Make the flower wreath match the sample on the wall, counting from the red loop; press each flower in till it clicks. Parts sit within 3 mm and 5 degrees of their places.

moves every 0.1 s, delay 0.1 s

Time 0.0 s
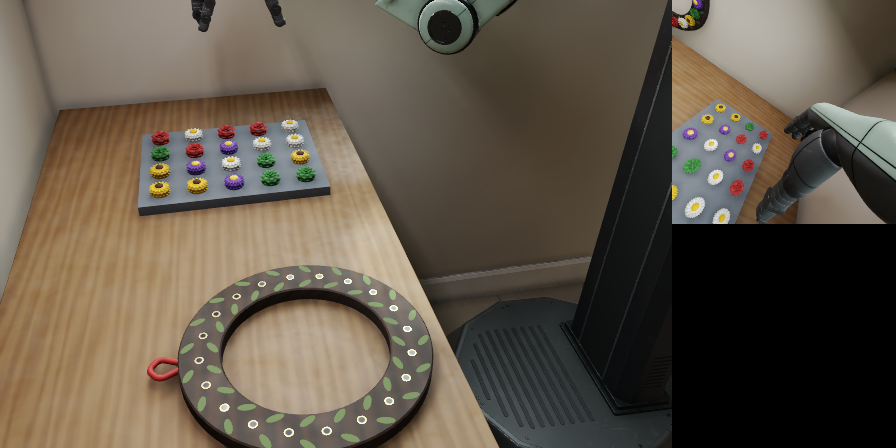C535 R458597545500600500401500485115t519487648i527625649m505626650r484626645e550591527

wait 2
Ri501500500m501500500r500488501
Ri502500500m502500500r500451492
Ri503500500m502500500r502431465
Rm502500500r503443438
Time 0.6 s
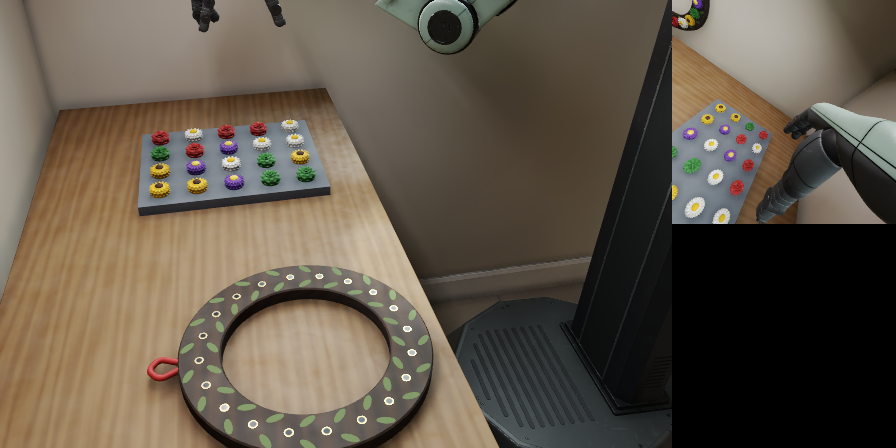C535 R458597545500600500401500485115t519487648i529625649m507626650r483589642e550591527

Rr504475447
hold
Rr500500492
Ri500499500
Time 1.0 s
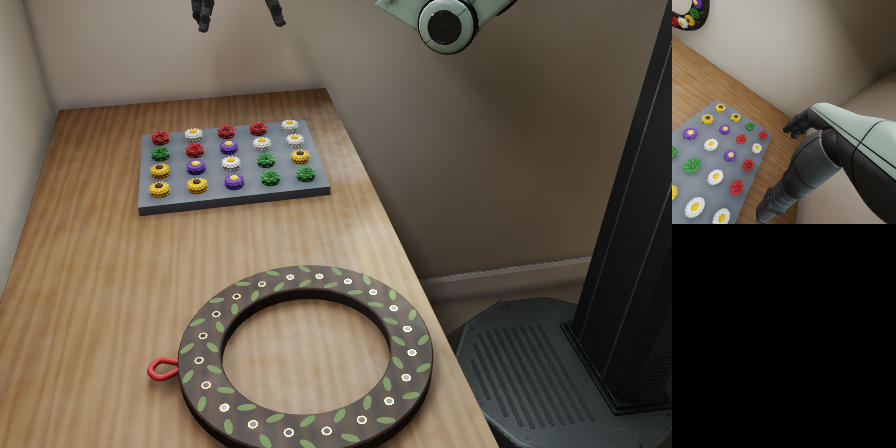C535 R458597545500600500401500485115t519487647i530625649m508626650r487548581e550591527

R505500497499499501500t500504501i500494501m500496500
R511500491499497504500t500507501i500491501m500493500
R520500485498495507500t500509501i500489500m500490500
R528500479496493509500t500510500i500490500m500490500
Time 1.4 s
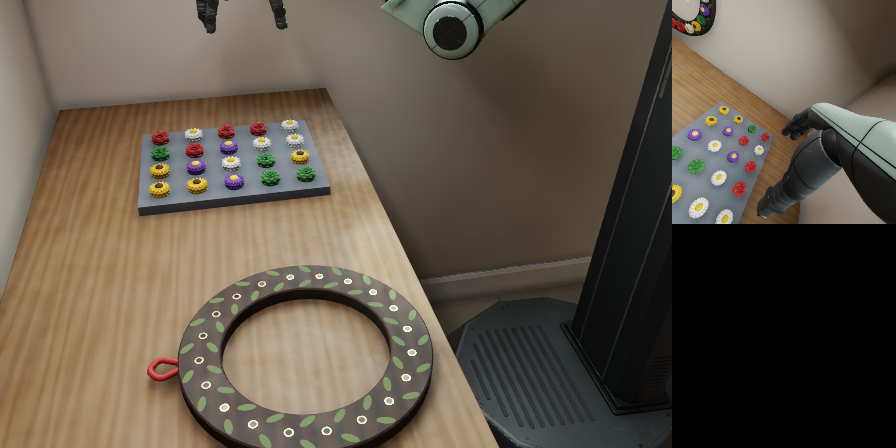C535 R461597542496600499402496482107t520493649i530616650m508620650r487548580e553593526

R534500474495491510500t500510500i500490500m500489500
R538501470495489512500t500510500i500490500m500490500
R540502469495489512500t500510500i500490500m500489500
R541501469494489512500t500511500i500490500m500489500
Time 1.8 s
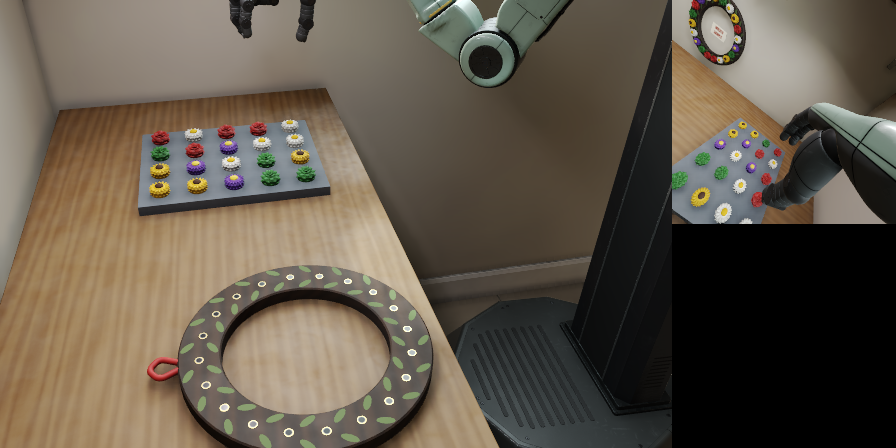C535 R475597530479597491407477470080t520506649i530603650m508606650r487548580e569603521

R541501469494489512500t500511500i500490500m500489500
R540502469494488513500t500510500i500489500m500490500
R536502472494489512500t500510500i500495500m500490500
R531503476495491510500t500509500i500495500m500495500
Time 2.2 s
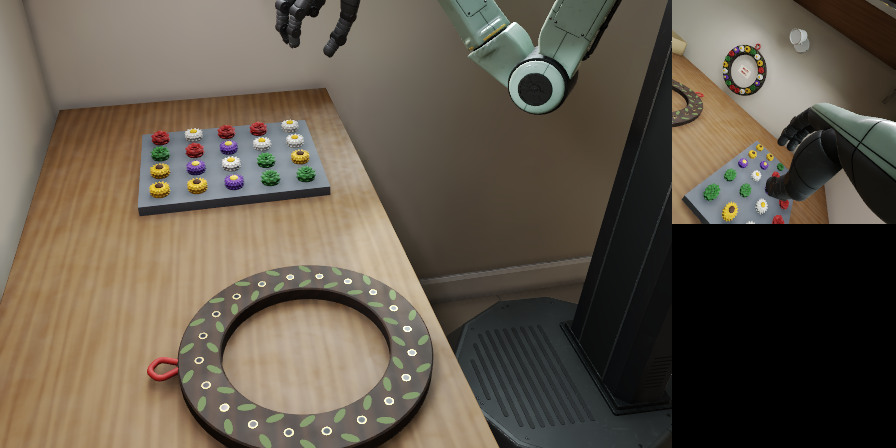C535 R492597516463591479420458458053t520519649i530589650m508592650r487548580e590612513

R524504481496493507500t500503500m500496500
R517505486497495505500t500503500
R510505492498497503500t500504499i500497499m500496499r500500499
R505504496t500501500i501500500m500499500r500500499
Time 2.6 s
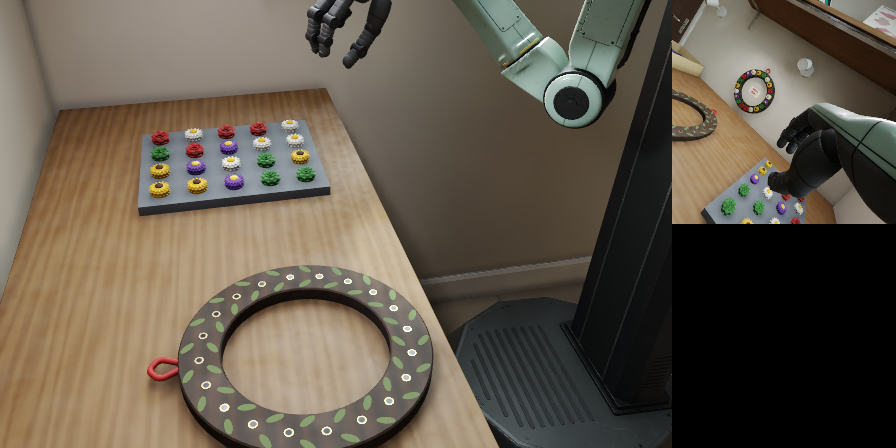C535 R501598509456585472429448453043t520525649i530586650m508587650r487548580e604615505

Rr499500500
R500501499t500499500i500501500r500500501
hold
hold
hold
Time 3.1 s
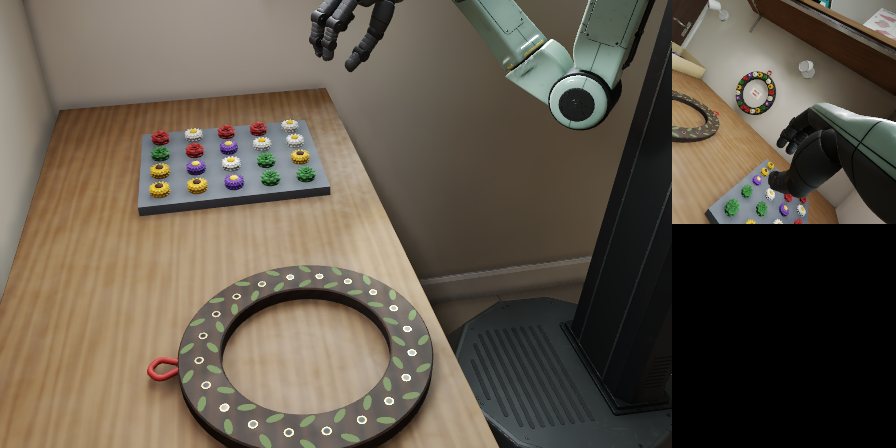C535 R502599507456585471430447453041t520526649i531586650m508586650r486548580e606615504

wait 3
B504500500
B512500500
B520500500
B520500500
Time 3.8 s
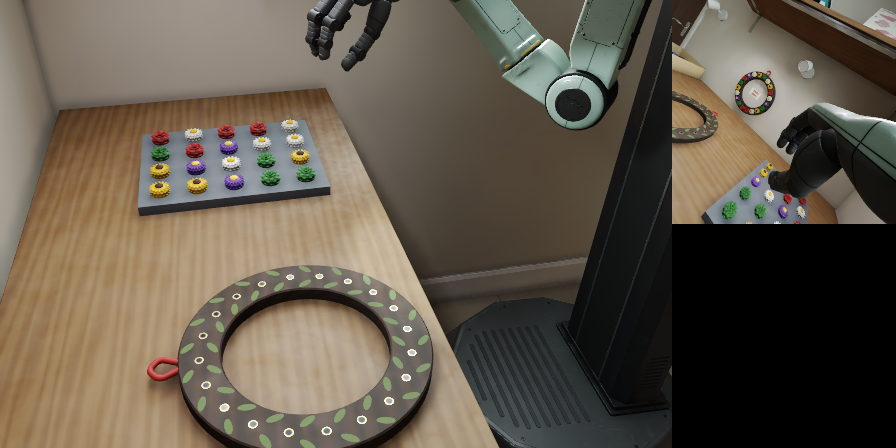C535 R500599507455585471430447453041t520526648i531586650m508586650r487548580e604615504

R498501500 B511500500
hold
hold
hold
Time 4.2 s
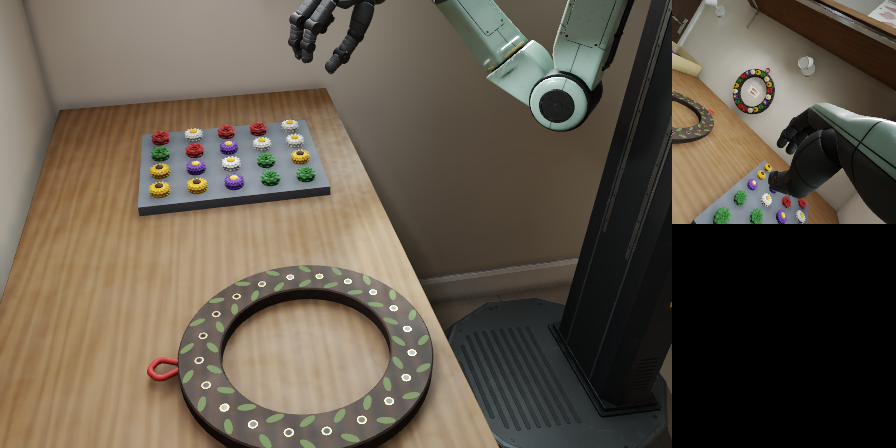C535 R495599506456585471429447453041t520526648i531586650m508586650r487548580e598615503

hold
hold
hold
hold
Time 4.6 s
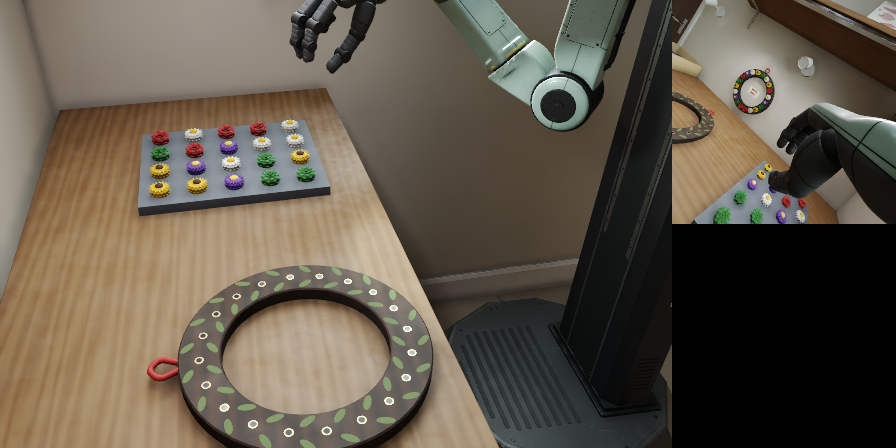C535 R494599506456585471429447453041t520526648i531586650m508586650r487548580e598615503

hold
hold
R492500500500502498500
R484500501501504497500
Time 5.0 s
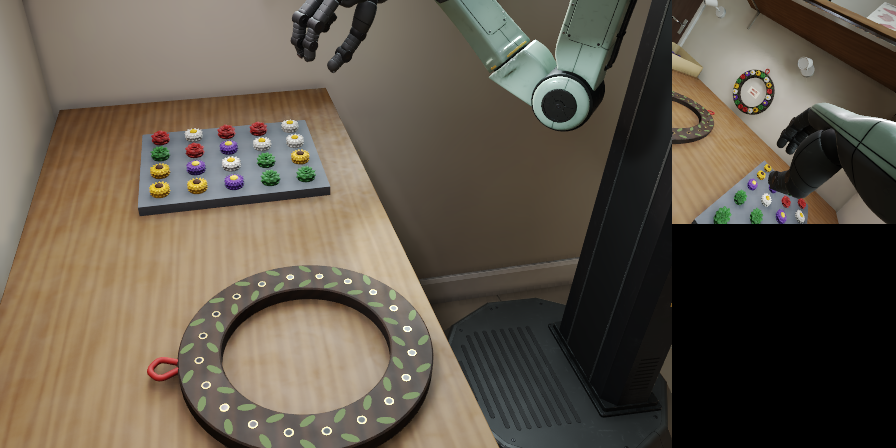C535 R494599506456585471429447453041t520526648i531586650m508586650r487548580e598615503

R475499502502507495500
R467499502502509493500
R459499502502511492500
R454499502502513491500
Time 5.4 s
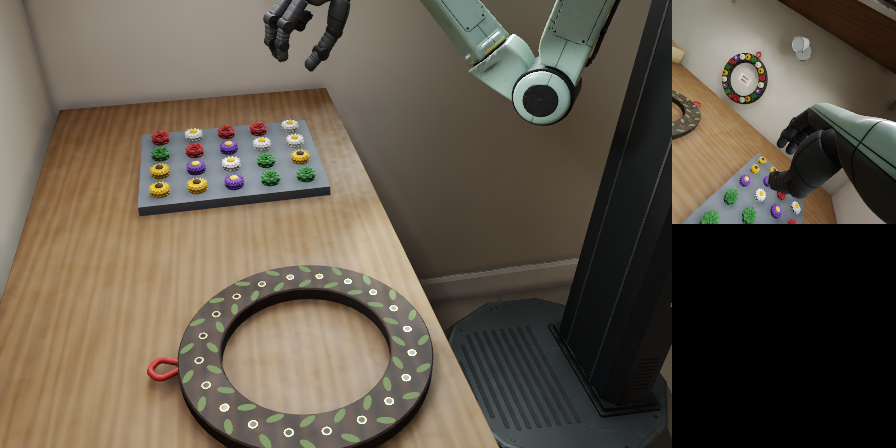C535 R482599507461589477420455460041t520526648i531586650m508586650r487548580e590614507

R452500502502513490500
R454504502503513490500
R462517502503514490500
R470531501503514491500
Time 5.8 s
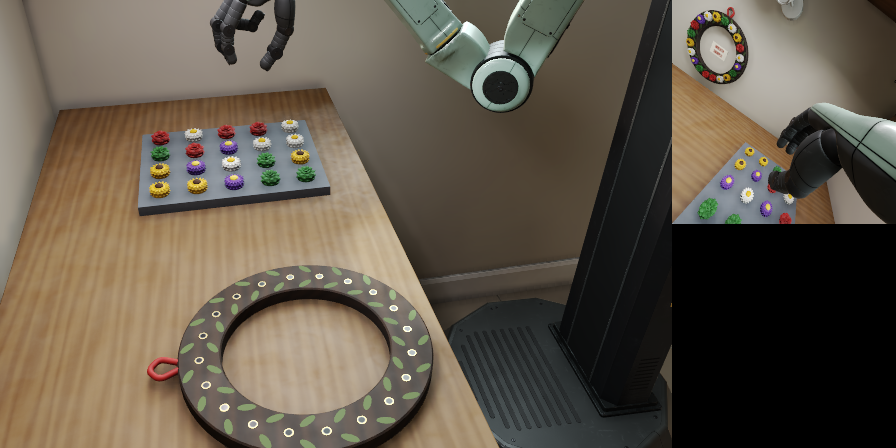C535 R465600509471595486409468474041t520526648i531586650m508586650r487548580e572609510

R479541501503513491500
R485545501503513491500
R489546500503514491500
R492546500503513490500
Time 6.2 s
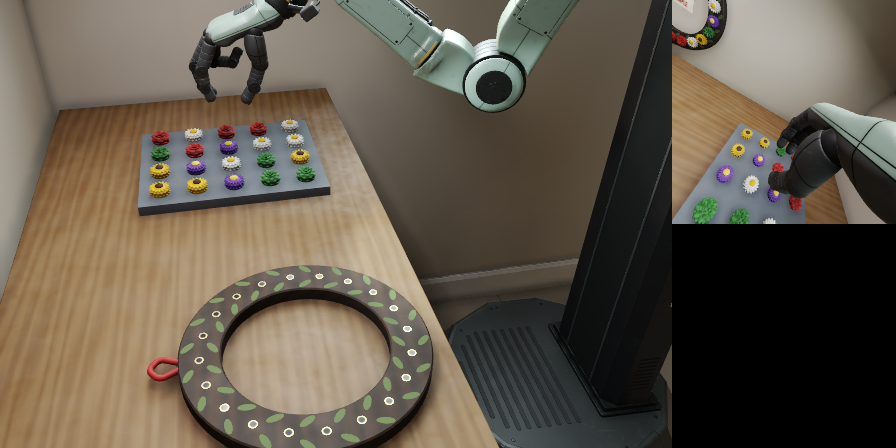C535 R454619509486599495401486495041t520526648i531586650m508586650r487548580e567608506

R495541500503511491500
R497534500502510493500
R499526500502507495500
R500518500501505497500
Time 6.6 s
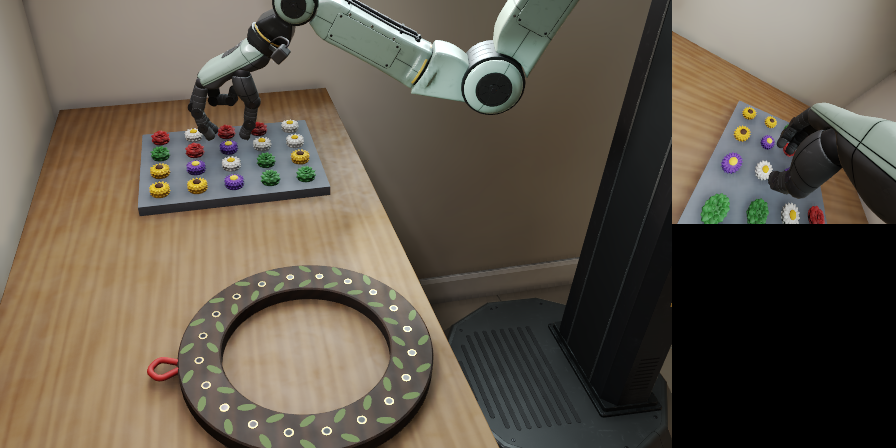C535 R453636510499600499401499511041t520526648i531586650m508586650r487548580e565607504

R500510500
R500505500
hold
R500501500
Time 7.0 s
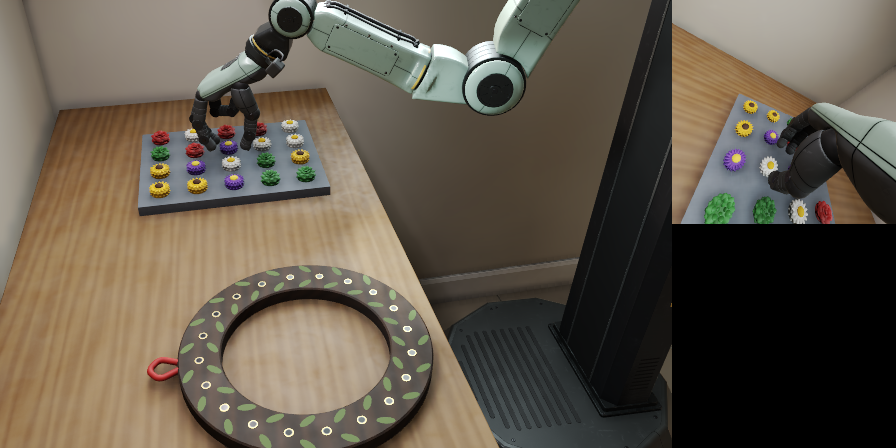C535 R453640510500600500401500514041t520526648i531586650m508586650r487548580e565607503

hold
hold
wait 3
R501509499
R501518499
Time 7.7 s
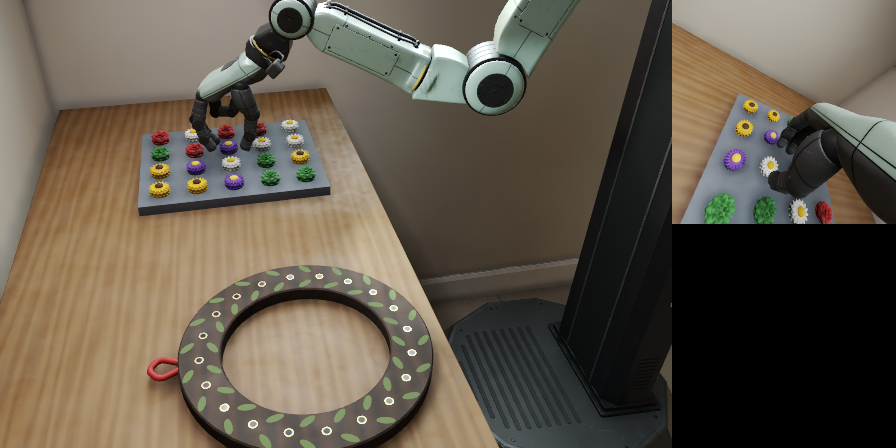C535 R452641510500600500401500514041t520526648i531586650m508586650r487548580e565607503

R501519499
R501515500
R501511500
R500508500
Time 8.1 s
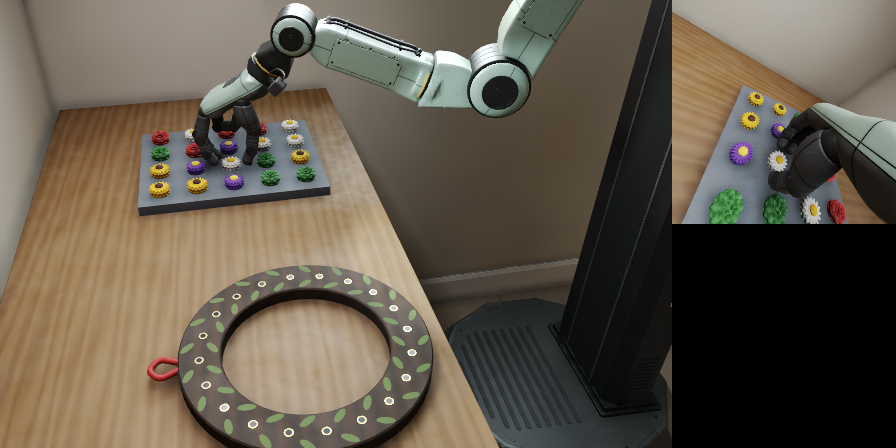C535 R453648509500600500401500514041t520526648i531586650m508586650r487548580e567608503

R500504500
R500503500
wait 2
R500501499t500503500i500498500m500497500
R501500499t500504500i500496500m500495500
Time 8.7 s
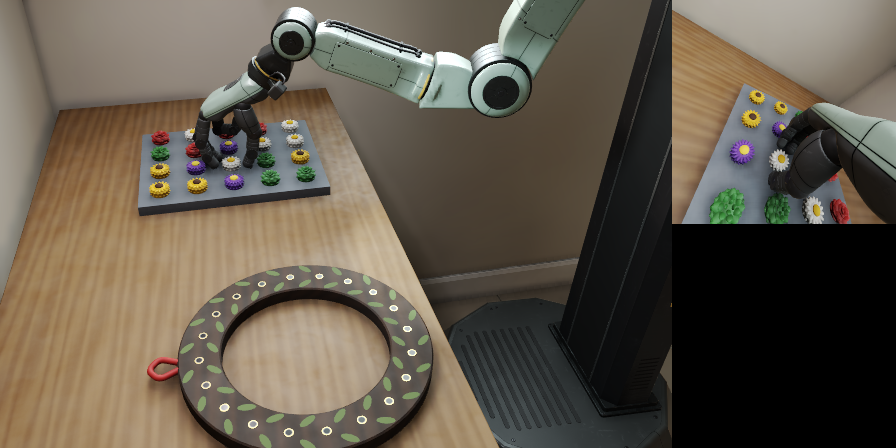C535 R453649509500600500401500514041t520526648i531586650m508586650r487548580e567608503

Rt500504500
Rt500504500i500496500m500495500
Rt500504500i500496500m500495500
Rt500504500i500496500m500495500
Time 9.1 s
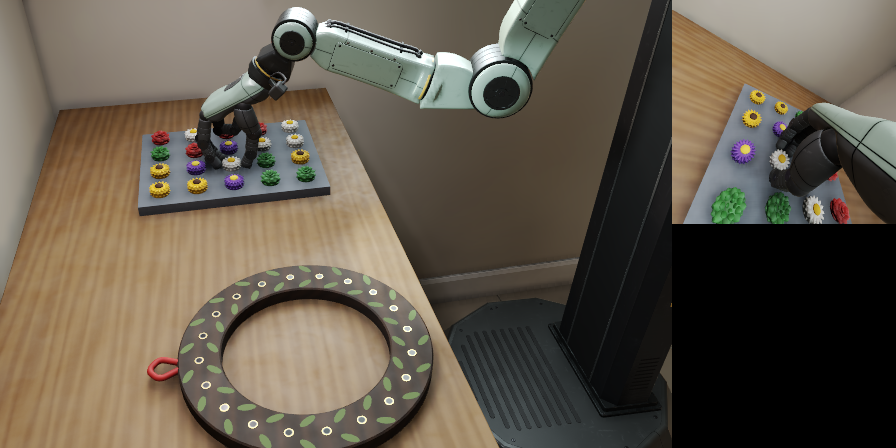C535 R453649509500600500401500514031t520530648i531581650m508579650r487548580e568608502

Rt500501500i500496500m500499500
Rt500504499i500499500m500499499r500500499
Rt501510498i499497499m500496498r500500497
R500499500t501516496i499494498m500493497r500500496
R500494500t501516496i499493498r500500496
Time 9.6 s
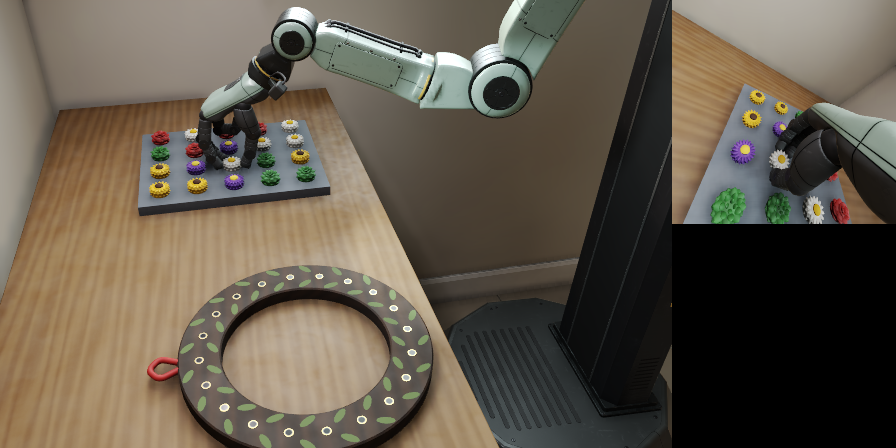C535 R453649509500600500401500514028t520531648i531579650m508577649r487548579e568608502

R500488500i499492498m500492497r500500496
R500482500r500500497
R500478500r500500497
R500476499r500501497
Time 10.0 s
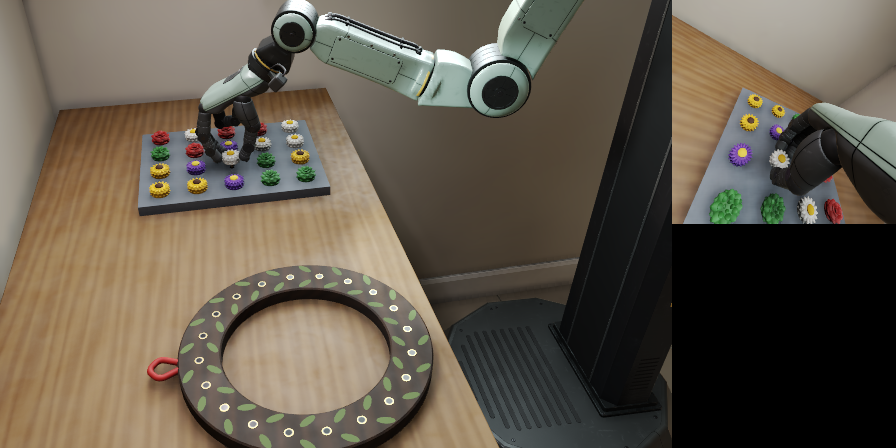C535 R453646509500600500401500514026t520532648i531579650m508577649r487549574e567608503

R503476495500498499500
R511480483500495499500r500501497
R520485471500492500500
R527492461500491500500r500501498
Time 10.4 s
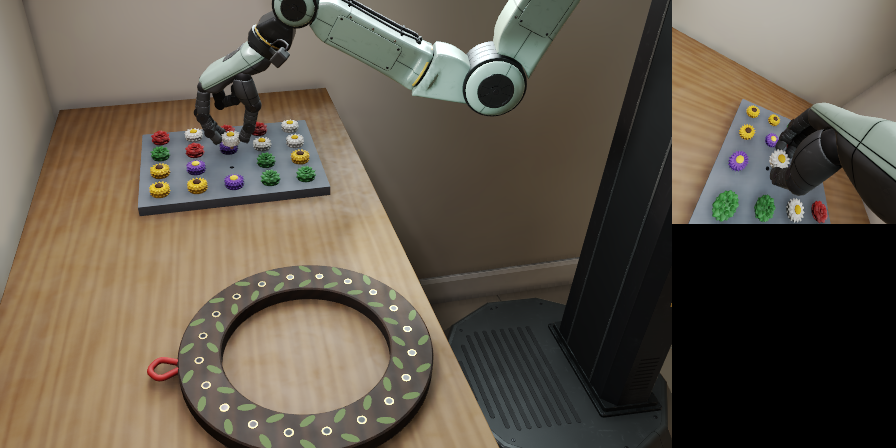C535 R455634506500600500401500510026t520532648i531579650m508577649r487550570e566608502

R531496456500490500500
R532499455500489499500r499502499
R531501455500489499500
R531501455500489499500
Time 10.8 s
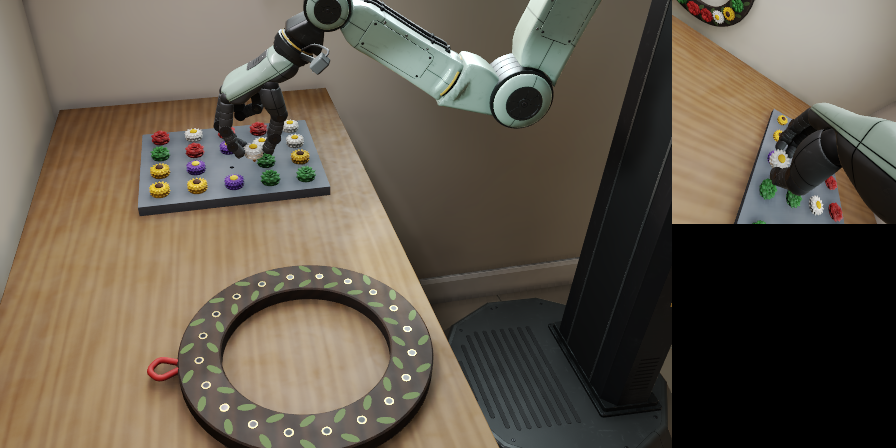C535 R468632488500600500400500495026t520532648i531579650m508577649r486551568e576611498

R532501454499489499500
R532501454499489499500
R531501455499489500500
R531500455499489500500
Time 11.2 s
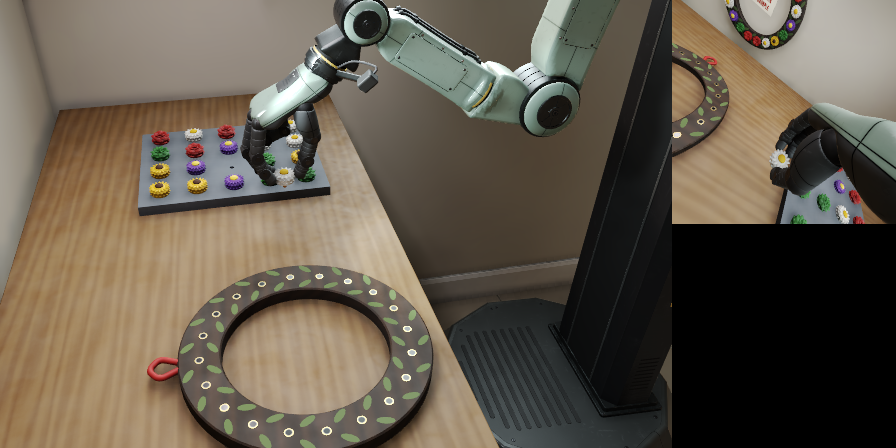C535 R482632467500600501402500479026t520532648i531579650m508577649r486552568e585613495

R531500455500489499500
R531501455500489499500
R531501454499489499500
R532501454499489499500
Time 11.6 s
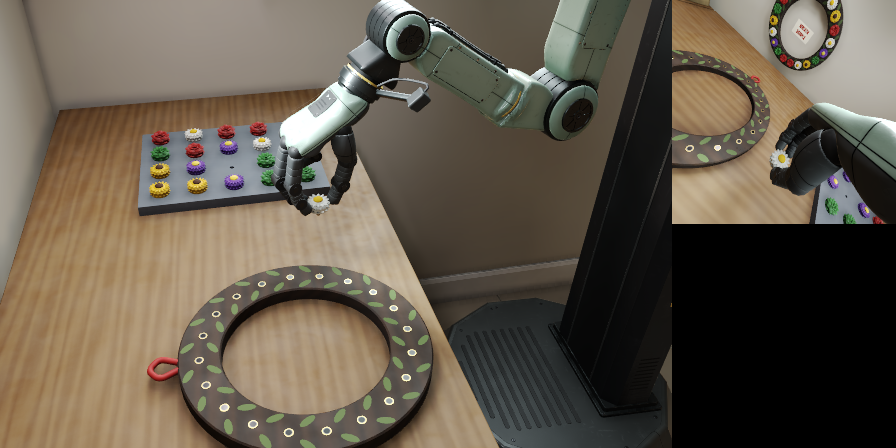C535 R496632448500600501407500463026t520532648i531579650m508577649r486552568e592614494

R531501456499489500500
R527504461499491500500
R522507468499492499500
R515510478499494499500
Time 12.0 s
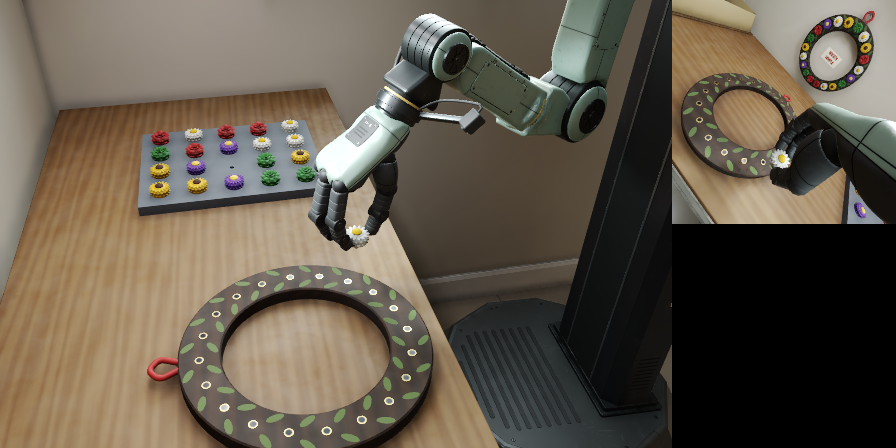C535 R509633429499600501414500449026t520532648i531579650m508577649r486552568e595615492

R509511487499496499500
R504509493
R501505497
R500503500
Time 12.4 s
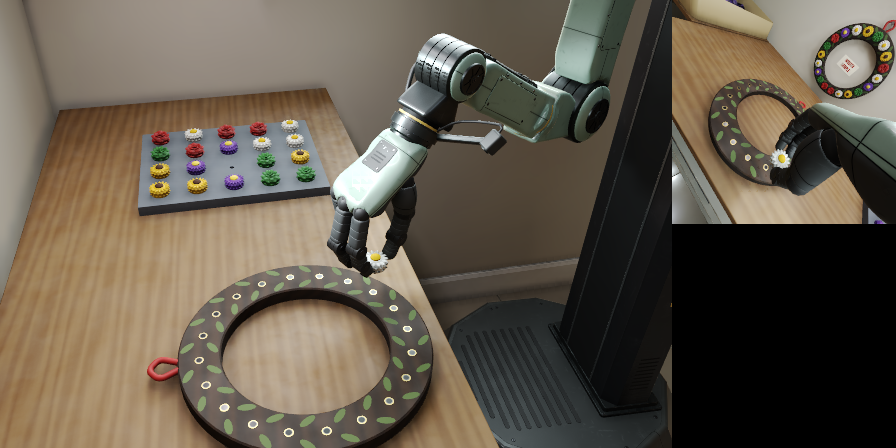C535 R514637422500600501417501444026t520532648i531579650m508577649r486552568e596615492

hold
hold
hold
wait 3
R500507500
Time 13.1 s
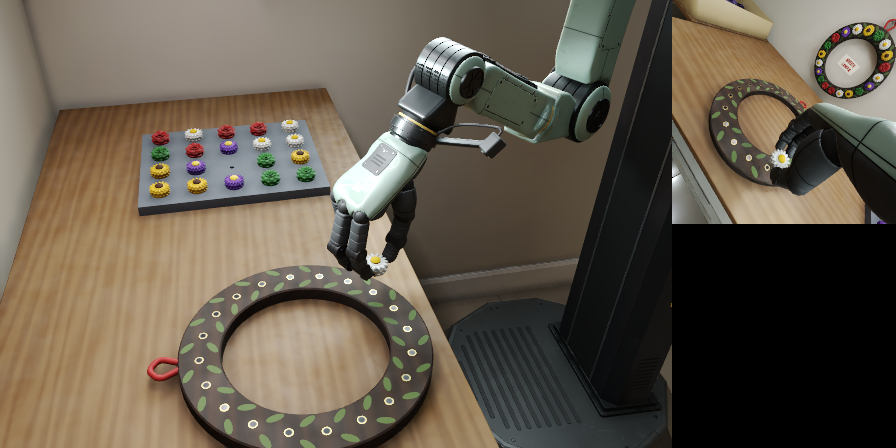C535 R514638422501600500417501444026t520532648i531579650m508577649r486552568e596615493

R499514500
R499515501
R500511501
R501508500
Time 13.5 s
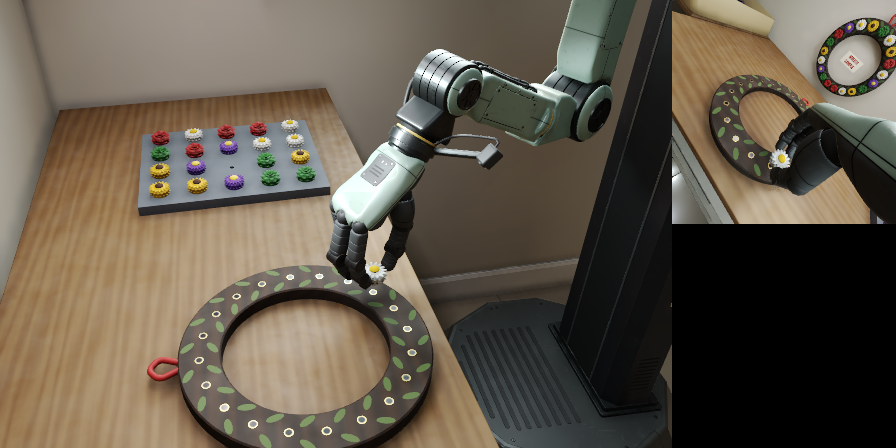C535 R514642422501600500417501444026t520532648i531579650m508577649r486552568e598615494

R500506500
R500505500
R500504500
hold
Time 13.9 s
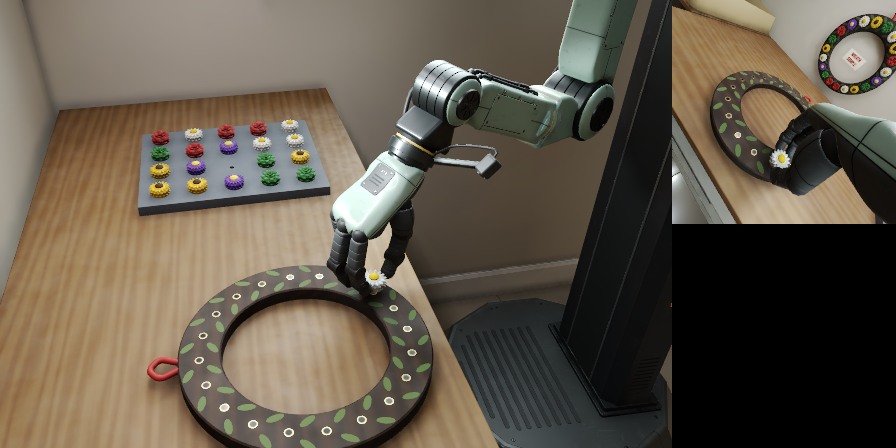C535 R514645422501600500417501444026t520532648i531579650m508577649r486552568e599615495

R500501500
hold
R500500500
hold
R500503500
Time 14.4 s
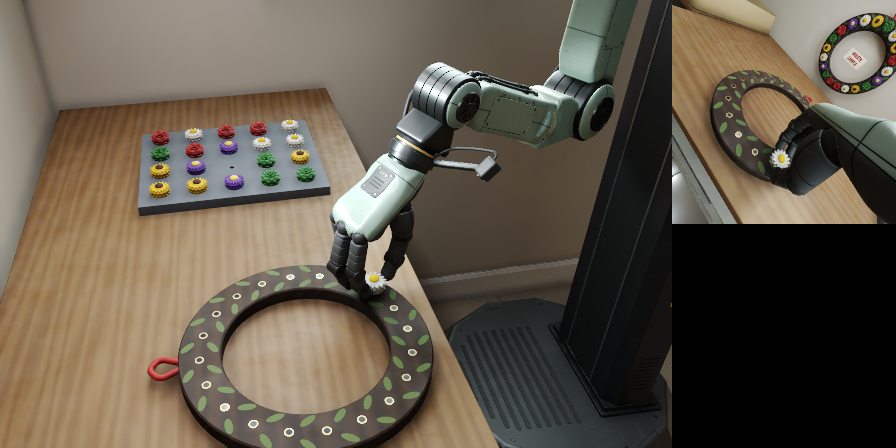C535 R514646422501600500417501444026t520532648i531579650m508577649r486552568e599615495

R500505500t500511498i499494499m500495499
R500504500t500504499i500498499m500498499
R500502500t500499500i500501500m500500499
Rm500501500
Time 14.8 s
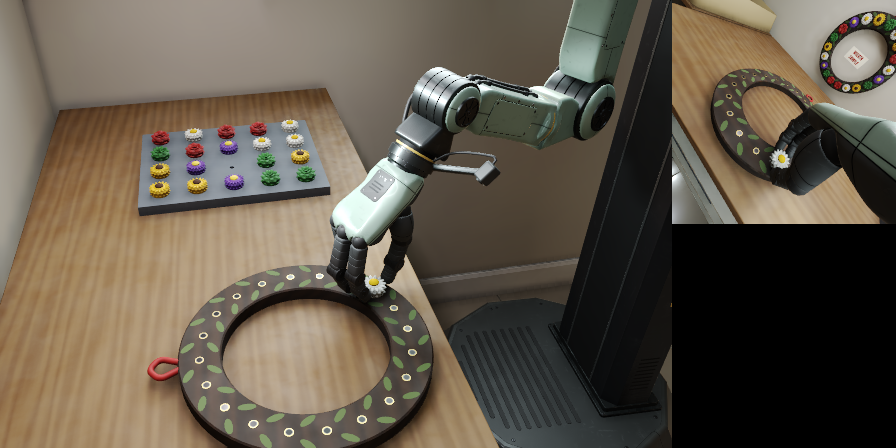C535 R514648422501600500417501444028t520531648i531579650m508577649r486552568e599615495

R500499500i500501500m500501500
R500493500t500499500i500501500m500501500
R500487500t500497500i500503500m500503500
R500485500t500495500i500506500m500508500r500498503
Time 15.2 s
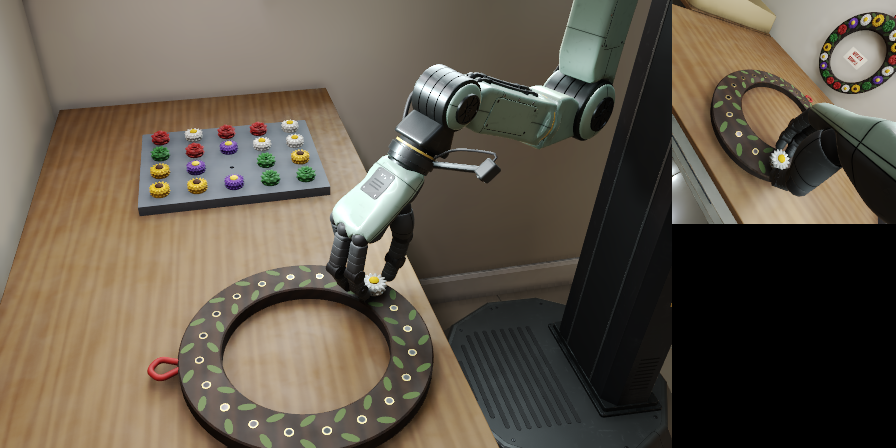C535 R514646422500600500417500444031t520530648i531581650m508579649r486552568e599615495

R499487500i500504500m500507500r500499506
R494491496t500498500r500499506
R489496491r501499506
R486501490r501498505
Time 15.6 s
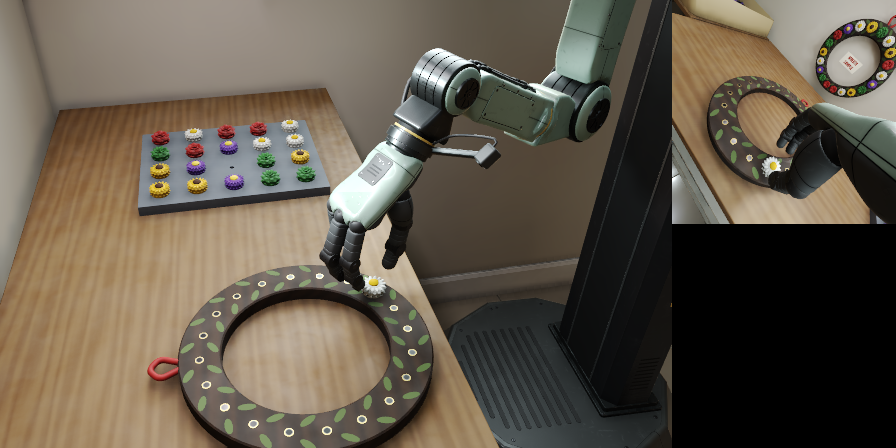C535 R513641421500600500417500444041t519526648i531586650m508586649r486551573e597615493

R486504490r500498504
R492509494r500499503
R498511499
R501513501
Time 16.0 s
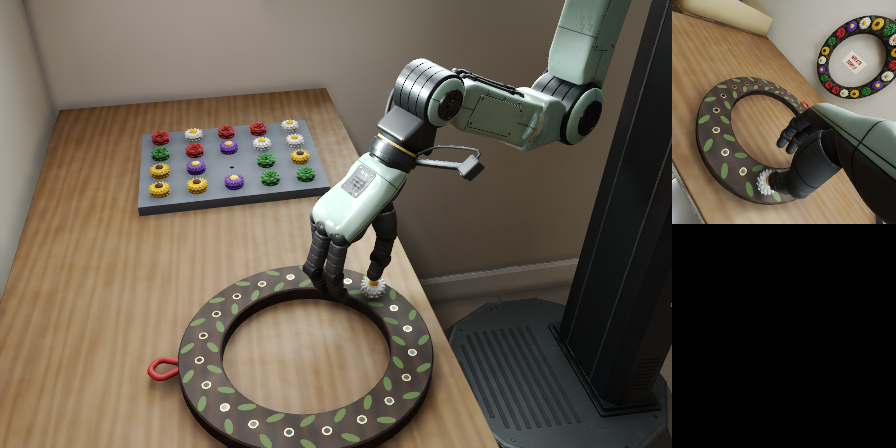C535 R507643417501600500417501444042t519525648i531586650m508587649r487548579e592614489

R501516501
R501517501t500501501
R500517501
hold
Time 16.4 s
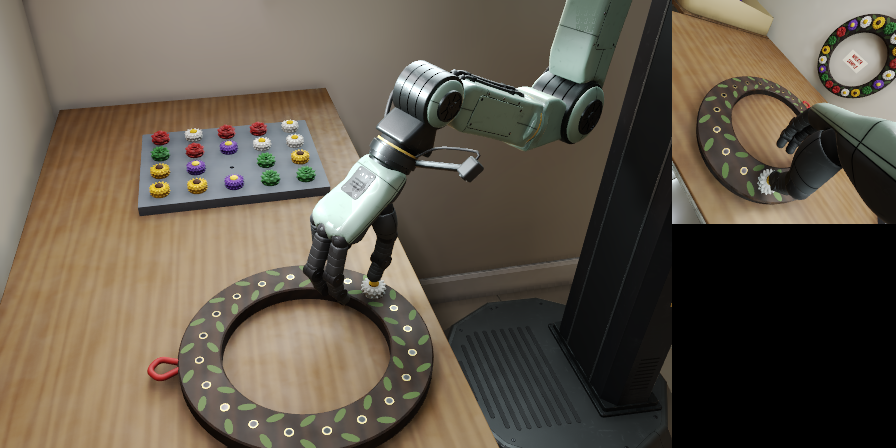C535 R507644417501600500417501444041t519526648i531586650m508587649r487548580e592614489

hold
R501506501
R501495501t500501501
R500485500
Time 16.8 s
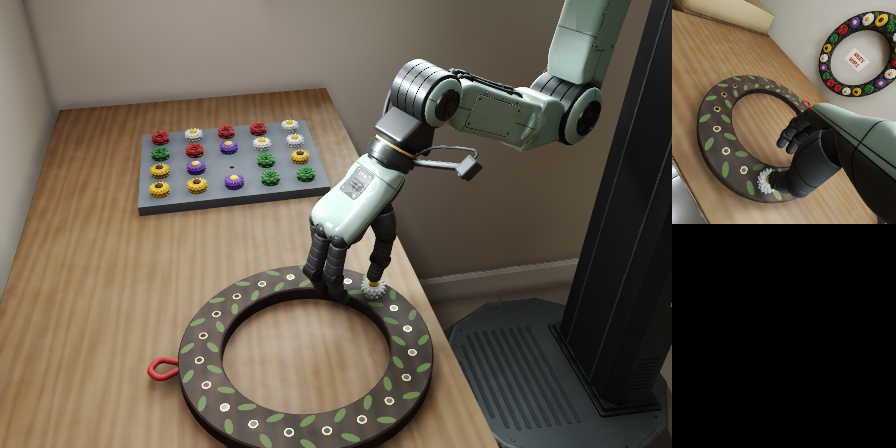C535 R507643417503600501417503444040t520527649i531586650m508587649r487548580e591614489

R500479503
R493478513500503502500
R483480523500506501500
R475486534500508500500
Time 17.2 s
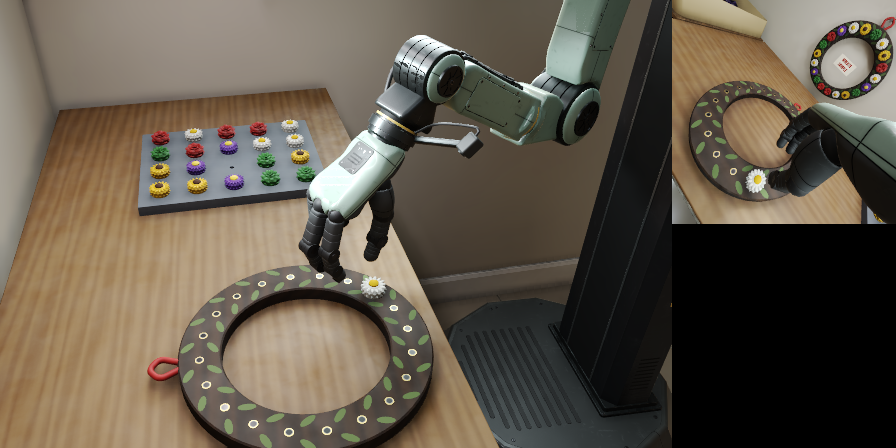C535 R505635421500600500416500446041t519526649i531586650m508587649r487548580e590614488

R470493542500509500500
R468498545500510500500
R468499546500510500500
R468500545501509500500
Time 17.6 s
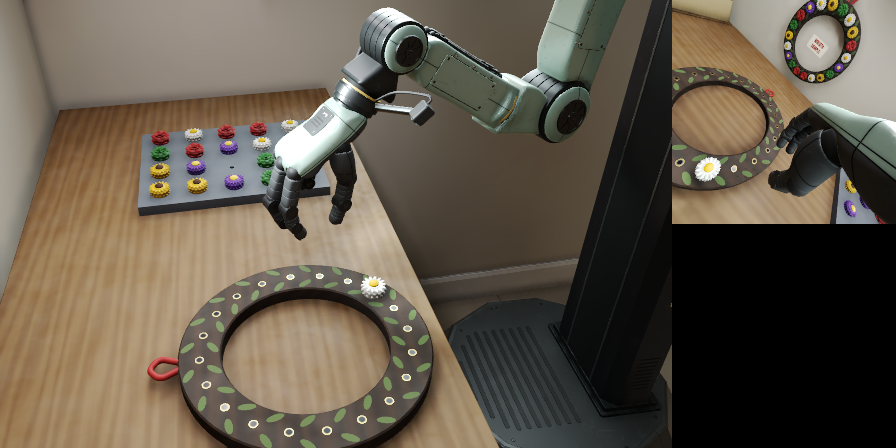C535 R494632437500600500410500457041t519526649i531586650m508587649r487548580e587613490

R468500545501509500500
R468500545501510501500
R468500545501510501500
R468500545501510501500
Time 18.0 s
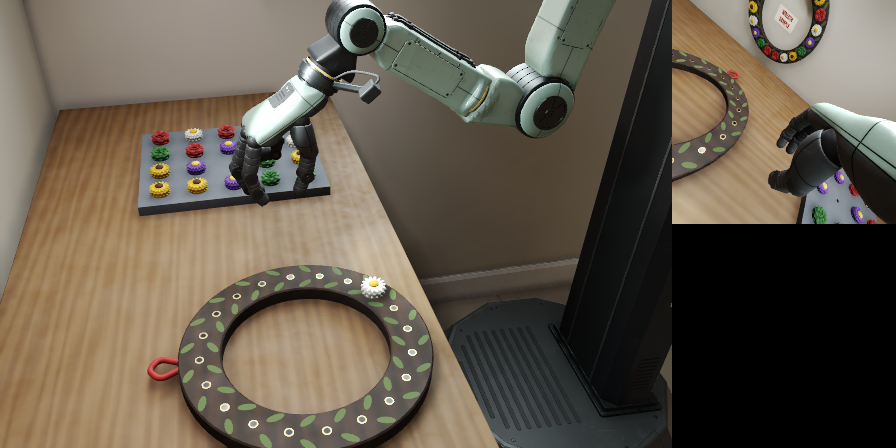C535 R478632459500600500404500472041t519526649i531586650m508587649r487548580e581612492

R468500545501510500500
R467500545500510500500
R467500545500510501500
R468500545501510501500
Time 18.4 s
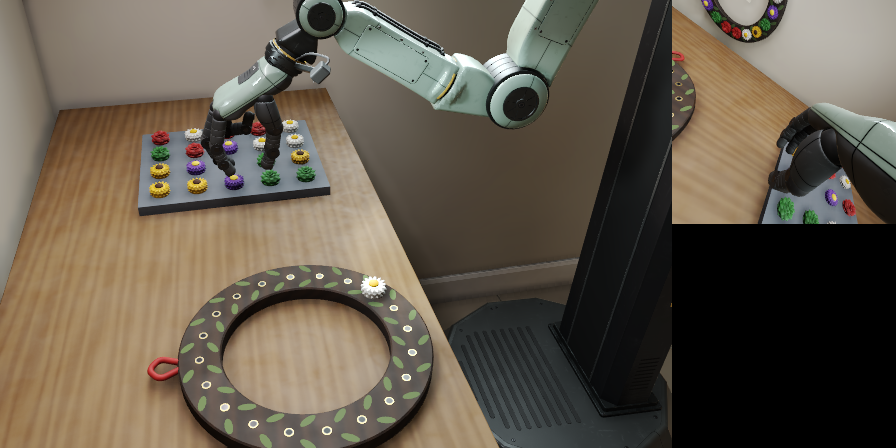C535 R463632480501600499401501487041t519526649i531586650m508587649r487548580e572610496

R468499545501509501500
R468499545501509501500
R468500545501510501500
R468501544501510501500
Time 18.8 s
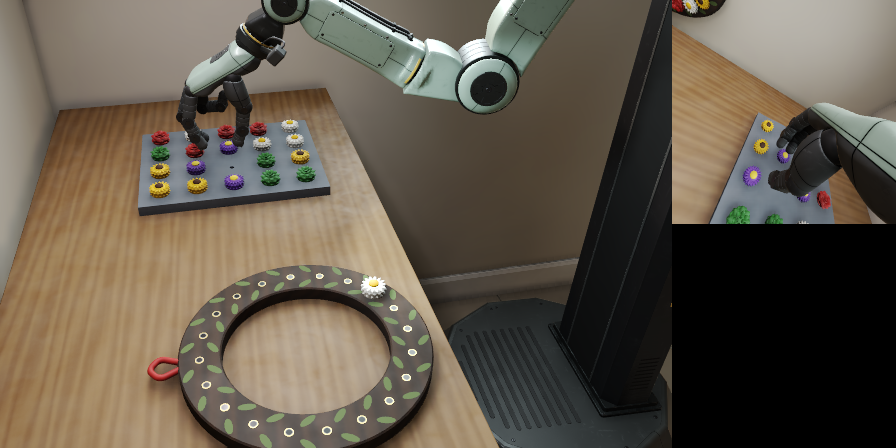C535 R449632500501600500400501501041t519526649i531586650m508587649r487548580e561606500

R469502543501510500500
R473507537501509501500
R479513529500507501500
R487516518500505501500
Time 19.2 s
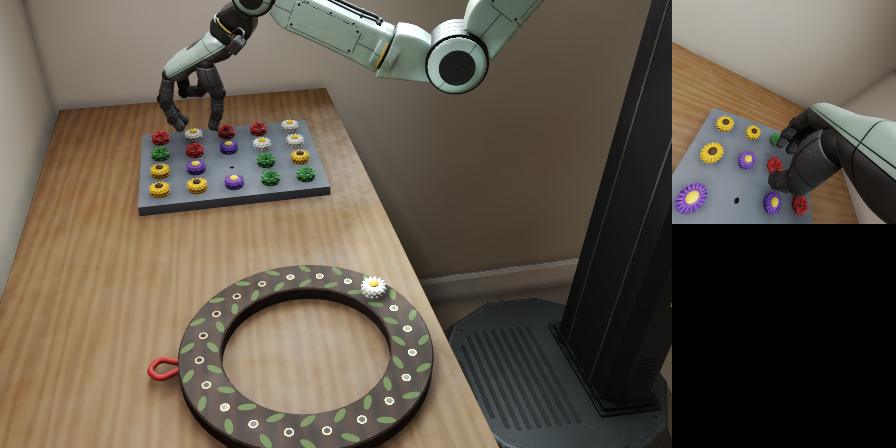C535 R437634518501600500401501515041t519526649i531586650m508587649r487548580e550600506

R493515508501503501500
R497511502501502501500
R499507500
hold
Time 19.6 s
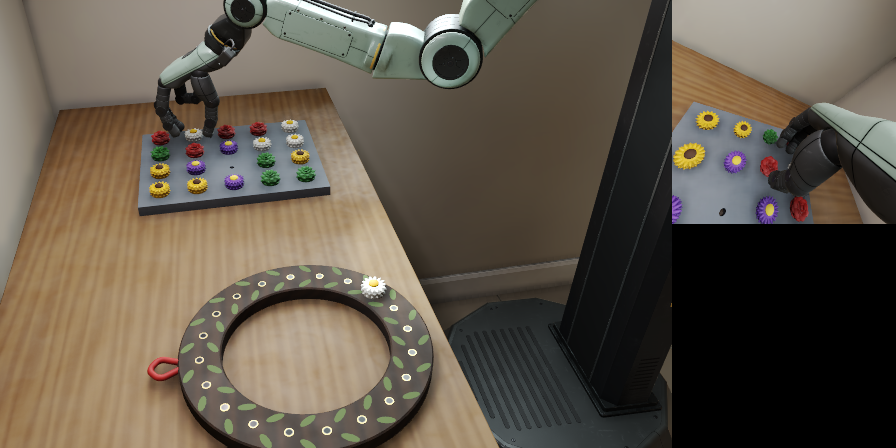C535 R434640522500600500402500520041t519526649i531586650m508587649r487548580e548598508

hold
hold
R501511499
R501521498t500503499i500498500m500499500
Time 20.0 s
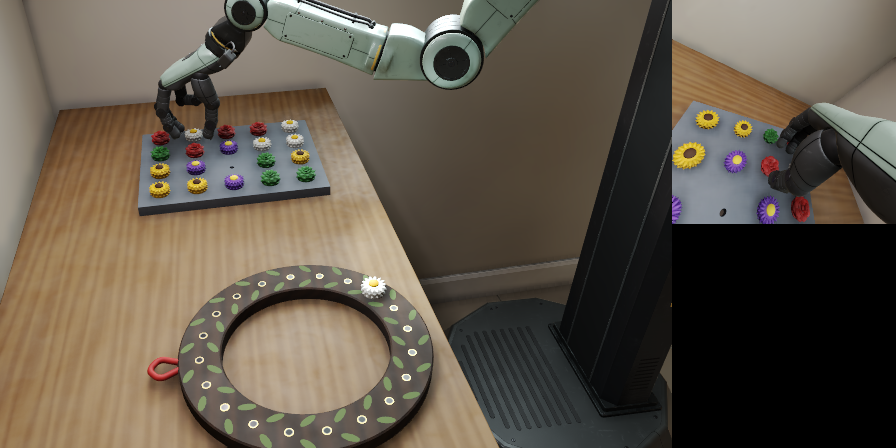C535 R434640522500600500402500520041t519526649i531586650m508587649r487548580e548598508

R501520499t500506499i500495500m500496500
R500512500t500506500
R500507500i500495500m500496500
R500504500t500503500i500495500m500496500
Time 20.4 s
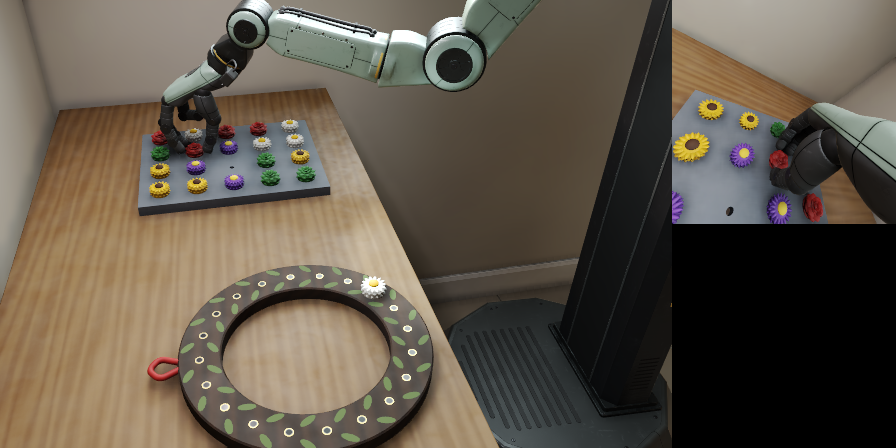C535 R434648521500600500402500520031t520532649i531581650m508583649r487548580e549599507

Rt500498500i500501500m500496501
Rt500502499i500499499m500501500
Rt501509498i499496499m500499499r500500499
Rt501514497i499493499m500497498r500500496
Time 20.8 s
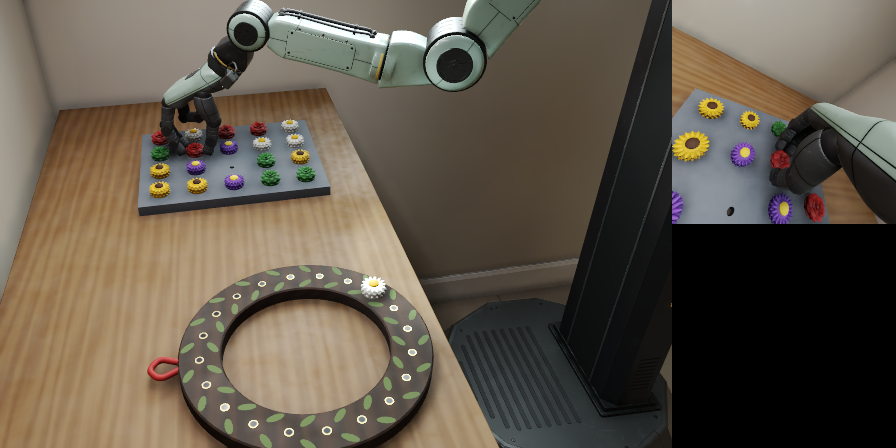C535 R434649521500600500402500520030t520531649i531580650m508581650r487548580e549599507

Rm500495498
R500499500r500500496
R500495500r500500497
R500489500r500500497
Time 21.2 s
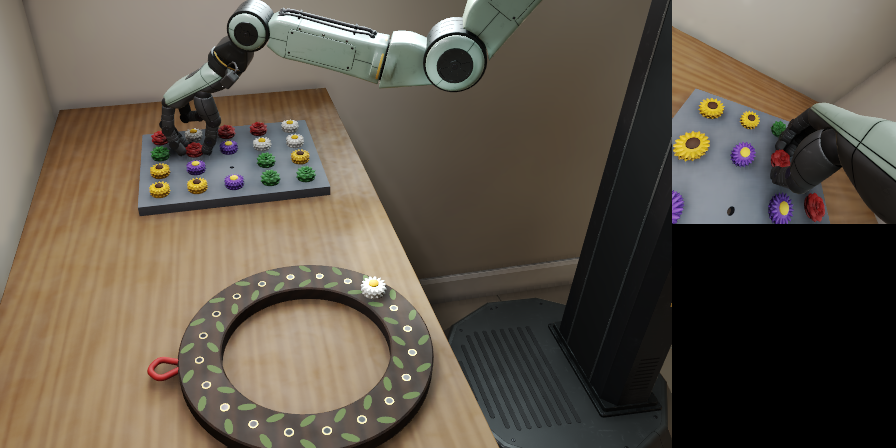C535 R434649521500600500402500520027t519534648i531579650m508581649r487548575e550599507

R500482500r500501497
R500478500
R500476499t501512497i499493498r500501497
R502476496500498500500r500501497
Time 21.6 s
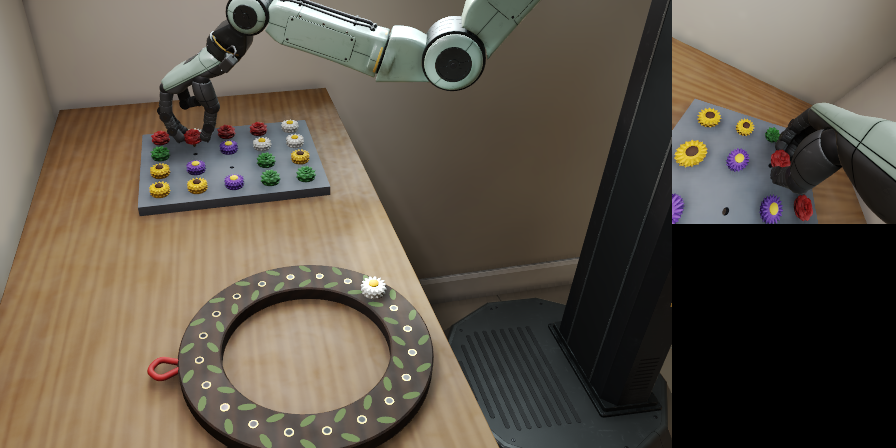C535 R434642521500600500402500520027t519534648i531579650m508581649r487549572e549599507

R511479486500496499500m500495499r500501497
R521485474500493499500t502513497i499492498m499494498r500501498
R529491464500491500500t502514496r500502499
R533496460500491500500t502515496m500493498
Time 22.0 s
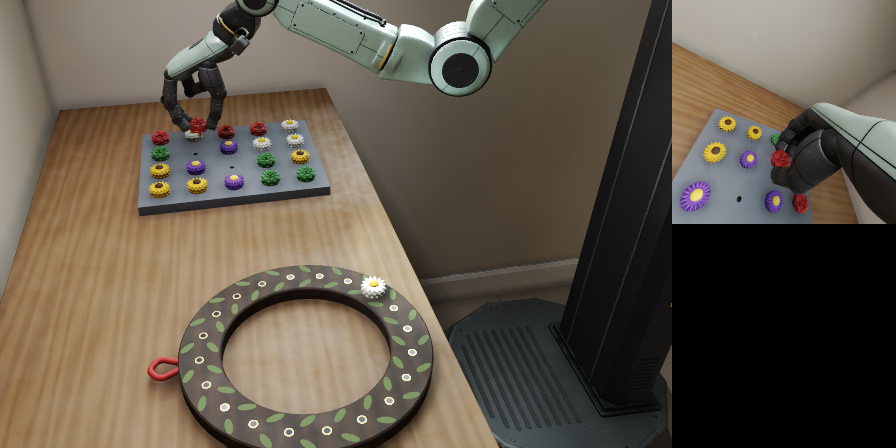C535 R441632513500600500401500512027t519534648i531579650m508581649r487551568e551600506

R533499458500490499500
R533501458500490499500i498492498
R534501458499490499500
R534501458499490499500
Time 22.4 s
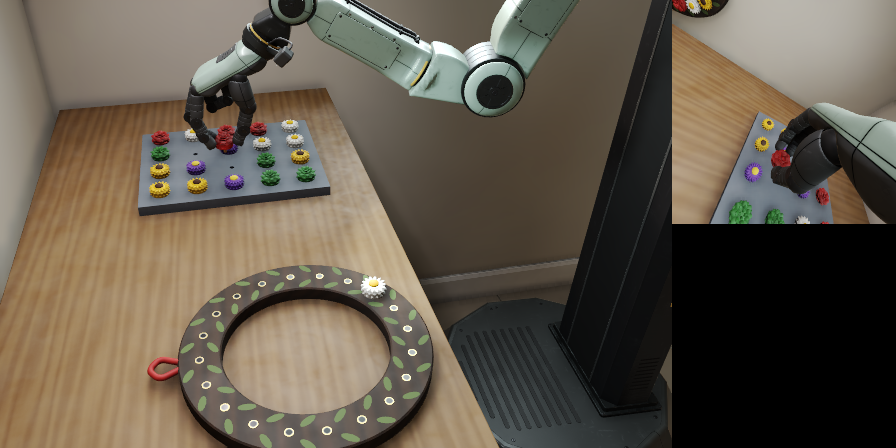C535 R453632497499600501400499499026t519534648i531579650m508581649r487552568e563607500

R534501458500490499500
R534501458500490499500
R534501458499490499500
R533501458499490499500
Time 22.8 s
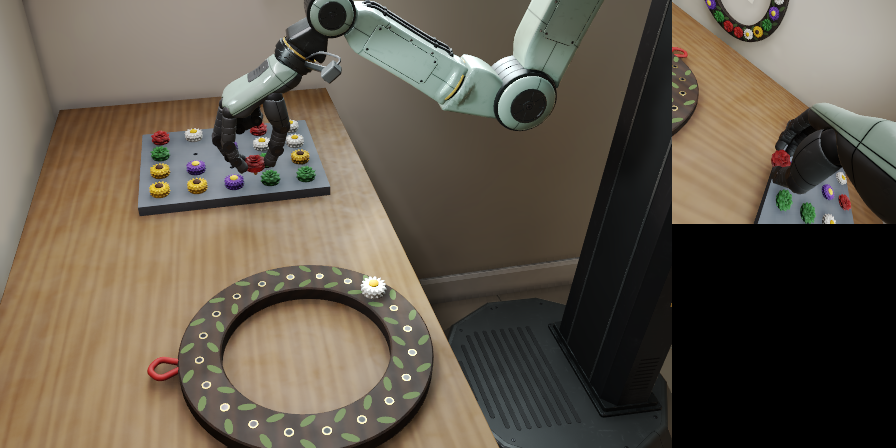C535 R470632477500600501402500483026t519534648i531579650m508581649r487552568e575611496

R533501458499490499500
R534500458499490499500
R534500458500490499500
R533501458500490500500
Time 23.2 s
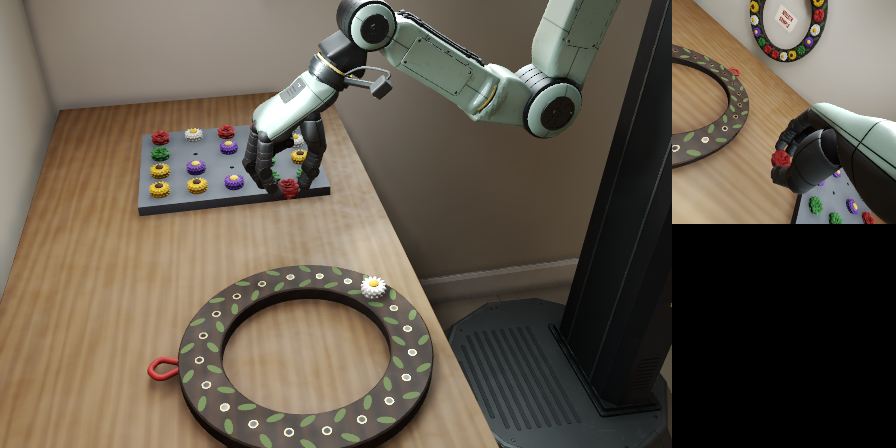C535 R485632458500600501405500468026t519534648i531579650m508581649r487552568e584613494

R533501458499490500500
R533501458499490499500
R534501458499491499500
R533500458499491499500
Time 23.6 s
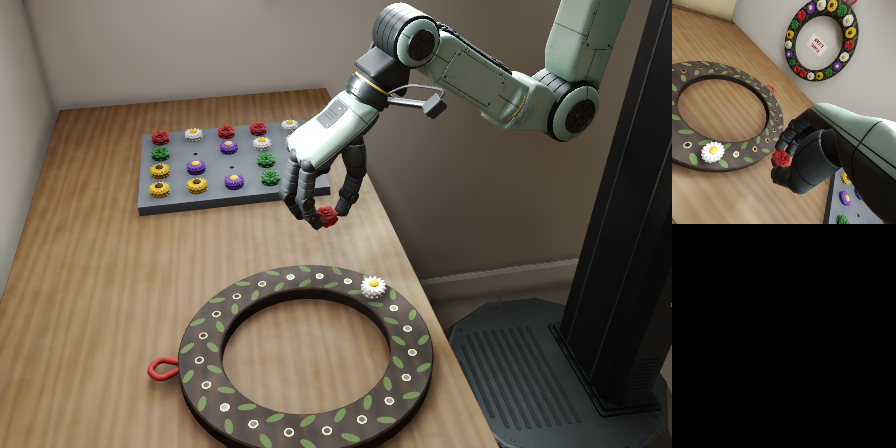C535 R500632440500600501411500454026t519534648i531579650m508581649r487552568e591614493

R533500458499490499500
R533501459499490499500
R529504465500491500500
R523508471500493500500
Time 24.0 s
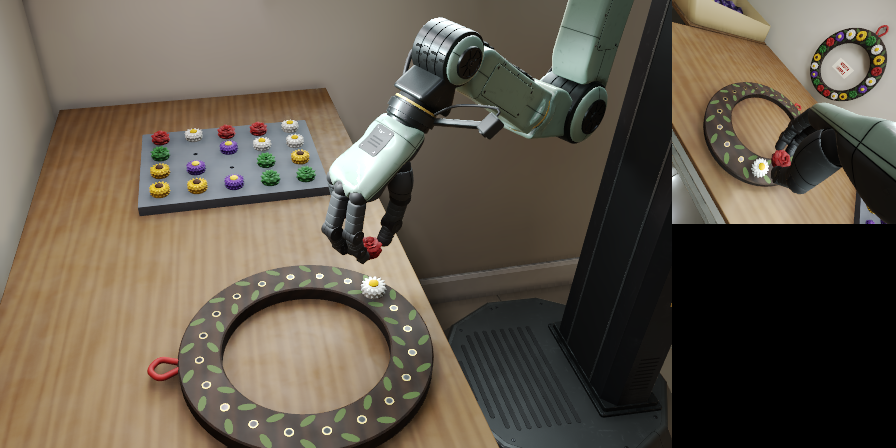C535 R514632421500600501418500442026t519534648i531579650m508581649r487552568e594615491

R516510480499495499500t503514496i499491497
R510511488499496499500
R504509494
R501505498
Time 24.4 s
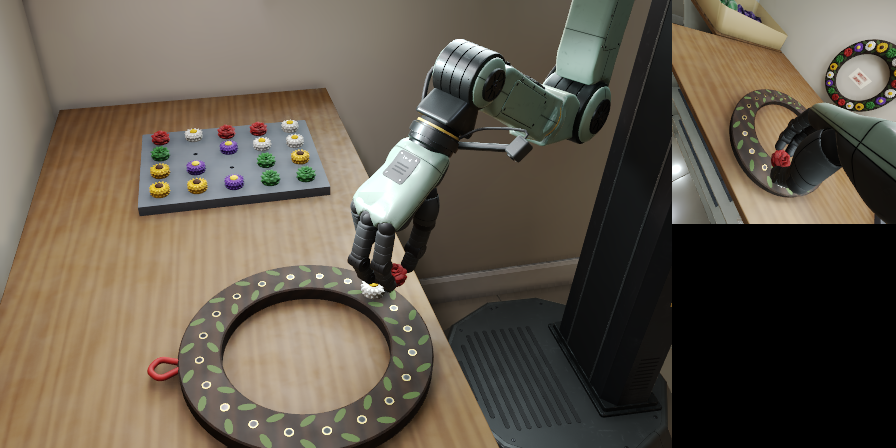C535 R520636414500600501423501436026t520534648i531578650m508580649r487552568e596615491

R500502500
hold
hold
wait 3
R501508500
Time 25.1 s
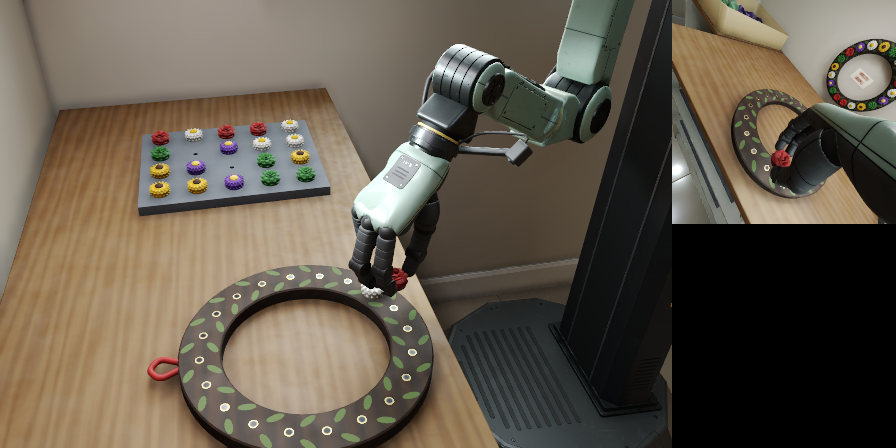C535 R520637414500600500423500436026t520534648i531578649m508580649r487552568e596615492

R501516500
R501516500
R500511500
R500508500
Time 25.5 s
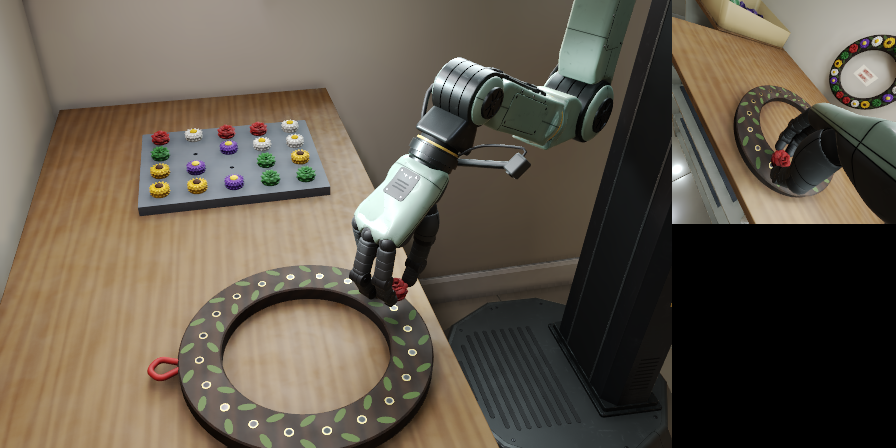C535 R521642413500600500423501436026t520534648i531578649m508580649r487552568e598615493

R500506500
R500505500
R500504500
hold
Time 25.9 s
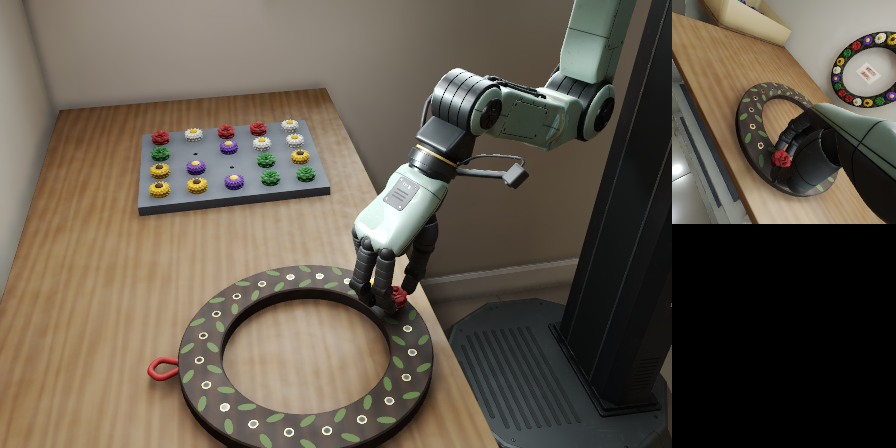C535 R521645413500600500423500436026t520534648i531578649m508580649r487552568e599615494

hold
R500500500
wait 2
R500502500
R500505500t501511498i499494499m500495498
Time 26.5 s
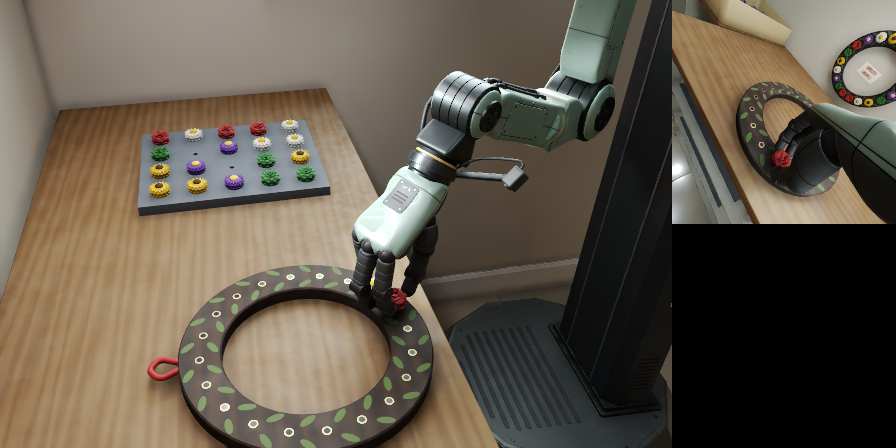C535 R521646413500600500423500436026t520534648i531578649m508580649r487552568e599615494

R500504500t500504499i499498499m500498499
R500502500t500499500i500501500m500501500
hold
R500500501i500501500m500501500
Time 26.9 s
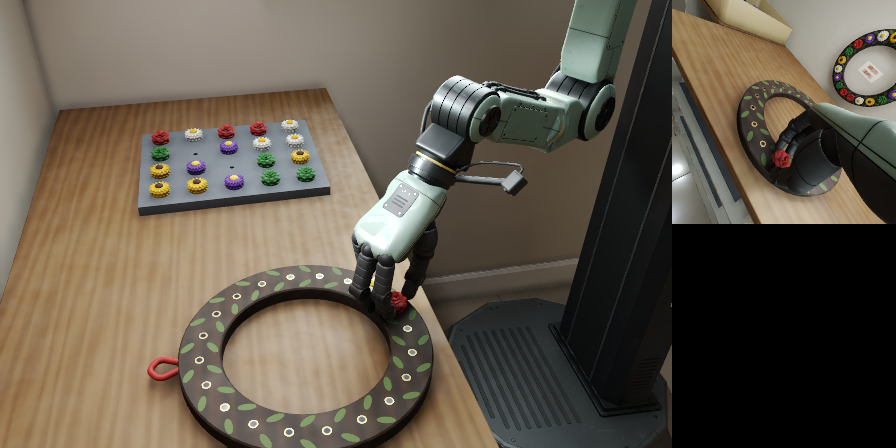C535 R521648413500600500423500436029t520532648i531580650m508581649r487552568e599615494

R500494501t500499500i500501500m500501500
R500487500t500497500i500503500m500503500
R500485500t500494500i500506500m500506500r500498503
R499487499m500504500r500499506
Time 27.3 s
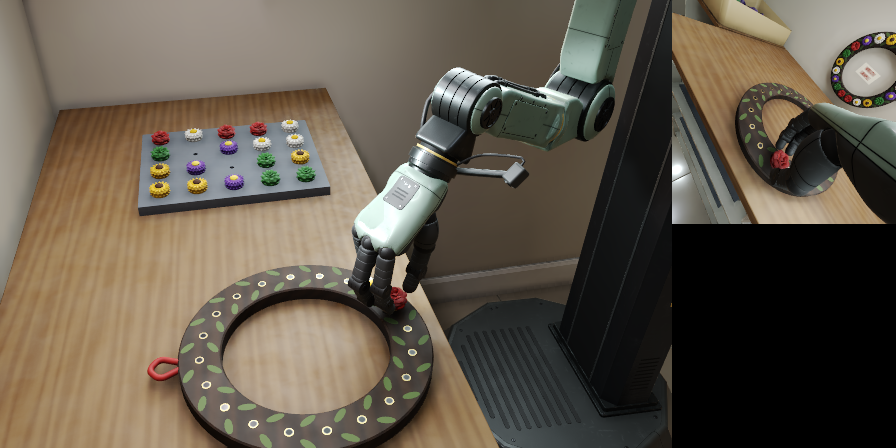C535 R521644414500600500423500436034t520530648i532582650m508584649r487552568e599615494

R494491495i499503500m500501500r500499506
R488495491r500499506
R486501489r500498505
R487504490r500498505
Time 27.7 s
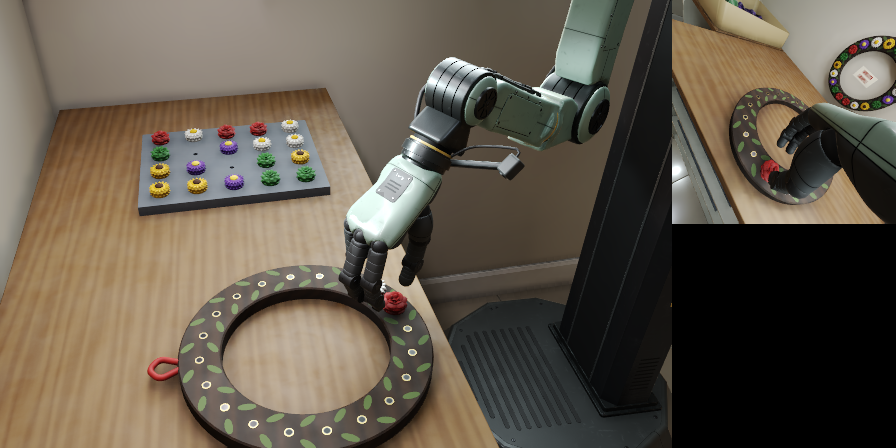C535 R517641411500600500423500436041t520526648i531586650m508586649r487550576e595615491

R492508494r500499503
R498511498
R501513500
R501516501
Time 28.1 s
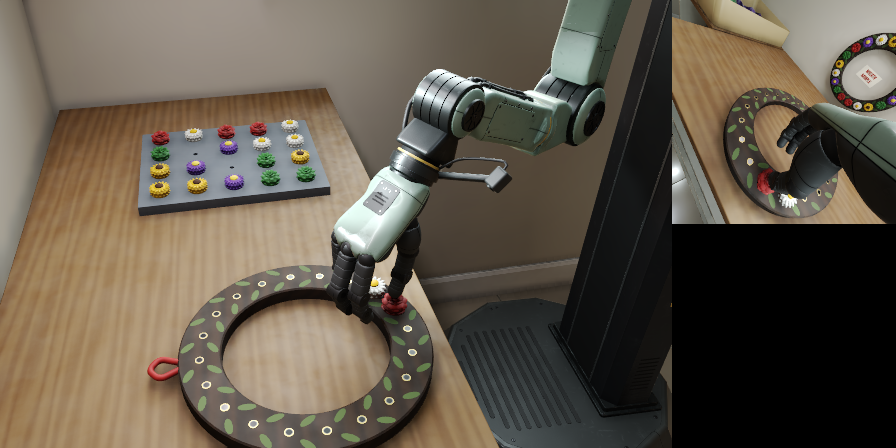C535 R514643409500600500423501436042t519526648i531586650m508586649r487548580e593614488

R501517501
hold
Rt501500501
hold
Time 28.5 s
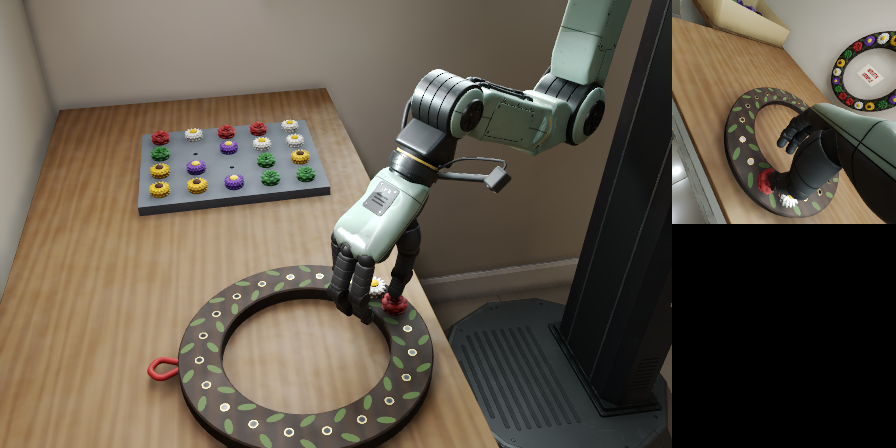C535 R515644408501600501423502436042t519526648i531586650m508586649r487548580e592614487

R501515501t501501502
R501505501
R500494501
R500486500t501499501
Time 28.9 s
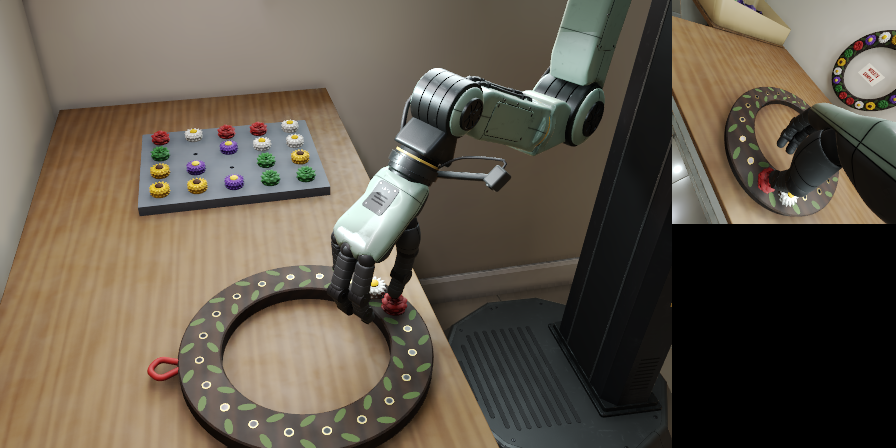C535 R515643409502600501423502436040t519527649i531586650m508586649r487548580e592614487

R500480503t500499500
R496479513499503501500
R490480525499507500500t500500499
R485486537500509500500
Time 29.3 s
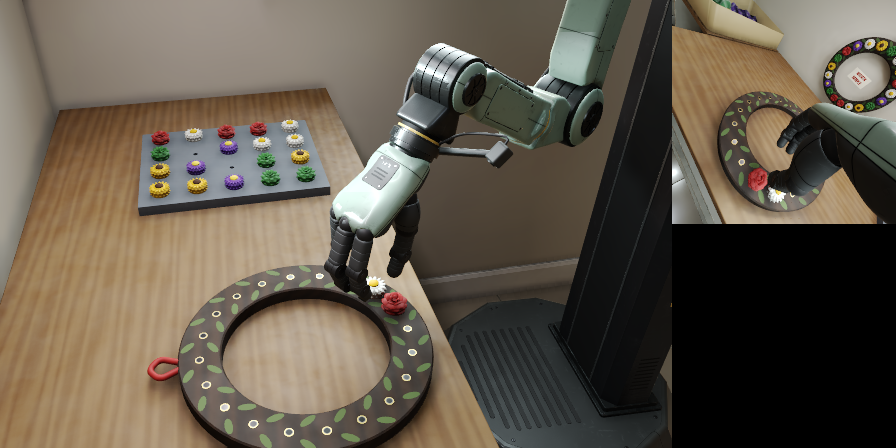C535 R513635412500600500421500439041t520526649i531586650m508586649r487548580e591614487

R482492545501510500500
R481497549501511500500
R481499550500511500500
R481500550500511500500
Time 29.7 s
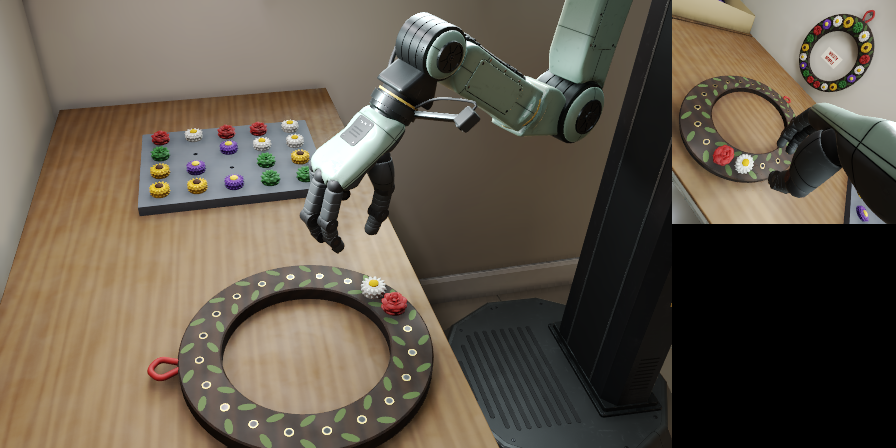C535 R506632430500600500413500450041t520526649i531586650m508586649r487548580e593614492

R480501549501511500500
R480501549501511500500
R481500550501511500500
R481500550501511500500
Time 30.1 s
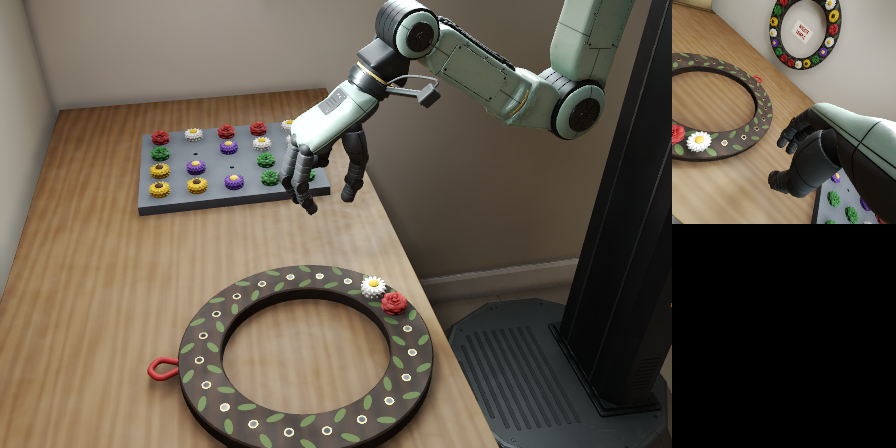C535 R497632454501600499406500467041t520526649i531586650m508586649r487548580e595615495

R480500549501511501500
R480500549501511501500
R480501550501511500500
R480501550501511500500
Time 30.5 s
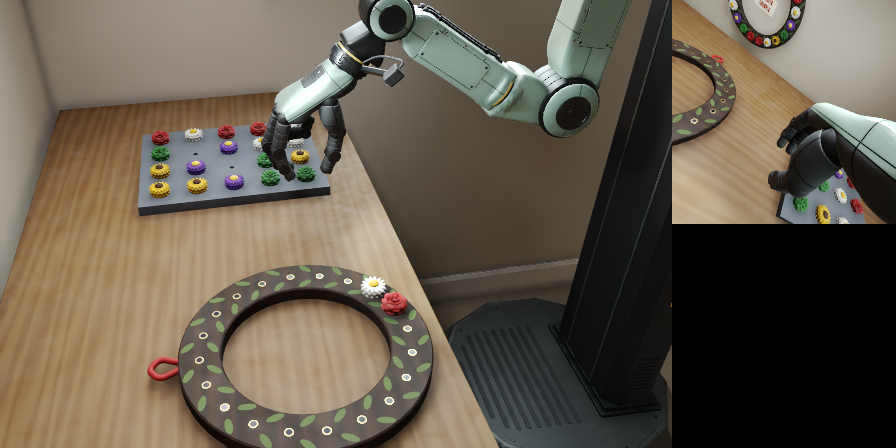C535 R488632476500600499401500483041t520526649i531586650m508586649r487548580e593615497

R480500549501511500500
R480500549501511500500
R480500550501511500500
R481500550501511500500
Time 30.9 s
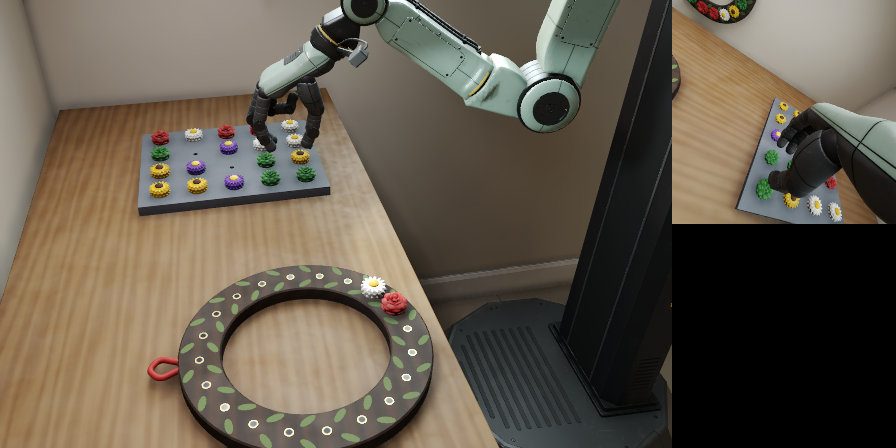C535 R480632498501600499400501500041t520526649i531586650m508586649r487548580e587614500

R481500549501511501500
R480500549501511501500
R480500549501511500500
R480500549501511500500
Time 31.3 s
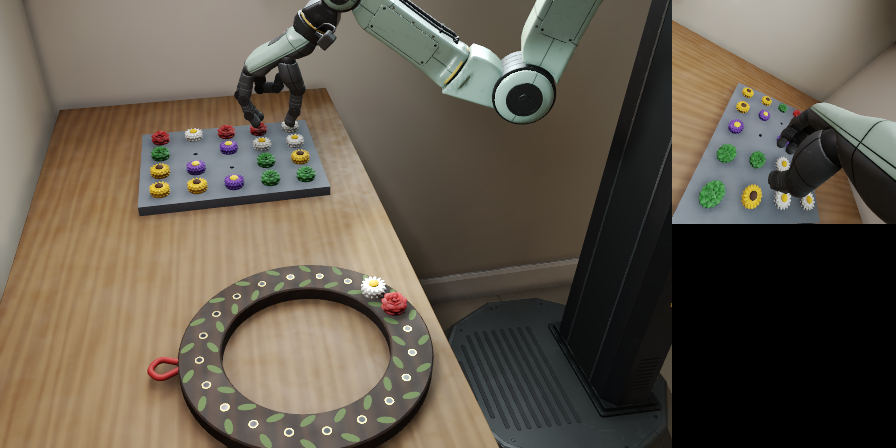C535 R472632517500600499401500514041t520526649i531586650m508586649r487548580e579612504

R481502548501511500500
R483508541501510501500
R487514532501508501500
R492516519501505500500
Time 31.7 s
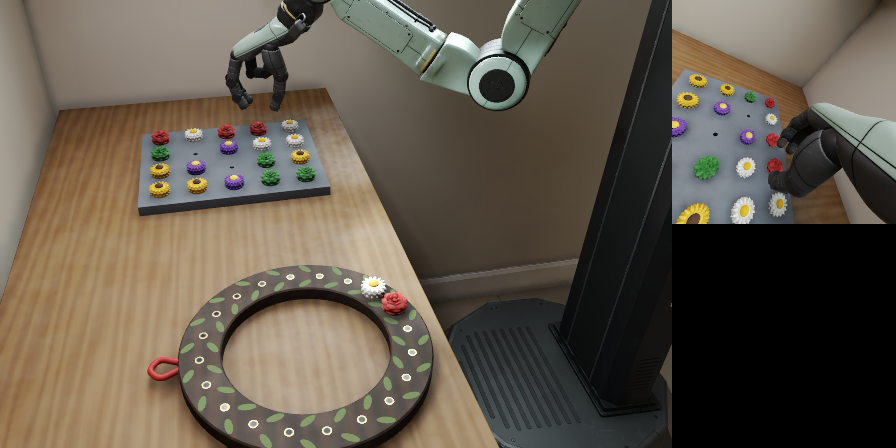C535 R464635539500600499405501531041t520526649i531586650m508586649r487548580e570609510

R496514510501504500500
R498511503
R499506500
R500503499501500501500
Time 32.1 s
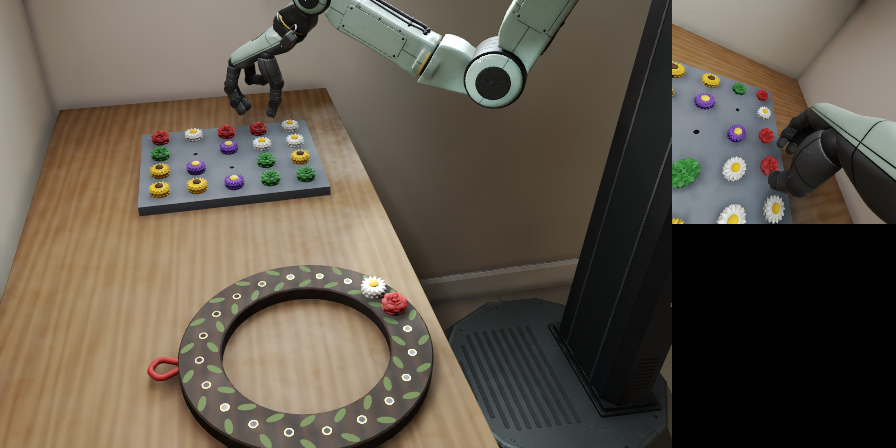C535 R462640544501600499407501536041t520526649i531586650m508586649r487548580e569608511

hold
hold
hold
R500511500
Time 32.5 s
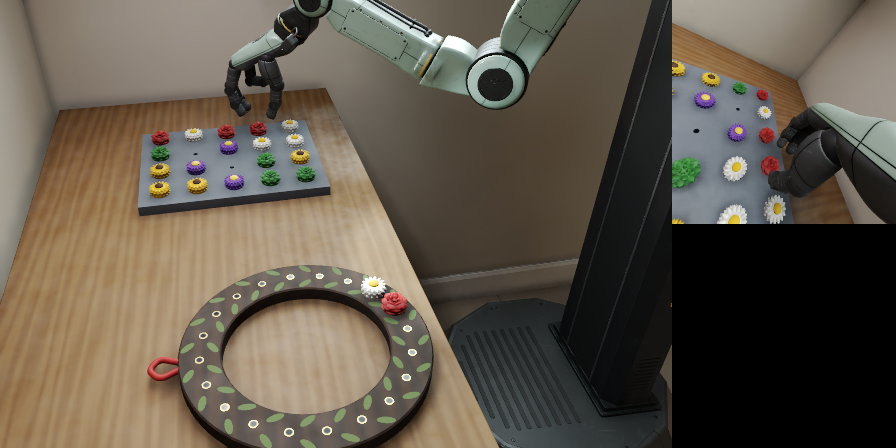C535 R462640544500600500407500536041t520526649i531586650m508586649r487548580e570609511

R500521500t500502500i500499500m500499500
R500520500t500505500i500496500m500496500
R500513500
R501507499t499504500i500496500m500496500
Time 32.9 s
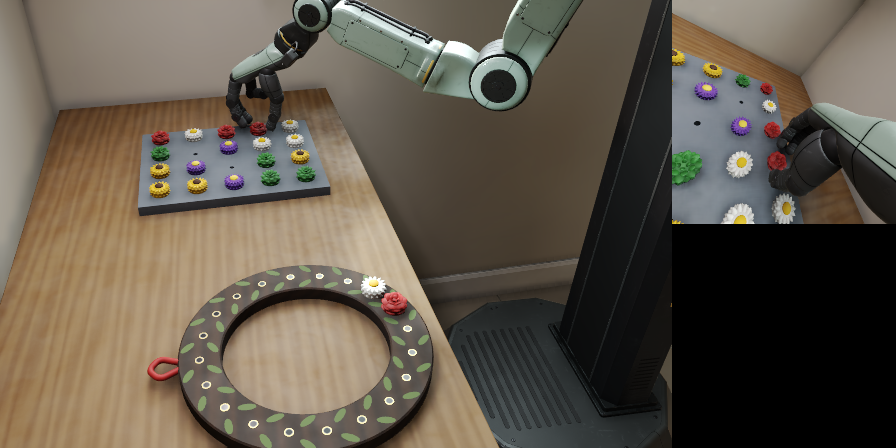C535 R462648544500600500407500536035t520530649i531584650m508584649r487548580e571609510

R501503499t499504500i500496500m500496500
R500501500t500504500i500496500m500496500
Rt500499500i500501500m500501500
Rt501506498i500499499m500499499r500500499
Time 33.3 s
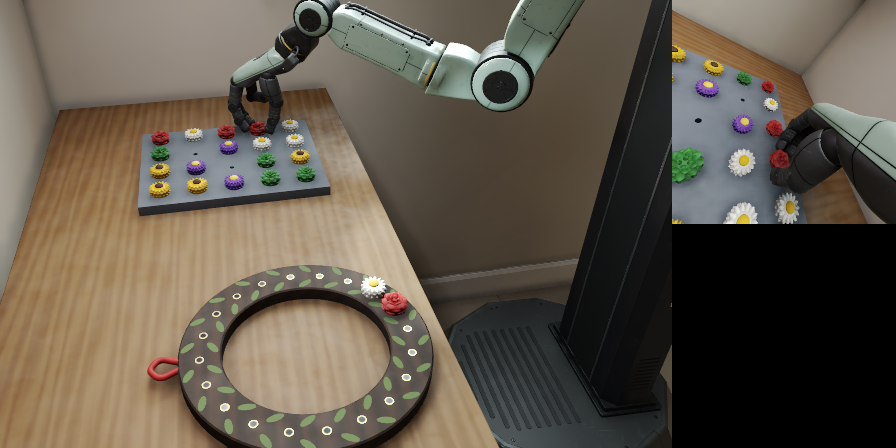C535 R462649543500600500407500536029t519532649i531580650m508580650r487548580e572609510

Rt501513497i499495499m500496499r500500496
Rt501516496i499492499m500493498
R500499500i499492498r500500496
R500495500t501515496i499491498m499492497r500500497
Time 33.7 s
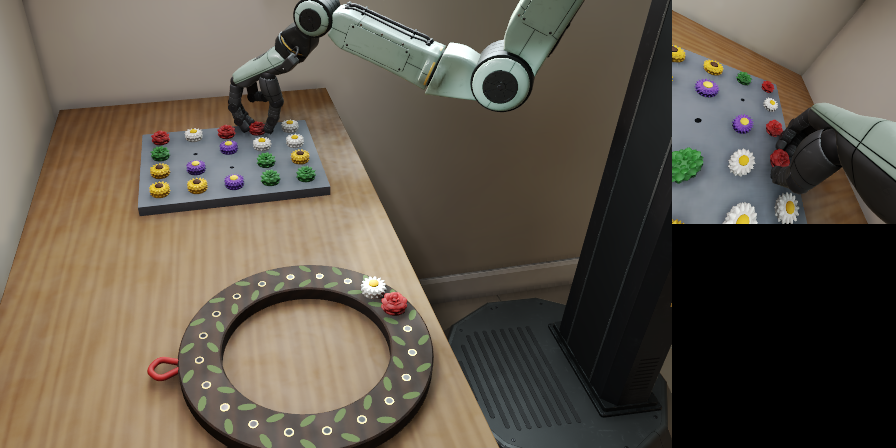C535 R462649544500600500407500536027t519535648i531580650m508580649r487548576e572609510

R500489500r500500497
R500482500i499492498r500501497
R500478500r500501497
R500476499
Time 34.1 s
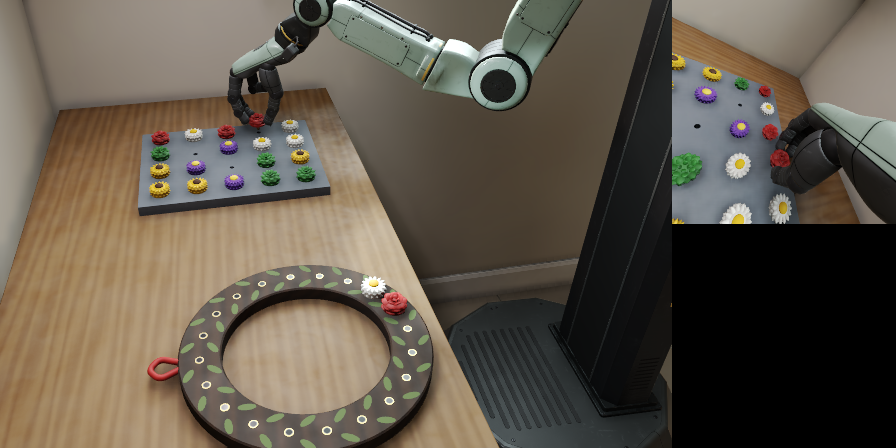C535 R462644544500600500407500536026t519534648i531580650m508580649r487549572e571609510

R501475495500498500500r500501497
R507479482500495499500
R514485468500492499500
R519492458500490500500r500502499
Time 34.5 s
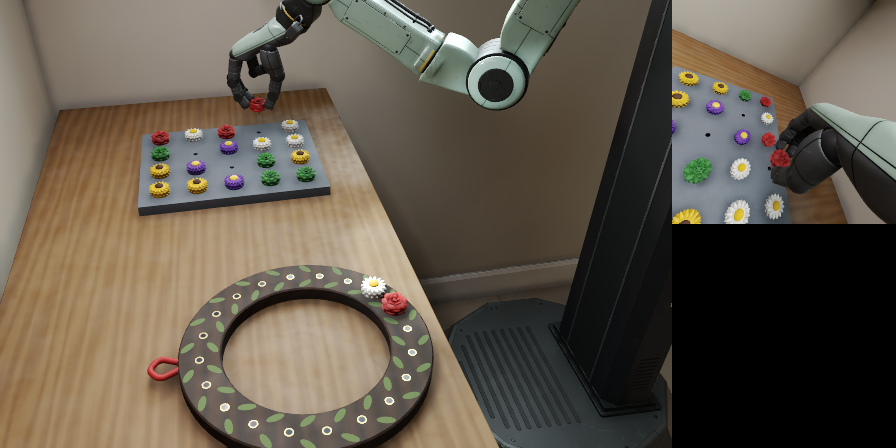C535 R464633538500600500405500531026t519534648i531580650m507580649r487550569e570609510

R522497452499489500500
R523499450499489499500
R522500450500488499500
R522501450499488500500
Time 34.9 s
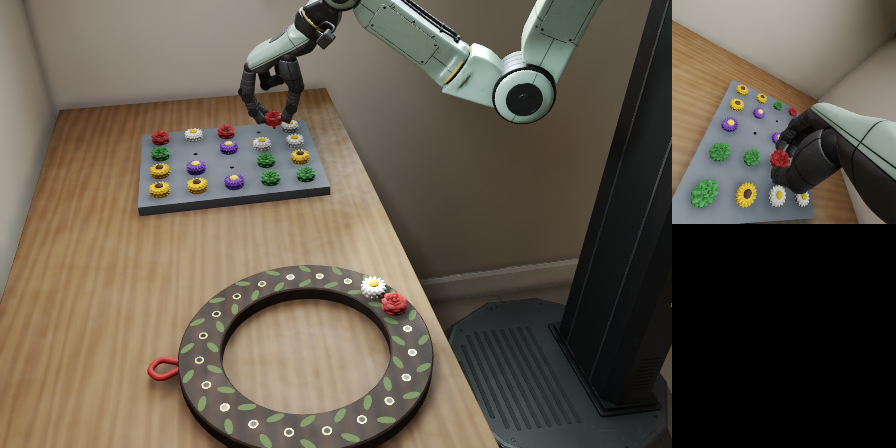C535 R474631517500600501401500515026t519534648i531580650m507580649r487552568e579612504

R522501450499488500500
R522501450499488499500
R523501450499489499500
R522501450499489499500
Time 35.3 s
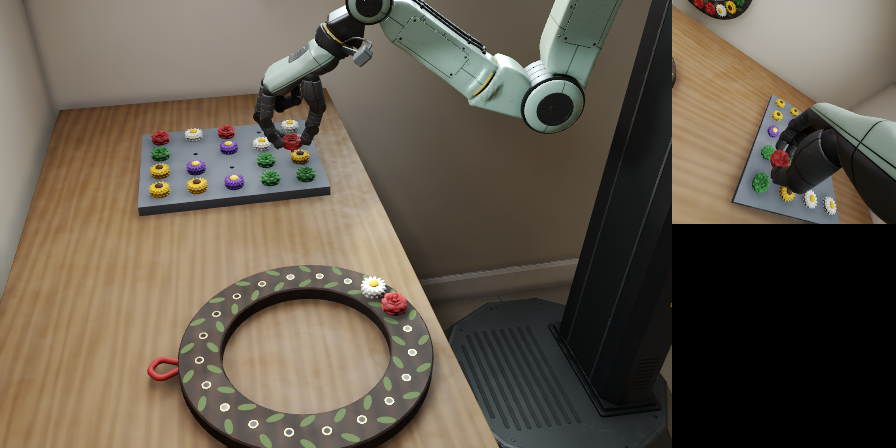C535 R484632495500600501400500497026t519534648i531580650m507580649r487552568e589614500

R522501450499488500500
R522501450499488500500
R522500451499488499500
R522500450499488499500
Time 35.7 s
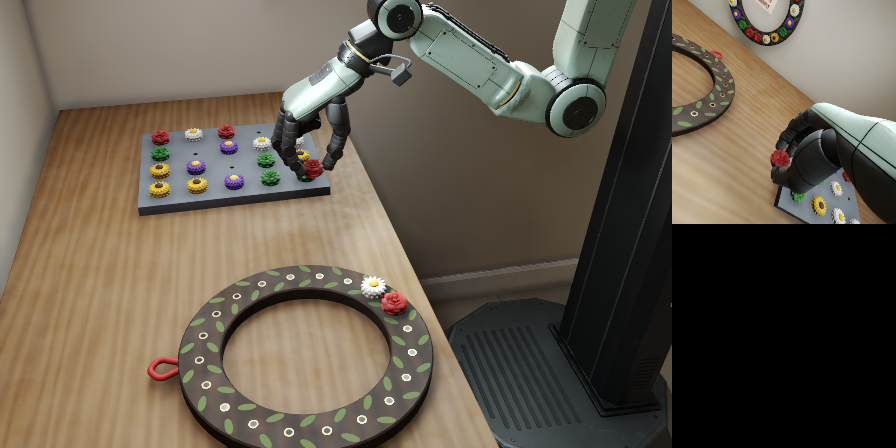C535 R493632473500600501402500480026t519534648i531580650m507580649r487552568e596615498

R522501450499489500500
R523501450499489500500
R523500450499488499500
R522500450499488499500
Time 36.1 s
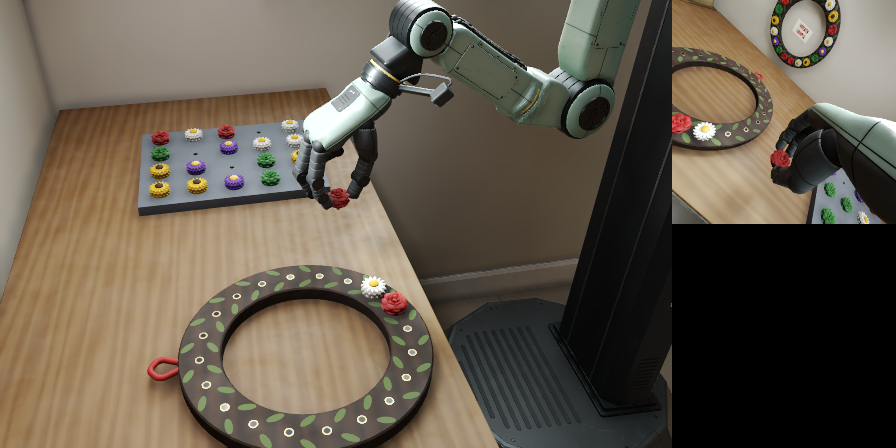C535 R503632452500600501407500463026t519534648i531580650m507580649r487552568e599615497

R521501449499488499500
R522501449499488500500
R522500450499489500500
R522500450499489499500
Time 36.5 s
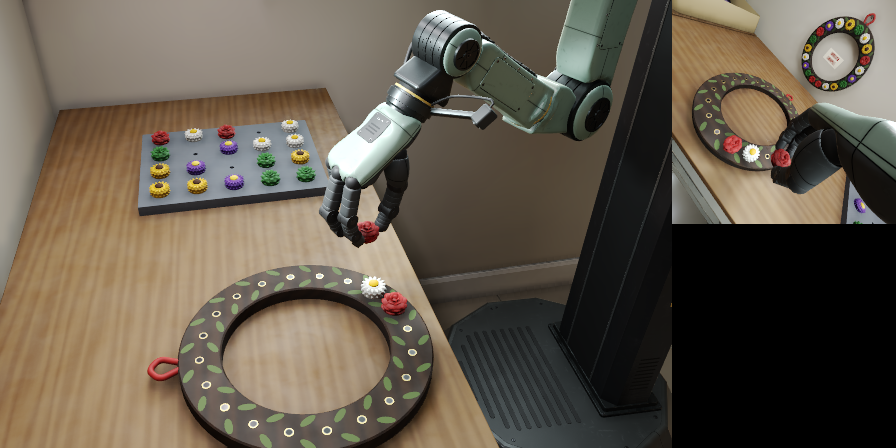C535 R513632430500600501415500447026t519534648i531580650m507579649r487552568e598615495

R521501450499488499500
R518504456499490500500
R515508465499492500500
R511510476499494499500
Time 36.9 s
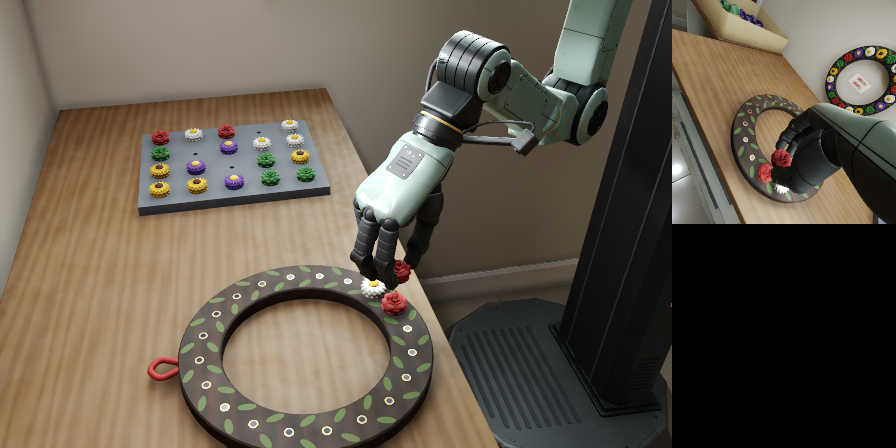C535 R522633410500600501424501435026t519534648i531580650m507579649r487552568e594614489

R506511485499495499500
R503509493
R501506497
hold
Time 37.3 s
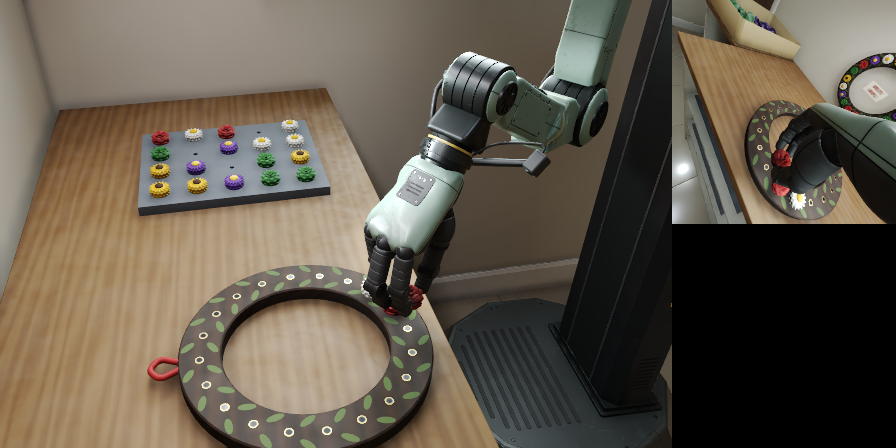C535 R524637404501600501428501430026t519534648i531580650m507579649r487552568e594614487

hold
hold
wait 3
R501508501
R501515501
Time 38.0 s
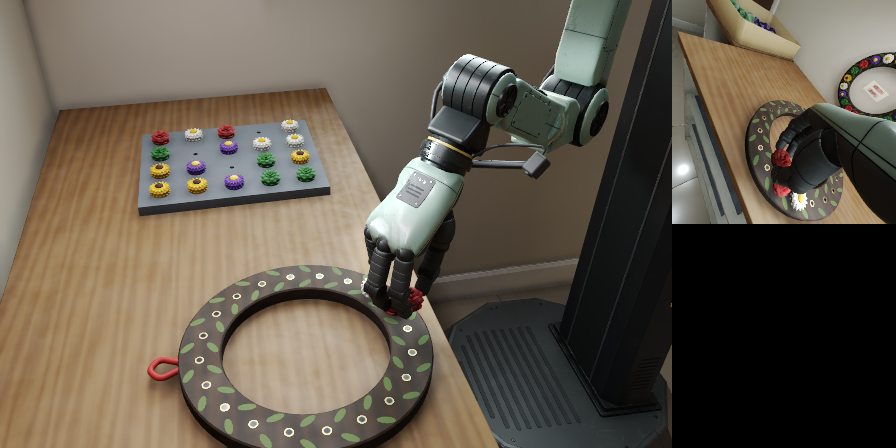C535 R524637404501600500428501430026t519534648i531580650m507579649r487552568e594614487

R501515501
R500511500
R500509500
R500507500
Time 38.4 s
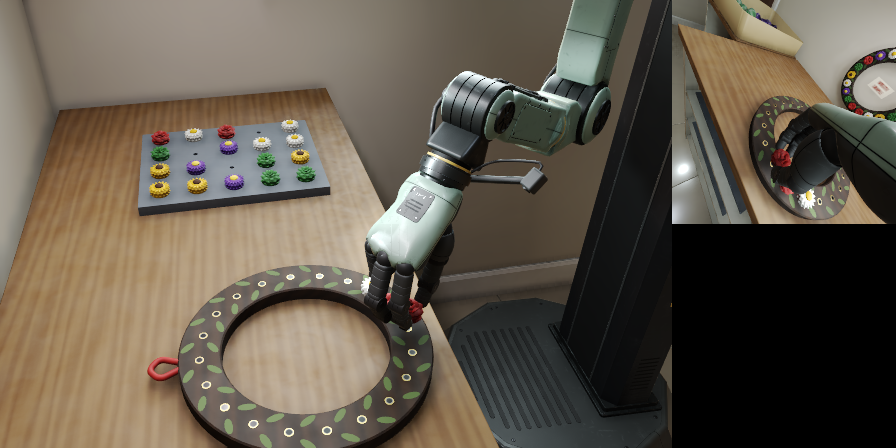C535 R525643404501600501428501430026t519534648i531580650m507579649r487552568e596614489

R500505500
R500504500
hold
hold
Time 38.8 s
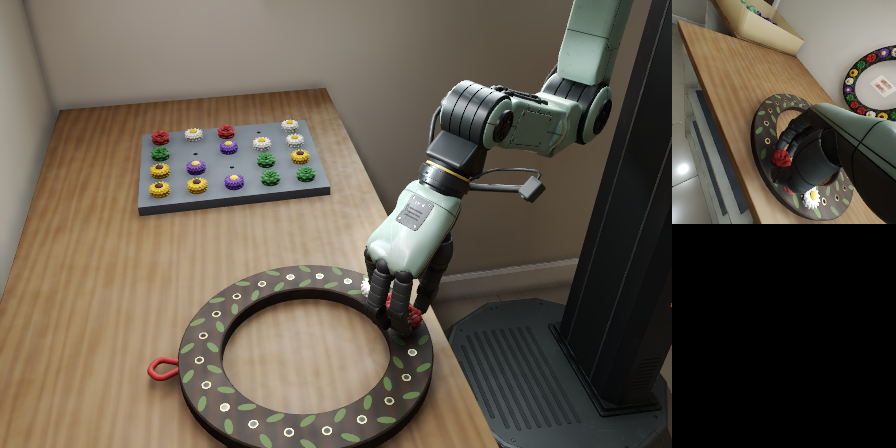C535 R525646404500600500428501430026t519535648i531580650m507579649r487552568e596615490

hold
R501503501
R501505501t501511498i499493499m501495499
R500505500t500504499i500498499m500498499
R500503500t500499500i500501500m499500500
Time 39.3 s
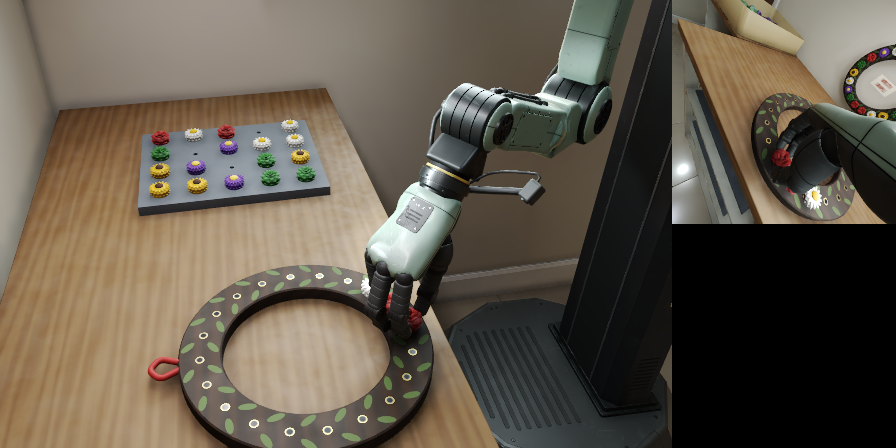C535 R525647404500600500428501430026t519535648i531580650m507579649r487552568e597615490

R500501500m499501500
R500499500i500501500m500501500
R500493500t500499500i500501500m501501500
R500487500t500497500i500503500m500503500
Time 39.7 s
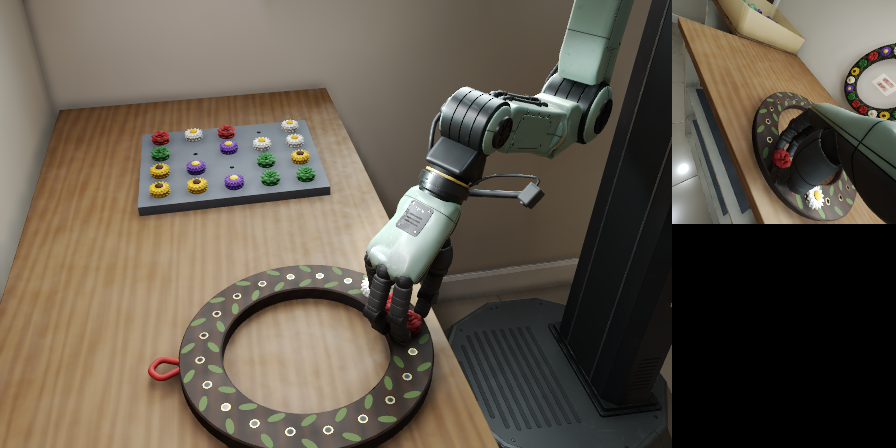C535 R525648404501600500428501430030t519533648i531581650m507581649r487552568e597615491

R500485500t500494500i500505500m500506500r500498503
R499487499i500503500m500504500r500499506
R494491494m501502500r500499506
R489496490500500500500r500499506
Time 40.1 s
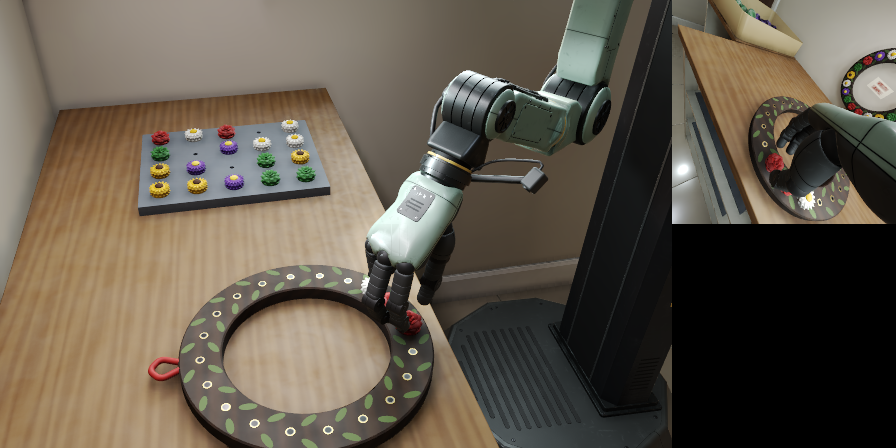C535 R525642404500600500428500430039t519528648i531586650m507586649r487551571e595614489

R486501488r500498505
R487504488r500498505
R492508493r500499503
R498511498
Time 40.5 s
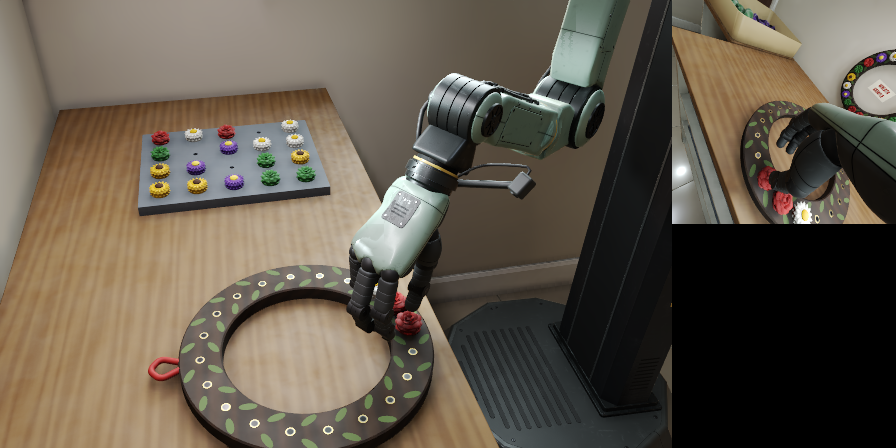C535 R519642399501600500428501430040t519527648i531586650m508586649r487549578e591613484

R500513500
R501516501
R500517501t501500501
R500517501
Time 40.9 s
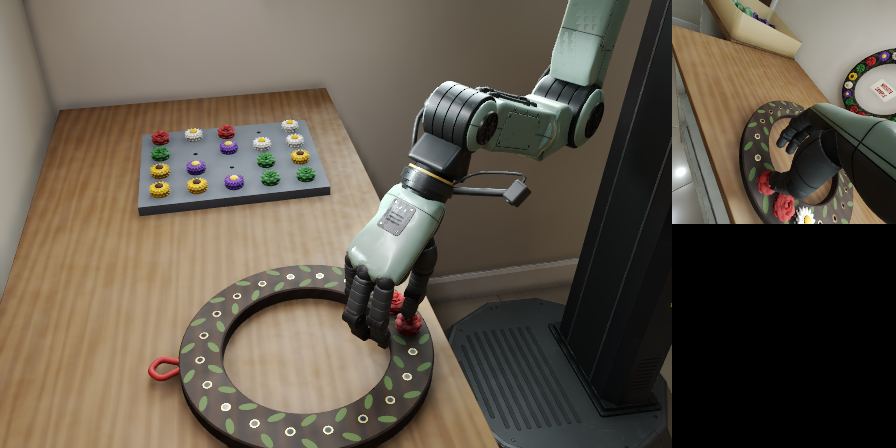C535 R519643398501600500428501430041t518526648i531586650m508586649r487548580e590613483

Rt502500501
hold
R501515502t502501501
R501506501
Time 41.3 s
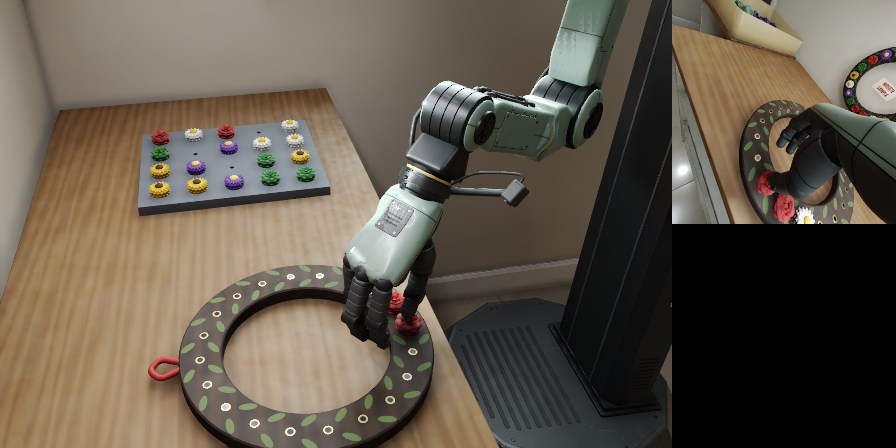C535 R518644398502600501428502430042t519525648i531586650m508586649r487548580e590613483

R501495501
R501486500t501500501
R500480503499501502500
R495478513499504501500t499500499
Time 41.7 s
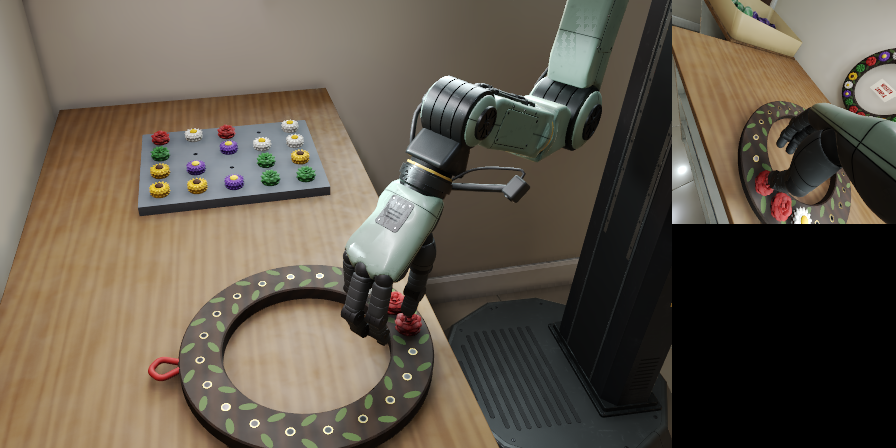C535 R518641398501600501428502430041t520526649i531586650m508586649r487548580e590613483

R489480524499507500500t499500499
R483487535500509500500
R479493544501511500500
R477496547500511500500
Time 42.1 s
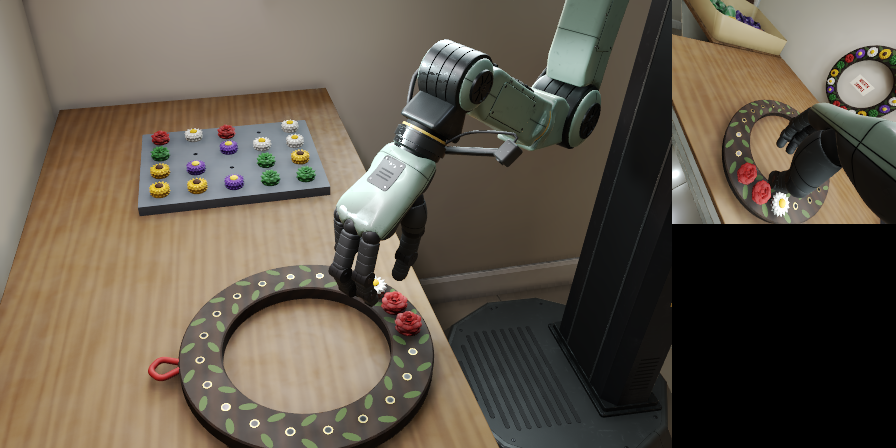C535 R514633408500600500422500437040t520526648i531586650m508586649r487548580e590613485

R477499547500511500500
R477500548501512500500
R477500548501512500500
R477501548501511501500
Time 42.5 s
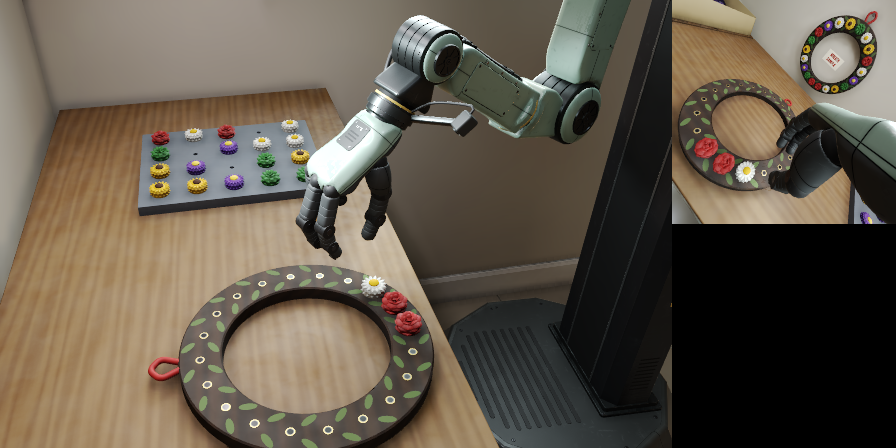C535 R504632429501600499412500452041t520526648i531586650m508586649r487548580e591614491

R477501547501511501500
R477500547501511500500
R477500547501511500500
R477500547501512500500
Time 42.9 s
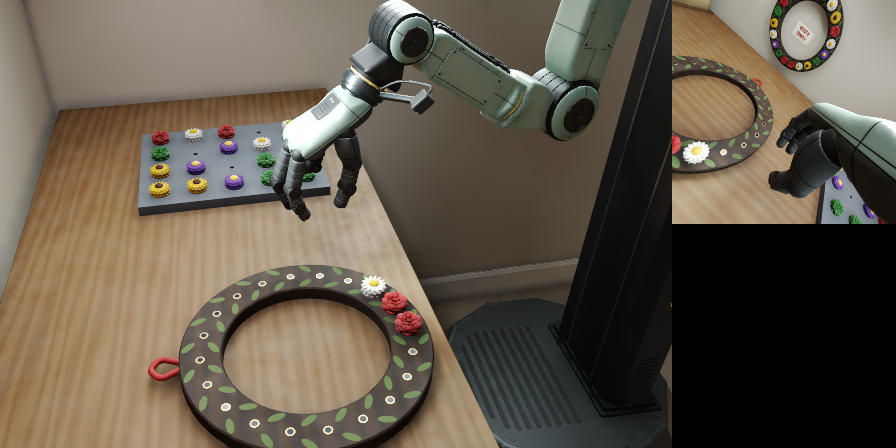C535 R494632450500600499405500468041t520526648i531586650m508586649r487548580e591614494

R477500548501512500500
R477500548501511501500
R477500547501511501500
R477501547501512500500
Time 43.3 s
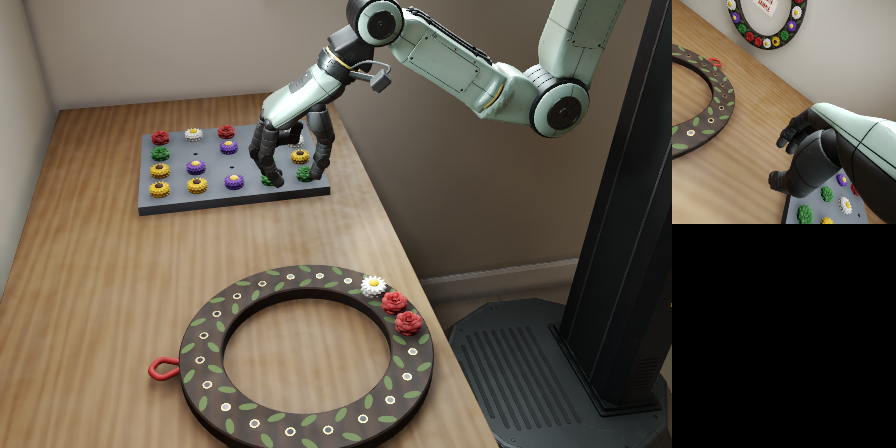C535 R484632471500600499401500484041t520526648i531586650m508586649r487548580e588614496

R477502546501512500500
R481509539501510500500
R485514530501508501500
R491516519501506501500
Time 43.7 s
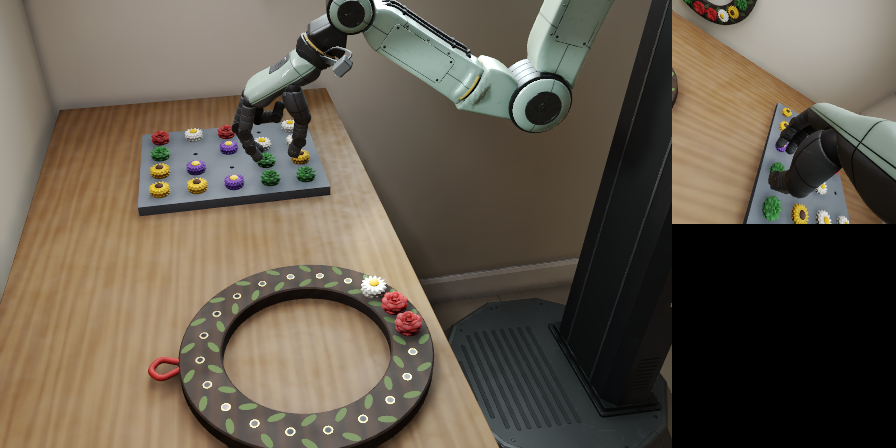C535 R475633489501600499400501500041t520526648i531586650m508586649r487548580e582613498

R495515509501504501500
R498511503501502500500
R500506501
R500503500
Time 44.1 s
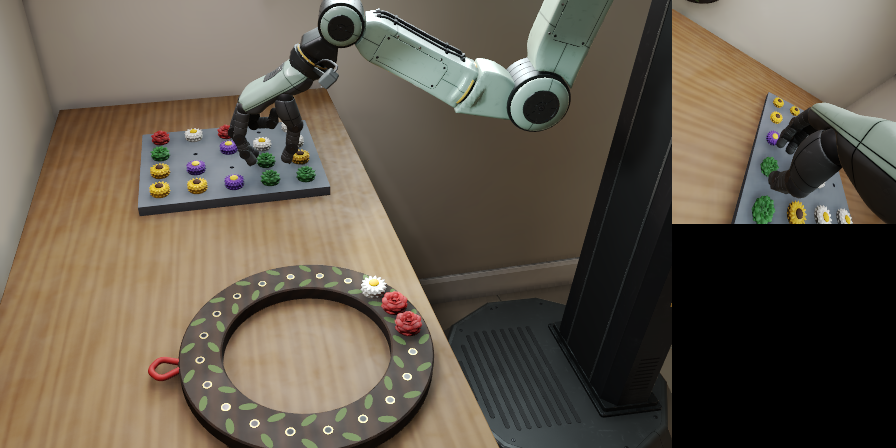C535 R472640497501600500400501508041t520526648i531586650m508586649r487548580e582613499

hold
hold
hold
R500510500
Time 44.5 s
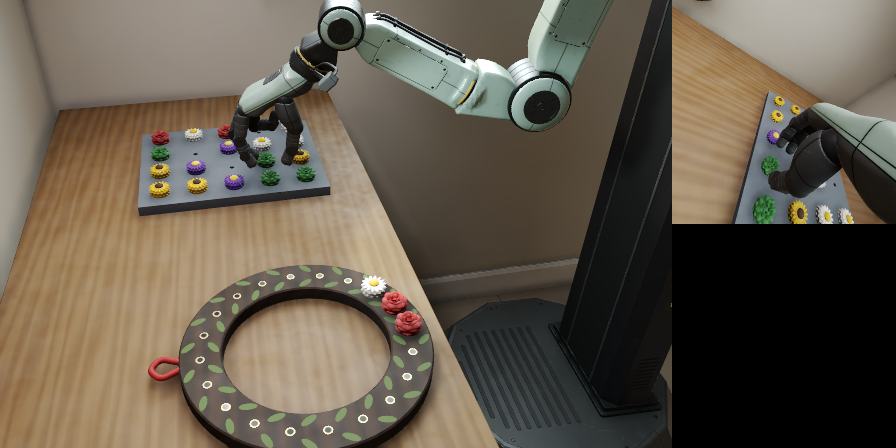C535 R472641497500600500400500508041t520526648i531586650m508586649r487548580e583613499

R500520500t500501500i500498500m500499500
R500519500t500504500i500495500m500496500
R500513499
R501508499t500504500i500495500m500496500
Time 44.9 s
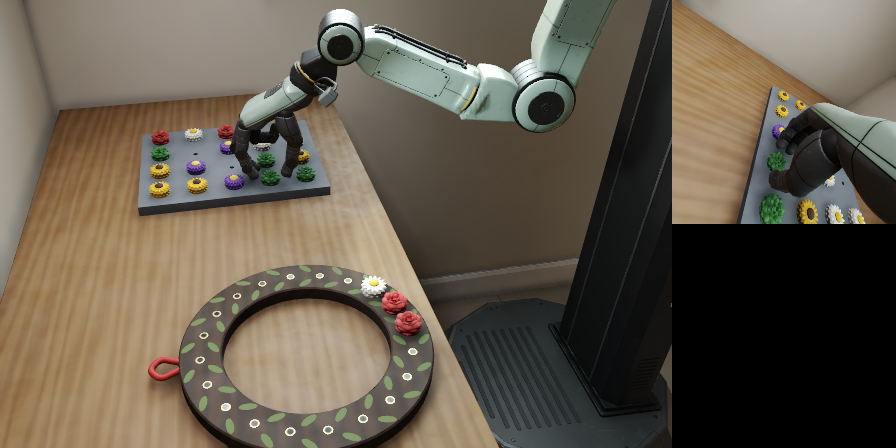C535 R472647497501600500400501508035t520529648i531582650m508584649r487548580e584613499

R500504500t500503500i500495500m500496500
Rt500503500i500495500m500496500
Rt500499500i499500500m500496500
Rt500501500i499498500m500501500
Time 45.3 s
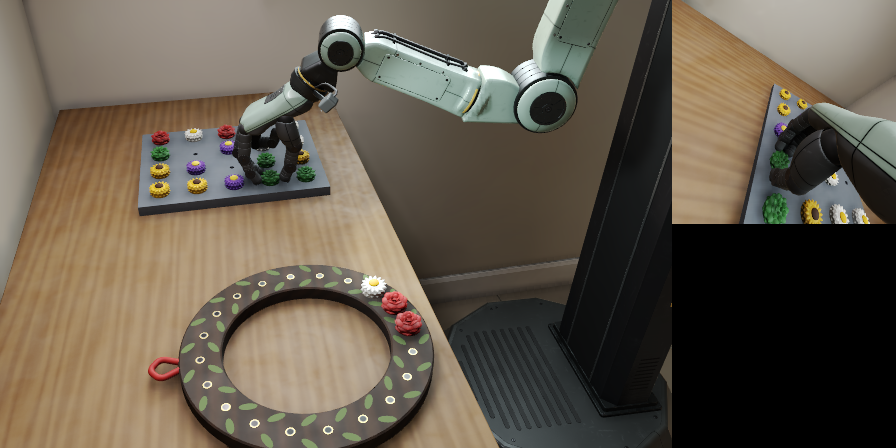C535 R472649497500600500400500508029t520531649i531578650m508579650r487548580e585613499

Rt500508498i499496499m500499499r500500499
Rt501514497i499493498m500496498r500500496
R501499500t501515497i499492498m500494498
R500495500m500494498r500500496
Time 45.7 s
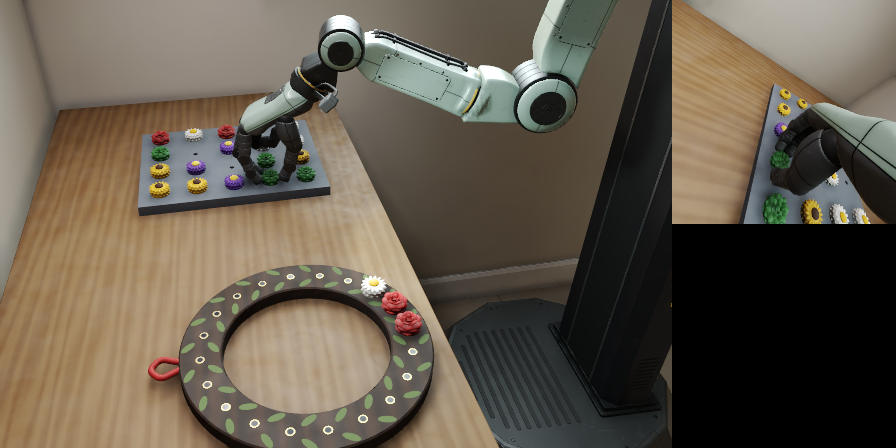C535 R472649497500600500400500508027t519532648i531578650m508579649r487548577e585614499

R500489500t502514497i499491498m500494498r500500497
R500482500r500500497
R500478500r500501497
R500476499
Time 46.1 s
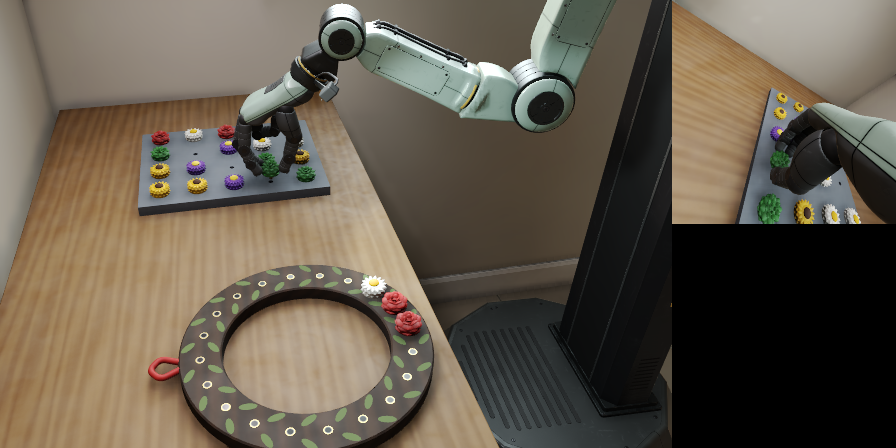C535 R472643497500600500400500508027t519532648i531578650m508579649r487548573e584613499

R502476496500499500500r500501497
R508479483500495500500
R515485469500492500500r500501497
R521492459500490500500t502516496i499491497m499493498
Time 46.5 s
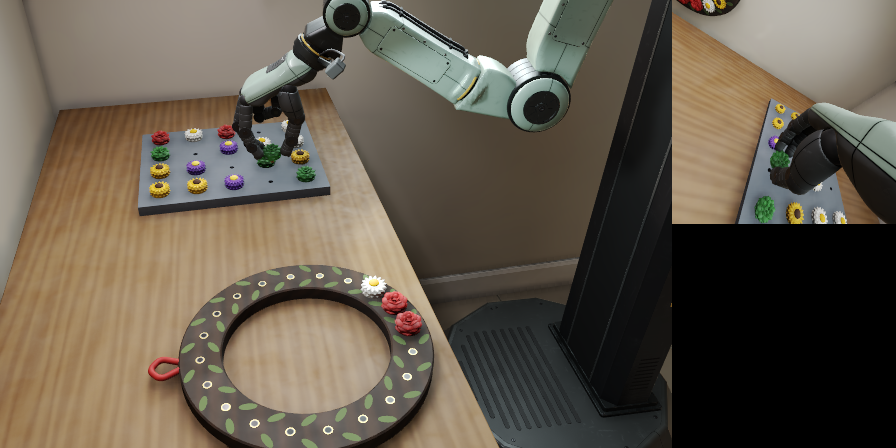C535 R474633491500600500400500503027t519532649i531578650m508579649r487550569e582613499

R524496453500489499500r500502498
R525499452500488499500
R524500452499488500500m500494498
R524500452499489500500
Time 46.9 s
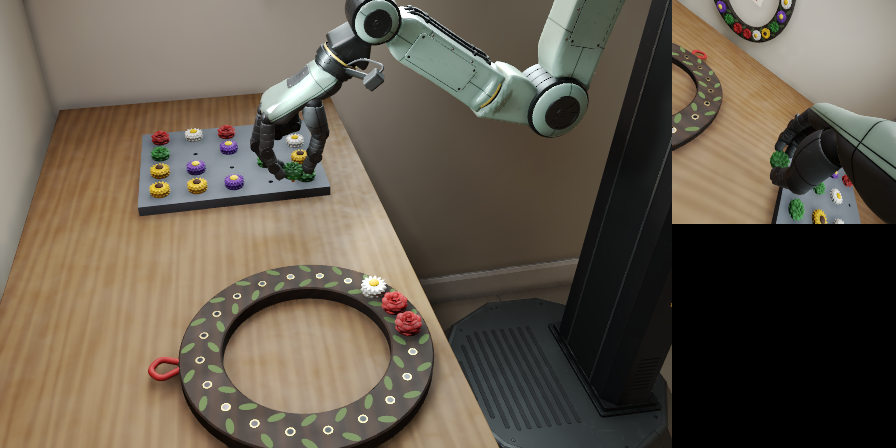C535 R484632474500600501401500488026t520533648i531577650m507578649r487552567e588614496

R525500452499489499500
R525500451499488499500
R525501451499488499500
R525501452499488499500
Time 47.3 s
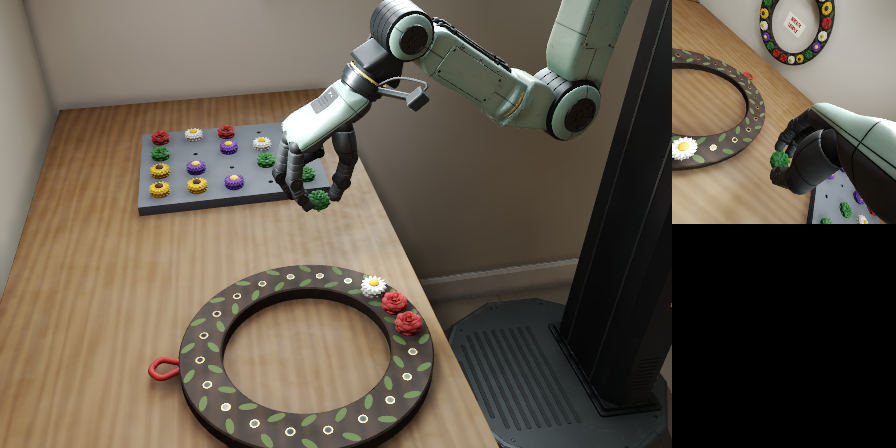C535 R496632450500600501405500469026t520533648i532577650m508578649r487552567e592614494

R524500452499488500500
R524500452499489500500
R525500452499489499500
R525500451499488499500
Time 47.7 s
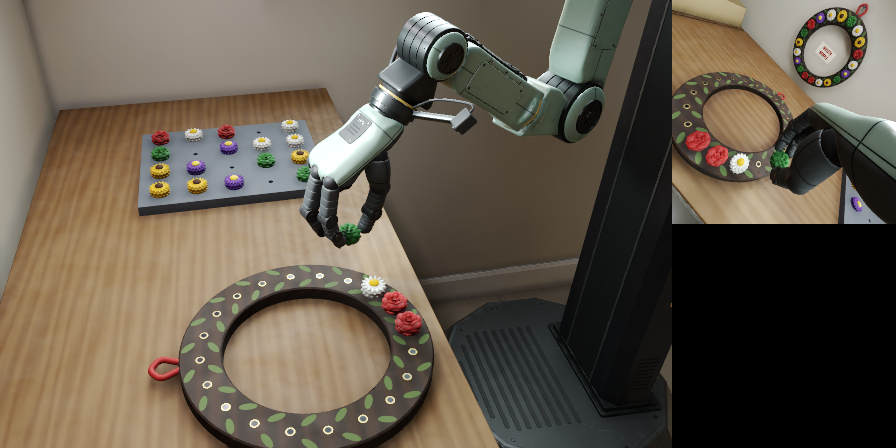C535 R507632429500600501412500453026t520533648i532577650m508578649r487552567e593614492

R524500451499488500500
R524500451499489500500
R524501453499489499500
R521504459499490499500
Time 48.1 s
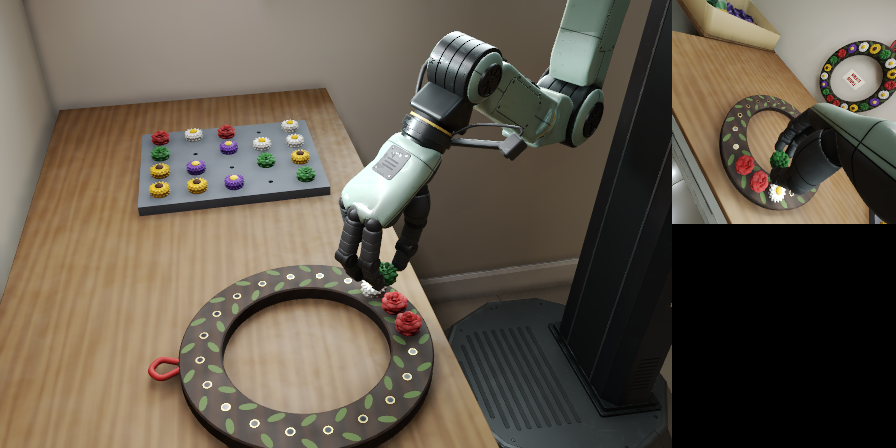C535 R518632407500600501421500439026t520533648i532577650m508578649r487552567e591614486

R517508466499491499500
R511510476499494500500
R506510486499496500500
R503508494t501513497i498492498m500496499
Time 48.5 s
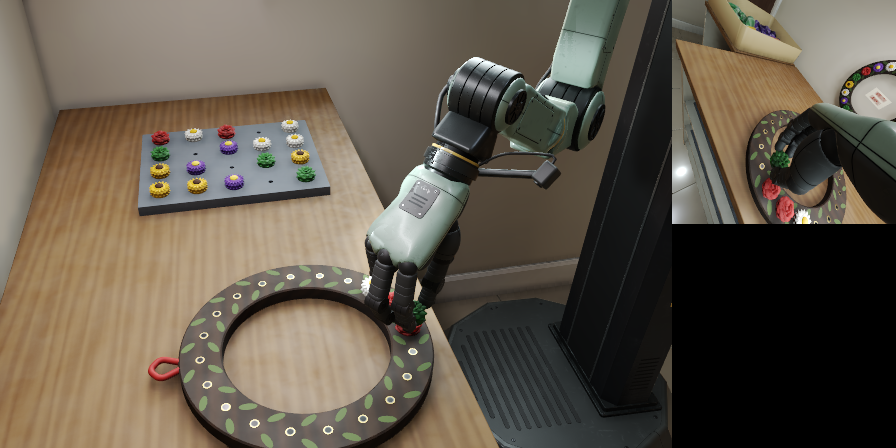C535 R524635394500600501428500430026t520533648i532577650m508578649r487552567e590613481

R501506498t501512497i498493498
Rt501511497m500497499
hold
hold
hold
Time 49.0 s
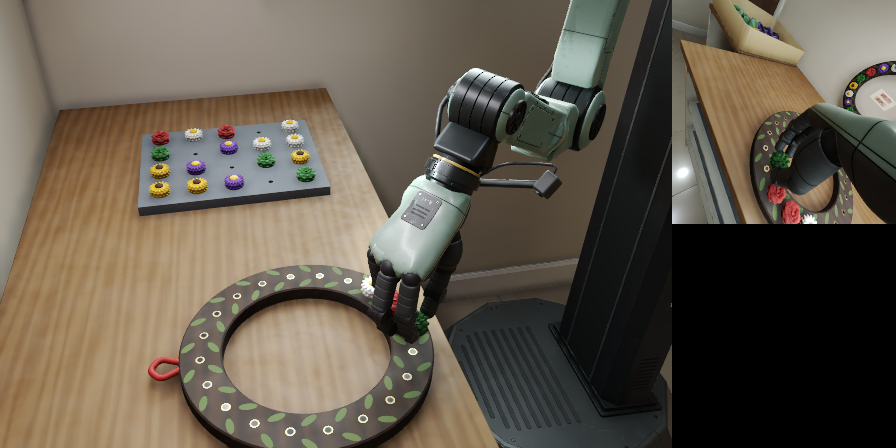C535 R525637393500600500429500429027t519532648i531578650m508579649r487552567e591613481

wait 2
R501508501
R501515501
R501515501
R500511500
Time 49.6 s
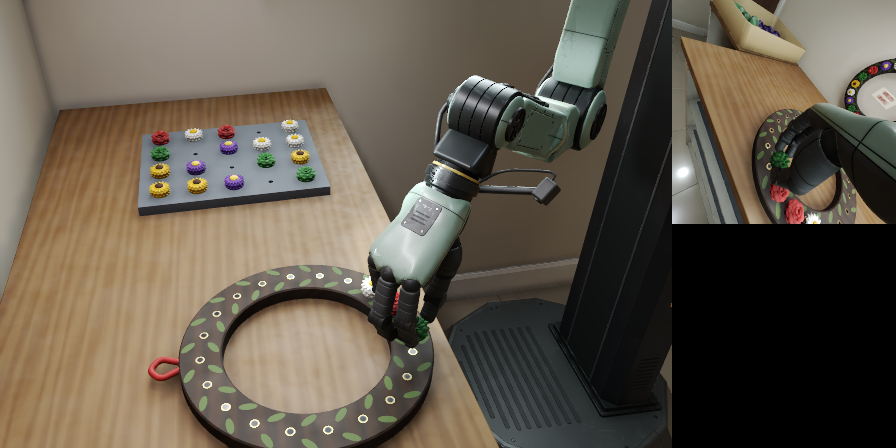C535 R525641393500600500429500429027t519532648i531578650m508579649r487552567e592613482

R500508500
R500507500
R500505500
R500504500
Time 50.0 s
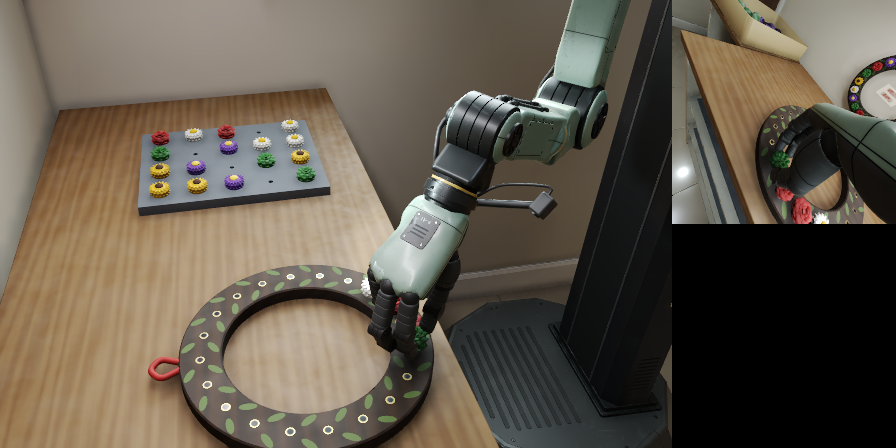C535 R525645393500600500429500429027t519532648i531578650m508579649r487552567e592613484

hold
hold
hold
R500503500
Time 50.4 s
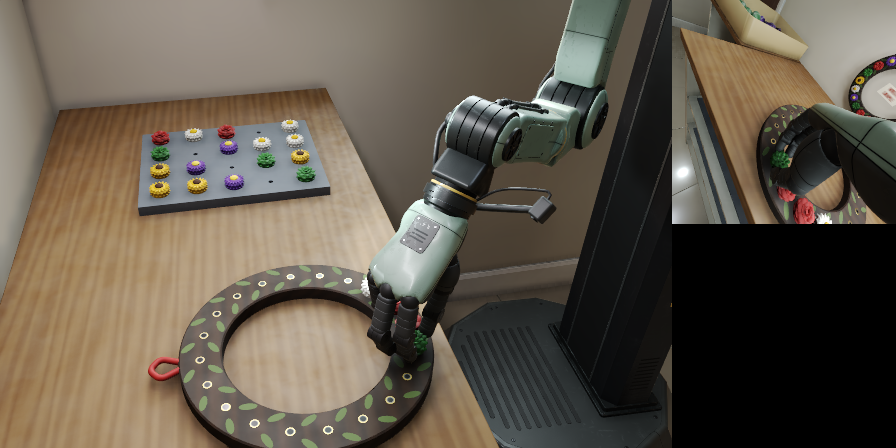C535 R525646393500600500429500429027t519532648i531578650m508579649r487552567e593613484

R500505500t501508499i499495499m500497499
R500504500t500503500i500498500m500499500
R500502500t500499500i500501500m500501500
hold
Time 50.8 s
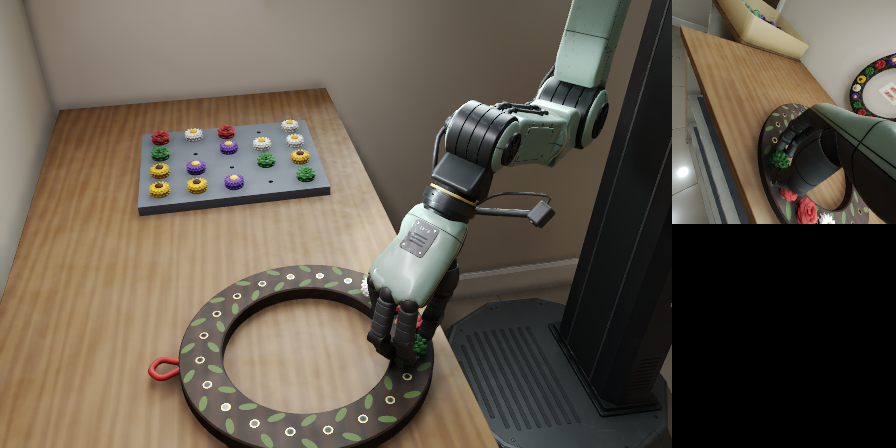C535 R525648393500600500429500429028t519531649i531578650m508579650r487552567e593614484

Ri500501500m500501500
R500494500t500499500i500501500m500501500
R500487500t500497500i500503500m500503500
R500485500t500494500i500507500m500506500r500498504
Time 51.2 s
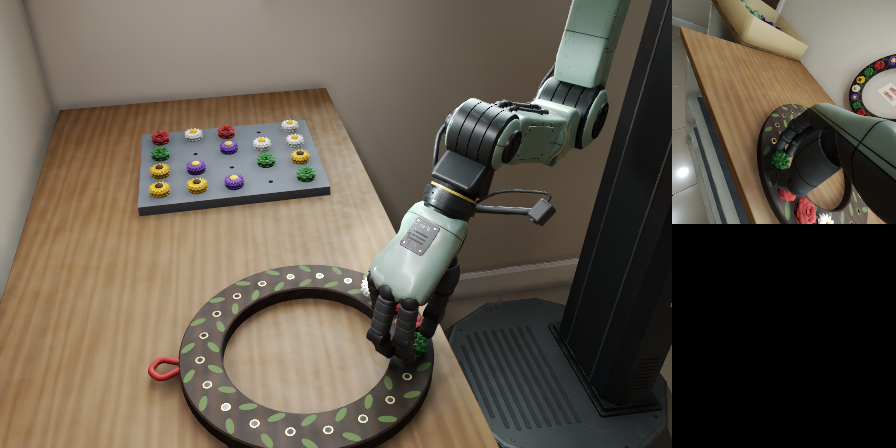C535 R525646393500600500429500429031t519530649i531580650m508581650r487552567e593613484

R500487500t500496500r500497507
R495491495t500499500i500503500r500497508
R489495490r500499507
R487500488r500500505
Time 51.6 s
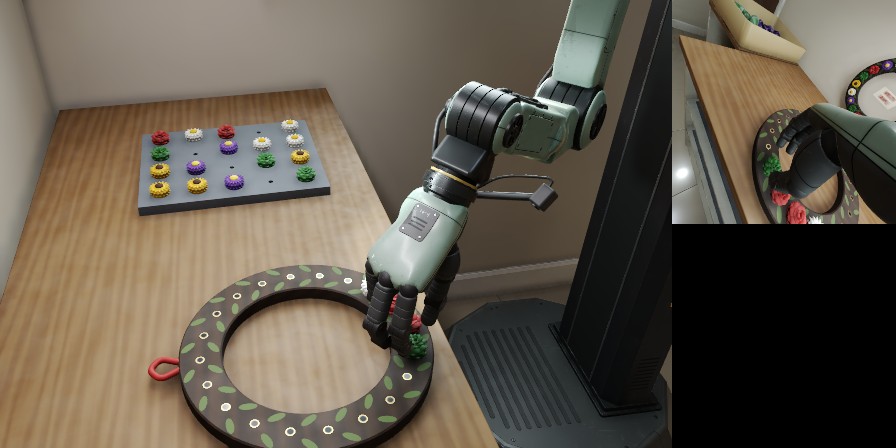C535 R524641392500600500429500429041t519526649i531586650m508586650r487548575e591613482

R488505489r500500503
R493508493r500500502
R498511498
R500513500
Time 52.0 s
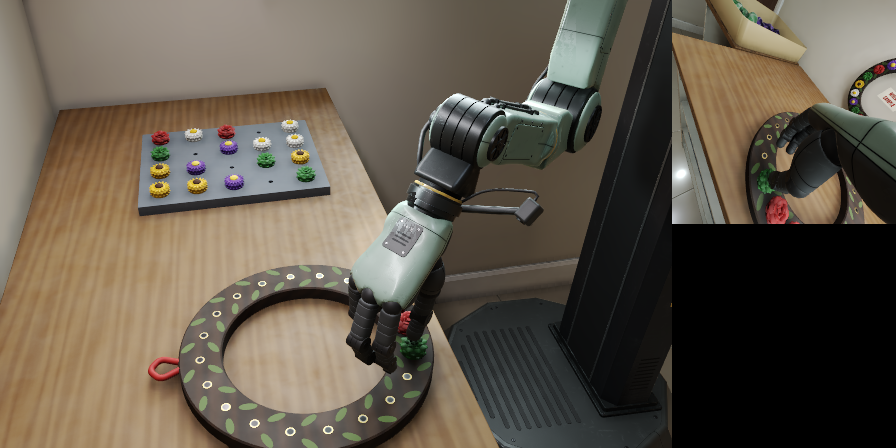C535 R520643388500600500429501429041t519526649i531586650m508586650r487548579e587612478

R500517501
R501518501
Rt501500501
hold
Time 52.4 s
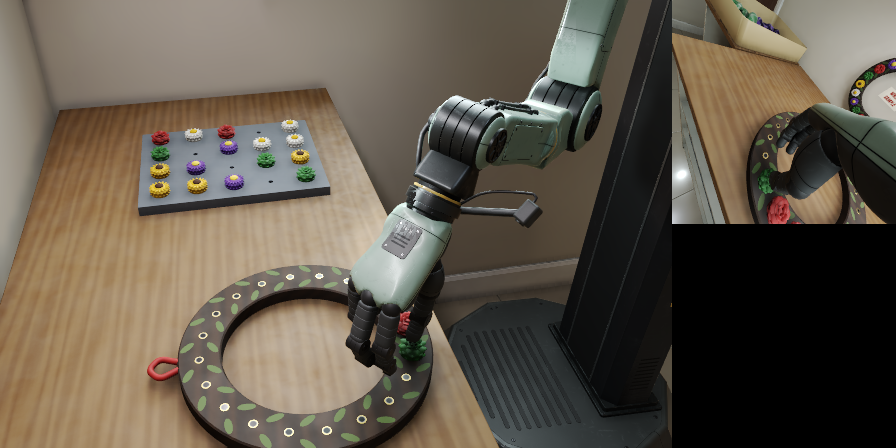C535 R519644388501600500429501429041t519526648i531586650m508586650r487549580e587611477

R501517502
R501515502t502499501
R501506502
R501495502t502498502
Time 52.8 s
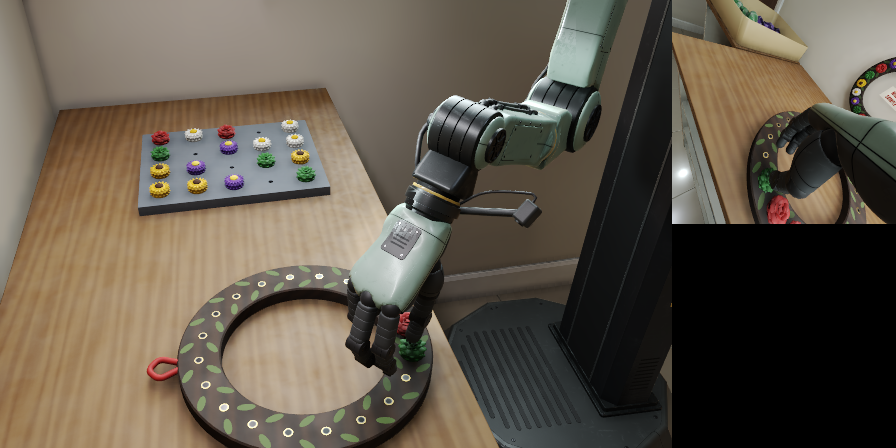C535 R519644388502600501429502429039t519528648i531586650m508586650r487549580e587611477

R501486501
R499479503t500499500
R493478512499503501500t499501499
R486481523500507500500
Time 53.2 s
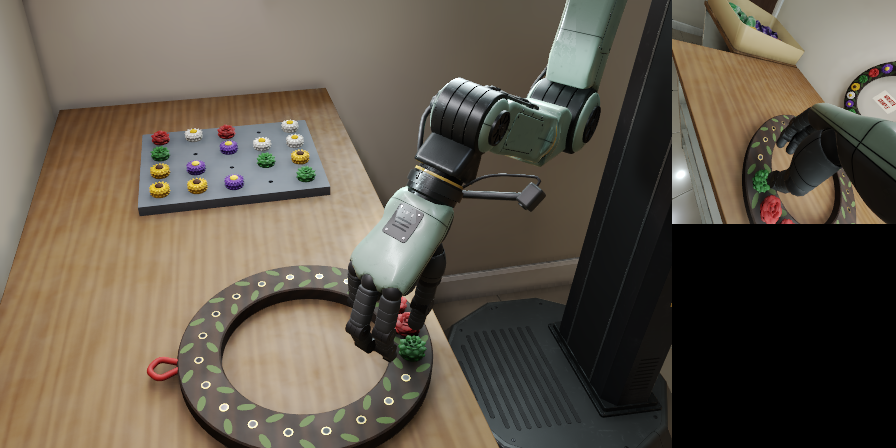C535 R519637389500600500429500430042t520525649i531586650m508586650r487549580e587611477

R479487534500510500500
R474492543500511500500
R473497546501511500500
R472499546501512500500
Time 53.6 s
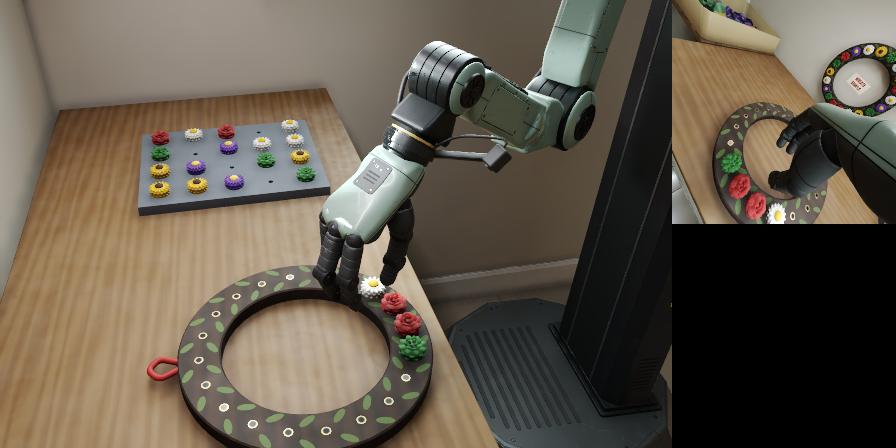C535 R509632405500600499419500441041t520526649i531586650m508586650r487549580e586612481

R472500546501512500500
R472500546501511500500
R472500546500511500500
R472500546500512501500
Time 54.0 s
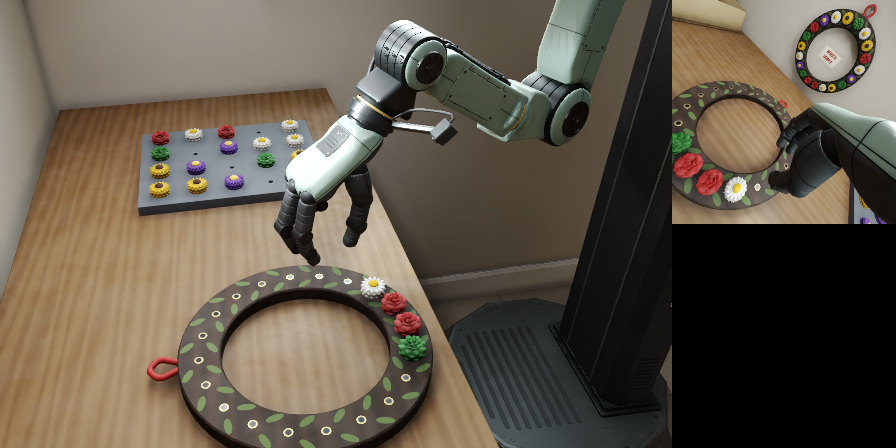C535 R499632423501600500411501454041t520526649i531586650m508586650r487549580e586613486

R472500546501512501500
R472501546501512500500
R472501545501512500500
R472500545501511501500
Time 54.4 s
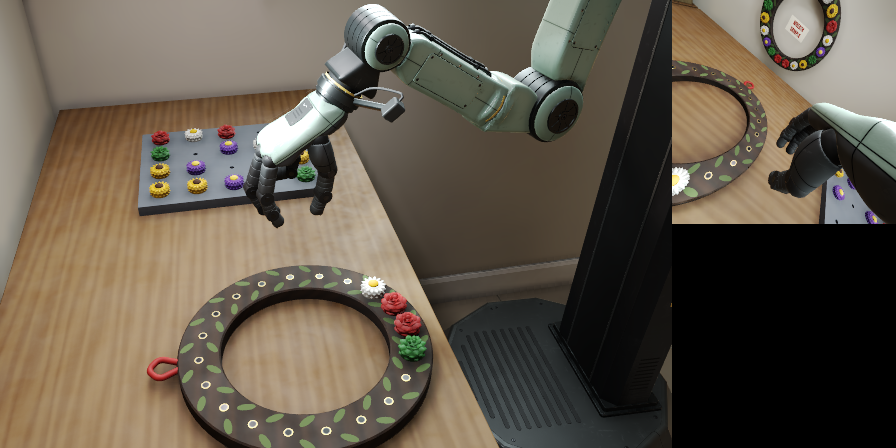C535 R486632443501600499404500471041t520526649i531586650m508586650r487549580e583613490

R472499546501511501500
R472500546501512500500
R472500546501512500500
R472500545501511501500
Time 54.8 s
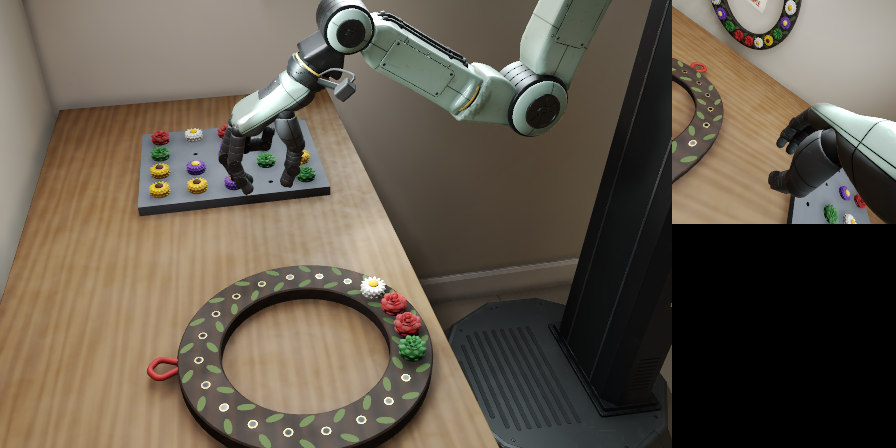C535 R472632466501600499400501491041t520526649i531586650m508586650r487549580e578612492

R472501545501511501500
R473502545501512500500
R477508538501510500500
R482514528501508501500
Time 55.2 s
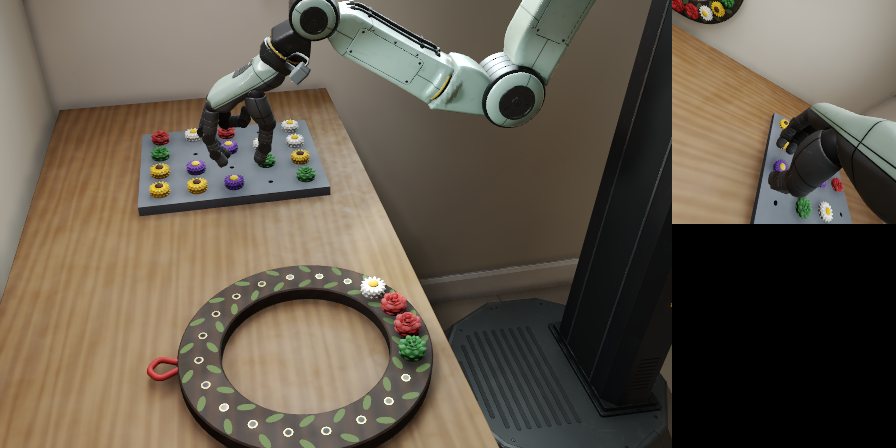C535 R460633486501600500400501508041t520526649i531586650m508586650r487549580e570609496

R489516517501506501500
R495514509500504501500
R498510503500503501500
R499507500
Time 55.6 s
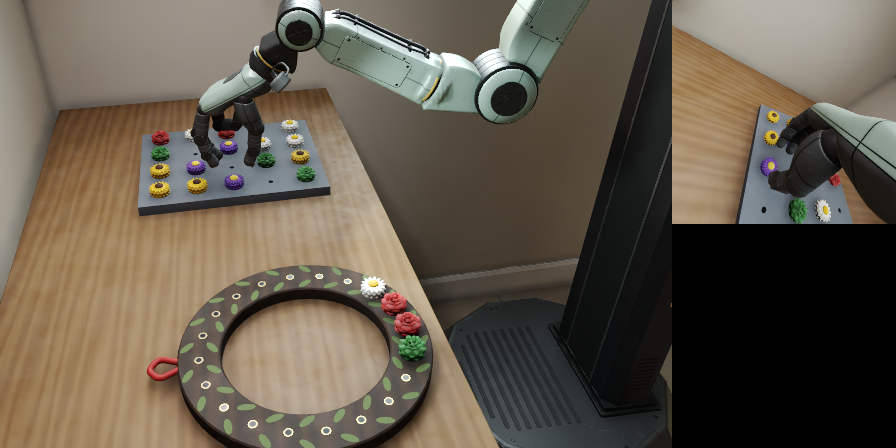C535 R456639493501600499401501516041t520526649i531586650m508586650r487549580e568609497

R500503499
hold
hold
R500510500
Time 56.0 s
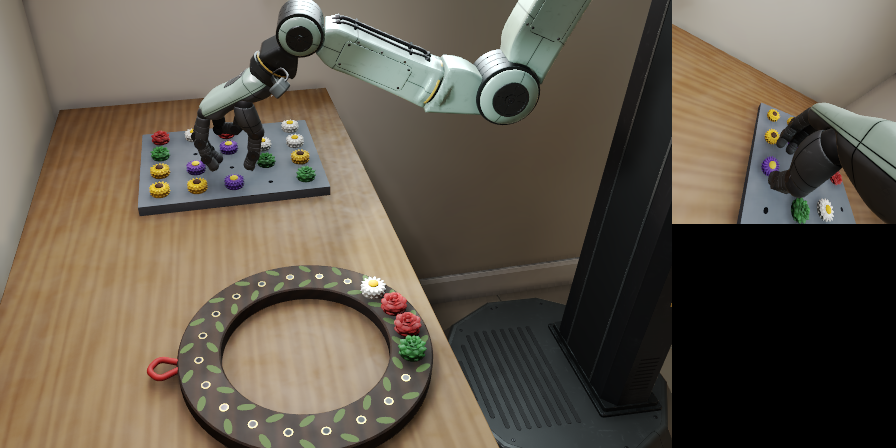C535 R456641493500600500401500517041t520526649i531586650m508586650r487549580e569609497

R501520500t500502500i500497500m501499500
R501520500t500505500i500493500m501495500
R500514500
R500508500t500504500i500493499m500495500
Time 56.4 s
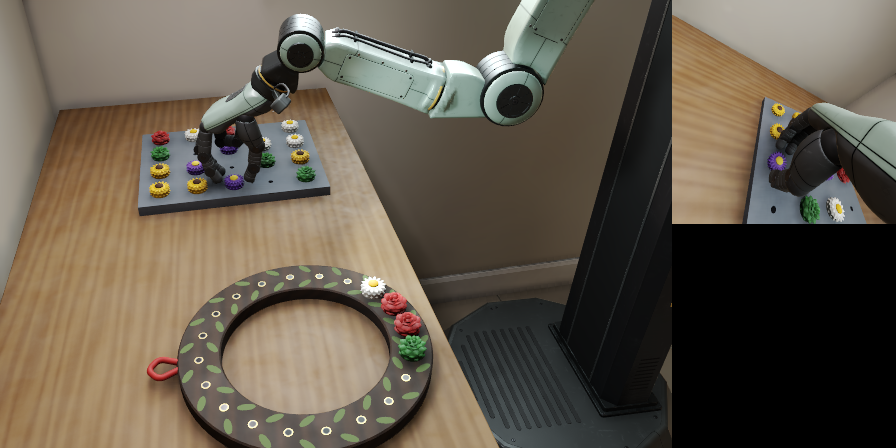C535 R456647493500600500401500517036t520528649i531583650m508585650r487549580e570609497

R501503500t500504500i500493499m500495500
Rt500499500i499499500m500495500
R500501500t500503500i499499500m500499500
Rt501510498i499496499m499497499r500500498
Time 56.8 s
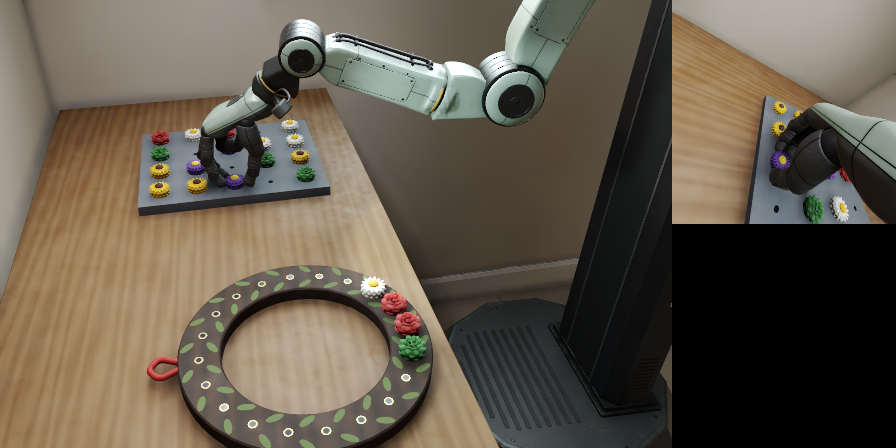C535 R456649493500600500401500517030t519530649i531578650m509579650r487549580e571610497

Rt501516496i499492498m499495498r500500496
Rt501518495i499491497m499493497
R500499500t501511497i499494498m500496498r500500496
R500494500r500500497
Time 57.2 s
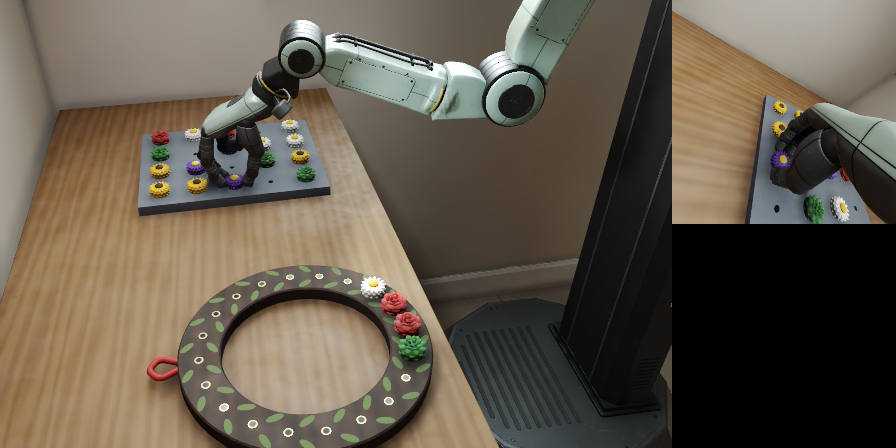C535 R456649493500600500401500517026t519533648i531577650m508579650r487549576e571610497

R500488500r500500497
R500482500r500501497
R500479500
R500476499500499499500r500501497
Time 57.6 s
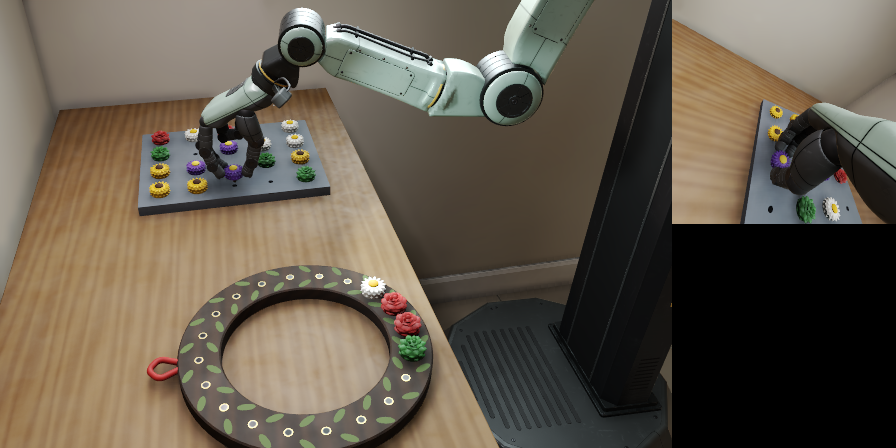C535 R456643493500600500401500517027t519532648i531578650m508579649r487549572e570609497

R502476496
R509480484500497500500i499493498m500495498r500501497
R518485470500495500500
R524491460500493500500t501512497r500502499
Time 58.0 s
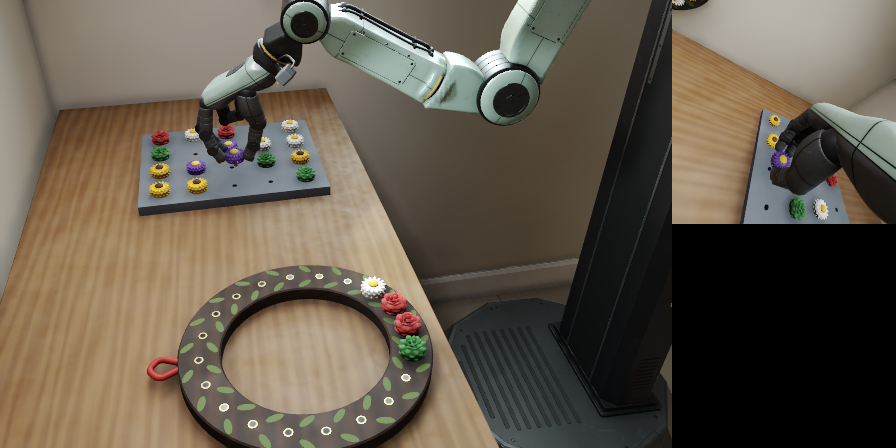C535 R459634488500600500401500513027t519532648i531577650m508579649r487550568e568609497

R527496456500492500500t501514497i499493498m500494498
R528499454500492499500t501516496i499492498
R528500453500493499500
R528501453499493499500
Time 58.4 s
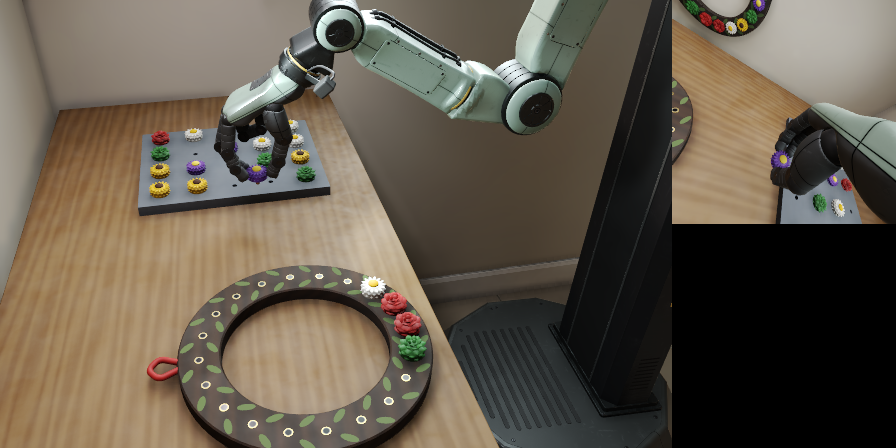C535 R471632469500600501400500502027t519533648i531577650m508579649r487552568e576611493

R528501454499492499500m500493498
R527500454499492500500
R527500454499492500500
R528500454500492499500
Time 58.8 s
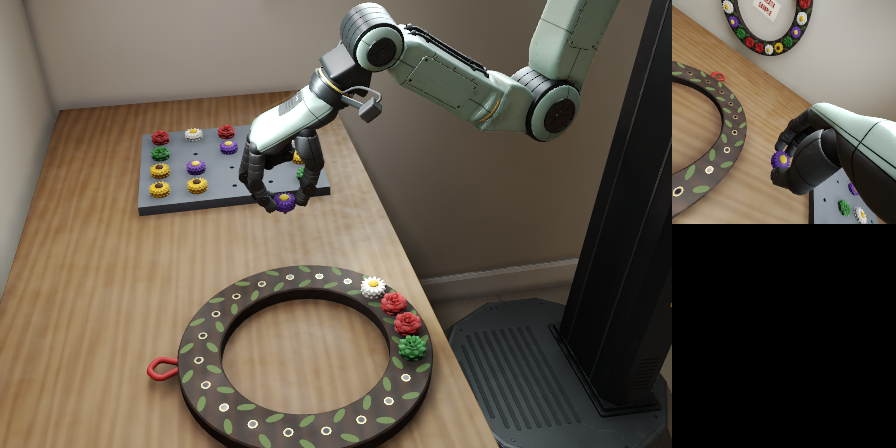C535 R483632448500600500400500490026t519533648i531577650m508579650r487552568e582612489

R528500453500493499500
R527500454499493500500
R527500454499492500500
R528500454499492499500
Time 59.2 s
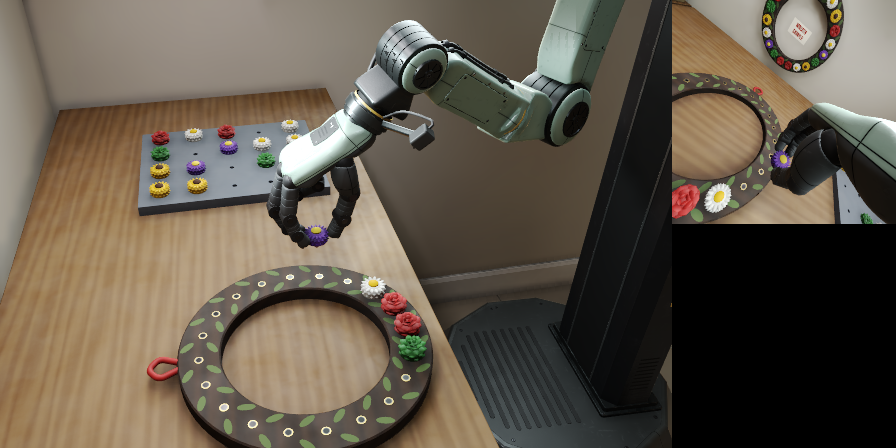C535 R496632428500600501402500479026t519533648i531577650m508579650r487552568e585613486

R528500454499492499500
R527500454499492499500
R527500454500493500500
R528500454500493500500t503515497
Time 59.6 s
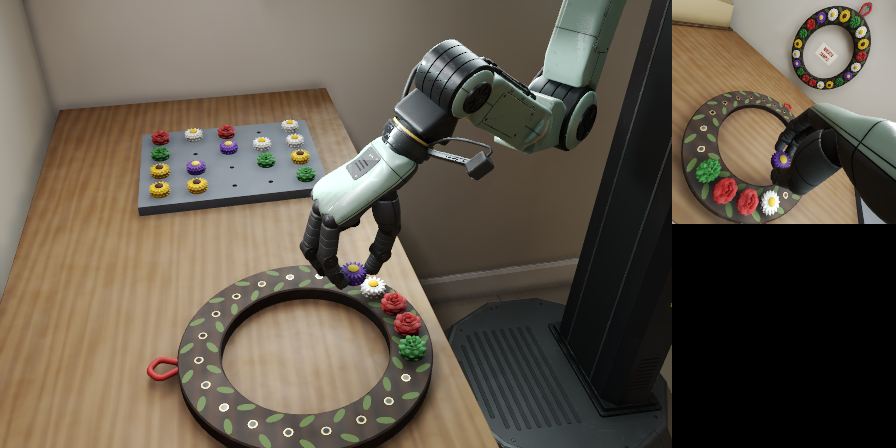C535 R506632410500600500405500469026t519533648i531577650m508579650r487552568e586612480

R527501455499492499500
R523504461499493499500
R519507468499495500500
R513509478499496500500
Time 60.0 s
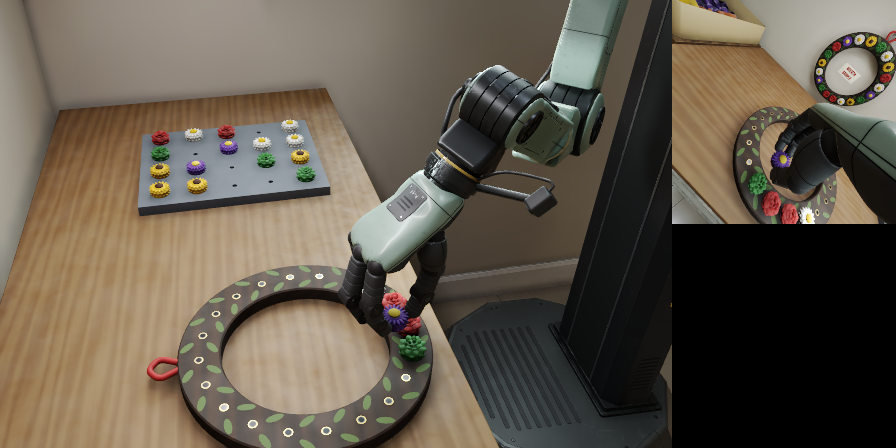C535 R519633389500600501409500458026t520533649i531577650m508579650r487552568e587610472

R508510487499497500500
R504508494
R501505498
R500503500
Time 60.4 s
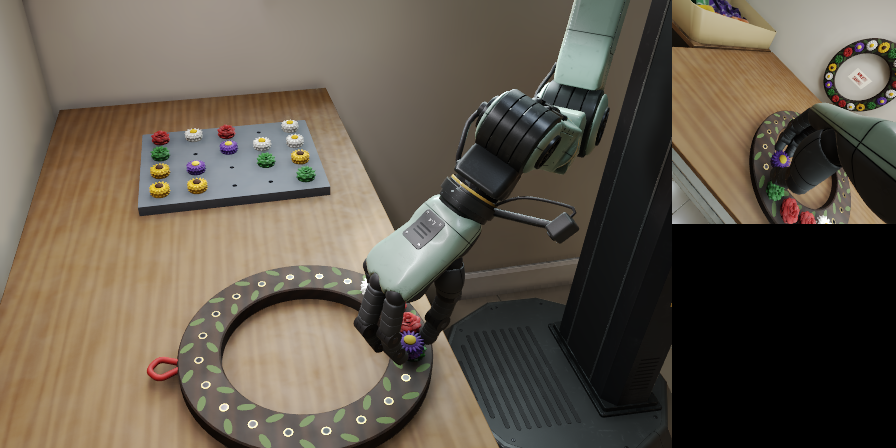C535 R522637383500600500411500455026t520533649i531577650m508579650r487552568e588610470

hold
hold
hold
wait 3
R499507499
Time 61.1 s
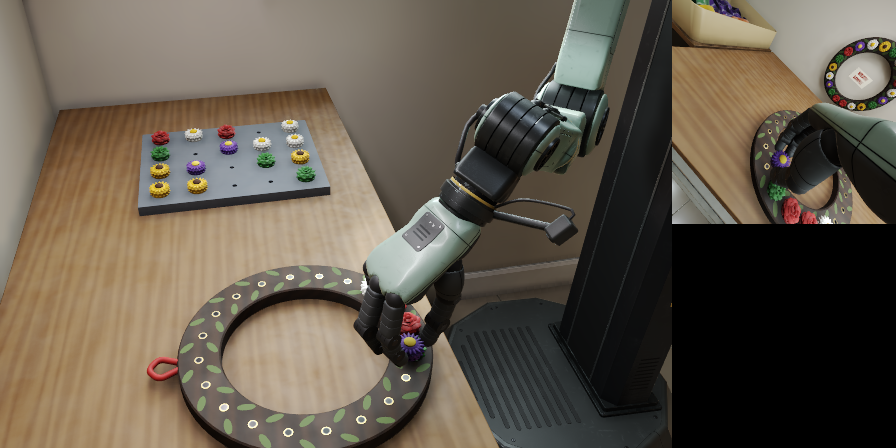C535 R522638383500600500411500455026t520533649i531577650m508579650r487552568e588610471

R499514497
R500515498
R500512499
R500508500
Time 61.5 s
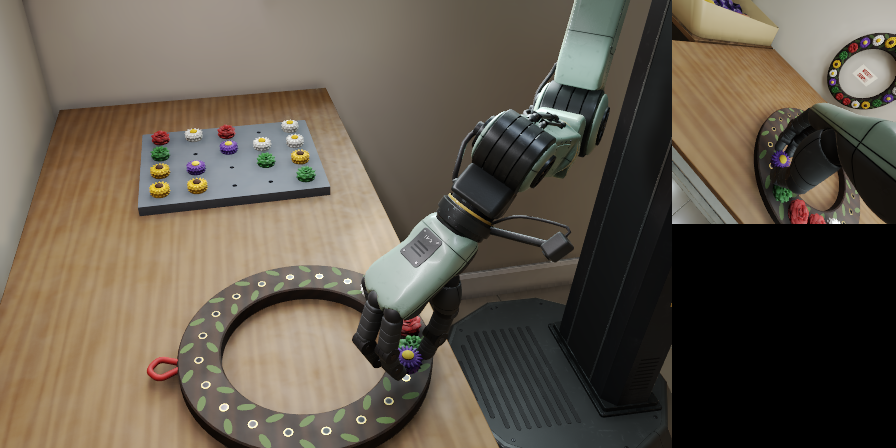C535 R522643382500600500411500455026t520533649i531577650m508579650r487552568e588610471

R500506501
R500505501
R500504500
R500502500
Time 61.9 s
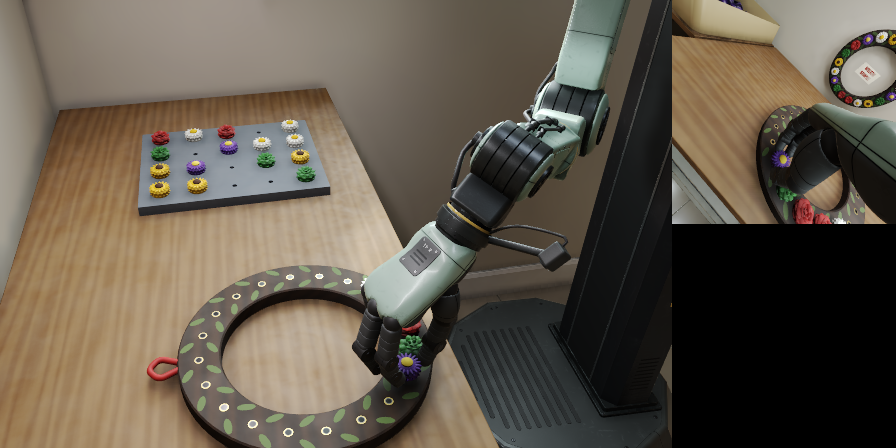C535 R522645383500600500411500455026t520533649i531577650m508579650r487552568e589610472

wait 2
R500500500
hold
R500502500
R500505500t501512497i498493498m500495498
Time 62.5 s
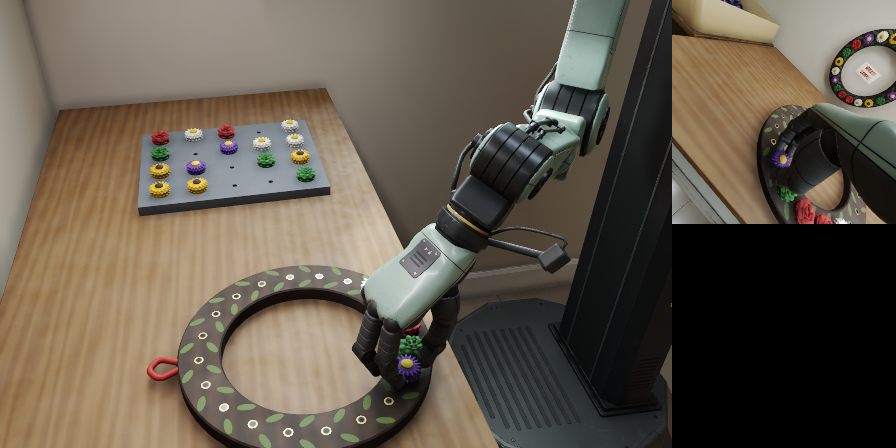C535 R522646383500600500411500455026t520533649i531577650m508579650r487552568e589610472

Rt500504499i499498499m500498499
R500502500t500499500i500501500m500501500
R500501500
R500500500i500501500m500501500
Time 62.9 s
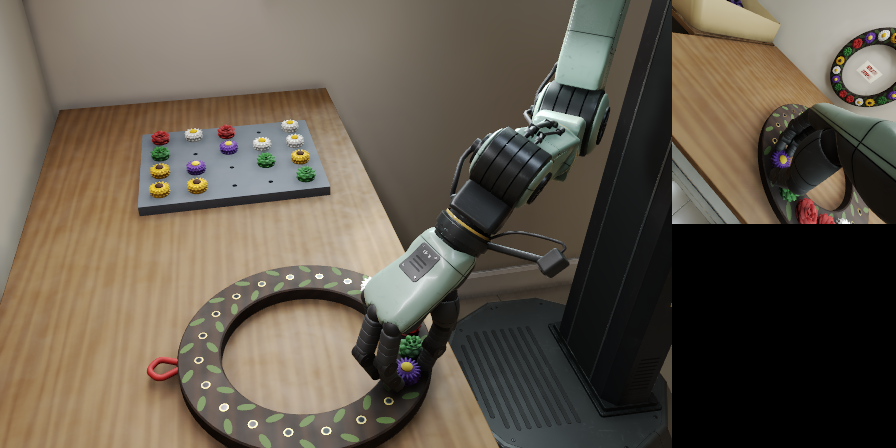C535 R522647382500600500411500455029t520531649i531578650m508580650r487552568e589611473

R500494500t500499500i500501500m500501500
R500487500t500497500i500503500m500503500
R500485500t500494500i500507500m500506500r500498503
R499487500t500496500m500505500r500499506
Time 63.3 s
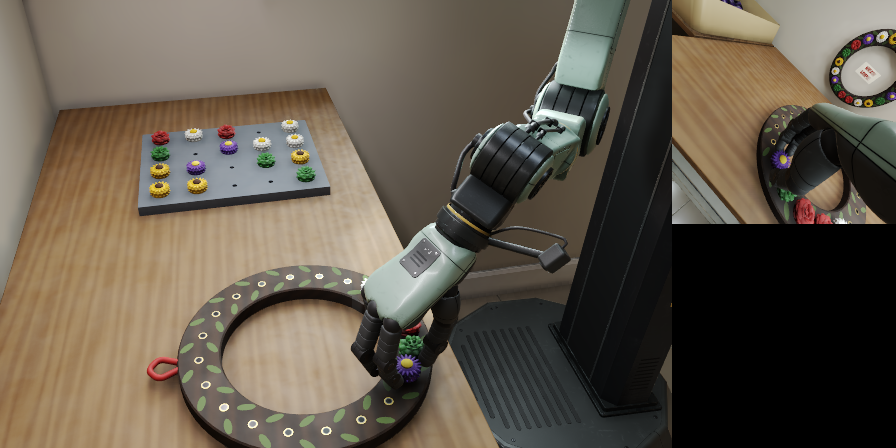C535 R522645382500600500411500455032t519530649i531580650m508582650r487552568e589610472

R493491497m500502500r500499506
R487495494r500499506
R484500493r500498505
R485505494r500498504
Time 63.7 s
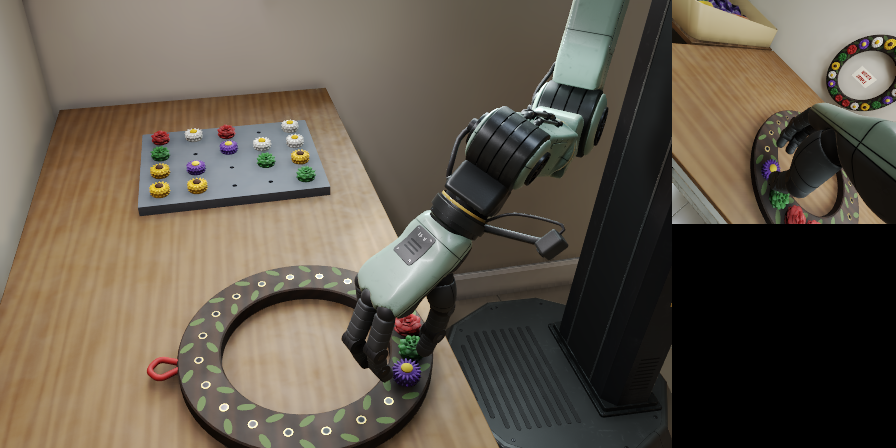C535 R520641382500600500411500455042t519526649i531586650m508586650r487550574e586609469

R491508496r500499503
R497511499
R500513501i499500500
R501517501t500501500
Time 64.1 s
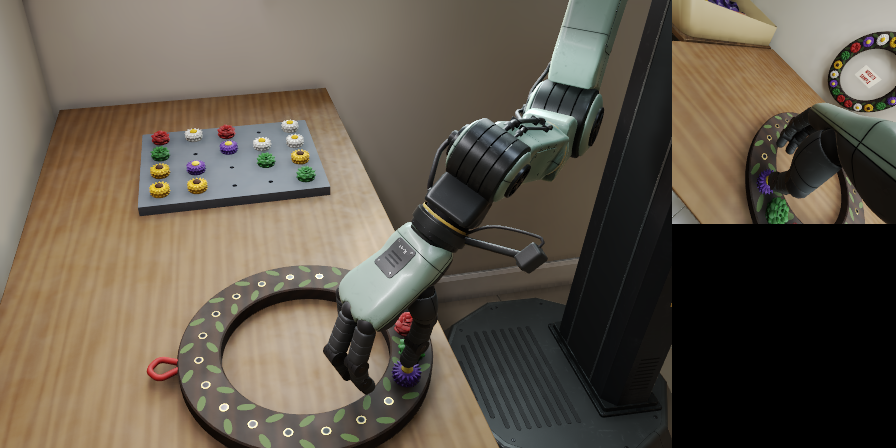C535 R515643379500600500411500455042t519525649i531586650m508586650r487548579e584608467

R501518501
R500517502501500500500
R500517502t502501501
hold
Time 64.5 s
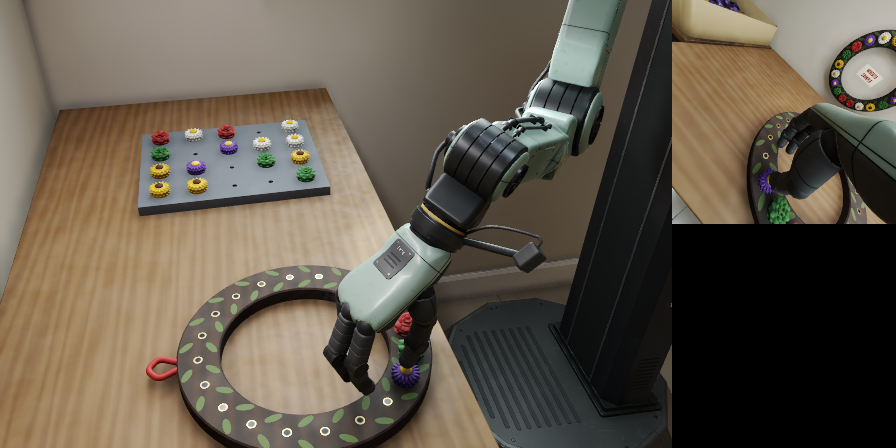C535 R515644379502600500411501455041t519526648i530587650m508586650r487548580e583608467

hold
R501505502
R501494501
R500486500t500498501
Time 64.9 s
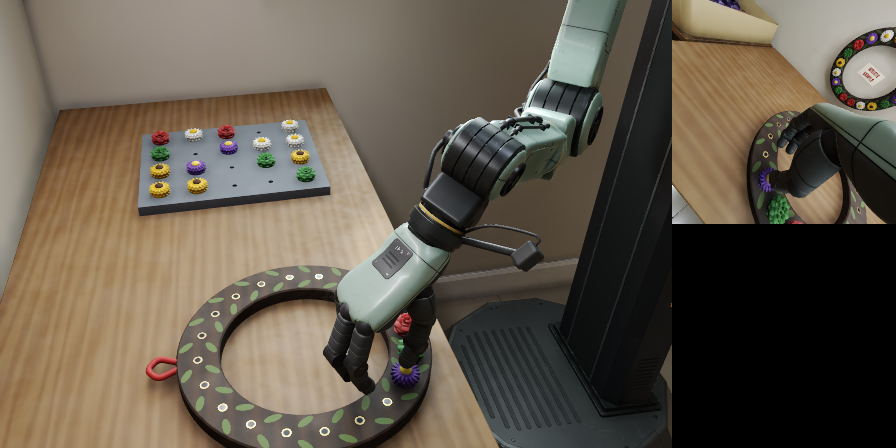C535 R515643380502600500411502455039t520528648i530587650m508586650r487548580e583608467

R500479503
R496478513499503501500t499499500
R491480525500506500500
R487487538500507500500
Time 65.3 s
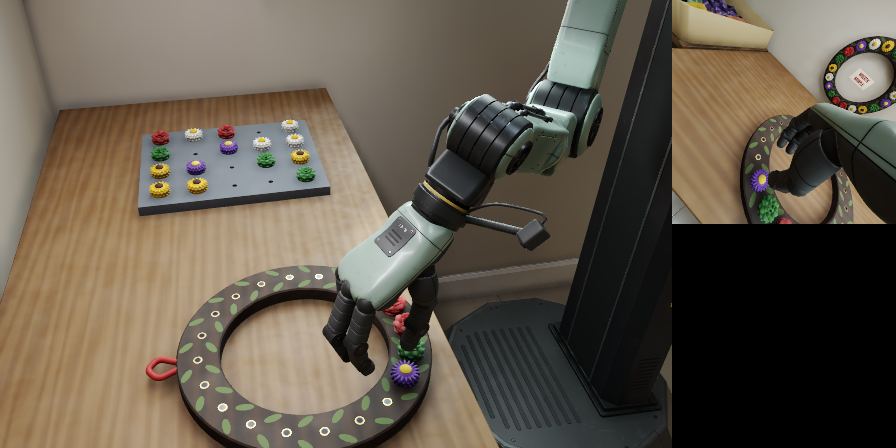C535 R514636382500600500410500457041t520526649i530587650m508586650r487548580e583608467

R484493547500508500500
R484497550501509500500
R484499551501509500500
R483500550501509500500
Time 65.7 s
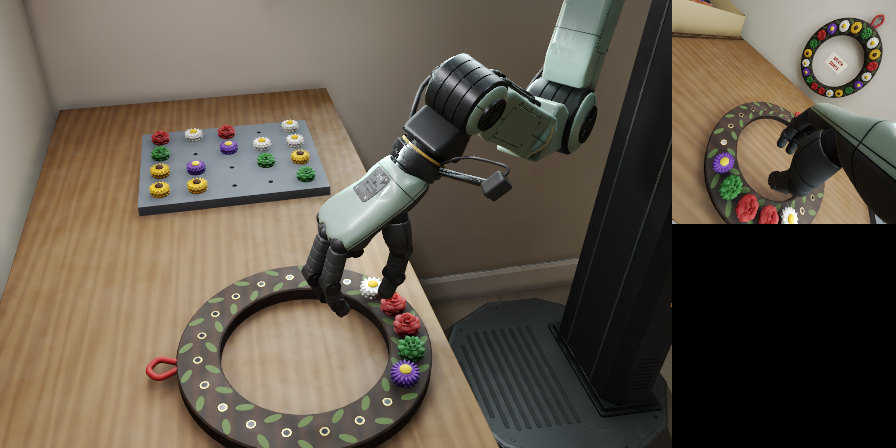C535 R508632401500600500405500468042t519526649i530587650m508586650r487548580e584610475

R482501550501509500500
R483501551501509500500
R483500551501509500500
R483500550500509500500
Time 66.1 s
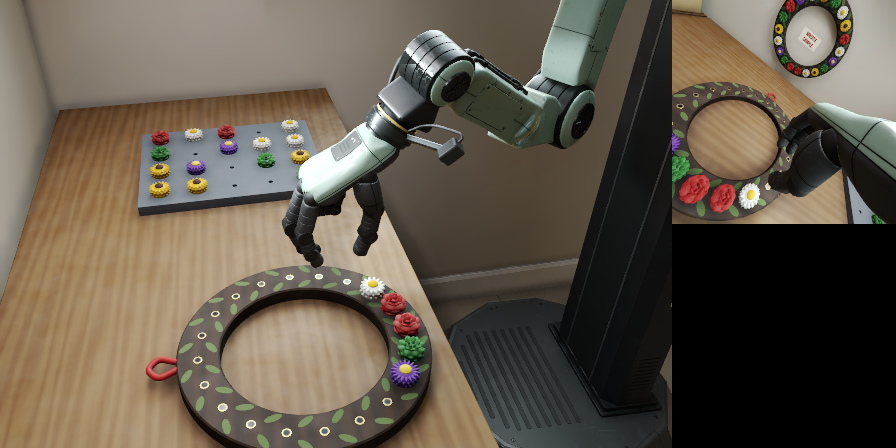C535 R500632423500600500402500481042t519526649i530587650m508586650r487548580e587613484

R483501550501509500500
R483500550501509501500
R483500550501509501500
R483500551501509500500
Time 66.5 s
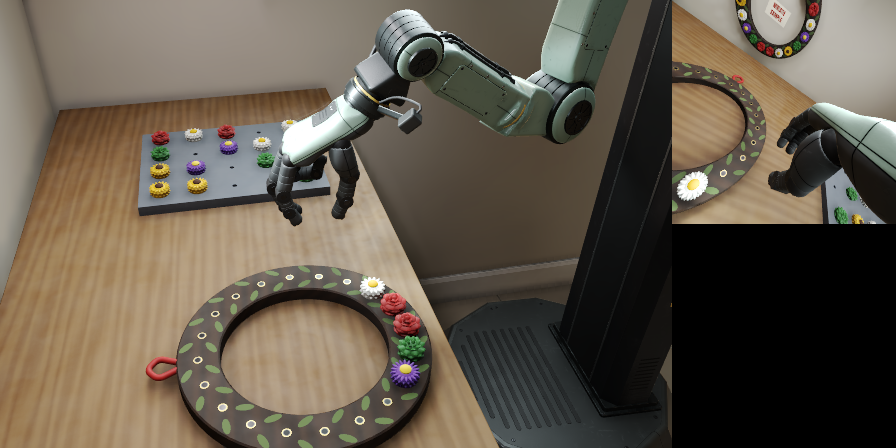C535 R493632445500600499400500495042t519526649i530587650m508586650r487548580e589614490

R483500550501509500500
R483500550501509500500
R483500550501509500500
R483500550501510500500
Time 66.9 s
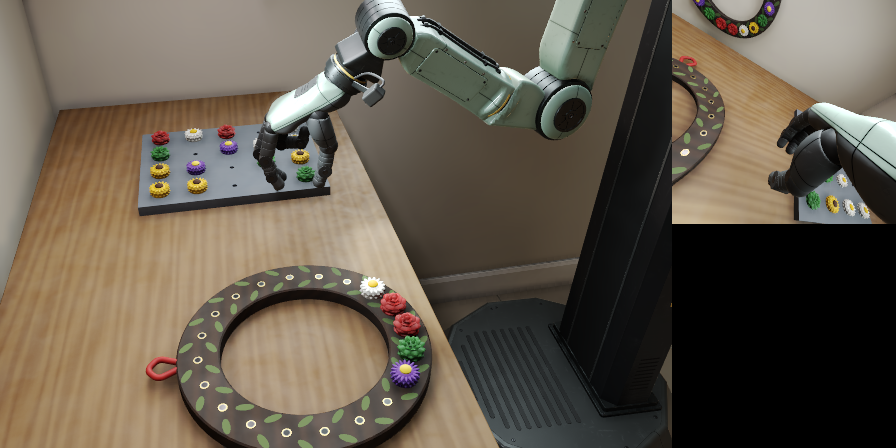C535 R485632468501600499400501508042t519526649i530587650m508586650r487548580e588614494

R482500550501509501500
R482500550501509501500
R483500550501509500500
R483500550501509500500
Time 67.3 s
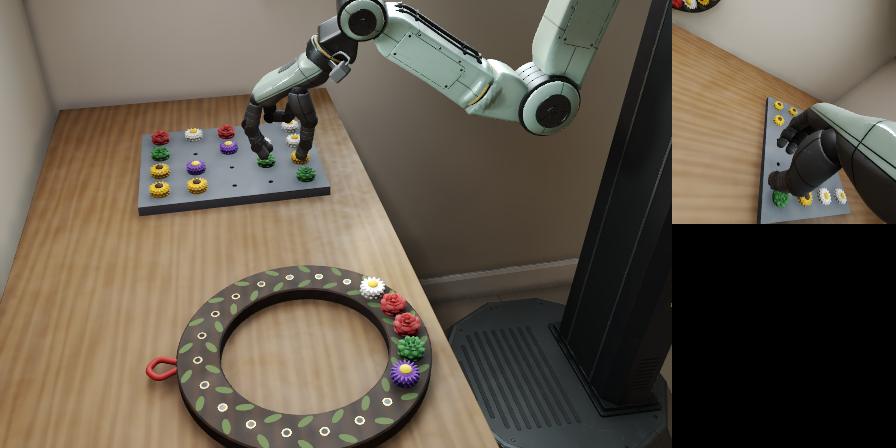C535 R478632490500600499402500522042t519526649i530587650m508586650r487548580e584613497

R482500550501509501500
R483501550501509501500
R484502548501509500500
R486508541501508500500
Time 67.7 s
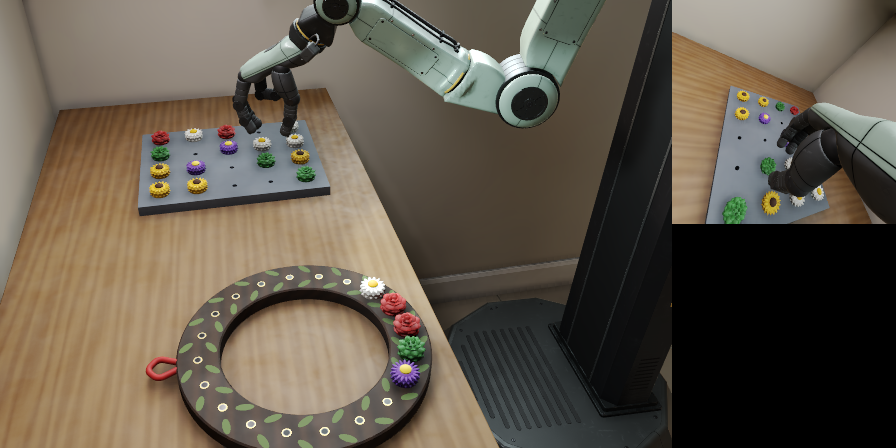C535 R471632510500600499406500533042t519526649i530587650m508586650r487548580e578612501

R488514532501507500500
R492516520501505501500
R496515510501503501500
R499511503
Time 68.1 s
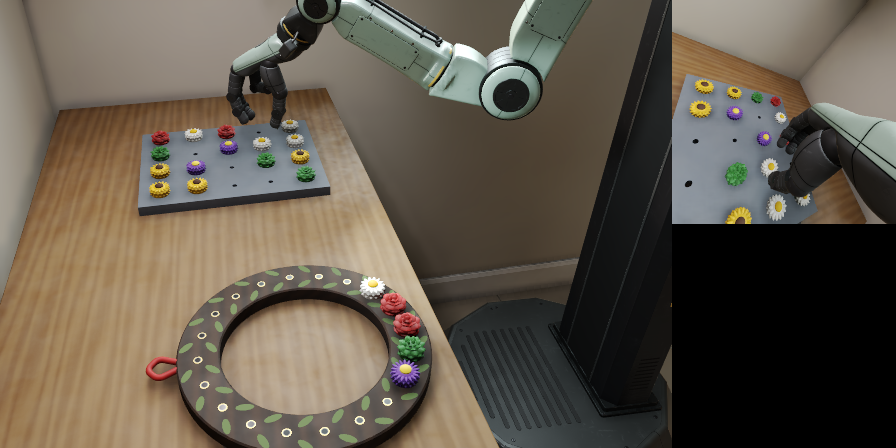C535 R466636526501600499410501544042t519526649i530587650m508586650r487548580e573610505

R500506500
hold
hold
hold
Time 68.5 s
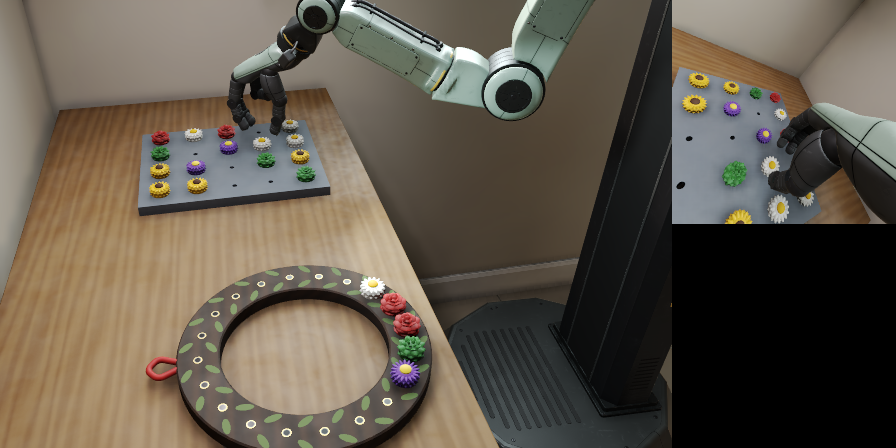C535 R465640528500600500411500545042t519526649i530587650m508586650r487548580e574611504

hold
R500511500
R501521500t500503499i500498500m500498500
R501520500t500507499i500495500m500495500
R500513500t500506500
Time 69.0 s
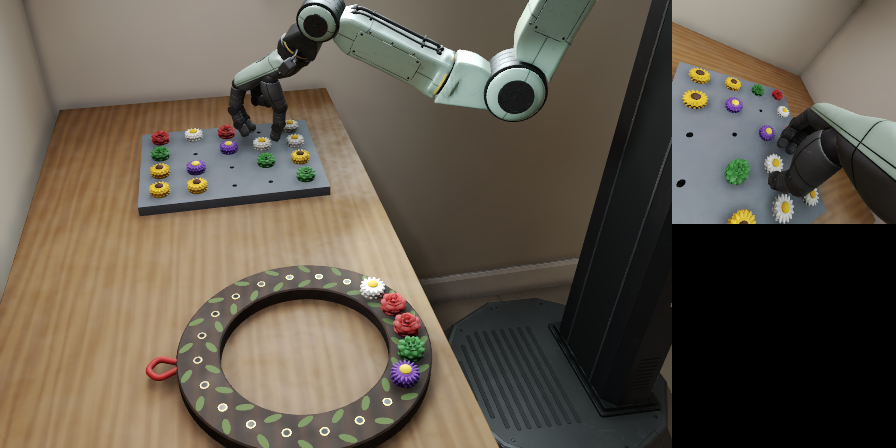C535 R465645528500600500411500545040t519527649i530586650m508586650r487548580e576611504

R500507500i500495500m500495500
R501504500t500499500i500495500m500495500
Rt500498500i500495500m500499500
Rt500505499i500499500
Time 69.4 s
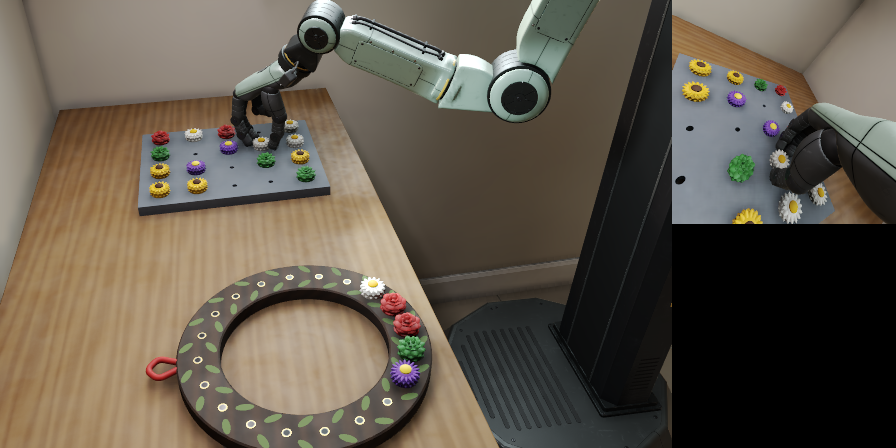C535 R465649528500600500411500545030t519531649i530580650m508580650r487548580e577611504

Rt501513498i500498499m500498499r500500497
Rt502517496i499496498m500494498r500500496
Ri499494498
R499499500i499492498m500492497r500500497
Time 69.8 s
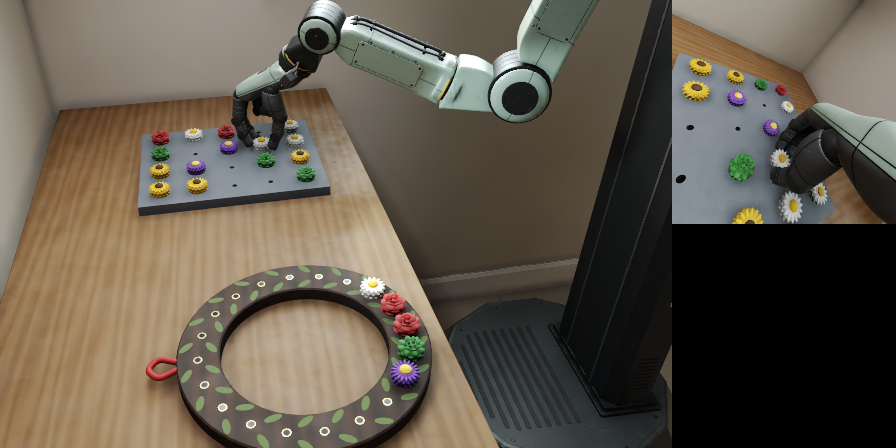C535 R465649528500600500411500545027t520534648i531580650m508580650r487548577e577611504

R499494499t501513497r500500497
R500488499t501514497r500500497
R500483500i499492498r500501497
R500479500t501515496r500501497
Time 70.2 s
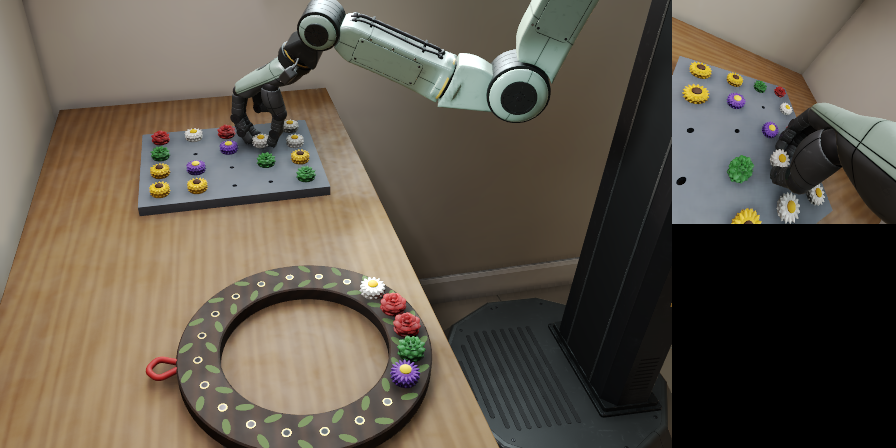C535 R465646528500600500411500545027t520534648i531579650m509579649r487548573e576611504

R500476499r500501497
R501476496t501516496r500501497
R506480483500498500500m499492497
R511485468500496499500r500501498
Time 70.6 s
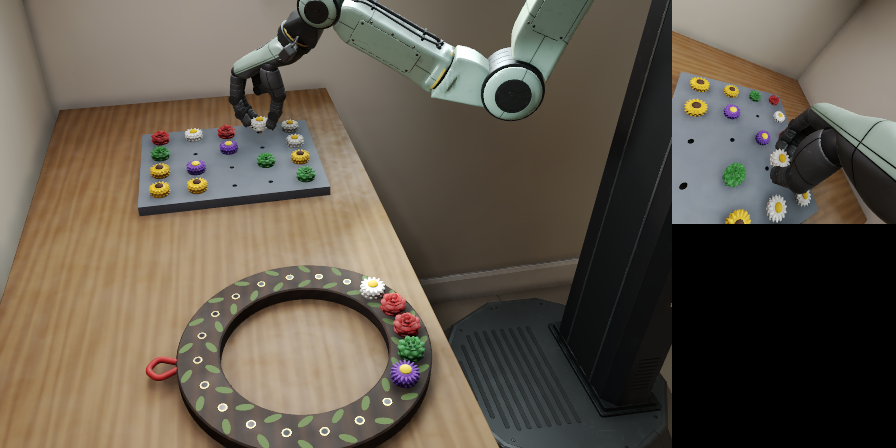C535 R465637527500600500411500545026t520534648i531579650m509579649r487550569e574611504

R515491455500495499500
R517495447500494500500
R518499445499493500500
R518500445499493499500
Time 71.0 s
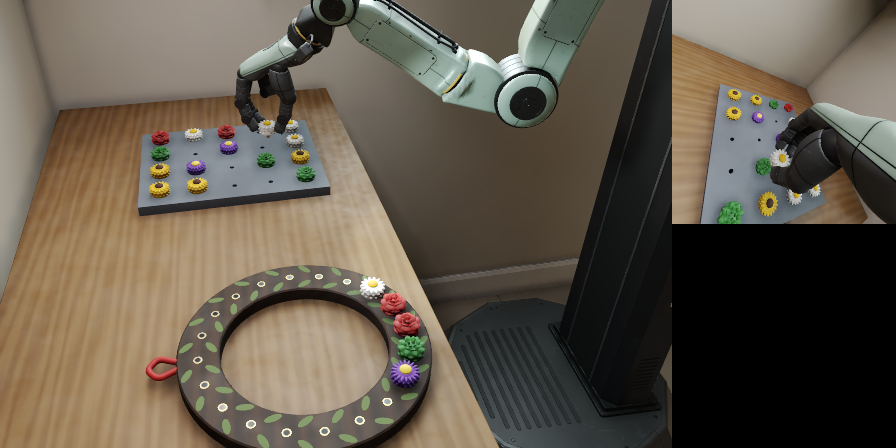C535 R472632509500600501408499539026t520534648i531579650m508579649r487551567e579612500

R518501445499493499500
R518501445500493500500
R519501444500494500500
R519500444499494499500
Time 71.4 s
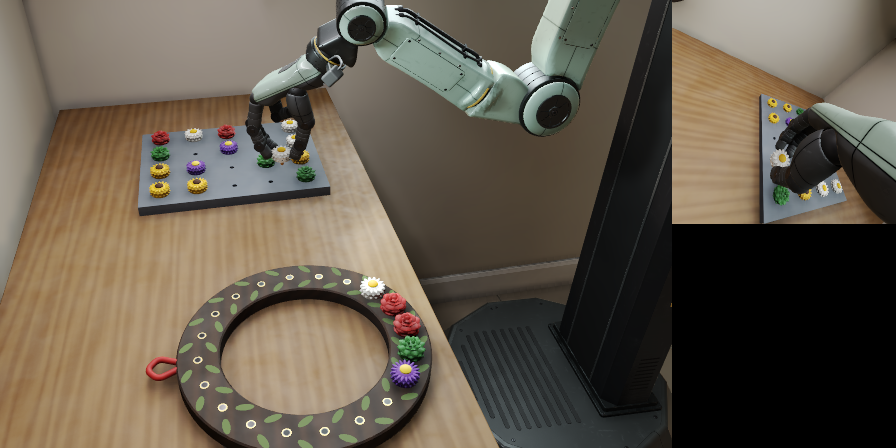C535 R479632488500600501405500530026t520534648i531579650m508579649r487551567e585613495

R518500445499493499500
R518500445499493499500
R518501445499493500500
R518501444499493500500
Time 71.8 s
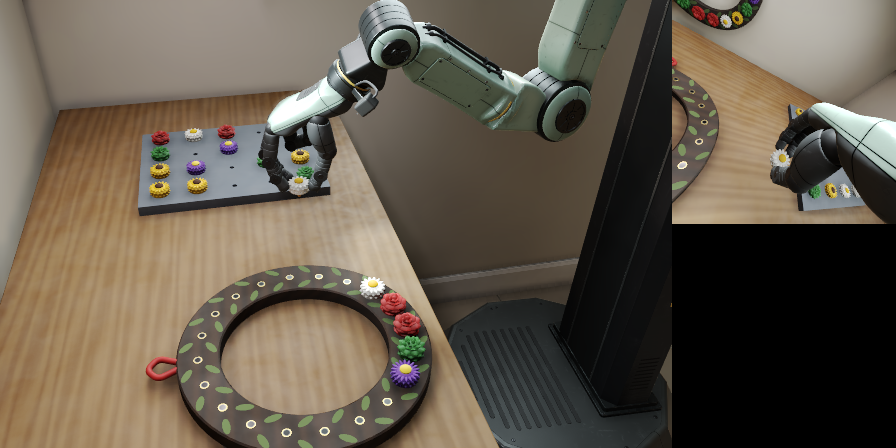C535 R488632460500600501402500520026t520534648i531579650m508579649r487551567e587614491

R518500445499494499500
R518500445499494499500
R517500445499493500500
R518500445499493499500
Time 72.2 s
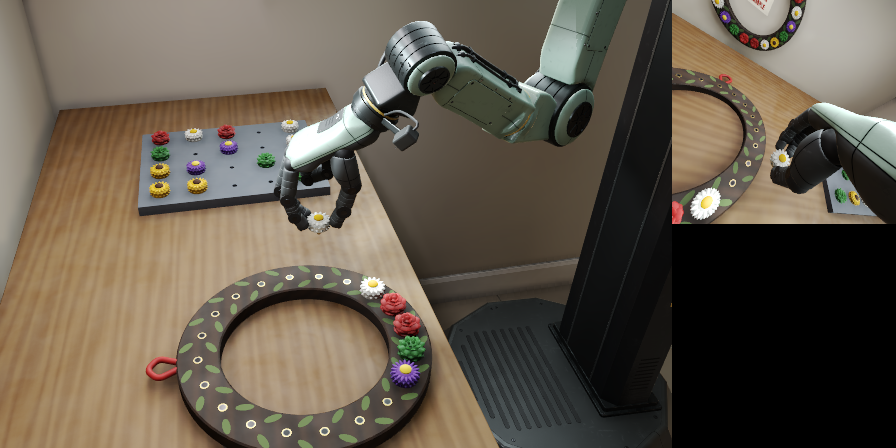C535 R496632435500600501401500510026t520534648i531579650m508579649r487551567e587613485

R518499445499493499500
R518500445499493500500
R518500445499494500500
R518500445499494500500
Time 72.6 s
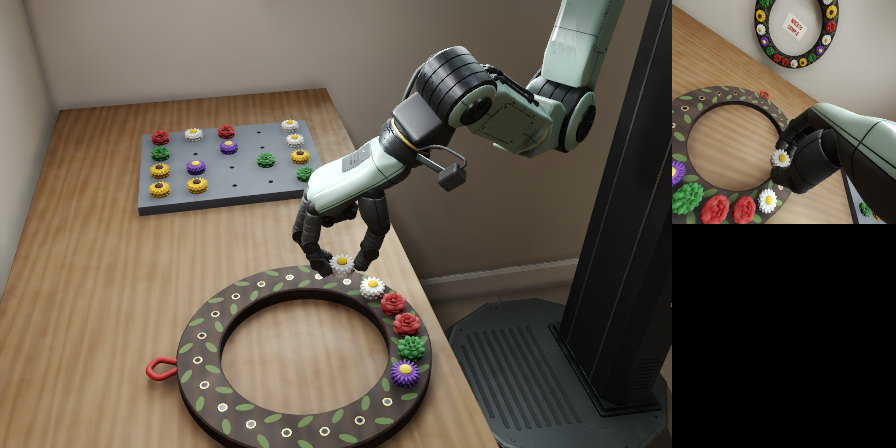C535 R504632411500600501400500500026t520534648i531579650m508579649r487551567e584610475

R518500445499493499500
R518500447499493499500
R515503454499494500500
R512507464499496500500
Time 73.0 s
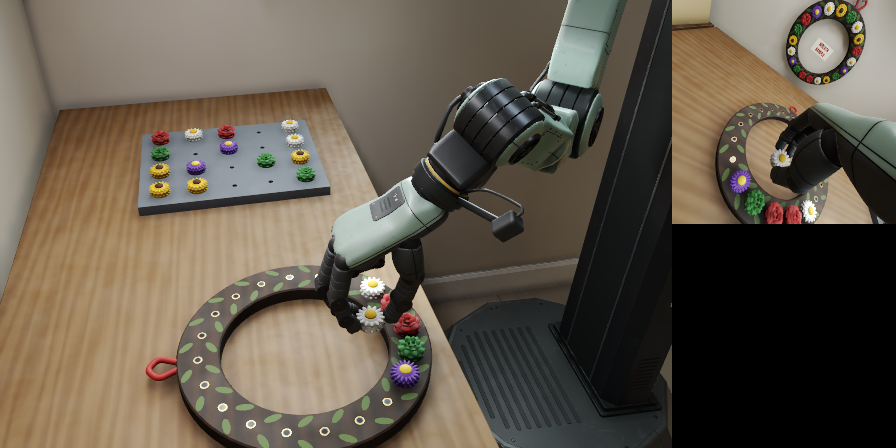C535 R511632389500600501400500491026t520534648i531579650m508579649r487551567e583606463

R508510476499497500500
R504510486
R502508494499499500500
R500505498
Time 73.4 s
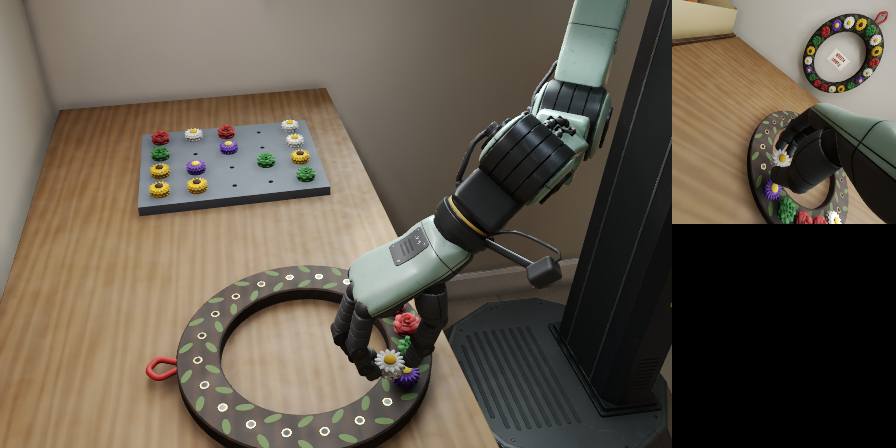C535 R516636375500600501401500485026t520534648i531579650m508579649r487551567e583603457

hold
R500500501500500500500
hold
hold
hold
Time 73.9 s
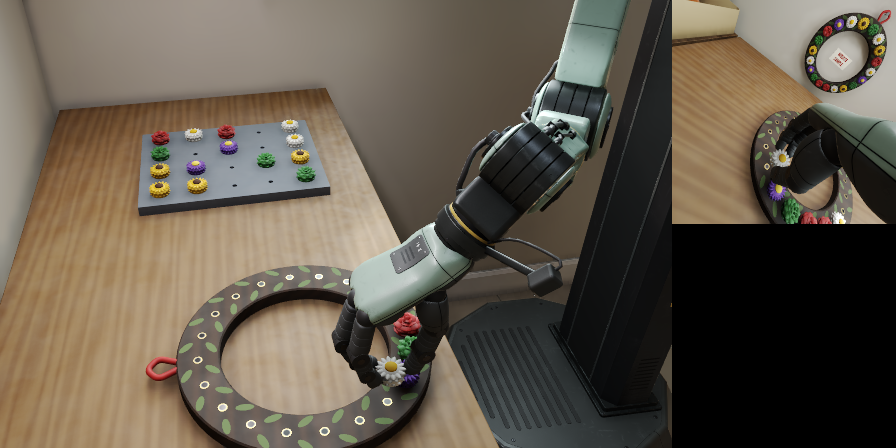C535 R516637374500600500401500485026t520534648i531579650m508579649r487551567e583604457

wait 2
R499508500
R499516499
R500516499
R500511500
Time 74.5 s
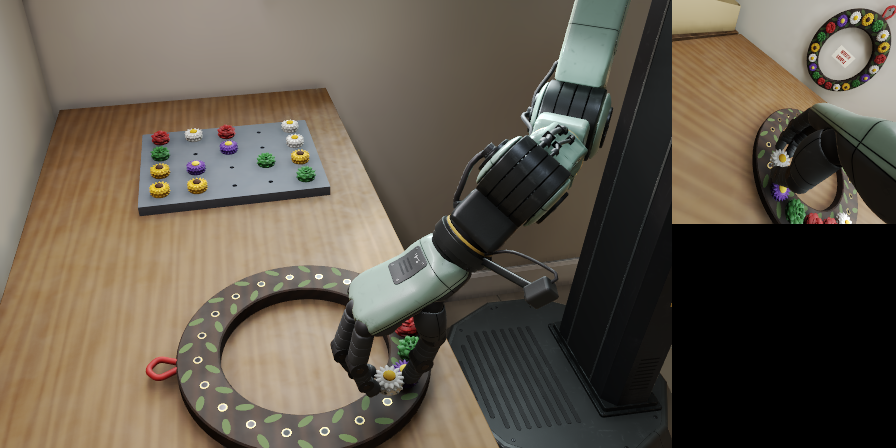C535 R516642374500600500401500485026t520534648i531579650m508579649r487551567e583604457

R500508500
R500507501
R500505500
R500504500i498491498m500492498r499501500
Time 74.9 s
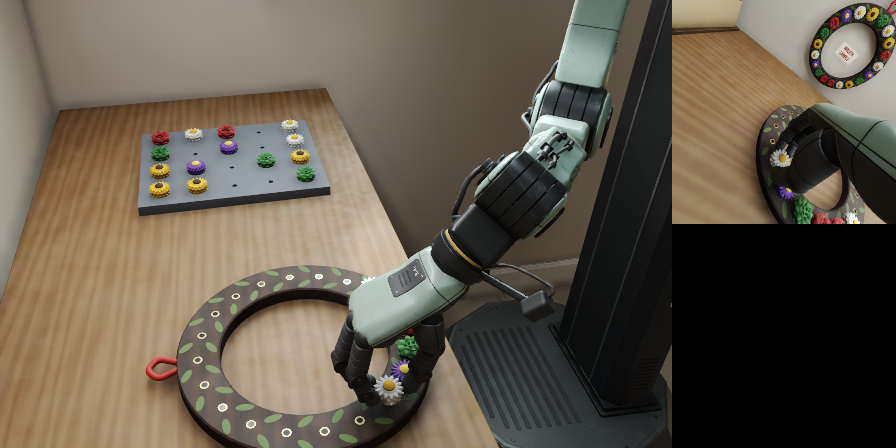C535 R516645374500600500401500485026t520534648i531579650m508579649r487551567e583604458

hold
hold
hold
R500503500
R500505500t500512497i499493498m500494498
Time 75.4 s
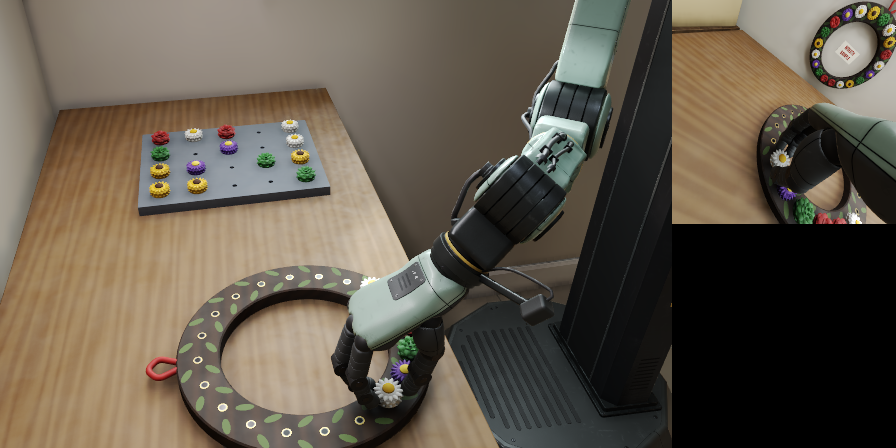C535 R516646374500600500401500485026t520534649i530579650m508579650r486552567e584604458

R500504500t500504499i500498499m500498499
R500502500t500499500i500501500m500501500
hold
R500499501i500501500m500501500
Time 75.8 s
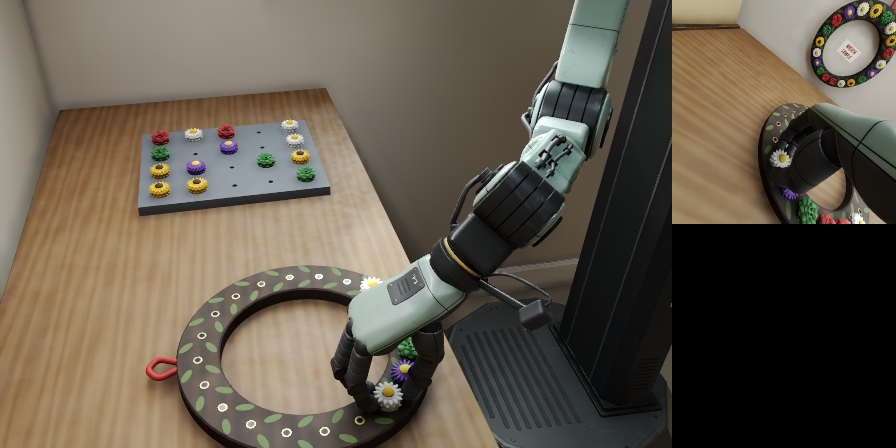C535 R516648374500600500401500485028t519533649i530580650m508579650r486552567e584604458

R500494500t500499500i500501500m500501500
R500488500t500497500i500503500m500503500
R500485500t500493500i500506500m500506500r500499503
R499486500t500495500i500504500m500505500r500499506
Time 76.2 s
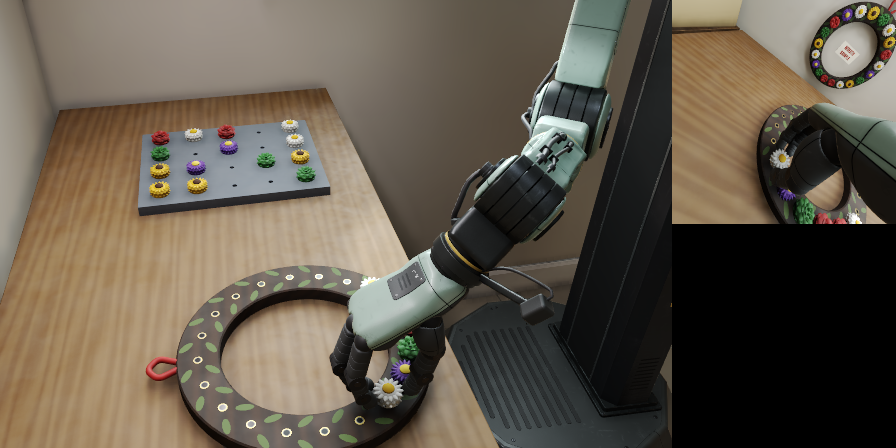C535 R516646374500600500401500485031t519531649i530582650m508581650r486552567e583604458

R492491499r501499506
R485496498r501499506
R482500497r500499506
R484504497r500498505
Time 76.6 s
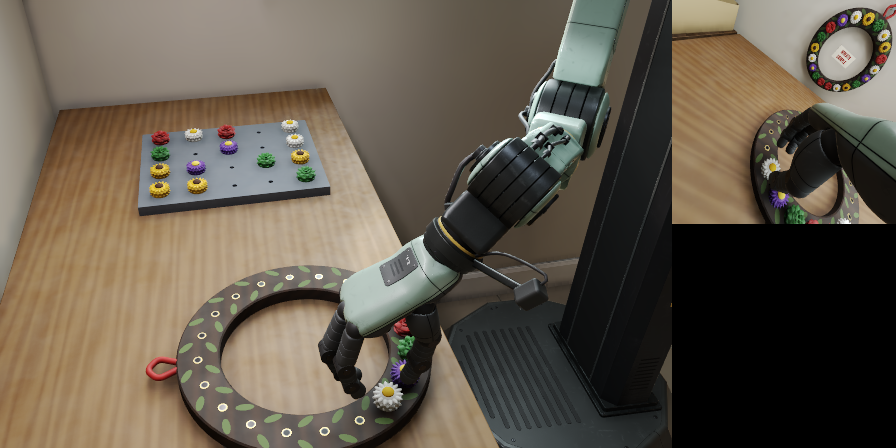C535 R513641373500600500401500485042t519526649i530586650m508587650r487550574e581603456

R491509499
R497511500
R500513500
R501517501
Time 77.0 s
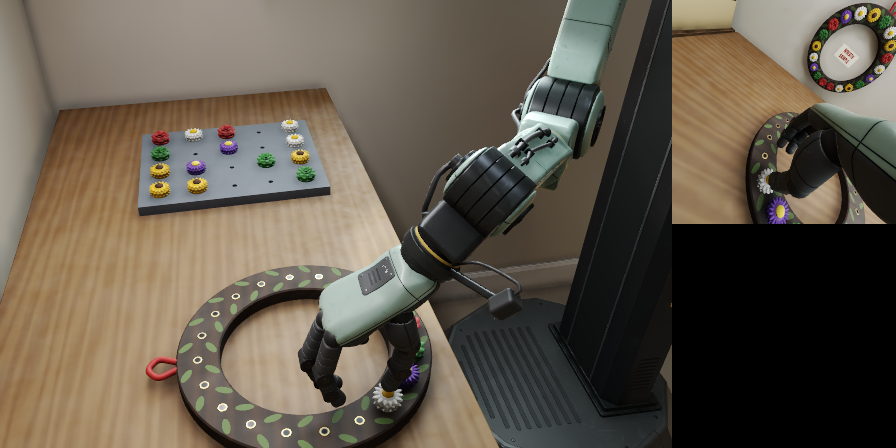C535 R508643372500600500401500485042t519525649i530586650m508587650r487548579e579602455

R501518501t501501500
Rt502501501
hold
hold
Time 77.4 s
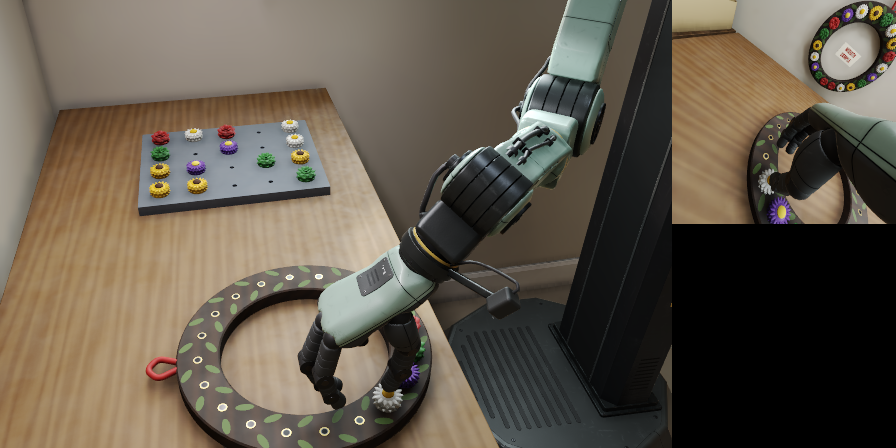C535 R508644372502600499401501484042t518525648i530586650m508587650r487548579e578601455

R501506502t503502501
R501495502t504502501
R500486500
R499479502t501500500
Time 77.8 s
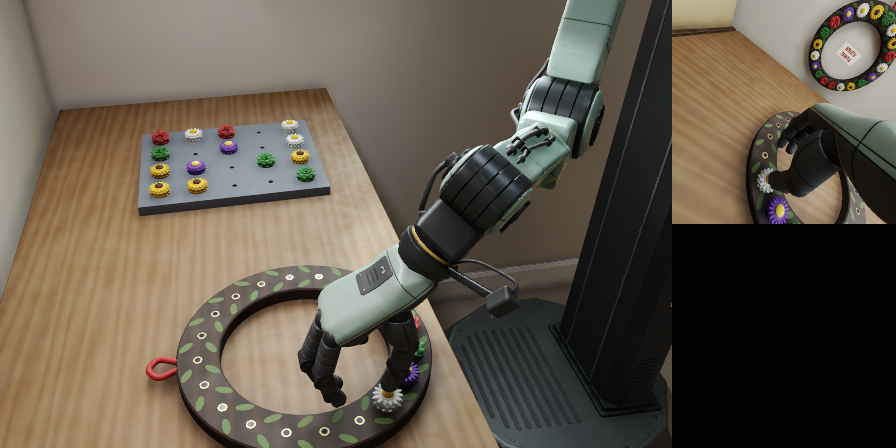C535 R508643373502600500401502485041t520527649i530586650m508587650r487548579e579602455

R494478513t499499500
R487480525
R479487535
R474493542
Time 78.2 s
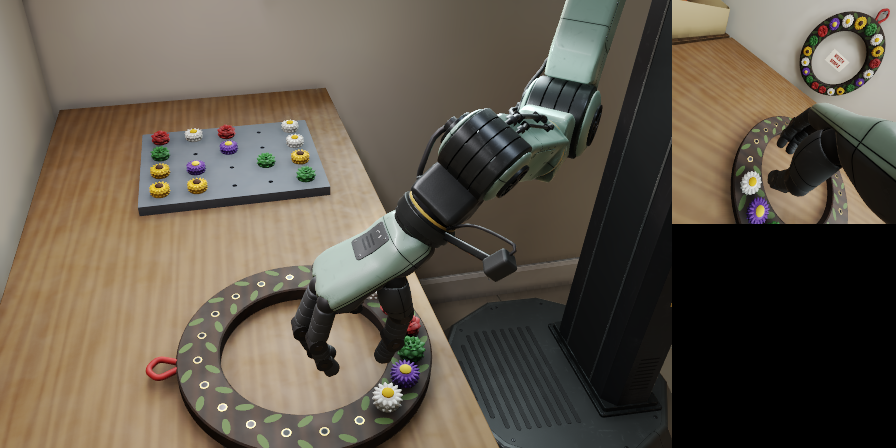C535 R505634378500600500401500485041t521527649i530586650m508587650r487548579e578602457

R473497547
R473498547
R473500547
R473501547
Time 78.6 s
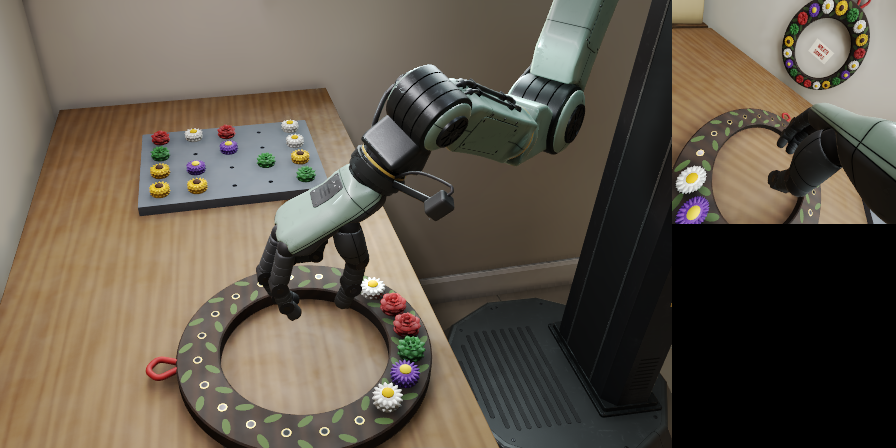C535 R494632398500600500401500485041t520526649i530586650m508587650r487548579e576606467

R473500546
R473500546
R473500547
R473500547
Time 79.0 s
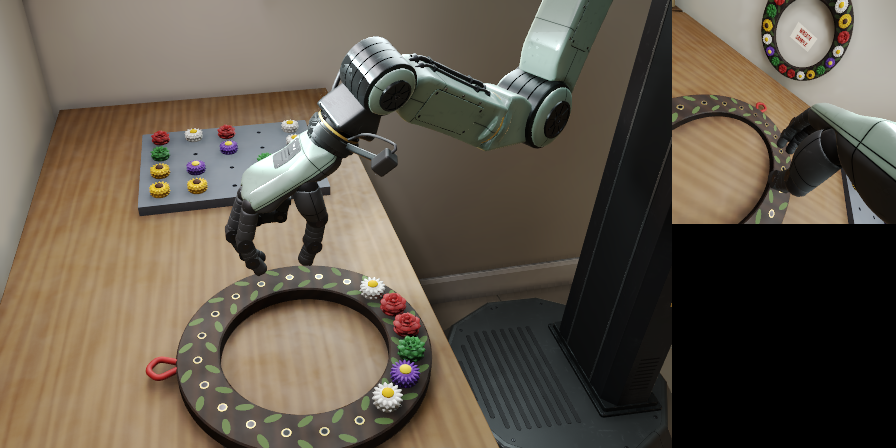C535 R482632418500600500401500484041t520526649i530586650m508587650r487548579e574608476

R474500547501499500500
R474500546
R473500546
R473500547
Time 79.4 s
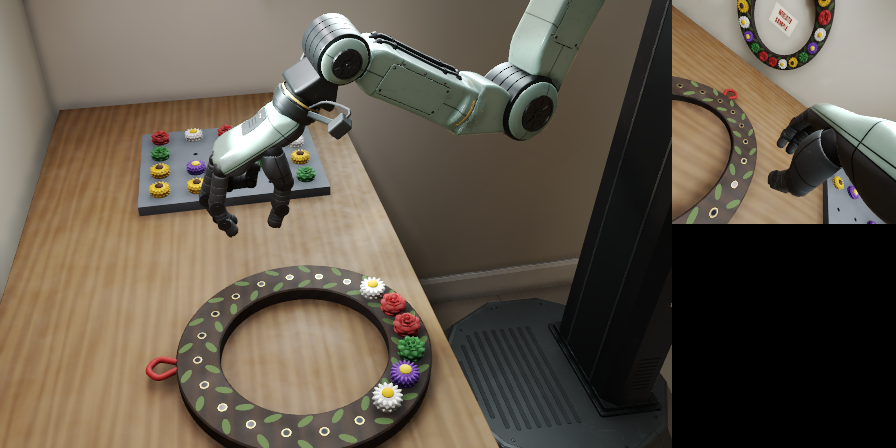C535 R470632439501600500401501483041t520526649i530586650m508587650r487548579e570608483

R473500547
R473500547
R473500547
R473500546
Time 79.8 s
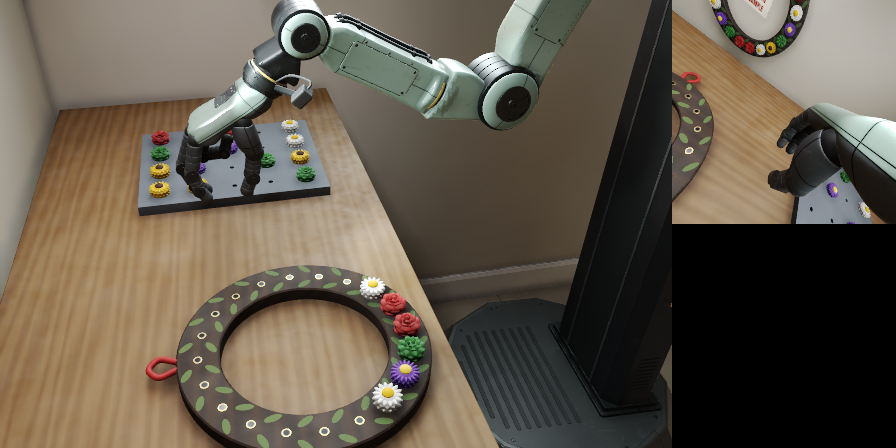C535 R458632460501600500401501483041t520526649i530586650m508587650r487548579e564606489

R473500546
R474502545
R478508539
R483514530500500501500
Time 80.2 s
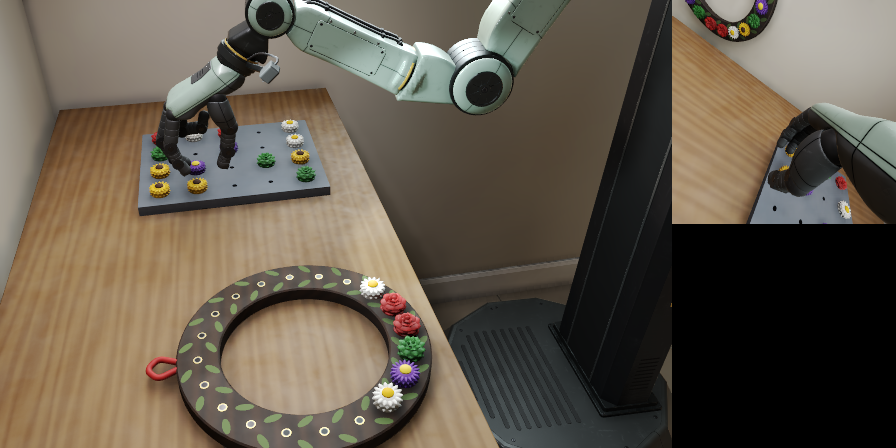C535 R446632480501600500401501483041t520526649i530586650m508587650r487548579e556603496

R490516518
R495514509
R498511504
R500507501
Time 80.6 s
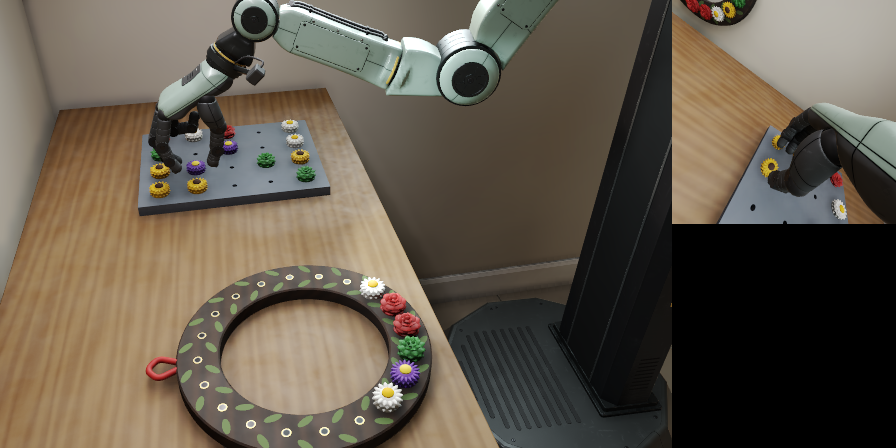C535 R441639490501600500401501483041t520526649i530586650m508587650r487548579e553601499

hold
hold
hold
R500511500
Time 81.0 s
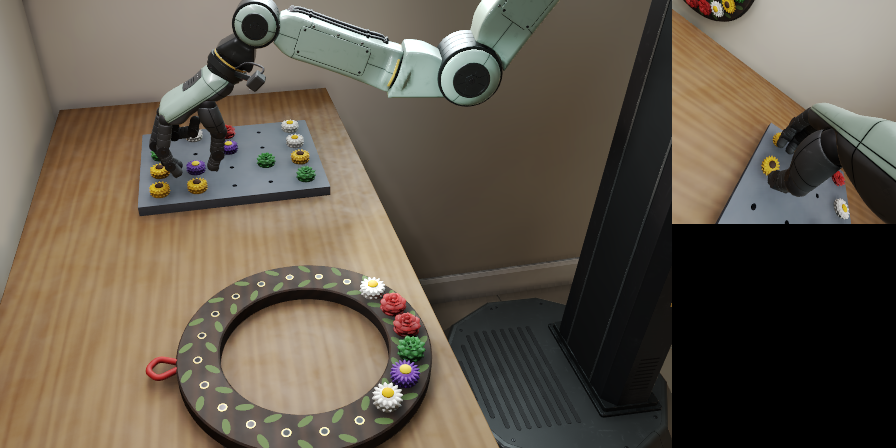C535 R441640490500600500401500483041t520526649i530586650m508587650r487548579e553602499

R500521500t499503500i500498500m500498500
R501520500t499506500i500495500m500495500
R500513500t499506500i500495500m500495500
R500507500t500506500i500495500m500495500
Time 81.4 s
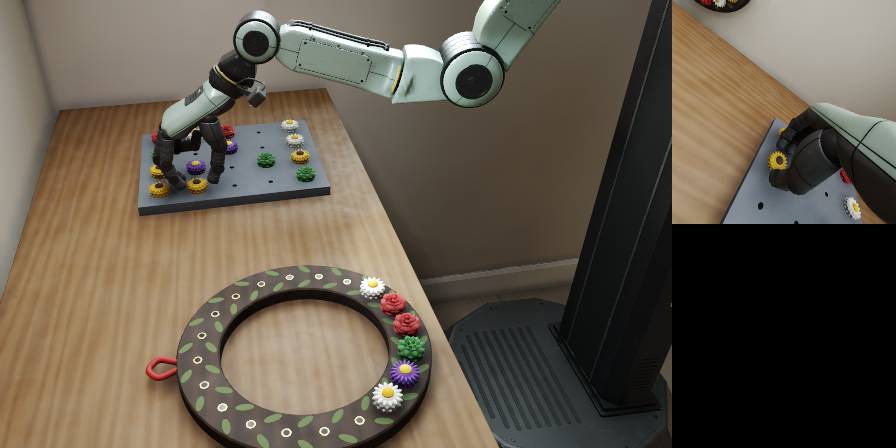C535 R441648490500600500401500483034t519530649i530583650m508583650r487548579e554602499

R500503500t500506500i500495500m500495500
Rt500501499i500499500m500495500
Rt500505498i500498499m500498499
Rt501512497i499495499m500496498r500501498
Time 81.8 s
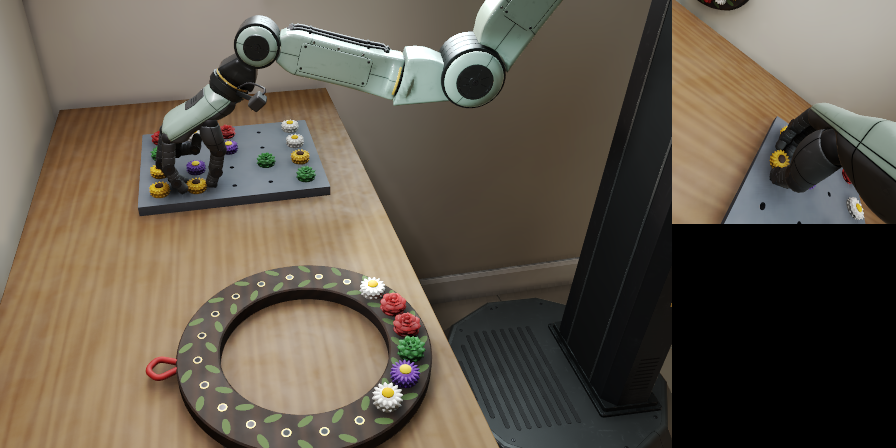C535 R440649490500600500401500483029t519532649i531581650m508579651r487548579e555602499

Rt502517496i499493498m500494497r500500496
Rt501514497i499494499m500495498
R500500500r500500497
R500495500r500500497
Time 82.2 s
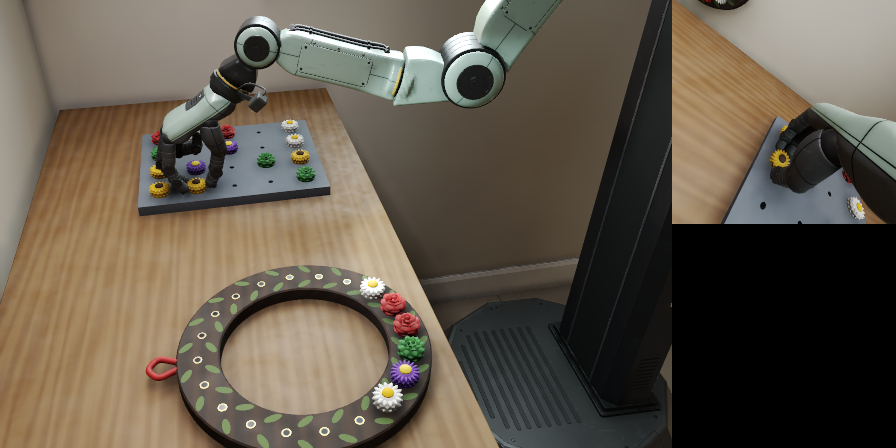C535 R441649490500600500401500483027t519534649i531580650m508579650r487548576e555603499

R500489500i499493498r500500497
R500482500m500494498r500501497
R500478500r500501497
R500476499t502514496r500501497
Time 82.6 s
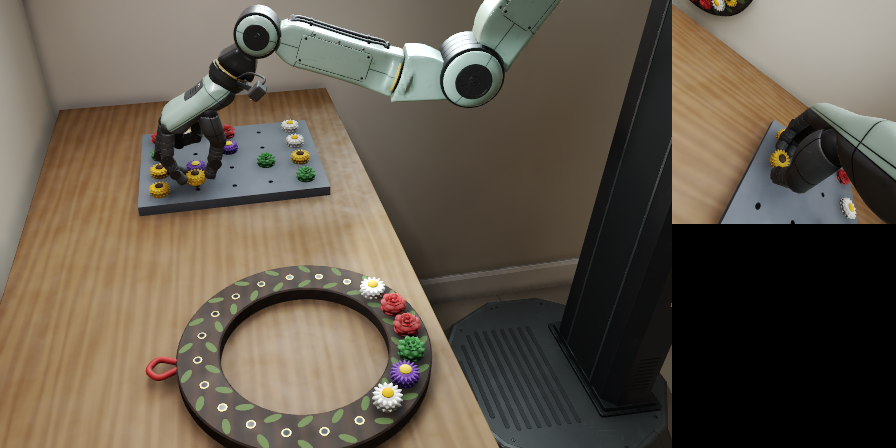C535 R441643490500600500401500483027t519534649i531580650m508580650r487549572e554602499

R502476496500498500500r500501497
R509479483500494500500t502515496
R516485469500490499500i499492498m500493497r500501498
R522491459500487499500t502515496r500502499
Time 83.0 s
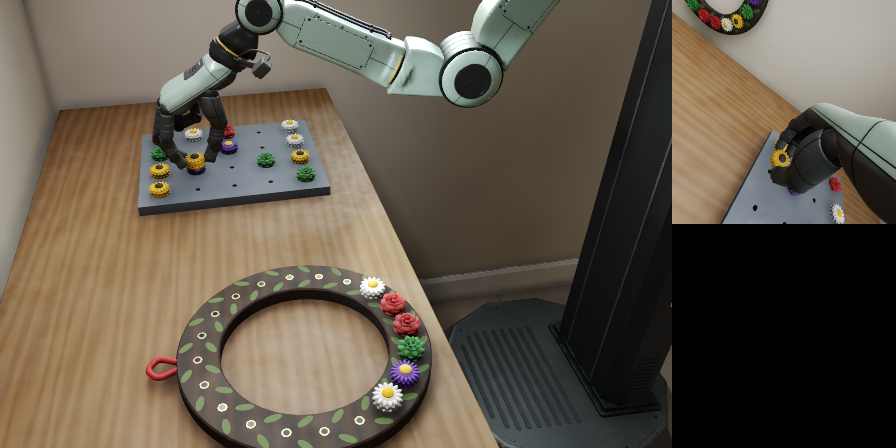C535 R443634485500600500403500477027t519534649i531580650m508580650r487550568e554602499

R525496454500486500500t502517496i499491498
R526499453500485500500m500492498
R526500453499485499500
R526500453499486499500
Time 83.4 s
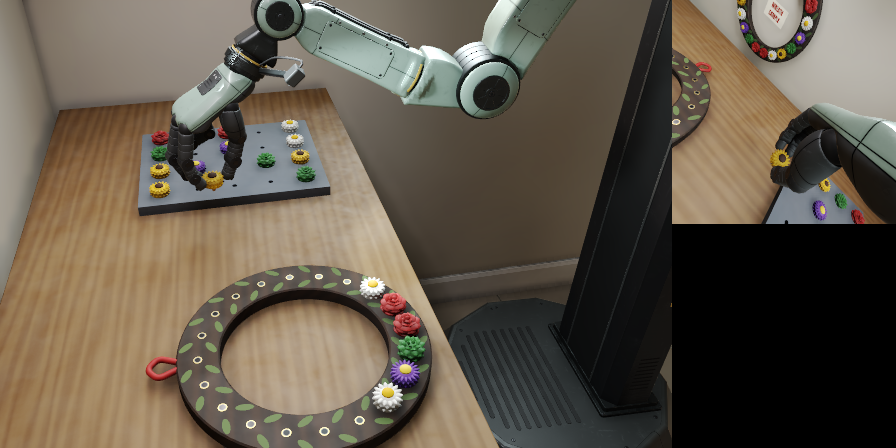C535 R454632465500600501410500457027t519534649i531580650m508580650r487552567e559604494

R525500452499486499500
R525500452500485500500
R526501453500485500500
R526500453499485499500
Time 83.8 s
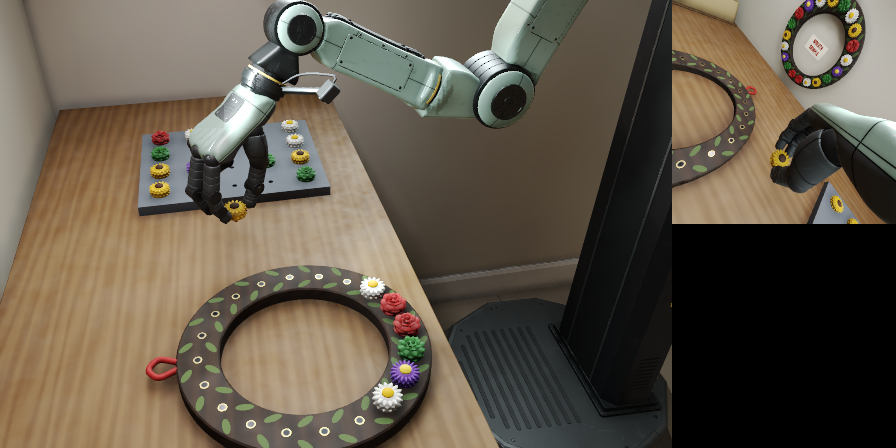C535 R466632444499600501422500438027t519534649i531580650m508580650r487552567e563606488

R525500453499486499500
R525500453499486500500
R526500453499485500500
R526499453499485499500
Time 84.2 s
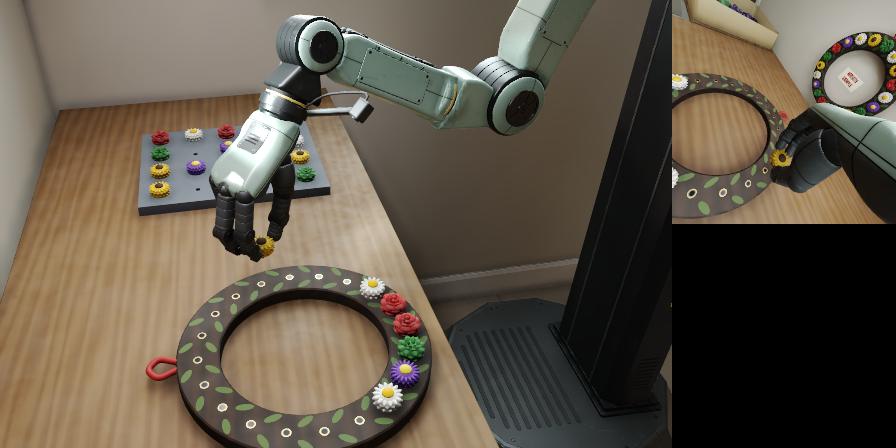C535 R476632426500600501435500424027t519534649i531580650m508580650r487552567e565606483

R525499453499486499500
R525500453500486500500
R525500453500485500500
R526500453499485500500
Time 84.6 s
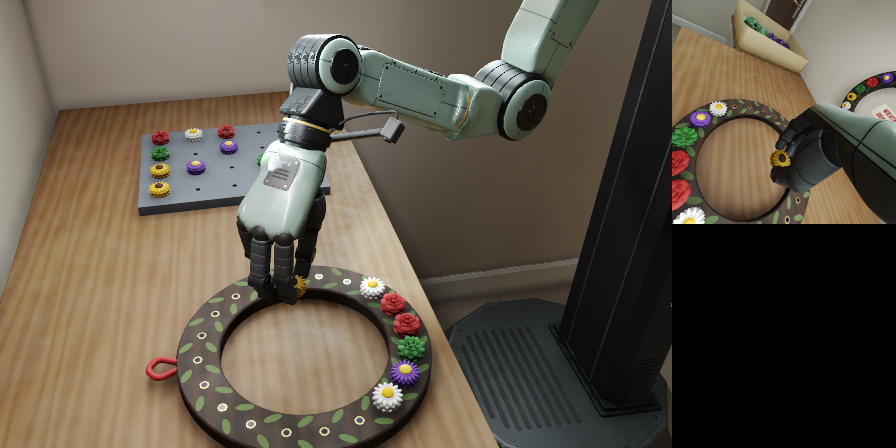C535 R488632402500600501456501410027t519534649i531580650m508580650r487552567e565605475

R526500453499486500500
R525499453499486500500
R525500454499486499500
R522504460499488499500
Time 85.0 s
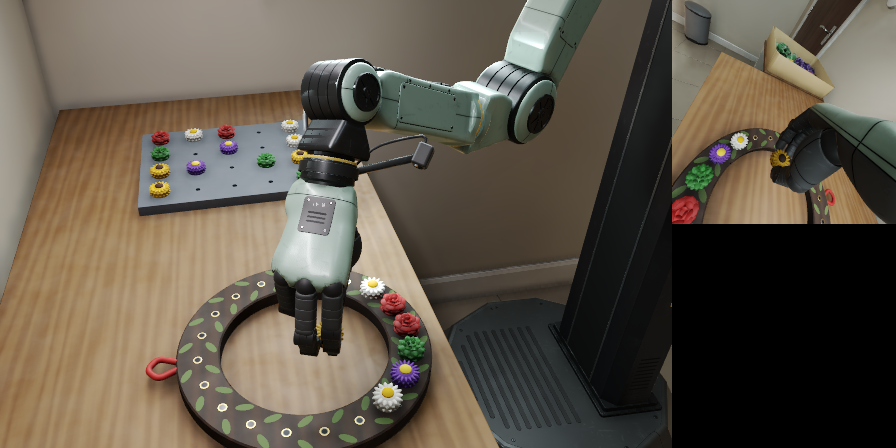C535 R500632381500600501477501403027t519534649i531580650m508580650r487552567e564601466

R518507468499490500500
R512509478499492500500
R507510487499495500500
R503509494499498500500
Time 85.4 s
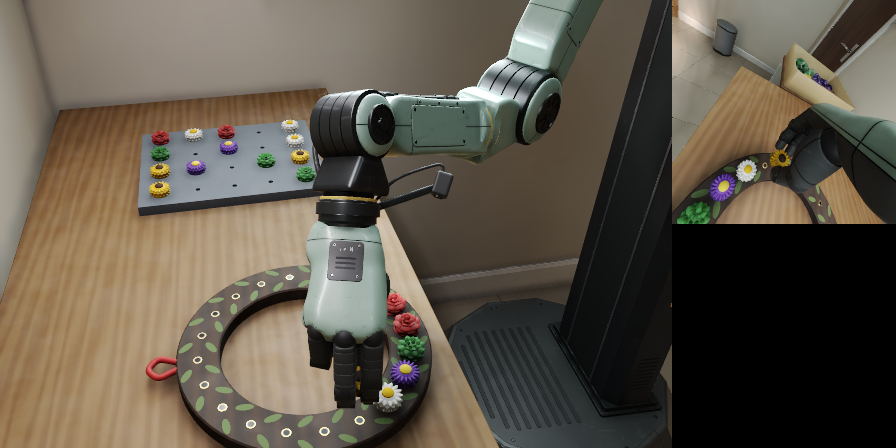C535 R507635369500600501491501400027t519534649i531580650m508580650r487552567e563597458

R501505498
R500502500
R500501501500500500500
hold
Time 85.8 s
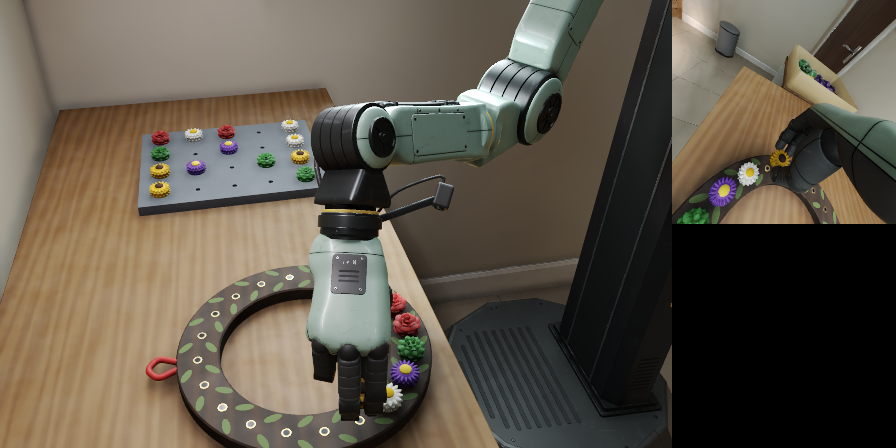C535 R507637367500600500492500400027t519534649i531580650m508580650r487552567e564597458

hold
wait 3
R499507500
R499514500
R499515501
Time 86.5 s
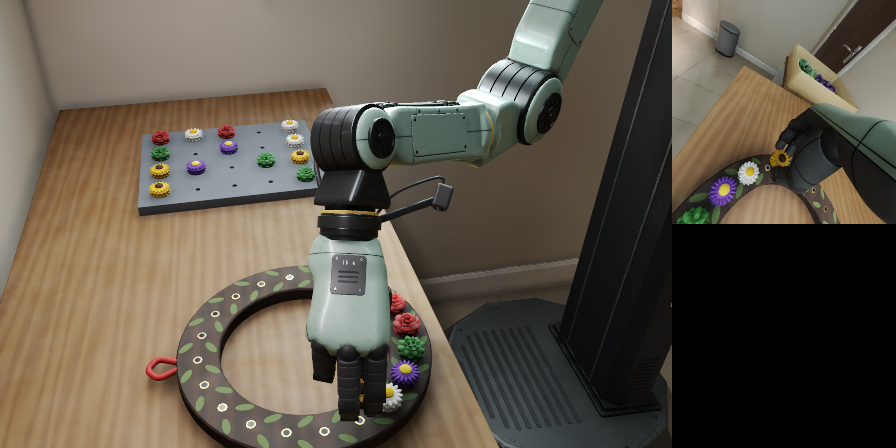C535 R507639367500600500492500400027t519534649i531580650m508580650r487552567e564597458

R500511501
R500509501
R500506500
R500505500
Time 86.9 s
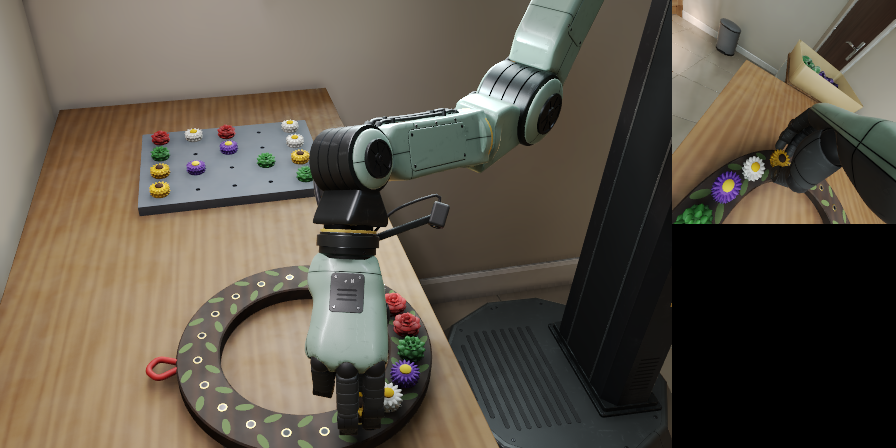C535 R507644367500600500493500400027t519534649i531580650m508580650r487552567e564598459

R500504500
R500503500
hold
hold
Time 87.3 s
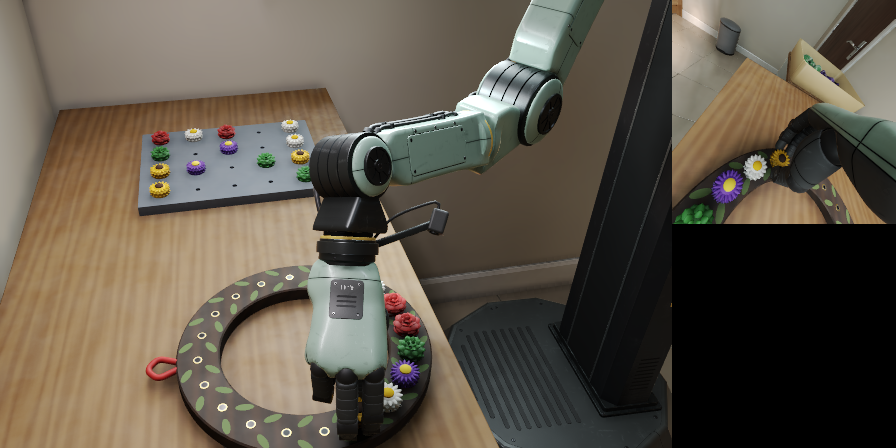C535 R507646367500600500492500400027t520534649i531580650m508580650r487552567e564598459

Rt503516496m499492497
hold
R500502500
R500504500t501512497i499493498m500494498
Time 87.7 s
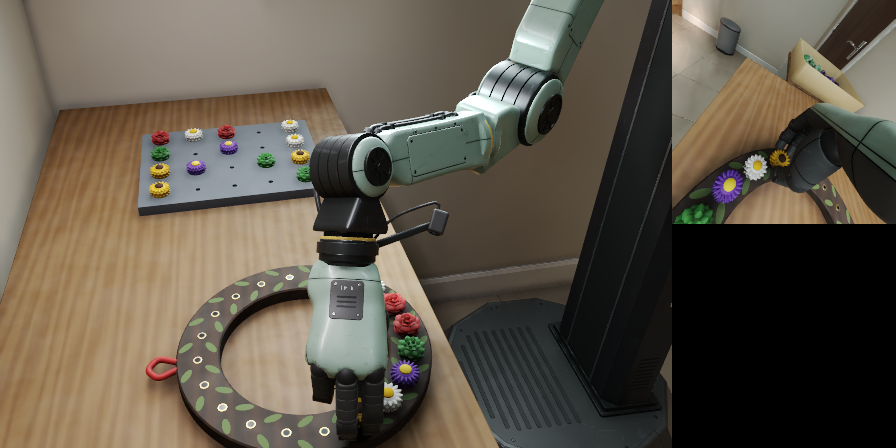C535 R507646367500600500493500400027t520534649i531580650m508579650r487552567e564598459

R500504500t500504499i500498499m500498499
R500502500t499500500i500501500m500501500
R500501500t500499500
R500499500i500501500m500501500
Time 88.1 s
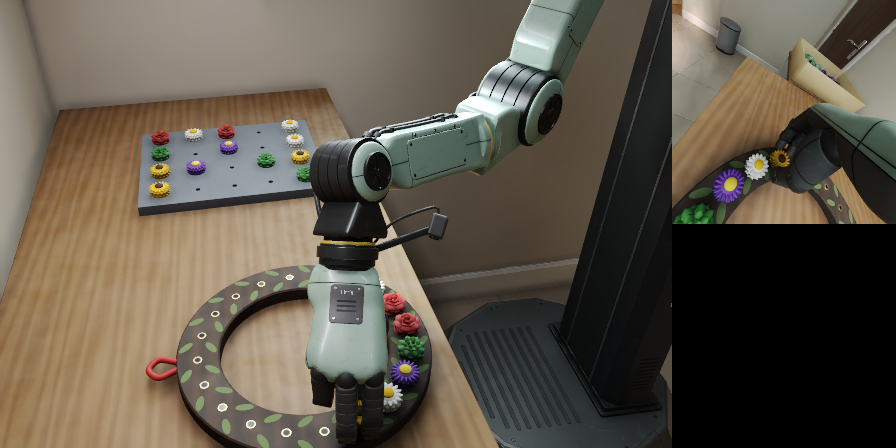C535 R507647367500600500493500400029t520533649i531581650m508580650r487552567e564598459

R500494500t500499500i500501500m500501500
R500488500t500498500i500503500m500503500
R500485500t500493500i500506500m500506500r500498503
R500487499t500494500i500504500m500505500r500497507
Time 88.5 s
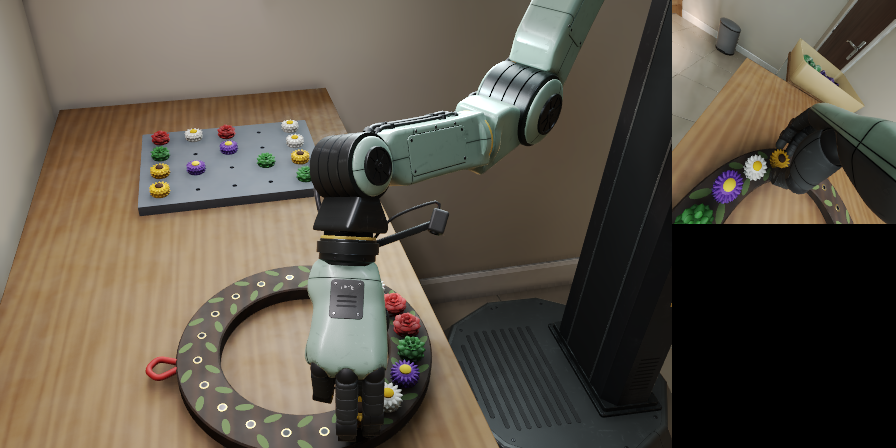C535 R507646367500600500492500400031t520531649i531582650m508581650r487552567e564598459

R499491492t500497500i500501500m500502500r500497508
R499496486r500499507
R499500483r500499505
R499504483r500500503
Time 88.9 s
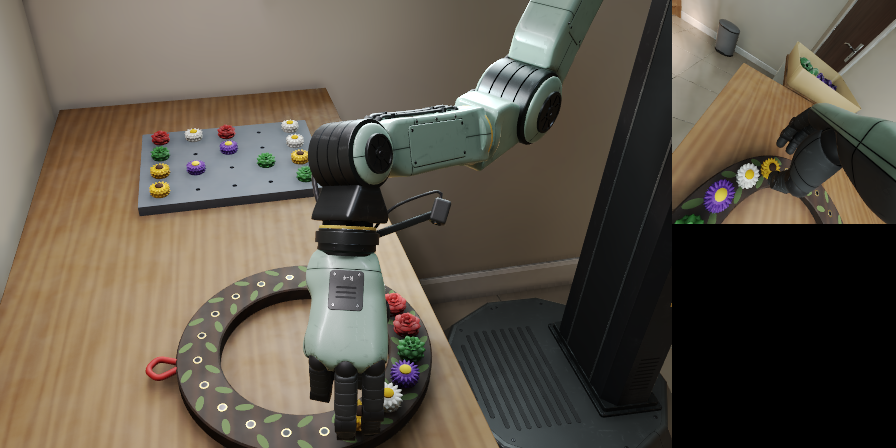C535 R507641364500600500492500400041t520526649i531586650m508586650r487549576e563596456

R500508490r500500502
R500511497
R500513500
R500517501t499501500
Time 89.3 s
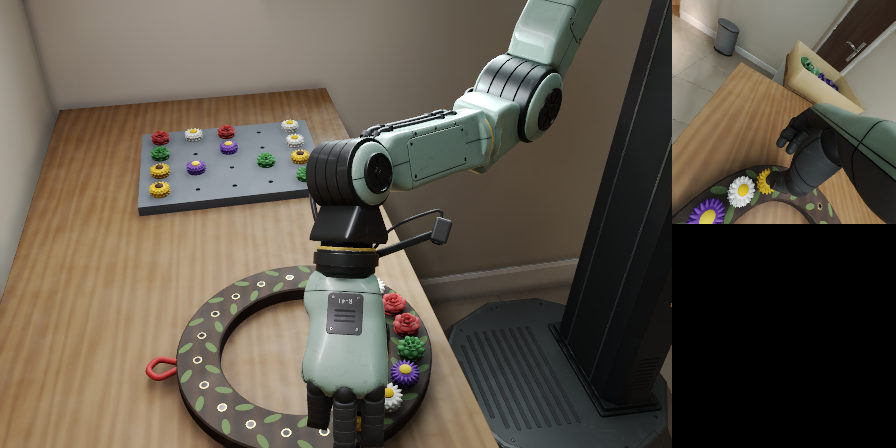C535 R506643359500600500492500400042t520525649i531586650m508586650r487549580e561593453

R501518501
Rt498501500
hold
hold
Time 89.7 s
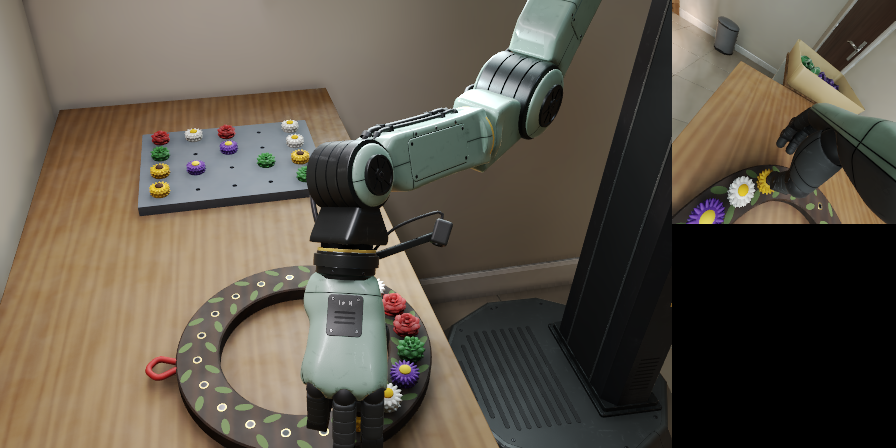C535 R506643359500600501492501400042t520525649i531586650m508586650r487549580e561592452

R501506502t499502500
R501495502
R500486500t499501500
R499479502498501500500t500499500
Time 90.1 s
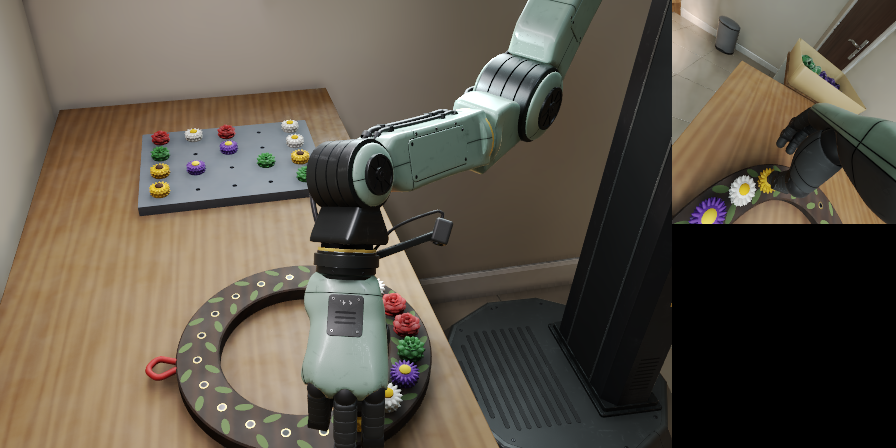C535 R507643360500600502492502400040t519527648i531586650m508586650r487549580e561593452

R499478514499505500500
R497480527499509500500
R494487539500512500500
R493493548501514500500
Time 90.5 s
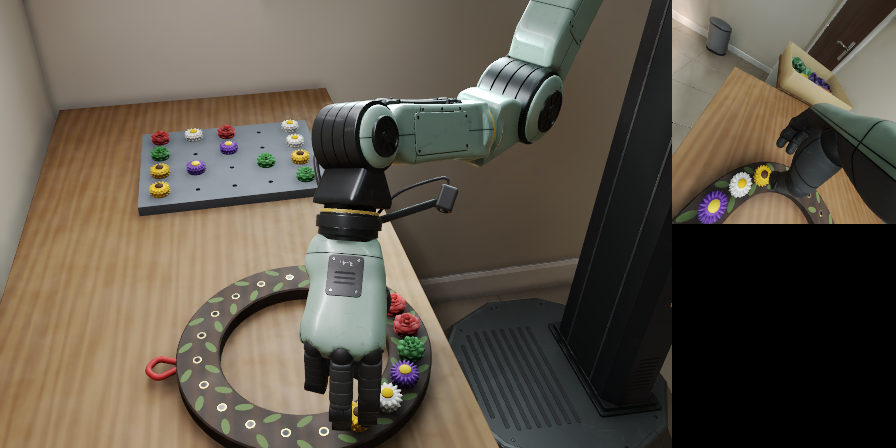C535 R506634365500600500485500401041t519526649i531586650m508586650r487549580e563596456

R493497552500515499500
R493499552500515499500
R493500552501515500500
R493501552502515500500
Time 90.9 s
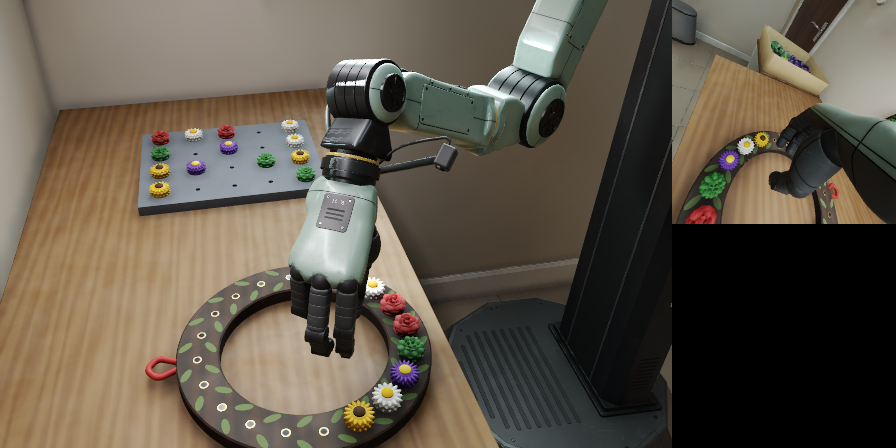C535 R503632387500600499464499407041t519526649i531586650m508586650r487549580e570605470

R493501553501515500500
R492501553501515500500
R492501553501515499500
R492501553501515499500
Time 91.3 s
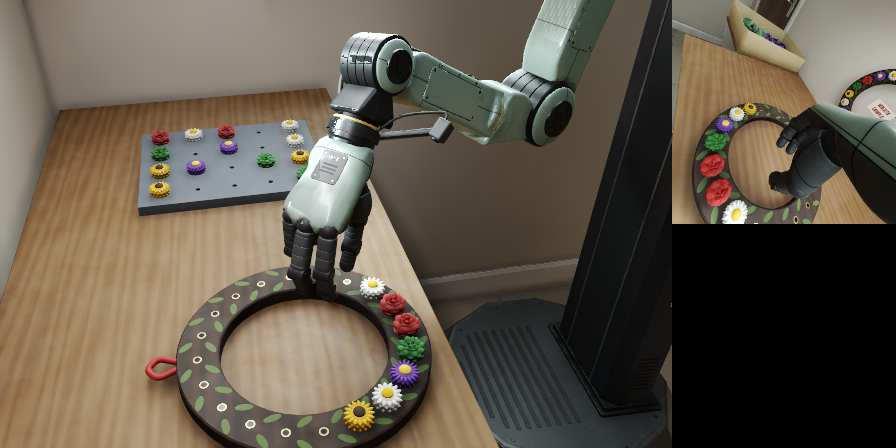C535 R500632409500600499444499417041t519526649i531586650m508586650r487549580e578610481

R493501552501515500500
R493500552501515500500
R493500553501515500500
R492501553501515500500
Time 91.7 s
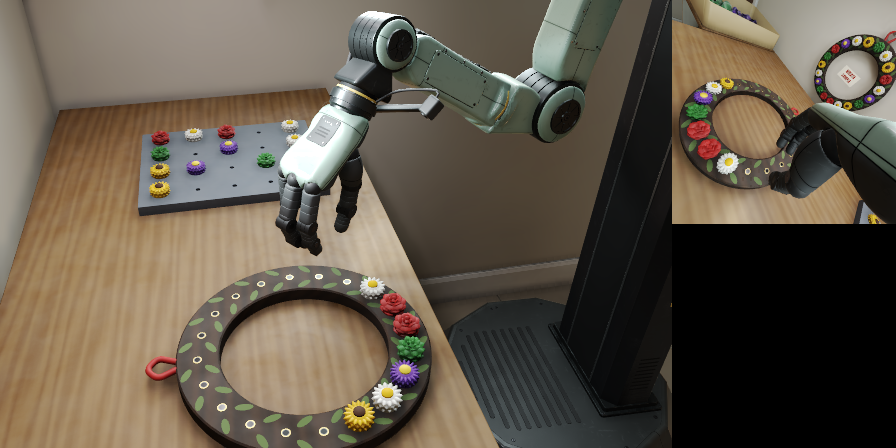C535 R497632429500600499429499430041t519526649i531586650m508586650r487549580e585613490

R492501552502516500500
R493500552502516500500
R493501552501515499500
R492501553501515499500
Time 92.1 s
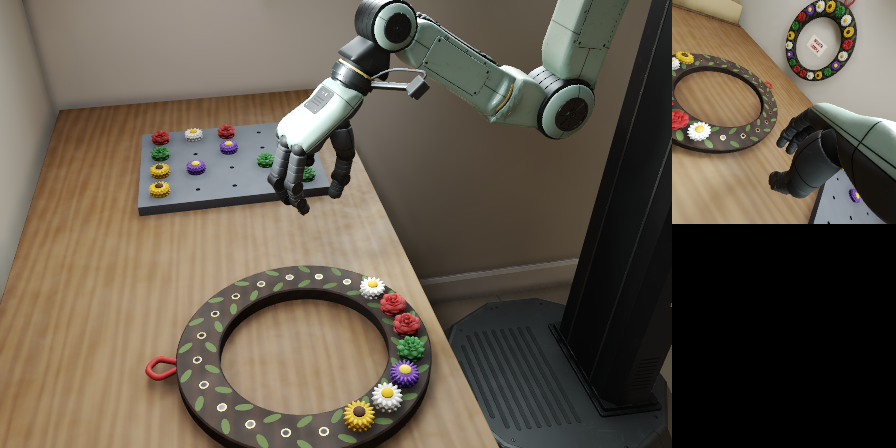C535 R494632452500600499414500448041t519526649i531586650m508586650r487549580e591614495

R492500553501515500500
R493500553501515500500
R493501552501515500500
R493503551501515500500
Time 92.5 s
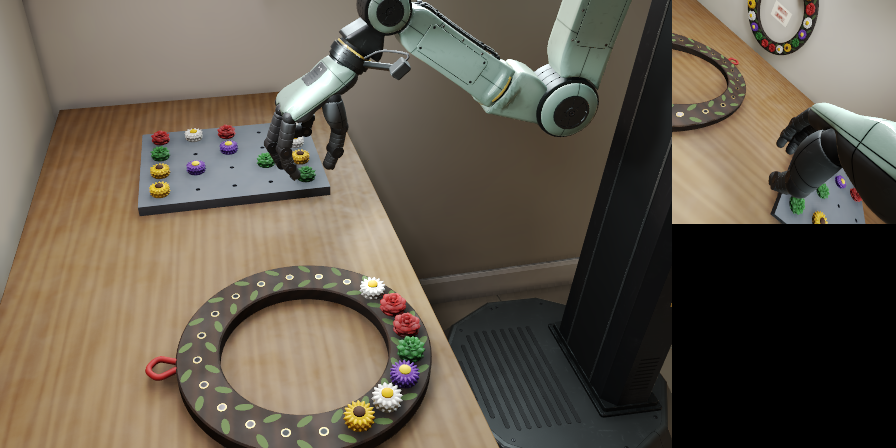C535 R490632478500600499404500471041t519526649i531586650m508586650r487549580e593615498

R494509543501514500500
R495515534501511500500
R497517522502508500500
R498515512501506500500
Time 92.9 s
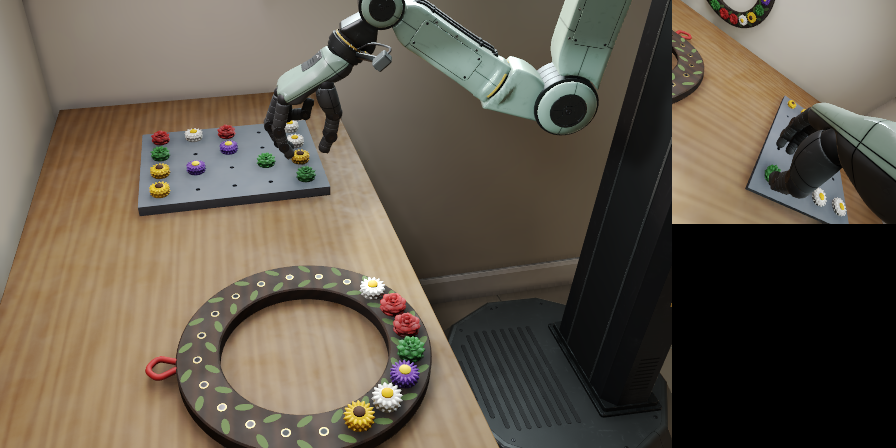C535 R488635497500600499400500491041t519526649i531586650m508586650r487549580e595615500

R499511504
R500506501
hold
hold
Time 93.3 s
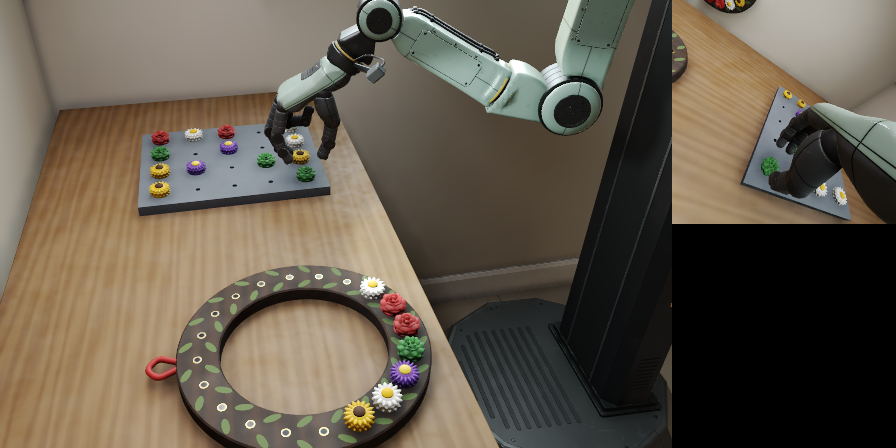C535 R487640500500600499400500496041t519526649i531586650m508586650r487549580e597615500

hold
R500511500
R501521500t501501500i500498500m500498500
R501520500t501505500i500494500m500495500
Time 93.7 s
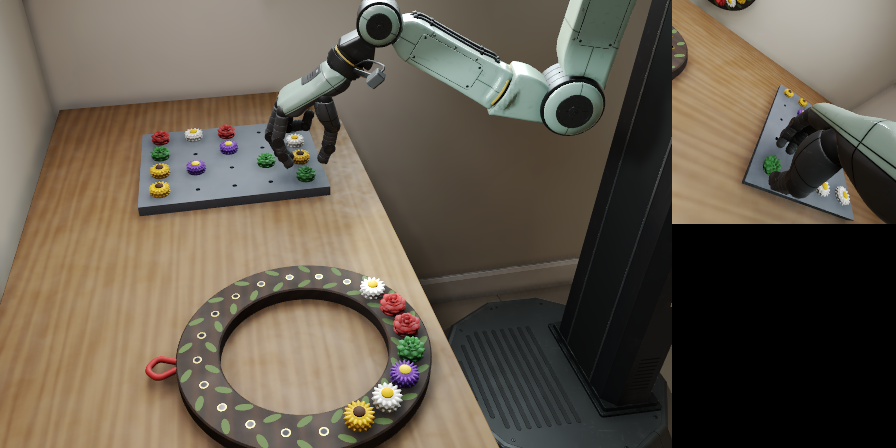C535 R487644500500600500400500496041t519526649i531586650m508586650r487549580e597615500

R500513500m500495500
R500507500t500504500i499494500m500495500
R500504500t500504500i500494500m500495500
Ri500494500m500495500
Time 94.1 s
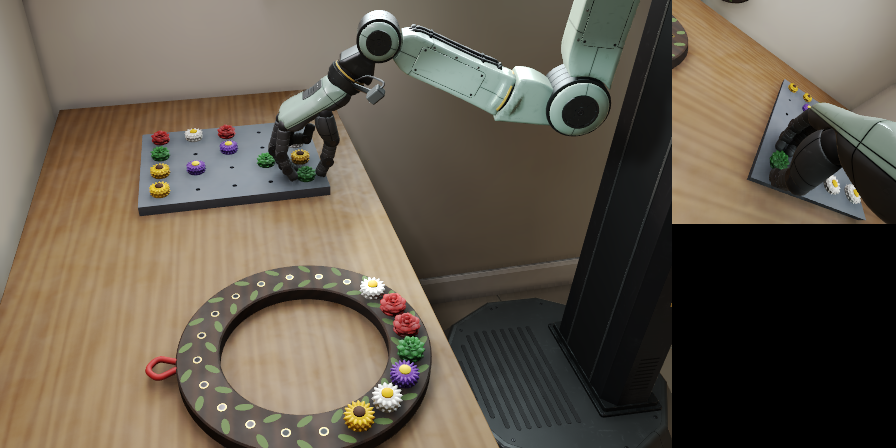C535 R488649500500600500400500496030t520530649i531579650m508580650r487549580e600615500

Rt500501500i500499500m500499500
Rt500507499i499497499m500498499r500500499
Rt501513497i499494498m500495498r500500496
Rt501517495i499492497m500493496
R500499500m500493497r500500496
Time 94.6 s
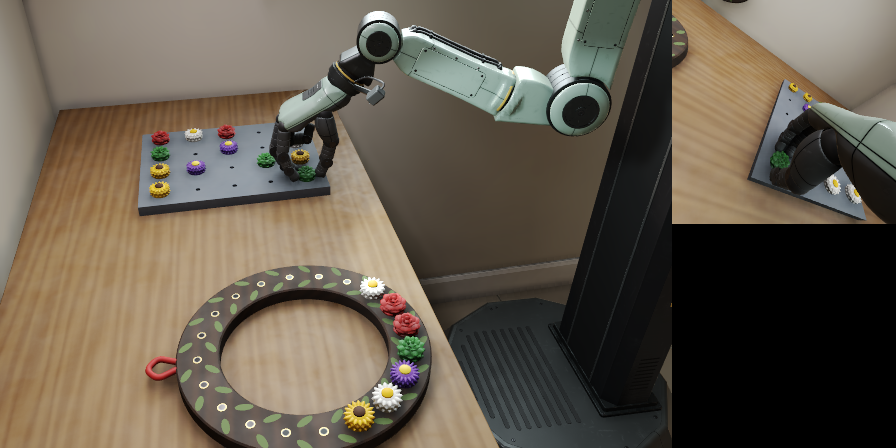C535 R488649500500600500400500496027t519531649i531577650m508578650r487549578e600615500

R500495500t502517496i498490497m500491497r500500497
R500489500r500500497
R500483500r500501497
R500479500
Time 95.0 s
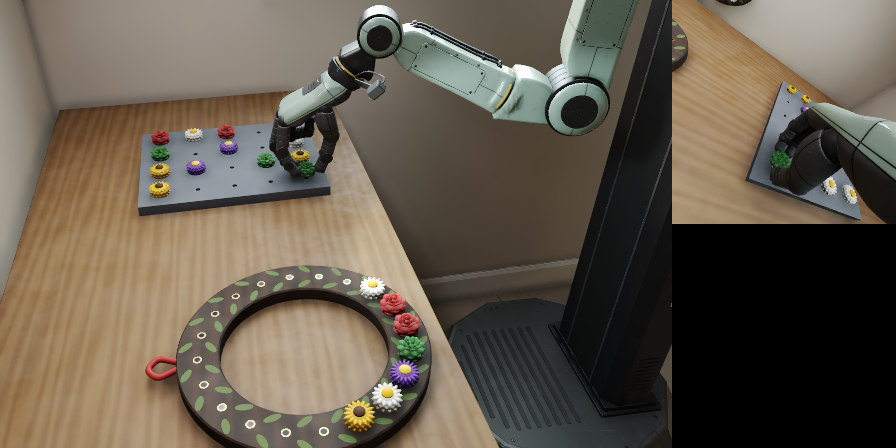C535 R488646500500600500400500496026t520532648i531577650m508577650r487549573e599615500

R500476499i499491498r500501497
R500476496500499500500
R501479482500495500500r500501497
R502484467500491499500
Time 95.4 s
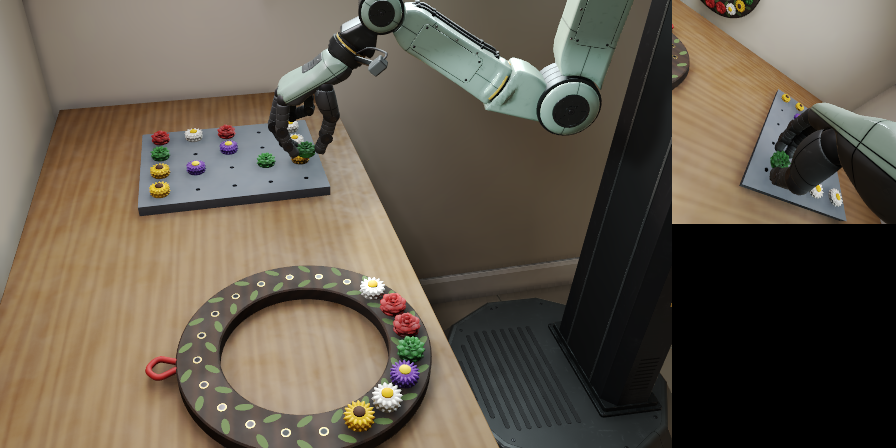C535 R488637499500600500400500496026t520532649i531577650m508577650r487550570e596615500

R503491456500489499500
R504496449500488500500
R504499447500487500500
R504500447499487500500r500501499
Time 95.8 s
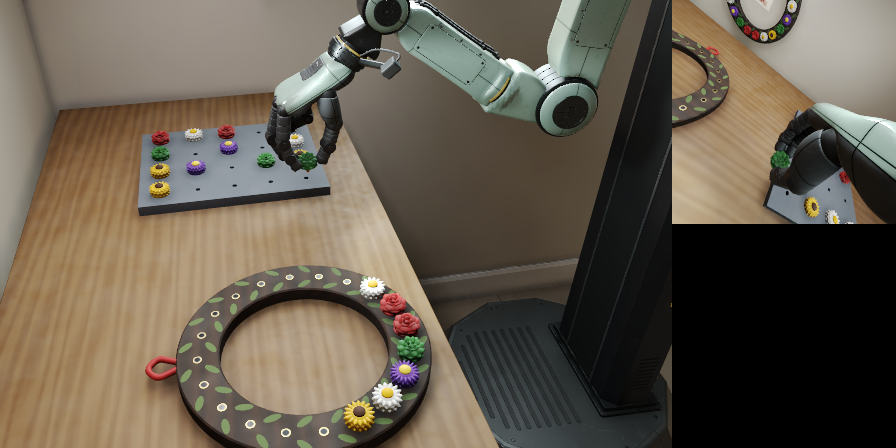C535 R489632478500600501403500478026t520532649i531576650m508577650r487551568e593615498

R503500447499487500500
R504500447499487500500
R504500447499488500500
R504501447499488500500
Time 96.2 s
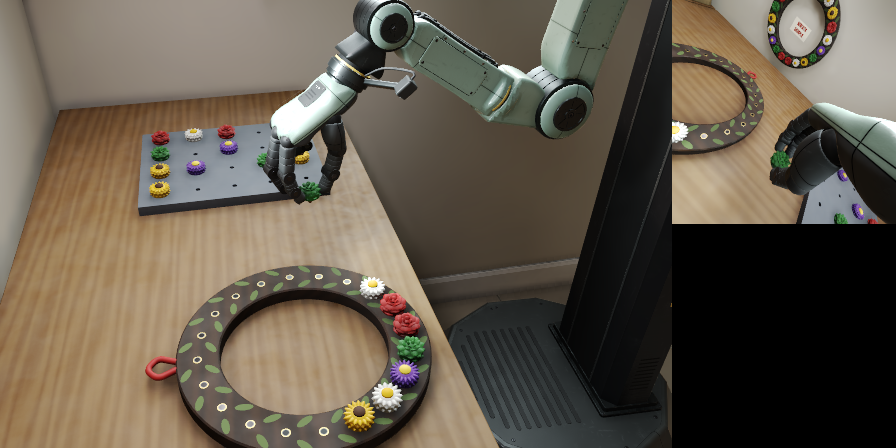C535 R491632455500600501409500459026t520532649i531576650m508577650r487552567e590614495

R504501447499487500500
R503500447499487500500
R503500447499487500500
R504500447499487500500
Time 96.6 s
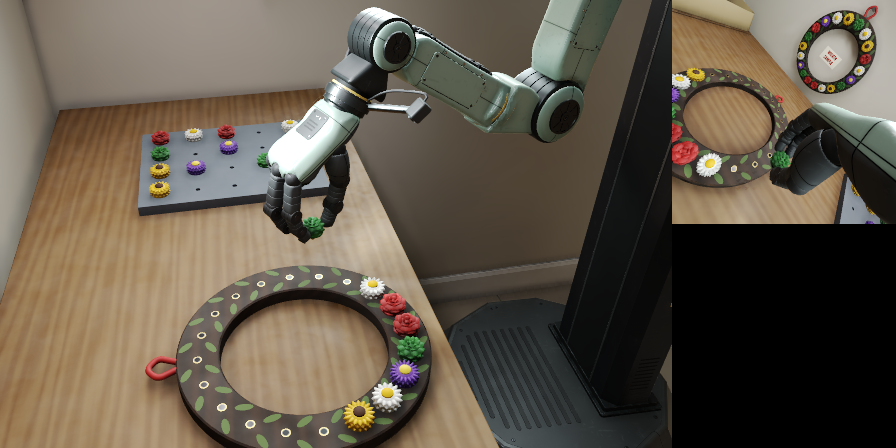C535 R492632432500600501418501443026t520532649i531576650m508577650r487552567e584613489

R504500447499487500500
R503500447499487500500
R503500447499488500500
R503500447499488500500
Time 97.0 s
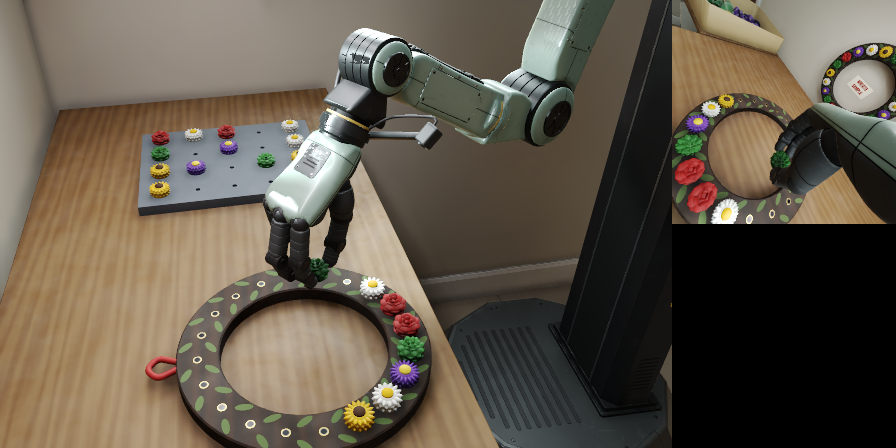C535 R494632408500600501431501428026t520532649i531576650m508577650r487552567e576609480

R503500447499487500500
R503500447498487500500
R504500447498488500500
R503501448499488500500
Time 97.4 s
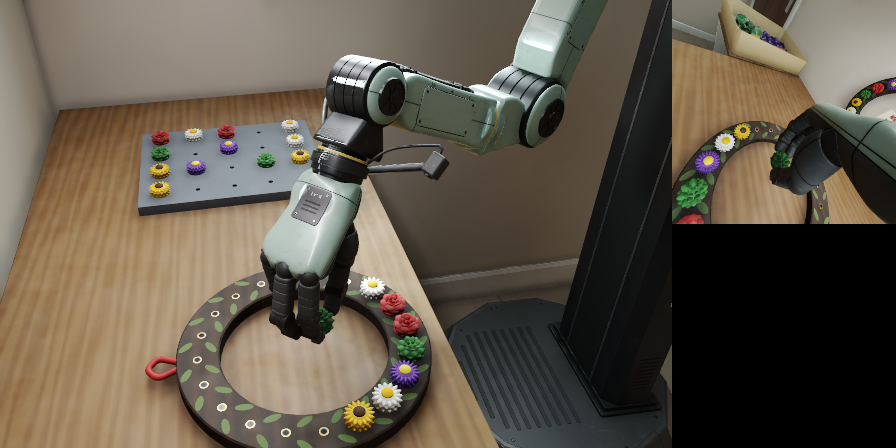C535 R496632388500600501444501417026t520532649i531576650m508577650r487552567e569604468

R503504455499489500500
R502507464499491500500
R501510475499493500500
R500510485499495500500
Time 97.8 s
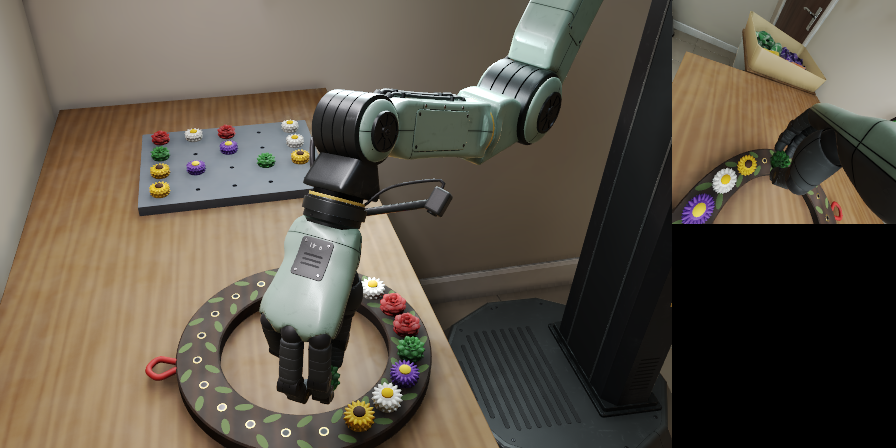C535 R497634366501600501460501409026t520532649i531576650m508577650r487552567e563596457

R500509493
R499505498
R500503500
hold
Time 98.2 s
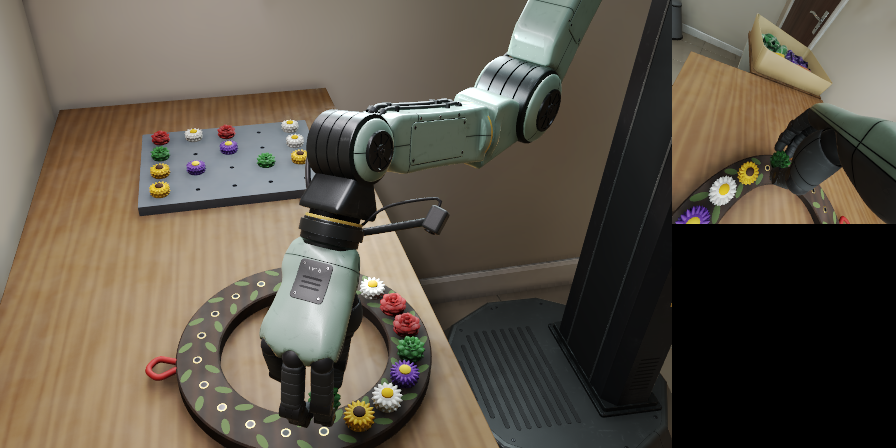C535 R497637363501600501462501407026t520532649i531576650m508577650r487552567e562595454

hold
hold
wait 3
R499507500
R499514500
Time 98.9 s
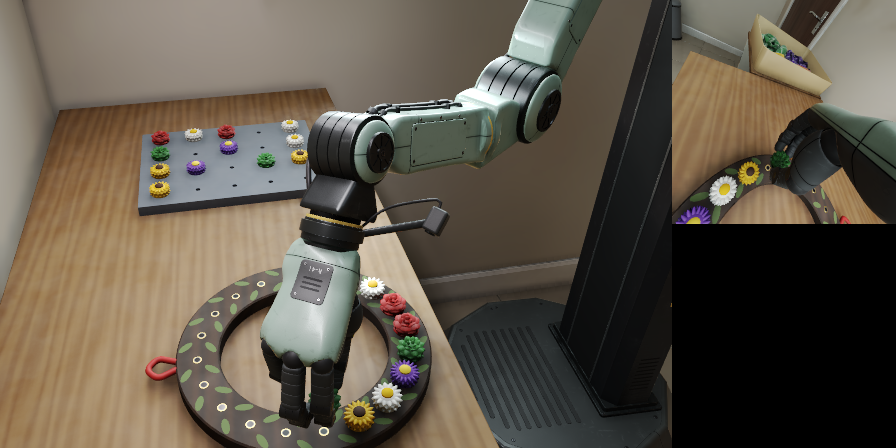C535 R497638363501600500462500407026t520532649i531576650m508577650r487552567e562595455

R500514500
R500511500
R501508500
R500506500
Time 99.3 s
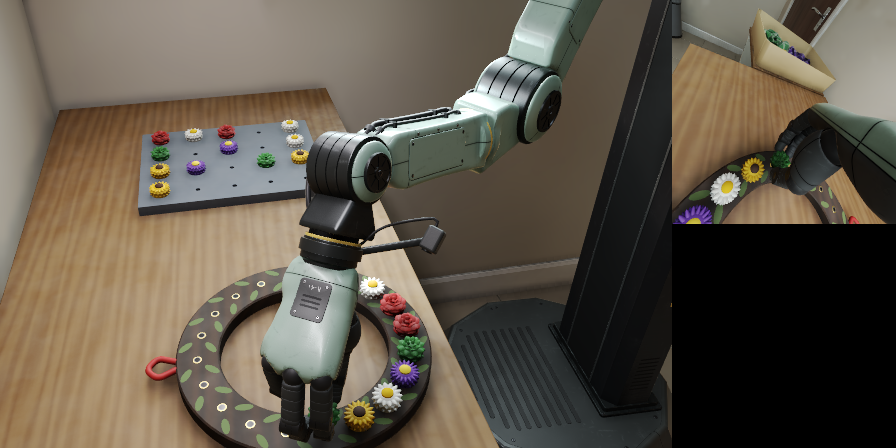C535 R497644363501600501462501407026t520532649i531576650m508577650r487552567e562595455

R500505500t503518496m499493498
R500504501
R500503500
hold
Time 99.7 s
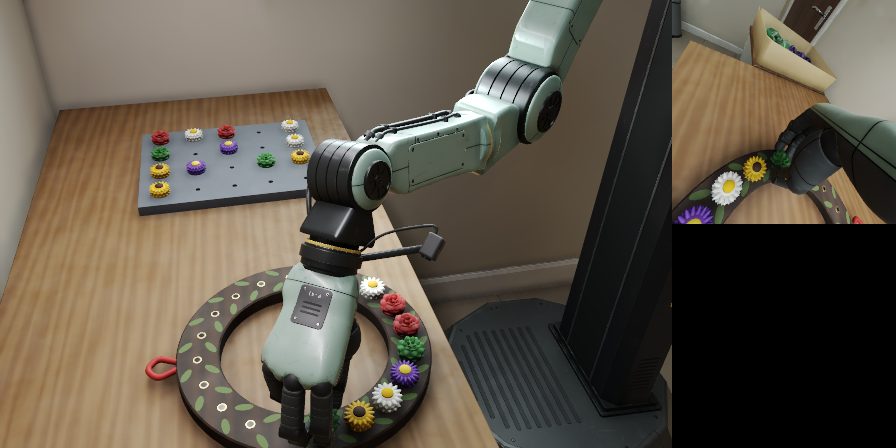C535 R497645363501600500462500407026t520532649i531577650m507577650r487552567e563595455

hold
R500501501
hold
R500503501
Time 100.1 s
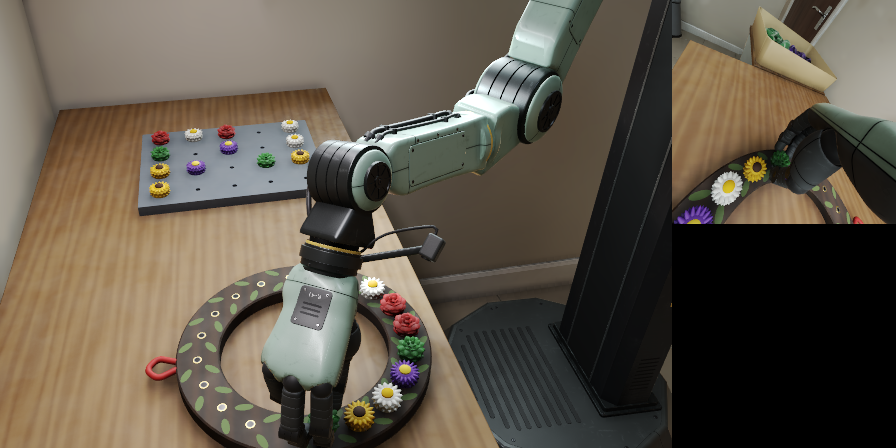C535 R497646363501600500462500407026t521532649i531577650m507577650r487552567e563595455

R500505501t501513497i499492498m500494498
R500506501t500504499i500497499m500498499
Rt500499500i499500500m500501500
Ri500501500
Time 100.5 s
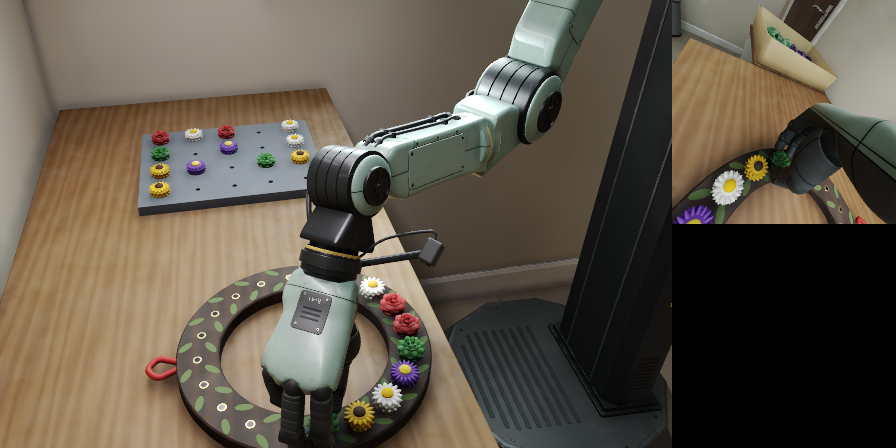C535 R497647363501600500462500407027t521532649i532578650m507578650r487552567e563595455

Rt500499500
R501494500i500501500m500501500
R500487500t500497500i500503500m500503500
R500485500t500494500i499508500m500508500r500499504
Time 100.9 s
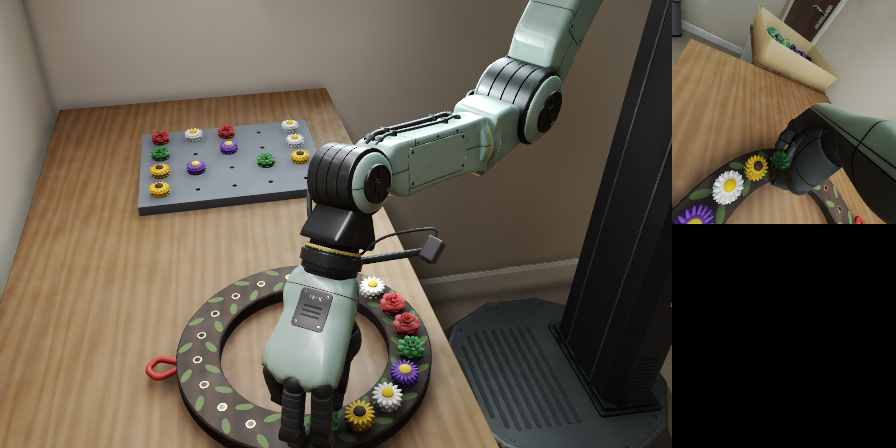C535 R497646363501600500462501407031t520530649i531580651m507580650r487552567e563596455

R499486499m500506500r500498506
R497491493t499498500i500504500r500499506
R494495487m501501500r500499507
R493501484r500499506
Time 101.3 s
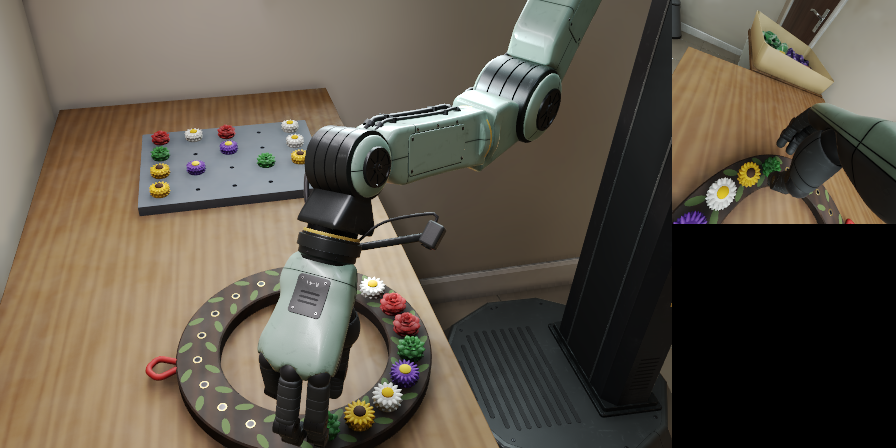C535 R496641361501600500462501407042t520525649i531587651m508586650r487550573e562594454

R493505485r500499505
R496508491
R499510497499500501500
R501513501
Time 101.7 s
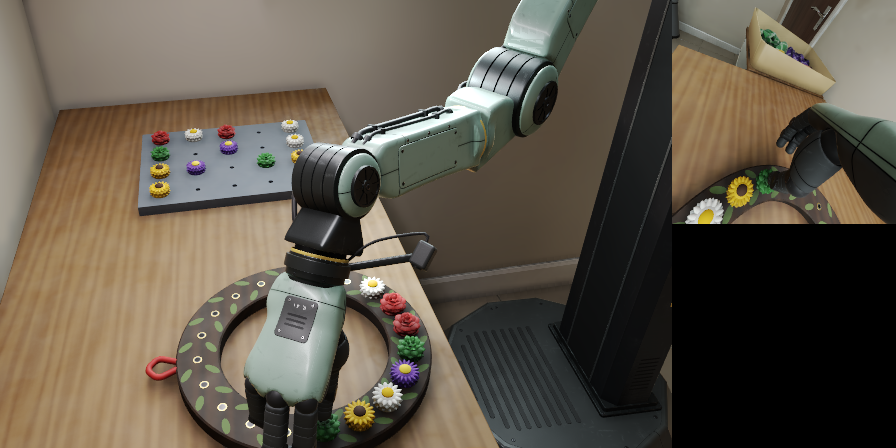C535 R494643356501600501462501407042t520526649i531587651m508587650r487549579e558590449

R501516501t500502500
R501518501
Ri500499500
hold
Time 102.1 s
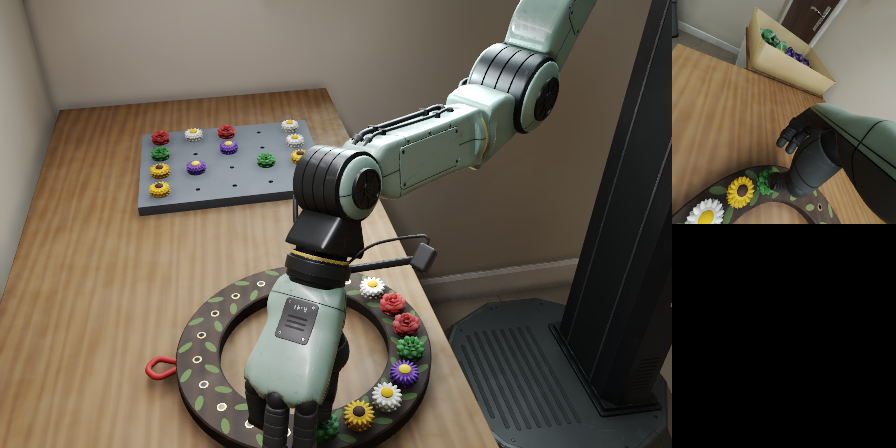C535 R494643356500600501462501407043t519525649i531587651m508587650r487549580e558589449

Rt500503500
R502515502
R501506502
R501495501i500500499
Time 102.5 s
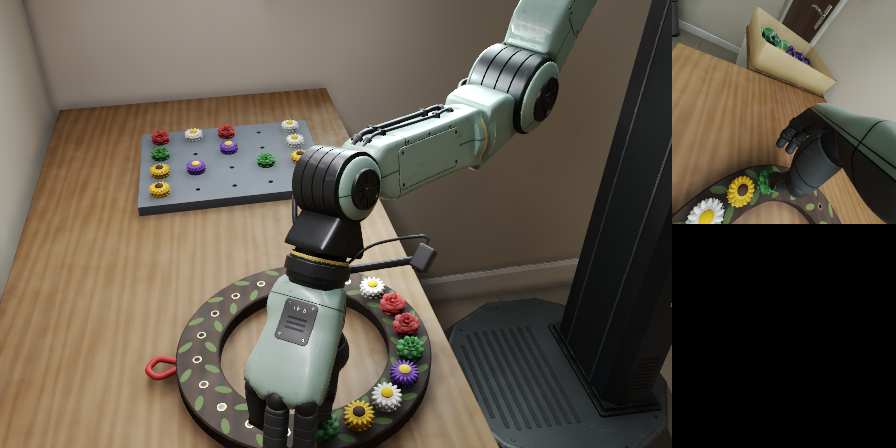C535 R494643356501600502462502407041t519526648i531586651m508587650r487549580e558589448

R500485500t501502500
R500478503498501501500t501500500
R497478515499504500500t500499500
R493481529500507500500t500498500
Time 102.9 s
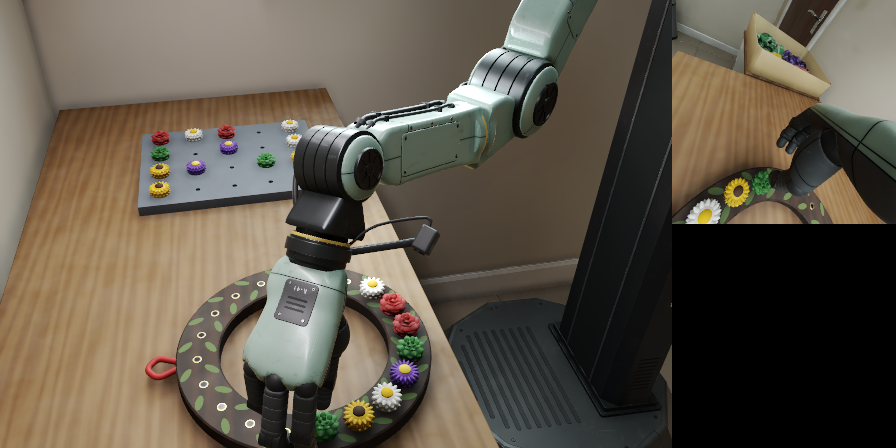C535 R494637358500600500461500408040t520528649i531586650m508587650r487549580e559590450

R489487541500510500500
R487494550500512500500
R485498555501512499500
R485499555501512499500
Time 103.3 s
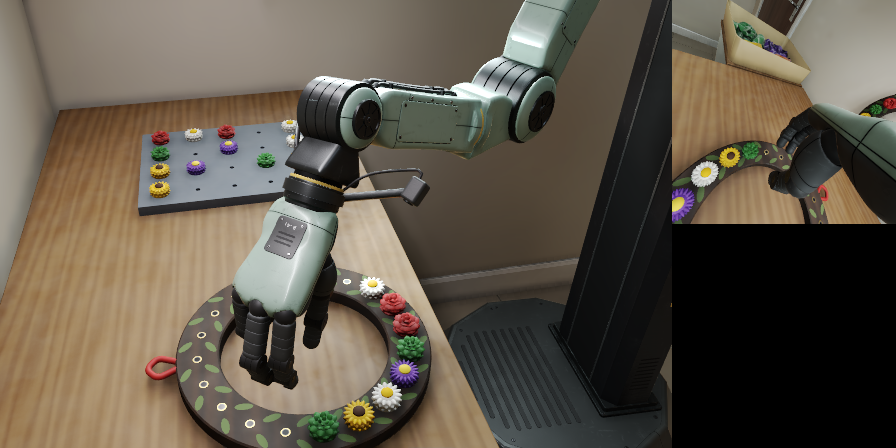C535 R489632376500600499447499415041t520526649i531586650m508587650r487549580e562597459

R485500555501512500500
R486501555501512500500
R486501555501513500500
R485501555501513500500
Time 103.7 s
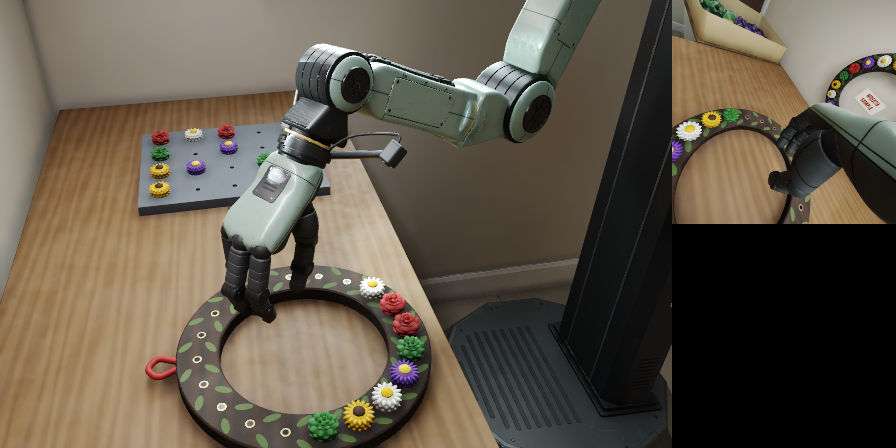C535 R483632397500600499434499425041t520526649i531586650m508587650r487549580e565603471

R485501555501512499500
R485500555501512499500
R485500554501512500500
R486501554501512500500
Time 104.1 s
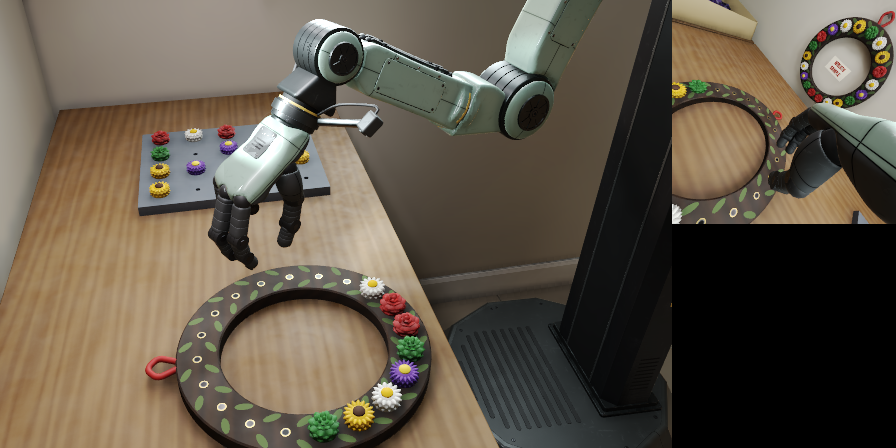C535 R476632424500600499420500440041t520526649i531586650m508587650r487549580e568607481

R486500555501512500500
R485500555501512500500
R485500554501512500500
R485500554501512500500
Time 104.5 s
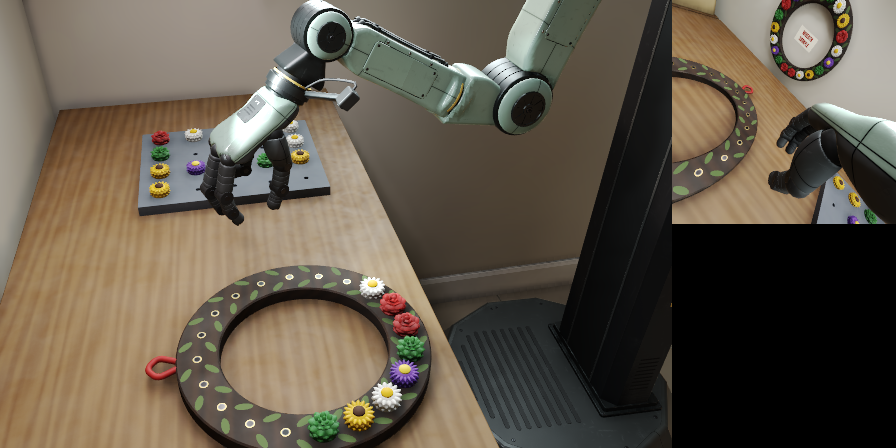C535 R470632448500600499410500456041t520526649i531586650m508587650r487549580e570609488

R486501554501513500500
R486501554501513500500
R486500554501512500500
R486500554501512500500
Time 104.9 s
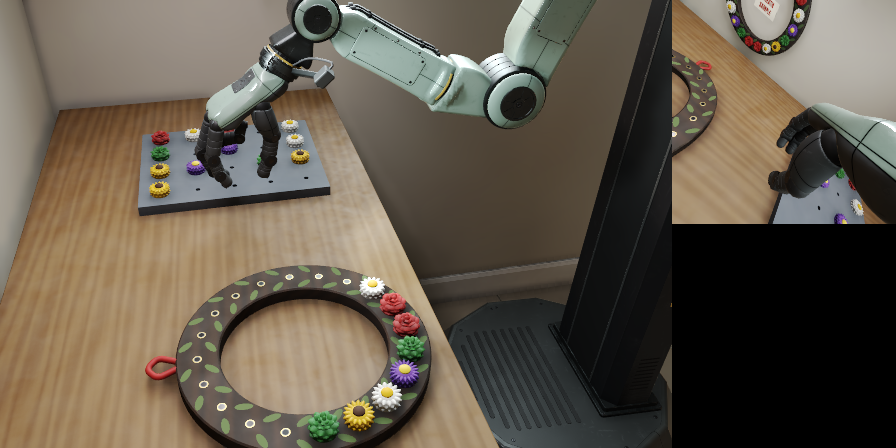C535 R464632472500600500404500474041t520526649i531586650m508587650r487549580e570609494

R486500553501512500500
R485500553501512500500
R485499554501512501500
R486500554501512501500
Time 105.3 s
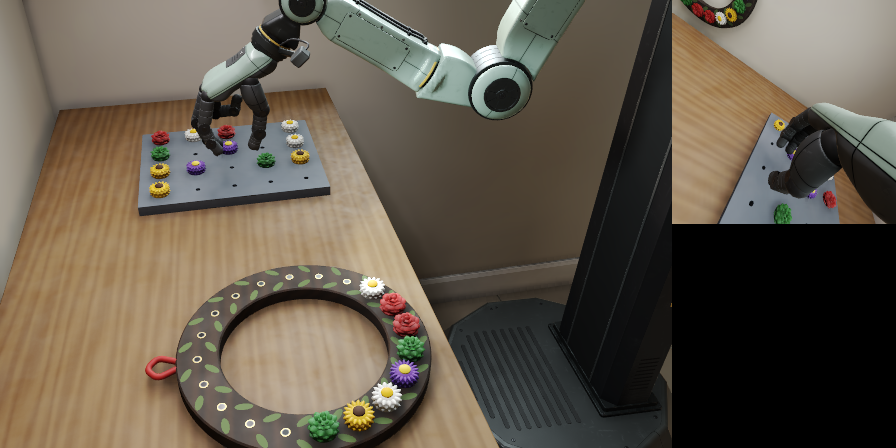C535 R457632496501600500400501492041t520526649i531586650m508587650r487549580e566608500

R486500553500512500500
R486500553500512500500
R486500554501512500500
R486501552501512500500
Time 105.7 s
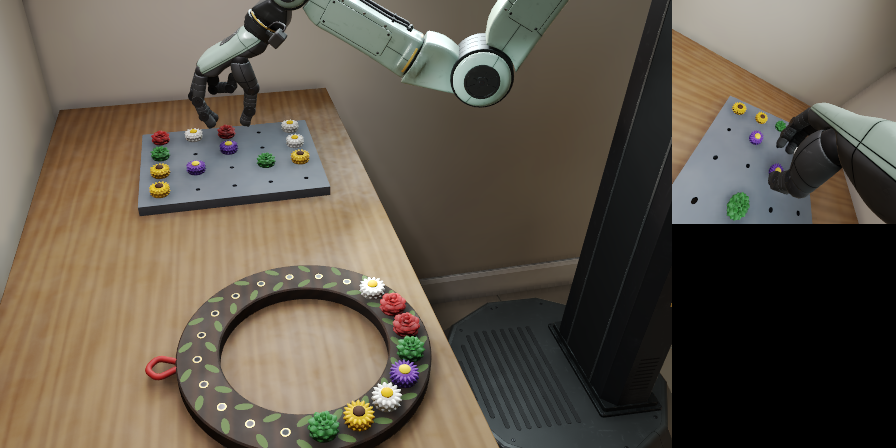C535 R451632520501600499401501510041t520526649i531586650m508587650r487549580e561606507

R488507544501511501500
R491514535501509501500
R495516522501506500500
R497515510501504500500
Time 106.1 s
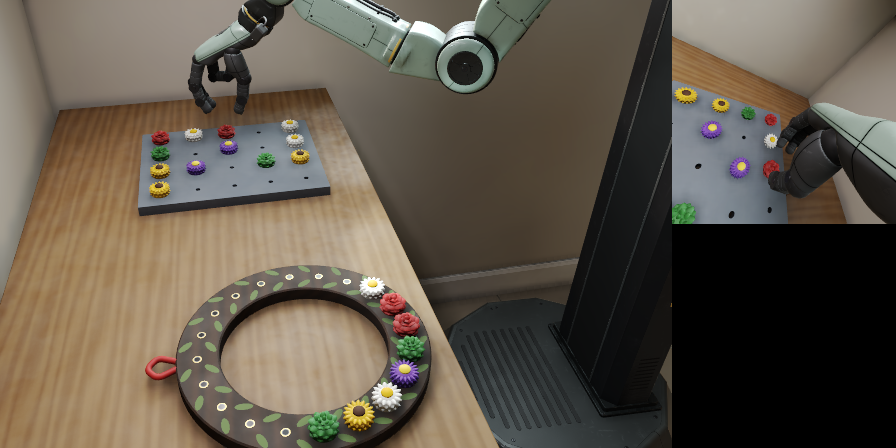C535 R447636538500600499403501525041t520526649i531586650m508587650r487549580e556602513

R499511503
R500507500
hold
R500501500
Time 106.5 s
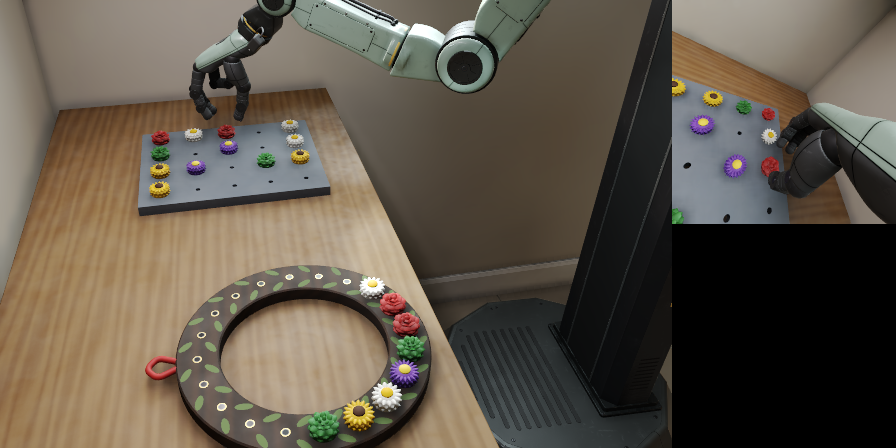C535 R446640540500600500404500527041t520526649i531586650m508587650r487549580e557602513

hold
R500500500500501500500
hold
hold
R501511499
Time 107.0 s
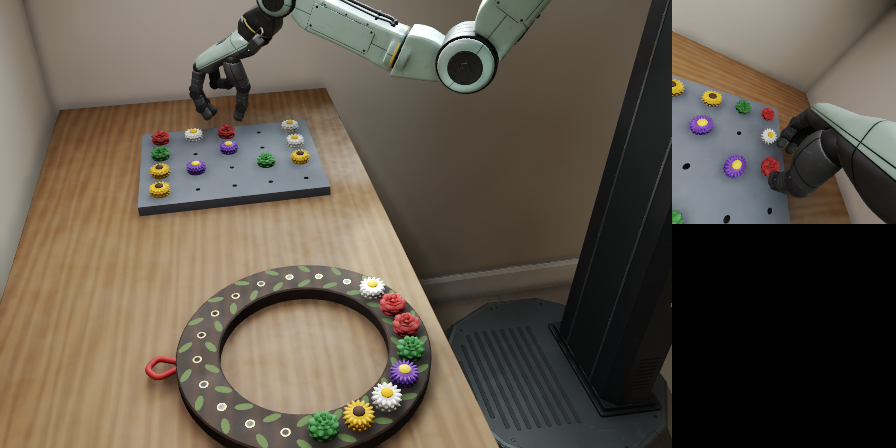C535 R446640540500600500404500528041t520526649i531586650m508587650r487549580e557602513

R501521499t500502500i500499500m500497499
R501520500t500505500i500496500m500494499
R500513500
R500507500t500504500i500496500m500495500
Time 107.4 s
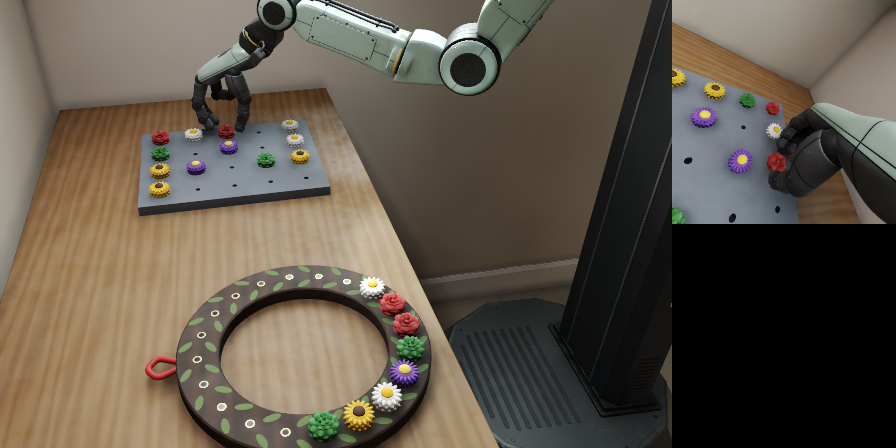C535 R446646540501600500404501528039t520527649i531585650m508585650r487549580e558603513

R500503500t500504500i500496500m500496500
Ri500496500m500496500
Rt500499500i500496500m500501500
Rt500504499i499500500m500499499
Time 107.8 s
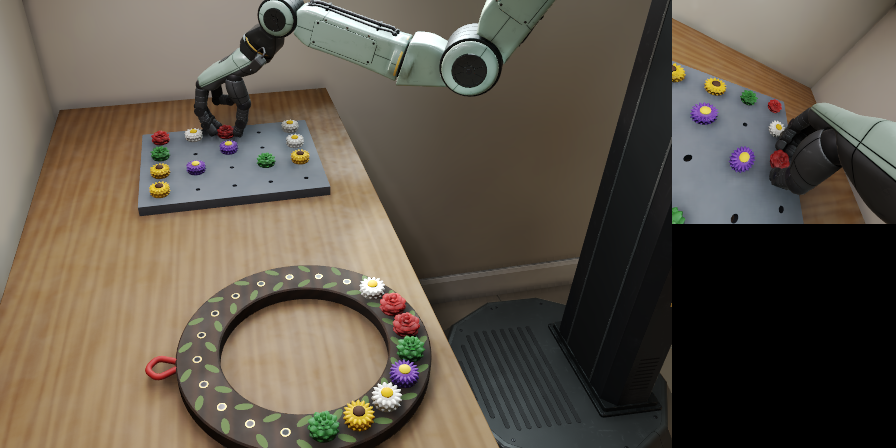C535 R446649540500600500404500528029t520531649i531580650m508579650r487549580e558603513

Rt501511497i499498499m499496498r500500497
Rt501516496i499496498m499493498
Rt501514497i499494498r500500496
R500495500r500500497
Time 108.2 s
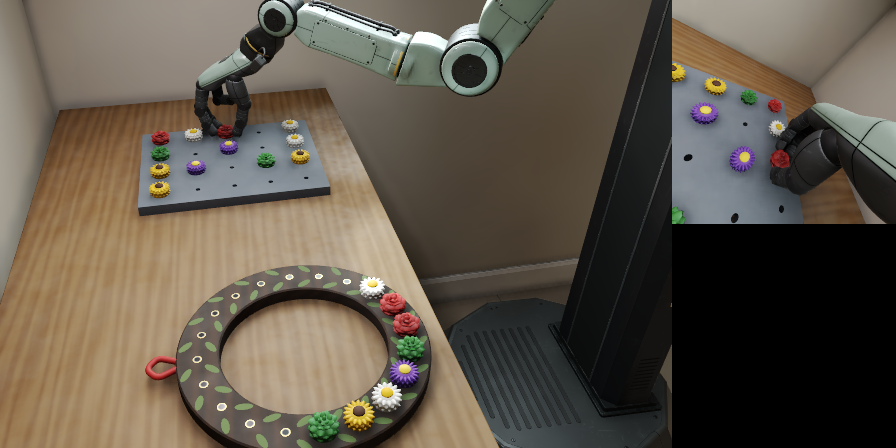C535 R446649540500600500404500528027t520533648i531580649m508579649r487549577e558603513

R500489500m500493498r500500497
R500482500i499493499r500500497
R500478500r500501497
R500476499500499500500t500514496r500501497
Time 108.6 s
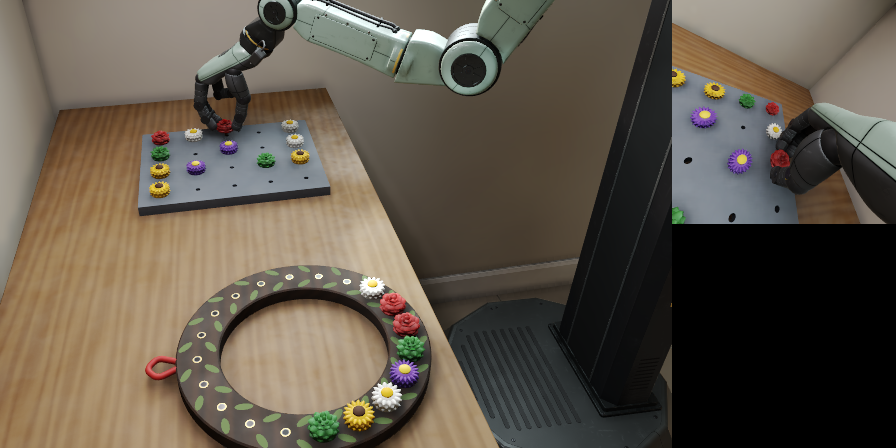C535 R446645540500600500404500528027t520533648i531580649m508579650r487549573e558603513

R501476496500498500500r500501497
R504480483500496500500i499493498m500492497r500501497
R507485466500493500500
R511491450500491499500r500501498
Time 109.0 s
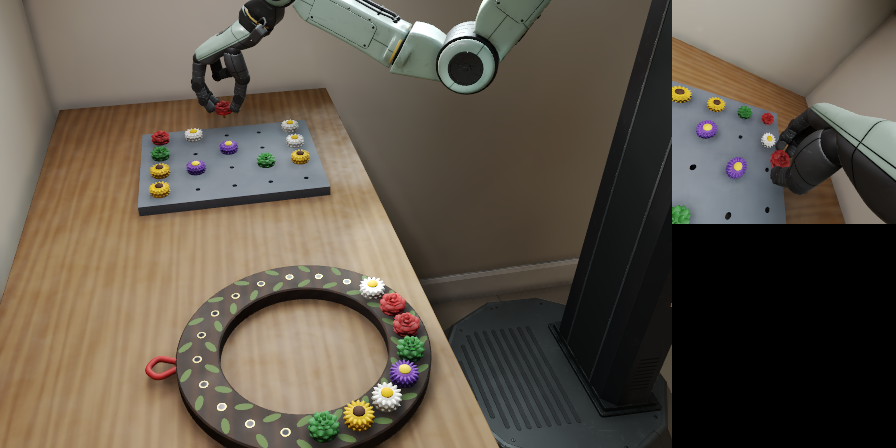C535 R447634537500600500403500525027t519534648i531579650m508579650r487550569e557603512

R514495440500489499500
R515499435500488500500
R514500435499487500500
R514500435499487499500
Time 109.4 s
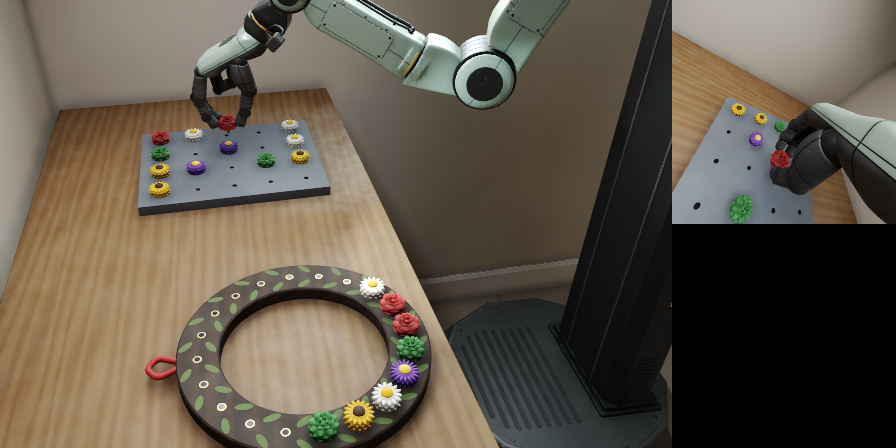C535 R453632512500600501400500509027t519533648i530579650m508579649r487551567e563606504

R515501435499488499500
R515501435499488500500
R515500435499487500500
R515500435499487499500
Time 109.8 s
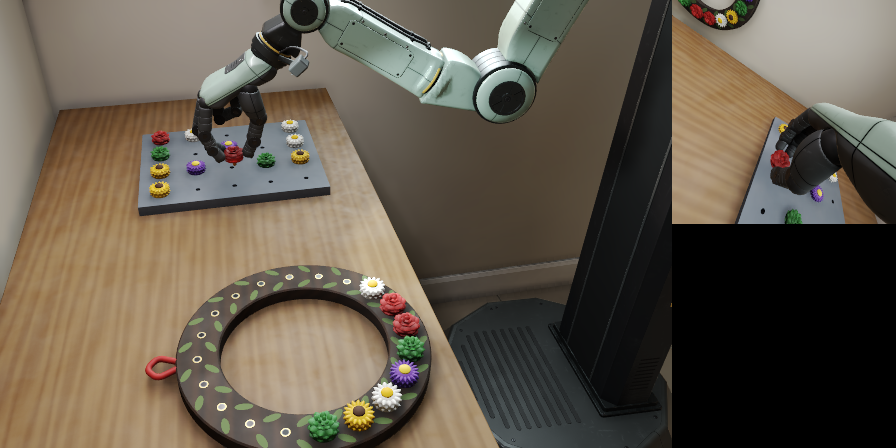C535 R459632483500600501400500491027t519533648i530579650m508579649r487551567e568609497

R514500435499488500500
R514500435499488500500
R514500435499488500500
R514499435499488500500
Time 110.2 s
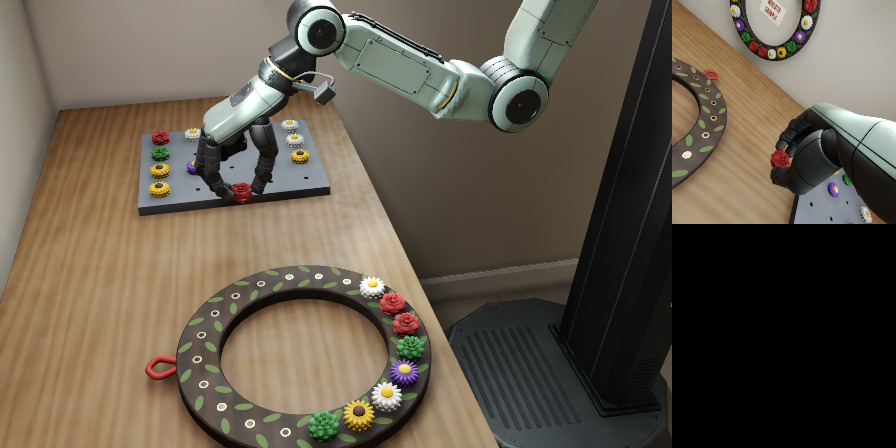C535 R466632455500600501404500472027t519533648i530579650m508579649r487551567e569609489

R514500435499488500500
R515501435499487499500
R515500436499487499500
R514500436499488500500
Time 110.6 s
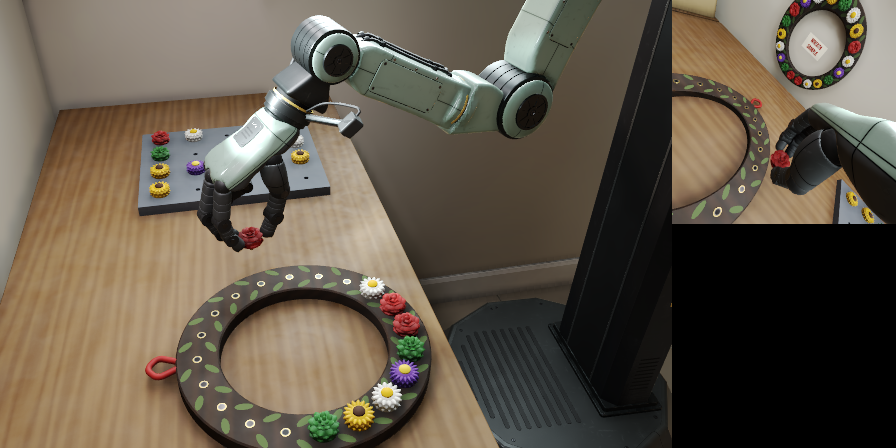C535 R472632426500600501411501454027t519533648i530579650m508579649r487551567e568607480

R514499435499488500500
R514499435499488500500
R514500435499488500500
R514500436499488500500
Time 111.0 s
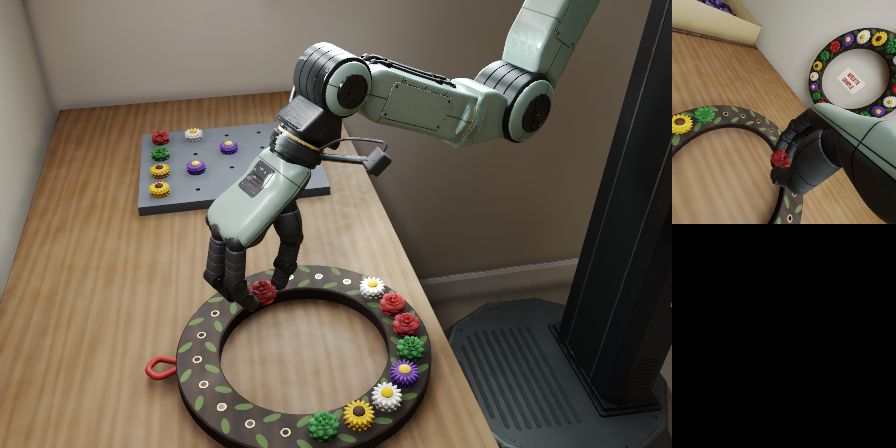C535 R478632401501600501420501441027t519533648i530579650m508579649r487551567e564602468

R514500438499488500500
R511503449499490501500
R508507462499492501500
R505510475499495500500
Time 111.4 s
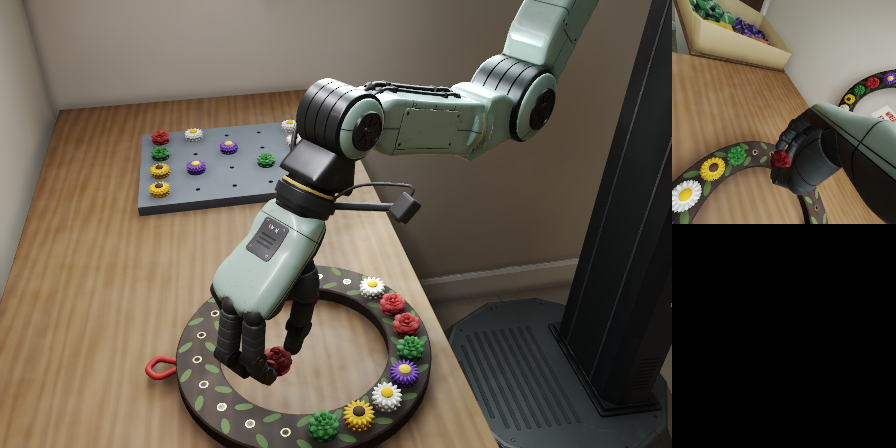C535 R485633371500600501433501426027t519533648i530579650m508579649r487551567e561594455

R502510486499497500500
R500508494
R500505499
R500502500499500500500
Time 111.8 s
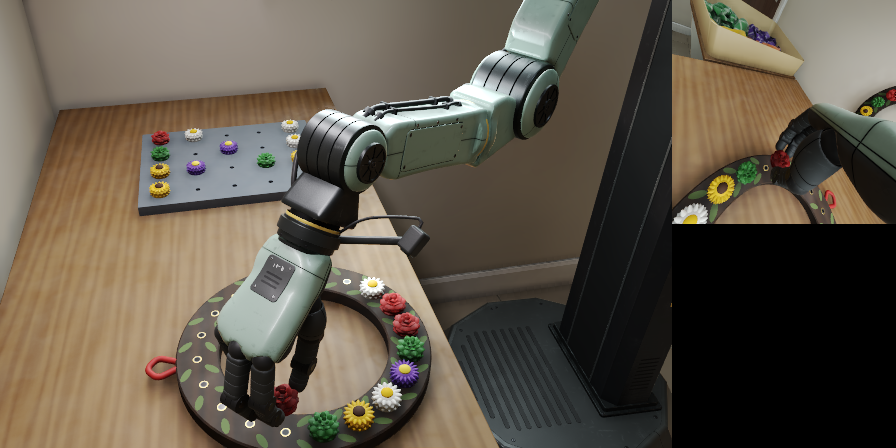C535 R487637363500600501437501422027t519533648i530579650m508579649r487551567e560592451

hold
hold
hold
hold
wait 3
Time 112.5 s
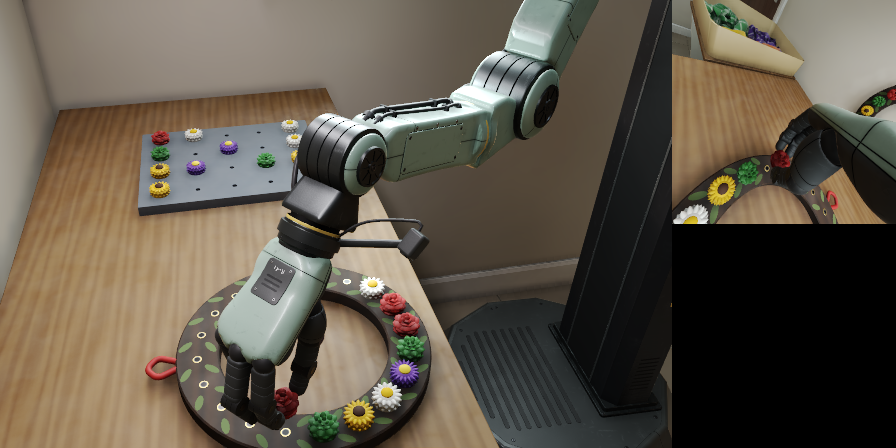C535 R487637363500600500437500422027t519533648i530579650m508579649r487551567e560592452

R500508500
R500516500
R500516501
R500511501
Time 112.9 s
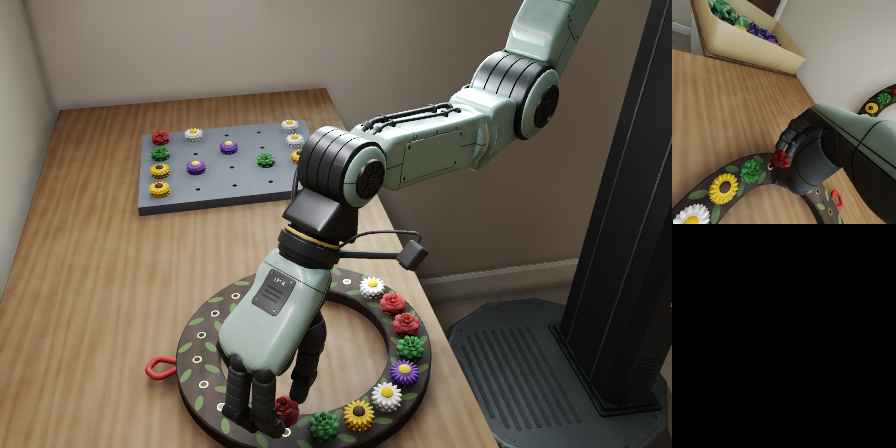C535 R487642363500600500437501422027t519533648i530579650m508579649r487551567e560592452

R500508500
R501506500
R500504500
R500504500
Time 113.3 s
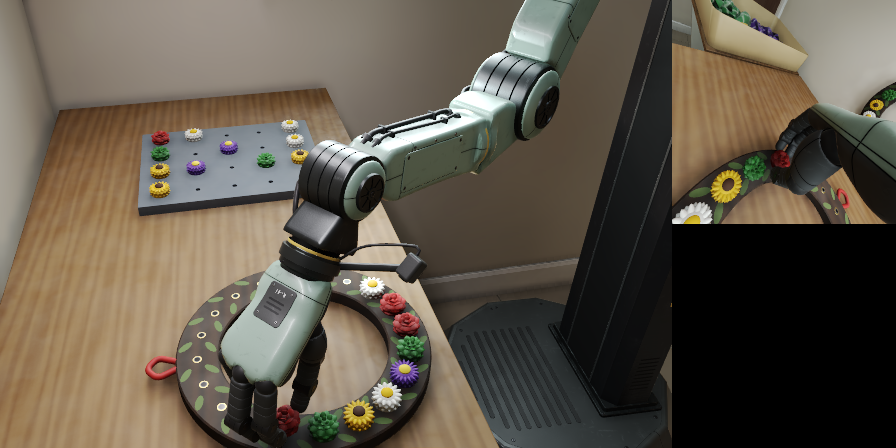C535 R487645363500600500437500422027t519533648i530579650m508579649r487551567e560592452

hold
hold
R500500500
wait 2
R500502500
R500504500t501511498i500495499m500494498
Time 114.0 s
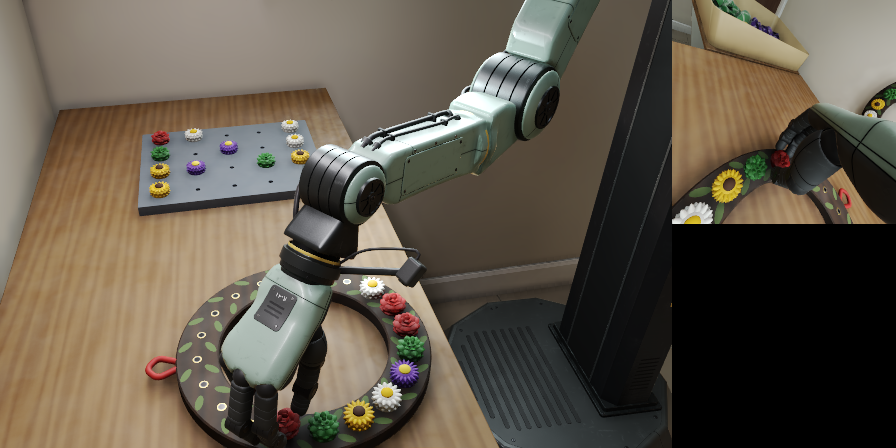C535 R487646363500600500437500422027t519533648i530579650m508579649r487551567e560593452

R500504500t500504499i500498499m500498499
R500502500t500499500i500501500m500501500
R500501500
R500500500i500501500m500501500
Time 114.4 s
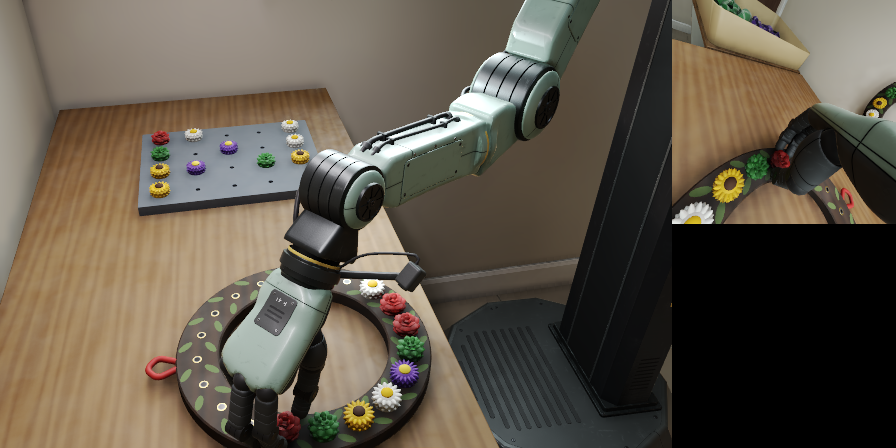C535 R487648363500600500437500422029t519532648i531580649m508580649r487551567e560593452

R500494500t500499500i500501500m500501500
R500487500t500497500i500503500m500503500
R500485500t500495500i500505500m500505500r500499503
R499487500r500497507
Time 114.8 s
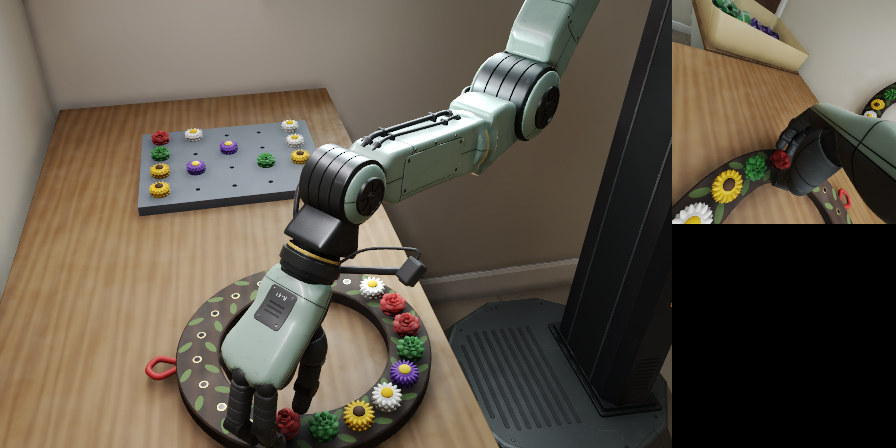C535 R487645363500600500437500422032t519530648i531582650m508582650r487551567e560593452

R495491495r500498509
R490496489m500501500r500499507
R489501487r500500505
R490504488
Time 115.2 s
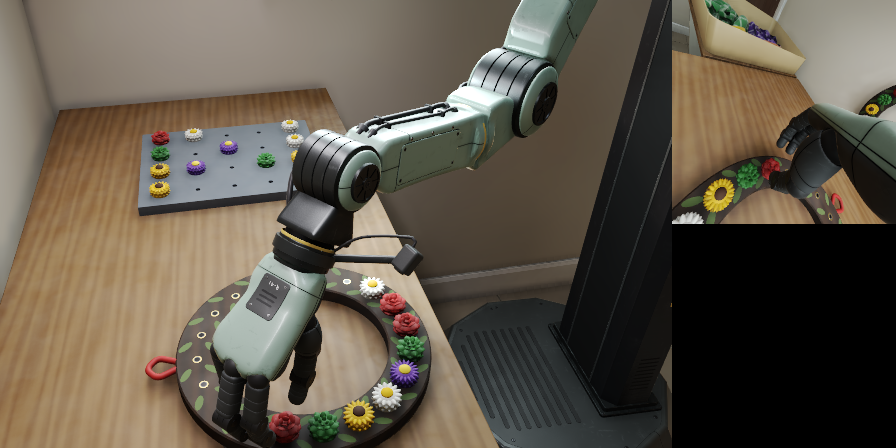C535 R484641361500600500437500422040t519526648i531586650m508586650r487549576e558590450

R494508493r500500502
R498510498
R500513500
R501517501
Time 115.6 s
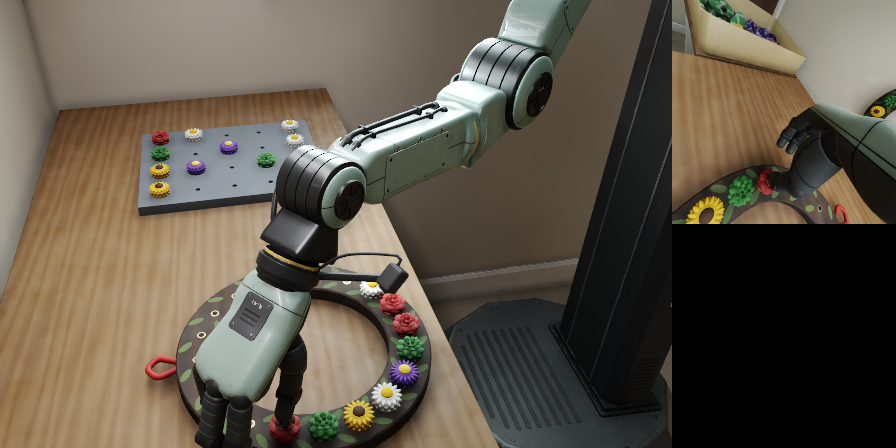C535 R481643357500600500437501422041t519525648i531586650m508586650r487548580e555585446

R501518501
Rt501502501
hold
Rt501503501
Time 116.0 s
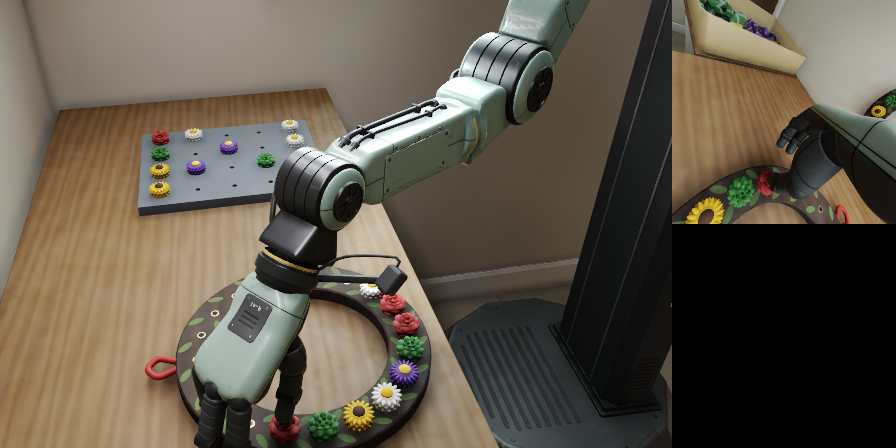C535 R481643357501600501437501422043t519524648i531586650m508586650r487549580e554584445

R502516503
R502506502
R501495502t501503500
R500487500
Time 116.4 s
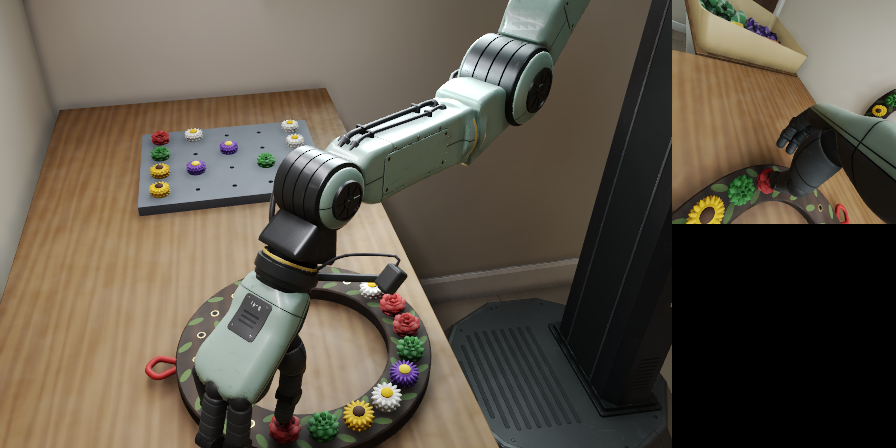C535 R482643357502600501437502422040t519527649i531586650m508586650r487549580e554584446

R500480503t501500500
R497478514499503501500t500499500
R492480526500506500500t500498500
R488486537500508500500
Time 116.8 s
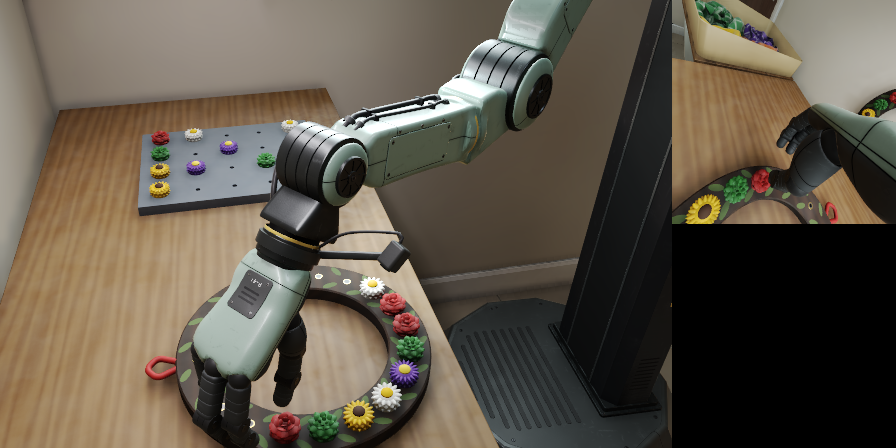C535 R481636360500600500436500423039t520528649i531586650m508586650r487549580e556587448

R486493545500509500500
R485497550500509500500
R485499552500509499500
R485500551501510499500
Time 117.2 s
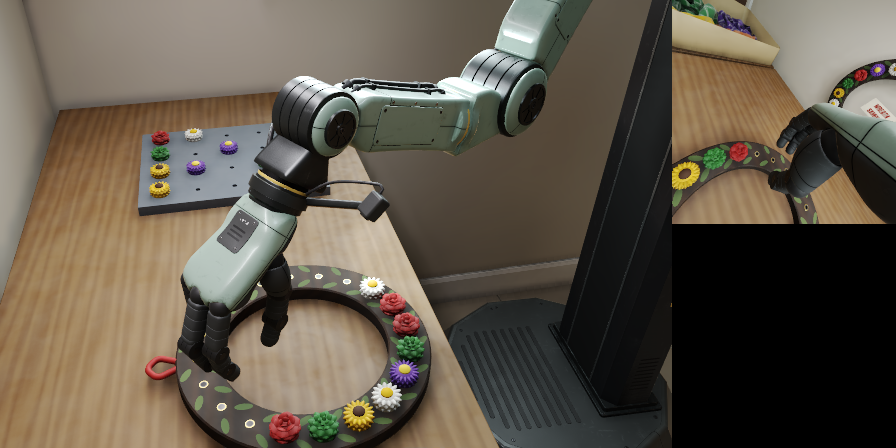C535 R475632378500600499426499432041t520526649i531586650m508586650r487549580e557594458

R484501550501510500500
R484501550501509500500
R485501551501509499500
R485499551501509500500
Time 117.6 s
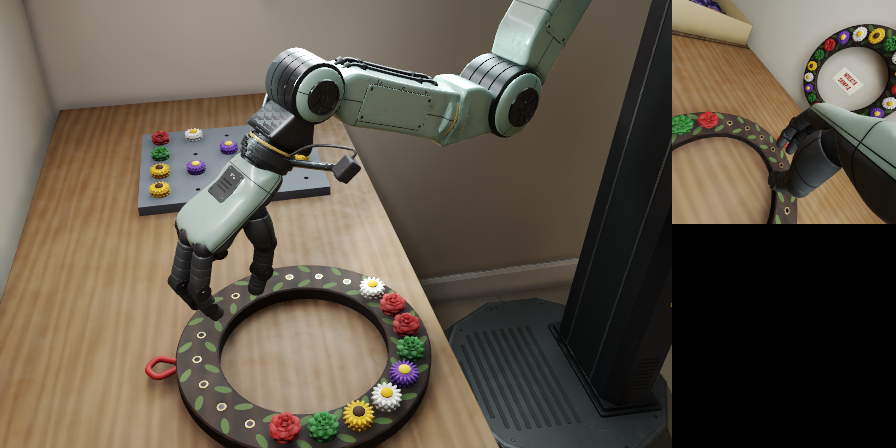C535 R469632401500600500417500444041t520526649i531586650m508586650r487549580e559599468

R485500551501510500500
R485500550500510500500
R485500550500509500500
R485500550501509500500
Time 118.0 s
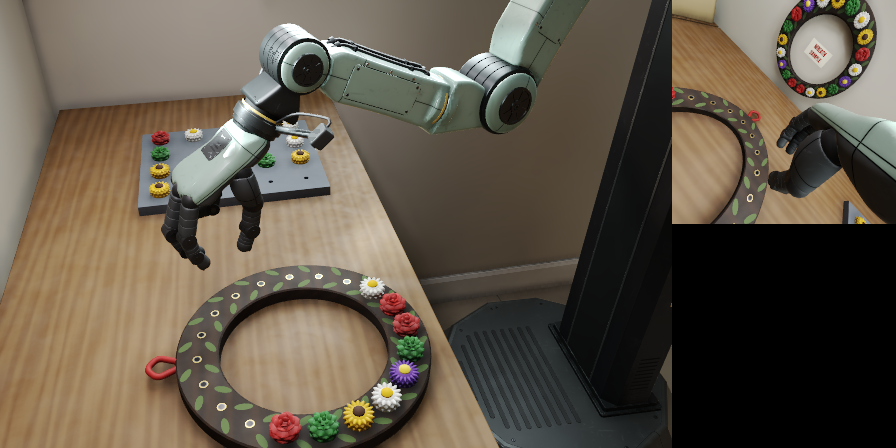C535 R462632423500600499410500457041t520526649i531586650m508586650r487549580e560602477

R485501550501509500500
R484500550501509500500
R484500550501510500500
R485500549501510500500
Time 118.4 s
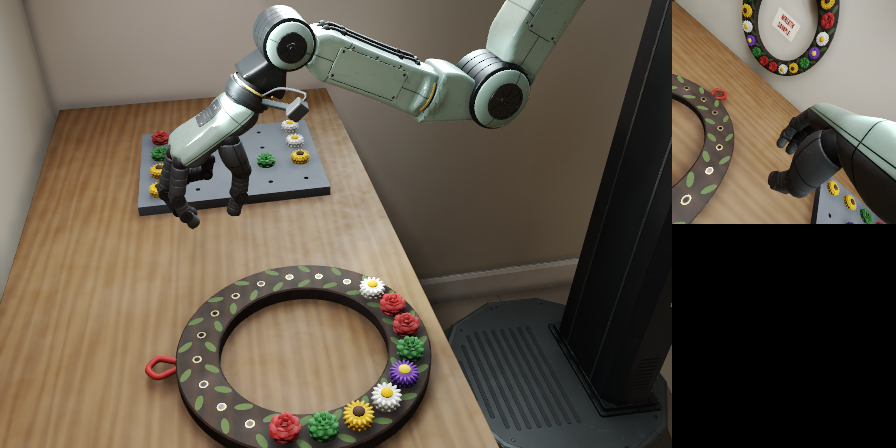C535 R456632443500600499405500468041t520526649i531586650m508586650r487549580e559604485

R485500550501509500500
R485500550500509500500
R485500550500510500500
R485500550501510500500
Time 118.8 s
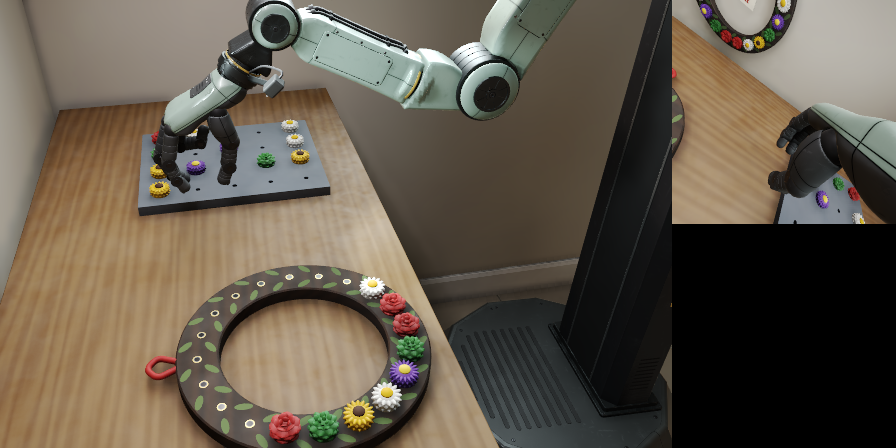C535 R449632468501600499401500484041t520526649i531586650m508586650r487549580e557603491

R485500550501509500500
R485501550501509501500
R485502548501509501500
R488508541500508500500
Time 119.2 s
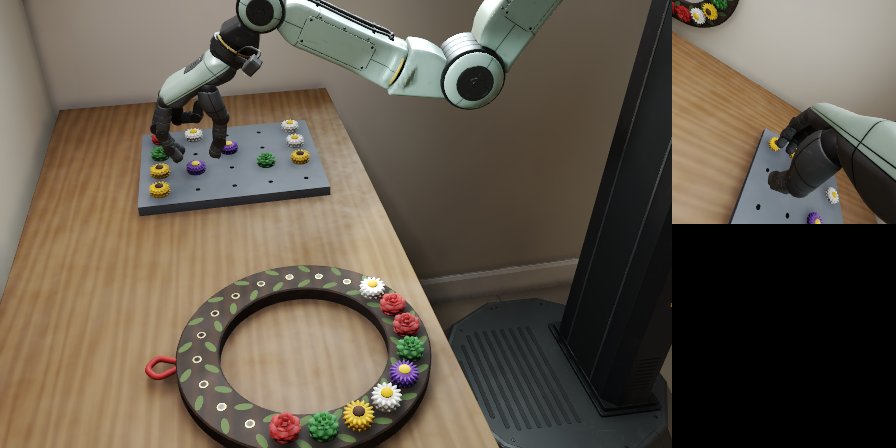C535 R442632490500600500400500498041t520526649i531586650m508586650r487549580e553602498

R491514532500507500500
R494516520501506500500
R497514509501504501500
R499510503
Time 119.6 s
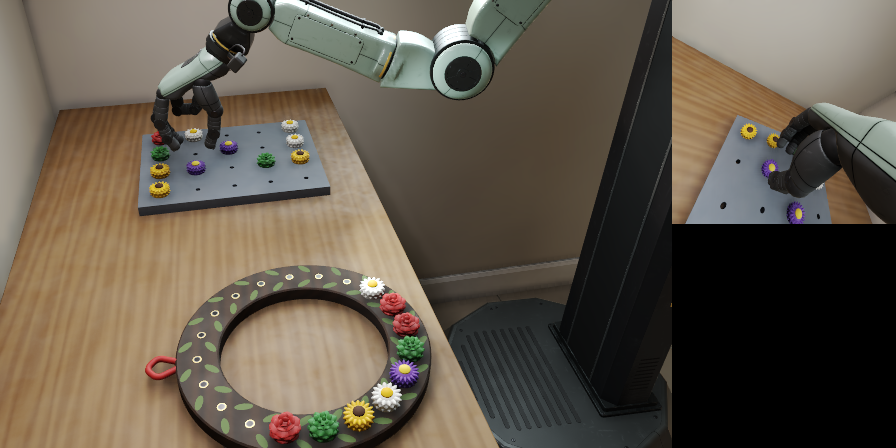C535 R438637504501600499400501508041t520526649i531586650m508586650r487549580e551600502

R500506501
hold
R500501500
hold
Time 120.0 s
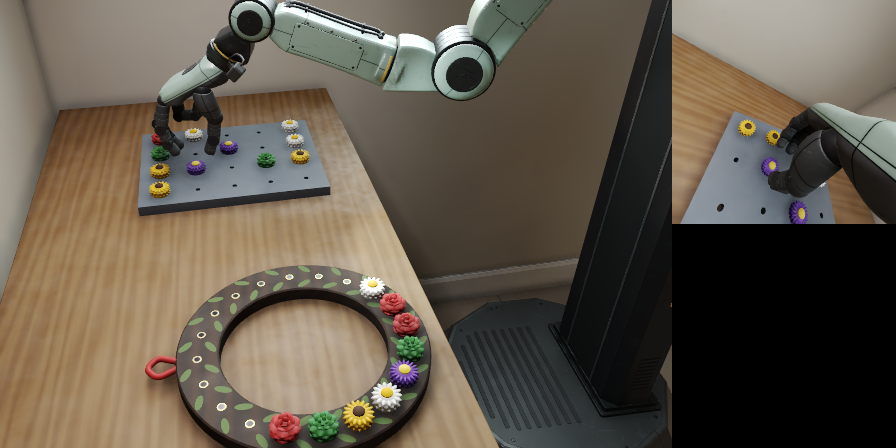C535 R437640506500600500401500510041t520526649i531586650m508586650r487549580e552601502

hold
R501511500
R502521500t500502500i500499500m500499500
R501520500t500505500i500496500m500495500
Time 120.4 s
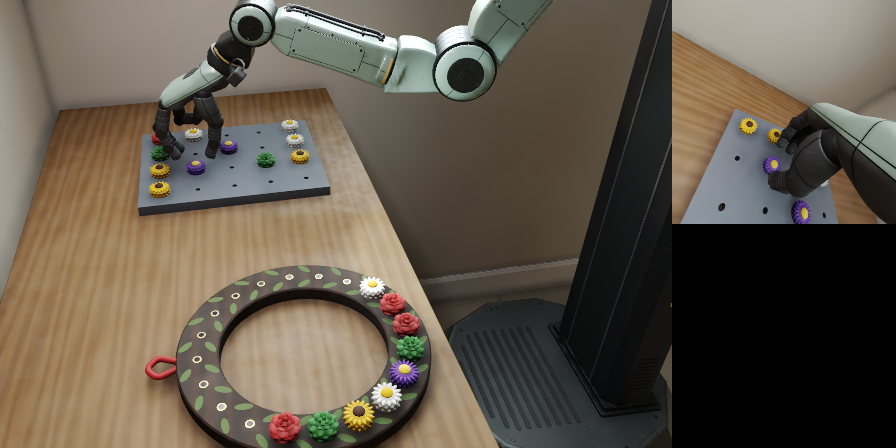C535 R437644506500600500401500510041t520526649i531586650m508586650r487549580e552601502

R500513500t500505500
R500507500t500505500i500496500m500495500
R500503500t500504500i500496500m500495500
R500501500t500504500i500496500m500495500
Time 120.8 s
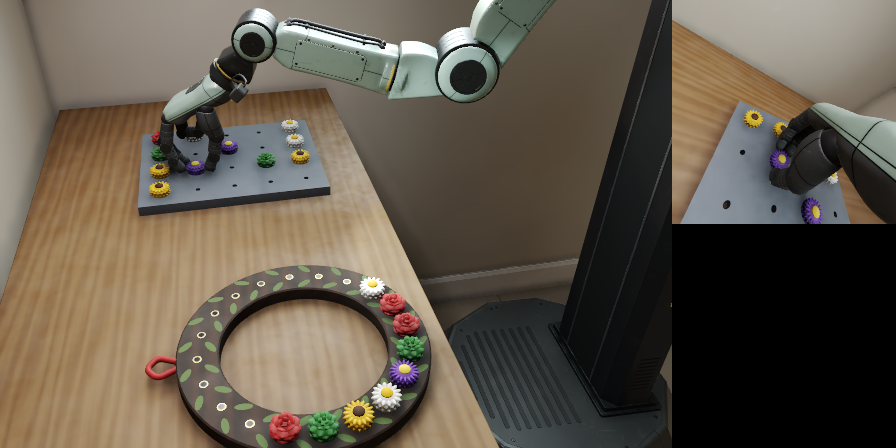C535 R437649506500600500401500510031t520531649i531582650m508581650r487549580e553602502

Rt499499500i500499500m500501500
Rt500507499i499499500m500498499r500500499
Rt501513497i499496499m500495498r500500496
Rt502518495i499493498m500492497
R500500500r500500496
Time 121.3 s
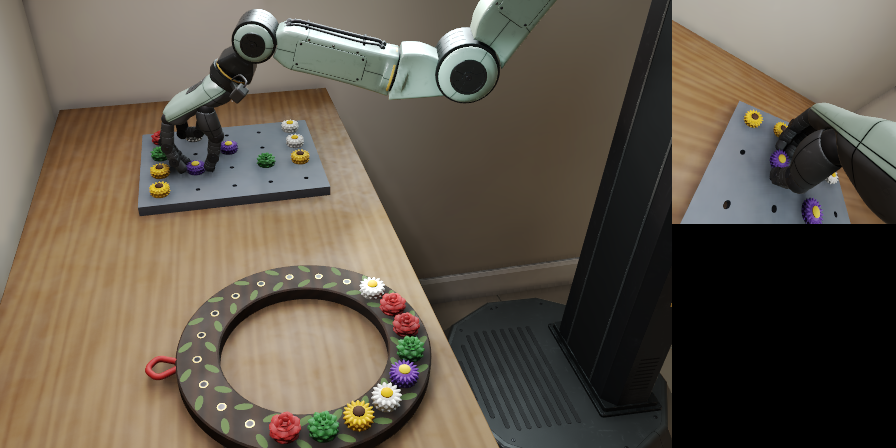C535 R437649506500600500401500510028t520533649i531580650m508580650r487549578e553602502

R500495500t501516496i499491498m500491497r500500497
R500488500r500500497
R500481500r500501497
R500477500
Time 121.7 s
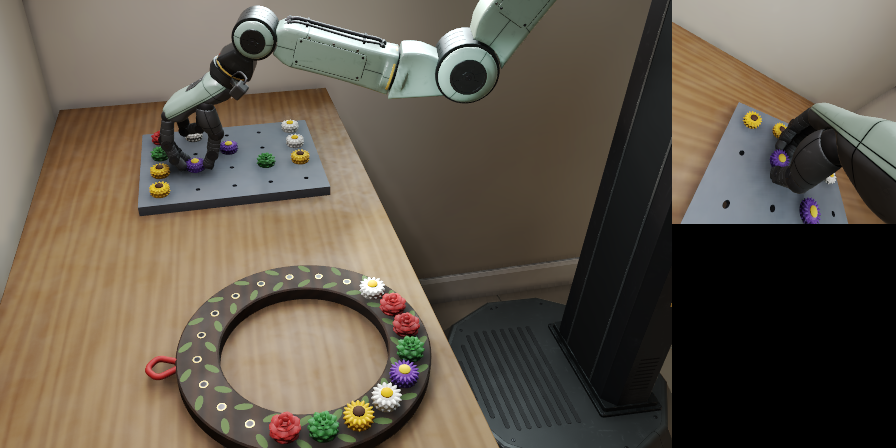C535 R437647506500600500401500510026t520534649i531579650m508579650r487549573e553602502

R500475498r500501497
R501476494500499499500
R505480480500496499500r500501497
R509485465500493500500
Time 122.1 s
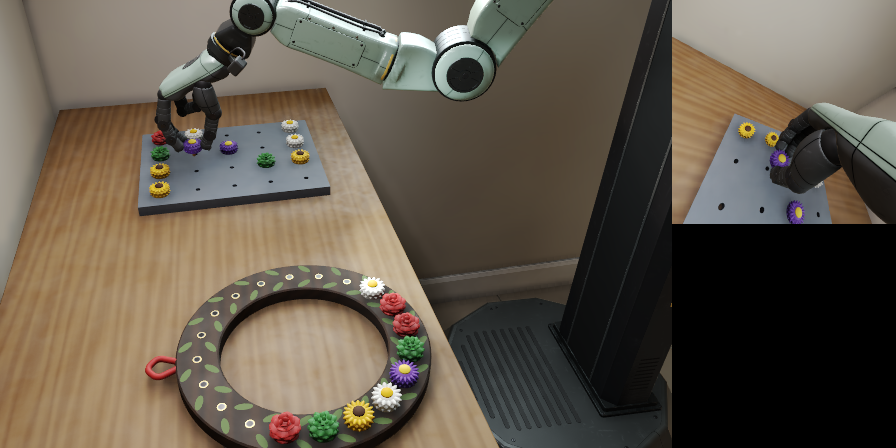C535 R438636505500600500400500510026t520534649i531579650m508579650r487550570e551601502

R513492454500492500500
R515497448500492499500r500501499
R515499446500491500500
R515500446500491500500
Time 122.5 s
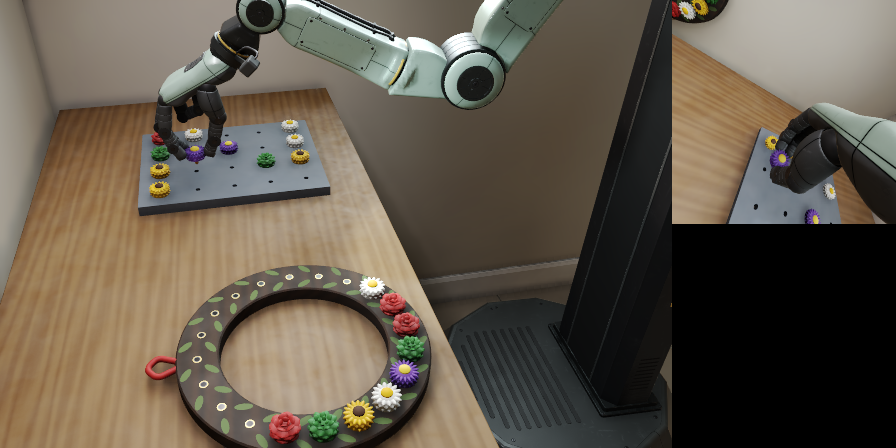C535 R443632486500600500400500499026t520534649i531579650m508579650r487551568e554602496

R515501447499491499500
R515500447499491499500
R515500447499491500500
R515500446500491500500
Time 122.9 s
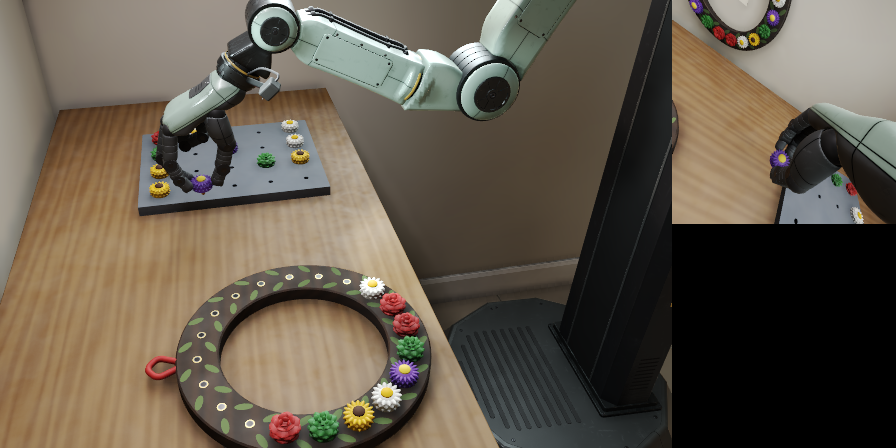C535 R449632465500600500401500486026t520534649i531579650m508579650r487552567e558603489

R515500446500491500500
R514499447499492500500
R515500447499492500500
R515500447499491500500
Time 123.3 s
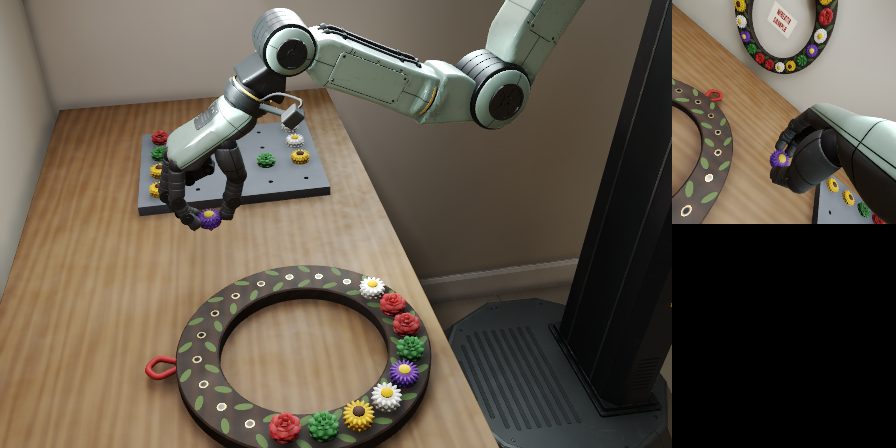C535 R456632438500600501404500472026t520534649i531579650m508579650r487552567e559603481

R515500447499491500500
R515500447499491500500
R515500446500491500500
R515500447500491500500
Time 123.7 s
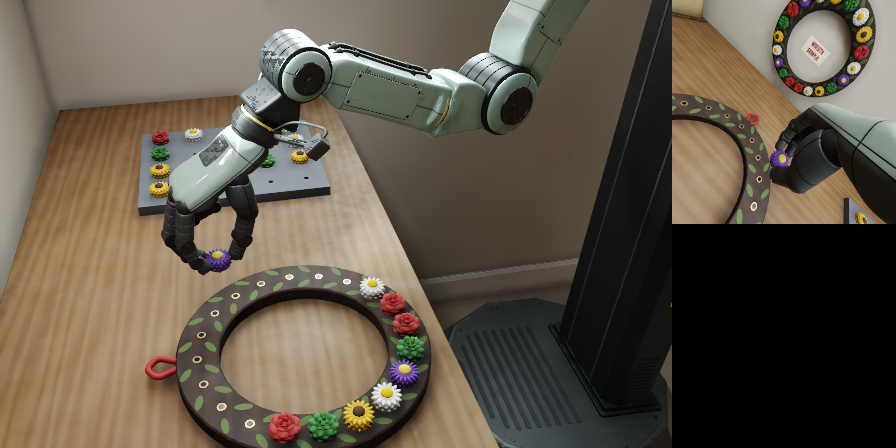C535 R463632414500600500409500459026t520534649i531579650m508579650r487552567e559601473

R515499447499491500500
R515500447499491500500
R515499447499491500500
R515500448499492500500
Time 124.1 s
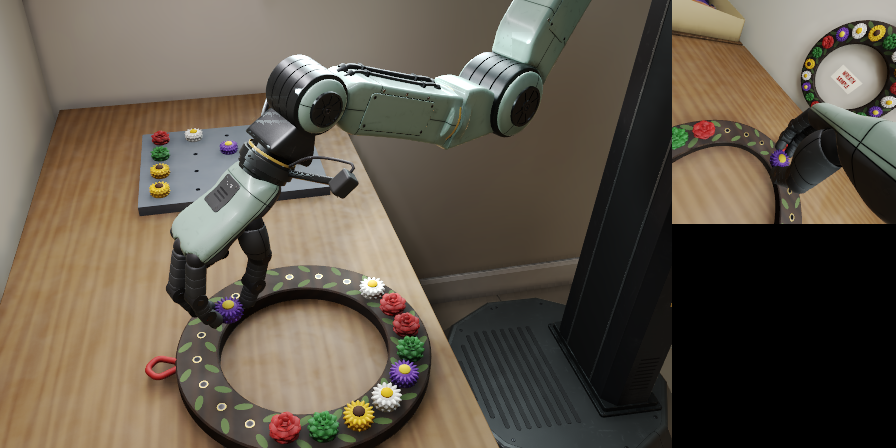C535 R469632391500600501415500447026t520534649i531579650m508579650r487552567e558596462

R513503455499493500500
R510507463499494500500
R507510475499495500500
R504510485499497500500
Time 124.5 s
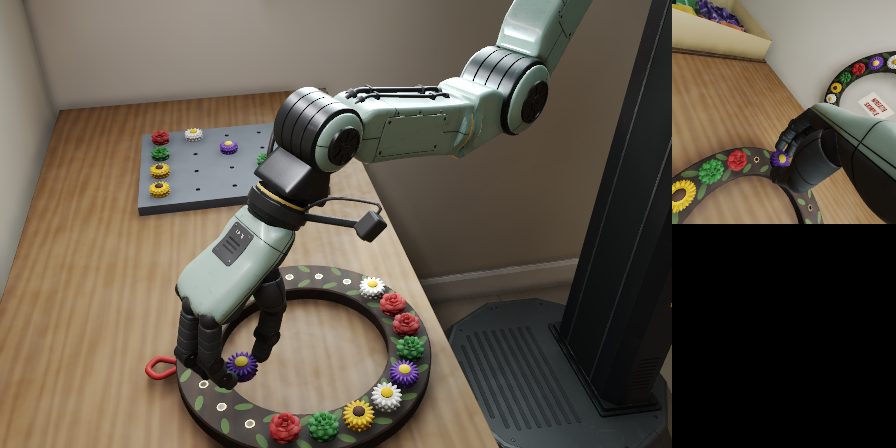C535 R475634370500600501422501438026t520534649i531579650m508579650r487552567e556590452

R501509494
R500505498
hold
hold
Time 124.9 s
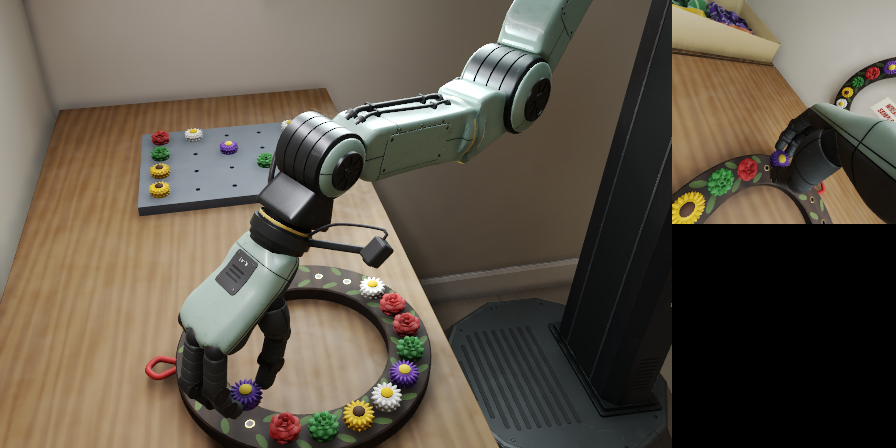C535 R476637366500600500423500436026t520534649i531579650m508579650r487552567e556589450

hold
hold
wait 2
R500508501
R500516501
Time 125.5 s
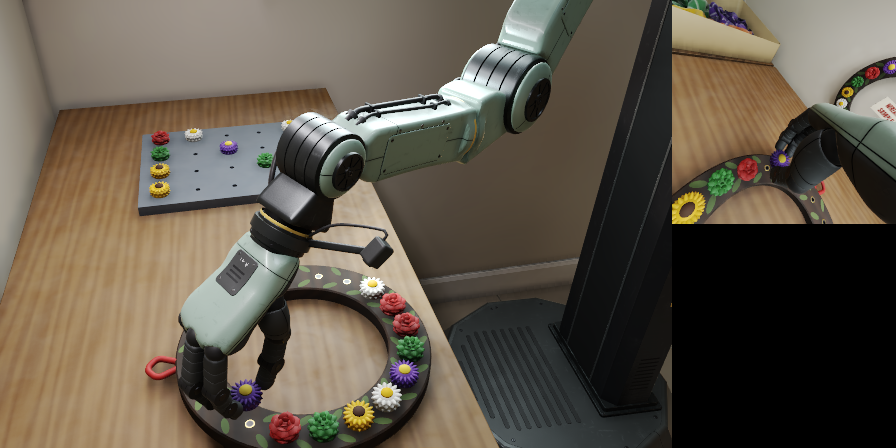C535 R476638366500600500423500436026t520534649i531579650m508579650r487552567e556589450

R500516501
R500511501
R500508500
R500506500
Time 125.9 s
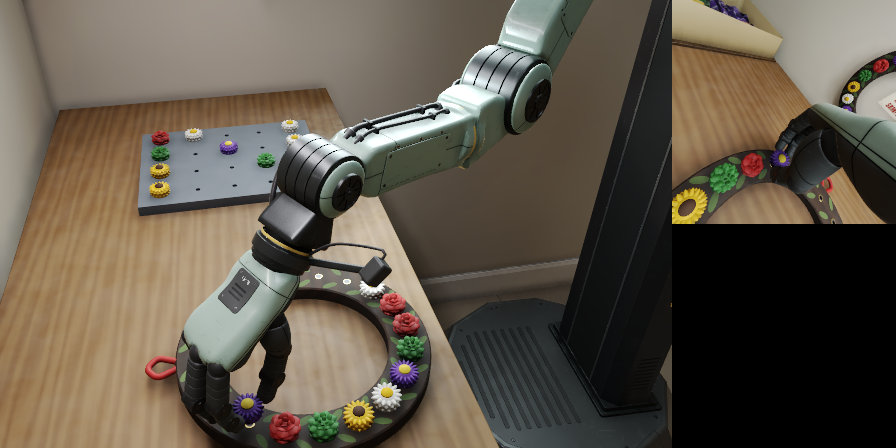C535 R476644366500600500423500436026t520534649i531579650m508579650r487552567e557589451

R500505500
R500504500
hold
hold
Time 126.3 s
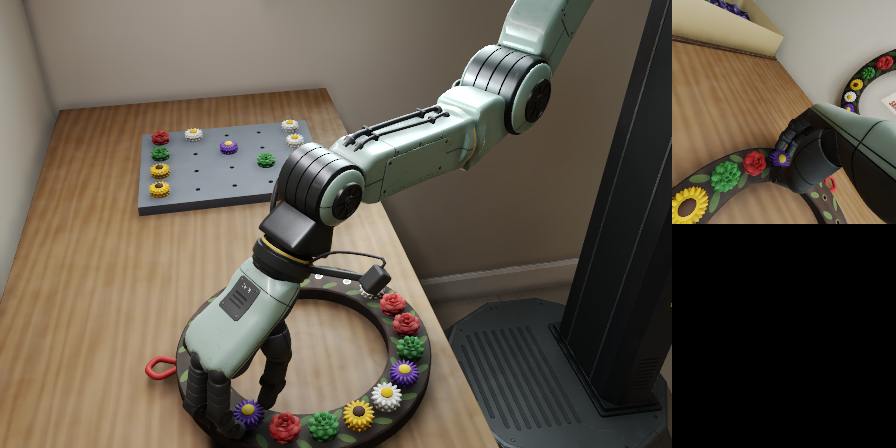C535 R476646366500600500423500436026t520534649i531579650m508579650r487552567e557589451

hold
R500503500
R500505500t502512497i499494498m499494498
R500504500t501504499i500498499m500498499
R500502500t500499500i500501500m500501500
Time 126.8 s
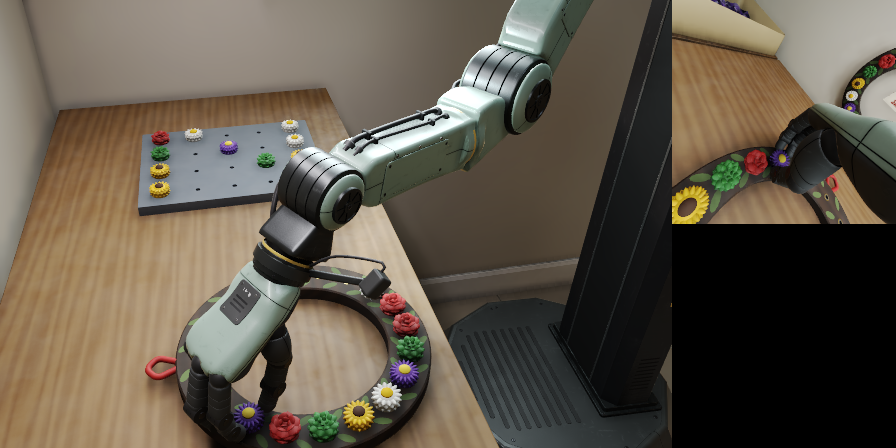C535 R476647366500600500423500436027t520533649i531579650m508579650r487552567e557589451

hold
R500499501t499500500i500501500m500501500
R500494501t500499500i500501500m500501500
R500488500t500497500i500503500m500503500
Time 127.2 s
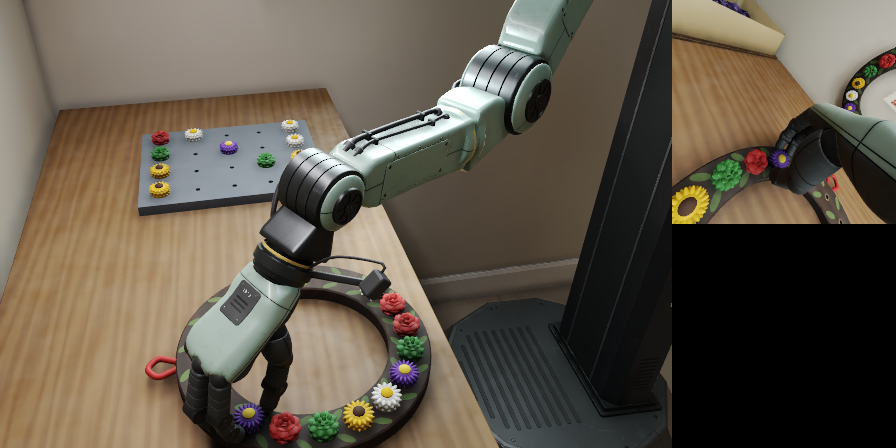C535 R476647366500600500423500436030t520531649i531581650m508581650r487552567e557589451

R500485500t500493500i500506500m500506500r500499503
R499486499t500495500i500504500m500505500r500499506
R494491495r500499506
R489496491r500499507
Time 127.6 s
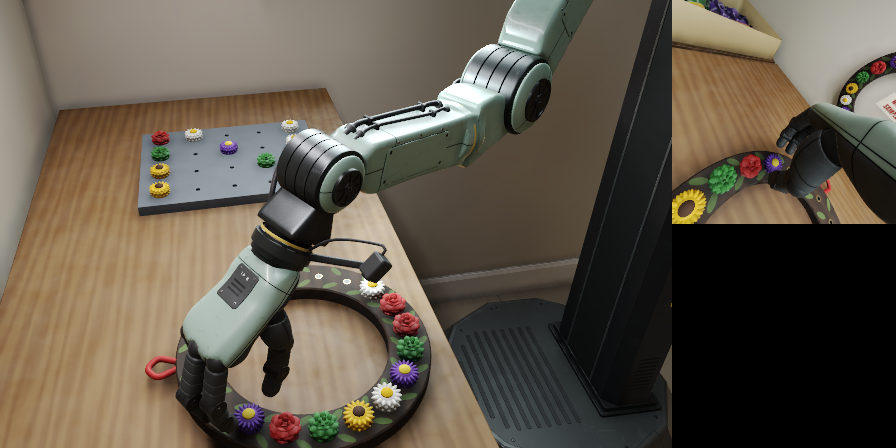C535 R476642366500600500423500436041t520526649i531586650m508586650r487550572e556589451

R487500489r500499506
R488504489r500499505
R492508493t499500500
R497511498r500499501
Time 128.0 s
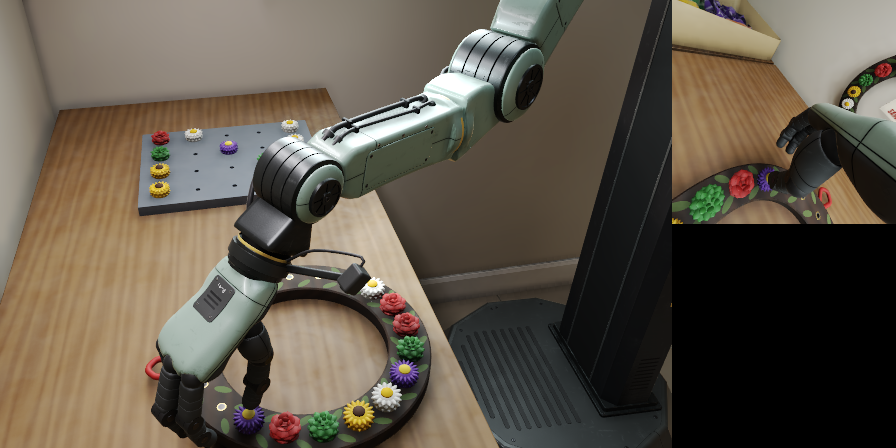C535 R471642362501600500423501436042t520526649i531586650m508586650r487549579e551583446

R500513501
R501517502t500502500
R501518502
Rt500503500
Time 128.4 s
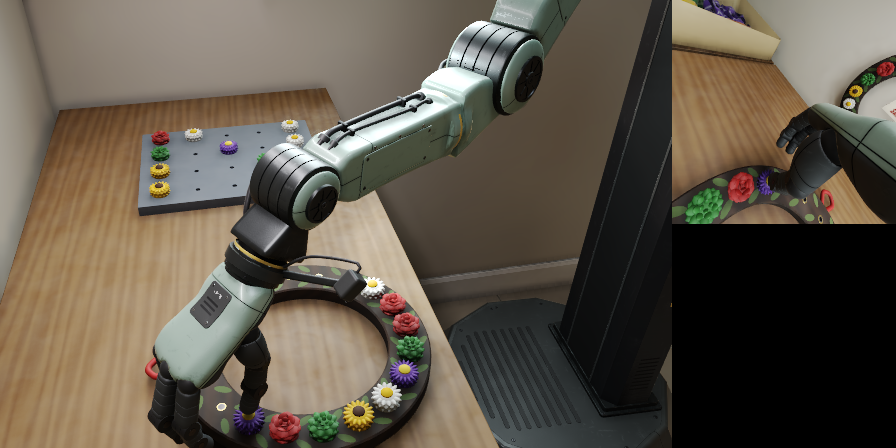C535 R470643361501600500423500436043t519524649i531586650m508587650r487548580e550580444

hold
R501518502t500504500
hold
R501516502
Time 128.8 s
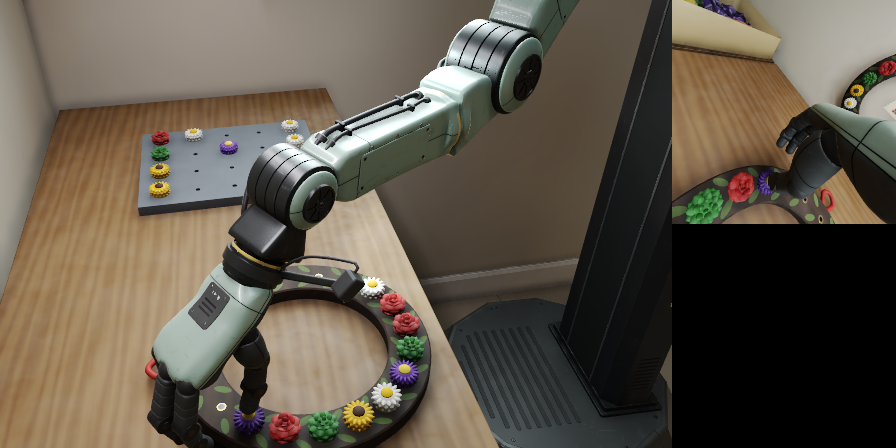C535 R470643361502600500423501436043t519524649i531586650m508587650r487548580e549579444

R501507502t500505500
R501496502
R500487501
R500479502t500499500
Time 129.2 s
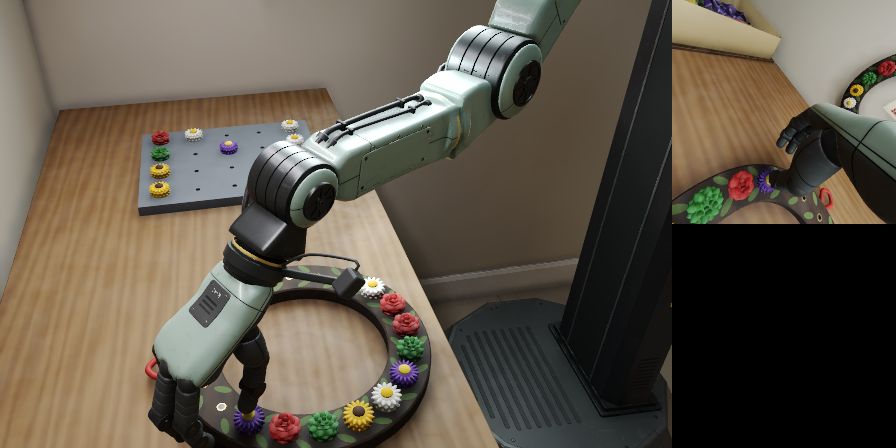C535 R470642361501600501423501436039t520528649i531586650m508587650r487548580e550581445

R497478513500502501500
R491480526500504500500t500498500
R485487538500506500500
R483493546500507500500t500499500
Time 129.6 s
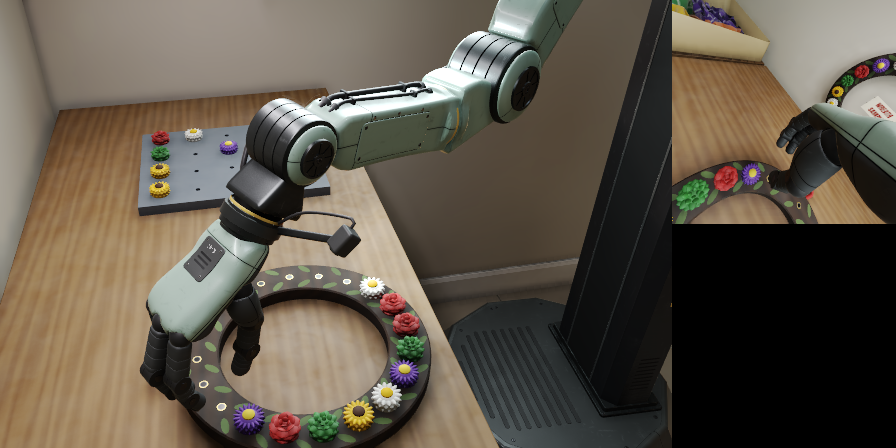C535 R468633369500600500421500439040t519527649i531586650m508587650r487548580e551584449

R482497550500508500500
R482499550501508500500
R482500550501508499500
R481501550500508499500
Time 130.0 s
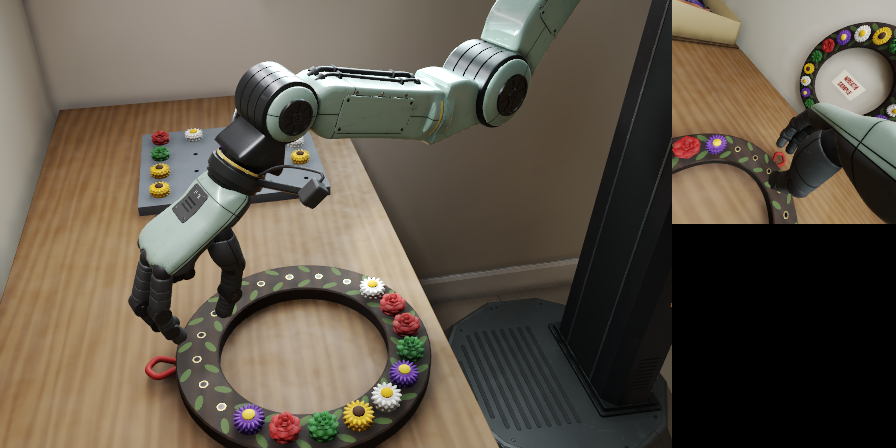C535 R460632391500600500414500449041t519526649i531586650m508587650r487548580e551591459

R481501550500508500500
R481500551501508500500
R482500550501507500500
R482500550501507500500
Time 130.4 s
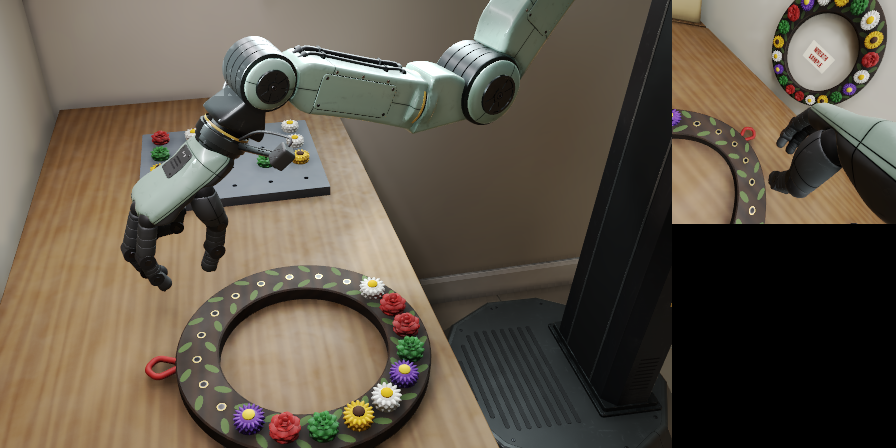C535 R453632410500600499409500459041t519526649i531586650m508587650r487548580e551595469

R482500550501508500500
R481500550501508500500
R482501550500508500500
R482500550500508500500
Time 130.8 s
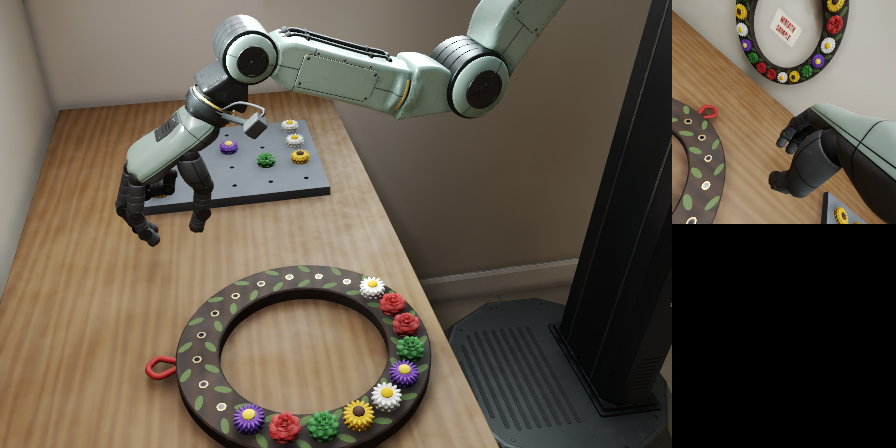C535 R444632432500600500405500469041t519526649i531586650m508587650r487548580e549596477

R482500549501508500500
R481499549501507500500
R482500549500507500500
R482501550500508500500
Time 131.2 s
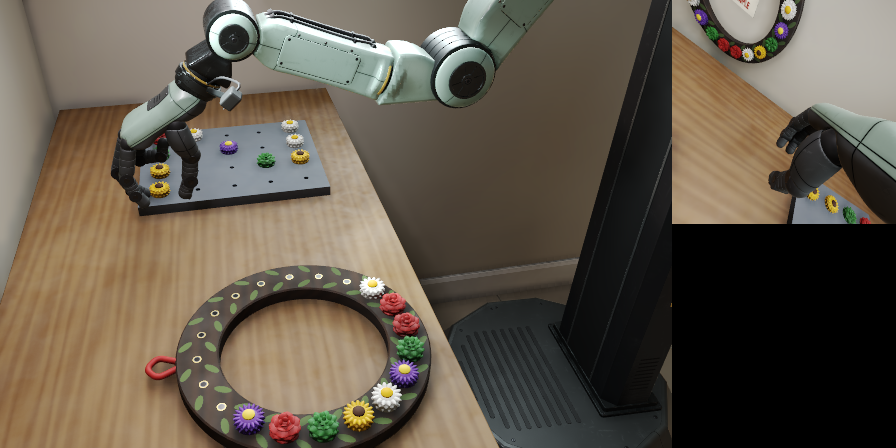C535 R435632457501600500402501482041t519526649i531586650m508587650r487548580e546596485

R482501551501508501500
R482502548501508501500
R485508540501507500500
R488514532501506500500
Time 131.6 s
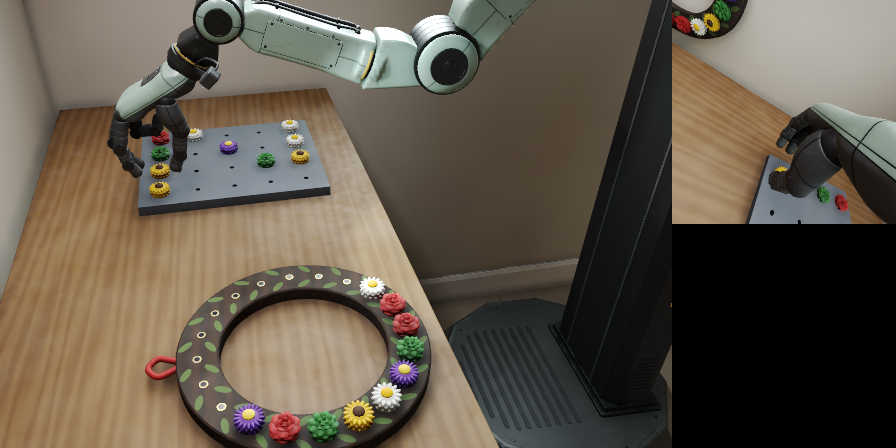C535 R427633479500600500400500494041t519526649i531586650m508587650r487548580e542594493

R493516520500504500500
R497514510500503501500
R499510504
R500506501
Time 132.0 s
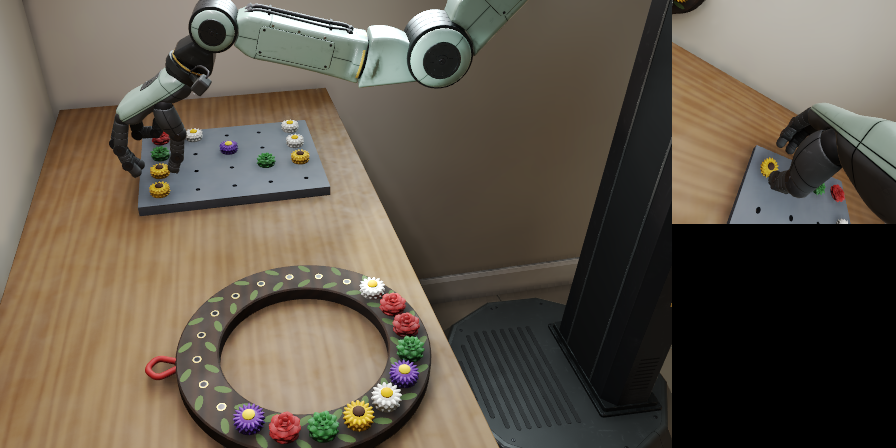C535 R425639487500600500400500500041t519526649i531586650m508587650r487548580e540592496

hold
R500501499
hold
hold
R501511500
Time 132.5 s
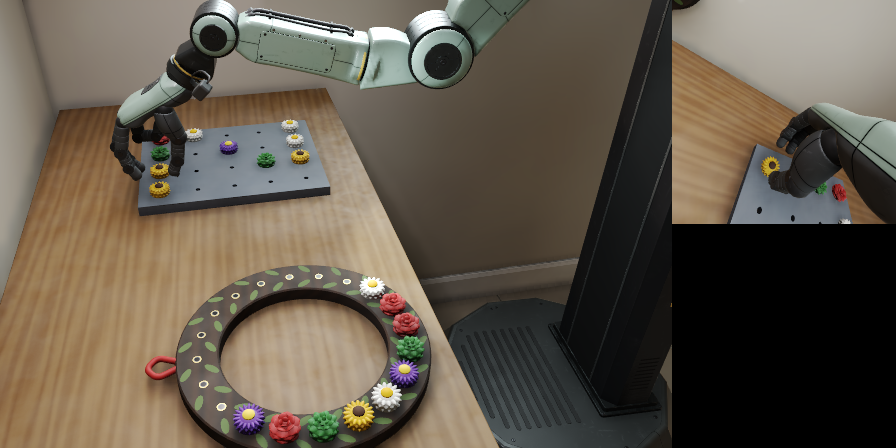C535 R425640487500600500400500500041t519526649i531586650m508587650r487548580e540593496

R501521500t500502500i499498500m500498500
R501520500t500505500i499495500m500495500
R500513500
R501507500t500504500i500495500m500495500
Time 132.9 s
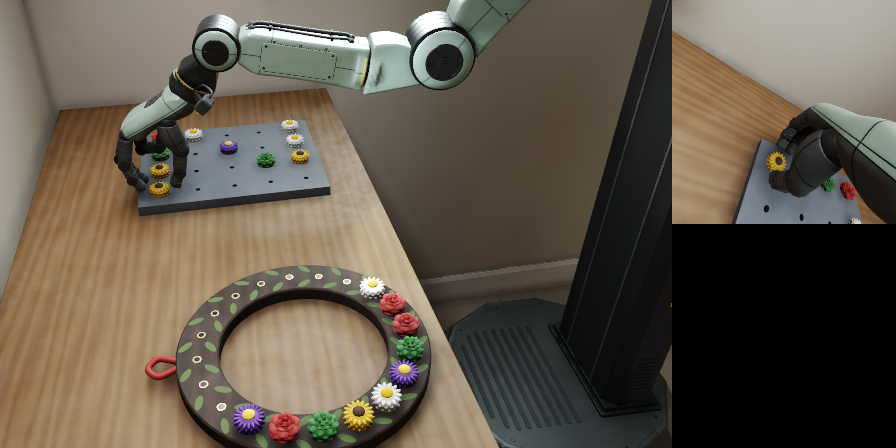C535 R425646487500600500400500500039t519527649i531585650m508585650r487548580e541593496

R500503500t500504500i500495500m500495500
R500501500t500504500i500495500m500495500
Rt500502500i500499500m500499500
Rt501509498i500497499m500497499r500500498
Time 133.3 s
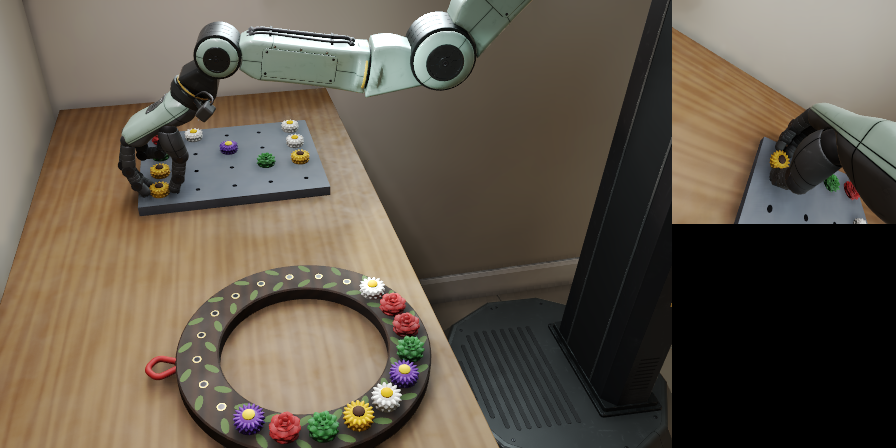C535 R425649487500600500400500500029t519531649i531579650m508579650r487548580e541593496

Rt501515496i499494498m500495497r500500496
Rt501517496i499493498m499493497
R500499500t501517496i499491498m499491497r500500496
R500495500r500500497
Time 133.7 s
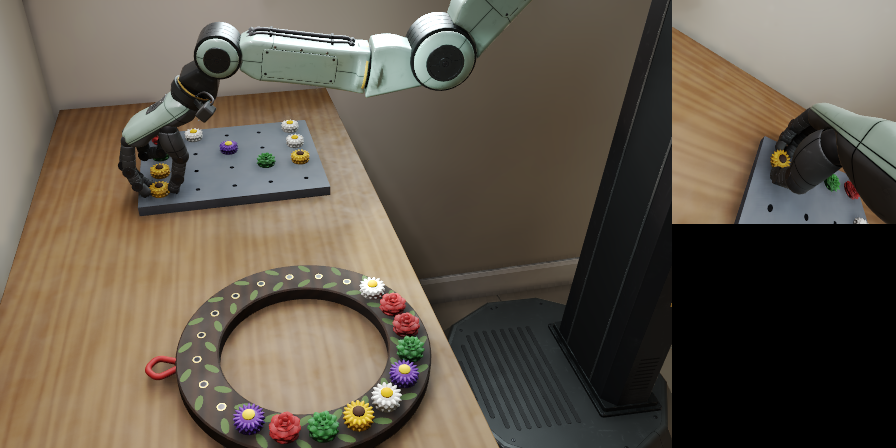C535 R425649487500600500400500500026t519534648i531579650m508579649r487548576e541593496

R500489500r500500497
R500483500r500501497
R500479500
R500476500m500492497r500501497
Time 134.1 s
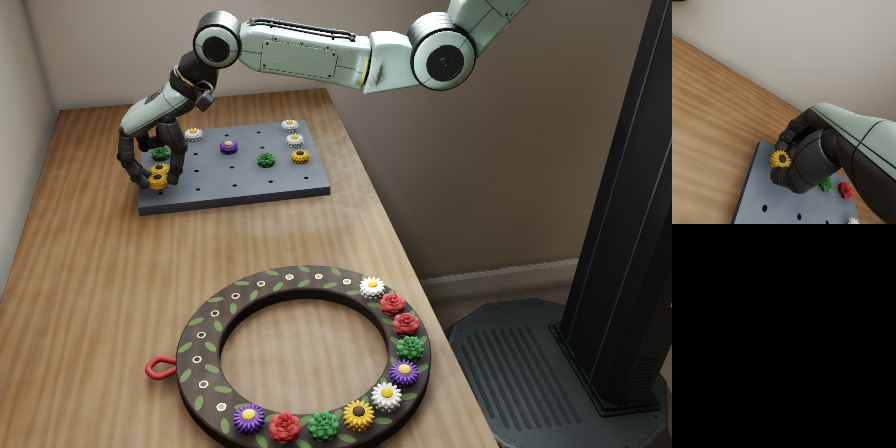C535 R425643487500600500400500500026t519533649i531578650m508578650r487549572e541593496

R502476498500499499500
R513480490500497499500r500501497
R525484480500495500500
R535491474500493500500
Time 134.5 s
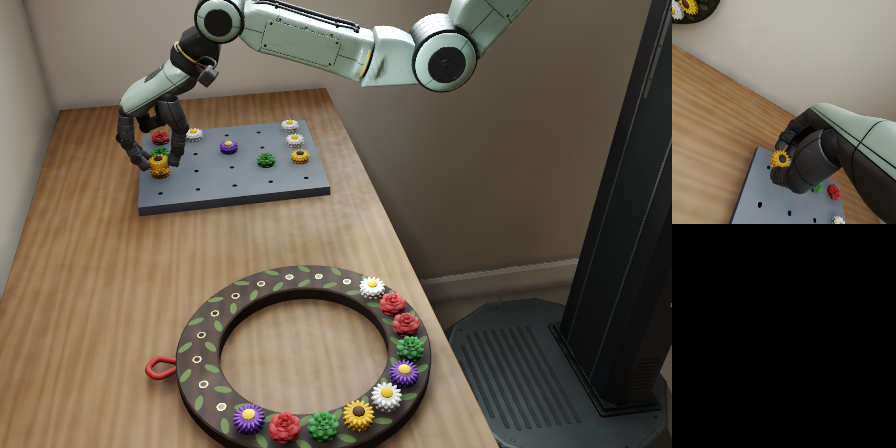C535 R429634484500600500400500497026t519533649i531578650m508578650r487550568e542594495

R540495471500492500500r500502499
R542499469500492499500
R542501469500492499500
R542501469500492499500
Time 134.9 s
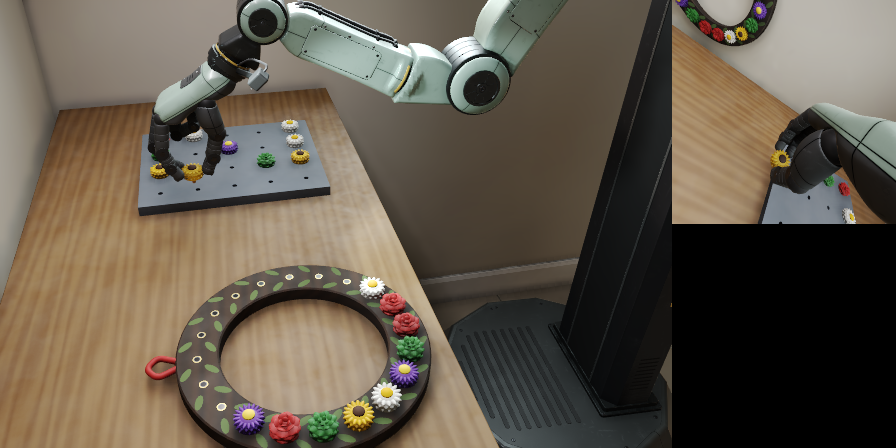C535 R446632471499600500401499485026t519533649i531578650m508578650r487552567e554602492

R543501468500492499500
R543501468500492499500
R542501469500492499500
R542501469500493499500
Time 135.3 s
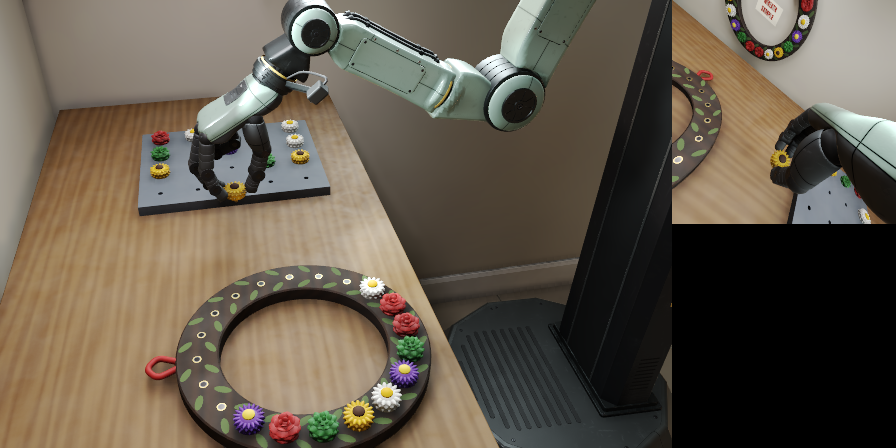C535 R465632457499600501404499474026t519533649i531578650m508578650r487552567e568608490

R542501468499493499500
R542501468499492499500
R542501469500492499500
R542501469500492499500
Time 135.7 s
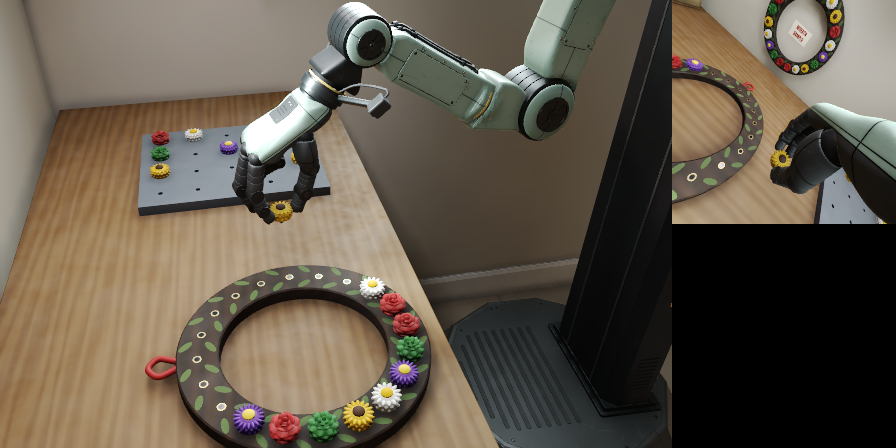C535 R483632443499600500407499463026t519533649i531578650m508578650r487552567e580612489

R540502470500492499500
R535505474500493499500
R529508478499494499500
R520510485499496499500
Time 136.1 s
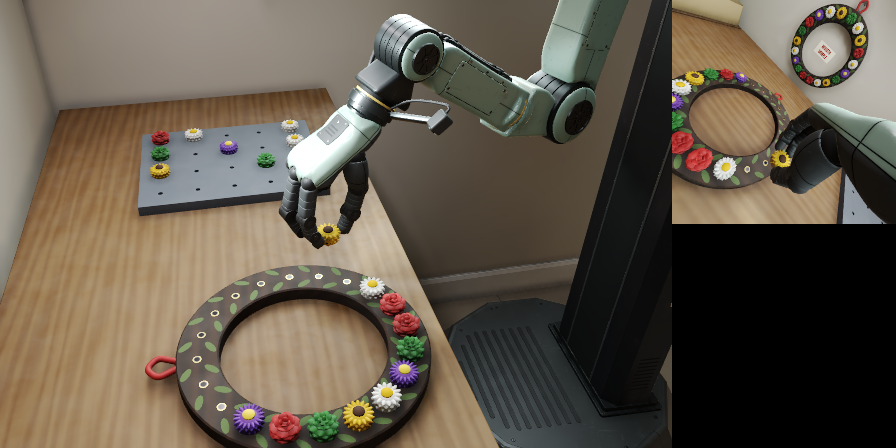C535 R498633432499600501411500454026t519533649i531578650m508578650r487552567e589614490

R512510491499497499500
R506509496
R502506499
hold
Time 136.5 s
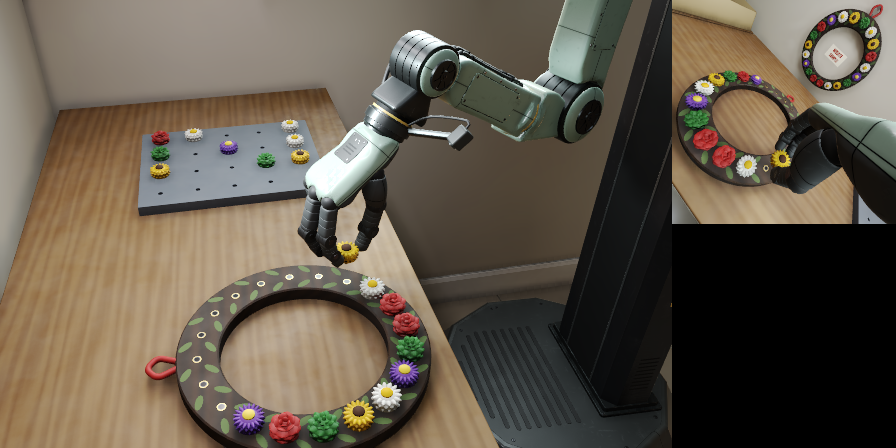C535 R505637427500600500413500450026t519533649i531578650m508578650r487552567e593614491

hold
hold
Ri498491497
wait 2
R500508500
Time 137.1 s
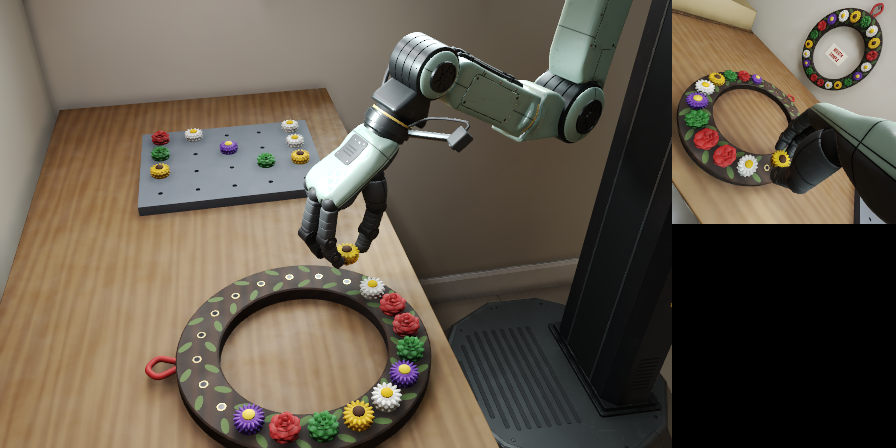C535 R505637427500600500413500450026t519533649i531578650m508578650r487552567e593614492

R500515500
R501515500
R500512500
R500509500
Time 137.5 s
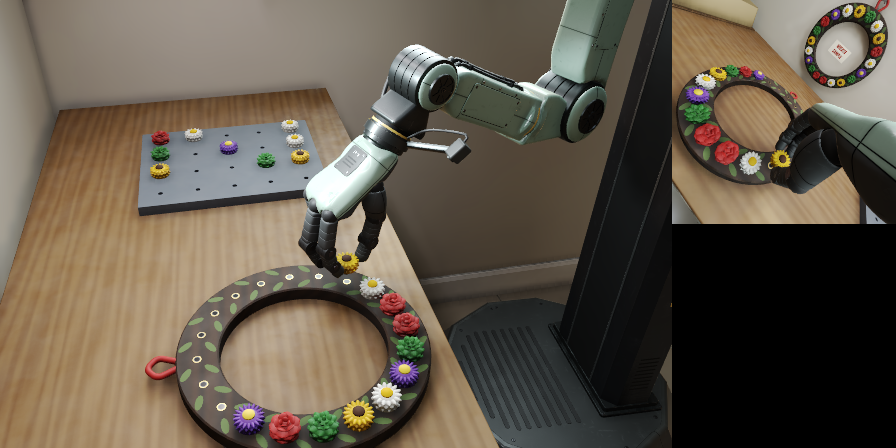C535 R505642427501600500413500450026t519533649i531578650m508578650r487552567e595615493

R500506500
R500505500
R500504500
hold
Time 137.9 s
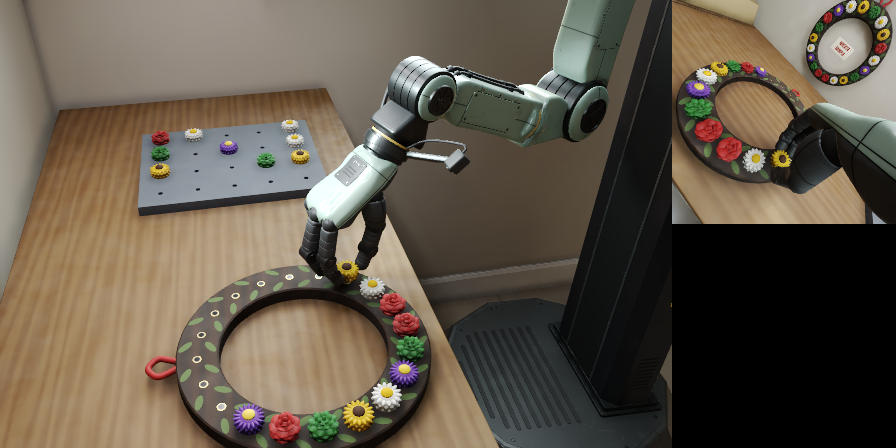C535 R505645427500600500413500450026t519533649i531578650m508578650r487552567e595615493

hold
R500500500
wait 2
R500502500
R500505500t501513497i499493498m500494498
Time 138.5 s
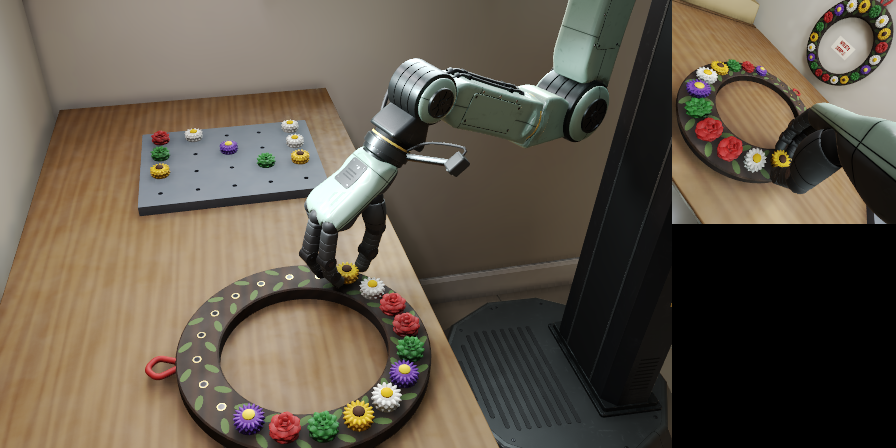C535 R505646427500600500413500450026t519533649i531578650m508578650r487552567e596615493

R500504500t500504499i500498499m500498499
R500502500t500499500i500501500m500501500
hold
Ri500501500m500501500
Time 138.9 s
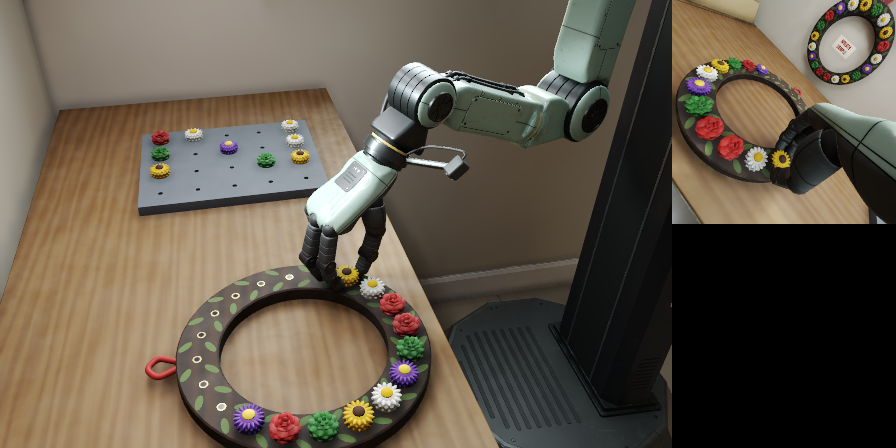C535 R505647427500600500413500450028t519532649i531579650m508579650r487552567e596615493

R500494500t500499500i500501500m500501500
R500487500t500497500i500503500m500503500
R500485500t500494500i500506500m500506500r500498504
R499487500r500498506
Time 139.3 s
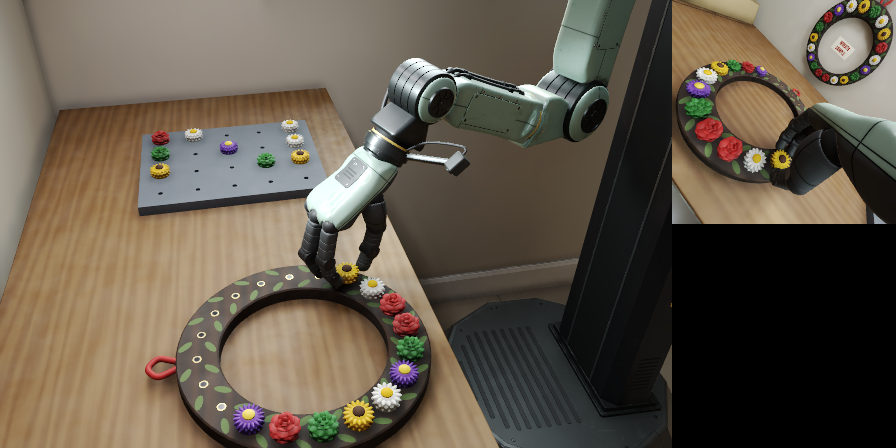C535 R505645427500600500413500450032t519530649i531581650m508581650r487552567e595615493

R493491497t500498500i500503500r500499506
R487495493r500499507
R485501491r500499506
R485505492r500498505
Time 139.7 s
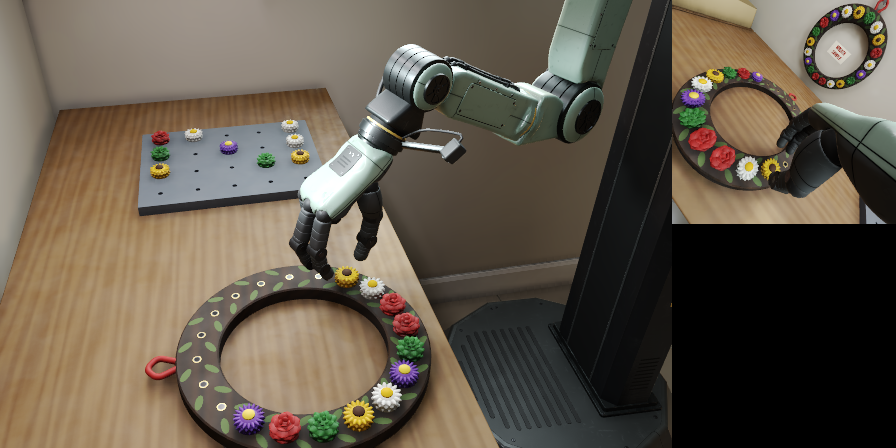C535 R502641426500600500413500450041t519526649i531586650m508586650r487550575e592614491

R491508496
R498510499
R501513500
R501517500
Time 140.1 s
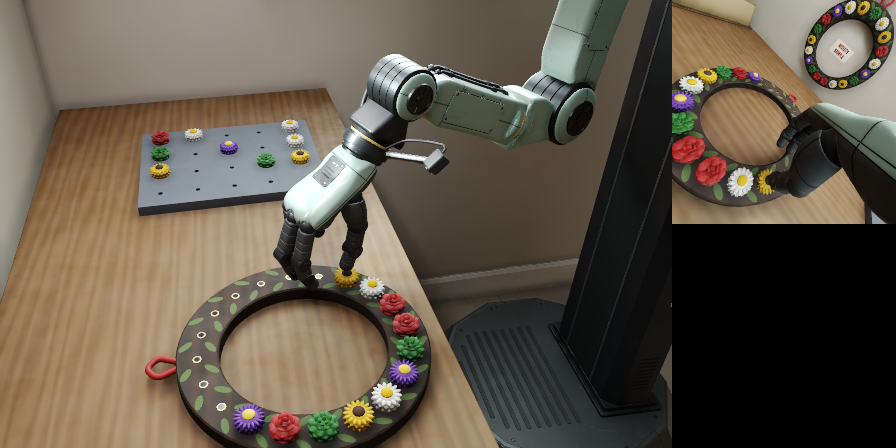C535 R498643423501600500413500450042t519525649i531586650m508586650r487548579e588613489

R501518501t501501500
R501518501
hold
Rt502501501
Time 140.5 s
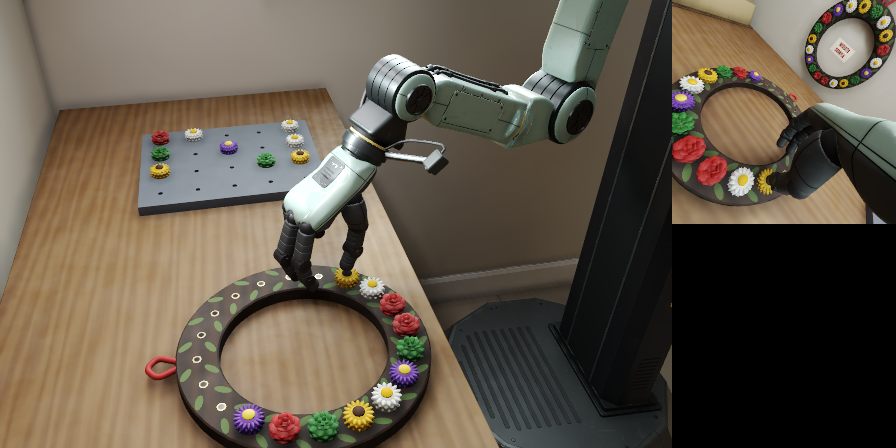C535 R498643423502600500413501450042t518525648i531586650m508586650r487548579e588613488

R501515501500500502500
R501506501
R501495500t502501501
R501486500
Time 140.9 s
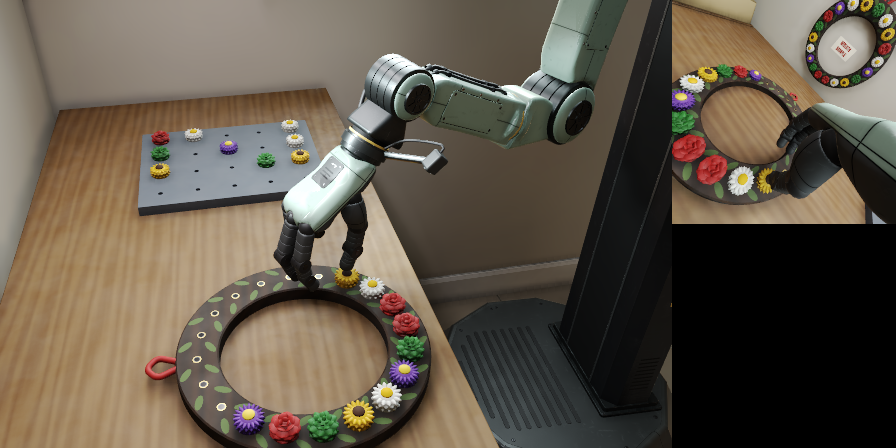C535 R498643424502600501413502450041t519527648i531586650m508586650r487548579e587613488

R500480502499501502500t501500500
R497479512500503501500t499499500
R492480524500506501500
R487486535500509500500
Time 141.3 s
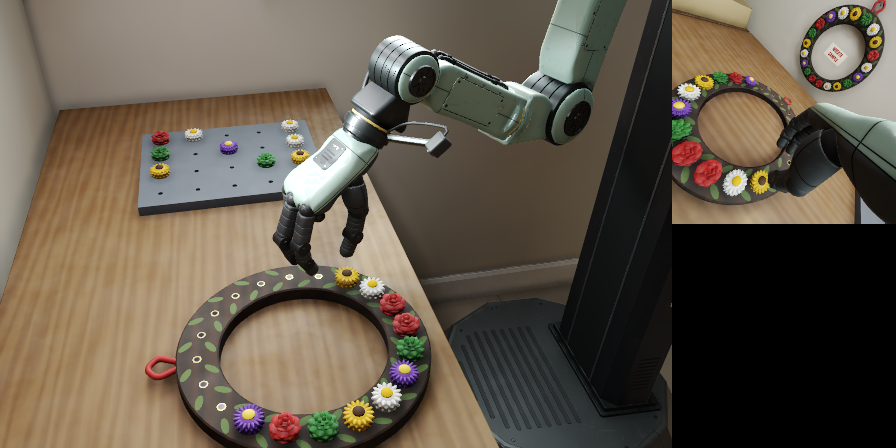C535 R497636426500600500412501452041t521526649i531586650m508586650r487548579e587613488

R485492544500510500500
R484496548500510500500
R484499549501510500500
R484501548501510500500
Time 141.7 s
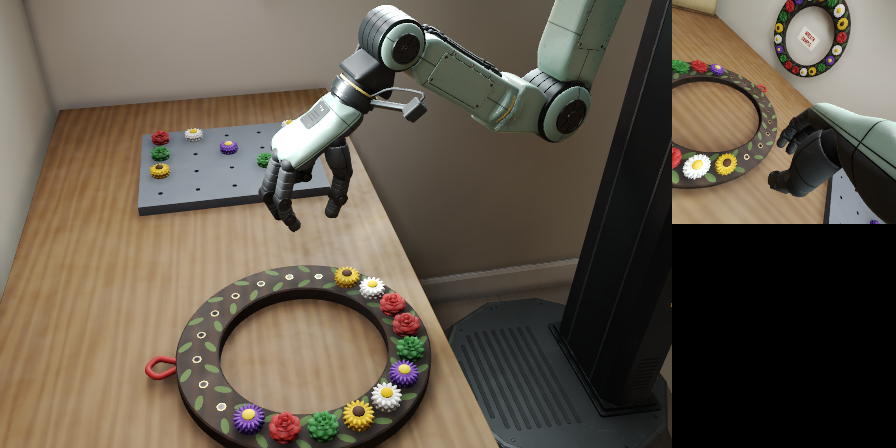C535 R491632444500600499406500465041t520526649i531586650m508586650r487548579e587614491

R484501548501510500500
R484500548501510500500
R484500548501510500500
R483500548501510500500
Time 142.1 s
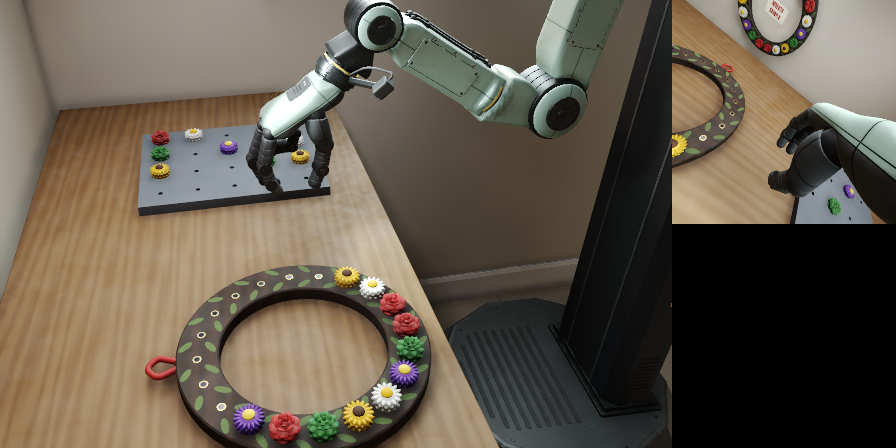C535 R484632465500600500402500479041t520526649i531586650m508586650r487548579e587614495

R483500548501511500500
R484500548501511501500
R484500548501510501500
R484501548500510500500
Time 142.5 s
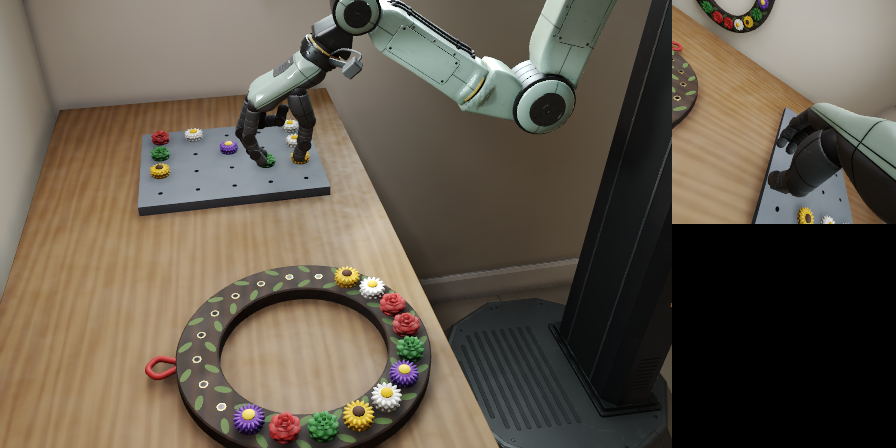C535 R477632487500600500400500495041t520526649i531586650m508586650r487548579e583613498

R484503546500510500500
R487508539501509500500
R490514530501507500500
R494516518501505501500
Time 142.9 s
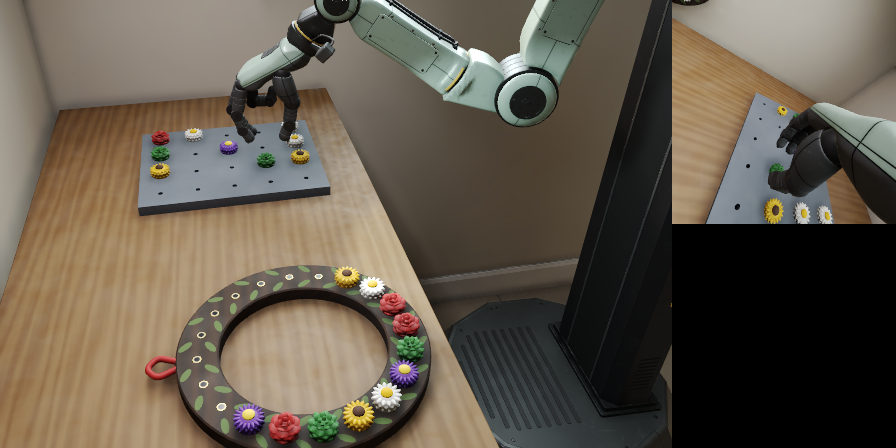C535 R471633505500600499400501508041t520526649i531586650m508586650r487548579e578612502

R497515509501504501500
R499511503
R500506501
hold
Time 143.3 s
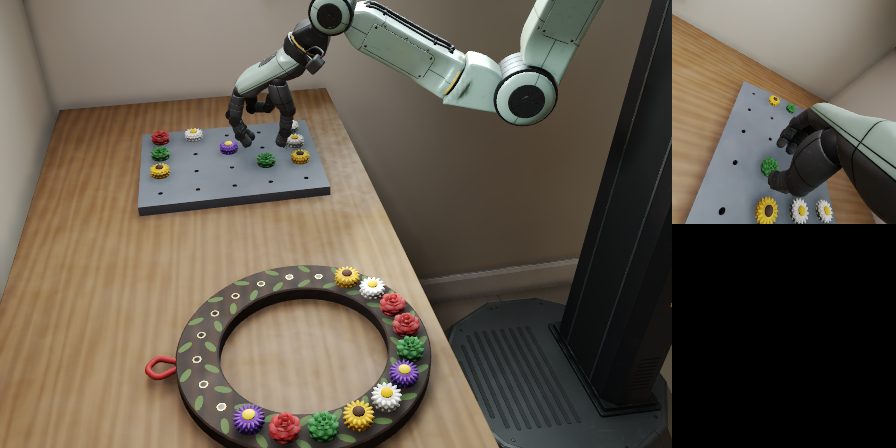C535 R468640512500600500401500516041t520526649i531586650m508586650r487548579e579612502

hold
hold
R500511500
R501521500t500503500i500499500m500498500
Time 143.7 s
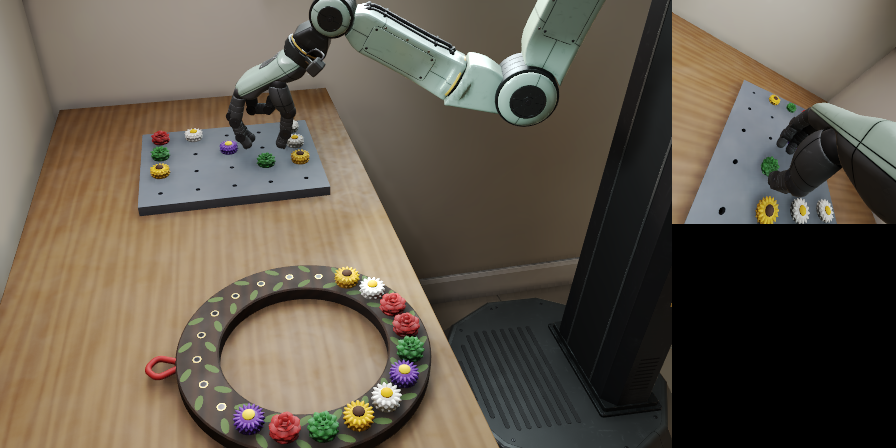C535 R468641512500600500401500516041t520526649i531586650m508586650r487548579e579612502

R501520500t500506500i500495500m500495500
R500513500
R500507500t500506500i500495500m500495500
R500504499t500505500i500495500m500495500
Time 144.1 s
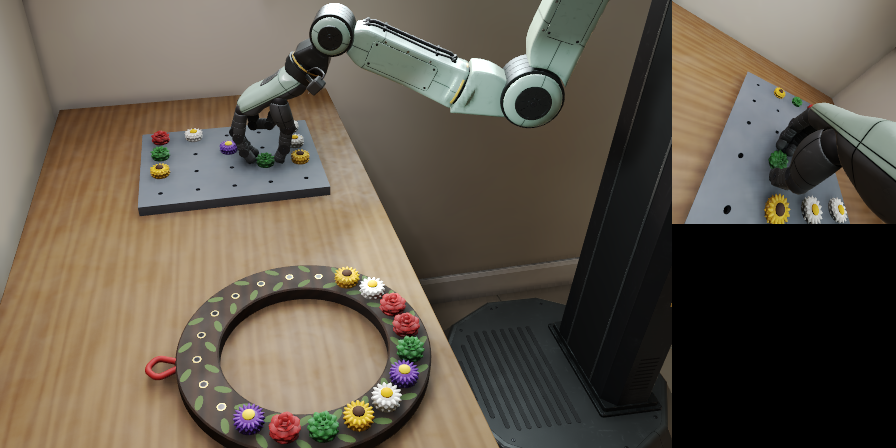C535 R469648512500600500401500516032t520531649i531582650m508582650r487548579e582613502

Rt500500499i500501500m500495500
R500501500t500504499i500499500m500499500
Rt501511497i499496499m500497498r500501498
Rt501514497i499494499m500496498r500500496
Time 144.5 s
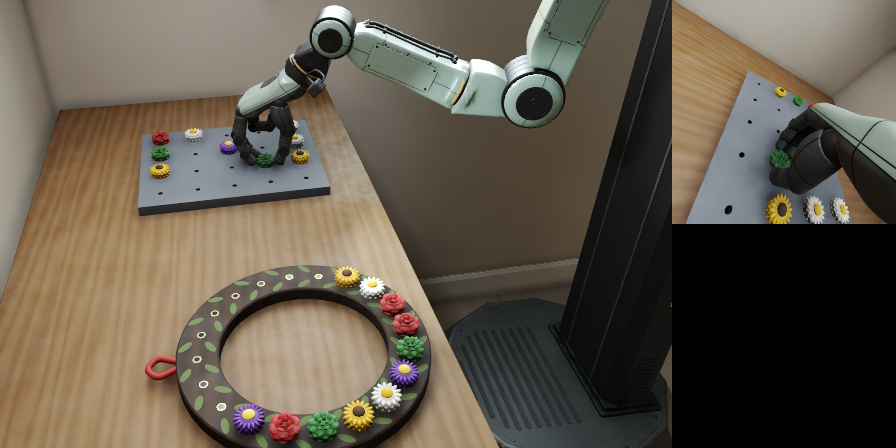C535 R468649512500600500401500516029t520532649i531581650m508579650r487548579e582613502

Rt501514497m500495498
R500499500i499494498r500500497
R500495500t501514497i499493498m500494498r500500497
R500489500r500500497
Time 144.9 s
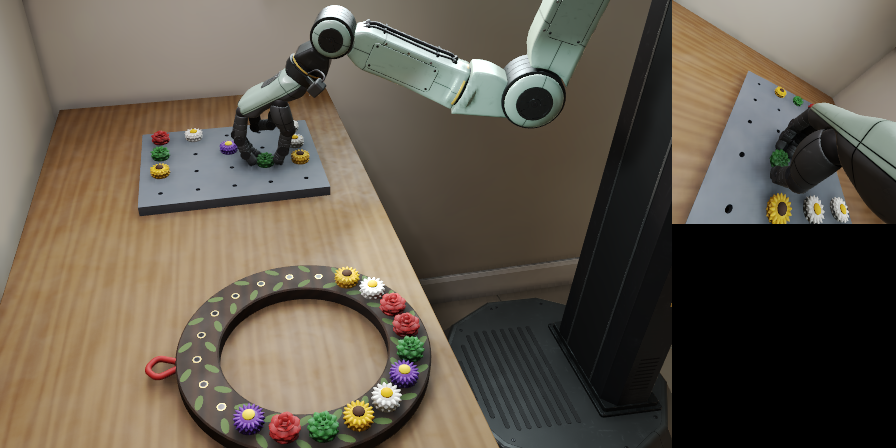C535 R469649512500600500401500516027t520534649i531580650m508579650r487548575e582613502

R500483500r500501497
R499479500t501514496r500501497
R499477500
R501476497500499500500t501515496i499492498m500493497r500501497
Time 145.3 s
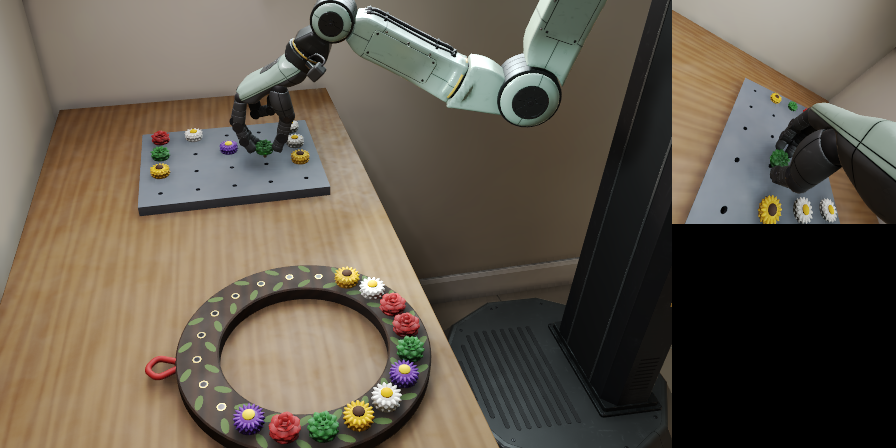C535 R468641512500600500401500516026t520534649i531580650m508579650r487549571e580612502

R505480485500496499500
R509484470500492499500r500501498
R513490459500489500500t501516496r500502499
R515495454500488500500
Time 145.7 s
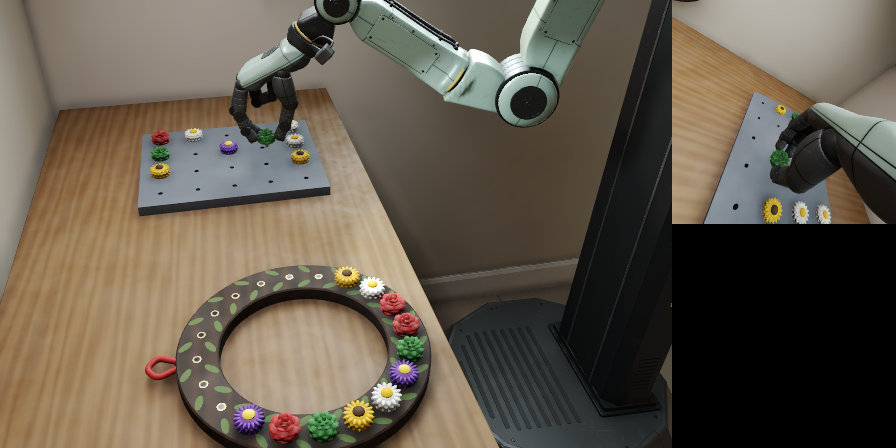C535 R471633503500600500400500507026t520534649i531580650m508579649r487550568e579612501

R515498452500488500500
R515500451499488500500
R516501451499488499500
R515500451499488499500
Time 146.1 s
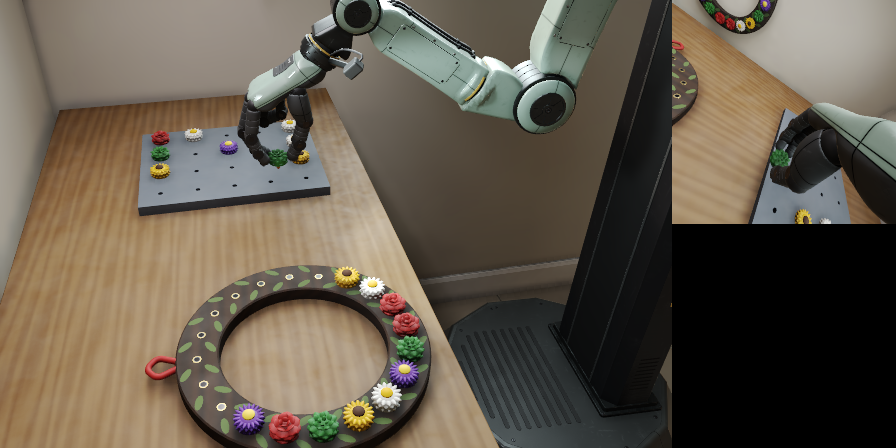C535 R478632482500600501401500489026t520534649i531580650m508579649r487552568e584613498

R515500451499488500500
R515500452499488500500
R515500452499488500500
R515500451499488499500
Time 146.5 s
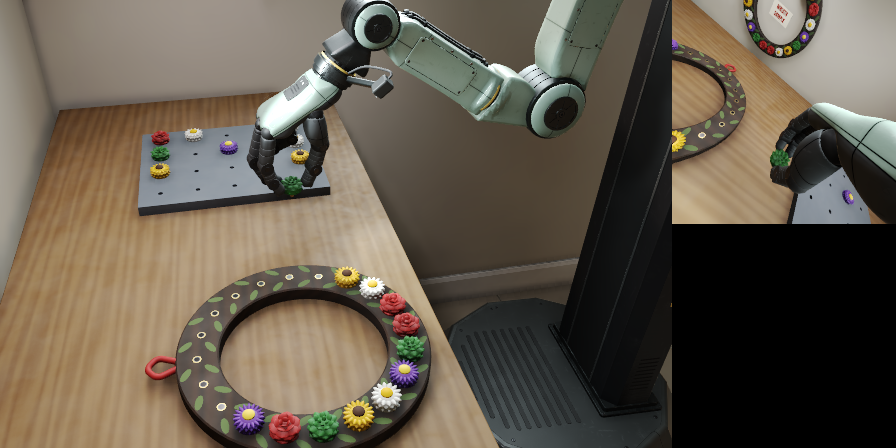C535 R485632460500600501404500471026t520534649i531580650m508579649r487552568e586614495

R515501451499488499500
R515501453499488500500
R513504459499489500500
R510507467499491500500
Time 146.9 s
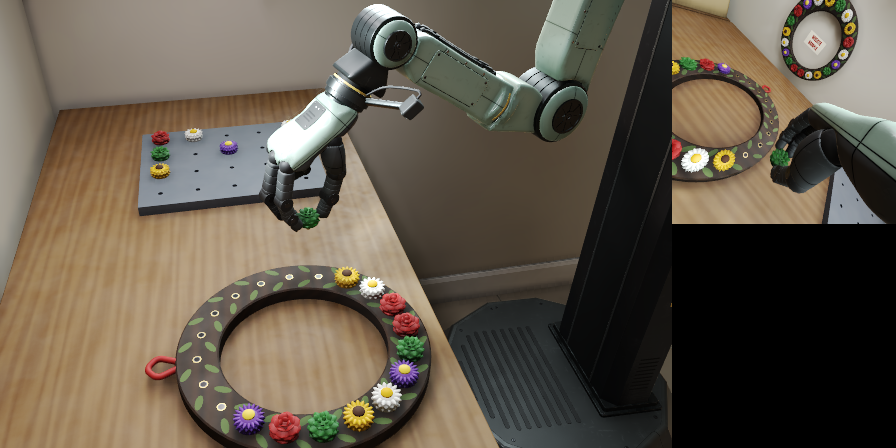C535 R491632442500600501410500456026t520535648i531580650m508578649r487552568e586613491

R507510477499494500500
R504510486499496500500
R502508494
R501505498
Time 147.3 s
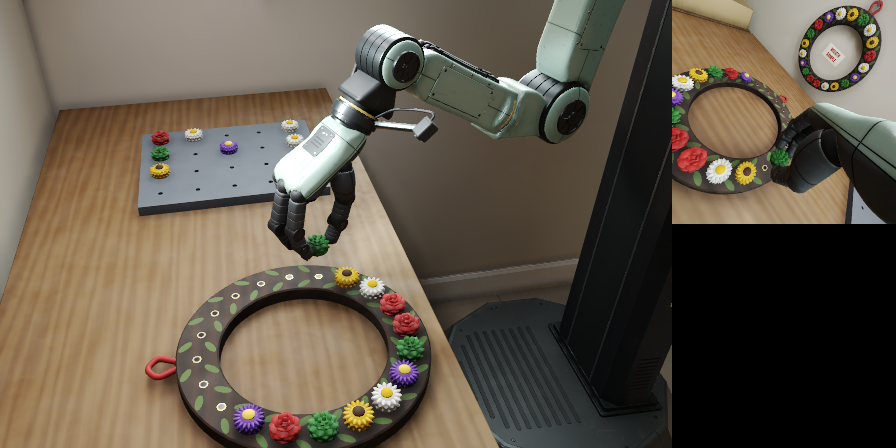C535 R494637430500600500415500447025t520535648i531581650m508578649r487552568e586613489

hold
hold
hold
Ri498490498m500495499
hold
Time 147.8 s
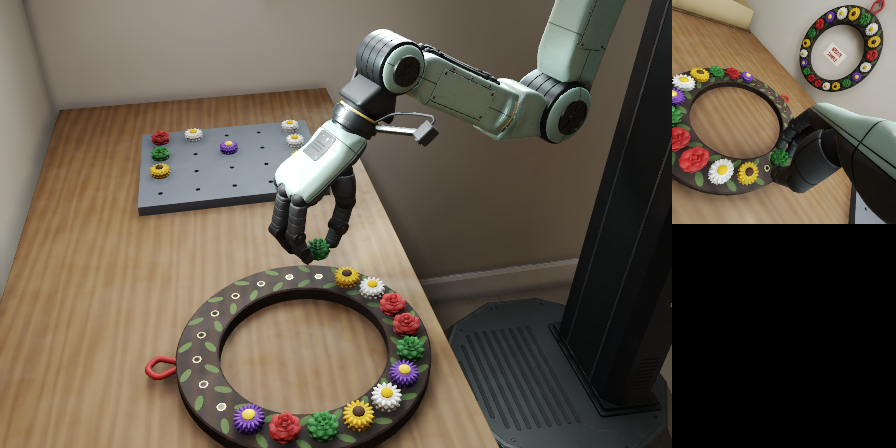C535 R494637430500600500415500447025t520535648i531581650m508578649r487552568e587613489

hold
R501508502
R501516503
R501516503
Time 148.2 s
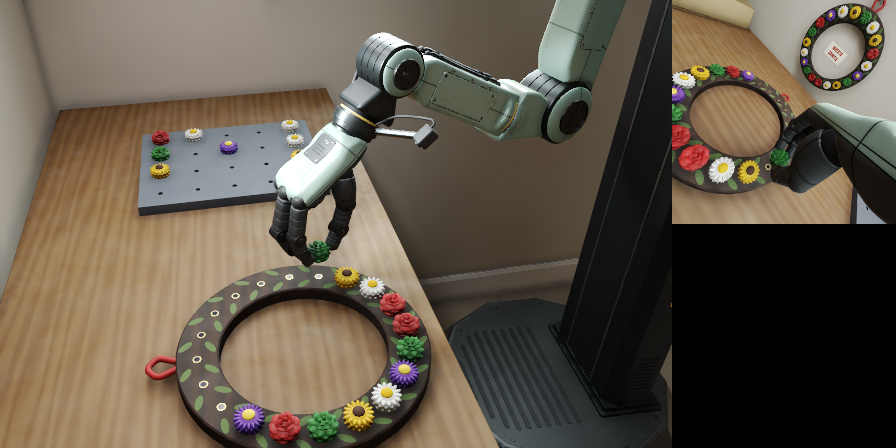C535 R495640431500600500415500447025t520535648i531581650m508578649r487552568e587613490

R501512501
R500508500
R500506500
R500505500
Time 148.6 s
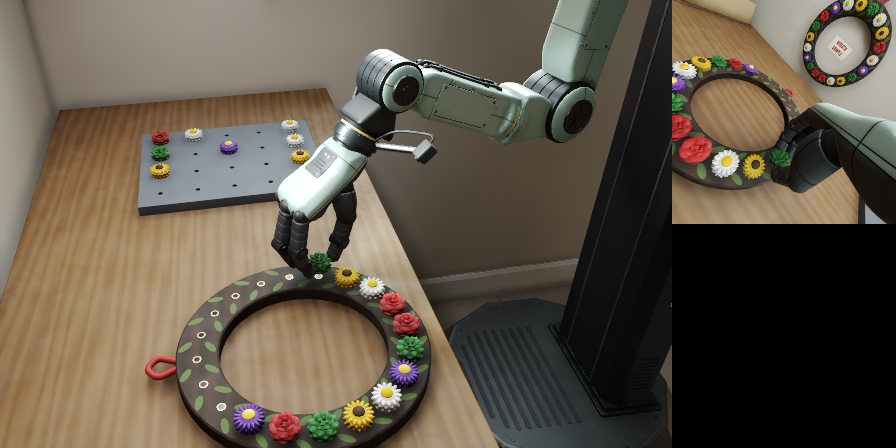C535 R495645431500600500415500447025t520535648i531581650m508578649r487552568e589614491

R500504500
R500503500
hold
hold
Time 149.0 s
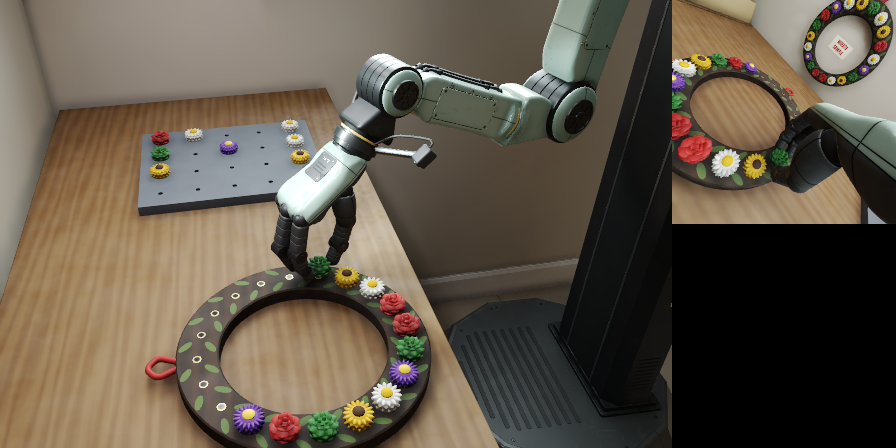C535 R495646431500600500415500447025t520535648i531581650m508578649r487552568e590614491

R501504501
R501506501t501511497i499492498m500496499
R500505501t500504499i500497499m500498499
R500503501t500499500i500501500m500501500
hold
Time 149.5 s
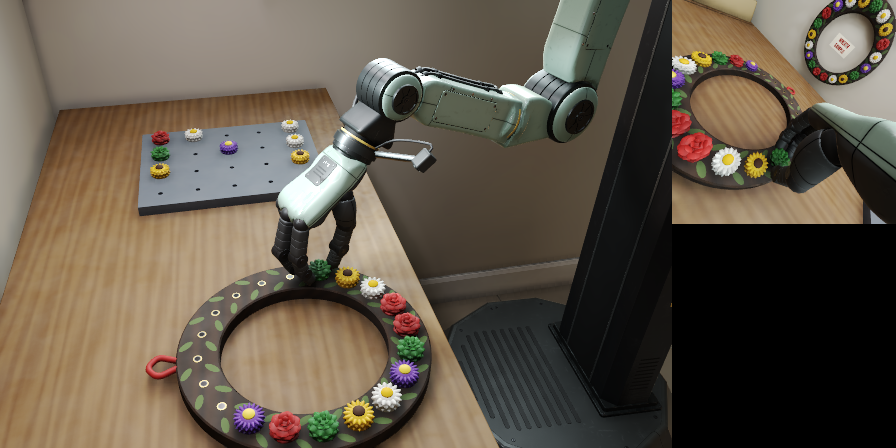C535 R495648431500600500415500447026t520534648i532581650m508578650r487552568e590614491

R500499500i499501500m500501500
R500493500t500499500m500501500
R500487500t500497500i500503500m500503500
R500485500t500492500i500506500m500507500r500498503
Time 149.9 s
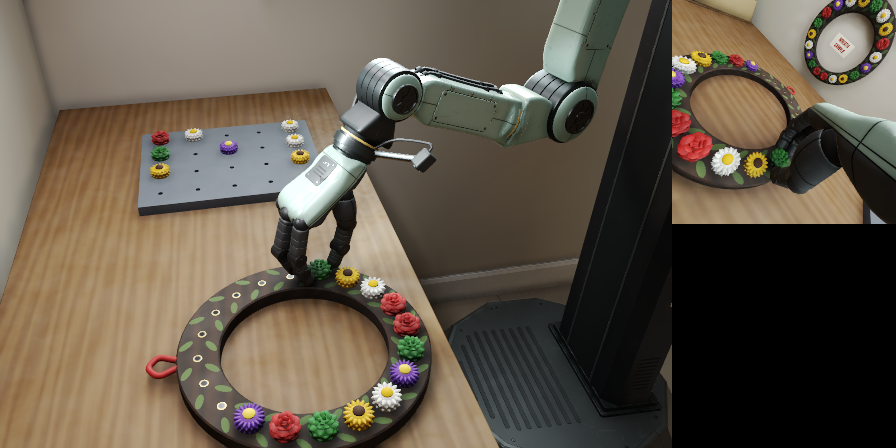C535 R495647431500600500415500447030t520533649i531583650m508580650r487552568e590614491

R499487499i500504500r500499506
R493491495t500496500i500501500m500503500r500499506
R487495490i500499500r500499507
R484500489r500498505
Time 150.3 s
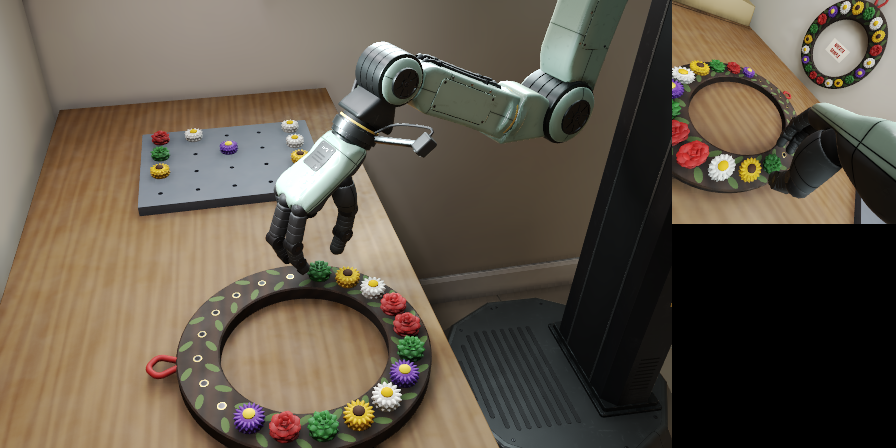C535 R494641430500600500415500447042t519526649i531588650m508586650r487551573e587613490

R485504490r500498504
R491509494i500499500
R498511498
R501513500r500500501
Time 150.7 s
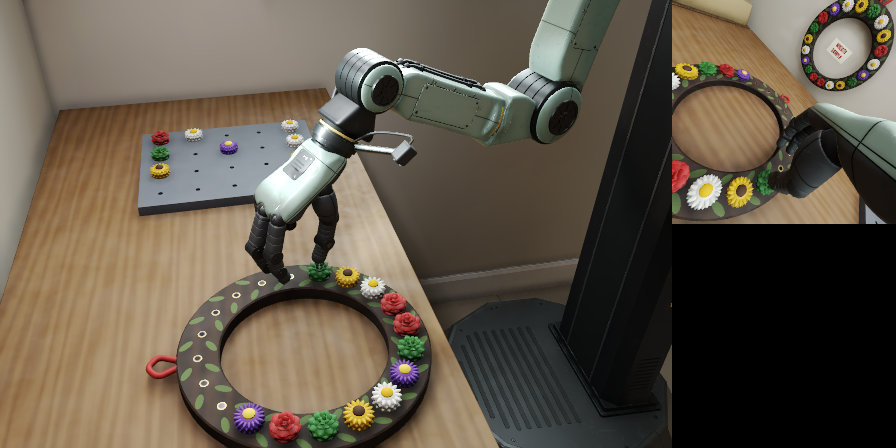C535 R488643426500600500415500447042t519526649i531587650m508586650r487548579e582612487

R501517500t500501500
R501518501
R501518501
hold
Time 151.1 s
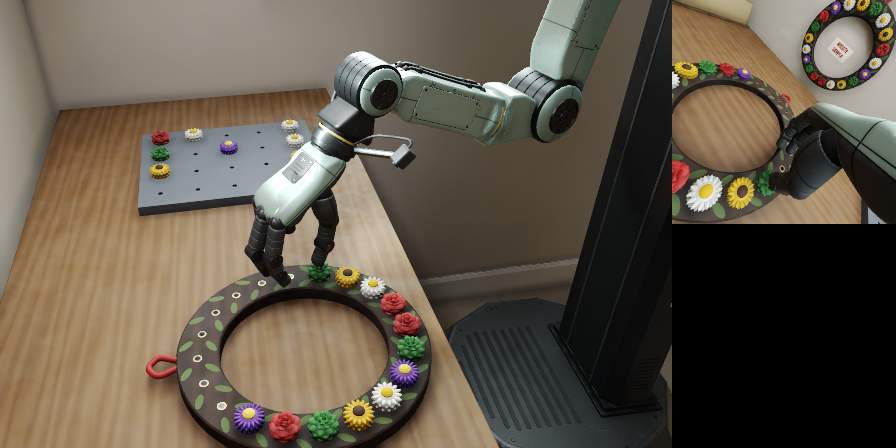C535 R488643426501600500415501447042t519525648i531586650m508586650r487548580e581612486

Rt501502501
R501516501
R501506501
R501495500t501502501
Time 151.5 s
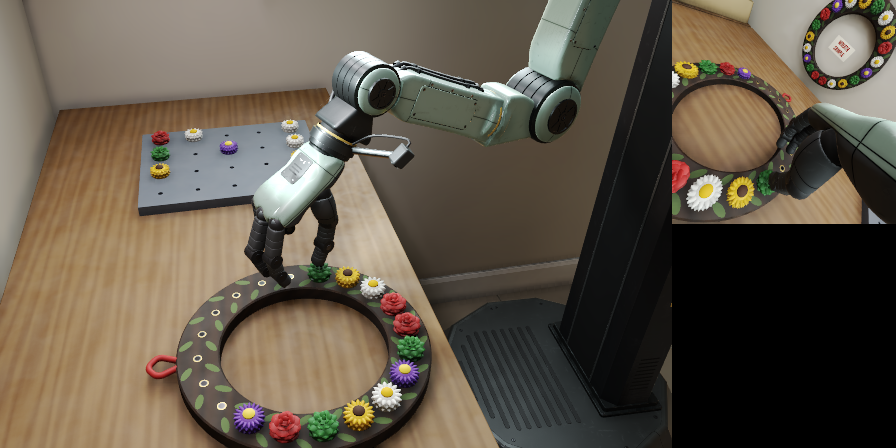C535 R488644426502600500415502447042t519525648i531586650m508586650r487548580e581612486

R500487500
R500480502
R497478512500502501500t500499500
R491480524500505500500
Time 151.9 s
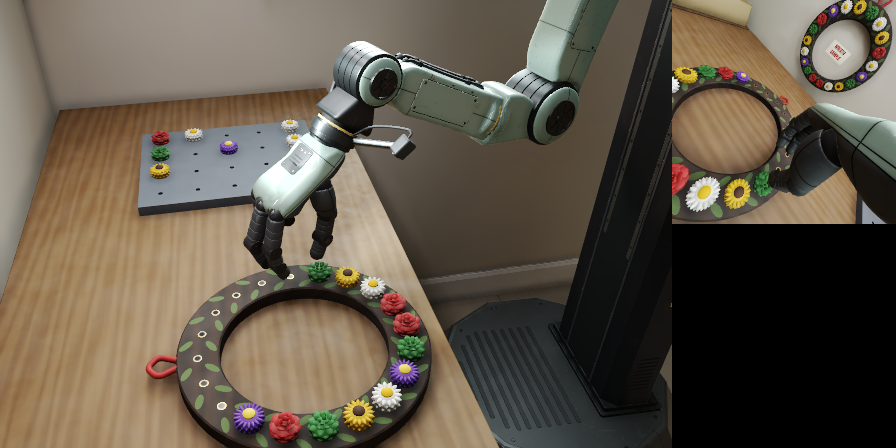C535 R488640426501600500415501447040t520527649i531586650m508586650r487548580e581612486

R485486536500508500500
R482492544500509500500
R482497547500509500500
R482499548501509500500
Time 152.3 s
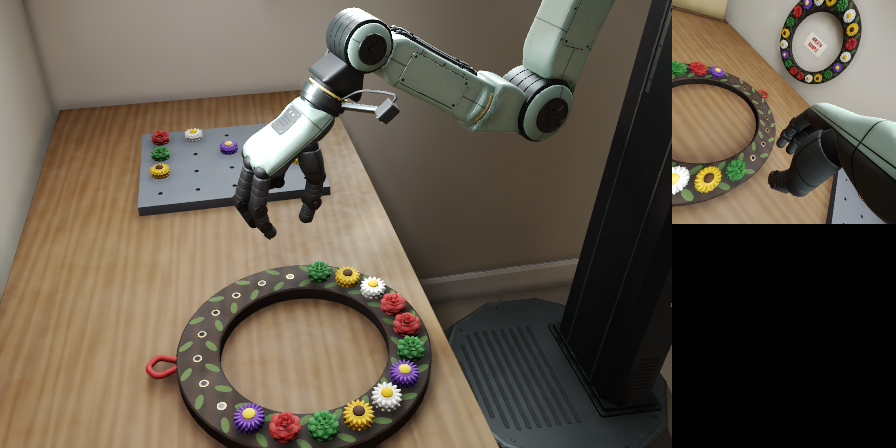C535 R483632438500600500411500455041t520526649i531586650m508586650r487548580e579612489

R481500548501509500500
R480500547501509500500
R481500547501510500500
R482500548501510500500
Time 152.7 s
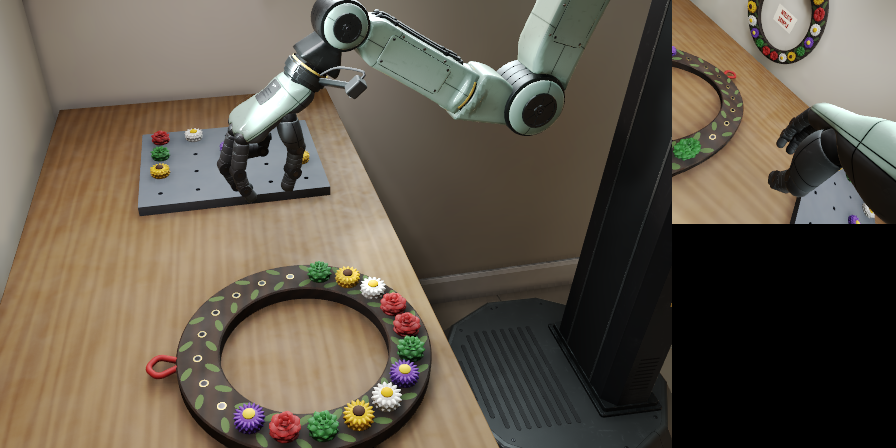C535 R474632462501600500405500469041t520526649i531586650m508586650r487548580e576611493

R482501548500509501500
R481500547500509501500
R481500547501509500500
R481500548501509500500
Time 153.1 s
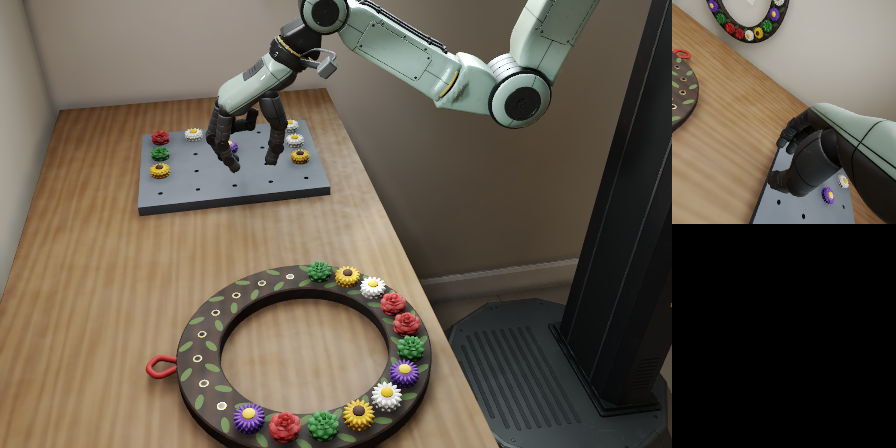C535 R466632483500600499401500483041t520526649i531586650m508586650r487548580e572610498

R481500548501509500500
R482500548501509500500
R481500547501509501500
R482503546501509501500
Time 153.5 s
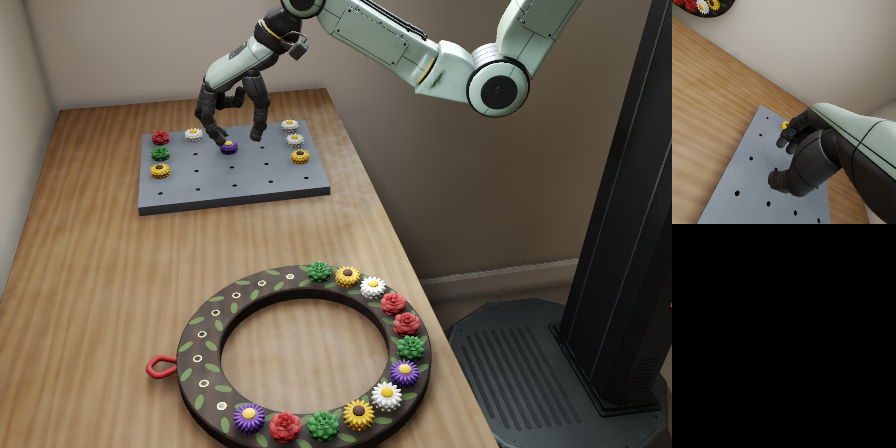C535 R457632505501600499400501497041t520526649i531586650m508586650r487548580e566608503

R485509539501508500500
R488514530501507500500
R493516518501505501500
R496514509501504501500
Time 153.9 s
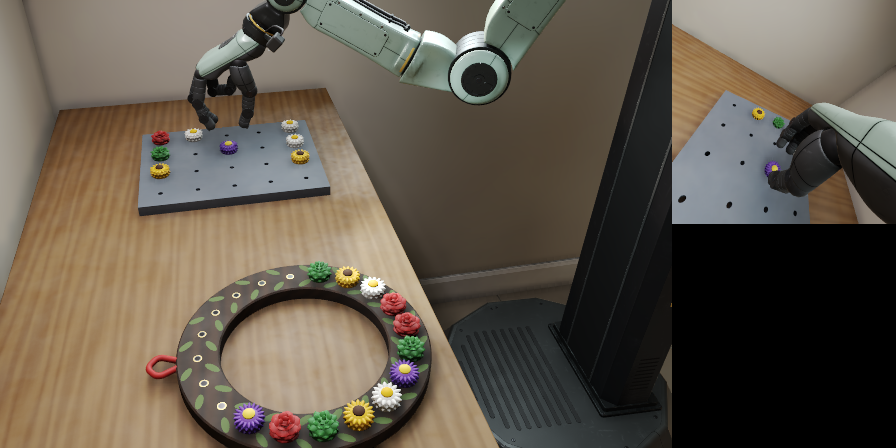C535 R451635521501600500400501507041t520526649i531586650m508586650r487548580e560605508

R499510503
R500506500
hold
hold
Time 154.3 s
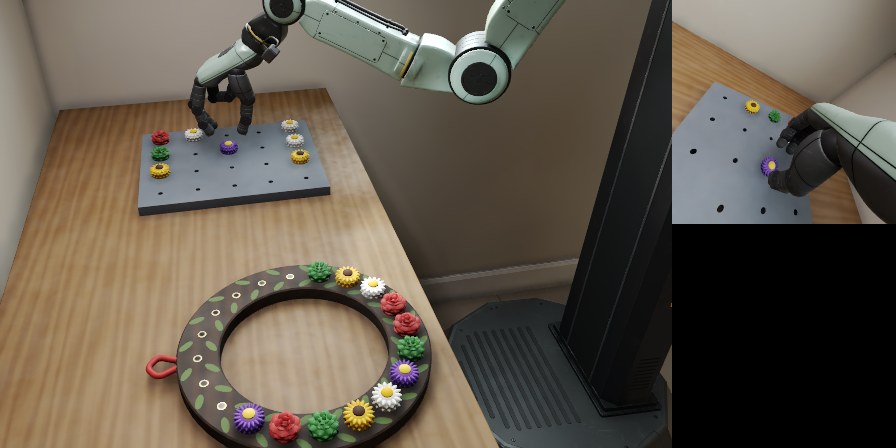C535 R449640525500600500401500512041t520526649i531586650m508586650r487548580e561605508

hold
R501511499
R501521499t500503499i500497499m501499500
R501520500t500506499i500494499m501495500
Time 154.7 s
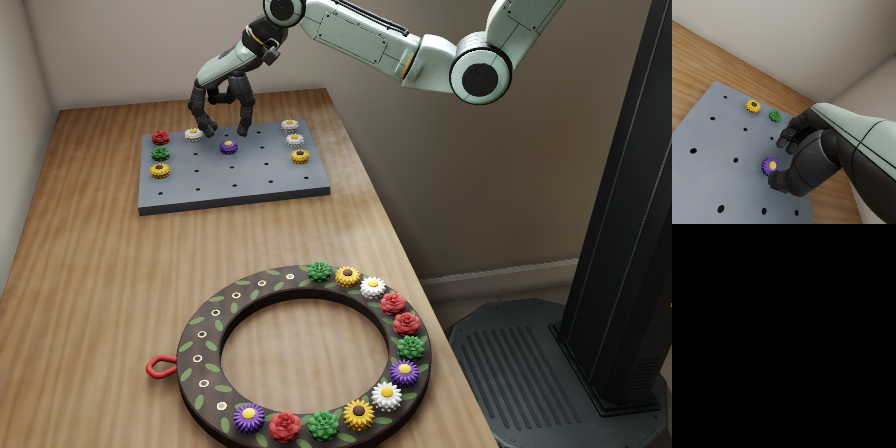C535 R449642524500600500401500512041t520526649i531586650m508586650r487548580e562606508

R500513500
R500507500i500496500m500495500
R500503500t500503500i500497500m500495500
Rt500498500i500496500m500495500
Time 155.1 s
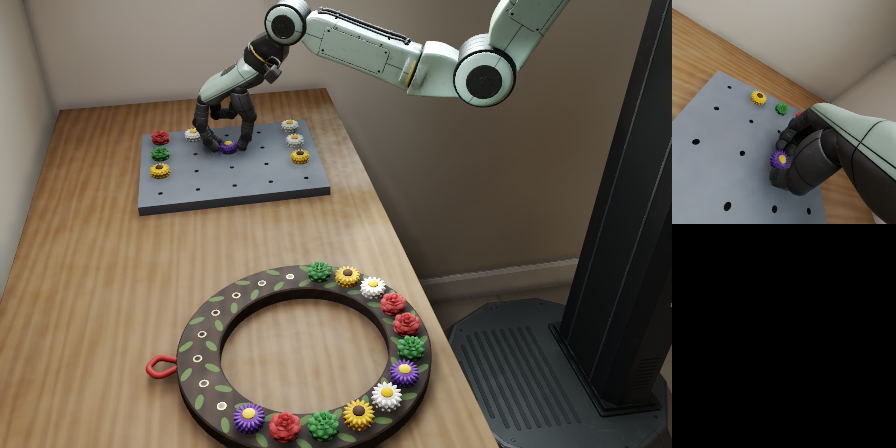C535 R450649524500600500401500512031t520531648i531580649m509581650r487548580e563606508

Rt500502500i499500500m500499500
Rt500509498i499498499m499498498r500501497
Rt501516496i499496498m499496497r500500496
Rt501515496i499494498m500494497
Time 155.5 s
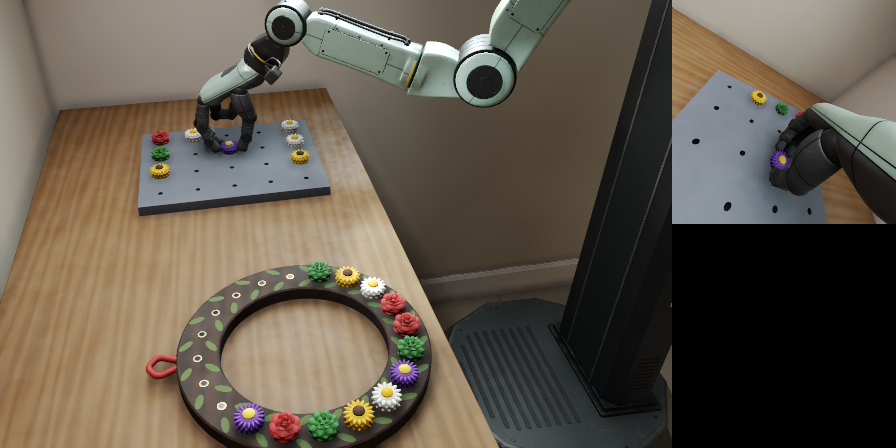C535 R450649524500600500401500512029t520531648i530579650m508579650r487548579e563606508

R500499500t501514497i499493499m500493498r500500497
R500495500r500500497
R500489500r500500497
R500483500r500501497
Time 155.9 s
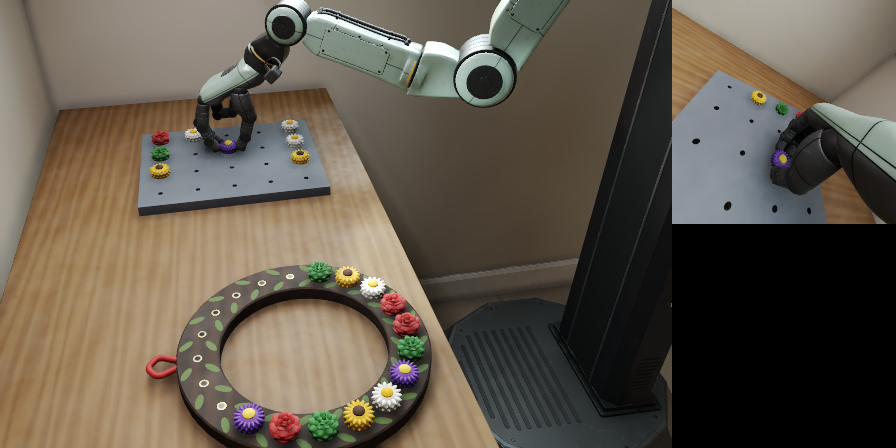C535 R450649524500600500401500512027t520533648i530579650m508580649r487548575e563606508

R500478500r500501497
R500476499
R501476496499498500500r500501497
R506480484499494500500
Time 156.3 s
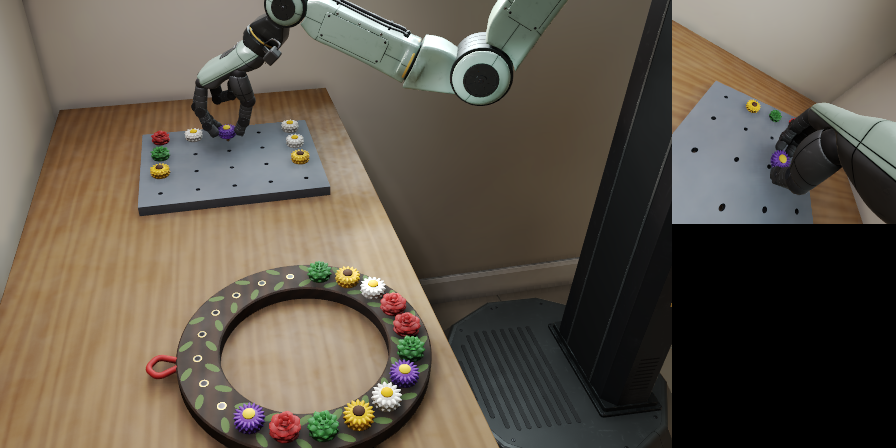C535 R450639524500600501401500512027t520533648i530579650m508579649r487549571e561605508

R511485470500490499500
R515491458500487499500r500502499
R517495452500486500500
R518498450500486500500
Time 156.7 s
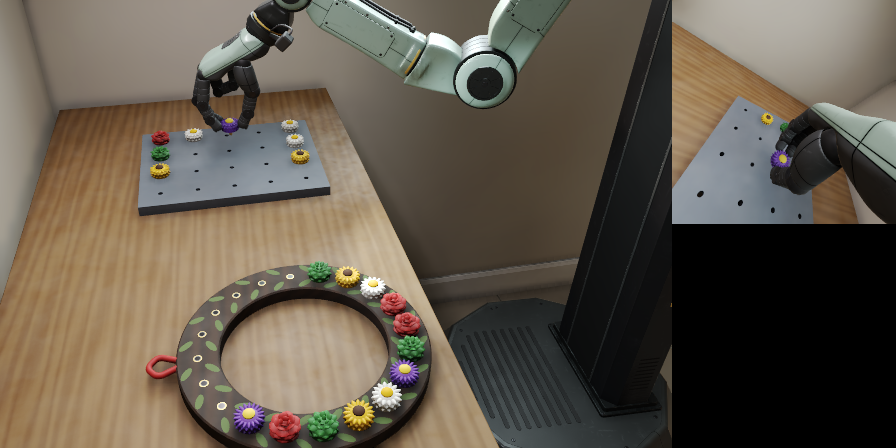C535 R453633515500600500400500501027t520533648i530579650m508579649r487550568e563606506

R518500451500485499500
R517501451499485499500
R518501451499485500500
R518500451499485500500
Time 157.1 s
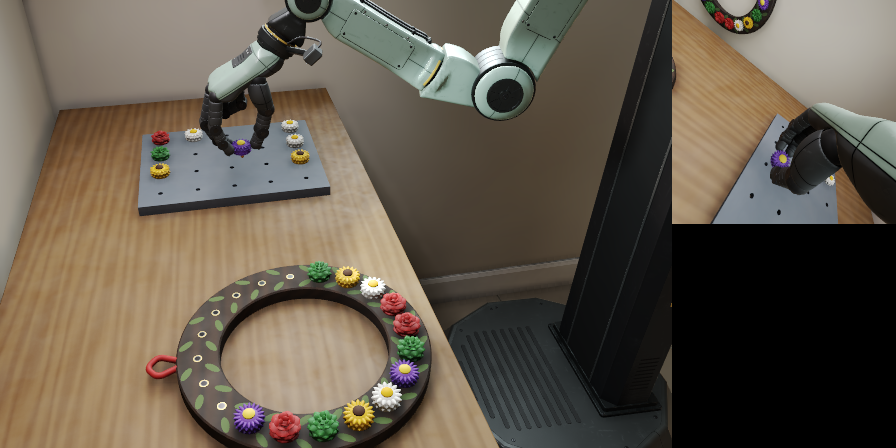C535 R462632491500600501403500476027t520533648i530579650m508579649r487552568e569609500

R518500450499485499500
R517500451499486499500
R517500451499486500500
R518500451499485500500t500514496
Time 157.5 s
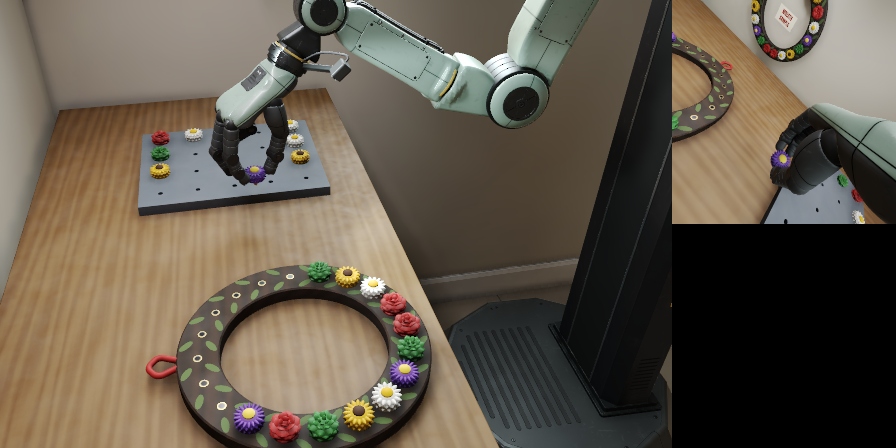C535 R470632469500600501411500455027t520533648i530579650m508579649r487552568e572610495

R518500451499485500500
R518501451499486499500
R517501452500486499500
R514504458499487500500
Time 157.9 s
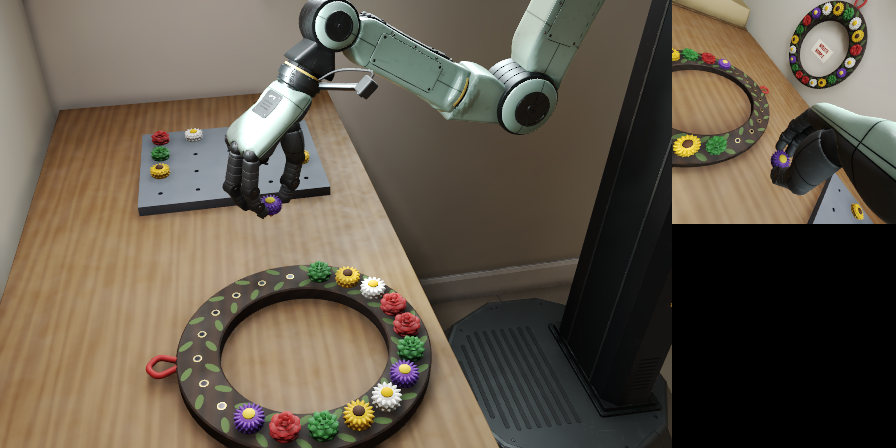C535 R478632447500600501423500437027t519534648i530579650m508580649r487552568e573610491

R512507466499490500500
R508509477499493500500
R505510486499495500500
R502509494499497500500
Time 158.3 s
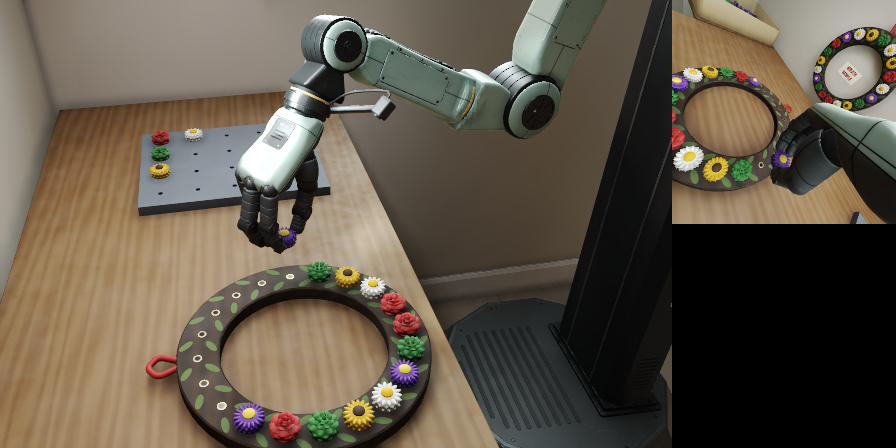C535 R483635431500600501434501425027t519534648i530579650m508580649r487552568e573610487

R500505498
R500502500
hold
hold
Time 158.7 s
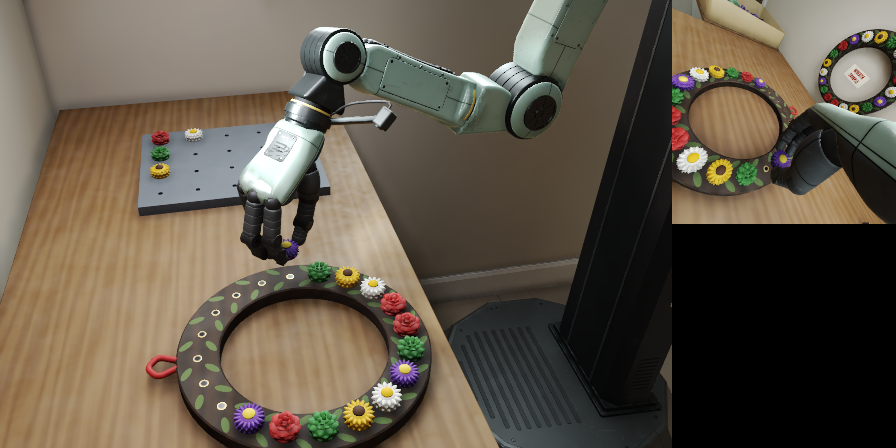C535 R484637430500600500436500423027t519534648i530579650m508580649r487552568e574610487

R500500500
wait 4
R501508500
R503515501
R503515501
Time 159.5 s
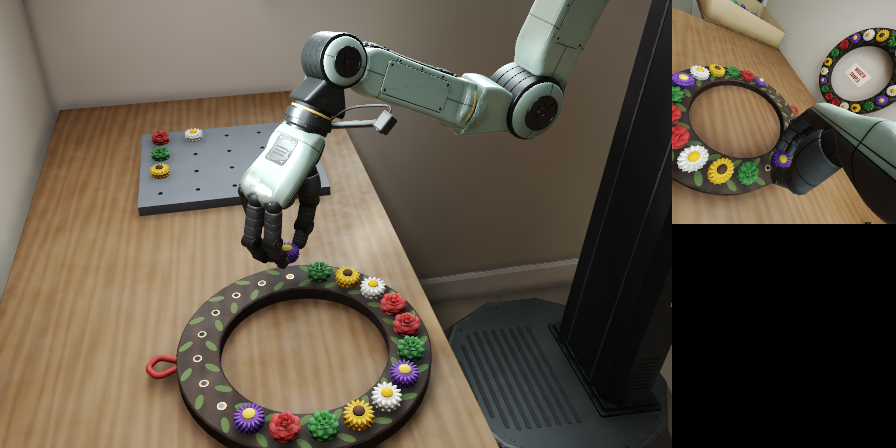C535 R484640430500600500436500423027t519534648i530579650m508580649r487552568e574610487

R501511500
R500508500
R500506500
R500505500
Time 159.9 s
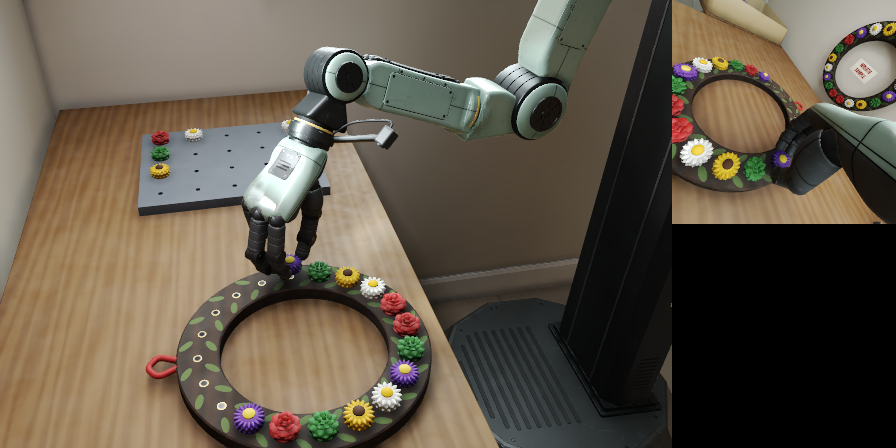C535 R485645430500600500436500423027t519534648i530579650m508580649r487552568e576611488

R500504500
hold
hold
Rt500513497i499492498m500493498
hold
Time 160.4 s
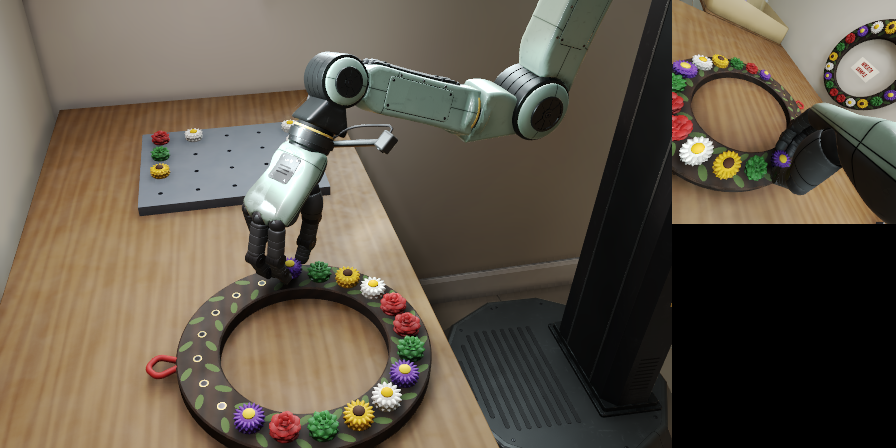C535 R485646430500600500436500423027t519534648i530579650m508580649r487552568e577611488

R500501500
R500503500
R500505500t500510498i500495499m500495499
R500504500t500503499i500498499m500498499
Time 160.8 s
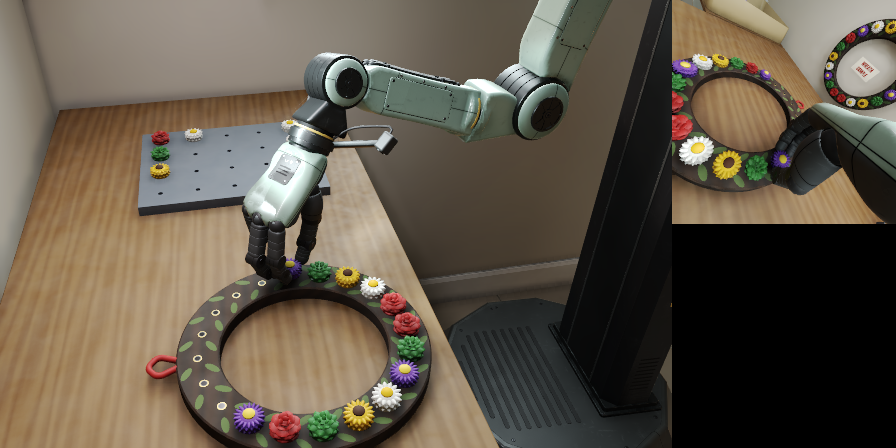C535 R485646430500600500436500423027t519533648i530578650m508579650r487552568e577611488

R500502500t500499500i500501500m500501500
hold
R500499500i500501500m500501500
R500494500t500499500i500501500m500501500
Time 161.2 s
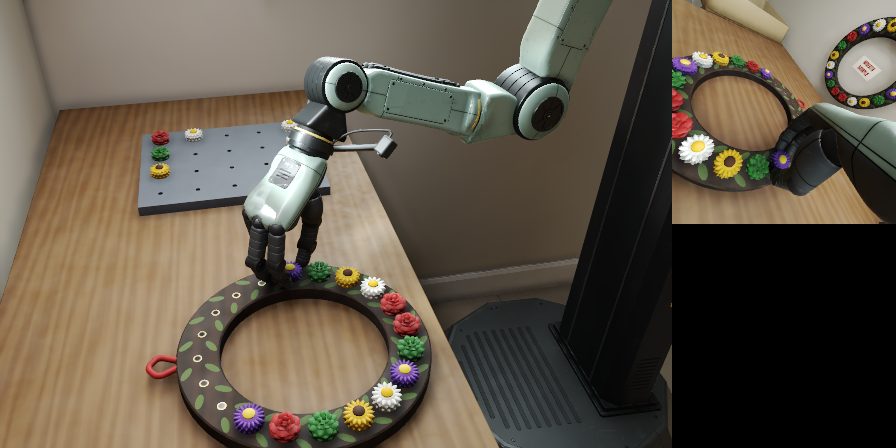C535 R484648430500600500436500423030t519531648i531580650m508581650r487552568e577611488

R500487500t500497500i500503500m500503500
R500485500t500494500i500506500m500505500r500498503
R499487499t501496500r500497507
R494491495r500497508
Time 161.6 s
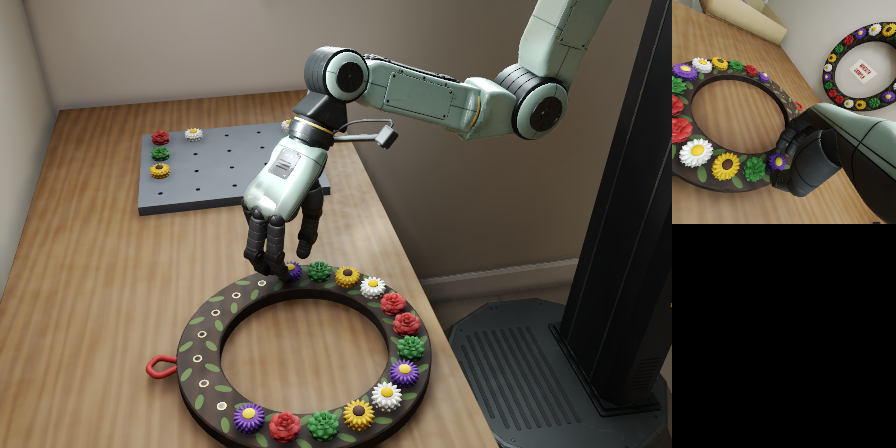C535 R485643430500600500436500423036t519528648i531583650m508584650r487551568e576611488

R490496490r500499507
R489501487r500500505
R489504487r500500503
R493508493
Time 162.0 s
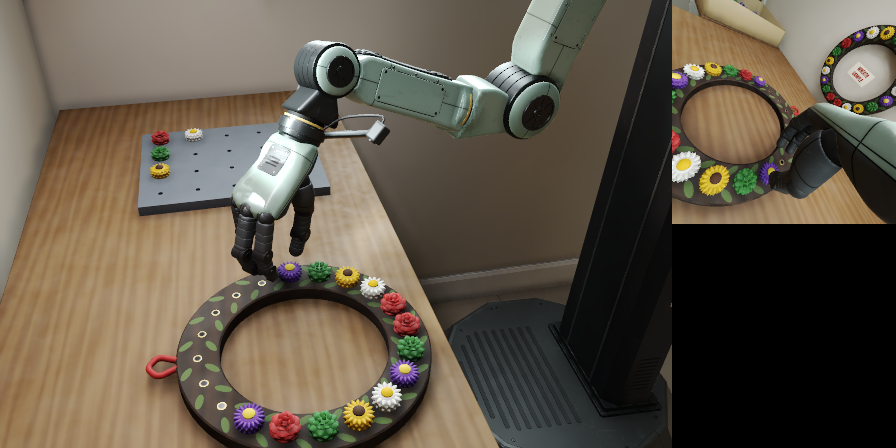C535 R481641426500600500436500423041t520526648i531586650m508586650r487549578e572609485

R498511498
R501513500
R501517501
Rt500500501
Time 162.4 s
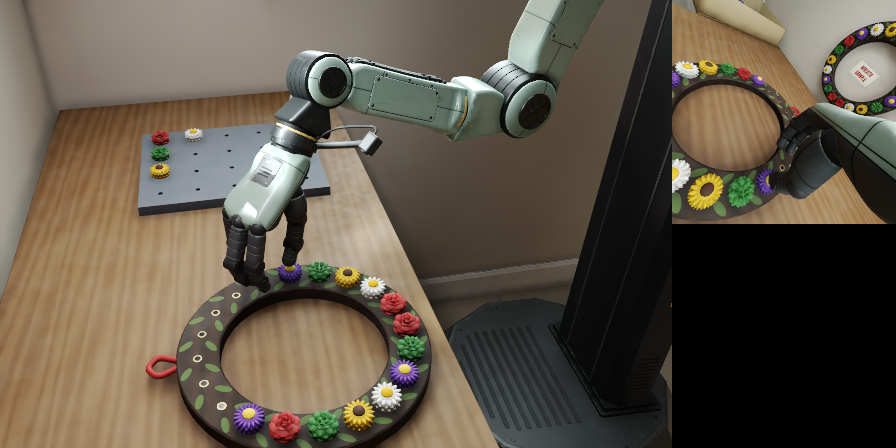C535 R479643424500600500436500423041t519526648i531586650m508586650r487549579e570608484

R501518500
hold
hold
R502506501
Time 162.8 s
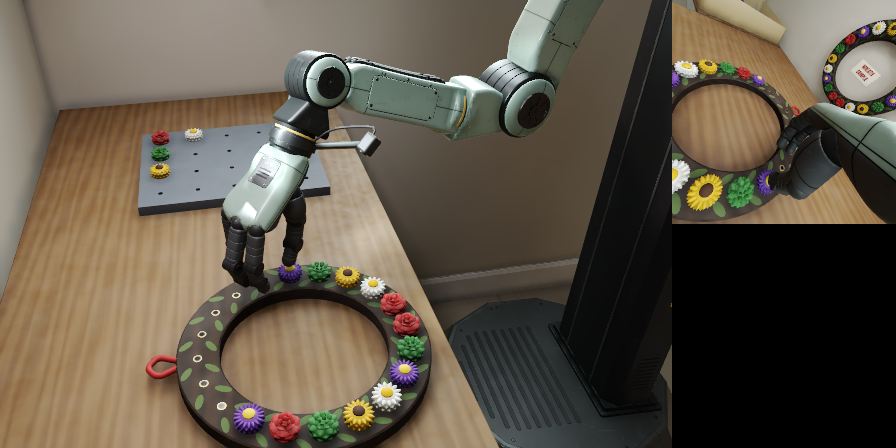C535 R479643424501600501436501423042t520525648i531586650m508586650r487549579e569608484

R502495501
R500486500t500499501
R500480503499501501500
R501479514499504501500
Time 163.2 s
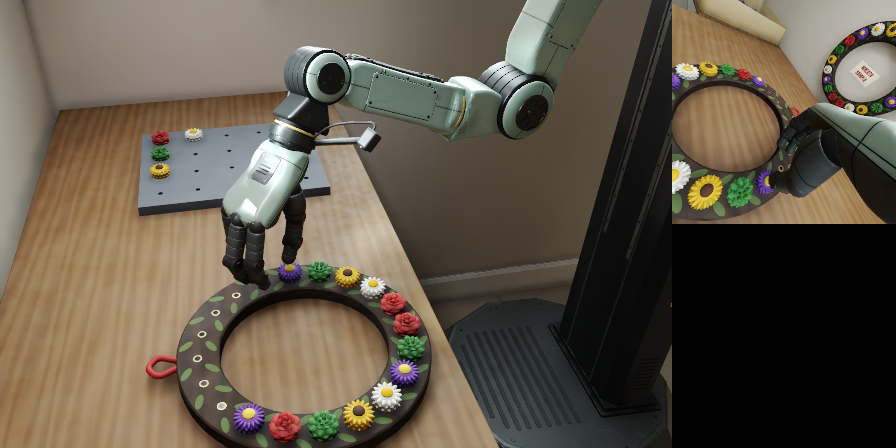C535 R479641424501600501436501423041t519526649i531586650m508586650r487549579e569608484

R501480526500508501500
R500486539500511500500t500500499
R500492547500512499500
R501497552500513499500
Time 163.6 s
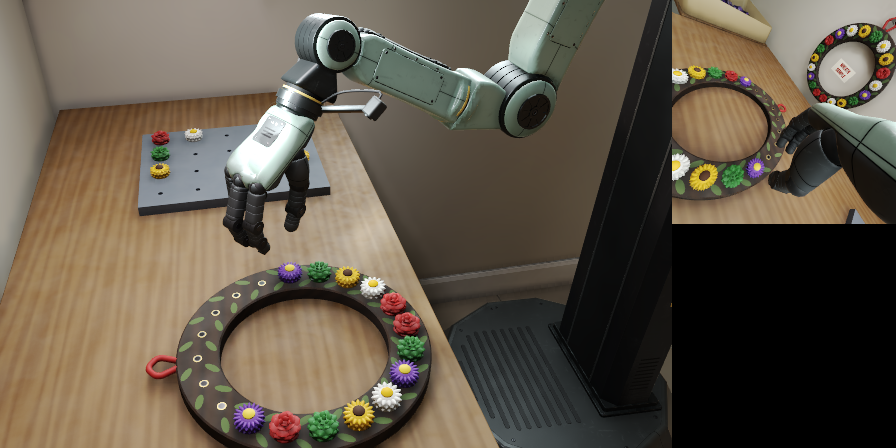C535 R479633435500600500428500431041t519526649i531586650m508586650r487549579e572609487

R501499553501513500500
R500500552501513500500
R500500552501513500500
R500501552501513500500
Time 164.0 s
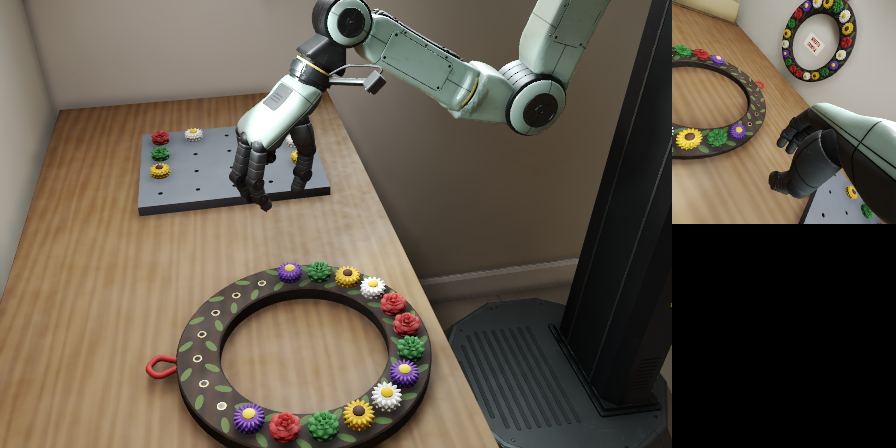C535 R480632458500600499416500446041t519526648i531586650m508586650r487549579e578612494

R501501552501513499500
R501500552501513499500
R501500552501514500500
R500501552501514500500
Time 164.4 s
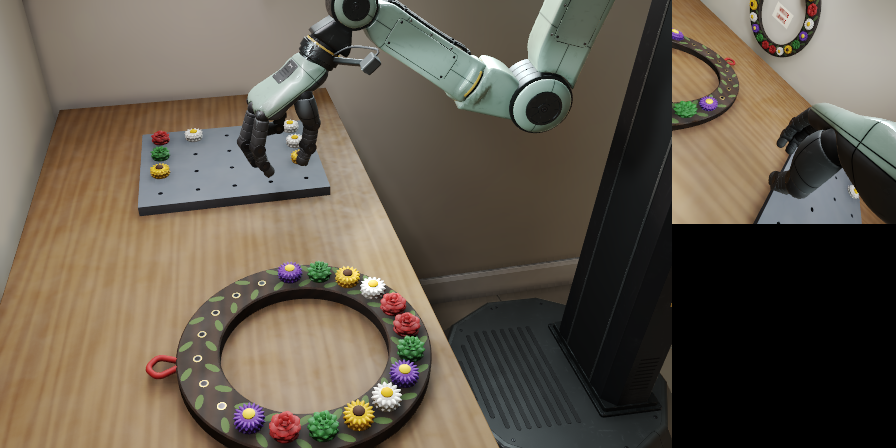C535 R480632480500600499407500464041t519526648i531586650m508586650r487549579e583613499

R500500553501513500500
R500500553501513500500
R500501552501513500500
R500502551501513500500
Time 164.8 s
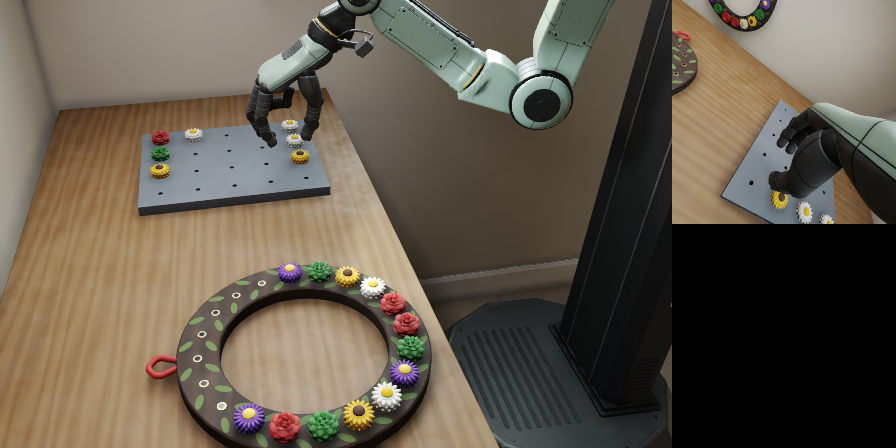C535 R480632501500600499402500481041t519526648i531586650m508586650r487549579e585613502

R501503550501513500500
R501508543501511500500
R500514534501509500500
R499516521501507499500
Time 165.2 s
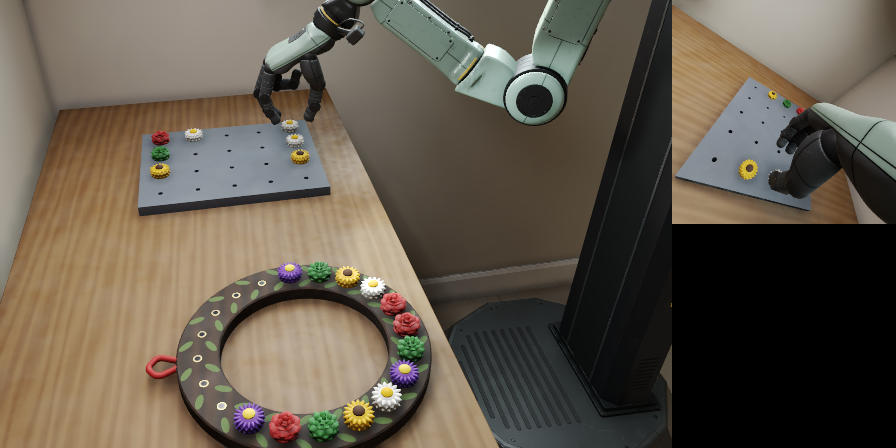C535 R481634525500600499400500503041t519526648i531586650m508586650r487549579e585613505

R499515510501505500500
R500510504
R501506501
hold
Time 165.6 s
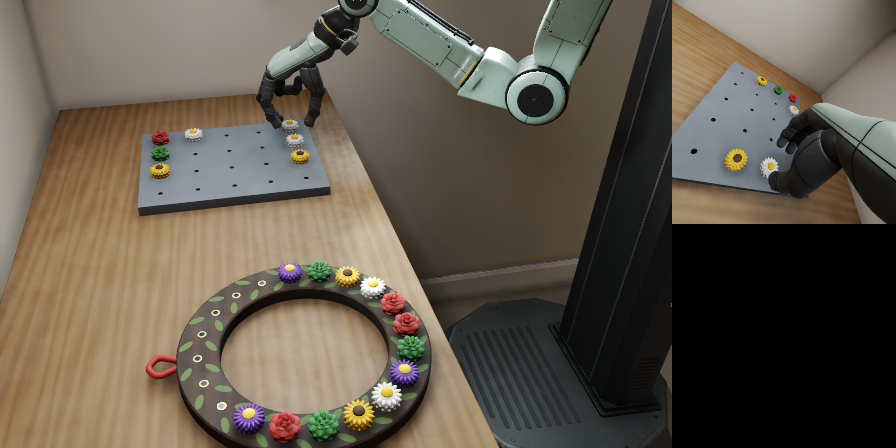C535 R480640531500600500401500510041t519526648i531586650m508586650r487549579e586614506

hold
hold
R500511499
R501521499t500501500i500499500m500498500
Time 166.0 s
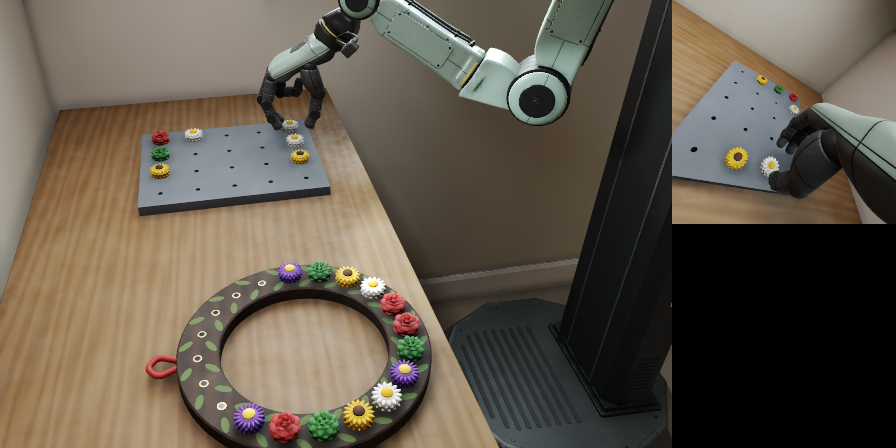C535 R481640531500600500401500510041t519526648i531586650m508586650r487549579e587614506

R501520500t500504500i500495500m500495500
R500513500500501500500m500495500
R500507500t500504500i500495500m500495500
R501504500500500500500t500503500i500495500m500495500
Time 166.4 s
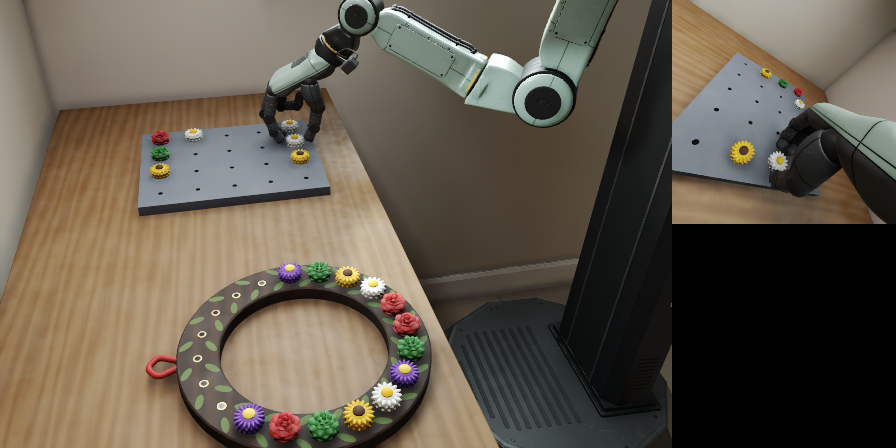C535 R481648531500600500401500511034t519529648i531582650m508582650r487549579e589614505

Rt500503500i500495500m500495500
Rt500499500i499500500m500499500
Rt501506499i499498499m500498499r500500499
Rt501512497i499496498m500495497r500500497
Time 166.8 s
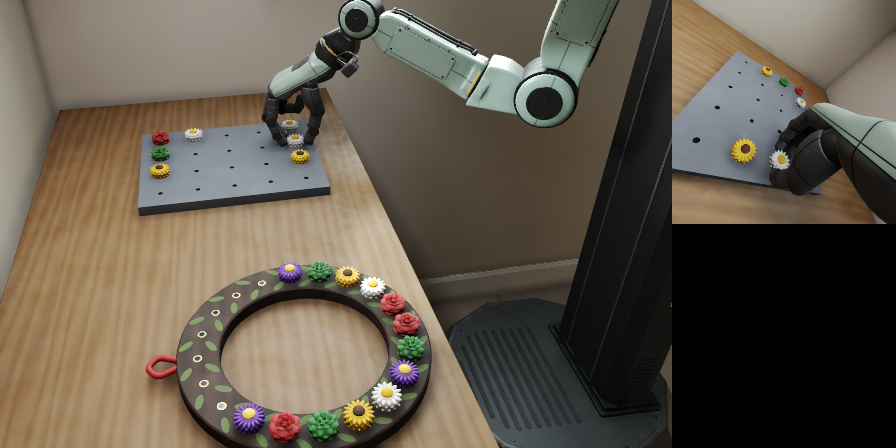C535 R481649531500600500401500511030t519530649i531579650m508578650r487549579e590614505

Rt501517496i499493498m499493497r500500496
R499499500t501515496
R500494500i499492499m500493498r500500497
R500488500r500500497
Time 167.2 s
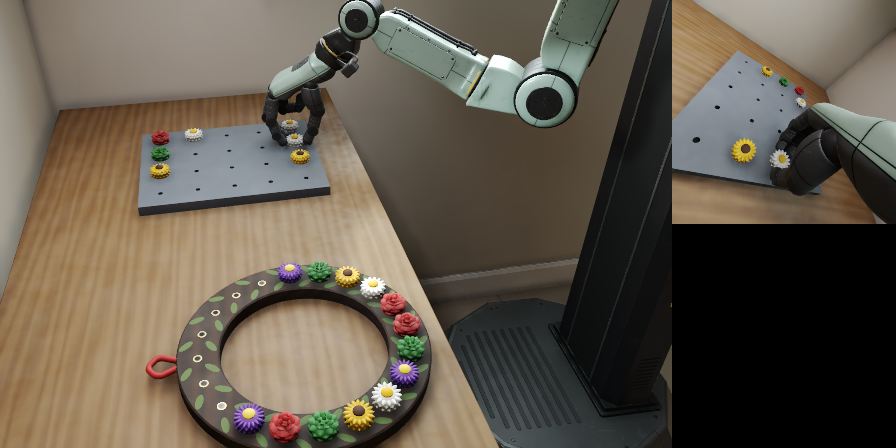C535 R481649531500600500401500511027t520532648i530579649m508578649r487549576e589614505

R500483500r500500497
R500479500r500501497
R500476499500499500500
R499475495500497500500r500501497
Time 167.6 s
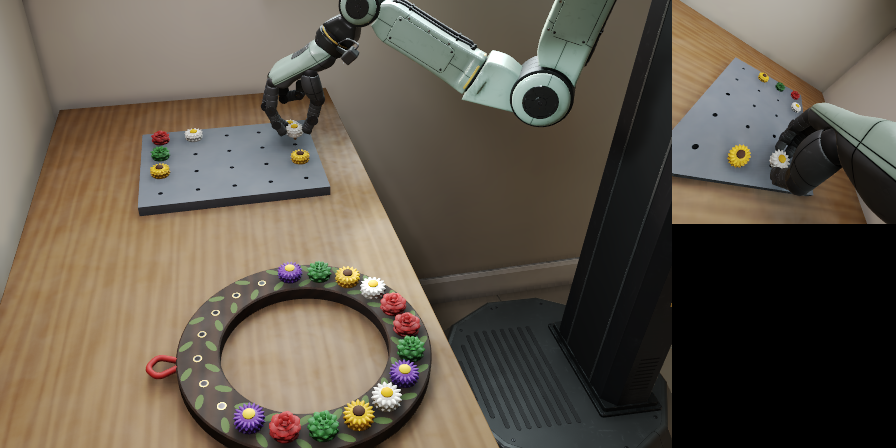C535 R481642531500600500401500511027t520533648i530578650m508578650r487549572e588614505

R498479481500492499500
R498485465500487499500r500501498
R497491453500484500500
R496496447499482500500r499502499
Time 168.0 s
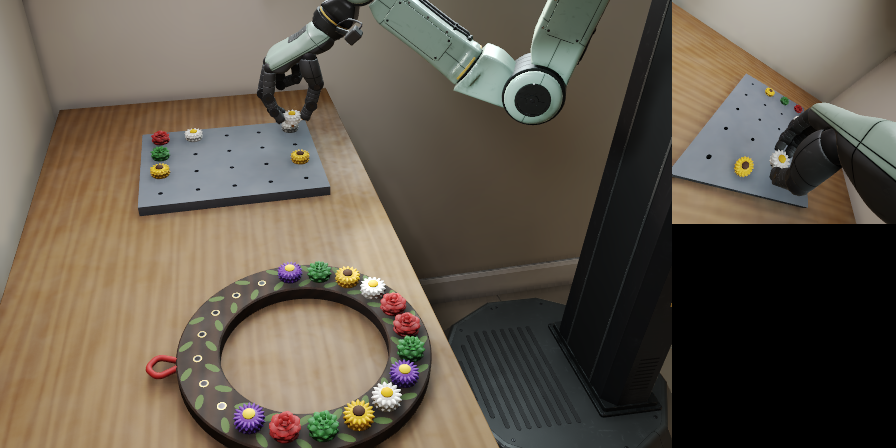C535 R480633523500600501400500499027t520532648i530578650m508578650r487550569e584613505

R496499445499481500500
R496500446499481500500
R497501446499481500500
R497501446499481500500
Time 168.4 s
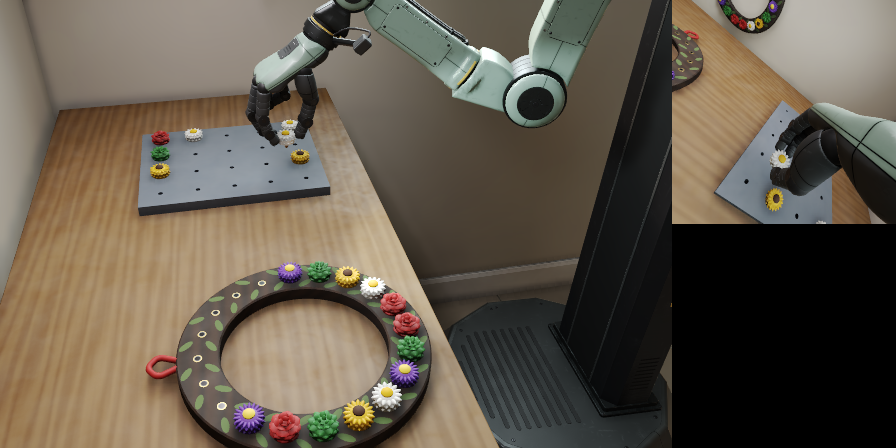C535 R479632499500600501404500472027t520533648i530578650m508578650r486552568e582613502

R497500445499481500500
R496500445499481500500
R496501445499482500500
R496500446499482500500
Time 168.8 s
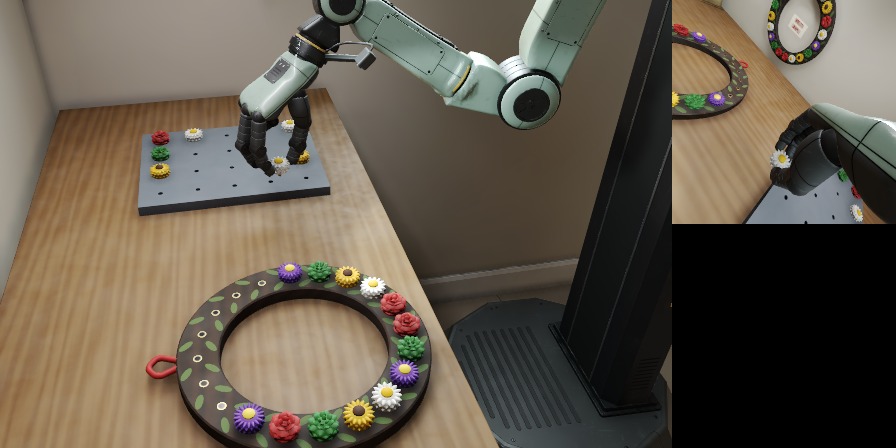C535 R477632475500600501416501445027t520533648i530578650m508578650r486552568e577612498

R497500446499481500500
R496500445499481500500
R496500445499481500500
R496501447499482500500
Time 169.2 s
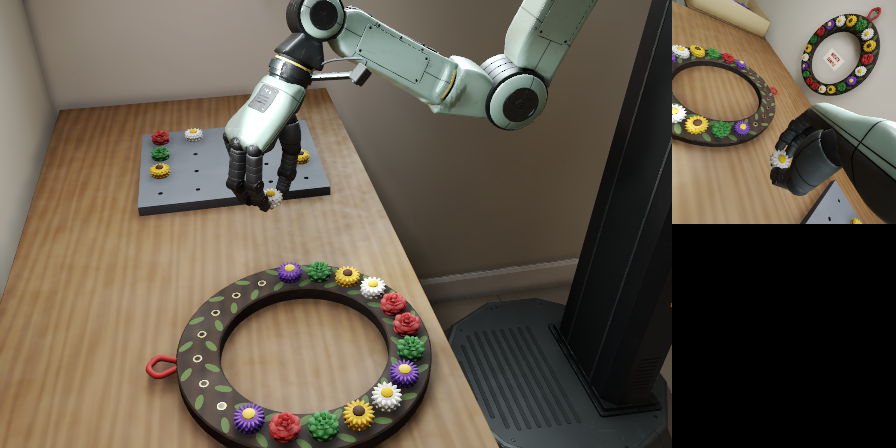C535 R476632451500600501435501424027t520533648i530578650m508578650r486552568e569609492

R497504454499484500500
R497507462499486500500t500514497i500492497
R498510474499490500500
R499511484499494500500
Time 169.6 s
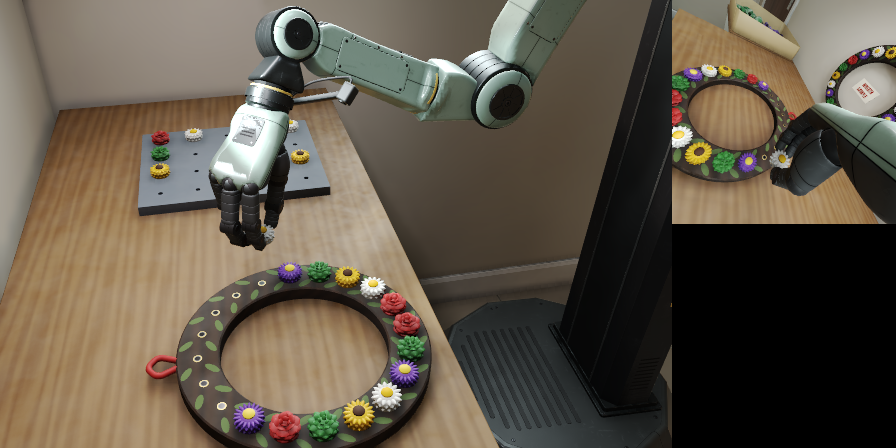C535 R474634431500600501456501410027t519532648i531578650m508578650r486552568e560604485

R499509493499497500500
R499505498
R500502500499500501500
hold
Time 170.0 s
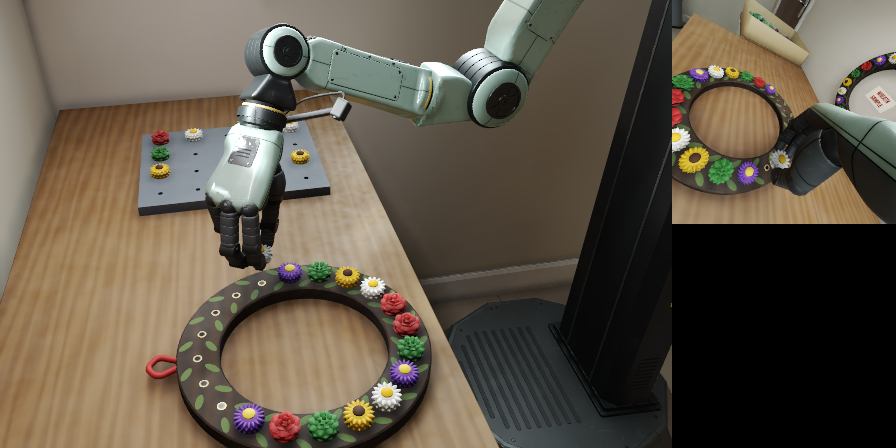C535 R474637426501600501462501408026t519532648i532577649m509578650r486552568e559603483

hold
hold
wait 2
R500500500
Rt502515496i498494498
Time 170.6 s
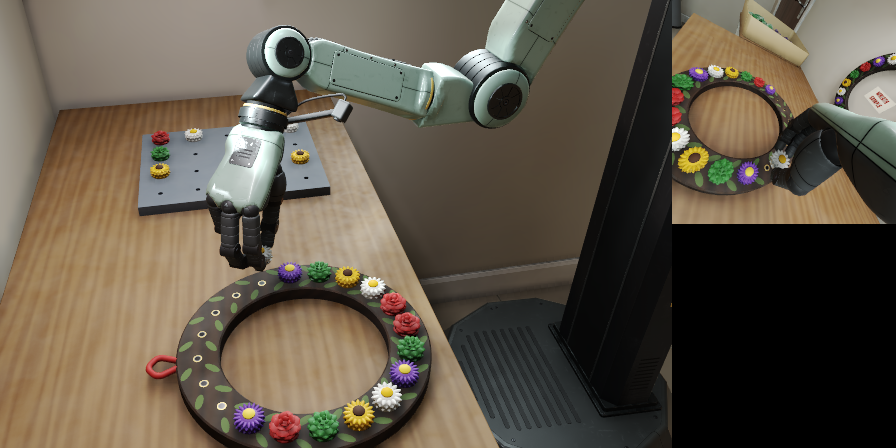C535 R474637426500600500461500408026t519532648i532577649m509578650r486552568e559604484

hold
hold
R500507500
R500515500
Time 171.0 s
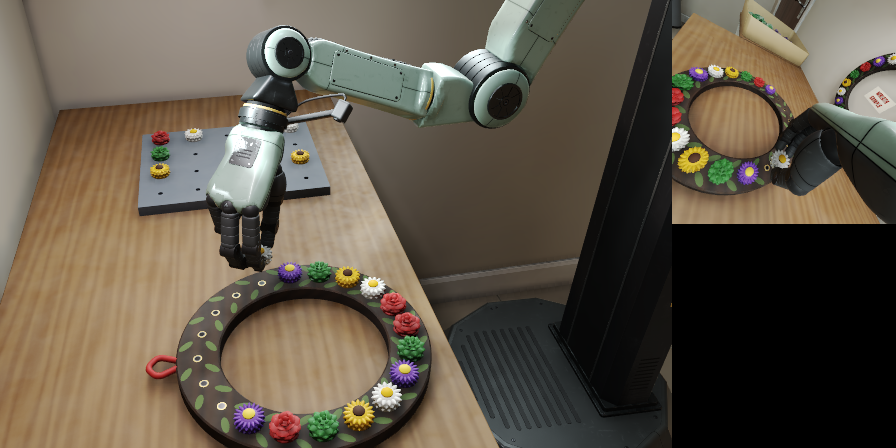C535 R474638426500600500461500408026t519533648i531578649m508578650r486552568e559604484

R500515500
R500511500
R501508500
R500507500
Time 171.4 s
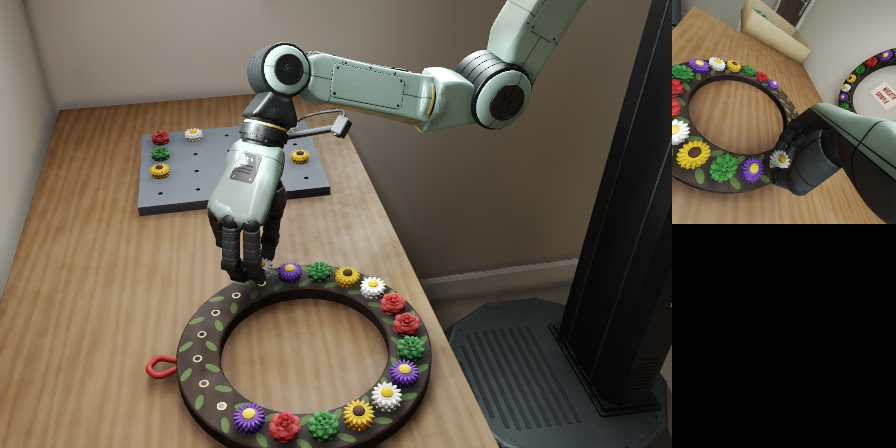C535 R474644426500600500461500408026t519533648i531578649m508578650r486552568e560604484

R500505500
R500504500
hold
R500501500
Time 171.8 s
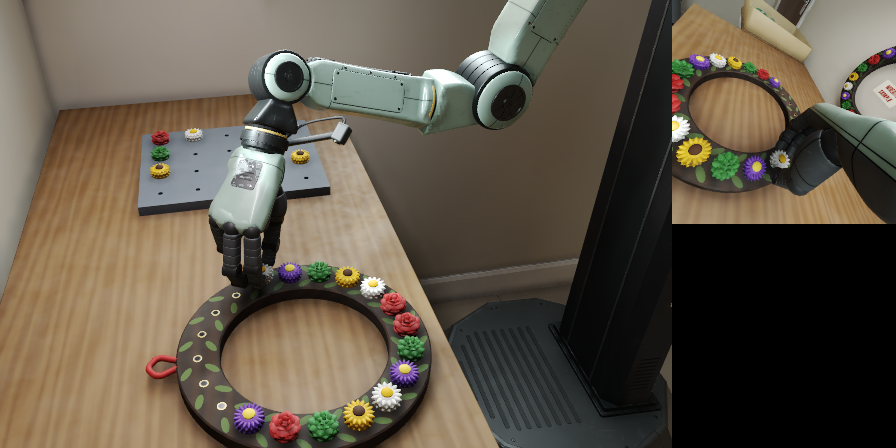C535 R474646426500600500461500408026t519533648i531578649m508578650r486552568e561604484

hold
hold
R500502500
R500504500t502511498i499494499m499494498
R500504500t501504499i500498499m500498499
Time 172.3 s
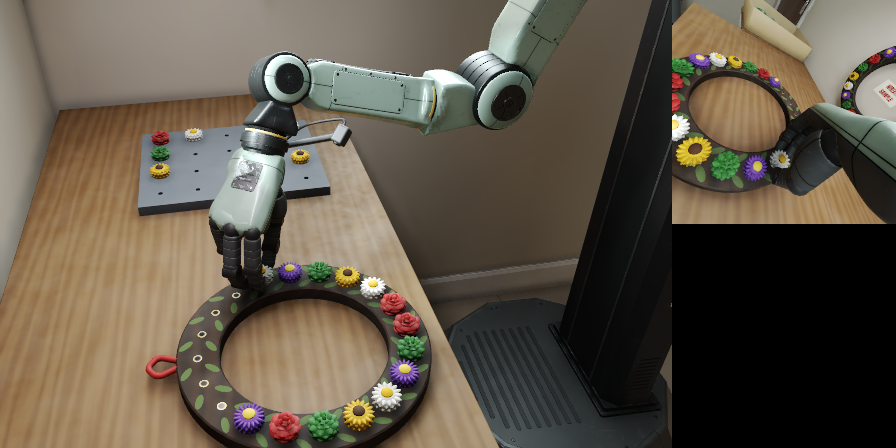C535 R474647426500600500461500408026t519533648i531578649m508578650r486552568e561604484

R500503500t499500500i500501500m500501500
Rt499500500
R501499500t500499500i500501500m500501500
R500493500i500501500m500501500
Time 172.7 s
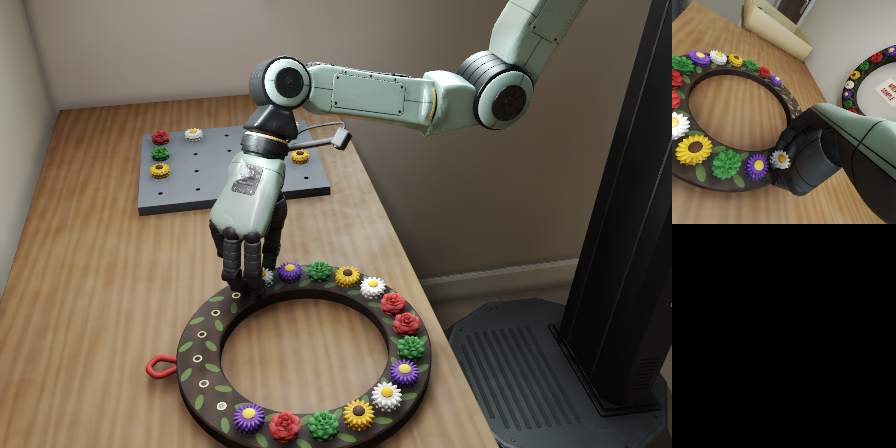C535 R474648426500600500461500408029t519531648i531580649m508579650r486552568e561604484

R500487500t500497500i500503500m500503500
R500485500t500495500i500505500m500507500r500498503
R500487499t500496500m500506500r501497507
R497491493t500498500r501497508
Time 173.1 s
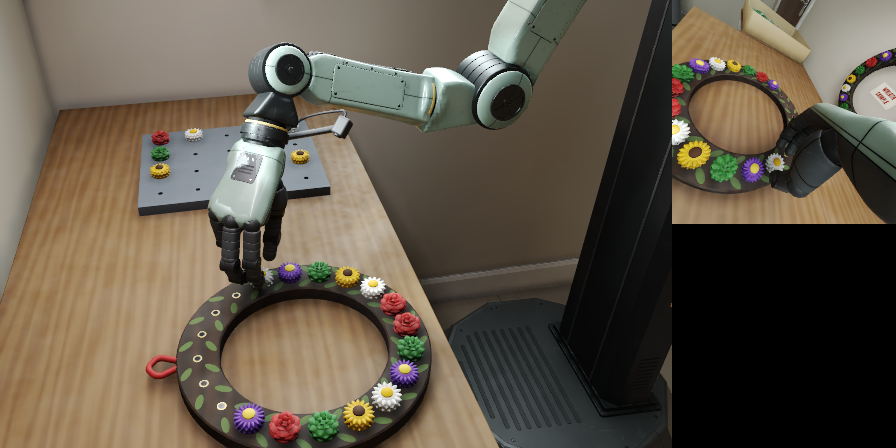C535 R474643426500600500461500408038t519527648i531584649m508585650r486551570e561604484

R494496487r500499507
R493501485r500500505
R493504486i500501500r500500503
R496508491
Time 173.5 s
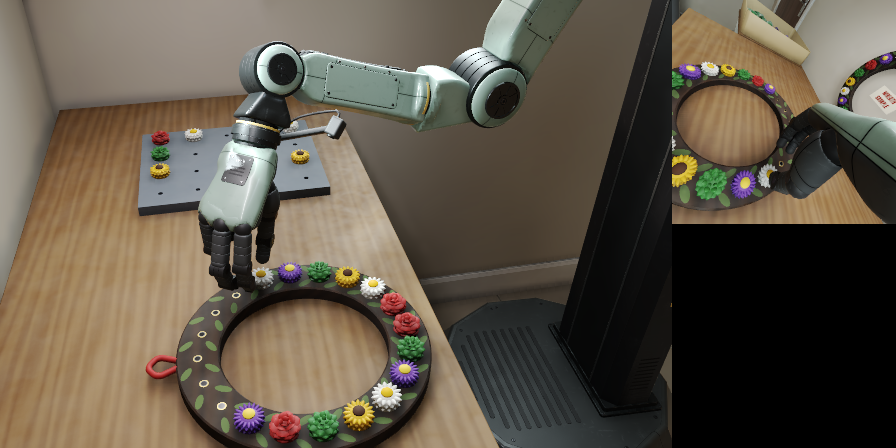C535 R472642421500600500461500408041t519526648i531585649m508587650r486549578e557602481

R499511497
R501513500
R501517501
R501518501
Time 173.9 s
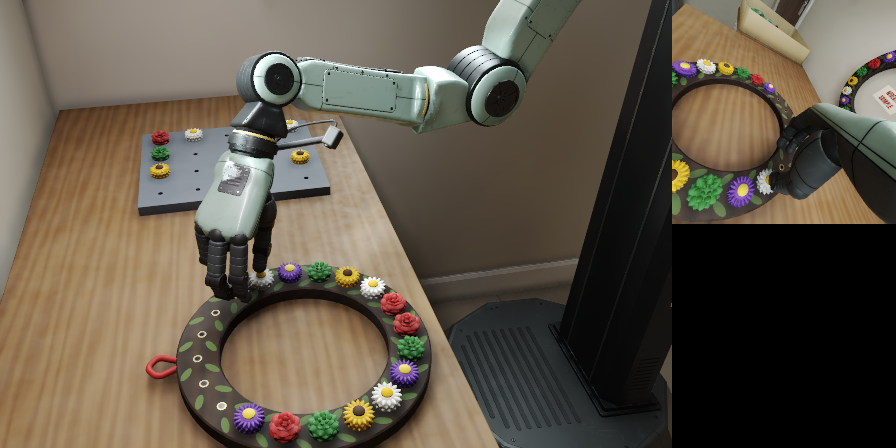C535 R471643419500600500461500408042t519525648i531586650m508587650r487549579e556601480

Rt500501501
hold
hold
R502506501
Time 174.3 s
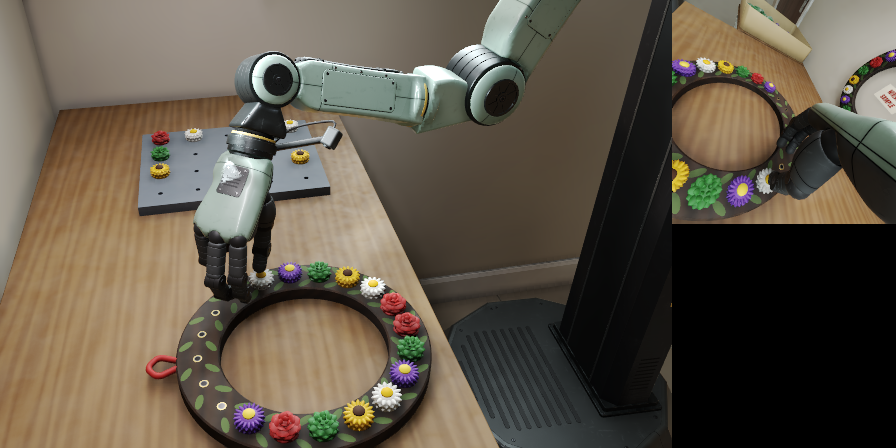C535 R471644419500600502461502408042t520525648i531586650m508587650r487549579e556601480

R502495501t500501502
R500486500
R499480502498501501500t501500500
R496478512499506500500t500500499
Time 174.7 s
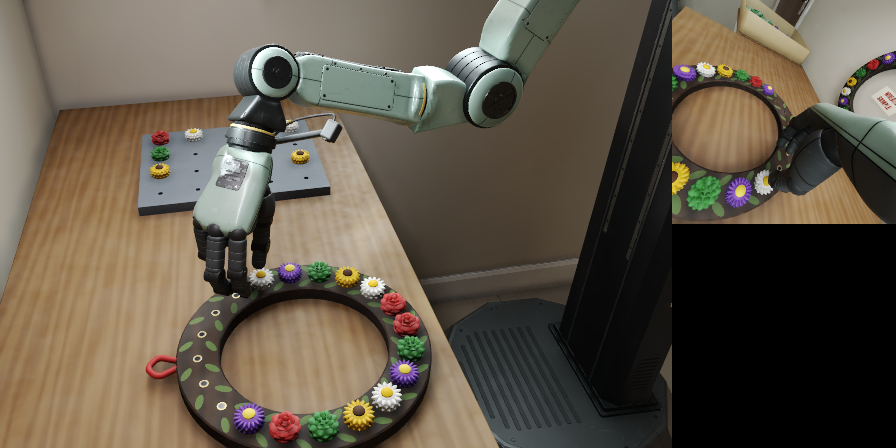C535 R471641419500600501461501408041t519526650i531586650m508587650r487549579e556601480

R489481523500511500500
R483487534500515500500
R479492542500517500500
R478496545500518500500
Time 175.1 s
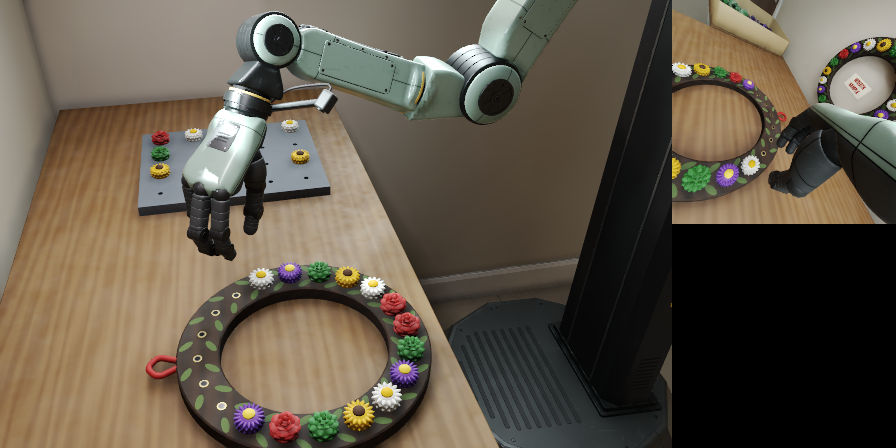C535 R467633429500600500448500415041t520526649i531586650m508587650r487549579e556602483

R477498546500518500500
R477500546500518500500
R477501545501518500500
R477501545501518500500
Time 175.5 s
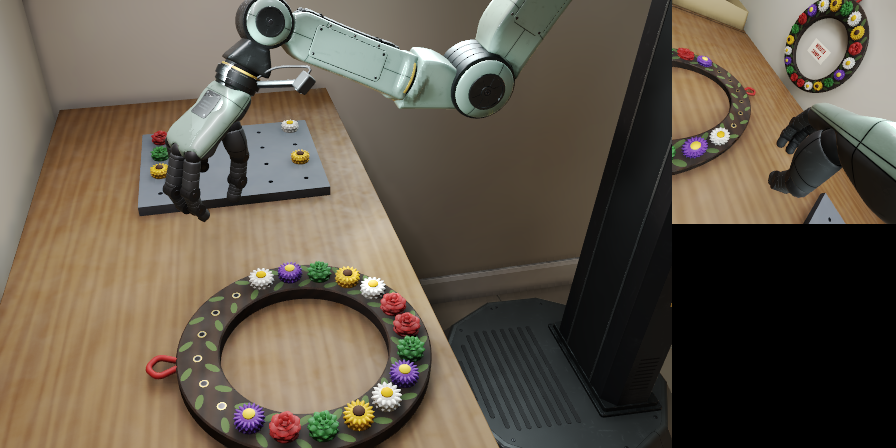C535 R455632451501600499424500435041t520526649i531586650m508587650r487549579e555602489

R478500545501518501500
R478499546501518501500
R477500546501518500500
R477500545501518500500
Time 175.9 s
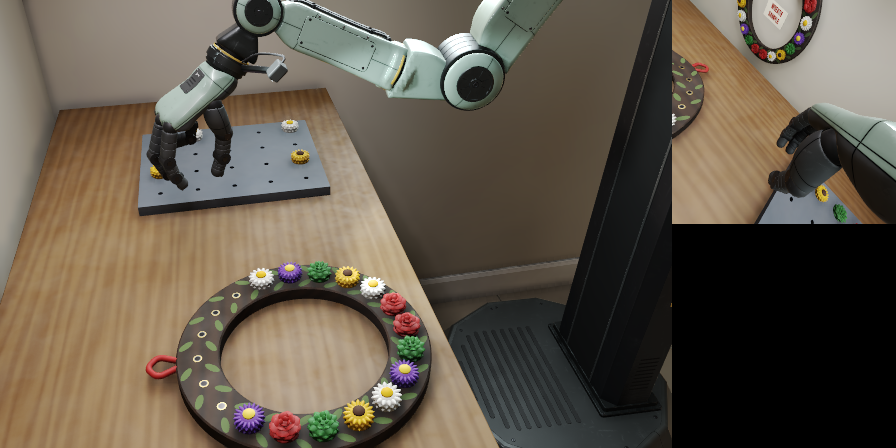C535 R445632472500600500409500458041t519526649i531586650m508587650r487549579e553601495

R478500545501518501500
R478500545501518501500
R478500545500518500500
R477500545500518500500
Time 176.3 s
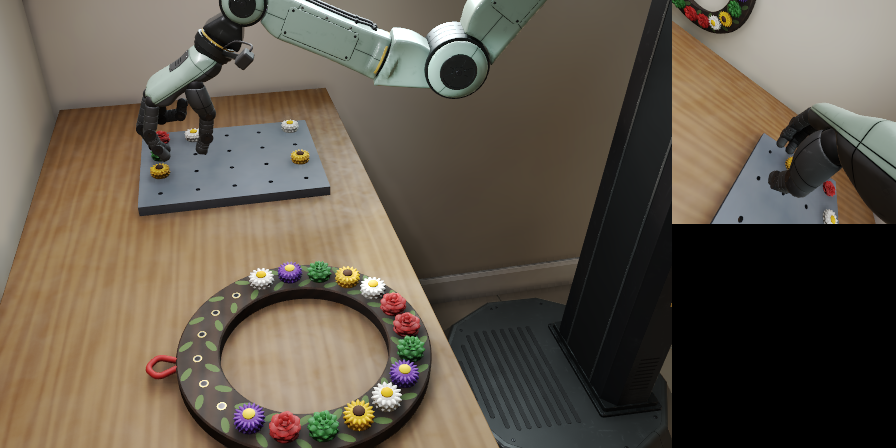C535 R437632489500600500402500481041t519526649i531586650m508587650r487549579e548598500

R477500545501518501500
R477500545501517501500
R477499545501518500500
R478500545501518500500
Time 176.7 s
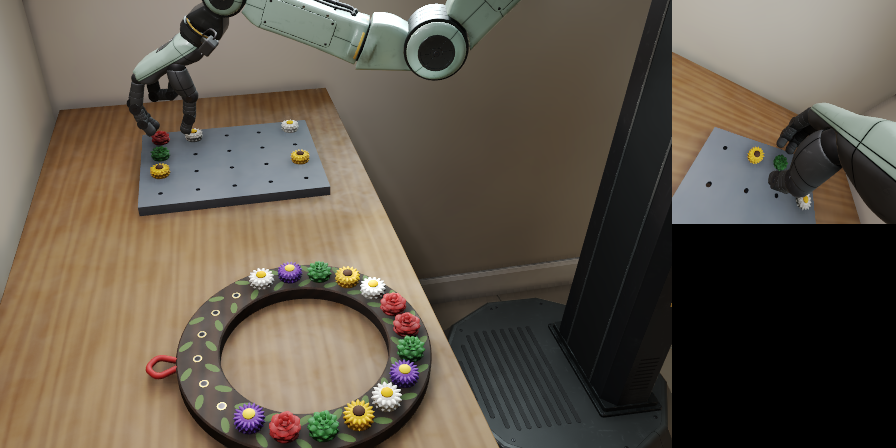C535 R425632512501600499401501512041t519526649i531586650m508587650r487549579e541593505

R478503544501517501500
R481509537501516501500
R486514528501513501500
R491516517501509501500
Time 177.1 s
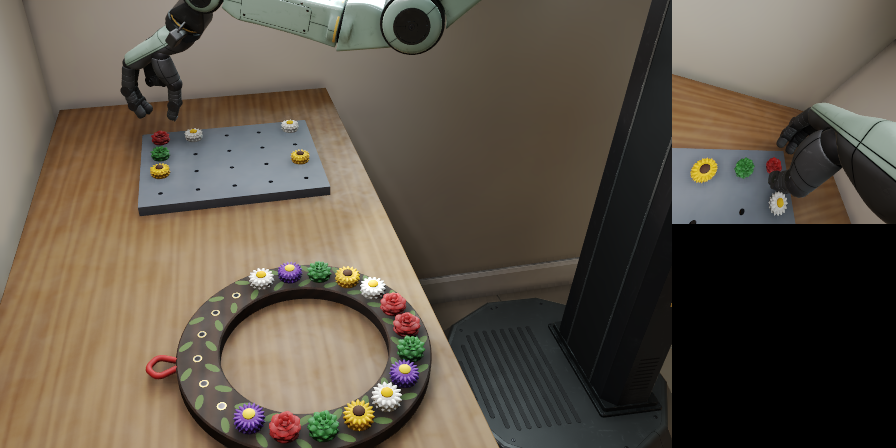C535 R417634528501600499406501534041t519526649i531586650m508587650r487549579e532584510

R495514508501507500500
R498510502
R500506500
hold
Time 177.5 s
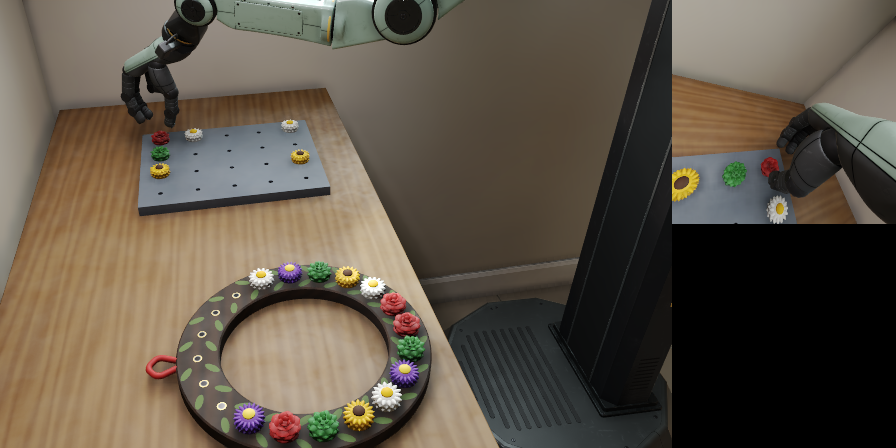C535 R415640534501600500410501544041t519526649i531586650m508587650r487549579e528581511

hold
hold
R500511499
R501521499t500502500m500498500
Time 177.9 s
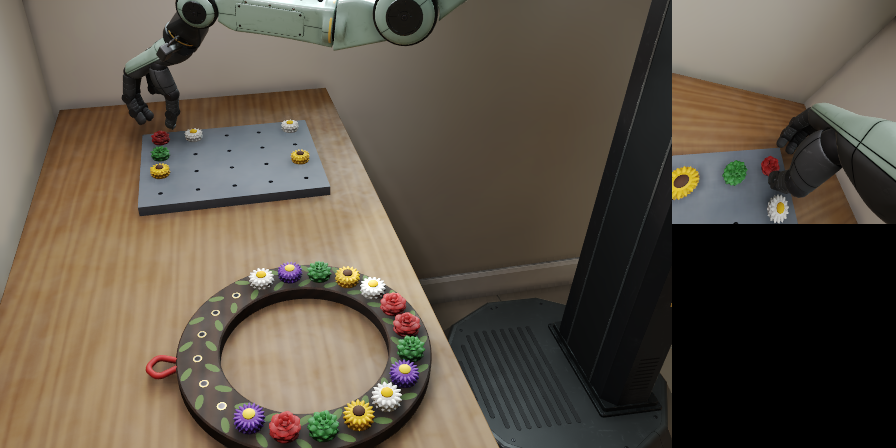C535 R415641534500600500410500544041t519526649i531586650m508587650r487549579e529581511

R501520499t500505500i500496501m500495500
R500513500t500505500m500495500
R500507500t500505500i500495500m500495500
R500503500t500504500i500494500m500495500
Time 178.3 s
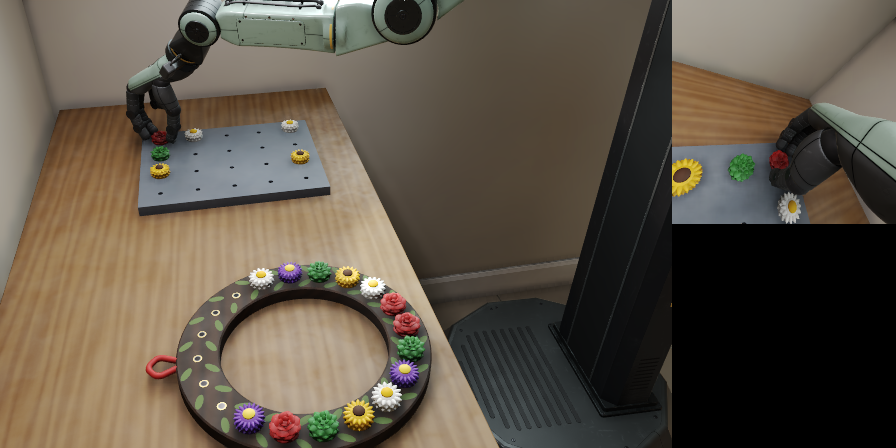C535 R415649534501600500410501544032t520531649i531583650m508582650r487549579e528581511

R500501500t500504500i500494500m500495500
Rt500501500i500499500m500499500
Rt500507498i499497499m500497499
Rt501514496i499495498m500495497r500500497
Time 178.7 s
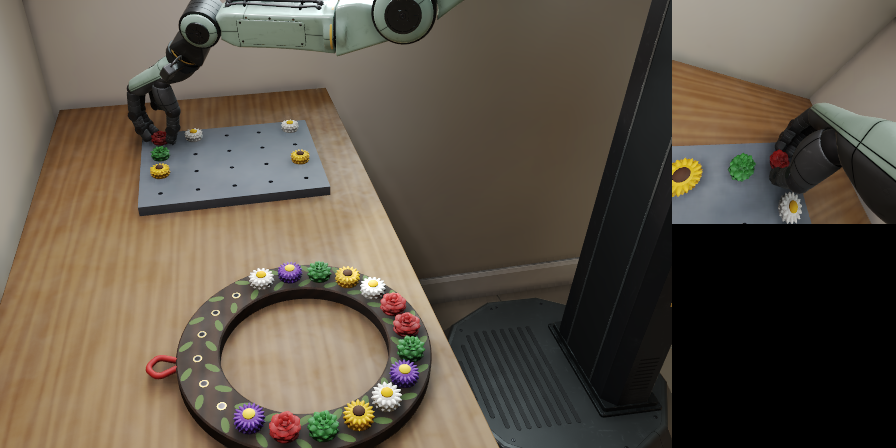C535 R415649534500600500410500544029t520531649i531579651m508579650r487549579e528580511

Rt501518495i499492498m500492497
Rr500500496
R500495500i499491498m499491497r500500497
R500489500r500500497
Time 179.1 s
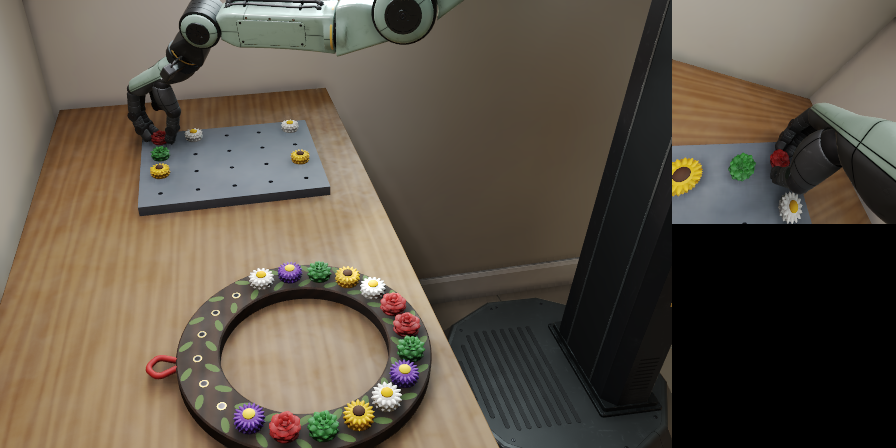C535 R415649534501600500410501544026t520534648i531579650m509579650r487549575e528580511

R500483500r500500497
R500479500r500501497
R500476499
R502475496m500492497r500501497
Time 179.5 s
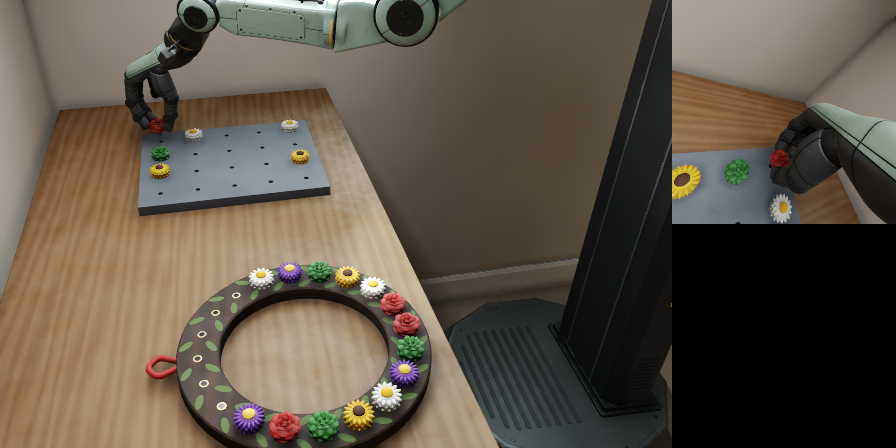C535 R415641534500600500410500544026t520534648i531579650m508579650r487549571e529581511

R507479484500499500500
R513485470500498500500
R518491459500497500500r500501498
R521495453500496500500
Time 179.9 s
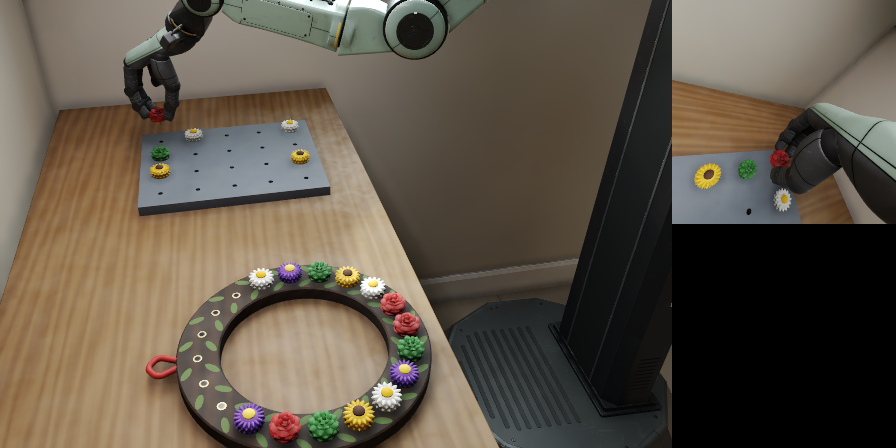C535 R419633524500600500409500542026t519534648i531579650m508579650r487550569e533585508

R522499451500496499500
R521501451500497499500
R521501451500497499500
R522501451500496499500
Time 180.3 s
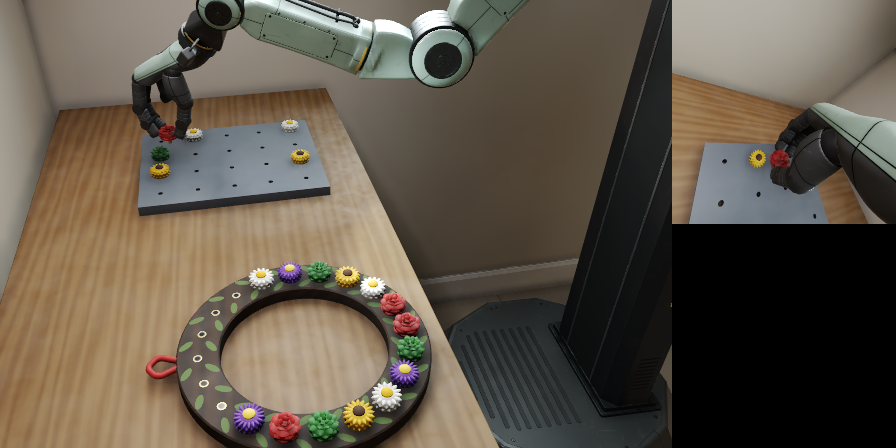C535 R428632503499600500407499537026t519534648i531579650m508579650r487551567e541594499

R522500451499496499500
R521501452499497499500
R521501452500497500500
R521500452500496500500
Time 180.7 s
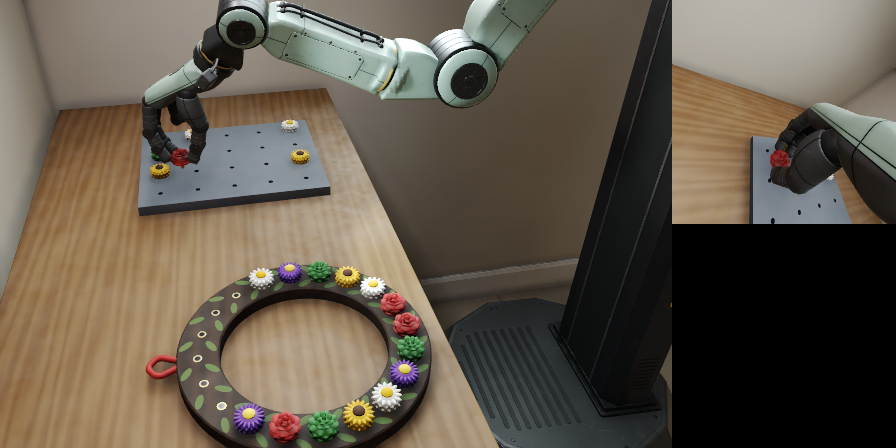C535 R437632485500600500406500533026t519534648i531579650m508579650r487551567e549599491

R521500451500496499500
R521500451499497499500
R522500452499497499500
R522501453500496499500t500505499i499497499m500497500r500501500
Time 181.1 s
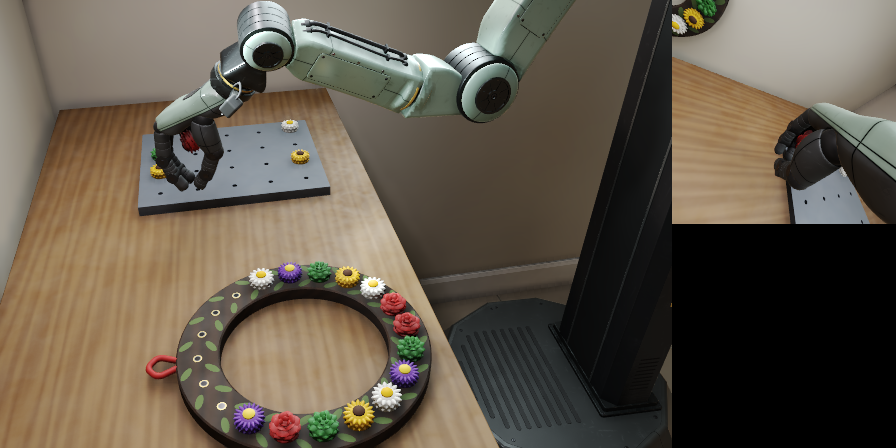C535 R448632460500600500404500528004t521548645i530571648m508571647r487551567e555601483

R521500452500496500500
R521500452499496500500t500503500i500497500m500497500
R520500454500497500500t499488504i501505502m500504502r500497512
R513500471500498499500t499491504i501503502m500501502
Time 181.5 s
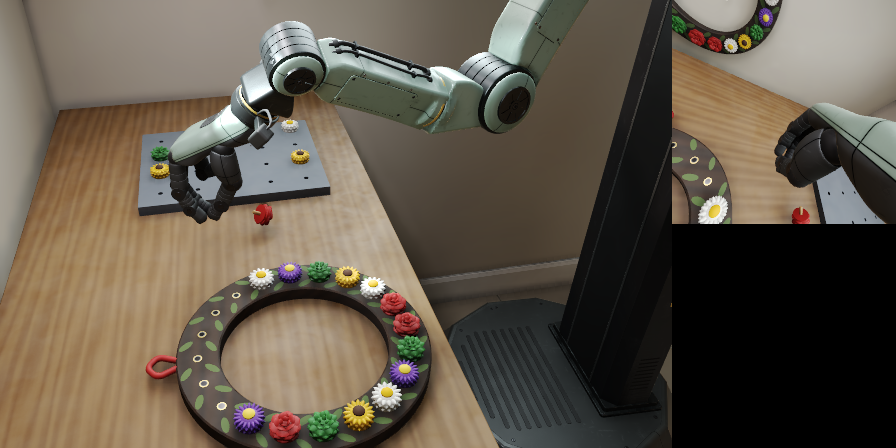C535 R457632439500600500403500522000t521551644i530568648m508569647r487552568e559602476

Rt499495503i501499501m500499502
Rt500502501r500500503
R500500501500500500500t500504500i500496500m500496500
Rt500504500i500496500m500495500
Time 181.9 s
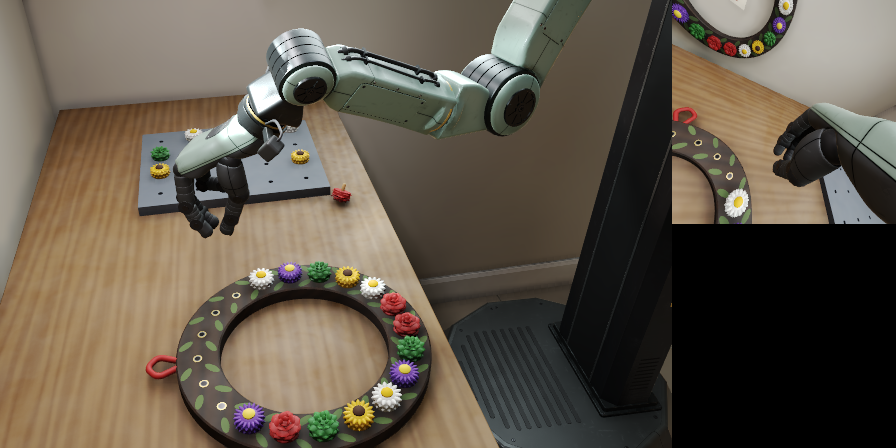C535 R459632434500600501402500521005t520544648i531569650m508569650r487549579e560602473

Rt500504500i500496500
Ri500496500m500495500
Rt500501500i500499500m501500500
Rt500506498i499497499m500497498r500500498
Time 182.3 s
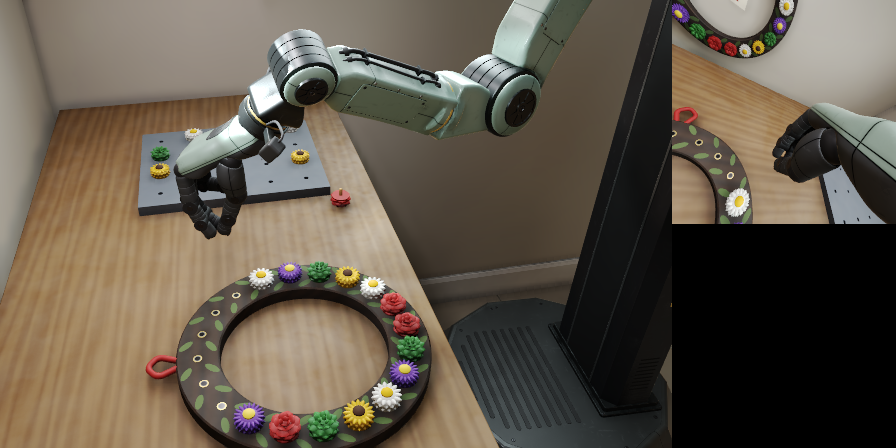C535 R460632434500600501402500521000t520549648i531564650m508563650r487549580e560602473

Rt501512496i498494498m499494497r500500496
Rt501515495i498493498m499492497
Rt501506498i499497499m500497499r500500496
Rt501500500i501500500m501500500r500500497
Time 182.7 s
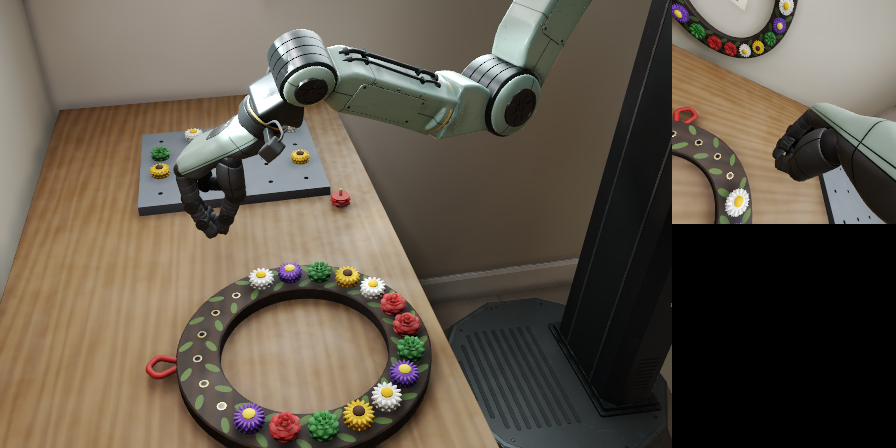C535 R460632434500600501402500521000t520552648i530563650m508561649r487549576e560602473

Rr500500497
Rt499500500i500502500
Rt499489503i501514504m499495496
Rt499473505i498533505m497485474r500500501
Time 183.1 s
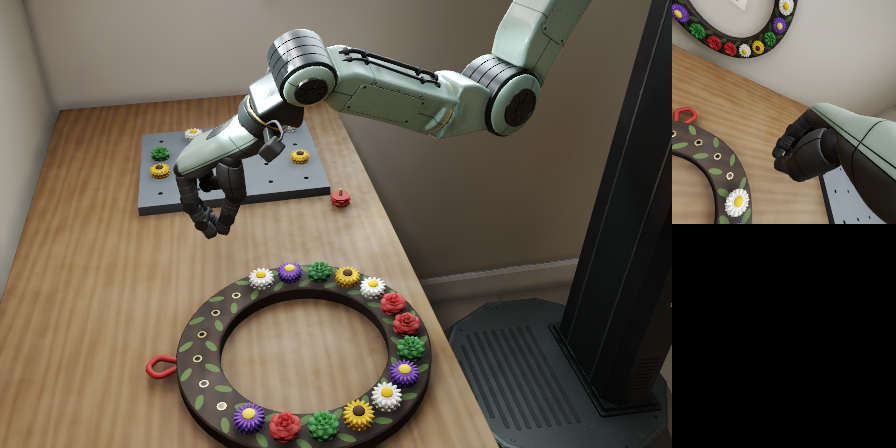C535 R459632434500600501402500521000t520550648i531564650m509562649r487549573e560602473

Rt498453502i493543502m498486455r500500504
Rt500452497i489543495m500498452r500500506
Rt501466495i492527494m501505470r500500506
Rt501482496i495515496m502504488
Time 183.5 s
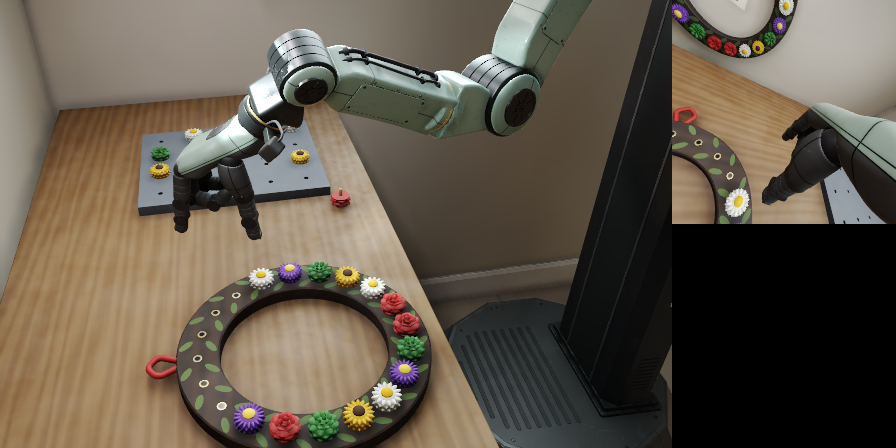C535 R459632434500600501402500521065t519499650i523616652m507549597r487548577e560602473

Rm501502496
hold
hold
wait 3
R505500506503499500500t500501501i500493502
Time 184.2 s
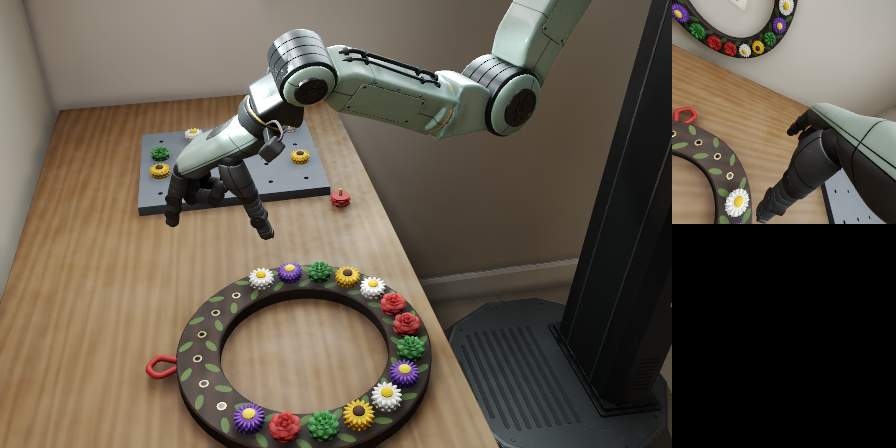C535 R459632434500600501402500521082t519487648i520625648m508553589r487549580e560602473

R511500512506499499500t500505501i500489502
R519500519509498499500t500508501i500487501
R524500525513497499500t500510501i500489500
R529501531516497498500t500509501i500490500
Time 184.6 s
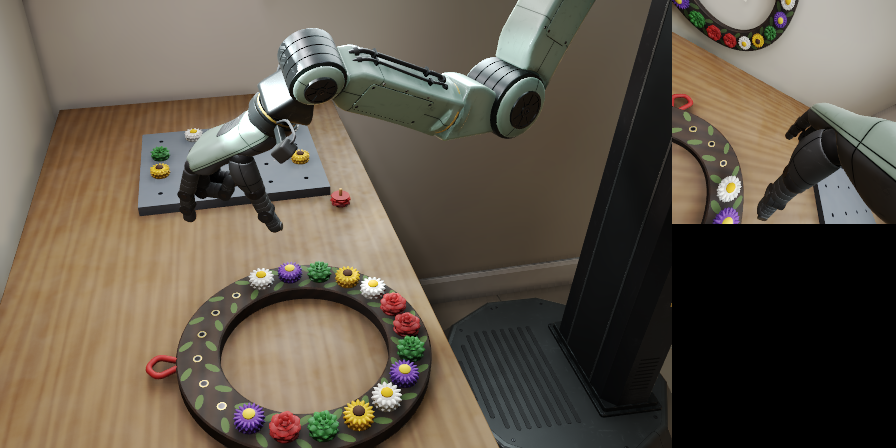C535 R464632440501600509402499519073t519491648i520613650m508553589r487549580e564604475

R533501535518496498500t500506500i500490500
R535502537519496498500t500504499i500490500
R535502537519496497500t500503498i500490500
R535502537519496497500t500507499i500490500
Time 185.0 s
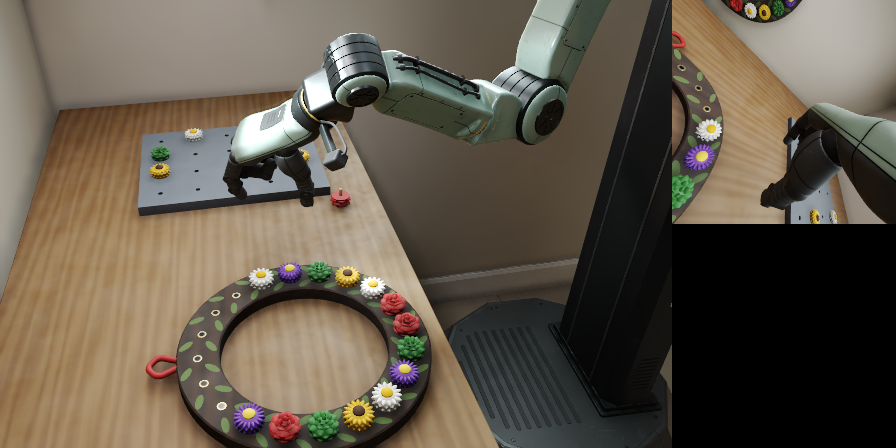C535 R476632453501595531401497514056t520501650i520601650m508553589r487549580e575609480

R535502537519496497500t500509500i500495500
R535505538519496497500t500510500i500495500
R533509536519496498500t500511500i500496500
R527516529517497498500t500511500
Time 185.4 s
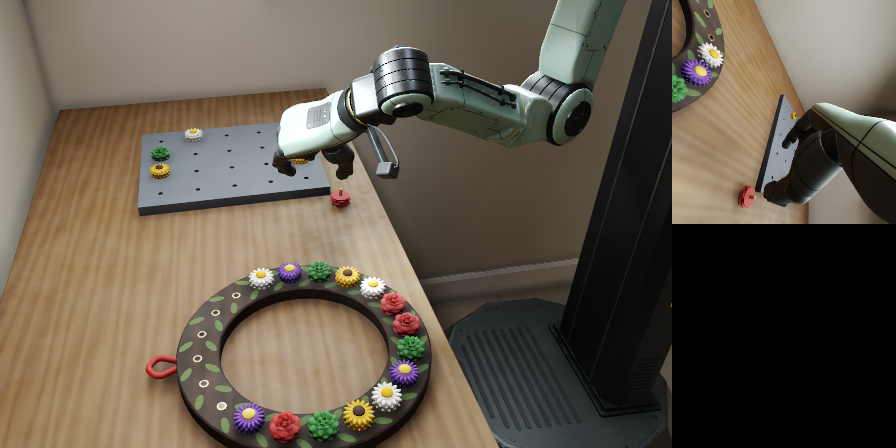C535 R491632471501583555400497507043t519510649i520591650m508553589r487549580e589614488

R520522521514498498500t500505500i500499500
R511523511511498498500t500503500i500494499r500500499
R505519505508499499500t500500499i499499500r500500499
R502512502t500503500r500499500
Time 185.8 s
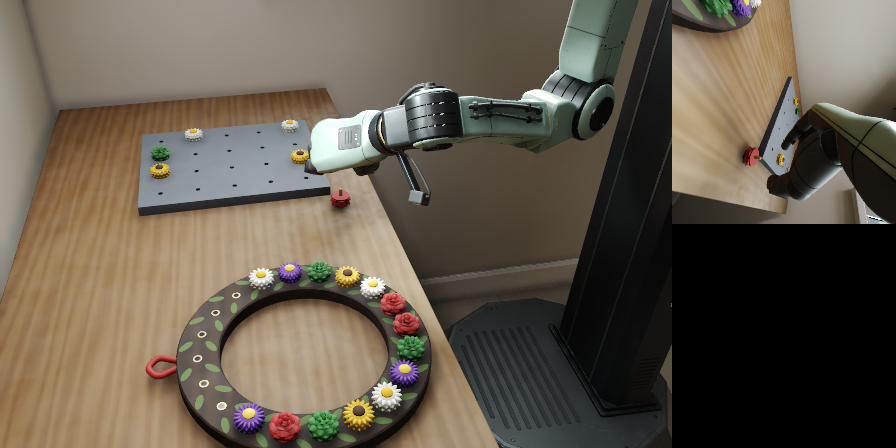C535 R502640483500567574400499501030t519520649i520587650m508553589r487549580e599615495

R501507500t500503500i500499500r500500501
Rt501508499i501492498m500500498r500500498
Rt500502500i500501500m500500501r500501500
Rm500500501
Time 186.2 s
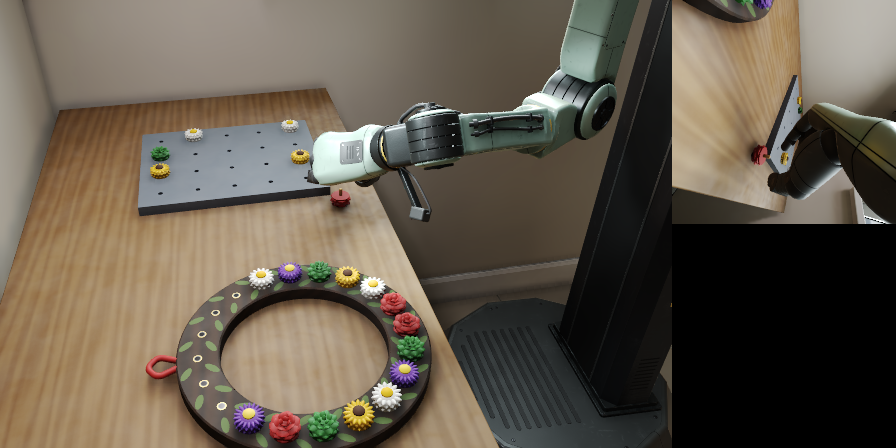C535 R503644484500564577400499501025t520525648i520584650m508553589r487548579e600615496

Ri499504501r500500501
hold
hold
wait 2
R500508500499499500500
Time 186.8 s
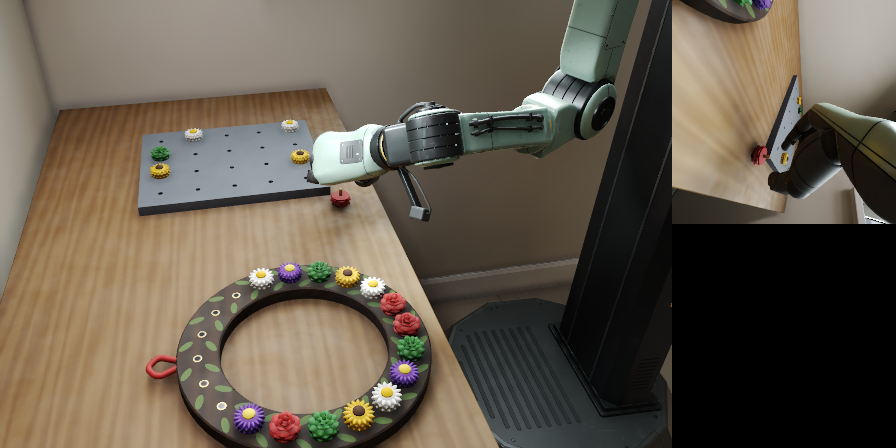C535 R503644484500564576400499501026t520525649i520587650m508552589r487549580e600615496

R500517501498499499500
R500520501
R500519500t500502500i500497500
R500513499t500505500i501494500
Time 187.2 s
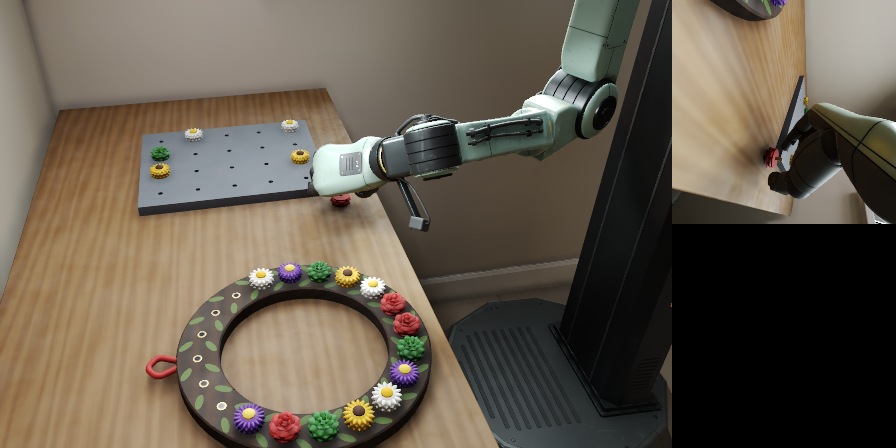C535 R503651484500566575400500500026t520525649i520587650m508552589r487549580e600615496

R500506500t500505500i501494500
R500502500t500504500i501494500
R500501500t499504500i500494500
R500501500t500499500i500498500
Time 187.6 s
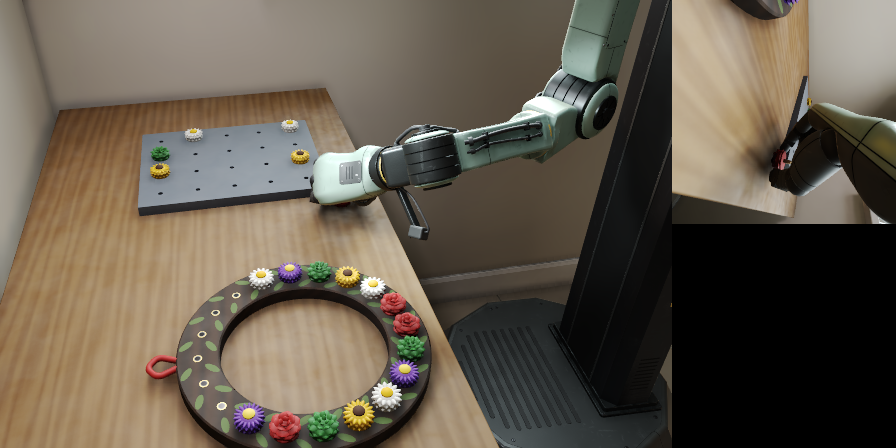C535 R503653484500566575400500500018t520530649i521581651m508552589r487549580e601615496

Rt501505499i501494498m500500499r500500499
Rt502511498i502489497m500500496r500500496
Rt502516496i502485496
Rm500500496r500500496
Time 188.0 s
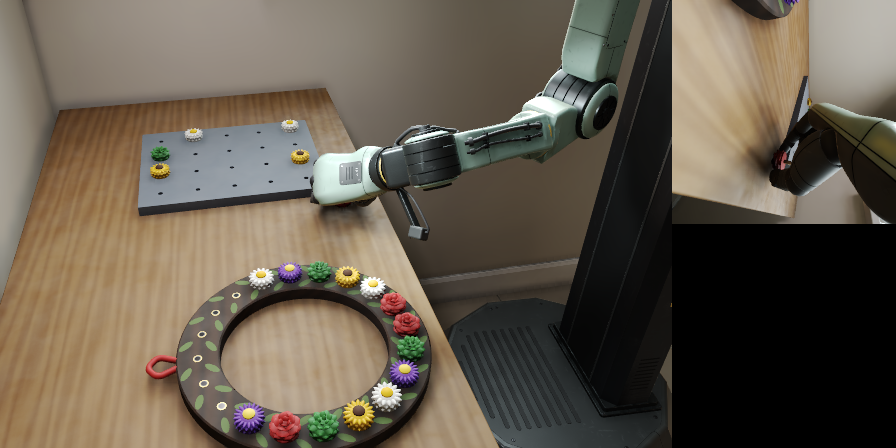C535 R503654484500566575400500500016t519530649i521578650m508553587r487549577e601615496

Rt502516496m500500496r500500497
Ri502485496m500500496r500500497
Rm500500496r500501497
hold
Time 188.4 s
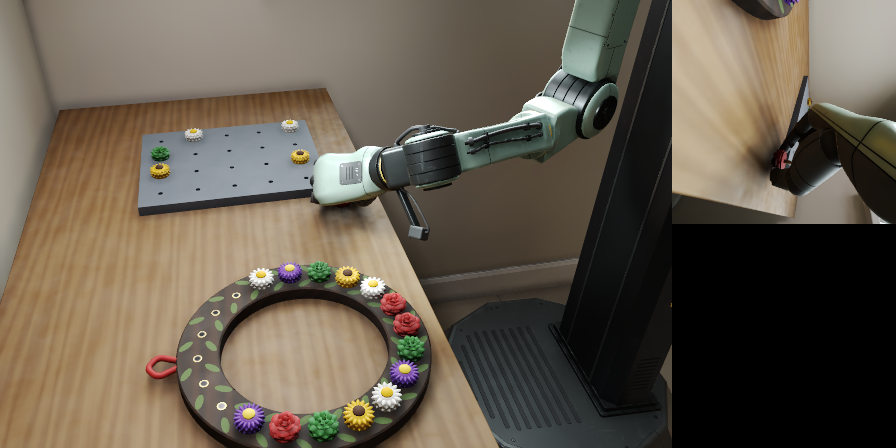C535 R503654484500566575400500500016t519531648i521578650m508553582r487549573e601615496

Rm500500496r500501497
hold
R500498500m500501497r500501497
R500496500
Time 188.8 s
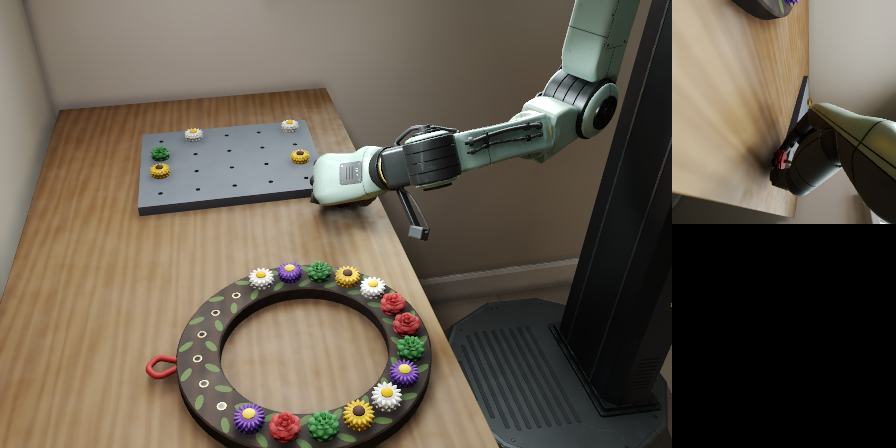C535 R503654484500566575400500500016t519531648i521578650m508553578r487550570e601615496

R500494500
R500492500
R500489500
R500488500
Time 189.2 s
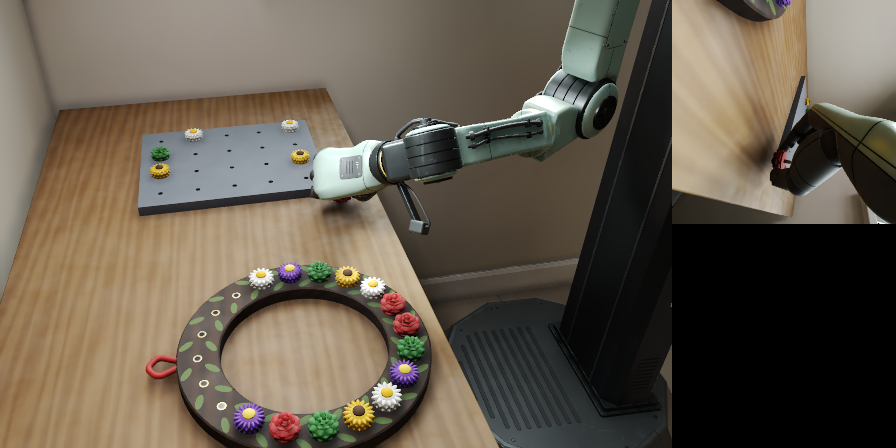C535 R503651484500566575400500500016t519531648i521578650m508554576r487551568e601615496

R500488500
R500488500
R500488500
R500488500499500500500
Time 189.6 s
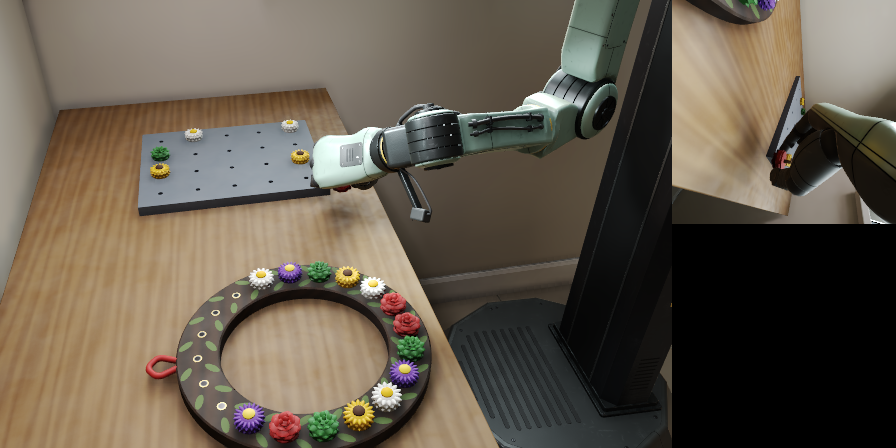C535 R503645484500566575400500500016t519531648i521578650m508554576r487551568e600615496

R496492498493499498500
R493495496487497496500
R491496495484495496500
R491498495483495495500
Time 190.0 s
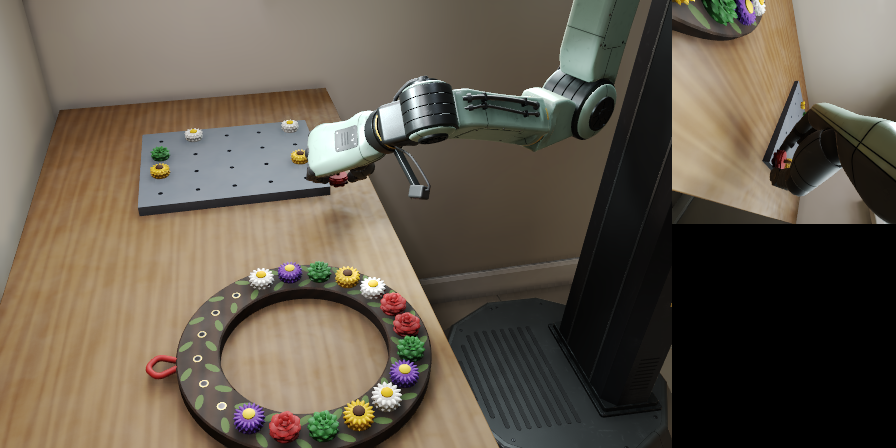C535 R501642482501575566400504497016t519531648i521578650m508554576r487551568e600615496

R491498496483495495500
R490498495483495495500
R490498495482495495500
R490499496482495495500
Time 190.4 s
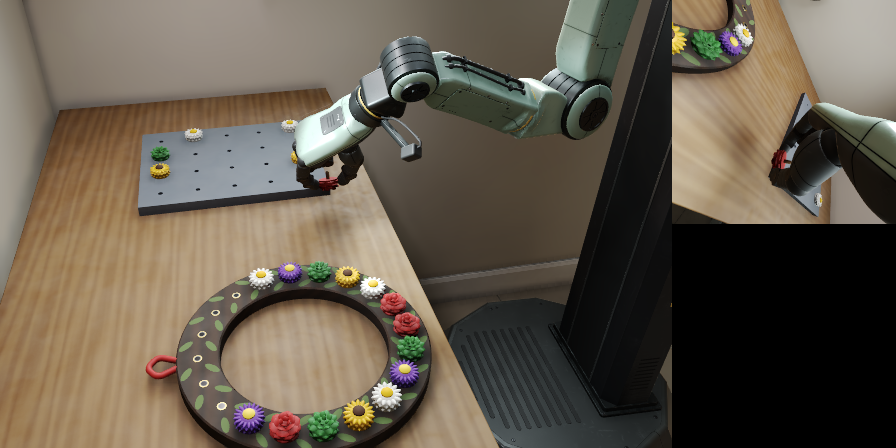C535 R497642479503588547401509488016t519531648i521578650m508554576r487551568e598615496

R490499496482495495500
R490499495482495495500
R490499495482495495500
R490499496482495495500
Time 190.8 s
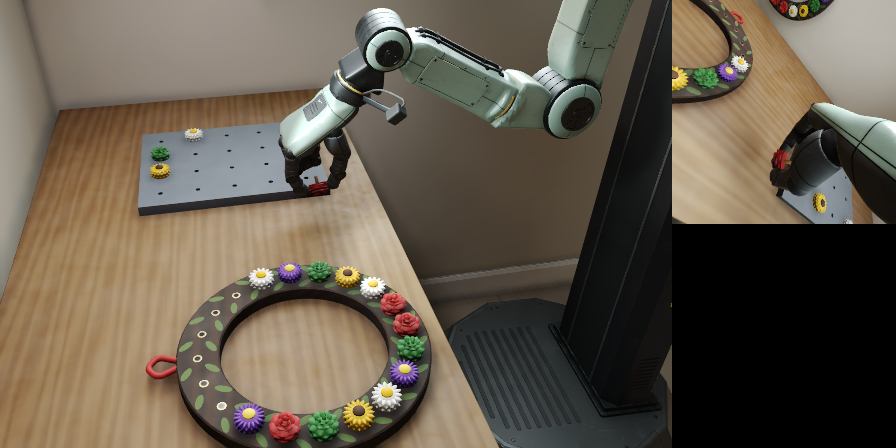C535 R492642476508598518404512476016t519531648i521578650m508554576r487551568e593615496

R490500496483495495500
R490500496483495495500
R490501495482496495500
R489502495482496495500
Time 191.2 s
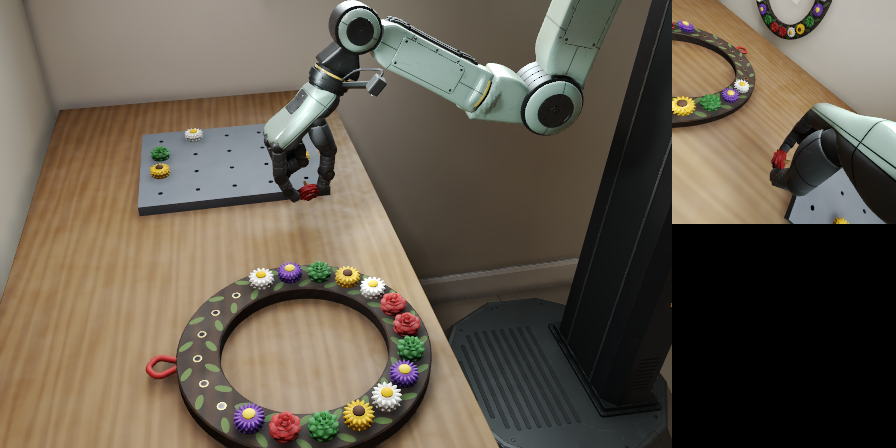C535 R488642473516599493407512465016t519531648i521578650m508554576r487551568e587614498

R489503496482495495500
R490504496482495495500
R491506496483495495500
R490506496483495495500
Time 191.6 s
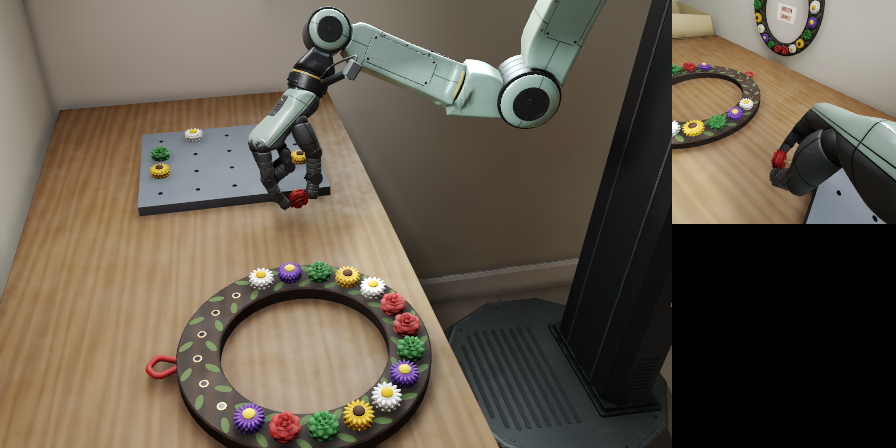C535 R484643470525592469411509456016t519531648i521578650m508554576r487551568e579612500

R491507496482496495500
R492509497483496495500
R494509498485496496500
R495508499488497497500
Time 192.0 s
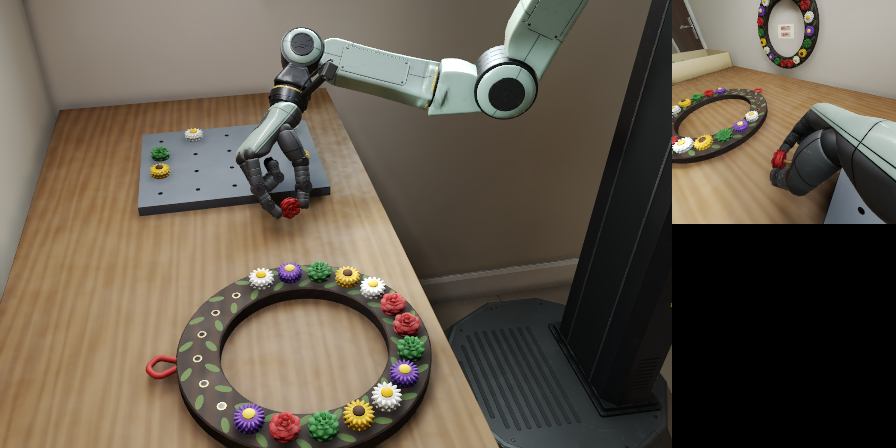C535 R481646467535578448415503448016t519531648i521578650m508554576r487551568e571610504

R498507499493499498500
R499505499
R500503500500500500500t503515496m500500499r500501499
R500502500
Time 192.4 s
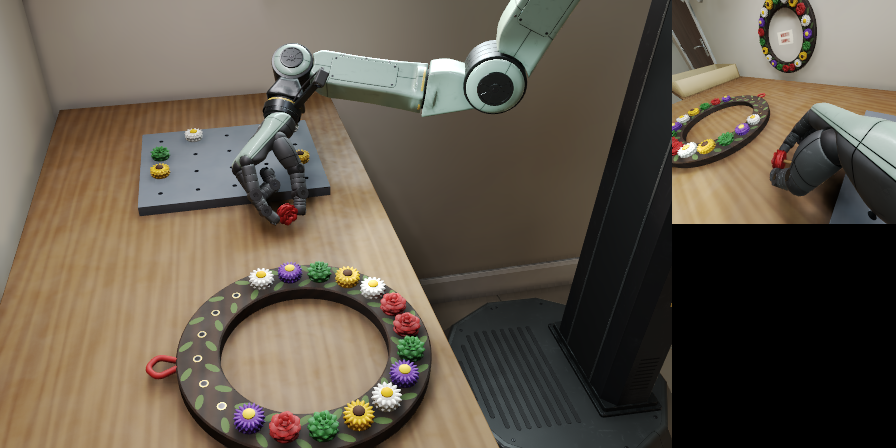C535 R480649466538572442416500446016t519531648i521578650m508554576r487551568e567608505

R500506500
R500510500
R500508500
R500504500
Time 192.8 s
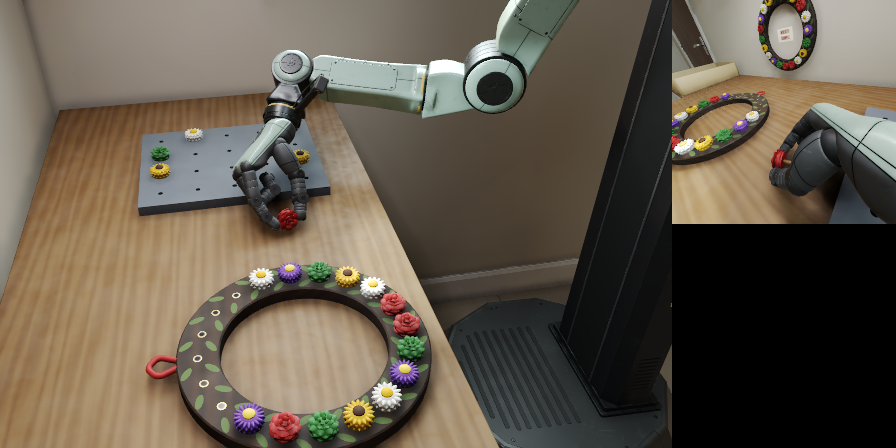C535 R480652466538572442416500446016t520531648i521578650m508554575r487552567e566608505

R500502500
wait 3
Rt501508498i501493498
Rt499500500i500499500
Rt500499500i500501500
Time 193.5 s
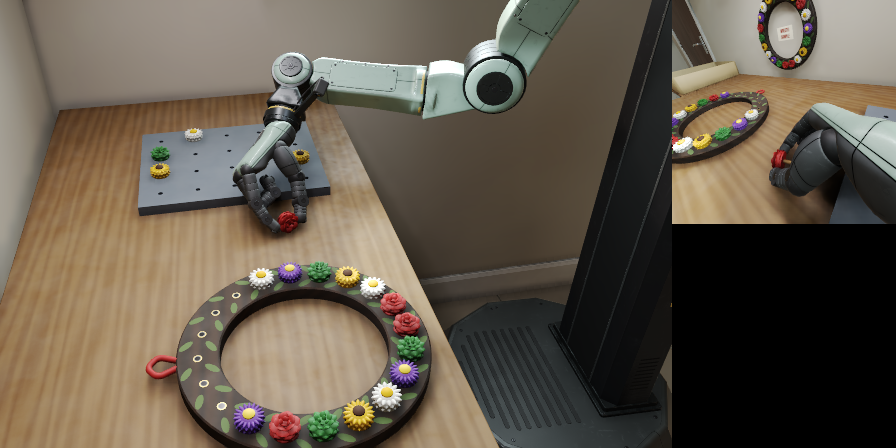C535 R480653466538573442416500446016t520531648i521579650m508554575r487552567e566608505

hold
Rt501500500i500501500
Rt501499500i500501500
Rt500495500i499505500m500500501r500500501
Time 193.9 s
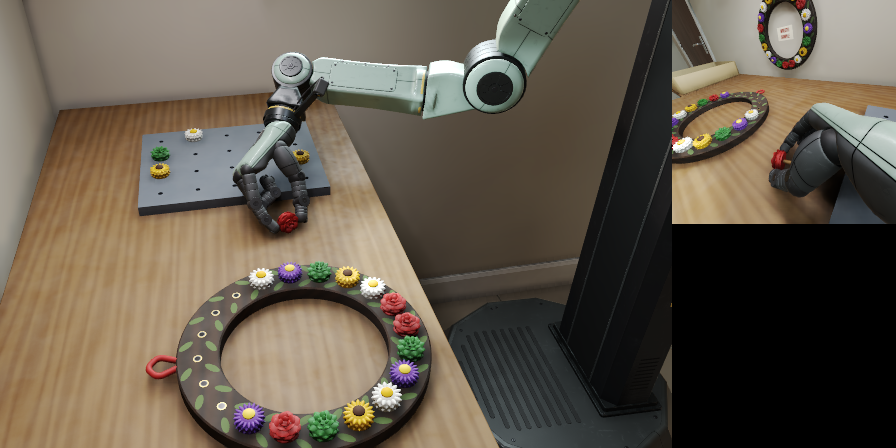C535 R480653466538573442416500446019t520529648i521581650m508554575r487552567e566608505

Rt499495500i499507500m500499506r500498506
Ri499505500m500498509
Rt499500500m500498509r500499506
R500496500m500500507r500499506
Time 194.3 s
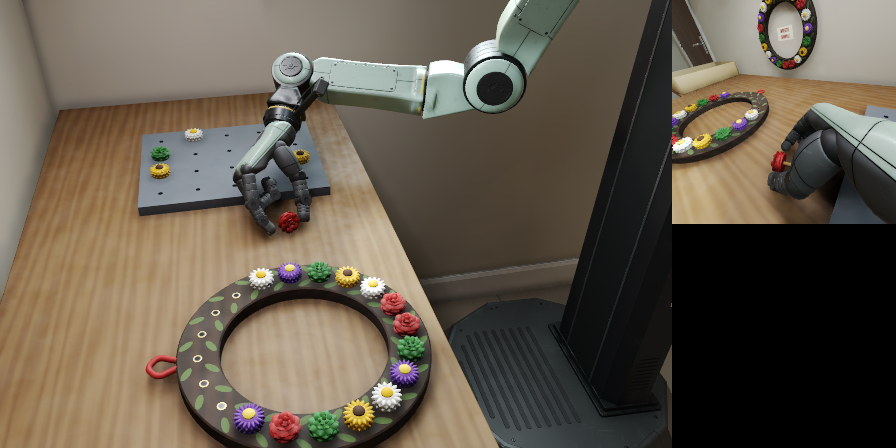C535 R480653466538573442416500446026t520524648i520587650m508552581r487550572e566608505

R500491500m500500503r500499506
R500487500m500501502r500499504
R501486500m500501502
R501488499503500502500r500500501
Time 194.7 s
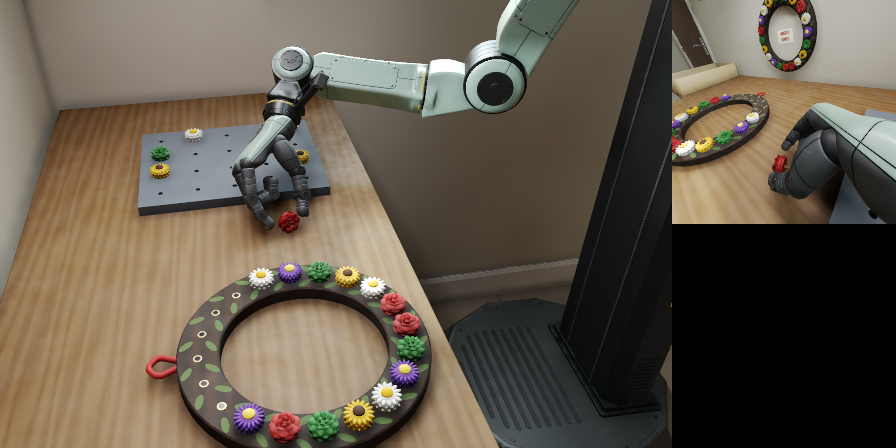C535 R480650466537573442416500446026t519525648i519588650m508552587r487549578e567608505

R501493498509500507500
R502496497514500509500
R502496496516500510500
R502497497516500510500
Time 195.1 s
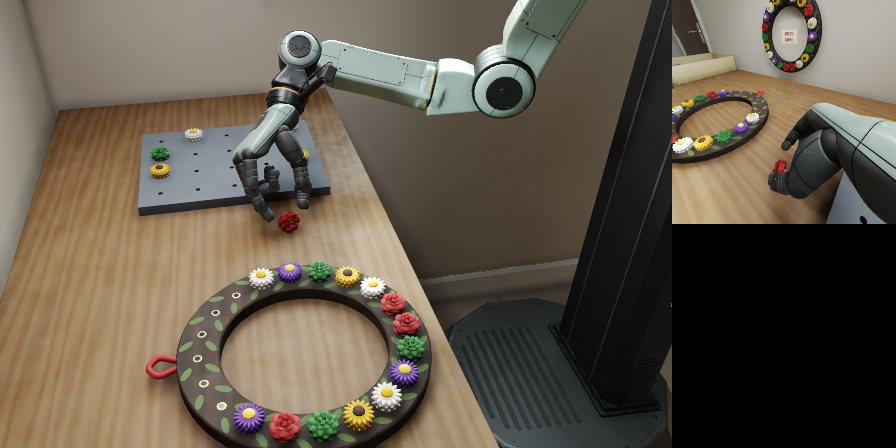C535 R480646466531582452416500446026t519525648i519588650m508553589r487549580e571610503

R502497497515499510500
R502497496515499510500
R502497496516500510500
R503498496516500510500
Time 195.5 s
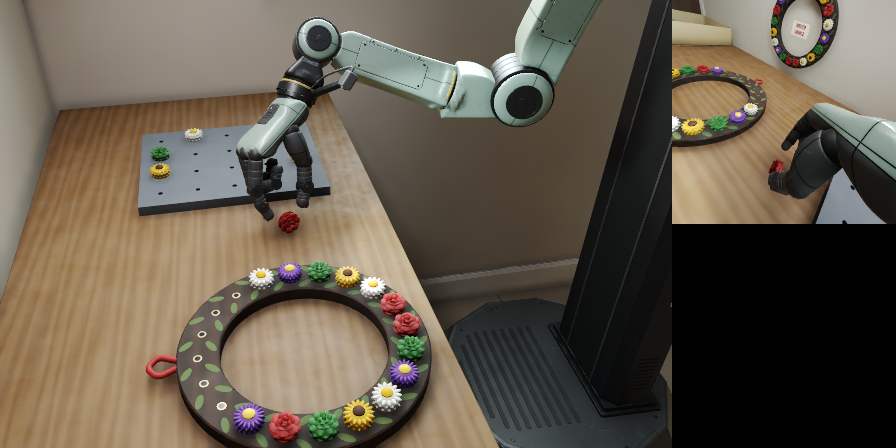C535 R480645466519594471416500445026t519525648i519588650m508553589r487549580e577612500

R503498496515500510500
R503499497515500510500
R502499497516500510500
R502499496516500510500
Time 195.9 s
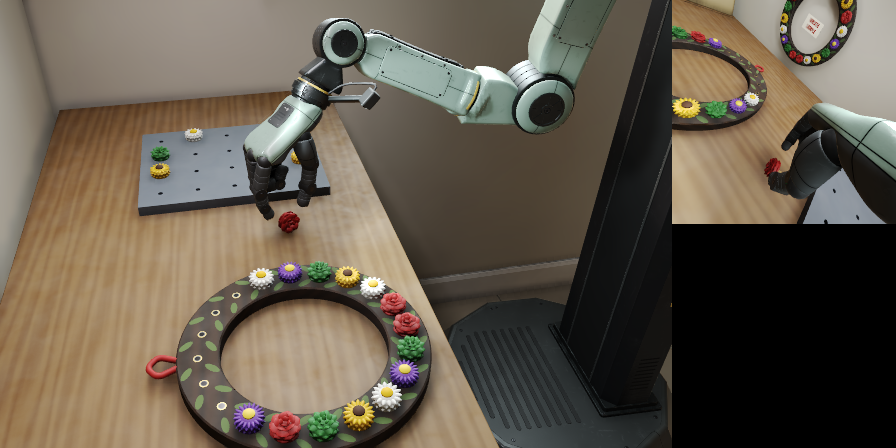C535 R481644465504600494416500446026t519525648i519588650m508553589r487549580e584613497

R503499496515500510500
R503500496515500511500
R502500496516500511500
R502500496516500510500
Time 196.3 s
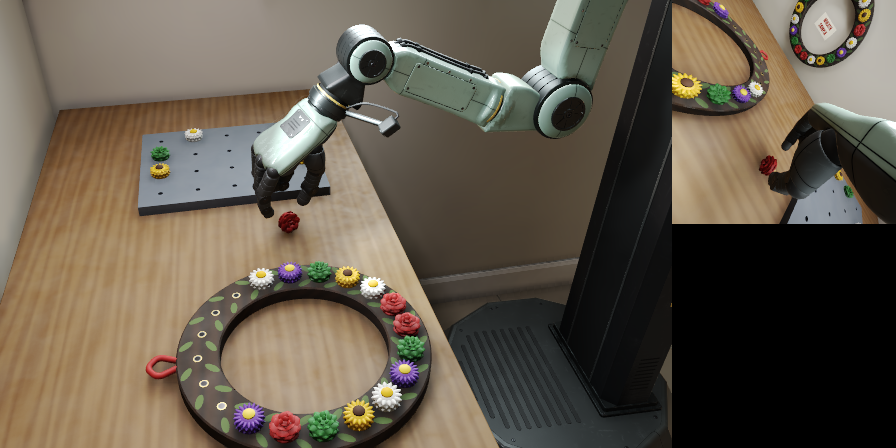C535 R481644465488598518416500446026t519525648i519588650m508553589r487549580e590614495

R502500497516500510500
R502501497515500510500
R502501497515499510500
R502501497516500510500
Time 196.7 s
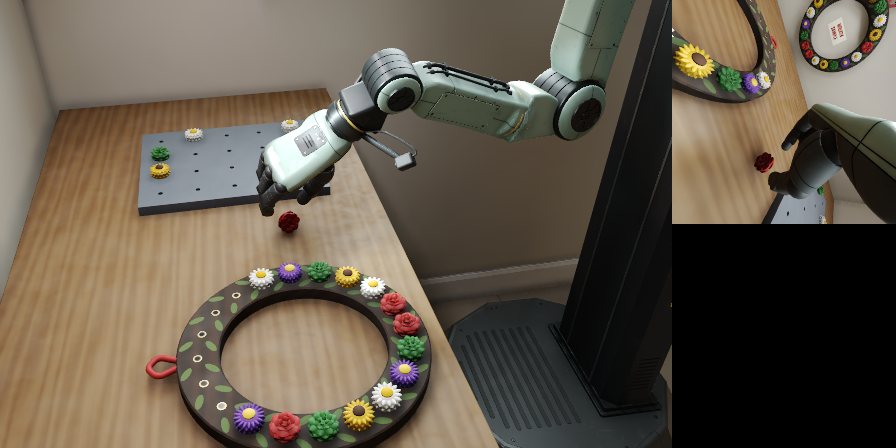C535 R481644464472586543416500446026t519525648i519588650m508553589r487549580e595615495

R502501497516500510500
R502501497516500510500
R502502497516500510500
R502501498512500508500
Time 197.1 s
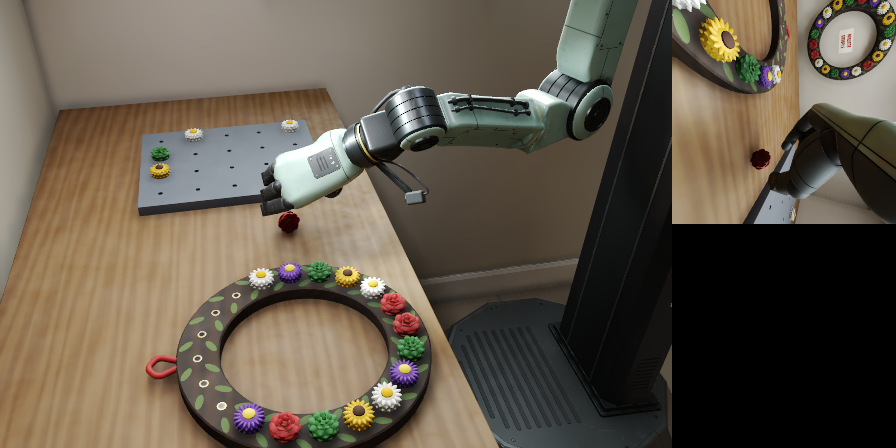C535 R482643464460568562416500446026t519525648i519588650m508553589r487549580e598615495

hold
R500500500501499501500
hold
hold
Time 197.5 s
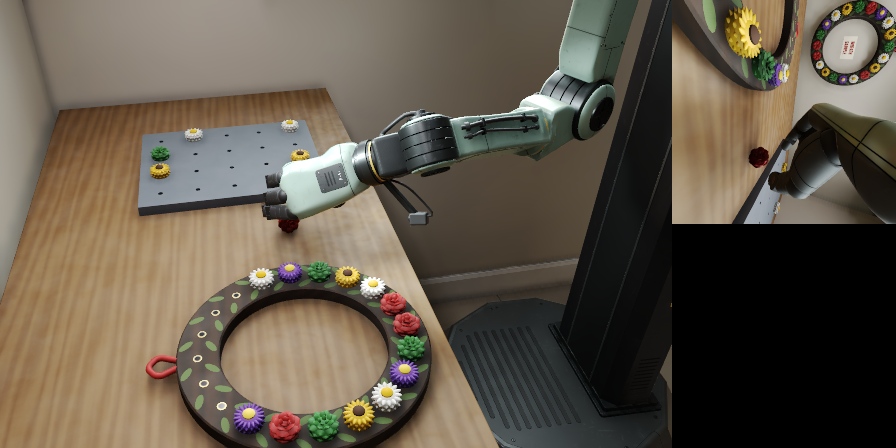C535 R482643463455557569416500446026t519525648i519588650m508553589r487549580e599615495

hold
hold
hold
R501509503
R502517504
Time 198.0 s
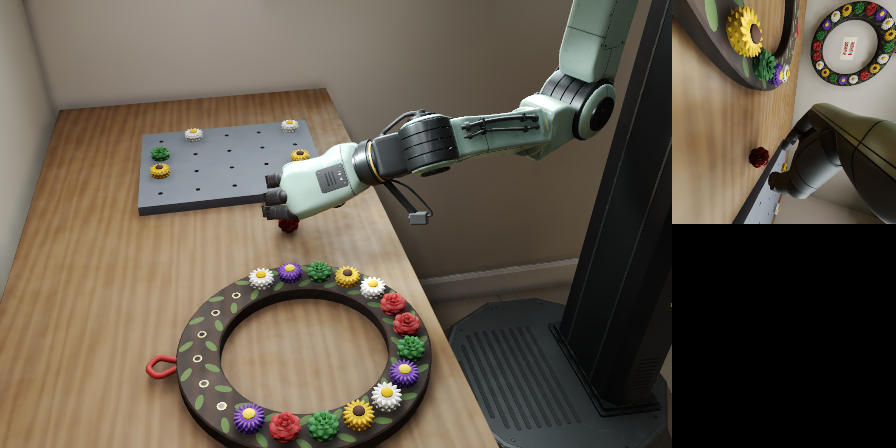C535 R482643463455557568416500445026t519525648i519588650m508553589r487549580e599615495

R502521503501500500500
R501519501t500501501i500497500
R500513499500500500500t500504501i501494500
R500506499t500505500i501494500
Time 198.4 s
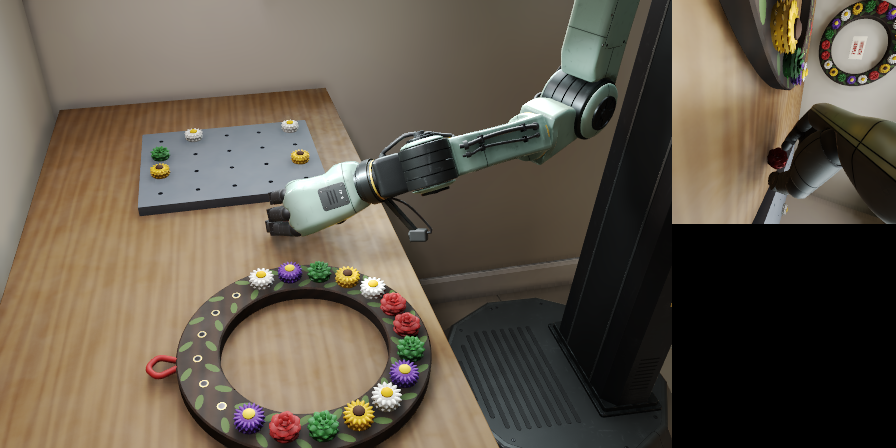C535 R483652465455557569416500446025t519526649i520586650m508553589r487549580e600615496

R500502500t500506500i501494500
Rt500506500i500494500
R500501500t500501500i500499500
Rt501505498i501494498r500500499
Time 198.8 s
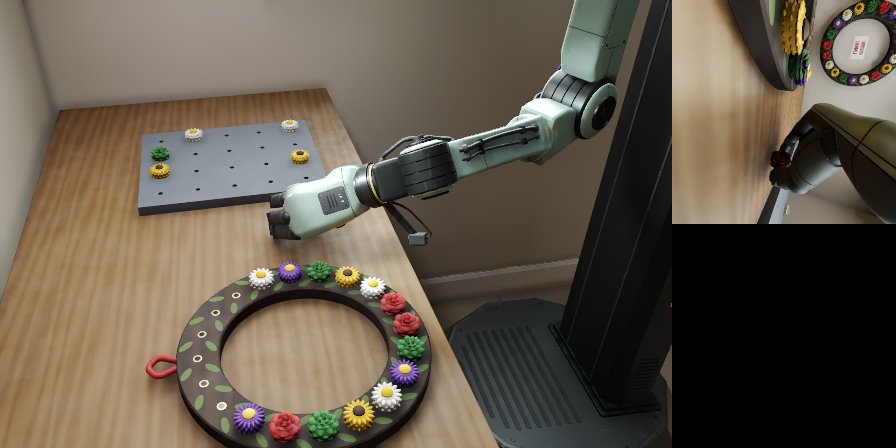C535 R482653465455557569416500446017t519531649i520581651m508553589r487549580e600615496

Rt501511497i502488497m500500496r500500496
Rt501515496i502484496
Rm500500496r500500496
Rt502515497i502485496m500500496r500500497
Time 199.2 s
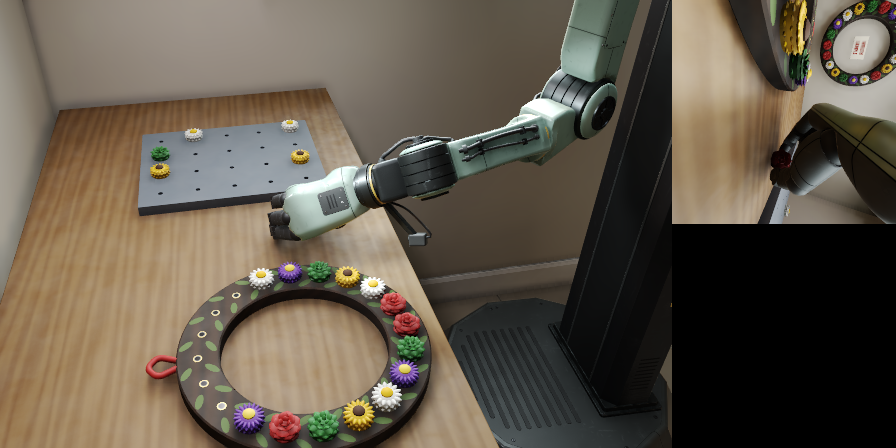C535 R482653465455557569416500446015t519532648i521579650m508553586r487549576e600615496

Rm500500496r500500497
Rt502515496m500500496r500501497
hold
Rm500500496r500501497
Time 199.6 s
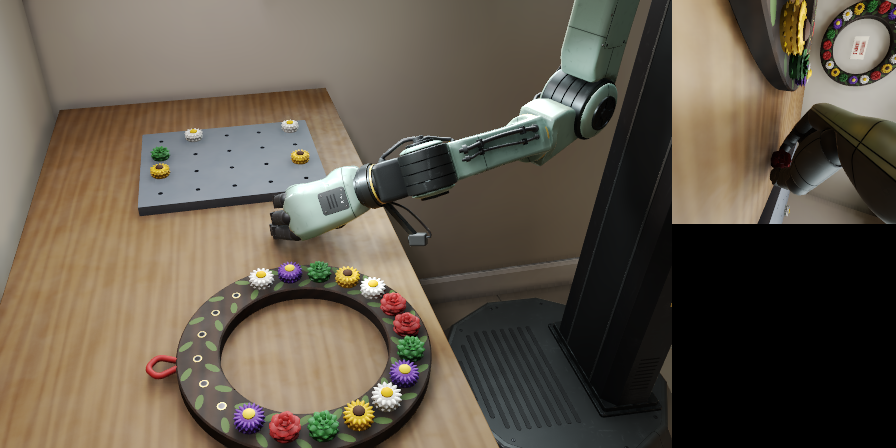C535 R482653465455557569416500446015t519532648i521579650m508553581r487549572e600615496

R500499500
R500496500m500501497r500501497
R500493500
R500489500
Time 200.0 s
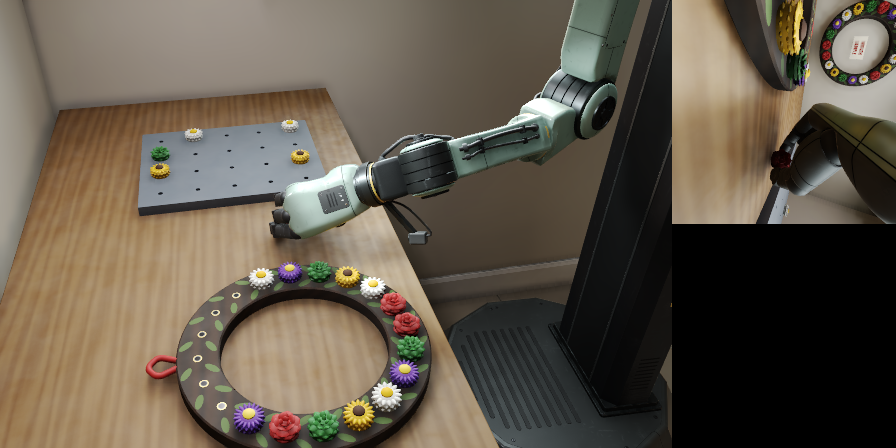C535 R482652465455557569416500446015t519532648i521579650m508553577r487550569e600615496

R500484500
R500481500
R500479500499501500500
R499477500496502499500
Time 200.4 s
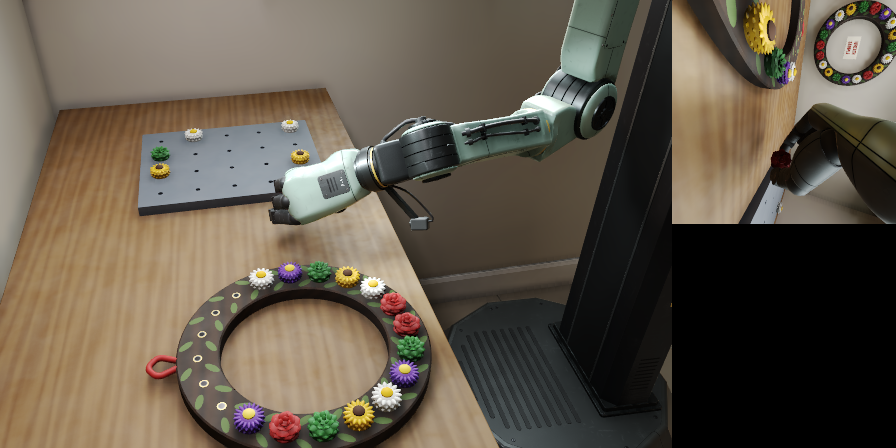C535 R483645465455557569416500446016t519532648i521579650m508554576r487551568e600615496

R498477499492503498500
R497479494488505498500
R495480490485507497500
R493483487483507496500
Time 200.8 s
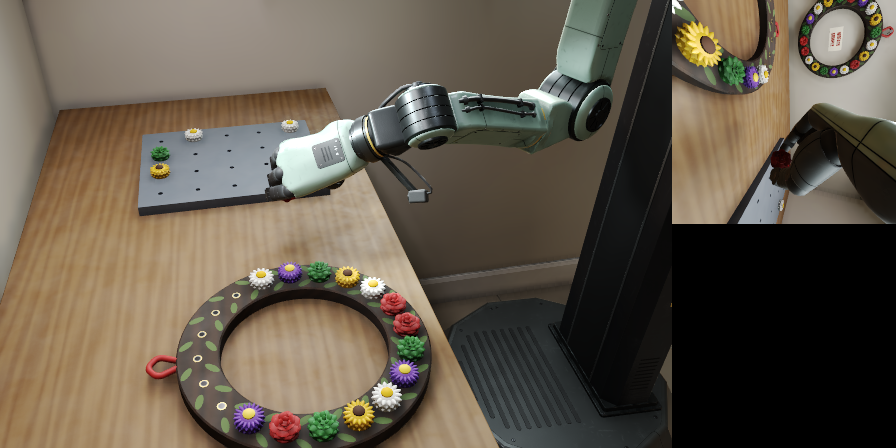C535 R482636462461568562413495451016t519532648i521579650m508554576r487551568e598615494

R492486485482507496500
R492489484483507497500
R491491483483507497500
R491494482483507497500
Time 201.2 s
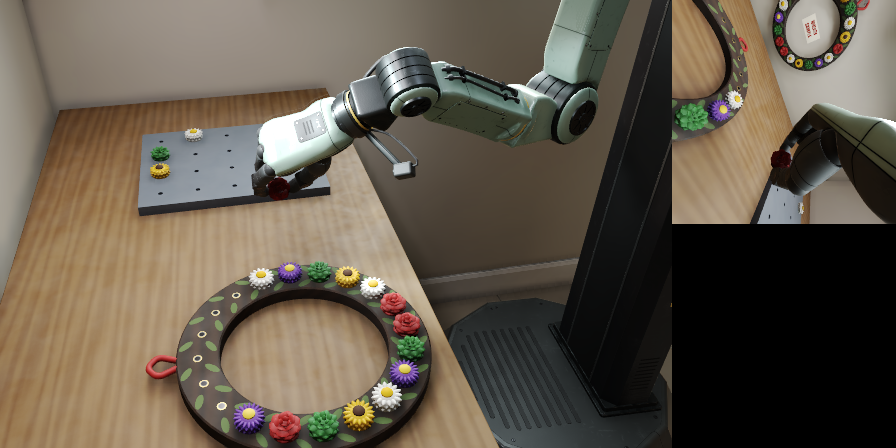C535 R479631455471584545408488463016t519532648i521579650m508554576r487551568e590614489

R491496482483507496500
R492498482482506496500
R492499482482506497500
R492499483483507497500
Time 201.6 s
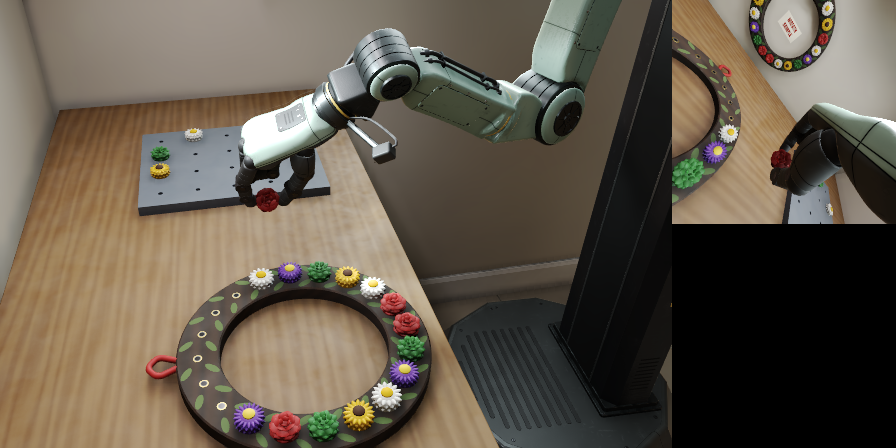C535 R475630446480595524404485476016t519532648i521579650m508554576r487551568e583612486

R492499482483507497500
R491499482482506497500
R492500483482506497500
R492499483482507497500
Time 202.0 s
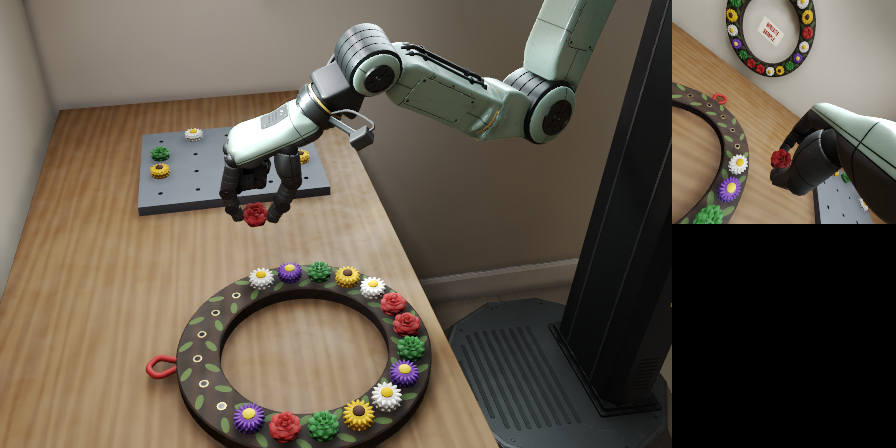C535 R472630437486599499401486490016t519532648i521579650m508554576r487551568e578611484

R492500482483507497500
R492503483483507496500
R492506484482507497500
R493509485482507497500
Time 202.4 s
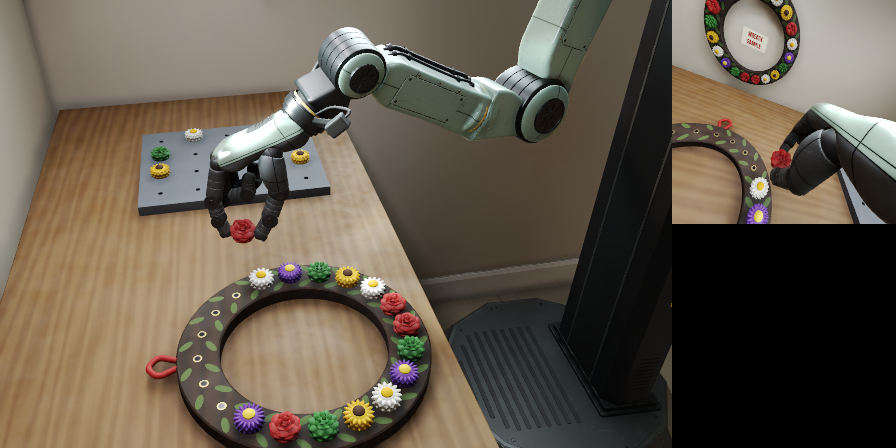C535 R469630429490597478401490503016t519532648i521579650m508554576r487551568e575610484

R495513487483506497500
R496514490485505497500
R497513494488505498500
R498511497492504499500
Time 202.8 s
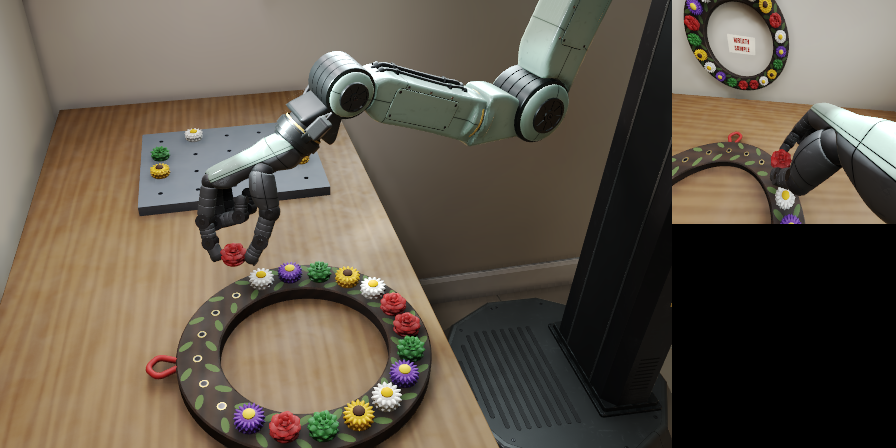C535 R466635422491588453401498515016t519532648i521579650m508554576r487551568e576610485

R500508499495502500500
R500505500
R500503500499500500500
hold
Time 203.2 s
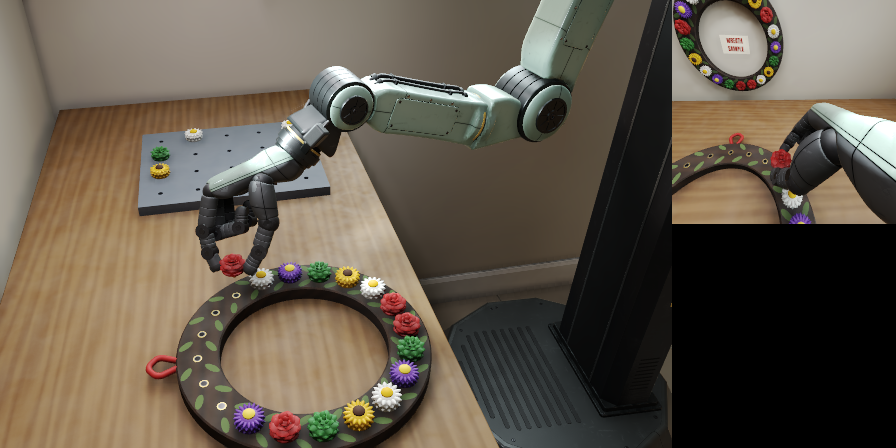C535 R466638421490585448402500518016t519532648i521579650m508554576r487551568e577611486

hold
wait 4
R500509500
R500517499
R500517499
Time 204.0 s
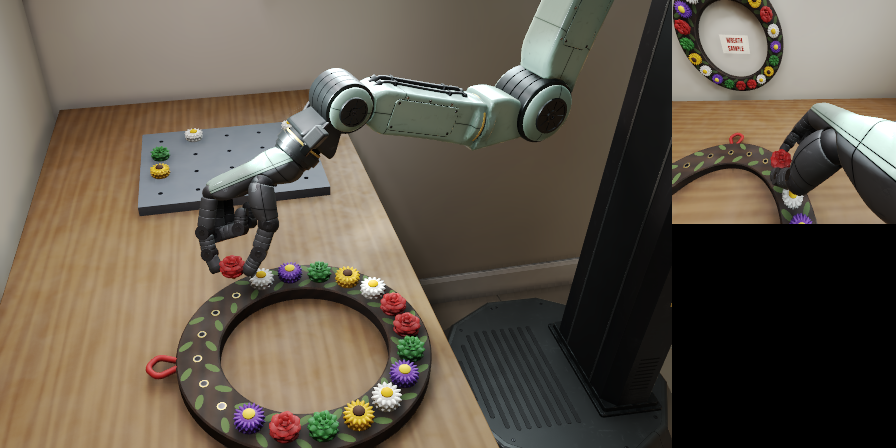C535 R466640421490584447402500518016t519532648i521579650m508554576r487551568e578611486

R500512500
R501509501
R501506501
R500505500
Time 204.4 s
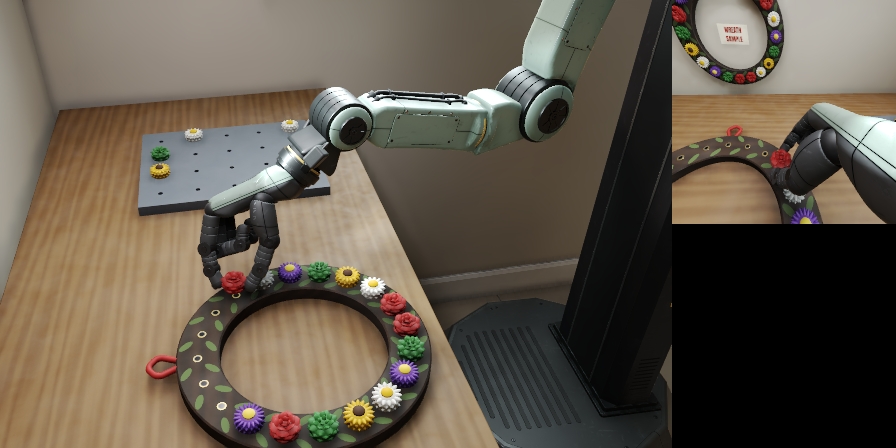C535 R466646421490585447402500518016t519532648i521579650m508554576r487551568e578611487

R500504500
R500503500
R500501500
hold
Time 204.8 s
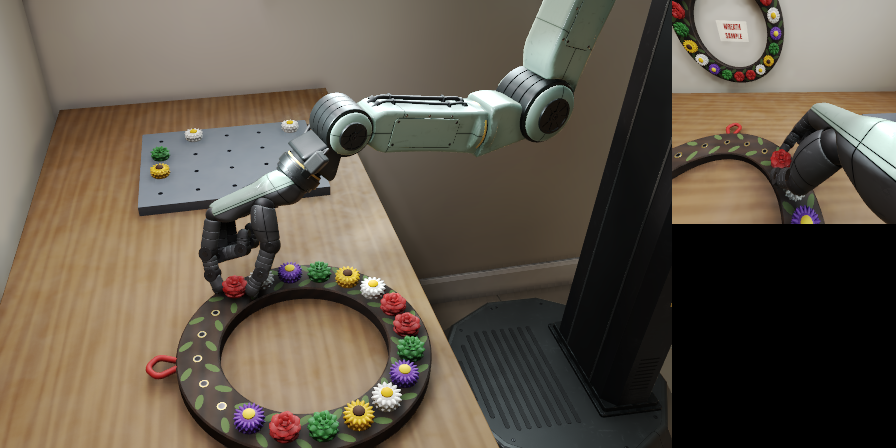C535 R466648421490585447402500518016t519532648i521579650m508554576r487551568e579611487

Rt503515497m500500499r500501499
R500500500
R500502500
R500504500t501511497i501489497
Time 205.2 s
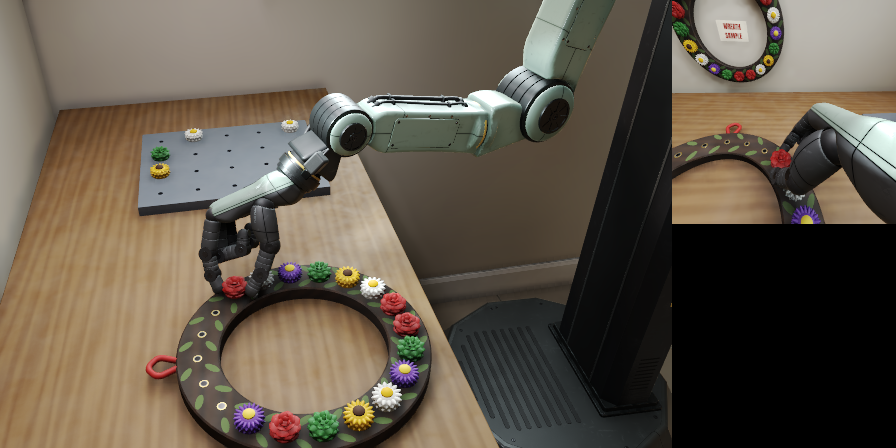C535 R466648421490585447402500518016t520532649i521579650m508554576r487552567e579611487

R500504500t500504499i500496499
R500505500t499500500i500501500
Rt499499500
Rt499499500i500501500
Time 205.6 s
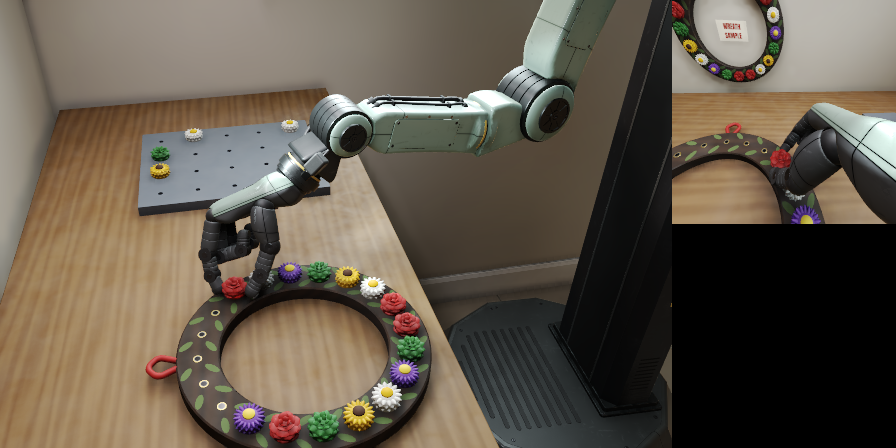C535 R466648421490584447402500518017t521531648i520580650m508554575r487552567e579611487

Rt499498500i500501500
R501503500t499496500i500503500
R501497500t498492500i499508500m500499504r500498504
R501489500i499509500m500499507r500497507
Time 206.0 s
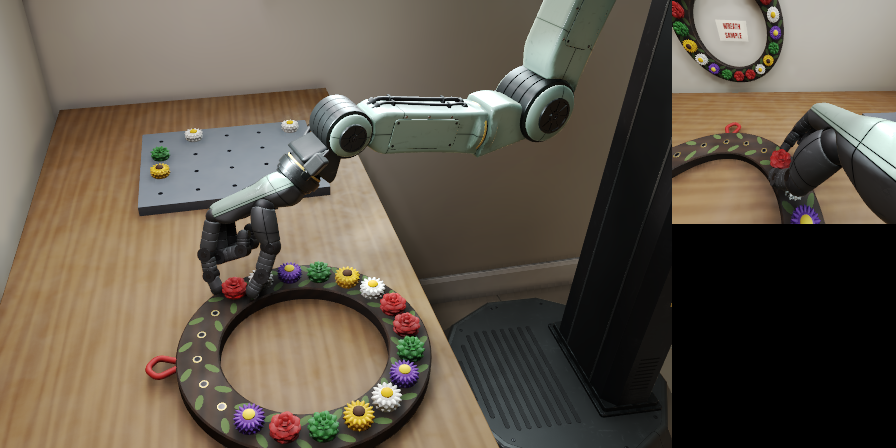C535 R466648421490584447402500518020t521529648i521582650m508554576r487552567e579611487

R500482500t498496500i499505500m500501508r500497508
R499481500501500500500t500501500i499500500m500500507r500499507
R497487499506500499500t500502500i500498500m499499506r500500505
R494494498512500497500m499499505r500500503
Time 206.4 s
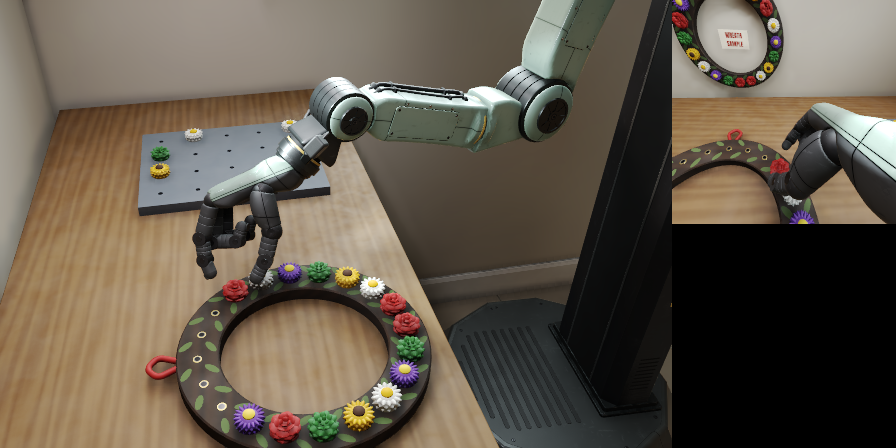C535 R466642421490585448402500518029t519523648i519589650m508553584r487548576e578611486

R492496498515500497500r500500502
R492497498515500497500
R492497498514500497500
R492497499514500498500
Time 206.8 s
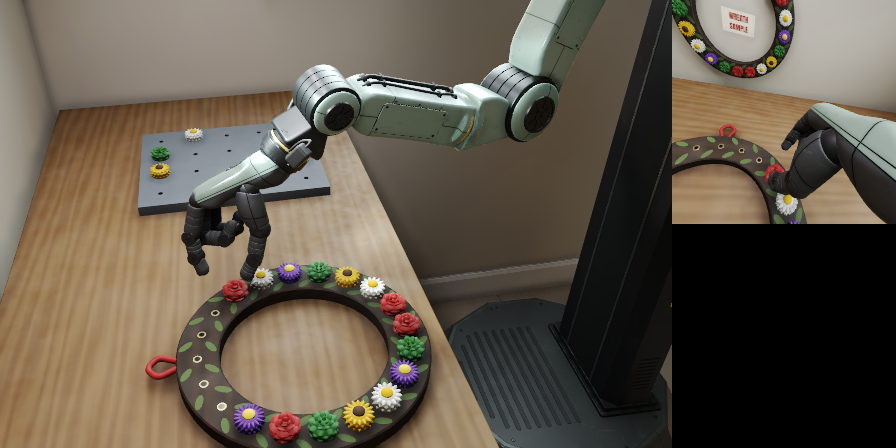C535 R463640421494595468402500518026t520525648i520588650m508552589r487548580e570608480

R493497498515500498500
R493498498515500497500
R492498498515500497500
R493498498513500498500
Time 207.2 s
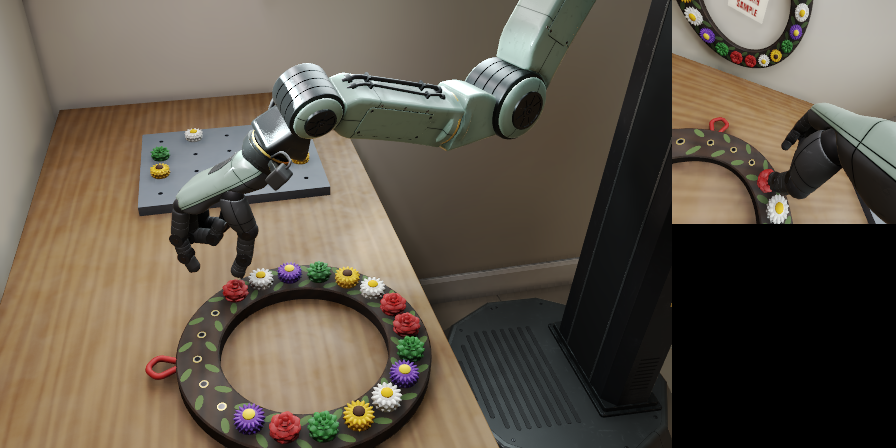C535 R459640421498599490402500518026t520525648i520588650m508552589r487548580e562602473

R496503499508499499500
R499509500
R500512501
R500513500
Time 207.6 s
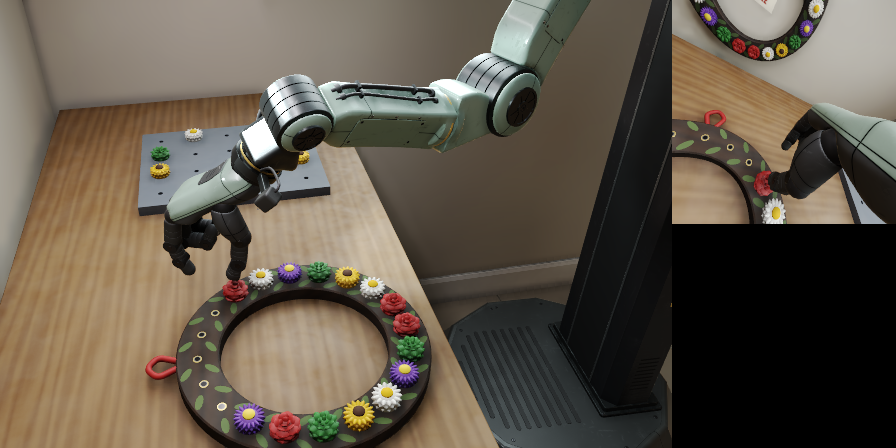C535 R458642421500600500401500517026t520525648i520588650m508552589r487548580e559599468

R500514500
R501517500
R501517501
hold
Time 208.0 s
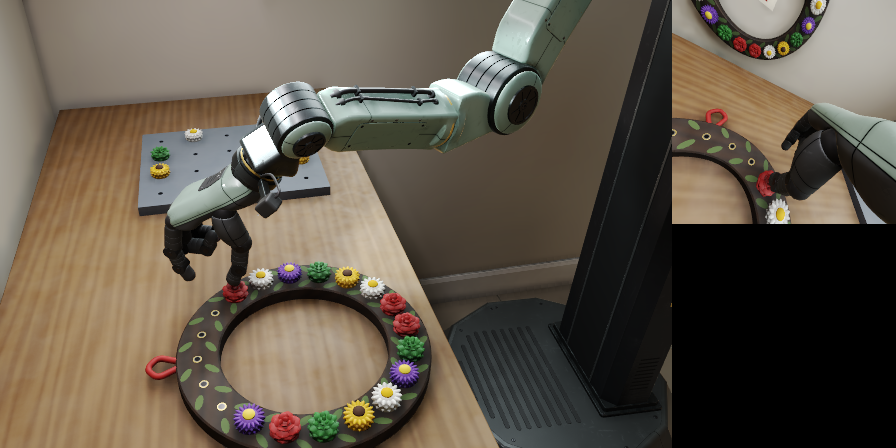C535 R458643421500600499401500517026t518525648i520588650m508552589r487548580e558599468

R501517501t502500502
hold
R502515501
R501506501
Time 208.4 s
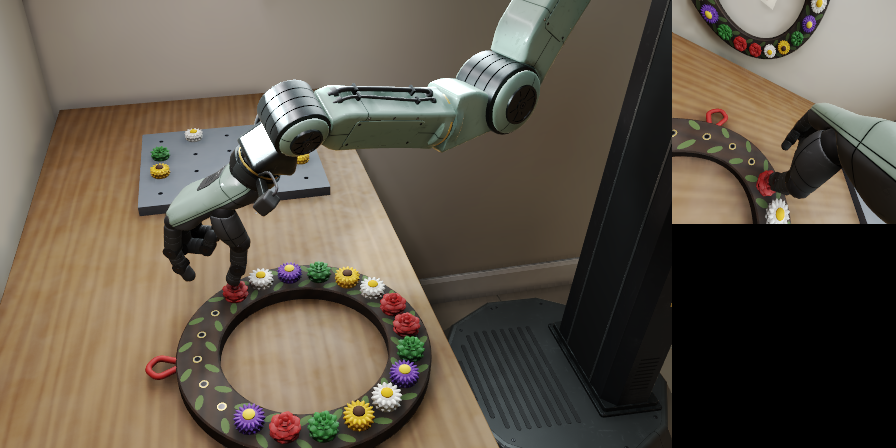C535 R458643421501600498401501517025t518526649i520588650m508552589r487548580e558599468

R501495501
R501484500
R501476500t500499500
R501477501t500500499
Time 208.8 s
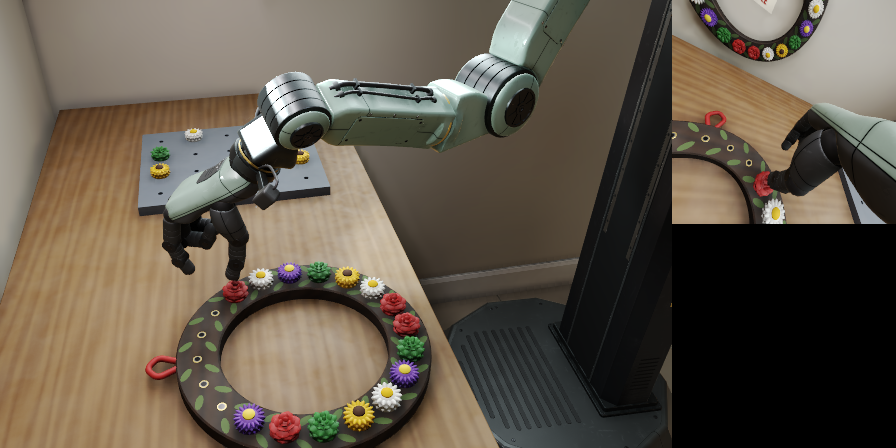C535 R458639421500600500401500517026t520525650i520588650m508552589r487548580e558599468

R499483500
R499492500
Rt499500500
R500500500
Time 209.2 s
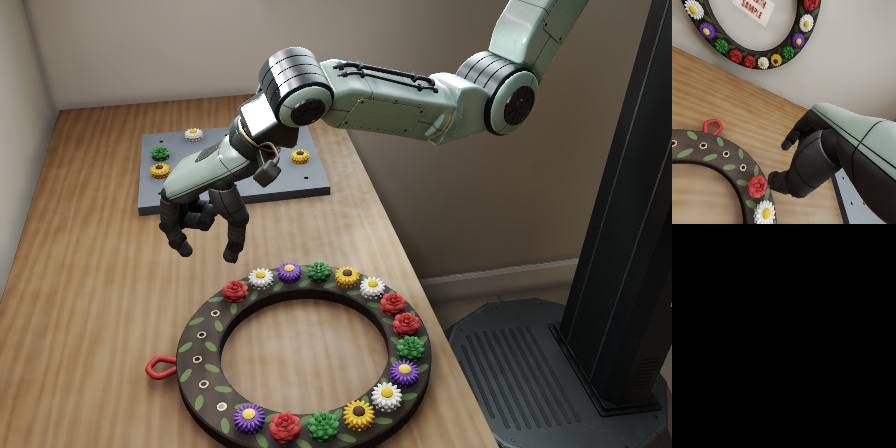C535 R458633421500600500401500517026t520525649i520588650m508552589r487548580e557598467

hold
hold
Rt500496500i500505501m500500505
Rt500484502i503517502m499502523
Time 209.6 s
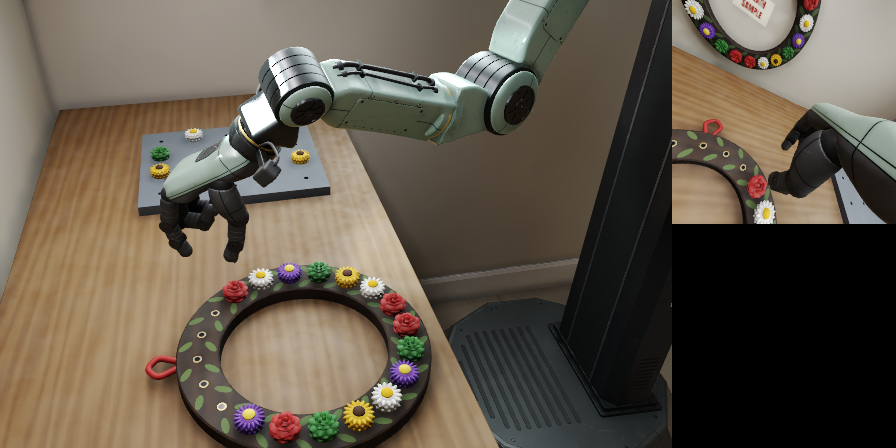C535 R458633421500600500401500517026t519525649i520588650m508552589r487548580e557598467

Rt500473501i505527501m498526549
Rt501472499i506525499m499565552
Rt500478497i508518497m500562532
Ri506510497m502539508
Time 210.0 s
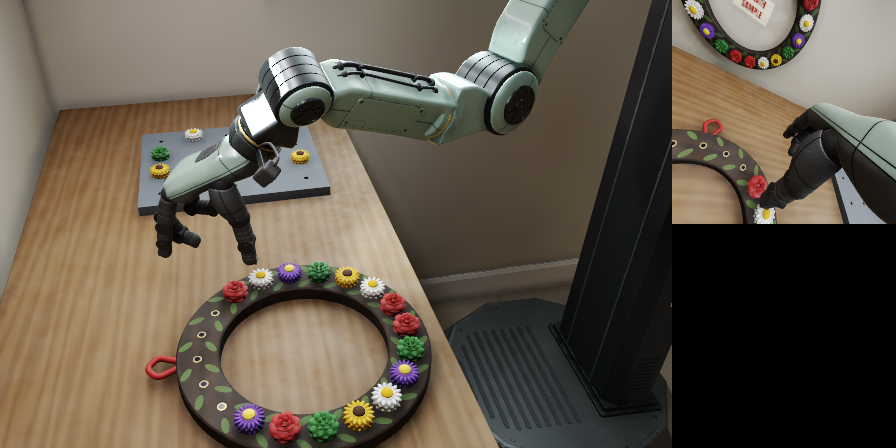C535 R458633421500600500401500517079t520499650i525615652m506580642r487548580e557598467

Ri504505499m502518500
hold
hold
R502498507500501500500t500501500i500495501m500498500
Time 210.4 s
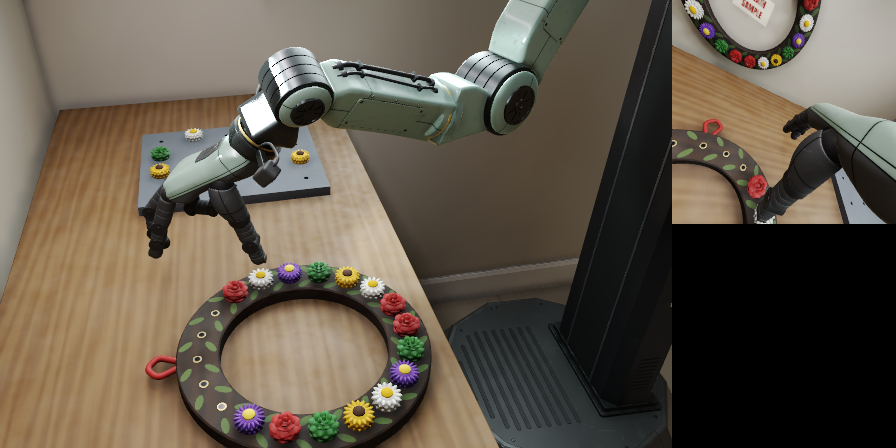C535 R458633421500600500401500517115t519488648i531625649m508625650r487548580e557598467

R505497516t500504501i500492501m500493500
R507498526500501500500t500507501i500490500m500490500
R509498533t500509501i500490500m500490500
R511499541500502499500t500511500i500490500m500490500
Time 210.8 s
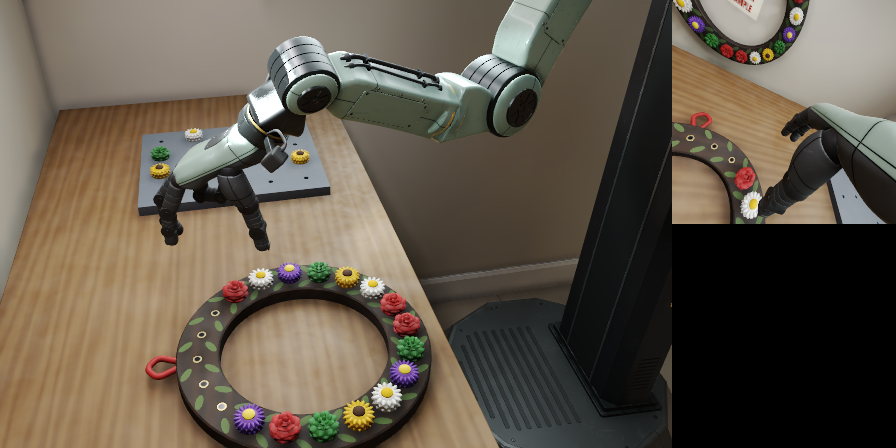C535 R460632428500600500402500518106t519492649i531616650m508618650r487548580e560601471

R513500546t500511500i500490500m500490500
R513500548501502500500t500510500i500490500m500489500
R513500549501502500500t500510500i500490500m500489500
R514500548500502500500t500510500i500490500m500489500
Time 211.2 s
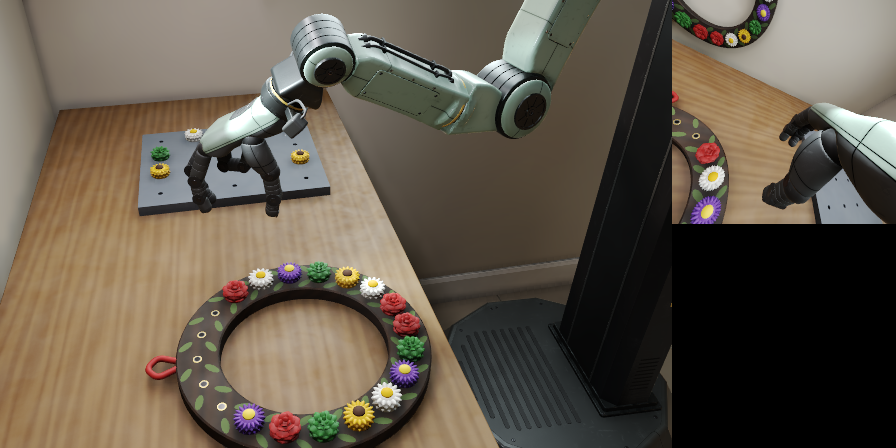C535 R465632447500600500402500521079t519506649i531603650m508605650r487548580e567607481

R514501548500502500500t500510500i500490500m500490500
R513501548501502499500t500510500i500490500m500490500
R513500548501502499500t500510500i500495500m500495500
R513500548501502500500t500503500i500499500m500499500
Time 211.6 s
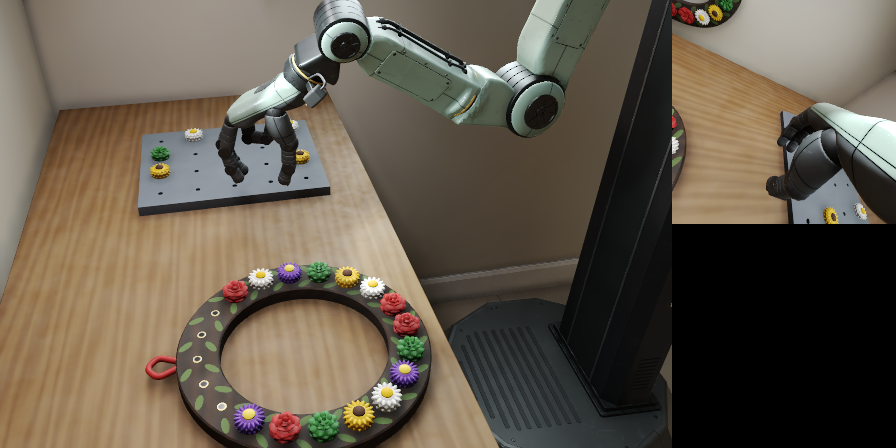C535 R471632469500600499403500524053t519518649i531590650m508591650r487548580e576611490

R513500549501502500500t500502499i500496499m500497499r500500499
R513500548500502500500i500498500m500498500r500500501
R513500548500503500500t500504500m500498500r500500501
R513502548t500505500i500499500m500498500r500500499
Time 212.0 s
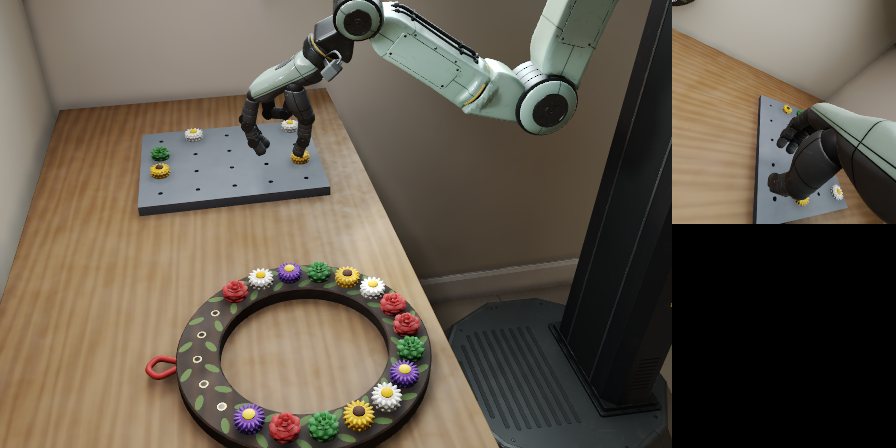C535 R478632493499600499404500527044t519523648i531586650m508587650r487548580e584613497

R513504547501502499500t500500501i500501500m500499500r500500499
R511509539501502499500t500501500i500499500
R509514530501502500500t500499500i500501500r500500501
R505516519t500501500
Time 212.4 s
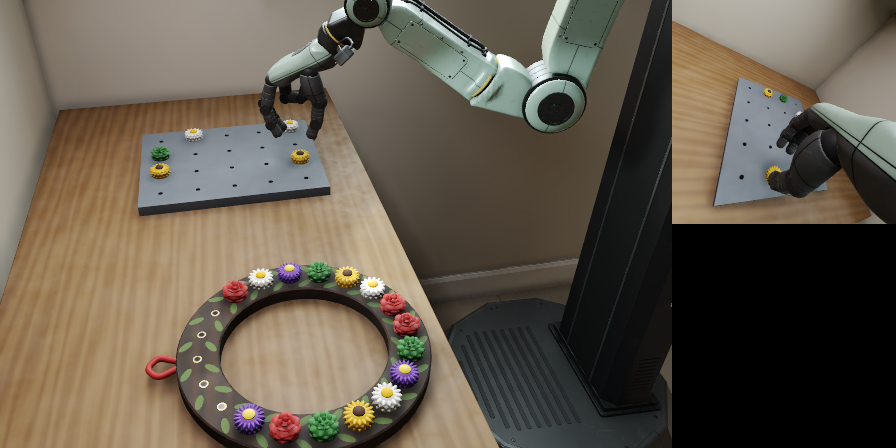C535 R483635512500600499404500530041t519526649i531586650m508586650r487548579e590614500

R503515509
R501510504
R500505501
R500502500
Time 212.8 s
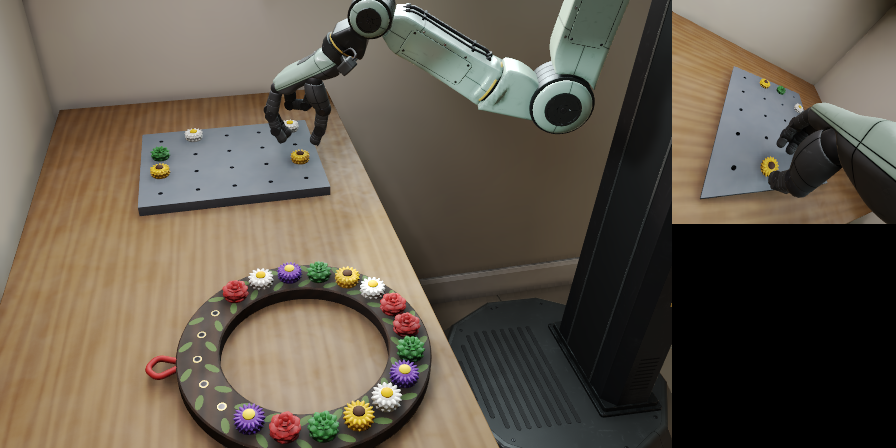C535 R484640516500600500405500530041t519526649i531586650m508586650r487548580e594615501

R500501500
hold
hold
R500510499
R501520499t500502500i500499500m500498500
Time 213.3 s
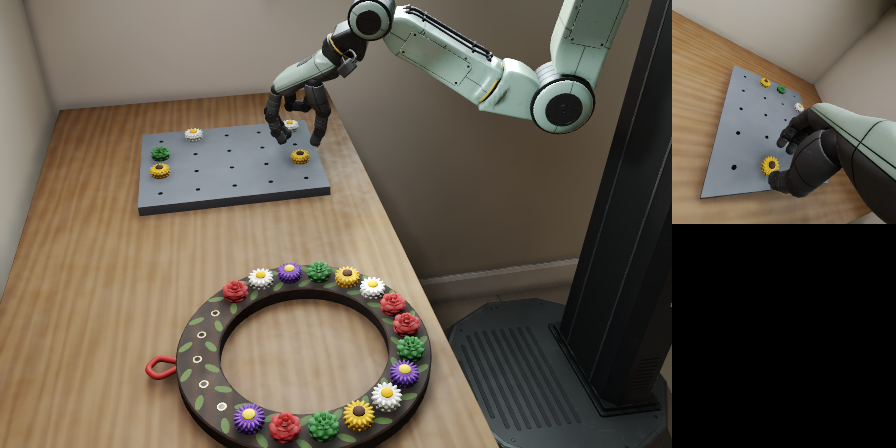C535 R484641516500600500405500530041t519526649i531586650m508586650r487548580e594615501

R501520500t500505500i500495500m500495500
R501514500t500505500
R500507500t500505500i500495500m500495500
R500503500t500504500i500495500m500495500
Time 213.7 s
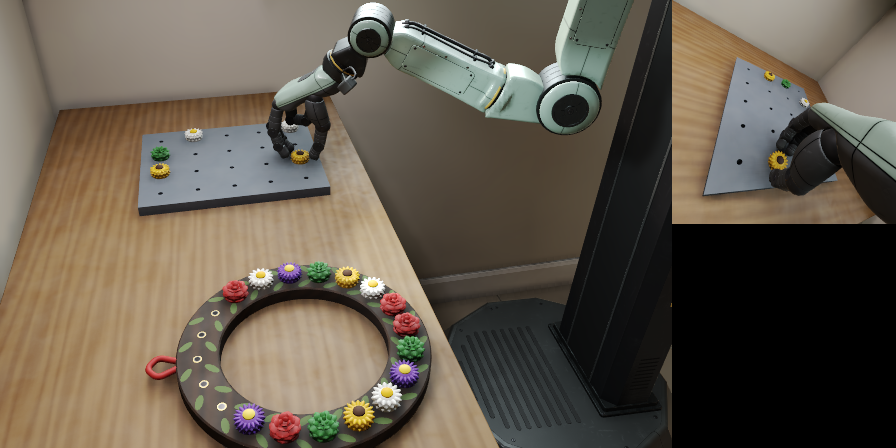C535 R484648515500600500405500530033t520531649i531582650m508582650r487548580e597615500

Rt500499500i500495500m500495500
Rt500504499i500499499m500499499
Rt501511497i499498499m500497498r500500497
Rt502518495i499495498m500495497r500500496
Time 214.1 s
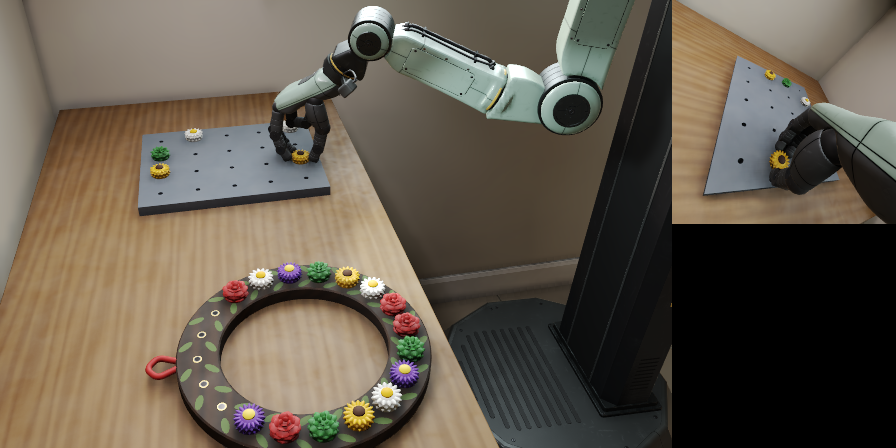C535 R484649515500600500405500530029t519531649i531579650m508578650r487548580e597615500

Rt501517496i499493499m500493498
R500499500t501515496i499492498r500500496
R500494500
R500488500m500492497r500500497
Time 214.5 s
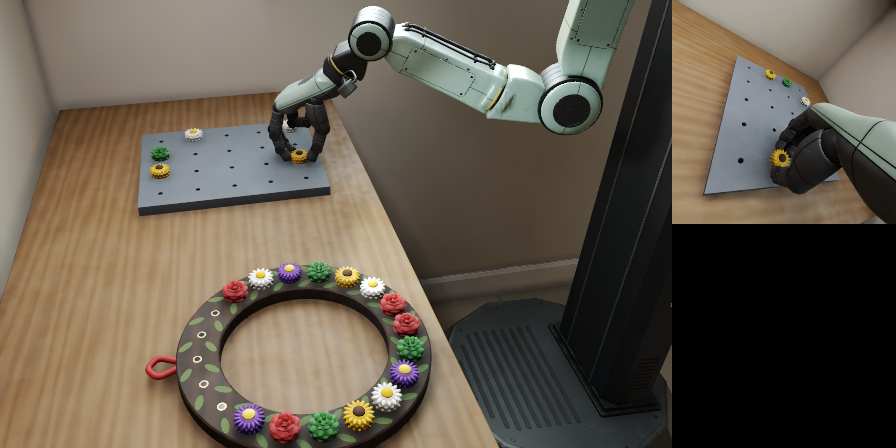C535 R484649515500600500405500530026t520534648i531580650m508579650r487548575e597615500

R500482500r500501497
R500479500
R499476499r500501497
R499476494500499499500
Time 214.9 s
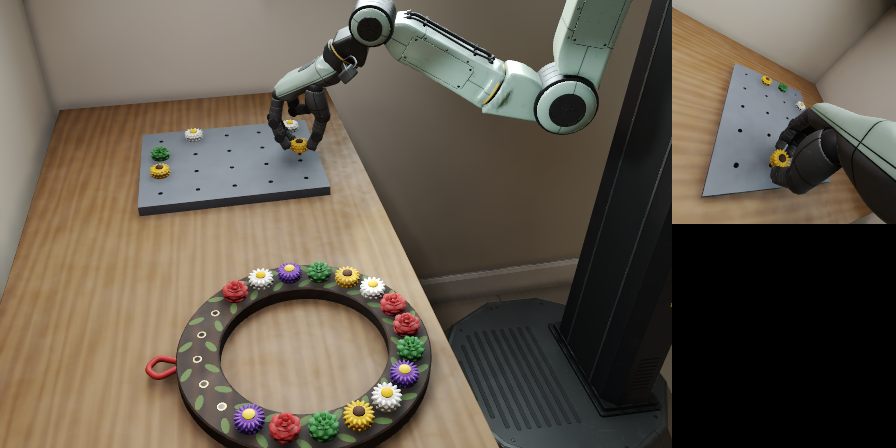C535 R484642515499600500405499530026t520534648i531580650m508579650r487549571e595615500

R495480480500497499500r500501497
R491485465500496500500
R489492453500495500500
R488496448500494500500r500501499
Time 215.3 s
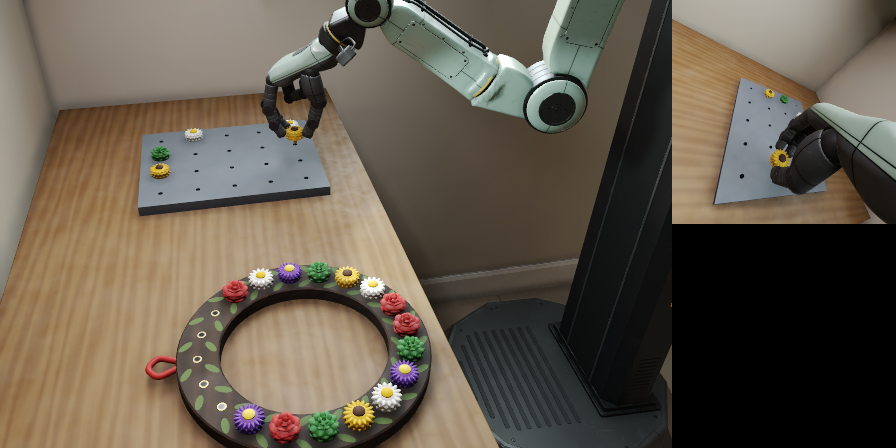C535 R482633507500600500404500527026t520534648i531580650m508579650r487550568e590614500

R488499446499493500500
R488500446499493500500
R488500446499493500500
R487500446499494500500
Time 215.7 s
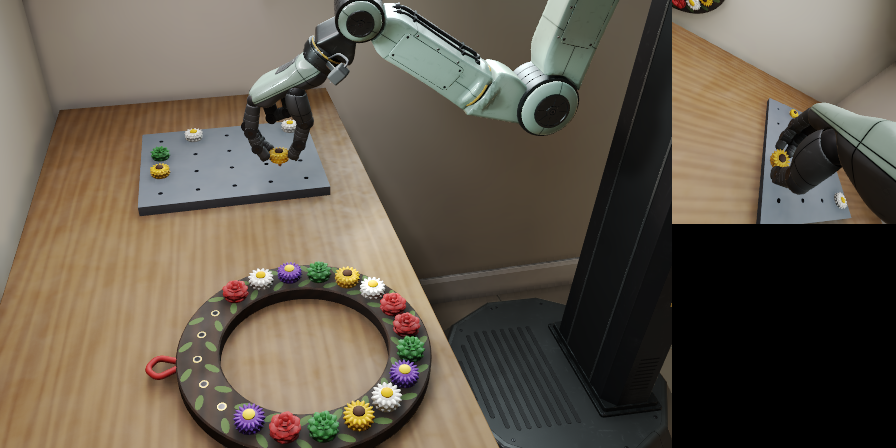C535 R477632484500600501402500517026t520534648i531580650m508579650r487551567e583613496

R487500446499494500500
R488500447499493500500
R488500446499493500500
R487499446499493500500
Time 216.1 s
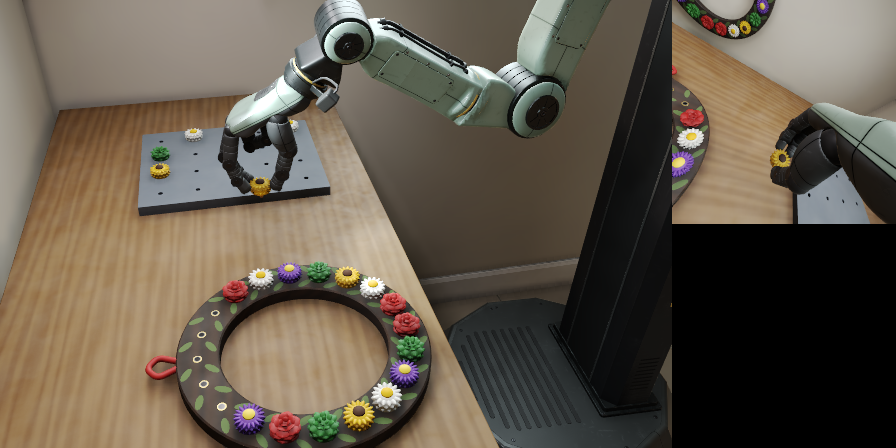C535 R471632460500600500400500508026t520534648i531580650m508579650r487551567e575610489

R487499446499494501500
R487500446499494501500
R488500447500493500500
R488500448499493500500
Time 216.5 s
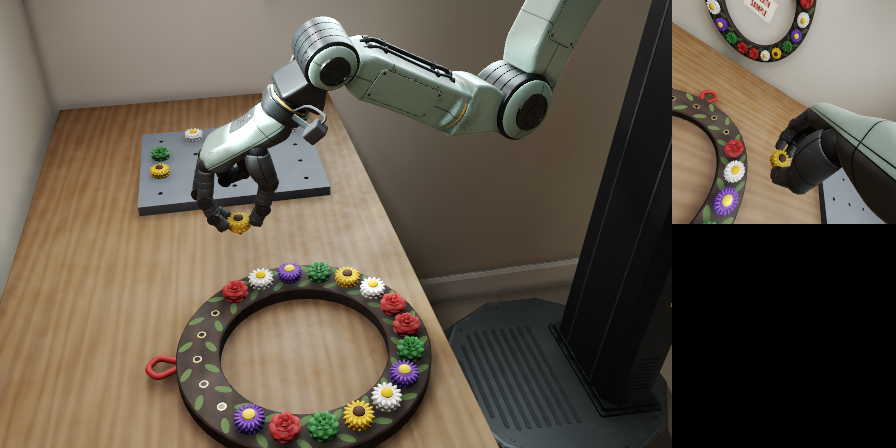C535 R466632436500600500400500498026t520534648i531580650m508579650r487551567e566606479

R489503454499494501500
R491507463499496501500
R494509475499497501500
R496510485499497500500
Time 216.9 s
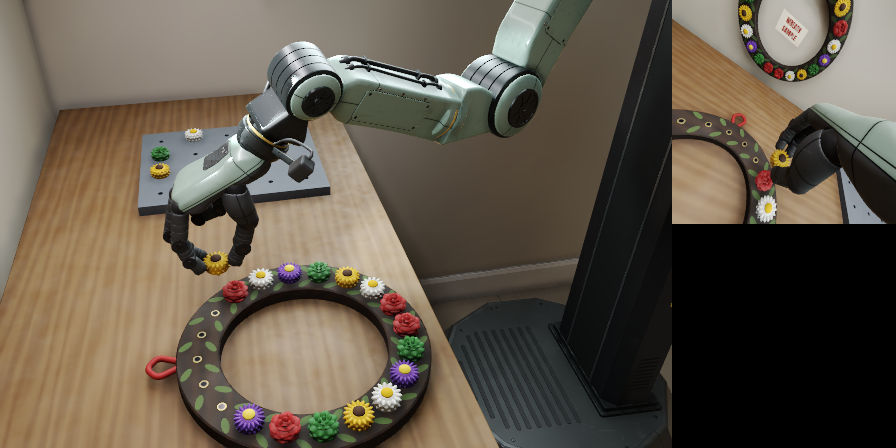C535 R462633417500600501401500490026t520534648i531580650m508579650r487551567e559600469

R498509494
R499505499
R500503500
hold
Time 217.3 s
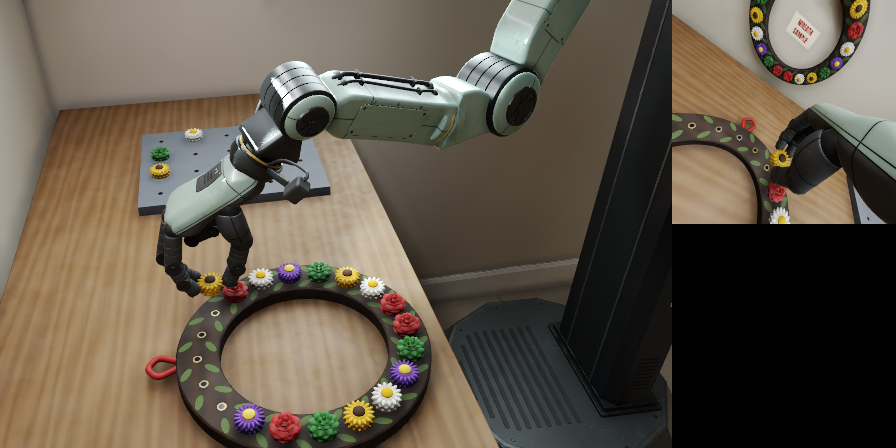C535 R460637411501600500401501487026t520534648i531580650m508579650r487551567e558599467

hold
hold
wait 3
R500507501
R500515501
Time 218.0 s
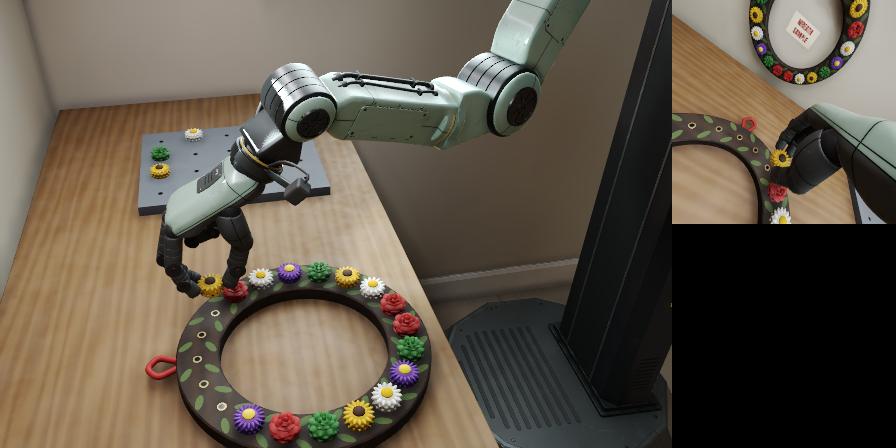C535 R460637411500600500401500487026t520534648i531580650m508579650r487551567e558599467

R500516501
R500512500
R500508500
R500506500
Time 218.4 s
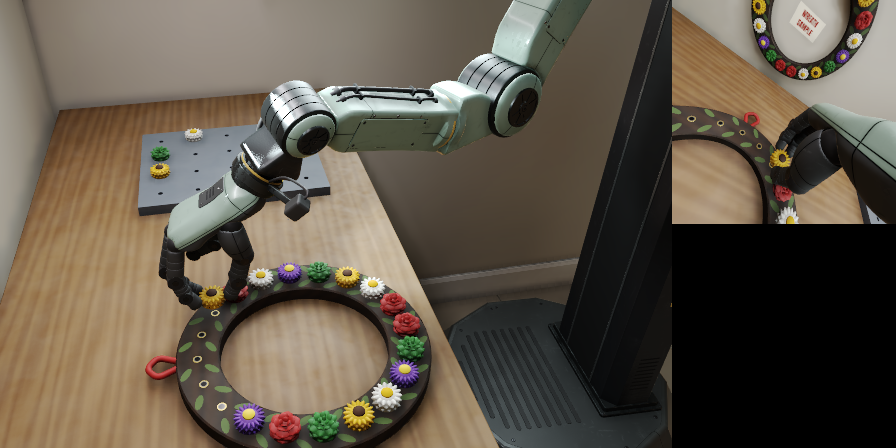C535 R460643411500600500401500487026t520534648i531580650m508579650r487551567e559599468

R500505500
R500504500
hold
hold
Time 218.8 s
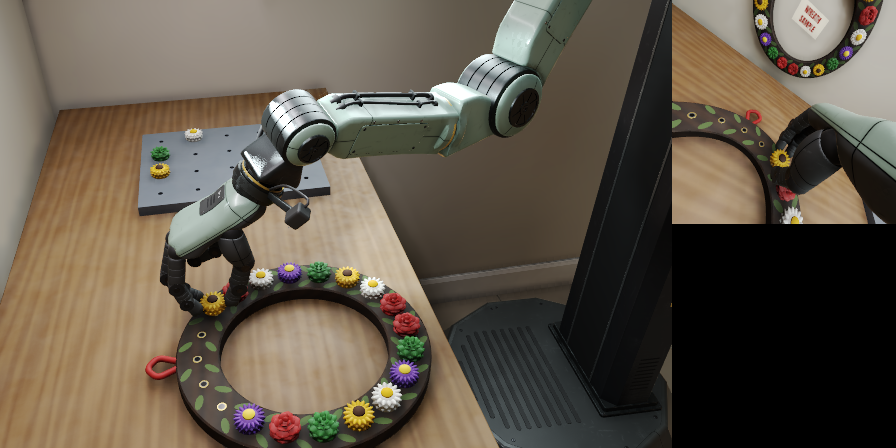C535 R460646411500600500401500487026t520534648i531580650m508579650r487551567e559599468

hold
R500503501
R500505500t501511498i499494499m500494498
R500505500t500504499i500498499m500498499
Rt500499500i500501500m500501500
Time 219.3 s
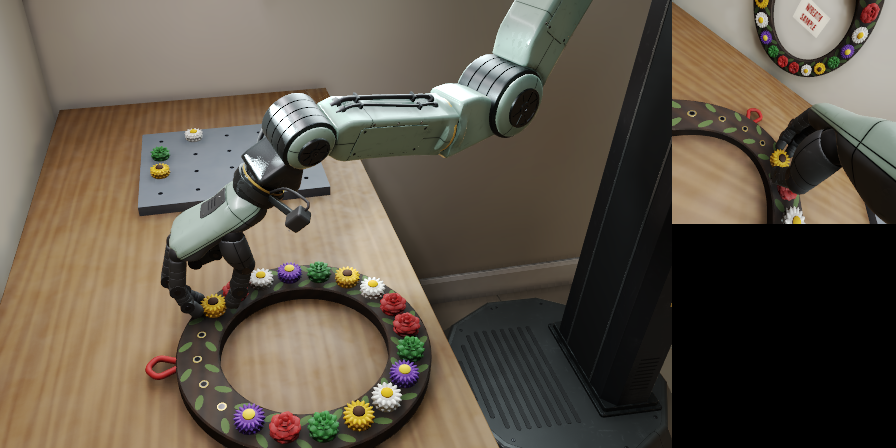C535 R460647411500600500401500487026t520534648i531580650m508579650r487551567e559600468

hold
R500499500i500501500m500501500
R500493500t500499500i500501500m500501500
R500487500t500497500i500503500m500503500
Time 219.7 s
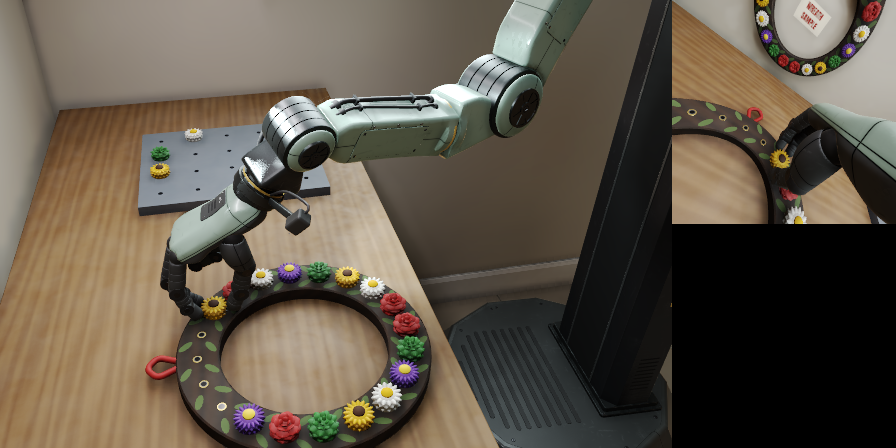C535 R460648411500600500401500487030t520532648i531581650m508580650r487551567e560600468

R500485500t500494500i500505500m500506500r500499504
R499487500m500505500r500498506
R493492499i500502500r500499507
R486496498r500499507
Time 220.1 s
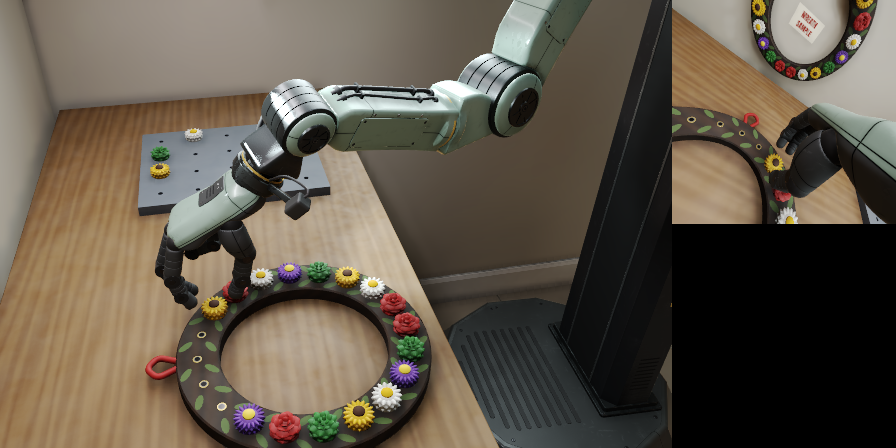C535 R460642411500600500401500487040t519527648i531586650m508586650r487550571e559599468

R482500498r500499506
R483504498r500499504
R490508499
R497511500r500500501
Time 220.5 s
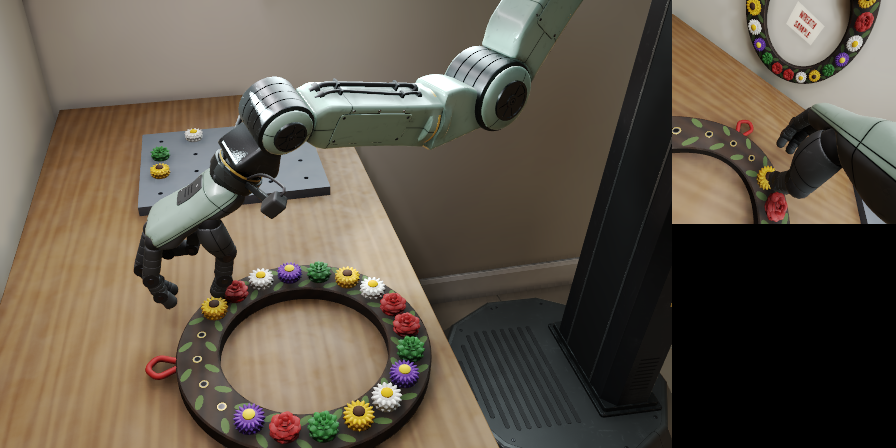C535 R453642410501600500401501487042t519526648i531586650m508587650r487549579e553595466

R500513500
R501516500
R501517501t501502501
R501517501
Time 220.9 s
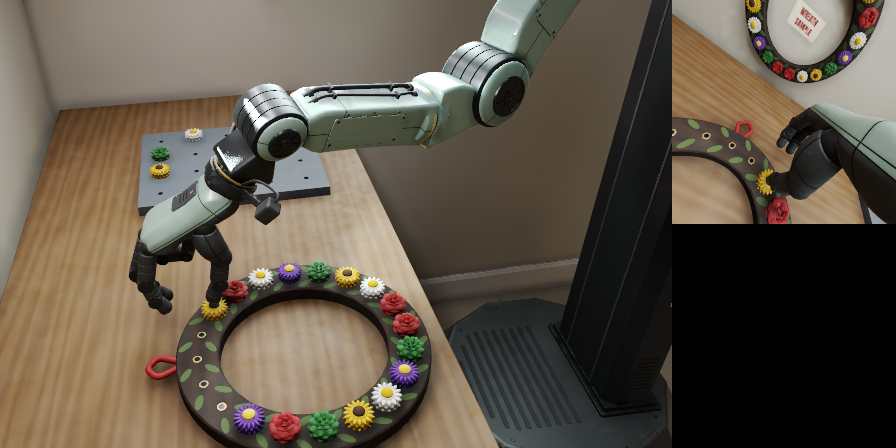C535 R452643410501600499401500487043t519525648i531586650m508587650r487549579e552594465

hold
hold
R502506501t502503500
R502495501
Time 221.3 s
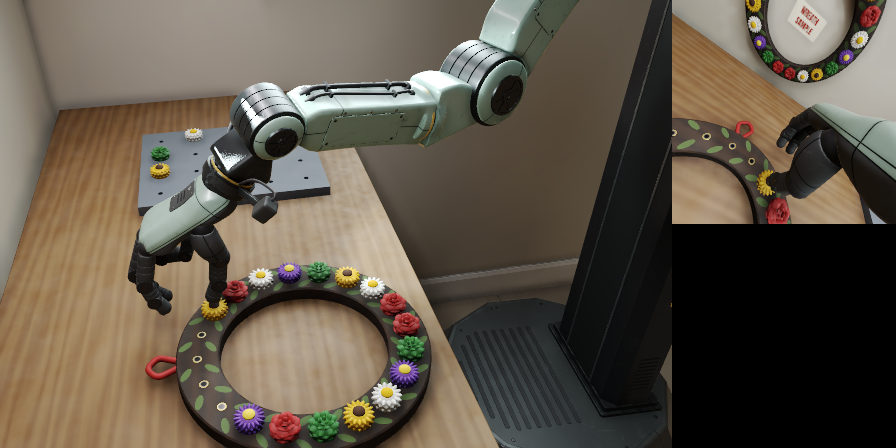C535 R452643410502600499401502487043t518525649i531586650m508587650r487549579e552594465

R501486500
R501478503500501502500
R504477515500503502500t500499500
R505480528500504501500
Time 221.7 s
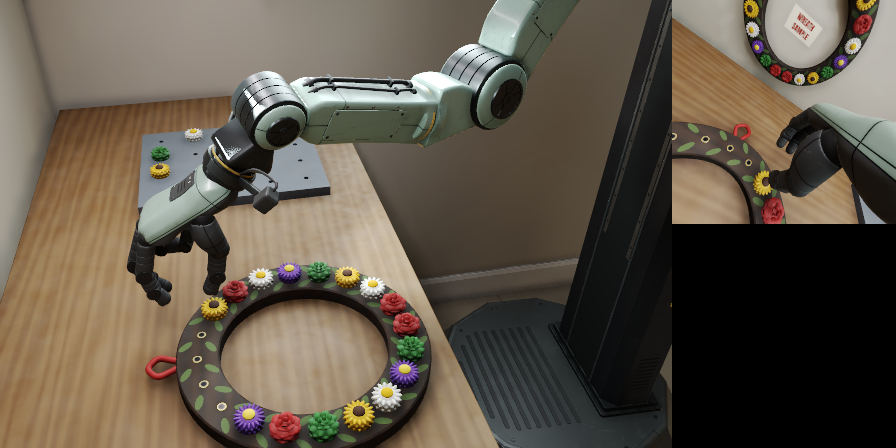C535 R452638410501600500401501487040t520527649i531586650m508587650r487549580e552595465

R507487542500505500500
R509493551500506499500
R510498555500507499500
R510500555501507500500
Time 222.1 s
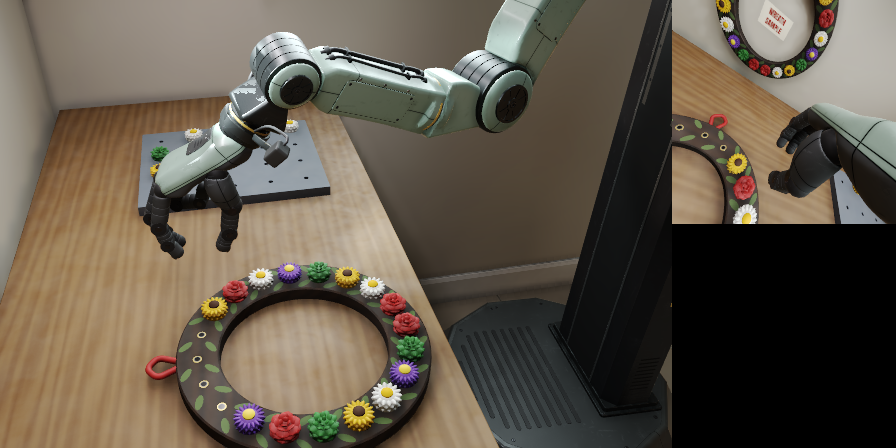C535 R455632427500600499400500495041t520526649i531586650m508587650r487549580e558600473

R510501555501506499500
R510501556501506499500
R510501556501507499500
R511501555500507500500
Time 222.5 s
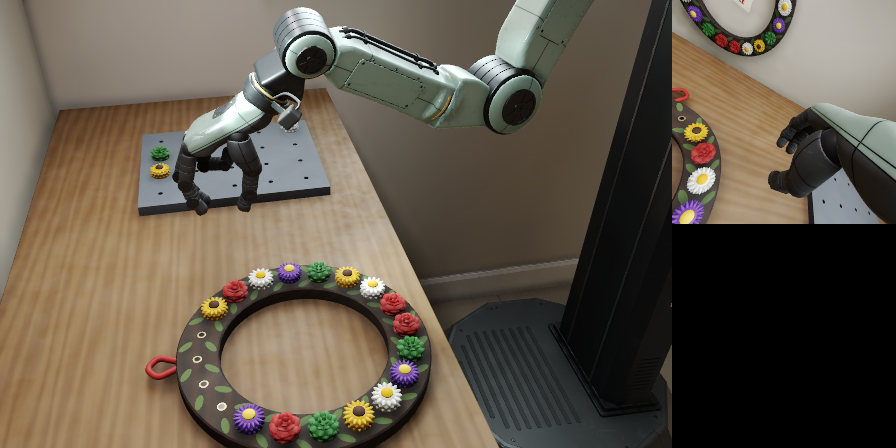C535 R460632451500600500400500505041t520526649i531586650m508587650r487549580e565606484

R511500555500507500500
R510500555501506499500
R509500555501506499500
R510501555501507500500
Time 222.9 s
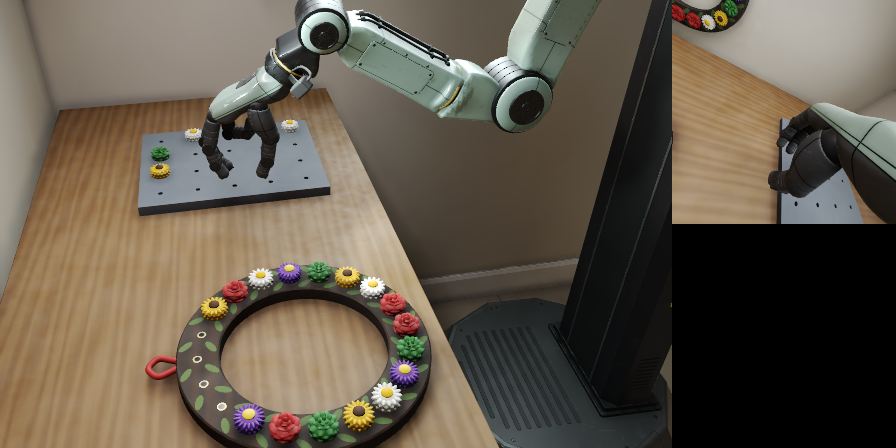C535 R465632475500600499401500515041t520526649i531586650m508587650r487549580e572610492

R510501554501507500500
R510500554501507500500
R510500555501507499500
R510500554500506499500
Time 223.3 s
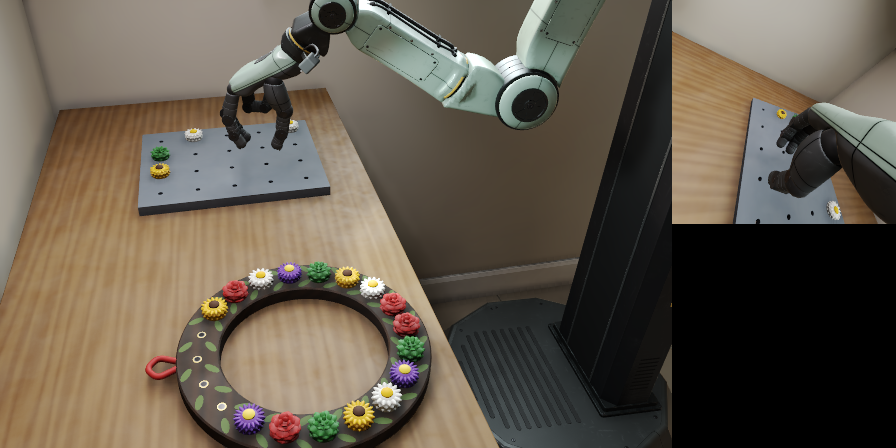C535 R469632500499600500403500525041t520526649i531586650m508587650r487549580e577612499

R510500554500506500500
R510500554501507500500
R510501554501507500500
R509502552501506500500
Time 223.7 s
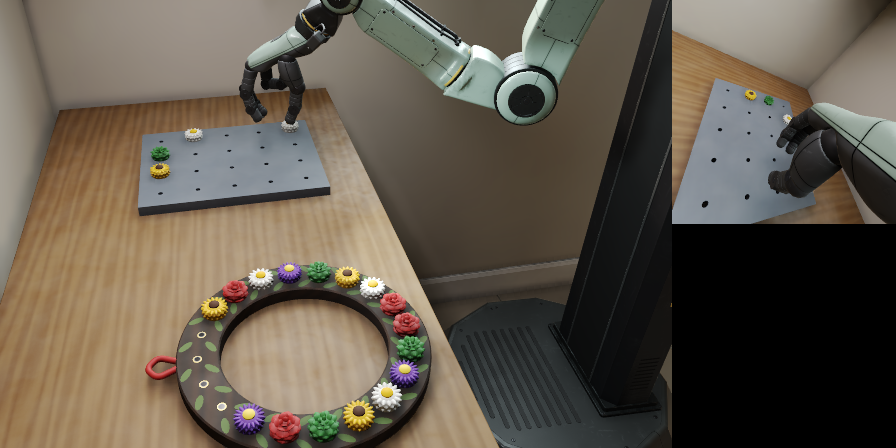C535 R473632521500600499406500533041t520526649i531586650m508587650r487549580e580612504

R508508545501506500500
R507514535501505500500
R505517522501504500500
R502515511501503500500
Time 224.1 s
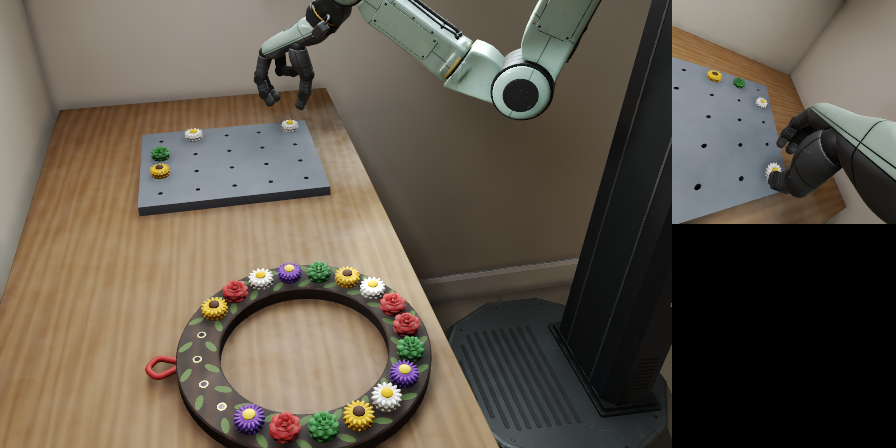C535 R477635544500600499409500542041t520526649i531586650m508587650r487549580e581612508

R500511504
R500506501
hold
R500500500
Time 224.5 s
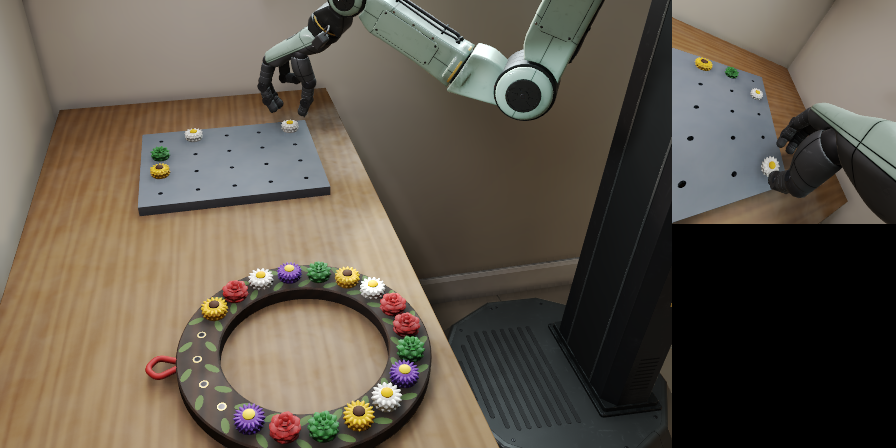C535 R478640547500600500410500545041t520526649i531586650m508587650r487549580e582612508

hold
hold
R500511500
R500521500t500502500i500499500m500498500
R500520500t500505500i500496500m500495500
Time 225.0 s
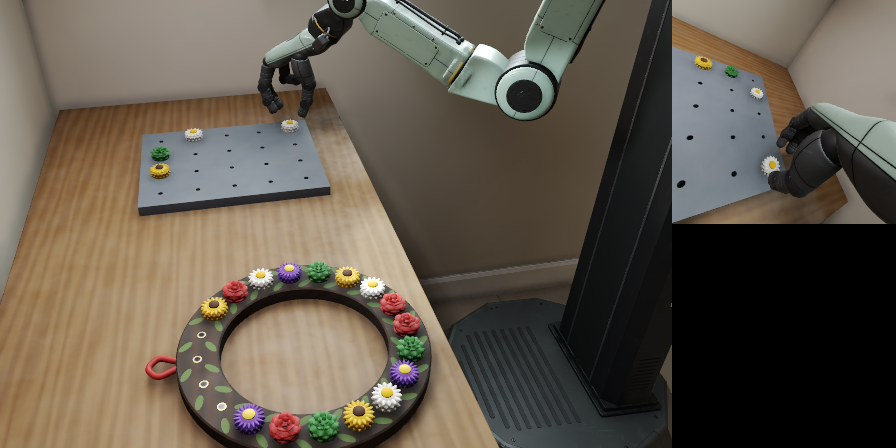C535 R478642547500600500410500545041t520526649i531586650m508587650r487549580e583613508

R500513500i500496500
R500508499t500504500i500496500m500495500
Rt499504500i500496500m500495500
R500501500t499504500i500496500m500495500
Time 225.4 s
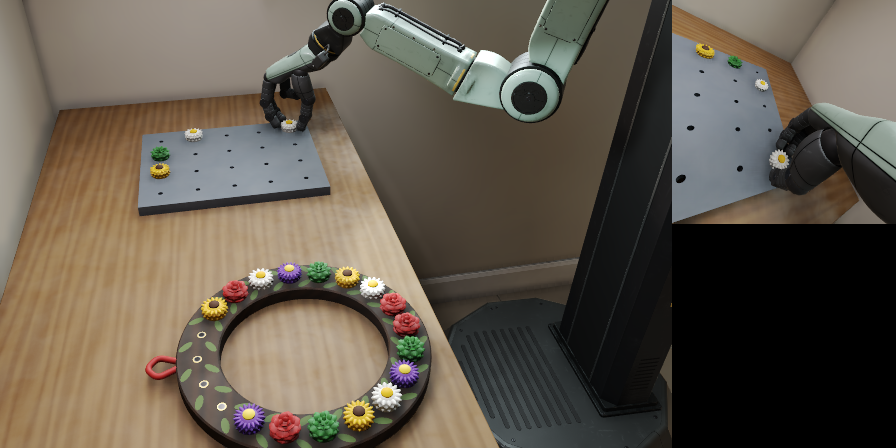C535 R478649547500600500410500545032t520531649i531582650m508581650r487549580e584613507

Rt500499500i500495500m500501500
Rt500503499i499499500m500498499
Rt501510498i499497499m500495498r500500498
Rt501517496i499495498m500492497r500500496
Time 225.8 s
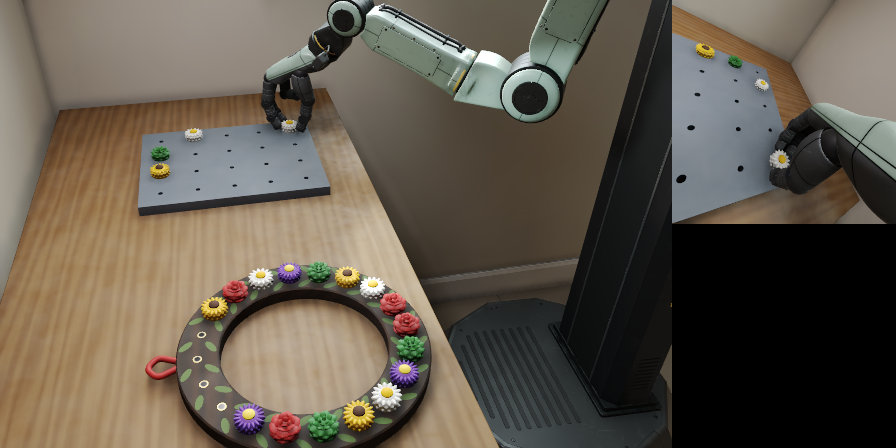C535 R478649547500600500410500545029t520531649i531579650m508580650r487549580e584613507

R500499500t501518495i499493498m500492497
R500495500r500500497
R500489500i499492498r500500497
R500483500t501516496r500500497
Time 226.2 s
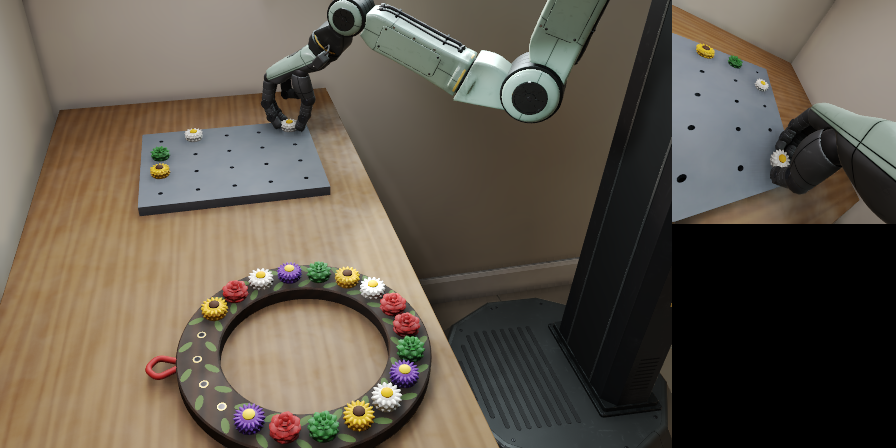C535 R478649547500600500410500545026t520534648i531579650m508579650r487549576e584613507

R500479500r500501497
R500476499r500501497
R499476496500499499500
R497479483500496499500r500501497
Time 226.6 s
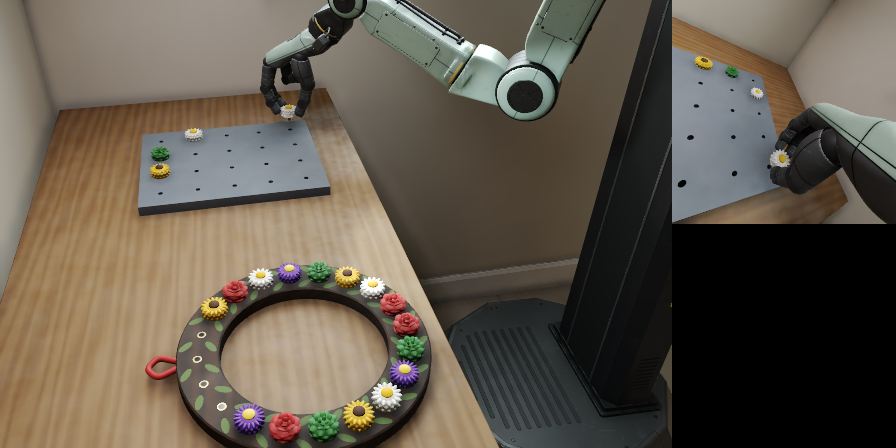C535 R478639547500600500411500545026t520533648i531579650m508579650r487550571e582613508

R495484468500493500500
R494491456500492500500
R493496450500491500500r500501499
R493498448499491500500
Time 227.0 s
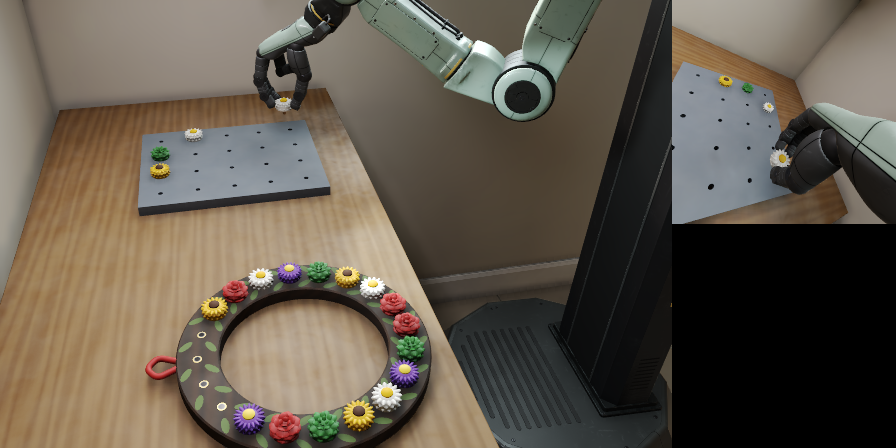C535 R476632537500600500408500538026t520533648i531579650m508579650r487550569e580612506

R493500448499491500500
R493500448499491500500
R492500448499490500500
R492500448499490500500
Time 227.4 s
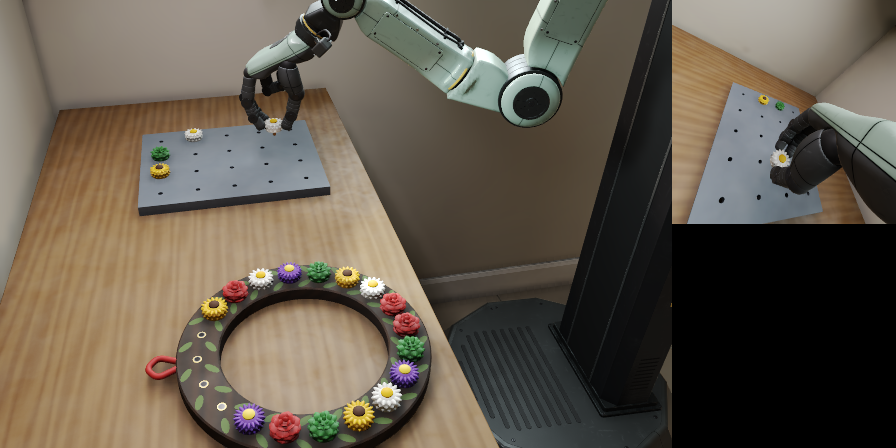C535 R473632511500600501403500524026t520533648i531579650m508579650r487551568e580612501

R493500448499491500500
R493500448499491500500
R492500448499491500500
R492500448500491500500
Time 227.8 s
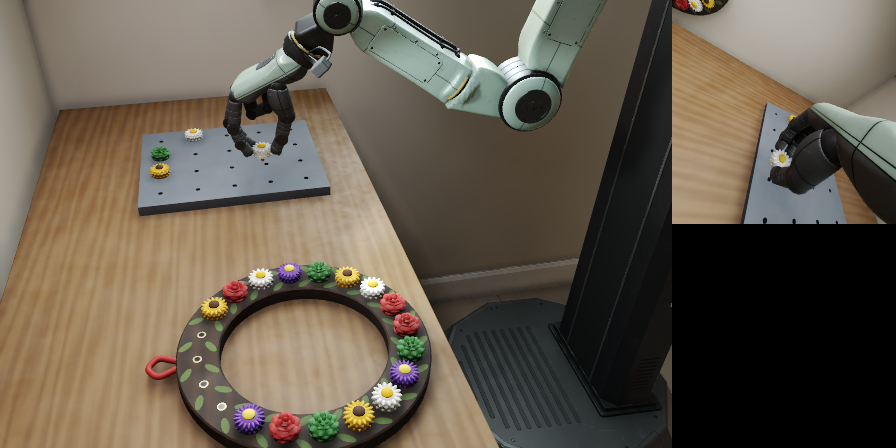C535 R469632488500600500400500509026t520533648i531579650m508579650r487551568e577612497

R493500449500491500500
R493500449499490500500
R493500448499490500500
R492499448499491501500
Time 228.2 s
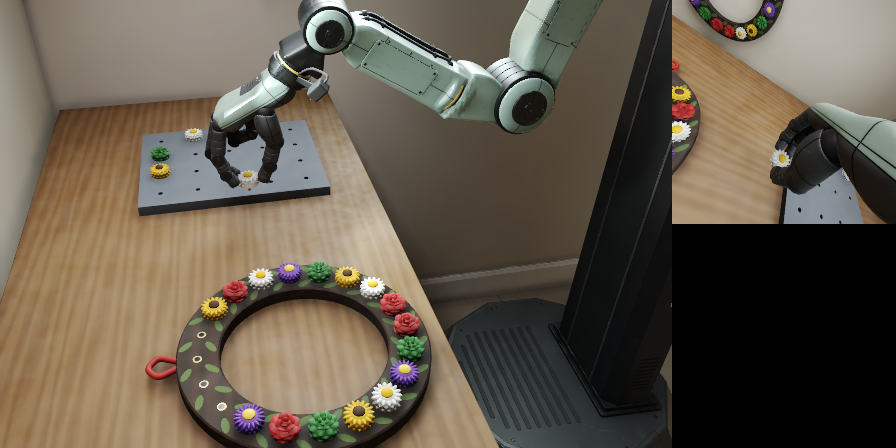C535 R466632465501600501400501495026t520533648i531579650m508579650r487551568e572610491

R492499449499491501500
R493500449499491500500
R493500448499491500500
R493500448499491500500
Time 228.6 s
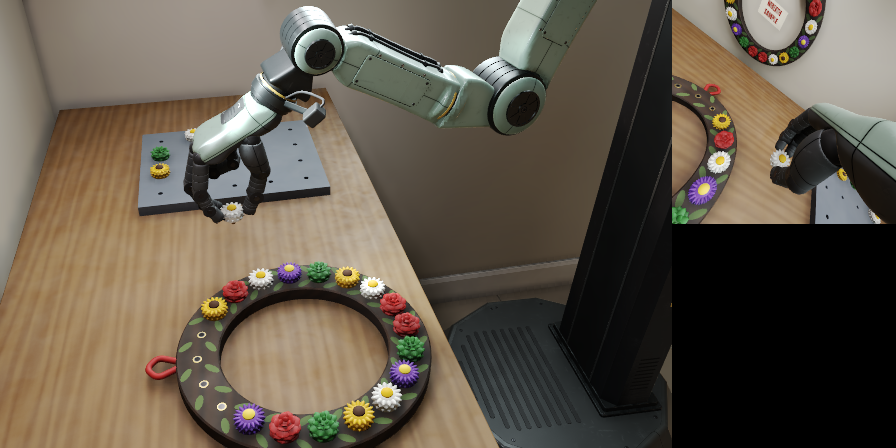C535 R463632442500600501402500481026t520533648i531579650m508579650r487551568e565606483

R492499448499491500500
R492499449499491500500
R492500450499491501500
R494504456499492501500
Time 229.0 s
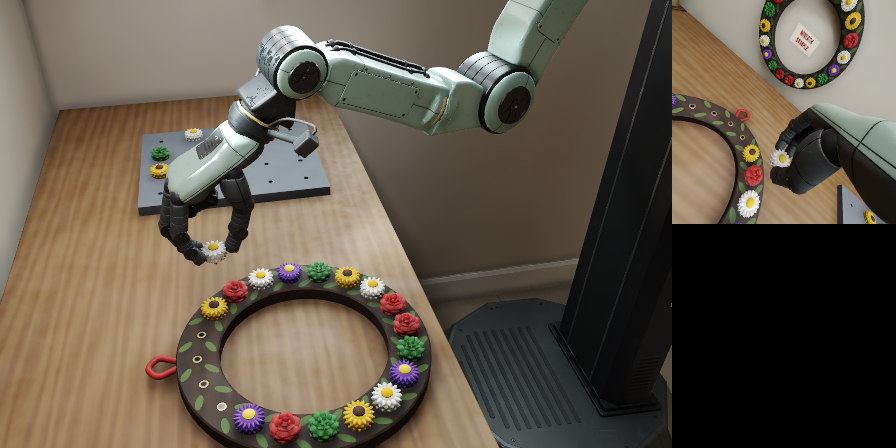C535 R460632419501600501405501468026t520533648i531579650m508579650r487551568e558600473

R495507465499493501500
R496509476499495501500
R497510486499497500500
R499509494
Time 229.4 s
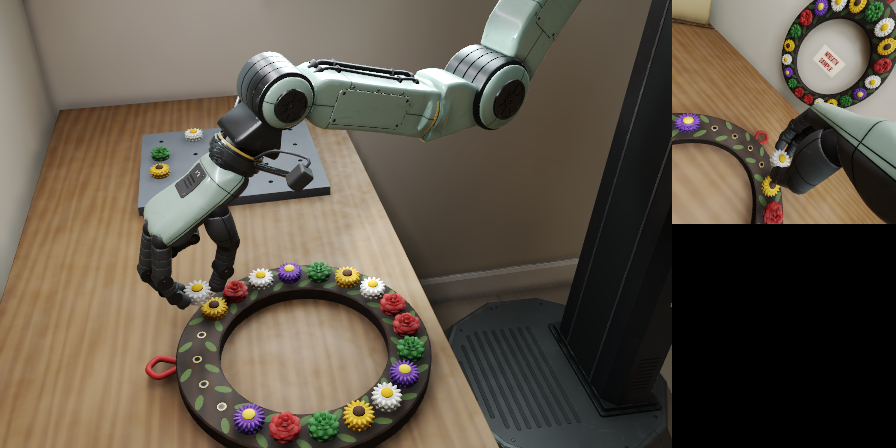C535 R457634403500600501409500458026t520533648i531579650m508579650r487551568e553595466

R499505499
hold
hold
R500500500
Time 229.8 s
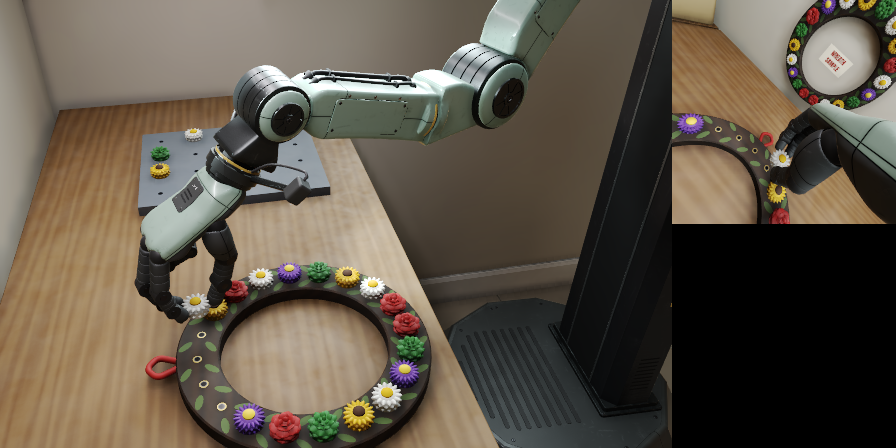C535 R457637401500600500410500457026t520533648i531579650m508579650r487551568e553594465

hold
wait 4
R501508501
R501516501
R500516500
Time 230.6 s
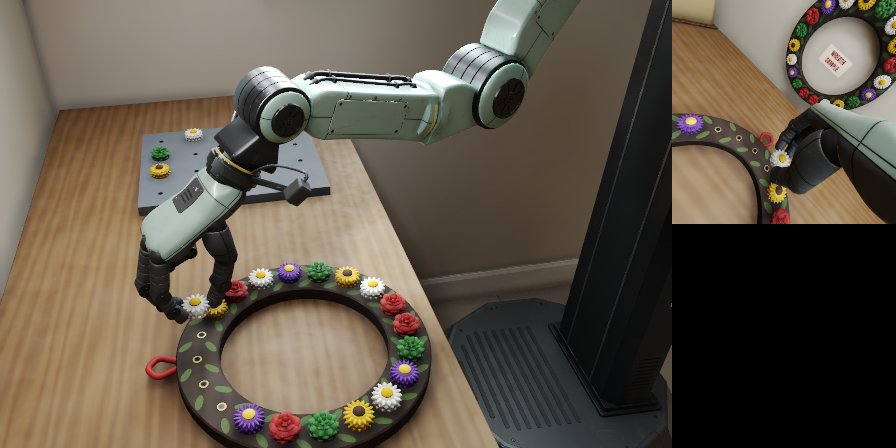C535 R457638401500600500410500457026t520533648i531579650m508579650r487551568e553595465

R500511500
R500508500
R500506500
R500505500
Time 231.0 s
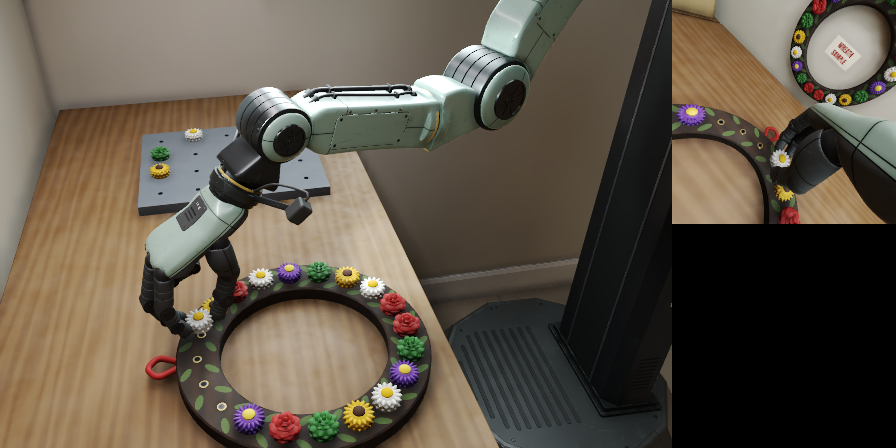C535 R457644401500600500410500457026t520533648i531579650m508579650r487551568e554595466

R500504500
hold
hold
hold
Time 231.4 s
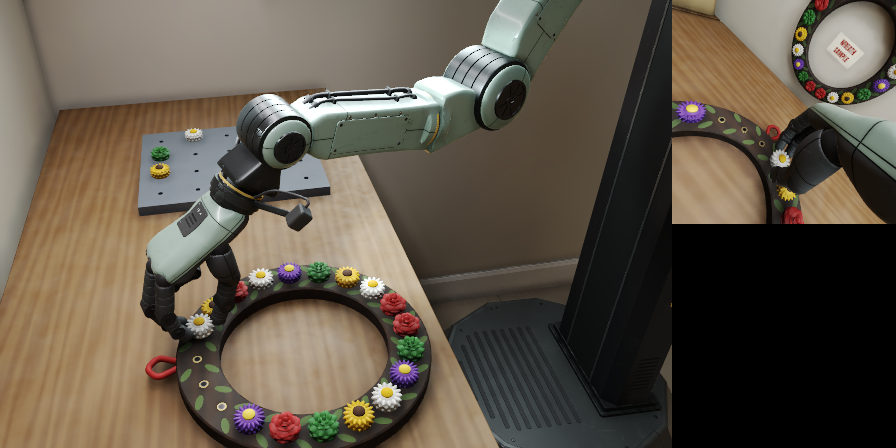C535 R457646401500600500410500457026t520533648i531579650m508579650r487551568e554595466

R500503500t500516496
R500505500t500512497i499494498m499494498
R500504500t500504499i500498499m500498499
R500502500t501500500i500501500m500501500
R500501500t500499500
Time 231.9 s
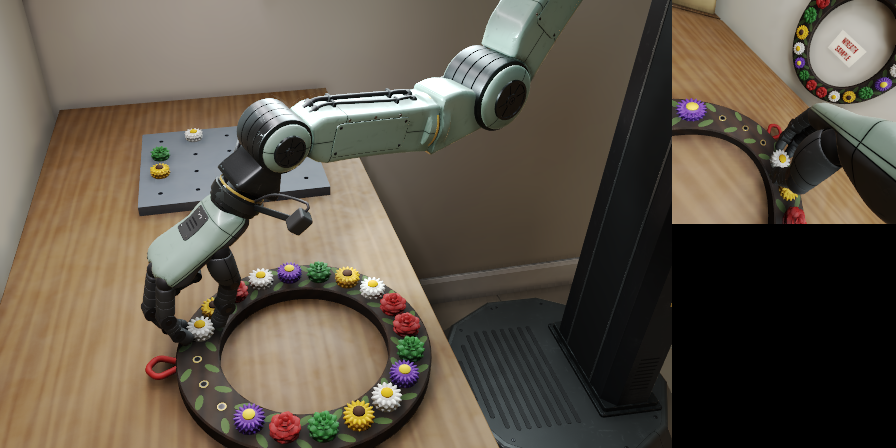C535 R457647401500600500410500457027t520533648i531579649m508579650r487551568e554595466

R500499500i500501500m500501500
R500493500t500499500i500501500m500501500
R500487500t500497500i500503500m500503500
R500486500t500494500i500505500m500506500r500499503
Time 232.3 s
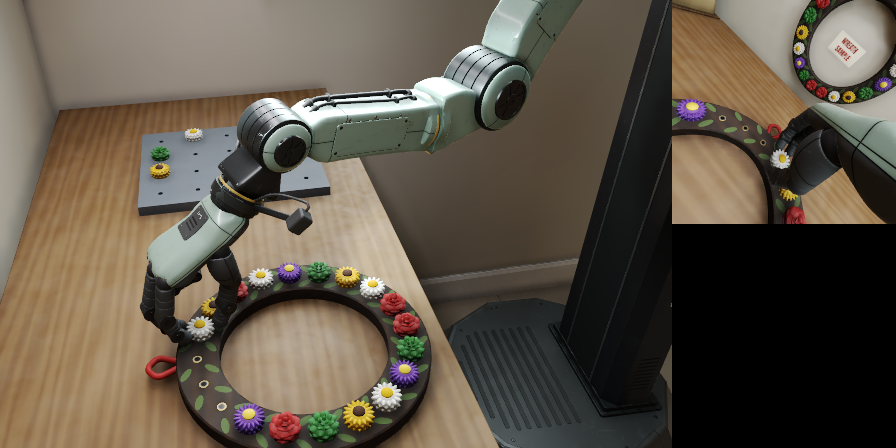C535 R457646401500600500410500457031t520531649i531581650m508581650r487551568e554595466

R499487500t500495500m500505500r500498507
R494491497t500498500r500497508
R487495494r500499506
R484500492r500500505
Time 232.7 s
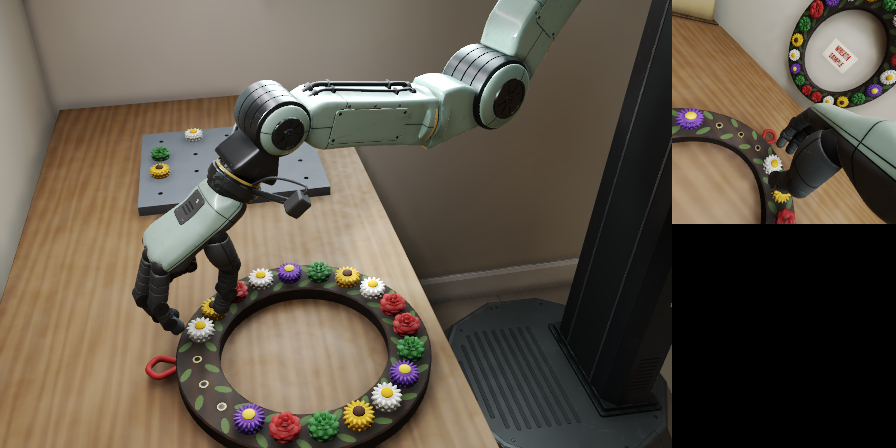C535 R456641400500600500410500457041t520526649i531586650m508586650r487549574e552594465

R485505493i499500500r500500503
R491508496
R497510499
R500513500r500500501
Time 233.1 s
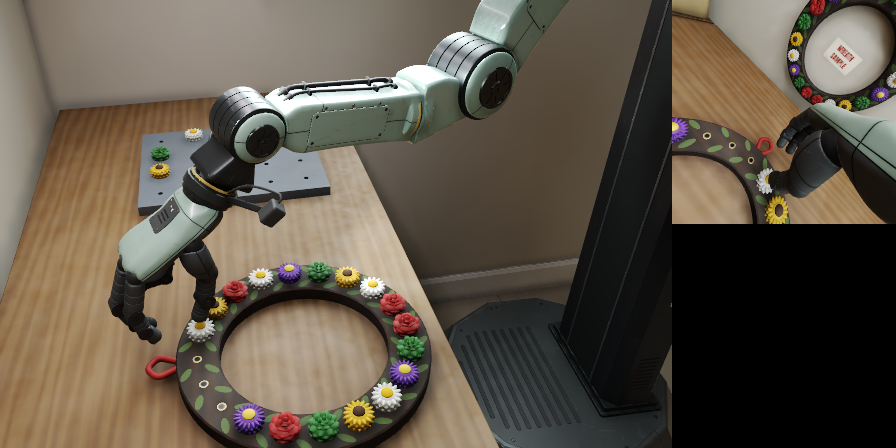C535 R450642398501600500410501457041t520526649i531586650m508587650r487549579e547589462

R501517501
R501518501
hold
hold
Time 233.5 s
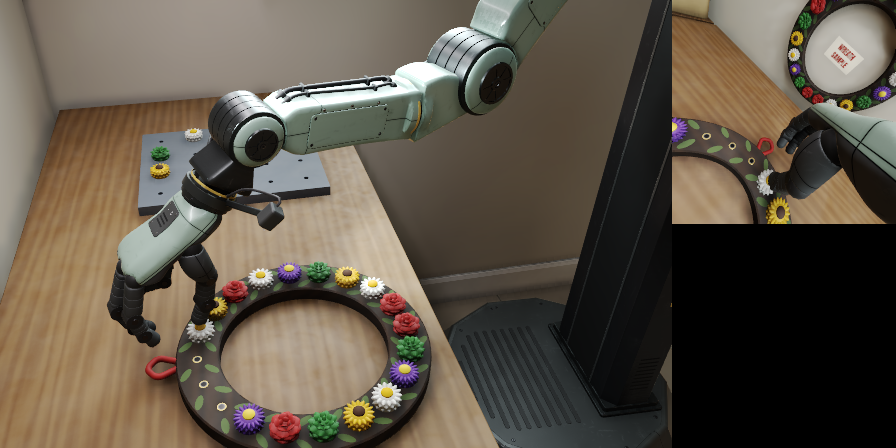C535 R450643397501600499410500457042t519525648i530586650m508587650r487549580e546588461

R502506502
R502495502t500503501
R500486501
R500478502
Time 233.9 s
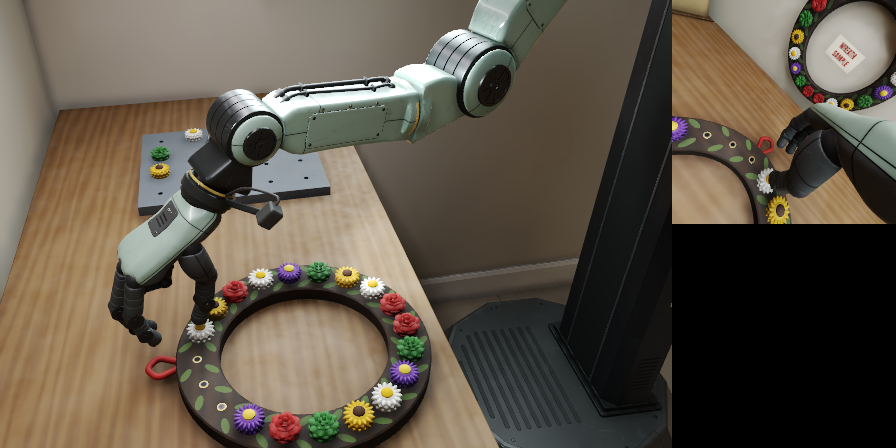C535 R450643397502600500410502457041t520527648i530586650m508587650r487549580e546589462

R498477514500502501500t500499500
R493480527500505501500
R488487540500506500500
R487493549500507500500
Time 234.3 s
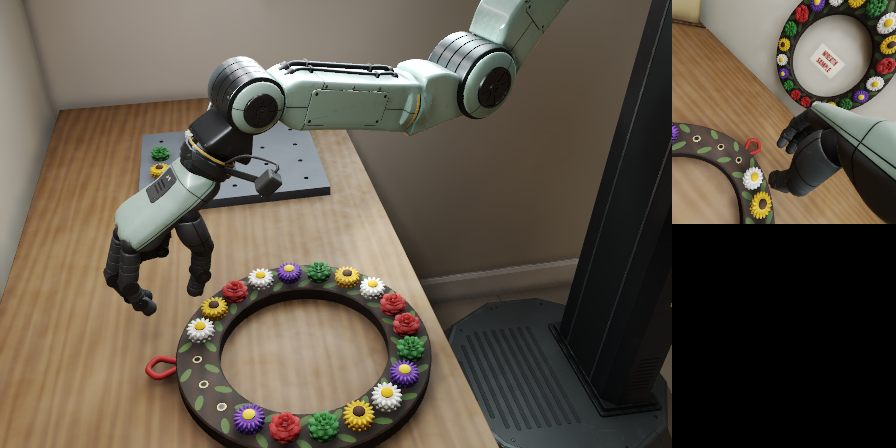C535 R449634403500600500408500460041t519526649i530586650m508587650r487549580e547590464

R486497553500508500500
R486499553500507499500
R486500553501507500500
R486501552501508500500
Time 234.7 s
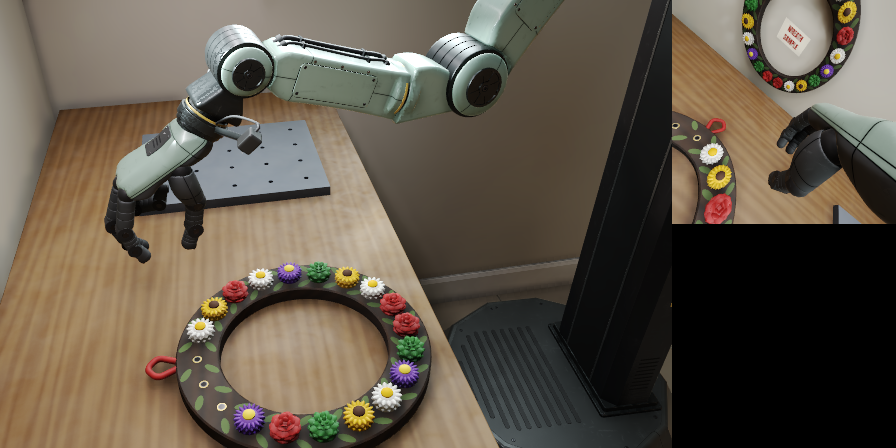C535 R443632423500600499405500469041t519526649i530586650m508587650r487549580e547594474

R486501552500508500500
R486499553500507500500
R486500553501507500500
R486500552501508500500
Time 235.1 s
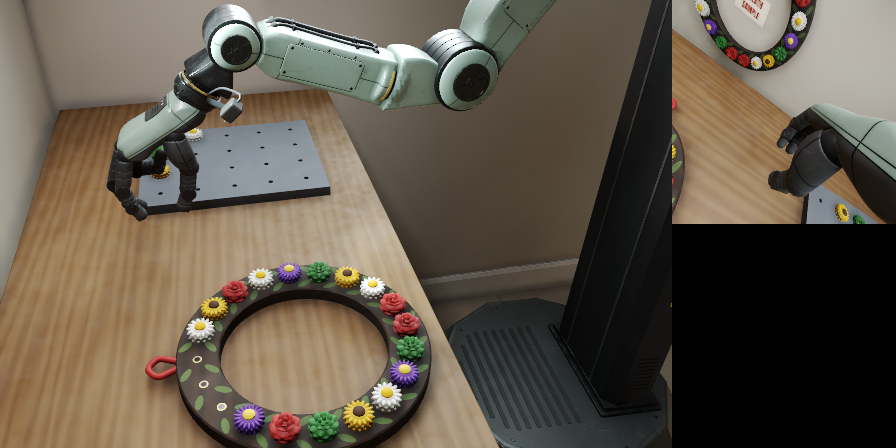C535 R436632449500600499402500481041t519526649i530586650m508587650r487549580e546595483

R486500552501508500500
R486500553500507500500
R486500553500507500500
R486500552501508500500
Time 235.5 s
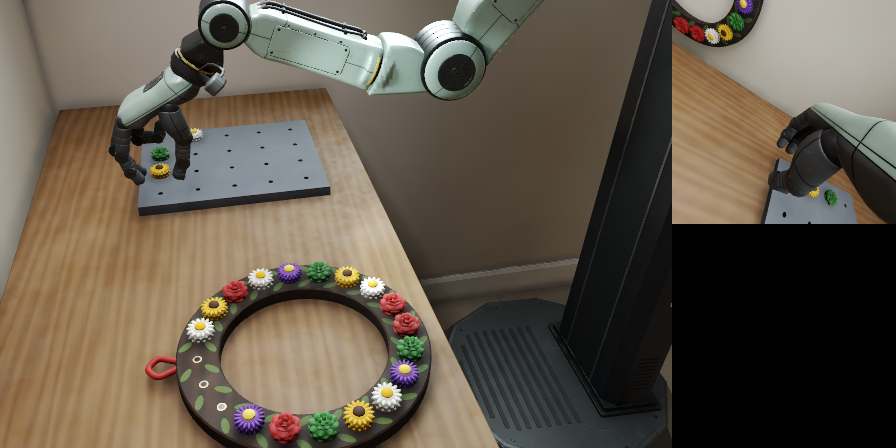C535 R431632470500600500400500492041t519526649i530586650m508587650r487549580e543595491

R486500552501508500500
R487500552500507500500
R486500552500507501500
R487502551501507500500
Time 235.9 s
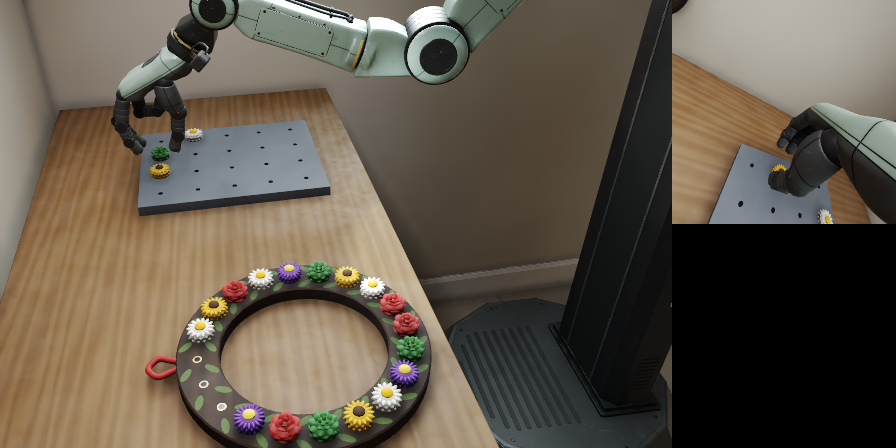C535 R424632496500600499400500504041t519526649i530586650m508587650r487549580e539591500

R489507544501507500500
R491514534501506501500
R494517521501504501500
R498515510
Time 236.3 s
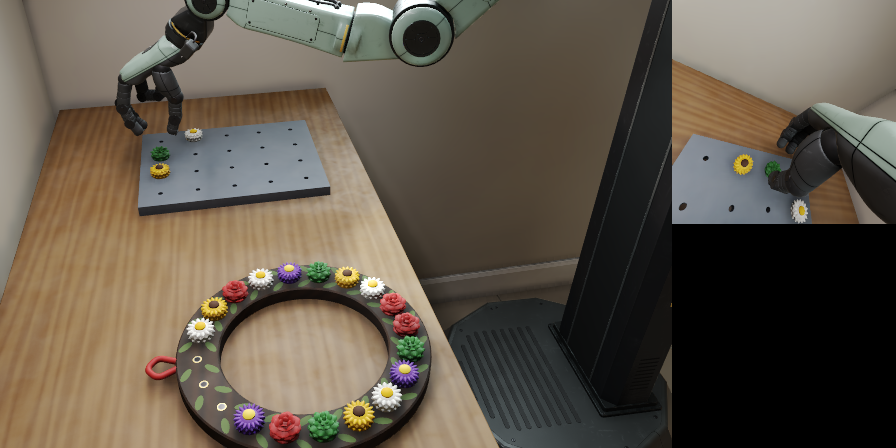C535 R419635515500600500401500514041t519526649i530586650m508587650r487549580e535587507

R499510503500501500500
R500506501500501500500
R500502500
hold
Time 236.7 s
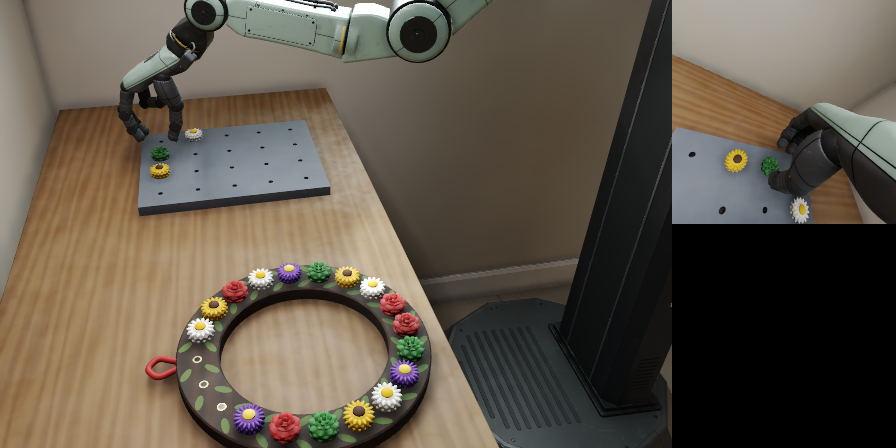C535 R418640518500600500401500517041t519526649i530586650m508587650r487549580e534587508

hold
R500511499
R500521499t500503499m500498500
R501520499t500507499i500496500m500495500
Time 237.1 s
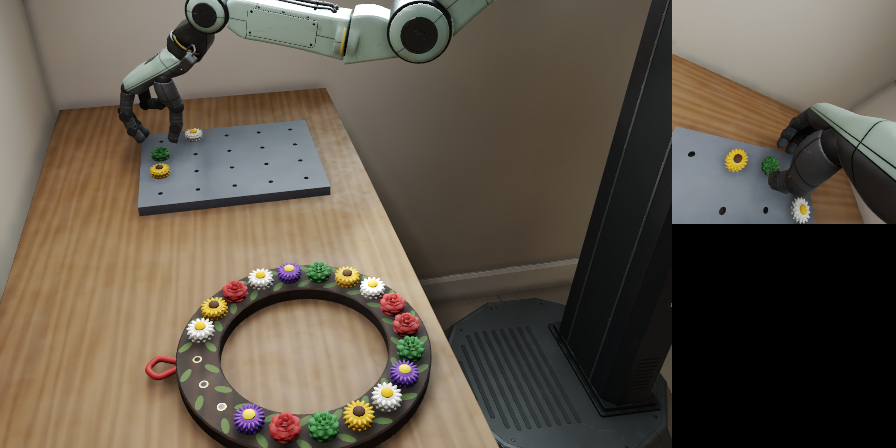C535 R418642518500600500401500517041t519526649i530586650m508587650r487549580e534587508

R500513500t500505500m500495500
R500508500t500503500i500496500m500495500
R500503500t500503500i500496500m500495500
Rt500499500i500496500m500495500
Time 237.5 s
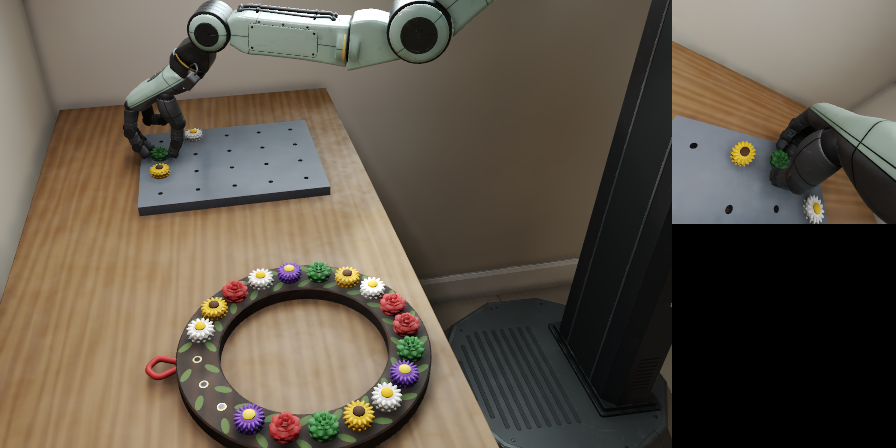C535 R418649518500600500401501517032t520531649i530582650m508582650r487549580e534587508

Rt500500499i500501500m500499500
Rt501507499i500499500m500498499r500500499
Rt501515497i500496499m500496498r500500496
Rt501517496i499493498m499493497
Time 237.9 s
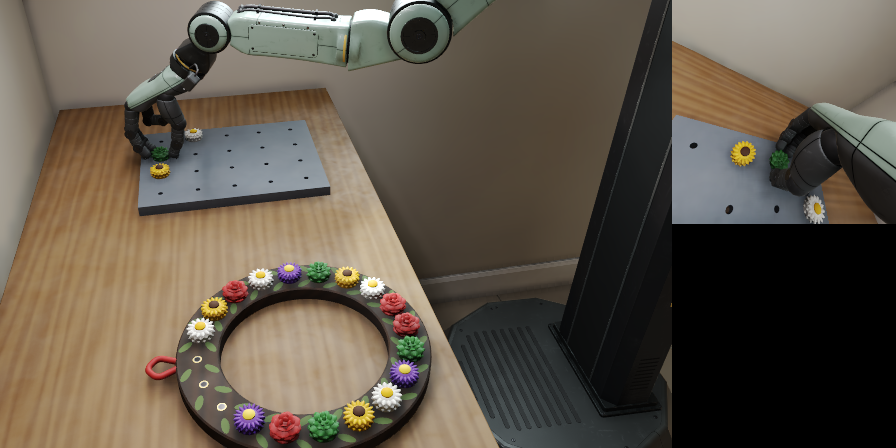C535 R418649518500600500401500517030t519530648i530581650m508579650r487549580e534587508

Rr500500496
R500495500t501515496i499492498m500491497r500500497
R500489500r500500497
R500483500r500500497
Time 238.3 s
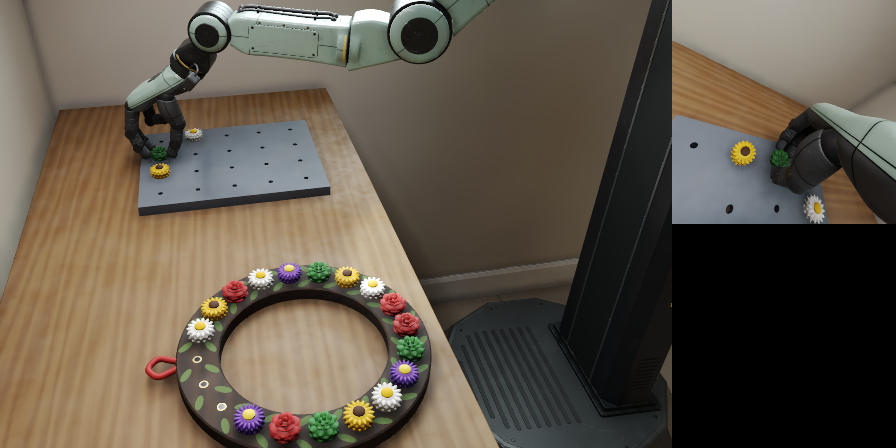C535 R418648518500600500401500517026t520534648i531580650m508579649r487549575e534587508

R500479500r500501497
R500476500
R501476497500499500500r500501497
R505479484500497500500
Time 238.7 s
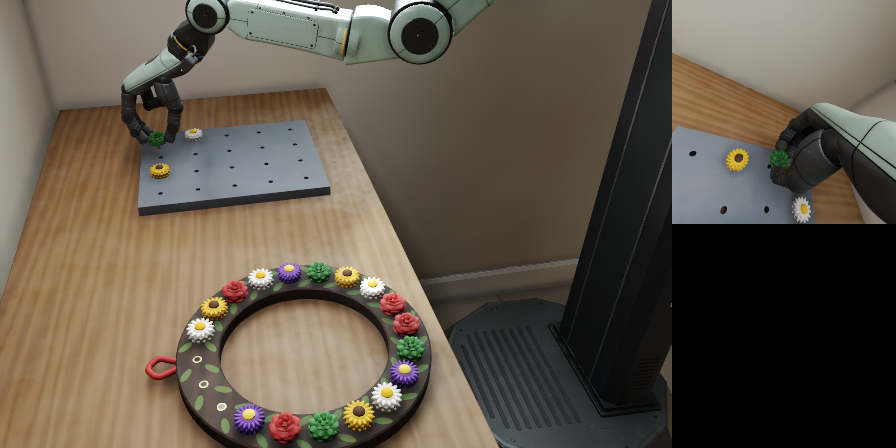C535 R419640518500600500401500517026t520534648i531580650m508578650r487549571e534587508

R509484469500495500500
R513491458500493500500r500501498
R514495452500492499500
R515499451500492499500
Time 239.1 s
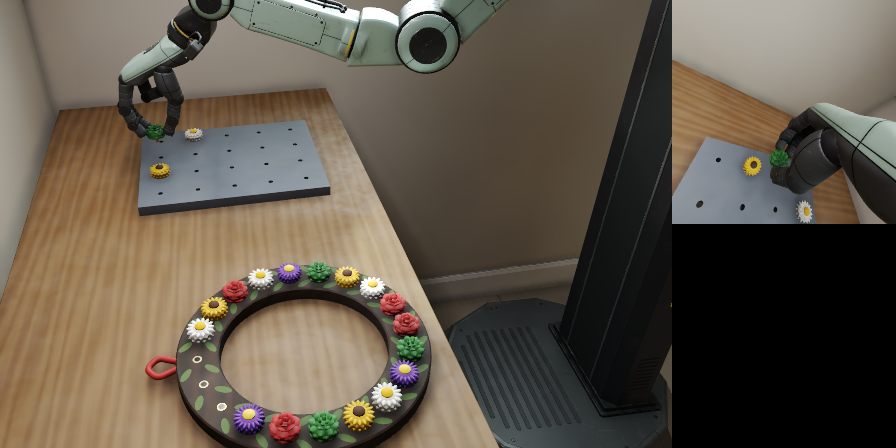C535 R422632506499600500400499510026t520534648i531580650m508578650r487550568e538590503

R515499451500493500500
R516501451500493500500
R515500450499492500500
R515500450499492499500
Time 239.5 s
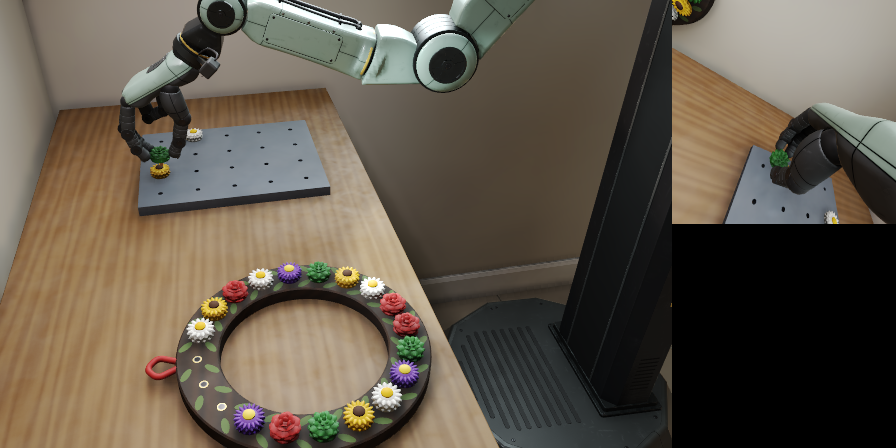C535 R429632484499600501400499498026t520534648i531580650m508578650r487551567e543595495

R514500451500492499500
R515501451500492499500
R515500451499492500500
R515499451499492500500
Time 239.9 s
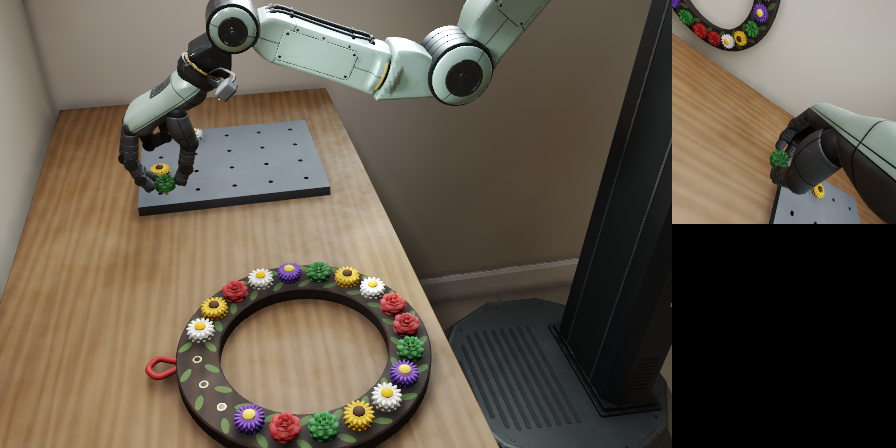C535 R435632462500600501401500486026t520534648i531580650m508578650r487551567e546596487

R515500451500493500500
R515500450500493500500
R515500451499492500500
R515499451499492500500
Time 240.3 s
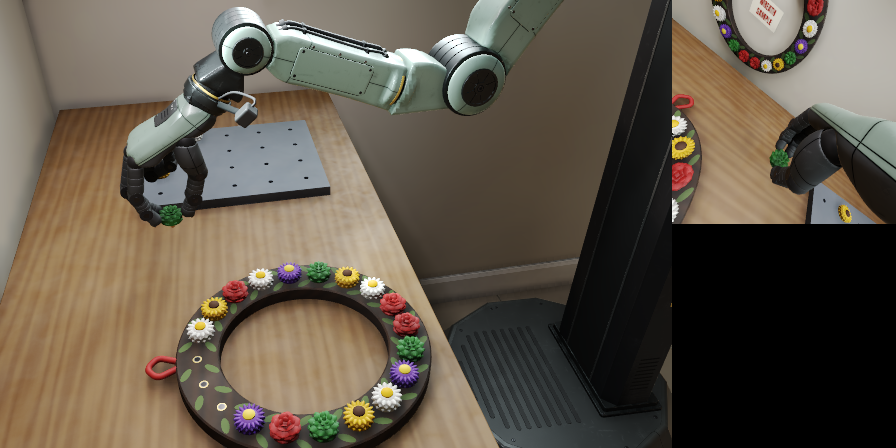C535 R441632443500600501403500476026t520534648i531580650m508578650r487551567e549597480

R515499451499492500500
R515500450500492500500
R515501451500492499500
R515500451499492500500
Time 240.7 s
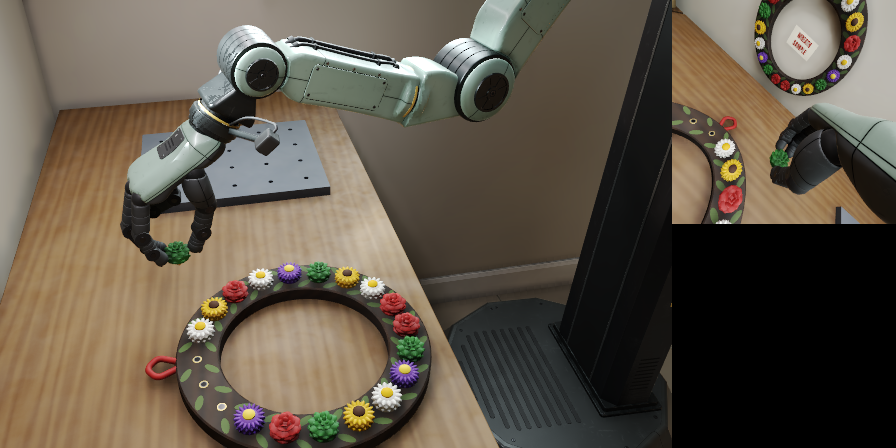C535 R448632421500600500407500465026t520534648i531580650m508578650r487551567e550595471

R515500452499493500500
R513504458499494500500
R510506466499494500500
R508510477500496500500
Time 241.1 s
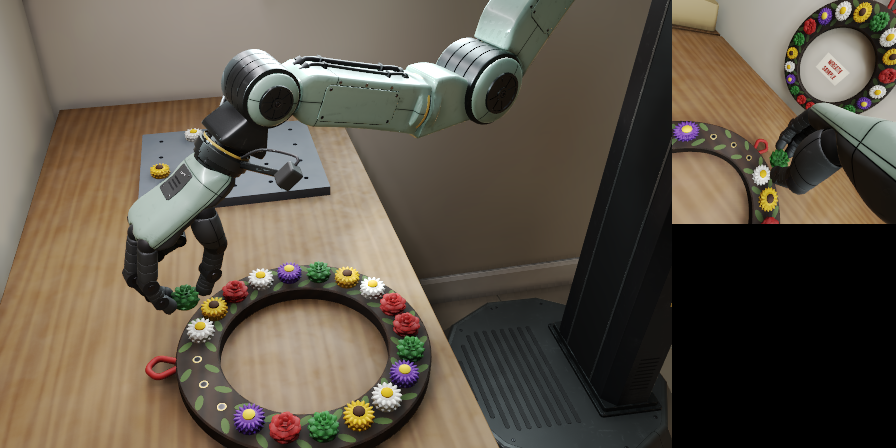C535 R455633398500600500412500453026t520534648i531580650m508578650r487551567e550591463

R504510486500497500500
R502508494
R501505499
R500503500
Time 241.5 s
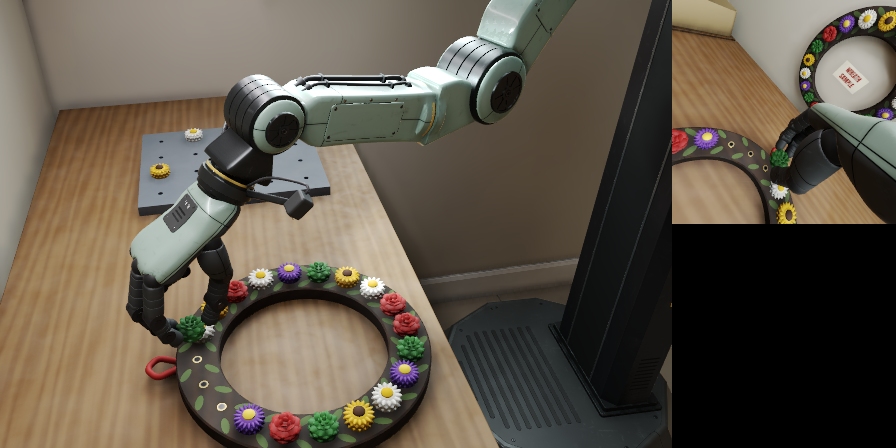C535 R457637390500600501414500449026t520534648i531580650m508578650r487551567e550590460

hold
hold
hold
hold
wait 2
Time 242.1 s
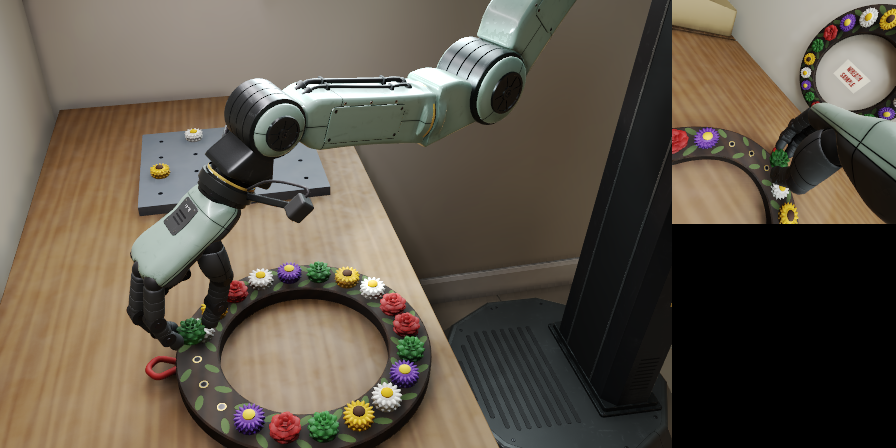C535 R457637390500600500414500449026t520534648i531580650m508578650r487551567e550590460

R501508501
R501515502
R501515502
R500510500
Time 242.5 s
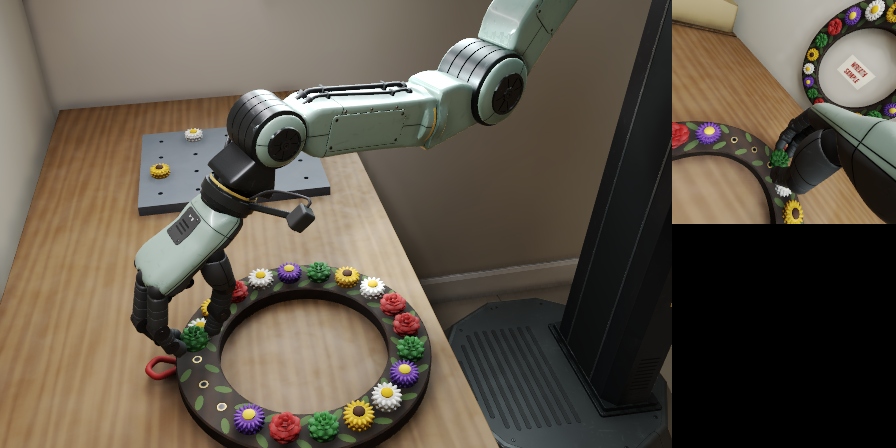C535 R458642391500600500414500449026t520534648i531580650m508578650r487551567e550591460

R500508500
R500506500
R500505500
R500504500
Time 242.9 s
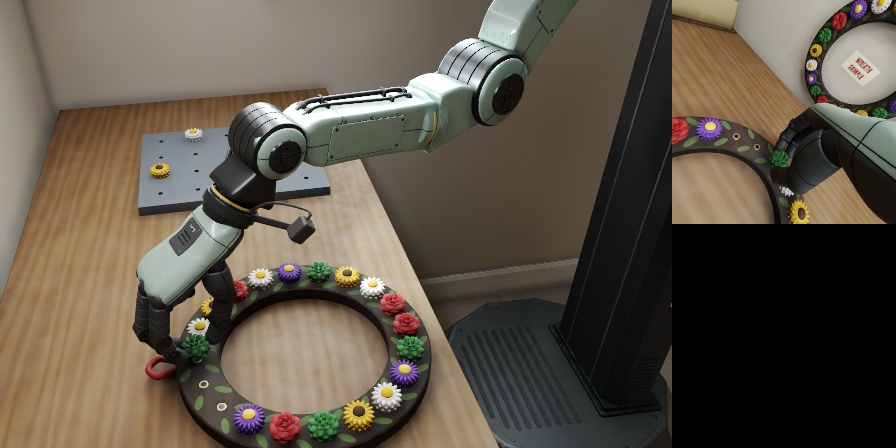C535 R458645391500600500414500449026t520534648i531580650m508578650r487551567e551591460

R500502500
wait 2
R500500500
hold
R500502500
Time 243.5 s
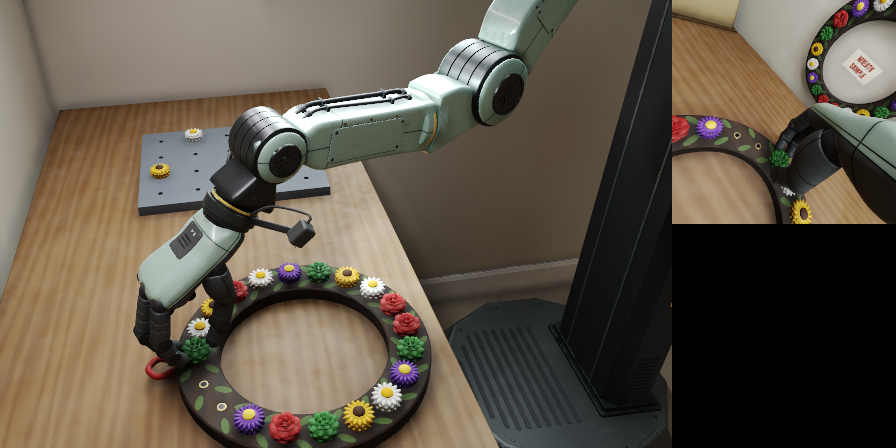C535 R458646391500600500414500449026t520534648i531580650m508578650r487551567e551591460

R500504500t500511497i499493498m500494498r500501500
R500504500t500504499i500498499m500498499r500501500
R500503500t500499500i500501500m500501500r500499500
Rr500499500
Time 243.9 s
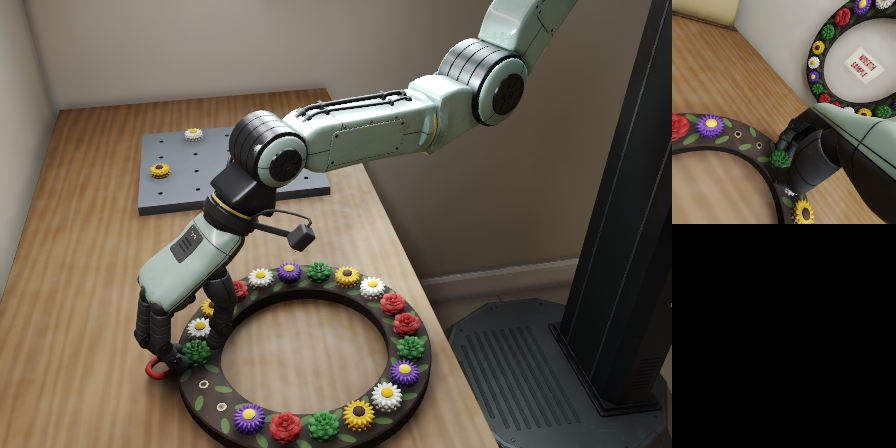C535 R458647390500600500414500449027t520533648i531580649m508579650r487552567e551591460

R500499500i500501500m500501500
R500493501t500499500i500501500m500501500
R500487501t500497500i500503500m500503500
R500486500t500494500i499506500m500507500r500499504
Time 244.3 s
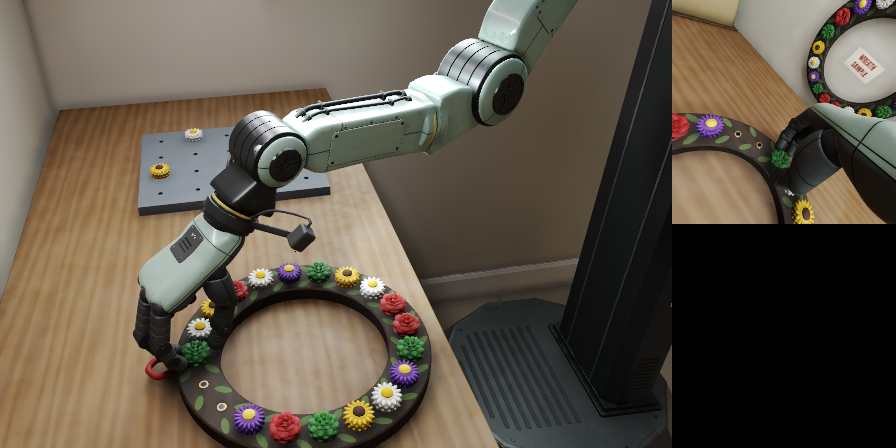C535 R458647391500600500414500449030t520532648i531582650m508580650r487551567e551591460

R499487499i499504500m500505500r500499506
R494491496t500497500i500501500r500497508
R488495492r500499507
R485500490r500500506
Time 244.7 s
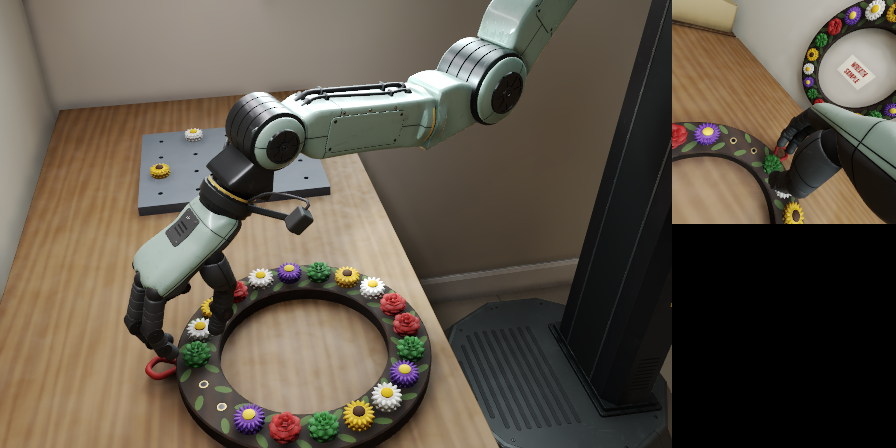C535 R456641390500600500414500449041t520526648i531587650m508586650r487549573e549590460

R485504491
R491509495r500500502
R498511499
R501513500
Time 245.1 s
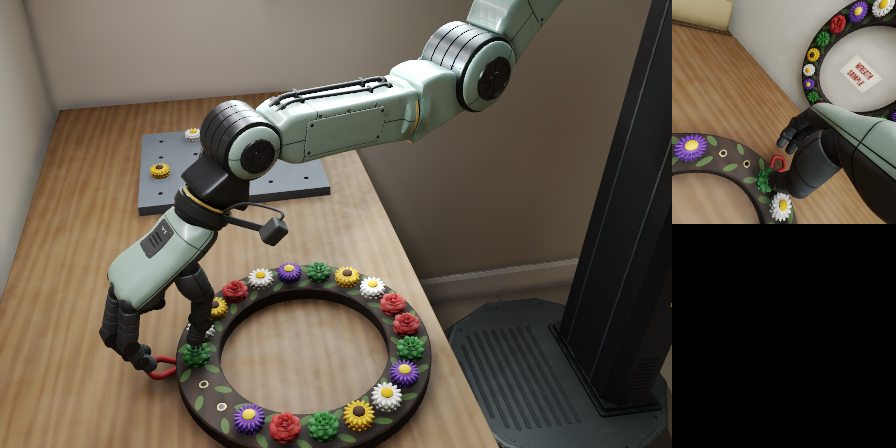C535 R451643386501600500414501449041t520526648i531586650m508586650r487549579e544583456

R501516501
R501517501
hold
R502517501t501502501
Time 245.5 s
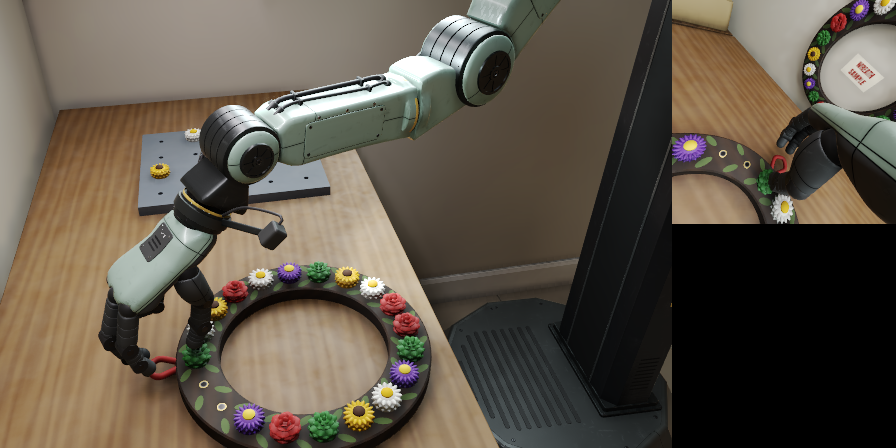C535 R451643386501600500414500449042t519525648i531586650m508586650r487548580e543582455

hold
R502515501t501503501
R502506501t501503501
R502495501
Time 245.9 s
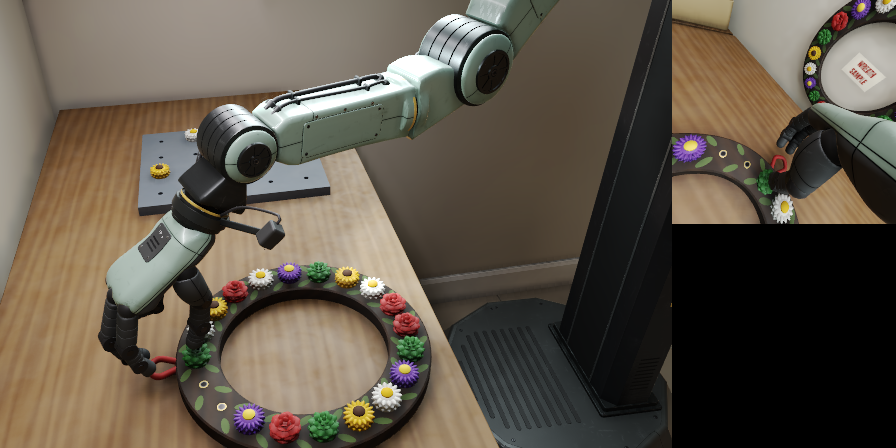C535 R451643386501600500414501449042t519525648i531586650m508586650r487548580e542581455

R501486500
R500479502t500499500
R498479514499503501500
R494481526500505500500
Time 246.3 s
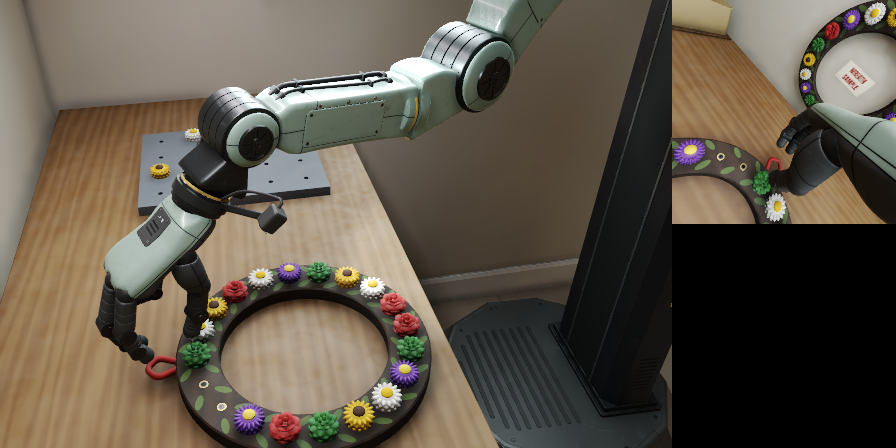C535 R451637387500600500414500449040t520527649i531586650m508586650r487548580e544584456

R490487538500506500500
R487492547500507500500
R487497551500507500500
R487499551500508500500
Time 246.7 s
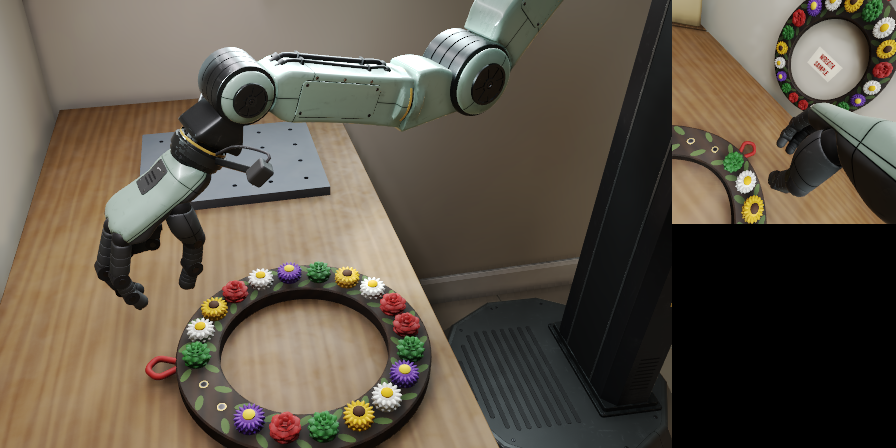C535 R446632405500600500409500458041t520526649i531586650m508586650r487548580e545588464

R487500551501508499500
R487500551501507499500
R487500551500507500500
R487501551500508500500
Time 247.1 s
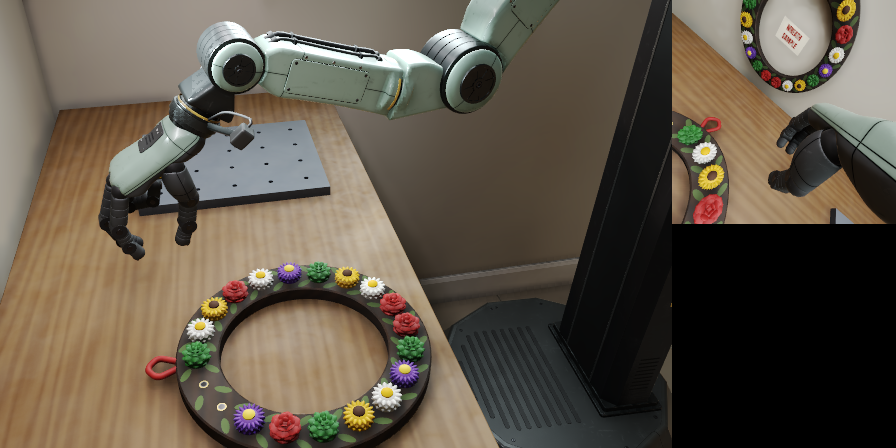C535 R440632427500600499405500469041t520526649i531586650m508586650r487548580e545592473

R487500551501508500500
R487500550501507500500
R487501550501507500500
R487500551500508500500
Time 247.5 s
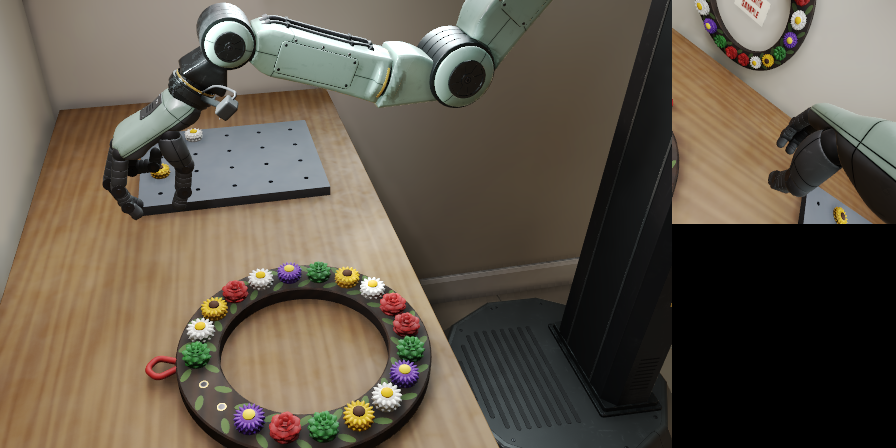C535 R435632447500600500402500479041t520526649i531586650m508586650r487548580e544594482

R487500551500508500500
R487500550501507500500
R487500550501507500500
R488500551500508500500
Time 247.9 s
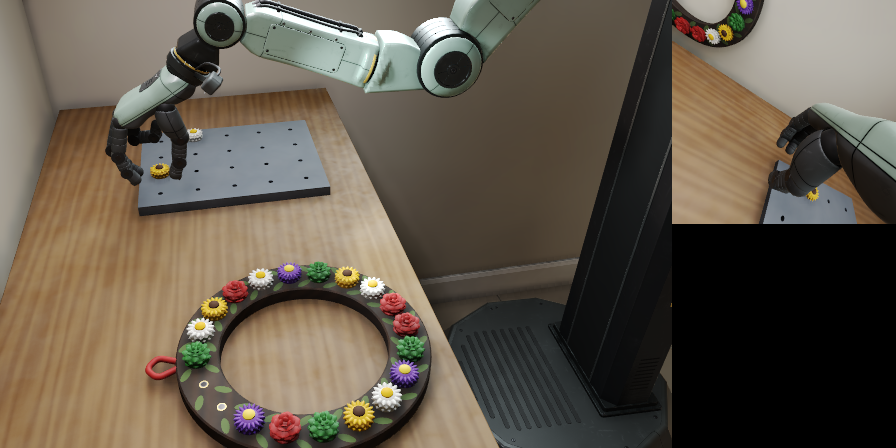C535 R429632473500600500400500491041t520526649i531586650m508586650r487548580e542594490

R488500551500508500500
R487502549501507501500
R489508541501506501500
R492515532501506500500
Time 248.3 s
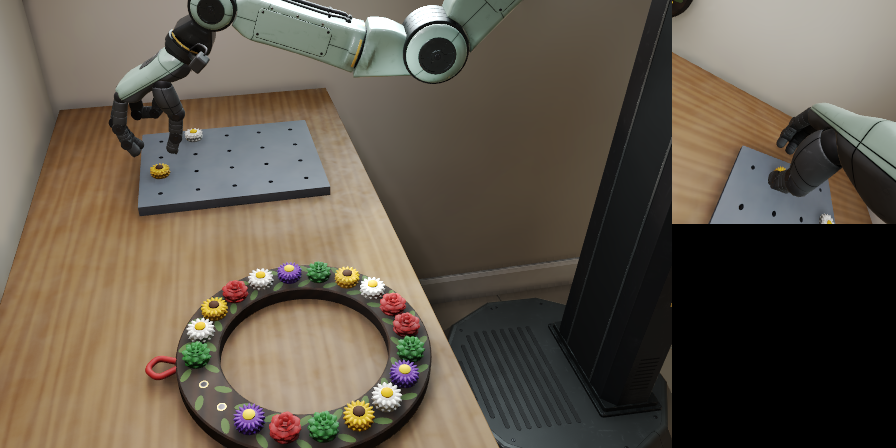C535 R423633494500600499400500503041t520526649i531586650m508586650r487548580e539591498

R495516520501504500500
R497514510500503500500
R499510504
R500506501
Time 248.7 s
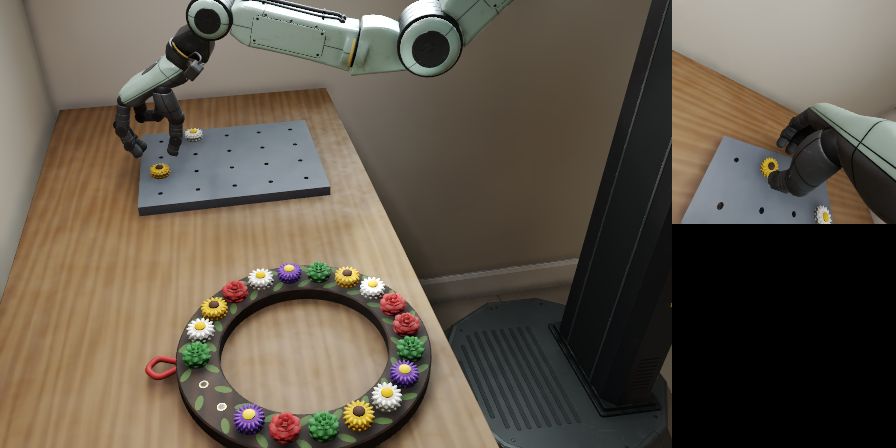C535 R421639502501600499400501508041t520526649i531586650m508586650r487548580e537590502

R501503500501500501500
hold
hold
hold
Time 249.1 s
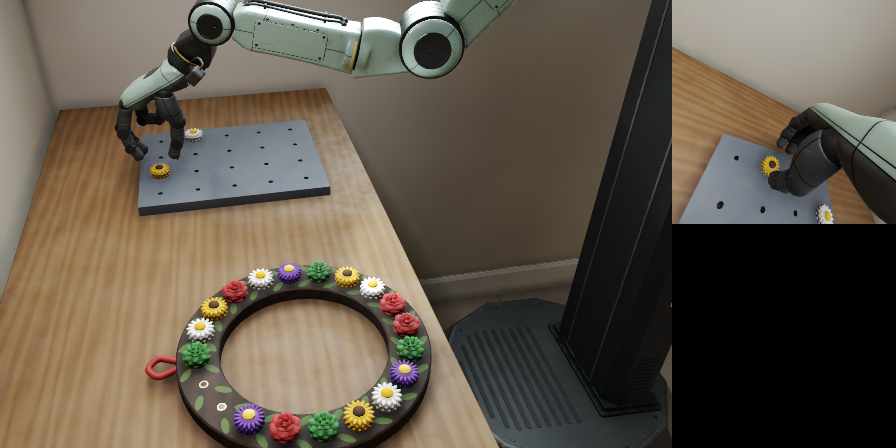C535 R422641503500600500400500509041t520526649i531586650m508586650r487548580e538591502

R500510500
R500520500t500503499i500499500m500498500
R501520500t500507499i500496500m500495500
R500513500t500506500m500495500
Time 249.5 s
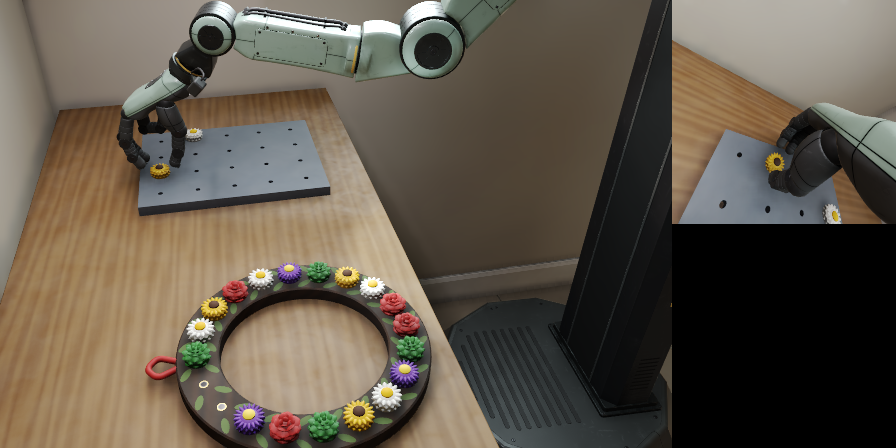C535 R422646502500600500400500509038t520528649i531585650m508585650r487548580e538591502

R500507500i500496500m500495500
R500503500t500503500i500496500m500495500
Rt500498500i500496500m499500500
Rt500501499i500501500m500499499
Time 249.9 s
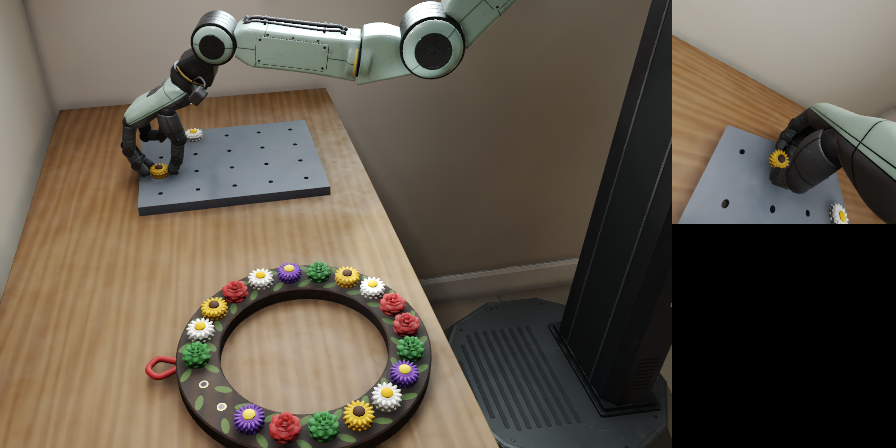C535 R422649502500600500400500509029t520532649i531581650m508580650r487548580e538591502

Rt500508498i499499499m500497498r500500499
Rt501514497i499497499m500494498r500500496
Ri499495499
Rr500500496
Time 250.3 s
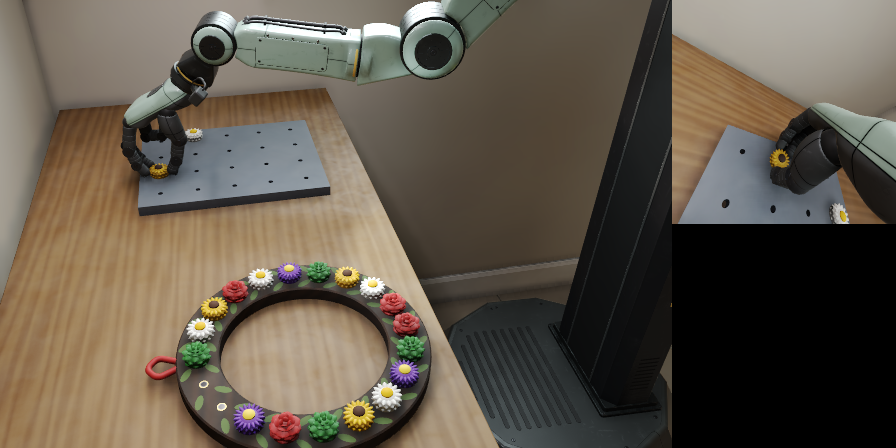C535 R422649502500600500400500509027t520534648i531581649m508579649r487548577e538591502

R500495500i499494499m500494498r500500497
R500488500r500500497
R500482500r500501497
R500479499r500501497
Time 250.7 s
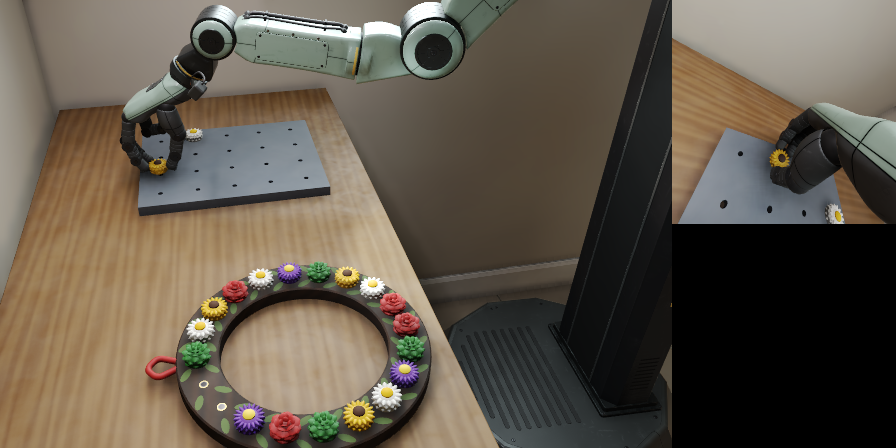C535 R422645502500600500400500509027t520534648i531580650m508579649r487549573e538591502

R500476498r500501497
R501475495500499500500r500501497
R506479482500496500500
R511485467500494499500r500501498
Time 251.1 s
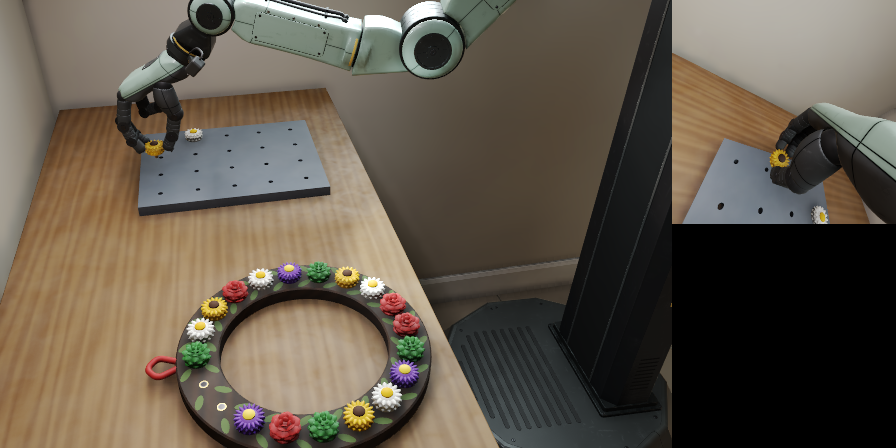C535 R422635501499600500400499507027t520534648i531580650m508579649r487550569e538591501

R514492456500493499500t501513497m500493498r499502499
R516497451500492500500t501515496i499493498m500492497
R517500449500492500500
R516500449499492499500
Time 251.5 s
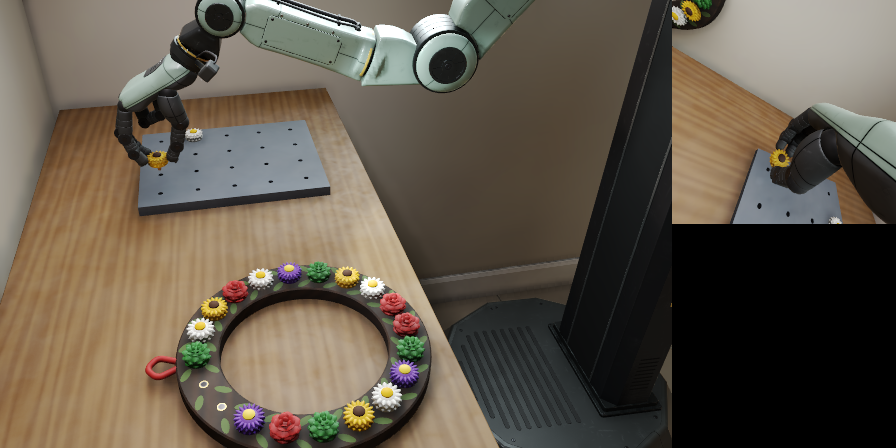C535 R429632481499600501400499496027t520534648i531580650m508579649r486552568e542594495

R516500449499492499500
R517500448500492500500
R517500448500492500500
R517500449499492500500
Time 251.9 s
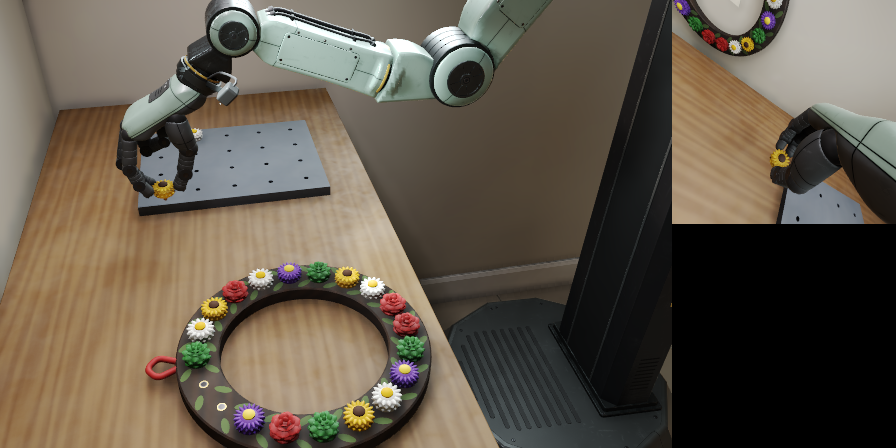C535 R435632461500600500401500485026t520534648i531580649m508579649r486552568e546596487

R516499449499492500500
R516500449500492499500
R516500449500492499500
R517500449499492500500
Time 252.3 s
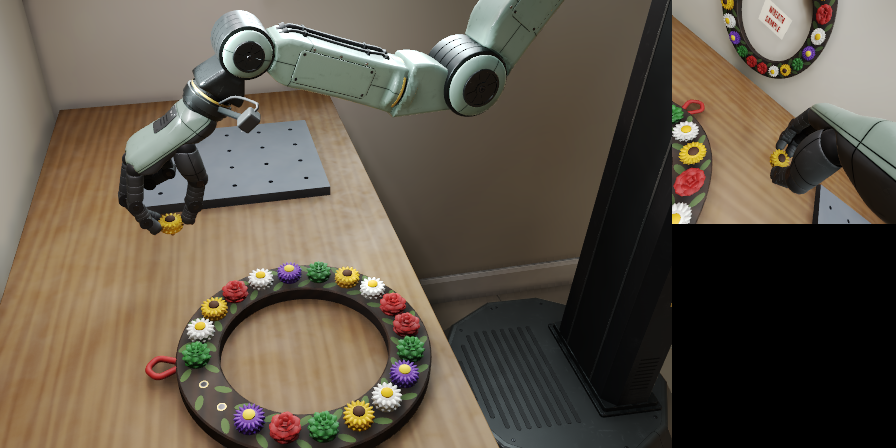C535 R443632435500600501404500472026t520534648i531580649m508579649r486552568e548596479

R517500449499492500500
R517500449499492500500
R516499449499492500500
R516500449500492500500
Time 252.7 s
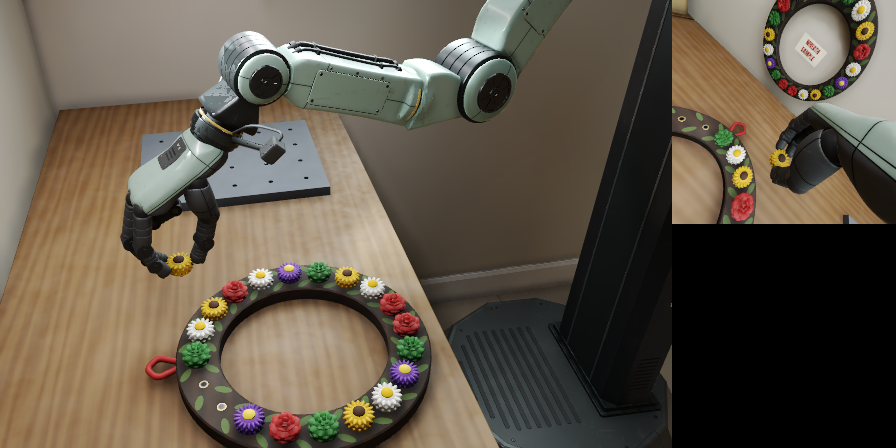C535 R451632412500600500408500460026t520534648i531580649m508579649r486552568e550595470

R517500449500492500500
R517500450499492500500
R514503456499493500500
R511507465499494500500
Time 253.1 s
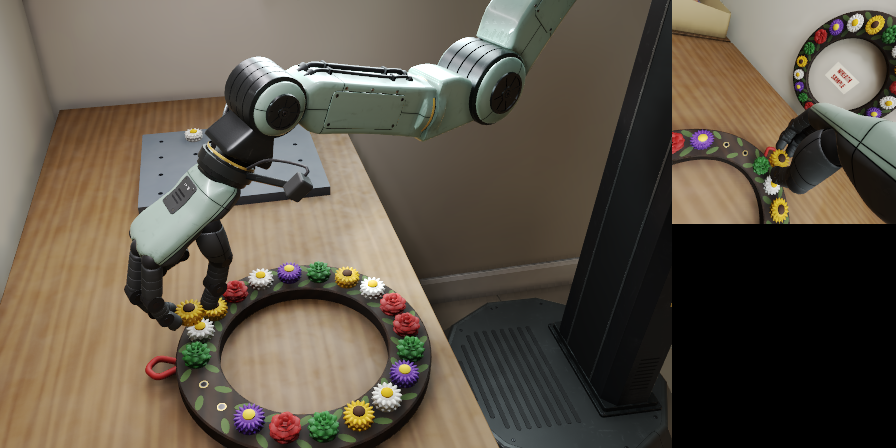C535 R458632390500600500414500450026t520534648i531580649m508579649r486552568e550591461

R508510476500496500500
R504510486500497500500
R502508493499498500500
R501505498
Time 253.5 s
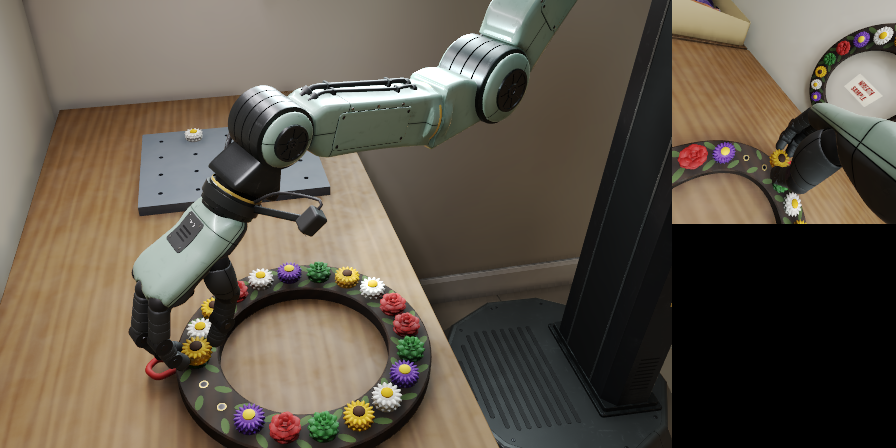C535 R461636380500600501417501445026t520534648i531580649m508579649r486552568e550587455

hold
hold
hold
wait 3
R501509501
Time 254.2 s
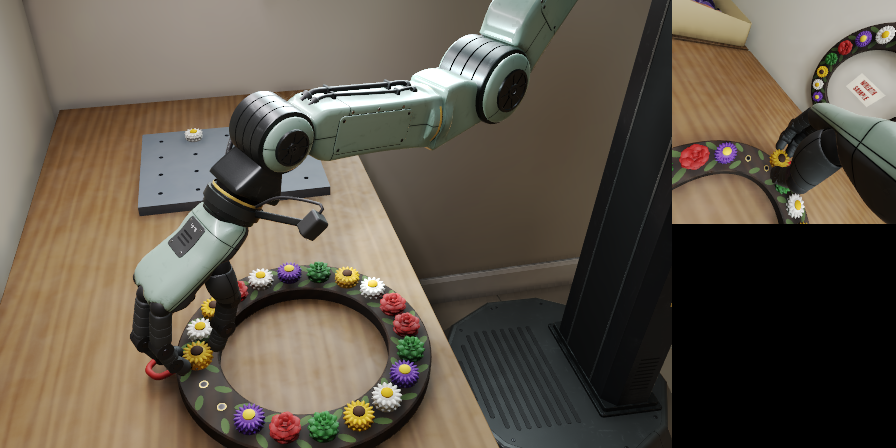C535 R461637380500600500417500444026t520534648i531580649m508579649r486552568e550588455

R501517501
R500516501
R499511500
R500508500
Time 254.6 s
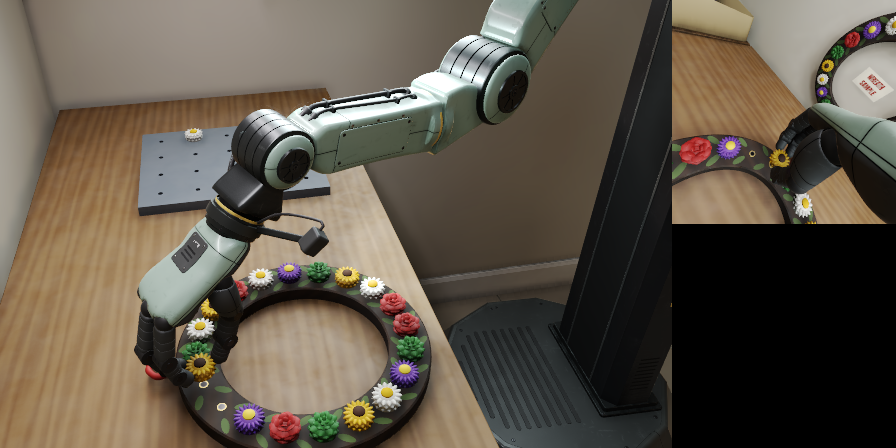C535 R461643381500600500417500444026t520534648i531580649m508579649r486552568e550588455

R501506500
R501505500
R500504500
hold
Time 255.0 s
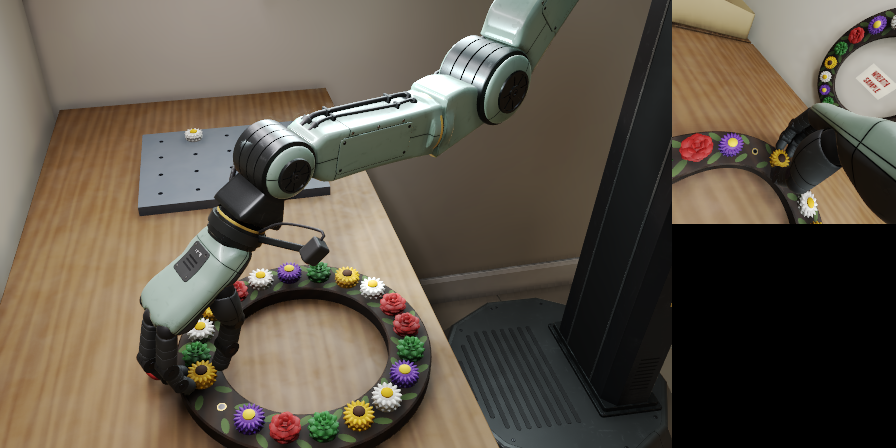C535 R461646380500600500417500444026t520534648i531580649m508579649r486552568e550588456

hold
hold
R500502500
R500505500t500511497i500495499m499494498
R500505500t500504499i500498499m500498499
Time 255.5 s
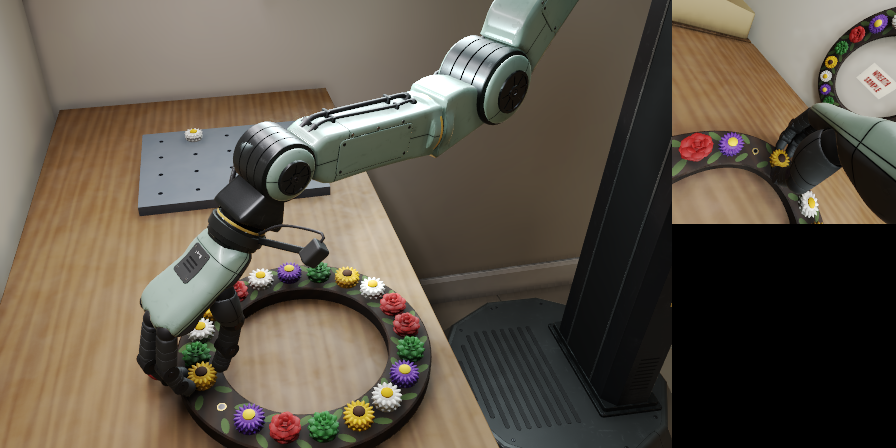C535 R461646380500600500417500444026t520534648i531580649m508579649r486552568e550588456

Rt500499500i500501500m500501500
R500501500
R500500500i500501500m500501500
R500494500t500499500i500501500m500501500
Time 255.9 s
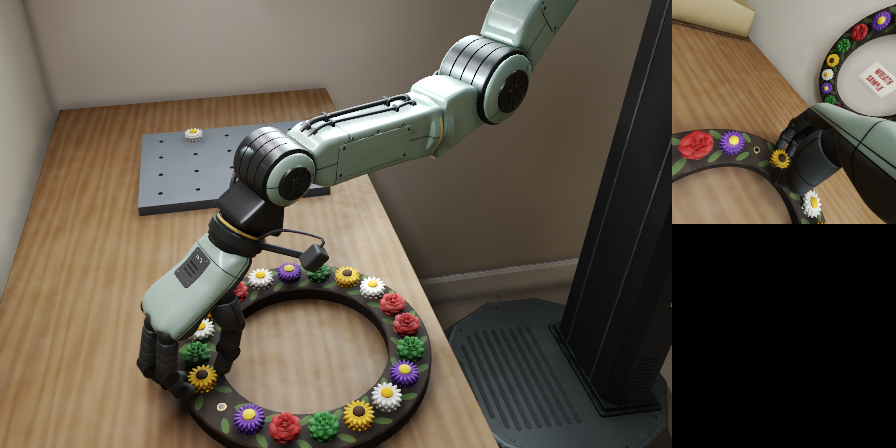C535 R461648380500600500417500444030t520532648i531581650m508580649r486552568e550588455

R500487500t500497500i500503500m500503500
R500485500t500494500i500505500m500505500r500498503
R499487500r501497507
R494491496t500497500i500502500r501497508
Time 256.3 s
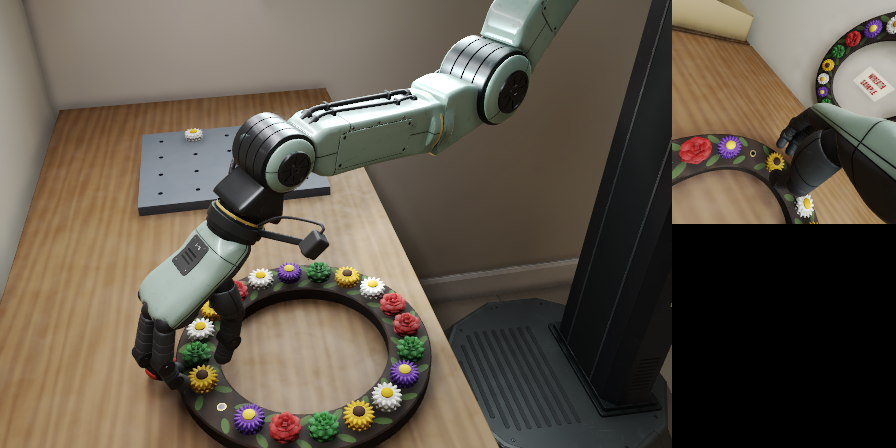C535 R461643380500600500417500444038t519528648i531586650m508584649r486551570e550588456

R488495491r500499507
R485500490r500500505
R486504491r500500503
R492508494
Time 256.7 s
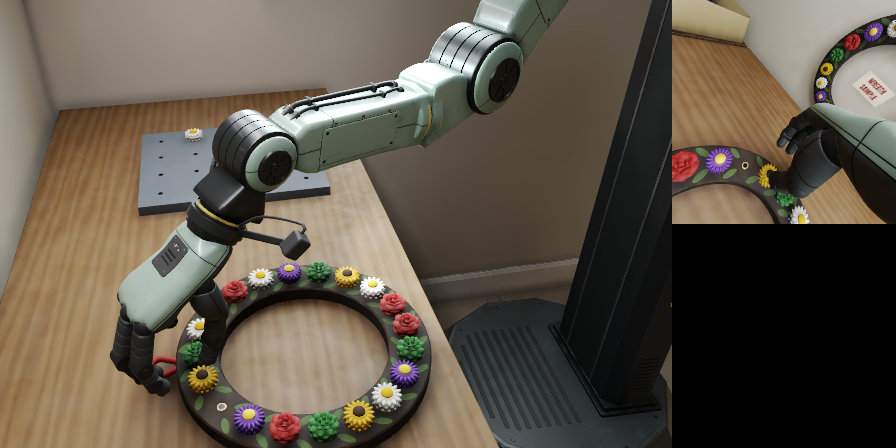C535 R456642377500600500417500444041t519526648i531587650m508586649r486549578e546583452

R498510498
R501513500
R501517501
R501518501
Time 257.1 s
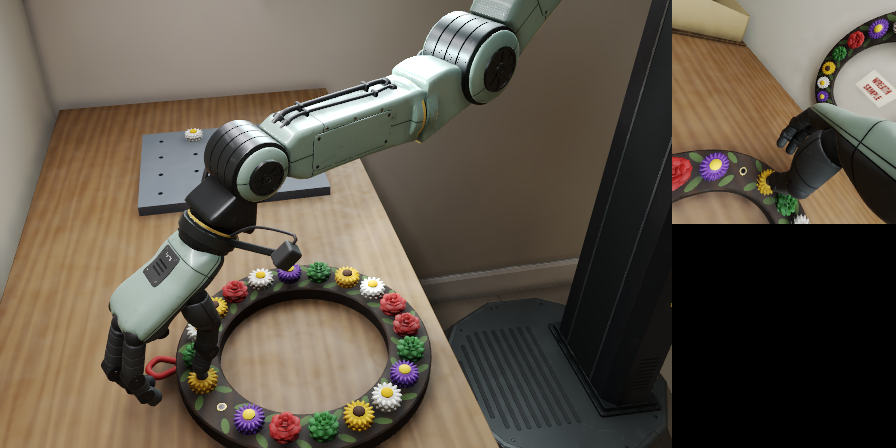C535 R454643376500600500417500444042t519525648i531587650m508586649r487549579e543579450

Rt501502501
hold
hold
R502506502
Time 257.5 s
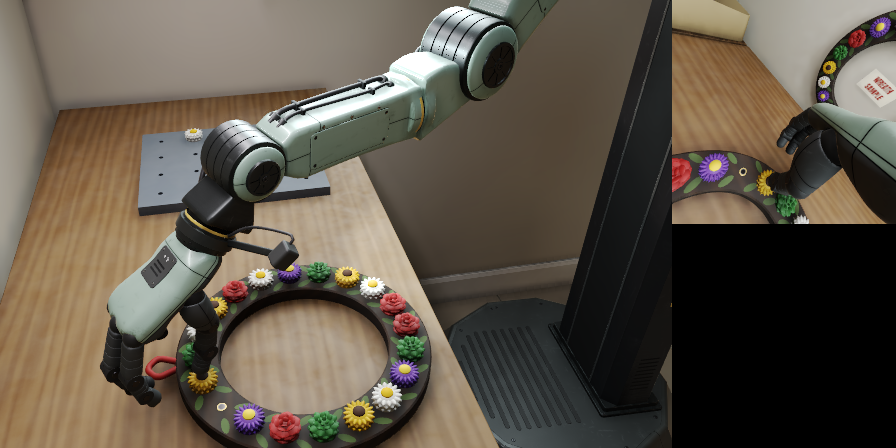C535 R454643376501600500417501444043t519524649i531587650m508586649r487549579e542577449

R502495502t502503500
R500486500
R500479503499501502500t501500500
R499477515500503501500t499499500
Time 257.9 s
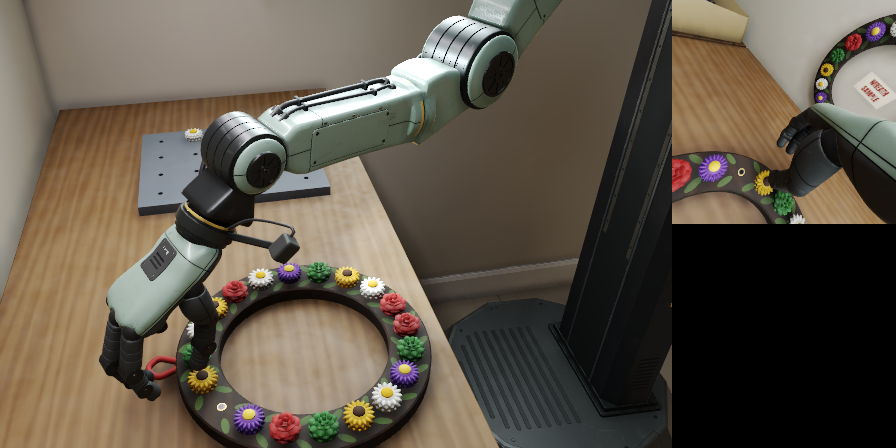C535 R454640376501600500417501444040t520528649i531587650m508586649r487549579e544580451

R496480528500505500500
R493487541500507500500t499499500
R492494551500508500500
R492497556500508499500
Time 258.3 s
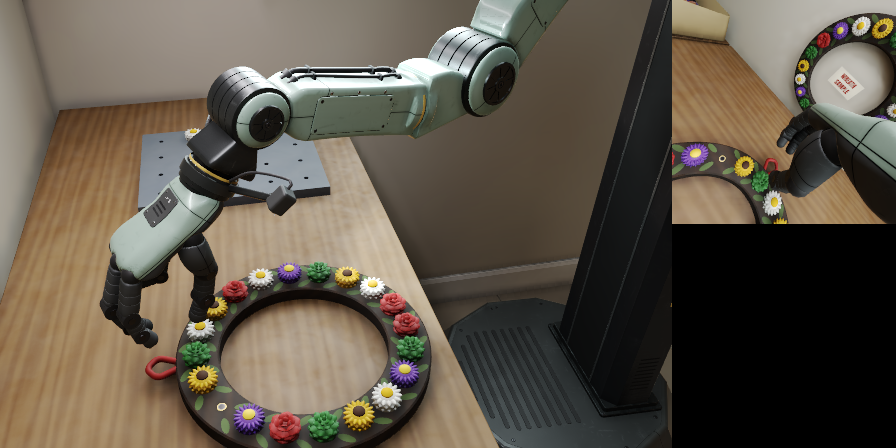C535 R453633387500600500413500450040t520527649i531587650m508586649r487549579e546586457

R492499556500508499500
R491500556501508500500
R491501555501509500500
R491501555501509499500
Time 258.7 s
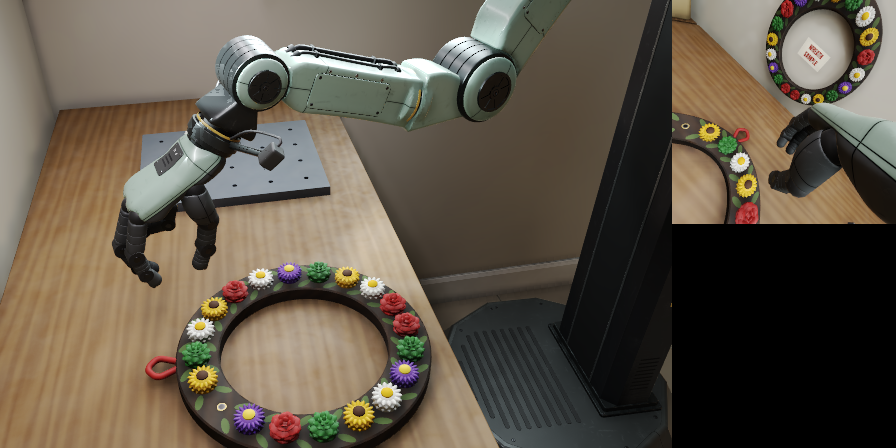C535 R449632414499600499407499463041t520527649i531587650m508586649r487549579e549593468

R492501555501508499500
R492500555500508500500
R491500555500508500500
R491500555501508500500
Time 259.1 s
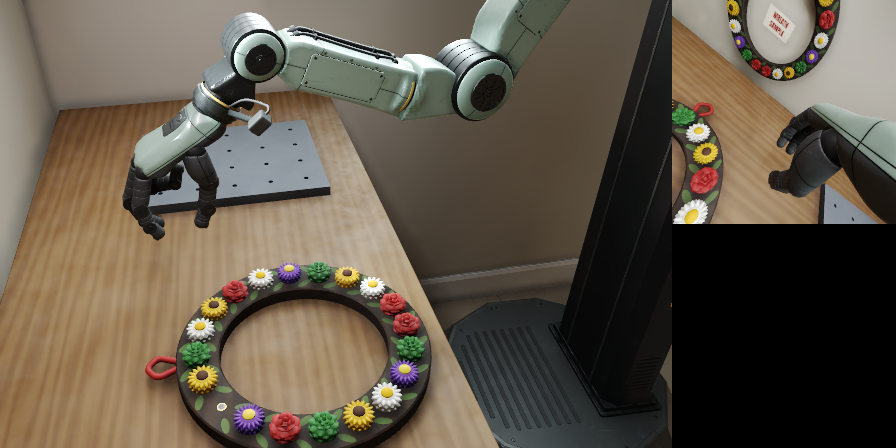C535 R446632435500600499404500474041t520527649i531587650m508586649r487549579e551598479

R492500554501508500500
R492501554501509500500
R492501554501509500500
R492500554500508500500
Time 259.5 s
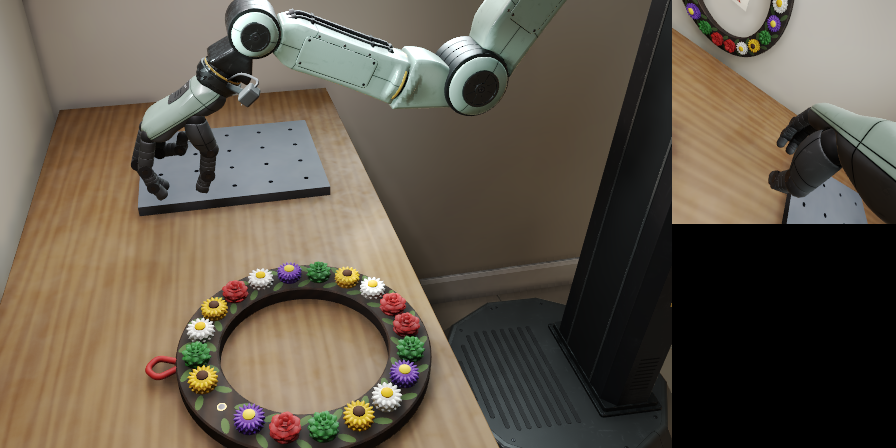C535 R442632463500600500401500488041t520527649i531587650m508586649r487549579e552600487

R492500554500508500500
R491500555501508500500
R491500554501508500500
R492500554501508500500
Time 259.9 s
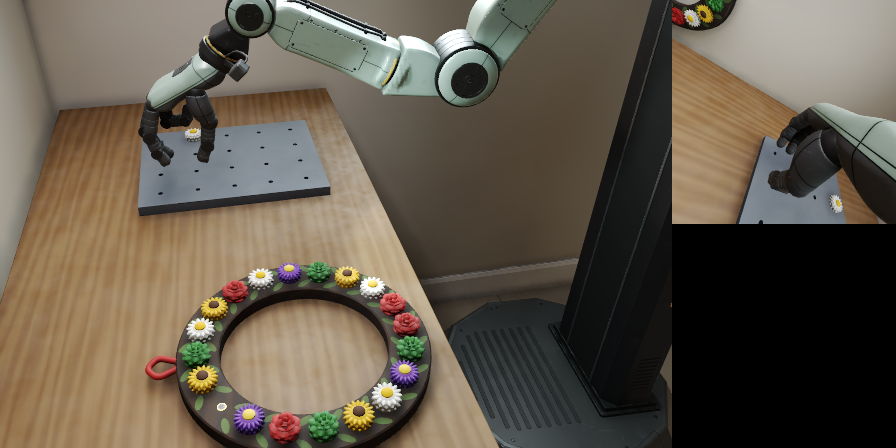C535 R438632484500600499400500498041t520527649i531587650m508586649r487549579e551600495

R492500554501508500500
R492499554500508500500
R492500554500509500500
R492500554501509500500
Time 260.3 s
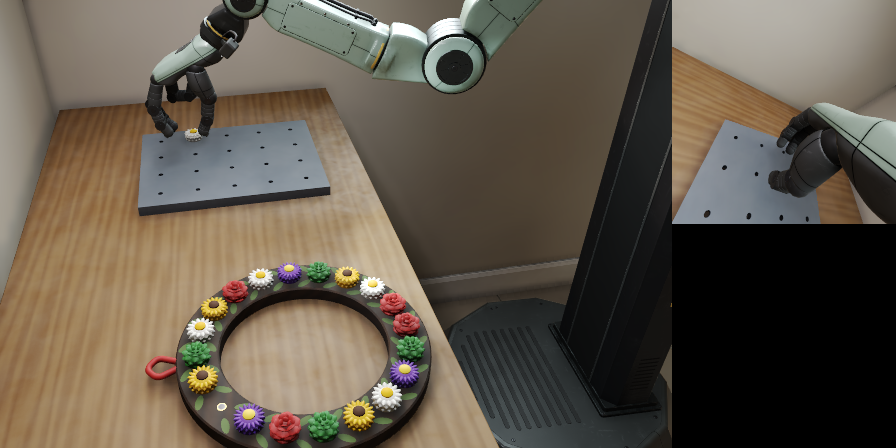C535 R434632511500600499401500512041t520527649i531587650m508586649r487549579e548598504

R492502552501508500500
R493508545501507500500
R495514535501506500500
R497516522501504501500
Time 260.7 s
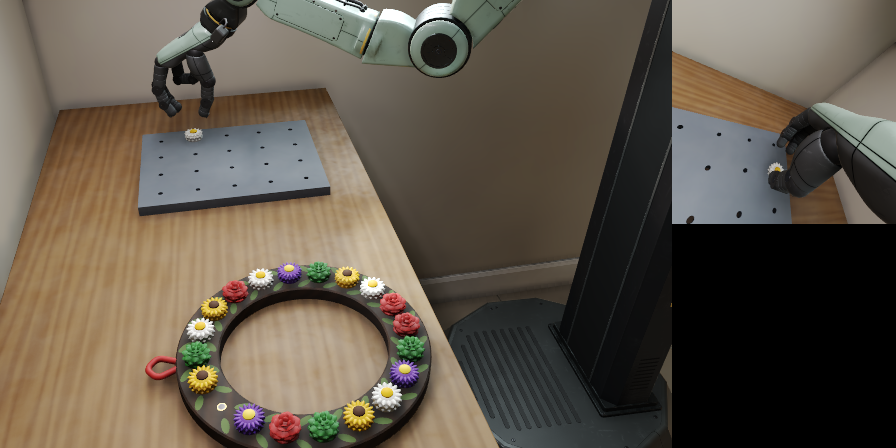C535 R431635532501600500403501524041t520527649i531587650m508586649r487549579e544595512

R498515511500503501500
R500511504
R500506501
R500503499501500500500
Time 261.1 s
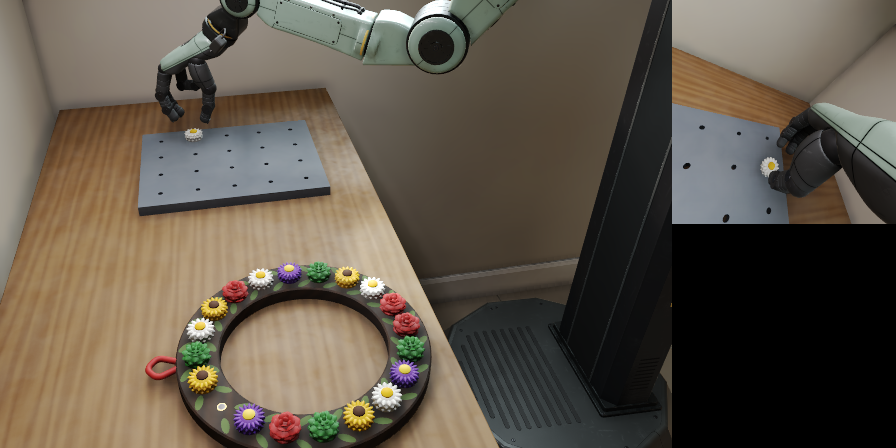C535 R430640537500600499404500527041t520527649i531587650m508586649r487549579e544594514

hold
hold
hold
R501510500
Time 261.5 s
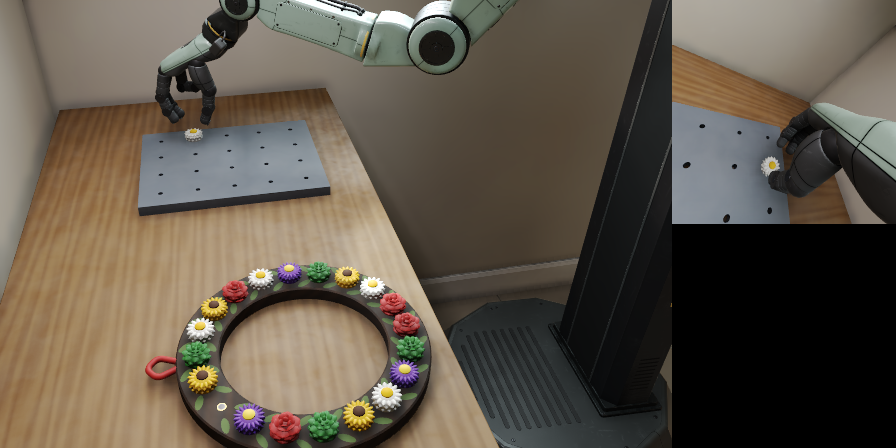C535 R430641537500600500404500527041t520527649i531587650m508586649r487549579e544594514

R501520500t500502500m500499500
R501520500t500505500i500496500m500496500
R500513500t500505500
R500507500t500505500i500496500m500496500
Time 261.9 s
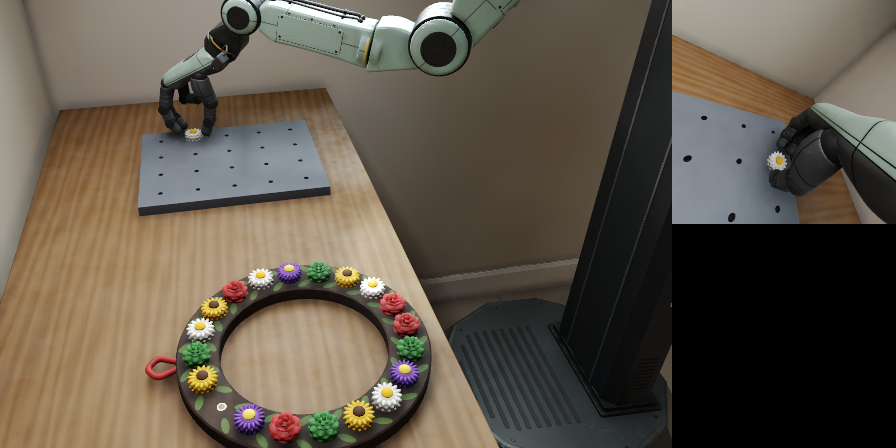C535 R431648537500600500404500527035t520530649i531584650m508583649r487549579e544595513

R500503499t500504500i500496500m500496500
R500501499t500499500m500496501
R500501500i500496500m500501500
Rt500505499i499500500m500499499
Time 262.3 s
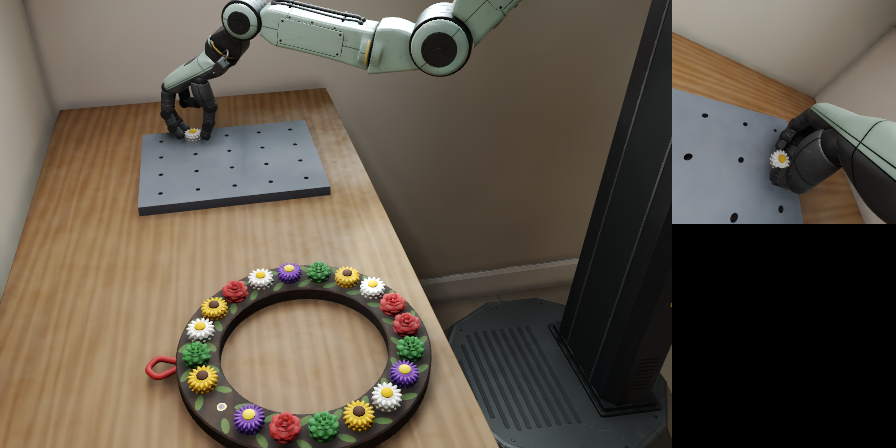C535 R431649537500600500404500527030t520531649i531580650m508580650r487549579e545595513

Rt501513497i499498499m500496498r500500498
Rt501519496i499495499m500493498r500500496
R500499500t501516496
R500494500i499493498m500492497r500500497
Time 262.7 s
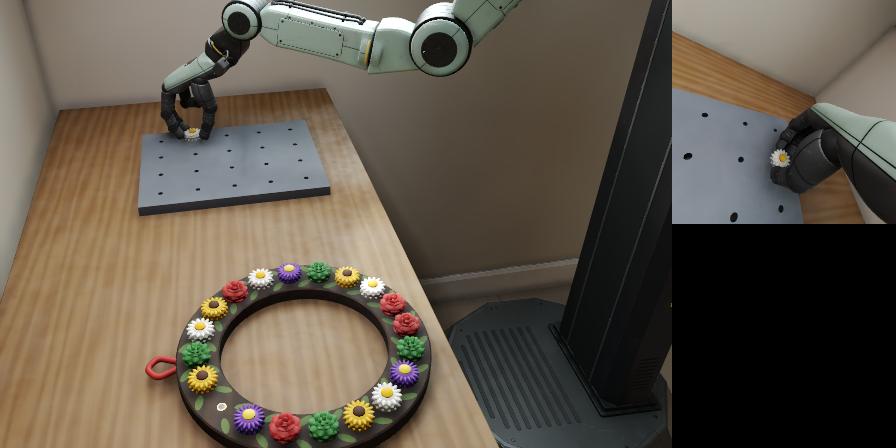C535 R431649537500600500404500527027t520535648i531581650m508580650r487549576e545595513

R500488500i499492498r500500497
R500482500r500500497
R500478499r500501497
R500475498i499493498r500501497
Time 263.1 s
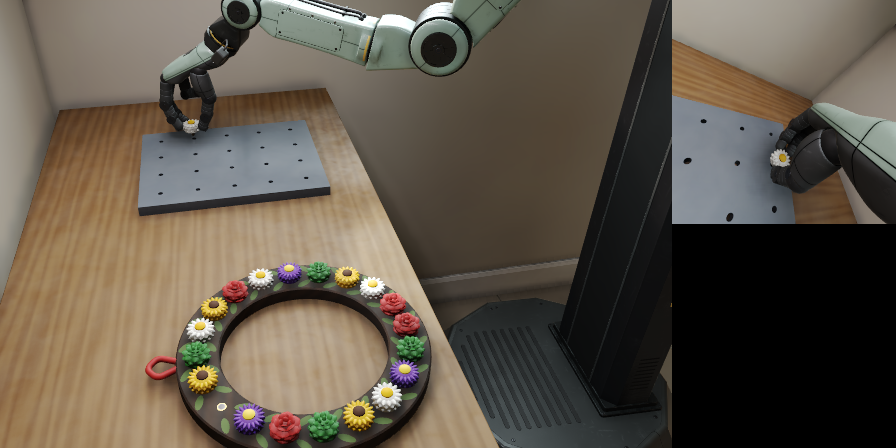C535 R431644537500600500404500527026t520535648i531580650m508580649r487549573e545595513

R501475494500499500500
R504480480500496500500r500501497
R508487464500494499500
R511492452500492499500
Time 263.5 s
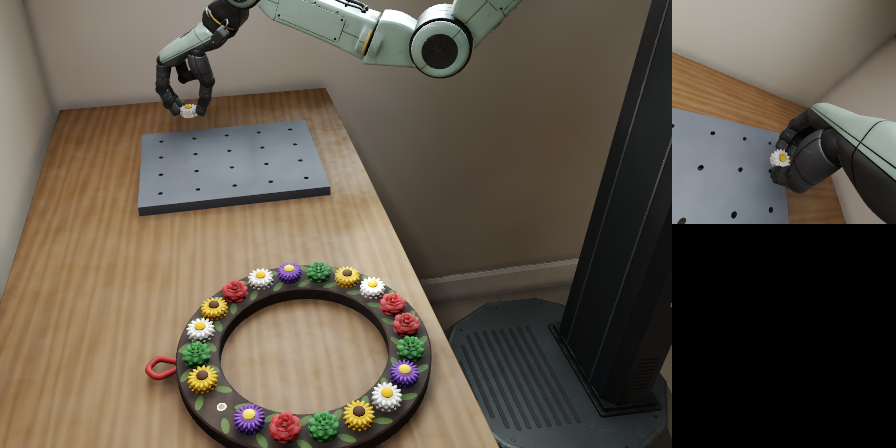C535 R432633531500600500403499524026t520535648i531580649m508580649r487550569e545595512

R513496444500491500500r500501499
R513499441500490500500
R514501441499490499500
R513501441499491499500
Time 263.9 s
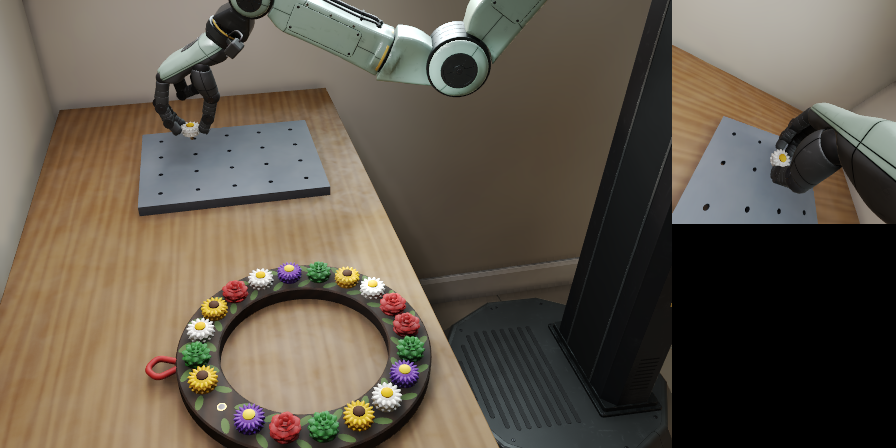C535 R438632506499600501401499510026t520535648i531580649m508580649r486551568e550600504

R513500441499491500500
R513500441499490500500
R513500441500490499500
R513500441500491499500
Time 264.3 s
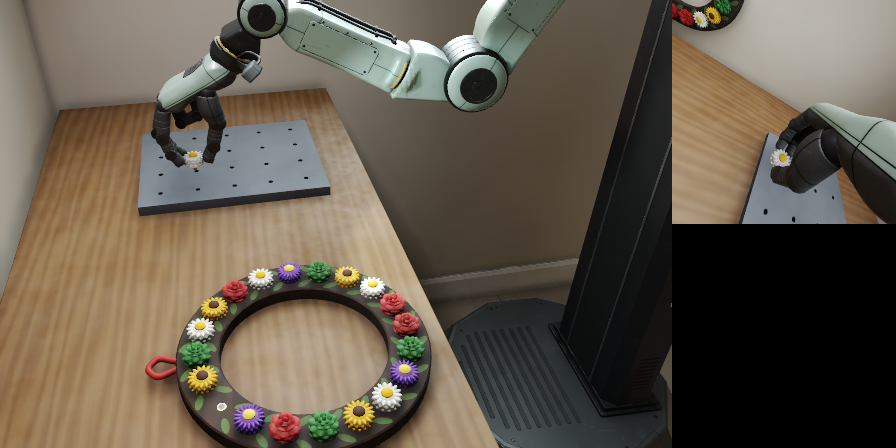C535 R443632480500600500400500496026t520535648i531580649m508580649r486551568e554602495

R513500441499491500500
R513500442499490500500
R513500442499490500500
R513500441499491500500
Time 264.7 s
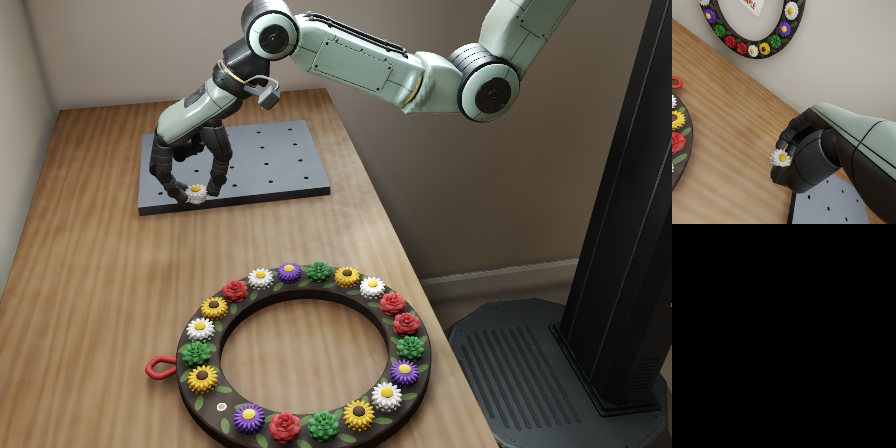C535 R449632454500600501402500481026t520535648i531580649m508580649r486551568e556603487

R513500441499491500500
R513500441500491500500
R513499441500490500500
R513500441499490500500
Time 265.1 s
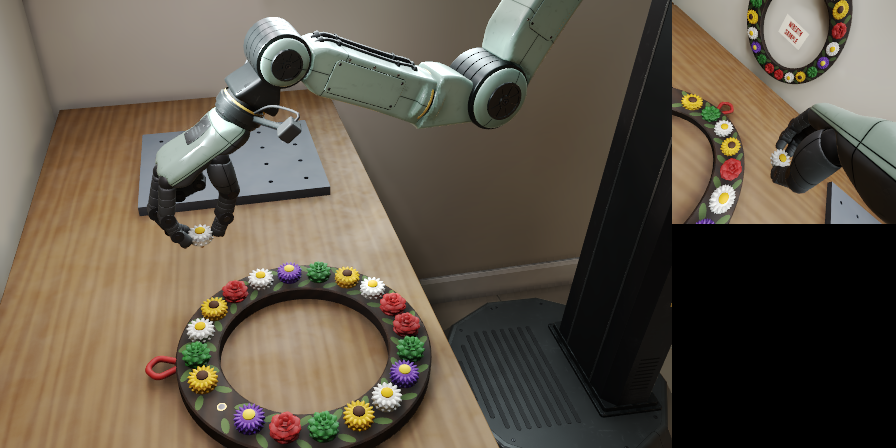C535 R455632427500600501405500468026t520535648i531580649m508580649r486551568e556601478

R513500442499491500500
R514500442499491500500
R513499441499491500500
R513500441499490500500
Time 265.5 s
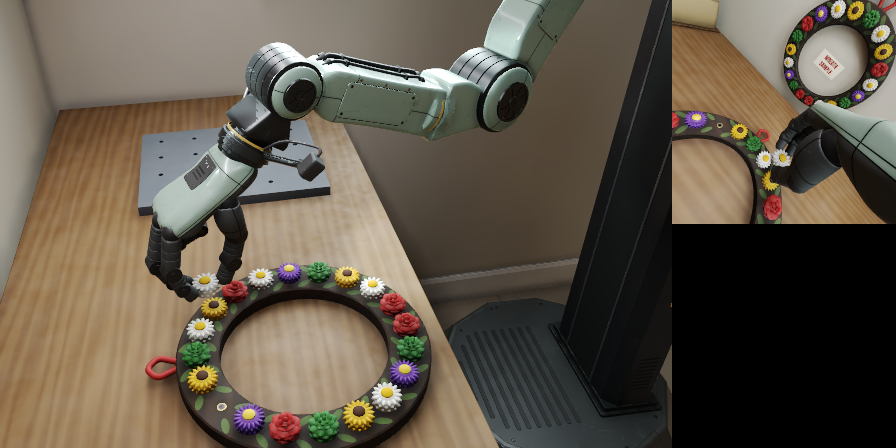C535 R461632401500600501411500454026t520535648i531580649m508580649r486551568e555597467

R512500443499491500500
R511503452499492500500
R509506462499494500500
R505509475499496500500
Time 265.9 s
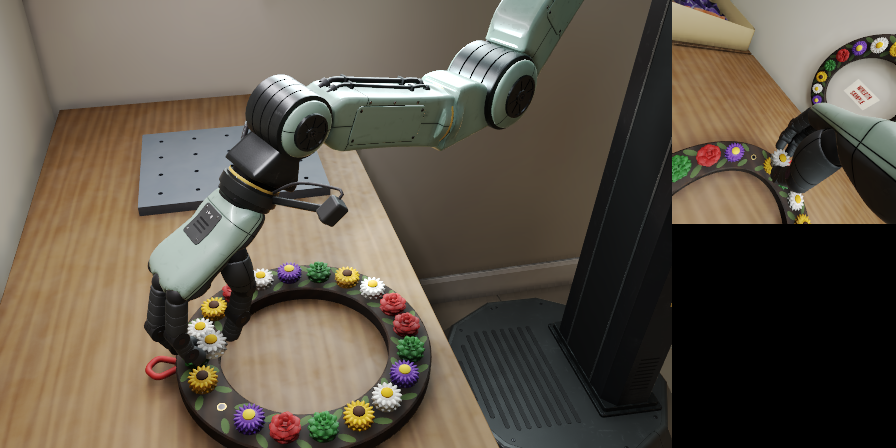C535 R466633378500600501418500443026t520535648i531580649m508580649r486551568e553590455

R503510485499497500500
R501509494
R500506498
hold
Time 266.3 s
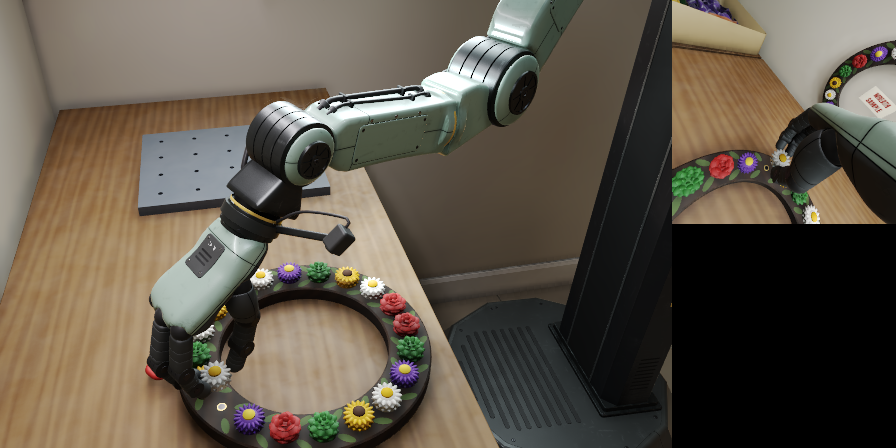C535 R468637372501600500420501440026t520535648i531580649m508580649r486551568e552587452

hold
hold
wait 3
R501508501
R502515501
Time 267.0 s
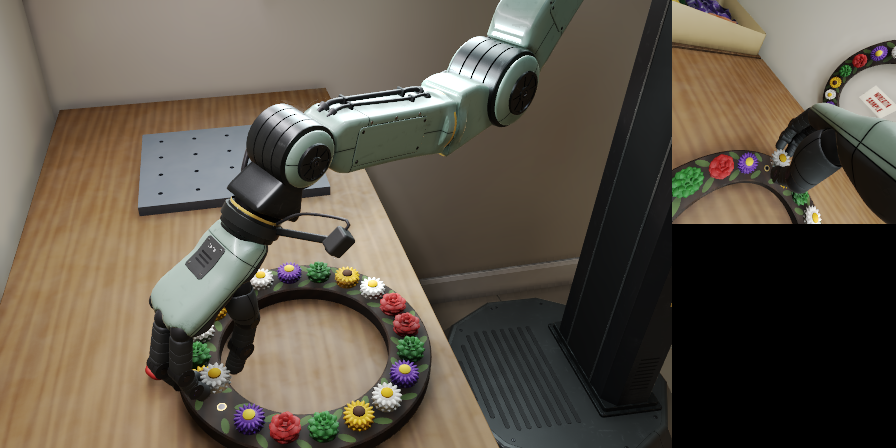C535 R467637372500600500420500440026t520535648i531580649m508580649r486551568e552587452

R501516501
R500511500
R500508500
R500506500
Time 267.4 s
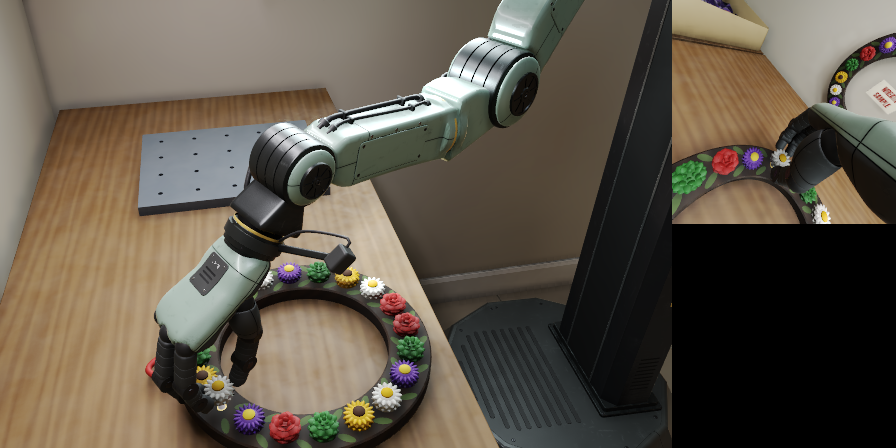C535 R468643372501600500420500440026t520535648i531580649m508580649r486551568e552588452

R500505500
R500504500
hold
hold
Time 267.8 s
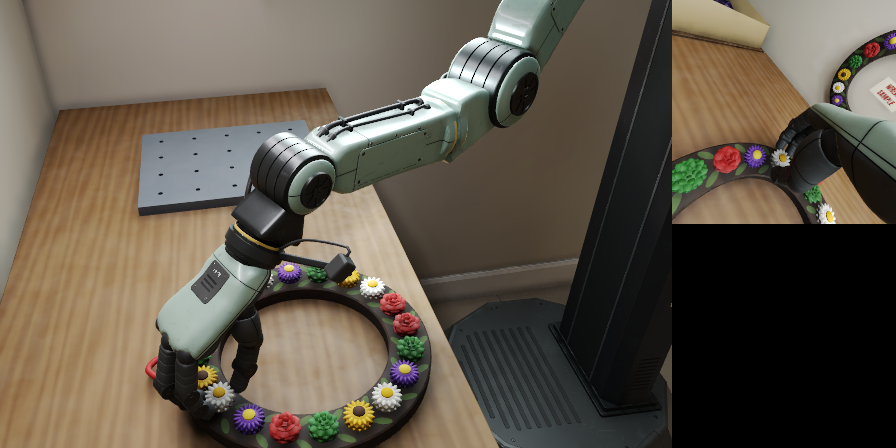C535 R468646372500600500420500440026t520535648i531580649m508580649r486551568e553588452

R500500501
hold
R500500500
hold
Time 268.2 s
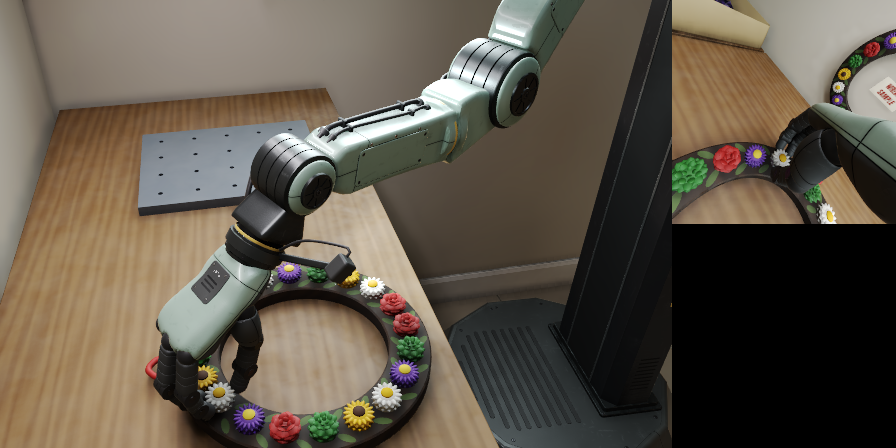C535 R468646372500600500420500440026t520535648i531580649m508580649r486551568e553588452

R500501500
R500504500
R500505500t501507498i500497499m500496498
R500503500t499500500i500499500m500499500
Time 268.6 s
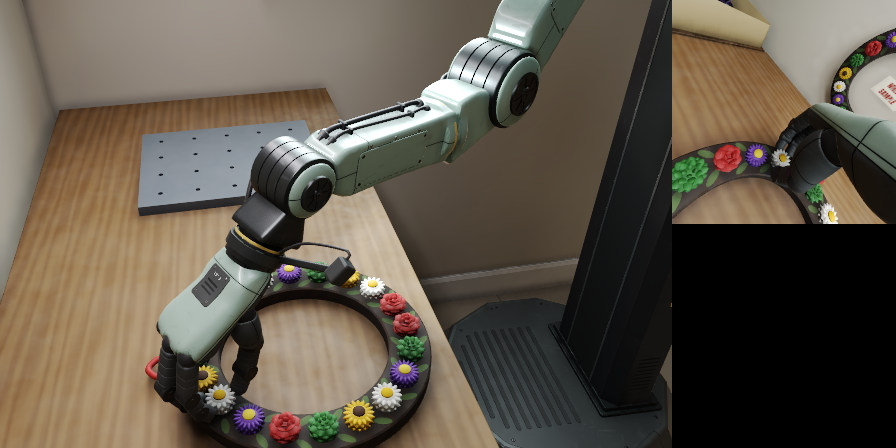C535 R468647372500600500420500440027t520534648i531580649m508580649r486551568e553588452

Rt500499500i500501500m500501500
hold
R500497500i500501500m500501500
R500491500t500499500i500502500m500501500
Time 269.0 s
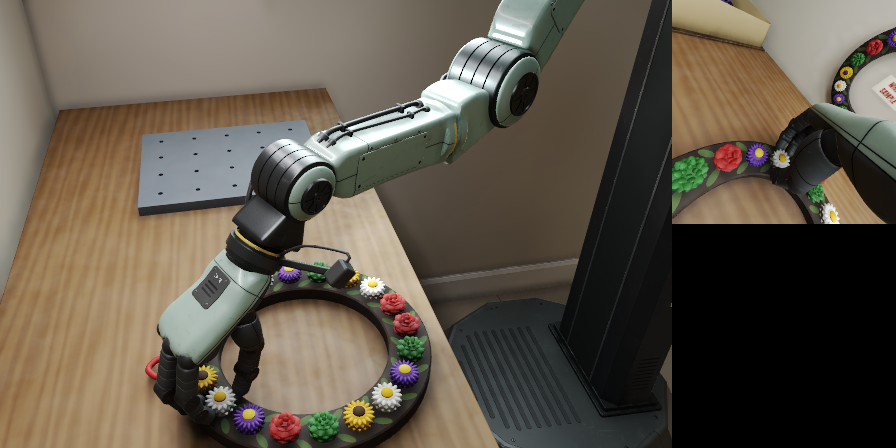C535 R468647372500600500420500440030t519532649i531582650m508581649r486551568e553588452

R500486500t500495500i500505500m500505500r500500501
R501485501t500493500i500505500m500505500r500498505
R497489498t500495500i500503500r500499506
R491493493i499500500m500501500r500499506
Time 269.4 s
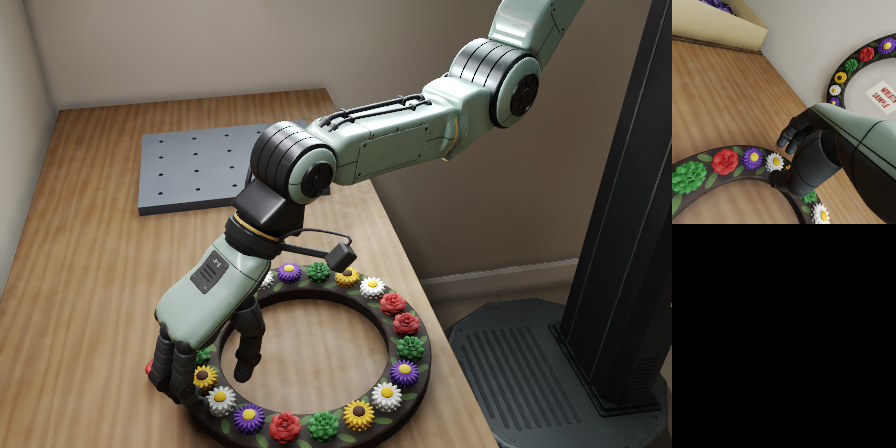C535 R468642372500600500420500440039t519528649i531586650m508586649r487551569e553588452

R486498490i500499500r500499506
R485502489r500499505
R489506492r500499504
R495509496500500501500
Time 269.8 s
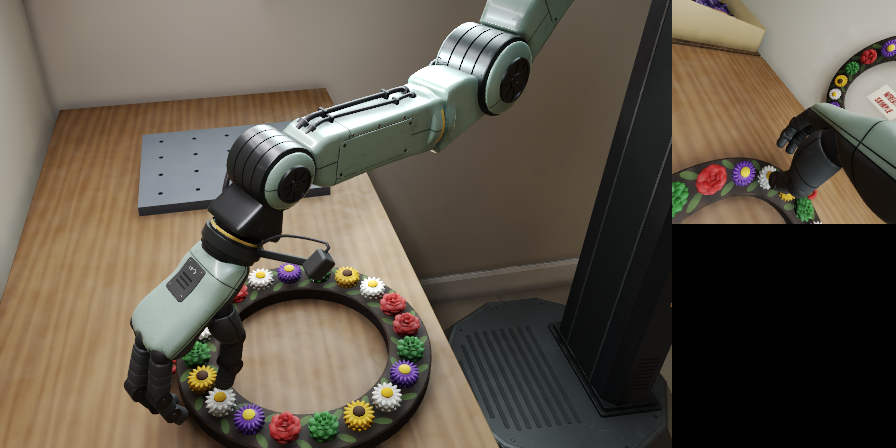C535 R462642368501600500420501440041t519526649i531586650m508587650r487549578e548581448

R499512500
R500515501
R501518501t500501500
hold
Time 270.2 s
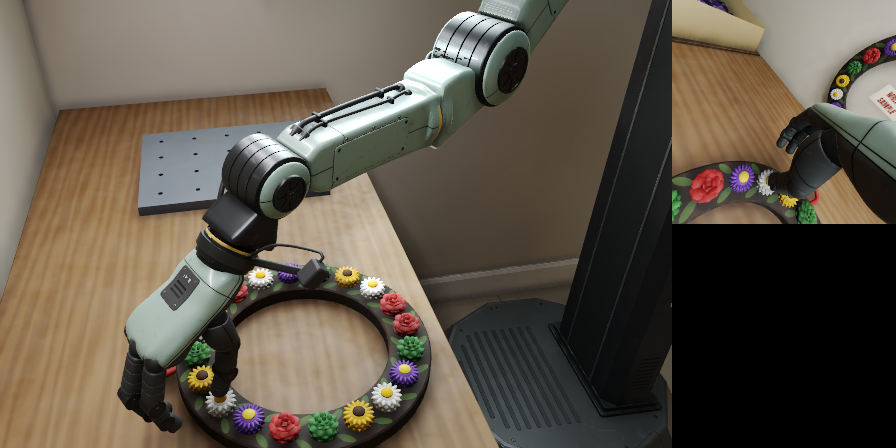C535 R461643367500600500420500440043t519524649i531586650m508587650r487548580e545578446

Rt501503500
hold
hold
R501506502
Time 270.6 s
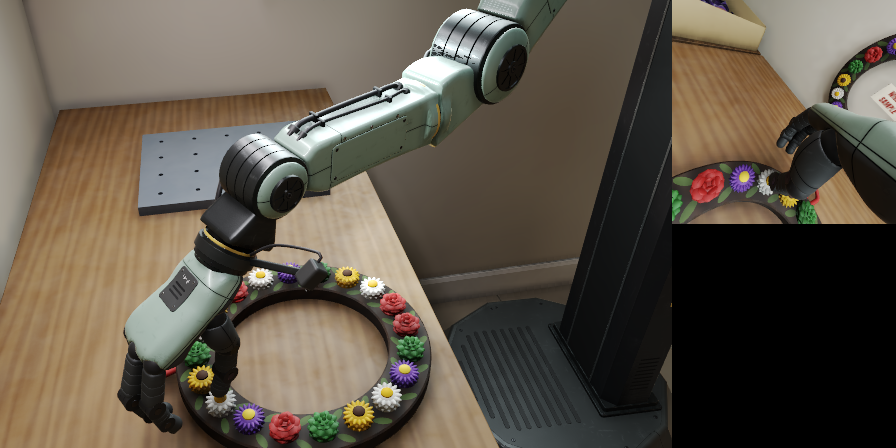C535 R461643367501600500420501440043t519525648i531586650m508587650r487548580e545577446

R501495502t501500501i500504500m500503500
R500486500t501494501i500507500m500507500
R501479500t500489500i500510500m500509500
R502471502t499488500i500510500m500510500
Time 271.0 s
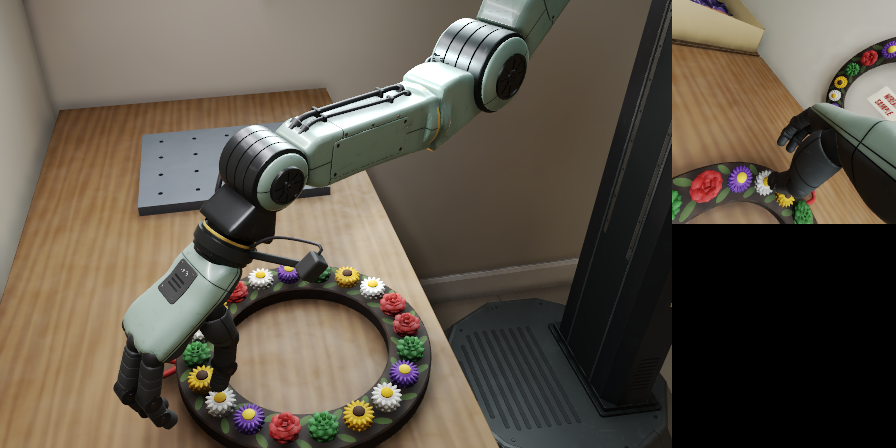C535 R461641367501600500420501440046t520524649i531590650m508590650r487548580e546579447

R503466503t499491499i500508500m500508500
R508465508t500495500
R514465513
R521471520
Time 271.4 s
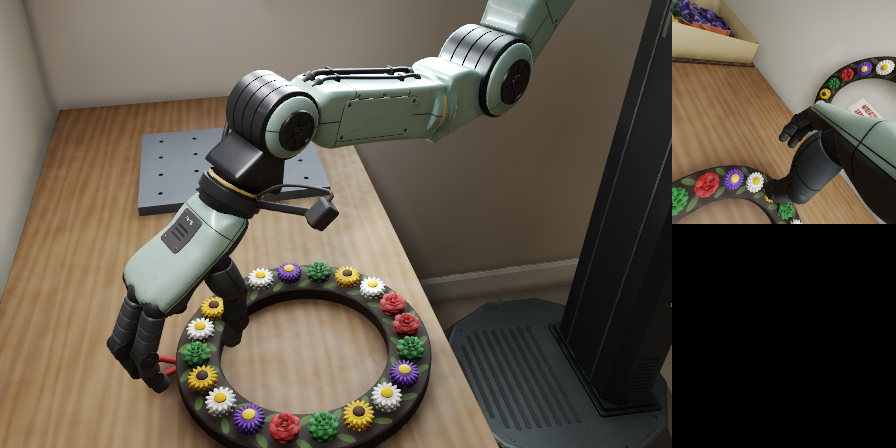C535 R464625370499600500420499440070t519512649i531601650m508601650r487548580e548582448

R527479525
R531488529
R534495531
R534500531
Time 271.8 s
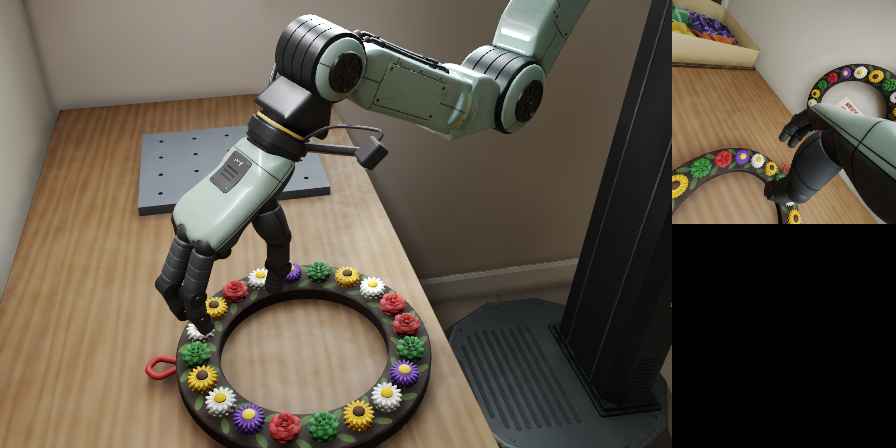C535 R476617381499600499420499440070t520511649i531601650m508601650r487548580e556591455

R529501527
R522500520
R514501514
R508501508
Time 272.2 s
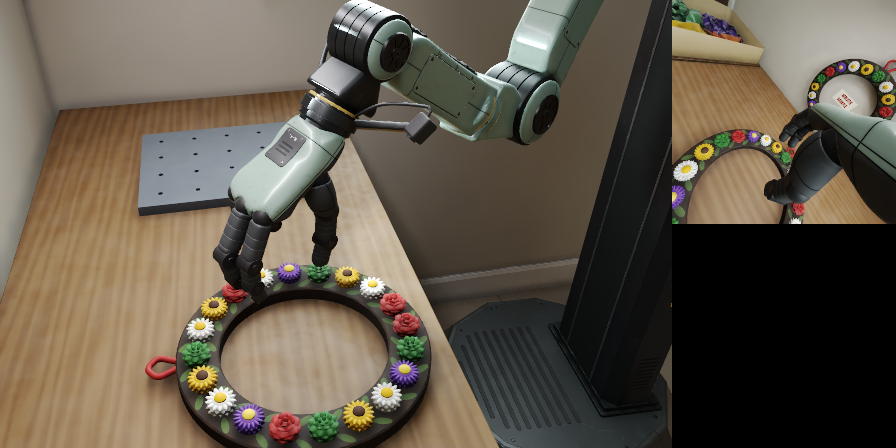C535 R487617391499600499420499440070t520511649i531601650m508601650r487548580e565600464

hold
hold
R500500500
hold
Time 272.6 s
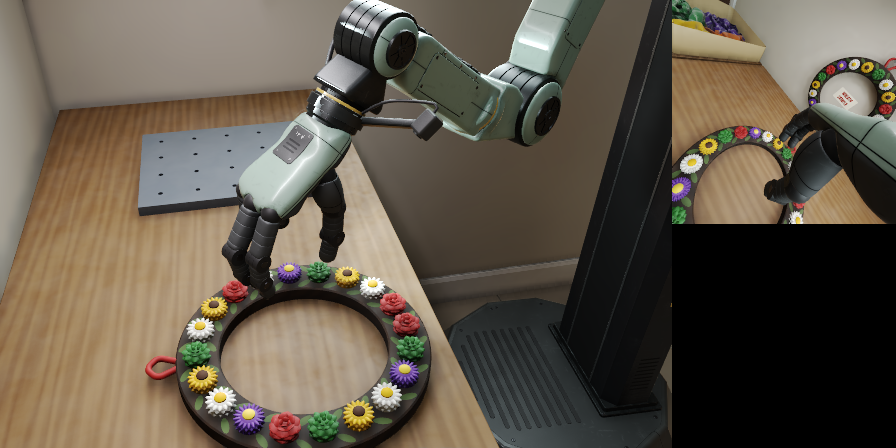C535 R489617393500600500420500440070t520511649i531601650m508601650r487548580e566602465

hold
hold
hold
hold
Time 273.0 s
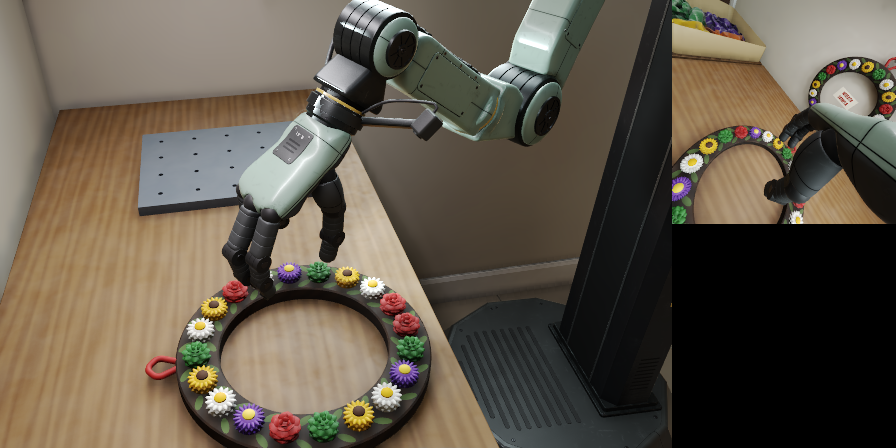C535 R489617393500600500420500440070t520511649i531601650m508601650r487548580e566602465

hold
hold
hold
hold
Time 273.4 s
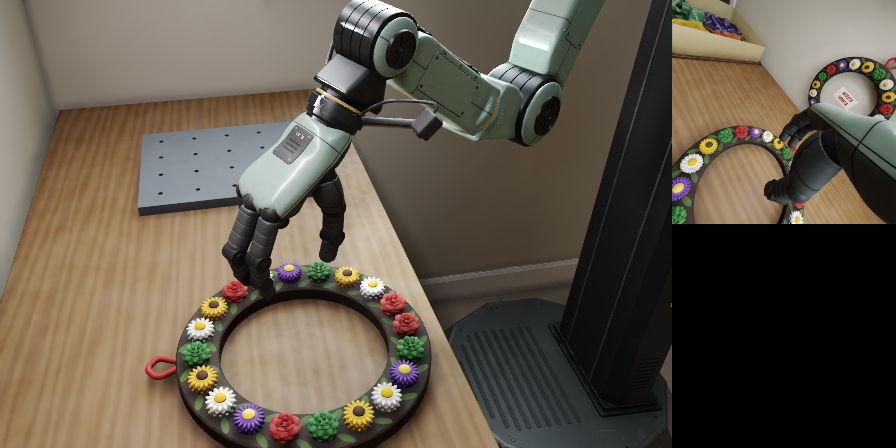C535 R489617393500600500420500440070t520511649i531601650m508601650r487548580e566601465

done
